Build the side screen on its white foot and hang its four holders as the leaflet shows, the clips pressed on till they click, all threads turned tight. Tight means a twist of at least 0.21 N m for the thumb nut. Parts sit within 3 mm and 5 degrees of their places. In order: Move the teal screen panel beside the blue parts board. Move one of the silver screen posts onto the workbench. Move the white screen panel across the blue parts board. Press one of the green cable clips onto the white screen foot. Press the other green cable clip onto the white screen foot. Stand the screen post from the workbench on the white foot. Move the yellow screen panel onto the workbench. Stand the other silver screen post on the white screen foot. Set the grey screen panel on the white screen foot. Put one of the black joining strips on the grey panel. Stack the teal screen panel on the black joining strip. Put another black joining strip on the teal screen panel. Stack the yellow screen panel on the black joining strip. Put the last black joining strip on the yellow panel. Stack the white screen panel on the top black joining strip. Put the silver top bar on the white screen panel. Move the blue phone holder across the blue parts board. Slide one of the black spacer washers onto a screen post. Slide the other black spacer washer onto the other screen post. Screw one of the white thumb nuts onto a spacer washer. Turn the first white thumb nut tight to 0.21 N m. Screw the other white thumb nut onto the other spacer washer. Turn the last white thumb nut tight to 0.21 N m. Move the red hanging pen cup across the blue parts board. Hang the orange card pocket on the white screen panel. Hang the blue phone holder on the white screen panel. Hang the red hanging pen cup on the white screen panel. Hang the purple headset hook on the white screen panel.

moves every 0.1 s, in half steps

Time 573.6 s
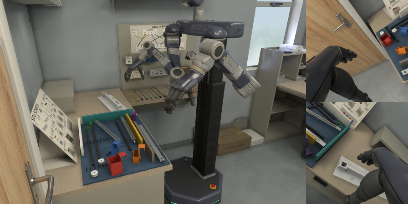C522 R468607614500600500410500457096t515488623i521606624m504606625r487607622l472604602e536594583 L525584441500600500590500543096t515512623i521394624m504394625r487393622l472396602e603577483

R502500503 L502498503
hold
Ri501500500r500489501l500498501
Ri502500500m501500500r500458494l502476507
Rm502500500r502437467l506446496
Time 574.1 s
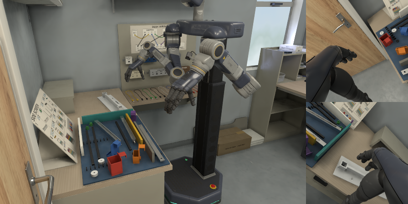C522 R468607614500600500410500457096t515488623i522605624m504606625r487588622l472596606e537595584 L525584441500600500590500543096t515512623i521394624m504394625r487393622l472396602e603577483

Rm502500500r503451448l507440468
Ri501500500l505464455
Rl501491466
Rl500501485
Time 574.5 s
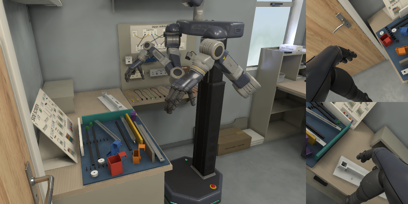C522 R468607614500600500410500457096t515488623i524605624m506606625r490539571l479538563e537595584 L525584441500600500590500543096t515512623i521394624m504394625r487393622l472396602e603577483

Rr500501495
Rl500500497 B502503499
B509512496
B518524491
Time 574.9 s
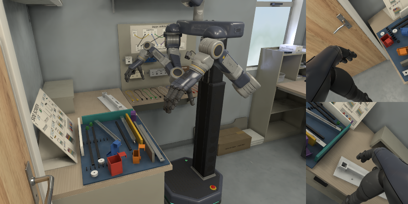C522 R468607612500600500410500457096t515488623i524605624m506606625r490540566l478539559e536595581 L524583439500600500590500543096t515512623i521394624m504394625r487393622l472396602e602577480

R497500492 B526534487
B531542485
B535547483
B536547482
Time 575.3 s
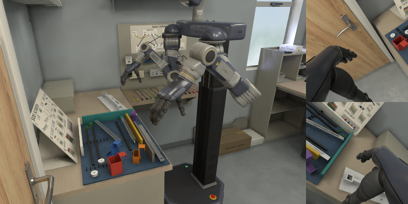C522 R463607592500600500408500462096t515488623i524605624m506606625r490540566l478539559e531594562 L510584417500600500592500538096t515512623i521394624m504394625r487393622l472396602e592577458

B534544483
B529539486
B523531489
B515521492
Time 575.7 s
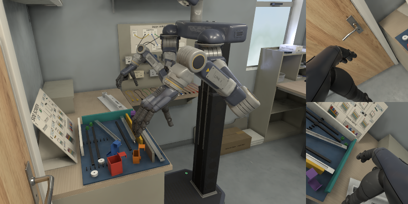C522 R458607577500600501406500465096t515488623i524605624m506606625r490540566l478539559e524595543 L499584400500600501594500534096t515512623i521394624m504394625r487393622l472396602e582577436

B507509496
L504494510
hold
hold
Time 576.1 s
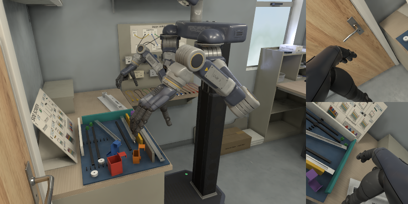C522 R459607578500600500406500466096t515488623i524605624m506606625r490540566l478539559e523595540 L498583401500600500594500534096t515512623i521394624m504394625r487393622l472396602e580577433

hold
hold
hold
hold
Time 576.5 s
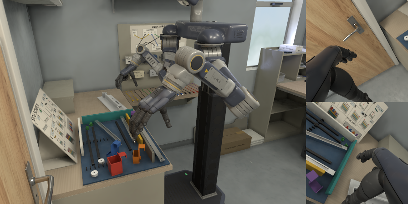C522 R458607577500600500406500466096t515488623i524605624m506606625r490540566l478539559e524594540 L498584400500600501594500534096t515512623i521394624m504394625r487393622l472396602e580577433

hold
hold
hold
R499498498
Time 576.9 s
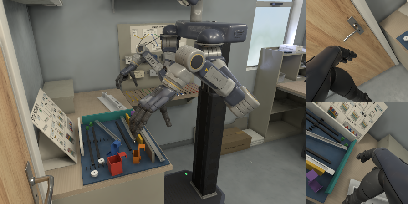C522 R458607577500600500406500466096t515488623i524605624m506606625r490540566l478539559e523594540 L498584400500600500594500534096t515512623i521394624m504394625r487393622l472396602e580577433

R495494492497498502500
R488488484493498504500
R481480474490496506500e493496497
R475472464486494509500e492496498
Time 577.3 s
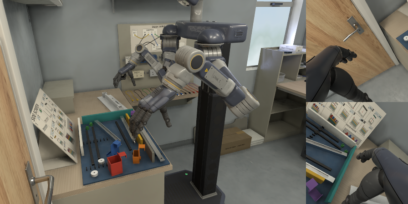C522 R456605573498600496407496464096t515488623i524605624m506606625r490540566l478539559e522593540 L498584400500600500594500534096t515512623i521394624m504394625r487393622l472396602e580577433

R468464454483494511500e490492495
R465454444480492513500e486488492
R461442435478490514500e482486490
R461430427475488516500e479484489
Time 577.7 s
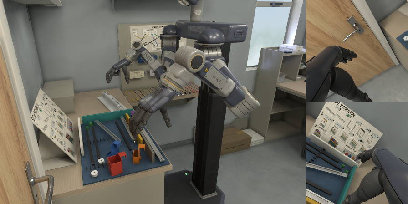C522 R446593558488597479411481459096t515488623i524605624m506606625r490540566l478539559e519591538 L498584400500600500594500534096t515512623i521394624m504394625r487393622l472396602e580577433

R464418421473486517500e477482491
R471406417471484518500e476482492
R476396413471482518500e471478492
R484386411471480518500e469476491
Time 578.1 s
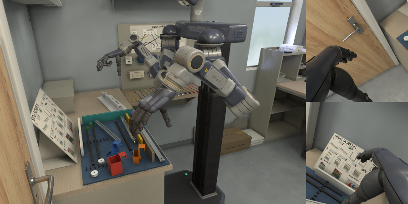C522 R440575540481590461419463455096t515488623i524605624m506606625r490540566l478539559e513587536 L498584400500600500594500534096t515512623i521394624m504394625r487393622l472396602e580577433

R494376409473478517500e465474494
R507370410473476517500e462472496
R521370413476474518500e461472498
R535372417481472515500e457470499
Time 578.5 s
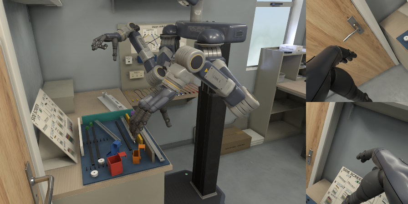C522 R441547519479579442433445450096t515488623i524605624m506606625r490540566l478539559e504580535 L498584400500600500594500534096t515512623i521394624m504394625r487393622l472396602e580577433

R549376420485472514500e454466503
R560386422489472512500e455466504
R567398427495472510500e453464508
R572414431501474509500e451464512
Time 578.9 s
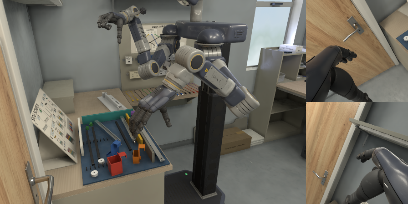C522 R455519499487573433452437440096t515488623i524605624m506606625r490540566l478539559e494572536 L498584400500600500594500534096t515512623i521394624m504394625r487393622l472396602e580577433

R575432436506478506500e452460514
R573452440511482502500e453460515
R568472443517486501500e450460522
R560490448521490499500e452460525
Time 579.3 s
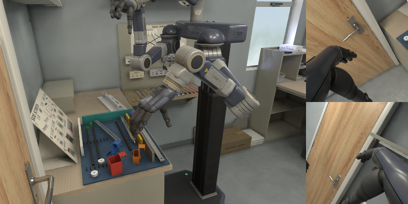C522 R470511486493581441461444427096t515488623i524605624m506606625r490540566l478539559e483562539 L498584400500600500594500534096t515512623i521394624m504394625r487393622l472396602e580577433

R547508454524496497500e458456524
R532522461527504495500e459458528
R517532468528510492500e462456529
R503540475527514490500e462458533
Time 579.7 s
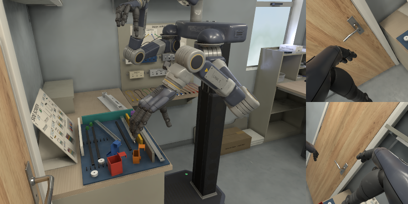C522 R476517478495591460455462419096t515488623i524605624m506606625r490540566l478539559e474552545 L498584400500600500594500534096t515512623i521394624m504394625r487393622l472396602e580577433

R489548483527520490500e466458533 Le497502499
R476548492527526490500e473458532
R466548498525528491500e475458532
R458546505521530492500e476458534
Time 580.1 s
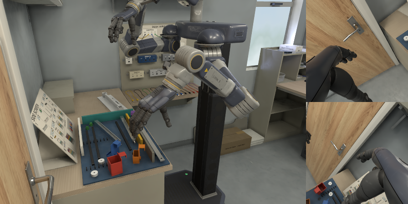C522 R470528476495598480437482424096t515488623i524605624m506606625r490540566l478539559e468543552 L498584400500600500594500534096t515512623i521394624m504394625r487393622l472396602e580577433

R451542512518534491500e481464531
R447538517516534492500e484464531
R446534523515534493500e488466526
R447528524511532495500e490470525
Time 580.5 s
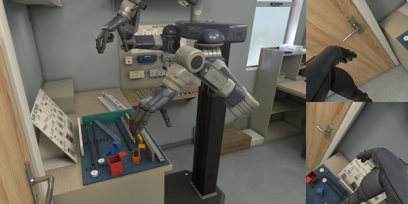C522 R458537480498600493419494442096t515488623i524605624m506606625r490540566l478539559e464535559 L498584400500600500594500534096t515512623i521394624m504394625r487393622l472396602e580577433

R451524527510530496500e492474521
R455520526507528496500e494476520
R461514525505524497500e496480517
R467510523504520500500e499482513
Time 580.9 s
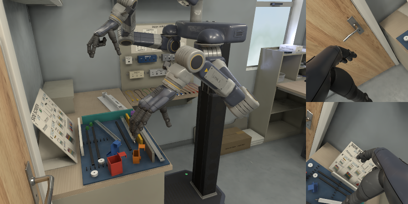C522 R448541485500600499409499459096t515488623i524605624m506606625r490540566l478539559e462530564 L498584400500600500594500534096t515512623i521394624m504394625r487393622l472396602e580577434

R475506520504516500500e500488507
R482504516502512499500e499492506
R490502511500508500500
R497500507
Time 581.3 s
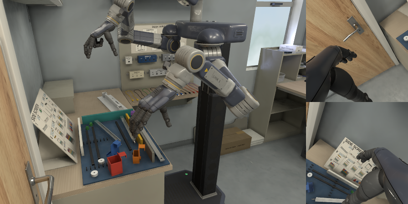C522 R444542487500600500406500466096t515488623i524605624m506606625r490540566l478539559e462528566 L498584400500600500594500534096t515512623i521394624m504394625r487393622l472396602e580577434

hold
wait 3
R503498505
R504498507
hold
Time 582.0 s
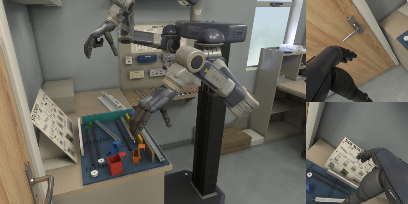C522 R444542487500600500406500466096t515488623i524605624m506606625r490540566l478539559e462528566 L498584400500600500594500534096t515512623i521394624m504394625r487393622l472396602e580577434

hold
R496510509500504500500t500502501i500496501m500498500 L509500514500498500500
R488524519499512498500t500510501i500486501m500489500 L516502525500494500500
R480546532497520499500t500511501i500486501m500488500 L528504544500488500500
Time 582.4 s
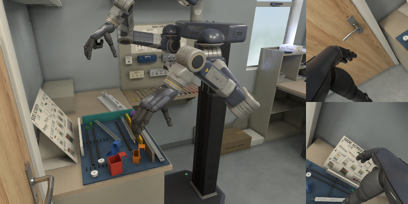C522 R443545489500600500405500470094t515492624i524599626m506602625r490540566l478539559e461530567 L499584402500600500593500536096t515512623i521394624m504394625r487393622l472396602e581578435

R474562545496528498500t500513501i500489500m500488500 L538508561500484500500
R471572556498534497500t500512500i500489500m500488500e477540536 L548510572500480500500e541532531
R470574561499536498500t500512500i500489500m500488500e479536542 L551510577500478500500e540530534
R475574565499536498500t500511500i500489500m500488500e480522551 L553510580500478500500e535530537
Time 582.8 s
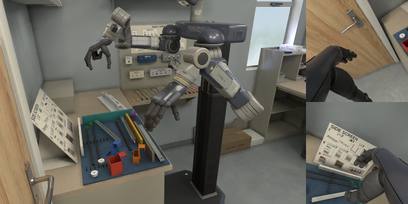C522 R438558498501600498401501490065t515506625i524584626m506587625r490540566l478539559e456538575 L507586414500600500588500547096t515512623i521394624m504394625r487393622l472396602e590585441

R479574568498536497500t500511500i500489500m500488500e484498560 L554510577500480500500
R481572571499536498500t500510500i500488500m500488500e487486562 L550510572502482499500
R482570573499536498500t500509500i500494500m500490500e492484555 L543508565502482499500
R486572575501536497500t500508500i500496500m500495500e494488551 L531506549502486499500
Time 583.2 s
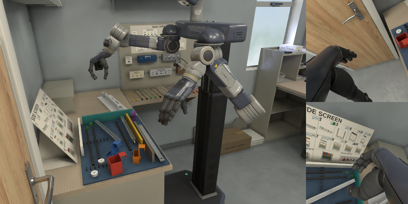C522 R433574512502600496401502517036t515519625i524570626m506572625r490540566l478539559e453537588 L518589430499600500580501560096t515512623i521394624m504394625r487393622l472396602e596592450

R487572577501536497500t500503500m500497500e496498545 L520504532502492499500
R487570577501536497500m500499500e496512545 L511502517
R490570577501536497500t500505499i500497499m500496499r500500499e498506542
R491572576502536499500t500502500i500500499m500499500r500501500e498512542
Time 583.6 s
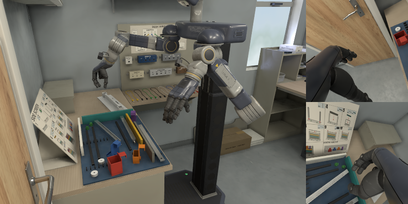C522 R429592531503600495411504546027t515525624i524567626m506567625r490540566l478539559e452537599 L522590436499600500577500564096t515512623i521394624m504394625r487393622l472396602e597593452

R493570575502536499500e497528537
R496572576502536499500i500501500r500500501e498540534
R497572573502536499500m500501500e500540533
R496574569503536501500e500542526
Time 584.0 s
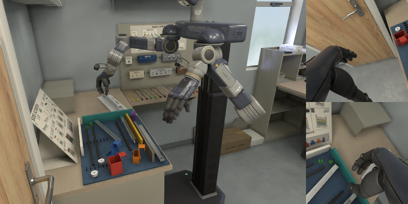C522 R428608546502600496427504569026t515526625i524567625m506567625r490540566l478539559e452545607 L522589436500600500577500564096t515512623i521394624m504394625r487393622l472396602e597593452

R497576566504536500500e502544522
R497578563504536500500e504546521
R499578558503536501500e505546516
R499576550504534502500
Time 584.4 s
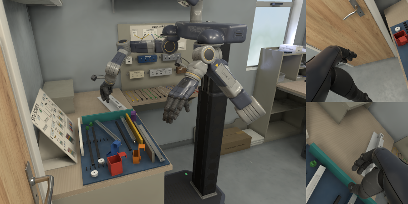C522 R427626560501600498449502586026t515526625i524567625m506567625r490540567l478539559e453554612 L522589436500600500577500564096t515512623i521394624m504394625r487393622l472396602e597593451

R498572542504530502500
R498556530503522501500
R500536519503514501500
R501516509501508502500
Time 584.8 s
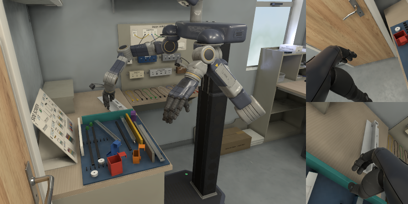C522 R426638567500600500464500593026t515526625i524567625m506567625r490540567l478539559e454563612 L522589436500600500577500564096t515512623i521394624m504394625r487393622l472396602e597593452

hold
R503498501
hold
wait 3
L504498502
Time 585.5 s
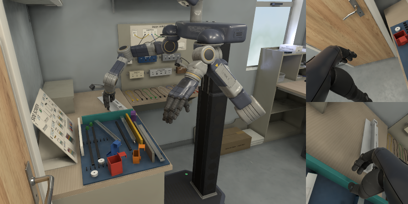C522 R426639567500600500466500594026t515526625i524567625m506567625r490540567l478539559e454563612 L522590436500600500577500564096t515512623i521394624m504394625r487393622l472396602e597593452

R500500500
L502498503
hold
hold
R504512502
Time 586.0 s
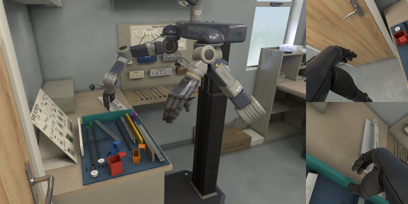C522 R426639566500600500466500594026t515526625i524567625m506567625r490540567l478539559e454563612 L522589436500600500577500564096t515512623i521394624m504394625r487393622l472396602e597593452

R504528502
R504542502e502516489
R501546502500500500500
R501536502
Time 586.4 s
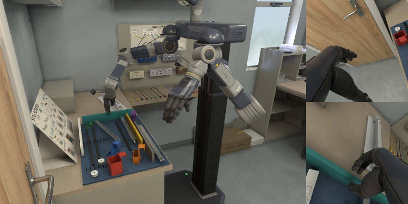C522 R427647567500600500466500594026t515526625i524567625m506567625r490540567l478539559e455567610 L522589436500600500577500564096t515512623i521394624m504394625r487393622l472396602e597593452

R503522501
hold
hold
hold
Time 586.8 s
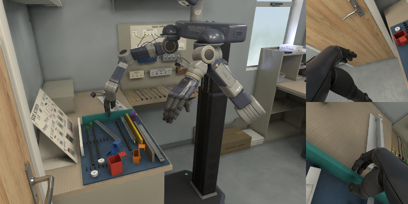C522 R427650566500600500466500594026t515526625i524567625m506567625r490540567l478539559e455569609 L522589436500600500577500564096t515512623i521394624m504394625r487393622l472396602e597593452

Rt500506500i500496501m500495500
hold
Rt500506500i500495500m500495500
Rt500505500i500493500m500495500
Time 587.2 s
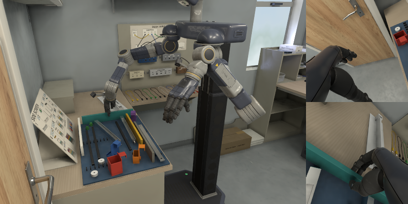C522 R427650566500600500466500594015t515532625i524562626m506562625r490540567l478539559e455569609 L522589436500600500577500564096t515512623i521394624m504394625r487393622l472396602e597593452

Rt500505500i500493500m500495500
Rt500505500i500494500m500495500
Rt500501499i500498499
R501500502t501511497i499494498m500496498r500500499
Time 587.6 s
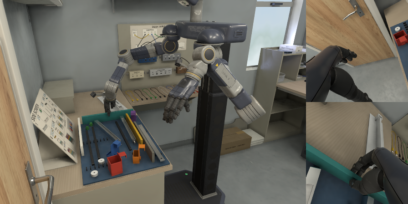C522 R427650566500600500466500594009t515533625i524558626m506558626r490540566l478539559e455569609 L522589436500600500577500564096t515512623i521394624m504394625r487393622l472396602e597593452

Rt502521492i498490496m500492496r500500497l501501498
Rt503528489i497486495m499489494l501501497
Rt503526489r500500497
Rt503526489i497485494m499488494r500500497l501500498
Rr500500497l500500498
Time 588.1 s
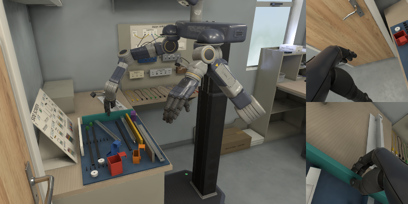C522 R427650567500600500466500594006t515536624i524557626m506557625r490540562l479540556e455569609 L522589436500600500577500564096t515512623i521394624m504394625r487393622l472396602e597593452

Rr500500497l500500498
hold
R501496502r500500497l500501498
R501490502
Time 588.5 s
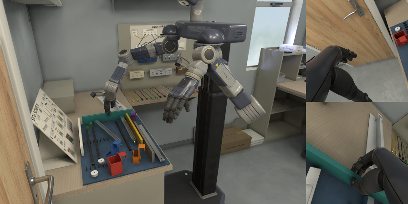C522 R427650566500600500466500594006t515536624i525557626m506558625r490540559l479540554e455569609 L522589436500600500577500564096t515512623i521394624m504394625r487393622l472396602e597593452

R501474502
R501456502r499501498l500501498
R497444507e494468513
R494440513e495462518
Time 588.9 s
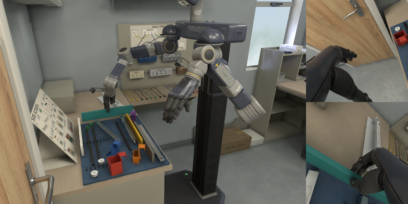C522 R427643566500600500466500594006t515536624i525557626m506558625r490541557l478541552e454565611 L522589436500600500577500564096t515512623i521394624m504394625r487393622l472396602e597593452

R484452524r500502499
R471480537
R467508542
R470532538
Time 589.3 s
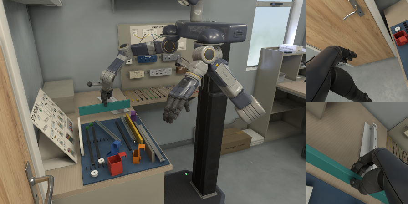C522 R421637573500600500466500594006t515536624i525557626m506557625r490543556l478541551e455561617 L522589436500600500577500564096t515512623i521394624m504394625r487393622l472396602e597593452

R481538526
R492528514e501508497
R499514506
hold
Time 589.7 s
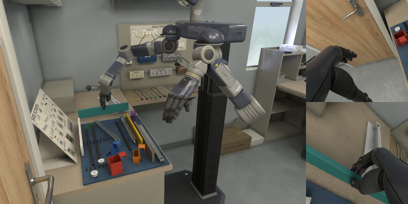C522 R418643577500600500466500594006t515536624i525557626m506558625r490543556l478541551e455563617 L522589436500600500577500564096t515512623i521394624m504394625r487393622l472396602e597593452

hold
R503498501
hold
R503506501
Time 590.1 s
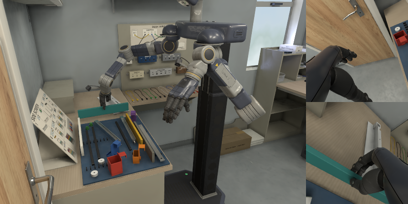C522 R418644577500600500466500594006t515536624i525557626m506558625r490543556l478541551e455563617 L522589436500600500577500564096t515512623i521394624m504394625r487393622l472396602e597593452

R503518501497502499500
R501528502497504499500
R502534503497504499500
R504530502
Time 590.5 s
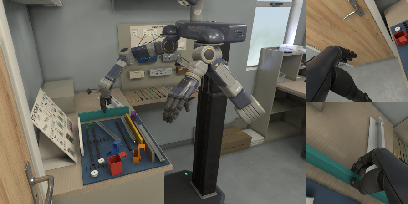C522 R418650577501600498468502595006t515536624i525557626m506558625r490543556l478541551e456567617 L522589436500600500577500564096t515512623i521394624m504394625r487393622l472396602e597593452

R501520502
R501510502
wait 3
Rt502514495i498492497m500494497
Rt500499500i500499500m500499500
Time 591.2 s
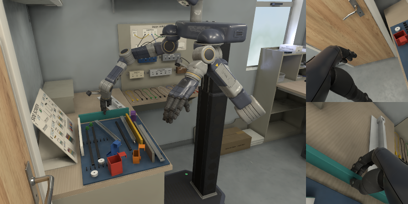C522 R418652577500600498468502595006t515536624i525557626m506558625r490543556l478541551e456569616 L522589436500600500577500564096t515512623i521394624m504394625r487393622l472396602e597593452

Rt500499500i500502500m500502500
Rt500498500i500503500m500503500
Rt500497500i500504500m500504500
Rt500493500i500508500m500507500r500499502l500499501
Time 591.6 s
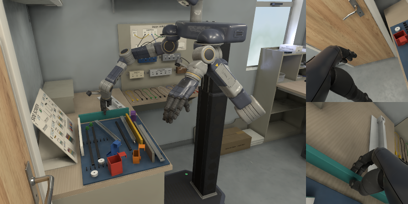C522 R418652577501600498468502595013t515532625i525560626m506561625r490543556l478541551e456569616 L522589436500600500577500564096t515512623i521394624m504394625r487393622l472396602e597593452

Ri499508500m500507500r500497503l501497503
Rr500498506l501498505
Rr500499504
Rl500500502
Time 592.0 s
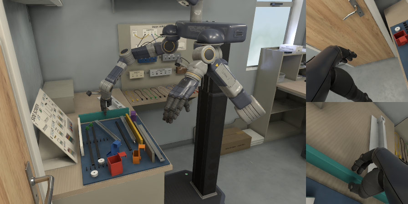C522 R418652577500600498468502595026t515527625i524568626m506568625r490540561l479539556e456569616 L522589436500600500577500564096t515512623i521394624m504394625r487393622l472396602e597593452

Rr500500502l500500502
Ri500499500r500500502
Rr500500502
Rr500500502l501500502
Rr500500502
Rr500500502
Rl500500501
R501494502t500495500i500505500m500505500
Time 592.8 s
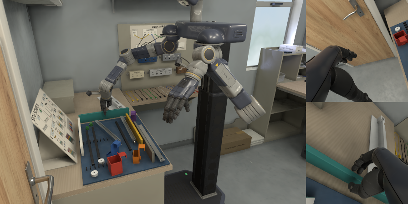C522 R418652577500600498468502595026t515526625i524567626m506568625r490540566l479539559e456569616 L522589436500600500577500564096t515512623i521394624m504394625r487393622l472396602e597593452

R501484502
R502472499500496500500e495480503
R502462496500488500500e495470510
R505460492500478500500
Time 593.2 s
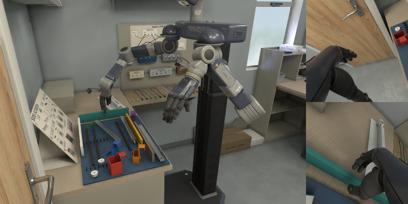C522 R418647576501600498464502593036t515521625i524572626m506573625r490540566l479539560e456565617 L522589436500600500577500564096t515512623i521394624m504394625r487393622l472396602e597593452

R505466485500470500500
R506472480500466500500
R509478473500464500500
R511480465500464500500e495480492
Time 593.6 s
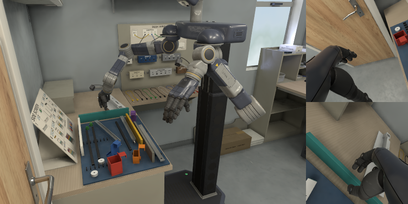C522 R419641572501600499442502582036t515521625i524572626m506573625r490540566l479539560e455560620 L522589436500600500577500564096t515512623i521394624m504394625r487393622l472396602e597593452

R514482458500464500500e493478485
R513484454500464500500e493482481
R516488450500464500500
R516490447498464501500
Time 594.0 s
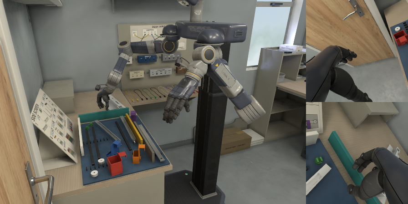C522 R422638562501600500422501563036t515521625i524572626m506573625r490540566l479539560e454556616 L522589436500600500577500564096t515512623i521394624m504394625r487393622l472396602e597593452

R515492445498464501500
R517494444500464500500e494490475
R517496444500464500500e494488471
R518500446498464501500
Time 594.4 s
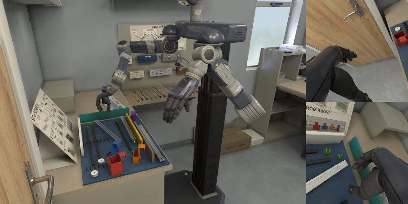C522 R425636549501600500408501539036t515521625i524572626m506573625r490540566l479539560e452555611 L522589436500600500577500564096t515512623i521394624m504394625r487393622l472396602e597593452

R519504448498464501500
R517504449500464500500
R515506453500464500500e498500478
R513508456498464501500e498496482
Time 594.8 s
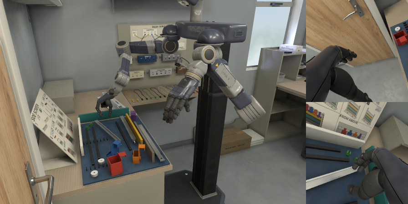C522 R428637539501600500401501516036t515521625i524572626m506573625r490540566l479539560e452555606 L522589436500600500577500564096t515512623i521394624m504394625r487393622l472396602e597593452

R513510461498464501500e499496487
R513510464498464501500
R510512468498464501500
R509512473498464501500
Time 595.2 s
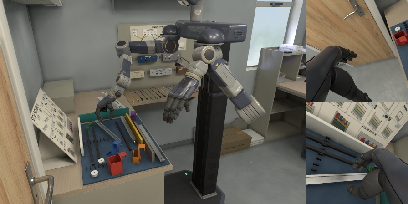C522 R431640529500600500401500485036t515521625i524572626m506573625r490540566l479539560e452555604 L522589436500600500577500564096t515512623i521394624m504394625r487393622l472396602e597593452

R509514477500464500500
R507516481500464500500e499496503
R505516485498464501500e500496507
R502514489498466501500e501500509
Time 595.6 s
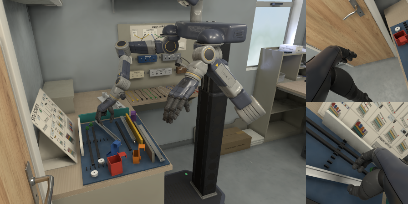C522 R432644524500600500409500459036t515521625i524572626m506573625r490540566l479539560e452555605 L522589436500600500577500564096t515512623i521394624m504394625r487393622l472396602e597593452

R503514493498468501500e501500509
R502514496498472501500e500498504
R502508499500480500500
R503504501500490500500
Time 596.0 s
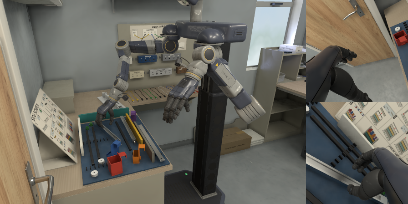C522 R432647523500600500419500441036t515521625i524572626m506573625r490540566l479539560e452554606 L522589436500600500577500564096t515512623i521394624m504394625r487393622l472396602e597593452

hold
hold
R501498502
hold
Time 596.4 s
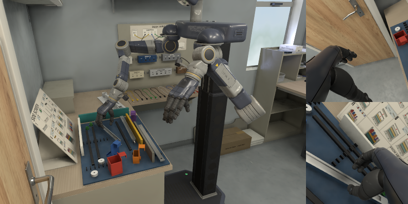C522 R433647522500600500420500440036t515521625i524572626m506573625r490540566l479539560e452554606 L522589436500600500577500564096t515512623i521394624m504394625r487393622l472396602e597593452

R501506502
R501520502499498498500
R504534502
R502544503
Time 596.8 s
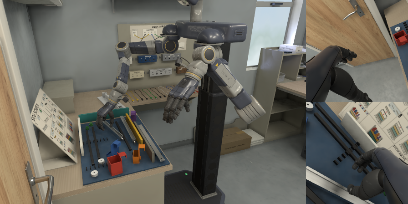C522 R433651522501600500420500439036t515521625i524572626m506573625r490540566l479539560e452557606 L522589436500600500577500564096t515512623i521394624m504394625r487393622l472396602e597593452

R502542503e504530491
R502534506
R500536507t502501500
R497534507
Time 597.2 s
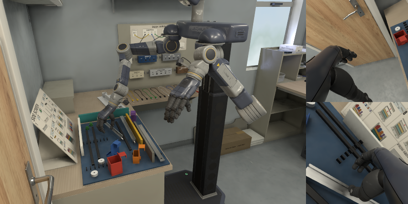C522 R433654522501600500421501439036t513521624i524572626m506573625r490540566l479539560e452559604 L523589436499600500577500564096t515512623i521394624m504394625r487393622l472396602e597593452

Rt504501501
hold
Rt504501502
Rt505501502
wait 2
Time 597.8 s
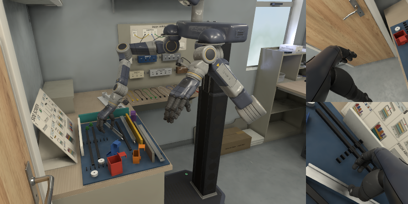C522 R433654522502600500421502439036t514522624i524572626m506573625r490540566l479539560e452559604 L523589436499600500577500564096t515512623i521394624m504394625r487393622l472396602e597593452

hold
Rt505500502
hold
R500528504t506500502
R500508504
R502484506498500504500
R502466515496502505500e500482526
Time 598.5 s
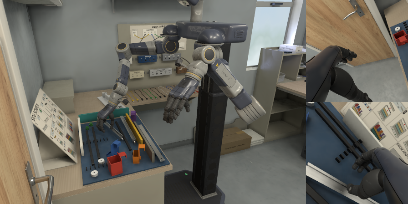C522 R433653523502600501421502439035t518522625i524572626m506573625r490540566l479539560e452558605 L522590436500600500577500564096t515512623i521394624m504394625r487393622l472396602e597593452

R505456530497502507500t500499500
R508466547t496500499
R506482555499502503500
R504498547t497500499
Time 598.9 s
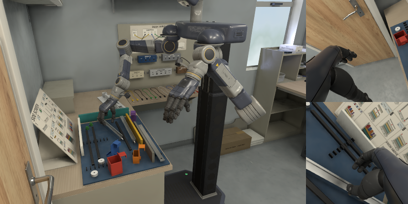C522 R434646530498600499420498440036t517521625i524572626m506573625r490540566l479539560e453554615 L522589436500600500577500564096t515512623i521394624m504394625r487393622l472396602e597593451

R501506532
R501506516
hold
hold
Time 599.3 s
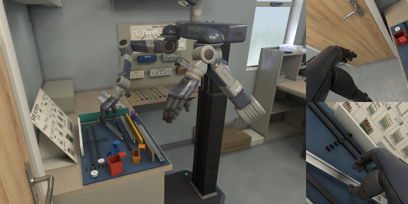C522 R434647535498600499420498440036t515521624i524572626m506573625r490540566l479539560e454554619 L522589436500600500577500564096t515512623i521394624m504394625r487393622l472396602e597593451

hold
R501512502499500498500e498502494
R499528503
R501542502501500497500
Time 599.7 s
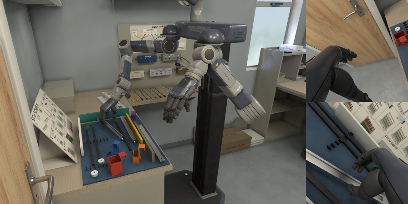C522 R434650535499600499420499441036t515521624i524572626m506573625r490540566l479539560e454555618 L522589436500600500577500564096t515512623i521394624m504394625r487393622l472396602e597593452

R504548502
R501538502
R501522502
hold
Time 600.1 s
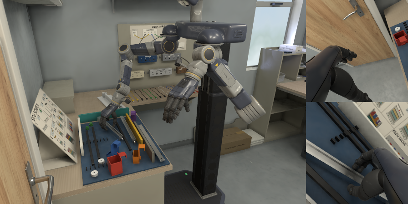C522 R434657535500600500420500440036t515521624i524572626m506573625r490540566l479539560e455562617 L522589436500600500577500564096t515512623i521394624m504394625r487393622l472396602e597593452

hold
hold
R501500502t500505500i500493500m500495500
hold
Rt500505500i500493499m500495500
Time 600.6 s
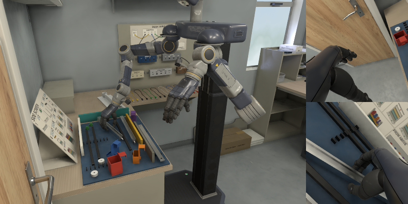C522 R434658535500600500420500440030t515524624i524568626m506570626r490540566l479539560e455563617 L522589436500600500577500564096t515512623i521394624m504394625r487393622l472396602e597593452

Rt500504500i500493499m500494500
Rt500504500i500494500m500495500
Rt500504500i499500500m500494500
Rt499500500m500494500
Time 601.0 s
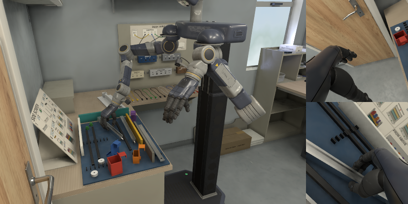C522 R434658535500600500420500441020t515528625i524563626m506563626r490540566l479539560e455562617 L522589436500600500577500564096t515512623i521394624m504394625r487393622l472396602e597593452

Rt500505499i499495499m500498499
Rt501515495i499489497m499493496r500501498l500501498
Rt502524492i499486496m499489494r500500497l501500497
Rt503526490i498486495m499488494r500500497l501500497
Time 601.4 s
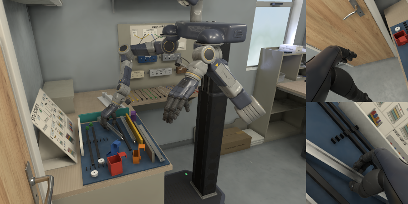C522 R434658535500600500420500440017t515530624i524561626m506562625r490540564l479539558e455563617 L522589436500600500577500564096t515512623i521394624m504394625r487393622l472396602e597593452

Rt503525491i498485495r500500497l501500497
Rr500500497
Rr500500497l500500498
Rr500500497l500500498
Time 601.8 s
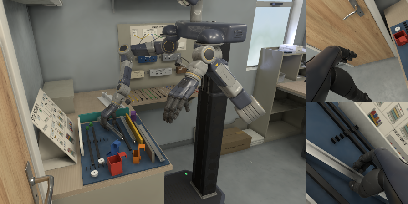C522 R434658535500600500420500441016t515530624i525561626m506562625r490540561l479539555e455563617 L522589436500600500577500564096t515512623i521394624m504394625r487393622l472396602e597593452

R503494501
R503486501r500501497l500501498
R501470502e494470499
R499452503e493454500
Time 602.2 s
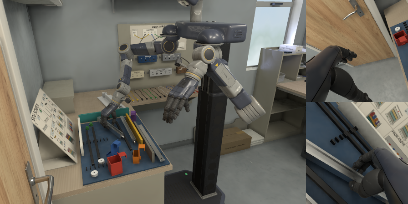C522 R434656535500600500420500441016t515530624i525561626m506562625r490541558l479540553e454560617 L522589436500600500577500564096t515512623i521394624m504394625r487393622l472396602e597593452

R496436509500500500500r499501499l500501499e496446509
R489428521500504500500e500436519
R478434540500508500500e506430529
R466446559502510499500m500489495r500502499l500501499
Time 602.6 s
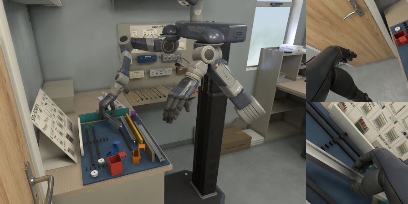C522 R431641540500600499418500443016t515530624i525561626m506562625r490542556l478541551e455547621 L522589436500600500577500564096t515512623i521394624m504394625r487393622l472396602e597593452

R456458577502510499500
R452470585500508500500e524450546
R450478589500508500500e526452541
R451482590500508500500e528466544
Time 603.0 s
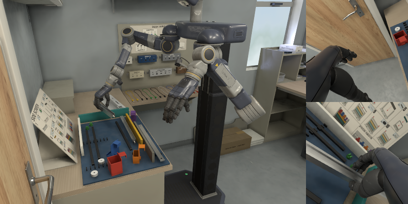C522 R421635557501600500414500449016t515530624i525560626m507562625r490543556l478542551e460536632 L522589436500600500577500564096t515512623i521394624m504394625r487393622l472396602e597593452

R451484590500508500500e530490552
R449488591500508500500e532508555
R448492590500508500500e532516551
R450496589500508500500e531516545
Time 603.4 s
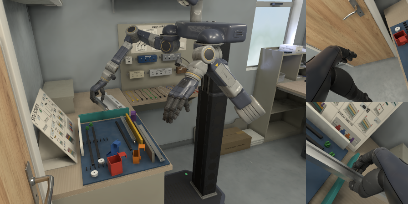C522 R409632577501600500411501454016t515530624i525560626m507562625r490543556l478542551e467536643 L522589436500600500577500564096t515512623i521394624m504394625r487393622l472396602e597593452

R450500589501508502500t504526490i496485494e527524540
R450504589501508502500e523528533
R451512588501506502500e519534526
R451518588501506502500e516544521
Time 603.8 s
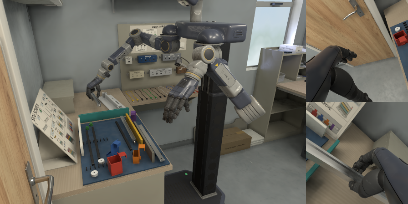C522 R398634596500600500409500459016t516530624i524561626m507562625r490543556l478542551e472542651 L522589436500600500577500564096t515512623i521394624m504394625r487393622l472396602e597593452

R452528582500508500500e510556512
R455540575500508500500e506570506
R462550560501506502500e502568496
R475558542e497564488
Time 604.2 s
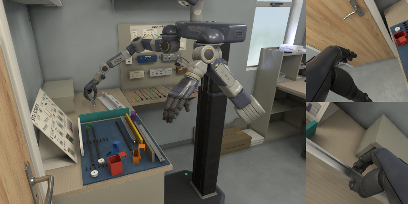C522 R389641611501600499407500464016t516530624i524561626m507562625r490543556l478542551e474556653 L522589436500600500577500564096t515512623i521394624m504394625r487393622l472396602e597593452

R486550523501502502500
R494534509501502502500
R499516503
hold
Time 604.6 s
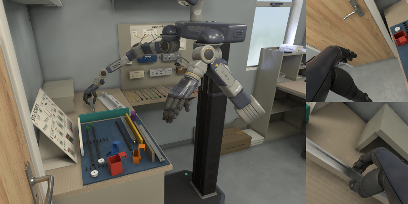C522 R386652615501600499406500466016t516530624i524561626m507562625r490543556l478542551e474564651 L522589436500600500577500564096t515512623i521394624m504394625r487393622l472396602e597593452

hold
R502496499
hold
hold
hold
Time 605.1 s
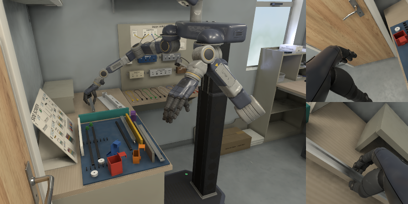C522 R386652615500600499406500466016t516530624i524561626m507562625r490543556l478542551e474564650 L522589436500600500577500564096t515512623i521394624m504394625r487393622l472396602e597593452

R502496499
hold
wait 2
R503510501504500502500
R503524501508502505500
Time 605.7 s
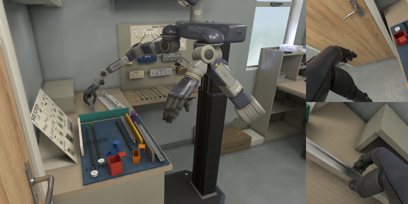C522 R385653615500600500406500466016t516530624i524561626m507562625r490543556l478542551e474564650 L522589436500600500577500564096t515512623i521394624m504394625r487393622l472396602e597593452

R503532498508502505500
R503530498505502504500
R503522498
R503512501501500502500
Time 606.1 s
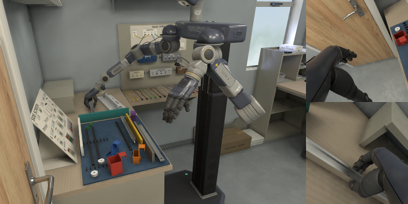C522 R386660615497600504406499467016t516530624i524561626m507562625r490543556l478542551e472566648 L522589436500600500577500564096t515512623i521394624m504394625r487393622l472396602e597593452

R503504501
hold
Rt503525491m499490496
hold
R502500499t503519494i498488496m500492497
Rt501507498i499496499m500497499
Rt500499500i500501500m500501500
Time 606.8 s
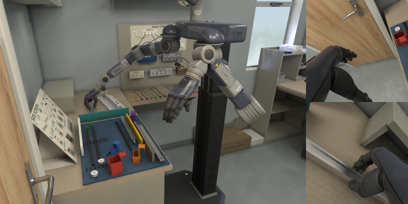C522 R386660615497600504406498467017t516529624i523561626m507562625r490543556l478542551e472567647 L522589436500600500577500564096t515512623i521394624m504394625r487393622l472396602e597593452

Rt500498500i500502500m500502500
Rt500498500i500503500m500503500
Rt500497500i500504500m500504500
Rt500491500i500510500m500509500r500498504l500498504
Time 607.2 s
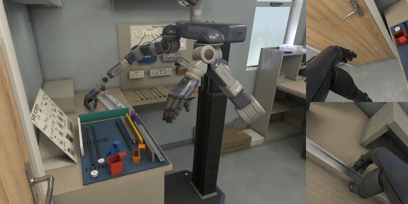C522 R386661615497600504406499467023t515527624i523564626m506564625r490543556l478542551e472567647 L522589436500600500577500564096t515512623i521394624m504394625r487393622l472396602e597593452

Rt500494500m500508500r500499503l500499503
Rr500498506l501498506
R501498502r500499504l501500503
Rr500500504l500500503
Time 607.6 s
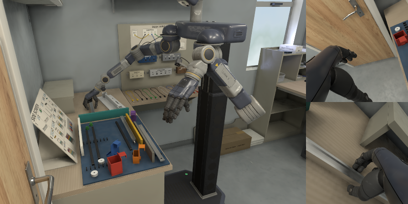C522 R386661615497600504406498467038t515520624i523573626m506573625r490541562l479540556e472567647 L522589436500600500577500564096t515512623i521394624m504394625r487393622l472396602e597593452

Rr500500502l500500502
Rr500500502
Rr500500502
Rr500500502l500500501
Rr500499501
Rr500499501
R502496499t500504500i500494500m500496500l501499501
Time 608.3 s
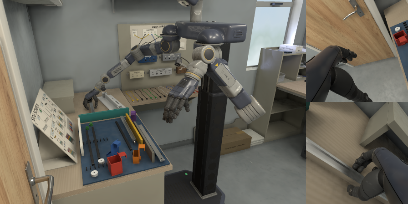C522 R386661615497600504406498467038t515520624i523573626m506573625r490540566l478540559e472568647 L522589436500600500577500564096t515512623i521394624m504394625r487393622l472396602e597593452

R502486499t500505500m500495500e492482498
R503474493t500505500m500495500e491470501
R503458479i500497499m500498499
R506448461499500498500t500510498i500495498m500495498r500501498l500501498
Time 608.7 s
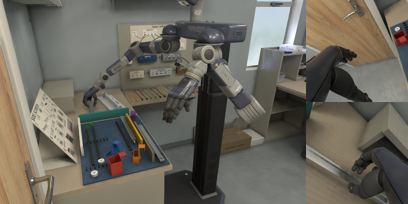C522 R386654612497600504406498467026t515526624i523566625m506567625r490540566l479539560e471561648 L522589436500600500577500564096t515512623i521394624m504394625r487393622l472396602e597593452

R507448436t500501500i500501500m500499500r500501500l500501500e484456489
R509454416i500502501m500501501e475462476
R511462405499500498500r500500501l500499501
R512468403
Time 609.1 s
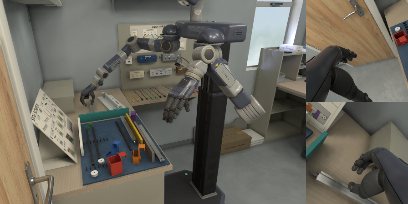C522 R387645594498600504406499467025t515527624i524567626m506567625r490541566l479539560e466552643 L522589436500600500577500564096t515512623i521394624m504394625r487393622l472396602e597593452

R514472402
R514474399e470488453
R514478399e469494447
R514480399499500498500e471500443
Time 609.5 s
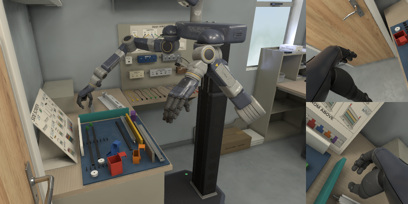C522 R390640572498600504406500467026t515527624i524567626m506567625r490541566l478539560e460550634 L522589436500600500577500564096t515512623i521394624m504394625r487393622l472396602e597593451

R514480399e474498441
R514482402e475500438 Le499498503
R515488401497500499500e478506436
R517488399e481508432
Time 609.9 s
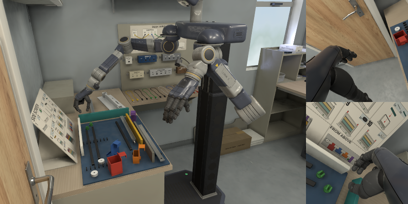C522 R393637549499600502406500467026t515527624i524567626m506567625r490541566l478539560e454550620 L522589436500600500577500564096t515512623i521394624m504394625r487393622l472396602e597593452

R514486399e484506425
R514490399e488508420
R517494399498500501500e490508414
R518500401e497516417
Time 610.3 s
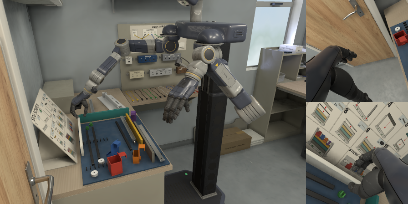C522 R395635530499600502406500467026t515527624i524567626m506567625r490541566l478539560e451551603 L522589436500600500577500564096t515512623i521394624m504394625r487393622l472396602e597593452

R515506408497498499500e502520416
R513512419
R510514441
R508512464498500501500
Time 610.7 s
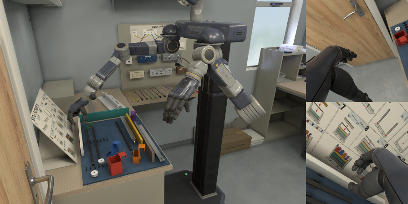C522 R398638511500600501406500466026t515527624i524567626m506567625r490541566l478539560e453556588 L522590436500600500577500564096t515512623i521394624m504394625r487393622l472396602e598593452

R503506486
hold
hold
hold
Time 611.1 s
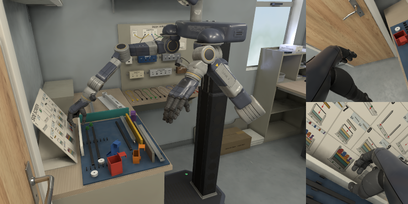C522 R398639510500600501406500466026t515527624i524567626m506567625r490541566l478539560e453557586 L522589436500600500577500564096t515512623i521394624m504394625r487393622l472396602e598593452

hold
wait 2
R503498505
hold
hold
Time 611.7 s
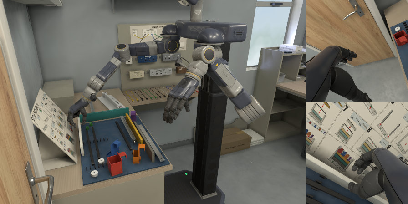C522 R399639510500600501406500466026t515527624i524567626m506567625r490541566l478539560e453557586 L522589436500600500577500564096t515512623i521394624m504394625r487393622l472396602e598593452

hold
R501514502
R502530503497500499500
R502544503
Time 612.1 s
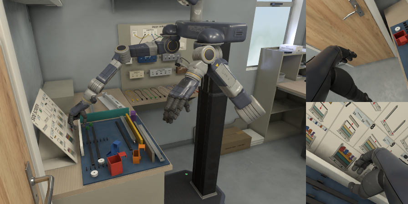C522 R399642510500600500406500466026t515527624i524567626m506567625r490541566l478539560e453559586 L522589436500600500577500564096t515512623i521394624m504394625r487393622l472396602e598593452

R500546504
R502536503
R502520503e504510491
R501508502e502502492
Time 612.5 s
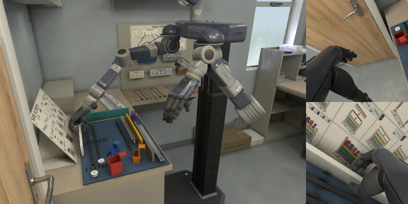C522 R399650510500600500406500466026t515527624i524567626m506567625r490541566l478539560e455564584 L522589436500600500577500564096t515512623i521394624m504394625r487393622l472396602e598593452

hold
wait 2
Rt500506500i500494500m500495500
hold
Rt500505500i500493500m500495500
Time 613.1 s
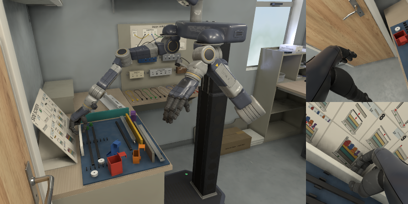C522 R398650510500600499406500466017t515531624i524563626m506564625r490541566l478539560e455564583 L522589436500600500577500564096t515512623i521394624m504394625r487393622l472396602e597593452

Rt500504500i500493500m500495500
Rt500504500i500493500m500495500
Rt500504500i500493499m500495500
Rt499500500i500498499m500495500
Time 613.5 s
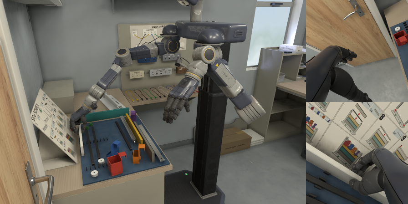C522 R398650510500600499406500466009t515533625i524557627m506558626r490541566l478539560e455564583 L522589436500600500577500564096t515512623i521394624m504394625r487393622l472396602e597593452

Rm500494500
Rt500509497i499494498m500498498r500500499
Rt502520493i498490497m499495496r500500497l501501498
Rt503528489i497486495m499491494
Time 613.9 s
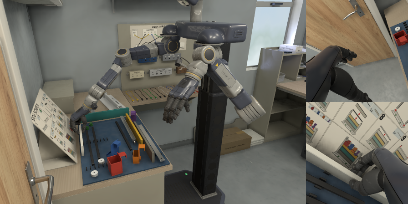C522 R398650510500600500406500466008t515533625i524556626m506556625r490541565l479539559e455564583 L522589436500600500577500564096t515512623i521394624m504394625r487393622l472396602e597593452

Rt503528489i496485494m499489494r500500497l501500497
R502498503r500500497l500500497
Rr500500497
Rr500500497l500500498
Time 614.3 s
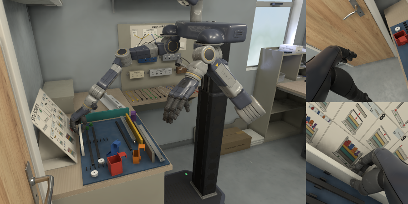C522 R399650510500600499406500466006t515535624i523556626m506556625r490541561l479539555e455564584 L522589436500600500577500564096t515512623i521394624m504394625r487393622l472396602e597593452

Rr500500497l501501498
hold
Rr500501497l500501498
hold
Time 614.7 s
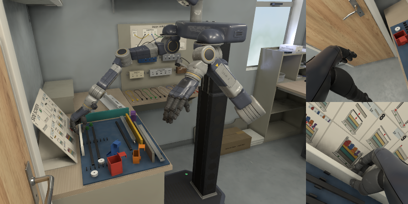C522 R398650510500600499406500466006t515535624i523556626m506556625r490541558l479541553e455564584 L522589436500600500577500564096t515512623i521394624m504394625r487393622l472396602e597593452

R502490503
R502480503r499501499l500501499
R509462506
R519450512
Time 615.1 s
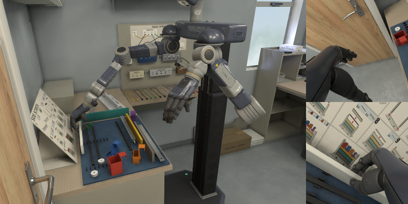C522 R400645511500600499406500466006t515535624i523556626m506556625r490542556l478542551e454561586 L522589436500600500577500564096t515512623i521394624m504394625r487393622l472396602e597593452

R542446521e488452541
R562450532e489450550
R581464539e493456552
R591478542e496470550
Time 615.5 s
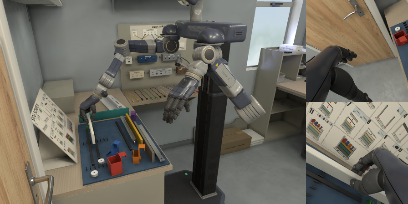C522 R414636517499600499406499466006t515535624i523556626m506556625r490542556l478542551e451551596 L522589436500600500577500564096t515512623i521394624m504394625r487393622l472396602e598593452

R594492545e499480543
R592502541
R578516534
R559528526
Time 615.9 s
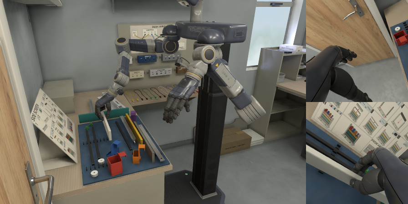C522 R430637524499600499406499466006t515535624i523556626m506556625r490542556l478542551e451550604 L522589436500600500577500564096t515512623i521394624m504394625r487393622l472396602e597593451

R536526515e501518502
R516520506e500508493
R506510501
hold
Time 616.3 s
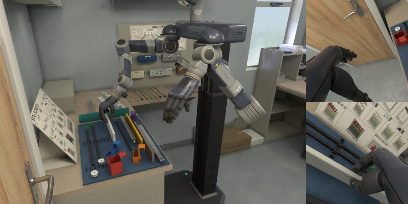C522 R434641526500600499406500466006t515535624i523556626m506556625r490542556l478542551e452552605 L522589436500600500577500564096t515512623i521394624m504394625r487393622l472396602e597593452

R502498503
hold
hold
hold
R501512502499502498500
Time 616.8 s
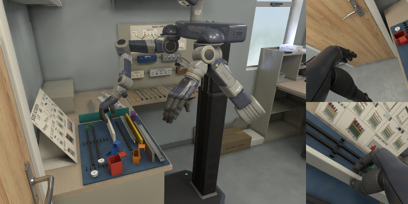C522 R435641526500600499406500466006t515535624i523556626m506556625r490542556l478542551e452552605 L522589436500600500577500564096t515512623i521394624m504394625r487393622l472396602e597593452

R501526502496502498500
R501534502494502499500
R499532503
R501524502
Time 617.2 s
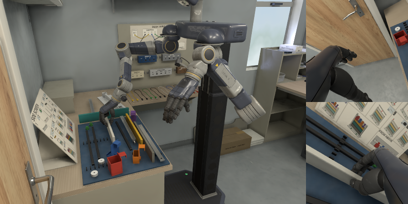C522 R434648526501600497405500467006t515535624i523556626m506556625r490542556l478542551e452558605 L522589436500600500577500564096t515512623i521394624m504394625r487393622l472396602e597593452

R503516501
hold
hold
hold
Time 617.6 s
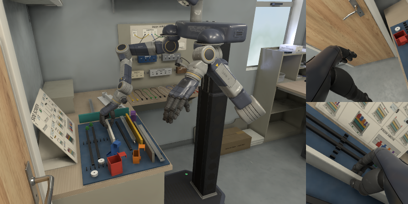C522 R434650526501600497405500467006t514535624i523556626m506556625r490542556l478542551e452560605 L522589436500600500577500564096t515512623i521394624m504394625r487393622l472396602e597593452

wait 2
R501500502t502514495i499492497m499494497
Rt500499500i500499500m500499500
Rt500499500i500502500m500501500
Rt500498500i499503500m500503500
Rt500497500i500504500m500504500
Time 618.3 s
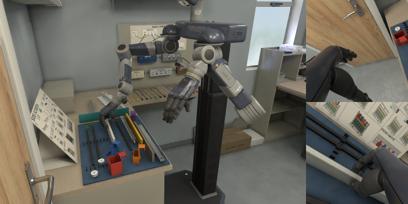C522 R434650526501600497405500467011t514532625i523558626m506558625r490542556l478542551e452560605 L522589436500600500577500564096t515512623i521394624m504394625r487393622l472396602e597593452

Rt500493500i500509500m500508500r500499502l500499501
Ri500509499m500508500l500498504
Rt501497500i500506499r500499506l500499503
Rr500499504l501498503
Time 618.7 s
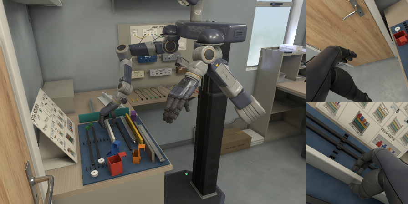C522 R434650526501600497405500467026t514526625i523567625m506567625r490541560l478540554e452560605 L522589436500600500577500564096t515512623i521394624m504394625r487393622l472396602e597593452

Rl501498503
Rr500500502l501499503
Rr500500502
Rr500500502
Rr500500502l500500501
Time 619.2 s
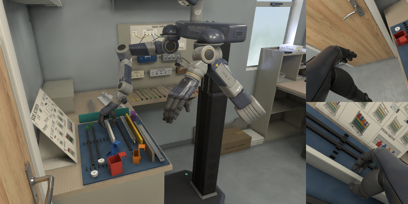C522 R434650526501600497405500467026t515526625i523568625m506567625r490540564l479539558e452560605 L522589436500600500577500564096t515512623i521394624m504394625r487393622l472396602e597593452

Rr500500502l500500501
R501494502e498492494
R501484502l500501501e497484499
R494470506e497476507
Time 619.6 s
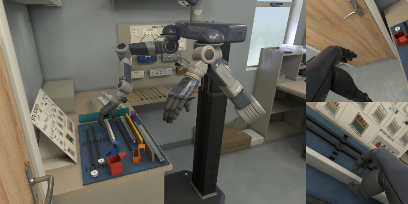C522 R434648526501600497406500467026t515526625i523568625m506567625r490540566l478539559e452558604 L522589436500600500577500564096t515512623i521394624m504394625r487393622l472396602e597593452

R482456509e498470515
R468452513e499466517
R455456519e500464519
R453466520e501472516
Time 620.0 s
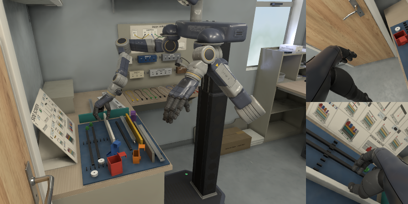C522 R428640528501600497405500467026t515526625i523568625m506568625r490540566l478539560e452551608 L522589436500600500577500564096t515512623i521394624m504394625r487393622l472396602e597593452

R465480515e500480512
R478490509
hold
hold
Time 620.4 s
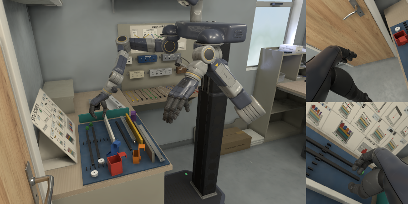C522 R422637530501600497405500467026t515526625i523568625m506568625r490540566l478539560e452548610 L522589436500600500577500564096t515512623i521394624m504394625r487393622l472396602e597593452

hold
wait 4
Rt500499500i500502501m500499500
Rt500491501i499511502m499493496
Rt500478502i497524502m499481478
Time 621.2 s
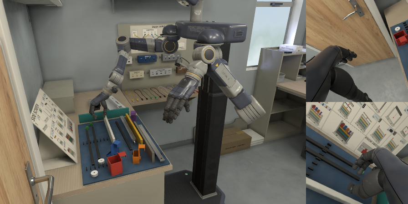C522 R422637530501600497405500467030t515524625i523572627m506565624r490540566l478539560e452548610 L522589436500600500577500564096t515512623i521394624m504394625r487393622l472396602e597593452

Rt500470500i494529499m500479463
Rt500472497i494525496m500488461
Rm500497477
Ri497506498m501498491
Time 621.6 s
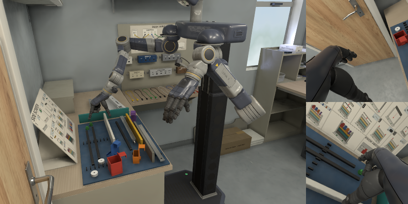C522 R422637530501600497405500467069t515491624i517604624m505545580r490540566l478539560e452548610 L522589436500600500577500564096t515512623i521394624m504394625r487393622l472396602e597593452

Rm501499494
hold
R501500502t500508501i500492501
R499500503500502500500t500511501i500488501
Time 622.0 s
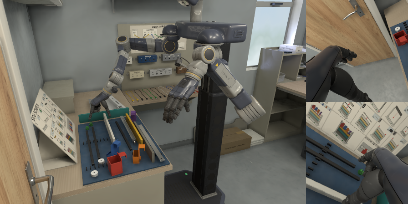C522 R422637530501600497405500467063t515493624i515599626m506544574r490540566l478539560e452548610 L522589436500600500577500564096t515512623i521394624m504394625r487393622l472396602e597593452

R496500505500504500500t500514501i500488501
R492500505500504500500t500512500i500493499
R488502507500506500500t500512500i500491499
R486502509500508500500t500512500i500490500
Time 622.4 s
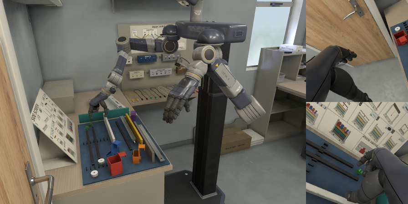C522 R420638531501600497404500471040t515509624i515585625m506544574r490540566l478539560e452549610 L522589436500600500577500564096t515512623i521394624m504394625r487393622l472396602e597593452

R483502511500508500500t500512500i500488500
R479504511500510500500t500510500i500488500
R474504512500512500500t500509500i500488500
R472506513501512502500t500508500
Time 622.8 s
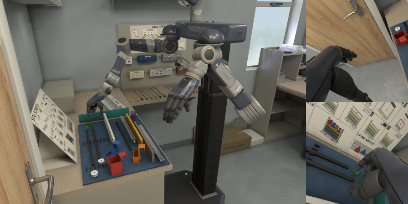C522 R415638533501600497402500478022t515521625i515572626m506544574r490540566l478539560e452550610 L522589436500600500577500564096t515512623i521394624m504394625r487393622l472396602e597593452

R472508513501514502500t500508500i500494500
R471508511500514500500t500504500i500496500e499504487
R470508512500514500500t500501499i500496499
R472508513501514502500t501508498i501490498m500500499r500500499l501500499
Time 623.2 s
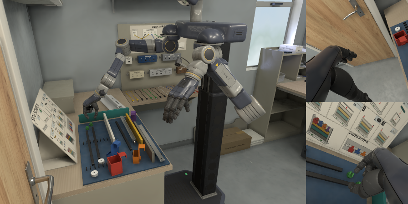C522 R409640535501600498401500488012t515527624i515566625m506544574r490540566l478539560e452551607 L522589436500600500577500564096t515512623i521394624m504394625r487393622l472396602e597593452

R474510512503514501500t500501500i500499500m500500501r500500501l501500500
R476512510503514501500i500503501m500500501r500500501
R479514508500512500500
R484512508500512500500
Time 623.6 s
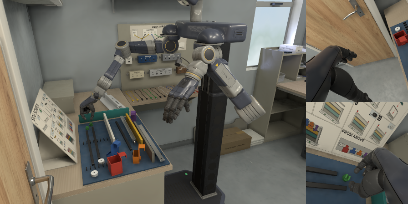C522 R403643537500600499400500498010t515529624i516565626m507544575r490540566l479539560e452555605 L522589436500600500577500564096t515512623i521394624m504394625r487393622l472396602e597593452

R485510507501510502500
R489510505501508502500
R492508505500508500500
R496508505500508500500
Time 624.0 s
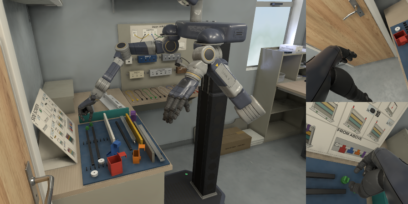C522 R400646538500600499400500506011t515528624i516565626m507544575r490540567l479539560e452557602 L522589436500600500577500564096t515512623i521394624m504394625r487393622l472396602e597593452

R498506504
R498504501500502500500
R499502503500502500500
R501500502
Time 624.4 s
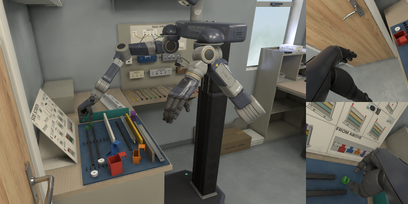C522 R399647538500600500400500508011t515528624i516565626m507544575r490540567l479539560e452558601 L522589436500600500577500564096t515512623i521394624m504394625r487393622l472396602e597593452

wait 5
R499496503
hold
R501498502
hold
hold
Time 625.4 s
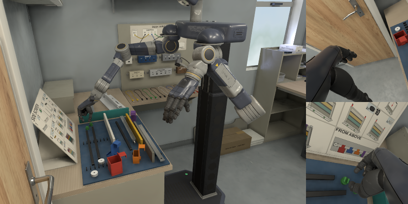C522 R399647538500600500400500508011t515528624i516565626m507544575r490540567l479539560e452558601 L522589436500600500577500564096t515512623i521394624m504394625r487393622l472396602e597593452

R501512502e501504494
R501528502499498503500e501514487
R503542501e504526488
R504548502500498500500e505532485
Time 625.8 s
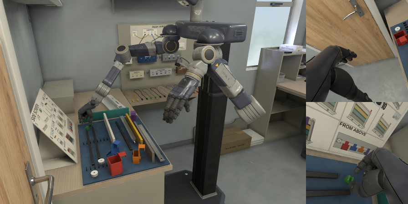C522 R399654538499600500400499507011t515528624i516565626m507544575r490540567l479539560e452561600 L522589436500600500577500564096t515512623i521394624m504394625r487393622l472396602e597593452

R502538503
R501520502
R501508502
hold
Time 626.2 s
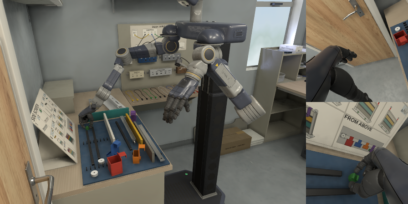C522 R399658538500600500400500507011t515528624i516565626m507544575r490540567l479539560e453565598 L522589436500600500577500564096t515512623i521394624m504394625r487393622l472396602e597593452

hold
Rt500504500i500495500
Rt500505500i500494500
Rt500505500i500494500
Rt500503499i500495498m500500499r500500499
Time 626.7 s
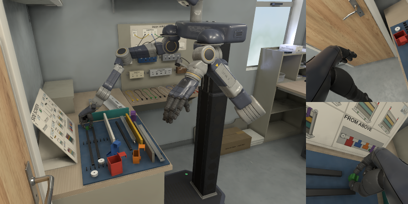C522 R399658538500600500400500507007t515531625i515563626m507544575r490540567l479539560e453565598 L522589436500600500577500564096t515512623i521394624m504394625r487393622l472396602e597593452

Rt500507498i501492497m500500497r500500498l500500498
Rr500500497
Rt501508498i501493498m500500497r500500497l500500497
Rt501507498i501493498m500500497r500500497
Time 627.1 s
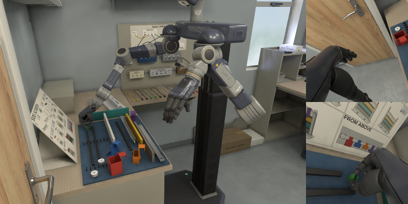C522 R399658538499600500400499507003t515533624i516558625m507544571r490540563l479539557e453565598 L522589436500600500577500564096t515512623i521394624m504394625r487393622l472396602e597593452

Rt501508498i501492498m500500497l500500498
Rt501509498i501491498m500500497r500501497l500501498
Rt501510497i501491497m500500497l500501498
R504502502t501512496i501490496m500500497r500501498l500501498
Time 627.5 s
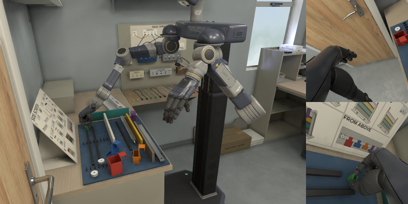C522 R399658538499600500400499507002t515534624i516557625m507544567r490541560l478541554e453564598 L522589436500600500577500564096t515512623i521394624m504394625r487393622l472396602e597593452

R504494502t501514496i502489496m500500497r500501498l500501498
R503484505500502500500i502487496m500500497r500501498l500501498
R507466515500506500500t502511497i502489497r500501498l500501498
R513450528500512500500t501507498i501493498m500501498r500501498e495464529
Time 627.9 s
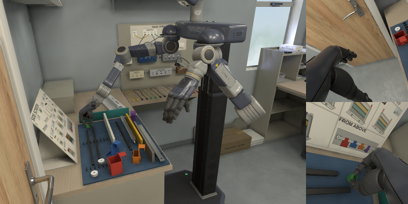C522 R400653540499600500400499510002t515534624i516557625m507544564r490542557l478542552e453562600 L522589436500600500577500564096t515512623i521394624m504394625r487393622l472396602e597593452

R522442550501520502500t501505498i501495498e496456543
R530446571500526500500t501507498i501493497m499500500e500458557
R536456584500528500500t501509497i501492497e505466563
R542466592500530500500t501511497i501491497e509470563
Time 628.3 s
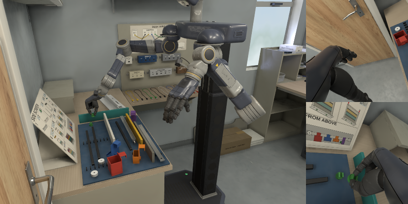C522 R407642555498600500404498529002t515534624i516557625m506545564r490542557l478542551e453553612 L522589436500600500577500564096t515512623i521394624m504394625r487393622l472396602e597593452

R545472594502530499500t502512496i502489496m500500499e514472567
R545476594502528499500t501513496i502488496r499501499e517476565
R546484596502528499500t501514496i502487495e520482565
R546486596500528500500e526484564
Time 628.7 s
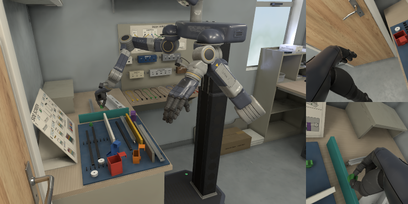C522 R415638573498600501411498546002t515534624i516557625m506545563r490543556l478542551e456548627 L522589436500600500577500564096t515512623i521394624m504394625r487393622l472396602e597593452

R546492596500526500500t502513496e530486562
R548496598501526497500e533486560
R548500598501528497500e537488562
R546504596500530500500e539494558
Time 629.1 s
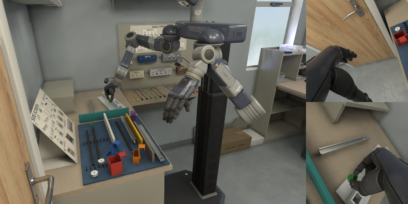C522 R427637597499600500424499566002t515534624i516557625m506545563r489543556l478542551e464545641 L522589436500600500577500564096t515512623i521394624m504394625r487393622l472396602e597593451

R545512594500530500500t501511496i502489496e540502553
R543520594500530500500t501507498i501494498e543502553
R540530590500530500500t501505499i501495499m500500501e542518544
R536540584499532498500r500499501l501499501e553544550
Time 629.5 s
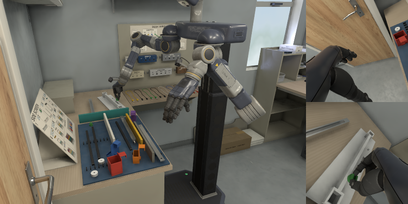C522 R436643617499600500441499581003t515534624i516558625m506545563r489543556l478542551e474546653 L522589436500600500577500564096t515512623i521394624m504394625r487393622l472396602e597593451

R527548568499528498500m500500502e550562542
R518550550500522500500e539566525
R511542529502514499500e525552513
R505526511e508528502
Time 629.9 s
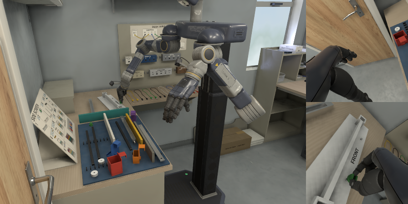C522 R439652626500600500454500589003t515534624i516558626m506545565r490542557l478541552e483559659 L522589437500600500577500564096t515512623i521394624m504394625r487393622l472396602e597593452

Re499508498
R502502499501500502500
hold
hold
hold
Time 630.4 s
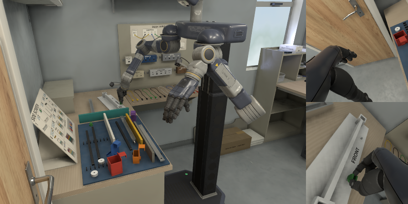C522 R439653626499600501454499589003t515534624i516558626m506545565r490542557l478541552e482560659 L522589436500600500577500564096t515512623i521394624m504394625r487393622l472396602e597593451

R501502502
R500506500
R500508500499500503500
R500508500
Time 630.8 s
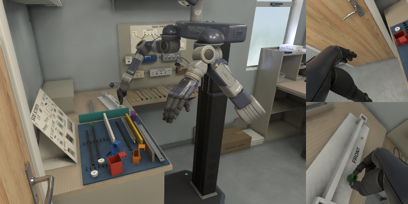C522 R438654626499600500454499589003t515534624i516558626m506545565r490542557l478541552e483561659 L522589436500600500577500564096t515512623i521394624m504394625r487393622l472396602e597593451

R501510502
R501510502e508518502
R503510501e514524503
R503510501e514524503
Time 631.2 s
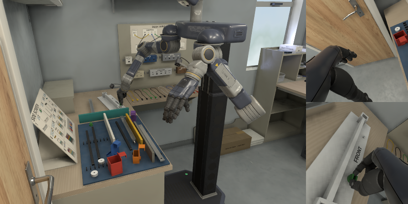C522 R438656626498600500454499589003t515534624i516558626m506545565r490542557l478541552e484564659 L522589436500600500577500564096t515512623i521394624m504394625r487393622l472396602e597593452

R501510502
R501510502
R503512501t501507498i501494498r500500501
R503514501t501509497i501493497r500501500
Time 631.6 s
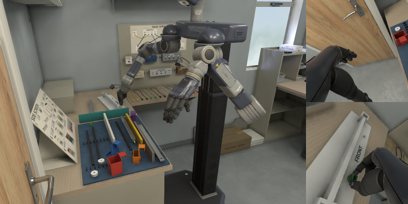C522 R438658626498600501454498589003t515533624i516557625m506545565r490542557l478541552e485567659 L522589436500600500577500564096t515512623i521394624m504394625r487393622l472396602e597593452

R503518501t501510497i501491497m500500499r500501499l500500499
R503520501t501511497i501490496l500501499
R503518501t501513496i502489496m500500498
Rt501514496i502488496
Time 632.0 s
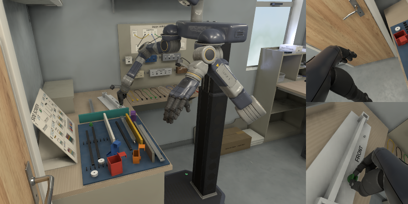C522 R438658626497600501454498589002t515533624i516556625m506545564r490543557l478542551e485567659 L522589436500600500577500564096t515512623i521394624m504394625r487393622l472396602e597593452

Ri502488496r500500499
hold
Rt501511497i501491497
R503510501t500504499i500497499
R503502501t500499500i500501500r500500501
R501500502t500498500i500502500
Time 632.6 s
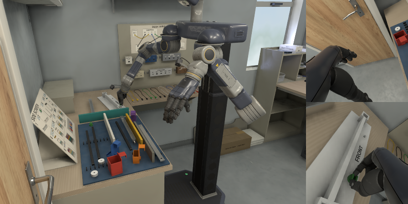C522 R438658626498600501454499589003t515533624i516557625m506545563r490543556l478542551e485567659 L522589436500600500577500564096t515512623i521394624m504394625r487393622l472396602e597593452

Rt500496500i500503500
R503500501t500496500i499505500
Rt500493500i499510500m500499505r500498503l501498502
Rt500493500m500499504r500498504l500499503
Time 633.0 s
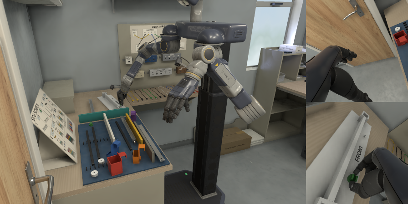C522 R438658626498600500454499589011t515528624i515563625m506544564r490542558l478541552e485567659 L522589436500600500577500564096t515512623i521394624m504394625r487393622l472396602e597593452

Rt500497500m500499508r500497504l500498505
R500498500i500502501m500500505r500499505l500499503
R500488500m500501504r500500504
R502474499500498500500m500500502r500501504l501500502
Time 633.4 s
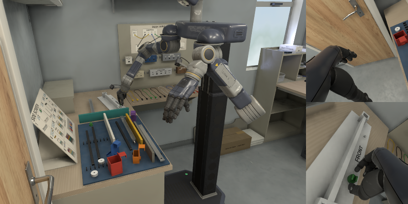C522 R438657626498600500454499589017t515524624i515569626m506544571r490540564l478540556e485566659 L522589436500600500577500564096t515512623i521394624m504394625r487393622l472396602e597593452

R500458493500492500500m500500502r500500502e497468507
R495448484500484500500m500500502r500500501e494460506
R487444472500474500500m500500502l500500502e490454504
R483444461500468500500
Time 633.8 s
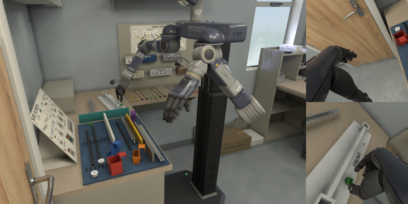C522 R437648624498600500446499584017t515524624i515569626m506544573r490540566l479540558e484558661 L522589436500600500577500564096t515512623i521394624m504394625r487393622l472396602e597593452

R478448450498466501500
R473454442498464501500
R470460434500464500500e466470476
R466464427501464502500
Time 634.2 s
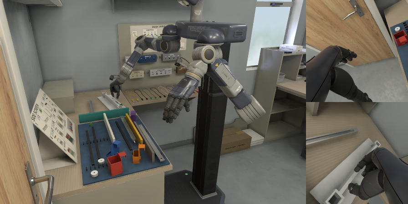C522 R430637610498600500424499565017t515524624i515569626m506543574r490540566l478539560e479551658 L522589436500600500577500564096t515512623i521394624m504394625r487393622l472396602e597593451

R463470419501464502500
R462476417500464500500
R460482414500466500500e456488457
R458486411498466501500e456492450
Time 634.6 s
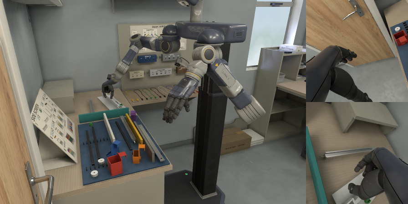C522 R423632594498600500411498545017t515524624i515569626m506543574r490540566l478539560e470549649 L522589436500600500577500564096t515512623i521394624m504394625r487393622l472396602e597593451

R458494411500464500500e459498450
R459502412500464500500e465504451
R461508416498464501500e468510449
R464514421498464501500e472512452
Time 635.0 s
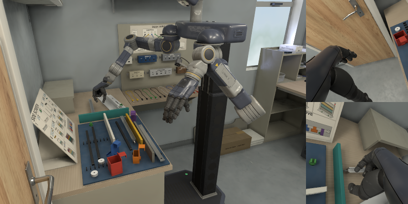C522 R413631575498600499402499520017t515524624i515569626m506543574r490540566l478539560e462549638 L522589436500600500577500564096t515512623i521394624m504394625r487393622l472396602e597593452

R466522427500464500500e476516454
R468528435500464500500e479518456
R473532442498466501500
R476536451498466501500
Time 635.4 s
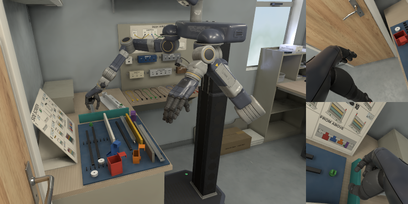C522 R406636559499600499400499492017t515524624i515569626m506543574r490540566l478539560e457553628 L522589436500600500577500564096t515512623i521394624m504394625r487393622l472396602e597593452

R482540464500466500500
R486540474500470500500
R492530484498478501500
R497520492498486501500
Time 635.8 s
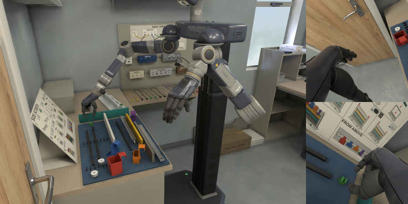C522 R402645550500600499405500469017t515524624i515569626m506543574r490540566l478539560e456557623 L522589436500600500577500564096t515512623i521394624m504394625r487393622l472396602e597593452

R499510498500492500500
Re498498494
hold
hold
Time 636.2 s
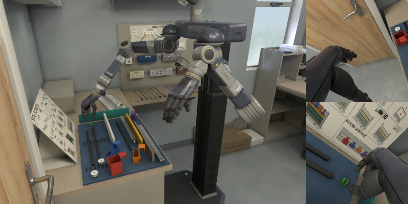C522 R401647550500600499407499464017t515524624i515569626m506543574r490540566l478539560e456557622 L522589436500600500577500564096t515512623i521394624m504394625r487393622l472396602e597593452

hold
hold
R502506503500506500500
R502514503500512500500
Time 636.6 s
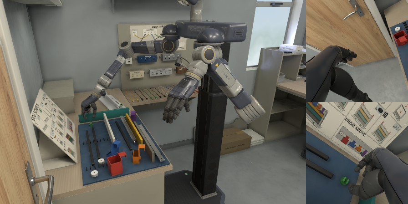C522 R401647550500600499406500466017t515524624i515569626m506543574r490540566l478539560e456558622 L522589436500600500577500564096t515512623i521394624m504394625r487393622l472396602e597593452

R504526502500518500500
R505536504500522500500e499532479
R504538502500516500500e500528481
R502532503500510500500e500524486
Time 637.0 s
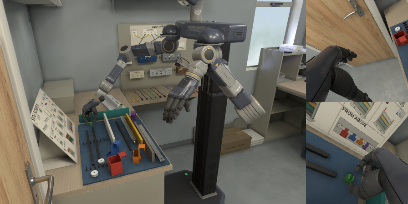C522 R401655550500600499402500479017t515524624i515569626m506543574r490540566l478539560e456564619 L522589436500600500577500564096t515512623i521394624m504394625r487393622l472396602e597593452

R501522502
R501514502
R501506502
hold
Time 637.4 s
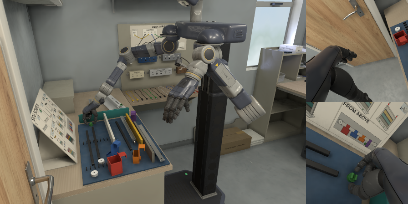C522 R401658550500600499402500481017t515524624i515569626m506543574r490540566l478539560e456567618 L522589436500600500577500564096t515512623i521394624m504394625r487393622l472396602e597593452

hold
Rt501504500i500495500
Rt500504500i500494500
Rt500504500i500494499
Rt500504500i500494499
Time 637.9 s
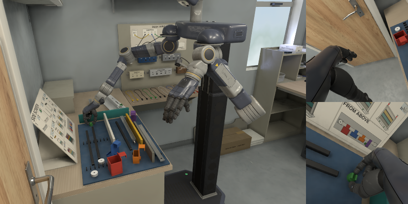C522 R401658550500600499402500481009t515529624i515563625m506543574r490540566l478539560e456567618 L522589436500600500577500564096t515512623i521394624m504394625r487393622l472396602e597593452

Ri500495500
Rt500501500i500501500
Rt500504499i500497499m500500499
Rt501506498i501494498m500500497r500501498l500500498
Rt501507498i501493498r500500497
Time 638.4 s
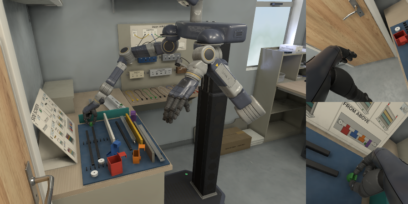C522 R401658550500600499402500481005t515532624i516560625m506544572r490541565l478540558e456567618 L522589436500600500577500564096t515512623i521394624m504394625r487393622l472396602e597593452

Rm500500497r500500497l501500497
Rm500500497r500500497
Rm500500497r500501498l500501498
Rt501506499i501494499m500500497r500501498l500501498
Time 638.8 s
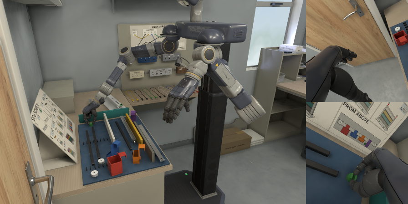C522 R401658550500600499402500481004t515532623i516559625m507544569r490541562l479540556e456566618 L522589436500600500577500564096t515512623i521394624m504394625r487393622l472396602e597593452

Rt500507498i501493498r500501498
R504492502t501509498i502491497m500500498r500501498l500500498
R503482505t501511497i502490496m500501498r500501498
R502462515500506500500t501512497i501490497m500500497r500501498l500501498
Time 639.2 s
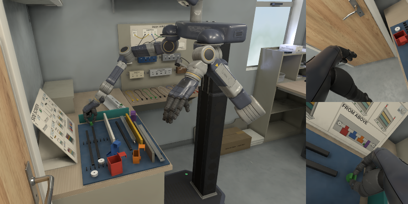C522 R402656551500600500402500481003t515533624i517557624m507544566r490542559l478541553e456565619 L522589436500600500577500564096t515512623i521394624m504394625r487393622l472396602e597593452

R504444528498514501500t501508498i501493498m500500497r499501498e501466528
R508436547499520503500t500504499i500496499m500500498e506460539
R510434569501526502500e512460549
R515440583500530500500t501506498i501494498r500500499e520464558
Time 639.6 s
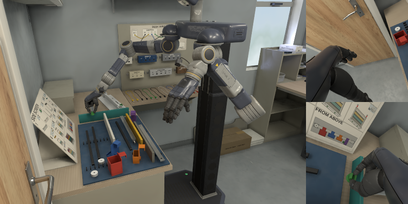C522 R403642563498600499400498498003t515533624i516558625m507544564r490543557l478542552e458557628 L522589436500600500577500564096t515512623i521394624m504394625r487393622l472396602e597593452

R517448591500530500500t501508498i501492498l500500499e527464566
R518456595500530500500t501510497i501491497e531470561
R520464599499530498500t501511497i501490496m500501499e537472562 Le499498498
R519470601500528500500t501512496i502488495r500501499e540472560
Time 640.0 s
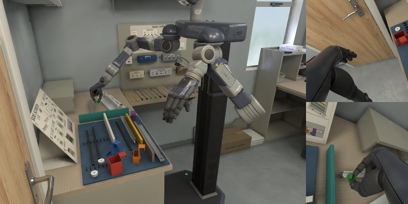C522 R407633583498600499402499520003t515533624i516558625m507545563r490543557l478542551e465550642 L522589436500600500577500564096t515512623i521394624m504394625r487393622l472396602e597593452

R520478603500528500500t502511497i502490497e542478556
R517482603500528500500t502512496i502489496e549482554
R520488603499528498500t501510497i501491497e547482548
R520494603500528500500t500505498i500495498e550488546
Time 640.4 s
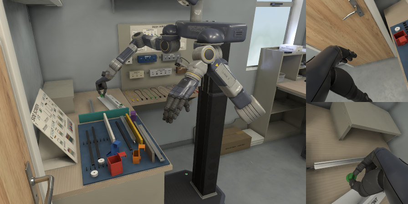C522 R411629606498600499409499540003t516534624i516558625m507545563r490543556l478542551e475546654 L522589436500600500577500564096t515512623i521394624m504394625r487393622l472396602e597593452

R517498605500528500500t500504499i500496499m500499501e549490540
R518506604499528498500r500499501l501500501e548496536
R516508604502530499500m500499501e543498530
R516516604502530499500t501505499i501495498m500500501e540506527
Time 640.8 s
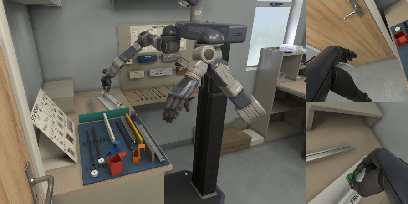C522 R414631629498600499420499559003t515533624i516558625m507544564r490542557l478542552e486545662 L522589436500600500577500564096t515512623i521394624m504394625r487393622l472396602e597593451

R513522603500530500500e534508521
R511530600500532500500e527516516 L503500501
R509536596502532499500e518524510
R507546593502534499500e507532503
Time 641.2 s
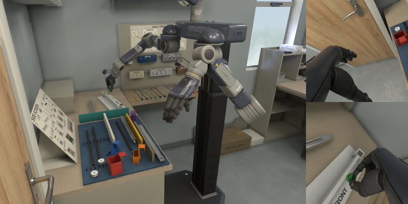C522 R416639650499600500436499577003t516533624i516558625m507545565r490542557l478542552e492548666 L522589436500600500577500564096t515512623i521394624m504394625r487393622l472396602e597593452

R501554584500534500500e502540499
R499554569500528500500t500506499i500494499r500500501e494538494
R500552552502522499500t500508498i501493498r500501500
R501540528502514499500t501509497i502491497m500500499l500500499
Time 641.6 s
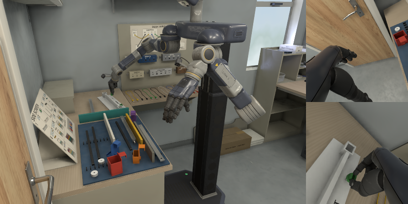C522 R416651664500600500453500588003t515533624i516558625m507545565r490543557l478542552e492557665 L522589437500600500577500564096t515512623i521394624m504394625r487393622l472396602e597593451

R500524512t501510497i502490496r500500499
R502510503t501509497i501491497r500500499
R503502501t501505499i500495499
hold
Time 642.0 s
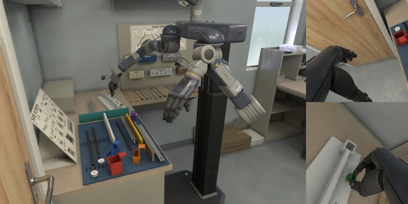C522 R416653665500600500453500588003t515533624i516558625m507545564r490543557l478542551e491559664 L522589436500600500577500564096t515512623i521394624m504394625r487393622l472396602e597593451

Rm500500501r500500501l501500501
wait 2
R502498499
hold
R501498497
hold
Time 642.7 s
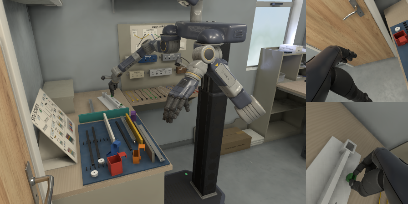C522 R416653665500600500453500588003t516533624i516558625m507545564r490543558l479542552e491559664 L522589436500600500577500564096t515512623i521394624m504394625r487393622l472396602e597593451

hold
R503498501
R503500501498502501500
R503504501499502503500
R506506501499500503500
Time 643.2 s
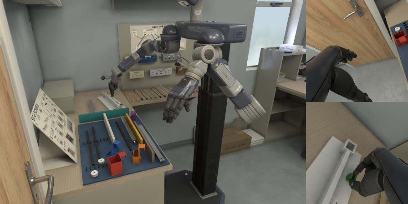C522 R416653665499600500454500589003t516533624i516558625m507545564r490543558l479542552e491560664 L522589436500600500577500564096t515512623i521394624m504394625r487393622l472396602e597593451

R506508501499500503500
R506508501499500506500
R503510501
R503510501
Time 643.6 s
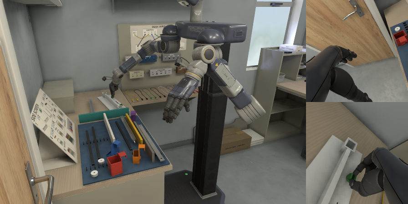C522 R416656665496600499454499589003t516533624i516558625m507545564r490543558l479542552e493562665 L522589436500600500577500564096t515512623i521394624m504394625r487393622l472396602e597593451

R502510499
R502508499
R502510499
R502510499
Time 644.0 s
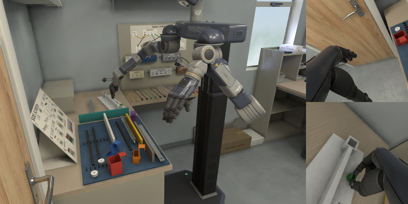C522 R416658665496600499454499589003t516533624i516558625m507545564r490543558l479542552e492563664 L522589436500600500577500564096t515512623i521394624m504394625r487393622l472396602e597593451

R502510499t500506498i501494498r500499500
R502514499t500508498i501493498
R502518499t500509497i501491497m500500499r500500499l500500499e491506494
R502518499t501511497i502490497
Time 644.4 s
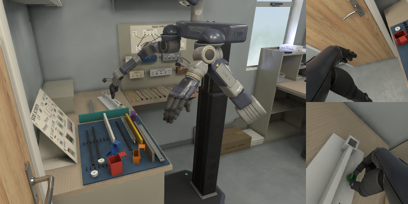C522 R416658665496600500454498589003t515533624i516558625m507545564r490542558l479541552e492564664 L522589436500600500577500564096t515512623i521394624m504394625r487393622l472396602e597593452

Rt501512497i502489496r499501498
Rt501513496i502488495
Ri502490496m500501499
Rt502514496i502489496
R502512499t501507498i501495498
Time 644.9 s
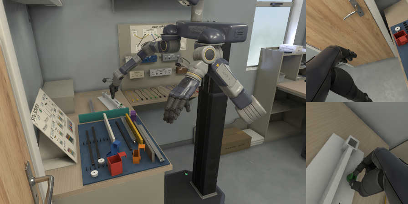C522 R416658665495600500454498589002t515533624i516556624m507545563r489543556l478542551e492563664 L522589436500600500577500564096t515512623i521394624m504394625r487393622l472396602e597593452

R503504501t499500500i499500500m500499501
R503500501t500499500i500501500
R503500501t500497500i500502500
Rt501496500i500503500
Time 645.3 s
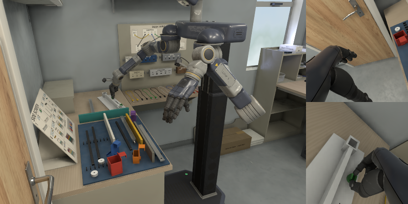C522 R416658665496600499454499589006t515531624i516558624m507544564r489543556l478542551e492563664 L522589436500600500577500564096t515512623i521394624m504394625r487393622l472396602e597593452

Rt500493500i499508500m500500502r500499502l500499502
Rt500493500i499510500r501497503l501497503
R503498501t500497500i499509501m499499507r500498506l501498505
Ri499503501m499500505r500499504
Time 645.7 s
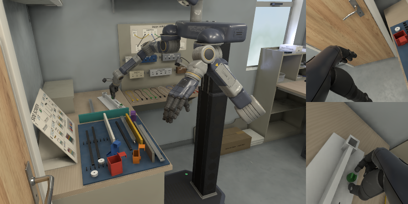C522 R416658665496600499454499589017t515524624i515569625m506544569r490540561l479539555e492563664 L522589436500600500577500564096t515512623i521394624m504394625r487393622l472396602e597593452

R501494502l500500503
R500488500m500500502r500500502
R502482499i500499500m500500502r500500502l500500502
R502478499m500500502r500500502
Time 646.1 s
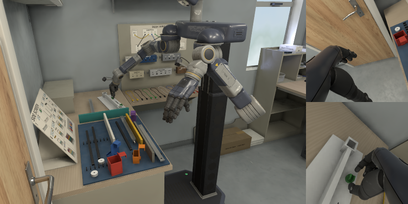C522 R416656665496600499454499589016t515525624i515569626m506544571r490540564l478539558e492562665 L522589436500600500577500564096t515512623i521394624m504394625r487393622l472396602e597593452

R503478501m500500502r500500502l501500502
R503480501m500500502r500500502
R502486499m500500502
hold
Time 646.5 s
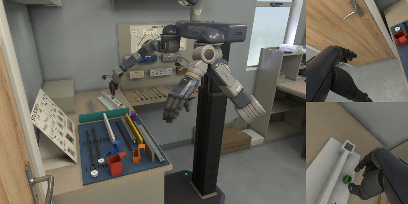C522 R416652665496600499454499589016t515525624i515569626m506543573r490540566l479539559e493560666 L522589436500600500577500564096t515512623i521394624m504394625r487393622l472396602e597593452

hold
R503498501
hold
Ri500501500m500500501
Rt500492502i500511502m499501510
Rt500478502i504524502m498514535
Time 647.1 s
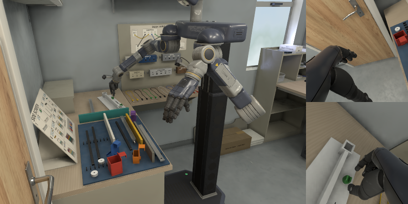C522 R416652665496600499454499589025t515520625i515577627m506543582r490540566l479539560e493560666 L522589436500600500577500564096t515512623i521394624m504394625r487393622l472396602e597593452

Rt501471500i504529499m499537546
Rt500473497i505522497m499557536
Rt500483497i506513497m502547515
Rm502526502
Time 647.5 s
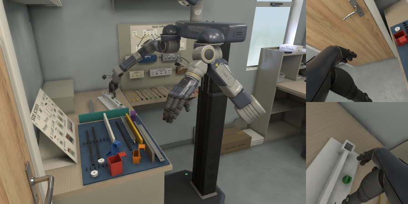C522 R416652665496600499454499589096t515489623i522605625m506601626r490540566l479539560e493560666 L522589436500600500577500564096t515512623i521394624m504394625r487393622l472396602e597593452

Rm501509499
hold
hold
R500492488502496499500t500513501i500492501m500492500
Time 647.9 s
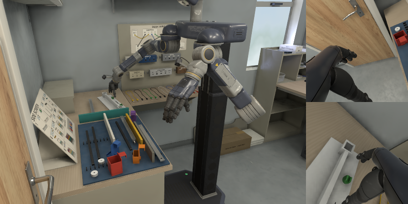C522 R416652665496600499454499589096t515488623i524606624m506606625r490540566l479539560e493560666 L522589436500600500577500564096t515512623i521394624m504394625r487393622l472396602e597593452

R496484474503488498500t500516501i500488501m500488500e489482498
R490474454506480498500t500514501i500487500m500488500e482476495
R486468440510472496500t500512500i500489500m500488500e475472490
R482468434510466494500t500514500i500488500m500488500
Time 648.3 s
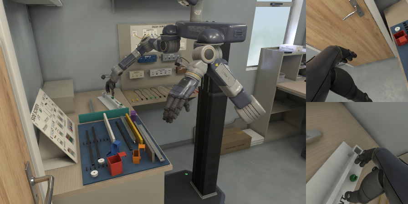C522 R414647655498600504439496579065t515508625i524588625m506589625r490540566l479539560e490555664 L522589436500600500577500564096t515512623i521394624m504394625r487393622l472396602e597593452

R478470436510466494500t500513500i500488500m500488500
R473474439508466495500t500511500i500488500m500488500
R470476441510464496500t500499500i500499500m500499500
R469482444510464496500t500504499i500498499m500497499r500500499l500500499e467478478
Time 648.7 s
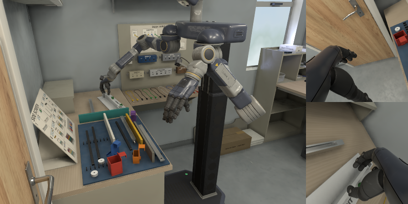C522 R408642643500599511422494562043t515519625i524577626m506578625r490540566l479539560e483551661 L522589436500600500577500564096t515512623i521394624m504394625r487393622l472396602e597593452

R469484447511464495500t500499500i500499500m500498500r500500501l500501500
R468488449511464495500t500504500i500495500m500496500r500500499
R467490452510464496500t500501500i500498500r500500501l500500501
R469496455510464496500t500503500
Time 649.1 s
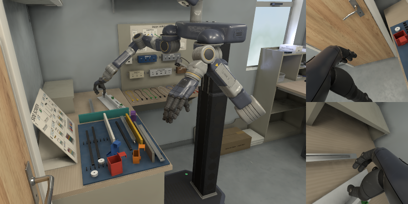C522 R401639632500598519408493538039t515520624i524574625m506575625r490540566l479539560e476548655 L522589436500600500577500564096t515512623i521394624m504394625r487393622l472396602e597593451

R469498458510464496500t501508499i500497500m500496499r500500499l500500498e471494473
R470502460510464496500t500501500i500499500m500499500r500499500l501500500e474490474
R471506462510464496500t500505499i500496500m500497500r500500499l501500499e479498478
R473510465510466496500t499496500i500500501m500500501r500500501l500500501e485522484
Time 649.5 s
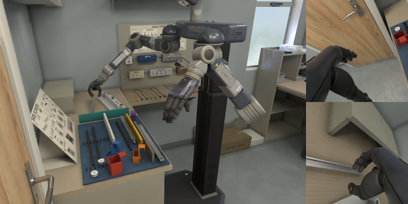C522 R393640622497596527400494508031t515525624i524571625m506572625r490540565l479539559e471547650 L522589436500600500577500564096t515512623i521394624m504394625r487393622l472396602e597593452

R474512467510466496500i500501500e490524488
R477516472508464497500t500496501i500501500e489514486
R481522477509464499500e488510484
R485528481511466498500e493520488
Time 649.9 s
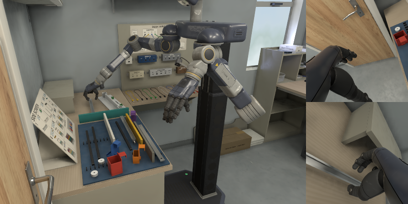C522 R387645617491594532402497481036t515521624i524572625m506573626r490540566l478539560e468551647 L522589436500600500577500564096t515512623i521394624m504394625r487393622l472396602e597593452

R488528484508468497500e495532492
R494522490506476498500
R500514496504486500500
R502508499
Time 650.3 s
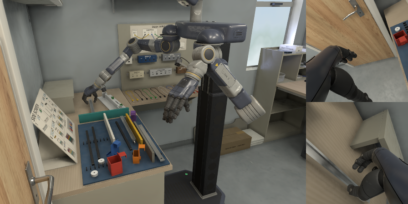C522 R386649615487593535406500466036t515521625i524572625m506573626r490540566l478539560e467555645 L522589436500600500577500564096t515512623i521394624m504394625r487393622l472396602e597593452

R503502501500498500500
hold
hold
R503512501
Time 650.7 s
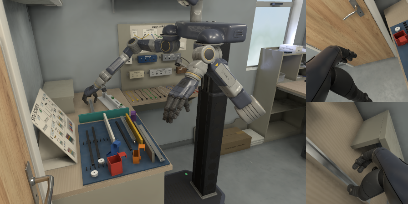C522 R386650615487593535406500466036t515521625i524572625m506573626r490540566l478539560e467555645 L522589436500600500577500564096t515512623i521394624m504394625r487393622l472396602e597593452

R503528501
R503542501
R503546501
R503536501
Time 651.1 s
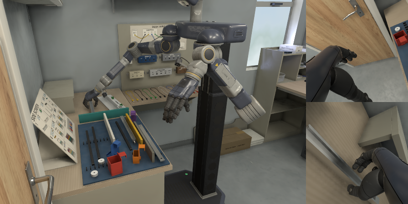C522 R386659615487593535406500466036t515521625i524572625m506573626r490540566l478539560e467562644 L522589436500600500577500564096t515512623i521394624m504394625r487393622l472396602e597593452

R503520501
R503506501499500503500
hold
hold
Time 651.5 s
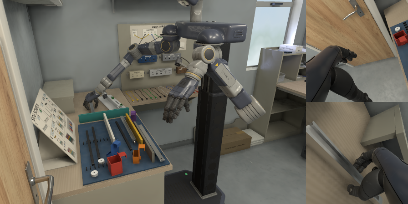C522 R386660615486593535406499466036t515521625i524572625m506573626r490540566l478539560e468565643 L522589436500600500577500564096t515512623i521394624m504394625r487393622l472396602e597593452

hold
Rt500505500i500496500m500495500
Rt500506500i500495500m500494500
Rt500506500i500495500m500494500
Rt500505500i500495500m500494500
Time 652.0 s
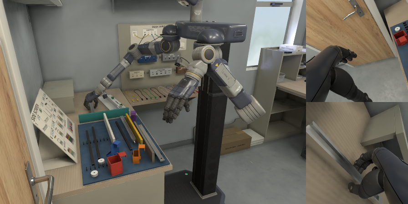C522 R386660615486593535406499466026t515527625i524568625m506567626r490540566l478539560e468565643 L522589436500600500577500564096t515512623i521394624m504394625r487393622l472396602e597593452

Rt500505500i500495500m500494500
Rt500505500i500495500m500494500
Rt500500499i500494500m500499499
Rt500506498i500497499m500496498r500500499
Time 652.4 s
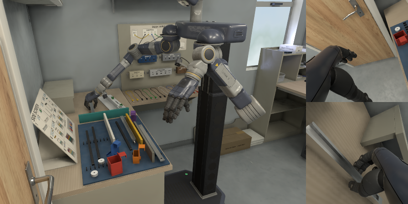C522 R386660615486593535406499466019t515529625i524563626m506563626r490540566l478539560e468565643 L522589436500600500577500564096t515512623i521394624m504394625r487393622l472396602e597593452

Rt501517495i499494497m500492496r500500497l501500498
Rt503526491i498490496m500488495
Rt503527490i498489496r500500497l501500497
Rm499488494r500500497
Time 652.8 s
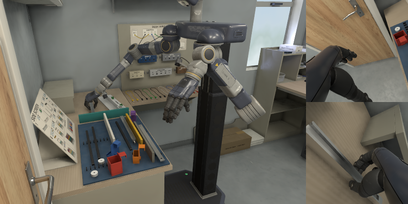C522 R386661615486593535406499466016t515531624i524562625m507562625r490540562l479539557e468565643 L522589436500600500577500564096t515512623i521394624m504394625r487393622l472396602e597593452

Rr500500497l501500497
Rm499487495r500500497
Rr500500497l500500498
Rt504525491l500500498
Ri498488496
hold
hold
hold
Rt503525490
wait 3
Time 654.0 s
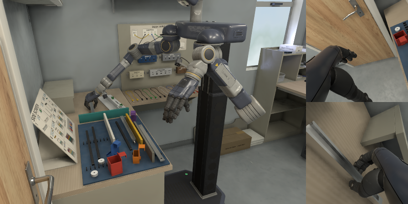C522 R386660615486593535406499465016t516531624i524562625m507562626r490540558l479539553e468565643 L522589436500600500577500564096t515512623i521394624m504394625r487393622l472396602e597593452

hold
R502490499
R500480500
R499466506499504506500e505480511
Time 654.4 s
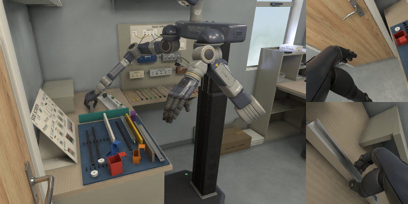C522 R386658615486593535406499466016t516531624i524563625m507562626r490540558l479539553e468564644 L522589436500600500577500564096t515512623i521394624m504394625r487393622l472396602e597593452

R498456511498508511500
R494450516496512519500
R492450521493516526500
R492452524490518530500
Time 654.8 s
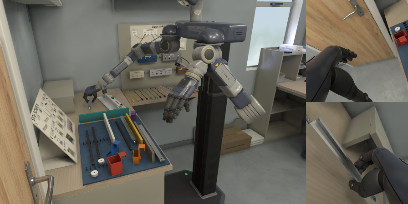C522 R384649618477592533405485474016t516531624i523563625m507562626r490540558l479539553e474565650 L522589436500600500577500564096t515512623i521394624m504394625r487393622l472396602e597593452

R490456525490520530500e538538523
R490456525490520530500
R490456525491518531500
R494458528491518531500
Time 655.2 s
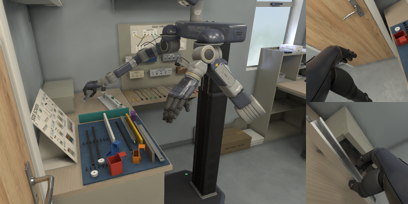C522 R380638624459586530409460492016t517531624i523563625m507562626r490540558l479539553e483573655 L522589436500600500577500564096t515512623i521394624m504394625r487393622l472396602e597593452

R497458528489518531500
R497458528489518531500e532540501
R495460527489518531500e526536496
R497460528489518531500e523536492
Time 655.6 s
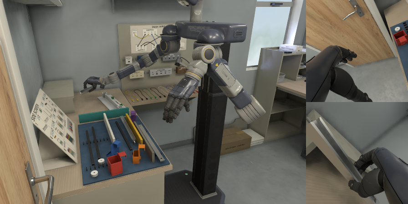C522 R379630630445578529420440508016t517531624i523563625m507562626r490540558l479539553e491582656 L522589436500600500577500564096t515512623i521394624m504394625r487393622l472396602e597593452

R498462530488518529500e523534492
R499462529486518530500e520532490
R500462531486518530500
R503464531486518530500
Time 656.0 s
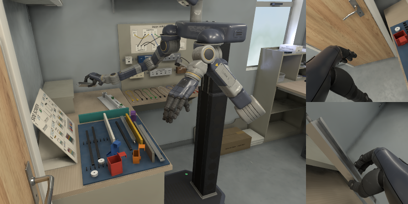C522 R377622636434569530435428523016t517531624i523563625m507561626r490540558l479539553e495589654 L522589436500600500577500564096t515512623i521394624m504394625r487393622l472396602e597593452

R504464533486518530500
R506466532486518530500
R506466532485518528500
R508468531485516528500e501512490
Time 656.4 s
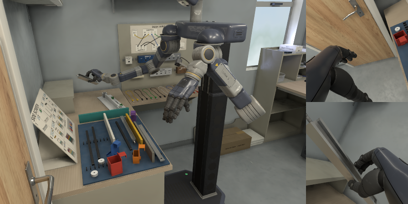C522 R378614644423555533459419542016t517531624i523563625m506561626r490540558l479539553e498595651 L522589436500600500577500564096t515512623i521394624m504394625r487393622l472396602e597593452

R510470534485516528500e499508491
R512472535482518528500e500510488
R513472532482518528500
R513474532481518526500
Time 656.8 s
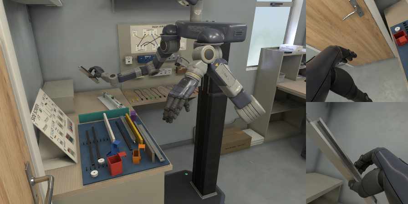C522 R380608652417543536483419556016t517531624i523563625m506561626r490540558l479539553e498597648 L522589436500600500577500564096t515512623i521394624m504394625r487393622l472396602e597593452

R516476533481518526500
R519478533481518526500
R519480533480518524500
R520482532479520523500
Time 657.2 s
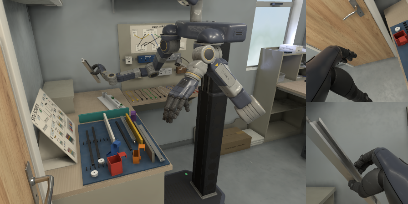C522 R383603659416533542506428569016t517531624i523563625m506561626r490540558l479539553e498599645 L522589436500600500577500564096t515512623i521394624m504394625r487393622l472396602e597593452

R522486531479520523500
R523488528479520523500
R523488528478522521500e486502490
R522492527478522521500e484500489
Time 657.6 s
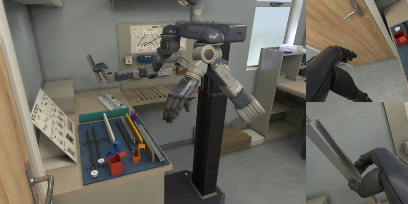C522 R387601665417528549525441577016t517531624i523563625m506561626r490540558l479539553e496601643 L522589436500600500577500564096t515512623i521394624m504394625r487393622l472396602e597593452

R522494527477522519500e483502487
R522498524477522517500e483502485
R522498519477524517500e480500484
R520502516477524517500e475498483
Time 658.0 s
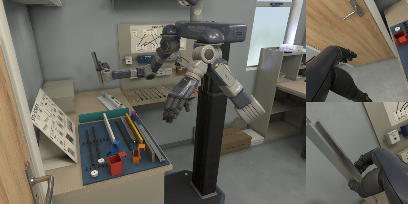C522 R391601670423526558546459579016t517531624i523563625m506561626r490540558l479539553e493602639 L522589436500600500577500564096t515512623i521394624m504394625r487393622l472396602e597593452

R520504516479526516500e473494484
R519504514478526514500
R516506511478528514500
R514508508480528513500
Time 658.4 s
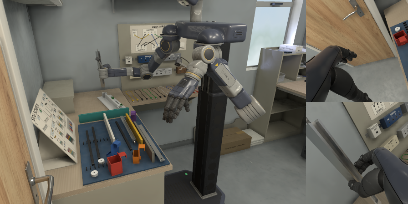C522 R395603674432529568565479573016t517531624i523563625m506561626r490540558l479539553e487600636 L522589436500600500577500564096t515512623i521394624m504394625r487393622l472396602e597593452

R511508507480528510500
R510510505480530510500
R509510504483530511500
R507516500485526510500e464486466
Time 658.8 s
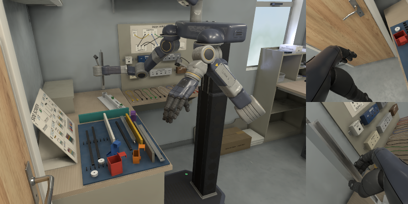C522 R398606676446534577581494559016t517531624i523563625m506561626r490540558l479539553e478596630 L522589436500600500577500564096t515512623i521394624m504394625r487393622l472396602e597593452

R506520498488520507500e473490468
R504518500492512503500e482496476
R503512501e492500484
R503508501
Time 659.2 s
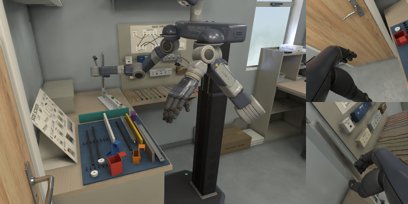C522 R398610676453537580586500551016t517531624i523563625m506561626r490540558l479539553e474595625 L522589436500600500577500564096t515512623i521394624m504394625r487393622l472396602e597593452

hold
hold
hold
R502498499502500499500
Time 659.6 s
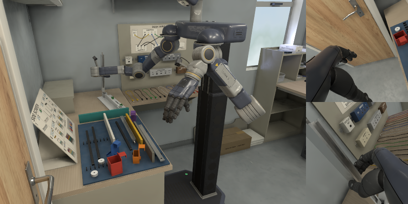C522 R398611676453537580586500551016t517531624i523563625m506561626r490540558l479539553e474596625 L522589436500600500577500564096t515512623i521394624m504394625r487393622l472396602e597593452

R502502499502502496500
R502504499503502493500
R503506498504500491500
R503508498503500493500
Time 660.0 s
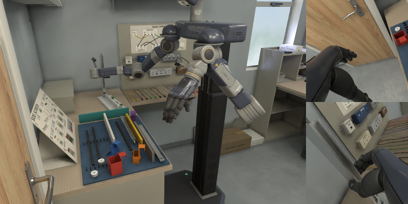C522 R398612675456538581586494550016t517531624i523563625m506561626r490540558l479539553e473595624 L522589436500600500577500564096t515512623i521394624m504394625r487393622l472396602e597593452

R503510498502500496500
R503508501
R503508501e498506485
R503508501e499508479
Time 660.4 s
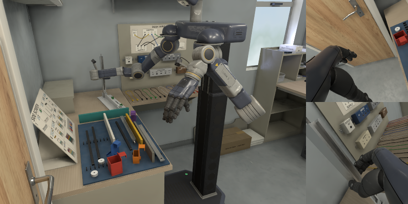C522 R398615675456538581586492550016t517531624i523563625m506561626r490540558l479539553e473595622 L522589436500600500577500564096t515512623i521394624m504394625r487393622l472396602e597593452

R503508498e498506482
R502504499e498502489
Re497500495
R503498501
hold
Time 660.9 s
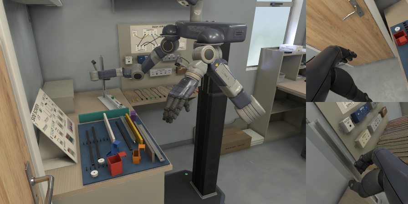C522 R398616675456538581586492550016t517531624i523563625m506561626r490540558l479539553e473596620 L522589436500600500577500564096t515512623i521394624m504394625r487393622l472396602e597593452

hold
hold
R503504501e495504482
R503514501e496510464
R502518499e494510461
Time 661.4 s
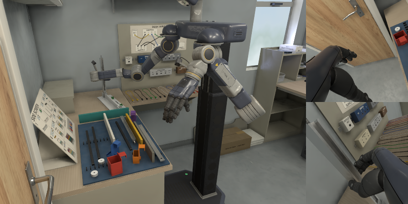C522 R398617676456538581586492550016t517531624i523563625m506561626r490540558l479539553e473597616 L522589436500600500577500564096t515512623i521394624m504394625r487393622l472396602e597593452

R502514499500500500500e494506464
R502506499e493502459
R503504501e490500447
R504512500e487496442
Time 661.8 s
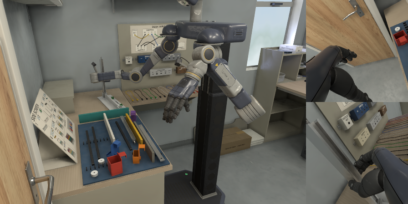C522 R398620676456538581586492550016t517531624i523563625m506561626r490540558l479539553e472599607 L522589436500600500577500564096t515512623i521394624m504394625r487393622l472396602e597593452

R505512497500500500500e492494460
R503504498e495496482
hold
hold
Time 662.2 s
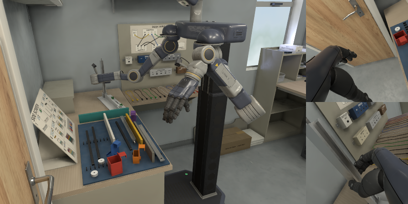C522 R398622675456538581586492550016t517531624i523563625m506561626r490540558l479539553e471598601 L522589436500600500577500564096t515512623i521394624m504394625r487393622l472396602e597593452

hold
hold
hold
R504494500t502519493i499491497m499491496
R504490500t501507498i500497499m500497499
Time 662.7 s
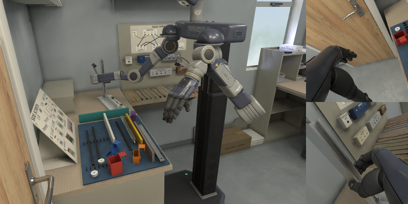C522 R398622675456538581586492550017t517530624i523563625m506562626r490540558l479539553e471598601 L522589436500600500577500564096t515512623i521394624m504394625r487393622l472396602e597593452

R503490501t500499500i500501500m500501500
R503494501t500498500i500502500m500502500
Rt500497500i500503500m500503500
Rt500497500i500504500m500504500
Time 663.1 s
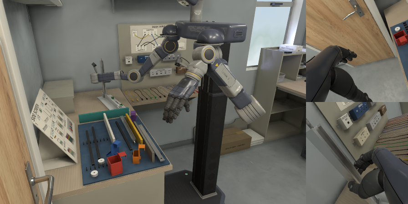C522 R398621675456538581586492550023t516527624i524566625m506565626r490540558l479539553e471598601 L522589436500600500577500564096t515512623i521394624m504394625r487393622l472396602e597593452

Rt500492500i500508500m500510500r500500503l500500503
Rt499493500r500500504
Rt499496500m500505499r500499503l500499503
Rr500500502l501499502
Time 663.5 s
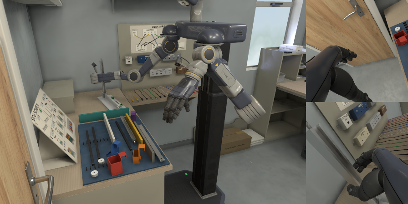C522 R398621675456538581586492550037t516521624i524573625m506573626r490539562l479539556e471598601 L522589436500600500577500564096t515512623i521394624m504394625r487393622l472396602e597593452

Rr500500502l500500502
R503500501l500500502
Rr500500502
Rl500500502
Rr500501501
Rr500501501
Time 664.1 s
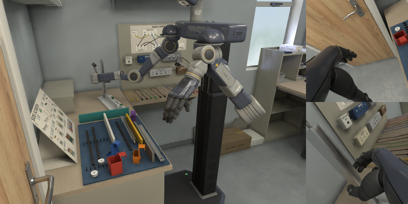C522 R398621675456538581586492550038t515520624i524573625m506573625r491539565l478539560e471598601 L522589436500600500577500564096t515512623i521394624m504394625r487393622l472396602e597593452

R504498500
R507496493
R509492487
R512490485
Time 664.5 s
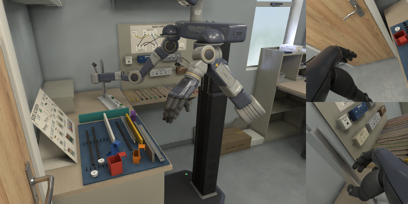C522 R399620673456538581586492550038t515521624i524573625m506573625r491540566l478539560e472600600 L522589436500600500577500564096t515512623i521394624m504394625r487393622l472396602e597593452

R514490484
R509492485
R508494490
hold
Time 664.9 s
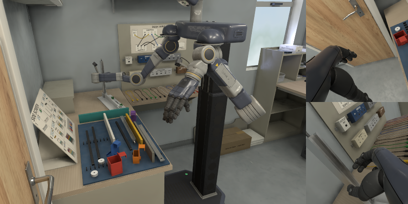C522 R401619671456538581586492550038t515521624i524573625m506573625r491540566l478539560e474602598 L522589436500600500577500564096t515512623i521394624m504394625r487393622l472396602e597593452

hold
R501500502
hold
R501498502499500498500
R499500498496498498500
R497502495495496496500
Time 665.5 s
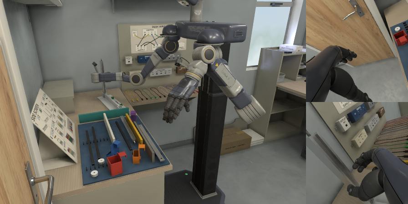C522 R401619670456540581586492551038t515521624i524573625m506573625r491540566l478539560e474602598 L522589436500600500577500564096t515512623i521394624m504394625r487393622l472396602e597593452

R492502491494494494500
R487504487489492490500e495494503
R481506481485490488500e493494504
R476506477483486485500e494494502
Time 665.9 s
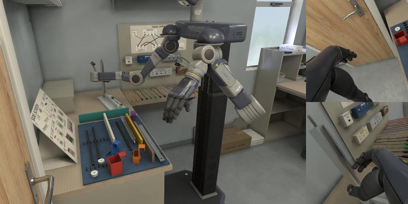C522 R398620668455547576583491555038t515521624i524573625m506573625r491540566l478539560e473601598 L522589436500600500577500564096t515512623i521394624m504394625r487393622l472396602e597593452

R471508469481480481500e496494500
R468508461480476480500e495494503
R464508454479472478500e494494502
R461506446477466474500e491492501
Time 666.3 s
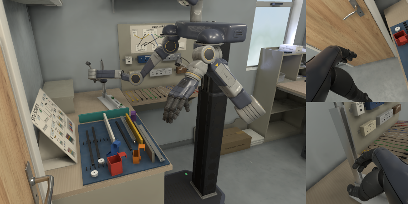C522 R391623659452563561572488569038t515521624i524573625m506573625r491540566l478539560e472600598 L522589436500600500577500564096t515512623i521394624m504394625r487393622l472396602e597593452

R458506437476460473500e492492503
R457506428475456471500e490490504
R457504416476450470500e489490502
R457500406478442469500e489488502
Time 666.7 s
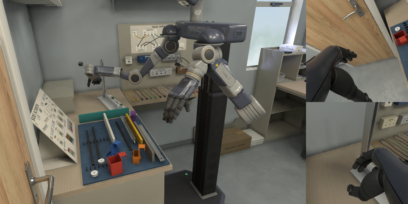C522 R382625643453582533545490589038t515521624i524573625m506573625r491540566l478539560e471598598 L522589436500600500577500564096t515512623i521394624m504394625r487393622l472396602e597593452

R461498397480436468500e490488504
R466494387482430468500e490488504
R473490378486424471500e489488502
R480486371489418471500e489486502
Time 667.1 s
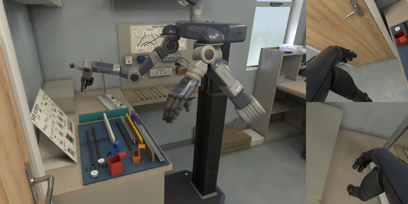C522 R373625615469595498488499599038t515521624i524573625m506573625r491540566l478539560e468596599 L522589436500600500577500564096t515512623i521394624m504394625r487393622l472396602e597593452

R489486367490414473500e488486503
R502482364494410475500e488486503
R512480362496406479500e488484503
R523480365498404482500e488484503
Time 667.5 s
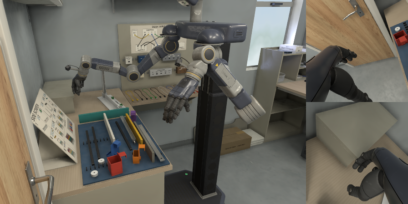C522 R374622584496598482430510570038t515521624i524573625m506573625r491540566l478539560e466593599 L522589436500600500577500564096t515512623i521394624m504394625r487393622l472396602e597593452

R534480367500402486500e488484503
R545480372502400489500e488484503
R554480379502400492500e488482503
R562482388501402494500e489482502
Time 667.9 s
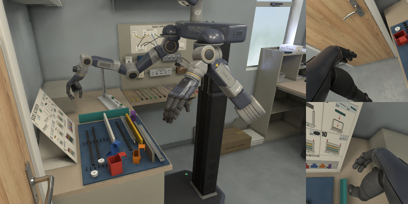C522 R383618556517598490402517505038t515521624i524573625m506573625r491540566l478539560e464589600 L522589436500600500577500564096t515512623i521394624m504394625r487393622l472396602e597593452

R568484398502404499500e491484501
R573484406501406502500e491484501
R576488414498410501500e489484502
R575490424497414502500e489484502
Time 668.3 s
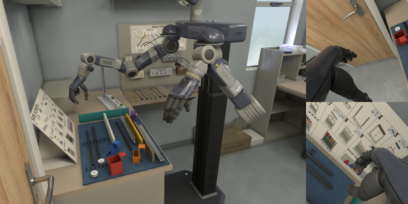C522 R399615535519598505422518440038t515521624i524573625m506573625r491540566l478539560e462586600 L522589436500600500577500564096t515512623i521394624m504394625r487393622l472396602e597593452

R576490433496418505500e491484501
R575492443494424506500e493486500
R573494451492428505500e493488500
R569494459490434504500e493488500
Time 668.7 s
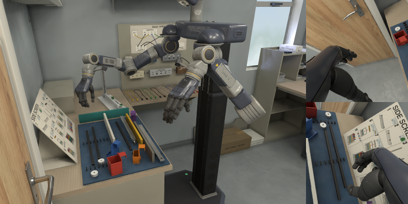C522 R414614522509599511468513406038t515521624i524573625m506573625r491540566l478539560e460583601 L522589436500600500577500564096t515512623i521394624m504394625r487393622l472396602e597593452

R565494464490440504500e493486497
R559496470490446504500e493486497
R553496476490454504500e494490499
R548496482489460502500e496494498
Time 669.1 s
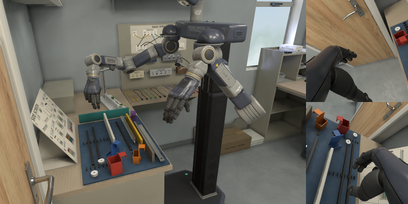C522 R426613515503600507505507400038t515521624i524573625m506573625r491540566l478539560e459580601 L522589436500600500577500564096t515512623i521394624m504394625r487393622l472396602e597593452

R543496485491466501500e496492498
R536498489494472502500e496492498
R528498492494478502500e499496498
R520498494496484500500e500498496
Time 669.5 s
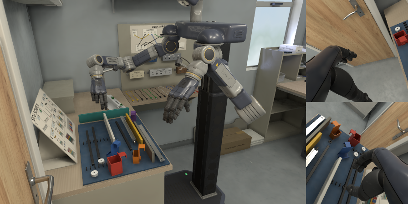C522 R435612511500600502530502405038t515521624i524573625m506573625r491540566l478539560e458579601 L522589436500600500577500564096t515512623i521394624m504394625r487393622l472396602e597593452

R513498499497492499500e499498498
hold
hold
hold
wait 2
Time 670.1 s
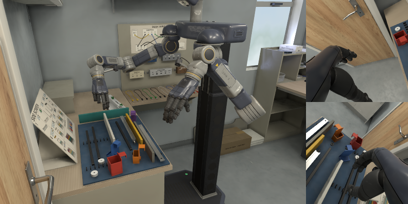C522 R436612511500600500534500406038t515521624i524573625m506573625r491540566l478539560e458579601 L522589436500600500577500564096t515512623i521394624m504394625r487393622l472396602e597593452

R500498504
hold
hold
hold
R506502506498504501500t500504500i500495500m500495500
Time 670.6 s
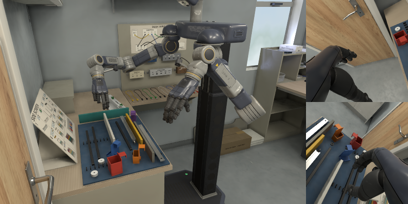C522 R436612511500600500534500406038t515521624i524573625m506573625r491540566l478539560e458579601 L522589436500600500577500564096t515512623i521394624m504394625r487393622l472396602e597593452

R512508511498510501500
R520512520500520500500t500504500i500495500m500495500
R527516528500528500500i500499500m500499500
R529518531500534500500t500510498i499495499m500496499r499500498l501501498
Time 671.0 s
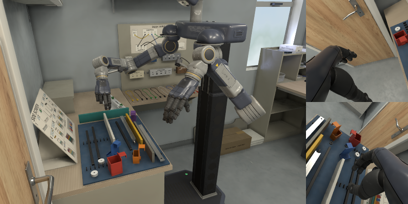C522 R439614514500600500523500403028t516525624i524568625m506568625r491540566l478539560e461584608 L522589436500600500577500564096t515512623i521394624m504394625r487393622l472396602e597593452

R532518532500536500500t500502500i500498500m500499500r499500500l501500500
R531516530498536501500t500508498i500495499m500495499r500500499l500500498e529528546
R531516530498536501500t499496501i501502501m500501501r500500501l500500501
R531516530499536498500r500500501
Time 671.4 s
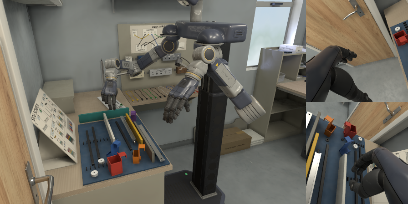C522 R446619521499600500493499400018t515531623i524564625m506565625r490540565l479539559e468591618 L522589436500600500577500564096t515512623i521394624m504394625r487393622l472396602e597593452

R530516528499534498500
R529516527500534500500i500501500
R529518527500536500500
R527518528502536499500
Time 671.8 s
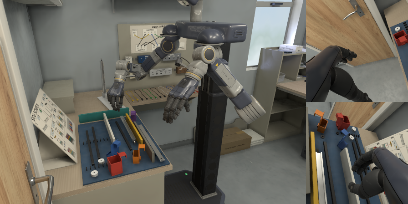C522 R452623527500600499467499406025t515526624i524567626m506567625r490540566l479539560e477599623 L522589436500600500577500564096t515512623i521394624m504394625r487393622l472396602e597593452

R526516526502536499500e535528511
R525516524500536500500e536526508
R525518524500536500500
R524520523500536500500
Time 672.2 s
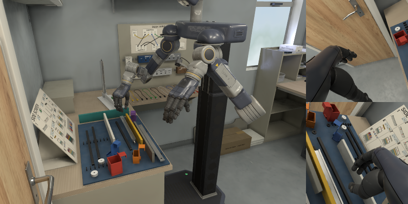C522 R457627532500600499442499418026t514526624i524567626m506567625r490540566l479539560e486605625 L522589436500600500577500564096t515512623i521394624m504394625r487393622l472396602e597593452

R523520521502536499500
R520522520502536499500
R519522519501536502500
R516524518501536502500
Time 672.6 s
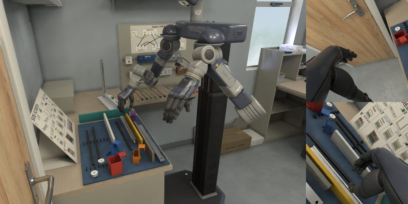C522 R462631536500600499422499437026t515526624i524567626m506567625r490540566l479539560e496612624 L522589436500600500577500564096t515512623i521394624m504394625r487393622l472396602e597593452

R515526516502534499500
R513526513502532499500
R509524511500530500500
R507520507500524500500e515508490
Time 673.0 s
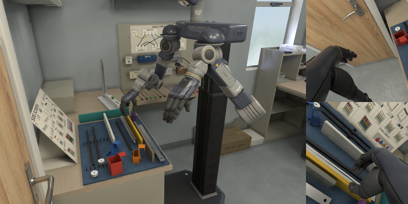C522 R464637538500600499409500458026t514526624i524567626m506567625r490540566l479539560e504616621 L522589436500600500577500564096t515512623i521394624m504394625r487393622l472396602e597593452

R505514504500516500500e507504493
R502506503
hold
hold
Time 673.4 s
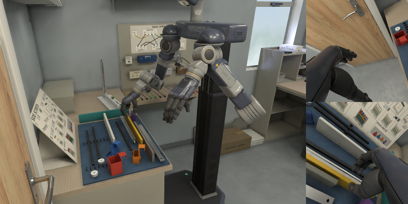C522 R464639539500600499406500465026t514526624i524567626m506567625r490540566l479539560e505617620 L522589436500600500577500564096t515512623i521394624m504394625r487393622l472396602e597593452

hold
R503514501
R504530502501502502500
R504542502
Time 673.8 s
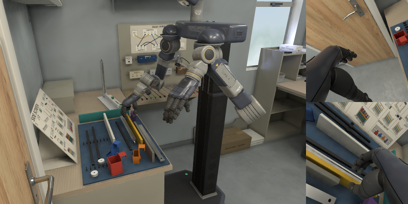C522 R465643539499600500406499466026t514526624i524567626m506567625r490540566l479539560e506617621 L522589436500600500577500564096t515512623i521394624m504394625r487393622l472396602e597593452

R502546503
R501536502
R501522502
hold
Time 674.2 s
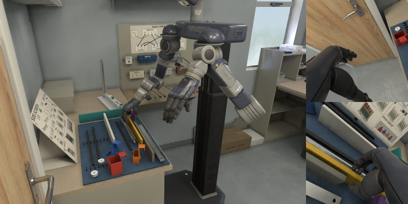C522 R465650539499600500406499466026t514526624i524567626m506567626r490540566l479539560e506616624 L522589436500600500577500564096t515512623i521394624m504394625r487393622l472396602e597593452

hold
hold
Rt501505500i500494500m500495500
hold
Rt500505500i500494500m500494500
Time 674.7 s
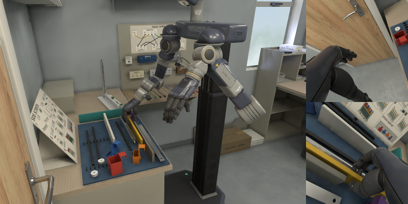C522 R465650539499600500406499466018t515530624i524563626m506563626r490540566l479539560e506616624 L522589436500600500577500564096t515512623i521394624m504394625r487393622l472396602e597593452

Rt500504500i500494500m500494500
Rt500504500i500494500m500494500
Rt500504500i500493499m500494499
Rt500501500i499498499m500499499
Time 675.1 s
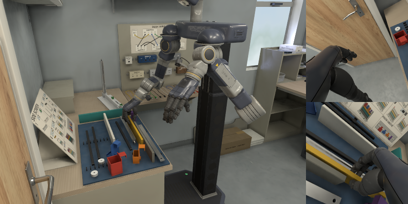C522 R465650539499600500406499466009t515532625i525556626m506557626r490540566l479539560e506616624 L522589436500600500577500564096t515512623i521394624m504394625r487393622l472396602e597593452

Rt501511497i498495498m500496498r500500499l500500499
Rt502521492i498491496m499492496r500500497l501500497
Rt503526489i498487495m499489494
Rm499488494r500500497l501501497
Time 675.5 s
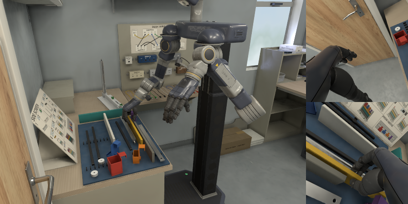C522 R465650539499600500406499466006t515535624i524556626m506557625r490540563l479539557e506616624 L522589436500600500577500564096t515512623i521394624m504394625r487393622l472396602e597593452

Ri497486495r500500497
Rl500500498
Rr500500497l500500498
hold
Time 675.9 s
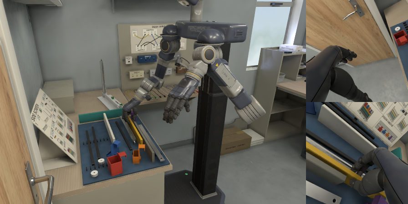C522 R465650539499600500406499466006t515535624i525556626m506556625r490540560l479540554e506616624 L522589436500600500577500564096t515512623i521394624m504394625r487393622l472396602e597593452

R501494502i496486494r500501497l500501498
R501486502
R503470501r500501498l500501498
R503450501
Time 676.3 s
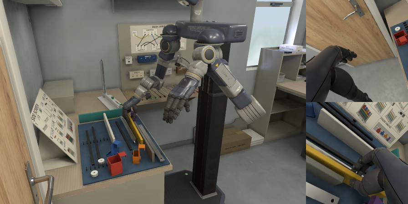C522 R465646539499600500406499466006t515535624i524556626m506556625r490541557l478541552e506616623 L522589436500600500577500564096t515512623i521394624m504394625r487393622l472396602e597593452

R502430503
R500418504r500501499l500501499
R493418511e473500468
R482426523e456488487
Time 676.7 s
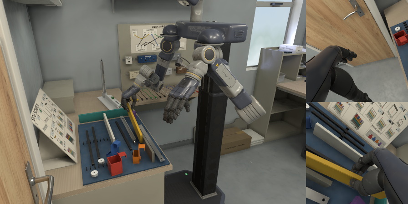C522 R464629540499600500406499466006t515535624i524556626m506556625r490542556l478542551e504618616 L522589436500600500577500564096t515512623i521394624m504394625r487393622l472396602e597593452

R464438544502500499500m499489495r499501499e465484508
R448454564e484486527
R438470577499498498500e500488540
R434480582e508490547
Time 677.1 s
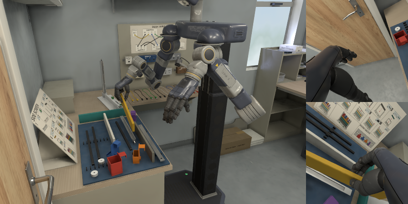C522 R452620554500600501406501465006t515535624i524556626m505556625r490543555l478542551e500614621 L522589436500600500577500564096t515512623i521394624m504394625r487393622l472396602e597593452

R432486583e509488544
R430490584e510486541
R430494584e507486538
R430496584e505484537
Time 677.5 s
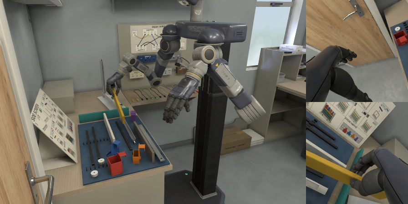C522 R436619572501600501406501465006t515535624i524556626m505556625r490543555l478542551e501611630 L522589436500600500577500564096t515512623i521394624m504394625r487393622l472396602e597593452

R430500584e499482536
R430502584498498501500e495480534
R432504583
R432504583
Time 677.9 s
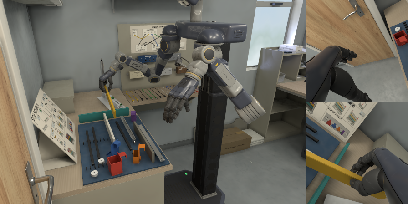C522 R423619588501600500407501464006t515535624i524556626m505556625r490543555l478542551e501607637 L522589436500600500577500564096t515512623i521394624m504394625r487393622l472396602e597593452

R431506582
R431510582
R431514582e477468524
R430516580
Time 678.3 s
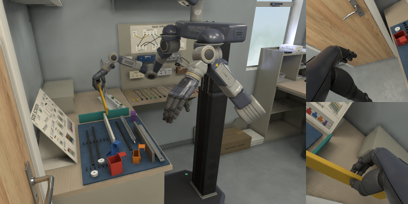C522 R405622608501600500407501464006t515535624i524556626m505556625r490543555l478542551e496602642 L522589436500600500577500564096t515512623i521394624m504394625r487393622l472396602e597593452

R430520580498498501500
R432526576
R434534572
R436546564500500500500
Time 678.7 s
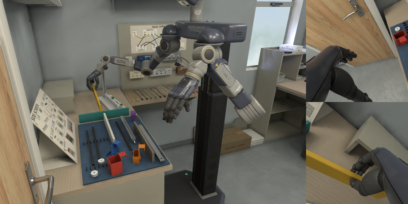C522 R390629624501600499407501463006t515535624i524556626m505556625r490543555l478542551e489595644 L522589436500600500577500564096t515512623i521394624m504394625r487393622l472396602e597593452

R445556551
R460562535498498501500
R476556518
R492540505
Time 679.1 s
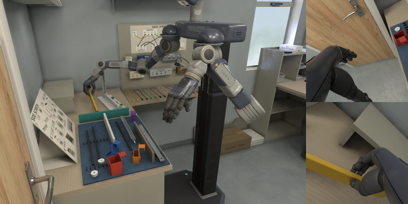C522 R381642631501600498408500462006t515535624i524555626m505556625r490543555l478542551e481592640 L522589436500600500577500564096t515512623i521394624m504394625r487393622l472396602e597593452

R500522500
hold
hold
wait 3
R503498498
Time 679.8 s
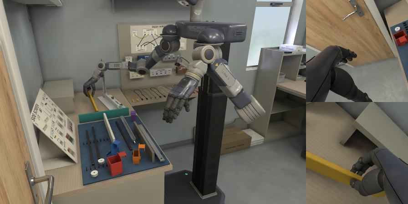C522 R381644631501600498408500462006t515535624i524555626m505556625r490543555l478542551e481592639 L522589436500600500577500564096t515512623i521394624m504394625r487393622l472396602e597593452

R502498496
R502498496
hold
hold
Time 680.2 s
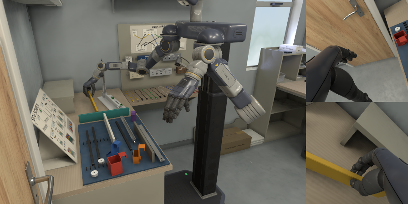C522 R381644630501600498408500462006t515535624i524555626m505557625r490543555l478542551e481592639 L522589436500600500577500564096t515512623i521394624m504394625r487393622l472396602e597593452

hold
R503510501498508501500
R502524503495516503500e512512500
R502530503493518504500
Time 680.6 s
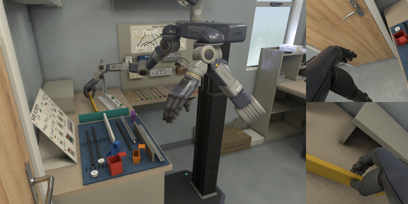C522 R381647631500600495405498469006t514535624i524555625m505557626r490543555l478542551e482594639 L522589436500600500577500564096t515512623i521394624m504394625r487393622l472396602e597593452

R502530503493516504500
R502524503497510502500
R501514502
R502506499
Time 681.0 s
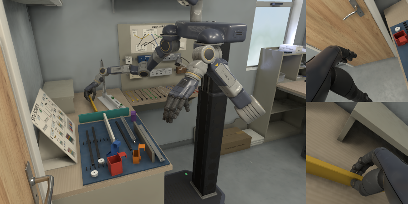C522 R381652631498600493403497475006t513535624i524555625m506558626r490543555l478542551e483596638 L522589436500600500577500564096t515512623i521394624m504394625r487393622l472396602e597593452

hold
hold
Rt504519493i497490496m500490495
Rt501506499i499497499m500496499
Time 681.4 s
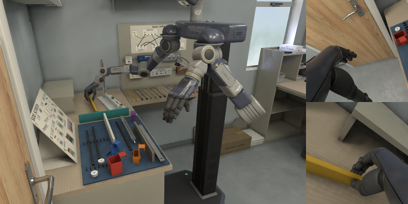C522 R381652631498600493403496474006t513535624i524555625m506558626r490543555l478542551e484596638 L522589436500600500577500564096t515512623i521394624m504394625r487393622l472396602e597593452

Rt500499500i500501500m500501500
Rt500498500i501502500m499502500
Rt500498500i500503500m500503500
Rt500497500i500504500m500504500
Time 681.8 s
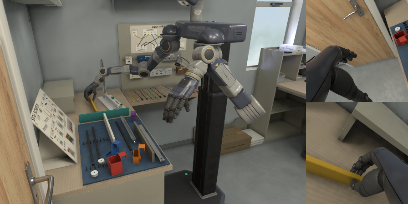C522 R381652631498600493403497474012t513532624i524558625m505561627r490543555l478542551e484596638 L522589436500600500577500564096t515512623i521394624m504394625r487393622l472396602e597593452

Rt501492500i500510500m500508499r500500503l501498503
Rt502493500i500509500m500506499r500499504l501497504
Rt502496500r500498507l500499503
Rt501500500m501501500r500499503l500500502
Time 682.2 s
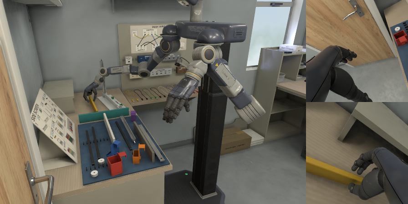C522 R381652631498600493403497475027t514525624i524567625m506567626r490541561l478540555e484596638 L522589436500600500577500564096t515512623i521394624m504394625r487393622l472396602e597593452

Rr500500502l500500502
Rr500500502
Rl500500502
Rr500500502l501500502
Rr500500502
R503496501t500496500i499504500m500505500r500500502l501500502
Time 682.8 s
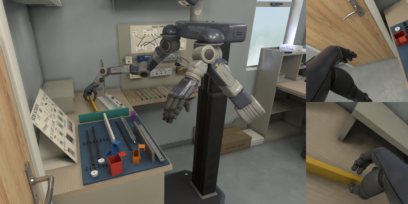C522 R381652631498600493403497475027t515526624i524568625m506568626r490541565l479540558e484596638 L522589436500600500577500564096t515512623i521394624m504394625r487393622l472396602e597593452

R502486499i499505500
R505472497i500504500l500499501
R517456482
R531450466502498499500
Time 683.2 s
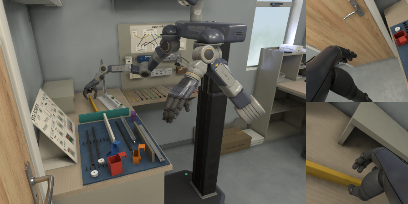C522 R383645628498600493403496474035t514522624i524572625m506572626r490541566l478539559e486597639 L522589436500600500577500564096t515512623i521394624m504394625r487393622l472396602e597593452

R547454447503496498500
R559462432e540526503
R566472421502498499500e543530497
R567480420502496499500e540532489
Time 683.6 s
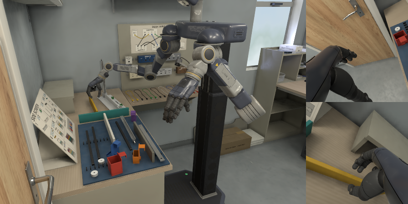C522 R396638613498600496404497472035t514522624i524572625m506572626r490541566l478539559e494603640 L522589436500600500577500564096t515512623i521394624m504394625r487393622l472396602e597593452

R569486418e538534481
R569490418502498499500e536532475
R570490416e534530471
R571492417e530528469
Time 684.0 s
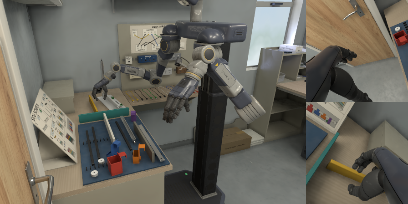C522 R411636595498600497404498471035t514522624i524572625m506572626r490541566l478539559e503610634 L522589436500600500577500564096t515512623i521394624m504394625r487393622l472396602e597593452

R569494418501498497500
R569496418
R568498417500498500500
R569500418500498500500
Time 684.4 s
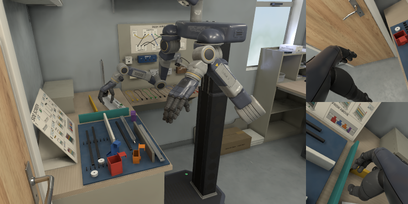C522 R425635577499600497405498470035t514522624i524572625m506572626r490541566l478539559e510616626 L522589436500600500577500564096t515512623i521394624m504394625r487393622l472396602e597593452

R569500418502498499500e524518463
R569502418502498499500e521514466
R569504418e523514464
R569506418500496500500
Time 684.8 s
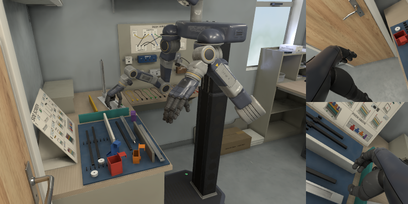C522 R440636559499600498405498469035t514522624i524572625m506572626r490541566l478539559e516620617 L522589436500600500577500564096t515512623i521394624m504394625r487393622l472396602e597593452

R569510421
R567516422502498499500
R563522424502496499500e504504481
R555526434
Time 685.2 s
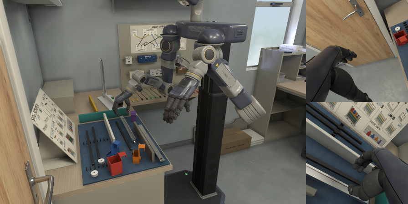C522 R453639544499600499406499467035t514522624i524572625m506572626r490541566l478539559e520622610 L522589436500600500577500564096t515512623i521394624m504394625r487393622l472396602e597593452

R541526456502496499500
R527520471
R511510488
hold
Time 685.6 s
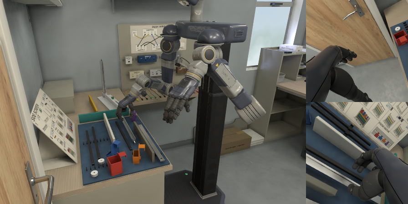C522 R459643536500600500406500465035t514522624i524572625m506572626r490541566l478539559e520622608 L522589436500600500577500564096t515512623i521394624m504394625r487393622l472396602e597593452

R502500503
hold
R501498502
hold
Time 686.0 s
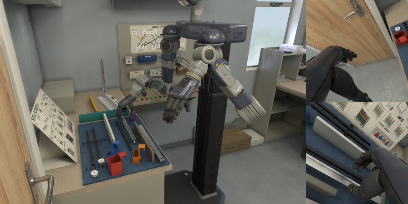C522 R459643536500600500406500465035t514522624i524572625m506572626r490541566l478539559e521622608 L522589436500600500577500564096t515512623i521394624m504394625r487393622l472396602e597593452

hold
hold
hold
R500500504
hold
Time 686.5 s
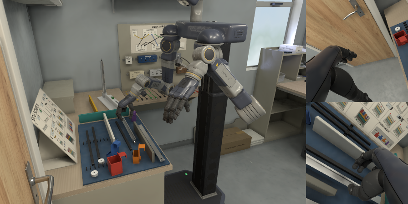C522 R459643536500600500406500465035t514522624i524572625m506572626r490541566l478539559e521622608 L522589436500600500577500564096t515512623i521394624m504394625r487393622l472396602e597593452

R500500504
hold
hold
hold
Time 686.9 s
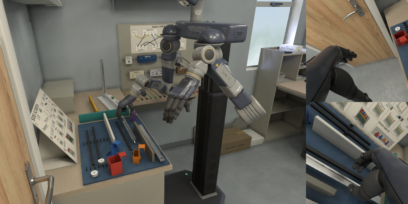C522 R459643537500600500406500465035t514522624i524572625m506572626r490541566l478539559e522622608 L522589436500600500577500564096t515512623i521394624m504394625r487393622l472396602e597593452

R502508503e505500504
R502520503e507500507
R501534502e502498515
R503546501e488494529
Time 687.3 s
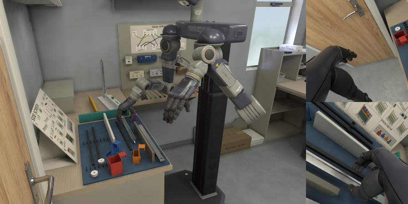C522 R459649536500600500406500465035t514522624i524572625m506572626r490541566l478539559e522622610 L522589436500600500577500564096t515512623i521394624m504394625r487393622l472396602e597593452

R504546502e481492533
R502538503e484494527
R501524502e491496515
R501514502e495498508
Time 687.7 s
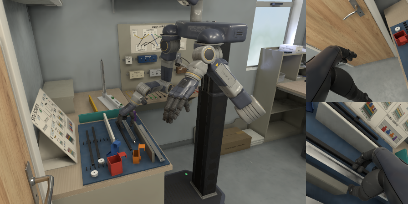C522 R459656536500600500406500465035t514522624i524572625m506572626r490541566l478539559e519621615 L522589436500600500577500564096t515512623i521394624m504394625r487393622l472396602e597593452

Re498500504
hold
hold
Rt501505500i500496500m500495500
Ri500495500m500494500
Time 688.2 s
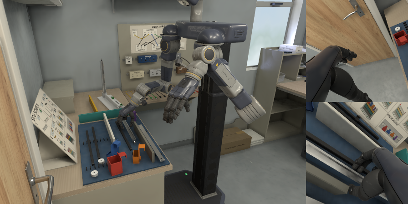C522 R459657536500600500406500465033t515523624i524571625m506571626r490541566l478539559e519621616 L522589436500600500577500564096t515512623i521394624m504394625r487393622l472396602e597593452

Rt500505500i500495500m500494500
Rt500504500i500495500m500494499
Rt500503500i500495500m500494499
Rt500504500i500495500m500494500
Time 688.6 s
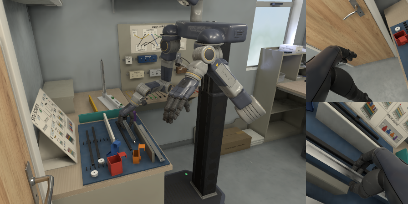C522 R459657536500600500406500465021t515529624i524565626m507564625r490541566l478539559e519621615 L522589436500600500577500564096t515512623i521394624m504394625r487393622l472396602e597593452

Rt500504500i500494500m499500500
Rt500504499i499497499m500497498
Rt501514495i498493497m500493496r500500498l501501498
Rt502522492i498489496m500488495r500500497
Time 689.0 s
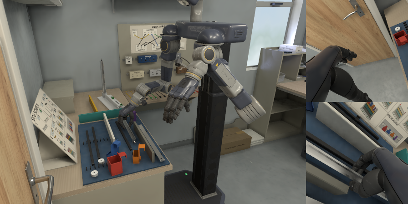C522 R459657536500600500406500465017t515530624i523563625m507563625r490541565l479539558e519621615 L522589436500600500577500564096t515512623i521394624m504394625r487393622l472396602e597593452

Rt503524491i498488496m499488495r500500497l501501497
Ri498487496m499487495r500500497
Rr500500497l500500498
Rr500500497l500500498
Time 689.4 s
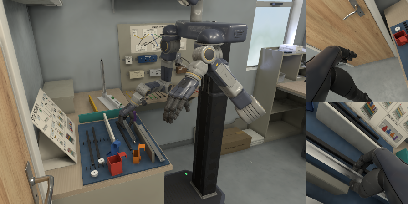C522 R459657536500600500406500465016t515531624i523562625m507562625r490541561l479540555e519621616 L522589436500600500577500564096t515512623i521394624m504394625r487393622l472396602e597593452

Rr500500497l500500498
Rt504524492l500501498
hold
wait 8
R501492502
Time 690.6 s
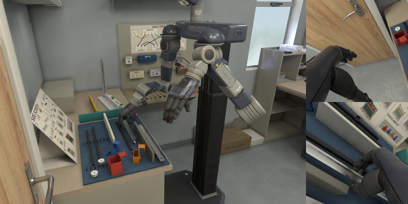C522 R459657536500600500406500465016t515531624i523562625m507562625r490541559l478541553e519621616 L522589436500600500577500564096t515512623i521394624m504394625r487393622l472396602e597593452

R501480502
R502458503497500499500
R502440506494498499500
R499430513490498495500e519504481
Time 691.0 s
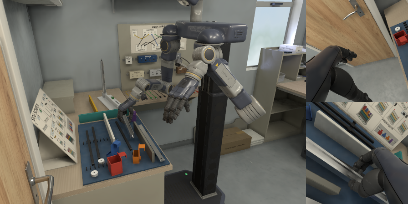C522 R459647537501600497407500465016t516530624i523562626m507562625r490541559l478541553e520621613 L522589436500600500577500564096t515512623i521394624m504394625r487393622l472396602e597593452

R497428521482498490500e514502491
R491432531474496488500e500498519
R491438541469496484500
R487442551466496484500
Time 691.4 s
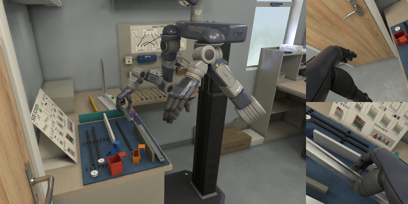C522 R458634542510598480407502463016t516530624i523562626m507561625r490541559l478541553e521621616 L522589436500600500577500564096t515512623i521394624m504394625r487393622l472396602e597593452

R486444556466496484500
R485448562466496484500
R486452563466496484500
R483456567466496484500
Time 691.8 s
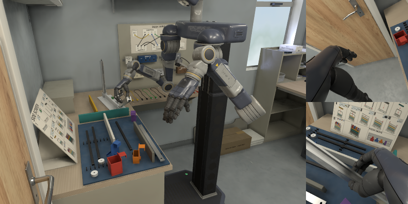C522 R454623554522588457409503459016t516530624i523562626m507561625r490541559l478541553e523619623 L522589436500600500577500564096t515512623i521394624m504394625r487393622l472396602e597593452

R481460571466496484500e497486537
R479462575464496485500e494484539
R480464577464496485500e492484536
R480468577466496484500e488484534
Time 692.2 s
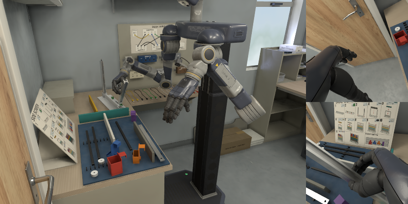C522 R450613571534568435410502456016t516530624i523562626m507561625r490541559l478541553e522616630 L522589436500600500577500564096t515512623i521394624m504394625r487393622l472396602e597593452

R478474578466496484500e485482533
R477478576464496485500e483482530
R479482575464496485500e481482526
R480488574466496484500
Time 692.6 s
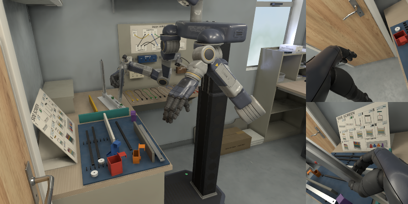C522 R445608587543545421412501453016t516530624i523562626m507561625r490541559l478541553e519612637 L522589436500600500577500564096t515512623i521394624m504394625r487393622l472396602e597593452

R479492572466496484500
R481498567464496485500
R482506558464498485500
R486514549466498484500
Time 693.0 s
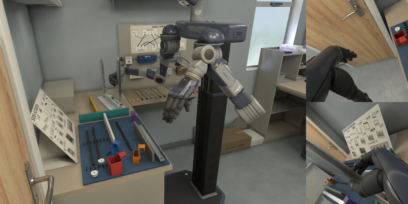C522 R440608601548517414413498451016t516530624i523562626m507561625r490541559l478541553e513609640 L522589436500600500577500564096t515512623i521394624m504394625r487393622l472396602e597593452

R488520541469496484500
R492530529474498488500
R496534519477498491500
R501528509487498494500
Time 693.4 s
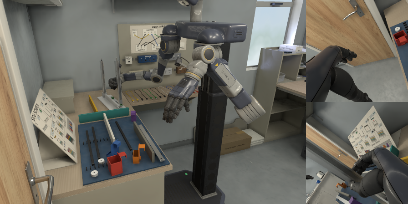C522 R438614606550496414414497450016t516530624i523562626m507561625r490541559l478541553e507608640 L522589436500600500577500564096t515512623i521394624m504394625r487393622l472396602e597593452

R501520502494500499500
hold
R503502501500500500500
R503498501
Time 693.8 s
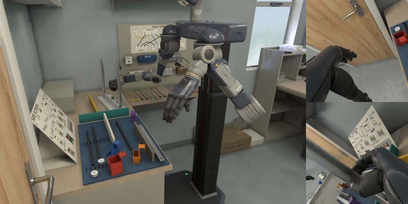C522 R438616606550495414414496450016t516530624i523562626m507561625r490541559l478541553e506608639 L522589436500600500577500564096t515512623i521394624m504394625r487393622l472396602e597593452

hold
hold
R502502499
R503504498501500502500e499496506
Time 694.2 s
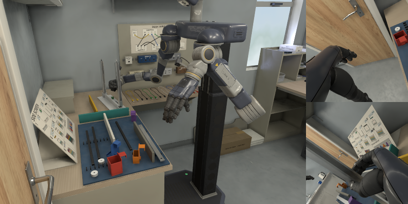C522 R438616606550495414414496450016t516530624i523562626m507561625r490541559l478541553e506608639 L522589436500600500577500564096t515512623i521394624m504394625r487393622l472396602e597593452

R503506498502498503500e497494507
R504506500503498505500
R503508498
R502508499
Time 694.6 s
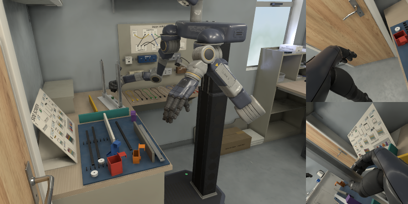C522 R439618606551498414414495449016t516530624i523562626m507561625r490541559l478541553e506607640 L522589436500600500577500564096t515512623i521394624m504394625r487393622l472396602e597593452

R502510499
R503510501
R503508501
R503506501
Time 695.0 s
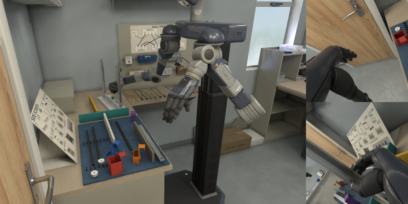C522 R439620606551498414414495449016t516530624i523562626m507561625r490541559l478541553e505607640 L522589436500600500577500564096t515512623i521394624m504394625r487393622l472396602e597593452

hold
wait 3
R502498499
R503498498
hold
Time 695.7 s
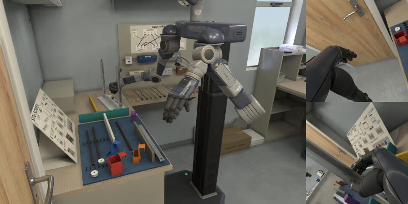C522 R439621606551498414414495449016t516530624i523562626m507561625r490541559l478541553e505607639 L522589436500600500577500564096t515512623i521394624m504394625r487393622l472396602e597593452

hold
hold
R503508501
R503518501
R501524502
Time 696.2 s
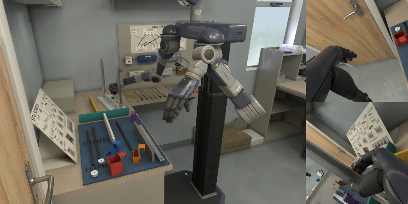C522 R439623606551498414414495449016t516530624i523562626m507561625r490541559l478541553e504607639 L522589436500600500577500564096t515512623i521394624m504394625r487393622l472396602e597593452

R501528502
R503522501
R503514501
hold
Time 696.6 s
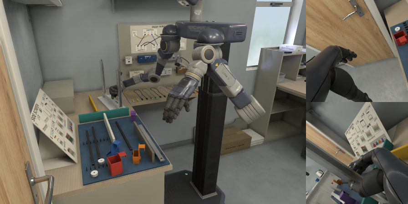C522 R439627606551498414414495449016t517530624i523562626m507561625r490541559l478541553e502607639 L522589436500600500577500564096t515512623i521394624m504394625r487393622l472396602e597593452

hold
R502504499
hold
Rt502518494i498490497m499491496
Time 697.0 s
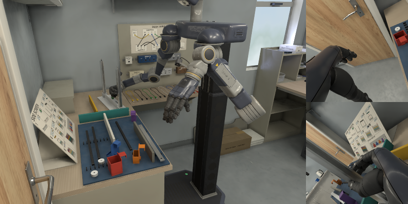C522 R439628606551498414414494449016t517530624i523562626m507562625r490541559l478541553e502607639 L522589436500600500577500564096t515512623i521394624m504394625r487393622l472396602e597593452

R503502501t500506498i499497499m500497499
R503498501t500499500i500501500m500501500
Rt500498500i500502500m500502500
Rt500497500i500503500m500503500
Rt500496500i500504500m500504500
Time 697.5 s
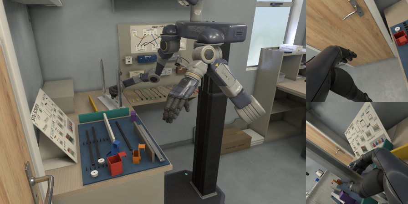C522 R439628606551498414414495449021t517528624i523564626m507564625r490541559l478541553e502607639 L522589436500600500577500564096t515512623i521394624m504394625r487393622l472396602e597593452

Rt499492500i500509500m500509500r500500502l500500502
Rt498494500
Rm499505500r500501504l501498503
Rr500500504l501498503
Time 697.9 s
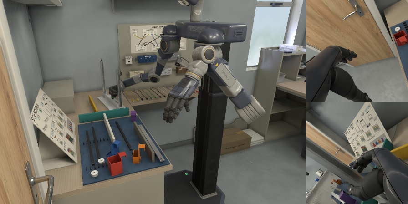C522 R439628606551498414414495449037t516521624i523573626m507572625r490541561l478541555e502607639 L522589436500600500577500564096t515512623i521394624m504394625r487393622l472396602e597593452

Rr500501503l500499504
Rr500500502l500500502
Ri501499500r500500502l500500502
R499498503t500505500i501494500m500495500r500499502
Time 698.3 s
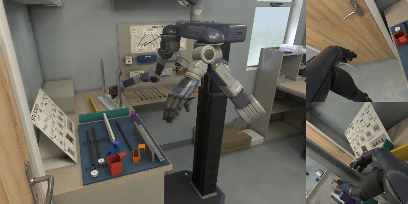C522 R439627606551498414414495449038t515520624i523574626m506573625r490541565l478539559e502607639 L522589436500600500577500564096t515512623i521394624m504394625r487393622l472396602e597593452

R493496511i500494500
R480490517504502502500t500505500m500495500
R461476517512504504500t500505499i499496499m500498499
R446460513520504509500t500501500i500499500m500499500
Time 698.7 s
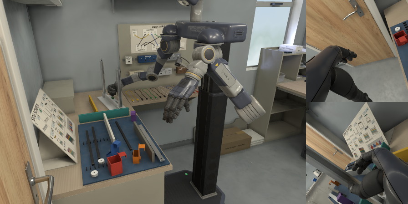C522 R434625609550502413414496450026t515526624i523567625m506567625r490540566l478539560e498604641 L522589436500600500577500564096t515512623i521394624m504394625r487393622l472396602e597593452

R440442495528504511500e481470526
R442432480534506512500e494474528
R453426471534508512500e501478523
R467424462535508514500e504482521
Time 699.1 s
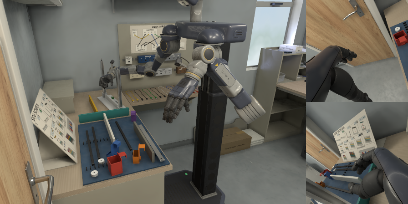C522 R421613606546526415412500452026t515526624i524567626m506567625r490540566l478539560e495598646 L522589436500600500577500564096t515512623i521394624m504394625r487393622l472396602e597593452

R483424454535506514500e508484521
R498426444534506512500e509484522
R516428435534506512500
R531432429534506512500
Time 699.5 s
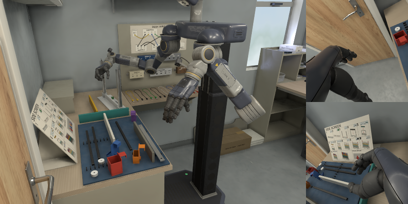C522 R419598594539552424410503457026t515526624i524567626m506567625r490540566l478539560e497594651 L522589436500600500577500564096t515512623i521394624m504394625r487393622l472396602e597593452

R546438423532504513500
R556446420529504512500e501476521
R565454419525504510500e496470519
R571464417524502508500
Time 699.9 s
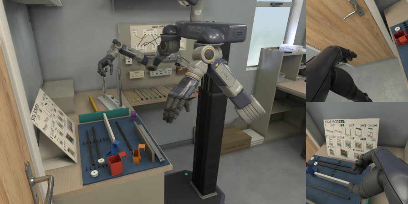C522 R430587578531571437408505461026t515526624i524567626m506567625r490540566l478539560e497589655 L522589436500600500577500564096t515512623i521394624m504394625r487393622l472396602e597593452

R574474418524502508500
R576482419523502509500
R577488420520502509500e453460497
R577496420519502507500e438454485
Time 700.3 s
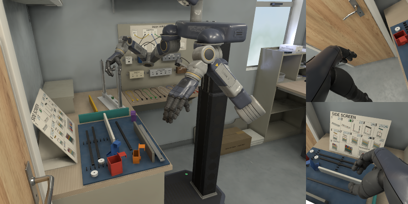C522 R444583562525582448407505463026t515526624i524567626m506567625r490540566l478539560e489581656 L522589436500600500577500564096t515512623i521394624m504394625r487393622l472396602e597593452

R576504419519500507500e423452468
R575512420516500506500e415452447
R573520421516502506500
R570528420517502508500
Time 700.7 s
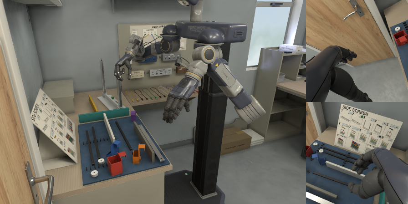C522 R462586543519590462407505465026t515526624i524567626m506567625r490540566l478539560e471571644 L522589436500600500577500564096t515512623i521394624m504394625r487393622l472396602e597593452

R567536420517500508500
R564542422516500506500e429470361
R560550422516500506500e446478354
R555556425517500508500e465490354
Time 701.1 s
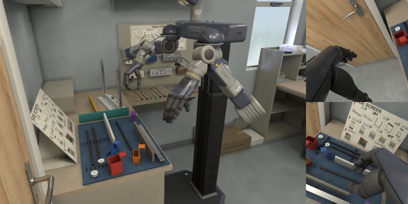C522 R473594528515595472406504465026t515526624i524567626m506567625r490540566l478539560e455564615 L522589436500600500577500564096t515512623i521394624m504394625r487393622l472396602e597593452

R549564429517500508500e487504359
R542570431514500508500e504510375
R534576434514500508500
R526580436514500508500
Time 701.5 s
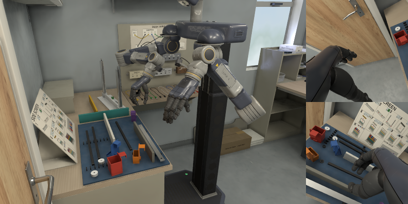C522 R484611510508599485406503466026t515526624i524567626m506567625r490540566l478539560e455566587 L522589436500600500577500564096t515512623i521394624m504394625r487393622l472396602e597593452

R519586441513500509500e529526415
R514588447513500509500e531524426
R508586450511500507500e533526436
R502576458510500505500e532524449
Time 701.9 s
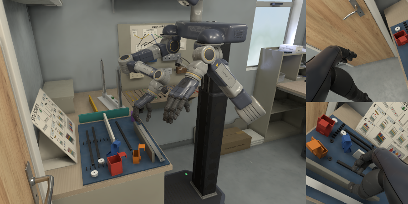C522 R486630498502600496406500466026t515526624i524567626m506567625r490540566l478539560e461572570 L522589436500600500577500564096t515512623i521394624m504394625r487393622l472396602e597593452

R499556472508500505500
R500532486
R500512496501500502500
R501502502
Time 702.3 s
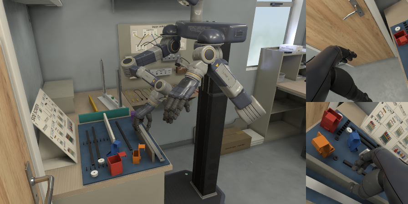C522 R486639493500600500406500466026t515526624i524567626m506567625r490540566l478539560e465575565 L522589436500600500577500564096t515512623i521394624m504394625r487393622l472396602e597593452

hold
hold
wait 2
R500500504
hold
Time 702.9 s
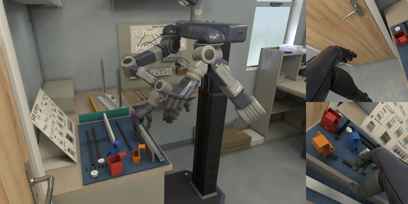C522 R486639494499600500406500466026t515526624i524567626m506567625r490540566l478539560e465575565 L522589436500600500577500564096t515512623i521394624m504394625r487393622l472396602e597593452

hold
hold
R501512502
R500528504
R500540504
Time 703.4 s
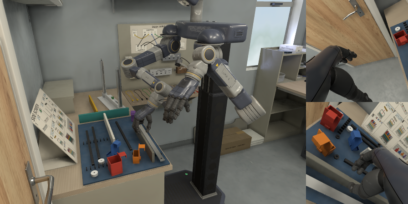C522 R486642494500600500406500466026t515526624i524567626m506567625r490540566l478539560e466576565 L522589436500600500577500564096t515512623i521394624m504394625r487393622l472396602e597593452

R499544503497500499500e507516503
R502536503
R502520503
R501508502
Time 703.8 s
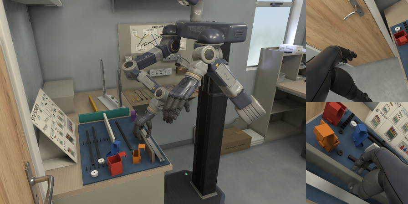C522 R486649494500600499406500466026t515526624i524567626m506567625r490540566l478539560e467579566 L522589436500600500577500564096t515512623i521394624m504394625r487393622l472396602e597593452

R501502502
hold
hold
Rt500504500i500495500m500496500
Rt500505500i500494500m500495500
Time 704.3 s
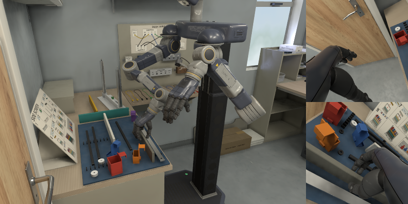C522 R486650494500600499406500466024t515527624i524566626m506566625r490540566l478539560e467580566 L522589436500600500577500564096t515512623i521394624m504394625r487393622l472396602e597593452

Ri500494500m500495500
Rt500504500i500494500m500495500
Rt500504500i500494500m500495500
Rt499504500i500493500m500495500
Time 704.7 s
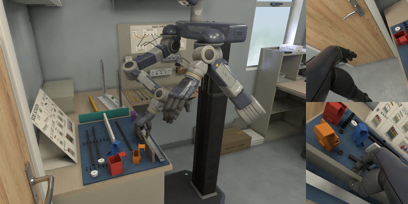C522 R486650494500600499406500466012t516532624i524559626m506560625r490540566l478539560e467580566 L522589436500600500577500564096t515512623i521394624m504394625r487393622l472396602e597593452

Ri500498499m500495500
Rt500500499m500494500
Rt500507498i499494498m500498499
Rt502518494i498490497m500495496r500500497l501501498
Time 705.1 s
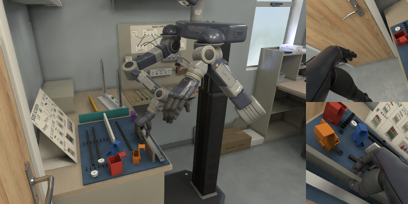C522 R486650494500600499406500466009t515532625i524556625m506556626r490540566l478539560e467580566 L522589436500600500577500564096t515512623i521394624m504394625r487393622l472396602e597593452

Rt503527490i497487496m499491494
Rt503528489i497486495m499489494r500500497l501500497
Rt503526490i497485494r500500497l500500498
Rr500500497l500500498
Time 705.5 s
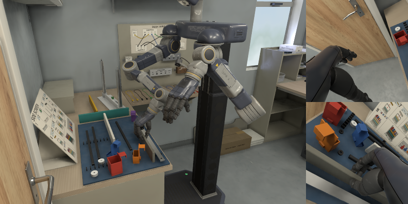C522 R486650494500600499406500466006t515534624i525555626m506556625r490540562l479540556e467580566 L522589436500600500577500564096t515512623i521394624m504394625r487393622l472396602e597593452

Rr500500497l500500498
Rr500500497l501501498
hold
Rt504526489r500501498l500500498
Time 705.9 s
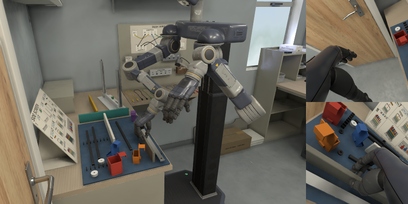C522 R486650494500600499406500466006t515534624i525555626m506556625r490540559l479541554e467580566 L522589436500600500577500564096t515512623i521394624m504394625r487393622l472396602e597593452

Ri496489495
Rt503526489
hold
Rt502525490i498487496
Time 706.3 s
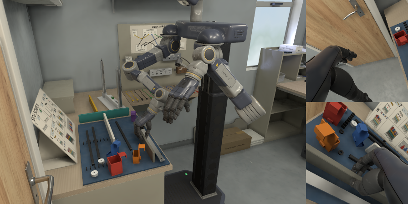C522 R486650494500600499406500466006t515535624i524556626m506556625r490541558l479540553e467580566 L522589436500600500577500564096t515512623i521394624m504394625r487393622l472396602e597593452

hold
hold
hold
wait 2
R501492502
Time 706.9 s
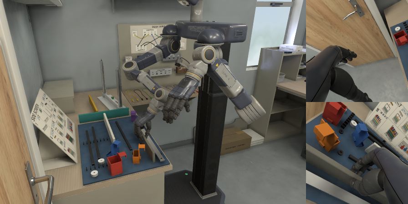C522 R486650494500600499406500466006t515535624i526556627m506556625r490541558l479540553e467580566 L522589436500600500577500564096t515512623i521394624m504394625r487393622l472396602e597593452

R500480504
R499458513
R498440523500498500500e480472513
R496422535503498501500e472462520
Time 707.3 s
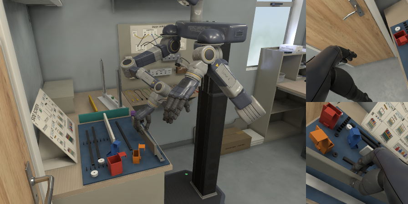C522 R485640497500600499406500465006t515535624i526555627m506557626r490541558l479540553e464576568 L522589436500600500577500564096t515512623i521394624m504394625r487393622l472396602e597593452

R494414546503498501500e468460532
R489412554503498501500e468458539
R485412559503498501500e469458545
R482414561503496501500e473460550
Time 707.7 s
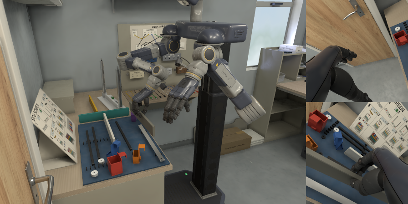C522 R483621509499600501407500464006t515535624i526555627m506557626r490541558l479540553e458567576 L522589436500600500577500564096t515512623i521394624m504394625r487393622l472396602e597593452

R478416563e476460555
R475418565503498501500e477458562
R472420565504496502500e478438566
R469422567e481418576
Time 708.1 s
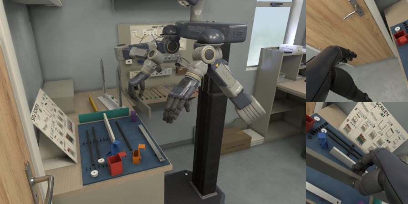C522 R477604522498600502408499461006t515535624i526555627m506557626r490541558l479540553e452557589 L522589436500600500577500564096t515512623i521394624m504394625r487393622l472396602e597593452

R467424568503498501500e491406586
R467426571503498501500e501422596
R465428572503496501500e511452604
R463432573e519476609
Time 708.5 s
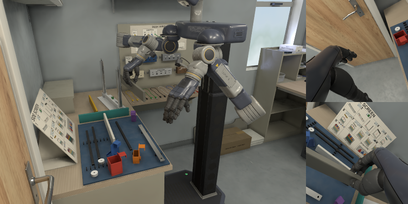C522 R470590535498600504408499460006t515535624i526555627m506557626r490541558l479540553e452541610 L522590436500600500577500564096t515512623i521394624m504394625r487393622l472396602e597593452

R460434572503498501500e526480609
R459438573503498501500
R458440576503496501500
R456442577
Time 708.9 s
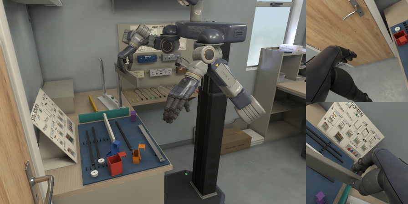C522 R459575553497600505410500457006t515535624i526555627m506557626r490541558l479540553e460539633 L522589436500600500577500564096t515512623i521394624m504394625r487393622l472396602e597593452

R456444580501498502500
R454448581501498502500e557514580
R454452581503496501500e555516569
R455454583e551520555
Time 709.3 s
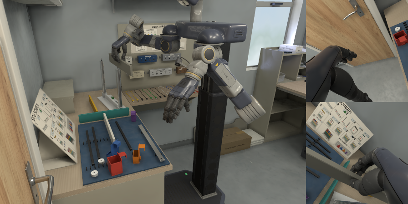C522 R449564571497600506411499455006t515535624i526555627m506557626r490541558l479540553e472543651 L522589436500600500577500564096t515512623i521394624m504394625r487393622l472396602e597593452

R454458584503498501500e550518549
R453464586503498501500e548518543
R454468588
R455474590501498502500
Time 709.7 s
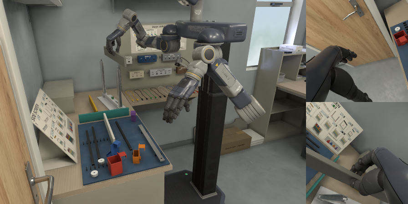C522 R440557587497600507411500454006t515535624i526555627m506557626r490541558l479540553e483548660 L522589436500600500577500564096t515512623i521394624m504394625r487393622l472396602e597593452

R456480592501496502500
R457484593e534518521
R460490594503498501500e533512519
R463498595e532518517
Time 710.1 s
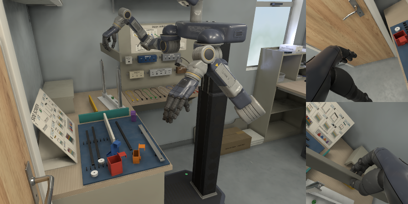C522 R430554608496600507412500452006t515535624i526555627m506557626r490541558l479540553e490552665 L522589436500600500577500564096t515512623i521394624m504394625r487393622l472396602e597593452

R464508596501498502500e530520514
R468516596e525524510
R473524593e524522508
R480530577
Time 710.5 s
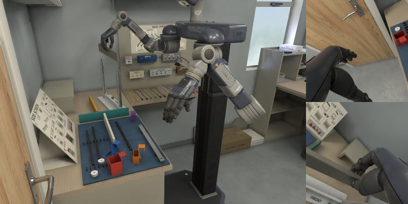C522 R422558629496600507412500452006t515535624i526555627m506557626r490541558l479540553e496557667 L522589436500600500577500564096t515512623i521394624m504394625r487393622l472396602e597593451

R485534559
R494528535
R500518514500498500500
hold
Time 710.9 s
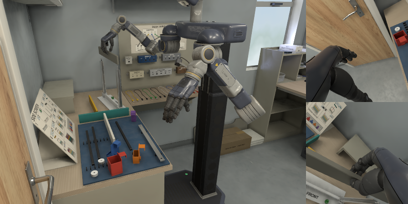C522 R420564638496600507413500451006t515535624i526555627m506557626r490541558l479540553e499562668 L522589436500600500577500564096t515512623i521394624m504394625r487393622l472396602e597593451

R503500501501500502500
hold
hold
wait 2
R503496498
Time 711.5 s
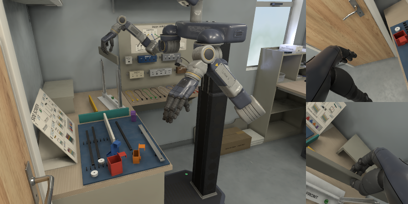C522 R420564638495600507413499451006t515535624i526555627m506557626r490541558l479540553e499562668 L522589436500600500577500564096t515512623i521394624m504394625r487393622l472396602e597593451

R505496497
hold
hold
hold
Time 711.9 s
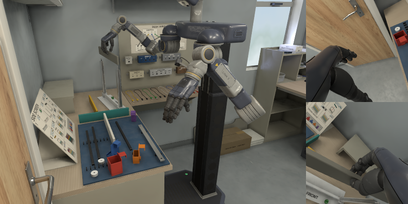C522 R420564637495600507413500451006t515535624i526555627m506557626r490541558l479540553e499562668 L522589436500600500577500564096t515512623i521394624m504394625r487393622l472396602e597593451

R503506498498502501500
R503516498498504504500
R504524500499506506500
R504528500499508506500
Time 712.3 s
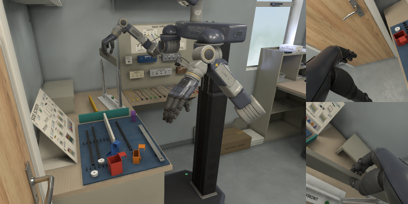C522 R420569637493600506411496454006t515535624i526555627m506557626r490541558l479540553e501566668 L522589436500600500577500564096t515512623i521394624m504394625r487393622l472396602e597593451

R503524498498506504500
R505518497e512514500
R505512497e510506501
R505508497497500499500
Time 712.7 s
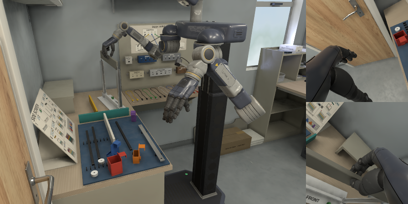C522 R421573636492600505410495456006t515535624i526555627m506557626r490541558l479540553e504570667 L522589436500600500577500564096t515512623i521394624m504394625r487393622l472396602e597593452

R502508499496500498500
R501512502493500497500
R500514504492500495500
R499514506492500495500
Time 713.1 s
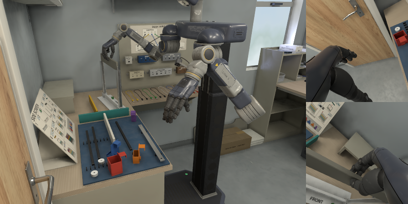C522 R420575637494600501410495456006t515535624i526555627m506557626r490541558l479540553e504572667 L522589436500600500577500564096t515512623i521394624m504394625r487393622l472396602e597593452

R500516504
R501516502497500499500
R503514501
R503514501499500498500
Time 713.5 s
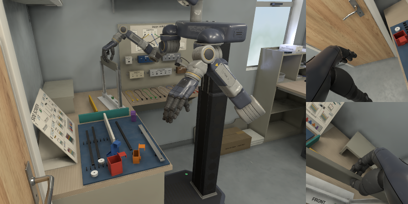C522 R420579637496600498410495456006t515535624i526555627m506557626r490541558l479540553e505575666 L522589436500600500577500564096t515512623i521394624m504394625r487393622l472396602e597593452

hold
hold
hold
R503516501
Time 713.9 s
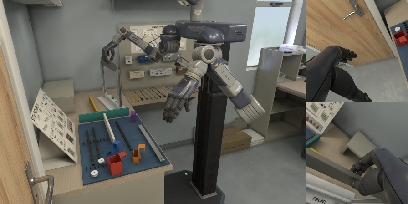C522 R420581637497600498410496456006t515535624i526555627m506557626r490541558l479540553e505575666 L522589436500600500577500564096t515512623i521394624m504394625r487393622l472396602e597593452

R503540501
R503568501e523542488
R503586501e530550484
R503594501e530556476
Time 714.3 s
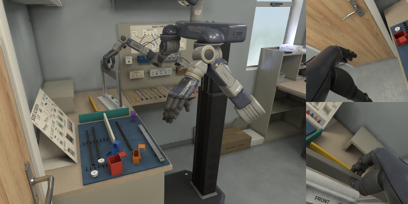C522 R420597637497600498410496456006t515535624i526555627m506557626r490541558l479540553e509584663 L522589436500600500577500564096t515512623i521394624m504394625r487393622l472396602e597593452

R503594501e530554472
R503594501e528552470
R503594501499500503500e528548470
R503596501e527546468
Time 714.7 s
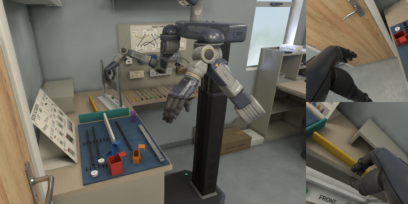C522 R420618638496600497410495456006t515535624i526555627m506557626r490541558l479540553e515595657 L522589436500600500577500564096t515512623i521394624m504394625r487393622l472396602e597593452

R503594501e522540467
R503590501e517536468
R503580501e512530471
R504560500e509520480
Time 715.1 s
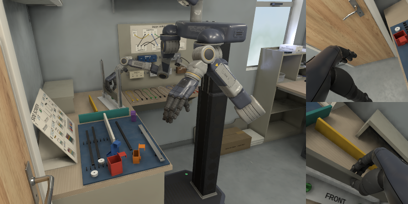C522 R420638638496600497410495456006t515535624i526555627m506557626r490541558l479540553e519603650 L522589436500600500577500564096t515512623i521394624m504394625r487393622l472396602e597593452

R503538501
R503522501
R502510499
R503502501
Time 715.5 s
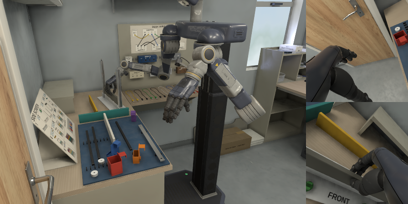C522 R420642638495600498410495456006t515535624i526555627m506557626r490541558l479540553e520605648 L522589436500600500577500564096t515512623i521394624m504394625r487393622l472396602e597593452

R503502501
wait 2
R503500501t502513496i498494498m500494497
R503498501t501500500i500499500m500499500
Rt500499500i500501500m500501500
Rt500498500i500502500m500502500
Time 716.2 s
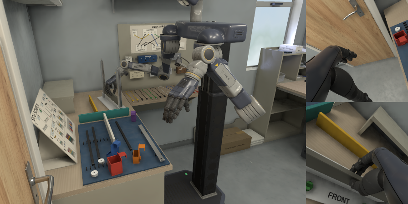C522 R420642638496600498410495456010t515533624i526557627m507559626r490541558l479540553e520605648 L522589436500600500577500564096t515512623i521394624m504394625r487393622l472396602e597593452

Rt500497500i500505500m500504500
Rt500493499i499511499m500508499r500500502l500500502
Rt500493500i499512499m500508499r500498503l501498502
R500498500t500496500i498506499m500505500r500499505l500499505
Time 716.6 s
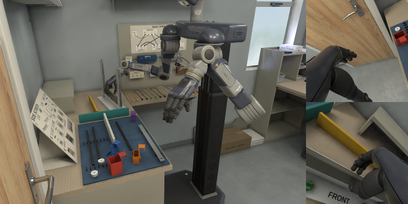C522 R420642638496600498410495456024t515527624i525567626m507566625r491540560l479539554e520605648 L522589436500600500577500564096t515512623i521394624m504394625r487393622l472396602e597593452

Rr500500504
R501492502r500501503
R503482501i500499500r500500502l501500502
R503466501r500500502
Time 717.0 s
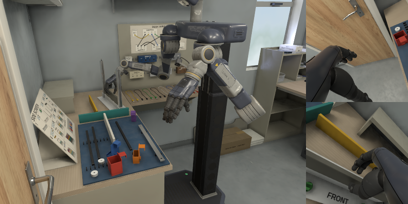C522 R420640638496600498410495456027t515526624i524568626m507568626r491540564l479539558e520604648 L522589436500600500577500564096t515512623i521394624m504394625r487393622l472396602e597593452

R503450501l500500501
R502444499
R502454499
R503470501
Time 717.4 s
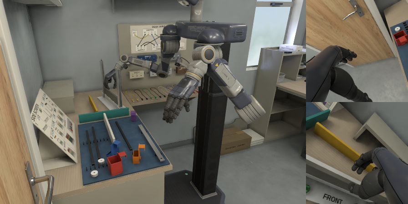C522 R420630638495600498410495456027t515526624i524567626m507568626r491540565l478539559e518602651 L522589436500600500577500564096t515512623i521394624m504394625r487393622l472396602e597593452

R501486502
hold
hold
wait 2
B500504500
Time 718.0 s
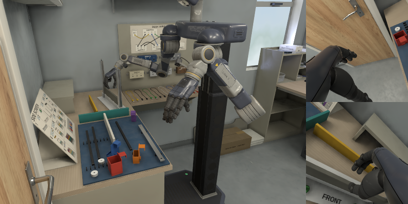C522 R420628638496600498410495456027t515526624i524567626m507568626r491540565l478539559e518601652 L522589436500600500577500564096t515512623i521394624m504394625r487393622l472396602e597593452

B500515500
B501530499
B501542499
B501547500
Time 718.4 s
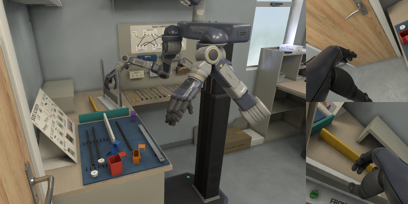C522 R423629628496600497410495456027t515526624i524567626m507568626r491540565l478539559e522601641 L525589427500600500577500564096t515512623i521394624m504394625r487393622l472396602e601593441

B500543500
R502500503 B500532499
L498494515497500499500 B500516499
hold
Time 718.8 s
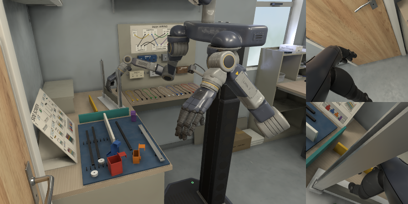C522 R429627612495600498410495456027t515526624i524567626m507568626r491540565l478539559e527601628 L531590410499600501577500564096t515512623i521394624m504394625r487393622l472396602e605593427

hold
hold
R505496492500500500500
hold
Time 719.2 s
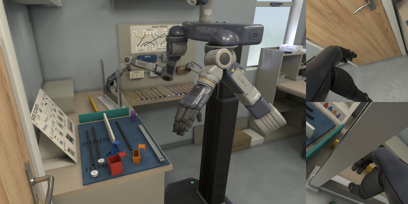C522 R428629616496600497410495457027t515526624i524567626m507568626r491540565l478539559e526601628 L529589414500600499577500564096t515512623i521394624m504394625r487393622l472396602e605593428

hold
R501498502
hold
hold
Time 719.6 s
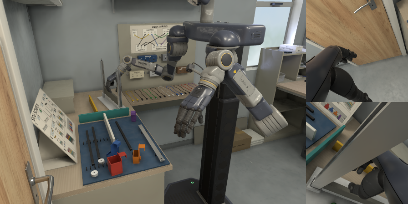C522 R429628614496600498410495457027t515526624i524567626m507568626r491540565l478539559e526601628 L530589412500600500577500564096t515512623i521394624m504394625r487393622l472396602e605593428

R497484502
R494464502
R486440500
R476418496
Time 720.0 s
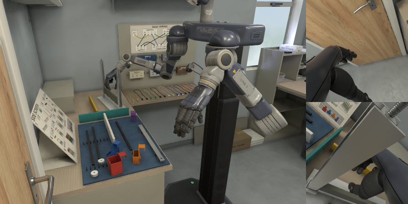C522 R427623615496600497410495457027t515526624i524567626m507568626r491540565l478539559e523598631 L530589413500600500577500564096t515512623i521394624m504394625r487393622l472396602e605593428

R473410484e454450529
R474412467500502500500e454450524
R479426445e454460513
R488444425e456474502
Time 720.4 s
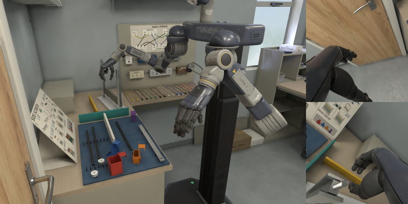C522 R420603607496600498410495457027t515526624i524567626m507568626r491540565l478539559e513587635 L530589413500600500577500564096t515512623i521394624m504394625r487393622l472396602e605593428

R499470408500502500500e464490492
R508494400e469502484
R514514399499502498500e477514479
R520526400e480520475
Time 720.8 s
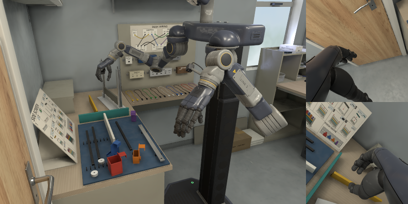C522 R421600589496600498409496458027t515526624i524567626m507568626r491540565l478539559e506587632 L530589413500600500577500564096t515512623i521394624m504394625r487393622l472396602e605593428

R526536403e486526474
R531542407500500500500
R533546410502502499500
R534550412
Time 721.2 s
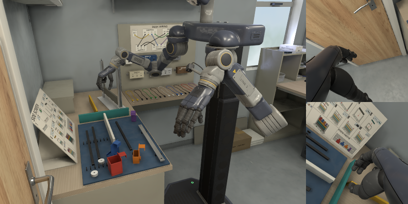C522 R427610566497600498409497460027t515526624i524567626m507568626r491540565l478539559e503594626 L530589413500600500577500564096t515512623i521394624m504394625r487393622l472396602e605593428

R537552415e495532465
R539554416499502498500e496530464
R541556419
R544556423
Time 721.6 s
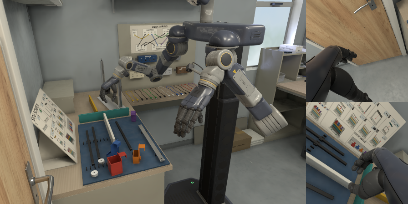C522 R435622547498600498408498461027t515526624i524567626m507568626r491540565l478539559e503601618 L530589413500600500577500564096t515512623i521394624m504394625r487393622l472396602e605593428

R547558425502500499500
R548560427e507530458
R549562429500502500500e510530460
R552560432500502500500e514530458
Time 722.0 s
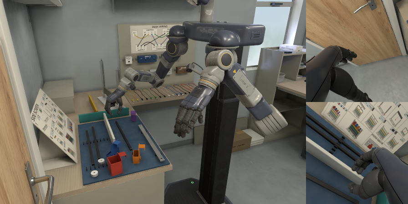C522 R444633533499600499408499461027t515526624i524567626m507568626r491540565l478539559e505608609 L530589413500600500577500564096t515512623i521394624m504394625r487393622l472396602e605593428

R552558436e515528457
R549554443502502499500e516524462
R537542458
R523526473
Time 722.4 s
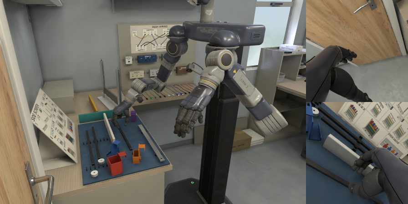C522 R455646518500600500407500463027t515526624i524567626m507568626r491540565l478539559e508613600 L530589412500600500577500564096t515512623i521394624m504394625r487393622l472396602e605593428

R512512490
hold
hold
hold
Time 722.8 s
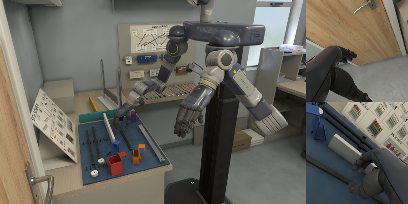C522 R456648517500600500407500462027t515526624i524567626m507568626r491540565l478539559e508614599 L530589413500600500577500564096t515512623i521394624m504394625r487393622l472396602e605593428

hold
hold
R499500503
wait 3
R502512503499500498500
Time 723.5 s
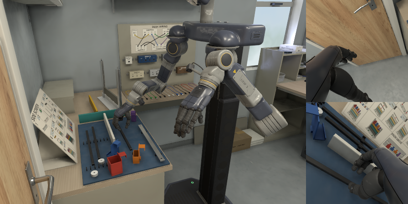C522 R456648517500600500407500462027t515526624i524567626m507568626r491540565l478539559e508614599 L530589412500600500577500564096t515512623i521394624m504394625r487393622l472396602e605593428

R502528503
R501542502
R503546501
R503536501
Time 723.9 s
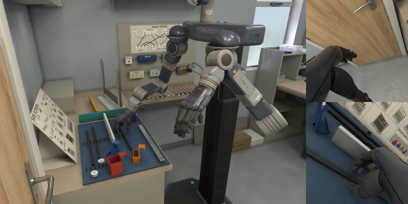C522 R456658517501600500407500462027t515526624i524567626m507568626r491540565l478539559e512615600 L530589412500600500577500564096t515512623i521394624m504394625r487393622l472396602e605593428

R502522503498500501500
R501510502
hold
hold
Rt500504500i500495500m500495500
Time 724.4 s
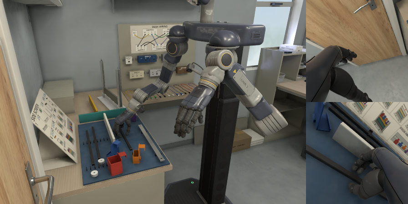C522 R456659517500600499407500462026t515526624i524567626m507567625r491540565l478539559e513616600 L530589412500600500577500564096t515512623i521394624m504394625r487393622l472396602e605593428

Ri500494500
Rt500504500i500493499m500494499
Rt500504500i500493499m500494499
Rt500504500i500494500m500495500
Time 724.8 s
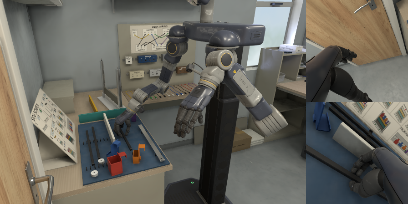C522 R456659517500600499407500462016t515530624i524561625m507562625r491540565l478539559e513616600 L530589412500600500577500564096t515512623i521394624m504394625r487393622l472396602e605593428

Rt500504500i500496500m500496500
Rt500505500i500495500m500495500
Rt501500500i499500500m500495500
Rt501506498i499497499m500499499
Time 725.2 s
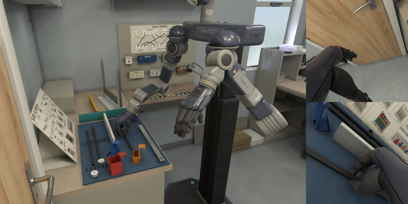C522 R456659517500600499407500462010t515531625i524556626m507556626r491540565l478539559e513616600 L530589412500600500577500564096t515512623i521394624m504394625r487393622l472396602e605593428

Rt502516495i498493497m499495497r499500498l501501498
Rt502525491i498489496m499491495r500500497
Rt503526490i497488495m499489494r500500497l501500497
Ri497487495m499488494r500500497l500500498
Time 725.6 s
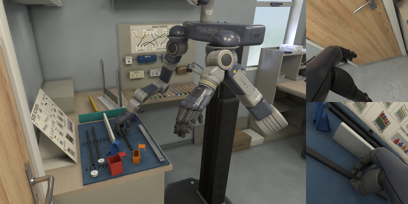C522 R456659517500600499407500462006t515534624i524556626m507556625r490540563l479539557e513616600 L530589412500600500577500564096t515512623i521394624m504394625r487393622l472396602e605593428

Rr500500497l500500498
Rr500500497l500501498
Rt503525490r500500497l501501498
hold
Rt504524490r500501498l500500498
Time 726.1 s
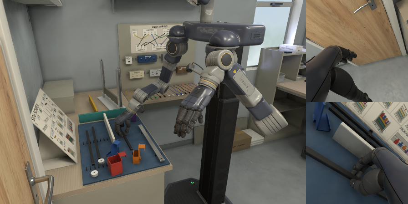C522 R456659517500600499407500462006t515534624i523556626m506556625r490540559l479540554e513616600 L530589412500600500577500564096t515512623i521394624m504394625r487393622l472396602e605593428

hold
hold
hold
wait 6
R502490503
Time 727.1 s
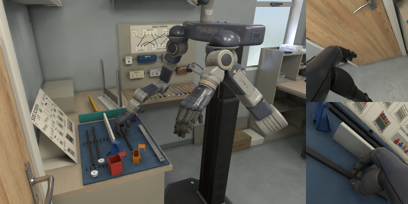C522 R456659517500600499407500462006t515535624i523556626m506556625r491541557l479540552e513616600 L530589412500600500577500564096t515512623i521394624m504394625r487393622l472396602e605593428

R500478504
R496458512e483490511
R491438523500498500500
R482422540
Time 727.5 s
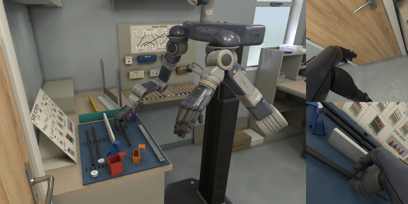C522 R455651519500600499408500462006t515535624i523556626m506556625r491541557l479540552e510614602 L530589412500600500577500564096t515512623i521394624m504394625r487393622l472396602e605593428

R476416553502498499500
R475414561503498501500
R473416566
R474418571500498500500e478464544
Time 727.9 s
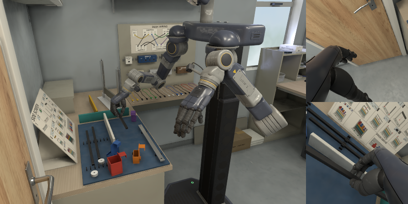C522 R449633532499600500408500461006t515535624i523556626m506556625r491541557l479540552e506609609 L530589413500600500577500564096t515512623i521394624m504394625r487393622l472396602e605593428

R473422574502498499500
R474424575503498501500
R474426575
R475428580500498500500e494458544
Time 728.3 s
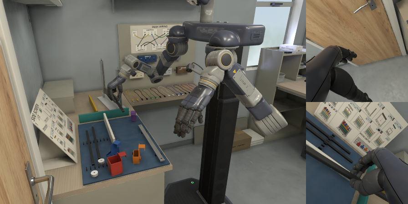C522 R443616548499600501409500460006t515535624i523556626m506556625r491541557l479540552e503601619 L530589413500600500577500564096t515512623i521394624m504394625r487393622l472396602e605593428

R476430582502496499500e496456545
R475432584e500458540
R475434584501498502500e503460538
R475436587501498502500e505460537
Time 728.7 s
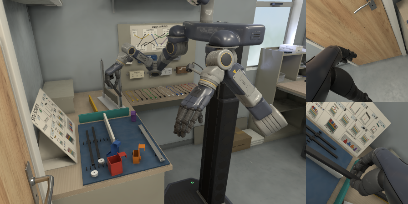C522 R438601566499600502409500457006t515535624i523556626m506556625r491541557l479540552e503591628 L530589413500600500577500564096t515512623i521394624m504394625r487393622l472396602e605593428

R476440589503498501500e505460535
R476442589e506460529
R477442590503498501500e505460527
R478444592e507462526
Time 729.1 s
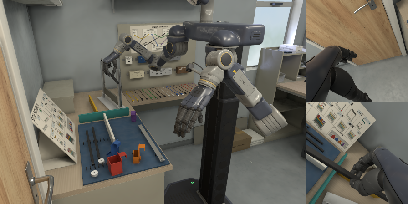C522 R432588585498600503410500456006t515535624i523556626m506556625r491541557l479540552e505583635 L530589413500600500577500564096t515512623i521394624m504394625r487393622l472396602e605593428

R479448594501498502500e506462525
R477450595501498502500e504462521
R478452597503498501500e500458519
R478456597504498502500e501460516
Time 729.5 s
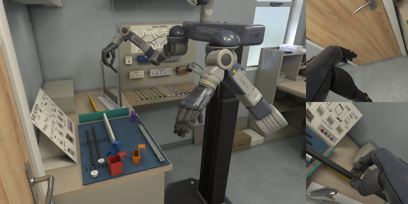C522 R427577606498600504411500454006t515535624i523556626m506556625r491541557l479540552e505574639 L530589413500600500577500564096t515512623i521394624m504394625r487393622l472396602e605593428

R479460598504498502500e500462514
R480466600504498502500e498464511
R482474599504498502500e496464509
R485492585504498502500e500474507
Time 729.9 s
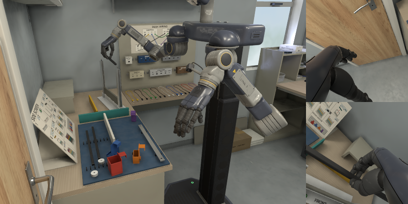C522 R422570628496600506412500453006t515535624i523556626m506556625r491541557l479540552e505566642 L530589413500600500577500564096t515512623i521394624m504394625r487393622l472396602e605593428

R489508566505498504500
R496518538504498502500
R499516517
R502510503
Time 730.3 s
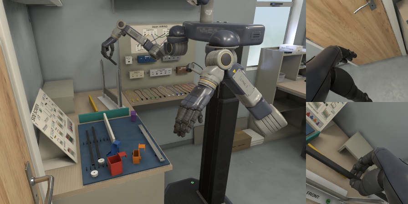C522 R420573638495600508413500452006t515535624i523556626m506556625r491541557l479540552e506566642 L530589413500600500577500564096t515512623i521394624m504394625r487393622l472396602e605593428

hold
R503498498501500502500
hold
R503500501
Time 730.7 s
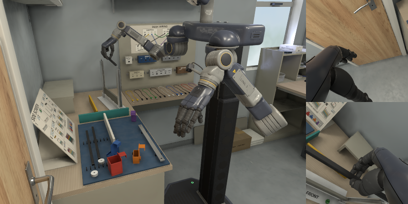C522 R420574638495599509413499451006t515535624i523556626m506556625r491541557l479540552e506566642 L530589413500600500577500564096t515512623i521394624m504394625r487393622l472396602e605593428

R504508500500498500500
R505518497498496501500
R504526495497496499500
R505530497497496499500
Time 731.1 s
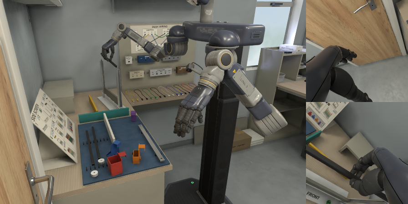C522 R420578637494600507414499450006t515535624i523556626m506556625r491541557l479540552e507569642 L530589413500600500577500564096t515512623i521394624m504394625r487393622l472396602e605593428

R505524497
R505516497
R504512495497500499500
R502512496496500498500
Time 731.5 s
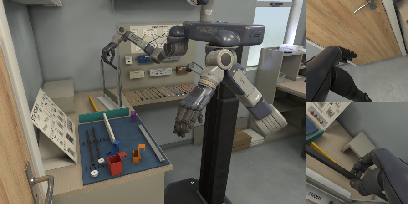C522 R420582637495600506414499449006t515535624i523556626m506556625r491541557l479540552e508572641 L530589413500600500577500564096t515512623i521394624m504394625r487393622l472396602e605593428

R502512499493500497500
R501516502492500495500
R502518503492500495500
R501518502
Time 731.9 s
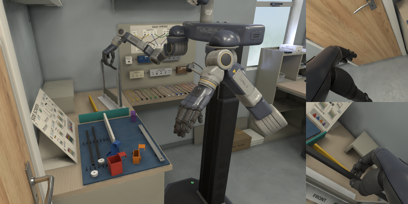C522 R420585637498600501414499449006t515535624i523556626m506556625r491541557l479540552e507574640 L530589413500600500577500564096t515512623i521394624m504394625r487393622l472396602e605593428

R501518502497500499500
R503518501
R503510501
hold
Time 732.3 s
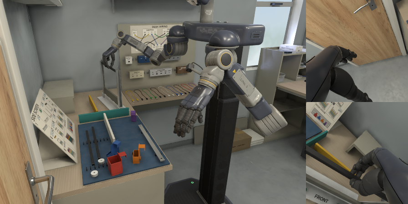C522 R420590637498600499414498449006t515535624i523556626m506556625r491541557l479540552e507576640 L530589413500600500577500564096t515512623i521394624m504394625r487393622l472396602e605593428

hold
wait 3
R503496498
R505496497
hold
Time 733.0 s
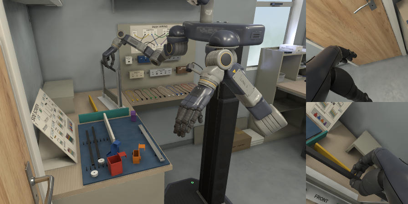C522 R420590637498600500414498449006t515535624i523556626m506556625r491541557l479540552e507576640 L530589413500600500577500564096t515512623i521394624m504394625r487393622l472396602e605593428

hold
hold
R502516499e506504501
R502538499
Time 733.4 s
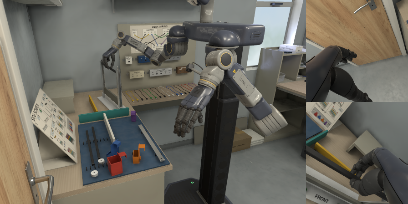C522 R420592637499600500414499449006t515535624i523556626m506556625r491541557l479540552e508576640 L530589413500600500577500564096t515512623i521394624m504394625r487393622l472396602e605593428

R503562501
R503580501
R501590502498500501500
R500592500e514540481
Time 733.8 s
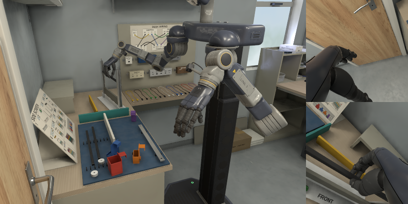C522 R420607637498600499414498449006t515535624i523556626m506556625r491541557l479540552e511585636 L530589413500600500577500564096t515512623i521394624m504394625r487393622l472396602e605593428

R502590499
R503588501500502500500
R503584501
R502574499
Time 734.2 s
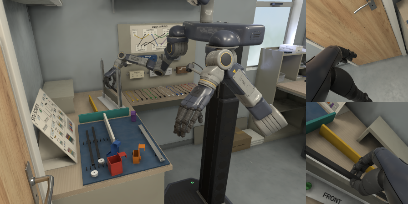C522 R420629637499600498414498449006t515535624i523556626m506556625r491541557l479540552e513593632 L530589413500600500577500564096t515512623i521394624m504394625r487393622l472396602e605593428

R502554499
R502534499
R503518501498500501500
R503508501
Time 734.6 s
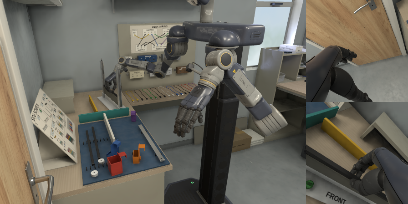C522 R420636637499600498414498449006t515535624i523556626m506556625r491541557l479540552e513596629 L530589413500600500577500564096t515512623i521394624m504394625r487393622l472396602e605593428

R502502499500500500500
hold
hold
Rt502512496i499493498m499494497
Rt501500500i500499500m500499500
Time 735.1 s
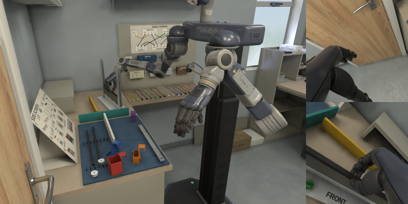C522 R420637637499600498414498449007t515534624i523556626m506556625r491541557l479540552e513596629 L530589413500600500577500564096t515512623i521394624m504394625r487393622l472396602e605593428

Rt500499500i500502500m500501500
Rt500498500i500503500m500503500
Rt500498500i500504500m500504500
R503500501t500493500i500509500m500509500r500500502l500500502
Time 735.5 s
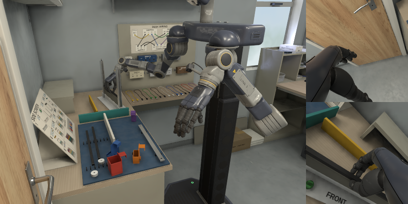C522 R420637637499600498414498449013t515531624i523559626m506559625r491541557l479540552e513596629 L530589413500600500577500564096t515512623i521394624m504394625r487393622l472396602e605593428

Ri500509500m500508500r500500504l500500503
Rt500497500r500499503l500499503
Rr499501504l500500502
Ri500500499r499500504l500500502
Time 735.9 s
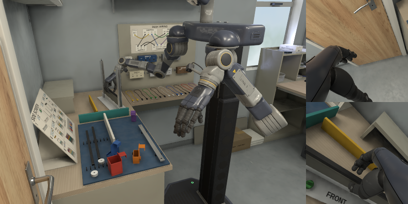C522 R420637637499600498414498449026t515526624i523568626m506567625r491540561l478540555e513596629 L530589413500600500577500564096t515512623i521394624m504394625r487393622l472396602e605593428

Rr500501503
Rr500500502l500500502
Rr500500502
Rl500500502
Rr500499501l501500501
hold
Rl501499501
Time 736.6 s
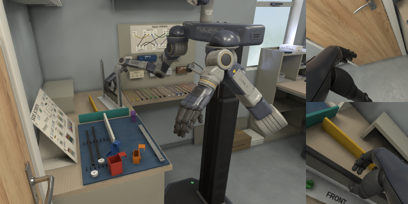C522 R420637637499600498414498449026t515526624i523567625m506567625r490540566l479540559e513596629 L530589413500600500577500564096t515512623i521394624m504394625r487393622l472396602e605593428

R502492499
R502482499e503492508
R502464499500506500500e505488511
R500448496500514500500e506490510
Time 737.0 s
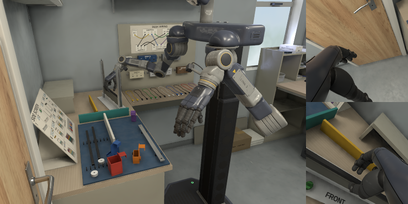C522 R420633637499600498413498451026t515526624i523567625m506567625r490540566l479539560e514595630 L530589413500600500577500564096t515512623i521394624m504394625r487393622l472396602e605593428

R498438489497522499500
R497436483497528499500
R493436478497534499500
R494440471497536499500
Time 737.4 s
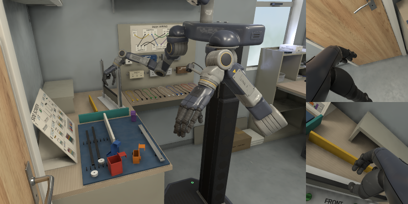C522 R419620634498600497405498470026t515526624i523567625m506567625r490540566l479539560e515594632 L530589413500600500577500564096t515512623i521394624m504394625r487393622l472396602e605593428

R495444465497536499500
R496448460497536499500
R497454454497536499500e488492503
R498460449499536498500
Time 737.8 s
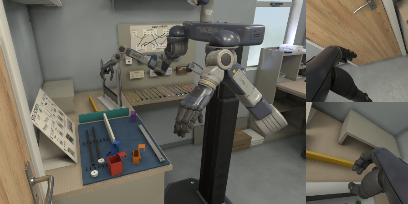C522 R417609625498600495400498496026t515526624i523567625m506567625r490540566l479539560e513593632 L530589413500600500577500564096t515512623i521394624m504394625r487393622l472396602e605593428

R498466444498536497500
R498474440498536497500
R500482436499536498500
R501490433499536498500
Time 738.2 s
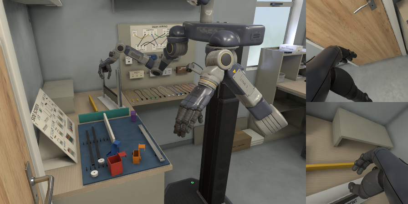C522 R417603612498600495403499524026t515526624i523567625m506567625r490540566l479539560e507592630 L530589413500600500577500564096t515512623i521394624m504394625r487393622l472396602e605593427

R501500433499536498500
R502510435499536498500e460498473
R500520436501536497500
R501528438501536497500
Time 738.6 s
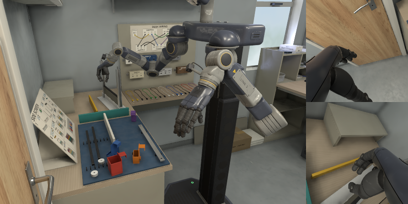C522 R416605598498600496413501549026t515526624i523567625m506567625r490540566l479539560e498592624 L530589413500600500577500564096t515512623i521394624m504394625r487393622l472396602e605593428

R500536441501536497500
R501544445502536499500
R501554450502536499500
R500560455502536499500e475514457
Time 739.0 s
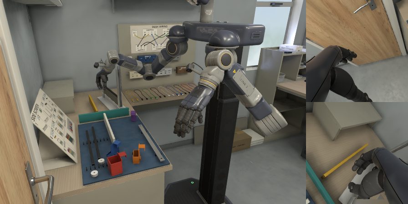C522 R416615586499600497429501571026t515526624i523567625m506567625r490540566l479539560e491596614 L530589413500600500577500564096t515512623i521394624m504394625r487393622l472396602e605593428

R502566461502536499500e478512457
R500572467503536498500
R499576472503534498500
R499574479502532499500
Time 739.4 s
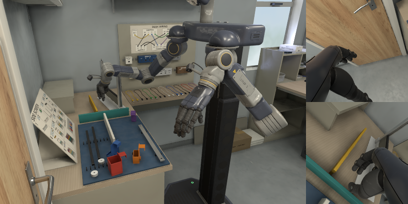C522 R416630578500600500451500587026t515526624i523567625m506567625r490540566l479539560e488599604 L530589413500600500577500564096t515512623i521394624m504394625r487393622l472396602e605593428

R499562487500526500500
R500544493500518500500
R502526499502512499500
hold
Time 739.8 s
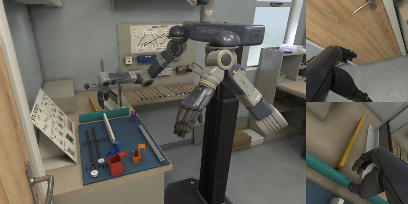C522 R416641576500600500465500594026t515526624i523567625m506567625r490540566l479539560e487601598 L530589413500600500577500564096t515512623i521394624m504394625r487393622l472396602e605593428

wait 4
R501500502
hold
R501500502
hold
hold
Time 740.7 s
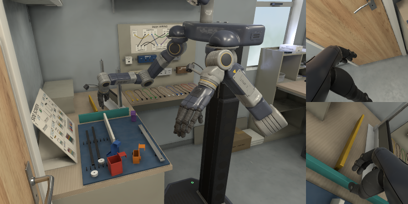C522 R415641576500600501465500594026t515526624i523567625m506567625r490540566l479539560e487601597 L530589413500600500577500564096t515512623i521394624m504394625r487393622l472396602e605593428

R500512500498500501500
R502528499e506504501
R503542501e509506499
R501546502499500503500e511510495
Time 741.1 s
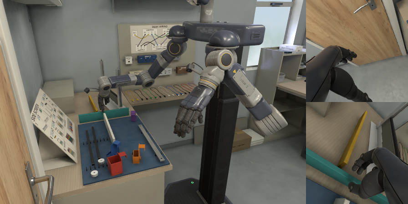C522 R415648576500600500465500594026t515526624i523567625m506567625r490540566l479539560e488602597 L530589413500600500577500564096t515512623i521394624m504394625r487393622l472396602e605593428

R503536501
R503522501
hold
hold
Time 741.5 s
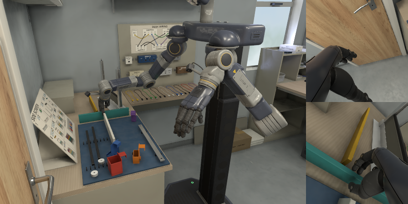C522 R415652576499600500465500594026t515526624i523567625m506567625r490540566l479539560e489604597 L530589413500600500577500564096t515512623i521394624m504394625r487393622l472396602e605593428

hold
Rt500505500i500496500m500495500
hold
Rt500505500i500496500m500495500
Rt500504500i500496500m500495500
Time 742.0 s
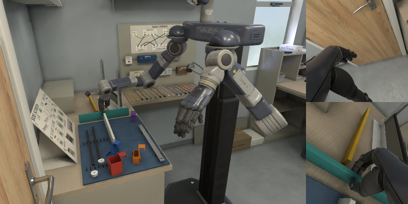C522 R415652576499600500465500594017t515531624i523563625m506562625r490540566l479539560e489604597 L530589413500600500577500564096t515512623i521394624m504394625r487393622l472396602e605593428

Rt500504500i500496500m500495500
Rt500504500i500496500m500495500
Rt500505500i500496500m500499500
Rt500500499i500496500
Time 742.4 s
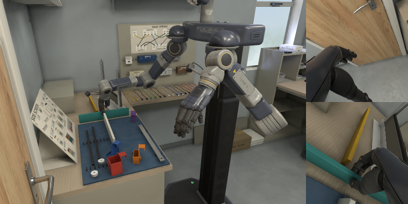C522 R415652576499600500465500594009t515534625i524559625m506559626r490540566l479539560e489604597 L530589413500600500577500564096t515512623i521394624m504394625r487393622l472396602e605593428

Rt500503499i501500500m500497499
Rt501512496i499496498m500493497r500500498l500500499
Rt502522492i498492496m499489495r500500497l500500497
Rt503527489i498489495m499487493r500500497l501500497
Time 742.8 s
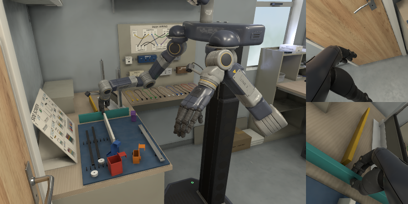C522 R415652576499600500465500594007t515536624i523558625m506558626r490540564l479539558e489604597 L530589413500600500577500564096t515512623i521394624m504394625r487393622l472396602e605593428

Rt503525490i498489496r500500497l501501497
Rr500500497l501501497
Rr500500497
Rm498487494r500500497l500500498
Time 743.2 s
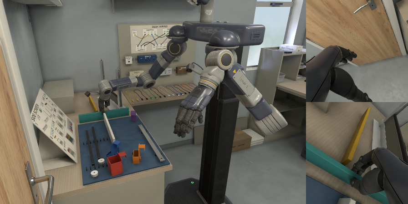C522 R415652576499600500465500594006t515536624i523558625m507557625r490540560l479540554e489604597 L530589413500600500577500564096t515512623i521394624m504394625r487393622l472396602e605593428

hold
Rt504524490r500501498l500500498
hold
hold
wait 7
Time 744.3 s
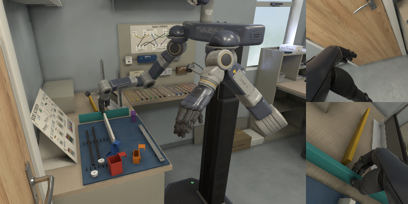C522 R415652576499600500465500594006t515536624i523558625m506558626r490541558l479540552e489604597 L530589413500600500577500564096t515512623i521394624m504394625r487393622l472396602e605593428

R501492502
R502480499
R498458494500498500500
R495440484502492499500
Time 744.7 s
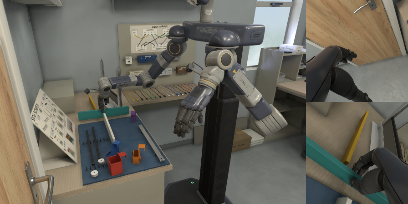C522 R415646575499600500464500593006t516536624i523558625m505557625r490541558l479540552e488603597 L530589413500600500577500564096t515512623i521394624m504394625r487393622l472396602e605593428

R491422470503486501500
R486414459503480501500e462466496
R481408455503474501500e457458496
R479404459504470500500e459454495
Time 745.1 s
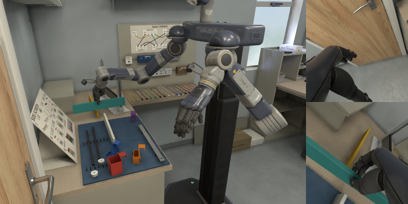C522 R411628566498600502449497586006t516536624i523558625m505557625r490541558l479540552e481596596 L530589413500600500577500564096t515512623i521394624m504394625r487393622l472396602e605593428

R478400469504468500500e461452498
R477400479504466500500e465452505
R479400492504464500500e471450514
R480398506504464500500e478450521
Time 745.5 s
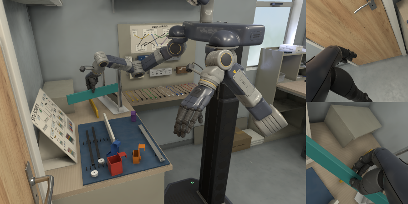C522 R406606562498600506428495569006t516536624i523558625m505557625r490541558l479540552e474586597 L530589413500600500577500564096t515512623i521394624m504394625r487393622l472396602e605593428

R481402522504464500500e484450531
R483406532504464500500
R487410546503464501500
R490416556502462499500
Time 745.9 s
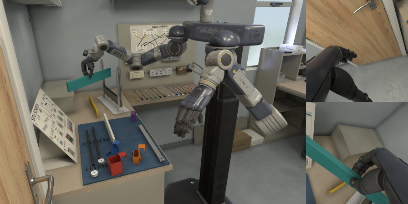C522 R402586570496600508412493547006t516536624i523558625m505557625r490541558l479540552e472576605 L530589413500600500577500564096t515512623i521394624m504394625r487393622l472396602e605593428

R493424568503462498500
R498428575503464498500e519464557
R502434582503464498500e525466558
R506440588502464499500
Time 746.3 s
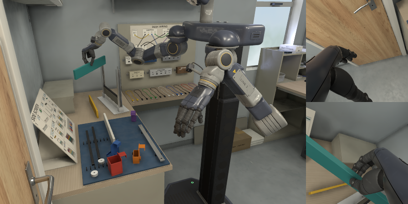C522 R401572587496599509402494521006t516536624i523558625m505557625r490541558l479540552e476568617 L530589413500600500577500564096t515512623i521394624m504394625r487393622l472396602e605593428

R513448591501464497500
R517454594502462496500
R522462595502462499500
R529468598501464497500
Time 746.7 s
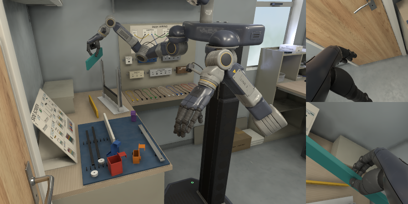C522 R405563607495600509400496493006t516536624i523558625m505557625r490541558l479540552e483565627 L530589413500600500577500564096t515512623i521394624m504394625r487393622l472396602e605593428

R535476596501464497500e539486539
R540484593501462497500e540488536
R545492590501464497500e539492532
R548498583501464497500
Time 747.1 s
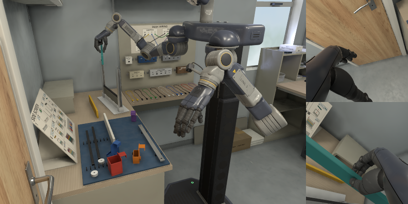C522 R413560627496600508406498466006t516536624i523558625m505557625r490541558l479540552e492563635 L530589413500600500577500564096t515512623i521394624m504394625r487393622l472396602e605593428

R545508568501470497500
R539516551501476497500
R525518529499486498500
R513516513500494500500
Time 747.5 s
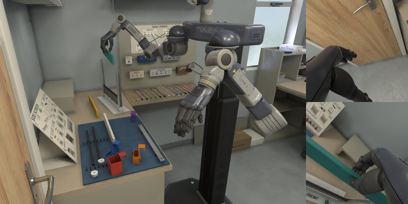C522 R420564637496600506412499452006t516536624i523558625m505557625r490541558l479540552e497564638 L530589413500600500577500564096t515512623i521394624m504394625r487393622l472396602e605593428

hold
hold
hold
R503498498
hold
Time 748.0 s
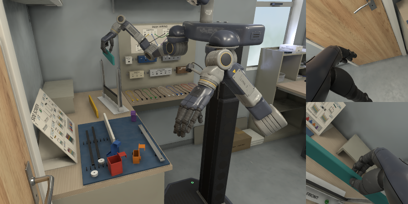C522 R420564637495600507412499452006t516536624i523558625m505557625r490541558l479540552e498565639 L530589413500600500577500564096t515512623i521394624m504394625r487393622l472396602e605593428

R504502500500496500500
R503510498502490499500
R503520498502486499500
R505526497500484500500
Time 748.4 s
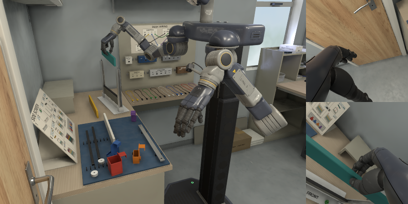C522 R420566637496600507415500448006t516536624i523558625m505557625r490541558l479540552e498566638 L530589413500600500577500564096t515512623i521394624m504394625r487393622l472396602e605593428

R506526498500486500500
R504520500
R505514497500498500500
R506508494
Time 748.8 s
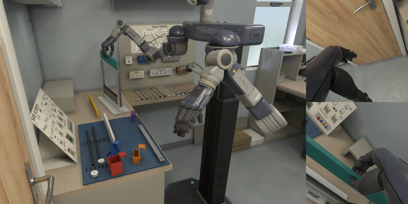C522 R421572637495600507419500441006t516536624i523558625m505557625r490541558l479540552e499570638 L530589413500600500577500564096t515512623i521394624m504394625r487393622l472396602e605593428

R505506497499500498500
R503510501495500496500
R499512503492500495500
R498512504492500495500
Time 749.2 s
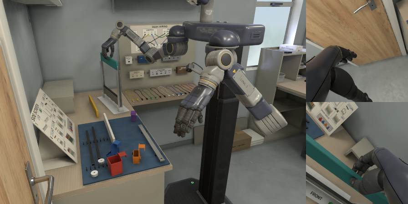C522 R421575637498600504419500441006t516536624i523558625m505557625r490541558l479540552e498570637 L530589413500600500577500564096t515512623i521394624m504394625r487393622l472396602e605593428

R500514504493500497500
R502516503
R502516503497500499500
R503514501
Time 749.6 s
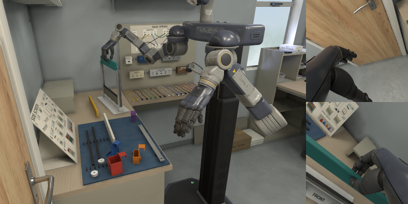C522 R420578637500600500419500441006t516536624i523558625m505557625r490541558l479540552e498572637 L530589413500600500577500564096t515512623i521394624m504394625r487393622l472396602e605593428

R502510499
hold
hold
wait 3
R505498497
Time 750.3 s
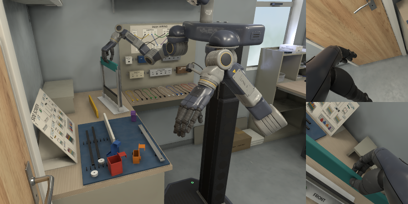C522 R420580637500600500419500441006t516536624i523558625m505557625r490541558l479540552e498573636 L530589413500600500577500564096t515512623i521394624m504394625r487393622l472396602e605593428

hold
R504496500
hold
hold
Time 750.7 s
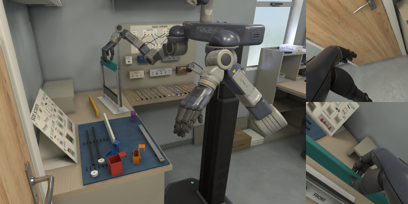C522 R420580637500600500419500441006t516536624i523558625m505557625r490541558l479540552e499573636 L530589413500600500577500564096t515512623i521394624m504394625r487393622l472396602e605593428

R502520499
R502546499e515526498
R503572501
R503590501
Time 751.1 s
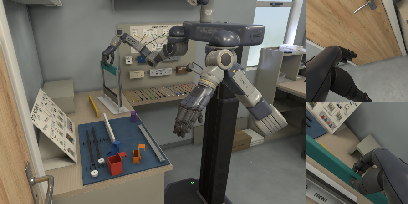C522 R420590637500600500419500441006t516536624i523558625m505557625r490541558l479540552e501578635 L530589413500600500577500564096t515512623i521394624m504394625r487393622l472396602e605593428

R503600501
R501600502
R501596502
R503590501e517534482
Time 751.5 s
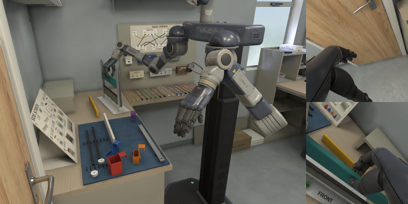C522 R420612638500600499419500441006t516536624i523558625m505557625r490541558l479540552e505589631 L530589413500600500577500564096t515512623i521394624m504394625r487393622l472396602e605593428

R502568499e514524489
R502544499
R502524499
R502512499
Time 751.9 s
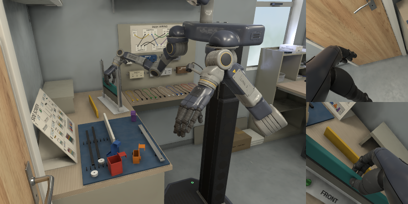C522 R420623638500600500419500441006t516536624i523558625m505557625r490541558l479540552e507593629 L530589413500600500577500564096t515512623i521394624m504394625r487393622l472396602e605593428

hold
hold
R503500501t502518493i499491497m500491496
Rt501506498i500497499m500497499
Rt500499500i500501500m500501500
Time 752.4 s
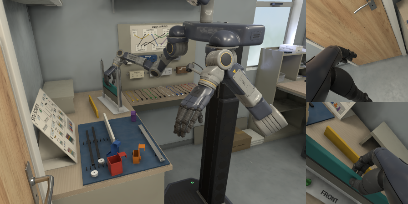C522 R420624638500600500419500441007t516536624i524558625m506557626r490541558l479540552e507594628 L530589413500600500577500564096t515512623i521394624m504394625r487393622l472396602e605593428

Rt500498500i500502500m500502500
Rt500497500i500503500m500503500
Rt500497500i500504500m500504500
Rt499493500i500507500m500508500r500500503l500500502
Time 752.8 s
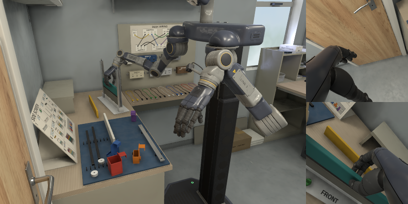C522 R420625638500600500419500441013t516532624i524561625m506560626r490541558l479540552e507594628 L530589413500600500577500564096t515512623i521394624m504394625r487393622l472396602e605593428

Ri500505500r500499504l500500504
hold
Rr500499503
Rl500500502
Rr500500502
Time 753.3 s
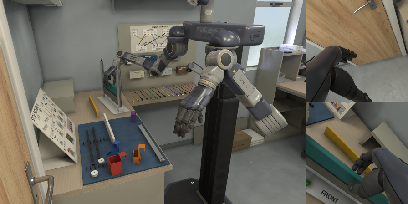C522 R420625638500600500419500441026t515526624i524567625m506567626r491539563l478540557e507594628 L530589413500600500577500564096t515512623i521394624m504394625r487393622l472396602e605593428

Rm501500500r500500502l500500502
hold
Rr500501501l500500501
Rr500501501l501499501
hold
R503498498t500504500i500496500m500496500
R502486496t500504499i500499500m500497499
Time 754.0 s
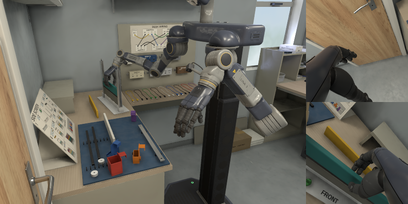C522 R420624637500600500419500441022t516528624i524565625m507565626r491540566l479539559e507594628 L530589413500600500577500564096t515512623i521394624m504394625r487393622l472396602e605593428

R501472494t501512497i499495499m499494498r499500498l500501498
R498454478500502500500t500502500i500499500m500498500r499500500l500501500
R497442457500504500500t500508498i499495499m500495499r500500499l500500499
R496442434500506500500t501515495i499491498m500492497r500500497l500500498
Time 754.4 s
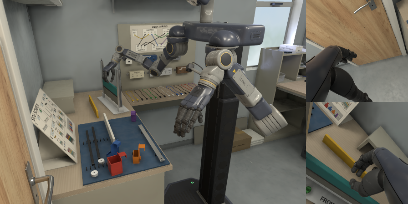C522 R419614631500600500418500443008t516537622i523561624m506559624r490540565l479539558e506593629 L530589413500600500577500564096t515512623i521394624m504394625r487393622l472396602e605593428

R496450415500508500500t501517494i499491497m499492496
R495464402500508500500t499491503i501504501m500505502r500500502l500500502e492510484
R496476396500506500500r500500502l500500502e491512482
R499486394500506500500r500500502e486514478
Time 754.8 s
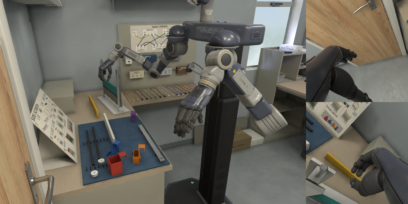C522 R418608612500600500415500447010t515536623i523561625m506561625r490540565l478539559e504595625 L530589413500600500577500564096t515512623i521394624m504394625r487393622l472396602e605593428

R499494394500506500500r500500501l500500501
R499500394500504500500
R501506393500504500500
R501508393500504500500
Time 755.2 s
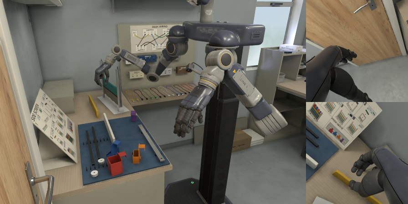C522 R417608589500600501413500450016t515531624i524563625m506562625r490540566l478539559e501599619 L530589413500600500577500564096t515512623i521394624m504394625r487393622l472396602e605593428

R501512393e479510471
R502516395500504500500e479508471
R503520396e479510466
R501524397498504501500e478510462
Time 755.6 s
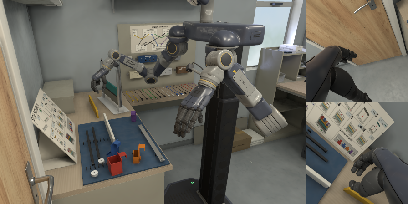C522 R417611566500600501412501452016t515531624i524563625m506562625r490540566l478539559e496601612 L530589413500600500577500564096t515512623i521394624m504394625r487393622l472396602e605593428

R501526397498504501500
R501528397
R503532399500504500500
R504534401
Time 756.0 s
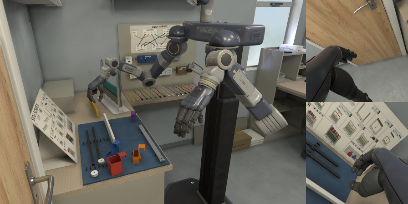C522 R417618543501600501411501455016t515531624i524563625m506562625r490540566l478539559e491602602 L530589413500600500577500564096t515512623i521394624m504394625r487393622l472396602e605593428

R502536402498504501500
R500540403498504501500e476498454
R503544404498504501500e476494451
R502546406499504503500
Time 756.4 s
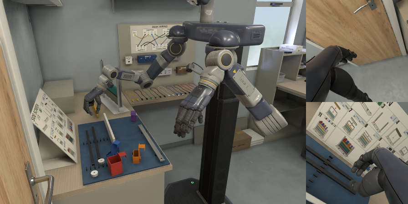C522 R417628519501600500409501458016t515531624i524563625m506562625r490540566l478539559e485602591 L530589413500600500577500564096t515512623i521394624m504394625r487393622l472396602e605593428

R501548407499504503500
R500552410498506501500
R499554413498506501500
R500554417498506501500
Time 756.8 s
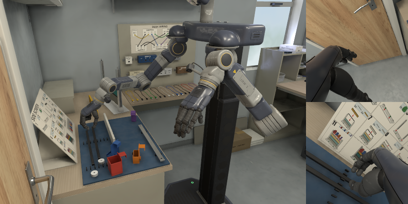C522 R417640498500600500408500461016t515531624i524563625m506562625r490540566l478539559e482601578 L530589412500600500577500564096t515512623i521394624m504394625r487393622l472396602e605593428

R499552427498506501500
R498542449
R499528468498502501500e492490472
R499512487498502501500
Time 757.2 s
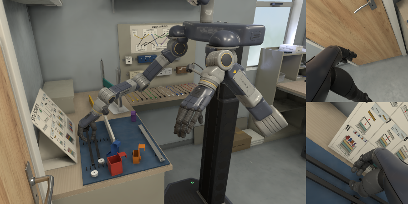C522 R417648488500600500407500464016t515531624i524563625m506562625r490540566l478539559e480599567 L530590412500600500577500564096t515512623i521394624m504394625r487393622l472396602e605593428

hold
hold
hold
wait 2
R500500504
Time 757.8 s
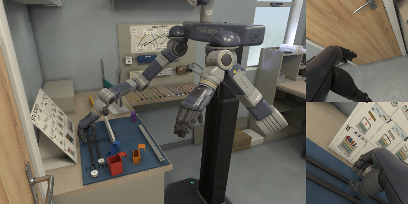C522 R417648488500600499407500464016t515531624i524563625m506562625r490540566l478539559e480599567 L530589412500600500577500564096t515512623i521394624m504394625r487393622l472396602e605593428

R500500507
hold
hold
R501498502
hold
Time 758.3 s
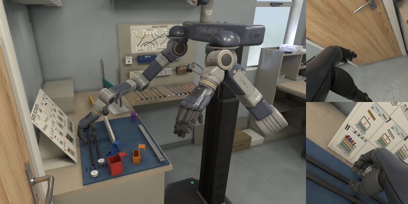C522 R416648488500600499407500464016t515531624i524563625m506562625r490540566l478539559e480599567 L530589412500600500577500564096t515512623i521394624m504394625r487393622l472396602e605593428

R501504502
R501518502
R502532503
R502544503
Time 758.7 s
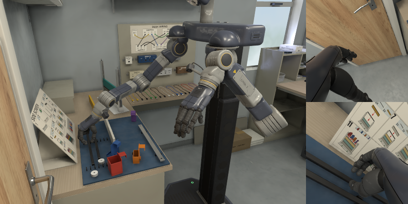C522 R416652488500600499407500464016t515531624i524563625m506562625r490540566l478539559e481600567 L530589412500600500577500564096t515512623i521394624m504394625r487393622l472396602e605593428

R502542503
R502530503
R501514502
hold
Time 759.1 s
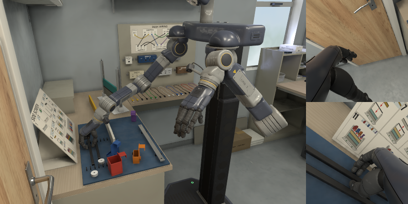C522 R417659488500600499407500464016t515531624i524563625m506562625r490540566l478539559e482601566 L530589412500600500577500564096t515512623i521394624m504394625r487393622l472396602e605593428

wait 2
Rt500505500i500496500m500495500
hold
Rt500505500i500496500m500495500
Rt500499500i500496501m500499500
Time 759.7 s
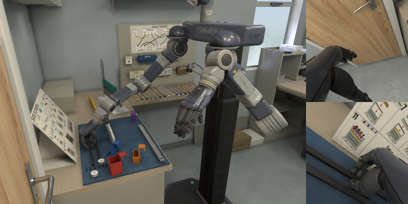C522 R417659488500600499407500464010t515534625i524559625m506559626r490540566l478539559e482601566 L530589412500600500577500564096t515512623i521394624m504394625r487393622l472396602e605593428

R502500503t500504499i500499500m500497499
Rt501514496i499495498m499493497r500500498l501500498
Rt502523491i498491495m499489494r500500497
Rt503526489i498489495m499487493r500500497l501500497
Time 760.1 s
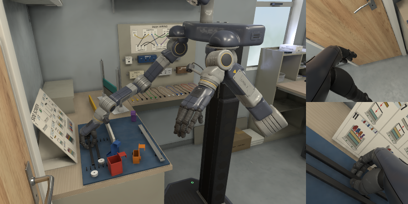C522 R417659488500600499407500464007t515536624i524558625m506558626r490540564l479539558e482601566 L530589412500600500577500564096t515512623i521394624m504394625r487393622l472396602e605593428

Rr500500497
R501498502i498488496r500500497l501500498
Rr500500497l500500498
Rr500500497l500500498
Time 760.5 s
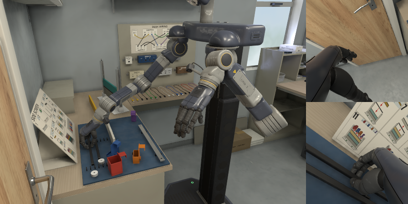C522 R417659488500600499407500464006t515537624i524558625m506558625r490540561l479539555e482601566 L530589412500600500577500564096t515512623i521394624m504394625r487393622l472396602e605593428

hold
Rt504524490r500501498l500500498
hold
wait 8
R501490502
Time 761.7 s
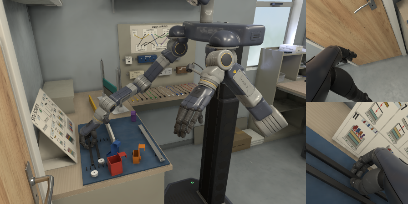C522 R417659488500600499407500464006t515537624i524558625m506558625r490541558l479540552e482601566 L530589412500600500577500564096t515512623i521394624m504394625r487393622l472396602e605593428

R500480504
R501460513
R503444524
R504434545e497498540
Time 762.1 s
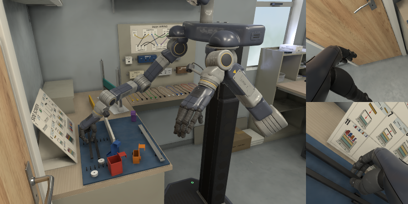C522 R417650491500600499407499464006t516537624i524558625m506558625r490541558l479540552e482601569 L530589412500600500577500564096t515512623i521394624m504394625r487393622l472396602e605593428

R505430563e500502552
R506430577e506506558
R507432583
R507432586
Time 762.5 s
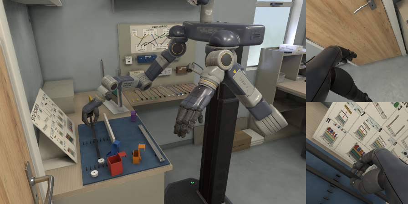C522 R418637506499600499407499464006t516537624i524558625m506558625r490541558l479540552e484603581 L530589413500600500577500564096t515512623i521394624m504394625r487393622l472396602e605593428

R506434588
R504436589502498499500
R504438589503498501500e508494550
R504438589e508490550
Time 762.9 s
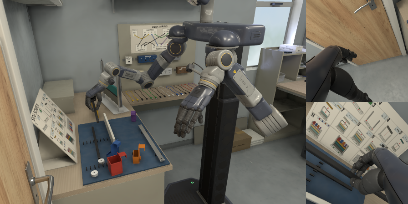C522 R419621527498600500407498463006t516537624i524558625m506558625r490541558l479540552e487603592 L530589412500600500577500564096t515512623i521394624m504394625r487393622l472396602e605593428

R506438591e508490547
R506440591500498500500e507488545
R504442592
R504442592502498499500
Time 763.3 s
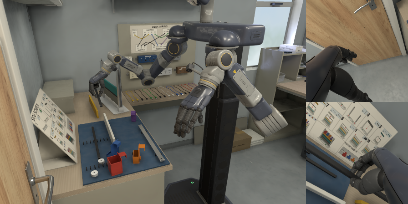C522 R419608547498600500407498463006t516537624i524558625m506558625r490541558l479540552e489601603 L530589413500600500577500564096t515512623i521394624m504394625r487393622l472396602e605593428

R504442592502498499500
R502444593503498501500
R502446593
R505446594502498499500e506472543
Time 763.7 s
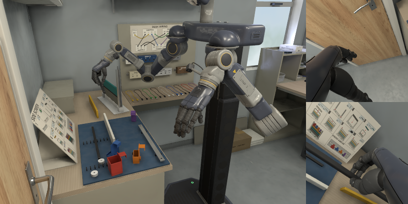C522 R420596567498600501408498461006t516537624i524558625m506558625r490541558l479540552e491597611 L530589413500600500577500564096t515512623i521394624m504394625r487393622l472396602e605593428

R503446595e506468546
R503448595501498502500
R503450595503496501500
R503452595
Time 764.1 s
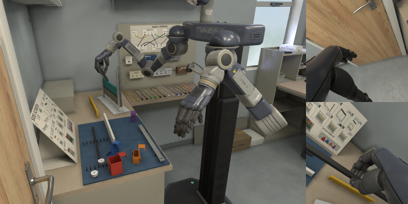C522 R420585588498600502409499459006t516537624i524558625m506558625r490541558l479540552e492591620 L530589413500600500577500564096t515512623i521394624m504394625r487393622l472396602e605593428

R504454597503498501500
R503454598503498501500
R503456598503496501500e510460539
R504458599504496502500e512458537
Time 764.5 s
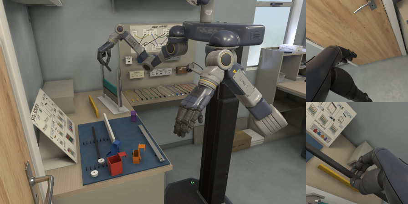C522 R420576609497600504410499457006t516537624i524558625m506558625r490541558l479540552e494583628 L530589413500600500577500564096t515512623i521394624m504394625r487393622l472396602e605593428

R504460599504498502500e510460531
R504468599504496502500e511460529
R503476598506494501500
R503494583506496501500
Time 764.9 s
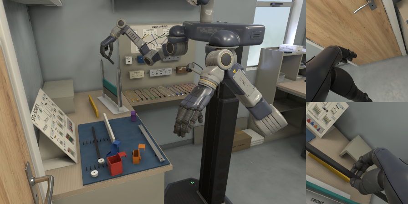C522 R420570628496600507411499454006t516537624i524558625m506558625r490541558l479540552e496574634 L530589413500600500577500564096t515512623i521394624m504394625r487393622l472396602e605593428

R503510562506496501500
R502516537
R502514515504498502500
R502510503
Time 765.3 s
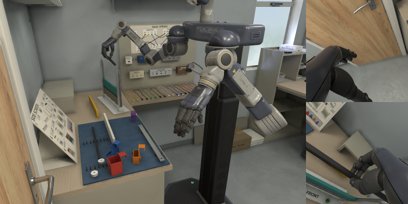C522 R420573638495599509412500452006t516537624i524558625m506558625r490541558l479540552e498574636 L530589413500600500577500564096t515512623i521394624m504394625r487393622l472396602e605593428

hold
hold
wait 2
R503498498
R505498497
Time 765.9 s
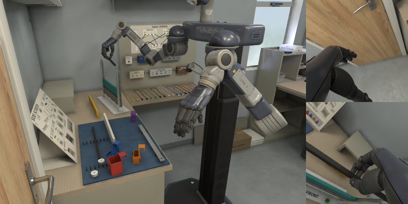C522 R420574637494599510412500452006t516537624i524558625m506558625r490541558l479540552e499574636 L530589413500600500577500564096t515512623i521394624m504394625r487393622l472396602e605593428

hold
hold
hold
R504508500497496499500
R503520498497494499500
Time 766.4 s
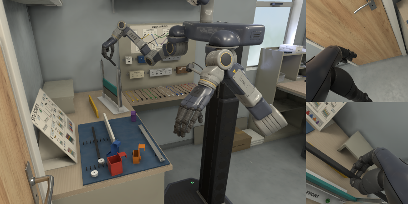C522 R421574637494599509413500451006t516537624i524558625m506558625r490541558l479540552e499575636 L530589413500600500577500564096t515512623i521394624m504394625r487393622l472396602e605593428

R503528498497492499500
R503530498496492498500
R503524498499494498500
R505516497
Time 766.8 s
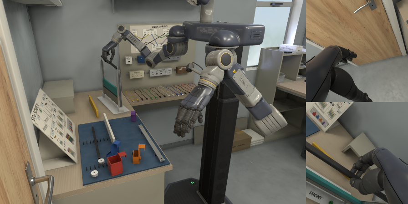C522 R421581637495600507415500447006t516537624i524558625m506558625r490541558l479540552e500578634 L530589413500600500577500564096t515512623i521394624m504394625r487393622l472396602e605593428

R505512497497500499500
R503510498494500499500
R502512499492500495500
R501516502492500495500
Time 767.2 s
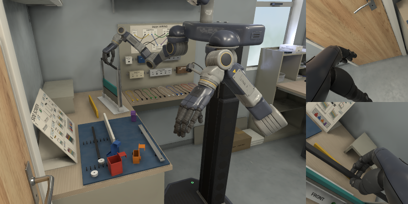C522 R421584636497600503416499447006t516537624i524558625m506558625r490541558l479540552e500580634 L530589413500600500577500564096t515512623i521394624m504394625r487393622l472396602e605593428

R502518503493500497500
R501520502495500496500
R501518502
R501516502
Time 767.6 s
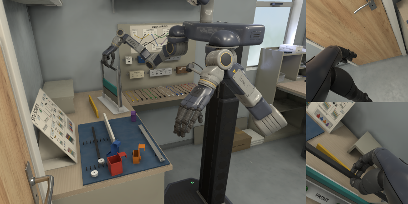C522 R421588637500600500416500446006t516537624i524558625m506558625r490541558l479540552e500581633 L530589413500600500577500564096t515512623i521394624m504394625r487393622l472396602e605593428

R503510501
hold
hold
hold
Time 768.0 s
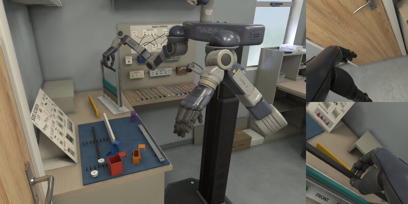C522 R421590637500600500416500446006t516537624i524558625m506558625r490541558l479540552e500582633 L530589413500600500577500564096t515512623i521394624m504394625r487393622l472396602e605593428

R503518501498500501500
R503540501e514520496
R503566501
R502584499
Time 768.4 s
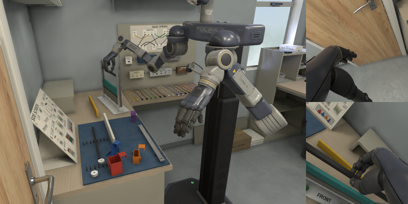C522 R421601637500600499415499447006t516537624i524558625m506558625r490541558l479540552e503586632 L530589413500600500577500564096t515512623i521394624m504394625r487393622l472396602e605593428

R502590499
R500582500
R502562499
R502540499
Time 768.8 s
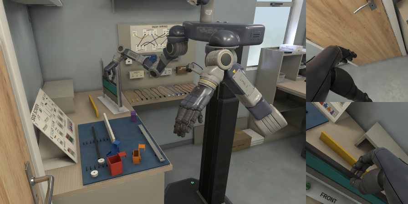C522 R421617637500600499416499446006t516537624i524558625m506558625r490541558l479540552e506594627 L530589413500600500577500564096t515512623i521394624m504394625r487393622l472396602e605593428

R503522501
R503510501
R502504499
hold
hold
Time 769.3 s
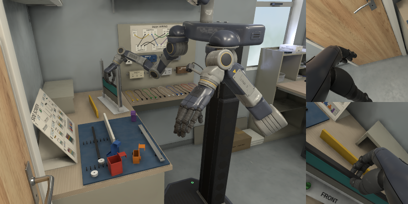C522 R420619637499600499416499446007t516536624i524558625m507558625r490541558l479540552e506596626 L530589413500600500577500564096t515512623i521394624m504394625r487393622l472396602e605593428

Rt503518493i498491497m500490495
Rt501506498i499497499m500497499
Rt500499500i500501500m500501500
Rt500498500i500502500m499502500
Rt500497500i500503500m500503500
Rt500497500i500504500m500504500
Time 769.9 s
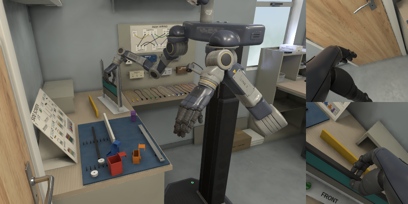C522 R420620637500600499416499446013t516533624i524561625m506561625r490541558l479540552e506596626 L530589413500600500577500564096t515512623i521394624m504394625r487393622l472396602e605593428

Rt500493500i500507500m500507500r500500502l500500502
Rm500506500r500500506l500499505
hold
Rr500500504l501500503
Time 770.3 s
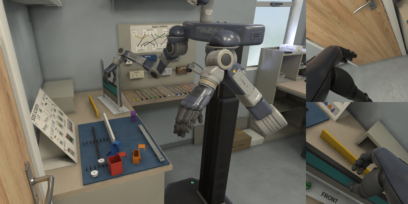C522 R420620637499600499416499446025t516527624i524567625m506567625r490540564l479539557e506596626 L530589413500600500577500564096t515512623i521394624m504394625r487393622l472396602e605593428

Rl501500502
Rr500500502
Rl500500501
Rl500500501
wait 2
R502486499
R498474497500502500500
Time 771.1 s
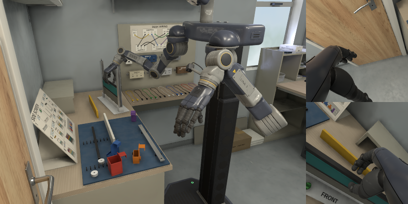C522 R420619637500600499416499446026t515526624i524567625m506567625r490540565l479539559e506595626 L530589413500600500577500564096t515512623i521394624m504394625r487393622l472396602e605593428

R483466487500504500500
R466466476502506499500e475478506
R447482465502508499500
R433506455499510498500
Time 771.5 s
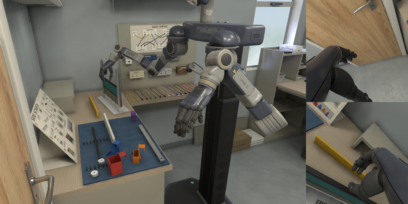C522 R415613633500600500414500450026t515526624i524567625m506567625r490540565l479539559e501591627 L530589413500600500577500564096t515512623i521394624m504394625r487393622l472396602e605593428

R430530449500510500500
R434550452501508502500
R441566455501506502500
R450574458501506502500
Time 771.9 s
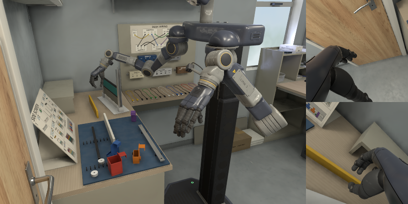C522 R398623622501600499410501456026t515526624i524567625m506567625r490540565l479539559e492591620 L530589413500600500577500564096t515512623i521394624m504394625r487393622l472396602e605593428

R460578464501506502500
R469576470501506502500
R479560478
R489538486501504502500
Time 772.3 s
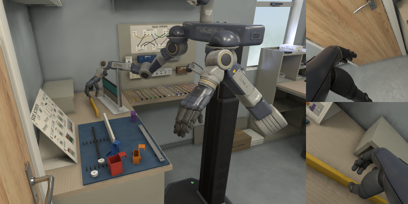C522 R390639615501600500409501459026t516526624i524567625m506567625r490540565l479539559e488593614 L530589413500600500577500564096t515512623i521394624m504394625r487393622l472396602e605593428

R497516495
R502504499
hold
hold
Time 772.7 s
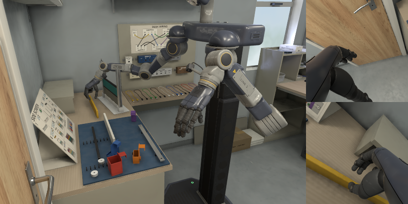C522 R390641614501600500408501460026t516526624i524567625m506567625r490540565l479539559e488593613 L530589413500600500577500564096t515512623i521394624m504394625r487393622l472396602e605593428

R503514501499498503500
R501530502
R504542502
R503546501e497500495
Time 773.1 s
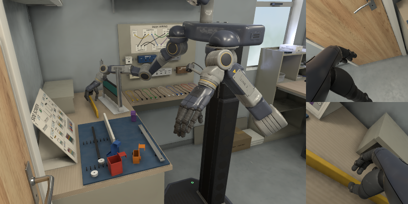C522 R390647614500600500409500459026t515526624i524567625m506567625r490540565l479539559e488594611 L530589413500600500577500564096t515512623i521394624m504394625r487393622l472396602e605593428

R503536501
R501520502
hold
hold
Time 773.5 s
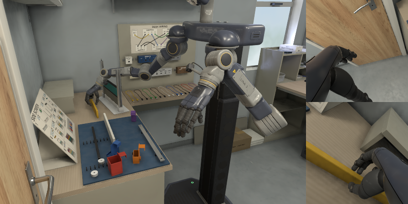C522 R390652614500600500409500459026t516526624i524567625m506567625r490540565l479539559e487594611 L530589413500600500577500564096t515512623i521394624m504394625r487393622l472396602e605593428

R502498499
hold
Rt499504500i500496500m500496500
R503498501t500505500i500495500m500495500
Rt500505500i500495500m500495500
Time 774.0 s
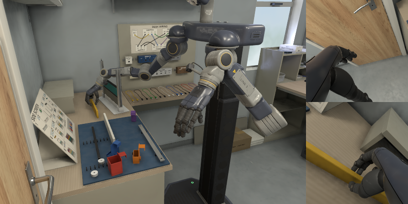C522 R390652614499600500409499459020t515529624i524564625m506564625r490540565l479539559e487594611 L530589413500600500577500564096t515512623i521394624m504394625r487393622l472396602e605593428

Rt500504500i500495500m500495500
Rt500504500i500495500m500495500
Rt500504500i500494500m500495500
Rt500504500i500494500m500494500
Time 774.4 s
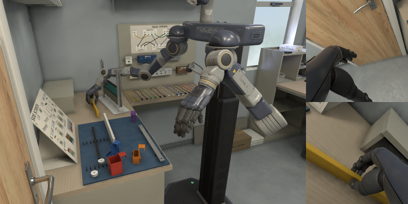C522 R390652614499600500409499459010t515533625i524558626m506559626r490540565l479539559e487594611 L530589413500600500577500564096t515512623i521394624m504394625r487393622l472396602e605593428

Rt500504499i499498499m500498499
Rt501514495i498494497m500494496r500500498l500501498
Rt502524490i498491495m499491494r500500497l501500497
Rt503525489i498488495m499489494l501500497
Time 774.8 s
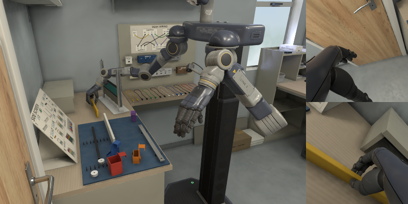C522 R390653614499600500409499459007t515535624i524557625m506557625r490540564l479539558e487594611 L530589413500600500577500564096t515512623i521394624m504394625r487393622l472396602e605593428

Rm499488494r500500497l501501497
Rt503523490i497487495r499500497l500500497
Rl500500498
Rr500500497l500500498
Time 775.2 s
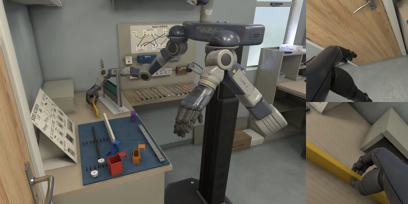C522 R390653614499600500409499459006t515536624i524558625m506557625r490540560l479539554e487594611 L530589413500600500577500564096t515512623i521394624m504394625r487393622l472396602e605593428

hold
hold
Rr500501498l500501499
R500496500
hold
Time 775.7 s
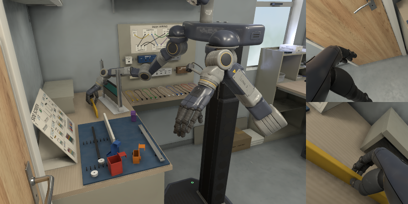C522 R390653614499600500409499459006t515536624i523558625m506557625r490541557l478540552e487594611 L530589413500600500577500564096t515512623i521394624m504394625r487393622l472396602e605593428

Rt502523491r499501499l500501499
hold
hold
Rt504523491r500501499
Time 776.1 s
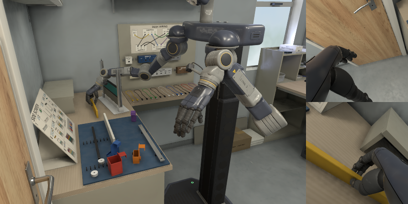C522 R389652614499600500409499459006t515536624i523557625m506557625r490542556l478541551e487594611 L530589413500600500577500564096t515512623i521394624m504394625r487393622l472396602e605593428

hold
hold
hold
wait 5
R503490501
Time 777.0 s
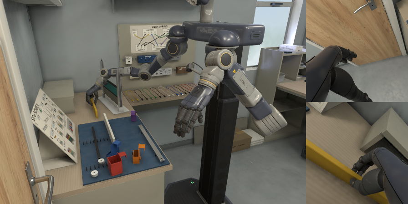C522 R389653614499600500409499459006t516536624i523557625m506557625r490542556l478541551e487594611 L530589413500600500577500564096t515512623i521394624m504394625r487393622l472396602e605593428

R503478501
R506458501500498500500
R508438505
R511418507503498501500
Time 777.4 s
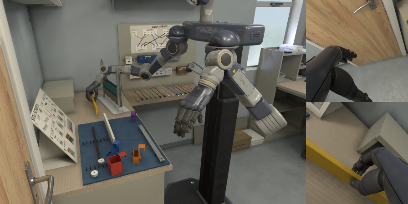C522 R390646615499600500409499458006t516536624i523557625m506557625r490542556l478541551e488594613 L530589413500600500577500564096t515512623i521394624m504394625r487393622l472396602e605593428

R515406509503498501500
R521400511503498501500
R522400512503496501500e504476528
R523400514e500470531
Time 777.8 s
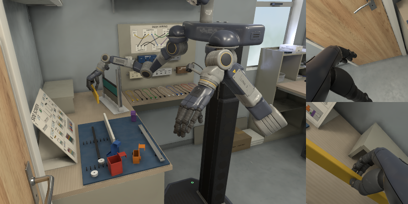C522 R394624617498600502410500457006t516536624i523557625m506557625r490542556l478541551e490591618 L530589413500600500577500564096t515512623i521394624m504394625r487393622l472396602e605593428

R524400516502498499500
R526400519502498499500
R527400521502498499500
R529402520503496501500
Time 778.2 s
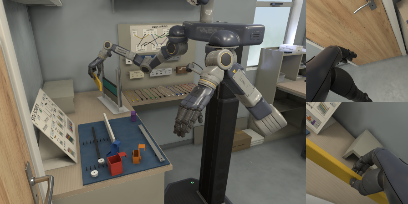C522 R399603621499600504411500455006t516536624i523557625m506557625r490543556l478541551e490584624 L530589413500600500577500564096t515512623i521394624m504394625r487393622l472396602e605593428

R533404522
R536406523502498499500
R537406524502498499500e501450528
R539406528503498501500
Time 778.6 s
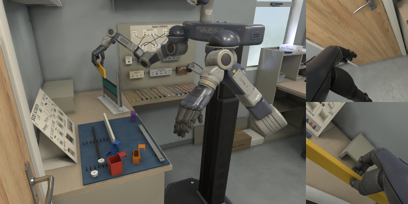C522 R406582626498600505411501454006t516536624i523557625m506557625r490542556l478541551e490575629 L530589413500600500577500564096t515512623i521394624m504394625r487393622l472396602e605593428

R541410531
R546418532501498502500
R550430535501496502500
R545454531502496503500
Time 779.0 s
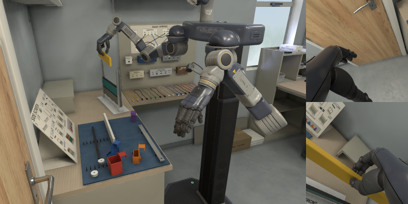C522 R415565634497600507412500452006t516536624i523557625m506557625r490542556l478541551e492566634 L530589413500600500577500564096t515512623i521394624m504394625r487393622l472396602e605593428

R538480526
R524502516501498502500
R511510507
hold
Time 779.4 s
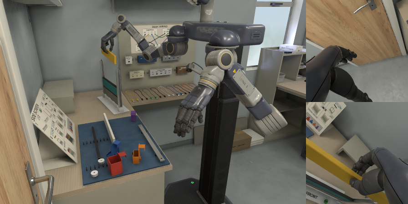C522 R420564638495600508413499451006t516536624i523557625m506557625r490542556l478541551e495567636 L530589413500600500577500564096t515512623i521394624m504394625r487393622l472396602e605593428

hold
R503498498
hold
hold
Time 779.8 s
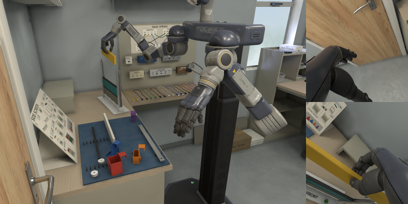C522 R420564637495600508413499451006t516536624i523557625m506557625r490543556l478541551e495568636 L530589413500600500577500564096t515512623i521394624m504394625r487393622l472396602e605593428

R504506500500498500500
R503516498502494499500
R503524498502492499500
R502528496502492499500e507514500
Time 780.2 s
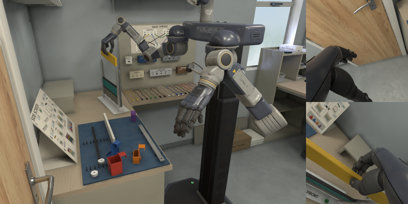C522 R420568637496600508415500448006t516536624i523557625m506557625r490543556l478541551e496570636 L530589413500600500577500564096t515512623i521394624m504394625r487393622l472396602e605593428

R503526498502494499500
R503518498
R505512497
R504508495
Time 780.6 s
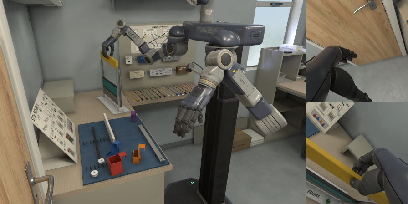C522 R421573637496600509416501445006t516536624i523557625m506557625r490543556l478541551e497572636 L530589413500600500577500564096t515512623i521394624m504394625r487393622l472396602e605593428

R503508498496500498500
R501510502492500495500
R500512504492500495500
R500514504493500497500
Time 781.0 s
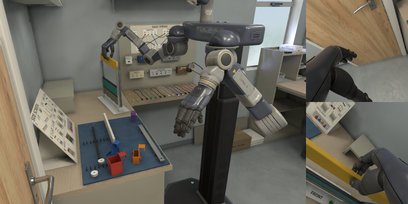C522 R420575637499600505416501445006t516536624i523557625m506557625r490542556l478541551e497573635 L530589413500600500577500564096t515512623i521394624m504394625r487393622l472396602e605593428

R501516502494500499500
R501518502496500498500
R501516502
R501512502
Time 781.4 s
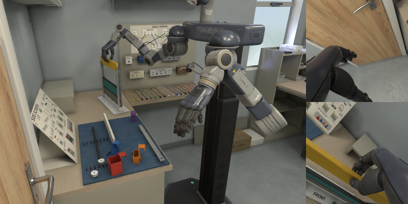C522 R420580638500600501416501445006t516536624i523557625m506557625r490543556l478541551e497575634 L530589413500600500577500564096t515512623i521394624m504394625r487393622l472396602e605593428

R503506501
hold
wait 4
R503498498
hold
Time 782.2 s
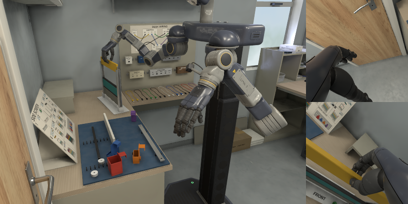C522 R420581638500600502416501445006t516536624i523557625m506557625r490542556l478541551e497575634 L530589413500600500577500564096t515512623i521394624m504394625r487393622l472396602e605593428

hold
hold
R503514501
R503536501
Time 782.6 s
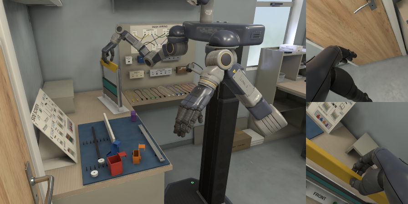C522 R420582638500600502416501445006t516536624i523557625m506557625r490543556l478541551e497576634 L530589413500600500577500564096t515512623i521394624m504394625r487393622l472396602e605593428

R503560501
R502578499
R502582499e520542487
R503572501499500498500e520532490
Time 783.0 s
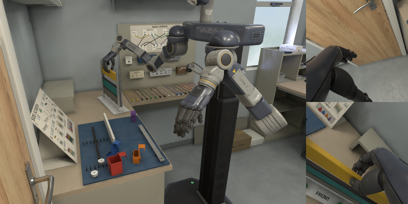C522 R420600638501600501416501445006t516536624i523557625m506557625r490543556l478541551e501585631 L530589413500600500577500564096t515512623i521394624m504394625r487393622l472396602e605593428

R503550501
R503532501
R502518499
R503508498
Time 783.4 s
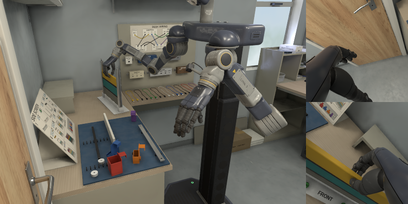C522 R420607638501600501416502445006t516536624i523557625m506557625r490542556l478541551e503589630 L530589413500600500577500564096t515512623i521394624m504394625r487393622l472396602e605593428

hold
R503500501
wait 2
Rt503518494i498490497m500491496
Rt501506498i499497499m500497499
Rt500499500i500501500m500501500
Rt500498500i500502500m500502500
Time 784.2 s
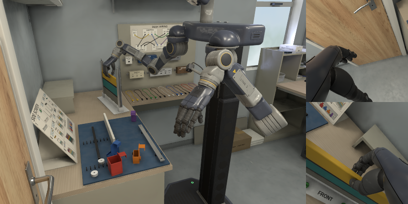C522 R420607638501600501416501445009t516534624i523558625m506558625r490543556l478541551e503589630 L530589413500600500577500564096t515512623i521394624m504394625r487393622l472396602e605593428

Rt500497500i500503500m500503500
Rt500496500i500504500m500504500
Rt500493500i500507500m500508500r500500503l500500503
Rr500499503l500499503
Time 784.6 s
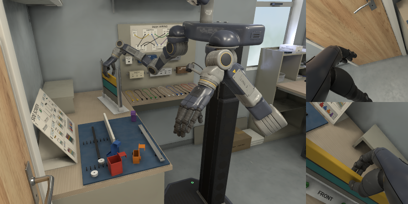C522 R420607638501600501416502445016t516531624i523562625m506562625r490542556l478541551e503589630 L530589413500600500577500564096t515512623i521394624m504394625r487393622l472396602e605593428

Rt499497500r500498507l501498506
Rr500499504
Rr500500504l500500503
Rr500500502l500500502
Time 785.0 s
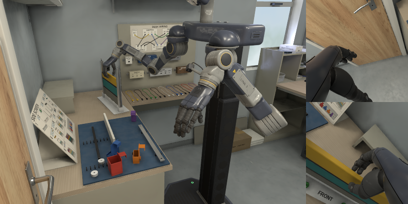C522 R420607638501600501416502445026t515526624i523567626m506567625r490541563l478540558e503589630 L530589413500600500577500564096t515512623i521394624m504394625r487393622l472396602e605593428

Rr500500502
Rr500500502
Rl501500501
Rr500499501
hold
R503496498
R502486496
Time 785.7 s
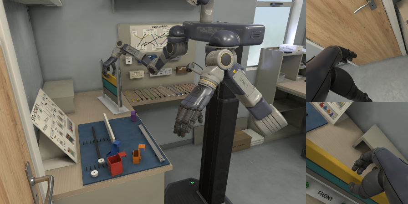C522 R420607638501600501416502445026t515526624i523567626m506567625r490540566l479539559e503589630 L530589413500600500577500564096t515512623i521394624m504394625r487393622l472396602e605593428

R502474492
R500458474498504501500
R498452452498508501500
R498464426500510500500
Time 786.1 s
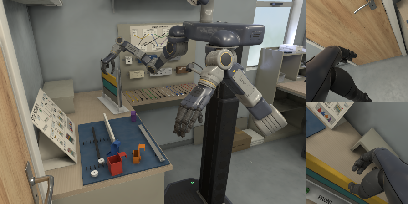C522 R420601634501600500415501447026t515526624i523567626m506567625r490540566l479539559e502588629 L530589413500600500577500564096t515512623i521394624m504394625r487393622l472396602e605593428

R499482404500512500500
R501498393500510500500e497530473
R503508392500508500500e498530471
R504516394498506501500e498532466
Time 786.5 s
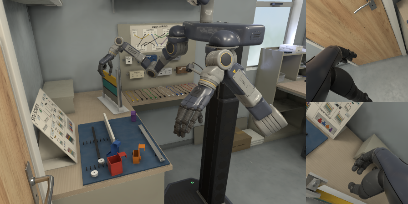C522 R419598610501600501411501455026t515526624i523567626m506567625r490540566l479539559e501594624 L530589413500600500577500564096t515512623i521394624m504394625r487393622l472396602e605593428

R505522392498506501500e496532464
R505526392
R505528395500504500500
R505530395500504500500
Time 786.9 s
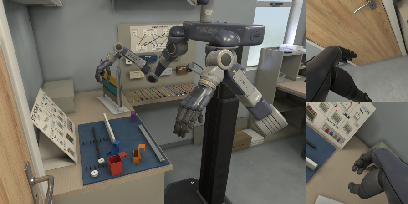C522 R420604587500600500409501458026t515526624i523567626m506567625r490540566l479539559e499601615 L530589413500600500577500564096t515512623i521394624m504394625r487393622l472396602e605593428

R506532397498504501500
R506534397498504501500
R507536399e494516464
R507538399500502500500e492512465
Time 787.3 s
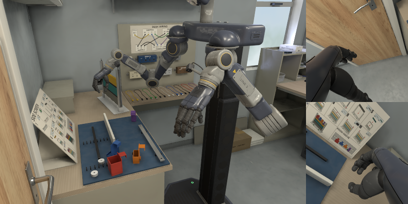C522 R421612564500600500408500460026t515526624i523567626m506567625r490540566l479539559e498606607 L530589413500600500577500564096t515512623i521394624m504394625r487393622l472396602e605593428

R505540400500504500500e490512461
R505542400e489512460
R506544401498502501500e487510461
R505546402e487506461
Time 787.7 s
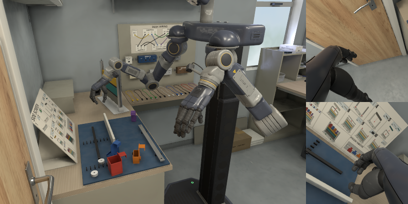C522 R421621541500600500407500462026t515526624i523567626m506567625r490540566l479539559e495608598 L530589413500600500577500564096t515512623i521394624m504394625r487393622l472396602e605593428

R506548404501502502500e485504457
R506548404501502502500e484502456
R505550407498502501500e483500454
R503554408498502501500e483496454
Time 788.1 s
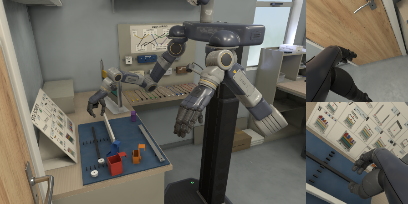C522 R422632520500600500407500464026t515526624i523567626m506567625r490540566l479539559e492608588 L530589412500600500577500564096t515512623i521394624m504394625r487393622l472396602e605593428

R504556410e481494451
R505556414499502503500e482492450
R503554422
R503540444498502501500
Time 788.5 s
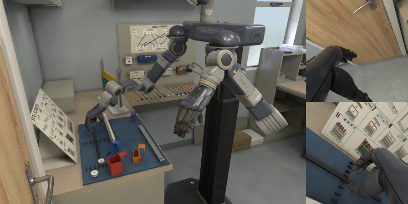C522 R423645501500600500406500465026t515526624i523567626m506567625r490540566l479539559e488606577 L530589412500600500577500564096t515512623i521394624m504394625r487393622l472396602e605593428

R502526466
R500512486
hold
hold
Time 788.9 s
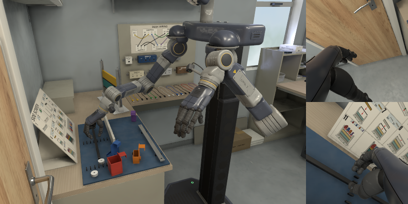C522 R423648496500600500406500465026t515526624i523567626m506567625r490540566l479539559e487606574 L530589412500600500577500564096t515512623i521394624m504394625r487393622l472396602e605593428

hold
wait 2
R500500504
hold
R500500504
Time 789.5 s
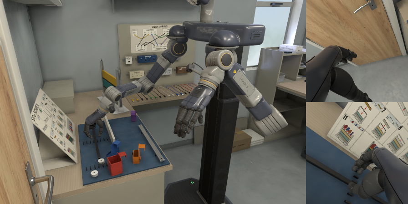C522 R423648496500600500406499465026t515526624i523567626m506567625r490540566l479539559e487606574 L530589412500600500577500564096t515512623i521394624m504394625r487393622l472396602e605593428

hold
hold
hold
R502512503
R502526503
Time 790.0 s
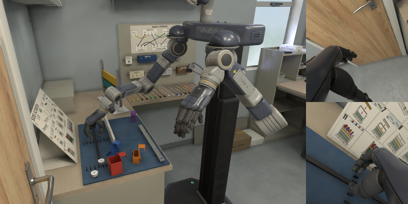C522 R423649496500600500406500465026t515526624i523567626m506567625r490540566l479539559e487606574 L530589412500600500577500564096t515512623i521394624m504394625r487393622l472396602e605593428

R502540503
R501544502500502500500
R501536502
R501520502
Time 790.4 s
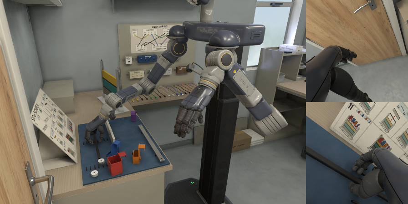C522 R423658496500600500406500466026t515526624i523567626m506567625r490540566l479539559e489607573 L530589412500600500577500564096t515512623i521394624m504394625r487393622l472396602e605593428

R502508503
hold
Ri501500500
hold
Rt500504500i500496500m500496500
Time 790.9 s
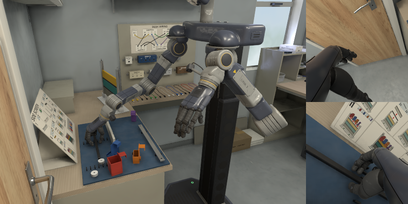C522 R423659497500600500406500466026t515526624i524567626m506567625r490540566l479539559e490608573 L530589412500600500577500564096t515512623i521394624m504394625r487393622l472396602e605593428

Rt500505500i500494500m500495500
Rt500505500i500494500m500495500
Rt500504500i500494500m500495500
Rt500504500i500494500m500495500
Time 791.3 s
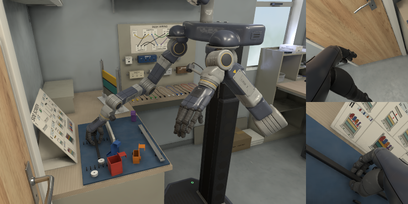C522 R423659497500600500406500466013t515532624i524559626m506560625r490540566l479539559e490608573 L530589412500600500577500564096t515512623i521394624m504394625r487393622l472396602e605593428

Rt500504500i500494500m500495500
Rt500504500i500497500m500495500
Rt500501500i499497499m500499500
Rt501511496i498493497m500496497r500500499l500500499
Rt502520492i497489495m500491495r500500497l500500497
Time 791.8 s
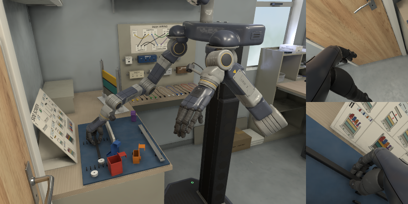C522 R423659497500600500406500466009t515533625i524557626m506558626r490540566l479539559e489608573 L530589412500600500577500564096t515512623i521394624m504394625r487393622l472396602e605593428

Rt503526489i497486494m499488494
R501498502r500500497l501500497
Rt503524490r500500497
Rl501501498
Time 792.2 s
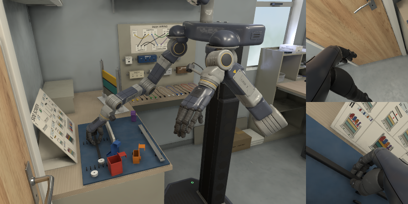C522 R423659497500600500406500466006t515535624i523556626m506557625r490540562l479539556e489608573 L530589412500600500577500564096t515512623i521394624m504394625r487393622l472396602e605593428

Rr500500497l500500498
hold
Rt505524490l500500498
Rr500501499
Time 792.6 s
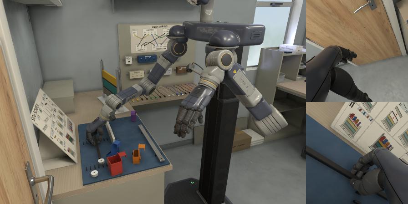C522 R423659497500600500406500466006t515535624i523556626m505557625r490540559l479540553e489608573 L530589412500600500577500564096t515512623i521394624m504394625r487393622l472396602e605593428

hold
hold
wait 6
R501490502
R502480503
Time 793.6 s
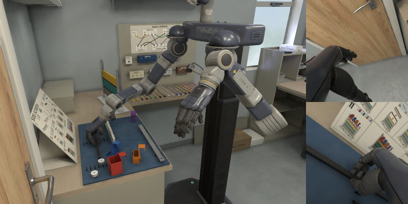C522 R423658496500600500406500466006t515535624i523556626m505557625r490540558l479540553e489608573 L530589412500600500577500564096t515512623i521394624m504394625r487393622l472396602e605593428

R501460513
R502442525e492496521
R502430544e495496534
R502426563
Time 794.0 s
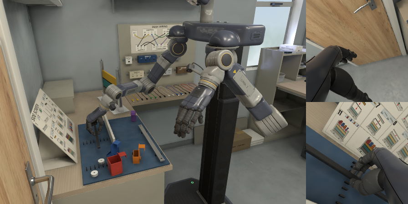C522 R423645503499600500406499466006t516535624i523556626m505557625r490541558l479540553e489607578 L530589412500600500577500564096t515512623i521394624m504394625r487393622l472396602e605593428

R502424574
R502426582502498499500
R501428584
R501430584
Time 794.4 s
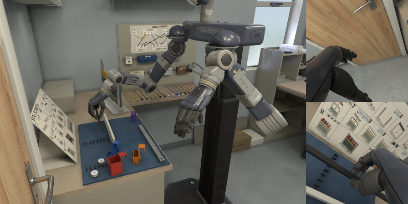C522 R423632518499600500406499466006t516535624i523556626m505556625r490541558l479540553e491608587 L530589412500600500577500564096t515512623i521394624m504394625r487393622l472396602e605593428

R502432586501500502500e503494543
R502432589
R500434590503498501500
R500436590
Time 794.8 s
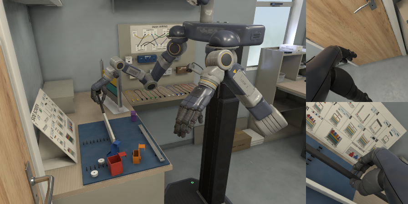C522 R423617537498600501406498465006t516535624i523556626m505556625r490541558l479540553e493607596 L530589413500600500577500564096t515512623i521394624m504394625r487393622l472396602e605593428

R500438590502498499500
R501438592502498499500
R499438593503498501500e496474543
R499440593503498501500e497472544
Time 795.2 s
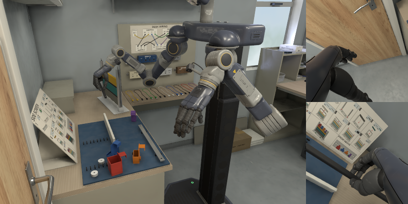C522 R423602559498600502407499464006t516535624i523556626m505556625r490541558l479540553e493603604 L530589413500600500577500564096t515512623i521394624m504394625r487393622l472396602e605593428

R502442593e497472544
R502444593503498501500
R500446594
R500446594503498501500
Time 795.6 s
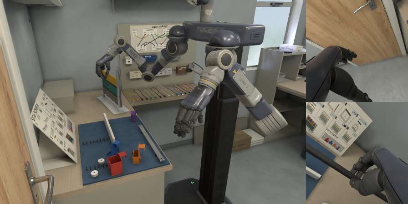C522 R423592577497600504407499462006t516535624i523556626m505556625r490541558l479540553e492597614 L530589413500600500577500564096t515512623i521394624m504394625r487393622l472396602e605593428

R499448595503496501500
R499450595
R500452597503498501500
R503454598504496502500e508460542
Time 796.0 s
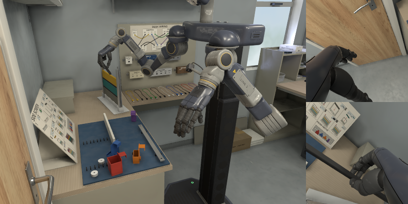C522 R422580600496600506408499460006t516535624i523556626m505556625r490541558l479540553e493589622 L530589413500600500577500564096t515512623i521394624m504394625r487393622l472396602e605593428

R501456599504496502500e510458541
R501458599504496502500e507456538
R502464600504496502500
R501472599506494501500
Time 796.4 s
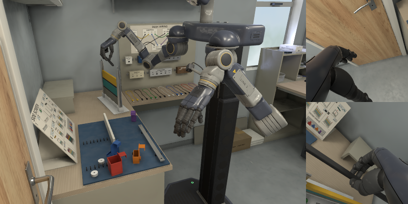C522 R422571622495600508410499457006t516535624i523556626m505556625r490541558l479540553e495580630 L530589413500600500577500564096t515512623i521394624m504394625r487393622l472396602e605593428

R501488584506494501500
R503506564506494501500
R503514538
R502514515503498501500
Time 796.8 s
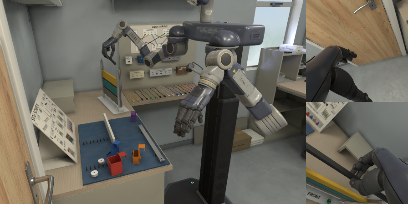C522 R422573635494599511412500453006t516535624i523556626m505556625r490541558l479540553e497577633 L530589413500600500577500564096t515512623i521394624m504394625r487393622l472396602e605593428

R502510503
hold
hold
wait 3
R503498498
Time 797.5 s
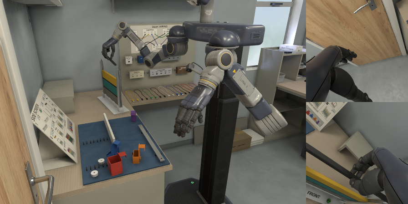C522 R422574635494599511412500453006t516535624i523556626m505556625r490541558l479540553e497578633 L530589413500600500577500564096t515512623i521394624m504394625r487393622l472396602e605593428

R505498497
hold
hold
hold
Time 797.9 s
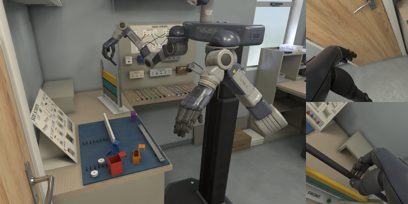C522 R422574634494599511412500453006t516535624i523556626m505556625r490541558l479540553e497578633 L530589413500600500577500564096t515512623i521394624m504394625r487393622l472396602e605593428

R503508501498496501500
R503518501498494501500
R503528501498494501500
R503530498498492501500
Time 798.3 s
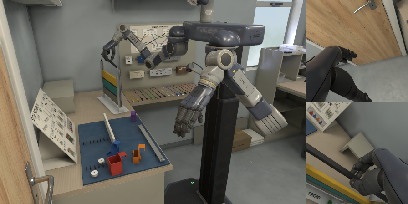C522 R422579634493599510414499449006t516535624i523556626m505556625r490541558l479540553e498581633 L530589413500600500577500564096t515512623i521394624m504394625r487393622l472396602e605593428

R503524498
R503516498
R504512495497500499500
R505510497496500498500
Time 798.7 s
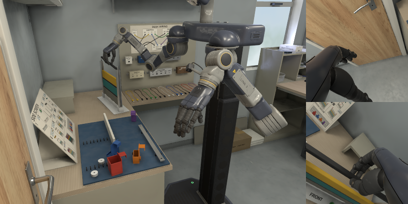C522 R422583634493599508415498448006t516535624i523556626m505556625r490541558l479540553e500584631 L530589413500600500577500564096t515512623i521394624m504394625r487393622l472396602e605593428

R502512499492500495500
R501516502490500495500
R501518502492500495500
R501518502496500498500
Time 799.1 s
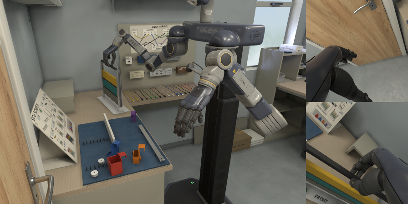C522 R422587634497600502415498448006t516535624i523556626m505556625r490541558l479540553e499584631 L530589413500600500577500564096t515512623i521394624m504394625r487393622l472396602e605593428

R501518502497500499500
R502516503
R504508502
R503502501
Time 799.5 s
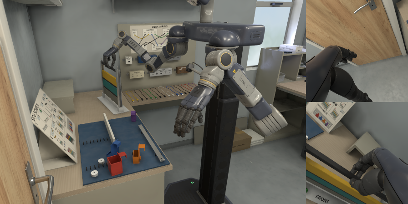C522 R422590634497600501415498448006t516535624i523556626m505556625r490541558l479540553e500586630 L530589413500600500577500564096t515512623i521394624m504394625r487393622l472396602e605593428

hold
hold
R502512499
R502528499e511512498
R502540499502502499500
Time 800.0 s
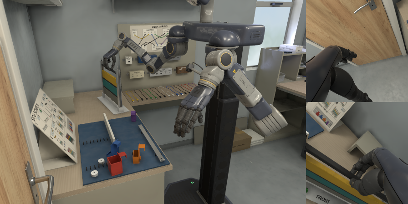C522 R422593634497600501415498448006t516535624i523556626m505556625r490541558l479540553e501588630 L530589413500600500577500564096t515512623i521394624m504394625r487393622l472396602e605593428

R502544499
R502536499
R502522499
R502512499
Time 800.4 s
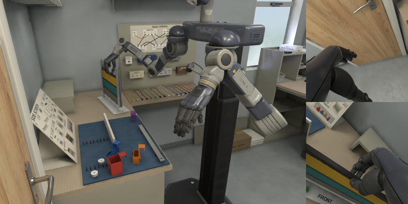C522 R422601634498600502414499449006t516535624i523556626m505556625r490541558l479540553e503592628 L530589413500600500577500564096t515512623i521394624m504394625r487393622l472396602e605593428

R502508499
hold
hold
Rt503518493i498490496m500492496
Rt501506498i499496499m500497499
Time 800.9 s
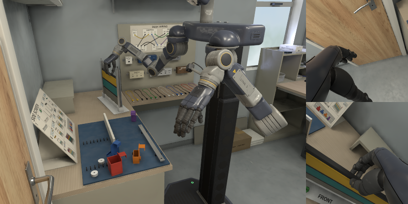C522 R422602634498600502414499449006t516535624i523556626m505557625r490541558l479540553e503592627 L530589413500600500577500564096t515512623i521394624m504394625r487393622l472396602e605593428

Rt500499500i500501500m500501500
Rt500498500i500502500m500502500
R503500501t500498500i500503500m500503500
Rt500497500i500504500m500504500
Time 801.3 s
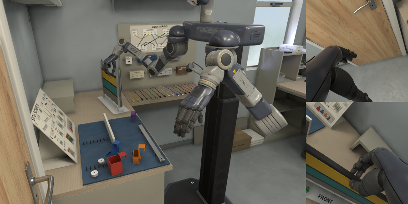C522 R422602634498600502414499449012t515532624i523559626m506559625r490541558l479540553e503592627 L530589413500600500577500564096t515512623i521394624m504394625r487393622l472396602e605593428

Rt500493500i500509500m500508500r500500503l500500502
Rt500495500r500500504l500499505
hold
Rr500500502l500500503
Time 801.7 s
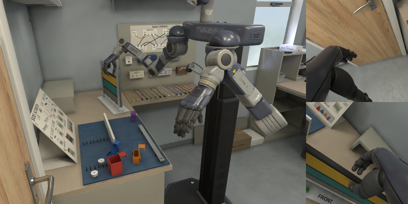C522 R422602634498600502414499449025t515526624i523567626m506566625r490540562l479539557e504592627 L530589413500600500577500564096t515512623i521394624m504394625r487393622l472396602e605593428

Rm501501500r500500502l500500502
hold
Rr500500502l500500502
Rr500500502
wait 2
R502486499
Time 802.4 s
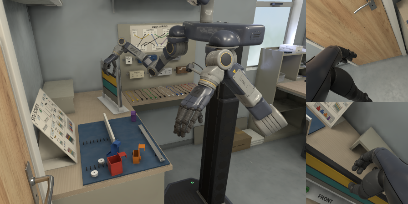C522 R422602634498600502414499449026t515526624i523568626m507567625r490540566l478539560e504592627 L530589413500600500577500564096t515512623i521394624m504394625r487393622l472396602e605593428

R500472493499502498500
R498460475496506498500
R496456455496510498500
R497468431496510498500
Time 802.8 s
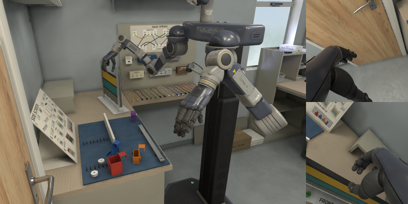C522 R421595629499600500412499452026t515526624i523568626m507567625r490540566l478539560e501590628 L530589413500600500577500564096t515512623i521394624m504394625r487393622l472396602e605593428

R497484409495510496500
R500502398495508496500e493524474
R501514397497506499500e498528471
R504524398497504499500e499534465
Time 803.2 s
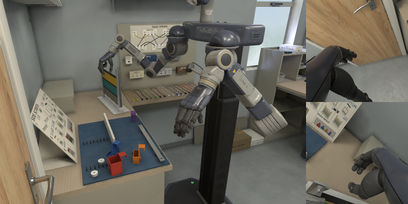C522 R420594611501600498410500457026t515526624i523568626m507567625r490540566l478539560e499595622 L530589413500600500577500564096t515512623i521394624m504394625r487393622l472396602e605593428

R507528399497504499500e500534462
R508532400
R511536401500502500500
R512540403
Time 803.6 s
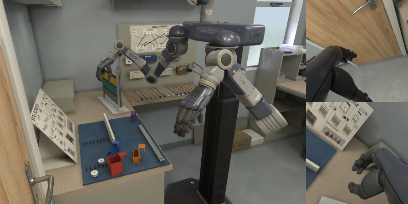C522 R421600589501600497408500460026t515526624i523568626m507567625r490540566l478539560e499602613 L530589413500600500577500564096t515512623i521394624m504394625r487393622l472396602e605593428

R513540404500502500500
R514542406
R517546407e511524465
R518548408500502500500
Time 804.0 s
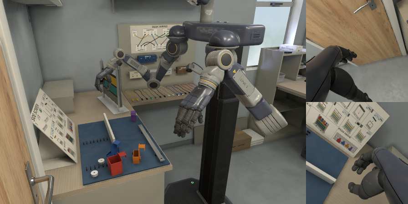C522 R424611565502600497408500461026t515526624i523568626m507567625r490540566l478539560e501608605 L530589413500600500577500564096t515512623i521394624m504394625r487393622l472396602e605593428

R519550410501502502500
R520552412501502502500
R523554412
R525556413501502502500
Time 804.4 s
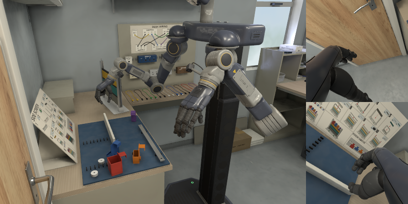C522 R428621547501600498407500462026t515526624i523568626m507567625r490540566l478539560e504613596 L530589413500600500577500564096t515512623i521394624m504394625r487393622l472396602e605593428

R526558417501502502500e512514471
R527558424501504502500
R527552434
R520540449500502500500
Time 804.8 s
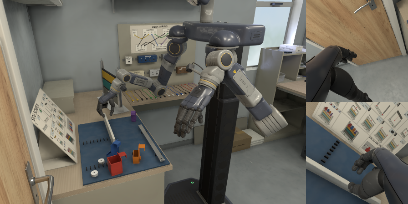C522 R434635528500600499406500465026t515526624i523568626m507567625r490540566l478539560e507616590 L530589412500600500577500564096t515512623i521394624m504394625r487393622l472396602e605593428

R515526467
R509512487
R504504500501500502500
hold
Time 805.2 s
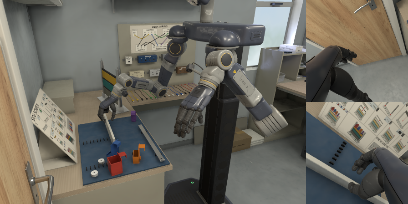C522 R436639523500600500406500465026t515526624i523568626m507567625r490540566l478539560e508617588 L530589412500600500577500564096t515512623i521394624m504394625r487393622l472396602e605593428

R501498502
R501500502
R499512503
R500526504
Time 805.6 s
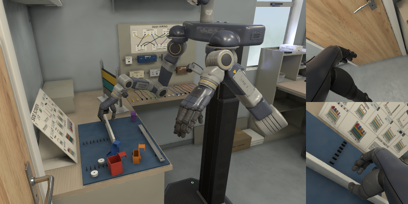C522 R436641523500600500406500465026t515526624i523568626m507567625r490540566l478539560e509617588 L530589412500600500577500564096t515512623i521394624m504394625r487393622l472396602e605593428

R502540506
R500546504
R502536503
R501522502
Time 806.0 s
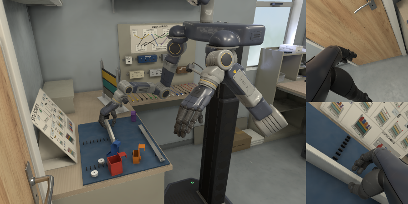C522 R436649524500600500406500465026t515526624i523568626m507567625r490540566l478539560e513619587 L530589412500600500577500564096t515512623i521394624m504394625r487393622l472396602e605593428

R501510502
hold
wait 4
R500498504
hold
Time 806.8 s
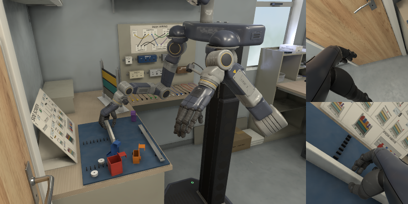C522 R436650524500600500406500465026t515526624i523568626m507567625r490540566l478539560e514619587 L530589412500600500577500564096t515512623i521394624m504394625r487393622l472396602e605593428

hold
hold
Rt500504500i500494500m500495500
hold
Rt500504500i500494500m500495500
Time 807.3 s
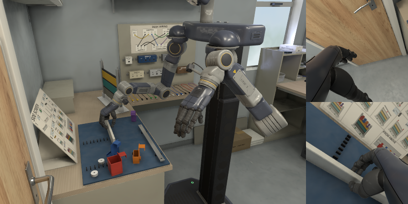C522 R435650524500600500406500465018t515529624i523562626m507563625r490540566l478539560e514619587 L530589412500600500577500564096t515512623i521394624m504394625r487393622l472396602e605593428

Rt500504500i500494500m500495500
Ri500494500m500495500
Rt500504500i500493499m500495500
Rt500504500m500495500
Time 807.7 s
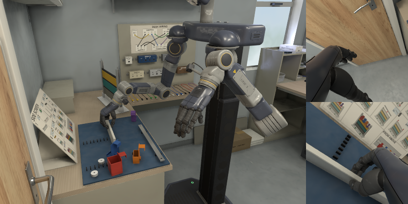C522 R435650524500600500406500465010t515532625i524556626m507557626r490540566l478539560e514619587 L530589412500600500577500564096t515512623i521394624m504394625r487393622l472396602e605593428

Rt500499500i500499499m500495500
Rt500505499i499497499m499498499
R501500502t501516495i498492498m499495497r500500498l501500498
Rt502526491i498489496m499491495r500500497
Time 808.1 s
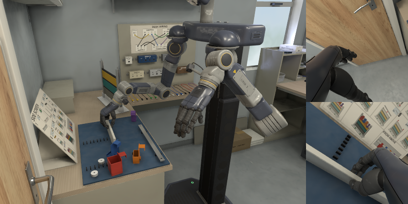C522 R435650524500600500406500465008t515533625i523555626m506556626r490540565l479539559e514619587 L530589412500600500577500564096t515512623i521394624m504394625r487393622l472396602e605593428

Rt503527489i498487494m499489493l501500497
Ri497485494m499487494r500500497
Rl501500497
Rr499500497
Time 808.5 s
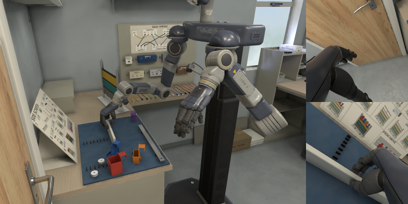C522 R435650524500600500406500465006t515534624i524555626m506555626r491540561l480539555e514619587 L530589412500600500577500564096t515512623i521394624m504394625r487393622l472396602e605593428

Rr499500497l500500498
Rl500500498
Rt504525490i497488495
Rr500501499
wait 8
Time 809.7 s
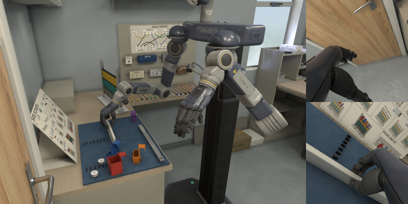C522 R435650524500600500406500465006t515534624i523555626m506555626r490541558l479539553e514619587 L530589412500600500577500564096t515512623i521394624m504394625r487393622l472396602e605593428

R502492503
R502480506
R498458515e483492511
R495440529
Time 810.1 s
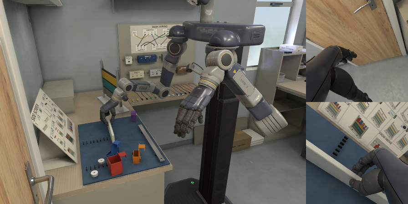C522 R435644526500600500406500465006t516534624i523556626m506555626r490541558l479539553e513619588 L530589412500600500577500564096t515512623i521394624m504394625r487393622l472396602e605593428

R493426549
R489420566500498500500
R490420575
R490420577501498502500
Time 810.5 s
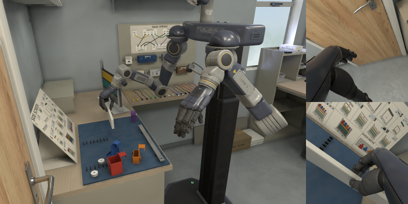C522 R433627540499600500407499464006t516534624i523556626m506555626r490541558l479539553e509616592 L530589413500600500577500564096t515512623i521394624m504394625r487393622l472396602e605593428

R489422580503498501500e470476538
R489422580503498501500e466472543
R487424581
R487426581500496500500
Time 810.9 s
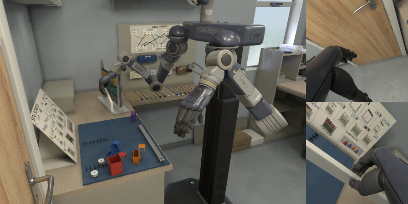C522 R430613555498600501407499463006t516534624i523556626m506555626r490541558l479539553e503611601 L530589413500600500577500564096t515512623i521394624m504394625r487393622l472396602e605593428

R490426582502496499500
R491428584503498501500
R490428585503498501500
R490430585501496502500e475452547
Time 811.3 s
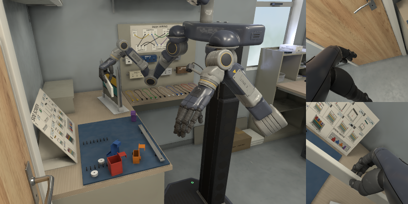C522 R427595576498600502408499460006t516534624i523556626m506555626r490541558l479539553e497603609 L530589413500600500577500564096t515512623i521394624m504394625r487393622l472396602e605593428

R488432586e479450549
R489432587503498501500
R492434588503496501500
R492434588e493440549
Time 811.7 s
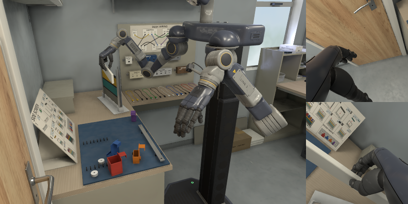C522 R425583592497600503409499458006t516534624i523556626m506555626r490541558l479539553e493592619 L530589413500600500577500564096t515512623i521394624m504394625r487393622l472396602e605593428

R490436589503498501500e502436556
R489438592503496501500e509428558
R492442592503496501500e513430554
R492444595504496502500e510436541
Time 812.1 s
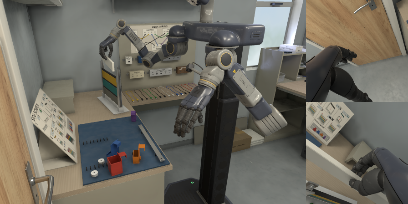C522 R422568615497600505411500455006t516534624i523556626m506555626r490541558l479539553e494577631 L530589413500600500577500564096t515512623i521394624m504394625r487393622l472396602e605593428

R492450595502496503500e504442528
R492458592501496502500e502446522
R495478581503496501500
R498498565503496501500
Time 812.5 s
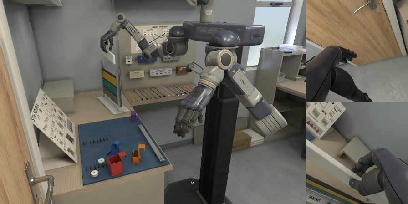C522 R420562634496600506412500452006t516534624i523556626m506555626r490541558l479539553e495566637 L530589413500600500577500564096t515512623i521394624m504394625r487393622l472396602e605593428

R500510538503496501500
R501512516
R502508503
hold
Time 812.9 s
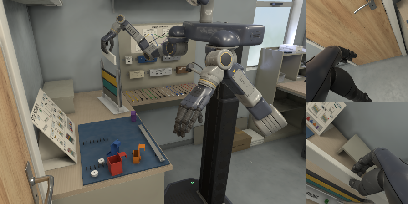C522 R420564638496600507413500451006t516534624i523556626m506555626r490541558l479539553e496566637 L530589413500600500577500564096t515512623i521394624m504394625r487393622l472396602e605593428

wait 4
R503498498
hold
hold
R503496498
hold
R503498498
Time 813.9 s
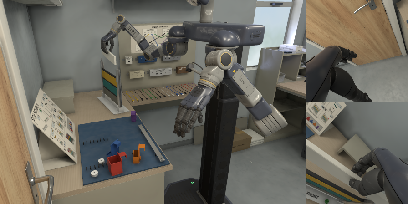C522 R420564638496600507413500451006t516534624i523556626m506555626r490541558l479539553e496566637 L530589413500600500577500564096t515512623i521394624m504394625r487393622l472396602e605593428

R503508498501496502500
R503520498501492502500
R503528498501490502500
R502528499501490502500
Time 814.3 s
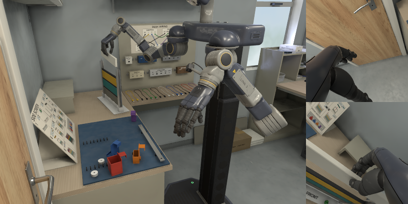C522 R420567637495600507415499448006t516534624i523556626m506555626r490541558l479539553e497569637 L530589413500600500577500564096t515512623i521394624m504394625r487393622l472396602e605593428

R503522498
R505514497
R505510497497500499500
R503510498496500498500
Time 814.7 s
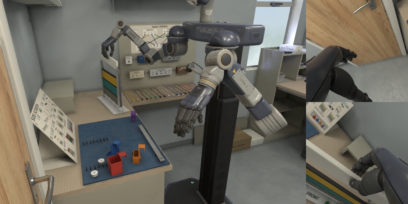C522 R420573637495600507417499445006t516534624i523556626m506555626r490541558l479539553e498572636 L530589413500600500577500564096t515512623i521394624m504394625r487393622l472396602e605593428

R501512502493500497500
R499514506492500495500
R499518506492500495500
R501518502
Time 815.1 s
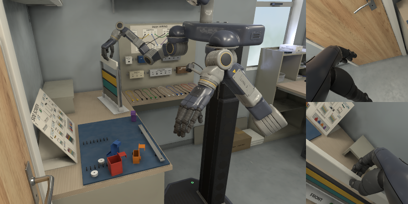C522 R420576638498600501417499445006t516534624i523556626m506555626r490541558l479539553e497573635 L530589413500600500577500564096t515512623i521394624m504394625r487393622l472396602e605593428

R503518501497500499500
R503516501
R503508501
hold
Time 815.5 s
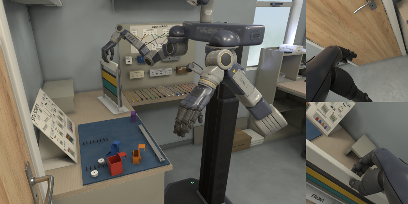C522 R419580638498600500417499445006t516534624i523556626m506555626r490541558l479539553e498575635 L530589413500600500577500564096t515512623i521394624m504394625r487393622l472396602e605593428

hold
R502514499498500501500
R501530502497500502500
R501536502
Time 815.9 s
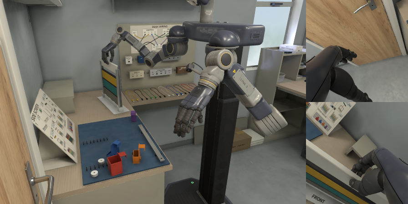C522 R419584638498600499417497445006t516534624i523556626m506555626r490541558l479539553e498577634 L530589413500600500577500564096t515512623i521394624m504394625r487393622l472396602e605593428

R501530502499500503500e512518497
R502522499e512512500
R502512499
hold
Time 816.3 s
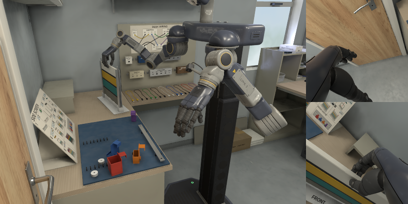C522 R419589638497600498417496445006t516534624i523556626m506555626r490541558l479539553e500580634 L530589413500600500577500564096t515512623i521394624m504394625r487393622l472396602e605593428

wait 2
R503500501t503519493i498490496m500491495
Rt501507498i499497499m500497499
Rt500499500i500501500m500501500
Rt500498500i500502500m499502500
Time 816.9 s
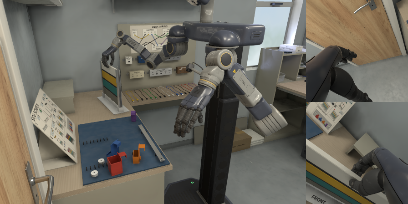C522 R419589638497600499417496445009t516533624i523557626m506556626r490541558l479539553e500580634 L530589413500600500577500564096t515512623i521394624m504394625r487393622l472396602e605593428

Rt500497500i500503500m499503500
Rt500496500i500504500m500504500
Rt500492500i500510500m500510500r500500503l500500503
Rt499495500i500508499m501509499r500499504
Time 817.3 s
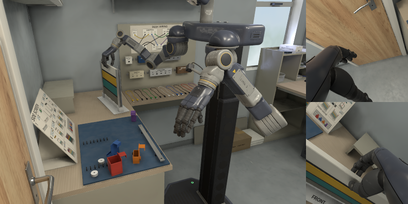C522 R419589638497600498417496445020t516528625i523563626m506562626r490541559l479539554e500581634 L530589413500600500577500564096t515512623i521394624m504394625r487393622l472396602e605593428

Rt499498500l500499503
Rm500502500r500499503l500500502
Rt500501500r500500502
Rr500500502l501500502
Rr500500502
Rr500500502l500500502
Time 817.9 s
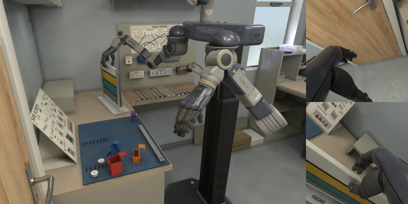C522 R419589638497600498417496445027t515526624i523568625m506568626r490540565l479538559e500581634 L530589413500600500577500564096t515512623i521394624m504394625r487393622l472396602e605593428

hold
Rr500501501
hold
R502496499t500496500i500504500m500504500
R503486498t500495500i500505500
R506472494t500496500
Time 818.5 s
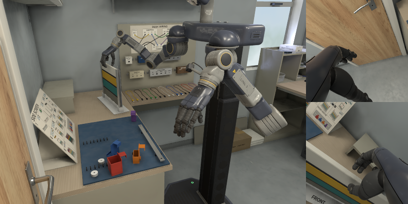C522 R419588638497600498417496445033t515523625i523571625m506571626r490540566l478539560e500580634 L530589413500600500577500564096t515512623i521394624m504394625r487393622l472396602e605593428

R514452481500502500500
R524440463500504500500
R536442442500506500500
R544452423501508497500e507508500
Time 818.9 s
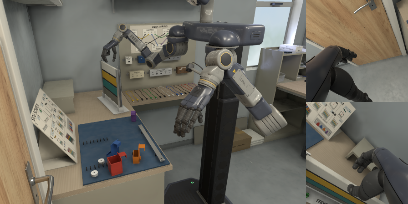C522 R425576628497600499415496448036t515521624i523573625m506572626r490540566l478539560e500579634 L530589413500600500577500564096t515512623i521394624m504394625r487393622l472396602e605593428

R546468412501508497500e520504509
R545482406499506498500e530498517
R544496401499504498500e524504511
R543504400499504498500e520502509
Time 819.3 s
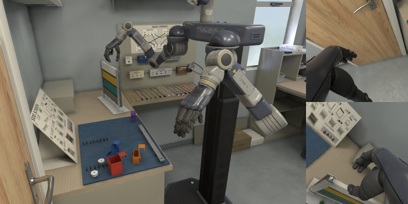C522 R434573607498600500412498452036t515521624i523573625m506572626r490540566l478539560e505579637 L530589413500600500577500564096t515512623i521394624m504394625r487393622l472396602e605593428

R543514400499504498500e509508499
R543518400499504498500e499516491
R541524401e489522483
R541528403497502499500e487524480
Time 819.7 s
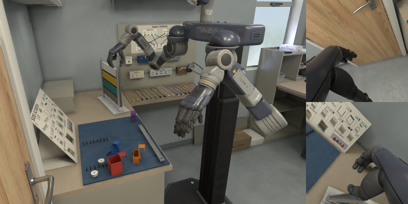C522 R443578586498600500411498454036t515521624i523573625m506572626r490540566l478539560e505582635 L530589413500600500577500564096t515512623i521394624m504394625r487393622l472396602e605593428

R543532407499504498500e483524477
R543536407500504500500e480520475
R542538409
R543542411500502500500
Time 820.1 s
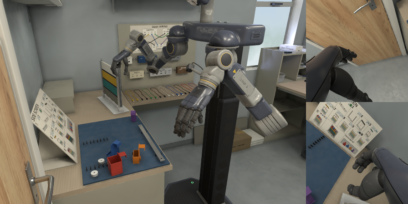C522 R452586565498600500410498457036t515521624i523573625m506572626r490540566l478539560e501587630 L530589413500600500577500564096t515512623i521394624m504394625r487393622l472396602e605593428

R543546411499502498500
R544548413499502498500e471520462
R544550416500504500500e470518460
R543552418e472522452
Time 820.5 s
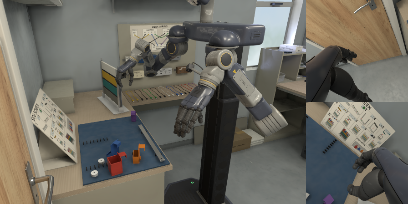C522 R461597546499600500409499459036t515521624i523573625m506572626r490540566l478539560e494592621 L530589413500600500577500564096t515512623i521394624m504394625r487393622l472396602e605593428

R544554420500502500500e474526448
R545558422499502498500e476526444
R546560423497504499500e483526442
R547562425
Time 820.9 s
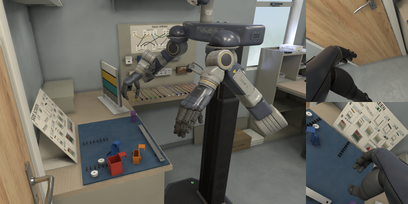C522 R470610529499600499408499461036t515521624i523573625m506572626r490540566l478539560e489597609 L530589413500600500577500564096t515512623i521394624m504394625r487393622l472396602e605593428

R548564430500502500500
R547566432500502500500
R548568434500504500500e501526442
R549572436e516534443
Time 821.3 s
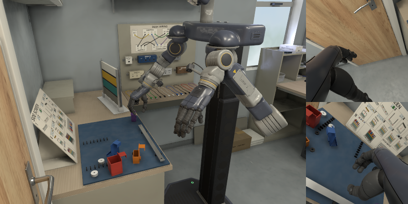C522 R479623515500600500407500463036t515521624i523573625m506572626r490540566l478539560e489604596 L530589412500600500577500564096t515512623i521394624m504394625r487393622l472396602e605593428

R549574439500502500500e528538447
R551574442498504501500e528532451
R550572447e524524456
R545566455499502498500e523520462
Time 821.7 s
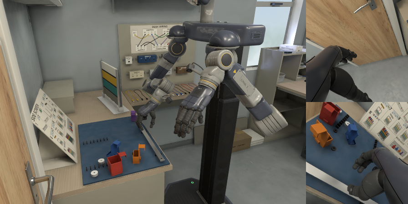C522 R491641501499600500406499465036t515521624i523573625m506572626r490540566l478539560e495611584 L530589412500600500577500564096t515512623i521394624m504394625r487393622l472396602e605593428

R534550467499502498500
R522534479
R512516493
hold
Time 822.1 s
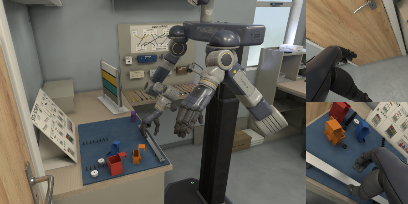C522 R495648497500600500406500466036t515521624i523573625m506572626r490540566l478539560e498613580 L530589412500600500577500564096t515512623i521394624m504394625r487393622l472396602e605593428

hold
hold
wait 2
R499500503
R499500506
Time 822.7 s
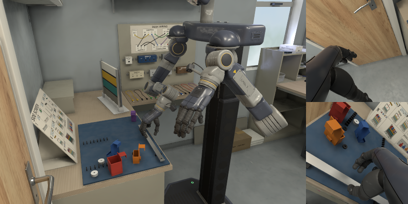C522 R495648497500600500406500466036t515521624i523573625m506572626r490540566l478539560e498613580 L530589412500600500577500564096t515512623i521394624m504394625r487393622l472396602e605593428

hold
hold
hold
R501512502
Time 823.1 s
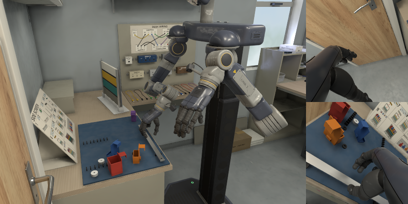C522 R495648497500600500406500465036t515521624i523573625m506572626r490540566l478539560e498613580 L530589412500600500577500564096t515512623i521394624m504394625r487393622l472396602e605593428

R501528502
R502542503
R500546504
R499536503
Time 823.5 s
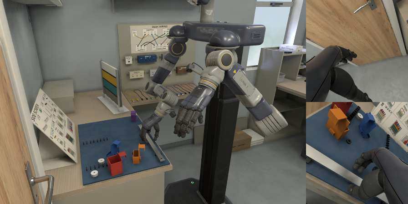C522 R495656497500600500406500465036t515521624i523573625m506572626r490540566l478539560e499614582 L530589412500600500577500564096t515512623i521394624m504394625r487393622l472396602e605593428

R501522502
hold
hold
hold
Rt500506500i500496500m500494500
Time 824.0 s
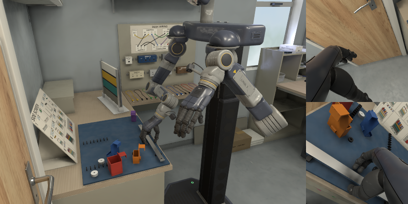C522 R495659497500600500406500465035t515522624i523572625m506572626r490540566l478539560e500614583 L530589412500600500577500564096t515512623i521394624m504394625r487393622l472396602e605593428

hold
Rt500506500i500496500m500494499
Rt500505500i500496500m500494499
Rt500504500i500496500m500495500
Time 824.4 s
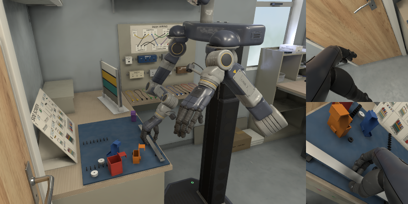C522 R495659497500600500406500466021t515529625i523567625m506564625r490540566l478539560e500614583 L530589412500600500577500564096t515512623i521394624m504394625r487393622l472396602e605593428

Rt500504500i500496500m501500500
Rt500499500i500496500m500501500
Ri500496500
Rt500506499i500499500m500496499
Rt501517495i499494498m500492497r500500498l501501498
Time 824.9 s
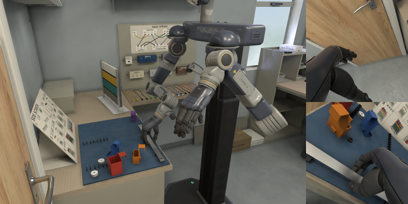C522 R495659497500600500406500466020t515529625i524564626m506564625r490540566l478539560e500614583 L530589412500600500577500564096t515512623i521394624m504394625r487393622l472396602e605593428

Rt502525491i499490496m500488495r500500497
Rt503526490i498488496m499488495r500500497l501500497
Rm499487495r500500497l500500497
Rr500500497
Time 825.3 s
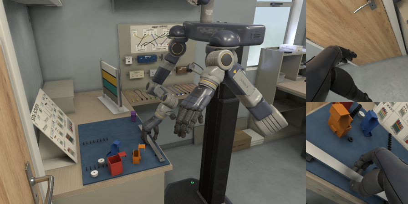C522 R495659497500600500406500465016t515532624i523563625m506563625r490540562l479539556e500614583 L530589412500600500577500564096t515512623i521394624m504394625r487393622l472396602e605593428

Rr500500497l500500498
Ri499488496r500500497l501501498
hold
Rt504524491l500500498
Rl500500499
hold
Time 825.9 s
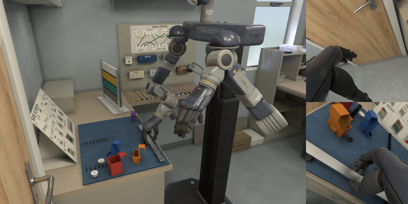C522 R495659497500600500406500465016t515532624i523563625m506563625r491540559l479540553e500614583 L530589412500600500577500564096t515512623i521394624m504394625r487393622l472396602e605593428

hold
hold
R501500502500502500500
Re495498496
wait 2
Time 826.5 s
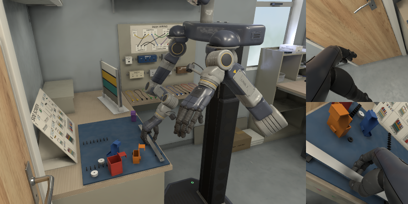C522 R495659497500600500406500466016t515532624i523563625m506563625r491540559l479540553e499614582 L530589412500600500577500564096t515512623i521394624m504394625r487393622l472396602e605593428

hold
R501490502
R499478503
R495458503
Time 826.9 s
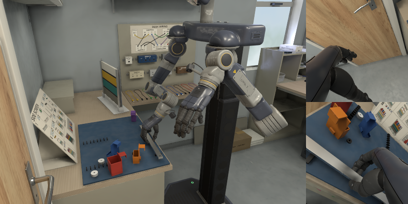C522 R495656497500600500406500466016t516532624i523563625m506563625r491540559l479540553e499614582 L530589412500600500577500564096t515512623i521394624m504394625r487393622l472396602e605593428

R488438507
R474422514500498500500
R460416523e467480507
R450416534501498502500e463474516
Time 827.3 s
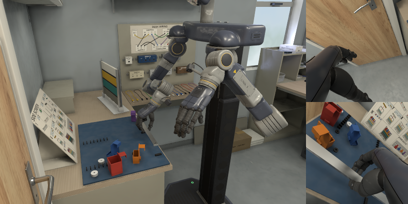C522 R488639500500600500406500465016t516532624i523563625m506563625r491540559l479540553e495611583 L530589412500600500577500564096t515512623i521394624m504394625r487393622l472396602e605593428

R445418544501496502500e468474527
R443420552e474474538
R446424560502498499500e479474542
R447428566502498499500e485474547
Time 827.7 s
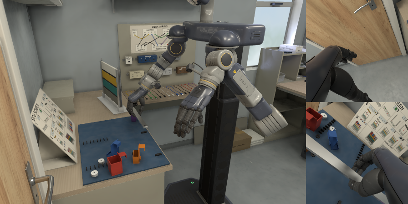C522 R476622512500600500407500463016t516532624i523563625m506562625r491540559l479540553e489606590 L530589412500600500577500564096t515512623i521394624m504394625r487393622l472396602e605593428

R449432570e488474552
R450434574501498502500e492474555
R451436576e497476556
R452440578500498500500e504476554
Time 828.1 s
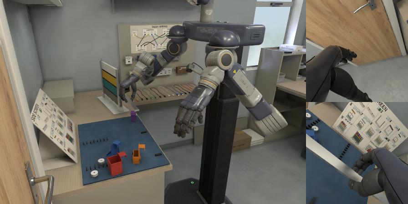C522 R464608528500600501408500462016t516531624i523563625m506562625r491540559l479540553e488600602 L530589413500600500577500564096t515512623i521394624m504394625r487393622l472396602e605593428

R454442581502498499500e506474558
R456442584502498499500
R455444585500498500500
R456448587
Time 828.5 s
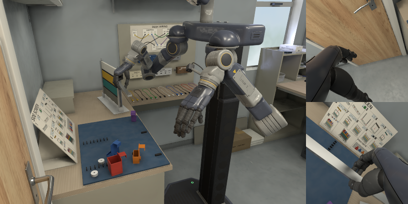C522 R454596546500600501408501460016t517531624i523563625m506562625r491540559l479540553e491595614 L530589413500600500577500564096t515512623i521394624m504394625r487393622l472396602e605593428

R458450588501498502500
R459452589e517472546
R458452591500498500500e521458555
R459454592500498500500e526450559
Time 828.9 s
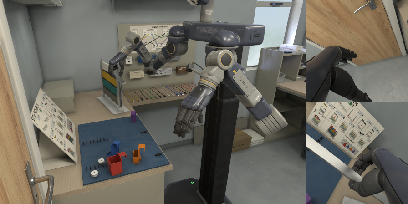C522 R445586565500600501409500459016t517531624i523563625m506562625r491540559l479540553e495589625 L530589413500600500577500564096t515512623i521394624m504394625r487393622l472396602e605593428

R463456595e523458547
R463458595501498502500e519470533
R463460595e516476525
R464462596e512472523
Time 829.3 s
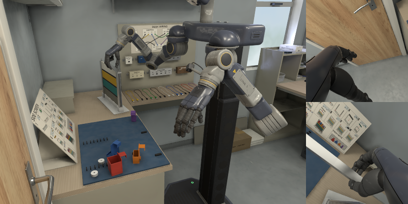C522 R437578583500600501410500457016t517531624i523563625m506562625r491540559l479540553e500581633 L530589413500600500577500564096t515512623i521394624m504394625r487393622l472396602e605593428

R465464598502498499500e508470521
R465468598e507470519
R466472600501498502500e506470517
R469474600501498502500e505470516
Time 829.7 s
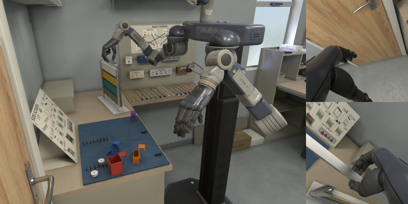C522 R428571608500600501410500456016t517531624i523563625m506562625r491540559l479540553e502575637 L530589413500600500577500564096t515512623i521394624m504394625r487393622l472396602e605593428

R470478602501498502500e501468513
R471488601501496502500e499472510
R476500598501496502500e501476509
R484516583e504488507
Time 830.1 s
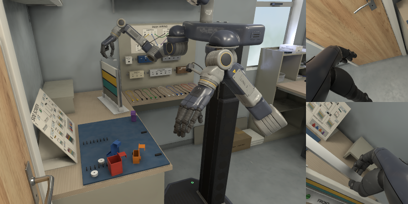C522 R422570627499600501411500453016t517531624i523563625m506562625r491540559l479540553e502568640 L530589413500600500577500564096t515512623i521394624m504394625r487393622l472396602e605593428

R489526566501498502500e507500503
R496526538
R501520516
R504510502
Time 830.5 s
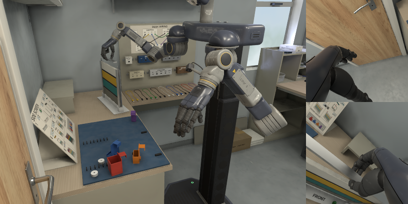C522 R420576637499600501412500453016t517531624i523563625m506562625r491540559l479540553e503569640 L530589413500600500577500564096t515512623i521394624m504394625r487393622l472396602e605593428

hold
R503498498501498502500
hold
hold
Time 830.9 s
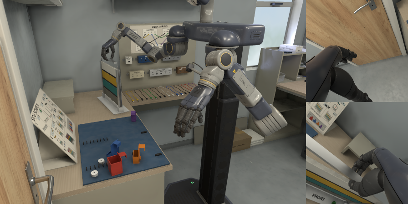C522 R420576637498600502412499452016t517531624i523563625m506562625r491540559l479540553e503570640 L530589413500600500577500564096t515512623i521394624m504394625r487393622l472396602e605593428

hold
hold
R505496497
R504496495
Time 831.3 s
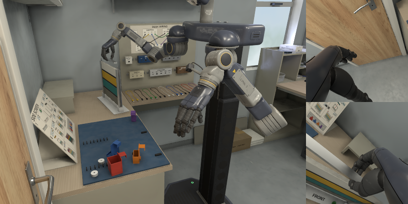C522 R421576637498600502412499452016t517531624i523563625m506562625r491540559l479540553e503570640 L530589413500600500577500564096t515512623i521394624m504394625r487393622l472396602e605593428

hold
R503496498
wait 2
R503500501
R503502501501496502500
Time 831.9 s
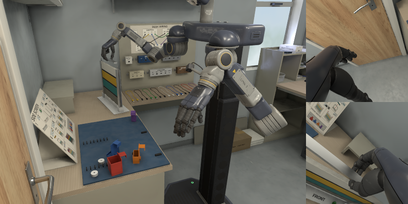C522 R421576637498600502412499452016t517531624i523563625m506562625r491540559l479540553e503570640 L530589413500600500577500564096t515512623i521394624m504394625r487393622l472396602e605593428

R503506501502492503500
R504508500502490503500
R504508500502490503500
R503508501502492503500
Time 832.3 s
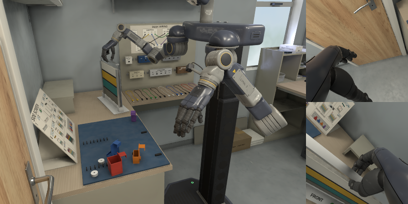C522 R421578637496600503416498445016t517531624i523563625m506562625r491540559l479540553e504572640 L530589413500600500577500564096t515512623i521394624m504394625r487393622l472396602e605593428

R503508501
R504508500501498502500
R504508500
R503508501
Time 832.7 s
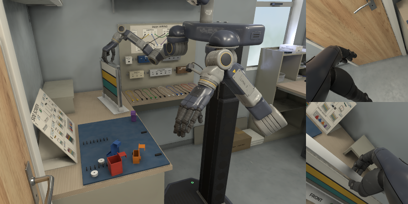C522 R421581637495600503417498444016t517531624i523563625m506562625r491540559l479540553e504573639 L530589413500600500577500564096t515512623i521394624m504394625r487393622l472396602e605593428

R502508499
R502506499
R502502499
R504500500
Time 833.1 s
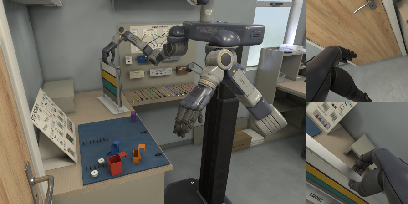C522 R421582637495600503417498444016t517531624i523563625m506562625r491540559l479540553e505574639 L530589413500600500577500564096t515512623i521394624m504394625r487393622l472396602e605593428

hold
hold
hold
R502500499
R502504499
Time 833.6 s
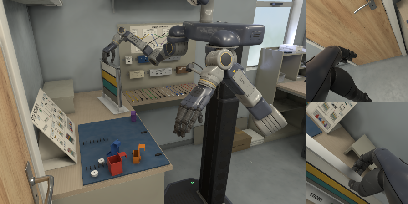C522 R421583637495600503417498444016t517531624i523563625m506562625r491540559l479540553e505575639 L530589413500600500577500564096t515512623i521394624m504394625r487393622l472396602e605593428

R502508499501500502500
R503510498
R503508498499498503500
R502506499
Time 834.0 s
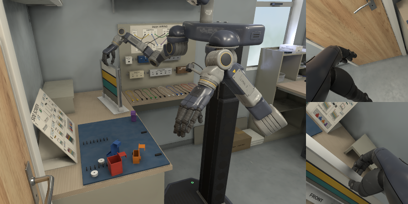C522 R421585637494600504417497444016t517531624i523563625m506562625r491540559l479540553e506577638 L530589413500600500577500564096t515512623i521394624m504394625r487393622l472396602e605593428

R503502501500500500500
hold
hold
R502500499t502518494i499491497m499491496
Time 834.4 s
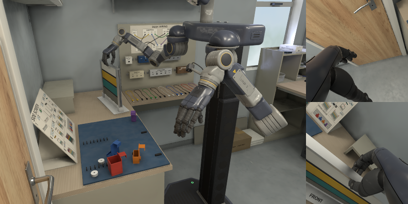C522 R421585637494600503417497444016t517532624i523563625m506562625r491540559l479540553e506577638 L530589413500600500577500564096t515512623i521394624m504394625r487393622l472396602e605593428

R502498499t501506498i500497499m500497499
Rt500499500i500501500m500501500
R504498500t500498500i500502500m500502500
R504498500t500497500i500503500m500503500
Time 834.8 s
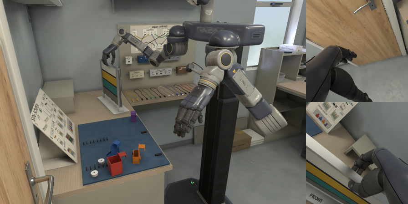C522 R421585637494600503417497444020t517529624i524565625m506564626r491540559l479540553e506577638 L530589413500600500577500564096t515512623i521394624m504394625r487393622l472396602e605593428

Rt500496500i500504500m500504500
Rt499492500i500507500m500508500r500500502l500500502
Rt499494500i500505500l500499503
Rr499501504
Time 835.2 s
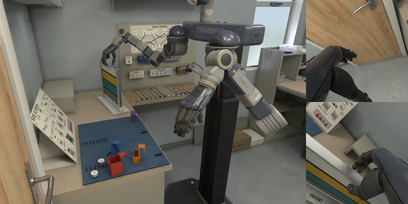C522 R421585637494600503417497444035t516522624i524572625m506572626r491540561l479540555e506577638 L530589413500600500577500564096t515512623i521394624m504394625r487393622l472396602e605593428

Rt499500500i500499500m500500499r500500504
R502490499t499495500i500505500m500505500r500500504l500500502
R502480496500502500500m500505500r500500502
R504466483500506500500r500500502l500500502e497482507
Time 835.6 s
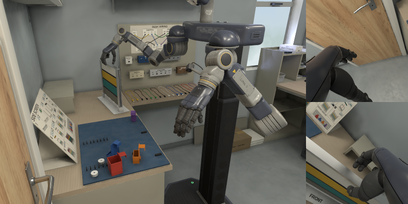C522 R421583636494600503417497445044t515518624i524576625m506577625r490540565l478539557e505576639 L530589413500600500577500564096t515512623i521394624m504394625r487393622l472396602e605593428

R505452466500512500500t500498500l500500502
R507454444497520499500
R510468418497524499500l501500501
R514486402499524498500
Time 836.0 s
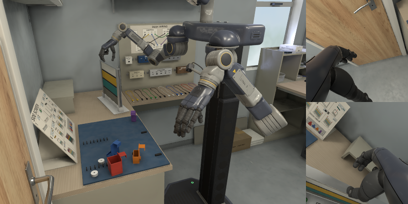C522 R422575625495600503410497456045t515517624i524577625m506577625r490540566l479539559e504575639 L530589413500600500577500564096t515512623i521394624m504394625r487393622l472396602e605593428

R518498397499522498500e491516489
R519506396497522499500e490516488
R520514397497520499500e481514481
R520518397499518498500e478516481
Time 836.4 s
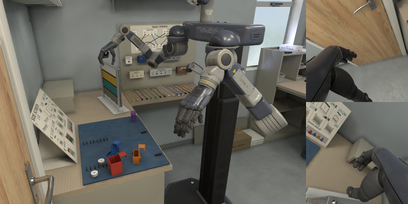C522 R426577599496600503404497473046t515516624i524577625m506577625r490540566l479539559e501578635 L530589413500600500577500564096t515512623i521394624m504394625r487393622l472396602e605593428

R521520399499516498500
R521522399497516499500
R521526399497516499500
R522528401499516498500e457504466
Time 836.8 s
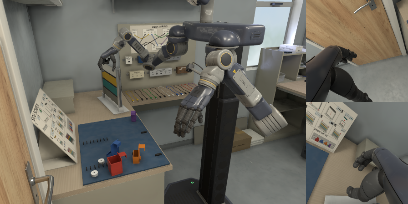C522 R430582577497600503401498484046t515516624i524577625m506577625r490540566l479539559e494581629 L530589413500600500577500564096t515512623i521394624m504394625r487393622l472396602e605593428

R522528401499516498500e454500461
R524530402497516499500e452504450
R524532402497516499500e450504444
R522534403499516498500e448502436
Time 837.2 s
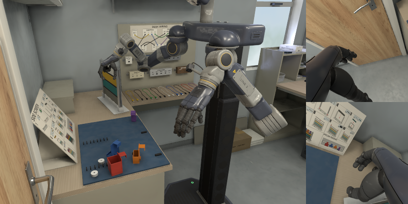C522 R435589555498600502400498497046t515516624i524577625m506577625r490540566l479539559e484582619 L530589413500600500577500564096t515512623i521394624m504394625r487393622l472396602e605593428

R522536403500516500500e451504429
R523538405500516500500e456506423
R525538404499514498500e460506419
R525538404497514499500
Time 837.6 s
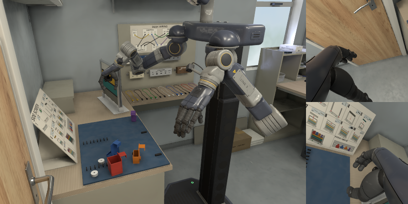C522 R439598534499600502400499508046t515516624i524577625m506577625r490540566l479539559e474583602 L530589413500600500577500564096t515512623i521394624m504394625r487393622l472396602e605593428

R524540407498516501500
R523542410500516500500
R523544410500516500500e487506409
R525544409497516499500e494506412
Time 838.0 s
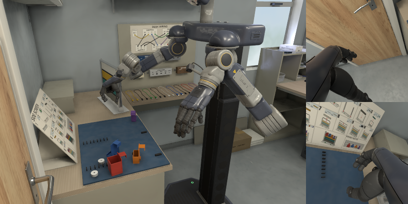C522 R444607513499600502402499521046t515516624i524577625m506577625r490540566l479539559e470585582 L530589412500600500577500564096t515512623i521394624m504394625r487393622l472396602e605593428

R524546411497516499500e503508411
R525548413498516501500e510508411
R525550413498516501500e516506412
R525552413497516499500e522504411
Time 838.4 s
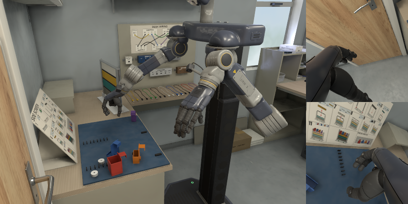C522 R449618493500600501405499533046t515516624i524577625m506577625r490540566l479539559e472587562 L530589412500600500577500564096t515512623i521394624m504394625r487393622l472396602e605593428

R524552414497516499500e527500412
R523552420498516501500
R524550426498516501500
R519542441498512501500
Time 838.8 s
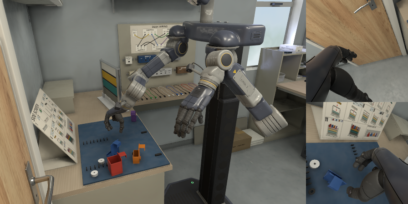C522 R454630476500600501410499544046t515516624i524577625m506577625r490540566l479539559e479586543 L530590412500600500577500564096t515512623i521394624m504394625r487393622l472396602e605593428

R513530461498508501500
R509516480497506499500
hold
hold
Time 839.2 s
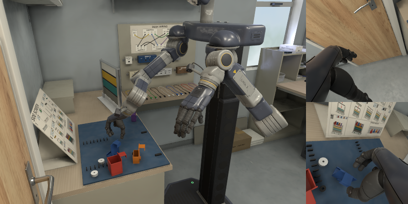C522 R456633471500600500412500547046t515516624i524577625m506577625r490540566l479539559e483586537 L530589412500600500577500564096t515512623i521394624m504394625r487393622l472396602e605593428

hold
hold
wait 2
R499500506
hold
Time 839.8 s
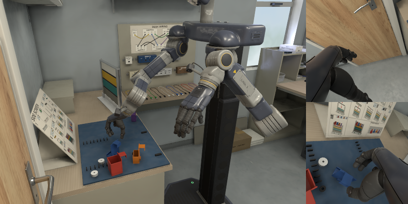C522 R455633472500600500412500547046t515516624i524577625m506577625r490540566l479539559e482586537 L530589412500600500577500564096t515512623i521394624m504394625r487393622l472396602e605593428

hold
R502498503
hold
R502502503
R501514502
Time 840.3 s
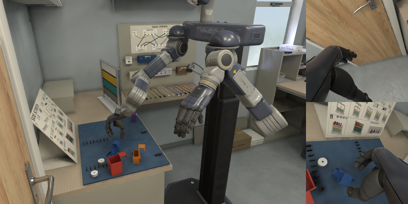C522 R455633472500600500412500547046t515516624i524577625m506577625r490540566l479539559e482586538 L530589412500600500577500564096t515512623i521394624m504394625r487393622l472396602e605593428

R501528502501500502500
R501540502
R501544502
R501534502
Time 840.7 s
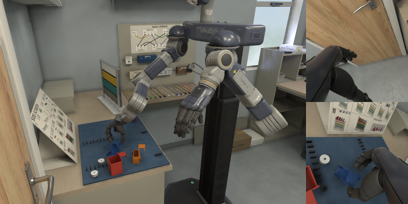C522 R455640472499600501412499547046t515516624i524577625m506577625r490540566l479539559e485589537 L530589412500600500577500564096t515512623i521394624m504394625r487393622l472396602e605593428

R501520502
hold
R502500503
hold
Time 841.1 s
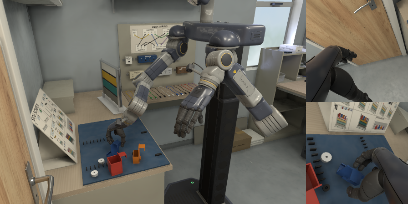C522 R455644472499600500412499547046t515516624i524577625m506577625r490540566l479539559e485590537 L530589412500600500577500564096t515512623i521394624m504394625r487393622l472396602e605593428

hold
Rt500505500i500495500m500495500
hold
Rt500505500i500495500m500495500
Rt500504500i500495500m500495500
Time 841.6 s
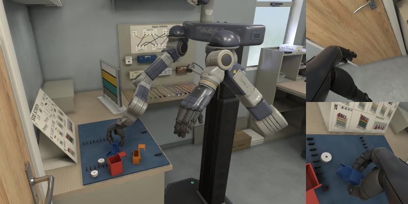C522 R455644472499600500412499547035t515522624i524571625m506572625r490540566l479539559e485590537 L530589412500600500577500564096t515512623i521394624m504394625r487393622l472396602e605593428

Rt500504500i500495500m500495500
Rt500504500i500495500m500495500
Rt500505500i500495500m500495500
Rt500500499i500495500m500494500
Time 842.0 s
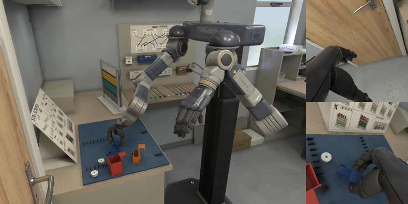C522 R455644472499600500412499547027t515524625i524567626m506567626r490540566l479539559e485590537 L530589412500600500577500564096t515512623i521394624m504394625r487393622l472396602e605593428

Rt500506499i500498500m500498499
Rt501515496i499496498m500495497r500500497l500500498
Rt502524493i499493497m500493496
Ri498491497m499491496r500500497l500500497
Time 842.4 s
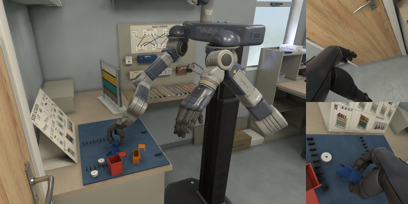C522 R455644472499600500412499547024t515527624i524566625m507566625r490540563l479539557e485590537 L530589412500600500577500564096t515512623i521394624m504394625r487393622l472396602e605593428

Rt502521494i498489497m499489496r500500497
Rl501501498
Rt502520494i499489497r500500497l501501498
Rm500490496l500501498
Rr500500497l500500498
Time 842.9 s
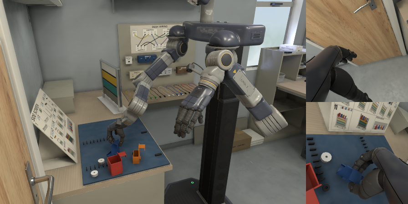C522 R455644472499600500412499547024t515527624i523566625m506566625r491540559l479540554e485590537 L530589412500600500577500564096t515512623i521394624m504394625r487393622l472396602e605593428

hold
R502490503r499501498l500501498e493492500
R502480506
R500466514
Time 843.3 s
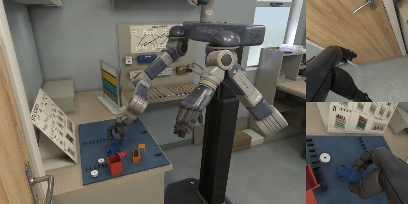C522 R455642472499600500412499547024t515527624i524566625m506566625r490541557l478541552e484589538 L530589412500600500577500564096t515512623i521394624m504394625r487393622l472396602e605593428

R499454529r500501499l500501499
R500450552
R501456573
R501470587r500502499e477518576
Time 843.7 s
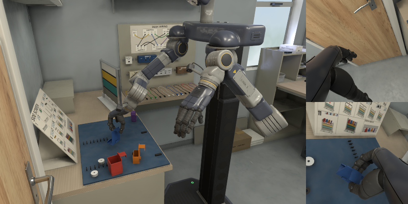C522 R455632484499600500412499547024t515527624i524566625m506566625r490542556l478542551e480590547 L530589412500600500577500564096t515512623i521394624m504394625r487393622l472396602e605593428

R500488590e484520579
R499506577
R500518557
R500520531
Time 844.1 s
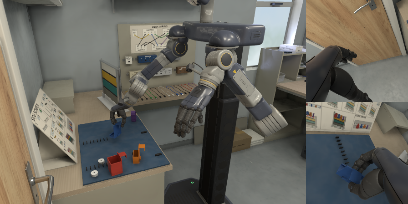C522 R455634499499600500412499547024t515527624i524566625m506566625r490543556l478542551e478595562 L530589413500600500577500564096t515512623i521394624m504394625r487393622l472396602e605593428

R501516513
hold
hold
hold
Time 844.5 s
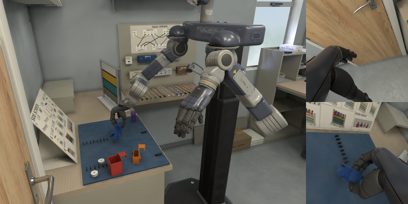C522 R455635499499600500412499547024t515527624i524566625m506566625r490543556l478542551e479597564 L530590412500600500577500564096t515512623i521394624m504394625r487393622l472396602e605593428

R501514502499500498500
R499528503496500498500
R499534503496500498500
R502532503497500499500
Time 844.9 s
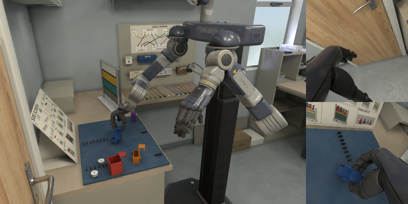C522 R455641499501600499412501547024t515527624i524566625m506566625r490543556l478542551e480599565 L530589412500600500577500564096t515512623i521394624m504394625r487393622l472396602e605593428

R502524503
R501514502
R501506502
hold
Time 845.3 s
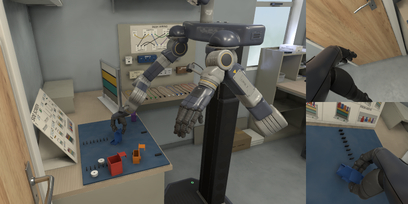C522 R455644499501600498412501547024t515527624i524566625m506566625r490543556l478542551e482600565 L530589412500600500577500564096t515512623i521394624m504394625r487393622l472396602e605593428

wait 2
Rt500510498i499495499m500495499
Rt501500500i500499500m500499500
Rt500499500i500501500m500501500
Rt500498500i500503500m500503500
Rt500497500i500504500m500504500
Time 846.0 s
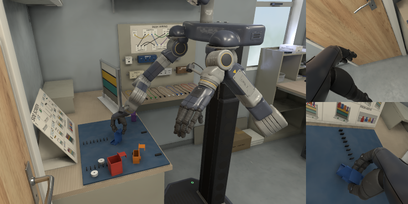C522 R455644499501600498412501547030t515524624i524568625m506568625r490543556l478542551e482600565 L530589412500600500577500564096t515512623i521394624m504394625r487393622l472396602e605593428

Rt500493500i500508500m500509500r500499502l500499501
Rr500496504l501497503
Rr500499505l500499504
Ri500502500r500499503l501498504
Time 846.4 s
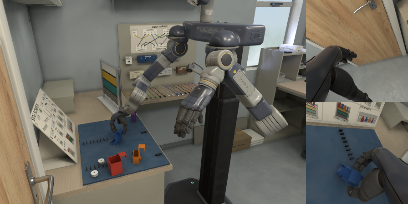C522 R455644499501600498412501547043t515518624i524575625m506576626r490541559l478540554e482600565 L530589412500600500577500564096t515512623i521394624m504394625r487393622l472396602e605593428

Rr500501504l500499505
hold
Rr500500503
Rl501500502
Rr500500502
Rr500499502
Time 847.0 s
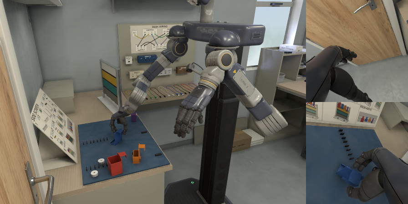C522 R455644499501600498412501547044t515517624i524576625m506577626r490541565l479539560e482600565 L530589412500600500577500564096t515512623i521394624m504394625r487393622l472396602e605593428

R501496502
R501490502
R502482503
R502478503e490490499
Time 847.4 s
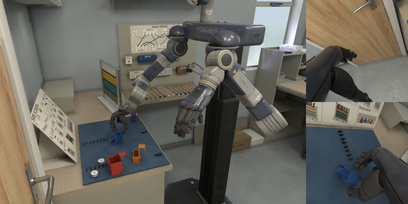C522 R455642499501600498412501547044t515517624i524576625m506577626r490540566l479539560e481600565 L530589412500600500577500564096t515512623i521394624m504394625r487393622l472396602e605593428

R499478503e490488499
R499480503e493492500
R501486502499500498500
hold
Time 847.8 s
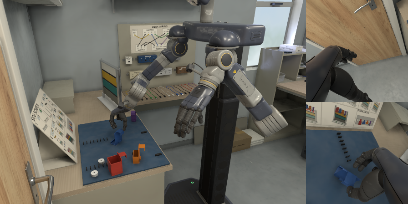C522 R455638499501600498412502547044t515517624i524576625m506577626r490540566l479539560e480598565 L530589412500600500577500564096t515512623i521394624m504394625r487393622l472396602e605593428

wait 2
Rt500499500i500502500m500499499
Rt500493501i499509501m499490495
Rt500483501i496518501m499475480
Rt500477500i493524499m500470460
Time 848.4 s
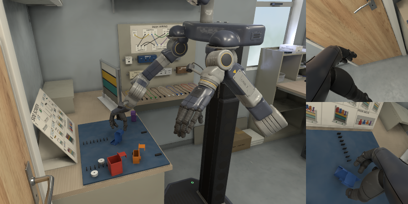C522 R455638499501600498412502547051t515509625i522587627m506563617r490540566l479539560e480598565 L530589412500600500577500564096t515512623i521394624m504394625r487393622l472396602e605593428

Rt500479498m500482462
Ri496509497m501494476
Ri498503499m501498492
Rm500499494
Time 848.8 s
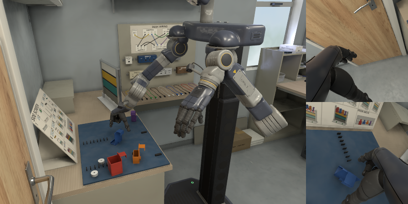C522 R455638499501600498412502547069t515489623i516602625m506544579r490540566l479539560e480598565 L530589412500600500577500564096t515512623i521394624m504394625r487393622l472396602e605593428

Rm500500496
R501498502500498500500t500507501i500490501
R503496498500496500500t500511501i500488501
R506494494499492503500t500513500i500488499
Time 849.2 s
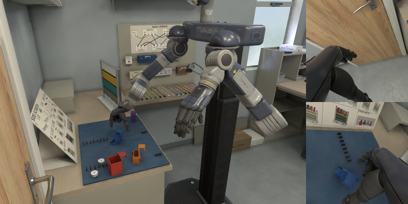C522 R455638499501600498411502546059t515495624i515594626m506544575r490540566l479539560e480598565 L530589412500600500577500564096t515512623i521394624m504394625r487393622l472396602e605593428

R508492490499488503500t500511496i500489489
R509492485500484500500t500511490i500487483
R513490480500478500500t501512483i501490485
R516490476498476501500t501510487i501490493
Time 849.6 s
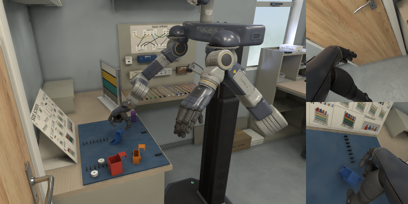C522 R457636495501600498406501534034t516512614i516578609m506544575r490540566l479539560e479597564 L530589412500600500577500564096t515512623i521394624m504394625r487393622l472396602e605593428

R517492475498476501500t501512492i501491498
R522496474501474502500t501510498i501495500
R523498473501474502500t500504499i500497500e495490492
R525502472498474501500e496492493
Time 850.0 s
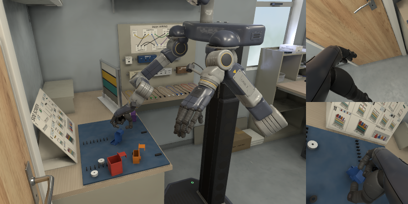C522 R461636489500600499401500516018t517524607i517570608m506544575r490540566l479539560e478595563 L530589412500600500577500564096t515512623i521394624m504394625r487393622l472396602e605593428

R526506474498476501500t500499500e498496494
R529512475500476500500t500502500i500499500
R529518475500474500500t500500499i500498499m500500499l500500499
R528526477500474500500t500504498i501494498m500500497r500500498l500500498
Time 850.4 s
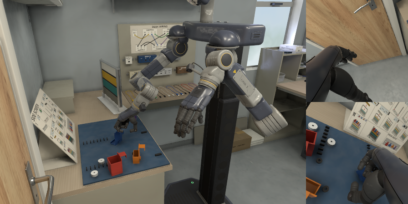C522 R466638483500600499400500499017t517524607i517569608m506544574r490540566l479539560e478595561 L530589412500600500577500564096t515512623i521394624m504394625r487393622l472396602e605593428

R527530478500476500500t500501500i500499500m500499500r499500500l500501500
R524536482500476500500t500504499i500497499m500500499r500500498l500501499
R522540486501476502500t500500501i499503501m500500502r500500501l500500501
R519540488499478503500e502506506
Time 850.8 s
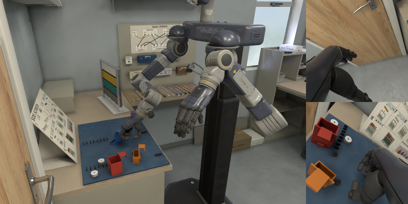C522 R472646478500600500402500478012t517527605i517566607m506543573r490540565l479540559e480597561 L530589412500600500577500564096t515512623i521394624m504394625r487393622l472396602e605593428

R514536491498480501500
R510528496500486500500i500501500
R506518498500490500500
R504510500499494498500
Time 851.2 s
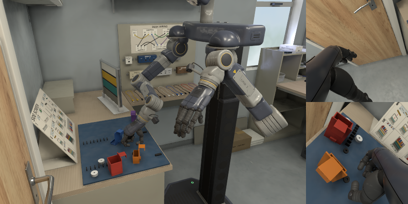C522 R474652476499600500405499468015t517526606i517568608m506543575r490540566l479539560e480598562 L530589412500600500577500564096t515512623i521394624m504394625r487393622l472396602e605593428

hold
R501500502500500500500
hold
hold
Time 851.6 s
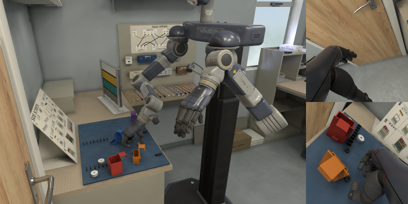C522 R474653476500600500406500466015t517526606i517569608m506543575r490540566l479539560e481598562 L530589412500600500577500564096t515512623i521394624m504394625r487393622l472396602e605593428

R499512503
R499528503
R500542504
R502548503e511508498
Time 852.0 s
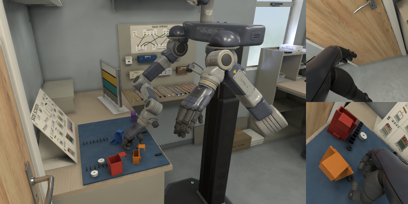C522 R474659476500600500406500466015t517526606i517569608m506543575r490540566l479539560e482600563 L530589412500600500577500564096t515512623i521394624m504394625r487393622l472396602e605593428

R501538502
R501520502
R502508503
R502504503
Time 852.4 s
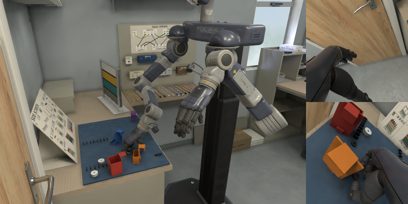C522 R474664476500600500406499466015t517526606i517569607m506543575r490540566l479539560e483601562 L530589412500600500577500564096t515512623i521394624m504394625r487393622l472396602e605593428

Rt500499500i500500501
hold
Rt501504501i500497501
R504502502i500496501
hold
R502502503t500503500i500495500
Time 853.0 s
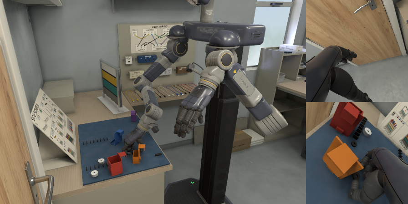C522 R474664476499600499406499466011t517528607i517566608m506543575r490540566l479539560e483601562 L530589412500600500577500564096t515512623i521394624m504394625r487393622l472396602e605593428

R502500503i500495500
Rt500503500i500495500
Rt500503500i500495500
Rt500503500i500495500
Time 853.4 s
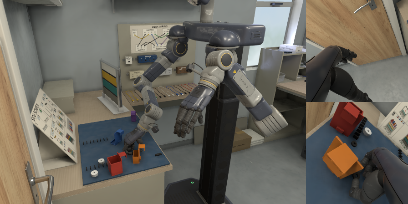C522 R474664476500600499406499466006t517531607i518561608m506543574r490540566l479539560e483601562 L530589412500600500577500564096t515512623i521394624m504394625r487393622l472396602e605593428

Ri500499500
Rt500500499i500498499m500500499r500500499l500500499
Rt501502498i501497498m500500497r500500497l501500497
hold
Rt501503499i501496499m500500497r500500497l501500497
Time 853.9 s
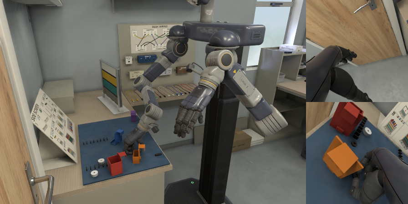C522 R474664476500600500406500466004t518532606i518560607m506543572r490540564l479539557e483601562 L530589412500600500577500564096t515512623i521394624m504394625r487393622l472396602e605593428

Rt500503499m500500497r500500497
Rm500500497r500500497l500500498
Rm500500497r500500497l500500498
R501498502m500500497r500501498l500501498
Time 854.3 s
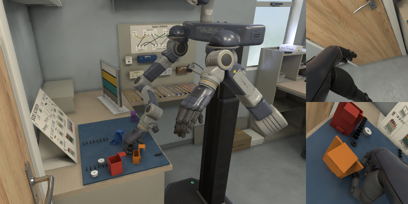C522 R474664476500600500406500466004t518533606i519560608m506543568r490540560l479539554e483601562 L530589412500600500577500564096t515512623i521394624m504394625r487393622l472396602e605593428

R501494502
R501486502i501495498m500501498r500501499l500501499
R501476502
R499460503m500501498r499501499l500501499
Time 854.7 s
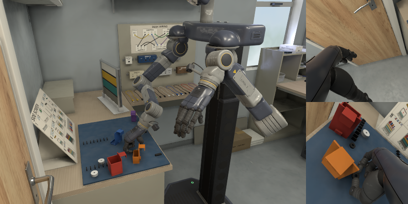C522 R474661476500600500406500466004t518532607i519559608m506544565r491541559l479540553e483600563 L530589412500600500577500564096t515512623i521394624m504394625r487393622l472396602e605593428

R498446508
R497432521e479482516
R494424535e477480527
R488422552e478482544
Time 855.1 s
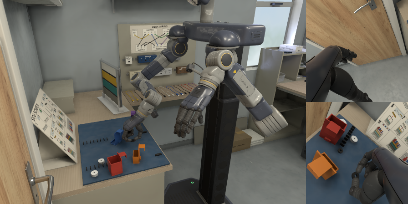C522 R473648480500600499406499466004t518532607i519559608m506545564r490541558l478541552e479597566 L530589412500600500577500564096t515512623i521394624m504394625r487393622l472396602e605593428

R486424568e481484557
R484426579e485484566
R483430582e487482570
R481432583
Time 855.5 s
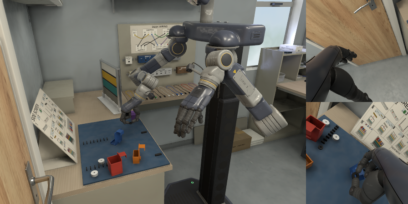C522 R469630498499600499406499466004t518532607i519559608m506545564r490541558l478541552e476594581 L530589412500600500577500564096t515512623i521394624m504394625r487393622l472396602e605593428

R480434584
R479436587
R478438589e507474578
R478440589e510470579
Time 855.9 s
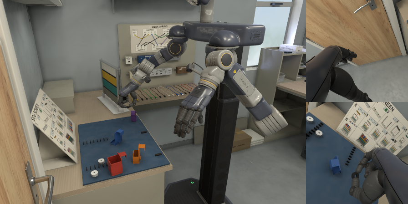C522 R464616516499600499406499466004t518532607i519559608m506545564r490541558l478541552e477590598 L530589412500600500577500564096t515512623i521394624m504394625r487393622l472396602e605593428

R478442589e519472578
R478444589e529476576
R477444590503500501500e535476575
R477446590e541476573
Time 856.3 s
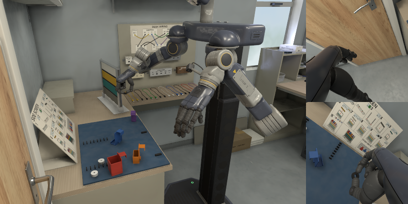C522 R459604536499600500406499466004t518532607i519559608m506545564r490541558l478541552e483584615 L530589413500600500577500564096t515512623i521394624m504394625r487393622l472396602e605593428

R478448592e549478571
R476448593e553482566
R476450593e556484559
R476452593e558486551
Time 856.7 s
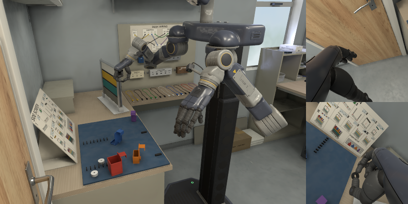C522 R454593556499600500406499466004t518532607i519559608m506545564r490541558l478541552e494580630 L530589413500600500577500564096t515512623i521394624m504394625r487393622l472396602e605593428

R474454594e556486543
R475456596e554490537
R475458596e548488531
R475460596e542486525
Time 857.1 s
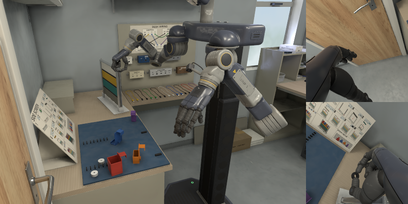C522 R448584574499600500406499466004t518532607i519559608m506545564r490541558l478541552e506578638 L530589413500600500577500564096t515512623i521394624m504394625r487393622l472396602e605593428

R474464597e536486520
R474468597e532488517
R475476596500500500500e527490513
R479492582e521498508
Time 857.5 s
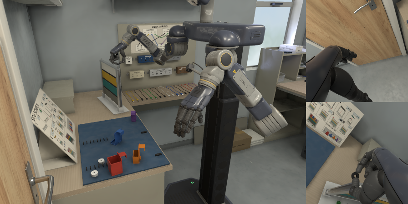C522 R442577597500600500406500466004t518532607i519559608m506545564r490541558l478541552e514575642 L530589413500600500577500564096t515512623i521394624m504394625r487393622l472396602e605593428

R484506565500500500500e518506503
R491514539
R498514515
R500510504
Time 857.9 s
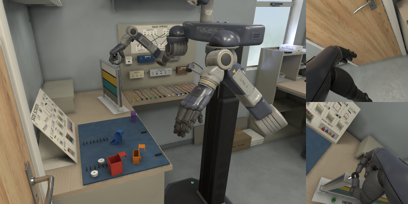C522 R440580604500600499406500466004t518532607i519559608m506545564r490541558l478541552e517577642 L530589413500600500577500564096t515512623i521394624m504394625r487393622l472396602e605593428

hold
hold
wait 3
R503498498
hold
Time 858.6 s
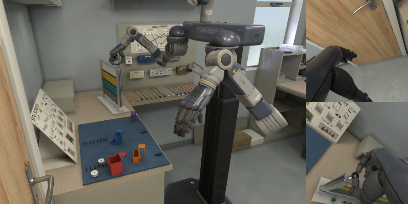C522 R440580604500600500406500466004t518532607i519559608m506545564r490541558l478541552e517578642 L530589413500600500577500564096t515512623i521394624m504394625r487393622l472396602e605593428

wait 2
R503500501
R501504502
R501508502
R501508502
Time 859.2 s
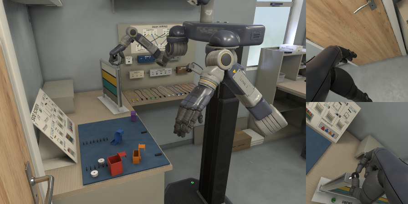C522 R439581604500600500406500466004t518532607i519559608m506545564r490541558l478541552e517578642 L530589413500600500577500564096t515512623i521394624m504394625r487393622l472396602e605593428

R502510499
R502510499
R503510501
R503510501
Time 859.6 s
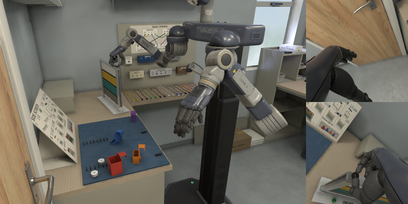C522 R439583604500600500406500466004t518532607i519559608m506545564r490541558l478541552e518580641 L530589413500600500577500564096t515512623i521394624m504394625r487393622l472396602e605593428

R503510501
R503508501
R503506501
hold
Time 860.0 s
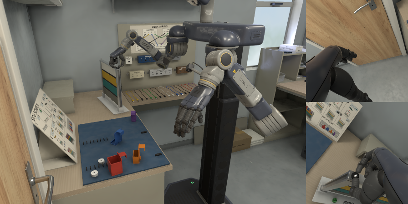C522 R439586604500600500406500466004t518532607i519559608m506545564r490541558l478541552e519582641 L530589413500600500577500564096t515512623i521394624m504394625r487393622l472396602e605593428

hold
hold
Rt501501499i500498498
Rt500500499i500499500
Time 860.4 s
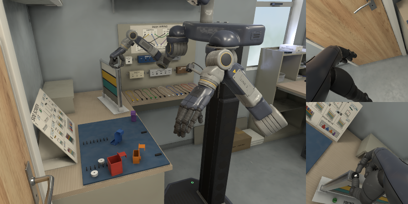C522 R439586604500600500406500466005t518532607i519559608m506545564r490541558l478541552e519582641 L530589413500600500577500564096t515512623i521394624m504394625r487393622l472396602e605593428

Rt500498500i500502500
Rt500497501i500503500
Rt500496500i500504500
Rt499495500i499507500m500499504r500500502l500499502
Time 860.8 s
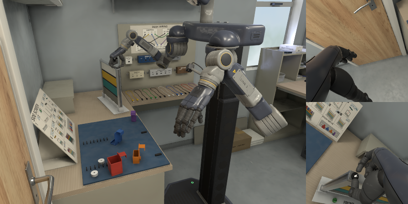C522 R439586604500600500406500466008t518530607i519562608m506545564r490541558l478541552e519582641 L530589413500600500577500564096t515512623i521394624m504394625r487393622l472396602e605593428

Rm500499507r500500504l500500503
Ri499504500m500499507r500499503l500498505
Rm500500505r500500502
Rm500500503r500500502l501499503
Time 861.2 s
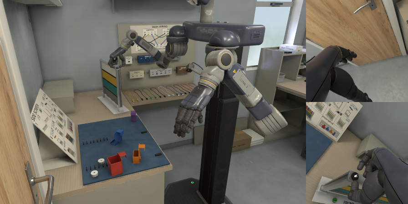C522 R439586604500600500406500466015t517526607i518568608m506543572r490541562l478539557e519582641 L530589413500600500577500564096t515512623i521394624m504394625r487393622l472396602e605593428

Rm500500502r500500502
Rr500500502l501500502
Rr500500502
Rr500500502
hold
R502492499r500499501
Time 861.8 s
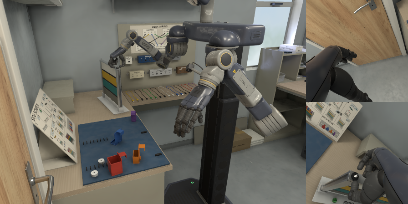C522 R439586604500600500406500466015t517525607i518568608m506543574r490541566l479539560e519582641 L530589413500600500577500564096t515512623i521394624m504394625r487393622l472396602e605593428

R502480499500502500500
R503470486500506500500
R506462465502510499500e475464509
R510468441502514499500e465462505
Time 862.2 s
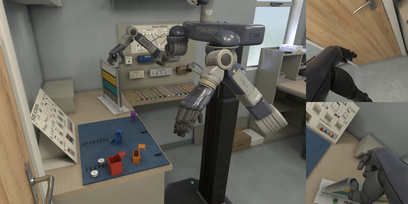C522 R440579599500600501404500471015t517525607i518568608m506543574r490540566l479539560e515577642 L530589413500600500577500564096t515512623i521394624m504394625r487393622l472396602e605593428

R513486416502516499500
R514502402502514499500
R513514397502512499500
R515524396500510500500e434486471
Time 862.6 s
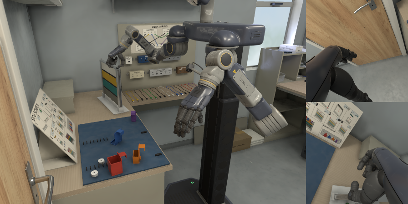C522 R442581578501600502402501481015t517525607i518568608m506543574r490540566l479539560e503573639 L530589413500600500577500564096t515512623i521394624m504394625r487393622l472396602e605593428

R516528398500510500500e431486466
R517530399500510500500e426490454
R517532399500508500500e425498441
R517534399500506500500e427498433
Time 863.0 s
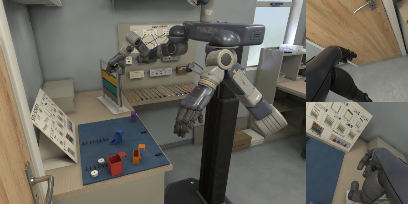C522 R445588556501600502401502488015t517525607i518568608m506543574r490540566l479539560e487570629 L530589413500600500577500564096t515512623i521394624m504394625r487393622l472396602e605593428

R515536401500508500500e428496427
R515538401500508500500e430474431
R516538402498506501500e439474425
R515540403498506501500e448496410
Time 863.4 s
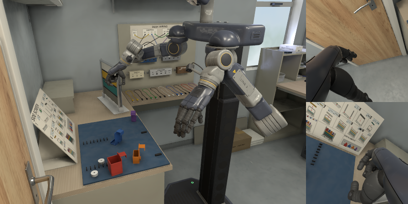C522 R448596534501600502400501493015t517525607i518568608m506543574r490540566l479539560e472566613 L530589413500600500577500564096t515512623i521394624m504394625r487393622l472396602e605593428

R516542405500508500500e455512403
R516544405500508500500e465514399
R516544405498508501500e475514400
R517546407498506501500e486518403
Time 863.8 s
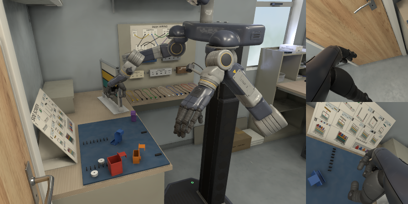C522 R451606512501600502400501499015t517525607i518568608m506543574r490540566l479539560e464569590 L530589412500600500577500564096t515512623i521394624m504394625r487393622l472396602e605593428

R515548408498506501500e494520404
R513550409498508501500e501518405
R514550410498508501500e508518405
R516552412498508501500e515518408
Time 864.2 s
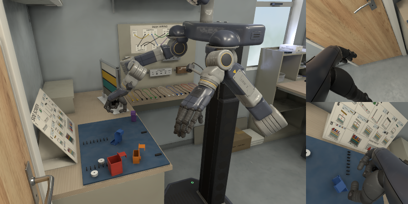C522 R454617492501600502400501504015t517525607i518568608m506543574r490540566l479539560e464573569 L530589412500600500577500564096t515512623i521394624m504394625r487393622l472396602e605593428

R516554412497508502500e522516411
R515558415497508502500e529516411
R513560416498510501500e535514414
R514560420498510501500e542518417
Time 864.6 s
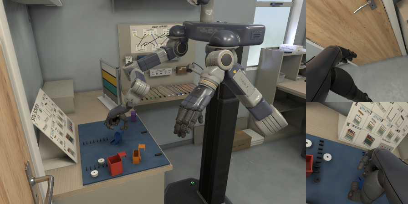C522 R457631473501600502401501512015t517525607i518568608m506543574r490540566l479539560e470576549 L530589412500600500577500564096t515512623i521394624m504394625r487393622l472396602e605593428

R512560426497510502500e550522421
R510552441497508502500
R509538461496506500500
R503520479496504500500
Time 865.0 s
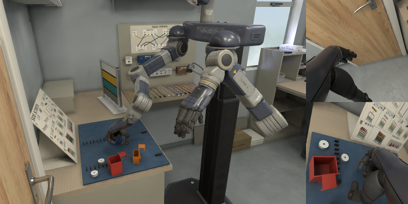C522 R459641461500600500401500517015t517525607i518568608m506543574r490540566l479539560e480580535 L530590412500600500577500564096t515512623i521394624m504394625r487393622l472396602e605593428

R501506494498502501500
hold
R499498503
hold
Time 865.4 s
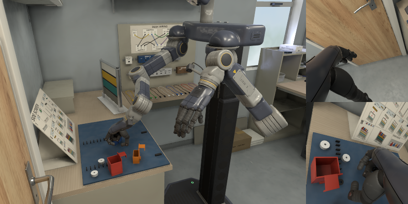C522 R459641460500600500402500518015t517525607i518568608m506543574r490540566l479539560e481580534 L530589412500600500577500564096t515512623i521394624m504394625r487393622l472396602e605593428

hold
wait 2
R500498504
hold
R500498504
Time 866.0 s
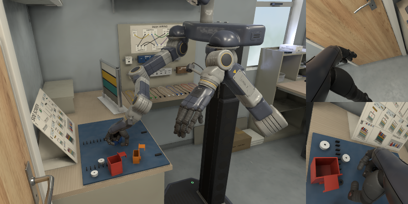C522 R459641460500600500402500518015t517525607i518568608m506543574r490540566l479539560e481580534 L530589412500600500577500564096t515512623i521394624m504394625r487393622l472396602e605593428

hold
hold
R502510503
R502526503
R502542503
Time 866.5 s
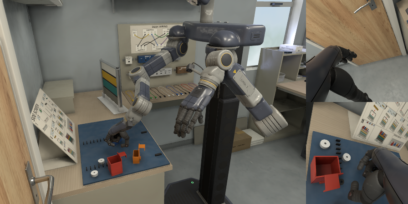C522 R459644461500600500402500518015t517525607i518568608m506543574r490540566l479539560e481581534 L530589412500600500577500564096t515512623i521394624m504394625r487393622l472396602e605593428

R502554503
R502560503
R502562503
R502556503e522512486
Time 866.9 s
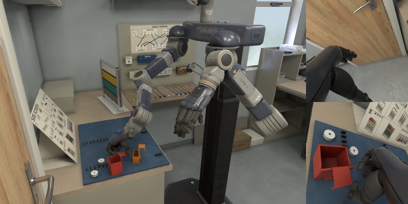C522 R459655461500600500402500518015t517525607i518568608m506543574r490540566l479539560e486586533 L530589412500600500577500564096t515512623i521394624m504394625r487393622l472396602e605593428

R501546502
R501530502
R502516503500500500500
R502506503i499500500
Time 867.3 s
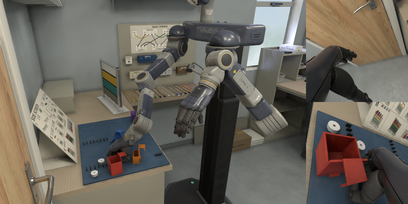C522 R459664461500600500402500518015t517525607i518568608m506543574r490540566l479539560e489587531 L530589412500600500577500564096t515512623i521394624m504394625r487393622l472396602e605593428

hold
hold
R502504503t501504500i500496501
R502502503t501505500
Ri501495500
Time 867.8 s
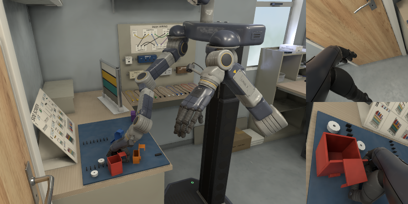C522 R458664461499600500402499518012t517528607i517567608m506543574r490540566l479539560e489587531 L530589412500600500577500564096t515512623i521394624m504394625r487393622l472396602e605593428

R504500502i500495500
Ri501495500
R504500502t500501500i501495500
Rt500502500i501495500
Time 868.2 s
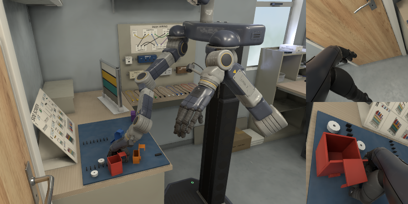C522 R459664461500600500402500518006t518531606i518561608m506543574r490540566l479539560e489587531 L530589412500600500577500564096t515512623i521394624m504394625r487393622l472396602e605593428

R504502502t500503500i500495500
Rt500500499i500499499l500500499
Rt500502498i500497498m500500497r500500497l500500498
Rl501500497
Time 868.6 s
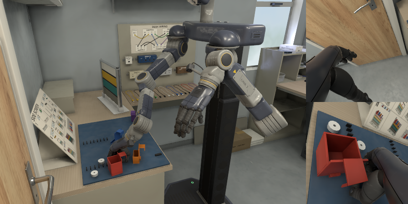C522 R459664461500600500402500518005t517532606i518560607m506543573r490540565l479539559e489587531 L530589412500600500577500564096t515512623i521394624m504394625r487393622l472396602e605593428

R502500503t501503499m500500497r500500497
Rm500500497r500500497l501500497
Rm500500497r500500497
Rt500502499m500500497r500500497l500500498
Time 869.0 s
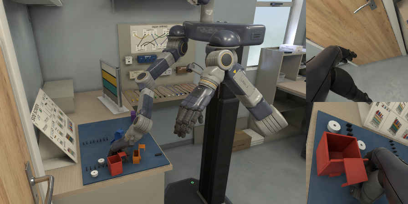C522 R459664461500600500402500518004t518533606i518560607m506543569r490540561l479539555e489587531 L530589412500600500577500564096t515512623i521394624m504394625r487393622l472396602e605593428

hold
R502496503m500500497r500501498l500501498
R502492503
R499486503t500503499i501495499m500501498
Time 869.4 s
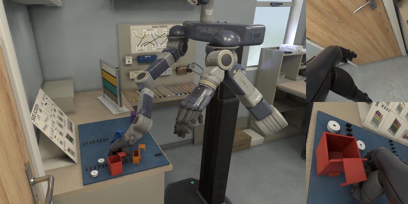C522 R459664461500600500402500518004t518533606i518560607m506544565r490540559l479540553e489587531 L530590412500600500577500564096t515512623i521394624m504394625r487393622l472396602e605593428

R499476503r500501499l500501499
R502460503
R502444503
R499430506r499502499
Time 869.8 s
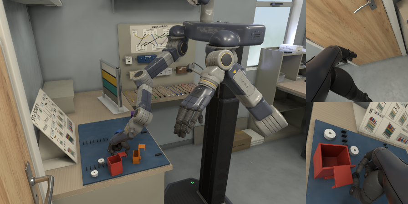C522 R459654461500600500402500518004t518532607i518560608m506544564r490541558l478541552e486585533 L530589412500600500577500564096t515512623i521394624m504394625r487393622l472396602e605593428

R498420511
R494422528500502500500e462476526
R487426546500504500500e457478541
R479432568499506498500e456486558
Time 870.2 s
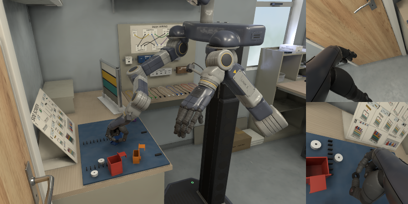C522 R457637468499600499402500519004t518532607i518559608m506544564r490543557l478541552e477581540 L530589412500600500577500564096t515512623i521394624m504394625r487393622l472396602e605593428

R473438581499508498500e459492571
R474444590501508497500e464494577
R475446591501506497500e468492577
R473448593500506500500e474492578
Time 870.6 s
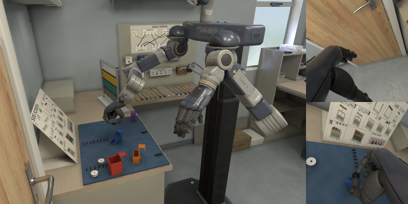C522 R451626484501600498403501524004t518532607i518559608m506544564r490543557l478541552e469579556 L530589413500600500577500564096t515512623i521394624m504394625r487393622l472396602e605593428

R473450595500508500500e479492579
R473452595502508499500e485490581
R473454595501506497500e490490582
R474456597501506497500e496490583
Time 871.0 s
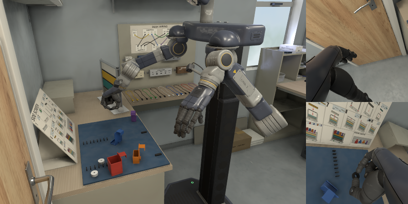C522 R444615507501600498404502529004t518532607i518559608m506544564r490543557l478541552e466577575 L530589412500600500577500564096t515512623i521394624m504394625r487393622l472396602e605593428

R475458599500506500500e501488584
R474458597500506500500e505482582
R474460597500506500500e503458588
R475460599500506500500e504432597
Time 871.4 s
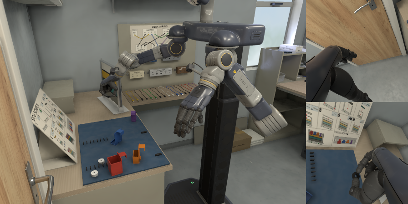C522 R439607525501600498406502533004t518532607i518559608m506544564r490543557l478541552e466572594 L530589412500600500577500564096t515512623i521394624m504394625r487393622l472396602e605593428

R474462601502506499500e513420599
R474464601502506499500e525438588
R475464599499506498500e538470583
R475466599499506498500e544484574
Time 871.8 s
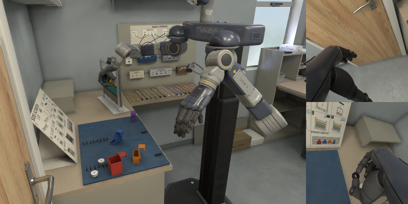C522 R433598550502600498408503538004t518532607i518559608m506544564r490543557l478541552e472560614 L530589413500600500577500564096t515512623i521394624m504394625r487393622l472396602e605593428

R475466599500506500500e547488567
R474468601502506499500e548488562
R474468601500506500500e553484561
R476470600500506500500
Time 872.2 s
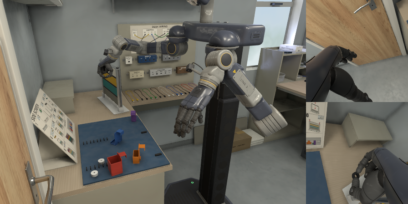C522 R427592569502600498409503542004t518532607i518559608m506544564r490543557l478541552e483557629 L530589413500600500577500564096t515512623i521394624m504394625r487393622l472396602e605593428

R476470600501506502500
R474472601501506502500
R474472601500506500500e545486533
R476474600500506500500e543484530
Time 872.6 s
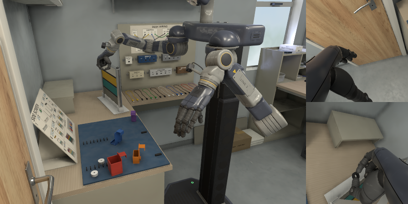C522 R421585593502600498411503546004t518532607i518559608m506544564r490543557l478541552e494555638 L530589413500600500577500564096t515512623i521394624m504394625r487393622l472396602e605593428

R477474602501508502500e539490525
R475476603501508502500e528506515
R474476601500506500500
R476478600500506500500
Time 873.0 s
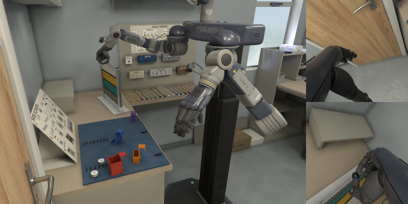C522 R415580616502600497414503550004t518532607i518559608m506544564r490543557l478541552e500555642 L530589413500600500577500564096t515512623i521394624m504394625r487393622l472396602e605593428

R475478603501506502500
R475480603501506502500e511486507
R477480602501506502500e502480503
R477482602503506501500e497484499
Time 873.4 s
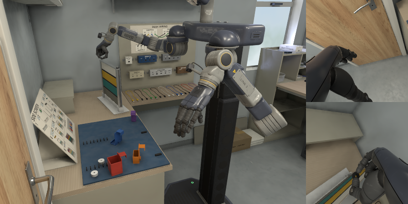C522 R409576638502600498416503554004t518532607i518559608m506544564r490543557l478541552e502552643 L530589413500600500577500564096t515512623i521394624m504394625r487393622l472396602e605593428

R474484601503508501500e490486495
R474488601501508502500e481480493
R474490601502508503500
R473494600502508503500
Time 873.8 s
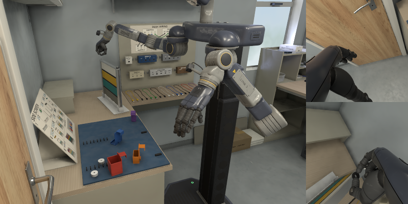C522 R403574661501600498419502559004t518532607i518559608m506544564r490543557l478541552e499548641 L530589413500600500577500564096t515512623i521394624m504394625r487393622l472396602e605593427

R474502597504510502500
R477516580504510502500
R481524559504508502500
R488524534
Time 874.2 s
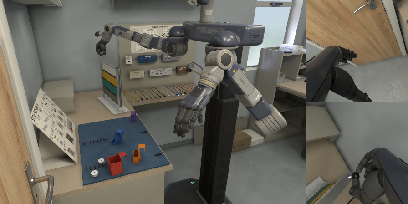C522 R398577676501600499423501563004t518532607i518559608m506544564r490543557l478541552e490546636 L530589413500600500577500564096t515512623i521394624m504394625r487393622l472396602e605593427

R496518512502502503500
R501510502
hold
hold
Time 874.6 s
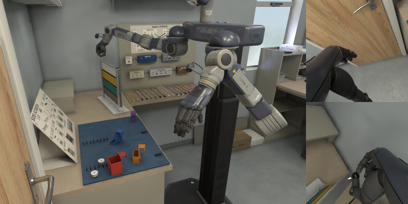C522 R398580678499600500423500564004t518532607i518559608m506544564r490543557l478541552e490548636 L530589413500600500577500564096t515512623i521394624m504394625r487393622l472396602e605593427

hold
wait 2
R503498498
R504498495
hold
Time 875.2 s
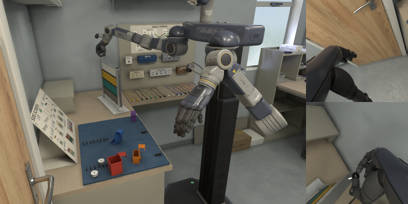C522 R397580678499600500423499564004t518532607i518559608m506544564r490543557l478541552e490548636 L530589413500600500577500564096t515512623i521394624m504394625r487393622l472396602e605593427

hold
hold
R502500499
R502502499
R502504499
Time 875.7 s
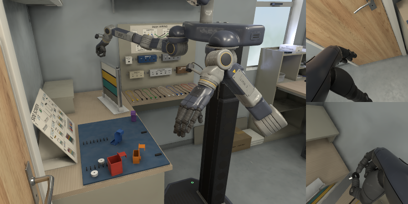C522 R397581678499600500423500564004t518532607i518559608m506544564r490543557l478541552e490548636 L530589413500600500577500564096t515512623i521394624m504394625r487393622l472396602e605593427

R502506499
R502508499
R502508499
R503506498
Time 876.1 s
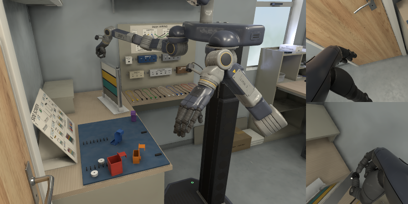C522 R397583678499600500423500564004t518532607i518559608m506544564r490543557l478541552e490549636 L530589413500600500577500564096t515512623i521394624m504394625r487393622l472396602e605593427

R503506498
R504508500
R503508501e498498501
R503506501e498496501
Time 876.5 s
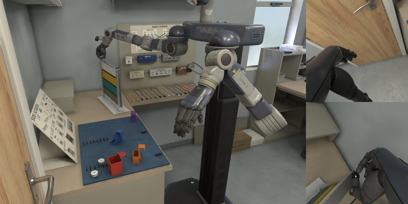C522 R397585678499600500423500564004t518532607i518559608m506544564r490543557l478541552e491550636 L530589413500600500577500564096t515512623i521394624m504394625r487393622l472396602e605593428

R503506498
R503506498
hold
hold
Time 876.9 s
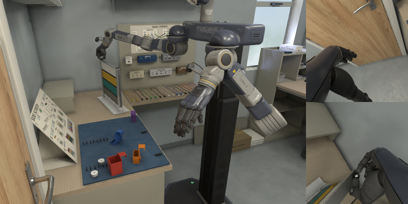C522 R397586678499600500423500564004t518532607i518559608m506544564r490543557l478541552e491550636 L530589413500600500577500564096t515512623i521394624m504394625r487393622l472396602e605593428

Rt501502499i500497498
Rt500501499i500499499
Rt500499500i500501500
Rt500498500i500502500
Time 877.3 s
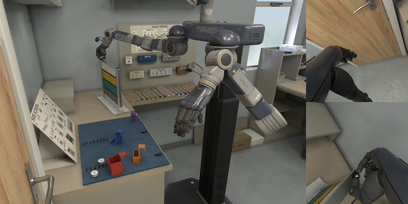C522 R397586678499600500423500564005t518532606i518560608m506544564r490543557l478541552e491550636 L530589413500600500577500564096t515512623i521394624m504394625r487393622l472396602e605593428

Rt500496501i500504500
Rt499493501i499508500m500499503r500500502l500500502
Rt499495500m500499506l501498503
Rm500500506r501497504l501498503
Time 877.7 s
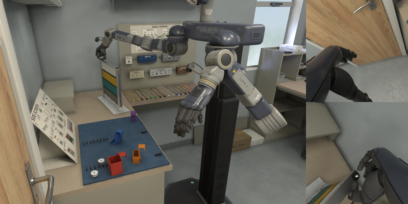C522 R397586678499600500423500564015t517526607i517567608m506543568r490543559l478540554e491550636 L530589413500600500577500564096t515512623i521394624m504394625r487393622l472396602e605593428

Rt500500499m500500506r500499503l501499503
Rl500499503
Rr500500502l500500502
Rm500500501r500500502l500500502
Rr500500502
Rr500500502l500500502
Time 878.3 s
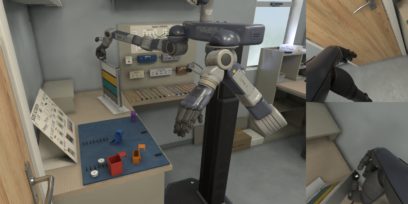C522 R397586678499600500423500564015t517526606i517568608m506543574r490541564l478539558e491550636 L530589413500600500577500564096t515512623i521394624m504394625r487393622l472396602e605593428

R502492499
R502484499
R503478498r500499501l501500500
R504476500
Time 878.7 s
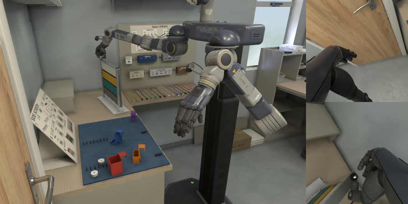C522 R397584678499600500423499564015t517526606i517568608m506543574r490541565l478539560e491549636 L530589413500600500577500564096t515512623i521394624m504394625r487393622l472396602e605593428

R504478500
R503482498
R502488499
hold
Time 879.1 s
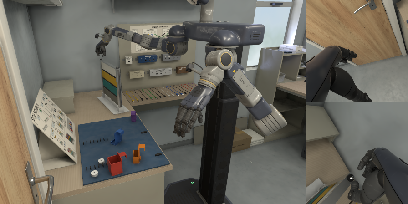C522 R397580678499600500423499564015t517526606i517568608m506543574r490540566l479539560e490547636 L530589413500600500577500564096t515512623i521394624m504394625r487393622l472396602e605593428

hold
hold
R504498500
hold
Rt500500501i500501502m500500501
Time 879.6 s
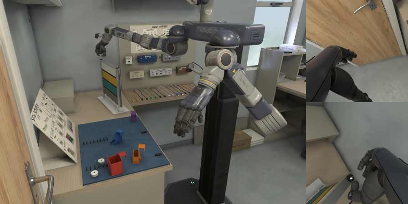C522 R397580678499600500423500564015t517526606i517568608m506543574r490540566l479539560e490547636 L530589413500600500577500564096t515512623i521394624m504394625r487393622l472396602e605593428

Rt501495508i499507510m499501510
Rt502482516i501521516m498508529
Rt501472516i505531513m499534545
Rt499471508i504524505m500554537
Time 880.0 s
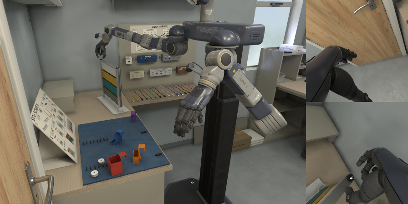C522 R397580678499600500423500564050t519508623i518592625m504554607r490540566l479539560e490547636 L530589413500600500577500564096t515512623i521394624m504394625r487393622l472396602e605593428

Rt497480500i505510500m501550519
Rt497491498i503505499m502530503
Rm501512500
hold
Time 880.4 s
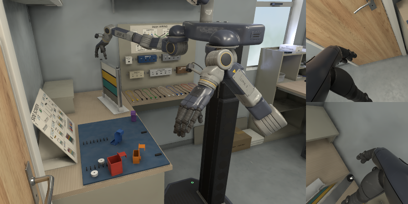C522 R397580678499600500423500564096t515488623i523606624m506605625r490540566l479539560e490547636 L530589413500600500577500564096t515512623i521394624m504394625r487393622l472396602e605593428

hold
hold
R505494485500498500500t500512501i500493501m500493499
R506490465500494500500t500517501i500488501m500488499
R511486439498488501500t500515501i500487501m500489500
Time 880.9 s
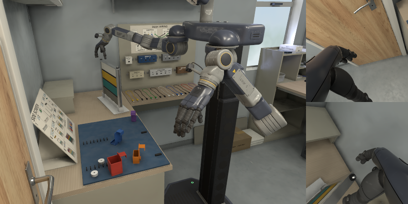C522 R397579674499600500422499562084t515499624i523598626m506599625r490540566l479539560e492548637 L530589413500600500577500564096t515512623i521394624m504394625r487393622l472396602e605593428

R514484418497484502500t500513500i501489500m500487500e533510522
R517486404497482502500t500514500i500489500m500488500
R519492396498482501500t500506500i500490500m500488500
R519498391498482501500t500504500i500489500m500489500
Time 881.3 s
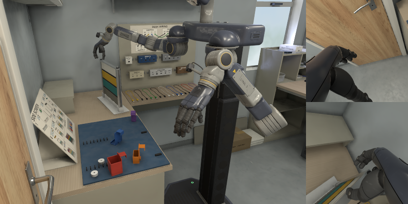C522 R400577654498600499415499552054t515514624i523583626m506583625r490540566l479539560e499552641 L530589413500600500577500564096t515512623i521394624m504394625r487393622l472396602e605593428

R520504393497484499500t500503500i500496500m500495500e513514506
R521508395497484499500t500503500i500496500m500496500e509512504
R522510396498486501500t500499500m500499500e506514501
R521512395498486501500t500503499i500495499m500497499r500500499l500500499e498518497
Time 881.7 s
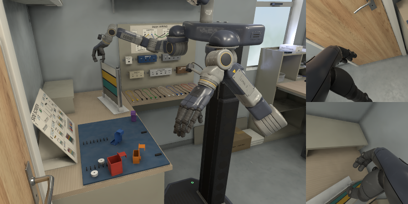C522 R404578634497600498410498543045t515517624i524577626m506577625r490540566l479539560e501555642 L530589413500600500577500564096t515512623i521394624m504394625r487393622l472396602e605593428

R522516396497486499500t500501500i500499500m500499500r500500501l500501500e491516494
R522518396497486499500t500504500i500498500m500498500r500500499e487516491
R522520396498486501500t500500501i500502500m500501500r500500501l500500501e484514489
R522520396498486501500i500501500m500501500e480512487
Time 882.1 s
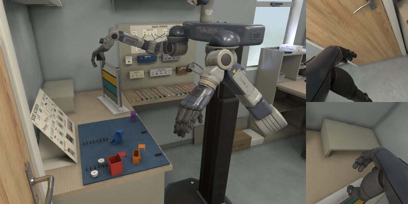C522 R409583609497600497405498532041t515519624i524574625m506575625r490540566l479539560e499559641 L530589413500600500577500564096t515512623i521394624m504394625r487393622l472396602e605593428

R521522399500488500500t500499500e476512484
R521524399500488500500e470512479
R521526399500488500500e465510475
R521526399498488501500e463510471
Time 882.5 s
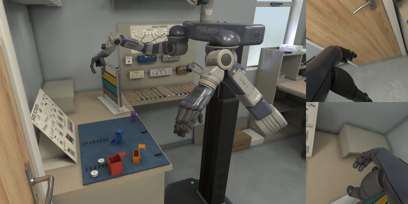C522 R413588586497600497403498524043t515518625i524576626m506576625r490540566l478539560e493561636 L530589413500600500577500564096t515512623i521394624m504394625r487393622l472396602e605593428

R522528401498488501500e464516469
R522528401500488500500e459510465
R522530401500488500500e456508459
R522532401500488500500
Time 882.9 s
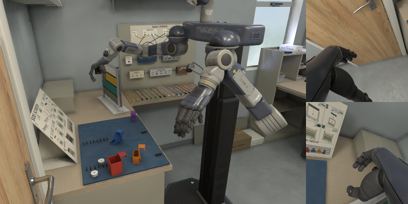C522 R417595564497600496401497515043t515518624i524576626m506576625r490540566l478539560e484563629 L530589413500600500577500564096t515512623i521394624m504394625r487393622l472396602e605593428

R522532401500488500500
R521534402500488500500e458512444
R522536403500488500500e459508443
R522536403500490500500
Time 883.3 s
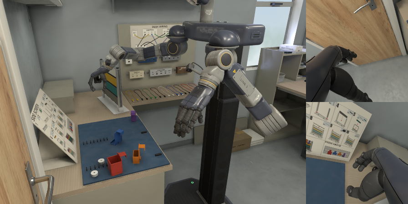C522 R422602543497600496400497506043t515518624i524576626m506576625r490540566l478539560e475566617 L530589413500600500577500564096t515512623i521394624m504394625r487393622l472396602e605593428

R522536403500490500500
R522538403500488500500e469516432
R523540405500488500500e472512430
R521540406500488500500e476514425
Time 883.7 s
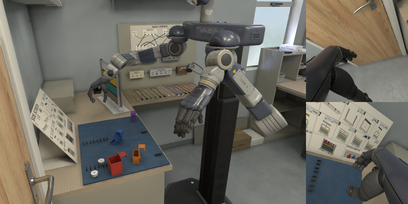C522 R425610524498600497400498498043t515518624i524576626m506576625r490540566l478539560e468569601 L530589413500600500577500564096t515512623i521394624m504394625r487393622l472396602e605593428

R521542406500488500500e481516422
R520542407501488502500e486514421
R520544407501488502500e490514421
R521546409500488500500e496516419
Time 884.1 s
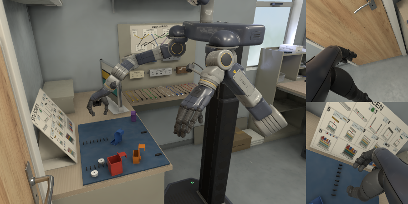C522 R430621500498600498401498488043t515518624i524576626m506576625r490540566l478539560e464572584 L530589412500600500577500564096t515512623i521394624m504394625r487393622l472396602e605593428

R521546409500488500500e502514421
R519548410500488500500e506514420
R518552413500488500500e513514419
R517554414500486500500e517512418
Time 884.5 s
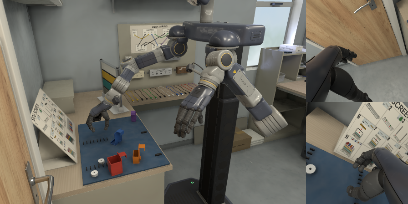C522 R434632480499600499402499479043t515518624i524576626m506576625r490540566l478539560e466576566 L530589412500600500577500564096t515512623i521394624m504394625r487393622l472396602e605593428

R518554416500486500500e523512420
R516556421500486500500e527512419
R515552429500488500500
R510540449500490500500
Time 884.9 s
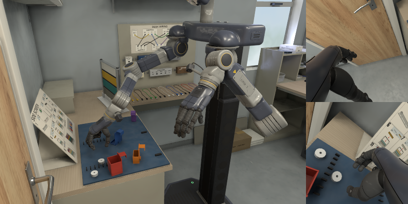C522 R437644462500600500405500469043t515518624i524576626m506576625r490540566l478539560e471578548 L530589412500600500577500564096t515512623i521394624m504394625r487393622l472396602e605593428

R506526468500494500500
R501510487
hold
R499498503
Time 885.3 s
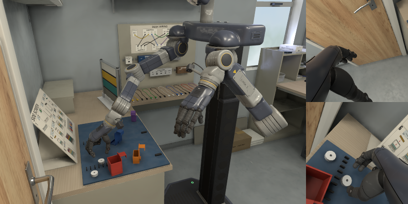C522 R438648458500600500406500467043t515518624i524576626m506576625r490540566l478539560e474579543 L530589412500600500577500564096t515512623i521394624m504394625r487393622l472396602e605593428

hold
hold
hold
hold
R502498506
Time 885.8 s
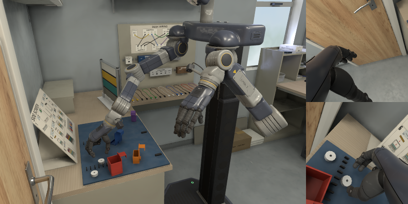C522 R438648457500600500406500467043t515518624i524576626m506576625r490540566l478539560e474579543 L530589412500600500577500564096t515512623i521394624m504394625r487393622l472396602e605593428

hold
hold
hold
R500512504500498500500
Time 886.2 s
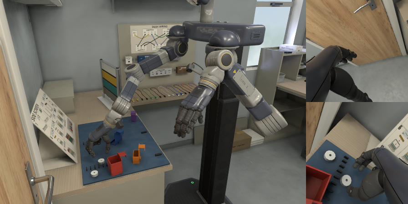C522 R438648458500600500406500467043t515518624i524576626m506576625r490540566l478539560e474579544 L530589412500600500577500564096t515512623i521394624m504394625r487393622l472396602e605593428

R500528504
R500542504
R502546503
R502534503498498501500
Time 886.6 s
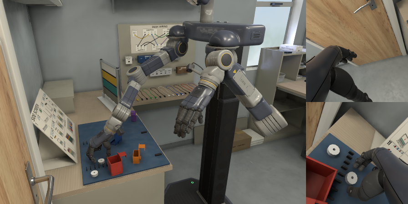C522 R438657458500600500406500466043t515518624i524576626m506576625r490540566l478539560e477582542 L530589412500600500577500564096t515512623i521394624m504394625r487393622l472396602e605593428

R502520503
hold
hold
hold
Rt500505500i500495500m500496501
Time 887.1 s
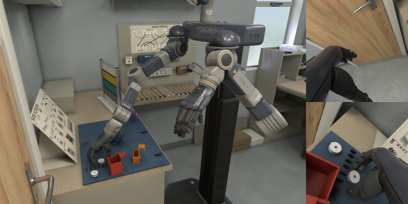C522 R438659458500600500406500465043t515518624i524576626m506576625r490540566l478539560e478584542 L530589412500600500577500564096t515512623i521394624m504394625r487393622l472396602e605593428

hold
Rt500505500i500494500m500495500
Rt500504500i500494500m500494500
Rt500504500i500494500m500494500
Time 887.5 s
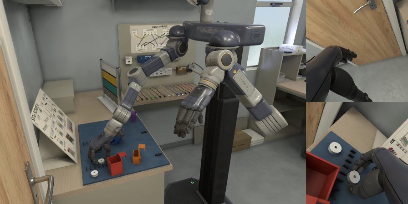C522 R438659458500600500406499465030t515524625i524568626m506570626r490540566l478539560e477583542 L530589412500600500577500564096t515512623i521394624m504394625r487393622l472396602e605593428

Rt500504500i500494500m500495500
R502500503t500505500i500494500m500494500
Rt499500500i500499500m500494500
Rm500494499
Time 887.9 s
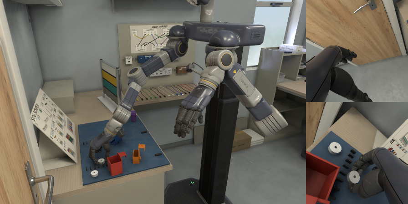C522 R438659458500600500406499465023t515525625i524565626m506562626r490540566l478539560e477584543 L530589412500600500577500564096t515512623i521394624m504394625r487393622l472396602e605593428

Rt500504499i499496499m500499499
Rt501513497i499492498m500497498r500500498l500500498
Rt502518495i499490497m500495497r500500497l501500497
R501498502m500494497r500500497
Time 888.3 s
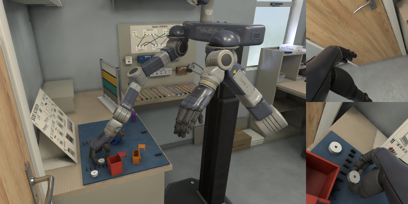C522 R438659458500600500406500465020t514527624i524564626m506561625r490540564l479539558e478584543 L530589412500600500577500564096t515512623i521394624m504394625r487393622l472396602e605593428

Rr500500497l501501497
Rt502517496i498490497m500494498r500500497
Rr500500497l500500498
Ri498489497r500500497l500500498
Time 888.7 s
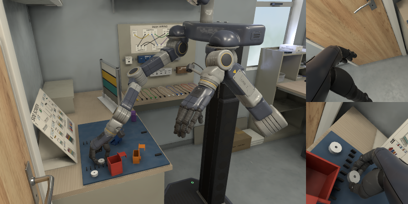C522 R438659458500600500406500465020t514527624i524564626m506561625r490540561l479540555e478584542 L530589412500600500577500564096t515512623i521394624m504394625r487393622l472396602e605593428

R501492502t503518495m500493497l500500498
R502480503r500501497l500501498
R502462511l500501498e481482515
R501442521t504519494i498488496m499492497l500501498
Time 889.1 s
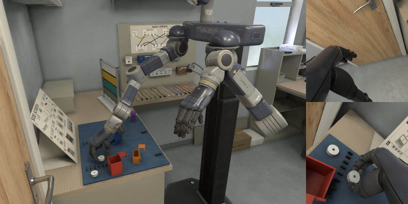C522 R438655459499600499406499465020t514527624i524564626m507561625r490541558l478541553e475582544 L530590412500600500577500564096t515512623i521394624m504394625r487393622l472396602e605593428

R501434542t504520494r500501499
R503434564499502498500t504521494i498487496l500501499
R505440582r499501499e468488584
R504446592r499501499e473488593
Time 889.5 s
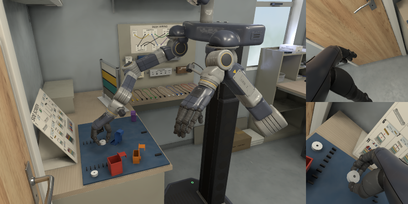C522 R439640473500600499406499466020t515528624i525564626m506561625r490542556l478542551e468579560 L530589412500600500577500564096t515512623i521394624m504394625r487393622l472396602e605593428

R504452597502500499500e482490594
R507454597e489490595
R510454598e496488595
R510454598e503488595
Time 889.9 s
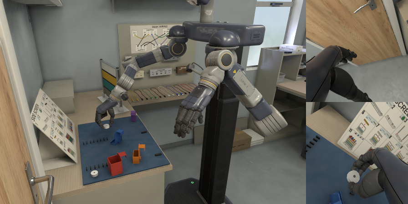C522 R440631492500600499406499466019t515528624i525564626m506561625r490542556l478542551e466577581 L530589412500600500577500564096t515512623i521394624m504394625r487393622l472396602e605593428

R510452598e509484593
R511450597e515482592
R514452593e519480587
R514452586e522478580
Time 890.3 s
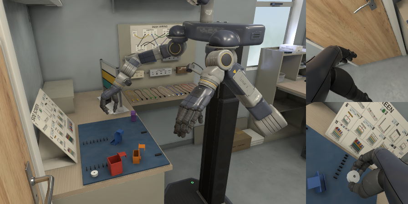C522 R442619514500600499406499466019t515528624i525564626m506561625r490542556l478542551e469573601 L530589413500600500577500564096t515512623i521394624m504394625r487393622l472396602e605593428

R512458571e523480566
R508470550502498499500
R506484529
R503492512
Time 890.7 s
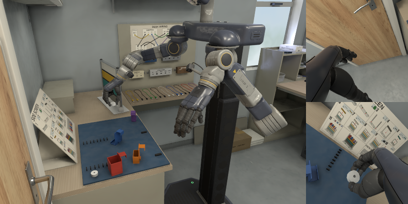C522 R444614524500600500406500465019t515528624i525564626m506561625r490542556l478542551e473570612 L530589413500600500577500564096t515512623i521394624m504394625r487393622l472396602e605593428

hold
hold
hold
B500497500
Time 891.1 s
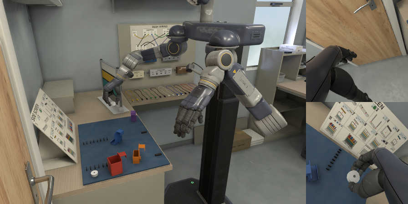C522 R444614524500600500406500465019t515528624i525564626m506561625r490542556l478542551e473570612 L530589413500600500577500564096t515512623i521394624m504394625r487393622l472396602e605593428

B500487500
B500473501
Rt504521493i497486495r500501500 B500460501
B501450501
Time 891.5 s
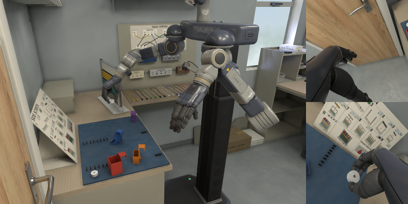C522 R441613532500600501406500465019t515528624i525564626m506561625r490542556l478542551e470570622 L527590421500600500577500564096t515512623i521394624m504394625r487393622l472396602e602593438

B501443501
B500440501
B500441501
B500447501
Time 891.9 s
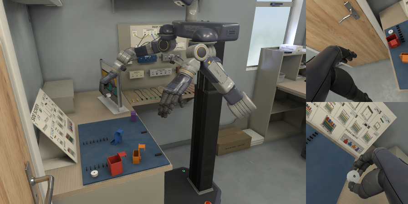C522 R430614560500600500406500465019t516528624i525564626m506561625r490543556l478542551e460570645 L517589449500600500576500564096t515512623i521394624m504394625r487393622l472396602e593593462

B500455501
B500466500
B500479500
hold
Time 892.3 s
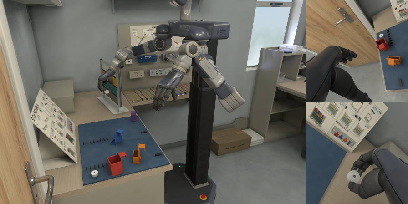C522 R426614572500600499406500465019t516528624i525564626m506561625r490543556l478542551e455570659 L512589462500600499576500564096t515512623i521394624m504394625r487393622l472396602e588593476

hold
hold
hold
hold
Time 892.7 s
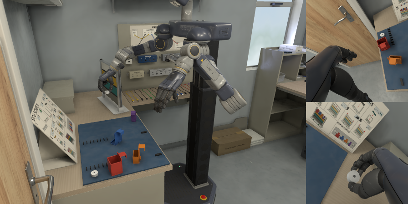C522 R426614570500600500406500465019t516528624i525564626m506561625r490543556l478542551e455570659 L513590460500600500576500565096t515512623i521394624m504394625r487393622l472396602e588593476

hold
hold
hold
hold
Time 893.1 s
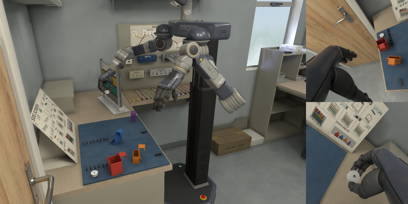C522 R426614571500600500406500465019t516528624i525564626m506561625r490543556l478542551e455570660 L513589461500600500576500565096t515512623i521394624m504394625r487393622l472396602e588593476

R498492511500498500500
R492484529500496500500
R483472551500492500500
R477462569500488500500
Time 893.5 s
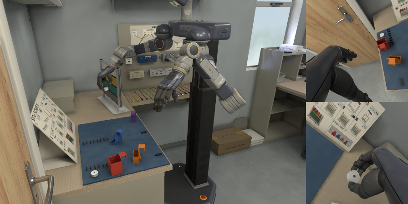C522 R424610577500600500408500462019t516528624i525564626m506561625r490543556l478542551e458568665 L513589460500600500576500565096t515512623i521394624m504394625r487393622l472396602e588593476

R473454581500488500500e547468570
R471452585500486500500t502521494m500494498e552466567
R472450586500484500500e556474559
R472450586500484500500e555480550
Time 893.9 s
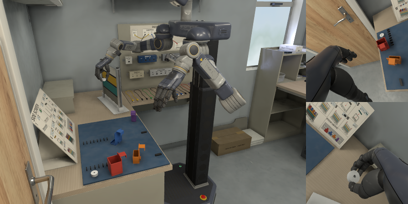C522 R417599597500600500413500451020t515528624i525564626m506561625r490543556l478542551e469562680 L513589461500600500576500565096t515512623i521394624m504394625r487393622l472396602e588593476

R472452586500486500500e550480542
R472452586500484500500e546482535
R473452588502482499500
R473452588502482499500
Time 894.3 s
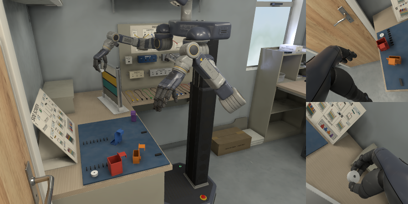C522 R411590614500600501419501442020t514528624i525564626m506561625r490543556l478542551e479558688 L513589461500600500576500565096t515512623i521394624m504394625r487393622l472396602e588593477

R475454587500482500500
R476456589500482500500
R477456590500482500500e510482508
R477456590500480500500
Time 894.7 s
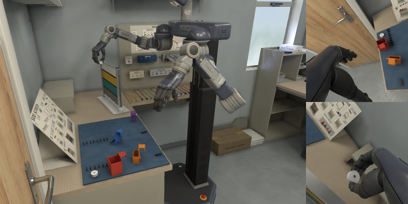C522 R404579635501600500428501430020t514528624i525564626m506561625r490543556l478542551e484556690 L513589461500600500576500565096t515512623i521394624m504394625r487393622l472396602e588593476

R478458592500478500500t504521493m500493497
R478462592502478499500
R479466594503478501500e481470493
R480472593501476502500e477466491
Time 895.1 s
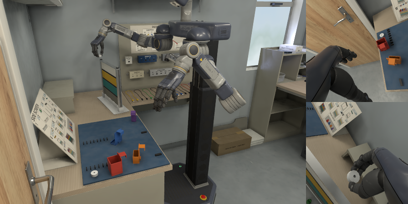C522 R400572653501600501439501420019t515528624i525564626m506561625r490543556l478542551e481552689 L513589461500600500576500565096t515512623i521394624m504394625r487393622l472396602e588593476

R484482595500472500500e470472483
R487496591500470500500e462474474
R491514576500474500500e469478477
R496528557500480500500e476492480
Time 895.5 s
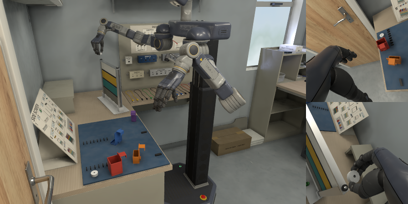C522 R396571672500600499457500410019t515528624i525564626m506561625r490543556l478542551e474546685 L513589461500600500576500564096t515512623i521394624m504394625r487393622l472396602e588593477

R500526533501488502500
R501518513
R504510502
hold
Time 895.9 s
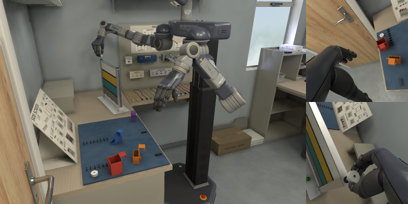C522 R396576677500600499462499408019t515528624i525564626m506561625r490543556l478542551e473547684 L513589461500600500576500565096t515512623i521394624m504394625r487393622l472396602e588593477

hold
hold
hold
R503498501500498500500t505521493i497485495
R503498498
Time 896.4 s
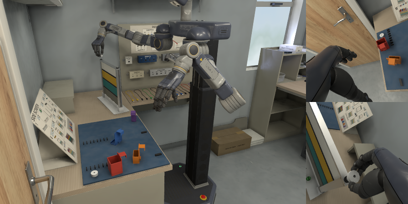C522 R396576677500600500463500407020t516528624i524564626m506561625r490543556l478542551e472547684 L513589461500600500576500565096t515512623i521394624m504394625r487393622l472396602e588593477

R503498498500500500500
hold
hold
hold
R502502499
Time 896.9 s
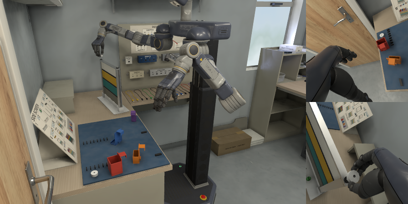C522 R396576677500600500462500407020t517528624i524564626m506561625r490543556l478542551e472547684 L513589461500600500576500565096t515512623i521394624m504394625r487393622l472396602e588593477

R503504501
R503506501t502521494
R503508501
R503508501
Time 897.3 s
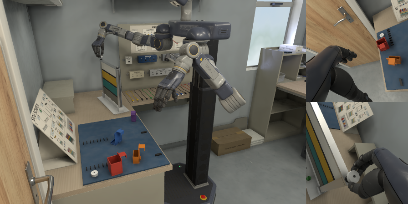C522 R396578677500600500462500407020t516527624i524564626m506561625r490543556l478542551e472548684 L513589461500600500576500565096t515512623i521394624m504394625r487393622l472396602e588593477

R503508501
R502508499
R502508499
R502506499
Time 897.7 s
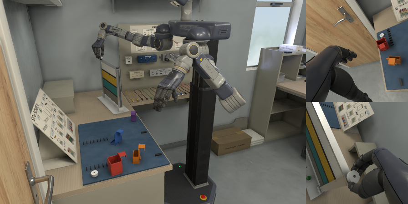C522 R396580677500600500462500407020t516527624i524564626m506561625r490543556l478542551e473549684 L513589461500600500576500565096t515512623i521394624m504394625r487393622l472396602e588593477

R503506501
hold
hold
hold
R503504501500512500500t503526491i497484494m499493497
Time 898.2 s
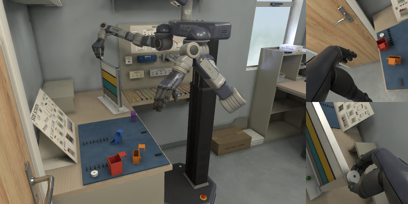C522 R396580677500600500462500407020t516527624i524564626m506560625r490543556l478542551e473549684 L513589461500600500576500565096t515512623i521394624m504394625r487393622l472396602e588593477

R503502501500524500500t504527491i497483494m499492497
R504502502500528500500
R504500502500532500500e532510520
R504500502500556500500
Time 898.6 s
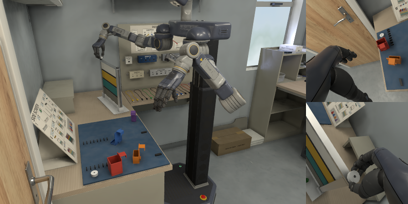C522 R396580677500600500445500417019t514528624i524563626m506561625r490543556l478542551e479552688 L513589461500600500576500565096t515512623i521394624m504394625r487393622l472396602e588593477

R504502502500582500500e572518535
R505500504500594500500
R507500503500596500500
R504502502498596501500e544478517
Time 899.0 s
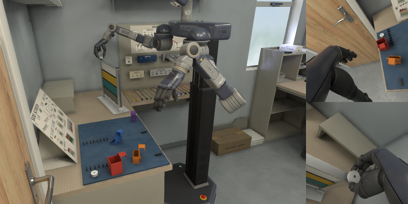C522 R397580678500600500405500468019t514528624i524563626m506561625r490543556l478542551e493554694 L513589461500600500576500565096t515512623i521394624m504394625r487393622l472396602e588593476

R503502501498596501500
R504500500500596500500
R504502500500596500500
R504502500500596500500
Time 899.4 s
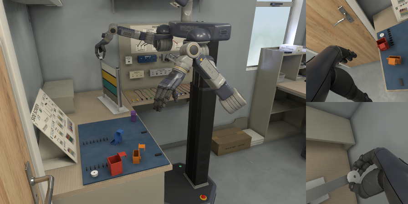C522 R397580678500600500407500537019t514528624i524563626m506561625r490543556l478542551e494546695 L513589461500600500576500565096t515512623i521394624m504394625r487393622l472396602e588593475

R506502501502598499500e439460475
R504502500502598499500
R504502500500596500500e422476459
R504500500499596498500
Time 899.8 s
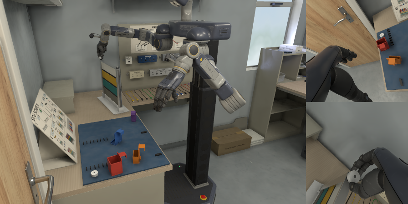C522 R398580678499600500455499589019t514528624i524563626m506561625r490543556l478542551e480540689 L513589461500600500576500564096t515512623i521394624m504394625r487393622l472396602e588593476

R504502500499590498500e425484448
R503502498501558497500
hold
R506500501
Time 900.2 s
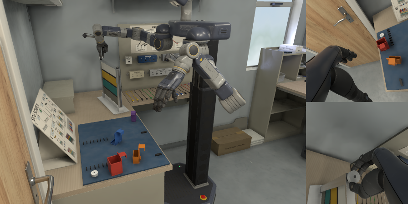C522 R398580677500600501497499600019t514528624i524563626m506561625r490543556l478542551e470537682 L513589460500600500576500565096t515512623i521394624m504394625r487393622l472396602e588593477

R506500501
hold
R502500499500494500500t504517495i498490497m500495498
R499500498500482500500t501503500i500498500m500499500
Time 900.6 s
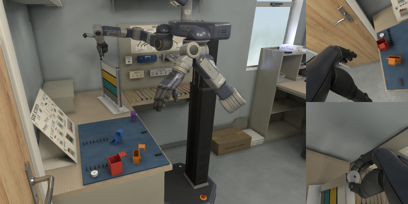C522 R398580677500600501495499600019t515528624i524564626m506561625r490543556l478542551e471537682 L513589461500600500576500565096t515512623i521394624m504394625r487393622l472396602e588593477

R497498499500462500500t500499500i500501500m500501500e529494520
R500500500497432499500t499498500i500502500m500503500
R501500502497410499500t499497500i500503500m500504500e575508547
R503500501498402501500t499495499i500506499m500508500r500499501l500499501
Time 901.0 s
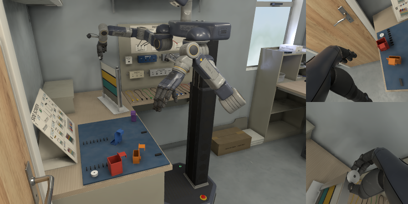C522 R397580677501600500451500587026t515524625i524567626m506564625r490543556l478542551e481538689 L513589461500600500576500565096t515512623i521394624m504394625r487393622l472396602e588593476

R503498501501400502500m500508500r500498504l500500503e573526537
R502498499500400500500t500499500i499503500r500499503l500499504
R500498500498402501500m501502500r500499507l501497504e551540520
R500498500498404501500t501502500i500499500l501498504
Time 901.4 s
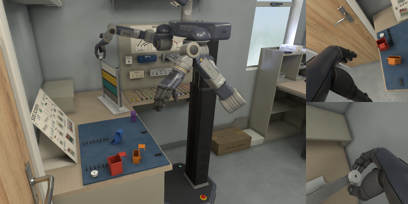C522 R397580677501600500405501531035t514521624i524572626m506571625r490541561l478540555e495545695 L513589461500600500576500565096t515512623i521394624m504394625r487393622l472396602e588593476

R500498500498406501500l501499504
R500498500498406501500r500500502l501500502
R502498499498406501500l500500502e469526489
R503498501498404501500r500500501l500500501
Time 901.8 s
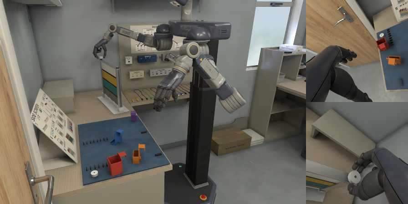C522 R397580677501600500408501462033t515523624i524571625m507571625r490540565l479539559e493553694 L513589461500600500576500565096t515512623i521394624m504394625r487393622l472396602e588593476

R502498499499402503500
R502500499501400502500
R503498498501410502500e418466457
R503496498500446500500
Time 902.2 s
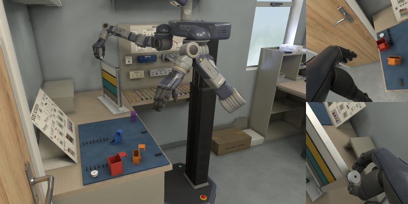C522 R397580677500600499449499414033t515523624i524571625m507571625r490540566l478539559e476550687 L513589461500600500576500565096t515512623i521394624m504394625r487393622l472396602e588593476

hold
hold
hold
hold
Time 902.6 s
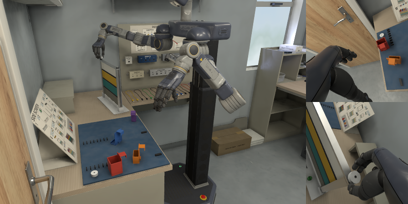C522 R397580677500600499462499407033t515523624i524571625m507571625r490540566l478539559e474548685 L513589461500600500576500565096t515512623i521394624m504394625r487393622l472396602e588593476

hold
R500500500
hold
hold
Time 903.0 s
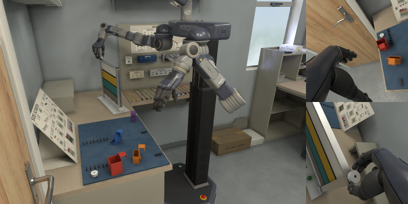C522 R397580677500600500462500407033t515523624i524571625m507571625r490540566l478539559e474548685 L513589461500600500576500565096t515512623i521394624m504394625r487393622l472396602e588593476

Ri500499500m500499500
R503498501500502500500t500504500i500495500m500495500
R502500499500504500500
R502500499501508502500t500504500i500495500m500495500
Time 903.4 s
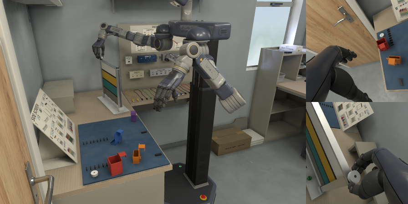C522 R397580677500600500460500408026t515526624i524567626m507567625r490540566l478539559e474549685 L513589461500600500576500565096t515512623i521394624m504394625r487393622l472396602e588593476

R502498499501514502500t500501500m500495500
R503498501500530500500t500499500i499500500m500495500
R504500502500548500500t500501500i499498500m500499500
R504500502500574500500t501511498i499494499m500497499r500500499l500500499e572518535
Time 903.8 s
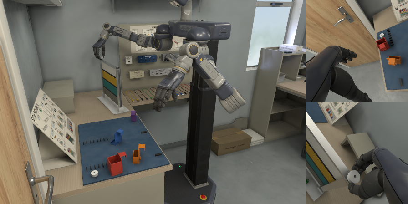C522 R396580677500600500442500419024t515525624i524566626m507563626r490540566l478539559e481552689 L513589461500600500576500565096t515512623i521394624m504394625r487393622l472396602e588593476

R503498501500596500500t502518495i499490497m499493496r500500497l501500497
R504498500498600501500t502515496m499494497
R503496498499598503500t503517495i498489497m499493497r500500497l501501497e549480518
R503496498501596502500t503519494i498488496m500492497r500500497
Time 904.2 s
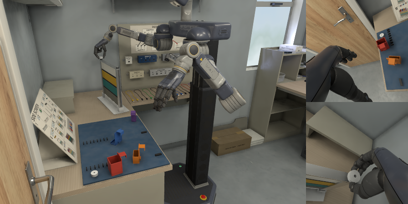C522 R397580678500600500403500478020t514528624i524564626m506562625r490540563l479539556e495551695 L513589461500600500576500565096t515512623i521394624m504394625r487393622l472396602e588593476

R503498498500596500500t504522493i498487496m500491496l500500498
R503496498498596501500t504523492i498486495m500491496r500500497l500500498
R502496499498598501500l500501498
R502498499500600500500t505523492r500501497l500501498
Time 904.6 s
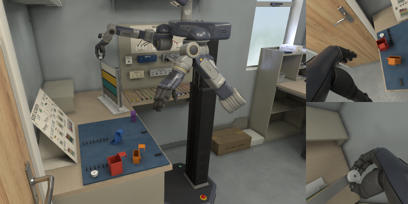C522 R397580677500600500417500555019t514529624i524564625m506562624r490540559l479540553e493543694 L513589461500600500576500565096t515512623i521394624m504394625r487393622l472396602e588593476

R502498499500606500500l500501498
R503496501500610500500e411472452
R503496501502610499500r500501498l500501499
R504496500502596499500
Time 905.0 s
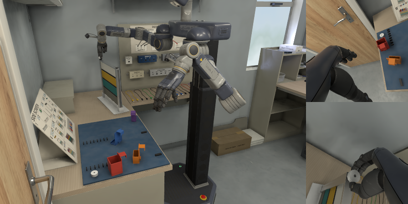C522 R397580677499600500472500596019t514529624i524564625m506562624r490541557l478541552e476538685 L513589461500600500576500565096t515512623i521394624m504394625r487393622l472396602e588593476

R504496500501556497500
R504496500499520498500
Rt505518494i498488496m500493497r499501499
Rt504515496i498489497m500495498
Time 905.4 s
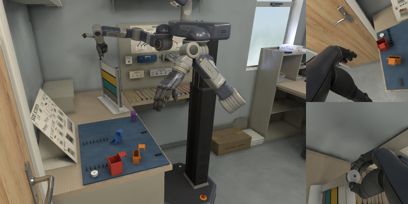C522 R397580677500600500497500600019t515528624i524564625m507562624r490542556l478542551e470538681 L513589461500600500576500565096t515512623i521394624m504394625r487393622l472396602e588593476

hold
hold
hold
R503494498
hold
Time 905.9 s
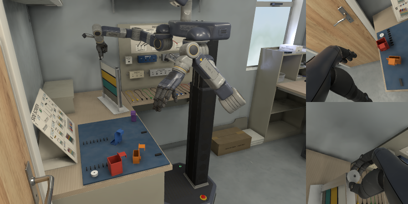C522 R397580677500600500496500600020t515528624i524564626m507562625r489543556l478542551e470538681 L513589461500600500576500565096t515512623i521394624m504394625r487393622l472396602e588593476

Rt504517495i498489496
Rt504518495i498488496m499494498
Rt504516496i498490497m499495498
R502494499500490500500t502507498i499495499m500498499e507488503
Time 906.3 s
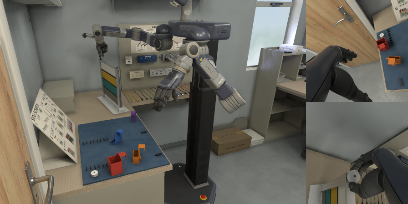C522 R397580677500600500496500600020t515528624i524564626m506562625r489543556l478542551e470538681 L513589461500600500576500565096t515512623i521394624m504394625r487393622l472396602e588593476

R502494499500476500500t500499500i500501500m501500500
R504496500500450500500t499498500i500501500m501502500
R506496501500420500500t499497500i500502500m500504500
R504500502500406500500t499497500i500503500m500505500e578512548
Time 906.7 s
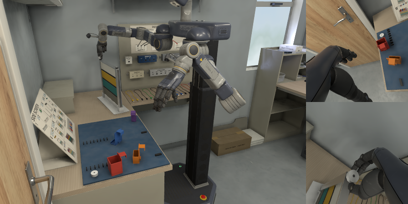C522 R397579677501600500452500588026t515525624i524568626m507565625r489543556l478542551e478538687 L513589461500600500576500565096t515512623i521394624m504394625r487393622l472396602e588593476

R503500501498402501500t500496500i500505499m500506500r500499502l500499501
R502500499498400501500t500498500m500505500r500498506l501498505e572532535
R501500497498402501500i500502500r500499504l500499504
R500500500498404501500r501498504l501498504e544540517 Le502500499
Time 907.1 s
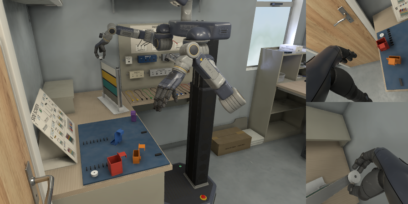C522 R397580677501600500409500541034t515522624i524572625m507570625r490541560l478540555e493544695 L513589461500600500576500565096t515512623i521394624m504394625r487393622l472396602e588593477

R500500500498404501500i500499500r500499505l501498503
R502498499498406501500l501499503
R503500501498406501500t500501500r500501503
R503500501498404501500e463522486
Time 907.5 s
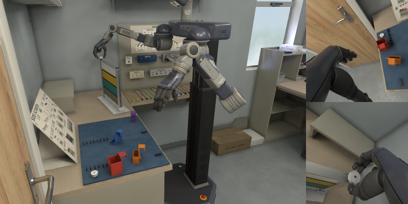C522 R397580677501600500407500463033t515523624i524571625m507570625r490540565l479539559e494552695 L513589461500600500576500565096t515512623i521394624m504394625r487393622l472396602e588593476

R502500499500402500500l500500501
R502498499501402502500
R501498497501402502500
R503498498501424502500
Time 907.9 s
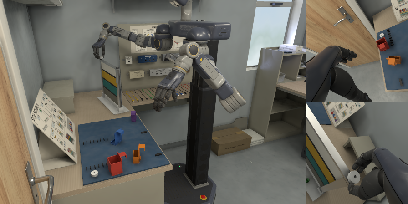C522 R396580677500600499454499411033t515523624i524571625m507570625r490540566l479539559e478551688 L513589461500600500576500565096t515512623i521394624m504394625r487393622l472396602e588593476

R503496498500462500500
R504498500500490500500
R506498501
Re502490503
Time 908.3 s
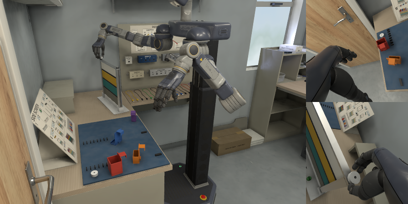C522 R397580677500600499463499407033t515523624i524571625m507570625r490540566l479539559e474550685 L513589461500600500576500565096t515512623i521394624m504394625r487393622l472396602e588593476

hold
hold
hold
hold
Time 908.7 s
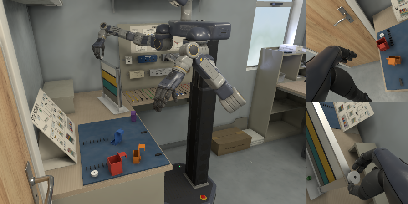C522 R396580677500600499462499407033t515523624i524571625m507570625r490540566l479539559e474548685 L513589461500600500576500565096t515512623i521394624m504394625r487393622l472396602e588593476

hold
R504500500
hold
R503500501
R503498501
hold
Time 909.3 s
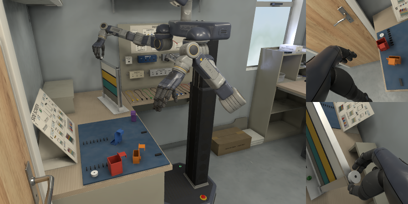C522 R397580677500600499462499407033t515523624i524571625m507570625r490540566l479539559e474549685 L513589461500600500576500565096t515512623i521394624m504394625r487393622l472396602e588593476

Rt500504500i500496500m500497500
R503498501500502500500t500505500i500495500m500496500
R503498501500504500500i500495500m500496500
R503498501500508500500t500504500i500495500m500496500
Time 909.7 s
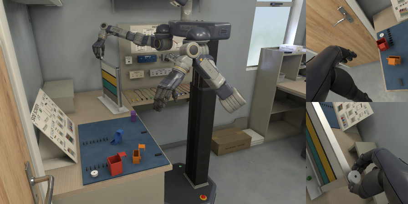C522 R397580677500600499460499408025t515526624i524566626m507567625r490540566l479539559e474549685 L513589461500600500576500565096t515512623i521394624m504394625r487393622l472396602e588593476

R503498501500514500500t500499500i499500500m500496500
R503498501500530500500t501505499i499498499m500499500
R503500501500548500500t502515496i499493498m499495498r500500498l500501498
R504500502500574500500t502520494i499490497m499494497r500500497l501500497
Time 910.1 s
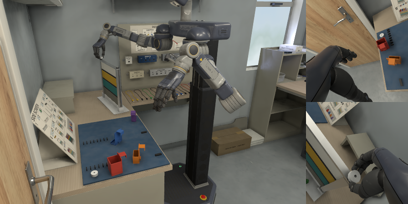C522 R396580677500600500436500423021t514529624i524566625m506564625r490541565l478539558e481551689 L513589461500600500576500565096t515512623i521394624m504394625r487393622l472396602e588593476

R504498502501596502500t503517495m500494497r500500497l501501497e579514535
R504498500501602502500t504518495i498488497m500493497r500500497l501501497
R503498498500598500500t504521494i498487497m500491497r500500497e552478519
R502498496498594501500t505523492i498486496m500490496r500500497l500500498
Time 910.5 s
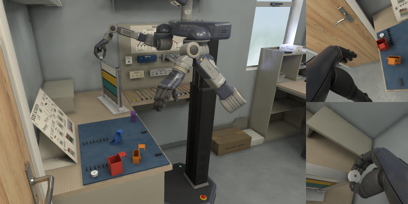C522 R397580678500600500403500478020t514529624i524565626m506564624r490541561l479540555e495551695 L513589461500600500576500565096t515512623i521394624m504394625r487393622l472396602e588593477

R502498499498594501500r500500497l500500498
R502498499500596500500t505524491l500500498
R502498499500598500500i497486495m499491496r500501497l500501498
R502498499500602500500
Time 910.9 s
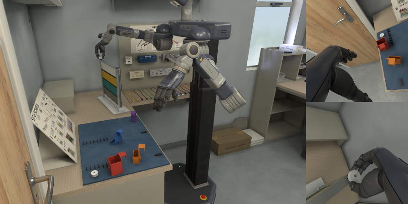C522 R397580678500600500416500555019t514530624i524565625m506563624r490541557l479541552e493543694 L513589461500600500576500565096t515512623i521394624m504394625r487393622l472396602e588593476

R503498501500606500500
R503498501500608500500t505523492r499501499l500501499e415472455
R504498500500610500500
R504498500501598497500e418478441
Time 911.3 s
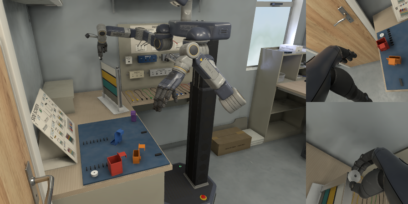C522 R397580677499600500481500598020t514530624i524565625m506563624r490542556l478542551e476538686 L513589461500600500576500565096t515512623i521394624m504394625r487393622l472396602e588593476

R504498500501558497500
hold
Rt505519494i498488497m500493498r500501499
Rt505516495i499489497m500495498
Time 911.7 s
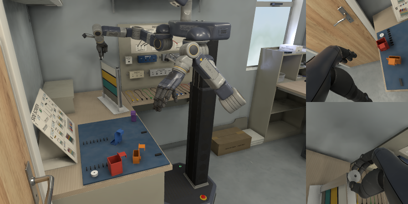C522 R397580677500600501497499600020t514530624i524566625m506563624r490542556l478542551e470536681 L513589461500600500576500565096t515512623i521394624m504394625r487393622l472396602e588593476

hold
R500498500500492500500t502508498i499494498m500497499
R500498500500478500500t499500500i499500500m500499500
R503498501500454500500t499499500i499501500m500502500
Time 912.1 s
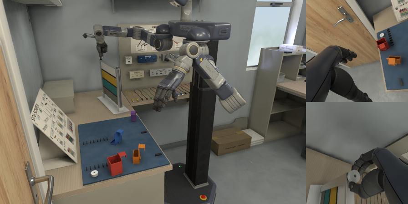C522 R397580677500600501485499599023t515528624i524567626m506564625r490543556l478542551e472536682 L513589461500600500576500565096t515512623i521394624m504394625r487393622l472396602e588593476

R504498502498426501500t499498500i500503500m500503500e562500541
R504500502498408501500t499497500i500504500m500504500
R503500501500402500500t499496500i500504500m500505500r500498502l500499501e580518544
R502500499500402500500t500497500i500502500r500499504l501497503
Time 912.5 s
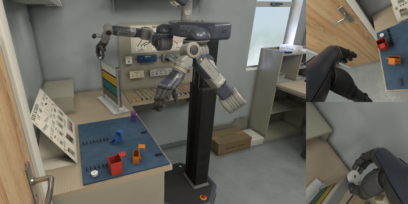C522 R397580678500600501426500567031t514524624i524571626m506569625r490541557l478541551e486538691 L513589461500600500576500565096t515512623i521394624m504394625r487393622l472396602e588593476

R500498500498402501500r500497505l501498505
R500498500498402501500m500501501r500499506e547540518
R500498500498404501500t501500500l500500502
R502498499498406501500r500501503l500500502
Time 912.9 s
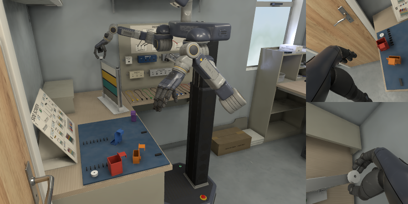C522 R397580678501600500400501502033t515523624i524571626m506571626r490540563l478539556e496547696 L513589461500600500576500565096t515512623i521394624m504394625r487393622l472396602e588593475

R502498499498406501500r500500502
R502500499498404501500r500500502l500500502e464522487
R502500499500402500500r500500502
R502498499501402502500l501500502
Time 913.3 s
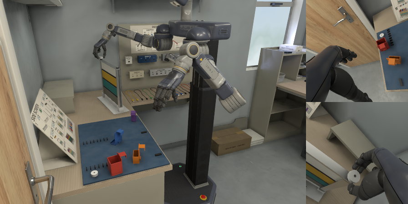C522 R397580677501600500424500435033t515523624i524571626m506571626r490540566l478539558e489552693 L513589461500600500576500565096t515512623i521394624m504394625r487393622l472396602e588593476

R502500499500402500500
R503496498498416501500
R503496498499454503500
R504496500501486502500
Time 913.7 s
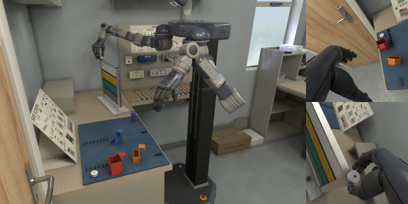C522 R396580677499600499462499407033t515523624i524571626m506571626r490540566l479539559e474549685 L512589461500600500576500565096t515512623i521394624m504394625r487393622l472396602e588593476

hold
hold
hold
hold
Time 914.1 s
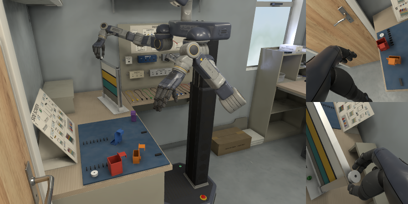C522 R397580677500600499463499407033t515523624i524571626m506571626r490540566l479539559e474549685 L513589461500600500576500565096t515512623i521394624m504394625r487393622l472396602e588593476

R499500498
R500500500
hold
hold
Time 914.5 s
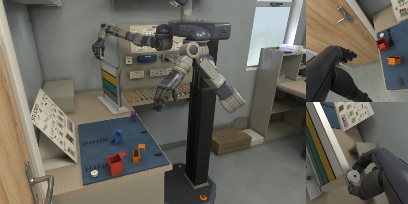C522 R396580677500600499463499407033t515523624i524571626m506571626r490540566l479539559e473549685 L513589461500600500576500565096t515512623i521394624m504394625r487393622l472396602e588593476

R504498500500502500500t500502500i500496500m500497500
R503498498500506500500t500505500i500494500m500494500
R503498498500508500500i500494500e511500507
R503498498500514500500t500504500i500494500m500494500e516502511
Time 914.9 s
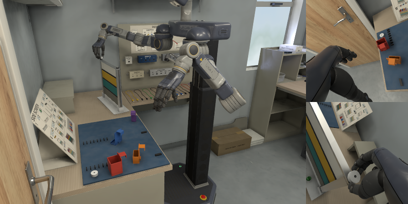C522 R396580677500600499458499409025t515526625i524566626m506565626r490540566l479539559e475549686 L513589461500600500576500565096t515512623i521394624m504394625r487393622l472396602e588593476

R503498501500530500500t500499500i500499500m500494500
R504500502500548500500m500497500
R504500502500574500500t501511498i499493498m500497498r500500499l500500499e567514536
R503498501500596500500t502520495i499489497m500495497r500500497l500500497
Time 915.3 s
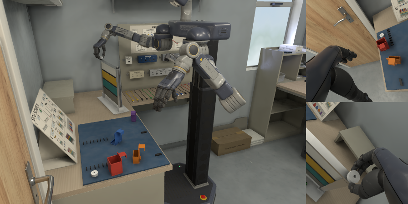C522 R396580678501600500423500436021t514527624i524564626m506562625r490540566l479539559e485552691 L513589461500600500576500565096t515512623i521394624m504394625r487393622l472396602e588593476

R504498500501600502500t502516496m500494497
R503498498501598502500t504518495i498489497m500492496r500500497l501500497e552476519
R503498498500594500500t504520494i497488496m499490496r500500497
R503498498498592501500t505523492i497487495m499490495r500500497l501501498e507470503
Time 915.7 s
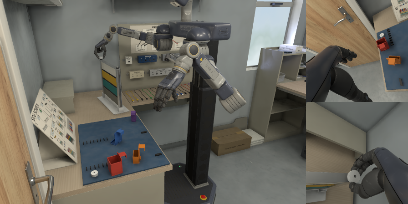C522 R397580678501600500400501495019t513528624i524564626m506561625r490540562l479539556e496548696 L513589461500600500576500565096t515512623i521394624m504394625r487393622l472396602e588593476

R502498499498592501500t505524492i498486495m499489495r500500497l500500498
R502498499500596500500m500490495r500500497l500500498
R503498498500600500500l500500498e446454478
R503498498500606500500r500501498l500501498
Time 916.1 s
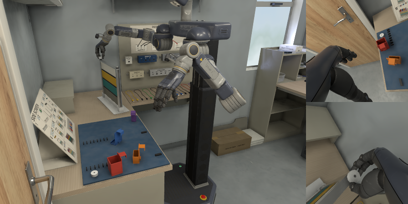C522 R397580677500600499427500568019t513529624i525564625m506561625r490540559l479540553e490541693 L513589461500600500576500565096t515512623i521394624m504394625r487393622l472396602e588593476

R503498501502610499500
R502498499502610499500e408480444
R502496499502600499500t506524492r500501499l500501499
R504496500502562499500
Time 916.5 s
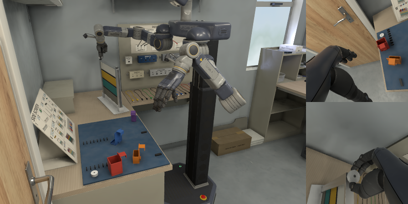C522 R397580677499600501492499600019t514528624i525564625m506561624r490541557l478541551e472537683 L513589461500600500576500565096t515512623i521394624m504394625r487393622l472396602e588593476

hold
R506496501499504498500t505520493i497487496m500492497r499501499
R506498501t505517495i497489497m500494498
Rr499501499
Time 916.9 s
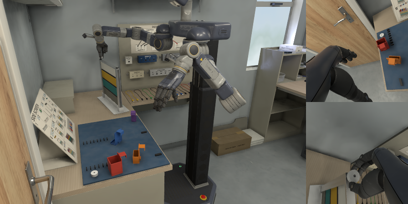C522 R397580677500600500497500600019t515528624i524564626m506561625r490542556l478541551e470537681 L513589461500600500576500565096t515512623i521394624m504394625r487393622l472396602e588593477

R502498499500492500500t502509498i499494498m500497499
R500498500500478500500t499500500i501499500m500500499r501500500
R501498502500454500500t499499500i501501500m500501500e535496525
R503498501500426500500t499498500i500502500m500503500
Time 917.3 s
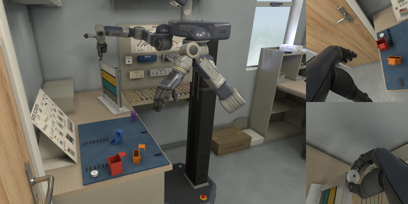C522 R397580677500600501472500596023t515526625i525566626m506562625r491542556l478541551e474537684 L513589461500600500576500565096t515512623i521394624m504394625r487393622l472396602e588593476

R506498501500408500500t499497499i500503499m500504500e574508546
R504500502498402501500t499495499i500505499m500508500r499499502l500499501
R502498499498402501500i499504500r500497503l500498505e572526535
R499498498500402500500t500499500r500499506l500499504
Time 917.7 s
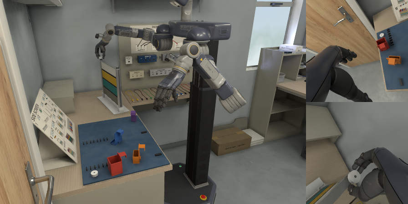C522 R397580677501600500415500553034t514521624i524571625m506570625r490540559l478540554e490540693 L513589461500600500576500565096t515512623i521394624m504394625r487393622l472396602e588593476

R500500500500402500500i499500500r500500504
R500500500498404501500r500499503l500500502e529546512
R503498501497406502500t500501501r500500502
R503498501498406501500r500500502
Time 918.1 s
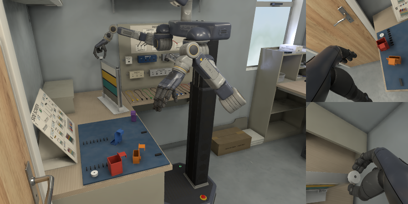C522 R397580677500600500401500484033t515522624i523571625m506570625r490540563l478540556e496549696 L513589461500600500576500565096t515512623i521394624m504394625r487393622l472396602e588593476

R502500499500406500500r500500502l501500502
R501500497500404500500r500500502e444510479
R502500499500400500500
R502498499501400502500l500500501
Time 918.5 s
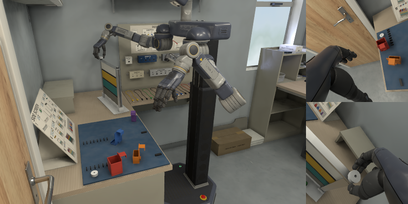C522 R396580677500600500437500422033t515523625i523571625m506570625r490540565l479540558e484552691 L513589461500600500576500565096t515512623i521394624m504394625r487393622l472396602e588593476

R503496498499416503500
R503496498498454501500l500499501
hold
hold
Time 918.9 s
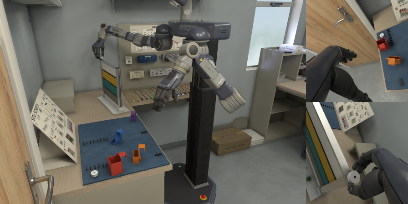C522 R396580677500600499463499407033t515523625i523571625m506570625r490540566l479539559e474549685 L513589461500600500576500565096t515512623i521394624m504394625r487393622l472396602e588593477

hold
hold
R503500501502502499500t500504499i500498500m500498500
R503500501502504499500t500506499i500495500m500496500
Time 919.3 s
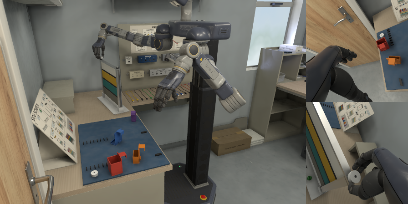C522 R397580677500600500462500408030t515525624i523570625m506569625r490540566l479539559e474549685 L513589461500600500576500565096t515512623i521394624m504394625r487393622l472396602e588593476

R503498501500508500500t500506500m500496500e514496508
R504498500500516500500i500495500m500496500e522504512
R504498500501530502500t500498500i500501500m500496500
R503498501501548502500i500501500m500496500
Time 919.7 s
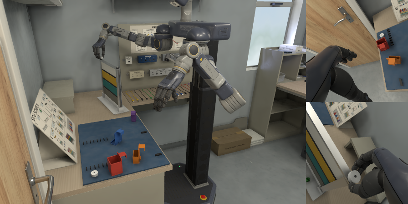C522 R397580677500600500446500416025t514526625i524567626m506564625r490540566l479539559e478551688 L513589461500600500576500565096t515512623i521394624m504394625r487393622l472396602e588593476

R504500502500574500500t501506499i500497500m500499500e566518534
R503498501500596500500t502517496i499491498m500496498r500501498l500501498
R504498500498600501500t503525493i498487497m499491496r500500497l501500497e572494528
R504498500499598503500t504525491i498486495m499489494l501501497
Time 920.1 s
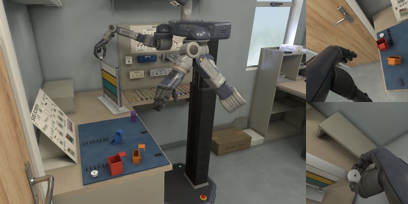C522 R397580678500600500405500469020t514530624i524566626m506564625r491540563l479539557e493552694 L513589461500600500576500565096t515512623i521394624m504394625r487393622l472396602e588593477

R503498498501594502500i498485495m499488495r500500497l501501498
R501498497500592500500r500500497l500500498
R502496499498594501500t504524492l500500498
R502498499498596501500r499500497l500500498
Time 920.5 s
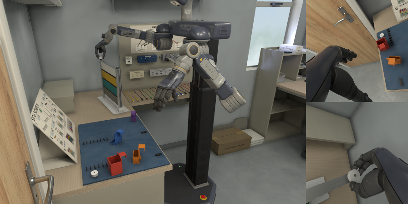C522 R397581678500600500407500537019t513530624i524565625m505563624r491540560l479540554e495545695 L513589461500600500576500565096t515512623i521394624m504394625r487393622l472396602e588593477

R502498499500600500500
R503498501500604500500t505525491r500501497l500501498e426460466
R503498501500608500500
R503498501502610499500
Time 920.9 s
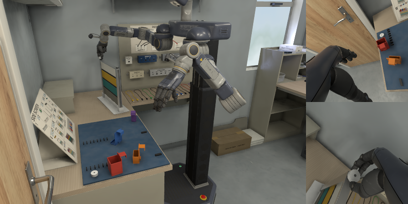C522 R397581677499600500460500592019t514530624i524565625m505563624r490541557l479541552e481538689 L513589461500600500576500565096t515512623i521394624m504394625r487393622l472396602e588593477

R503498501502602499500r500501499l500501499e413490441
R504496500502562499500
hold
R507498503499504498500r499501499
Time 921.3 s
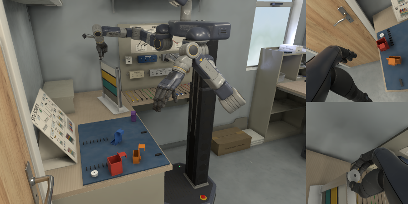C522 R397580677500600501496499600019t514530624i524565625m505563625r490542556l478542551e470537681 L513589461500600500576500565096t515512623i521394624m504394625r487393622l472396602e588593477

hold
hold
hold
R500498500500486500500t503518495i498489497m500493497
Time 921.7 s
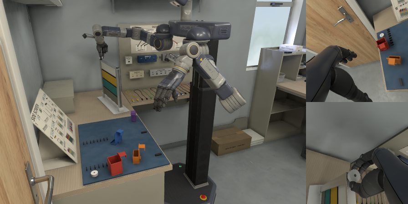C522 R397581677500600500495500600019t514530624i524566625m505563624r490542556l478542551e470537681 L513589461500600500576500565096t515512623i521394624m504394625r487393622l472396602e588593477

R502496499500466500500t501505499i499497499m500498499
R503498501500438500500t500499500i500501500m500501500e550498535
R502498503498416501500t499498500i500502500m500503500
R504498502498404501500t499497500i500503500m500504500
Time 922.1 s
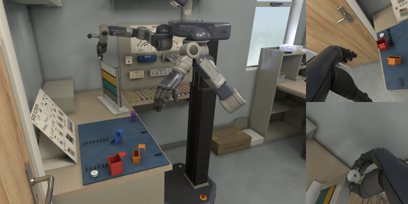C522 R397580678500600500448500585025t514527624i524568626m505565625r490542556l478542551e480537688 L513589461500600500576500565096t515512623i521394624m504394625r487393622l472396602e588593476

R503500501500400500500t499496500i500504500m500505500r500500501e578526541
R502500499500400500500t500496500m500505501r500498503l500500503
R501500497498402501500i500501500m501503501r500498506l501498505e560536524
R499500498498404501500t501499500r500499504l501497504
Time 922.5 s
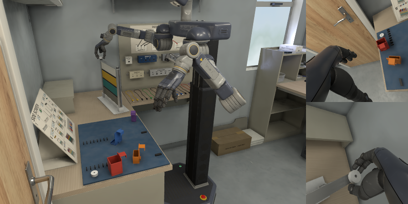C522 R397580677501600500404501528033t514523624i524571626m506570625r490540561l478540555e494544695 L513589461500600500576500565096t515512623i521394624m504394625r487393622l472396602e588593476

R500498500498406501500m501501500l501498504
R503498501498406501500m500501500r500500502l500499504
R503498501499406503500l500500503e476532492
R502498499499404503500r500500502
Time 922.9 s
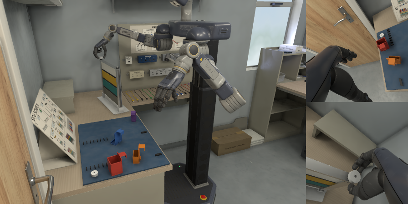C522 R397580678500600500409500459033t515523624i524571626m506571625r490540563l478539559e494552695 L513589461500600500576500565096t515512623i521394624m504394625r487393622l472396602e588593476

R502500499500402500500r500500502
R502500499500400500500r500500502
R502498499500404500500r500500502e412468454
R503496498501434502500
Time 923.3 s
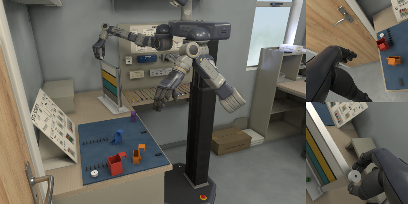C522 R396580677500600499457499410033t515523624i524571626m506571625r490540565l478539559e477551687 L513589461500600500576500565096t515512623i521394624m504394625r487393622l472396602e588593476

R503496498501474502500
hold
R506498501500500500500
hold
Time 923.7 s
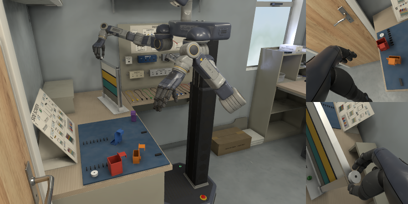C522 R397580677500600499462499407033t515523624i524571626m506571625r490540566l478539559e474549685 L513589461500600500576500565096t515512623i521394624m504394625r487393622l472396602e588593476

Rt500503500i500496500m500497500
R500498500502502499500t500505500i500494500m500495500
R503498501502504499500t500505500i500494500m500495500
R504498500500508500500t500505500i500494500m500494500
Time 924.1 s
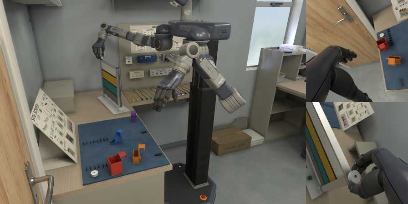C522 R397580677500600500461500408024t515526625i524566626m506566626r490540566l478539559e474549685 L513589461500600500576500565096t515512623i521394624m504394625r487393622l472396602e588593476

R504498500500512500500t500499500i500499500m500495500
R503498501500526500500m500494500
R503500501500544500500t501510498i499494498m500497498
R504500502501568502500t502521494i498489497m500494496r500500497l501500498e567514536
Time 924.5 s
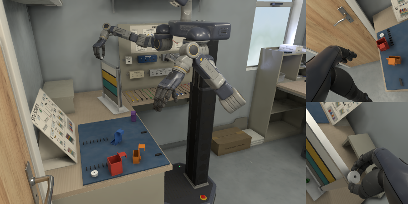C522 R397580677501600500438500421022t514527625i524564626m506563625r490540566l478539559e480552689 L513589461500600500576500565096t515512623i521394624m504394625r487393622l472396602e588593476

R504498502501592502500t503522494
R504498500498602501500t504522493i498488496m499492496r500500497l501500497
R503498498498600501500t504523493i498486496m499490496r500500497e555486520
R503498498500594500500t505525491i498485495m499489495l501500497
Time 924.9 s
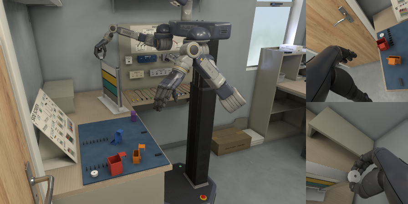C522 R397580678500600500401500483020t513529624i524564626m506563625r490540562l479539556e495551695 L513589461500600500576500565096t515512623i521394624m504394625r487393622l472396602e588593477

R502498499500592500500r500500497
R502498499501592502500m500490496l500500498
R502498499501596502500r500501497l500500498
R504498500498600501500
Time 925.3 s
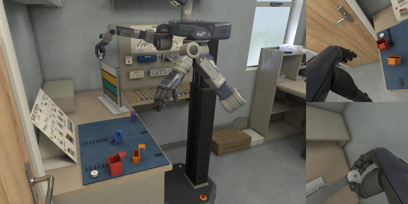C522 R397581678500600500414500550019t514529624i524564626m506563625r490540558l479539553e494543695 L513589461500600500576500565096t515512623i521394624m504394625r487393622l472396602e588593477

R503498501498604501500e428464468
R502498499500608500500i497485495r500501498l500501499
R503498501502610499500e406478446
R503498501501606497500
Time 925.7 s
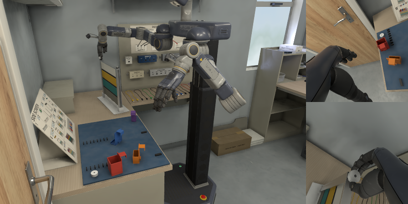C522 R397581678499600500466499594019t514529624i524564626m506562625r490541557l479540552e477537687 L513589461500600500576500565096t515512623i521394624m504394625r487393622l472396602e588593476

R504498500499570498500i498484495r499502499l500501499
hold
R506498501500506500500
hold
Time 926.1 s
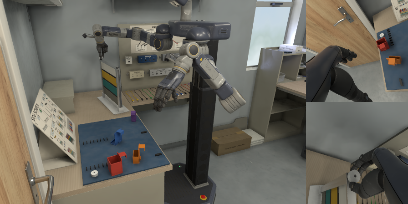C522 R397580678499600501497499600019t514529624i524564626m506563625r490543556l478541551e470538682 L513589461500600500576500565096t515512623i521394624m504394625r487393622l472396602e588593477

hold
hold
hold
R503496498
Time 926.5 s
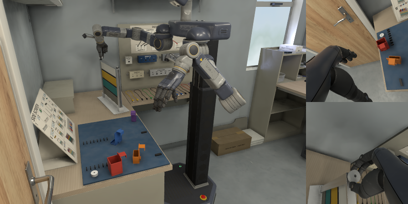C522 R397581677500600501497499600019t514529624i524564626m506563625r490543556l478541551e470538681 L513589461500600500576500565096t515512623i521394624m504394625r487393622l472396602e588593476

Rt506525491l500501500
hold
hold
R503496501500486500500t503514496i498491497m500494498
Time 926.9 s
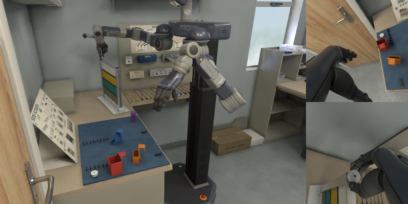C522 R397580677500600500496500600019t515529624i524564626m506562625r490543556l478542551e470538681 L513589461500600500576500565096t515512623i521394624m504394625r487393622l472396602e588593477

R503496501500466500500t500501500i500499500m500499500e526494519
R503498501500438500500t499499500i500501500m500502500
R503498501500414500500t498498500i500502500m500503500e568506544
R503498501500404500500t499497500i500503500m500504500
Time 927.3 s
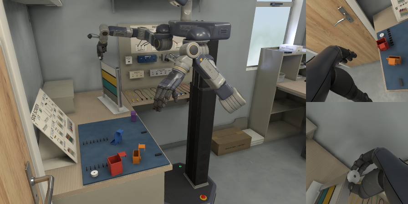C522 R397580677500600501455499589024t515526625i524567626m506564625r490543556l478542551e480538688 L513589461500600500576500565096t515512623i521394624m504394625r487393622l472396602e588593477

R503498501498402501500t499495499i500506499m500506500r500499502l500499501e577522539
R502500499497402499500i500504499m500506500r500498504l501498505
R502500499498402501500t500499500m500504500r501497505l501499503
R500500500498404501500i499500500m500501500r500499506l501498503e538544516
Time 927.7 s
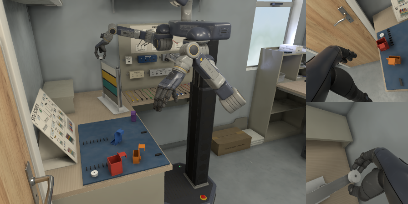C522 R397580677501600500407500536034t514522624i524572625m506571625r490541560l478540554e494545695 L513589461500600500576500565096t515512623i521394624m504394625r487393622l472396602e588593476

R501498502498406501500l501498503
R500498500498406501500r500501503
R502500499498406501500r500500502
R502500499498404501500r500500502l500500502e454516484
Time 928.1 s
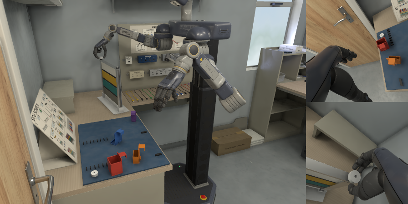C522 R397580677501600499409500459033t514523624i523571625m506571625r490541565l479538558e493553695 L513589461500600500576500565096t515512623i521394624m504394625r487393622l472396602e588593477

R502500499501402502500
R502498499501400502500r500500501
R503498498500404500500l500501501
R503496498500434500500
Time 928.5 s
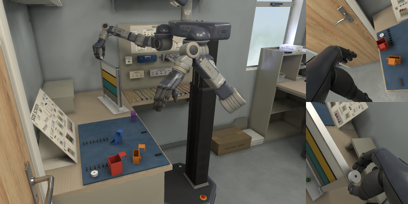C522 R397580677500600499457499410033t514523624i523571625m506571625r490541566l478539559e477551687 L513589461500600500576500565096t515512623i521394624m504394625r487393622l472396602e588593476

R503496498501474502500
hold
R507498503500500500500
hold
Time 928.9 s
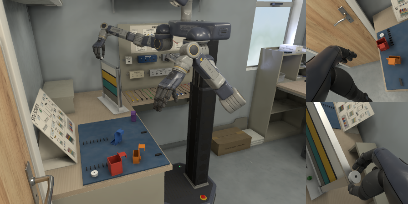C522 R397580677500600499462499407033t514523624i523571625m506571625r490541566l478539560e474550685 L513589461500600500576500565096t515512623i521394624m504394625r487393622l472396602e588593476

hold
R499500498
hold
Rt501505500i500495500m500495500
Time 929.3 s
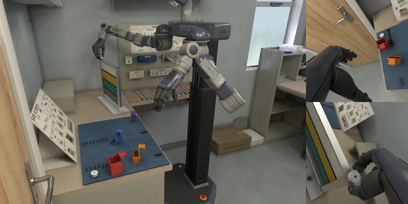C522 R397580677500600499462499407033t514523624i523571625m506571625r490541566l478539560e474550685 L513589461500600500576500565096t515512623i521394624m504394625r487393622l472396602e588593476

R502498499500502500500
R502498499500506500500t500505500i500495500m500495500e505496504
R501498497500510500500t500504500i500495500m500495500e511498507
R502498499500518500500t500499500i500499500m500495500
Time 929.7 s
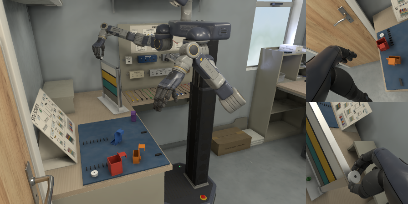C522 R396580677500600499457499410023t515526625i524566626m506564626r490541566l478539560e475549686 L513589461500600500576500565096t515512623i521394624m504394625r487393622l472396602e588593476

R503500501500534500500t501503499i500498499m500499499
R504500502501556502500t502514496i499494498m500496498r500500498l501500498
R506498501503582501500t503524493i499490497m500493497r500500497e576516537
R504498500500598500500t504526491i498487496m499490495r500500497l501500497
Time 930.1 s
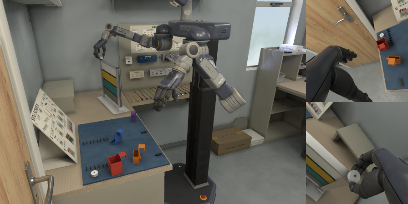C522 R397580677501600501420501441020t514529624i524565625m506563625r490540564l479539558e486553692 L513589461500600500576500565096t515512623i521394624m504394625r487393622l472396602e588593476

R503498498498600501500r500500497e565490525
R503498498498598501500i498486496m499489496r500500497l501500498
R503498498500594500500r500500497l501501498
R502498499500592500500r500500497l500500498
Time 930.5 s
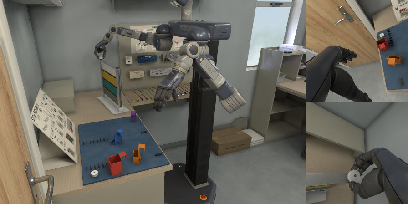C522 R397580677500600500400500508019t514530624i524565625m505563625r490540560l479540555e496548696 L513589461500600500576500565096t515512623i521394624m504394625r487393622l472396602e588593476

R502498499500594500500l500500498
R502498499500598500500r500501497l500500498
R502498499500602500500
R502498499500606500500
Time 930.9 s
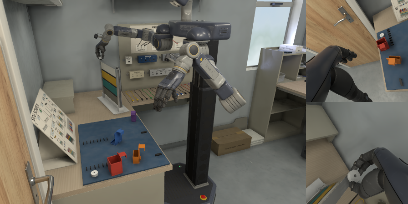C522 R397580677500600500425500566019t514530624i524565625m505562625r490541558l479540553e488541693 L513589461500600500576500565096t515512623i521394624m504394625r487393622l472396602e588593476

R503498501500608500500r499501499l500501499e410474451
R503498501502610499500
R504498500501590497500
R506498498499548498500i497486495r500501499l500501499
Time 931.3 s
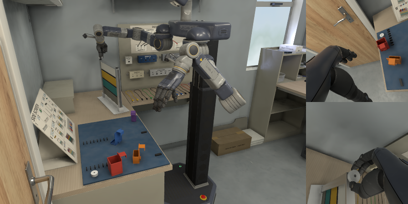C522 R397580677499600500490499600019t514529624i524565625m505562625r490542557l478541552e471538682 L513589461500600500576500565096t515512623i521394624m504394625r487393622l472396602e588593476

hold
R506498501
hold
Rt505523492m500491496
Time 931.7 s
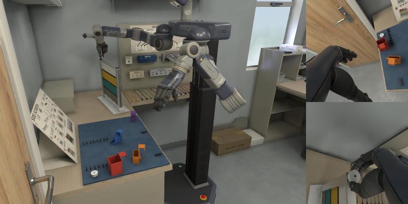C522 R397580677500600500496500600019t514529624i523565625m505562625r490543556l478542551e470538681 L513589461500600500576500565096t515512623i521394624m504394625r487393622l472396602e588593477

R501498497502492499500t502511497i499493498m500495498e503492501
R502498499500478500500t499500500i500501500m500501500e516490511
R503498501500452500500t499499500i500501500m500502500
R504498502500422500500t499498500i500503500m500503500
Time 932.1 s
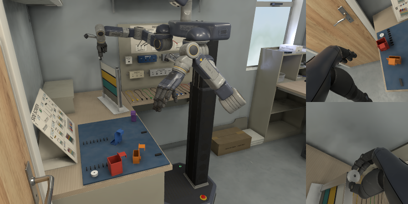C522 R397580677500600501470499595023t514527624i524567626m505564625r490543556l478542551e474537684 L513589461500600500576500565096t515512623i521394624m504394625r487393622l472396602e588593476

R504498502498406501500t500497500i500503500m500504500e578510548
R504498502498402501500t500496500i500504500m500506500r500499502l500499502
R502500499500402500500t500496500i500502500m501505500r500499504l500499503
R499500498500402500500t501498500r500497505l501497504e562538527
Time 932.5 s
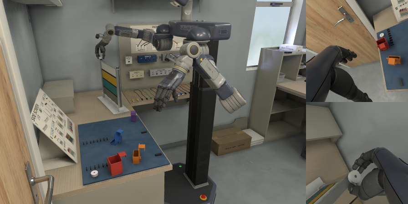C522 R397580677501600501414500551033t514523624i524571626m506570625r490541559l478540553e490542693 L513589461500600500576500565096t515512623i521394624m504394625r487393622l472396602e588593476

R500498500498402501500r500499506l501499505
R501498502498404501500
R501500502498406501500r500501503l500501503
R500498500498406501500r500500502l500500502e484532494
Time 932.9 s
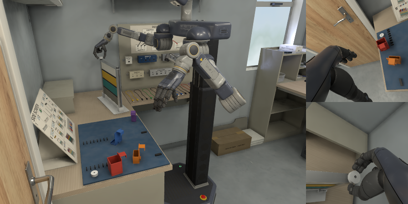C522 R397580677500600500402501482033t515522624i524571626m506571625r490541564l478540558e495551695 L513589461500600500576500565096t515512623i521394624m504394625r487393622l472396602e588593477

R502498499498406501500r500500502
R502498499500404500500
R502500499500400500500
R503500498500400500500e417474458
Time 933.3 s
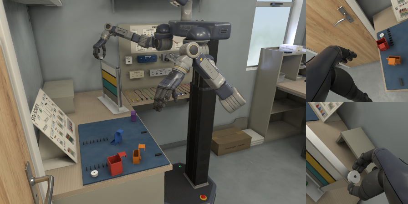C522 R396581677501600499439500421033t515522624i524571626m506571625r490541566l478539559e484553691 L513589461500600500576500565096t515512623i521394624m504394625r487393622l472396602e588593477

R503498498499420503500
R503496498499458503500
hold
hold
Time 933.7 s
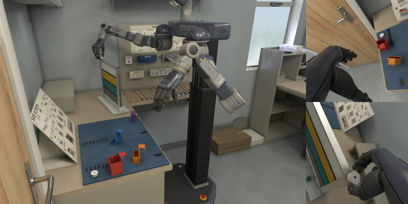C522 R396580677499600499463499407033t515522624i524571626m506571625r490541566l478539559e474549685 L513589461500600500576500565096t515512623i521394624m504394625r487393622l472396602e588593476

hold
hold
hold
R500500500
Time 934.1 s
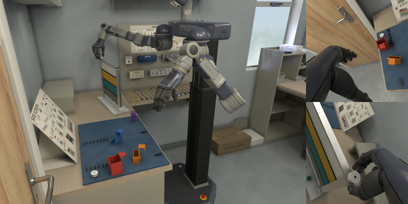C522 R397580677500600499463499407033t515522624i524571626m506571625r490541566l478539559e474549685 L513589461500600500576500565096t515512623i521394624m504394625r487393622l472396602e588593476

R501500502502500499500
hold
hold
R506498501500502500500t500503500i500496500m500497500
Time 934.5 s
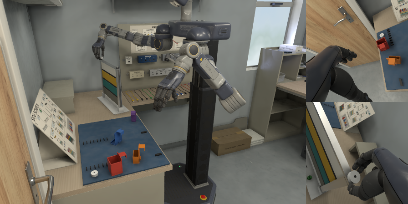C522 R396581677500600500463500407033t515523624i524571626m506571625r490541566l478539559e473549685 L513589461500600500576500565096t515512623i521394624m504394625r487393622l472396602e588593476

R504498502500506500500t500505500i500494500m500495500
R503498501500510500500i500494500
R502498499500514500500t500504500i500494500m500495500
R502498499500528500500t500499500i500499499m500495500
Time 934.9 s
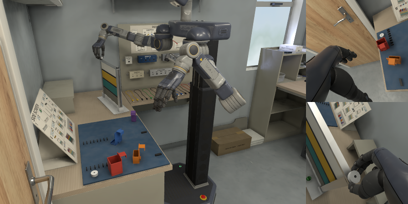C522 R396580677501600500454500411024t515526625i524565626m506565625r490541566l478539559e476550686 L513589461500600500576500565096t515512623i521394624m504394625r487393622l472396602e588593476

R503498501501548502500i500500499m500495500
R504500502501574502500m500495500e573518537
R506498501498596501500t501501500m500499500
R506498498498600501500t501511498i499496499m500497498r500500499
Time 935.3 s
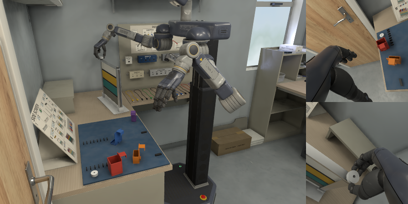C522 R396581678501600500417501444024t514524624i524566625m506561626r490541566l478539559e489553693 L513589461500600500576500565096t515512623i521394624m504394625r487393622l472396602e588593477

R503498498501598502500t502521494i499491497m500493496r500500497l501500497e552480519
R502498496501594502500t503526491i498487496m499489494
R502498496498592501500t504523492i498487496m499489495r500500497
R502496499498592501500t506523492i498486496r500500497l501500498
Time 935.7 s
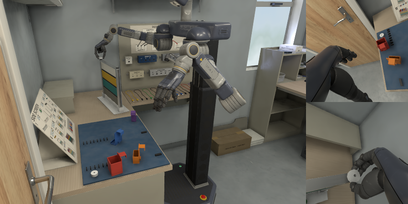C522 R397581678500600499402500520018t512529623i524565625m506560624r490540562l479539556e496548696 L513589461500600500576500565096t515512623i521394624m504394625r487393622l472396602e588593476

R502496499500596500500t506522493l501501498
R502498499502600499500r500500497l500500498
R503498501502606499500t506523492m500490496l500500498e424464465
R503498501502610499500r500501497l500500498
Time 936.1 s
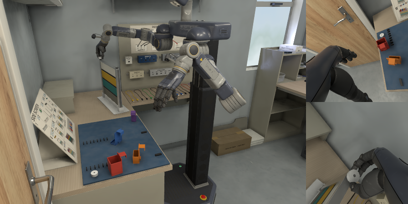C522 R397581677500600499435500576018t513529624i525565625m506559624r490540559l479540554e486540691 L513589461500600500576500565096t515512623i521394624m504394625r487393622l472396602e588593476

R503498501502610499500e408480444
R502498499502600499500
R504496500502560499500r500501498l500501499
R506498501501522497500
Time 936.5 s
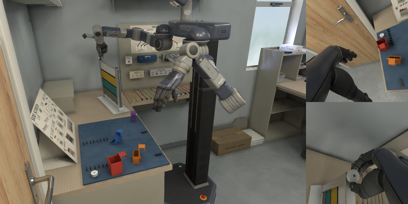C522 R397581677499600501496499600018t513529624i525565625m506559624r490542557l479541552e470538682 L512589460500600500576500565096t515512623i521394624m504394625r487393622l472396602e588593476

Rt506520494i497488496m500493497l500501499
Rt505516496i497490497m500494498r499501499l500501499
R503498501500500500500
R500498500
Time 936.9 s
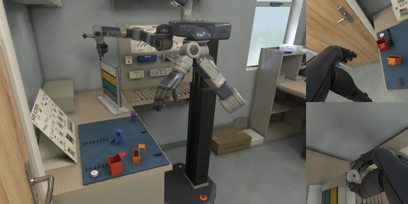C522 R397581677500600500497500600019t515528624i523565625m506559625r490543556l478542551e470538681 L513589461500600500576500565096t515512623i521394624m504394625r487393622l472396602e588593476

R500498500500496500500t503512497i499493498m500496498
R502498499500484500500t501504499i500498499m500499499
R503498501500466500500t500499500i500501500m500501500
R502498503500438500500t499498500i500502500m500502500e554496537
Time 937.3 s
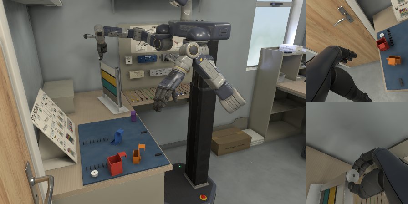C522 R397581677500600500478500597022t515526624i524567625m506560625r490543556l478542551e472538683 L513589461500600500576500565096t515512623i521394624m504394625r487393622l472396602e588593476

R502498503498414501500t499497500i500503500m500504500
R503498501498404501500t499497500i500504500m500506500r500500501l500500501e578512545
R502500499498400501500t500497500i500504500m500509501r500499502l501498503
R502500499500400500500i500501500r500498506l500499503
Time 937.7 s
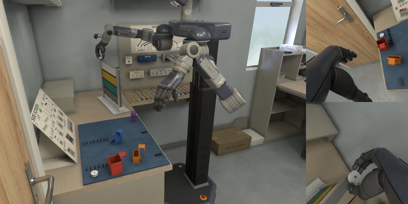C522 R397581678501600500419500559032t514523624i524571625m507568625r490542558l478541553e488541693 L513589461500600500576500565096t515512623i521394624m504394625r487393622l472396602e588593476

R502498499498402501500t501500500r500499504l501498505e553538521
R502498499498404501500l500499503
R500498500499406503500r500500502
R500498500498406501500l500500502e491538496
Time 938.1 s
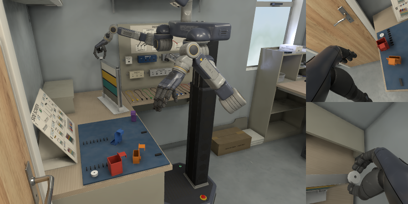C522 R397581677500600500400500491032t515523624i524570625m507570625r490541562l478539556e496550696 L513589461500600500576500565096t515512623i521394624m504394625r487393622l472396602e588593475

R503500501498406501500r500500502l501500502
R502500499498404501500r500500502
R502500499500402500500r500500502l501500502e434498473
R502498499501400502500r500500502
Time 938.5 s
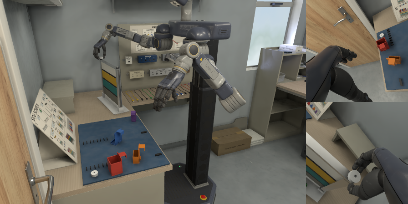C522 R396581678501600500431500427032t515523624i524570625m507570625r490541564l479539559e486553692 L513589461500600500576500564096t515512623i521394624m504394625r487393622l472396602e588593477

R503496498501406502500
R503498498500438500500r500499501
R503496498500476500500
hold
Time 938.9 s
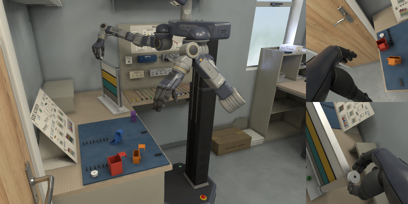C522 R396581677500600499463499407032t515523624i524570625m507570625r490540566l479539560e474549685 L512589461500600500576500565096t515512623i521394624m504394625r487393622l472396602e588593477

R506498501
hold
hold
R502500499500502500500t500505500i500496500m500494500
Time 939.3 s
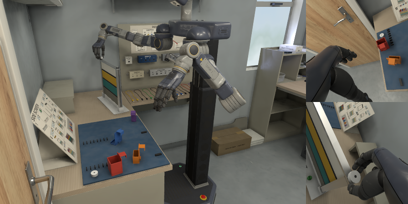C522 R397581677500600499462499407032t515523624i524570625m507570626r490540566l479539560e474549685 L513589461500600500576500565096t515512623i521394624m504394625r487393622l472396602e588593477

R503500501500504500500
R506498501501508502500t500505500i500495500m500494500
R506498501501516502500t499500500i500495500m500499500
R503498501500530500500i500498500e533508519
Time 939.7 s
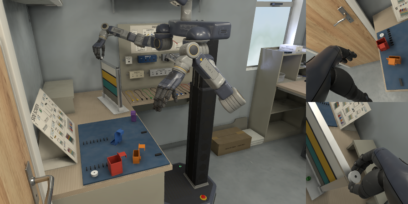C522 R397581677500600500456500410025t515526625i524566626m507566626r490540566l479539560e476551687 L513589461500600500576500565096t515512623i521394624m504394625r487393622l472396602e588593477

R503498501500548500500t501511498i499497499m499494498r500500499l500500499
R504498502500574500500t503521494i499494498m499490496r500500497l500500497
R504498502500596500500i499494498m499490496l501500497e576508535
R503498501500600500500t503519494i499492497m500489495r500500497
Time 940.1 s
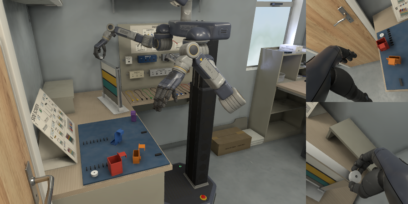C522 R397581678501600500417501444021t515529624i524565625m506565626r490540563l479539557e490553693 L513589461500600500576500565096t515512623i521394624m504394625r487393622l472396602e588593476

R503498498498598501500t502521493i498490497m500487495r500500497l501501498
R503498498499594503500t502523492i498489497m500486495l500500498
R502498499500592500500t502524491m500486494r500500497l500500498
R502498499500594500500l500500498
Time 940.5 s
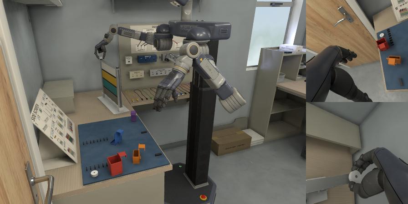C522 R397581678500600500401500512021t515529624i524564625m506565626r490540560l479540555e496548696 L513589461500600500576500565096t515512623i521394624m504394625r487393622l472396602e588593476

R503498501500596500500r500501497l500501498
R503498501500600500500
R503498501500604500500l500501498e430462468
R503498501500608500500
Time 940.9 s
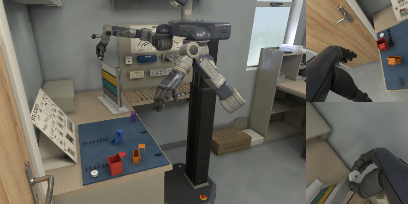C522 R397581678500600500442500582021t515529624i524564625m507565626r490541557l478541552e486540691 L513589461500600500576500565096t515512623i521394624m504394625r487393622l472396602e588593476

R504498500500610500500t503524492r500501499l500501499e409482446
R503498498500600500500e416480442
R503498498500560500500
R504498500500522500500m499486494r500501499
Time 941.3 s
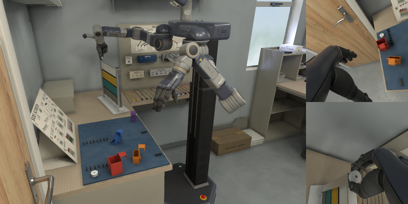C522 R397581677499600501496499600021t515529624i524564625m507565626r490541557l478542551e471537682 L512589461500600500576500565096t515512623i521394624m504394625r487393622l472396602e588593476

hold
hold
hold
hold
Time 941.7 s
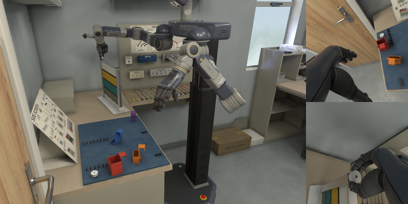C522 R397581678499600500497500600021t515529624i524564625m506565626r490542556l478542551e470537681 L513589461500600500576500565096t515512623i521394624m504394625r487393622l472396602e588593476

R502498499500486500500t502518495i499492498m499489496r500501500
R503498501500466500500t501506499i500497500m500496499
R504498502499438498500t499499500i500501500m500501500r500499500e550496535
R503498501499414498500t499498500i500502500m501503500r500499500
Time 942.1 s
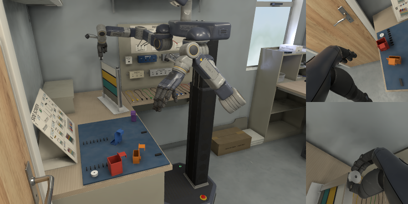C522 R397581678501600500463500593024t517526625i524565626m506566626r490542556l478542551e476537686 L513589461500600500576500565096t515512623i521394624m504394625r487393622l472396602e588593476

R503498501500404500500t499498500i500503500m500504500e578514545
R503500501498402501500t499496500i500505500m500504500
R502498499498402501500m500504500r500500503l500499501e570530532
R500498500498402501500r500499504l501498505
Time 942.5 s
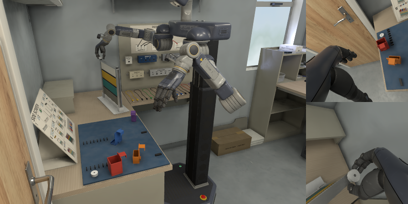C522 R397581678501600500411501545032t516523624i524570625m506571626r490542558l478541552e492541694 L513589461500600500576500565096t515512623i521394624m504394625r487393622l472396602e588593476

R500498500499402503500r500499507l500499504
R500500500499404503500e519546507
R501500502498406501500m500499500r500500504l500500502
R503498501498406501500
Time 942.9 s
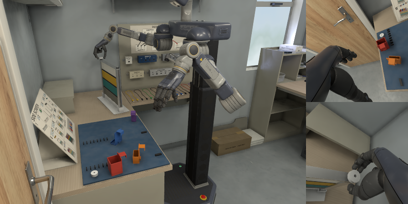C522 R397581678500600500401500484033t516522624i524570625m506571626r490541564l478540556e496550696 L513589461500600500576500565096t515512623i521394624m504394625r487393622l472396602e588593476

R502498499498404501500r500500502
R502498499500402500500l500500502e436504474
R502500499501402502500
R502498499501404502500
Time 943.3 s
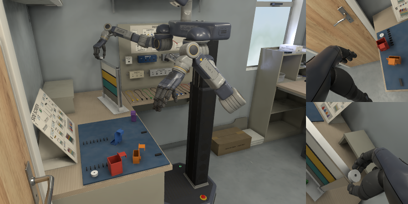C522 R397581678500600499444499417033t516522624i524570625m506570626r490541566l478540559e483552690 L513589461500600500576500565096t515512623i521394624m504394625r487393622l472396602e588593476

R502496496500434500500l501499501
R503496498500474500500
R506498501
hold
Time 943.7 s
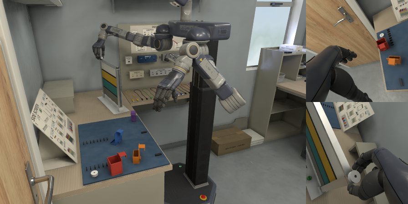C522 R397581677500600499462499407033t516522624i524570625m506570626r490541566l479539559e474550685 L513589461500600500576500565096t515512623i521394624m504394625r487393622l472396602e588593476

hold
hold
Rt499505500i500495500m500494500e503494501
R501500497500504500500
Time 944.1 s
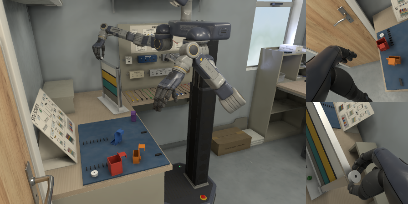C522 R397581677500600499462500408028t515525624i524568625m506567626r490541566l479539559e474549685 L513589461500600500576500565096t515512623i521394624m504394625r487393622l472396602e588593476

R503498501500508500500t500505500i500495500m500494499
R504498500500514500500t500501500i500495500m500494499
R504498500501530502500t501505499i499498499m500497499
R503498501501548502500t502515496i499494498m499494497r500500498l500500498
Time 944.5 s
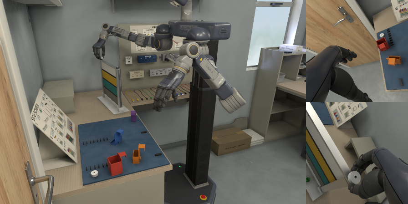C522 R397581677500600500450500413024t514525625i524564626m507564626r490541566l479539559e478551688 L513589461500600500576500565096t515512623i521394624m504394625r487393622l472396602e588593476

R504498502500574500500t503525492i498491497m499490495r500500497e566516534
R503498501500596500500t503527491i498489497m499488495l501500497
R504498500500602500500i498488496m500487495r499500497e572492528
R504498500498598501500r499500497l501501497
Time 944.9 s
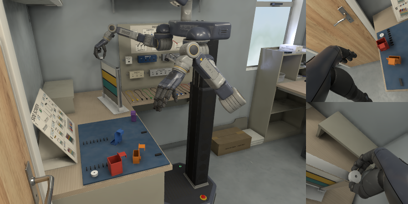C522 R397581678500600500405501469021t514528624i524564625m506564625r490540562l479539556e493552695 L513589461500600500576500565096t515512623i521394624m504394625r487393622l472396602e588593476

R502498499498594501500r500500497
R502498499500592500500r500500497l500500498
R502498499500592500500r500501497l500500498
R502498499500596500500
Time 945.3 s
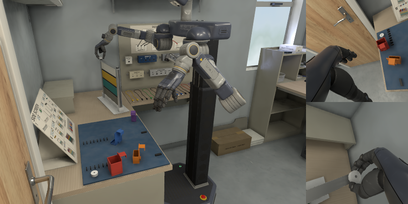C522 R397581677500600500407500537021t514528624i524564625m507564625r490541558l479540553e496545695 L513589461500600500576500565096t515512623i521394624m504394625r487393622l472396602e588593477

R503498501500600500500
R503498501500606500500r500501498l500501499e429460467
R503498501500610500500
R504498500500610500500
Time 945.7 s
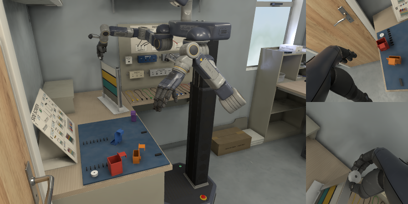C522 R397581678500600500451500587021t514528624i524564625m507564625r490542557l478541552e481538689 L513589461500600500576500565096t515512623i521394624m504394625r487393622l472396602e588593476

R503498498500600500500r499501499l500501499e417490444
R503498498502560499500
R504496500501522497500
hold
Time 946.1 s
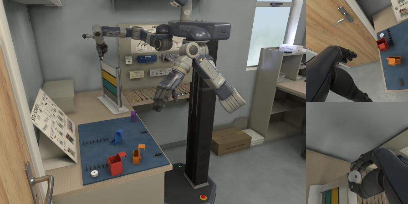C522 R397581677500600501497499600021t514528624i524564625m507564626r489543556l478542551e470536681 L513589461500600500576500565096t515512623i521394624m504394625r487393622l472396602e588593476

hold
hold
hold
R503496498
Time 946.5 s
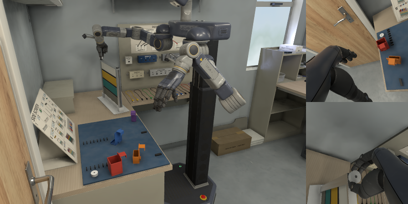C522 R397581677500600500497500600021t514528624i524564625m507564626r489543556l478542551e470536681 L513589461500600500576500565096t515512623i521394624m504394625r487393622l472396602e588593476

R503494498
hold
hold
R504496500501486502500t503518495i499492498m499490496
R504496500501466502500t501505499i500498499m500497499
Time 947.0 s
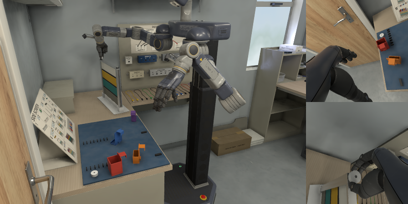C522 R397581677500600500496500600021t514528624i524564625m507564626r489543556l478542551e471536682 L513589461500600500576500565096t515512623i521394624m504394625r487393622l472396602e588593476

R503496501500438500500t499499500i500501500m500501500
R503496501498416501500t499498500i500502500m500503500e568506544
R503496501498404501500t499497500i500503500m500504500
R503498501500400500500t499496500i500504500m500505500e574522538
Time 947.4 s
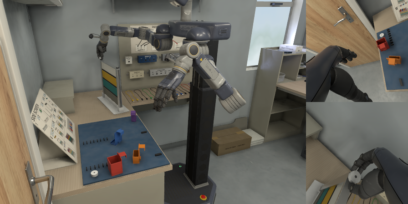C522 R397580677500600500448500585026t515525625i524566625m506567626r489543556l478542551e484538691 L513589461500600500576500565096t515512623i521394624m504394625r487393622l472396602e588593476

R502500499500400500500i499504500r501498503l500499501
R502500499498402501500t500499500r500498506l501498505
R500500500498404501500r500499504l501499504e539542513
R500500500498406501500r500500502l500499503
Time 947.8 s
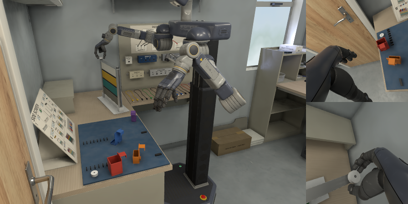C522 R397580677501600501402500519033t514523625i524571625m506571626r490541561l478540555e496546696 L513589461500600500576500565096t515512623i521394624m504394625r487393622l472396602e588593476

R502498499498406501500t501500500r500500502l501498503
R502500499498406501500
R502500499500404500500r500500502
R502500499500402500500r500500502l500500501e437500476
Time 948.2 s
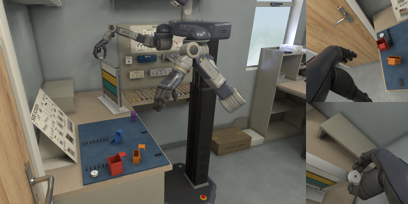C522 R397581677500600500413500451033t515523625i523571625m506571626r490541563l479538558e491554694 L513589461500600500576500565096t515512623i521394624m504394625r487393622l472396602e588593477

R502498499500400500500r500500502
R502496499501404502500r500500502l500501501
R503496498499434503500r500500502
R504498500500472500500l500501501
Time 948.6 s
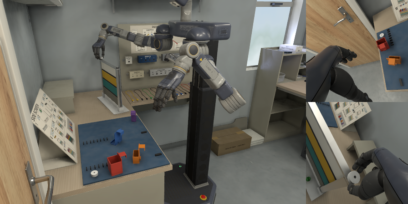C522 R396580677500600499460499408033t515523625i523571625m506571626r490540565l479539559e475550686 L513589461500600500576500565096t515512623i521394624m504394625r487393622l472396602e588593476

R506498501
hold
hold
hold
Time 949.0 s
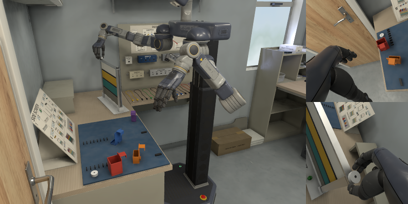C522 R397580677500600499463500407033t515523625i523571625m506571626r490540566l478539559e474549685 L513589461500600500576500565096t515512623i521394624m504394625r487393622l472396602e588593476

R502500499
R503502501
hold
hold
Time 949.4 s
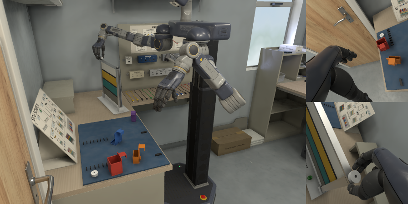C522 R397581677500600500463500407033t515523625i523571625m506571626r490540566l478539559e474549685 L513589461500600500576500565096t515512623i521394624m504394625r487393622l472396602e588593476

hold
R502498499
Rt500506500i500496500m500494499
R502498499500502500500
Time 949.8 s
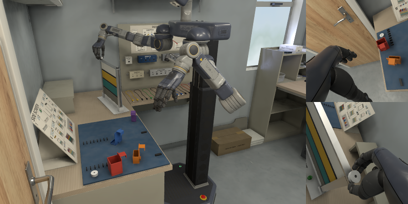C522 R397581677500600500462500407028t515525625i523569625m506568625r490540566l478539559e474549685 L513589461500600500576500565096t515512623i521394624m504394625r487393622l472396602e588593476

R502498499500506500500t500505500i500496500m500494500
R502498499500510500500t500499500i500496500m500495500
R502498499501520502500i500495500m500501500e521504515
R502498499501534502500t501509498i500498500m500497499r500500499
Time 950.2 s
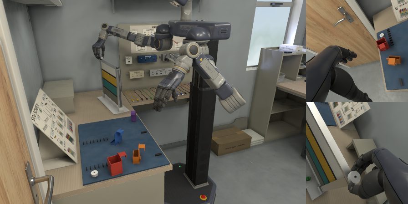C522 R396581677500600500452500412025t515525625i524564626m506565625r490540566l478539559e476550687 L513589461500600500576500564096t515512623i521394624m504394625r487393622l472396602e588593476

R504500502500554500500t502521494i499496498m500494497r500500497l501500498
R504500502500578500500t502522494i499495498m499491497e572514535
R503498501498594501500i499492497m499490496r500500497l501501497
R504498500498598501500t502520494i499491498m499488496r500500497
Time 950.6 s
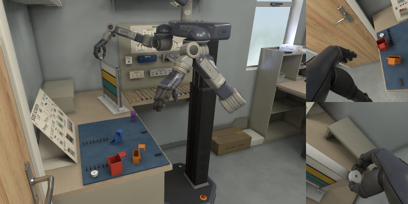C522 R397581678500600500411500455021t515529624i524565625m506566625r490540563l479540557e490553693 L513589461500600500576500565096t515512623i521394624m504394625r487393622l472396602e588593476

R503498498500596500500t502522493i498490497m500487495r500500497l500500498e548476517
R503498498500594500500t503525491i498489496m500486494r500500497l500500498
R502498499498594501500l500500498e504472502
R502498499498596501500i499489497r500501497l500501498
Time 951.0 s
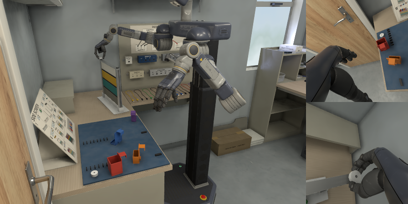C522 R397581677500600500403500524021t515529624i524564625m507565625r490540559l479540554e496547696 L513589461500600500576500565096t515512623i521394624m504394625r487393622l472396602e588593476

R503498501500598500500l500501498e460456485
R503498501500600500500
R503498501500604500500r500501498l500501498e425462464
R503498501502606499500
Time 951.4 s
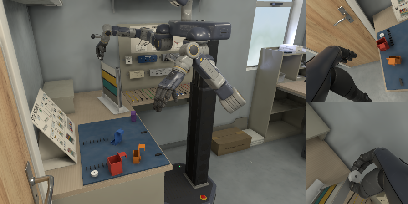C522 R397581677500600500445500584020t514529624i525564625m507565625r490542557l478541551e485539691 L513589461500600500576500565096t515512623i521394624m504394625r487393622l472396602e588593476

R503498501502602499500
R503498501500570500500r499501499
hold
hold
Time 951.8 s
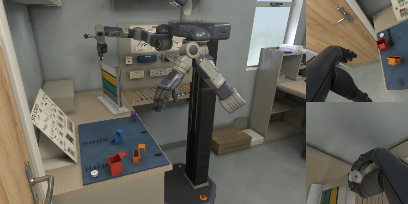C522 R397581677499600500482500598020t514529624i524563625m507565625r490542556l478542551e473538684 L512589460500600500576500565096t515512623i521394624m504394625r487393622l472396602e588593476

R506498501500502500500
Rt506525491e495494496
hold
hold
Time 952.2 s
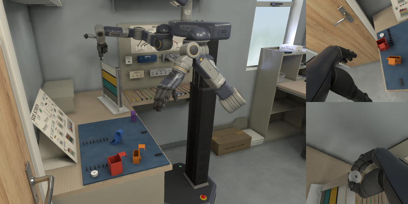C522 R397581677499600500483500599020t515529624i525564625m507565625r490543556l478542551e473537684 L513589461500600500576500565096t515512623i521394624m504394625r487393622l472396602e588593476

hold
R503498501500514500500
R503498501500528500500
R502498499500522500500
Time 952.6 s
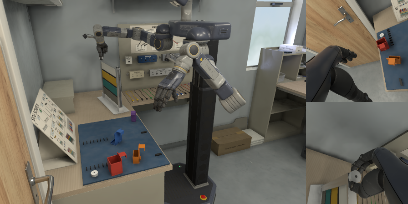C522 R397581677500600500493500600020t515529624i525564625m507565625r490543556l478542551e471538682 L513589461500600500576500565096t515512623i521394624m504394625r487393622l472396602e588593476

hold
hold
R504498502
hold
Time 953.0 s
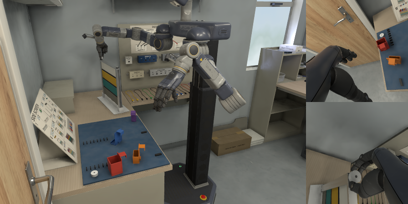C522 R397581677500600500496500600020t515529624i525564625m507565625r490543556l478542551e470538681 L513589461500600500576500565096t515512623i521394624m504394625r487393622l472396602e588593476

hold
hold
R504498502
hold
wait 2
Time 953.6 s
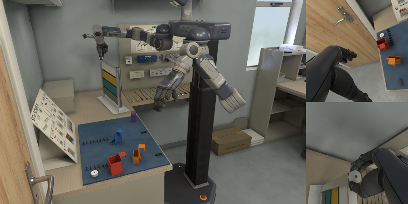C522 R397581677500600500496500600020t515529624i525564625m507565625r490543556l478542551e470538681 L513589461500600500576500565096t515512623i521394624m504394625r487393622l472396602e588593476

R501498502500486500500t503513496i498495498m499493497
R501498502500468500500t500501500i500499500m500499500e522494517
R501498502500440500500t500499500i500501500m500502500
R503498501500414500500t499498500i501502500m501503500e568506544
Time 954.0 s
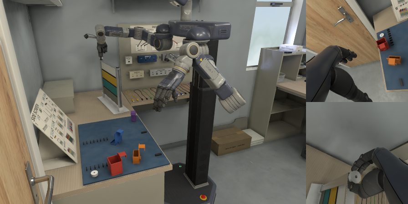C522 R397581677500600500472500596024t516526625i524564625m506566625r490543556l478542551e476537685 L513589461500600500576500565096t515512623i521394624m504394625r487393622l472396602e588593477

R504498502500404500500t499497500i500504500m500504500
R504498502500402500500t499496500i500505500m500505500r500499502l500499501e577520539
R503500501498400501500m500503500r501497503l501497503
R500500500498400501500i499502500m500501500r500498506l500499504
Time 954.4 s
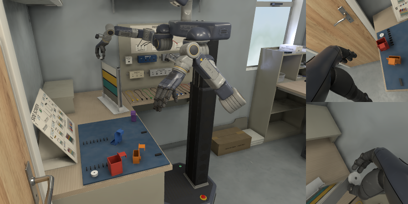C522 R397581678501600500415500553033t515522625i525570625m507571625r490541558l478540552e492542694 L513589461500600500576500565096t515512623i521394624m504394625r487393622l472396602e588593476

R499498498498402501500r500499504l501499503e538542516
R500498500498406501500t500501500r500500503
R502498499499406503500r500500502l500500503
R502500499498406501500r500500502l500500503
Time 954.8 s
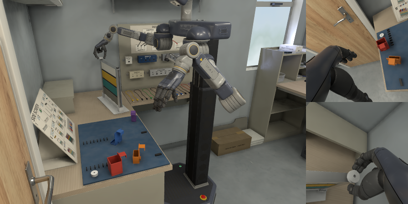C522 R397581678500600500401500484033t515523625i524570625m507571625r490540562l478539556e496551695 L513589461500600500576500565096t515512623i521394624m504394625r487393622l472396602e588593477

R502498499498404501500r500500502
R502498499500402500500r500500502l501500502e437498476
R502500499501400502500r500500502
R502498499501404502500
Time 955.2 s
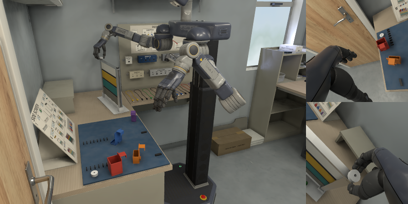C522 R397581678500600500437500422033t515523625i524570625m507571625r490540565l479539559e482552690 L513589461500600500576500565096t515512623i521394624m504394625r487393622l472396602e588593476

R502496496498434501500
R503496498500474500500
hold
hold
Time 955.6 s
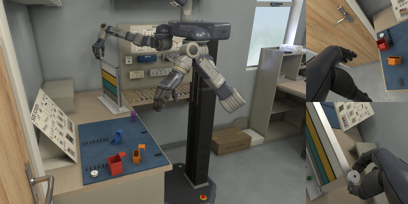C522 R396581677500600499462499407033t515523625i524570625m507571625r490540566l479539559e474549685 L513589461500600500576500565096t515512623i521394624m504394625r487393622l472396602e588593476

hold
hold
R501500497
R501500497
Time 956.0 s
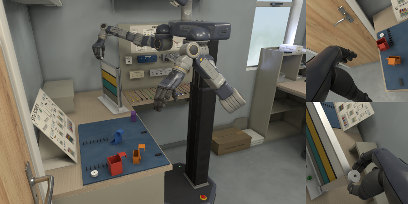C522 R397581677500600500462500407033t515523625i524570625m507571625r490540566l479539559e474549685 L513589461500600500576500565096t515512623i521394624m504394625r487393622l472396602e588593476

R502500499
hold
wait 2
R503498498t500506500i500496500m500495500
R503498498500504500500
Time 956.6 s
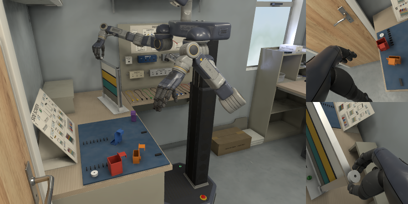C522 R396581677500600500462500407030t515524625i524569625m507570625r490540566l479539559e474549685 L513589461500600500576500565096t515512623i521394624m504394625r487393622l472396602e588593476

R503498498500510500500t500506500i500496500m500495500
R503498498500514500500t500500499i500496500m500495500
R503498498500528500500i500501500m500495500e533506519
R503500501500546500500t501507498i500499499m500498499
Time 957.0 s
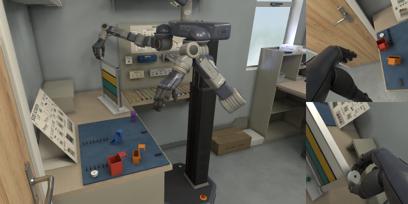C522 R396581677500600500450500413025t514525624i524566625m507564626r490540566l479539559e478551688 L513589461500600500576500565096t515512623i521394624m504394625r487393622l472396602e588593476

R504498502500568500500t502518496i499494499m499496498r500501498l500500498
R504498500501586502500t504527492i499489497m499492496r500500497
R504498500501594502500t506527491i498486496m499489495r500500497l501500497e570496529
R503496498499588503500t507524492i497485495r500500497
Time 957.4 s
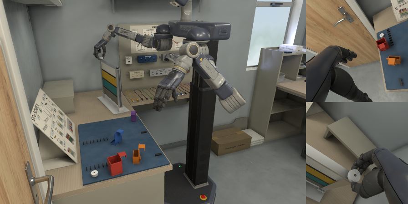C522 R397581678501600500410501456018t510531623i525566625m506563625r490540563l479539557e492553694 L513589461500600500576500565096t515512623i521394624m504394625r487393622l472396602e588593476

R502496496499556503500t509523492i497485495m500490496r500500497l501501498
Rr500500497l500500498
R501496497500504500500t510523492r500500497l500500498
R503496498
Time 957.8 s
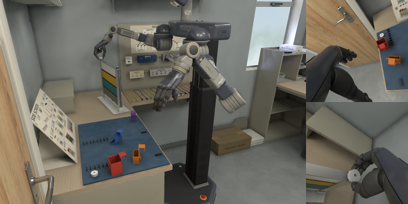C522 R396581677500600500402500479018t510531623i524566625m506563625r490540559l479540554e496551695 L513589461500600500576500565096t515512623i521394624m504394625r487393622l472396602e588593476

Rt511523492r500501498l500501498
hold
hold
R503496498500524500500t512523492i497485495r500501499l500501499
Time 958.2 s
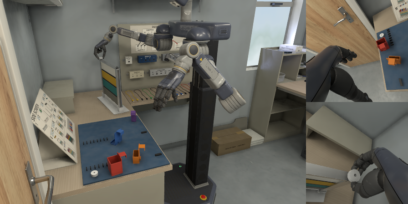C522 R397581677500600500402500479018t511531624i524566625m506562625r490541558l479541552e496551695 L513589461500600500576500565096t515512623i521394624m504394625r487393622l472396602e588593476

R503496498500548500500
R503496498500556500500e507470503
R503496498500556500500t512524492r499501499l500500499
R503496498501558502500
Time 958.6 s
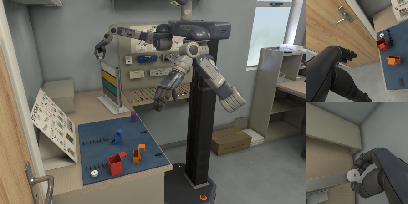C522 R397581677500600500401500511018t511531624i524566625m506562624r490542557l478542552e496546696 L513589461500600500576500564096t515512623i521394624m504394625r487393622l472396602e588593477

R503498498501554502500e484468494
R502496499500534500500t513523492i497484495r500501499
hold
hold
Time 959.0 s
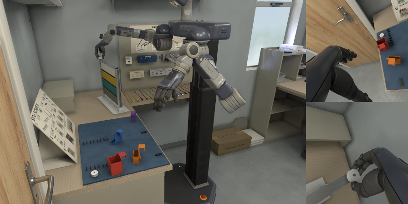C522 R397581677500600500408500540017t511532624i525566625m506562624r490543556l478541551e494542695 L513589461500600500576500565096t515512623i521394624m504394625r487393622l472396602e588593476

R504498500501502502500t514523491
hold
Ri496483494m500493497
R503498498500504500500i496481493m500496498
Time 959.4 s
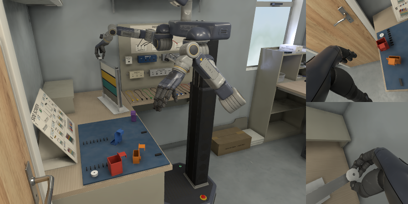C522 R397581678499600500409499540015t513532624i525567626m506559623r490543556l478541551e495542695 L513589461500600500576500565096t515512623i521394624m504394625r487393622l472396602e588593476

R502496496500516500500
R502496496500530500500
R503498498500536500500
R503496498500536500500
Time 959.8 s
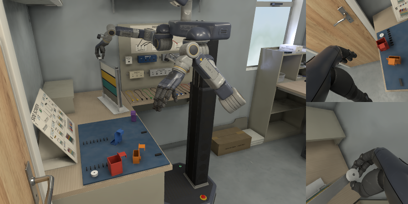C522 R397581677499600500417499556015t513532624i525567625m506558623r490543556l478541551e492540694 L513589461500600500576500565096t515512623i521394624m504394625r487393622l472396602e588593476

R502496499502538499500e470480486
R502498499500536500500t514522491m500497499
R502496499500522500500
R502496499500510500500
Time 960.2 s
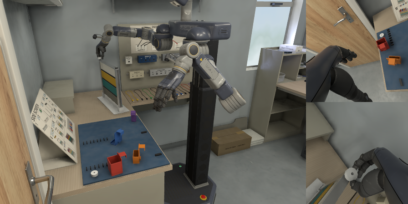C522 R398581678500600500431500573012t516534623i524566625m506556622r490543556l478541551e487538692 L513589461500600500576500564096t515512623i521394624m504394625r487393622l472396602e588593476

Rt511519493i497483494m500497499
hold
hold
R501498497
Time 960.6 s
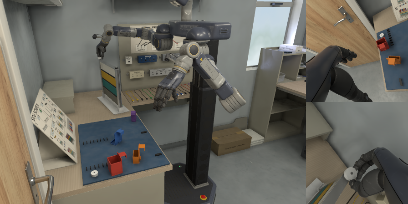C522 R398581678500600500432500574010t516534623i522565625m506553621r490543556l478541551e487538692 L513589461500600500576500565096t515512623i521394624m504394625r487393622l472396602e588593476

hold
Rt509518493
hold
R498498497t506513496i499488497
Rt502504499i500497499
Rt500499500i500501500m500501500
Rt501498500i500502500m500503500
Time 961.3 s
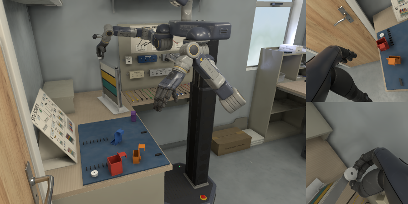C522 R398581678500600500432500574012t515533623i522567625m506553621r490543556l478541551e487538692 L513589461500600500576500565096t515512623i521394624m504394625r487393622l472396602e588593476

Rt502497500i500503500m500504500
Rt502495500i500504500m500506501r500500501
Rt501490500i500509500m500514503r500499502l500499501
Rt500489500i501506500m500516503r500498506l501498505
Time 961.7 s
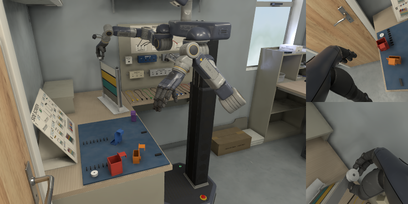C522 R397581677500600500432500574031t516524624i522574625m506565623r490542557l478541552e487538692 L513589461500600500576500565096t515512623i521394624m504394625r487393622l472396602e588593476

Ri501501500r500499504
Rt499498501m500505501r500499506
Ri501498500r500499505l500500502
hold
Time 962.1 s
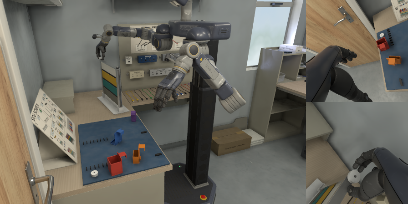C522 R397581677500600500432500574039t515519625i524573625m506573625r490540565l478539556e487538692 L513589461500600500576500565096t515512623i521394624m504394625r487393622l472396602e588593476

Rt500501500r500500502l500500502
hold
Rl500500502
hold
Rl501500501
R504498500l501500501
R506498501
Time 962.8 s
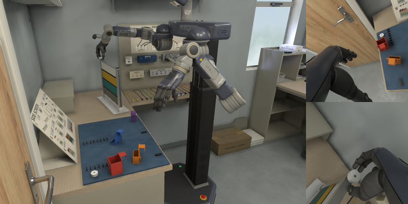C522 R398581677500600500432500574038t515520624i524573625m506573625r490540566l479539559e487538692 L513589461500600500576500565096t515512623i521394624m504394625r487393622l472396602e588593476

hold
hold
R502498499500496500500t500501500
R502496499500484500500t500503499i500499500m500499500
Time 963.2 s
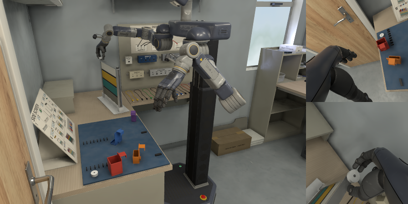C522 R398581677500600500430500572038t515520624i524573625m506573625r490540566l479539560e488538692 L513589461500600500576500565096t515512623i521394624m504394625r487393622l472396602e588593476

R500496500500468500500t501512498i499495499m500496499r500500498l500500498
R500498500500440500500t500503500i500499500m500499500r500499500l500499500
R502498499500414500500t500497501i500499501m500499501r500500501l500500501e548534519
R504498502500406500500t499496501l500500501
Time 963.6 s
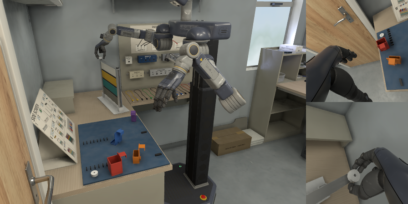C522 R397581677500600500404500530033t515524624i524571626m506571625r490540566l479539560e495543695 L513589461500600500576500565096t515512623i521394624m504394625r487393622l472396602e588593477

R501498502498408501500
R500500500498408501500
R500500500501406502500e481532493
R502498499501422502500
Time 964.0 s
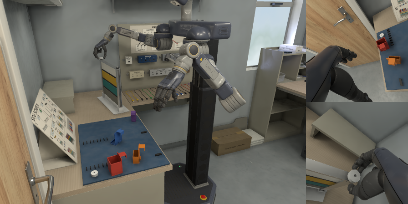C522 R397581677500600500407500463033t515523624i524571626m506571626r490540566l478539560e495551695 L513589461500600500576500565096t515512623i521394624m504394625r487393622l472396602e588593477

R502498499499460503500
R504498500500488500500
hold
hold
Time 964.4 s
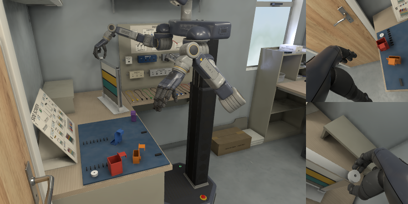C522 R397581677500600500412500453033t515523624i524571626m506571626r490540566l478539560e492552694 L513589461500600500576500565096t515512623i521394624m504394625r487393622l472396602e588593477

R502500499500504500500t500506500i500493500m500494500
R502500499500506500500
R504500500500508500500t500505500i500493500m500494500
R504498500500514500500t500500499i500498499m500494500
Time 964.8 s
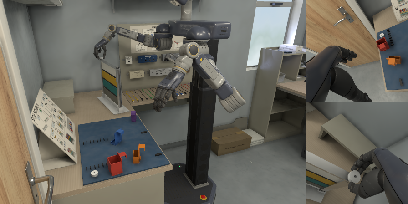C522 R397581677500600499410500457024t515527625i524566626m506565626r490540566l478539560e493552694 L513589461500600500576500565096t515512623i521394624m504394625r487393622l472396602e588593477

R504498500500530500500m500494500
R503498501500542500500t501508498i499493498m500498498r500500499e521484508
R504498500501544502500t502518496i499490498m500495497r500500497l500500498
R503498498501538502500t503522494i499489497m500494496l501500497
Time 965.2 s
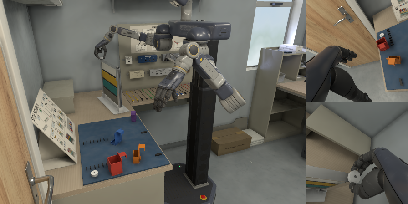C522 R397581677500600500402500482021t513527624i524564626m506563625r490540565l478539559e497550696 L513589461500600500576500565096t515512623i521394624m504394625r487393622l472396602e588593476

R502498499500522500500t505519495i498489497m500492497r500500497
Rt507519494i497488496m499491496r500500497l501501497
Rt508522493i497487496m499489495r500500497
Rt508525492i497486496r500500497l500500498
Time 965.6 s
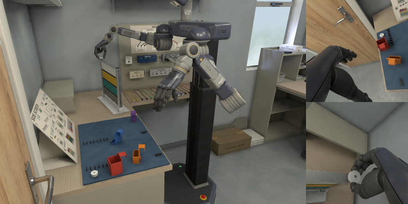C522 R397581677500600500400500491020t511529624i524563626m506563625r490540561l479540555e497549696 L513589461500600500576500565096t515512623i521394624m504394625r487393622l472396602e588593476

R503498501500504500500t509526491i497485495m500488495r500500497l500500498
R503498501500518500500l500500498
R503498501500530500500r500501498l500501498
R503498501500524500500e503482501
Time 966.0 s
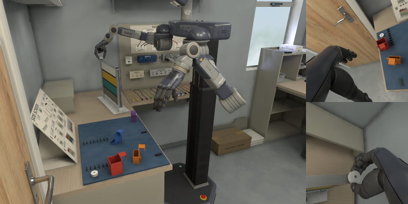C522 R397581677500600499400500505019t509529624i524562626m507564625r490541558l479540552e497548696 L513589461500600500576500565096t515512623i521394624m504394625r487393622l472396602e588593476

Rt512526491i497486495r500501498l500501499
R503498501
Rt514526491r499501499l500501499
hold
Rt509515496i498492498m499493497r500501500
Rt501501500i500499500m500499500r501500500l500499500
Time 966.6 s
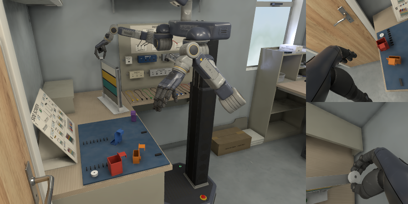C522 R397581677500600500400500506019t509529624i524562626m507564625r490542556l478542551e498546696 L513589461500600500576500565096t515512623i521394624m504394625r487393622l472396602e588593476

Rt500499500i500501500m500501500
R503498501t500498500i500503500m500502500r500499500
Rt501497500i500504500m500504500
Rt502494500i500508500m500507500r500499502l501500501
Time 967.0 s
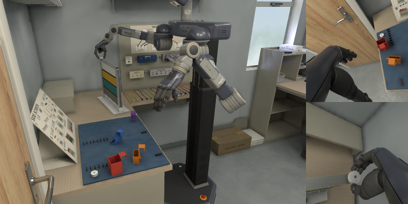C522 R397581677500600500400500507026t509526624i525566626m507567625r491541557l478541551e498546696 L513589461500600500576500565096t515512623i521394624m504394625r487393622l472396602e588593476

Rt504495500i499507499r500499504l501498503
Rt504497500l501499505
Rt504500501r499500506
Rl500500502
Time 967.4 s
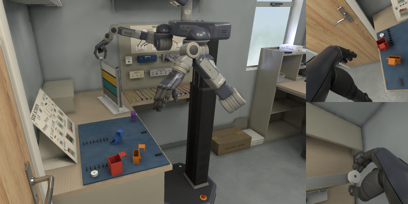C522 R397581677500600500400500507037t513521624i524573625m507572626r490540562l479540556e498546696 L513589461500600500576500565096t515512623i521394624m504394625r487393622l472396602e588593476

Rt502500500l500500502
Rm499500500r500500502
Rr500500502l500500502
Ri500499500
Rl500500501
R503492498
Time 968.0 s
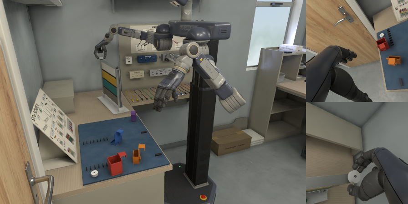C522 R397581677500600500400500507036t515521624i524572625m506572626r490540566l478539559e498546696 L513589461500600500576500565096t515512623i521394624m504394625r487393622l472396602e588593476

R502482496l501500501
R504472483
R505466464
R505470437
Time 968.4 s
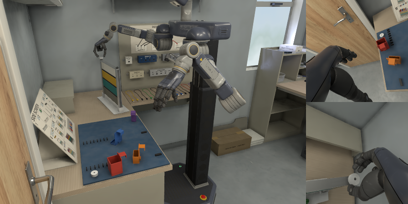C522 R398576673500600500400500507036t515521624i524572625m506572626r490540566l479539560e496543696 L513589461500600500576500565096t515512623i521394624m504394625r487393622l472396602e588593476

R504486417e481476493
R504498417
R505504437
R504502462
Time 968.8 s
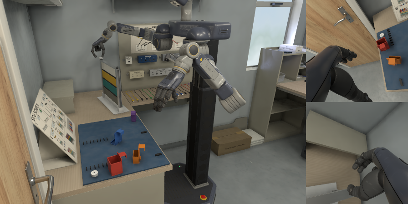C522 R398574657500600500400500507036t515521624i524572625m506572626r490540566l479539560e492540694 L513589460500600500576500565096t515512623i521394624m504394625r487393622l472396602e588593477

R502500485500500500500
hold
R504500502
hold
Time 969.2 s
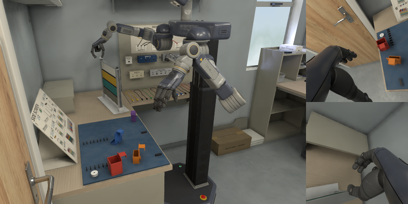C522 R398575655500600500400500507036t515521624i524572625m506572626r490540566l479539560e491540693 L513589461500600500576500565096t515512623i521394624m504394625r487393622l472396602e588593477

B500502500
B500508500
B500517500
B500526499
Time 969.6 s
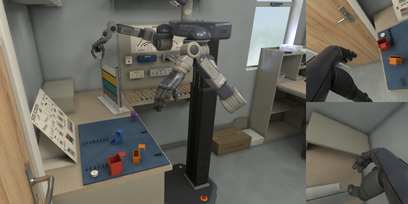C522 R399575653500600499400500507036t515521624i524572625m506572626r490540566l479539560e492540690 L514589459500600499576500564096t515512623i521394624m504394625r487393622l472396602e589593473

B500535499
B501544500
B501551500
B501556499
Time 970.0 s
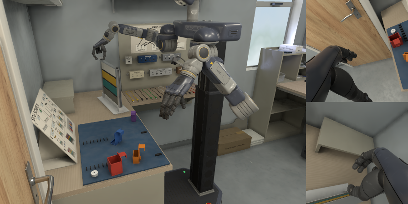C522 R405575635500600500400500507036t515521624i524572625m506572626r490540566l479539560e498539673 L520589440500600500576500564096t515512623i521394624m504394625r487393622l472396602e595593456

B500561499
B500564500
B501566500
B501567500
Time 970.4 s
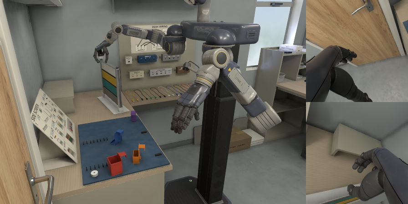C522 R415575609500600500400500508036t515521624i524572625m506572626r490540566l479539560e508540647 L529589415500600500577500564096t515512623i521394624m504394625r487393622l472396602e604593430

B501566499
B500563499
B500560499
B500555500
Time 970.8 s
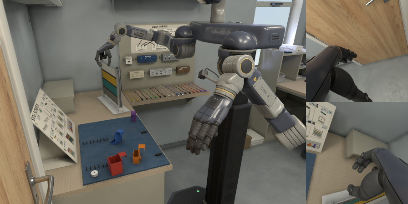C522 R424575583500600500400500508036t515521624i524572625m506572626r490540566l479539560e517540621 L538590388500600500577500564096t515512623i521394624m504394625r487393622l472396602e613593404

B501549500
B501541500
B501533499
B500525500
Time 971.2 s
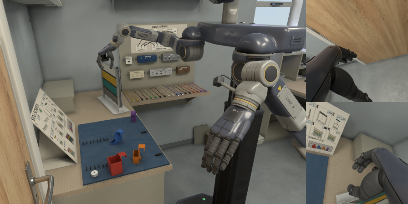C522 R431574565500600500400500508036t515521624i524572625m506572626r490540566l479539560e523540604 L544590370500600500577500564096t515512623i521394624m504394625r487393622l472396602e619593386

B500516500
hold
hold
hold
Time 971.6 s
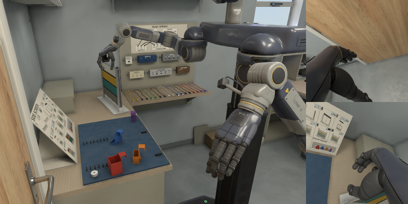C522 R432574562500600500400500508036t515521624i524572625m506572626r490540566l479539560e525540600 L545589366500600500577500564096t515512623i521394624m504394625r487393622l472396602e621593382

hold
hold
hold
hold
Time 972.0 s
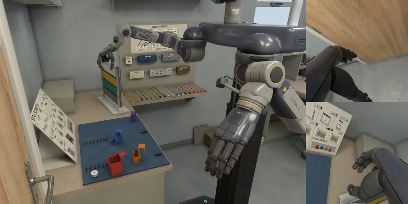C522 R432575562500600500400500508036t515521624i524572625m506572626r490540566l479539560e525540600 L545589367500600500577500564096t515512623i521394624m504394625r487393622l472396602e620593382

hold
hold
R502508489t500497500i500504500m500503499
R503518472500498500500
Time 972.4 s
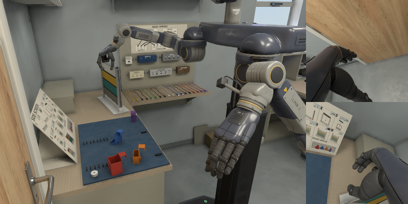C522 R432575562500600500400500508036t515521624i524572625m506572626r490540566l479539560e524540600 L545589367500600500577500564096t515512623i521394624m504394625r487393622l472396602e621593382

R505532447500496500500m500503500
R505544429503494501500
R505550414503494501500e462508484
R505550407500494500500e453508478
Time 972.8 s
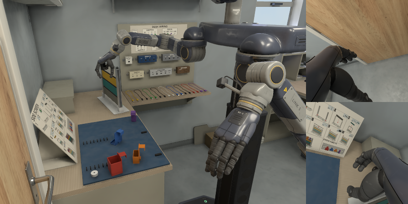C522 R432584547500600501400500504043t515518624i524576625m506576625r490540566l479539560e518542597 L545589367500600500577500564096t515512623i521394624m504394625r487393622l472396602e620593382

R505550407500494500500e447514472
R505550407500492500500e444516467
R507546406500492500500
R506544404500492500500
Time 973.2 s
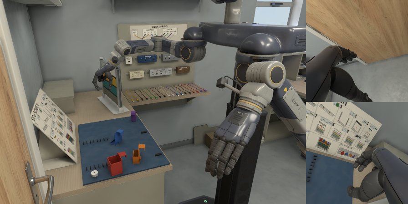C522 R433595526500600501400500499043t515518624i524576625m506576625r490540566l479539560e506546590 L545589367500600500577500564096t515512623i521394624m504394625r487393622l472396602e621593382

R506546404500492500500e439520449
R505546407502492499500e439520441
R504544405500494500500e443522439
R506542404500492500500e446526433
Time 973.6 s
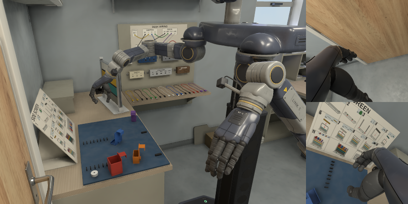C522 R434606505501600502400501493043t515518624i524576625m506576625r490540566l479539560e493550578 L545589367500600500577500564096t515512623i521394624m504394625r487393622l472396602e621593382

R506542404500492500500e451524434
R504542405498492501500e456526426
R504544405498492501500e461528423
R505544407500490500500e466524424
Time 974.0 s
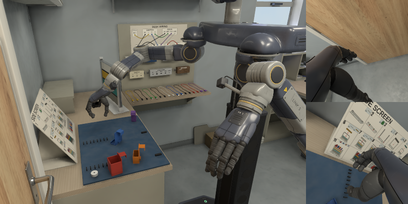C522 R434614487501600502401501488043t515518624i524576625m506576625r490540566l479539560e483556562 L545589367500600500577500564096t515512623i521394624m504394625r487393622l472396602e621593383

R505546407500490500500e470524419
R504544405498492501500e478528420
R505548407498490501500e484530418
R504550410498490501500e489528415
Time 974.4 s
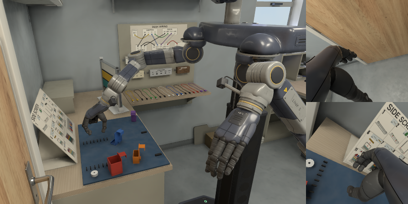C522 R435626463501600502402502480043t515518624i524576625m506576625r490540566l479539560e478562544 L545589367500600500577500564096t515512623i521394624m504394625r487393622l472396602e621593382

R504552412498490501500e495528418
R503554415497488502500e501530419
R503558422497488502500
R502558435497488502500
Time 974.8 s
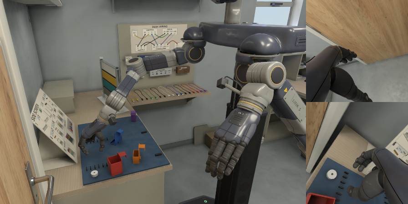C522 R435638444501600501404501472043t515518624i524576625m506576625r490540566l479539560e478568527 L545589366500600500577500564096t515512623i521394624m504394625r487393622l472396602e621593382

R501548457497490502500
R501532478497492502500
R500514493
hold
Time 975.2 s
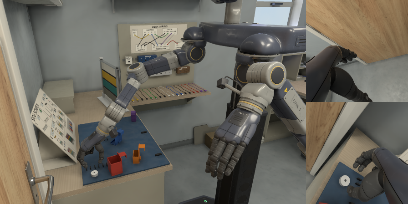C522 R435646437500600500406500466043t515518624i524576625m506576625r490540566l479539560e480573520 L545589366500600500577500564096t515512623i521394624m504394625r487393622l472396602e621593382

hold
hold
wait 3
R499498503
hold
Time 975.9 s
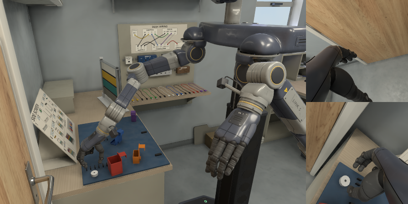C522 R435646437500600500406500466043t515518624i524576625m506576625r490540566l479539560e480573521 L545589366500600500577500564096t515512623i521394624m504394625r487393622l472396602e621593382

R499498503
hold
hold
R502508503
R502520503
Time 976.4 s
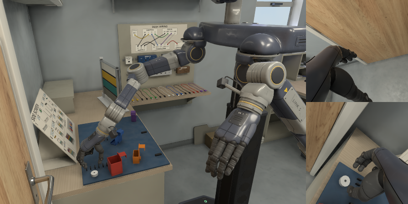C522 R435648437500600499406500466043t515518624i524576625m506576625r490540566l479539560e480573520 L545589366500600500577500564096t515512623i521394624m504394625r487393622l472396602e621593382

R504534502e507512489
R502544503e508514486
R504544502
R502536503500500500500
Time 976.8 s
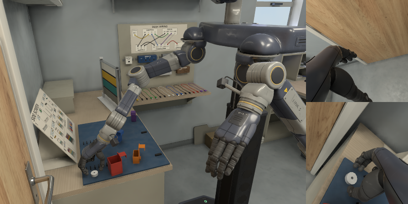C522 R435657437500600500406500466043t515518624i524576625m506576625r490540566l479539560e482576518 L545589366500600500577500564096t515512623i521394624m504394625r487393622l472396602e621593382

R502524503
R502514503
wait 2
R501498502
hold
Rt500505500i500497500m500496500
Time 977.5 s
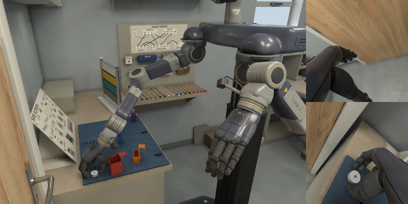C522 R435659437500600500406500466043t515518624i524576625m506576625r490540566l479539560e483578517 L545589366500600500577500564096t515512623i521394624m504394625r487393622l472396602e621593382

Ri500496500m500495500
Rt500505500i500496500m500495500
Rt500504500i500496500m500495500
Rt500503500i500496500m500495500
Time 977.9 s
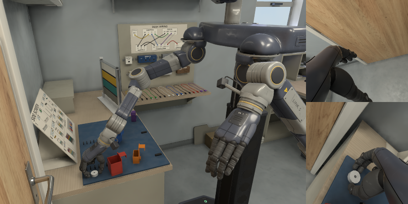C522 R435659437500600500406500466031t515524624i524571625m506570625r490540566l479539560e483578517 L545589366500600500577500564096t515512623i521394624m504394625r487393622l472396602e621593382

Rt500503500i500496500m500495500
Rt500504500i500496500m500495500
Rt500504500i500496500m500495500
Rt500499500i500496500m501500500
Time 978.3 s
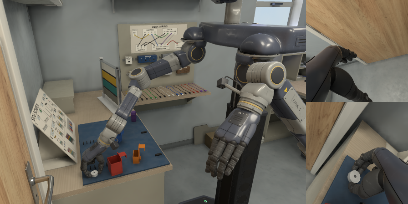C522 R435659437500600500406500466024t515526625i524567625m506565626r490540566l479539560e483578517 L545589366500600500577500564096t515512623i521394624m504394625r487393622l472396602e621593382

Rt500507498i499498499m500497498r500500499l500500499
Rt501515496i499496499m500494497r500500497l500500497
hold
Ri499495499m500494498r500500497l501500497
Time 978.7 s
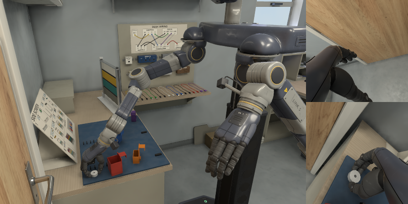C522 R435659437500600500406500466022t515528624i524567625m506564625r490540564l479539557e483578517 L545589366500600500577500564096t515512623i521394624m504394625r487393622l472396602e621593382

Ri499493498m500492497r500500497
Rt501514496r500500497l501501498
Rr500500497l500500498
Rr500500497l500500498
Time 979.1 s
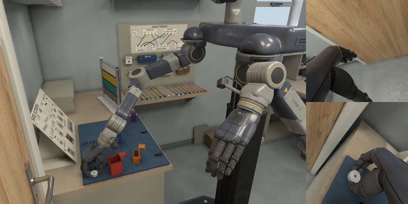C522 R435659437500600500406500466022t515528624i524566625m507564625r490540560l479540554e483578517 L545589366500600500577500564096t515512623i521394624m504394625r487393622l472396602e621593382

Rt502515496i499493498m499492497l500500498
R502490503r500501498l500501498
R502480506t502516496r500501498
R500462519500498500500l500501499
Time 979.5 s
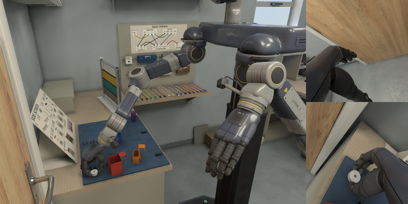C522 R435658438500600500406500466022t515528624i524566625m506564625r490541558l479541552e482578518 L545589366500600500577500564096t515512623i521394624m504394625r487393622l472396602e621593382

R498446534r500501499l500501499
R497436559500496500500t501517495i499492498m500492497e482466568
R498434575500494500500t501518494i499491497m500491496r500501499e485460585
R498434587501494497500r499501499e493462594
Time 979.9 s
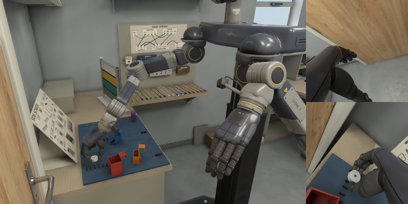C522 R434645449499600500407499463021t515529624i524566625m506564625r490541557l478542551e479571533 L545589366500600500577500564096t515512623i521394624m504394625r487393622l472396602e621593382

R498436591501492497500m500491497r499502499e500464594
R498436591502492499500i498491498e508464592
R498436591502492499500e515462587
R498436591501492497500e522456588
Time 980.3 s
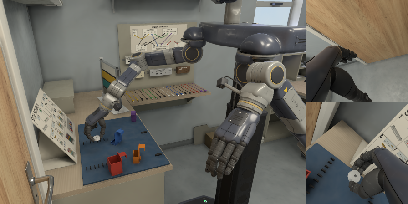C522 R434631468500600500409500458021t515529624i524566625m506564625r490543556l478542551e481563554 L545589367500600500577500564096t515512623i521394624m504394625r487393622l472396602e621593382

R498438591499492498500e528454586
R501440592499494498500
R501440592501494497500
R499440593502492499500e546458573
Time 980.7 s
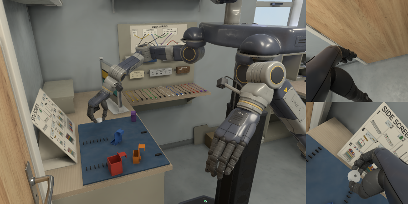C522 R434618488501600500411501454021t515529624i524566625m506564625r490543556l478542551e488554572 L545589367500600500577500564096t515512623i521394624m504394625r487393622l472396602e621593382

R499442593502492499500e550458568
R502442593500492500500e554466563
R502442593499492498500
R503444595499492498500
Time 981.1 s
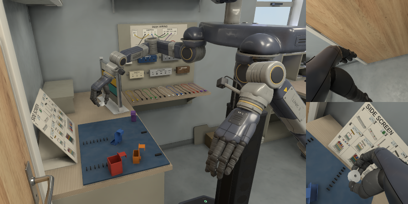C522 R433605508501600500414501448021t515529624i524566625m506564625r490543556l478542551e501547586 L545589367500600500577500564096t515512623i521394624m504394625r487393622l472396602e621593382

R503446595502492499500
R503446595502490499500e554490537
R503448595500490500500e554492532
R504450597500490500500e551498529
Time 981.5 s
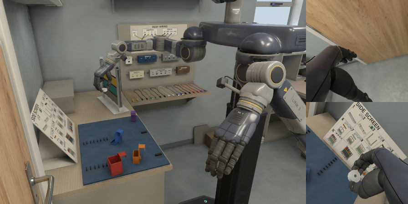C522 R434594529501600501418501443021t515529624i524566625m506564625r490543556l478542551e514545595 L545589367500600500577500564096t515512623i521394624m504394625r487393622l472396602e621593382

R507450597502490499500e542500521
R507452597501490497500e540498518
R508456599499490498500e529498512
R508454599500490500500e528496511
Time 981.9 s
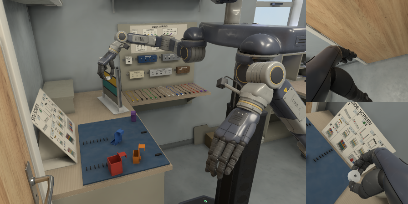C522 R435583550502600500423502437021t515529624i524566625m506564625r490543556l478542551e523545599 L545589367500600500577500564096t515512623i521394624m504394625r487393622l472396602e620593382

R508456599500490500500e521494508
R509460601500490500500e512496504
R510462602502488499500e503492501
R513468603502486499500e502490499
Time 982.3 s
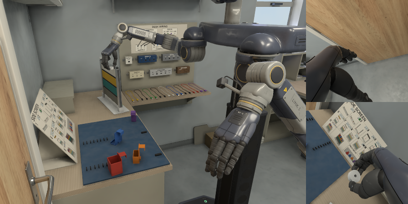C522 R437574573501600500428501431021t515529624i524566625m506564625r490543556l478542551e526543601 L545589367500600500577500564096t515512623i521394624m504394625r487393622l472396602e620593382

R513472603500486500500e491486496
R513480603500484500500e483490492
R513490599501482502500e472488489
R510506583499482503500
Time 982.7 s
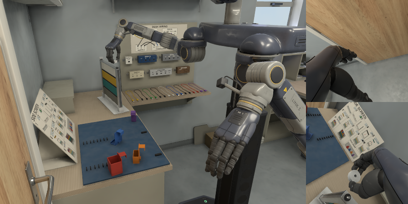C522 R439570595501600500437500422021t515529624i524566625m506564625r490543556l478542551e523541599 L545589367500600500577500564096t515512623i521394624m504394625r487393622l472396602e620593382

R509522563501484502500
R506526536500490500500
R502520515500494500500
R502510503
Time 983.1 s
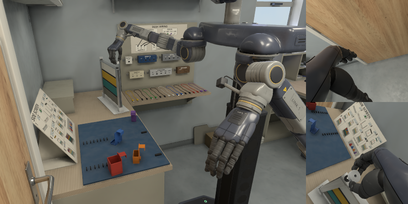C522 R440575604500600499443499418021t515529624i524566625m506564625r490543556l478542551e518542597 L545589367500600500577500564096t515512623i521394624m504394625r487393622l472396602e620593382

R504502500
hold
hold
hold
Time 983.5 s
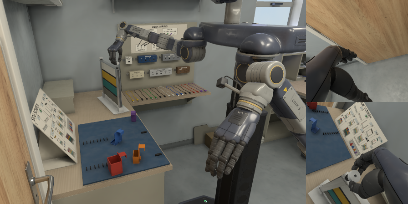C522 R440576604500600499444499417021t515529624i524566625m506564625r490543556l478542551e518543597 L545589367500600500577500564096t515512623i521394624m504394625r487393622l472396602e620593382

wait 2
R502498496
hold
Rt502517495i498489497
hold
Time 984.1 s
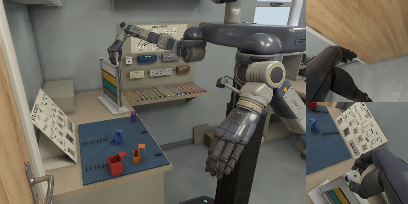C522 R440576604500600500444500417021t515529624i524566625m506564625r490543556l478542551e518543597 L545589367500600500577500564096t515512623i521394624m504394625r487393622l472396602e620593382

hold
R503500498
R502502499
R502506499
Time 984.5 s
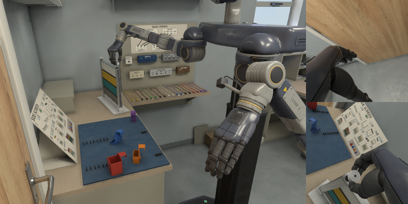C522 R440576604500600499444499417021t515529624i524566625m506564625r490543556l478542551e518543597 L545589367500600500577500564096t515512623i521394624m504394625r487393622l472396602e620593382

R499508498
R499508498
R501508497
R503508498
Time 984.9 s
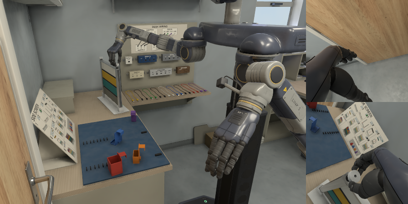C522 R439578604500600499444500417021t515529624i524566625m506564625r490543556l478542551e518544597 L545589367500600500577500564096t515512623i521394624m504394625r487393622l472396602e620593382

R504508500
R503508501
R502506499
R502504499
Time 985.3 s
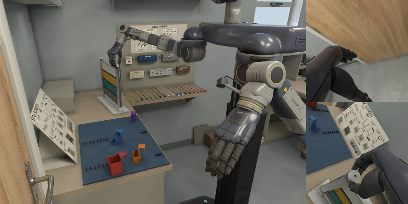C522 R439580604500600499444499417021t515529624i524566625m506563625r490543556l478542551e518545598 L545589367500600500577500564096t515512623i521394624m504394625r487393622l472396602e620593382

hold
hold
R503502501500512500500t501522493i498488496m500490496
R503502501500524500500t501523493i498487496m500489496e533502515
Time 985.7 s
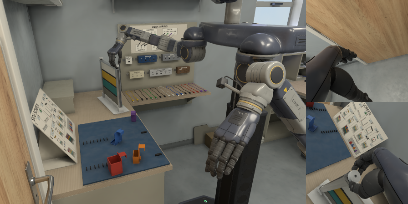C522 R439580603500600499439499421021t514529624i524566625m506563625r490543556l478542551e520546598 L545589367500600500577500564096t515512623i521394624m504394625r487393622l472396602e620593382

R506500501500528500500t502523492m500489495
R507498503500532500500
R505500504500556500500t505523492
R504500502502582499500e579498521
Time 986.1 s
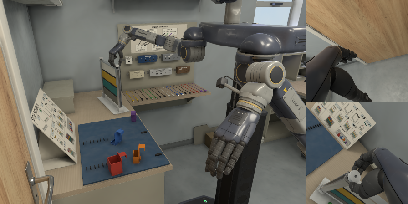C522 R440580604500600500416500446020t514529624i524565625m506563625r490543556l478542551e530547602 L545589367500600500577500564096t515512623i521394624m504394625r487393622l472396602e620593382

R506500501500594500500
R506500501500596500500e562462508
R504500500500592500500
R503500501499588503500e520434494
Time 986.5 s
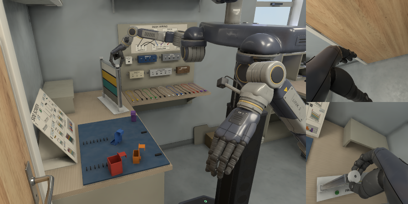C522 R440580604500600500401500513021t514529624i524565625m506563625r490543556l478542551e543539604 L545589367500600500577500564096t515512623i521394624m504394625r487393622l472396602e620593382

R503500501499588503500
R504500500500588500500e475462490
R503500498500590500500e452494492
R502500499498594501500
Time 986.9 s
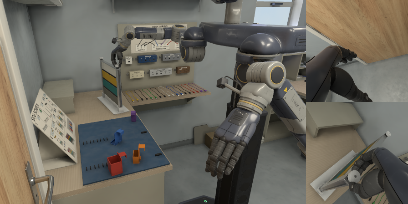C522 R441580604500600500430499571020t514529624i524565625m506563625r490543556l478542551e539531602 L545589367500600500577500564096t515512623i521394624m504394625r487393622l472396602e620593382

R502500499498596501500e422494481
R503500498499596498500
R503500498499598498500
R503500498499598498500
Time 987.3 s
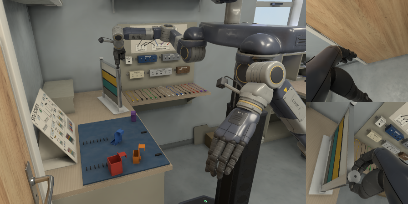C522 R441580604499600500485500599021t514528624i524565625m506563625r490543556l478542551e522530597 L545589367500600500577500564096t515512623i521394624m504394625r487393622l472396602e620593382

R502500496499572498500
R503500498499532498500
R504500500499508498500
Rt505524492m499490496
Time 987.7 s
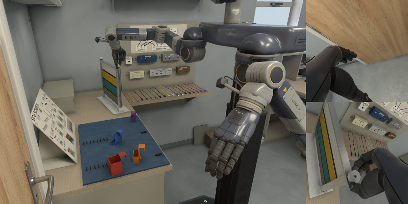C522 R441580604500600500518500598021t514529624i524565625m506563625r490543556l478542551e513531593 L545589367500600500577500564096t515512623i521394624m504394625r487393622l472396602e620593382

Rt505523492i498488496
R502498499500490500500t502511497i499494498m500495498
R500496500500476500500t499500500i500500501m501500500e517490508
R501496502500452500500t499498500i500501500m501502500
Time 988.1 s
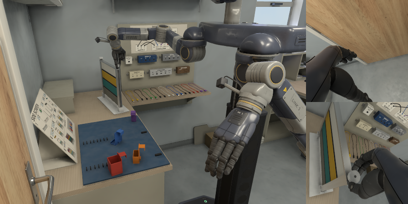C522 R440580603500600500505500600024t515527624i524567626m506564625r490543556l478542551e515530594 L545589367500600500577500564096t515512623i521394624m504394625r487393622l472396602e620593382

R501498502500424500500t499498500i500503500m500503500
R503498501498408501500t499497500i500504500m500504500e583506535
R503498501498402501500i500503500m500503500
R503498501500400500500i500500499e581528527
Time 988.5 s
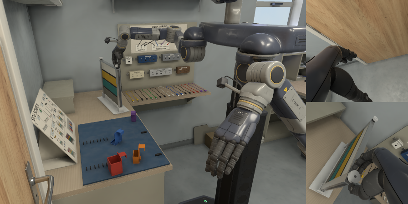C522 R440580604501600500440500580030t514524624i524570625m506568625r490543556l478542551e531532601 L545589367500600500577500564096t515512623i521394624m504394625r487393622l472396602e620593382

R500498500498402501500t500499500i500500499m500503500r500499502l500499501
R500498500499404503500t501499500i500501500r500498506l501498505e555544515
R500498500499408503500i500501501r500499504l500499504
R501498502498410501500r501497504l500499502
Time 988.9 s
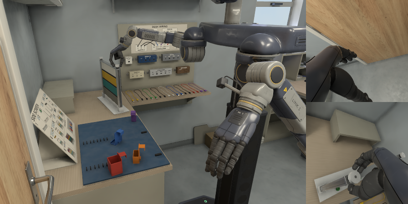C522 R440580604501600500402500522033t515523624i524571625m506571625r490541561l478540555e542541604 L545589367500600500577500564096t515512623i521394624m504394625r487393622l472396602e620593382

R500498500498410501500r500498504l501498503
R502500499498408501500e467536497
R502500499500406500500r500500502
R502498499501402502500r500501502l500500501
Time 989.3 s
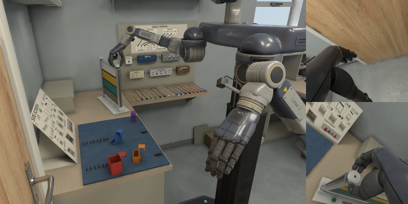C522 R440580604500600500411500454033t515523624i524570625m506571625r490539564l479538558e536549603 L545589367500600500577500564096t515512623i521394624m504394625r487393622l472396602e620593382

R501500497501400502500l500501501
R501500497500414500500e408478471
R502496496500450500500l500501501
R504496500
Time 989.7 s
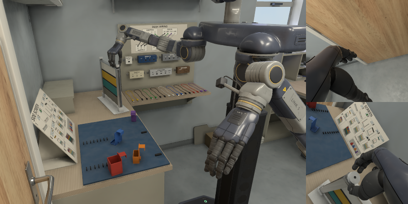C522 R439580603500600499444499417033t515522624i524570625m506571625r490540566l479539559e519547598 L545589367500600500577500564096t515512623i521394624m504394625r487393622l472396602e620593383

hold
hold
hold
hold
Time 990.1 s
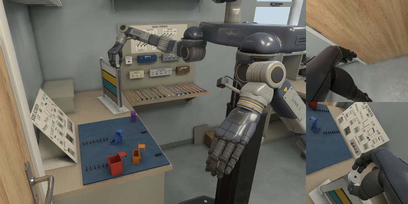C522 R440580603500600500444500417033t515522624i524570625m506571625r490540566l478539559e519547598 L545589367500600500577500564096t515512623i521394624m504394625r487393622l472396602e620593383

R499500498
hold
R503498501
hold
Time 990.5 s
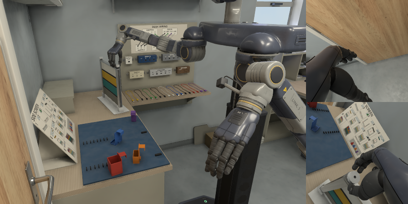C522 R440580604500600500444500417033t515522624i524570625m506571625r490540566l478539559e518547598 L545589367500600500577500564096t515512623i521394624m504394625r487393622l472396602e620593383

hold
R504500500500502500500t500502500i500498500m500499500
R506500501500504500500t500505500i500495500m500495500
R506498501500508500500t500505500i500495500
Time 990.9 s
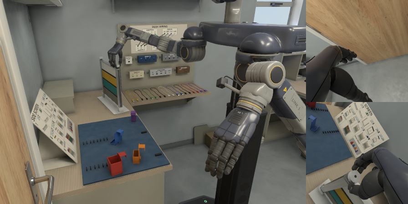C522 R440580604500600500442500419027t515525624i524567626m506568625r490540566l478539559e519547598 L545589367500600500577500564096t515512623i521394624m504394625r487393622l472396602e620593383

R506496501501514502500t500505500i500495500m500495500
R504498500500530500500t500499500i500499500m500495500
R503498501500548500500t500501500i500498500m500499500e552510519
R504498502500572500500t501511497i499494498m500496498r500500499l500500499
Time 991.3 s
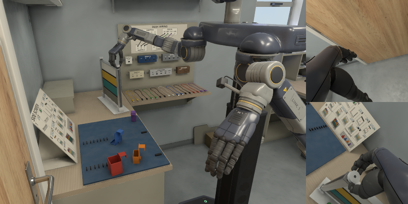C522 R440580604501600500421500438024t515526625i524566626m506564625r490540566l478539559e527549601 L545589367500600500577500564096t515512623i521394624m504394625r487393622l472396602e620593383

R506500501500592500500t502521494i498490497m500493496r500500497l501500497e582500521
R504498500501596502500t504526491i498486495m499490495
R504498500501594502500m499491496r500500497l501501497
R502498499499592503500i498486496m500490497r500500497e533456503
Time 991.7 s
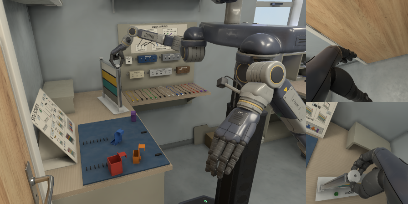C522 R440580604500600501400500495019t513530624i524565625m506563624r490540563l479540556e541547604 L545589367500600500577500564096t515512623i521394624m504394625r487393622l472396602e620593382

R502498499498592501500m500491497l500500498
R503498498498592501500r500500497l500500498
R502498499500596500500
R502498499500600500500t505524492i497485495r500501497l500501498
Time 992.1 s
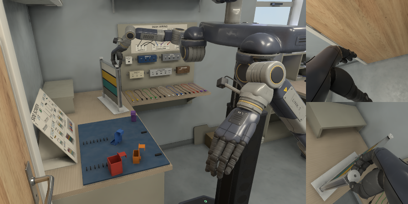C522 R441580604500600500426500567019t513529624i524565626m506562624r490540559l479540553e539536603 L545589367500600500577500564096t515512623i521394624m504394625r487393622l472396602e620593382

R502498499500604500500
R503498501500608500500e409472468
R503498501500610500500t506524491r500501498l500501499
R503498501499606498500
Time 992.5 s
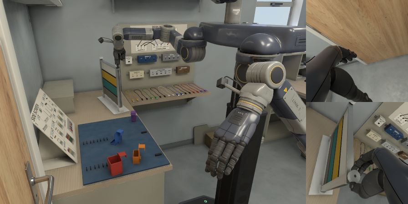C522 R441580604499600500496500600019t514529624i524565626m506562624r490541557l478541552e521531597 L545589367500600500577500564096t515512623i521394624m504394625r487393622l472396602e620593382

R503498501499570498500
R503498501501528497500r499502499
hold
hold
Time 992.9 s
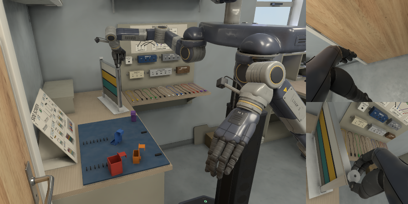C522 R441580604500600501518499598019t514529624i524565626m506562624r490543556l478542551e513532593 L545589367500600500577500564096t515512623i521394624m504394625r487393622l472396602e620593382

hold
Rt506521493i498487496m500493497
R502498499498494501500t503512497i499493498m500496499e506492501
R503498501498480501500t500501500i500499500m500499500
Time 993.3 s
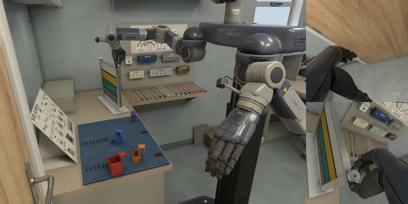C522 R441580604500600500514500599020t515528624i524565626m506562625r490543556l478542551e513531593 L545589367500600500577500564096t515512623i521394624m504394625r487393622l472396602e620593382

R504498502500458500500t499499500i500501500m500501500
R503498501500428500500t499498500i500502500m500503500
R503500501500408500500t499498500i500504500m500504500e583502535
R503500501498402501500t500496500i500505500m500506500r500499502l500499501
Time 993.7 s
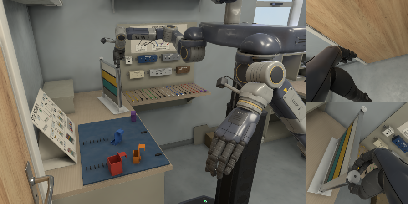C522 R441580604501600500459500591028t514525624i524569626m506566625r490543556l478542551e526531599 L545589367500600500577500564096t515512623i521394624m504394625r487393622l472396602e620593382

R503498501498402501500m500506500r500498504l501498503e584524528
R502498499498402501500t501498500i499501500r501497505l501497504
R500498500498402501500t501500500r500499506l501499505
R500500500499406503500e535552511
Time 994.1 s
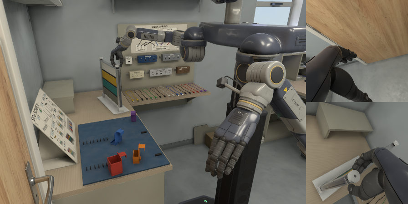C522 R441580604501600500409501541033t515523624i523571626m506571625r490540562l479539557e541538604 L545589367500600500577500564096t515512623i521394624m504394625r487393622l472396602e620593382

R500500500499410503500m500500501r500500504l500500503
R502498499498410501500r500500502
R502500499500410500500r500500502l500500502
R500500500500406500500r500500501e450522492
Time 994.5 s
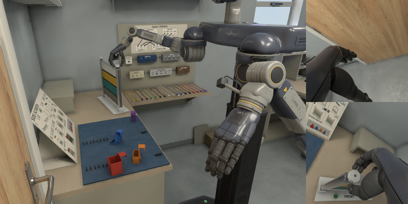C522 R440580604500600500403500475033t515523624i523571626m506571626r490541565l478539559e540549604 L545589367500600500577500564096t515512623i521394624m504394625r487393622l472396602e620593382

R501500497500402500500
R501498497501402502500
R502498496501408502500
R503496498500442500500
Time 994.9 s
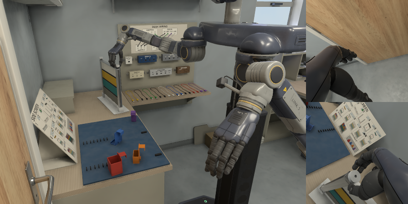C522 R440580604500600499441499419033t515523624i523571626m506571626r490540566l478539560e522549599 L545589367500600500577500564096t515512623i521394624m504394625r487393622l472396602e620593382

R503498498500478500500
R506498501
hold
hold
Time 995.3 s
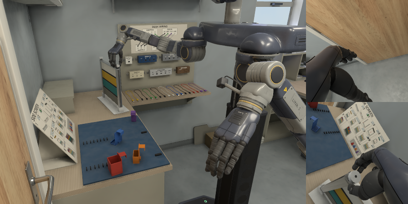C522 R440580604500600499444499417033t515523624i523571626m506571626r490540566l478539560e519548598 L545589367500600500577500564096t515512623i521394624m504394625r487393622l472396602e620593383

hold
R502498499500502500500t500505500i500493500m500494500
R503498501500506500500
R506498501500510500500t500505500i500493499m500494499
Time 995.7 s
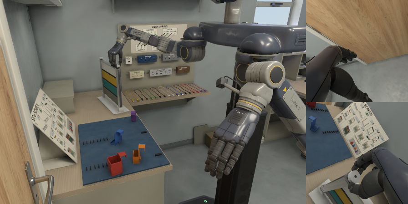C522 R440580604500600499442500419025t515526625i524566626m506566626r490540566l478539560e519548598 L545589367500600500577500564096t515512623i521394624m504394625r487393622l472396602e620593382

R506498501500514500500t500499500i500498499m500494499e520500509
R503498501500528500500t500502499i500497499m500499499
R503498501500548500500t501512497i499493498m500496498r500500499l501500499
R503500501500572500500t502520494i499490497m500494497r500500497l501500497e573510522
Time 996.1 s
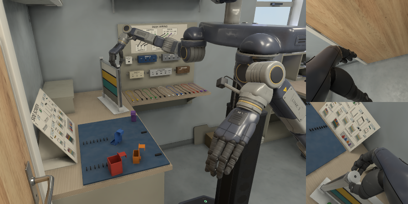C522 R440580604500600500426500433022t514527624i524565625m506563625r490540566l479539560e527549601 L545589367500600500577500564096t515512623i521394624m504394625r487393622l472396602e620593382

R504498500501592502500t503517496m500493498
R504498500501598502500t504518495i498489497m500492497r500500497l501500497
R504498500500594500500t504520494i498488497m500491497r500500497e552468507
R502498499500592500500t505523493i498486496m500490496l500500498
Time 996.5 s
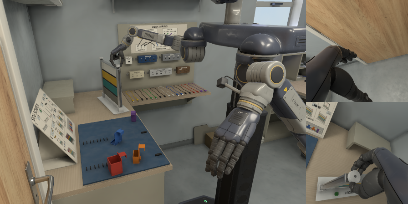C522 R441580604500600500400500495020t514528624i524564626m506562625r490540562l479539556e542546604 L545589367500600500577500564096t515512623i521394624m504394625r487393622l472396602e620593382

R503498498500592500500t505524492r500500497l500500498
R503498498498592501500l500500498
R502498499498594501500r500501497l500501498
R503498501500598500500
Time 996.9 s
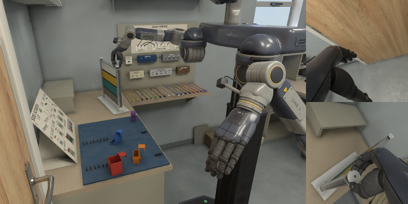C522 R441580604500600500420500560019t514529624i525564626m507562625r490540559l479540553e540536603 L545589367500600500577500564096t515512623i521394624m504394625r487393622l472396602e620593382

R503500501500604500500
R502500499500608500500t506524491i496486495r500501498l500501498e407472469
R502498499502610499500
R503498501502606499500
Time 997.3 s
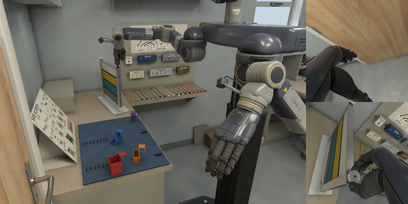C522 R441580604500600501496499600020t514528624i524564626m507562624r490542556l478541551e521531597 L545589367500600500577500564096t515512623i521394624m504394625r487393622l472396602e620593382

R504498500500570500500t506524492r499502499l500501500
R504498500499528498500
Rt505522493i498487496m499492496
Rt504517495i499490497m499494498
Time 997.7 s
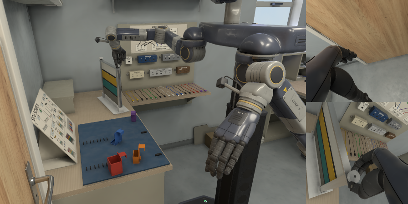C522 R441580604500600500518500598020t516528624i523564626m506562624r490543556l478542551e513532593 L545589367500600500577500564096t515512623i521394624m504394625r487393622l472396602e620593382

hold
Rm500495498
R502498499500494500500t502510498i499494499m500497499
R502498499500480500500t500501500i500499500m500499500e520494509
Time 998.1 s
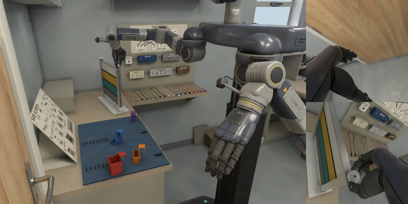C522 R441580604500600500514500599021t516527624i524565626m506562625r490543556l478542551e513532593 L545589367500600500577500564096t515512623i521394624m504394625r487393622l472396602e620593382

R503498501500456500500t500499500i500501500m500501500
R504500502498428501500t500498500i499503500m500503500e564498530
R504500502498410501500t499497500i499504500m500504500
R503498501498402501500t499496500i500505500m500507500r500499502l500499501e589510532
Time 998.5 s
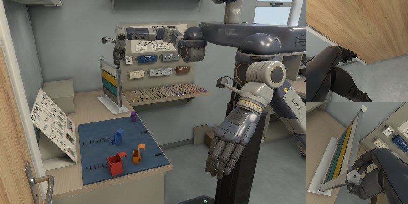C522 R441580604501600500459500591028t516524625i523569626m506565625r490543556l478542551e526531599 L545589367500600500577500564096t515512623i521394624m504394625r487393622l472396602e620593382

R502500499498402501500i500503499m500506500r500498504l501498503
R500498500501402502500t499499500r501497505l501498506
R500498500499402503500t499501500r500499506l500499504e557544516
R502498499498406501500l500500502
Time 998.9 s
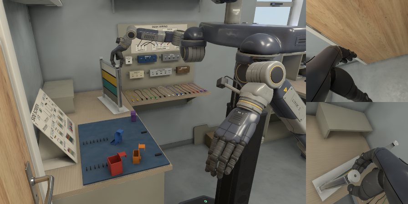C522 R441580604501600500413500549034t515522624i523571625m506570625r490540561l478540556e541538604 L545589367500600500577500564096t515512623i521394624m504394625r487393622l472396602e620593382

R502498499498410501500t500501500r500501503l500500502
R500500500498410501500r500500502
R501500502498410501500r500500502e475540497
R502500499500406500500l501500501
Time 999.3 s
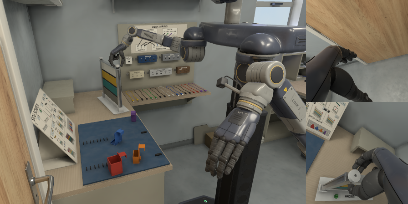C522 R441580604500600500403500475033t515523624i523571625m506571625r490541565l478540558e540548604 L545589367500600500577500564096t515512623i521394624m504394625r487393622l472396602e620593382

R501498497501402502500r500499501
R501500497501400502500
R502498499500408500500l500499501e405476470
R502496496500442500500
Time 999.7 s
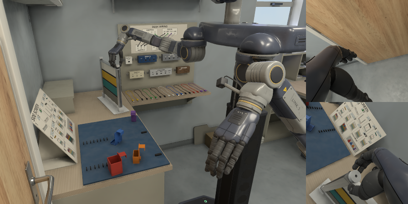C522 R440580604500600499437499423033t515523624i523571625m506571625r490540566l479539559e522548599 L545589367500600500577500564096t515512623i521394624m504394625r487393622l472396602e620593382

R503496498
R506498501
hold
hold
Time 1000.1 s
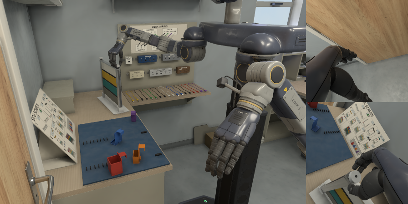C522 R441580604500600499444500417033t515523624i523571625m506571625r490540566l478539559e519547598 L545589367500600500577500564096t515512623i521394624m504394625r487393622l472396602e620593382

R502500499500500500500
Rt500505500i500496500m500496500
R502498499500502500500
R503498501500508500500t500505500i500496500m500496500
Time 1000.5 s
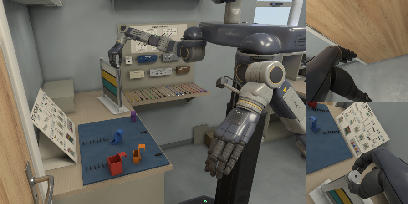C522 R440580604500600499443500418027t515526625i523568625m506568625r490540566l478539559e519547598 L545589367500600500577500564096t515512623i521394624m504394625r487393622l472396602e620593382

R503498501501512502500t500505500i500496500m500496500
R504498500501522502500t500500499i500498500m501500500
R503498501500536500500t501509497i500497499m500496498r500500499l500500499
R504498502500558500500t502519494i499493498m500492497r500500497l501500498e561506521
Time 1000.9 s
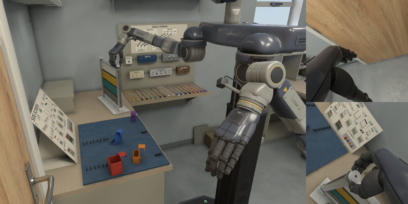C522 R440580604500600500426500433023t515528624i524567625m506566625r490540565l478539559e525549600 L545589367500600500577500564096t515512623i521394624m504394625r487393622l472396602e620593382

R504498502500584500500t503526491i498489496m499488495l501501497
R506498501500596500500t503524492i498488496r500500497
R504498500501596502500i498487496r500500497l501501497e564480512
R502498499501594502500r500500497
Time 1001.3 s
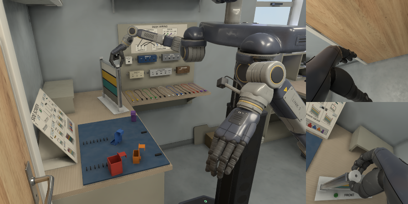C522 R441580604500600501400500495020t515530624i524566625m505565624r490540561l479540555e541548604 L545589367500600500577500564096t515512623i521394624m504394625r487393622l472396602e620593382

R502498499498592501500r500500497l500500498
R503498501498592501500r500501497l500500498
R503498501498594501500
R503498501500596500500r500501498l500501498
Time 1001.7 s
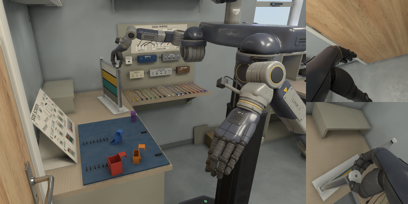C522 R441580604500600500415500553020t515530624i524566625m505565624r490541558l479540553e541538604 L545589367500600500577500564096t515512623i521394624m504394625r487393622l472396602e620593382

R501498502500600500500e431456480
R501498502500606500500
R503498501500610500500r499501499l500501499e402480465
R502498499500610500500
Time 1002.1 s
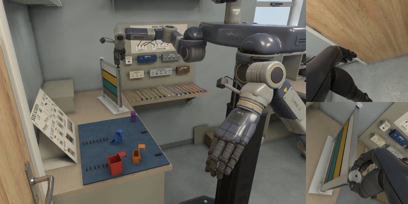C522 R441580604499600500487500599020t514530624i524566625m505565624r490541557l478541551e524532598 L545589367500600500577500564096t515512623i521394624m504394625r487393622l472396602e620593382

R502498499502590499500e415498459
R504498500502548499500t504523492r500502499
hold
Rt504517495i498491498m501492498
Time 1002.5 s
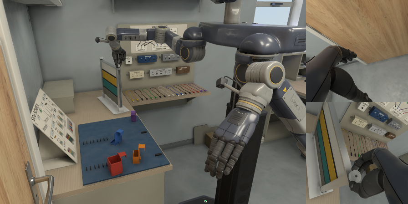C522 R441580604500600501518499598020t515530624i524566625m505565624r490543556l478542551e514531593 L545589367500600500577500564096t515512623i521394624m504394625r487393622l472396602e620593382

Rt503516495i498492498m501493498
hold
Ri498491497
R502498499500496500500t502511497i499494498m500495498
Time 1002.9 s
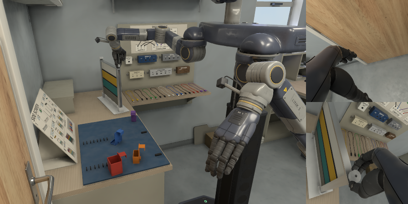C522 R441580604500600501517499599021t515530624i524566625m506566625r490543556l478542551e513531593 L545589367500600500577500564096t515512623i521394624m504394625r487393622l472396602e620593382

R503498501500482500500t500502500i500499500m500499500
R503498501500464500500t500499500i500501500m500501500
R504498502500434500500t499498500i500502500m500503500e558498528
R501500502498412501500t499497500i500504500m500504500
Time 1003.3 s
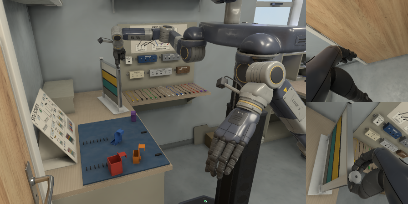C522 R441580604500600501480499598026t515527624i524568625m506568625r490543556l478542551e521531597 L545589367500600500577500564096t515512623i521394624m504394625r487393622l472396602e620593382

R503500501498404501500i500503500m500504500e587510533
R503500501500400500500t500498500m500502500
R502498499500400500500t500499499
R502498499498402501500t500498500r500499501l500500501e557542516
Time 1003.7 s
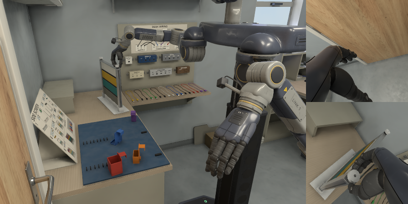C522 R441580604501600500420500559031t515524624i524571625m506571625r490543556l478542551e538536603 L545589367500600500577500564096t515512623i521394624m504394625r487393622l472396602e620593382

R500498500498406501500r500500503l500500503
R500498500498408501500r500498505l500499504
R500500500498410501500r500499503l501498505
R502500499499410503500r500497504l500499503e476538499
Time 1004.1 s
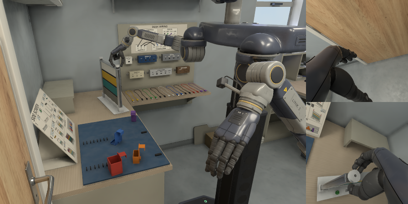C522 R441580604501600500400501495033t515523624i524571625m506571625r490541561l478540556e542547604 L545589367500600500577500564096t515512623i521394624m504394625r487393622l472396602e620593382

R502498499499406503500r500498504
R502498499500404500500l500500502
R501500497500402500500r500500502
R501498497501404502500r500500502e404478471
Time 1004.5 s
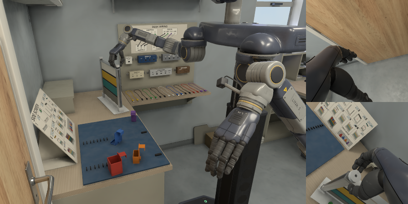C522 R440580604500600499428499430033t515523624i524571625m506571625r490540565l478540558e528550601 L545589367500600500577500564096t515512623i521394624m504394625r487393622l472396602e620593382

R502498496501434502500r500501502
R503498498500472500500l501499501
hold
hold
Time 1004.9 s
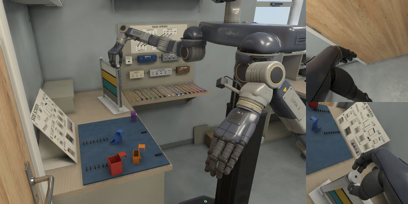C522 R440580604500600499444499417033t515523624i524571625m506571625r490540566l479539559e519547598 L545589367500600500577500564096t515512623i521394624m504394625r487393622l472396602e620593383

hold
hold
R502498499501504502500t500505500i500496500m500495500
R503498501501506502500
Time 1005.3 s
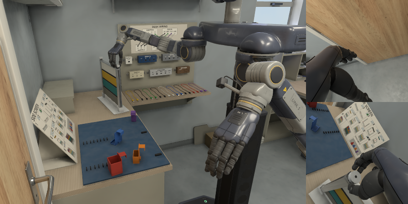C522 R440580604500600500443499418028t515525624i524569625m506568625r490540566l479539559e520547598 L545589367500600500577500564096t515512623i521394624m504394625r487393622l472396602e620593383

R504498502500508500500t500505500i500496500m500495500
R503498501500514500500t500505500i500496500
R502498499500530500500t500499500i500495500m500500499
R503498501500548500500t501505499i499498500m500497499e552512519
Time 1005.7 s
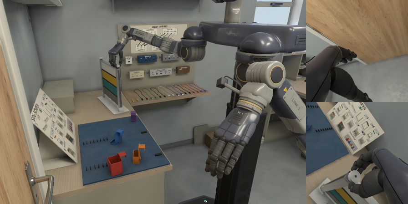C522 R440580604500600500433500426024t515527625i524565626m506567626r490540566l479539559e524549600 L545589367500600500577500564096t515512623i521394624m504394625r487393622l472396602e620593383

R504500502500572500500t502515495i498495498m499492497r500500497l500500498
R506498501500592500500t503524492i498492497m499488496e584502520
R504498500500596500500t502522493i499491497r500500497l501500497
R503498501500594500500t502523492i499489496m500488495r500500497e555466508
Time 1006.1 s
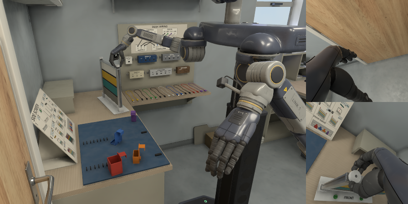C522 R441580604500600500402500478021t515529624i524565625m506565625r490540564l479539557e539549604 L545589367500600500577500564096t515512623i521394624m504394625r487393622l472396602e620593382

R502498499500592500500t502524492m500487495r500500497l501501498
R502498499500592500500r500500497l500500498
R502498499499592503500i498490497r500500497l500500498
R503498501499596503500l500500498
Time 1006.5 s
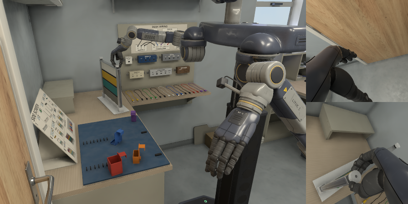C522 R441580604500600500411500545021t515529624i524564625m506565625r490540560l479539554e542539604 L545589367500600500577500564096t515512623i521394624m504394625r487393622l472396602e620593382

R503498501500600500500r500501497l500501498
R503498501500604500500
R503498501500608500500e406470467
R503498501500610500500r499501499l500501499
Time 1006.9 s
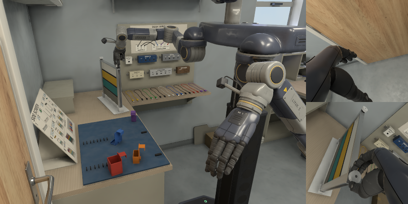C522 R441580604500600500477500597021t515529624i524564625m506565625r490541557l479540552e527532599 L545589367500600500577500564096t515512623i521394624m504394625r487393622l472396602e620593382

R502498499500606500500
R503498498499570498500
Rt503524491r500501499l500501499
hold
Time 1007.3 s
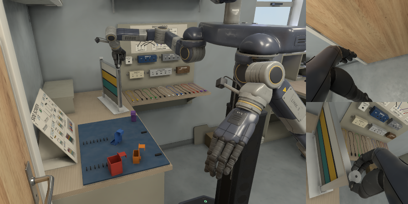C522 R441580604500600500517500598021t515529624i524564625m506565625r490542556l478542551e513532593 L545589367500600500577500564096t515512623i521394624m504394625r487393622l472396602e620593382

hold
hold
hold
hold
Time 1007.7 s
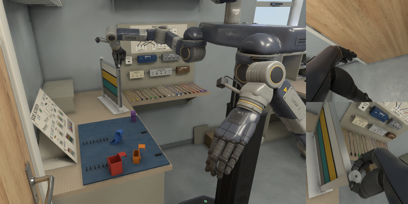C522 R441580604500600500517500599020t515529624i524564625m506566625r490542556l478542551e513532593 L545589367500600500577500564096t515512623i521394624m504394625r487393622l472396602e620593382

R502496499
hold
hold
R503496498501486502500t502513496i499494498m500493497e512488504
R503496498501468502500t500501500i500499500m500499500
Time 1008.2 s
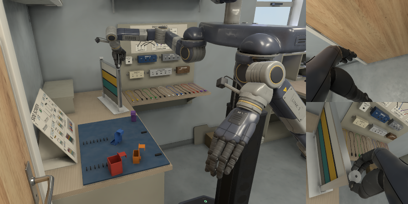C522 R441580604500600500513500599021t515529624i524565625m506565625r490542556l478542551e514531594 L545589367500600500577500564096t515512623i521394624m504394625r487393622l472396602e620593382

R504496502500440500500t499499500i500501500m500501500
R504498502500416500500t499498500i500502500m500503500
R504498500500404500500t499498500i500504500m500504500e585510534
R502498499498400501500t499497500m500504500
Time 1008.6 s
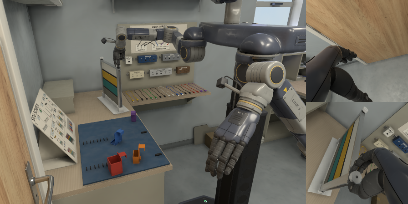C522 R441580604500600501458500591027t515526624i525567625m506569625r490542556l478542551e529532600 L545589367500600500577500564096t515512623i521394624m504394625r487393622l472396602e620593382

R502500499498400501500e576530523
R500500500500402500500t500498500m500501500r500498503l500499501
R500498500500404500500i499501500
R500500500498408501500r500499506l500499503
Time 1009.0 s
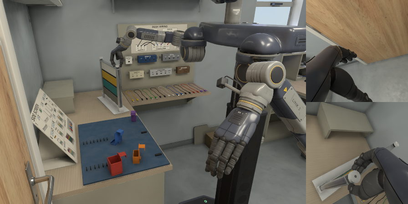C522 R441580604501600501408501539032t515524624i524569625m506571626r490541558l478541552e542540604 L545589367500600500577500564096t515512623i521394624m504394625r487393622l472396602e620593382

R503500501498410501500r500500504l501498506e503550505
R503500501498410501500l501499503
R502498499499408503500r500500502l500500502
R501500497501404502500r500500502l500500502e439518489
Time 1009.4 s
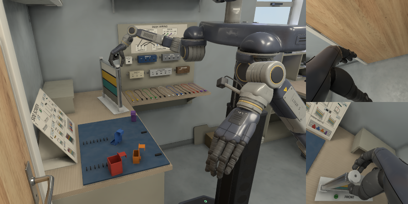C522 R441580604500600500404500473032t515523624i524570625m506571626r490540562l478540556e538550604 L545589367500600500577500564096t515512623i521394624m504394625r487393622l472396602e620593383

R502500499500402500500r500500502
R502498499500402500500r500500502
R501496497501426502500r500500502l501500501
R502496496501466502500l501500501
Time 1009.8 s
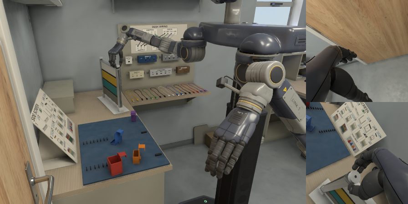C522 R440580604499600499441499419032t515523624i524570625m506571626r490540565l478540558e520548598 L545589367500600500577500564096t515512623i521394624m504394625r487393622l472396602e620593382

Re492488495
Rl500499501
hold
hold
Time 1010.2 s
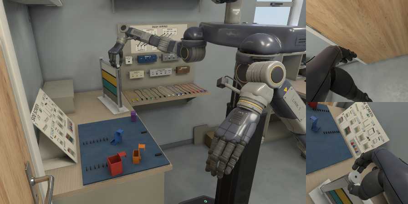C522 R441580604499600500444499417032t515523624i524570625m506571626r490540566l479539559e520548598 L545589367500600500577500564096t515512623i521394624m504394625r487393622l472396602e620593382

hold
R500500500
R503500501500500500500
R506500501
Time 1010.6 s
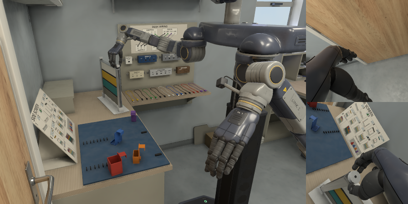C522 R440580604500600500444500417032t515523624i524570625m506571626r490540566l478539559e519548598 L545589367500600500577500564096t515512623i521394624m504394625r487393622l472396602e620593382

hold
hold
R502498499
Rt500505500i500496500m500495500
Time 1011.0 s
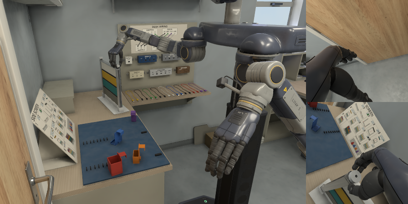C522 R440580604500600500444500417032t515523624i524570625m506571626r490540566l478539559e519548598 L545589367500600500577500564096t515512623i521394624m504394625r487393622l472396602e620593382

R502498499500502500500
R502498499500504500500t500505500i500496500m500494500
R502498499500508500500t500502500i500496500m500494500
R503498501500516500500t500501499i500501500m500499499
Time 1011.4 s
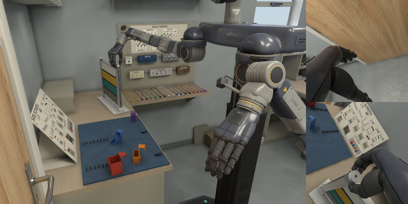C522 R440580604500600500441500419024t515526625i524566625m506565626r490540566l478539559e520548598 L545589367500600500577500564096t515512623i521394624m504394625r487393622l472396602e620593382

R504498500500532500500t501511497i499497499m500496498r500500499l501501499e538506516
R503500501500550500500t502521494i499492498m500491496r500500497l501500497
R504498502500574500500t503526492i498488497m499487495l501500497
R506498501501594502500t502521493i499490497m499489495r500500497e582498521
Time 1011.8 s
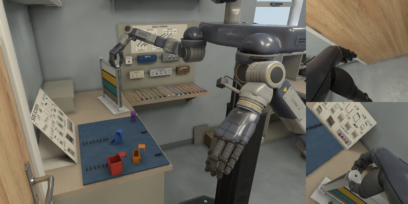C522 R440580604500600500421500439022t515529624i524566625m506566625r490540564l479539557e531550602 L545589367500600500577500564096t515512623i521394624m504394625r487393622l472396602e620593382

R504498500501598502500t502517495i499492498m500490496r500500497l501500497
R503498501498594501500t502520494i499491497m500489496
R502498499498590501500t503522492i498490497m500488495r500500497l500500498
R502498499500590500500t503524492i498489497m499487495r500501497l500500498
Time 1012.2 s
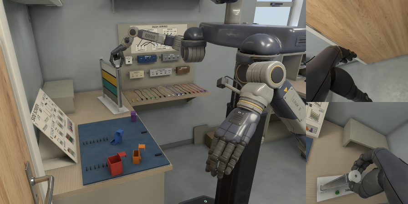C522 R441580604500600500401500514021t515529624i524565625m506565625r490540560l479539554e543545604 L545589367500600500577500564096t515512623i521394624m504394625r487393622l472396602e620593382

R503498501500592500500l500501498
R503498501500596500500r500501498
R503498501500600500500
R502500499500604500500r499501498l500501499e421462476
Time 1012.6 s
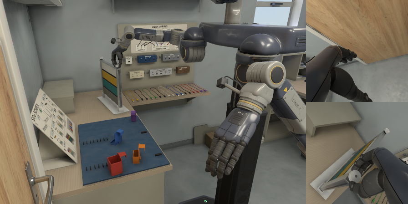C522 R441580604500600500427500569021t515529624i524565625m506565625r490541558l479540552e536536602 L545589367500600500577500564096t515512623i521394624m504394625r487393622l472396602e620593382

R503500501500608500500
R503498501500610500500e399484460
R503498501500604500500
R502498499502566499500m500488495r500501499l500501499
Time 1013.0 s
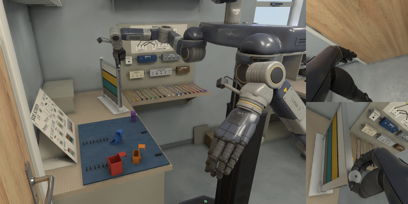C522 R441580604499600500507500600021t515529624i524565625m506565625r490542556l478541551e516532595 L545589367500600500577500564096t515512623i521394624m504394625r487393622l472396602e620593382

hold
R507498500499504498500t503521493i498491497m500489495
Rt503516495i499493498m500491497r500501500
hold
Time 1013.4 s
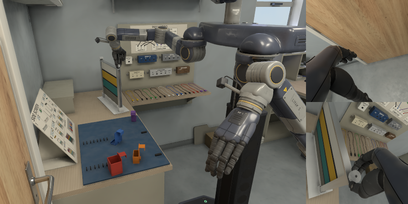C522 R441580604500600501517499598021t515529624i524565625m506565625r490543556l478542550e513532593 L545589367500600500577500564096t515512623i521394624m504394625r487393622l472396602e620593382

R500498500500496500500t501510498i499496499m500495498
R500498500500482500500t500502500i500499500m500499500r500499500
R502498499500460500500t500499500i500501500m500501500e534492516
R504500502498432501500t500499500i500503500m500503500
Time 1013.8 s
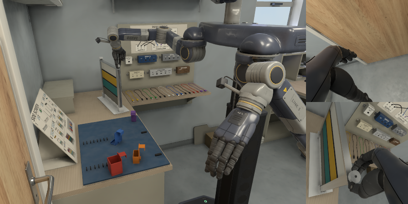C522 R441580604500600501502499600024t515527625i524566625m507566626r490542556l478542550e517532595 L545589367500600500577500564096t515512623i521394624m504394625r487393622l472396602e620593382

R504500502498410501500t499498500i500504500m500504500e582506536
R504500502500402500500t499496500i500504500m500504500r500500501l500499501
R502498499500400500500r500499502l500499503e584524528
R501500497498400501500t500498500r500498506l501497504
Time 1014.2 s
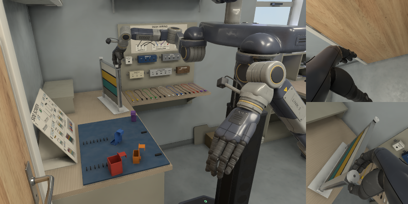C522 R441580604501600500437500578032t515523625i524570625m507571626r490542557l478541552e534534602 L545589367500600500577500564096t515512623i521394624m504394625r487393622l472396602e620593382

R499500498498402501500l501498505e562540515
R500498500499406503500
R501498502499410503500m500500499r500500502
R503498501498410501500r500500502l500500502
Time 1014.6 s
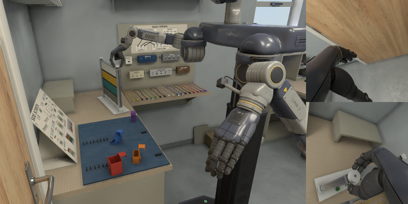C522 R441580604500600500402500519033t515522625i524571625m507571626r490540562l479539556e543544604 L545589367500600500577500564096t515512623i521394624m504394625r487393622l472396602e620593382

R502500499498410501500r500500502
R499500498498406501500r500500502l501500502e452524492
R499500498500402500500r500500502
R502498499501402502500l500500501
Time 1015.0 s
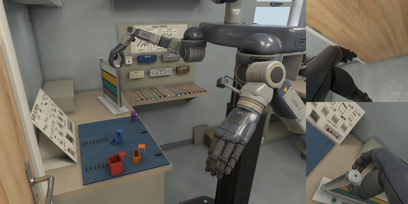C522 R440580604500600499413500451033t515522625i524571625m507571625r490540565l479539559e533550603 L545589367500600500577500564096t515512623i521394624m504394625r487393622l472396602e620593382

R503498498501406502500r500500501
R503496498501438502500
R503498498500476500500
R506498501
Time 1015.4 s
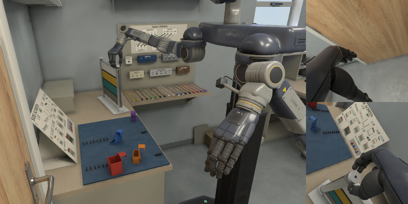C522 R440581604499600499444499417033t515522625i524571625m507571625r490540566l478539559e519548598 L545589367500600500577500564096t515512623i521394624m504394625r487393622l472396602e620593382

hold
hold
hold
R499500498502502499500t500506500i500495500m500496500
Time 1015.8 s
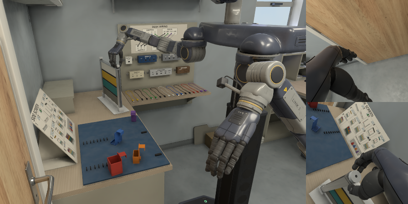C522 R440580604500600499444499417033t515522625i524571625m507571625r490540566l478539559e519548598 L545589367500600500577500564096t515512623i521394624m504394625r487393622l472396602e620593382

R502500499502504499500
R504498500500508500500t500506500i500495500m500496500e513498506
R504498500498516501500t500500499i500495500m500496500e523500509
R503496501501530502500i500499500m500496501
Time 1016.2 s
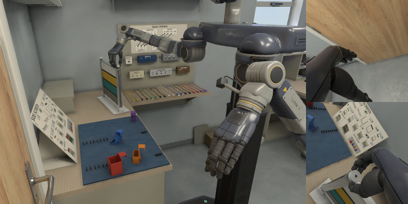C522 R440580604500600499438500421024t514527625i524566626m507566625r490540566l478539559e521548599 L545589367500600500577500564096t515512623i521394624m504394625r487393622l472396602e620593382

R503498501501546502500m500495500
R503498501500572500500t501505499i499496499m500499499
R504498500500592500500t502515497i499491498m499496497r500500498l501501499e584502520
R504498500501598502500t504525493i498488497m499491496r500500497l501501497
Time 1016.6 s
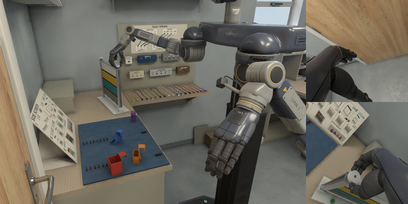C522 R440581604501600500408501461023t513526624i524564626m506564625r490540565l479539559e535550603 L545589367500600500577500564096t515512623i521394624m504394625r487393622l472396602e620593382

R504498500499594503500t504527491i498486495m499489495r500500497e553468509
R503498498498592501500i497485495r500500497l501500498
R503498498500592500500t504524492i497484495m500489496r500500497l500500498e509460499
R503498498500592500500t505524492r500500497l500500498
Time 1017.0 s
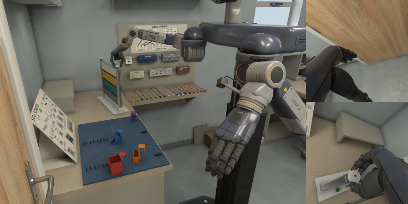C522 R441581604500600500404500529020t513529624i524565626m506563625r490540561l479540556e543543604 L545589367500600500577500564096t515512623i521394624m504394625r487393622l472396602e620593382

R502498499500594500500r500500497l500500498
R502498499500598500500e441456485
R502498499500604500500r500501497l500501498
R503498501500610500500e407472469
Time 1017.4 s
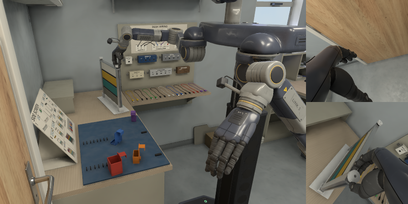C522 R441581604500600500448500585020t514528624i524564626m506563625r490540558l479540553e532534601 L545589367500600500577500564096t515512623i521394624m504394625r487393622l472396602e620593382

R503498501500612500500
R502498499502606499500i498485495r500501499l500501499e403492455
R503498498501570497500
hold
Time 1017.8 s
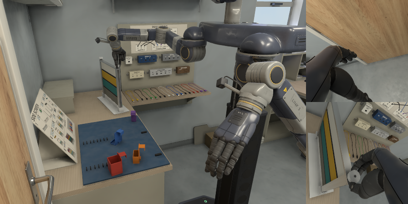C522 R441581604499600501512499599020t514528624i524564626m506563625r490541557l478541552e514532593 L545589367500600500577500564096t515512623i521394624m504394625r487393622l472396602e620593382

Rr499501499
hold
hold
hold
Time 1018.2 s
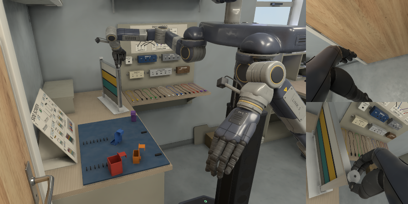C522 R441581604500600500517500599020t514528624i524564626m506563625r490542556l478542551e513532593 L545589367500600500577500564096t515512623i521394624m504394625r487393622l472396602e620593383

R502498499500486500500t502514496i499491497m500494497
R503498501500468500500t500501500i500499500m500499500
R504498502500440500500t500499500i500501500m500501500
R502498503500416500500t499498500i500503500m500503500e578500534
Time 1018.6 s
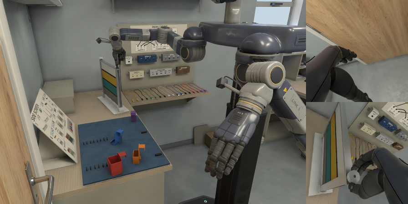C522 R441581604500600500492500600023t514526625i524565626m506563625r490542556l478542551e519533596 L545589367500600500577500564096t515512623i521394624m504394625r487393622l472396602e620593383

R504498502498404501500t499497500i500504500m500505500
R502498499498400501500t500496500i500506500m500507500r500499502l500500501e585522529
R502500499498400501500i499504500r500499504
R500500500499402503500t501499500l501498505e560538516
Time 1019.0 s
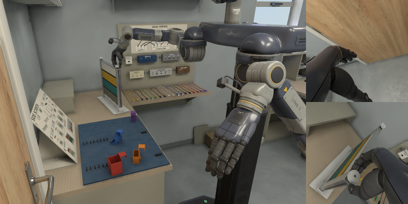C522 R441580604501600500428501569033t514522624i524571626m506570625r490541558l478542552e537537603 L545589367500600500577500564096t515512623i521394624m504394625r487393622l472396602e620593382

R500500500499406503500r500499506l500499503
R502498499498408501500t501501500
R502498499498410501500r500499505l501498503
R501500502501410502500r500500502l501498503e480540498
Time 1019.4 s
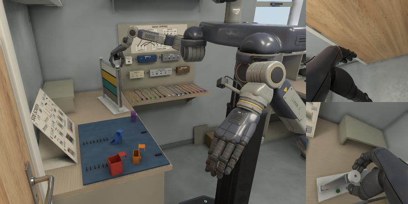C522 R441580604501600500401501515033t515522624i524571626m506571625r490540564l478540555e542547604 L545589367500600500577500564096t515512623i521394624m504394625r487393622l472396602e620593383

R500500500501408502500r500500502l501499503
R501498497500404500500
R501498497500402500500
R502500499500402500500e404480471
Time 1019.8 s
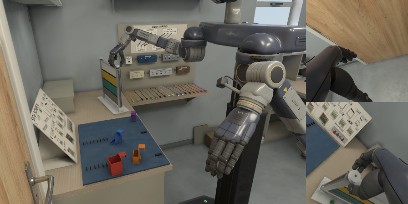C522 R440580604500600500420500440033t515523624i524571626m506571625r490540566l479539559e529551602 L545589367500600500577500564096t515512623i521394624m504394625r487393622l472396602e620593382

R503498498501426502500
R503496498501466502500
hold
hold
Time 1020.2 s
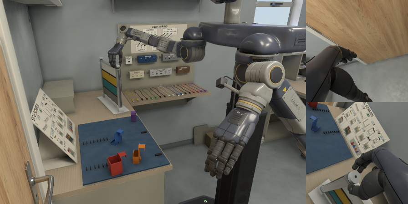C522 R440580604500600499444499417033t515523624i524571626m506571625r490540566l479539559e519548598 L545589367500600500577500564096t515512623i521394624m504394625r487393622l472396602e620593382

hold
hold
R502500499500502500500t500505500i500493499m500496500
R502500499500504500500
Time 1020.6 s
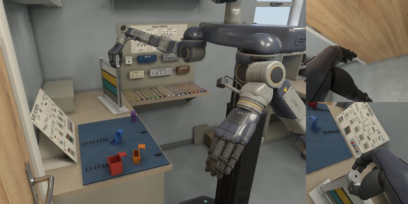C522 R440581604500600500444500417031t515524624i524570626m506570625r490540566l479539559e519548598 L545589367500600500577500564096t515512623i521394624m504394625r487393622l472396602e620593382

R503498501500508500500t500505500i500494500m500496500
R503496501500516500500t500500499i500501500m500495500
R504498500500530500500t500499500
R503498501500546500500t500501500i500498500m500501500e554510518
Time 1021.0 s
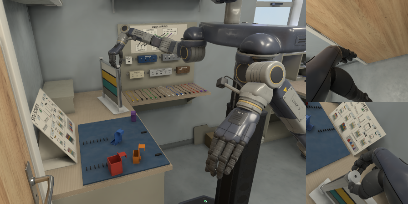C522 R440580604500600500433500426025t515525624i524567625m506565625r490540566l479539559e524549600 L545589367500600500577500564096t515512623i521394624m504394625r487393622l472396602e620593382

R503498501500572500500t501511498i499494499m500498499r500500499
R504498500500592500500t502518495i499490497m499494497r500500497l500501498
R506498498501598502500t503524492i498487496m499489496l501500497e573486515
R504498500501594502500t504525492i498486496m499489496r500500497l501501497
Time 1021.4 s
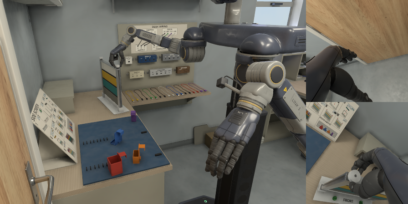C522 R441581604500600501402501479021t514529624i524565625m506564625r490540564l479539557e539549604 L545589367500600500577500564096t515512623i521394624m504394625r487393622l472396602e620593382

R503498498498590501500m500489496r500500497l501501498
R503498498498590501500t504524492i498486496r500500497l500500498
R502498499500592500500i498485495r500500497l500500498
R502498499500596500500r500501497l500500498
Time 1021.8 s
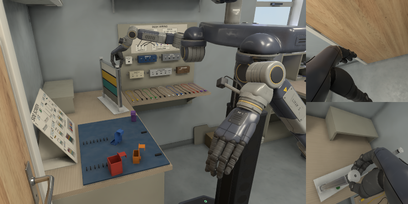C522 R441581604500600500410500545020t514529624i524565626m506564625r490540560l479540554e542541604 L545589367500600500577500564096t515512623i521394624m504394625r487393622l472396602e620593382

R502498499500600500500
R502498499500604500500r500501498l500501498e424460477
R503498501500608500500
R503498501500610500500e400486461
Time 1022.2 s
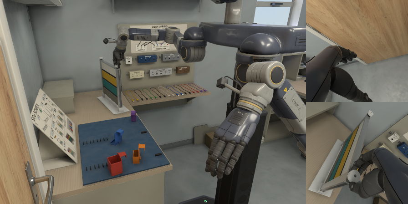C522 R441581604500600500457500590020t514529624i524565625m506563625r490541558l479540552e527533599 L545589367500600500577500564096t515512623i521394624m504394625r487393622l472396602e620593382

R503498501500606500500t505525491r500501498l500501499
R504498500502570499500
R504498500501528497500
R506498501499506498500r499502499
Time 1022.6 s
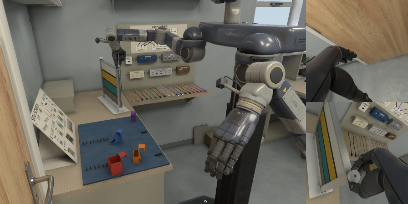C522 R441581604500600501517499599020t515529624i524565625m506563625r490542556l478542551e513533593 L545589367500600500577500564096t515512623i521394624m504394625r487393622l472396602e620593382

hold
Rt504518495i498489497m500494498
R500498500500494500500t502510497i499494498m500496498e502490499
R500498500500482500500t500502500i500499500m500499500r500499500
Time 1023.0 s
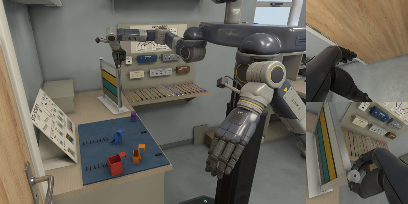C522 R441581604500600500517500599021t515528624i524565626m507564625r489543556l478542551e513533593 L545589367500600500577500564096t515512623i521394624m504394625r487393622l472396602e620593382

R501498502500460500500t499499500i500501500m500501500
R504498502498432501500t499499500i500502500m500503500
R504498502498410501500t500498500i500504500m500504500e581502534
R504498502500402500500t500496500i500505500m500505500r500500501l500499501
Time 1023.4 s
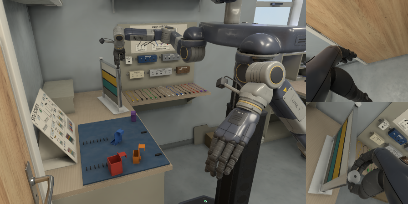C522 R441581604500600500479500598026t515526625i525567626m507565625r490542556l478542551e526533599 L545589367500600500577500564096t515512623i521394624m504394625r487393622l472396602e620593382

R503498501500402500500m500504500r500499502
R501500497498402501500m500503500r500498506l501498505e575534521
R499500498498402501500i499500500r500499504l501499504
R500498500499406503500t500501500
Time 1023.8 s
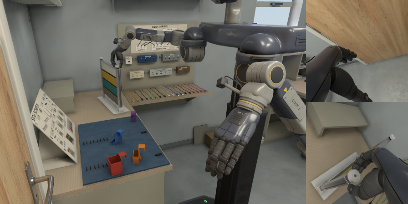C522 R441581604501600500414501550034t515522625i524571626m507570625r490541561l478539555e541539604 L545589367500600500577500564096t515512623i521394624m504394625r487393622l472396602e620593382

R501498502499408503500r500500502l500500502
R502500499498410501500e494546502
R502500499498410501500r500500502l500500502
R502500499500406500500r500500502
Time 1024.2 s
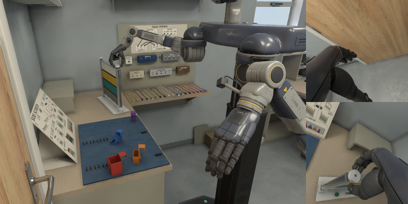C522 R441580604500600500401500485033t515523625i524571626m507571625r490541563l478539557e540549604 L545589367500600500577500564096t515512623i521394624m504394625r487393622l472396602e620593382

R502500499500404500500r500500502l501500502e430506487
R501498497500402500500r500500502
R501496497501406502500r500500502
R502498496501438502500l500500501
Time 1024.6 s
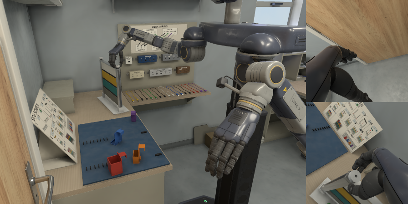C522 R440581604500600500435500424033t515523625i524571626m507571625r490541565l479539559e523549599 L545589367500600500577500564096t515512623i521394624m504394625r487393622l472396602e620593382

R503498498500476500500
hold
hold
hold
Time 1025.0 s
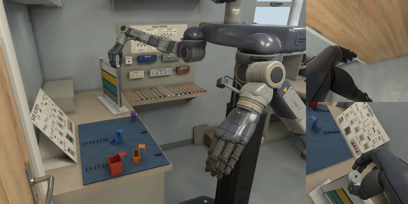C522 R440580604500600499444499417033t515523625i524571626m507571625r490541566l478539560e519548598 L545589367500600500577500564096t515512623i521394624m504394625r487393622l472396602e620593382

hold
R500500500500502500500t500506500i500494500m500495500
R502498499500504500500
R504498500501508502500t500506500i500494500m500495500
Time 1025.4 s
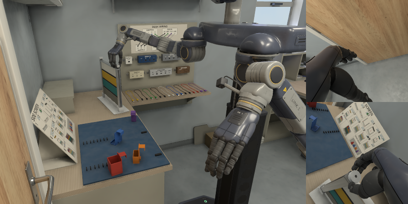C522 R440581604500600499443500418027t515526625i524568626m507568625r490541566l478539560e519548598 L545589367500600500577500564096t515512623i521394624m504394625r487393622l472396602e620593382

R504498500501514502500t500500499i500499499m500495500
R503498501500530500500t500502499i500498499m499500500e535504514
R503498501500548500500t501512497i499493498m500497498r500500499l501500499
R504498500500572500500t503522494i499489498m500493497r500500497l501500497
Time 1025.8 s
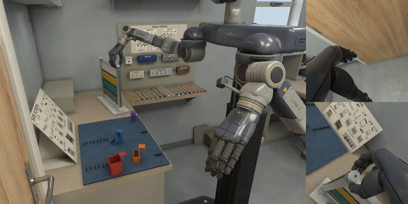C522 R440581604500600500426500433022t514528624i524566625m506565625r490541566l479539560e527550601 L545589367500600500577500564096t515512623i521394624m504394625r487393622l472396602e620593382

R504498500500592500500t504527491i498486496m500489495e581506520
R504498500500596500500t505525491r500500497l501500497
R504498500499594503500i497485495m499489495r500500497e553466509
R502498499499592503500m499489496l500500498
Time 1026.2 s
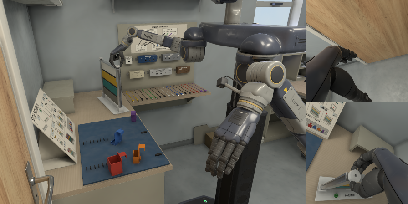C522 R441581604500600500400500495020t514530624i524565626m506564624r490540562l479539556e542547604 L545589367500600500577500564096t515512623i521394624m504394625r487393622l472396602e620593382

R502498499500592500500r500500497l500500498e504462500
R502498499500592500500
R502498499500596500500r500501497l500501498
R503498501500600500500e443452484
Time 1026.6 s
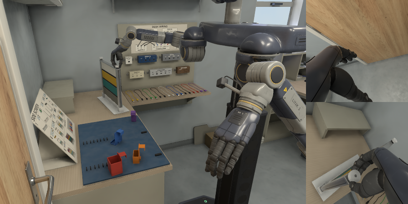C522 R441581604500600500420500560019t514530624i524565626m506563625r490541559l479540553e539539603 L545589367500600500577500564096t515512623i521394624m504394625r487393622l472396602e620593382

R503498501500604500500
R503498501500608500500t505525491r500501498l500501498e410472469
R503498501500610500500
R503498501500606500500e404496457
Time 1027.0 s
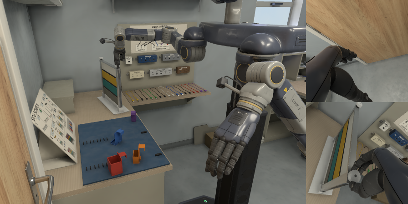C522 R441581604499600500487500599020t514529624i524565626m506563625r490542557l478541551e521533597 L545589367500600500577500564096t515512623i521394624m504394625r487393622l472396602e620593382

R503498501499570498500r499501499
hold
hold
R506498501500486500500t504521494i498488497m500492497
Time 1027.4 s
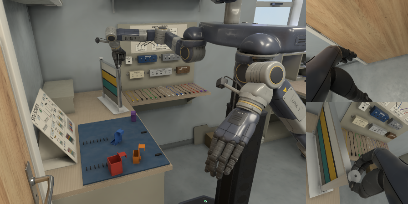C522 R441581604500600500517500599020t514529624i524565626m506563625r489542556l478541551e513533593 L545589367500600500577500564096t515512623i521394624m504394625r487393622l472396602e620593382

R503498501500468500500t502508498i499495499m500497499
R501498502500440500500t500499500i500501500m500501500e551496525
R501500502500414500500t499498500i500502500m500502500
R503500501500404500500t499498500i500503500m500504500e588510534
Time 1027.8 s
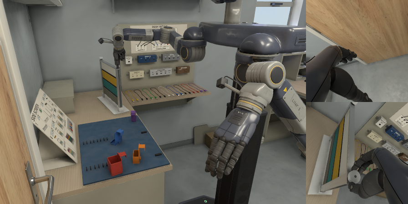C522 R441581604500600501484499599023t515527625i524566626m506564625r489542556l478541551e524533599 L545589367500600500577500564096t515512623i521394624m504394625r487393622l472396602e620593382

R503500501497402499500t499497500i500504500m500504500
R502498499497400499500t500496499m500505500r500499502l500499501e576532523
R500498500498400501500r501498506l501498505
R500500500499404503500t500499500r500499505l500499504e550546511
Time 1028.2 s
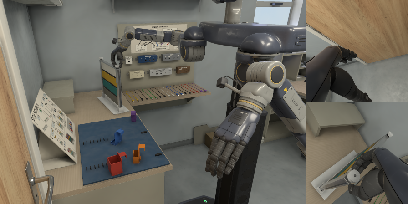C522 R441581604501600500416501555033t515522624i524570626m506570625r490541558l478540553e540539604 L545589367500600500577500564096t515512623i521394624m504394625r487393622l472396602e620593383

R502500499499408503500l500499503
R502498499498410501500t500501500r500500502l500500502
R502498499498410501500r500500502
R500500500498408501500r500500502l501500502e458530493
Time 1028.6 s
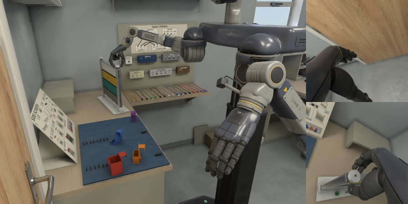C522 R441581604500600500400500490033t515523624i524571626m506571625r490541562l478539556e541549604 L545589367500600500577500564096t515512623i521394624m504394625r487393622l472396602e620593382

R500500500500404500500r500500502
R502498499500402500500r500500502l501500502
R502500496500400500500r500500502
R502496496499426503500l500500502
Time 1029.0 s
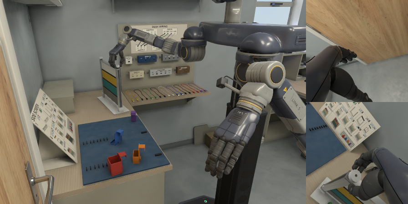C522 R440581604501600499426500433032t515523624i524571626m506571625r490541565l479539558e524550600 L545589367500600500577500564096t515512623i521394624m504394625r487393622l472396602e620593383

R502496496501466502500r500499501
hold
hold
hold
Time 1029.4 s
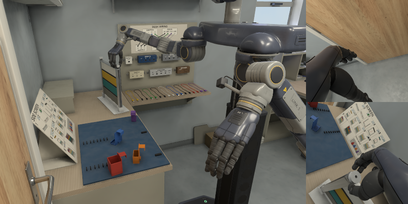C522 R440581604500600500444500417032t515523624i524571626m506571625r490540566l478539560e519549598 L545589367500600500577500564096t515512623i521394624m504394625r487393622l472396602e620593383

hold
R500500500500502500500t500504500i500493499m500496500e502492503
R502498499500506500500
R504496500500510500500t500504500i500494499m500496500
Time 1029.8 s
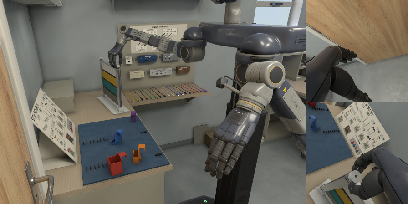C522 R440581604500600500443500418028t515525624i524567625m506568625r490540566l478539560e520548598 L545589367500600500577500564096t515512623i521394624m504394625r487393622l472396602e620593382

R504496500500514500500t500499500i499500500m500496500
R503498501500528500500i500501500m500496500
R503498501500546500500m500496500
R506498501500572500500m500496500
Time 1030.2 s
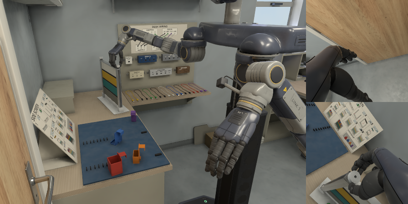C522 R440581604501600500426500433025t514524624i524566625m506563625r490540566l478539560e527550601 L545589367500600500577500564096t515512623i521394624m504394625r487393622l472396602e620593382

R504498500501592502500t501504500i500499500m500499500e587504521
R504498500501598502500t502513498i499494499m500496498r500501498l501500498
R503498498499594503500t503522494i498490497m500491496r500500497e553470509
R502498496498592501500t503524492i498488496m500489495r500500497l501500497
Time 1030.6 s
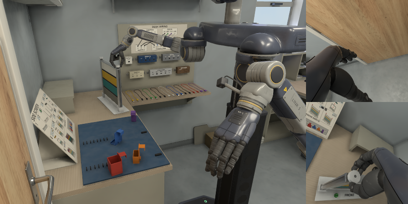C522 R441581604500600500400500496021t514528624i524565625m506562625r490540564l479539558e542548604 L545589367500600500577500564096t515512623i521394624m504394625r487393622l472396602e620593382

R503498498500590500500i498488496m499489495r500500497e504462500
R503498498500592500500t504523493i498486496m499487495r500500497l501500497
R502498499500596500500r500500497
R503498501500600500500t505523492r500500497l500500498e441456485
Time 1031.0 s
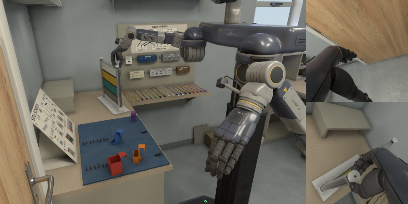C522 R441581604500600500420500560019t513528624i524564625m506561625r490540561l479539555e539539603 L545589367500600500577500564096t515512623i521394624m504394625r487393622l472396602e620593382

R504498500500604500500r500501497l500500498
R504498500500608500500e407470469
R502498499502610499500r500501498l500501498
R502498499501606497500e400492454
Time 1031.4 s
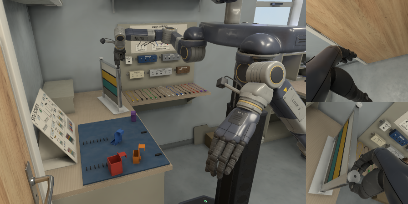C522 R441581604499600500487500599019t514528624i524564625m506561625r490541558l479540553e521533597 L545589367500600500577500564096t515512623i521394624m504394625r487393622l472396602e620593382

R503498498501570497500
Rm500489495r499501499l500501499
R507498503500506500500
hold
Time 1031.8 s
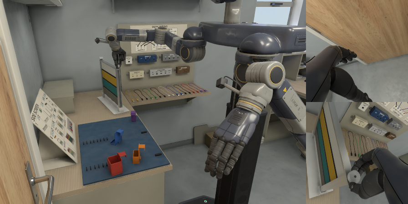C522 R441581604500600501518499598019t514528624i524564625m506561625r490542556l478541551e513533593 L545589367500600500577500564096t515512623i521394624m504394625r487393622l472396602e620593383

Rr500502499l500501499
hold
hold
R502498499500486500500t504522493i498489496m499490495
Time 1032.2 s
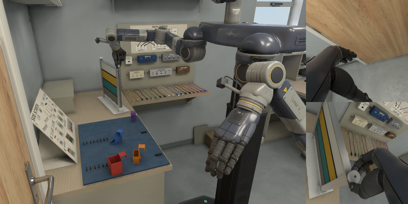C522 R441581604500600501518500598019t514528624i524564625m507561625r490543556l478542551e513533593 L545589367500600500577500564096t515512623i521394624m504394625r487393622l472396602e620593383

R503498501500466500500t502510497i499495498m500495498
R504498502500438500500t499500500i500501500m500501500e554494525
R504498502500414500500t499499500i500501500m500502500
R503498501500404500500t499498500i500503500m500503500
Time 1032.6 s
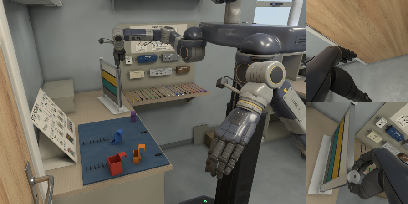C522 R441581604500600501475499597023t515526624i524566625m506562625r490543556l478542551e524533599 L545589367500600500577500564096t515512623i521394624m504394625r487393622l472396602e620593382

R502498499498402501500t499497500i500503500m500504500e585524529
R499500498498400501500t500496500i500505500m500508500r500498503l501498502
R499500498498402501500t500498500i500504500r500499503l500499502e565536516
R502498499498406501500t501500500i500501500r500498506l501498505
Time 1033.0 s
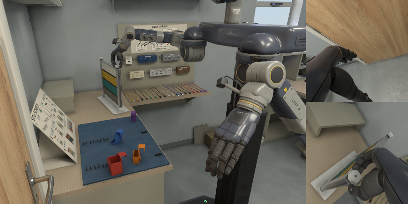C522 R441581604501600500422500562032t514522624i524571625m506568625r490542557l478541552e540539604 L545589367500600500577500564096t515512623i521394624m504394625r487393622l472396602e620593382

R503496501498408501500r500499504l500499503
R502498499498410501500l501498503
R500500500499410503500r500500502l501499503e480538498
R500500500501408502500r500500502
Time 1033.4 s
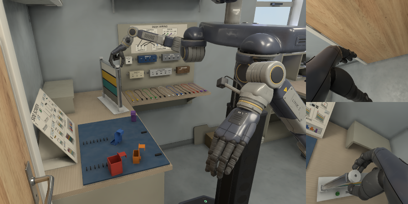C522 R441581604500600500400500490033t515523624i524571625m506571625r490541562l479539557e541549604 L545589367500600500577500564096t515512623i521394624m504394625r487393622l472396602e620593382

R502500499501404502500r500500502
R502500499500402500500r500500502l500500502
R502500499500400500500r500500502e401480470
R502496496500426500500
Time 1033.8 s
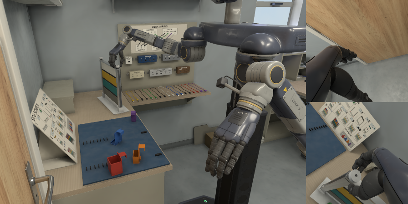C522 R440581604500600499432499426033t515523624i524571625m506571625r490541565l479538559e524550600 L545589367500600500577500564096t515512623i521394624m504394625r487393622l472396602e620593382

R502496496501466502500r500499501
hold
hold
hold
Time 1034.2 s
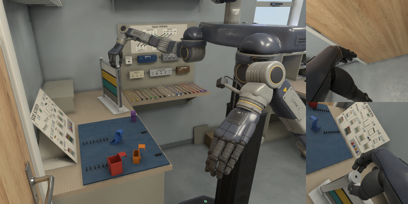C522 R440581604499600499444499417033t515523624i524571625m506571625r490540566l479539560e519548598 L545589367500600500577500564096t515512623i521394624m504394625r487393622l472396602e620593382

hold
R499498498502502499500t500505500i500495500m500496500
R499498498502506499500
R500498500500510500500t500505500i500495500m500496500
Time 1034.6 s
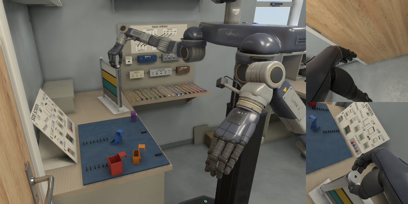C522 R440581604500600500443500418026t515526624i524567625m506568625r490540566l479539560e519548598 L545589367500600500577500564096t515512623i521394624m504394625r487393622l472396602e620593382

R503498501498514501500t500499500i500495500m500496500
R504498500500528500500i500499500m500496500
R503500501500546500500i500501500m500495501e554512518
R503500501500572500500m500495500
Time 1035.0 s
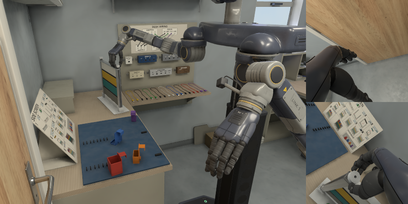C522 R440581604500600500426500432025t514525624i524566626m506563626r490540566l479539560e526550601 L545589367500600500577500564096t515512623i521394624m504394625r487393622l472396602e620593382

R504498500500592500500t501502500i500498500m500500499e582502521
R505498497501598502500t502513497i499493498m500497497r500500499l500501499
R505496497501596502500t503522494i498488497m499492496r500500497l501500497
R503496498499592503500t504527491i498487496m499488495l501500497
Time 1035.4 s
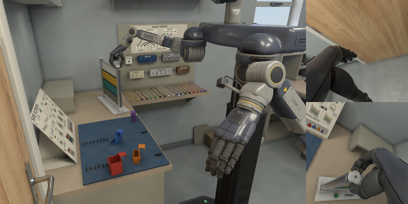C522 R440581604501600501400501496022t514527624i524564625m506563625r490540565l479539558e541548604 L545589367500600500577500564096t515512623i521394624m504394625r487393622l472396602e620593382

R502496499498590501500t504525492i498487496m499487495r500500497l501501497
R502496499500592500500i498486495r500500497l501501497
R502496499500596500500r500500497
R503496498500600500500t504525492r500500497l500500498e443452484
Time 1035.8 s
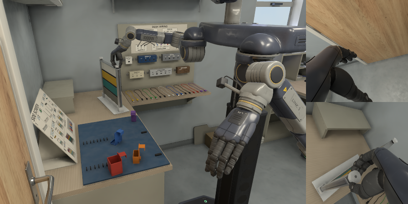C522 R440581604500600500415500553020t514528624i525564625m505562625r490540561l479540555e539540603 L545589367500600500577500564096t515512623i521394624m504394625r487393622l472396602e620593382

R503496498500602500500
R503496498500604500500r500501497l500500498
R502496499500604500500e405484463
R503496498502584499500
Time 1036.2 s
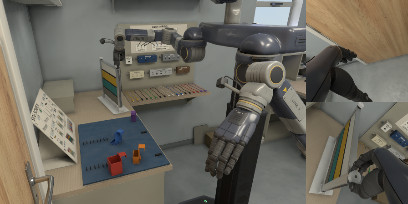C522 R440581604499600500484500599020t513527624i525563625m505562625r490541558l479540552e521534597 L545589367500600500577500564096t515512623i521394624m504394625r487393622l472396602e620593382

R504496500502544499500t506525492r499501499l500501499
R504496500499514498500
Rt506519494i497490497m501492497r500501499
Rt505520494i497489497r500501499l500501499
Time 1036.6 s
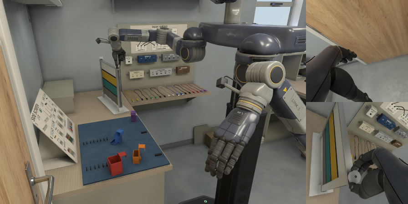C522 R440581604500600500504500600020t514528624i525564625m505562625r490541557l479541551e516534595 L545589367500600500577500564096t515512623i521394624m504394625r487393622l472396602e620593382

Rt505523493i497487496m500490496
Rt505525491i497485495m499489495r500502499
R502496499t504519494i498488496m499492496
R504494500t504520494m500491496
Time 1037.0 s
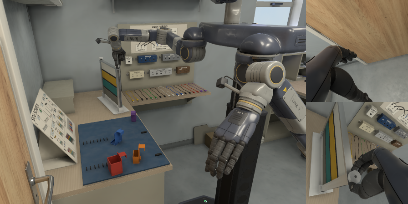C522 R440581604500600500504500600021t514527624i524564626m506562625r490543556l478542550e516534595 L545589367500600500577500564096t515512623i521394624m504394625r487393622l472396602e620593382

R504494500t504523493i498486496m500490496
Rt505525491i497485495m500489495
Rt504519494i497488496m500492497
R503494498501502502500
R503494498501514502500t504522493m500491496
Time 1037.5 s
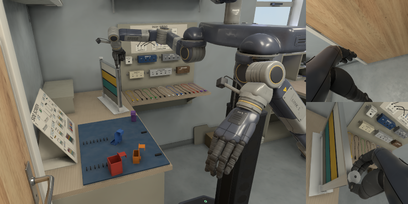C522 R440581604500600500504500600021t514527624i524564626m506562625r490544556l478542550e516534595 L545589367500600500577500564096t515512623i521394624m504394625r487393622l472396602e620593382

R503494498500526500500t505524492i498486495m500490495
R503494498500522500500t505526491i498485495m499489495
R503494498
hold
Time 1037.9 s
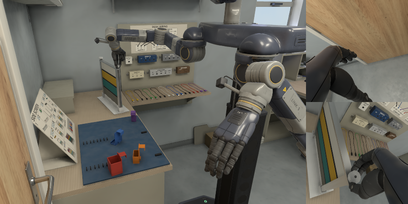C522 R440581604500600500518500598020t514527624i524564626m505562625r490544556l478542550e513534593 L545589367500600500577500564096t515512623i521394624m504394625r487393622l472396602e620593382

hold
R504494500500486500500t503514497i498492498m500494498e509488504
R502494499500466500500t500501500i500499500m500499500
R503494501500438500500t499499500i500501500m500502500
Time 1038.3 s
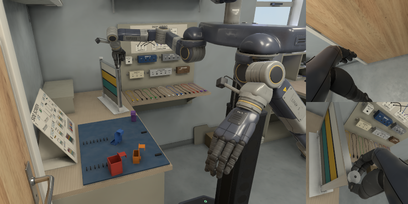C522 R440581604500600500506500600022t515526625i524565626m505562625r490544556l478542550e516533595 L545589367500600500577500564096t515512623i521394624m504394625r487393622l472396602e620593382

R503496501500416500500t499498500i500502500m500503500
R504498500498404501500t499498499i500503499m500504499e585510534
R503500501498402501500t500496500i500506500m500507500r500499502l500499501
R502500499498402501500t500498500m501506500r500498504l501498505e576530523
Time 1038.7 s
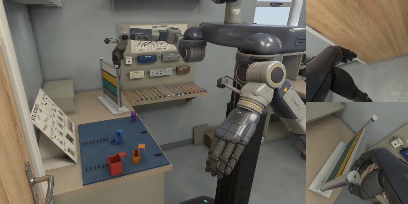C522 R441580604500600500442500581030t514523624i524569626m505567625r490543556l478541551e533535602 L545589367500600500577500564096t515512623i521394624m504394625r487393622l472396602e620593382

R501500497498402501500t501500500i500502500r500496505l500499504
R502500499498404501500r500498506l501498504
R501500502498408501500r500500504l500499504e525550506
R500500500499410503500r500501503l501500504
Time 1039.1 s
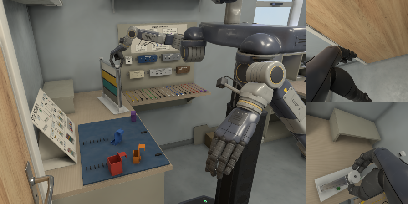C522 R440580604501600500403501523033t515523624i524571626m506571625r490540563l479539557e542545604 L545589367500600500577500564096t515512623i521394624m504394625r487393622l472396602e620593382

R502498499499410503500r500500502
R502498499500408500500r500500502e458526493
R502500499500404500500l500500501
R501500497500402500500
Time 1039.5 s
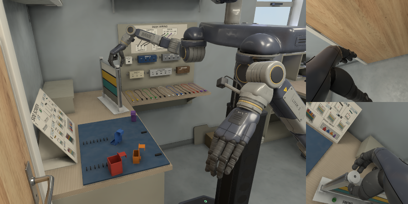C522 R440580604500600500410500456033t515523624i524571626m506571625r490540565l479539559e534551603 L545589367500600500577500564096t515512623i521394624m504394625r487393622l472396602e620593382

R501500497501402502500e404480471 Le498500501
R501498497501426502500
R503496498500466500500
hold
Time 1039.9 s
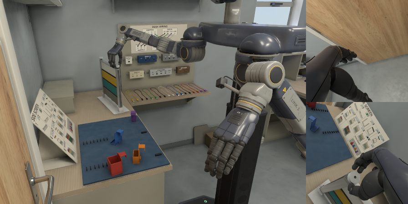C522 R439581603500600499444499417033t515523624i524571626m506571625r490541566l479539560e519548598 L545589367500600500577500564096t515512623i521394624m504394625r487393622l472396602e620593382

hold
hold
hold
R500500500
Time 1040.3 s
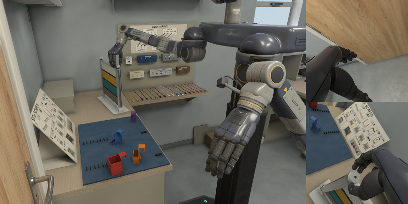C522 R440580603500600499444499417033t515523624i524571626m506571625r490541566l479539560e519548598 L545589367500600500577500564096t515512623i521394624m504394625r487393622l472396602e620593382

R501502502
hold
hold
hold
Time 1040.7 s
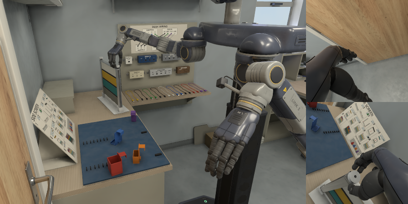C522 R440581604500600499444500417033t515523624i524571626m506571625r490541566l479539560e518548598 L545589367500600500577500564096t515512623i521394624m504394625r487393622l472396602e620593382

hold
R502500499501502502500t500505500i500494500m500496500
R502500499501504502500
R504498500500508500500t500504500i499494500m500496500
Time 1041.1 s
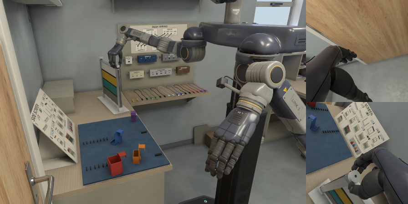C522 R440581604500600500442500418026t515526624i524566626m506568625r490541566l479539560e519548598 L545589367500600500577500564096t515512623i521394624m504394625r487393622l472396602e620593382

R504496500500514500500t500499500i499499500m500495500
R503498501500530500500
R502498499500546500500t501502500i500497499m500501500e551512517
R503498501500568500500t501512497i499493498m500498498r500500499l500500499
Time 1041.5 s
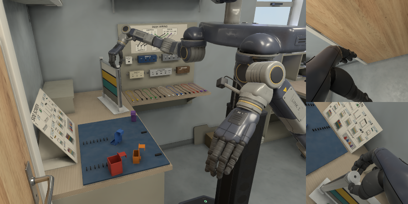C522 R440581604500600500426500433025t514525625i524566626m506565625r490541566l479539560e526550601 L545589367500600500577500564096t515512623i521394624m504394625r487393622l472396602e620593382

R506498501500586500500t502520495i499489497m500493497r500500497l500500497e579502521
R504498500501594502500t503521494i498488497m500492497l501500497
R503498498501588502500t504516496i498489497m500494498r500500497
R502498499498556501500r500500497l501501498
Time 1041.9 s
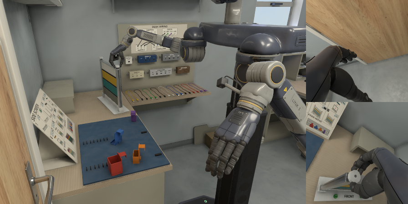C522 R440581604500600501400500491020t512529624i524564626m506563624r490541562l479539557e541549604 L545589367500600500577500564096t515512623i521394624m504394625r487393622l472396602e620593382

R502498499t506516496l500500498
Rt506517495r500500497l500500498
Rt507520494i498488496m499493497l500500498
Rt507522492i498486495m499491496r500501497l500501498
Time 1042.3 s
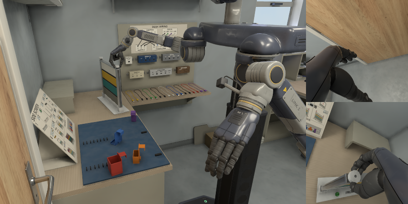C522 R440581604500600500400500500020t512529624i524564626m506563624r491540559l479540554e541548604 L545589367500600500577500564096t515512623i521394624m504394625r487393622l472396602e620593382

Rt507523492l500501498
R503496498r499501498l500501498
Rt508523492r499501499
R504496500
hold
Ri497485495r500501499l500501499
R503496498
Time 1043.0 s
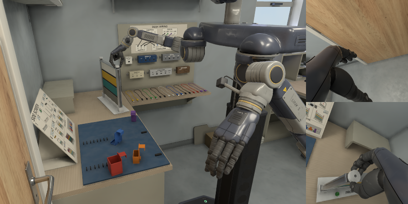C522 R440581604500600500400500500019t513529624i525564625m506563624r490542556l478542551e542548604 L545589367500600500577500564096t515512623i521394624m504394625r487393622l472396602e620593382

R503496498501514502500e506486501
R503496498501536502500
R504496500500550500500
R504496500500556500500
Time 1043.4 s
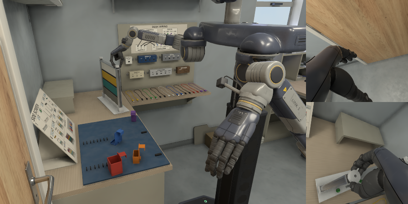C522 R440581604500600500402500522019t513529624i525564625m506563624r490543556l478542551e543545604 L545589367500600500577500564096t515512623i521394624m504394625r487393622l472396602e620593382

R503496498500556500500e491462496
R503496498500556500500t509523492
R503496498500544500500
R502496499501522502500
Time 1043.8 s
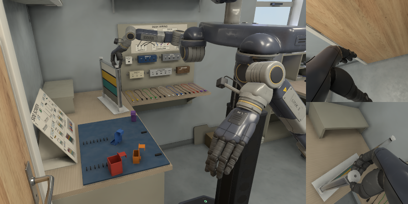C522 R440581604500600500419500558019t513529624i525564625m506563624r490543556l478542551e540538603 L545589367500600500577500564096t515512623i521394624m504394625r487393622l472396602e620593382

hold
hold
hold
Rt511523492
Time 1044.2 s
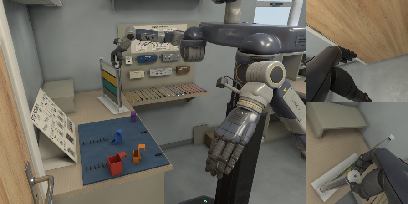C522 R440581604499600500419499559019t513529624i525564625m506563624r490543556l478542551e540538603 L545589367500600500577500564096t515512623i521394624m504394625r487393622l472396602e620593382

R503496501500502500500
R504496500500520500500
R504496500500542500500e473472491
R502496499500554500500
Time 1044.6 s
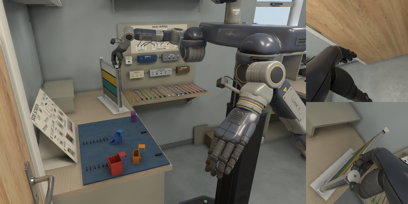C522 R441581604499600500428499570019t514529624i525564625m506562624r490543556l478542551e537536603 L545589367500600500577500564096t515512623i521394624m504394625r487393622l472396602e620593382

R502496499500558500500
R503496498500558500500i496484495
R504496500500556500500
R503496501500538500500e465486486
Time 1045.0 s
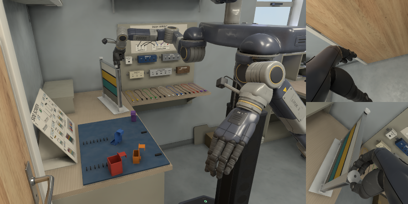C522 R441581604499600500466500594019t511529624i525563626m506563624r490543556l478542551e528533600 L545589367500600500577500564096t515512623i521394624m504394625r487393622l472396602e620593382

Rt514524491
R504496500
hold
hold
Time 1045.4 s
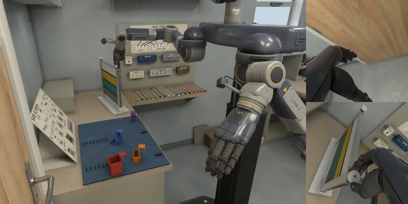C522 R441581604499600500468500595019t511529624i525563626m506563624r490543556l478542551e526531599 L545589367500600500577500564096t515512623i521394624m504394625r487393622l472396602e620593382

R502496499500518500500
R502496499500530500500
R502496499500522500500t515524491i496484494
hold
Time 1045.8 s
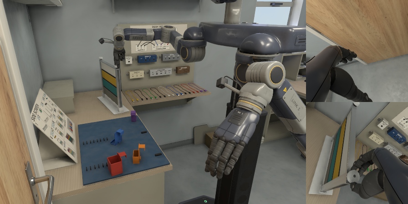C522 R440581604499600500481500598018t511529624i525564626m505560623r490543556l478542551e523531598 L545589367500600500577500564096t515512623i521394624m504394625r487393622l472396602e620593382

Rt516524491m500495498
hold
Rt512519494i497487496m500496499
Rt504506499i499495499m500499500
Rt500499500i500501500m500501500
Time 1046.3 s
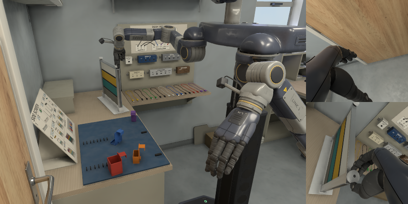C522 R441581604499600500481500598019t511529624i525564626m505561623r490543556l478542551e523531598 L545589367500600500577500564096t515512623i521394624m504394625r487393622l472396602e620593382

Rt500498500i500502500m500502500
Rt501497500i500503500m500503500
Rt501497500i500504500m500504500
Rt503494500i499507499m500508501r500500503l500498504
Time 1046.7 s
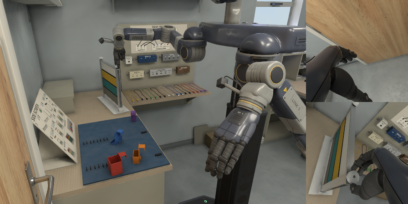C522 R441580604499600500482499598026t511525624i525568626m505564623r490543556l478542551e522531597 L545589367500600500577500564096t515512623i521394624m504394625r487393622l472396602e620593382

Rt504495500i499505499m501507501r500499503l500499503
Rt503498500m501505501r500498507l501498506
Rr500499503l500500503
Rr500500502l500500503
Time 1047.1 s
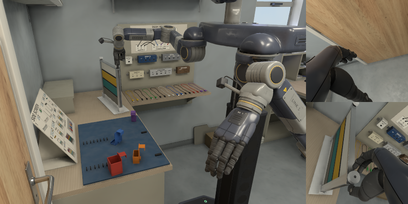C522 R441580604499600500482500598036t514521624i524573625m506571625r490541562l478540556e522531597 L545589367500600500577500564096t515512623i521394624m504394625r487393622l472396602e620593382

Ri500499500m500501500r500500502l500500502
hold
Rr500500502
Rr500500502l501500501
hold
R503488498
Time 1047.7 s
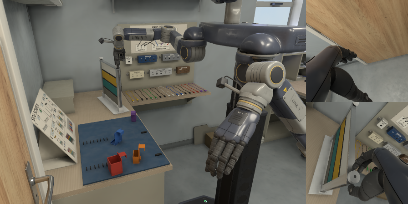C522 R441581604500600500482500598036t514521624i524572625m506572625r490541565l478540559e522531597 L545589367500600500577500564096t515512623i521394624m504394625r487393622l472396602e620593382

R504474495r500499501l500499501
R503460482e492496495
R504450465e482508495
R505454445e476508492
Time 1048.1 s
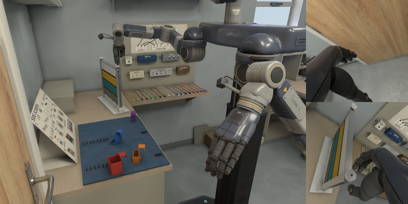C522 R441573600499600500482500598036t514521624i524572625m506572625r490540566l478539560e521531597 L545589367500600500577500564096t515512623i521394624m504394625r487393622l472396602e620593382

R506464435e474502488
R505476445e475496487
R505484464e480504491
R504492481499500498500e488508496
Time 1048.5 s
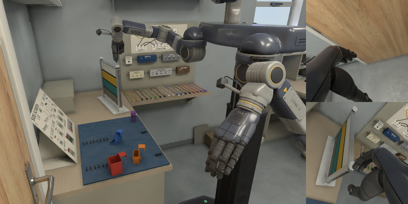C522 R441567588499600501482499598036t514521624i524572625m506572625r490540566l478539560e516531595 L545589367500600500577500564096t515512623i521394624m504394625r487393622l472396602e620593382

hold
hold
hold
hold
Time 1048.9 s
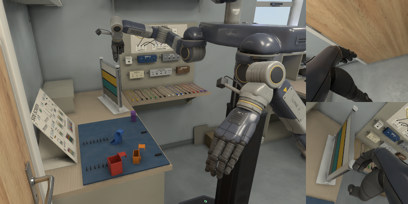C522 R442567588500600500482500598036t514521624i524572625m506572625r490540566l478539560e516532595 L545589367500600500577500564096t515512623i521394624m504394625r487393622l472396602e620593382

hold
Re496512500
Re488532500
Re486544500
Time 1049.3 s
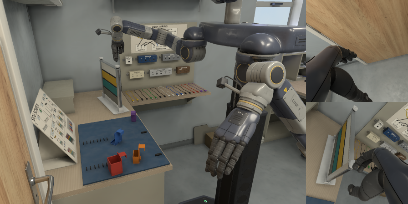C522 R442567588500600500482500598036t514521624i524572625m506572625r490540566l478539560e515535595 L545589367500600500577500564096t515512623i521394624m504394625r487393622l472396602e620593382

Re485546498
hold
hold
hold
hold
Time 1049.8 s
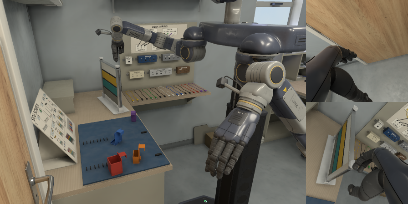C522 R442567588500600500482500598036t514521624i524572625m506572625r490540566l478539560e513541594 L545589367500600500577500564096t515512623i521394624m504394625r487393622l472396602e620593383

B499501504
B496506516
B491512533
B487517549
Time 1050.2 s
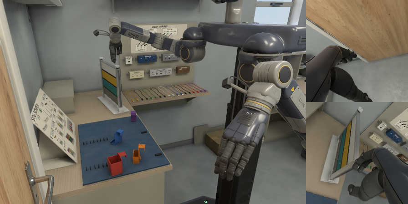C522 R438568580501600500477501597036t514521624i524572625m506572625r490540566l478539560e510541589 L553589364500600499574500568096t515512623i521394624m504394625r487393622l472396602e628593383

B485520559
B484521562
B484520557
B487516547
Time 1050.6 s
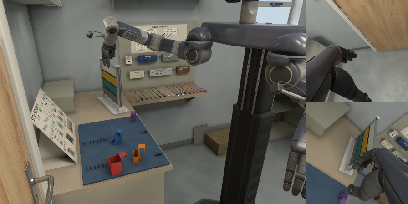C522 R436567545500600500460500592036t514521624i524572625m506572625r490540566l478539560e503541568 L586590353500600500560500580096t515512623i521394624m504394625r487393622l472396602e655594386

B492510532
hold
hold
hold
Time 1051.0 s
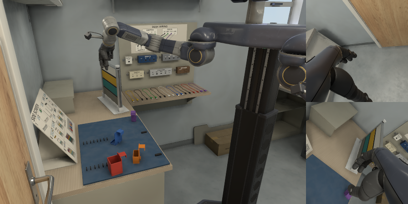C522 R435567535500600500455500589036t514521624i524572625m506572625r490540566l478539560e501541561 L596589352500600500556500583096t515512623i521394624m504394625r487393622l472396602e664593388

hold
hold
hold
hold
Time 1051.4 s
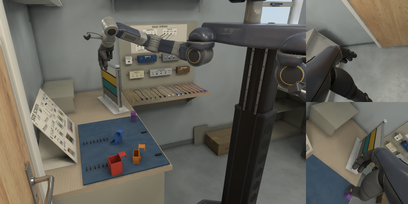C522 R435567535500600500455500589036t514521624i524572625m506572625r490540566l478539560e501541562 L596589352500600500556500583096t515512623i521394624m504394625r487393622l472396602e663593388

hold
hold
R504508491500494500500t501495500i500505500m500505500e505492504
R510516475500488500500e509482506
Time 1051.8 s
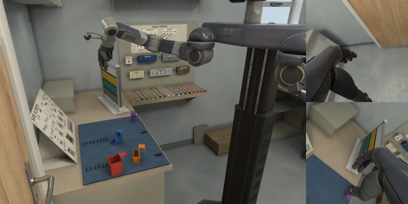C522 R435568534500600500454500589038t515520624i524573625m506573625r490540566l478539560e501540562 L596589352500600500556500583096t515512623i521394624m504394625r487393622l472396602e663593388

R518526453501480502500e507476503
R522536434501472502500e508466502
R526544422500468500500e505460497
R529548418499466498500e495484492
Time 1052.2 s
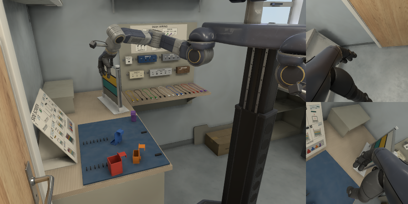C522 R439576521499600501438499578045t515517624i524577625m506577625r490540566l478539560e503533562 L596589352500600500556500583096t515512623i521394624m504394625r487393622l472396602e663593388

R529548415497464499500e485512488
R529548415497464499500e480522484
R531548414500464500500e475520476
R531546414500464500500e473522472
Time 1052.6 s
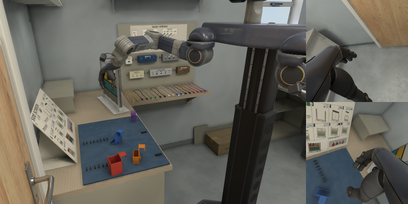C522 R444585505500600501421499561045t515517624i524577625m506577625r490540566l478539560e499536558 L596589352500600500556500583096t515512623i521394624m504394625r487393622l472396602e663593388

R530546413500462500500e472524470
R533546413499462498500e471524466
R532546416497464499500e473526465
R530546417498464501500e473538465
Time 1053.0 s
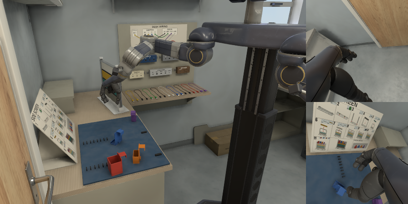C522 R451597483500600501406500534045t515517624i524577625m506577625r490540566l478539560e493541551 L596589352500600500556500583096t515512623i521394624m504394625r487393622l472396602e663593388

R530546420500464500500e474540462
R530548424500464500500e480532461
R528548428498464501500
R527550434498464501500
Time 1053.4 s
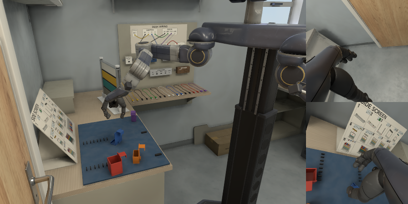C522 R457608466500600501400500507045t515517624i524577625m506577625r490540566l478539560e488549543 L596589352500600500556500583096t515512623i521394624m504394625r487393622l472396602e663593388

R525552442499464498500
R522554448499464498500e492526477
R519556455498464501500e495524482
R517558463498466501500e499528491
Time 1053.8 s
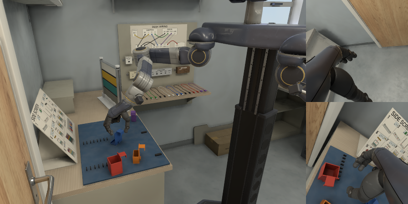C522 R462618455500600501402500483045t515517624i524577625m506577625r490540566l478539560e486555537 L596589352500600500556500583096t515512623i521394624m504394625r487393622l472396602e663593388

R515558472498466501500e502528496
R512556481498468501500e504522502
R507542489498476501500
R504526495498486501500
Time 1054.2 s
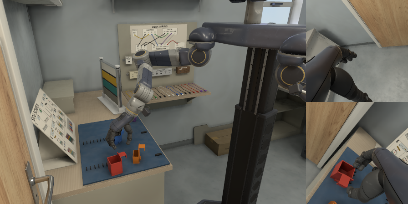C522 R464632449500600500409500458045t515517624i524577625m506577625r490540566l478539560e486560537 L596589352500600500556500583096t515512623i521394624m504394625r487393622l472396602e663593388

R503512498497494499500
hold
R502498503500500500500
hold
R501502502
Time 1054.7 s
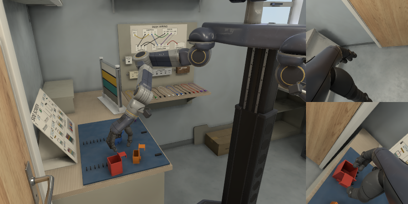C522 R465633448500600500411500455045t515517624i524577625m506577625r490540566l478539560e487561537 L596589352500600500556500583096t515512623i521394624m504394625r487393622l472396602e663593388

R501514502
R501526502
R502538503
R502544503501500502500e502522492
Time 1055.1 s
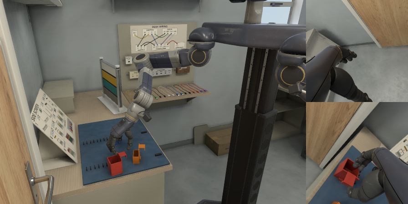C522 R465637448500600500411500455045t515517624i524577625m506577625r490540566l478539560e487565537 L596589352500600500556500583096t515512623i521394624m504394625r487393622l472396602e663593388

R504536502
R501520502
R501508502
R501502502
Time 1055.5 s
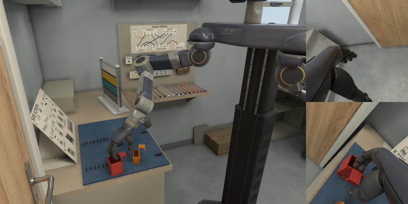C522 R465644449499600500411500455045t515517624i524577625m506577625r490540566l478539560e488567536 L596589352500600500556500583096t515512623i521394624m504394625r487393622l472396602e663593388

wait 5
R499498503
hold
hold
hold
Rt500505500i500495500m500496500
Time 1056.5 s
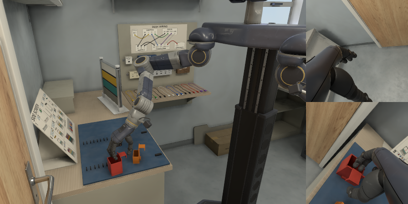C522 R465644449499600500411499455045t515517624i524577625m506577625r490540566l478539560e488567536 L596589352500600500556500583096t515512623i521394624m504394625r487393622l472396602e663593388

hold
Rt500505500i500496500m500496500
Rt500503500i500496500m500496500
Rt500503500i500496500m500496500
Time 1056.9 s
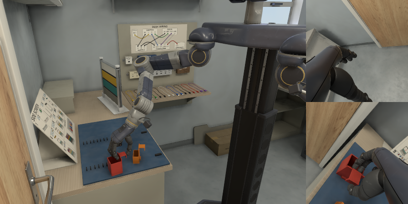C522 R465644449499600500411499455033t515522624i524570625m506571625r490540566l478539560e488567536 L596589352500600500556500583096t515512623i521394624m504394625r487393622l472396602e663593388

Rt500503500i500496500m500496500
Rt500503500i500496500m500496500
Rt500503500i500496500m500496500
Rt500499500i500498500m500496500
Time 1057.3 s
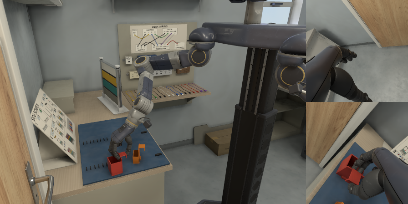C522 R465644449499600500411499455027t515524624i524566625m506567625r490540566l478539560e488567536 L596589352500600500556500583096t515512623i521394624m504394625r487393622l472396602e663593388

Rt500501500m500501500
Rt500509498i499497499m500498499r500500499l501500499
Rt501518496i499493498m500495498r500500497l501500497
Rt502521494i498490497m499491497
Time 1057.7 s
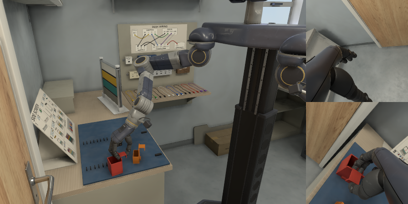C522 R465644449499600500411499455025t515526624i524566625m507567625r490540565l479539559e488567536 L596589352500600500556500583096t515512623i521394624m504394625r487393622l472396602e663593388

Rr500500497l501500497
Rt502520494i499489497m499489496r500500497l501500497
R501500502r500500497
Rr500500497l500500498
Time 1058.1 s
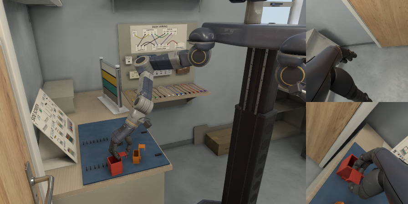C522 R465644449499600500411499455024t515527624i524566625m506566625r490540560l479539555e488567536 L596589352500600500556500583096t515512623i521394624m504394625r487393622l472396602e663593388

Rm500490497r500501497l500500498
hold
R501494502i498489497r500501498l500501498
R501486502
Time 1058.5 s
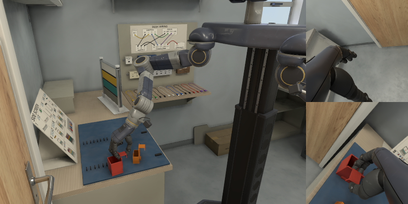C522 R465644449499600500411499455024t515526624i524566625m506566625r491541557l479540552e488567536 L596589352500600500556500583096t515512623i521394624m504394625r487393622l472396602e663593388

R500472507500494500500
R498454515500488500500r499501499l500501499
R494440528500480500500e504436540
R488434545500472500500e514416555
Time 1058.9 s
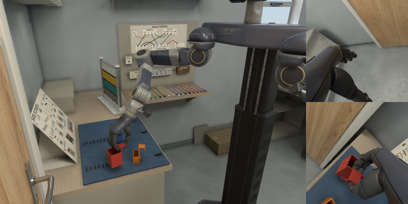C522 R463633453499600500416499445024t515526624i523566625m506566625r490541556l478541551e488559541 L596589352500600500556500583096t515512623i521394624m504394625r487393622l472396602e663593388

R484436560499466498500r500502499l500501500e524404565
R484442572501462497500e537394562
R483452574502464499500e540392548
R484462569500470500500e539408532
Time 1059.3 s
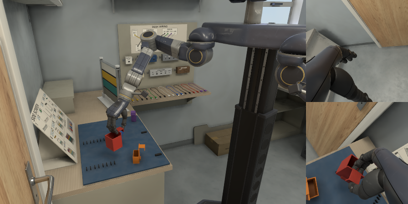C522 R460623466500600501432501427024t515526624i523566625m506566625r490543556l478542551e495537554 L596589352500600500556500583096t515512623i521394624m504394625r487393622l472396602e663594388

R483468567500474500500e543454542
R482472568500474500500e551518562
R484476572499472498500e557568571
R485480578499470498500e559590564
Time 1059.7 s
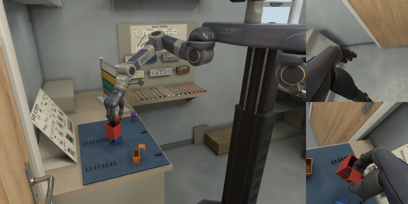C522 R456617481500600501447501415024t515526624i523566625m506566625r490543556l478542551e506538566 L596589352500600500556500583096t515512623i521394624m504394625r487393622l472396602e663593389

R484484591500466500500e558582551
R480488600500464500500e546562532
R480492603500462500500e530546517
R481498604500460500500e517532508
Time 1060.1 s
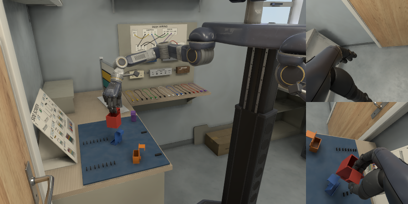C522 R451614504500600500474500403024t515526624i523566625m506566625r490543556l478542551e517552574 L596589352500600500556500583096t515512623i521394624m504394625r487393622l472396602e663593388

R480510603500460500500e504528500
R479518601500460500500e489522490
R480526595502460499500e477518482
R483534589503462501500e466518476
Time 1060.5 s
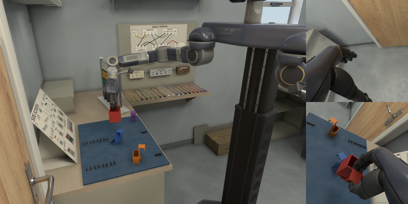C522 R446618526500600499503499400024t515526624i523566625m506566625r490543556l478542551e515558573 L596589352500600500556500583096t515512623i521394624m504394625r487393622l472396602e663593388

R484544579503462501500e459516469
R487552570503462501500e452516462
R489556554503466501500e452518457
R492556540503472501500e458520456
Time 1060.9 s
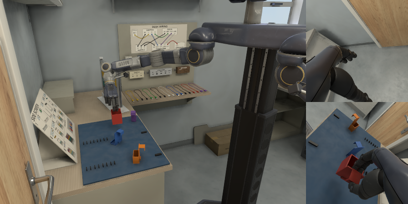C522 R443630540500600499529499404024t515526624i523566625m506566625r490543556l478542551e507562565 L596589352500600500556500583096t515512623i521394624m504394625r487393622l472396602e663593388

R496542524503482501500
R499526510
R502514503
hold
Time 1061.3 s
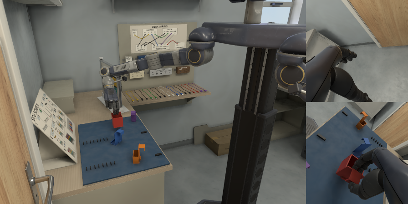C522 R443636542500600500534500406024t515526624i523566625m506566625r490543556l478542551e502565560 L596589352500600500556500583096t515512623i521394624m504394625r487393622l472396602e663594388

R502498499500498500500
hold
hold
R502512499501502502500
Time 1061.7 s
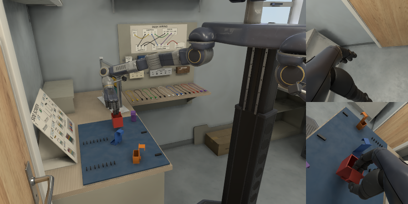C522 R443636542500600500535500406024t515526624i523566625m506566625r490543556l478542551e502565560 L596589352500600500556500583096t515512623i521394624m504394625r487393622l472396602e663593388

R502526499
R503532501
R500530500
R500524500499500503500
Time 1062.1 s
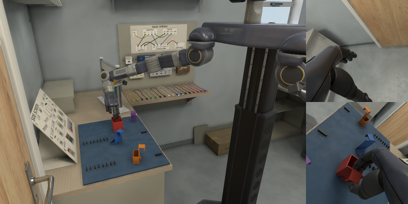C522 R442643542499600500534500406024t515526624i523566625m506566625r490543556l478542551e501568557 L596589352500600500556500583096t515512623i521394624m504394625r487393622l472396602e663593388

R502516499
hold
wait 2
R503500501
Rt501515496i499492498m500492497
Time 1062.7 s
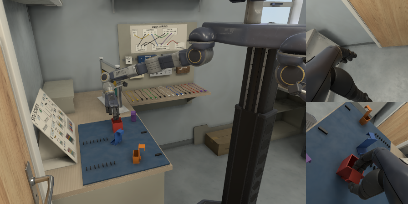C522 R442644542498600500534500406024t515526624i523565625m506566625r490543556l478542551e501569557 L596589352500600500556500583096t515512623i521394624m504394625r487393622l472396602e663593388

Rt500505499i500497499m500497499
Rt500499500i500501500m500501500
Rt500498500i500502500m500502500
Rt500498500i500504500m500504500
Rt500497500i500504500m500504500
Rt500493500i500508500m500508500r500498504l501498502
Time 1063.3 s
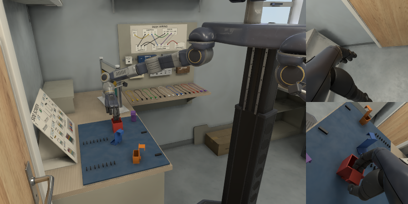C522 R442644542499600500534500406034t515522624i524570625m506570625r490543556l478542551e501570557 L596589352500600500556500583096t515512623i521394624m504394625r487393622l472396602e663593388

Rt500495500r500499504l501497503
Rr500498507l500499504
Rr500500504l500499504
Rr500500503
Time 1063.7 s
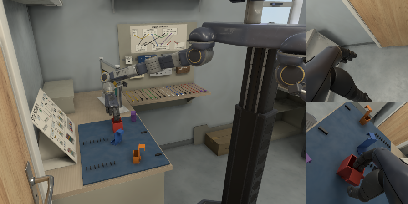C522 R442644542499600500534500406043t515518624i524576625m506576625r490541563l478539556e501570557 L596589352500600500556500583096t515512623i521394624m504394625r487393622l472396602e663593388

Rr500500502
Rr500500502l501500502
Rr500500502
hold
Rr500499501l500500501
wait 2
R503498498
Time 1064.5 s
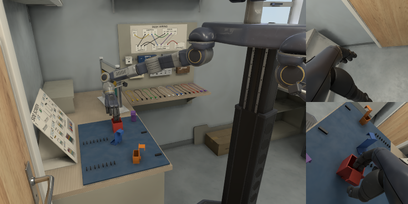C522 R442644542499600500534500406043t515517624i524576625m506576625r490540566l479539559e501570557 L596589352500600500556500583096t515512623i521394624m504394625r487393622l472396602e663593388

hold
hold
hold
R503486501t500499500i500501500m500501500
R504472495500498500500
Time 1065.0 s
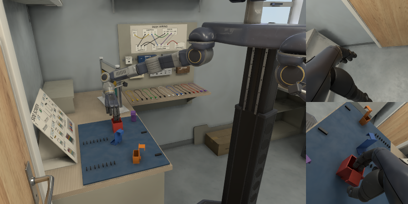C522 R443644541499600500534500406043t515517624i524576625m506576625r490540566l479539559e502569558 L596589352500600500556500583096t515512623i521394624m504394625r487393622l472396602e663593388

R509452485500490500500i500501500m500501500e502472518
R517436470499482498500
R527432452499474498500
R534438434500466500500
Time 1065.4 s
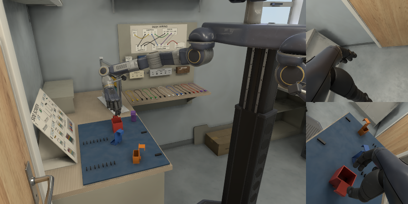C522 R446631535499600499546500411045t515517624i524577625m506577625r490540566l479539559e503563562 L596589352500600500556500583096t515512623i521394624m504394625r487393622l472396602e663593388

R541446422502464499500e499470506
R545454417501464497500e492472498
R547464414499462498500e487482491
R549472410499462498500e483488485
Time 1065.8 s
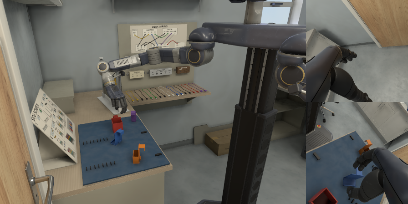C522 R455622517500600500569500427045t515517624i524577625m506577625r490540566l479539559e502557562 L596589352500600500556500583096t515512623i521394624m504394625r487393622l472396602e663594388

R551478409499464498500e480490480
R553486408499464498500e475498471
R553496408500464500500e469504463
R553502408500464500500e468508456
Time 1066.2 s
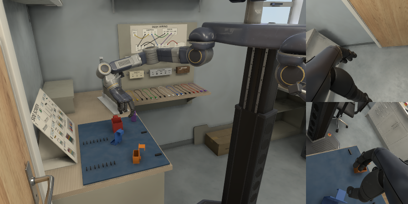C522 R466619497500600501586500449045t515517624i524577625m506577625r490540566l479539559e497556556 L596589352500600500556500583096t515512623i521394624m504394625r487393622l472396602e663593388

R552510410499464498500e465510449
R552516413499464498500e462508439
R552526418500462500500e466516434
R550534421500462500500e470520429
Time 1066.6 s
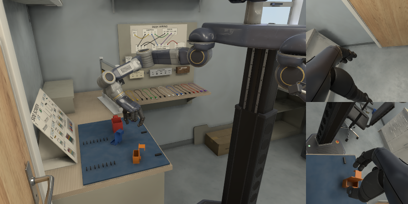C522 R477622478500600501597500475045t515517624i524577625m506577625r490540566l479539559e489559543 L596589352500600500556500583096t515512623i521394624m504394625r487393622l472396602e663594388

R544542432500466500500e474522429
R539544442500470500500e480520435
R529536460498476501500
R518526477498484501500
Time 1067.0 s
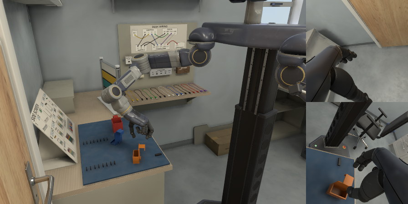C522 R485631465500600501600500498045t515517624i524577625m506577625r490540566l479539559e484563529 L596589352500600500556500583096t515512623i521394624m504394625r487393622l472396602e663594388

R510514489
R503504498500498500500
hold
hold
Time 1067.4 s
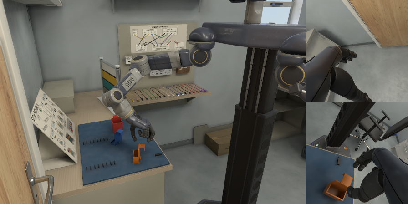C522 R486633463500600501600500501045t515517624i524577625m506577625r490540566l479539559e484564527 L596589352500600500556500583096t515512623i521394624m504394625r487393622l472396602e663594388

hold
R501498502
hold
R500498504
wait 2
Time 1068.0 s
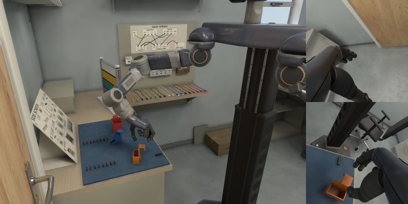C522 R486633463500600501600500501045t515517624i524577625m506577625r490540566l479539559e484564527 L596589352500600500556500583096t515512623i521394624m504394625r487393622l472396602e663594388

hold
R500514500
R500528500
R501542502
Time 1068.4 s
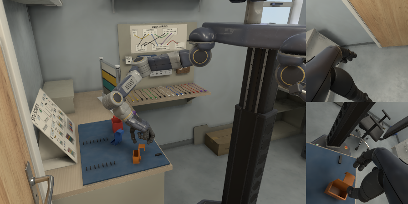C522 R486637463500600501600500501045t515517624i524577625m506577625r490540566l479539559e484566527 L596589352500600500556500583096t515512623i521394624m504394625r487393622l472396602e663594388

R499546503497500499500e504520491
R501536502
R501520502
R501510502
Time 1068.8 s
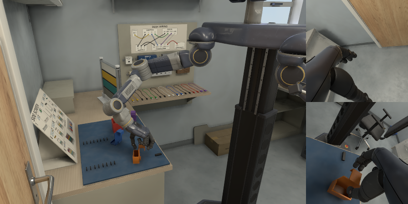C522 R485644463500600500600500501045t515517624i524577625m506577625r490540566l479539559e485569526 L596589352500600500556500583096t515512623i521394624m504394625r487393622l472396602e663594388

hold
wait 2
Rt500505500i500495500m500495500
hold
Rt500505500i500495500m500495500
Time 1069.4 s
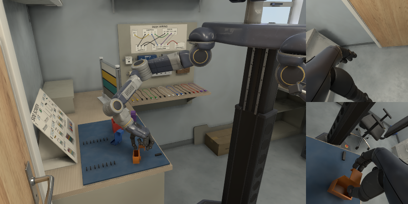C522 R485645463500600500600500501038t515520624i524573625m506573625r490540566l479539559e485570525 L596589352500600500556500583096t515512623i521394624m504394625r487393622l472396602e663594388

Rt500504500i500495500m500495500
Rt500504500i500495500m500495500
Rt500504500i500495500m500495500
Rt500504500i500495500m500495500
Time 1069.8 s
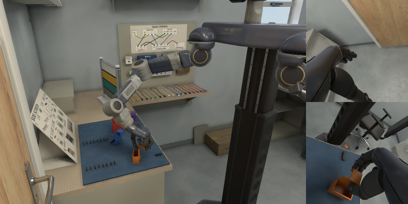C522 R485644463500600500600500501028t515524624i524567625m506568625r490540566l479539559e485570525 L596589352500600500556500583096t515512623i521394624m504394625r487393622l472396602e663594388

Rt500499500i500499500m500499500
Rt501508498i499497499m500497498r500500499
Rt501516496i499493498m500494497r500500497l501501498
Rt502522493i499490497m499491496
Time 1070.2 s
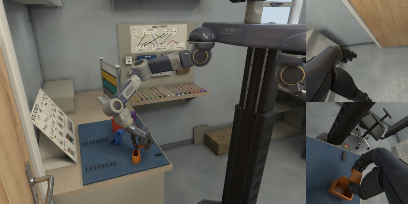C522 R485645463500600500600500501025t515526624i524566625m507566625r490540564l479539558e485570525 L596589352500600500556500583096t515512623i521394624m504394625r487393622l472396602e663594388

Rt502520494r500500497l501500497
Rt502520494i499489497m499490497r500500497l500500498
Rr500500497l500500498
Rr500500497l500500498
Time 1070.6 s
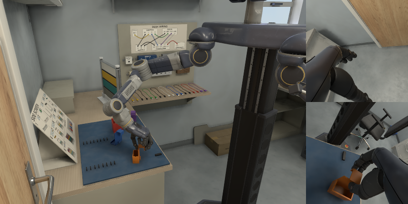C522 R485645463500600500600500501024t515527624i524566625m506566625r490540561l479539555e485570525 L596589352500600500556500583096t515512623i521394624m504394625r487393622l472396602e663594388

hold
Rr500501497l500501498
R503494501
R503484501
R501466502r499501498l500501498
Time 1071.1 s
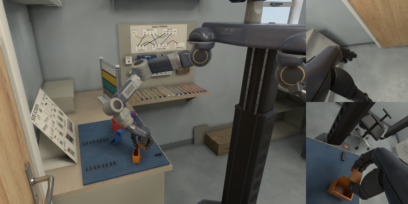C522 R485643463500600500600500501024t515527624i524566625m506566625r490541558l479540553e485569526 L596589352500600500556500583096t515512623i521394624m504394625r487393622l472396602e663594388

R502448503
R501430502e492464510
R501416502t501520494r500502499l500501499e491454508
R501414502e493456507
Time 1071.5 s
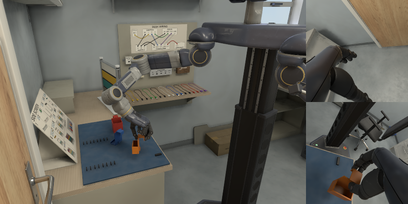C522 R485629463500600500600500501024t515527624i524566625m506566625r490542556l478542551e484562528 L596589352500600500556500583096t515512623i521394624m504394625r487393622l472396602e663594388

R501420502e495460508
R501436502
R501454502
R501474502
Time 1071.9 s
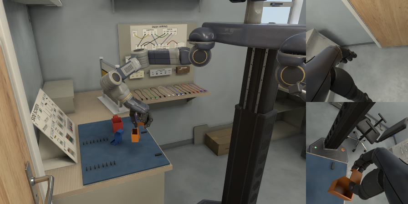C522 R485615463500600500600500501024t515527624i524566625m506566625r490543555l478542550e483555530 L596589352500600500556500583096t515512623i521394624m504394625r487393622l472396602e663594388

hold
hold
hold
hold
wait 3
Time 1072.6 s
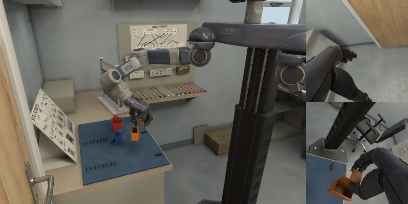C522 R485614463500600500600500501024t515527624i524566625m506566625r490543555l478542550e483555530 L596589352500600500556500583096t515512623i521394624m504394625r487393622l472396602e663594388

B500497499
B500490495
R500500504 B500479489
R498502508500500500500 B500467483
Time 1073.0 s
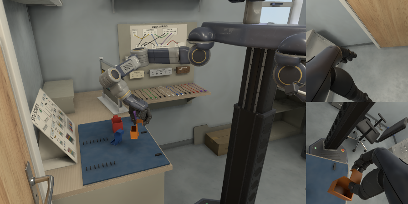C522 R483613468500600500600500500024t515527624i524566625m506566625r490543555l478542550e481555535 L592590354500600500557500582096t515512623i521394624m504394625r487393622l472396602e659594391

B500457478
B500450474
B500443471
B499439469
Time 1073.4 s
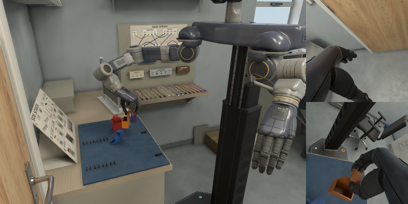C522 R470614495500600500600500492024t515527624i524566625m506566625r490543555l478542550e474555562 L569589374500600500563500577096t515512623i521394624m504394625r487393622l472396602e640593404

B499437467
B499437467
B499438468
R501498502 B499442470
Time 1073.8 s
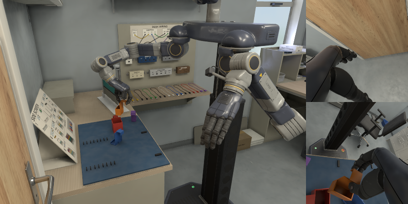C522 R457614531500600500598500482024t515527624i524566625m506566625r490543555l478542550e467555597 L544589401500600500571500571096t515512623i521394624m504394625r487393622l472396602e617594424

B500449473
B500457477
B500466482
B500476488
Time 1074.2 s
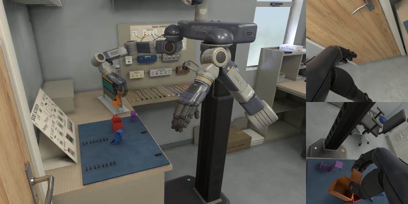C522 R450614556501600500597499476024t515527624i524566625m506566625r490543555l478542550e465555622 L528589420500600499575500566096t515512623i521394624m504394625r487393622l472396602e602594439

B500487494
hold
hold
hold
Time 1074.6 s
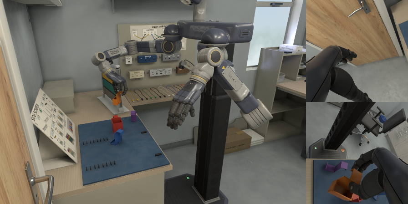C522 R449614562500600500597500474024t515527624i524566625m506566625r490543555l478542550e464555626 L525589425500600500576500565096t515512623i521394624m504394625r487393622l472396602e600594442

hold
hold
hold
hold
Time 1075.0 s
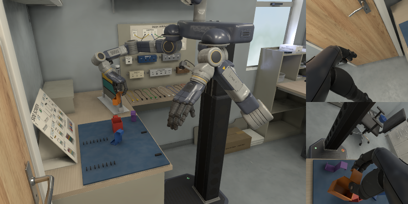C522 R449614562500600500597500474024t515527624i524566625m506566625r490543555l478542550e464555626 L525589425500600500576500565096t515512623i521394624m504394625r487393622l472396602e600594441

hold
hold
R502486499500506500500
R500470500500512500500
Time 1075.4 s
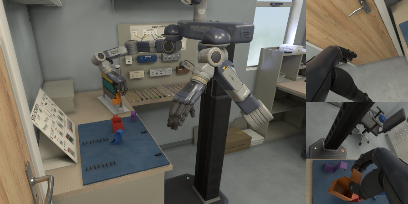C522 R449613561500600500596500473024t515527624i524566625m506566625r490543555l478542550e465554626 L525589424500600500576500565096t515512623i521394624m504394625r487393622l472396602e600594441

R499450503501522502500
R502432503501530502500e512464523
R502422506501534502500t503520494i498489496m500490496
R503418508499536503500
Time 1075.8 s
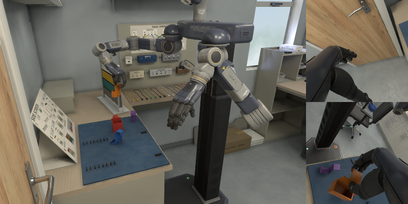C522 R448601562500600501590501457024t515527624i524566625m506566625r490543555l478542550e468548631 L525589424500600500576500565096t515512623i521394624m504394625r487393622l472396602e600594441

R502420515498538501500e530462536
R503422519500538500500e531460535
R502426525500536500500e533464534
R502428529498536501500e539466535
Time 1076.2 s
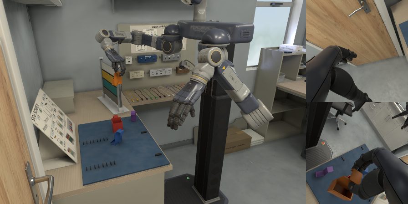C522 R448582566499600501572502431024t515526624i523566625m506566625r490543555l478542550e475540639 L525589424500600500576500565096t515512623i521394624m504394625r487393622l472396602e600593441

R504434536498538501500e548466538
R501436539500538500500e547468534
R499440543500536500500e546480532
R498446546498536501500e544500532
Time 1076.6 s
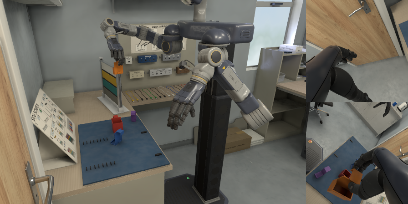C522 R448568574498600501550502413024t516526624i523566625m506566625r490543555l478542550e485533647 L525589424500600500576500565096t515512623i521394624m504394625r487393622l472396602e600594441

R497452552498538501500e545502531
R496456557500538500500e548490527
R495462560501536502500e554482525
R495466560501536502500e552486522
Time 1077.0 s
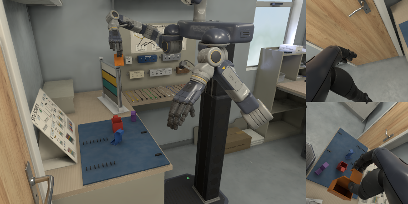C522 R447559586498600501523501403024t516526624i523566625m506566625r490543555l478542550e496532653 L525589425500600500576500565096t515512623i521394624m504394625r487393622l472396602e600594441

R492472562500538500500t501520494i499489497e541508519
R489478566500538500500e535518518
R486484568500536500500e538508516
R485490571500536500500e542498514
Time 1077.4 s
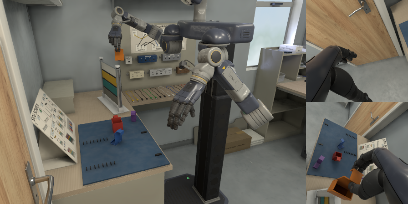C522 R445554598498600501498501400024t515526624i524566625m506566625r490543555l478542550e505533657 L525589424500600500576500565096t515512623i521394624m504394625r487393622l472396602e600593441

R485496571500538500500e541500512
R483502570500538500500e537500510
R481508571498536501500e533500507
R478514573500536500500e530502507
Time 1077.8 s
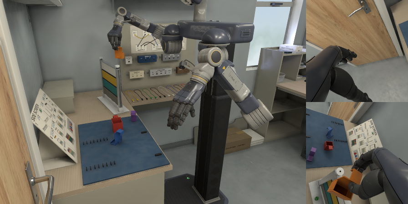C522 R440554616498600500467500405024t515526624i524566625m506566625r490543555l478542550e513534660 L525589425500600500576500565096t515512623i521394624m504394625r487393622l472396602e600594441

R475518573500538500500e525506506
R474524571500538500500e522508505
R471530570500536500500e517508504
R468534570500536500500
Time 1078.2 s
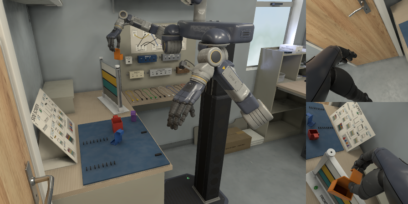C522 R434560631499600500442500418024t515526624i524566625m506566625r490543555l478542550e518535661 L525589425500600500576500565096t515512623i521394624m504394625r487393622l472396602e600593441

R466540569500538500500
R464546567500538500500
R462548564500536500500e498514501
R460548556500532500500e490510499
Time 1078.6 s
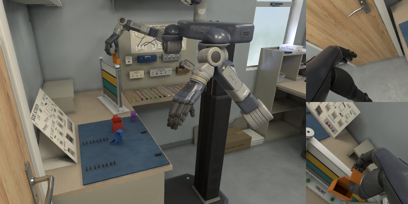C522 R425570646500600499422500438024t515526624i524566625m506566625r490543555l478542550e517539661 L525589425500600500576500565096t515512623i521394624m504394625r487393622l472396602e600593441

R461544536502526499500
R463536516503518501500
R472522501
R483510492
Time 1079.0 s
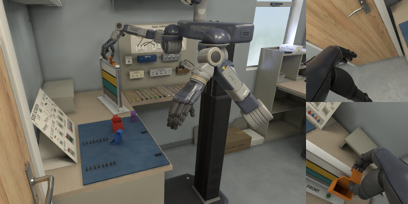C522 R418577652501600500414501449024t515526624i524566625m506566625r490543555l478542550e513541661 L525589425500600500576500565096t515512623i521394624m504394625r487393622l472396602e600593441

R493502493
hold
R504498500
hold
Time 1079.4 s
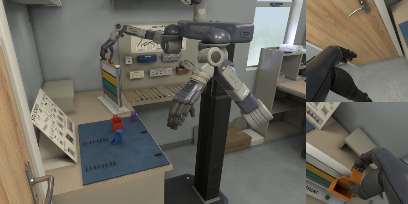C522 R416578651500600500414500449024t515526624i524566625m506566625r490543555l478542550e512542660 L525589425500600500576500565096t515512623i521394624m504394625r487393622l472396602e600593441

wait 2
R503496498
R503496498
R503496498
hold
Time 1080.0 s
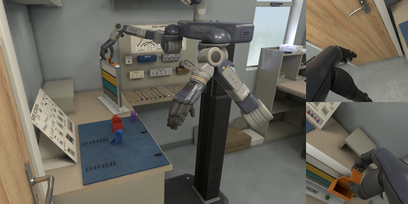C522 R416578650500600500414500449024t515526624i524566625m506566625r490543555l478542550e512542660 L525589425500600500576500565096t515512623i521394624m504394625r487393622l472396602e600593441

hold
hold
R498500497499500498500
R491502494
R487504491501500497500
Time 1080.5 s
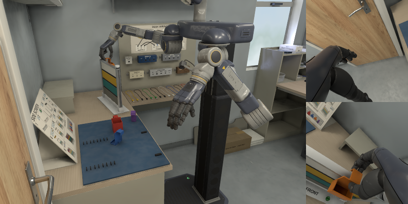C522 R414579649501600500414501449024t515526624i524566625m506566625r490543555l478542550e510542660 L525589425500600500576500565096t515512623i521394624m504394625r487393622l472396602e600593441

R487508491502498496500
R493512493501498497500
R501518497
R506522501e501506502
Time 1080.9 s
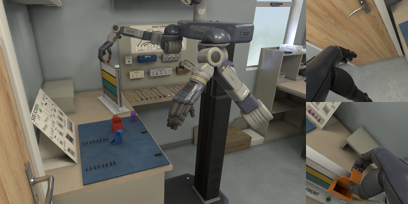C522 R413582648503600500414503448024t515526624i524566625m506566625r490543555l478542550e507543659 L525589425500600500576500565096t515512623i521394624m504394625r487393622l472396602e600593441

R506522501
R504516500
R503512501
R503506501
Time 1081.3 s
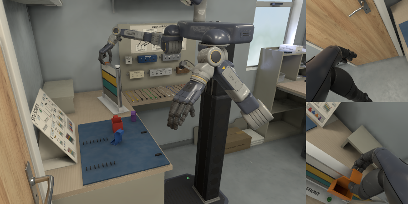C522 R413586649503600500414503448024t515526624i524566625m506566625r490543555l478542550e508544660 L525589425500600500576500565096t515512623i521394624m504394625r487393622l472396602e600594441

hold
hold
hold
hold
hold
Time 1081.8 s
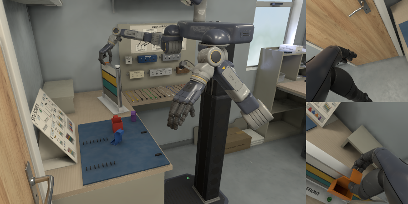C522 R413586649503600500414503448024t515526624i524566625m506566625r490543555l478542550e508545660 L525589425500600500576500565096t515512623i521394624m504394625r487393622l472396602e600594441

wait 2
Rt501515496i499492498m500493497
Rt500505499i499497499m500497499
Rt500499500i500501500m500501500
Rt500498500i500502500m500502500
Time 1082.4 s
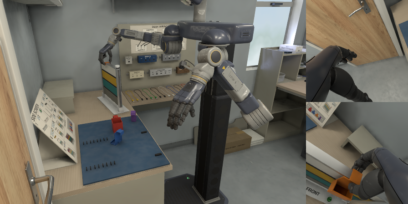C522 R413586649503600500414503448027t515525624i524566625m507566625r490543555l478542550e508545660 L525589425500600500576500565096t515512623i521394624m504394625r487393622l472396602e600594441

Rt500498500i500503500m500503500
Rt500497500i500504500m500504500
Rt500493500i500507500m500508500r500498504l500498504
Rt500495500i500506500r500499503l501497504
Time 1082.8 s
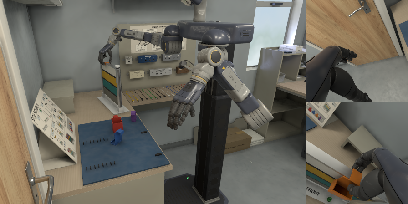C522 R413586649503600500414503448036t515521624i524572625m507572625r490543556l478541551e508545660 L525589425500600500576500565096t515512623i521394624m504394625r487393622l472396602e600594441

Ri500504500r500498506l500499504
Rt500499500i500502500l500500502
Rr500500502
Rr500500502l501500502
Rr500500502
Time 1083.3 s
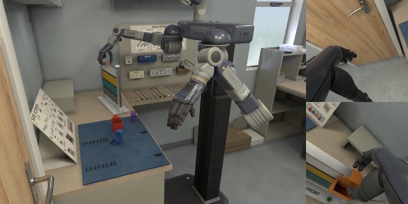C522 R413586649503600500414503448043t515518624i524576625m507576625r490541562l478540556e508545660 L525589425500600500576500565096t515512623i521394624m504394625r487393622l472396602e600594441

hold
Rr500500502l500500502
Rt500499500i500501500m500501500r500500502
R502488496
R504476491502498499500l500499501
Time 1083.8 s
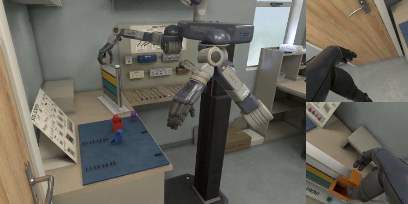C522 R413584648503600500414503448045t515517624i524577625m507577625r490541565l478540559e508544660 L525589425500600500576500565096t515512623i521394624m504394625r487393622l472396602e600594441

R507462474503490498500
R512456452505482497500e492470495
R515458427507476496500l501500500e489466493
R518464408508470495500e479468489
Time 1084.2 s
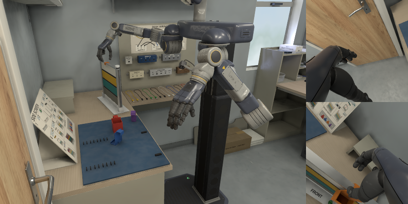C522 R415577639505600505421507439045t515517624i524577625m507577625r490541566l478539559e506538659 L525589425500600500576500565096t515512623i521394624m504394625r487393622l472396602e600593441

R520472400509466492500e470474486
R520476397509464492500e463476483
R519482396506464491500e459482481
R519486396504464491500e455486477
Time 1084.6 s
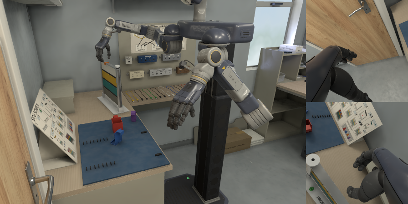C522 R419572614509599514444516419045t515517624i524577625m507577625r490541566l479539559e499533655 L525589425500600500576500565096t515512623i521394624m504394625r487393622l472396602e600593441

R519490396504466491500e449484471
R516494395504466491500e442502468
R518500394502464492500e435522465
R518506394501464490500e433518457
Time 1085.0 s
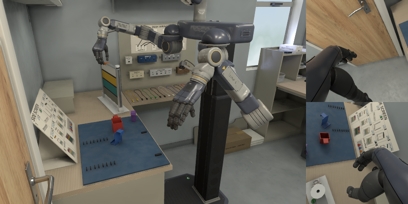C522 R423571591511598519468522408045t515517624i524577625m507577625r490541566l479539559e487533648 L525589424500600500576500565096t515512623i521394624m504394625r487393622l472396602e600593441

R518510397501466490500e436506451
R518512397499466491500e438508447
R520516397497464492500e440512443
R520522397497464492500e445512440
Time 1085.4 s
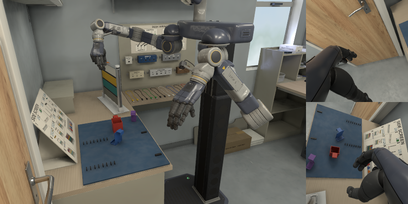C522 R426574568512597522496523403045t515517624i524577625m507577625r490541566l479539559e473535637 L525589424500600500576500565096t515512623i521394624m504394625r487393622l472396602e600594441

R521526399496466493500e448514436
R520530400496466493500e448522429
R522536403496466493500e451530427
R523540405493466493500e459530424
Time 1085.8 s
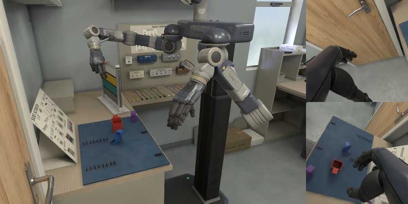C522 R430581549512597523519520404045t515517624i524577625m507577625r490541566l479539559e462540622 L525589424500600500576500565096t515512623i521394624m504394625r487393622l472396602e600593442

R525544409491466494500e466530424 Le500500496
R524546411492464495500e471536424
R527550415491464496500e475534423
R530558420491466496500e482538424
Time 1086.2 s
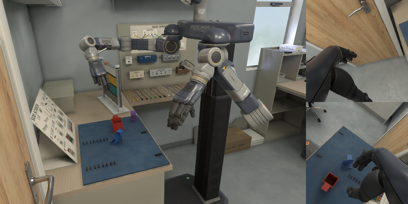C522 R436593527511597520548512413045t515517624i524577625m507577625r490541566l479539559e455547605 L525590424500600500576500565096t515512623i521394624m504394625r487393622l472396602e600593442

R532562423490466499500e490538431
R534566426488466500500
R537570434487466501500
R538572440487466501500
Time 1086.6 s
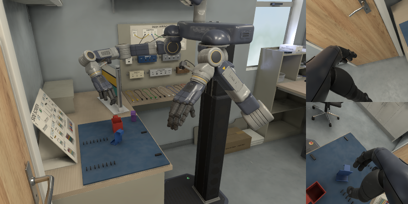C522 R442606512507599515566506426045t515517624i524577625m507577625r490541566l479539559e454556590 L525589424500600500576500565096t515512623i521394624m504394625r487393622l472396602e600594440

R542578447487468501500e508544445
R544580453485468502500e512540455
R544580465484470505500e512542466
R542576473487474506500e513540475
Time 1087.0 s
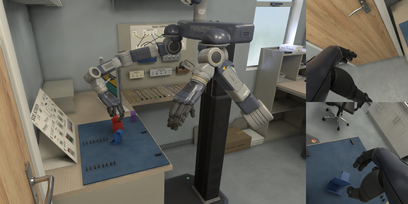C522 R452626500502600505584501445045t515517624i524577625m507577625r490541566l479539559e456565580 L525590424500600500576500565096t515512623i521394624m504394625r487393622l472396602e600594441

R532556482489480505500
R521536492492488503500
R512516497496494500500
R506504501498498501500
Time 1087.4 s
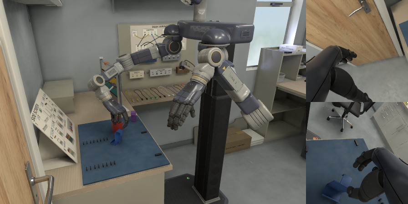C522 R456633498501600500588500453045t515517624i524577625m507577625r490541566l479539559e458570577 L525589424500600500576500565096t515512623i521394624m504394625r487393622l472396602e600593441

hold
hold
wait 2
R499498506
R500498507
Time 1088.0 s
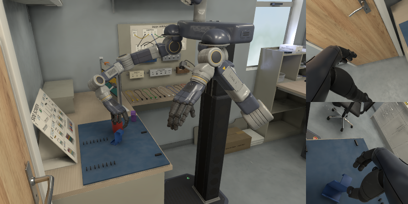C522 R456633498500600500588500453045t515517624i524577625m507577625r490541566l479539559e458570578 L525589424500600500576500565096t515512623i521394624m504394625r487393622l472396602e600593441

hold
hold
hold
R501514502
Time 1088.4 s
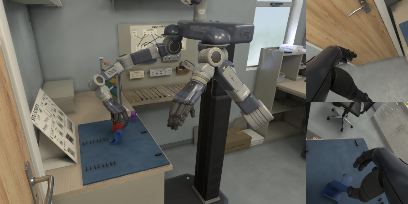C522 R456633499500600500588500453045t515517624i524577625m507577625r490541566l479539559e458570578 L525589424500600500576500565096t515512623i521394624m504394625r487393622l472396602e600593441

R499530503
R499542503500498500500
R499546503
R502538503
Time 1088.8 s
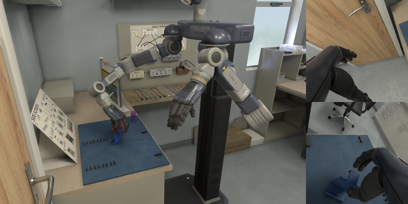C522 R455643499500600500588500453045t515517624i524577625m507577625r490541566l479539559e459575576 L525589424500600500576500565096t515512623i521394624m504394625r487393622l472396602e600593441

R502522503
hold
R501500502
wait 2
Rt500505500i500496500m500495500
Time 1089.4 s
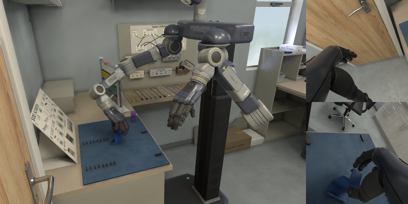C522 R455644499500600500588500453045t515517624i524577625m507577625r490541566l479539559e460576575 L525589424500600500576500565096t515512623i521394624m504394625r487393622l472396602e600593441

hold
Ri500496500m500495500
Rt500504500i500496500m500495500
Ri500496500m500495500
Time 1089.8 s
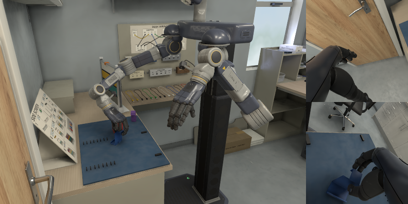C522 R455644499500600500588500453034t515522624i524572625m507571625r490541566l479539559e460576575 L525589424500600500576500565096t515512623i521394624m504394625r487393622l472396602e600593441

Rt500503500i500496500m500495500
Rt500504500i500496500m500495500
Ri500496500m500495500
Rt500499500i500496500m500501500
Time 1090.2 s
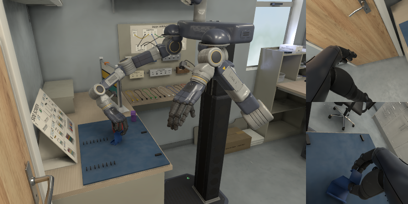C522 R455644499500600500588500453027t515524624i524567625m507566626r490541566l479539559e460576575 L525589424500600500576500565096t515512623i521394624m504394625r487393622l472396602e600593441

Rt500502499i500501500m500499499
Rt501510498i499498499m499495498r500500499l500500499
Rt502519495i499494498m499491497r500500497l500500497
Rt502522494i499490497m499489496
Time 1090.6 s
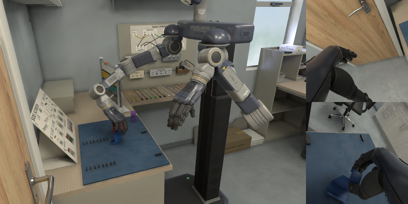C522 R455644499500600500588500453025t515526624i523567625m506566625r490541564l479539558e460576575 L525589424500600500576500565096t515512623i521394624m504394625r487393622l472396602e600593441

Rr500500497l501500497
Rt501520494r500500497
Rl501501498
Rr500500497l500501498
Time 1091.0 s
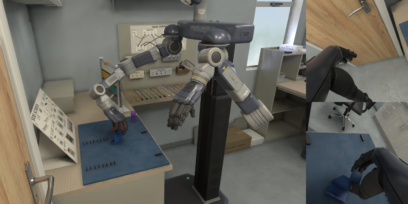C522 R455644499500600500588500453024t515526624i524566625m506565625r490541560l479540554e460576575 L525589424500600500576500565096t515512623i521394624m504394625r487393622l472396602e600593441

hold
Rr500501497l500500498
R501494502
R501486502
R498468504500502500500r499501498l500501499e492480505
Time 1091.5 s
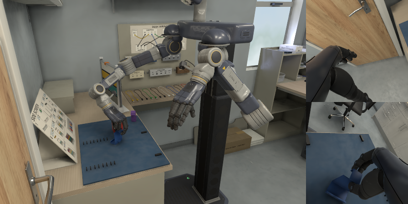C522 R455643498500600500588500453024t515526624i524566625m506565625r490541557l479540552e460576575 L525589424500600500576500565096t515512623i521394624m504394625r487393622l472396602e600593441

R494446506503506501500e486468511
R488424510506512501500e484462520
R484408515507518500500e484454527
R479398523507524500500e483448532
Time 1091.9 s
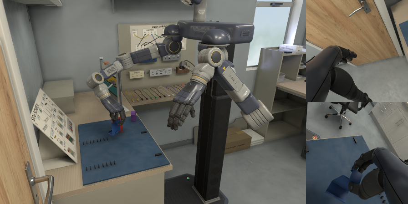C522 R452628500500600504584502446024t515526624i524566625m506565625r490542556l478541551e456567580 L525589424500600500576500565096t515512623i521394624m504394625r487393622l472396602e600593441

R478398528510526501500e486450535
R480402536510528501500e489448542
R482404542508530502500e492444550
R483406551508530505500
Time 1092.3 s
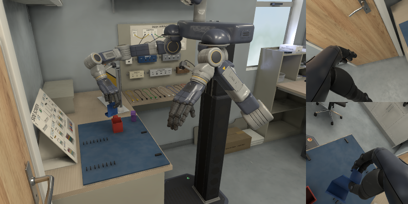C522 R448606507500599510571507430024t515526624i524566625m506565625r490542556l478541551e454555590 L525589424500600500576500565096t515512623i521394624m504394625r487393622l472396602e600594441

R484410557508530505500
R486414563507530503500
R487418570505532504500e512452568
R488422574506532506500t500520494m500489496r500501500l500501500e519446571
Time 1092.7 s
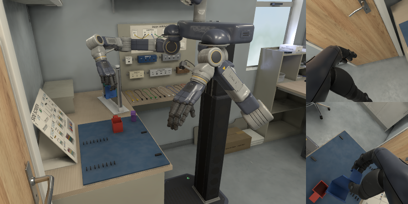C522 R444587521499599515552513416024t515527624i524566625m506565625r490542556l478541551e455545604 L525589424500600500576500565096t515512623i521394624m504394625r487393622l472396602e600593441

R491428579506532506500e526452576
R491432584503534505500e531456572
R492436588503534505500
R494442591503534505500e540480571
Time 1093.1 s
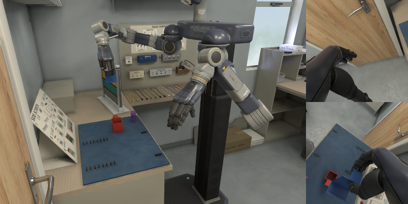C522 R442572539499598518528518406024t514527624i524566625m506566625r490543556l478542551e462535621 L525589424500600500576500565096t515512623i521394624m504394625r487393622l472396602e600594441

R495446593502534506500e540500567
R494452596502534506500e540514563
R495458600502536506500e546512561
R496462602502536506500e561494566
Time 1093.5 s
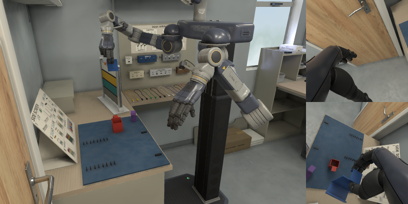C522 R440563557499598519505519402024t514527624i524566625m506566625r490543556l478542551e472537636 L525589424500600500576500565096t515512623i521394624m504394625r487393622l472396602e600593442

R496468602502536506500e572480566
R496472602500536507500e572486558
R497478604497536507500e574498553
R495486605497536507500
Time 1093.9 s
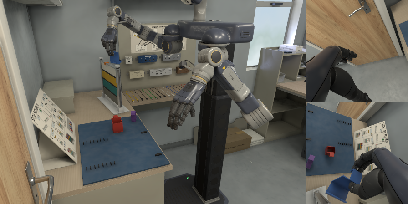C522 R439556579499598518477518404024t514527624i524566625m506566625r490543556l478542551e489535650 L525589424500600500576500565096t515512623i521394624m504394625r487393622l472396602e600593441

R495492605497536507500
R494500603496536505500e566518534
R493506601496536505500e560528528
R492514600494536506500
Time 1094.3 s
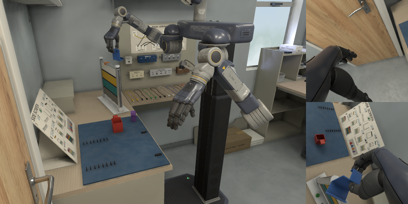C522 R437556605500599515448513416024t514527624i524566625m506566625r490543556l478542551e503540658 L525589425500600500576500565096t515512623i521394624m504394625r487393622l472396602e600593441

R492522595493534504500
R488532590492534503500e547536515
R486542587492536503500e547534511
R484552579490534504500e542540507
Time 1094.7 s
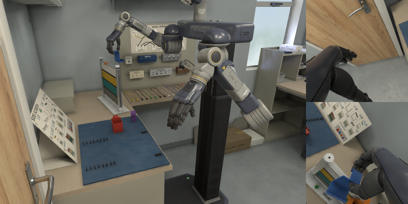C522 R435561622501600509430507429024t514527624i524566625m506566625r490543556l478542551e514548661 L525589425500600500576500565096t515512623i521394624m504394625r487393622l472396602e600593441

R480560569489532502500e530546502
R475558551489528502500t502520495e516540499
R472550527493520500500
R474536507496510500500
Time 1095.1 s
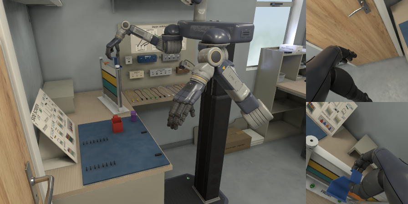C522 R429575636501600500415501448024t514526624i524566625m506566625r490543556l478542551e518556661 L525589425500600500576500565096t515512623i521394624m504394625r487393622l472396602e600593441

R480520494498504501500
R489506493
R497500495
hold
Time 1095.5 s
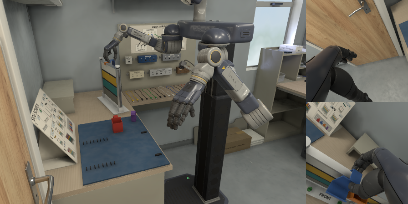C522 R425578635501600499414500449024t514526624i524566625m506566625r490543556l478542551e515558660 L525589425500600500576500565096t515512623i521394624m504394625r487393622l472396602e600593441

hold
hold
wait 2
R503498498
R505498497
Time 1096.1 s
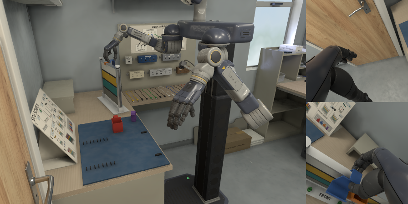C522 R425578634501600499414500449024t515526624i524566625m506566625r490543556l478542551e515558660 L525589425500600500576500565096t515512623i521394624m504394625r487393622l472396602e600593441

hold
hold
hold
R498500497
R491500494502498499500
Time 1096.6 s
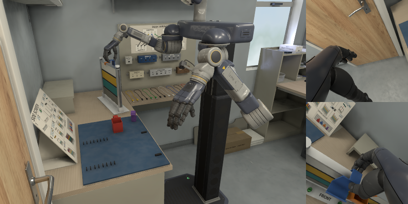C522 R425578634501600499414500449024t515526624i524566625m506566625r490543556l478542551e515558660 L525589425500600500576500565096t515512623i521394624m504394625r487393622l472396602e600593441

R487504491503498498500
R487506491503498498500
R494512494
R501518497
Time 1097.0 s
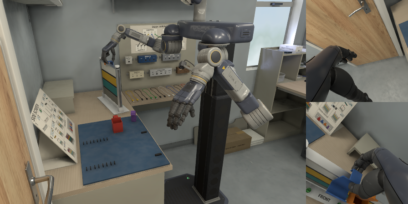C522 R422581632502600501415503448024t514526624i524566625m506566625r490543556l478542551e512558660 L525589425500600500576500565096t515512623i521394624m504394625r487393622l472396602e600593441

R504522500e507510500
R506522501e507510500
R504518502e507508500
R503512501t503520494
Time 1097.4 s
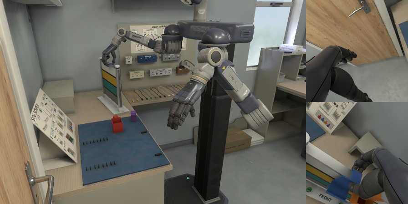C522 R422585633502600501414502448024t515526624i524566625m506566625r490543556l478542551e513560660 L525589425500600500576500565096t515512623i521394624m504394625r487393622l472396602e600593441

R502506499
hold
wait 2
Rt501510498i499495499m500494498
Rt499500500i500499500m500499500
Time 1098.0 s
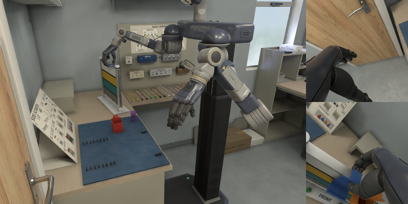C522 R422586633502600501414502448025t515526624i524566625m507565625r490543556l478542551e513560660 L525589425500600500576500565096t515512623i521394624m504394625r487393622l472396602e600593441

Rt500499500i500502500m500501500
Rt500498500i500503500m500503500
Rt500497500i500504500m500504500
Rt500493500i500508500m500509500r500499502l500499501
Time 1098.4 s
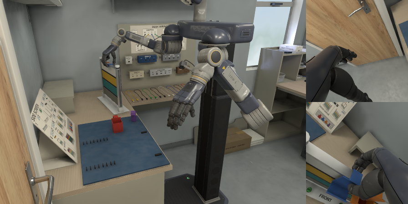C522 R422586633502600501415503448033t515522625i524570625m507569625r490543556l478542551e513561660 L525589425500600500576500565096t515512623i521394624m504394625r487393622l472396602e600593441

Rr500498504l501498505
Rr500499503l500499503
Rr500499506l501498503
Rl501498503
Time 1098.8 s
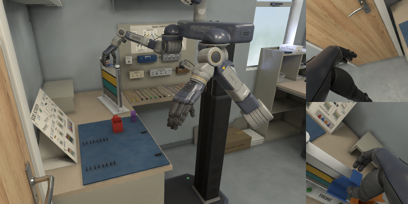C522 R422586633502600501414502448044t515517625i524576625m507576625r490541561l478540555e513561660 L525589425500600500576500565096t515512623i521394624m504394625r487393622l472396602e600593441

Rr500499505
Rr500500502
Rt500501500r500500502l500500501
Rr500500501
Rl500501501
R504492500t500499500i500502501m500501500
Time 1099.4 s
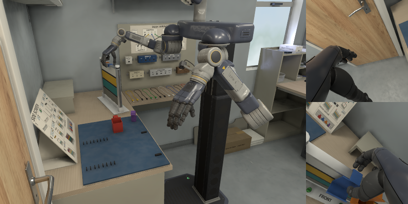C522 R422586633502600501414502448043t515517625i524576625m507576625r490540566l478538559e513561660 L525589425500600500576500565096t515512623i521394624m504394625r487393622l472396602e600593441

R503480498l500501501
R500464493500506500500i500501500
R499448484500514500500
R499442472501522502500
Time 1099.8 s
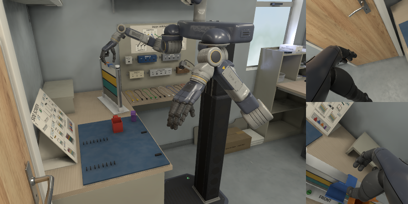C522 R422577630502600501411502454046t515516625i524577625m507577625r490540566l478539559e512557660 L525589425500600500576500565096t515512623i521394624m504394625r487393622l472396602e600593441

R499446458501530502500e492454503
R502458447501534502500e491452501
R505472440500536500500e487456499
R509484435500536500500
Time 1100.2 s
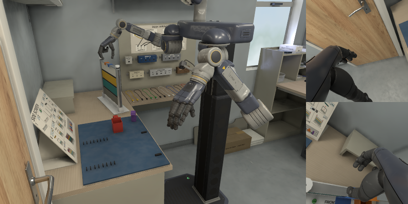C522 R422570618502600501402502479046t515516625i524577625m507577625r490540566l478539560e510547660 L525589425500600500576500565096t515512623i521394624m504394625r487393622l472396602e600593441

R512496433501536502500
R515506429501536502500
R515516427500536500500e463464486
R519524424500538500500
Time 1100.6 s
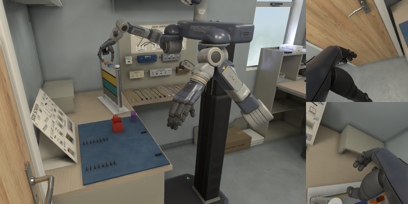C522 R424571605502600502400502502046t515516625i524577625m507577625r490540566l478539560e503540658 L525589425500600500576500565096t515512623i521394624m504394625r487393622l472396602e600593441

R520530423500538500500
R521538421498536501500
R521544421499536503500
R522550422501538502500e411484438
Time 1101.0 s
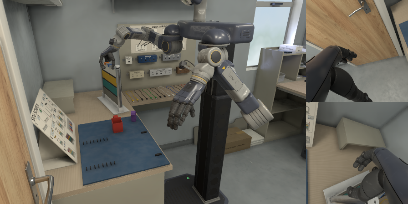C522 R429581585501600502405501533046t515516625i524577625m507577625r490540566l478539560e488536650 L525589425500600500576500565096t515512623i521394624m504394625r487393622l472396602e600593441

R524554421500538500500
R525558423498536501500
R526564425498536501500e418508408
R525568427500538500500e427484395
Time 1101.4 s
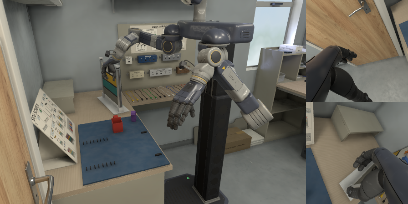C522 R434595569501600501418500557046t515516625i524577625m507577625r490540566l478539560e469536632 L525589424500600500576500565096t515512623i521394624m504394625r487393622l472396602e600593441

R524570430500538500500e437474386
R524572433498536501500e447498387
R523574436499536503500e454534394
R524578440498536501500e464560409
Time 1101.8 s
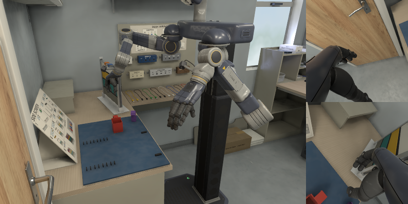C522 R439611554500600501437499578046t515516625i524577625m507577625r490540566l478539560e457536609 L525589424500600500576500565096t515512623i521394624m504394625r487393622l472396602e600593441

R521580447498536501500e475570416
R519580455498536501500e487570428
R518576465498534501500e494562438
R515562474498528501500
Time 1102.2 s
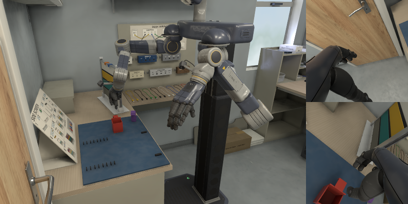C522 R442628544500600501459499591046t515516625i524577625m507577625r490540566l478539560e453551592 L525590424500600500576500565096t515512623i521394624m504394625r487393622l472396602e600593441

R509544485498520501500
R506524494498510501500
hold
R501500502
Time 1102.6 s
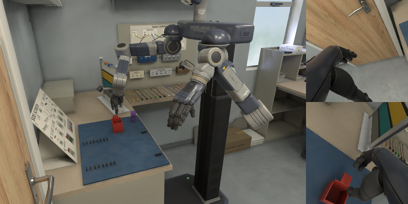C522 R443633543499600500465500594046t515516625i524577625m507577625r490540566l478539560e454556588 L525589424500600500576500565096t515512623i521394624m504394625r487393622l472396602e600594441

hold
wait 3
R500500504
hold
hold
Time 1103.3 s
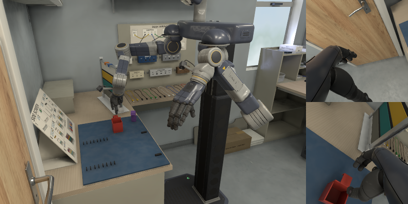C522 R443633543499600500465500594046t515516625i524577625m507577625r490540566l478539560e454556589 L525589424500600500576500565096t515512623i521394624m504394625r487393622l472396602e600594441

hold
R501514502500502500500
R500528500
R500542500
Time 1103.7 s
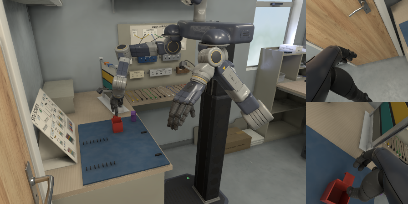C522 R443636542500600500466500594046t515516625i524577625m507577625r490540566l478539560e454558588 L525589424500600500576500565096t515512623i521394624m504394625r487393622l472396602e600594441

R501548502
R503538501e504518491
R501520502500500500500e502506492
R501508502
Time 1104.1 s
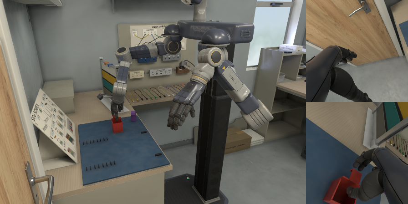C522 R443644542500600500466500594046t515516625i524577625m507577625r490540566l478539560e455562586 L525589424500600500576500565096t515512623i521394624m504394625r487393622l472396602e600593441

R502502503
hold
hold
Rt500505500i500496500m500496500
Rt500506500i500495500m500495500
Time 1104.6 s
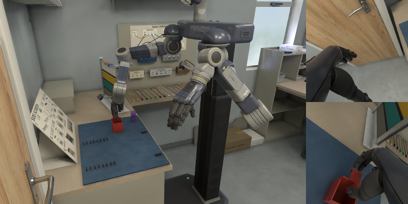C522 R443645542500600500466500594044t515517625i524576625m507576625r490540566l478539560e455562586 L525589424500600500576500565096t515512623i521394624m504394625r487393622l472396602e600594441

Rt500506500i500495500m500495500
Rt500505500i500496500m500495500
Rt500505500i500496500m500495500
Rt500505500i500496500m500495500
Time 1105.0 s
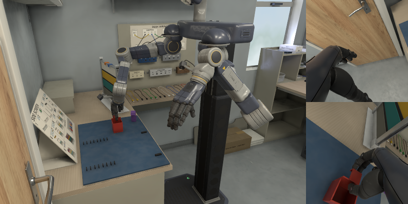C522 R443644542500600500466500594031t515524625i524571625m507570625r490540566l478539560e455562586 L525589424500600500576500565096t515512623i521394624m504394625r487393622l472396602e600594441

Rt500505500i500496500m500495500
Rt500501499i500496500m500500499
Rt500503499i499500500m500498499
Rt501511497i499497499m499495498r500500499l501500499
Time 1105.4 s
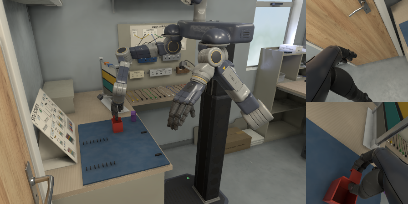C522 R443644542500600500466500594027t515525625i524567625m507568625r490540566l478539560e455562586 L525589424500600500576500565096t515512623i521394624m504394625r487393622l472396602e600594441

Rt502520495i499494498m499491497r500500497l501500497
Rt502524493i499490497m499489496
Rt502522493r500500497l501500497
Rm500488496r500500497
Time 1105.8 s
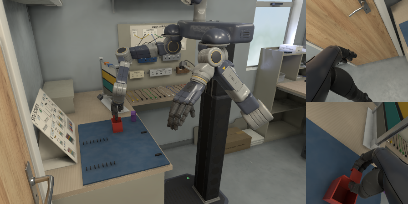C522 R443644542500600500466500594024t515528624i523567625m506567625r490540563l479539556e455562586 L525589424500600500576500565096t515512623i521394624m504394625r487393622l472396602e600594441

Rr500500497l500500498
Rt501521493r500500497l500500498
hold
R501498502r500501497l500501498
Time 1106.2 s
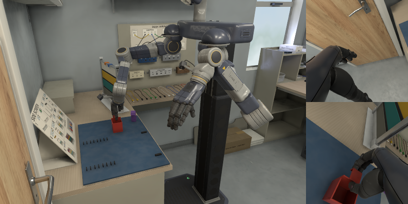C522 R443644542500600500466500594024t515528624i523567625m507567625r490540560l479540554e455562586 L525589424500600500576500565096t515512623i521394624m504394625r487393622l472396602e600594441

R501490502
R501480502
R500468507499494498500r500501499l500501499
R498456511501486497500
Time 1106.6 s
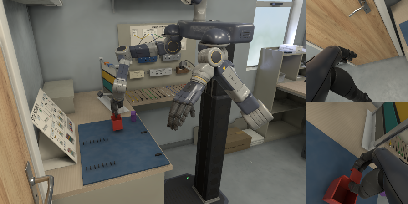C522 R443639543501600500463500593024t515528624i523567625m507567625r490541557l478541552e454560587 L525589424500600500576500565096t515512623i521394624m504394625r487393622l472396602e600594441

R498450515502476496500e494458525
R499448522501470494500r499501499l500501499e496452531
R499448524500466493500
R500446526500464493500
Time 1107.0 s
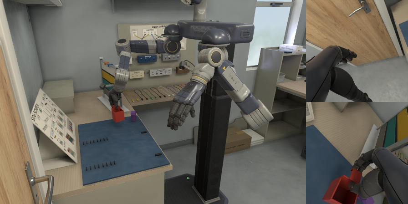C522 R442628547505600502443501582024t515528624i523567625m507567625r490542556l478542551e454551595 L525589424500600500576500565096t515512623i521394624m504394625r487393622l472396602e600594441

R501444528500462493500
R502442529500462493500e511444552
R504438533500464493500
R507434533498464494500
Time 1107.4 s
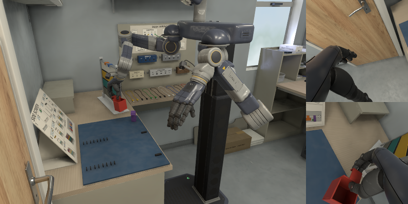C522 R442617553509600503424504565024t515528624i523567625m507567625r490542556l478542551e456539606 L525589424500600500576500565096t515512623i521394624m504394625r487393622l472396602e600594441

R511430536497464492500
R513426539497464492500e539462577
R515422543497464492500e545494590
R518420548496464493500e553520595
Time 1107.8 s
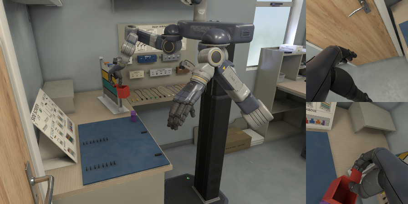C522 R445598562513599505408510539024t515528624i523567625m507567625r490542556l478542551e465532624 L525589424500600500576500565096t515512623i521394624m504394625r487393622l472396602e600594441

R518418555497464495500e561524594
R519416559497462495500e574510591
R518418566495464496500e593496591
R519422571494464499500e607490584
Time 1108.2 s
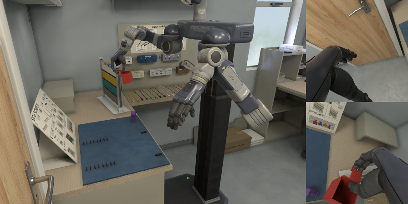C522 R449581575514599505402514512024t515528624i523567625m507567625r490542556l478542551e481534644 L525589424500600500576500565096t515512623i521394624m504394625r487393622l472396602e600594441

R516430578496464500500e613512578
R510440586494464502500e611540563
R499456593492464503500e599572549
R492474595493462504500
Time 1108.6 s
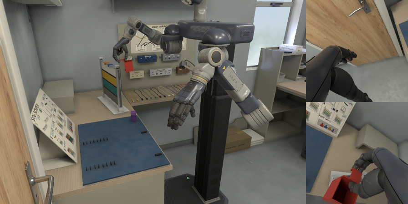C522 R450569594511599504402511485024t515528624i523567625m507567625r490542556l478542551e505542659 L525589424500600500576500565096t515512623i521394624m504394625r487393622l472396602e600593441

R483494596495462508500
R474508594495464510500
R467522590495466510500t500521494r500501499e530598491
R462534578496468509500
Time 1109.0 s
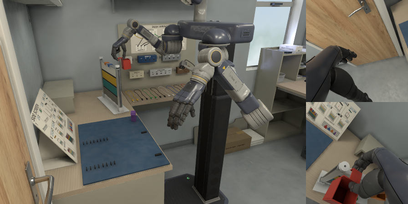C522 R444571612504600501408504462024t515528624i523567625m507567625r490542556l478542551e517562660 L525589425500600500576500565096t515512623i521394624m504394625r487393622l472396602e600593441

R460536553497476507500
R462532529499484506500
R471520506
R482510495501496502500
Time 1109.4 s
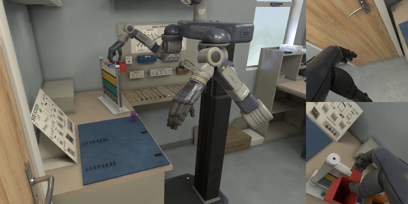C522 R435578619500600499413500450024t514528624i523567625m507567625r490543556l478542551e516570658 L525589425500600500576500565096t515512623i521394624m504394625r487393622l472396602e600593441

hold
R501500497
R503498501501502502500
R503498501
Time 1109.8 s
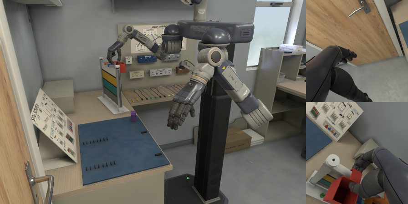C522 R435578619500600500413500450024t514528624i523567625m507567625r490543556l478542551e515570657 L525589425500600500576500565096t515512623i521394624m504394625r487393622l472396602e600593441

R503498501500500500500
R502498499
R498498497
R494500494
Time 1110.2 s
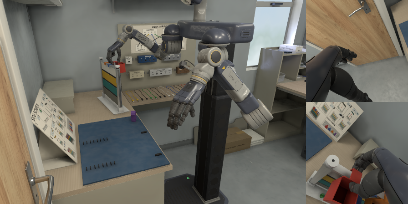C522 R434578618500600500414500450024t514528624i523567625m507567625r490543556l478542551e515570657 L525589425500600500576500565096t515512623i521394624m504394625r487393622l472396602e600593441

R490504492500502500500
R490508492t502521494
R495512496
R502518499
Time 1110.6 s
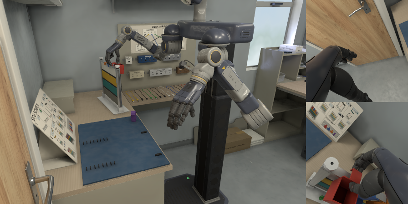C522 R432581617500600500413500450024t514528624i523567625m507567625r490543556l478542551e513571657 L525589425500600500576500565096t515512623i521394624m504394625r487393622l472396602e600593441

R504522500
R504520502500500500500
R503516501e506506498
R503512501e504502500
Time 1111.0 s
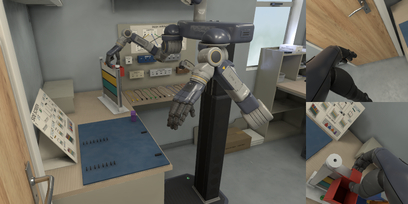C522 R432585617500600500413500450024t514528625i523567625m507567625r490543556l478542551e514574656 L525589425500600500576500565096t515512623i521394624m504394625r487393622l472396602e600593441

Re503500501
hold
hold
Rt503521493
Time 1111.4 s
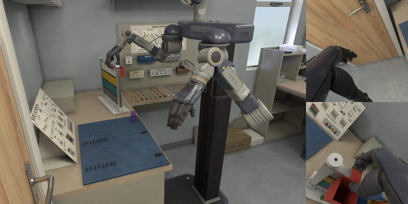C522 R432586617500600500413500450024t514528625i523567625m507567625r490543556l478542551e515574656 L525589425500600500576500565096t515512623i521394624m504394625r487393622l472396602e600593441

hold
hold
R503498498
hold
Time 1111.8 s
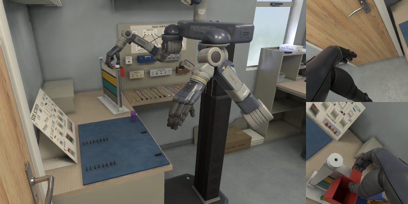C522 R432586617500600500413500450024t515528624i523567625m507567625r490543556l478542551e515574656 L525589425500600500576500565096t515512623i521394624m504394625r487393622l472396602e600593441

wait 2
Rt501511497i500495499m499494498
Rt500500501i500499500m500499500
Rt500499500i500502500m500502500
Rt500498500i500503500m500503500
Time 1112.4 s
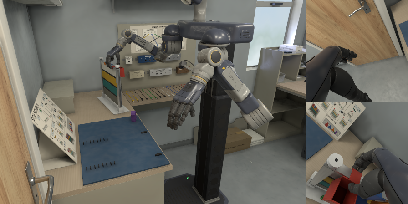C522 R432586617500600500413500450028t515525625i523568625m506568626r490543556l478542551e515574656 L525589425500600500576500565096t515512623i521394624m504394625r487393622l472396602e600593441

Rt500498499i500504500m500504500
Rt500492499i500508500m500507500r500499502l500499501
Ri500506500r500498506l501498505
R503500501m500504500r500499504l500499503
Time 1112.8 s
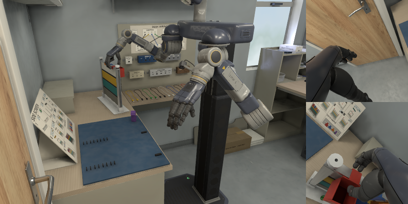C522 R432586617500600500413500450042t514518624i524576625m506575626r490541560l478541554e515574656 L525589425500600500576500565096t515512623i521394624m504394625r487393622l472396602e600593441

Rr500498504l501498505
Rr500498503l500500503
Rr500498503
Rr500500502l500500502
Rr500500502
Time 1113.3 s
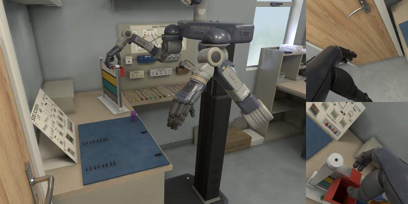C522 R432586617500600500413500450044t515517624i524576625m506576626r490539564l478540558e515574656 L525589425500600500576500565096t515512623i521394624m504394625r487393622l472396602e600593441

hold
Rr500501501
R503492501i500501501m500501500r500501501l501500501
R503480498r500501501
R511464491499496498500i500501500l501499501
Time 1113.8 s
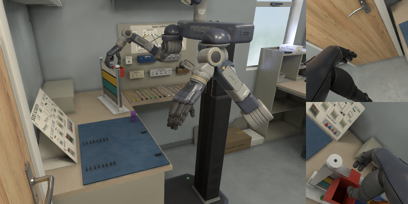C522 R432585617500600500413500450045t515517624i524577626m506577626r490540565l479540559e514573656 L525589425500600500576500565096t515512623i521394624m504394625r487393622l472396602e600593441

R521448477497490499500
R533444458498482501500
R547458440498472501500e488480503
R553482426497468499500e493496500
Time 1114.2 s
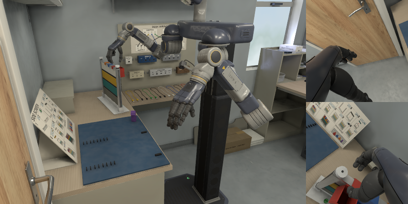C522 R439574608500600499421499439045t515517624i524578625m506577626r490540566l479539560e511568657 L525589425500600500576500565096t515512623i521394624m504394625r487393622l472396602e600593441

R554510421496466500500e492516491
R554534421497466499500e497538488
R550552426497468499500e499544484
R545562429498470501500
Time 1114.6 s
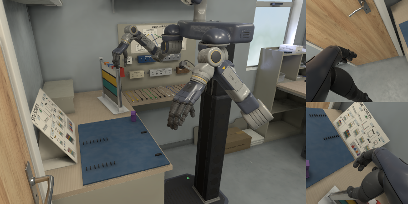C522 R449578593501600497436498423045t515517624i524578625m506577626r490540566l479539560e511574655 L525589424500600500576500565096t515512623i521394624m504394625r487393622l472396602e600593441

R540570432498470501500
R539574438500470500500
R536578442500470500500e512550474
R533582444499470503500e515548472
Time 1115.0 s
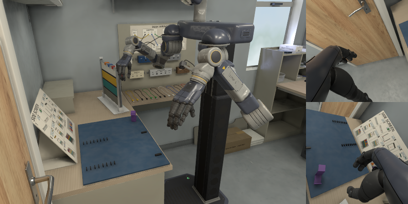C522 R458596577501600497458498409045t515517624i524578625m506577626r490540566l479539560e512586649 L525589424500600500576500565096t515512623i521394624m504394625r487393622l472396602e600593441

R531586447499470503500e517548470
R530588450501470502500
R528588454503468501500
R524588456501468502500
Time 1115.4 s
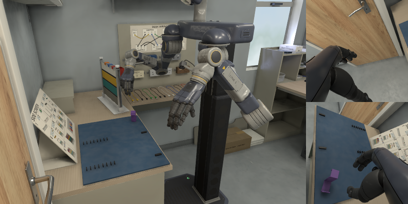C522 R463613567501600498477498403045t515517624i524578625m506577626r490540566l479539560e514596643 L525589424500600500576500565096t515512623i521394624m504394625r487393622l472396602e600593441

R520586461501470502500
R517572470501474502500
R512550481501482502500
R508528490500490500500
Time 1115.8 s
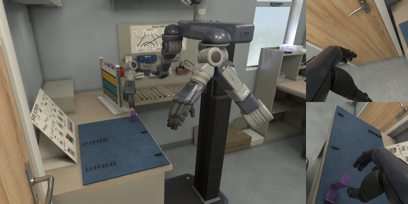C522 R467631559500600500498500400045t515517624i524578625m506577626r490540566l479539560e515600638 L525589424500600500576500565096t515512623i521394624m504394625r487393622l472396602e600593441

R505510497500496500500
hold
hold
hold
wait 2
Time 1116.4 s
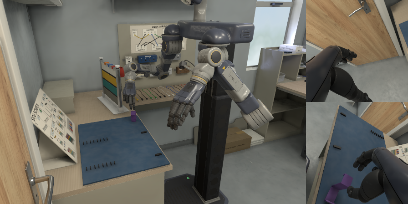C522 R468633558500600500501500400045t515517624i524578625m506577626r490540566l479539560e515601638 L525589424500600500576500565096t515512623i521394624m504394625r487393622l472396602e600593441

R500498504
hold
R501500502
hold
hold
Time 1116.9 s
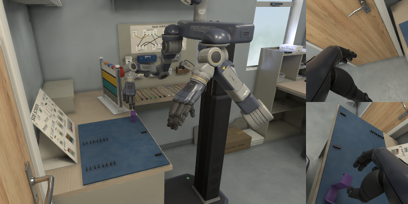C522 R467633558500600500501500400045t515517624i524578625m506577626r490540566l479539560e515601638 L525589424500600500576500565096t515512623i521394624m504394625r487393622l472396602e600593441

R501512502e501498502
R501528502e507500500
R501542502500498500500
R503548501
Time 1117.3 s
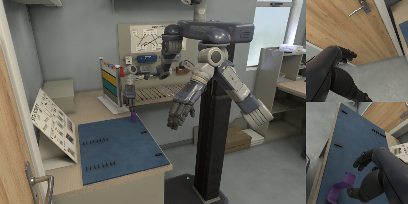C522 R467639558501600500502500400045t515517624i524578625m506577626r490540566l479539560e516601638 L525589424500600500576500565096t515512623i521394624m504394625r487393622l472396602e600593441

R503538501
R501520502
R501508502
hold
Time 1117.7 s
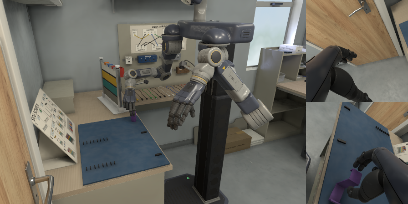C522 R467644558501600500502500400045t515517624i524578625m506577626r490540566l479539560e518602637 L525589424500600500576500565096t515512623i521394624m504394625r487393622l472396602e600593441

hold
hold
Rt500505501i500495500m500494500
hold
Ri500495500m500494500
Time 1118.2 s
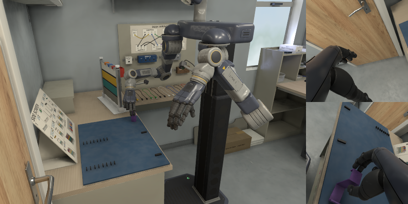C522 R467644558500600500502500400038t515520625i524574625m506572626r490540566l479539560e518602637 L525589424500600500576500565096t515512623i521394624m504394625r487393622l472396602e600593441

Rt500505500i500495500m500494500
Rt500506500i500495500m500494500
Ri500495500m500494500
Rt500501500i500495500m500499500
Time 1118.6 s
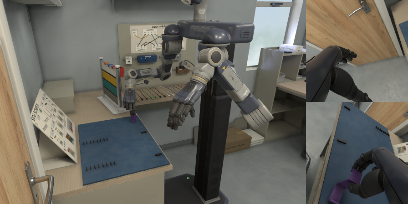C522 R467644558500600500502500400027t515525625i524567626m506566626r490540566l479539560e518602637 L525589424500600500576500565096t515512623i521394624m504394625r487393622l472396602e600593441

Ri500495500
Rt501508498i500498499m500496498
Rt502517496i499495498m500492497r500501498l500500498
Rt502524493i499492497m499489496r500500497
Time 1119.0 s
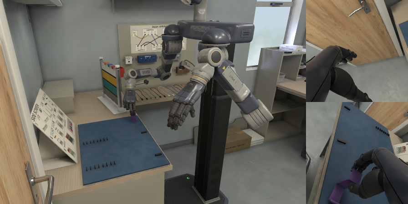C522 R467644558500600500502500400025t515526625i524566625m507566625r490540565l479539559e518602637 L525589424500600500576500565096t515512623i521394624m504394625r487393622l472396602e600593441

Rt502524493i499490497m499488496r500500497l501500497
Rt502523493r500500497
Rr500500497l501501497
Ri498490497r500500497
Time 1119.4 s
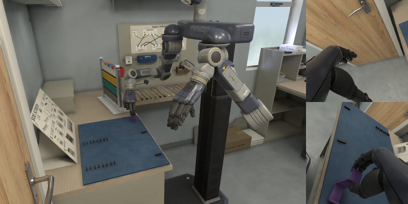C522 R467644558500600500502500400024t515527625i524566625m506566626r490540562l479539556e518602637 L525589424500600500576500565096t515512623i521394624m504394625r487393622l472396602e600593441

hold
Rr500501497l500500498
R501494502
R501488502r500501497l500500498
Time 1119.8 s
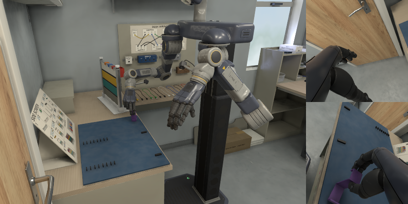C522 R467644558501600500502500400024t515527625i523566625m506566626r490541558l479540553e518602637 L525589424500600500576500565096t515512623i521394624m504394625r487393622l472396602e600593441

R501470502500504500500
R502446503500508500500
R500424507502512499500r499501499l500501499
R498408511502516499500
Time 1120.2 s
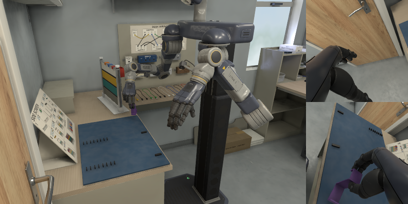C522 R467633559501600500496500400024t515527625i523566625m506566626r490542557l479540552e516600639 L525589424500600500576500565096t515512623i521394624m504394625r487393622l472396602e600593441

R496400517501520497500
R495398522501520497500
R494398528502520496500
R491400531503520498500e460450530
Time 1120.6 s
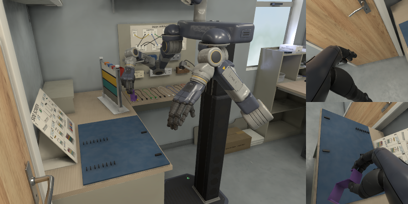C522 R466611563503600501481502402024t515527625i523566625m506566626r490542556l478541551e509594642 L525589424500600500576500565096t515512623i521394624m504394625r487393622l472396602e600593441

R487402536502522499500e465442531
R486404542501520497500e472440530
R485406547501518497500e478438528
R481408552502520499500t501522493r500501499l500501499
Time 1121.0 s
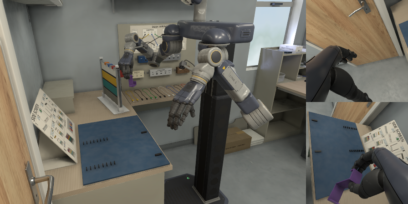C522 R462588573504600502465503406024t515527625i523566625m506566626r490542556l478541551e503581649 L525589424500600500576500565096t515512623i521394624m504394625r487393622l472396602e600593441

R477412557502520499500
R475416561502518499500
R473422566502518499500e503442524
R471428570502518499500
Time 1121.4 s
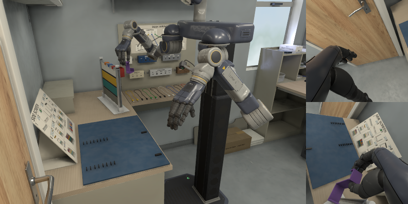C522 R456570587504600502452504412024t515527625i523566625m506566626r490543555l478542551e502569654 L525589424500600500576500565096t515512623i521394624m504394625r487393622l472396602e600594441

R468434577500518500500
R466440581500518500500
R462450583501518502500e509460511
R460458587501518502500e515464512
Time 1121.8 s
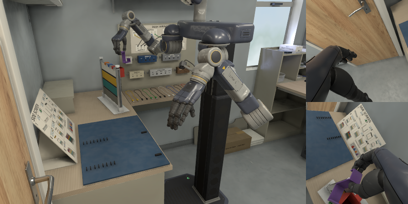C522 R449559602505600502442504419024t515527625i523566625m506566626r490543555l478542550e503560657 L525589425500600500576500565096t515512623i521394624m504394625r487393622l472396602e600593441

R459468589501518502500e510472508
R458478591501518502500e509478506
R454490593501518502500
R453500594501518502500
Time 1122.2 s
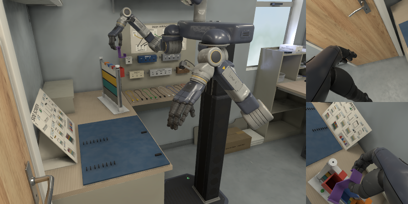C522 R438554624504600501430503428024t515527625i523566625m506566626r490543555l478542550e505555658 L525589425500600500576500565096t515512623i521394624m504394625r487393622l472396602e600594441

R453510591501516502500
R452518589502516503500e497494499
R453526586502516503500e497494499
R455534585502514503500e492494498
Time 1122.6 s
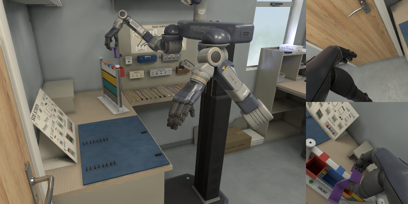C522 R427559644503600500422503437024t515527625i523566625m506566626r490543555l478542550e504553658 L525589425500600500576500565096t515512623i521394624m504394625r487393622l472396602e600593441

R454540584499514503500
R453546579499514503500
R454552574502514503500
R455554567502512503500
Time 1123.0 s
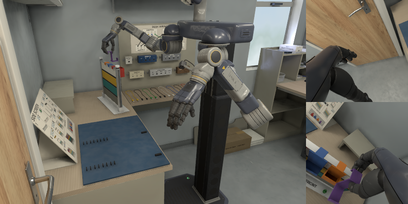C522 R416569661502600500416501446024t515527625i523566625m506566626r490543555l478542550e500554656 L525589425500600500576500565096t515512623i521394624m504394625r487393622l472396602e600594441

R457550551501510502500
R459542528501508502500
R466530510
R478516495
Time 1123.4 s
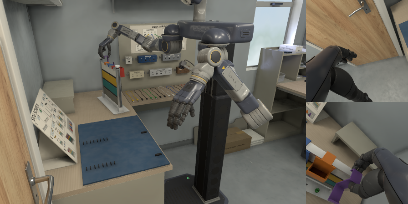C522 R408578667501600499414501449024t515527625i523566625m506566626r490543555l478542550e493554653 L525589425500600500576500565096t515512623i521394624m504394625r487393622l472396602e600593441

R489506493
hold
hold
R503498498
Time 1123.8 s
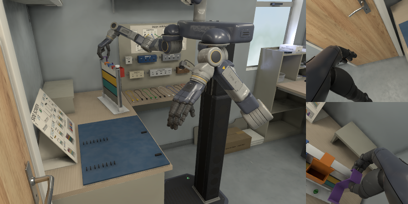C522 R407578666501600500414501449024t515527625i523566625m506566626r490543555l478542550e492554653 L525589425500600500576500565096t515512623i521394624m504394625r487393622l472396602e600593441

hold
R500498496501500502500
R496500493
R493502488501498502500t500522493m500488495
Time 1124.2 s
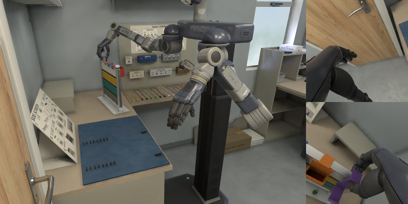C522 R406579666500600500414500449024t515527625i523566625m506566626r490543555l478542550e492554653 L525589425500600500576500565096t515512623i521394624m504394625r487393622l472396602e600593441

R489504486499496503500e493498497
R491508489499496503500
R497514495501498502500
R503520498
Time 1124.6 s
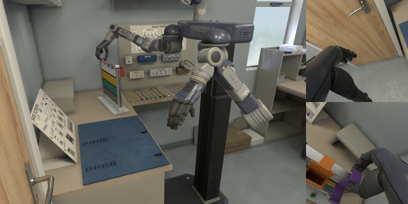C522 R404582664499600501415499447024t514527624i523566625m507566626r490543555l478542550e491555652 L525589425500600500576500565096t515512623i521394624m504394625r487393622l472396602e600593441

R504524500
R504520500
R504514500
R503508501
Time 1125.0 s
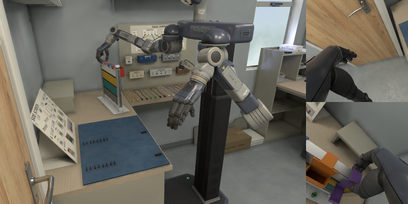C522 R404586664499600501415499447024t514527624i523566625m507566626r490543555l478542550e492558652 L525589425500600500576500565096t515512623i521394624m504394625r487393622l472396602e600593441

hold
hold
Rt502522494m499487495
hold
Rt501511497i500495499m499493498
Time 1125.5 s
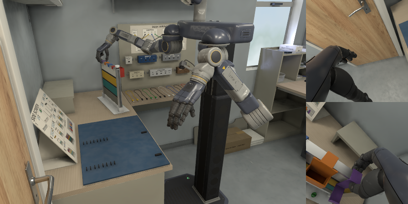C522 R404586664499600501415499447024t514527625i523566625m507566626r490543555l478542550e492558652 L525589425500600500576500565096t515512623i521394624m504394625r487393622l472396602e600593441

Rt500501500i500501500m501500500
Rt500499500i500502500m500502500
Rt500498500i500503500m500503500
Rt500497500i500504500m500504500
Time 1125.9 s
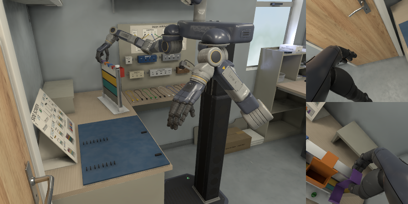C522 R404586664499600501415499447030t514524625i524569625m507569626r490543555l478542550e492559652 L525589425500600500576500565096t515512623i521394624m504394625r487393622l472396602e600594441

Rt500493499i500508500m500508499r500499502l500499501
Ri500506500m500508499r500498506l501498505
R503498498t501495500i500504500m499505500r500499505l501499504
Rt501498500l501498504
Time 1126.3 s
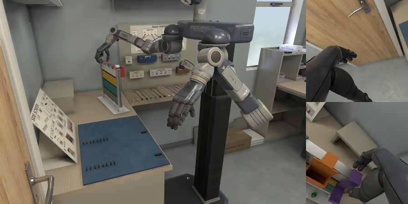C522 R404586664499600501415499447044t514517624i524576625m506577625r490541560l478540555e492559652 L525589425500600500576500565096t515512623i521394624m504394625r487393622l472396602e600593441

Rr500499505l500499504
Rr500499505l500499504
Rr500499503
Rr500500502
Rr500500501
hold
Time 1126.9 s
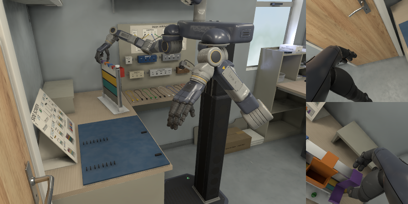C522 R404586664499600501415499447044t515517624i524576625m506577626r490540566l478539559e492559652 L525589425500600500576500565096t515512623i521394624m504394625r487393622l472396602e600593441

hold
hold
R503498498
hold
R504498500
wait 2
R504488500
R507476500
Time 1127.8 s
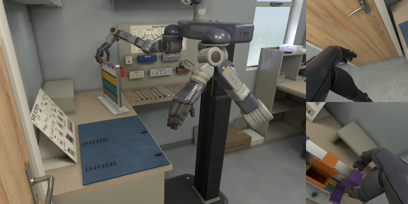C522 R404585664499600501415499447044t515517624i524576625m506577626r490540566l478539559e492559652 L525589425500600500576500565096t515512623i521394624m504394625r487393622l472396602e600594441

R522464505
R540458515
R563460524e544492522
R579466528e561498525
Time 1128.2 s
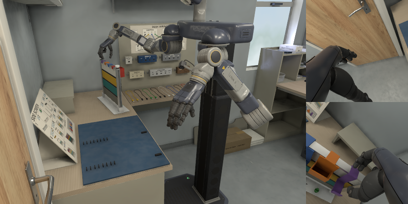C522 R412578667499600501415499447044t515517624i524576625m506577626r490540566l478539559e498556655 L525589425500600500576500565096t515512623i521394624m504394625r487393622l472396602e600594441

R585474529
R578480526
R559486519
R538490511
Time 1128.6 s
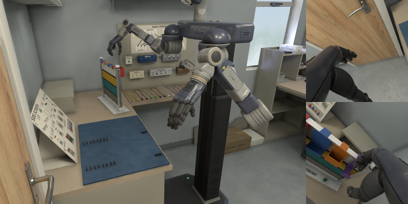C522 R428573673498600501415499448044t515517624i524576625m506577626r490540566l478539559e509558659 L525589425500600500576500565096t515512623i521394624m504394625r487393622l472396602e600593441

R518494503
hold
R502498499
hold
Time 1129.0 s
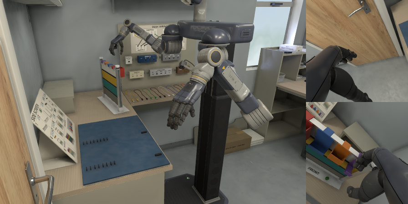C522 R430573673499600501415499447044t515517624i524576625m506577626r490540566l478539559e511558660 L525589425500600500576500565096t515512623i521394624m504394625r487393622l472396602e600593441

hold
hold
hold
hold
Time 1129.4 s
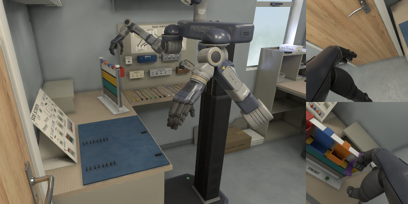C522 R430572673499600501415499447044t515517624i524576625m506577626r490540566l478539559e511558660 L525589425500600500576500565096t515512623i521394624m504394625r487393622l472396602e600593441

hold
hold
hold
hold
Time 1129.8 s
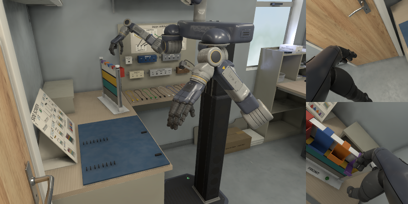C522 R430572673499600501415499447044t515517624i524576625m506577626r490540566l478539559e511558660 L525589425500600500576500565096t515512623i521394624m504394625r487393622l472396602e600593441

done
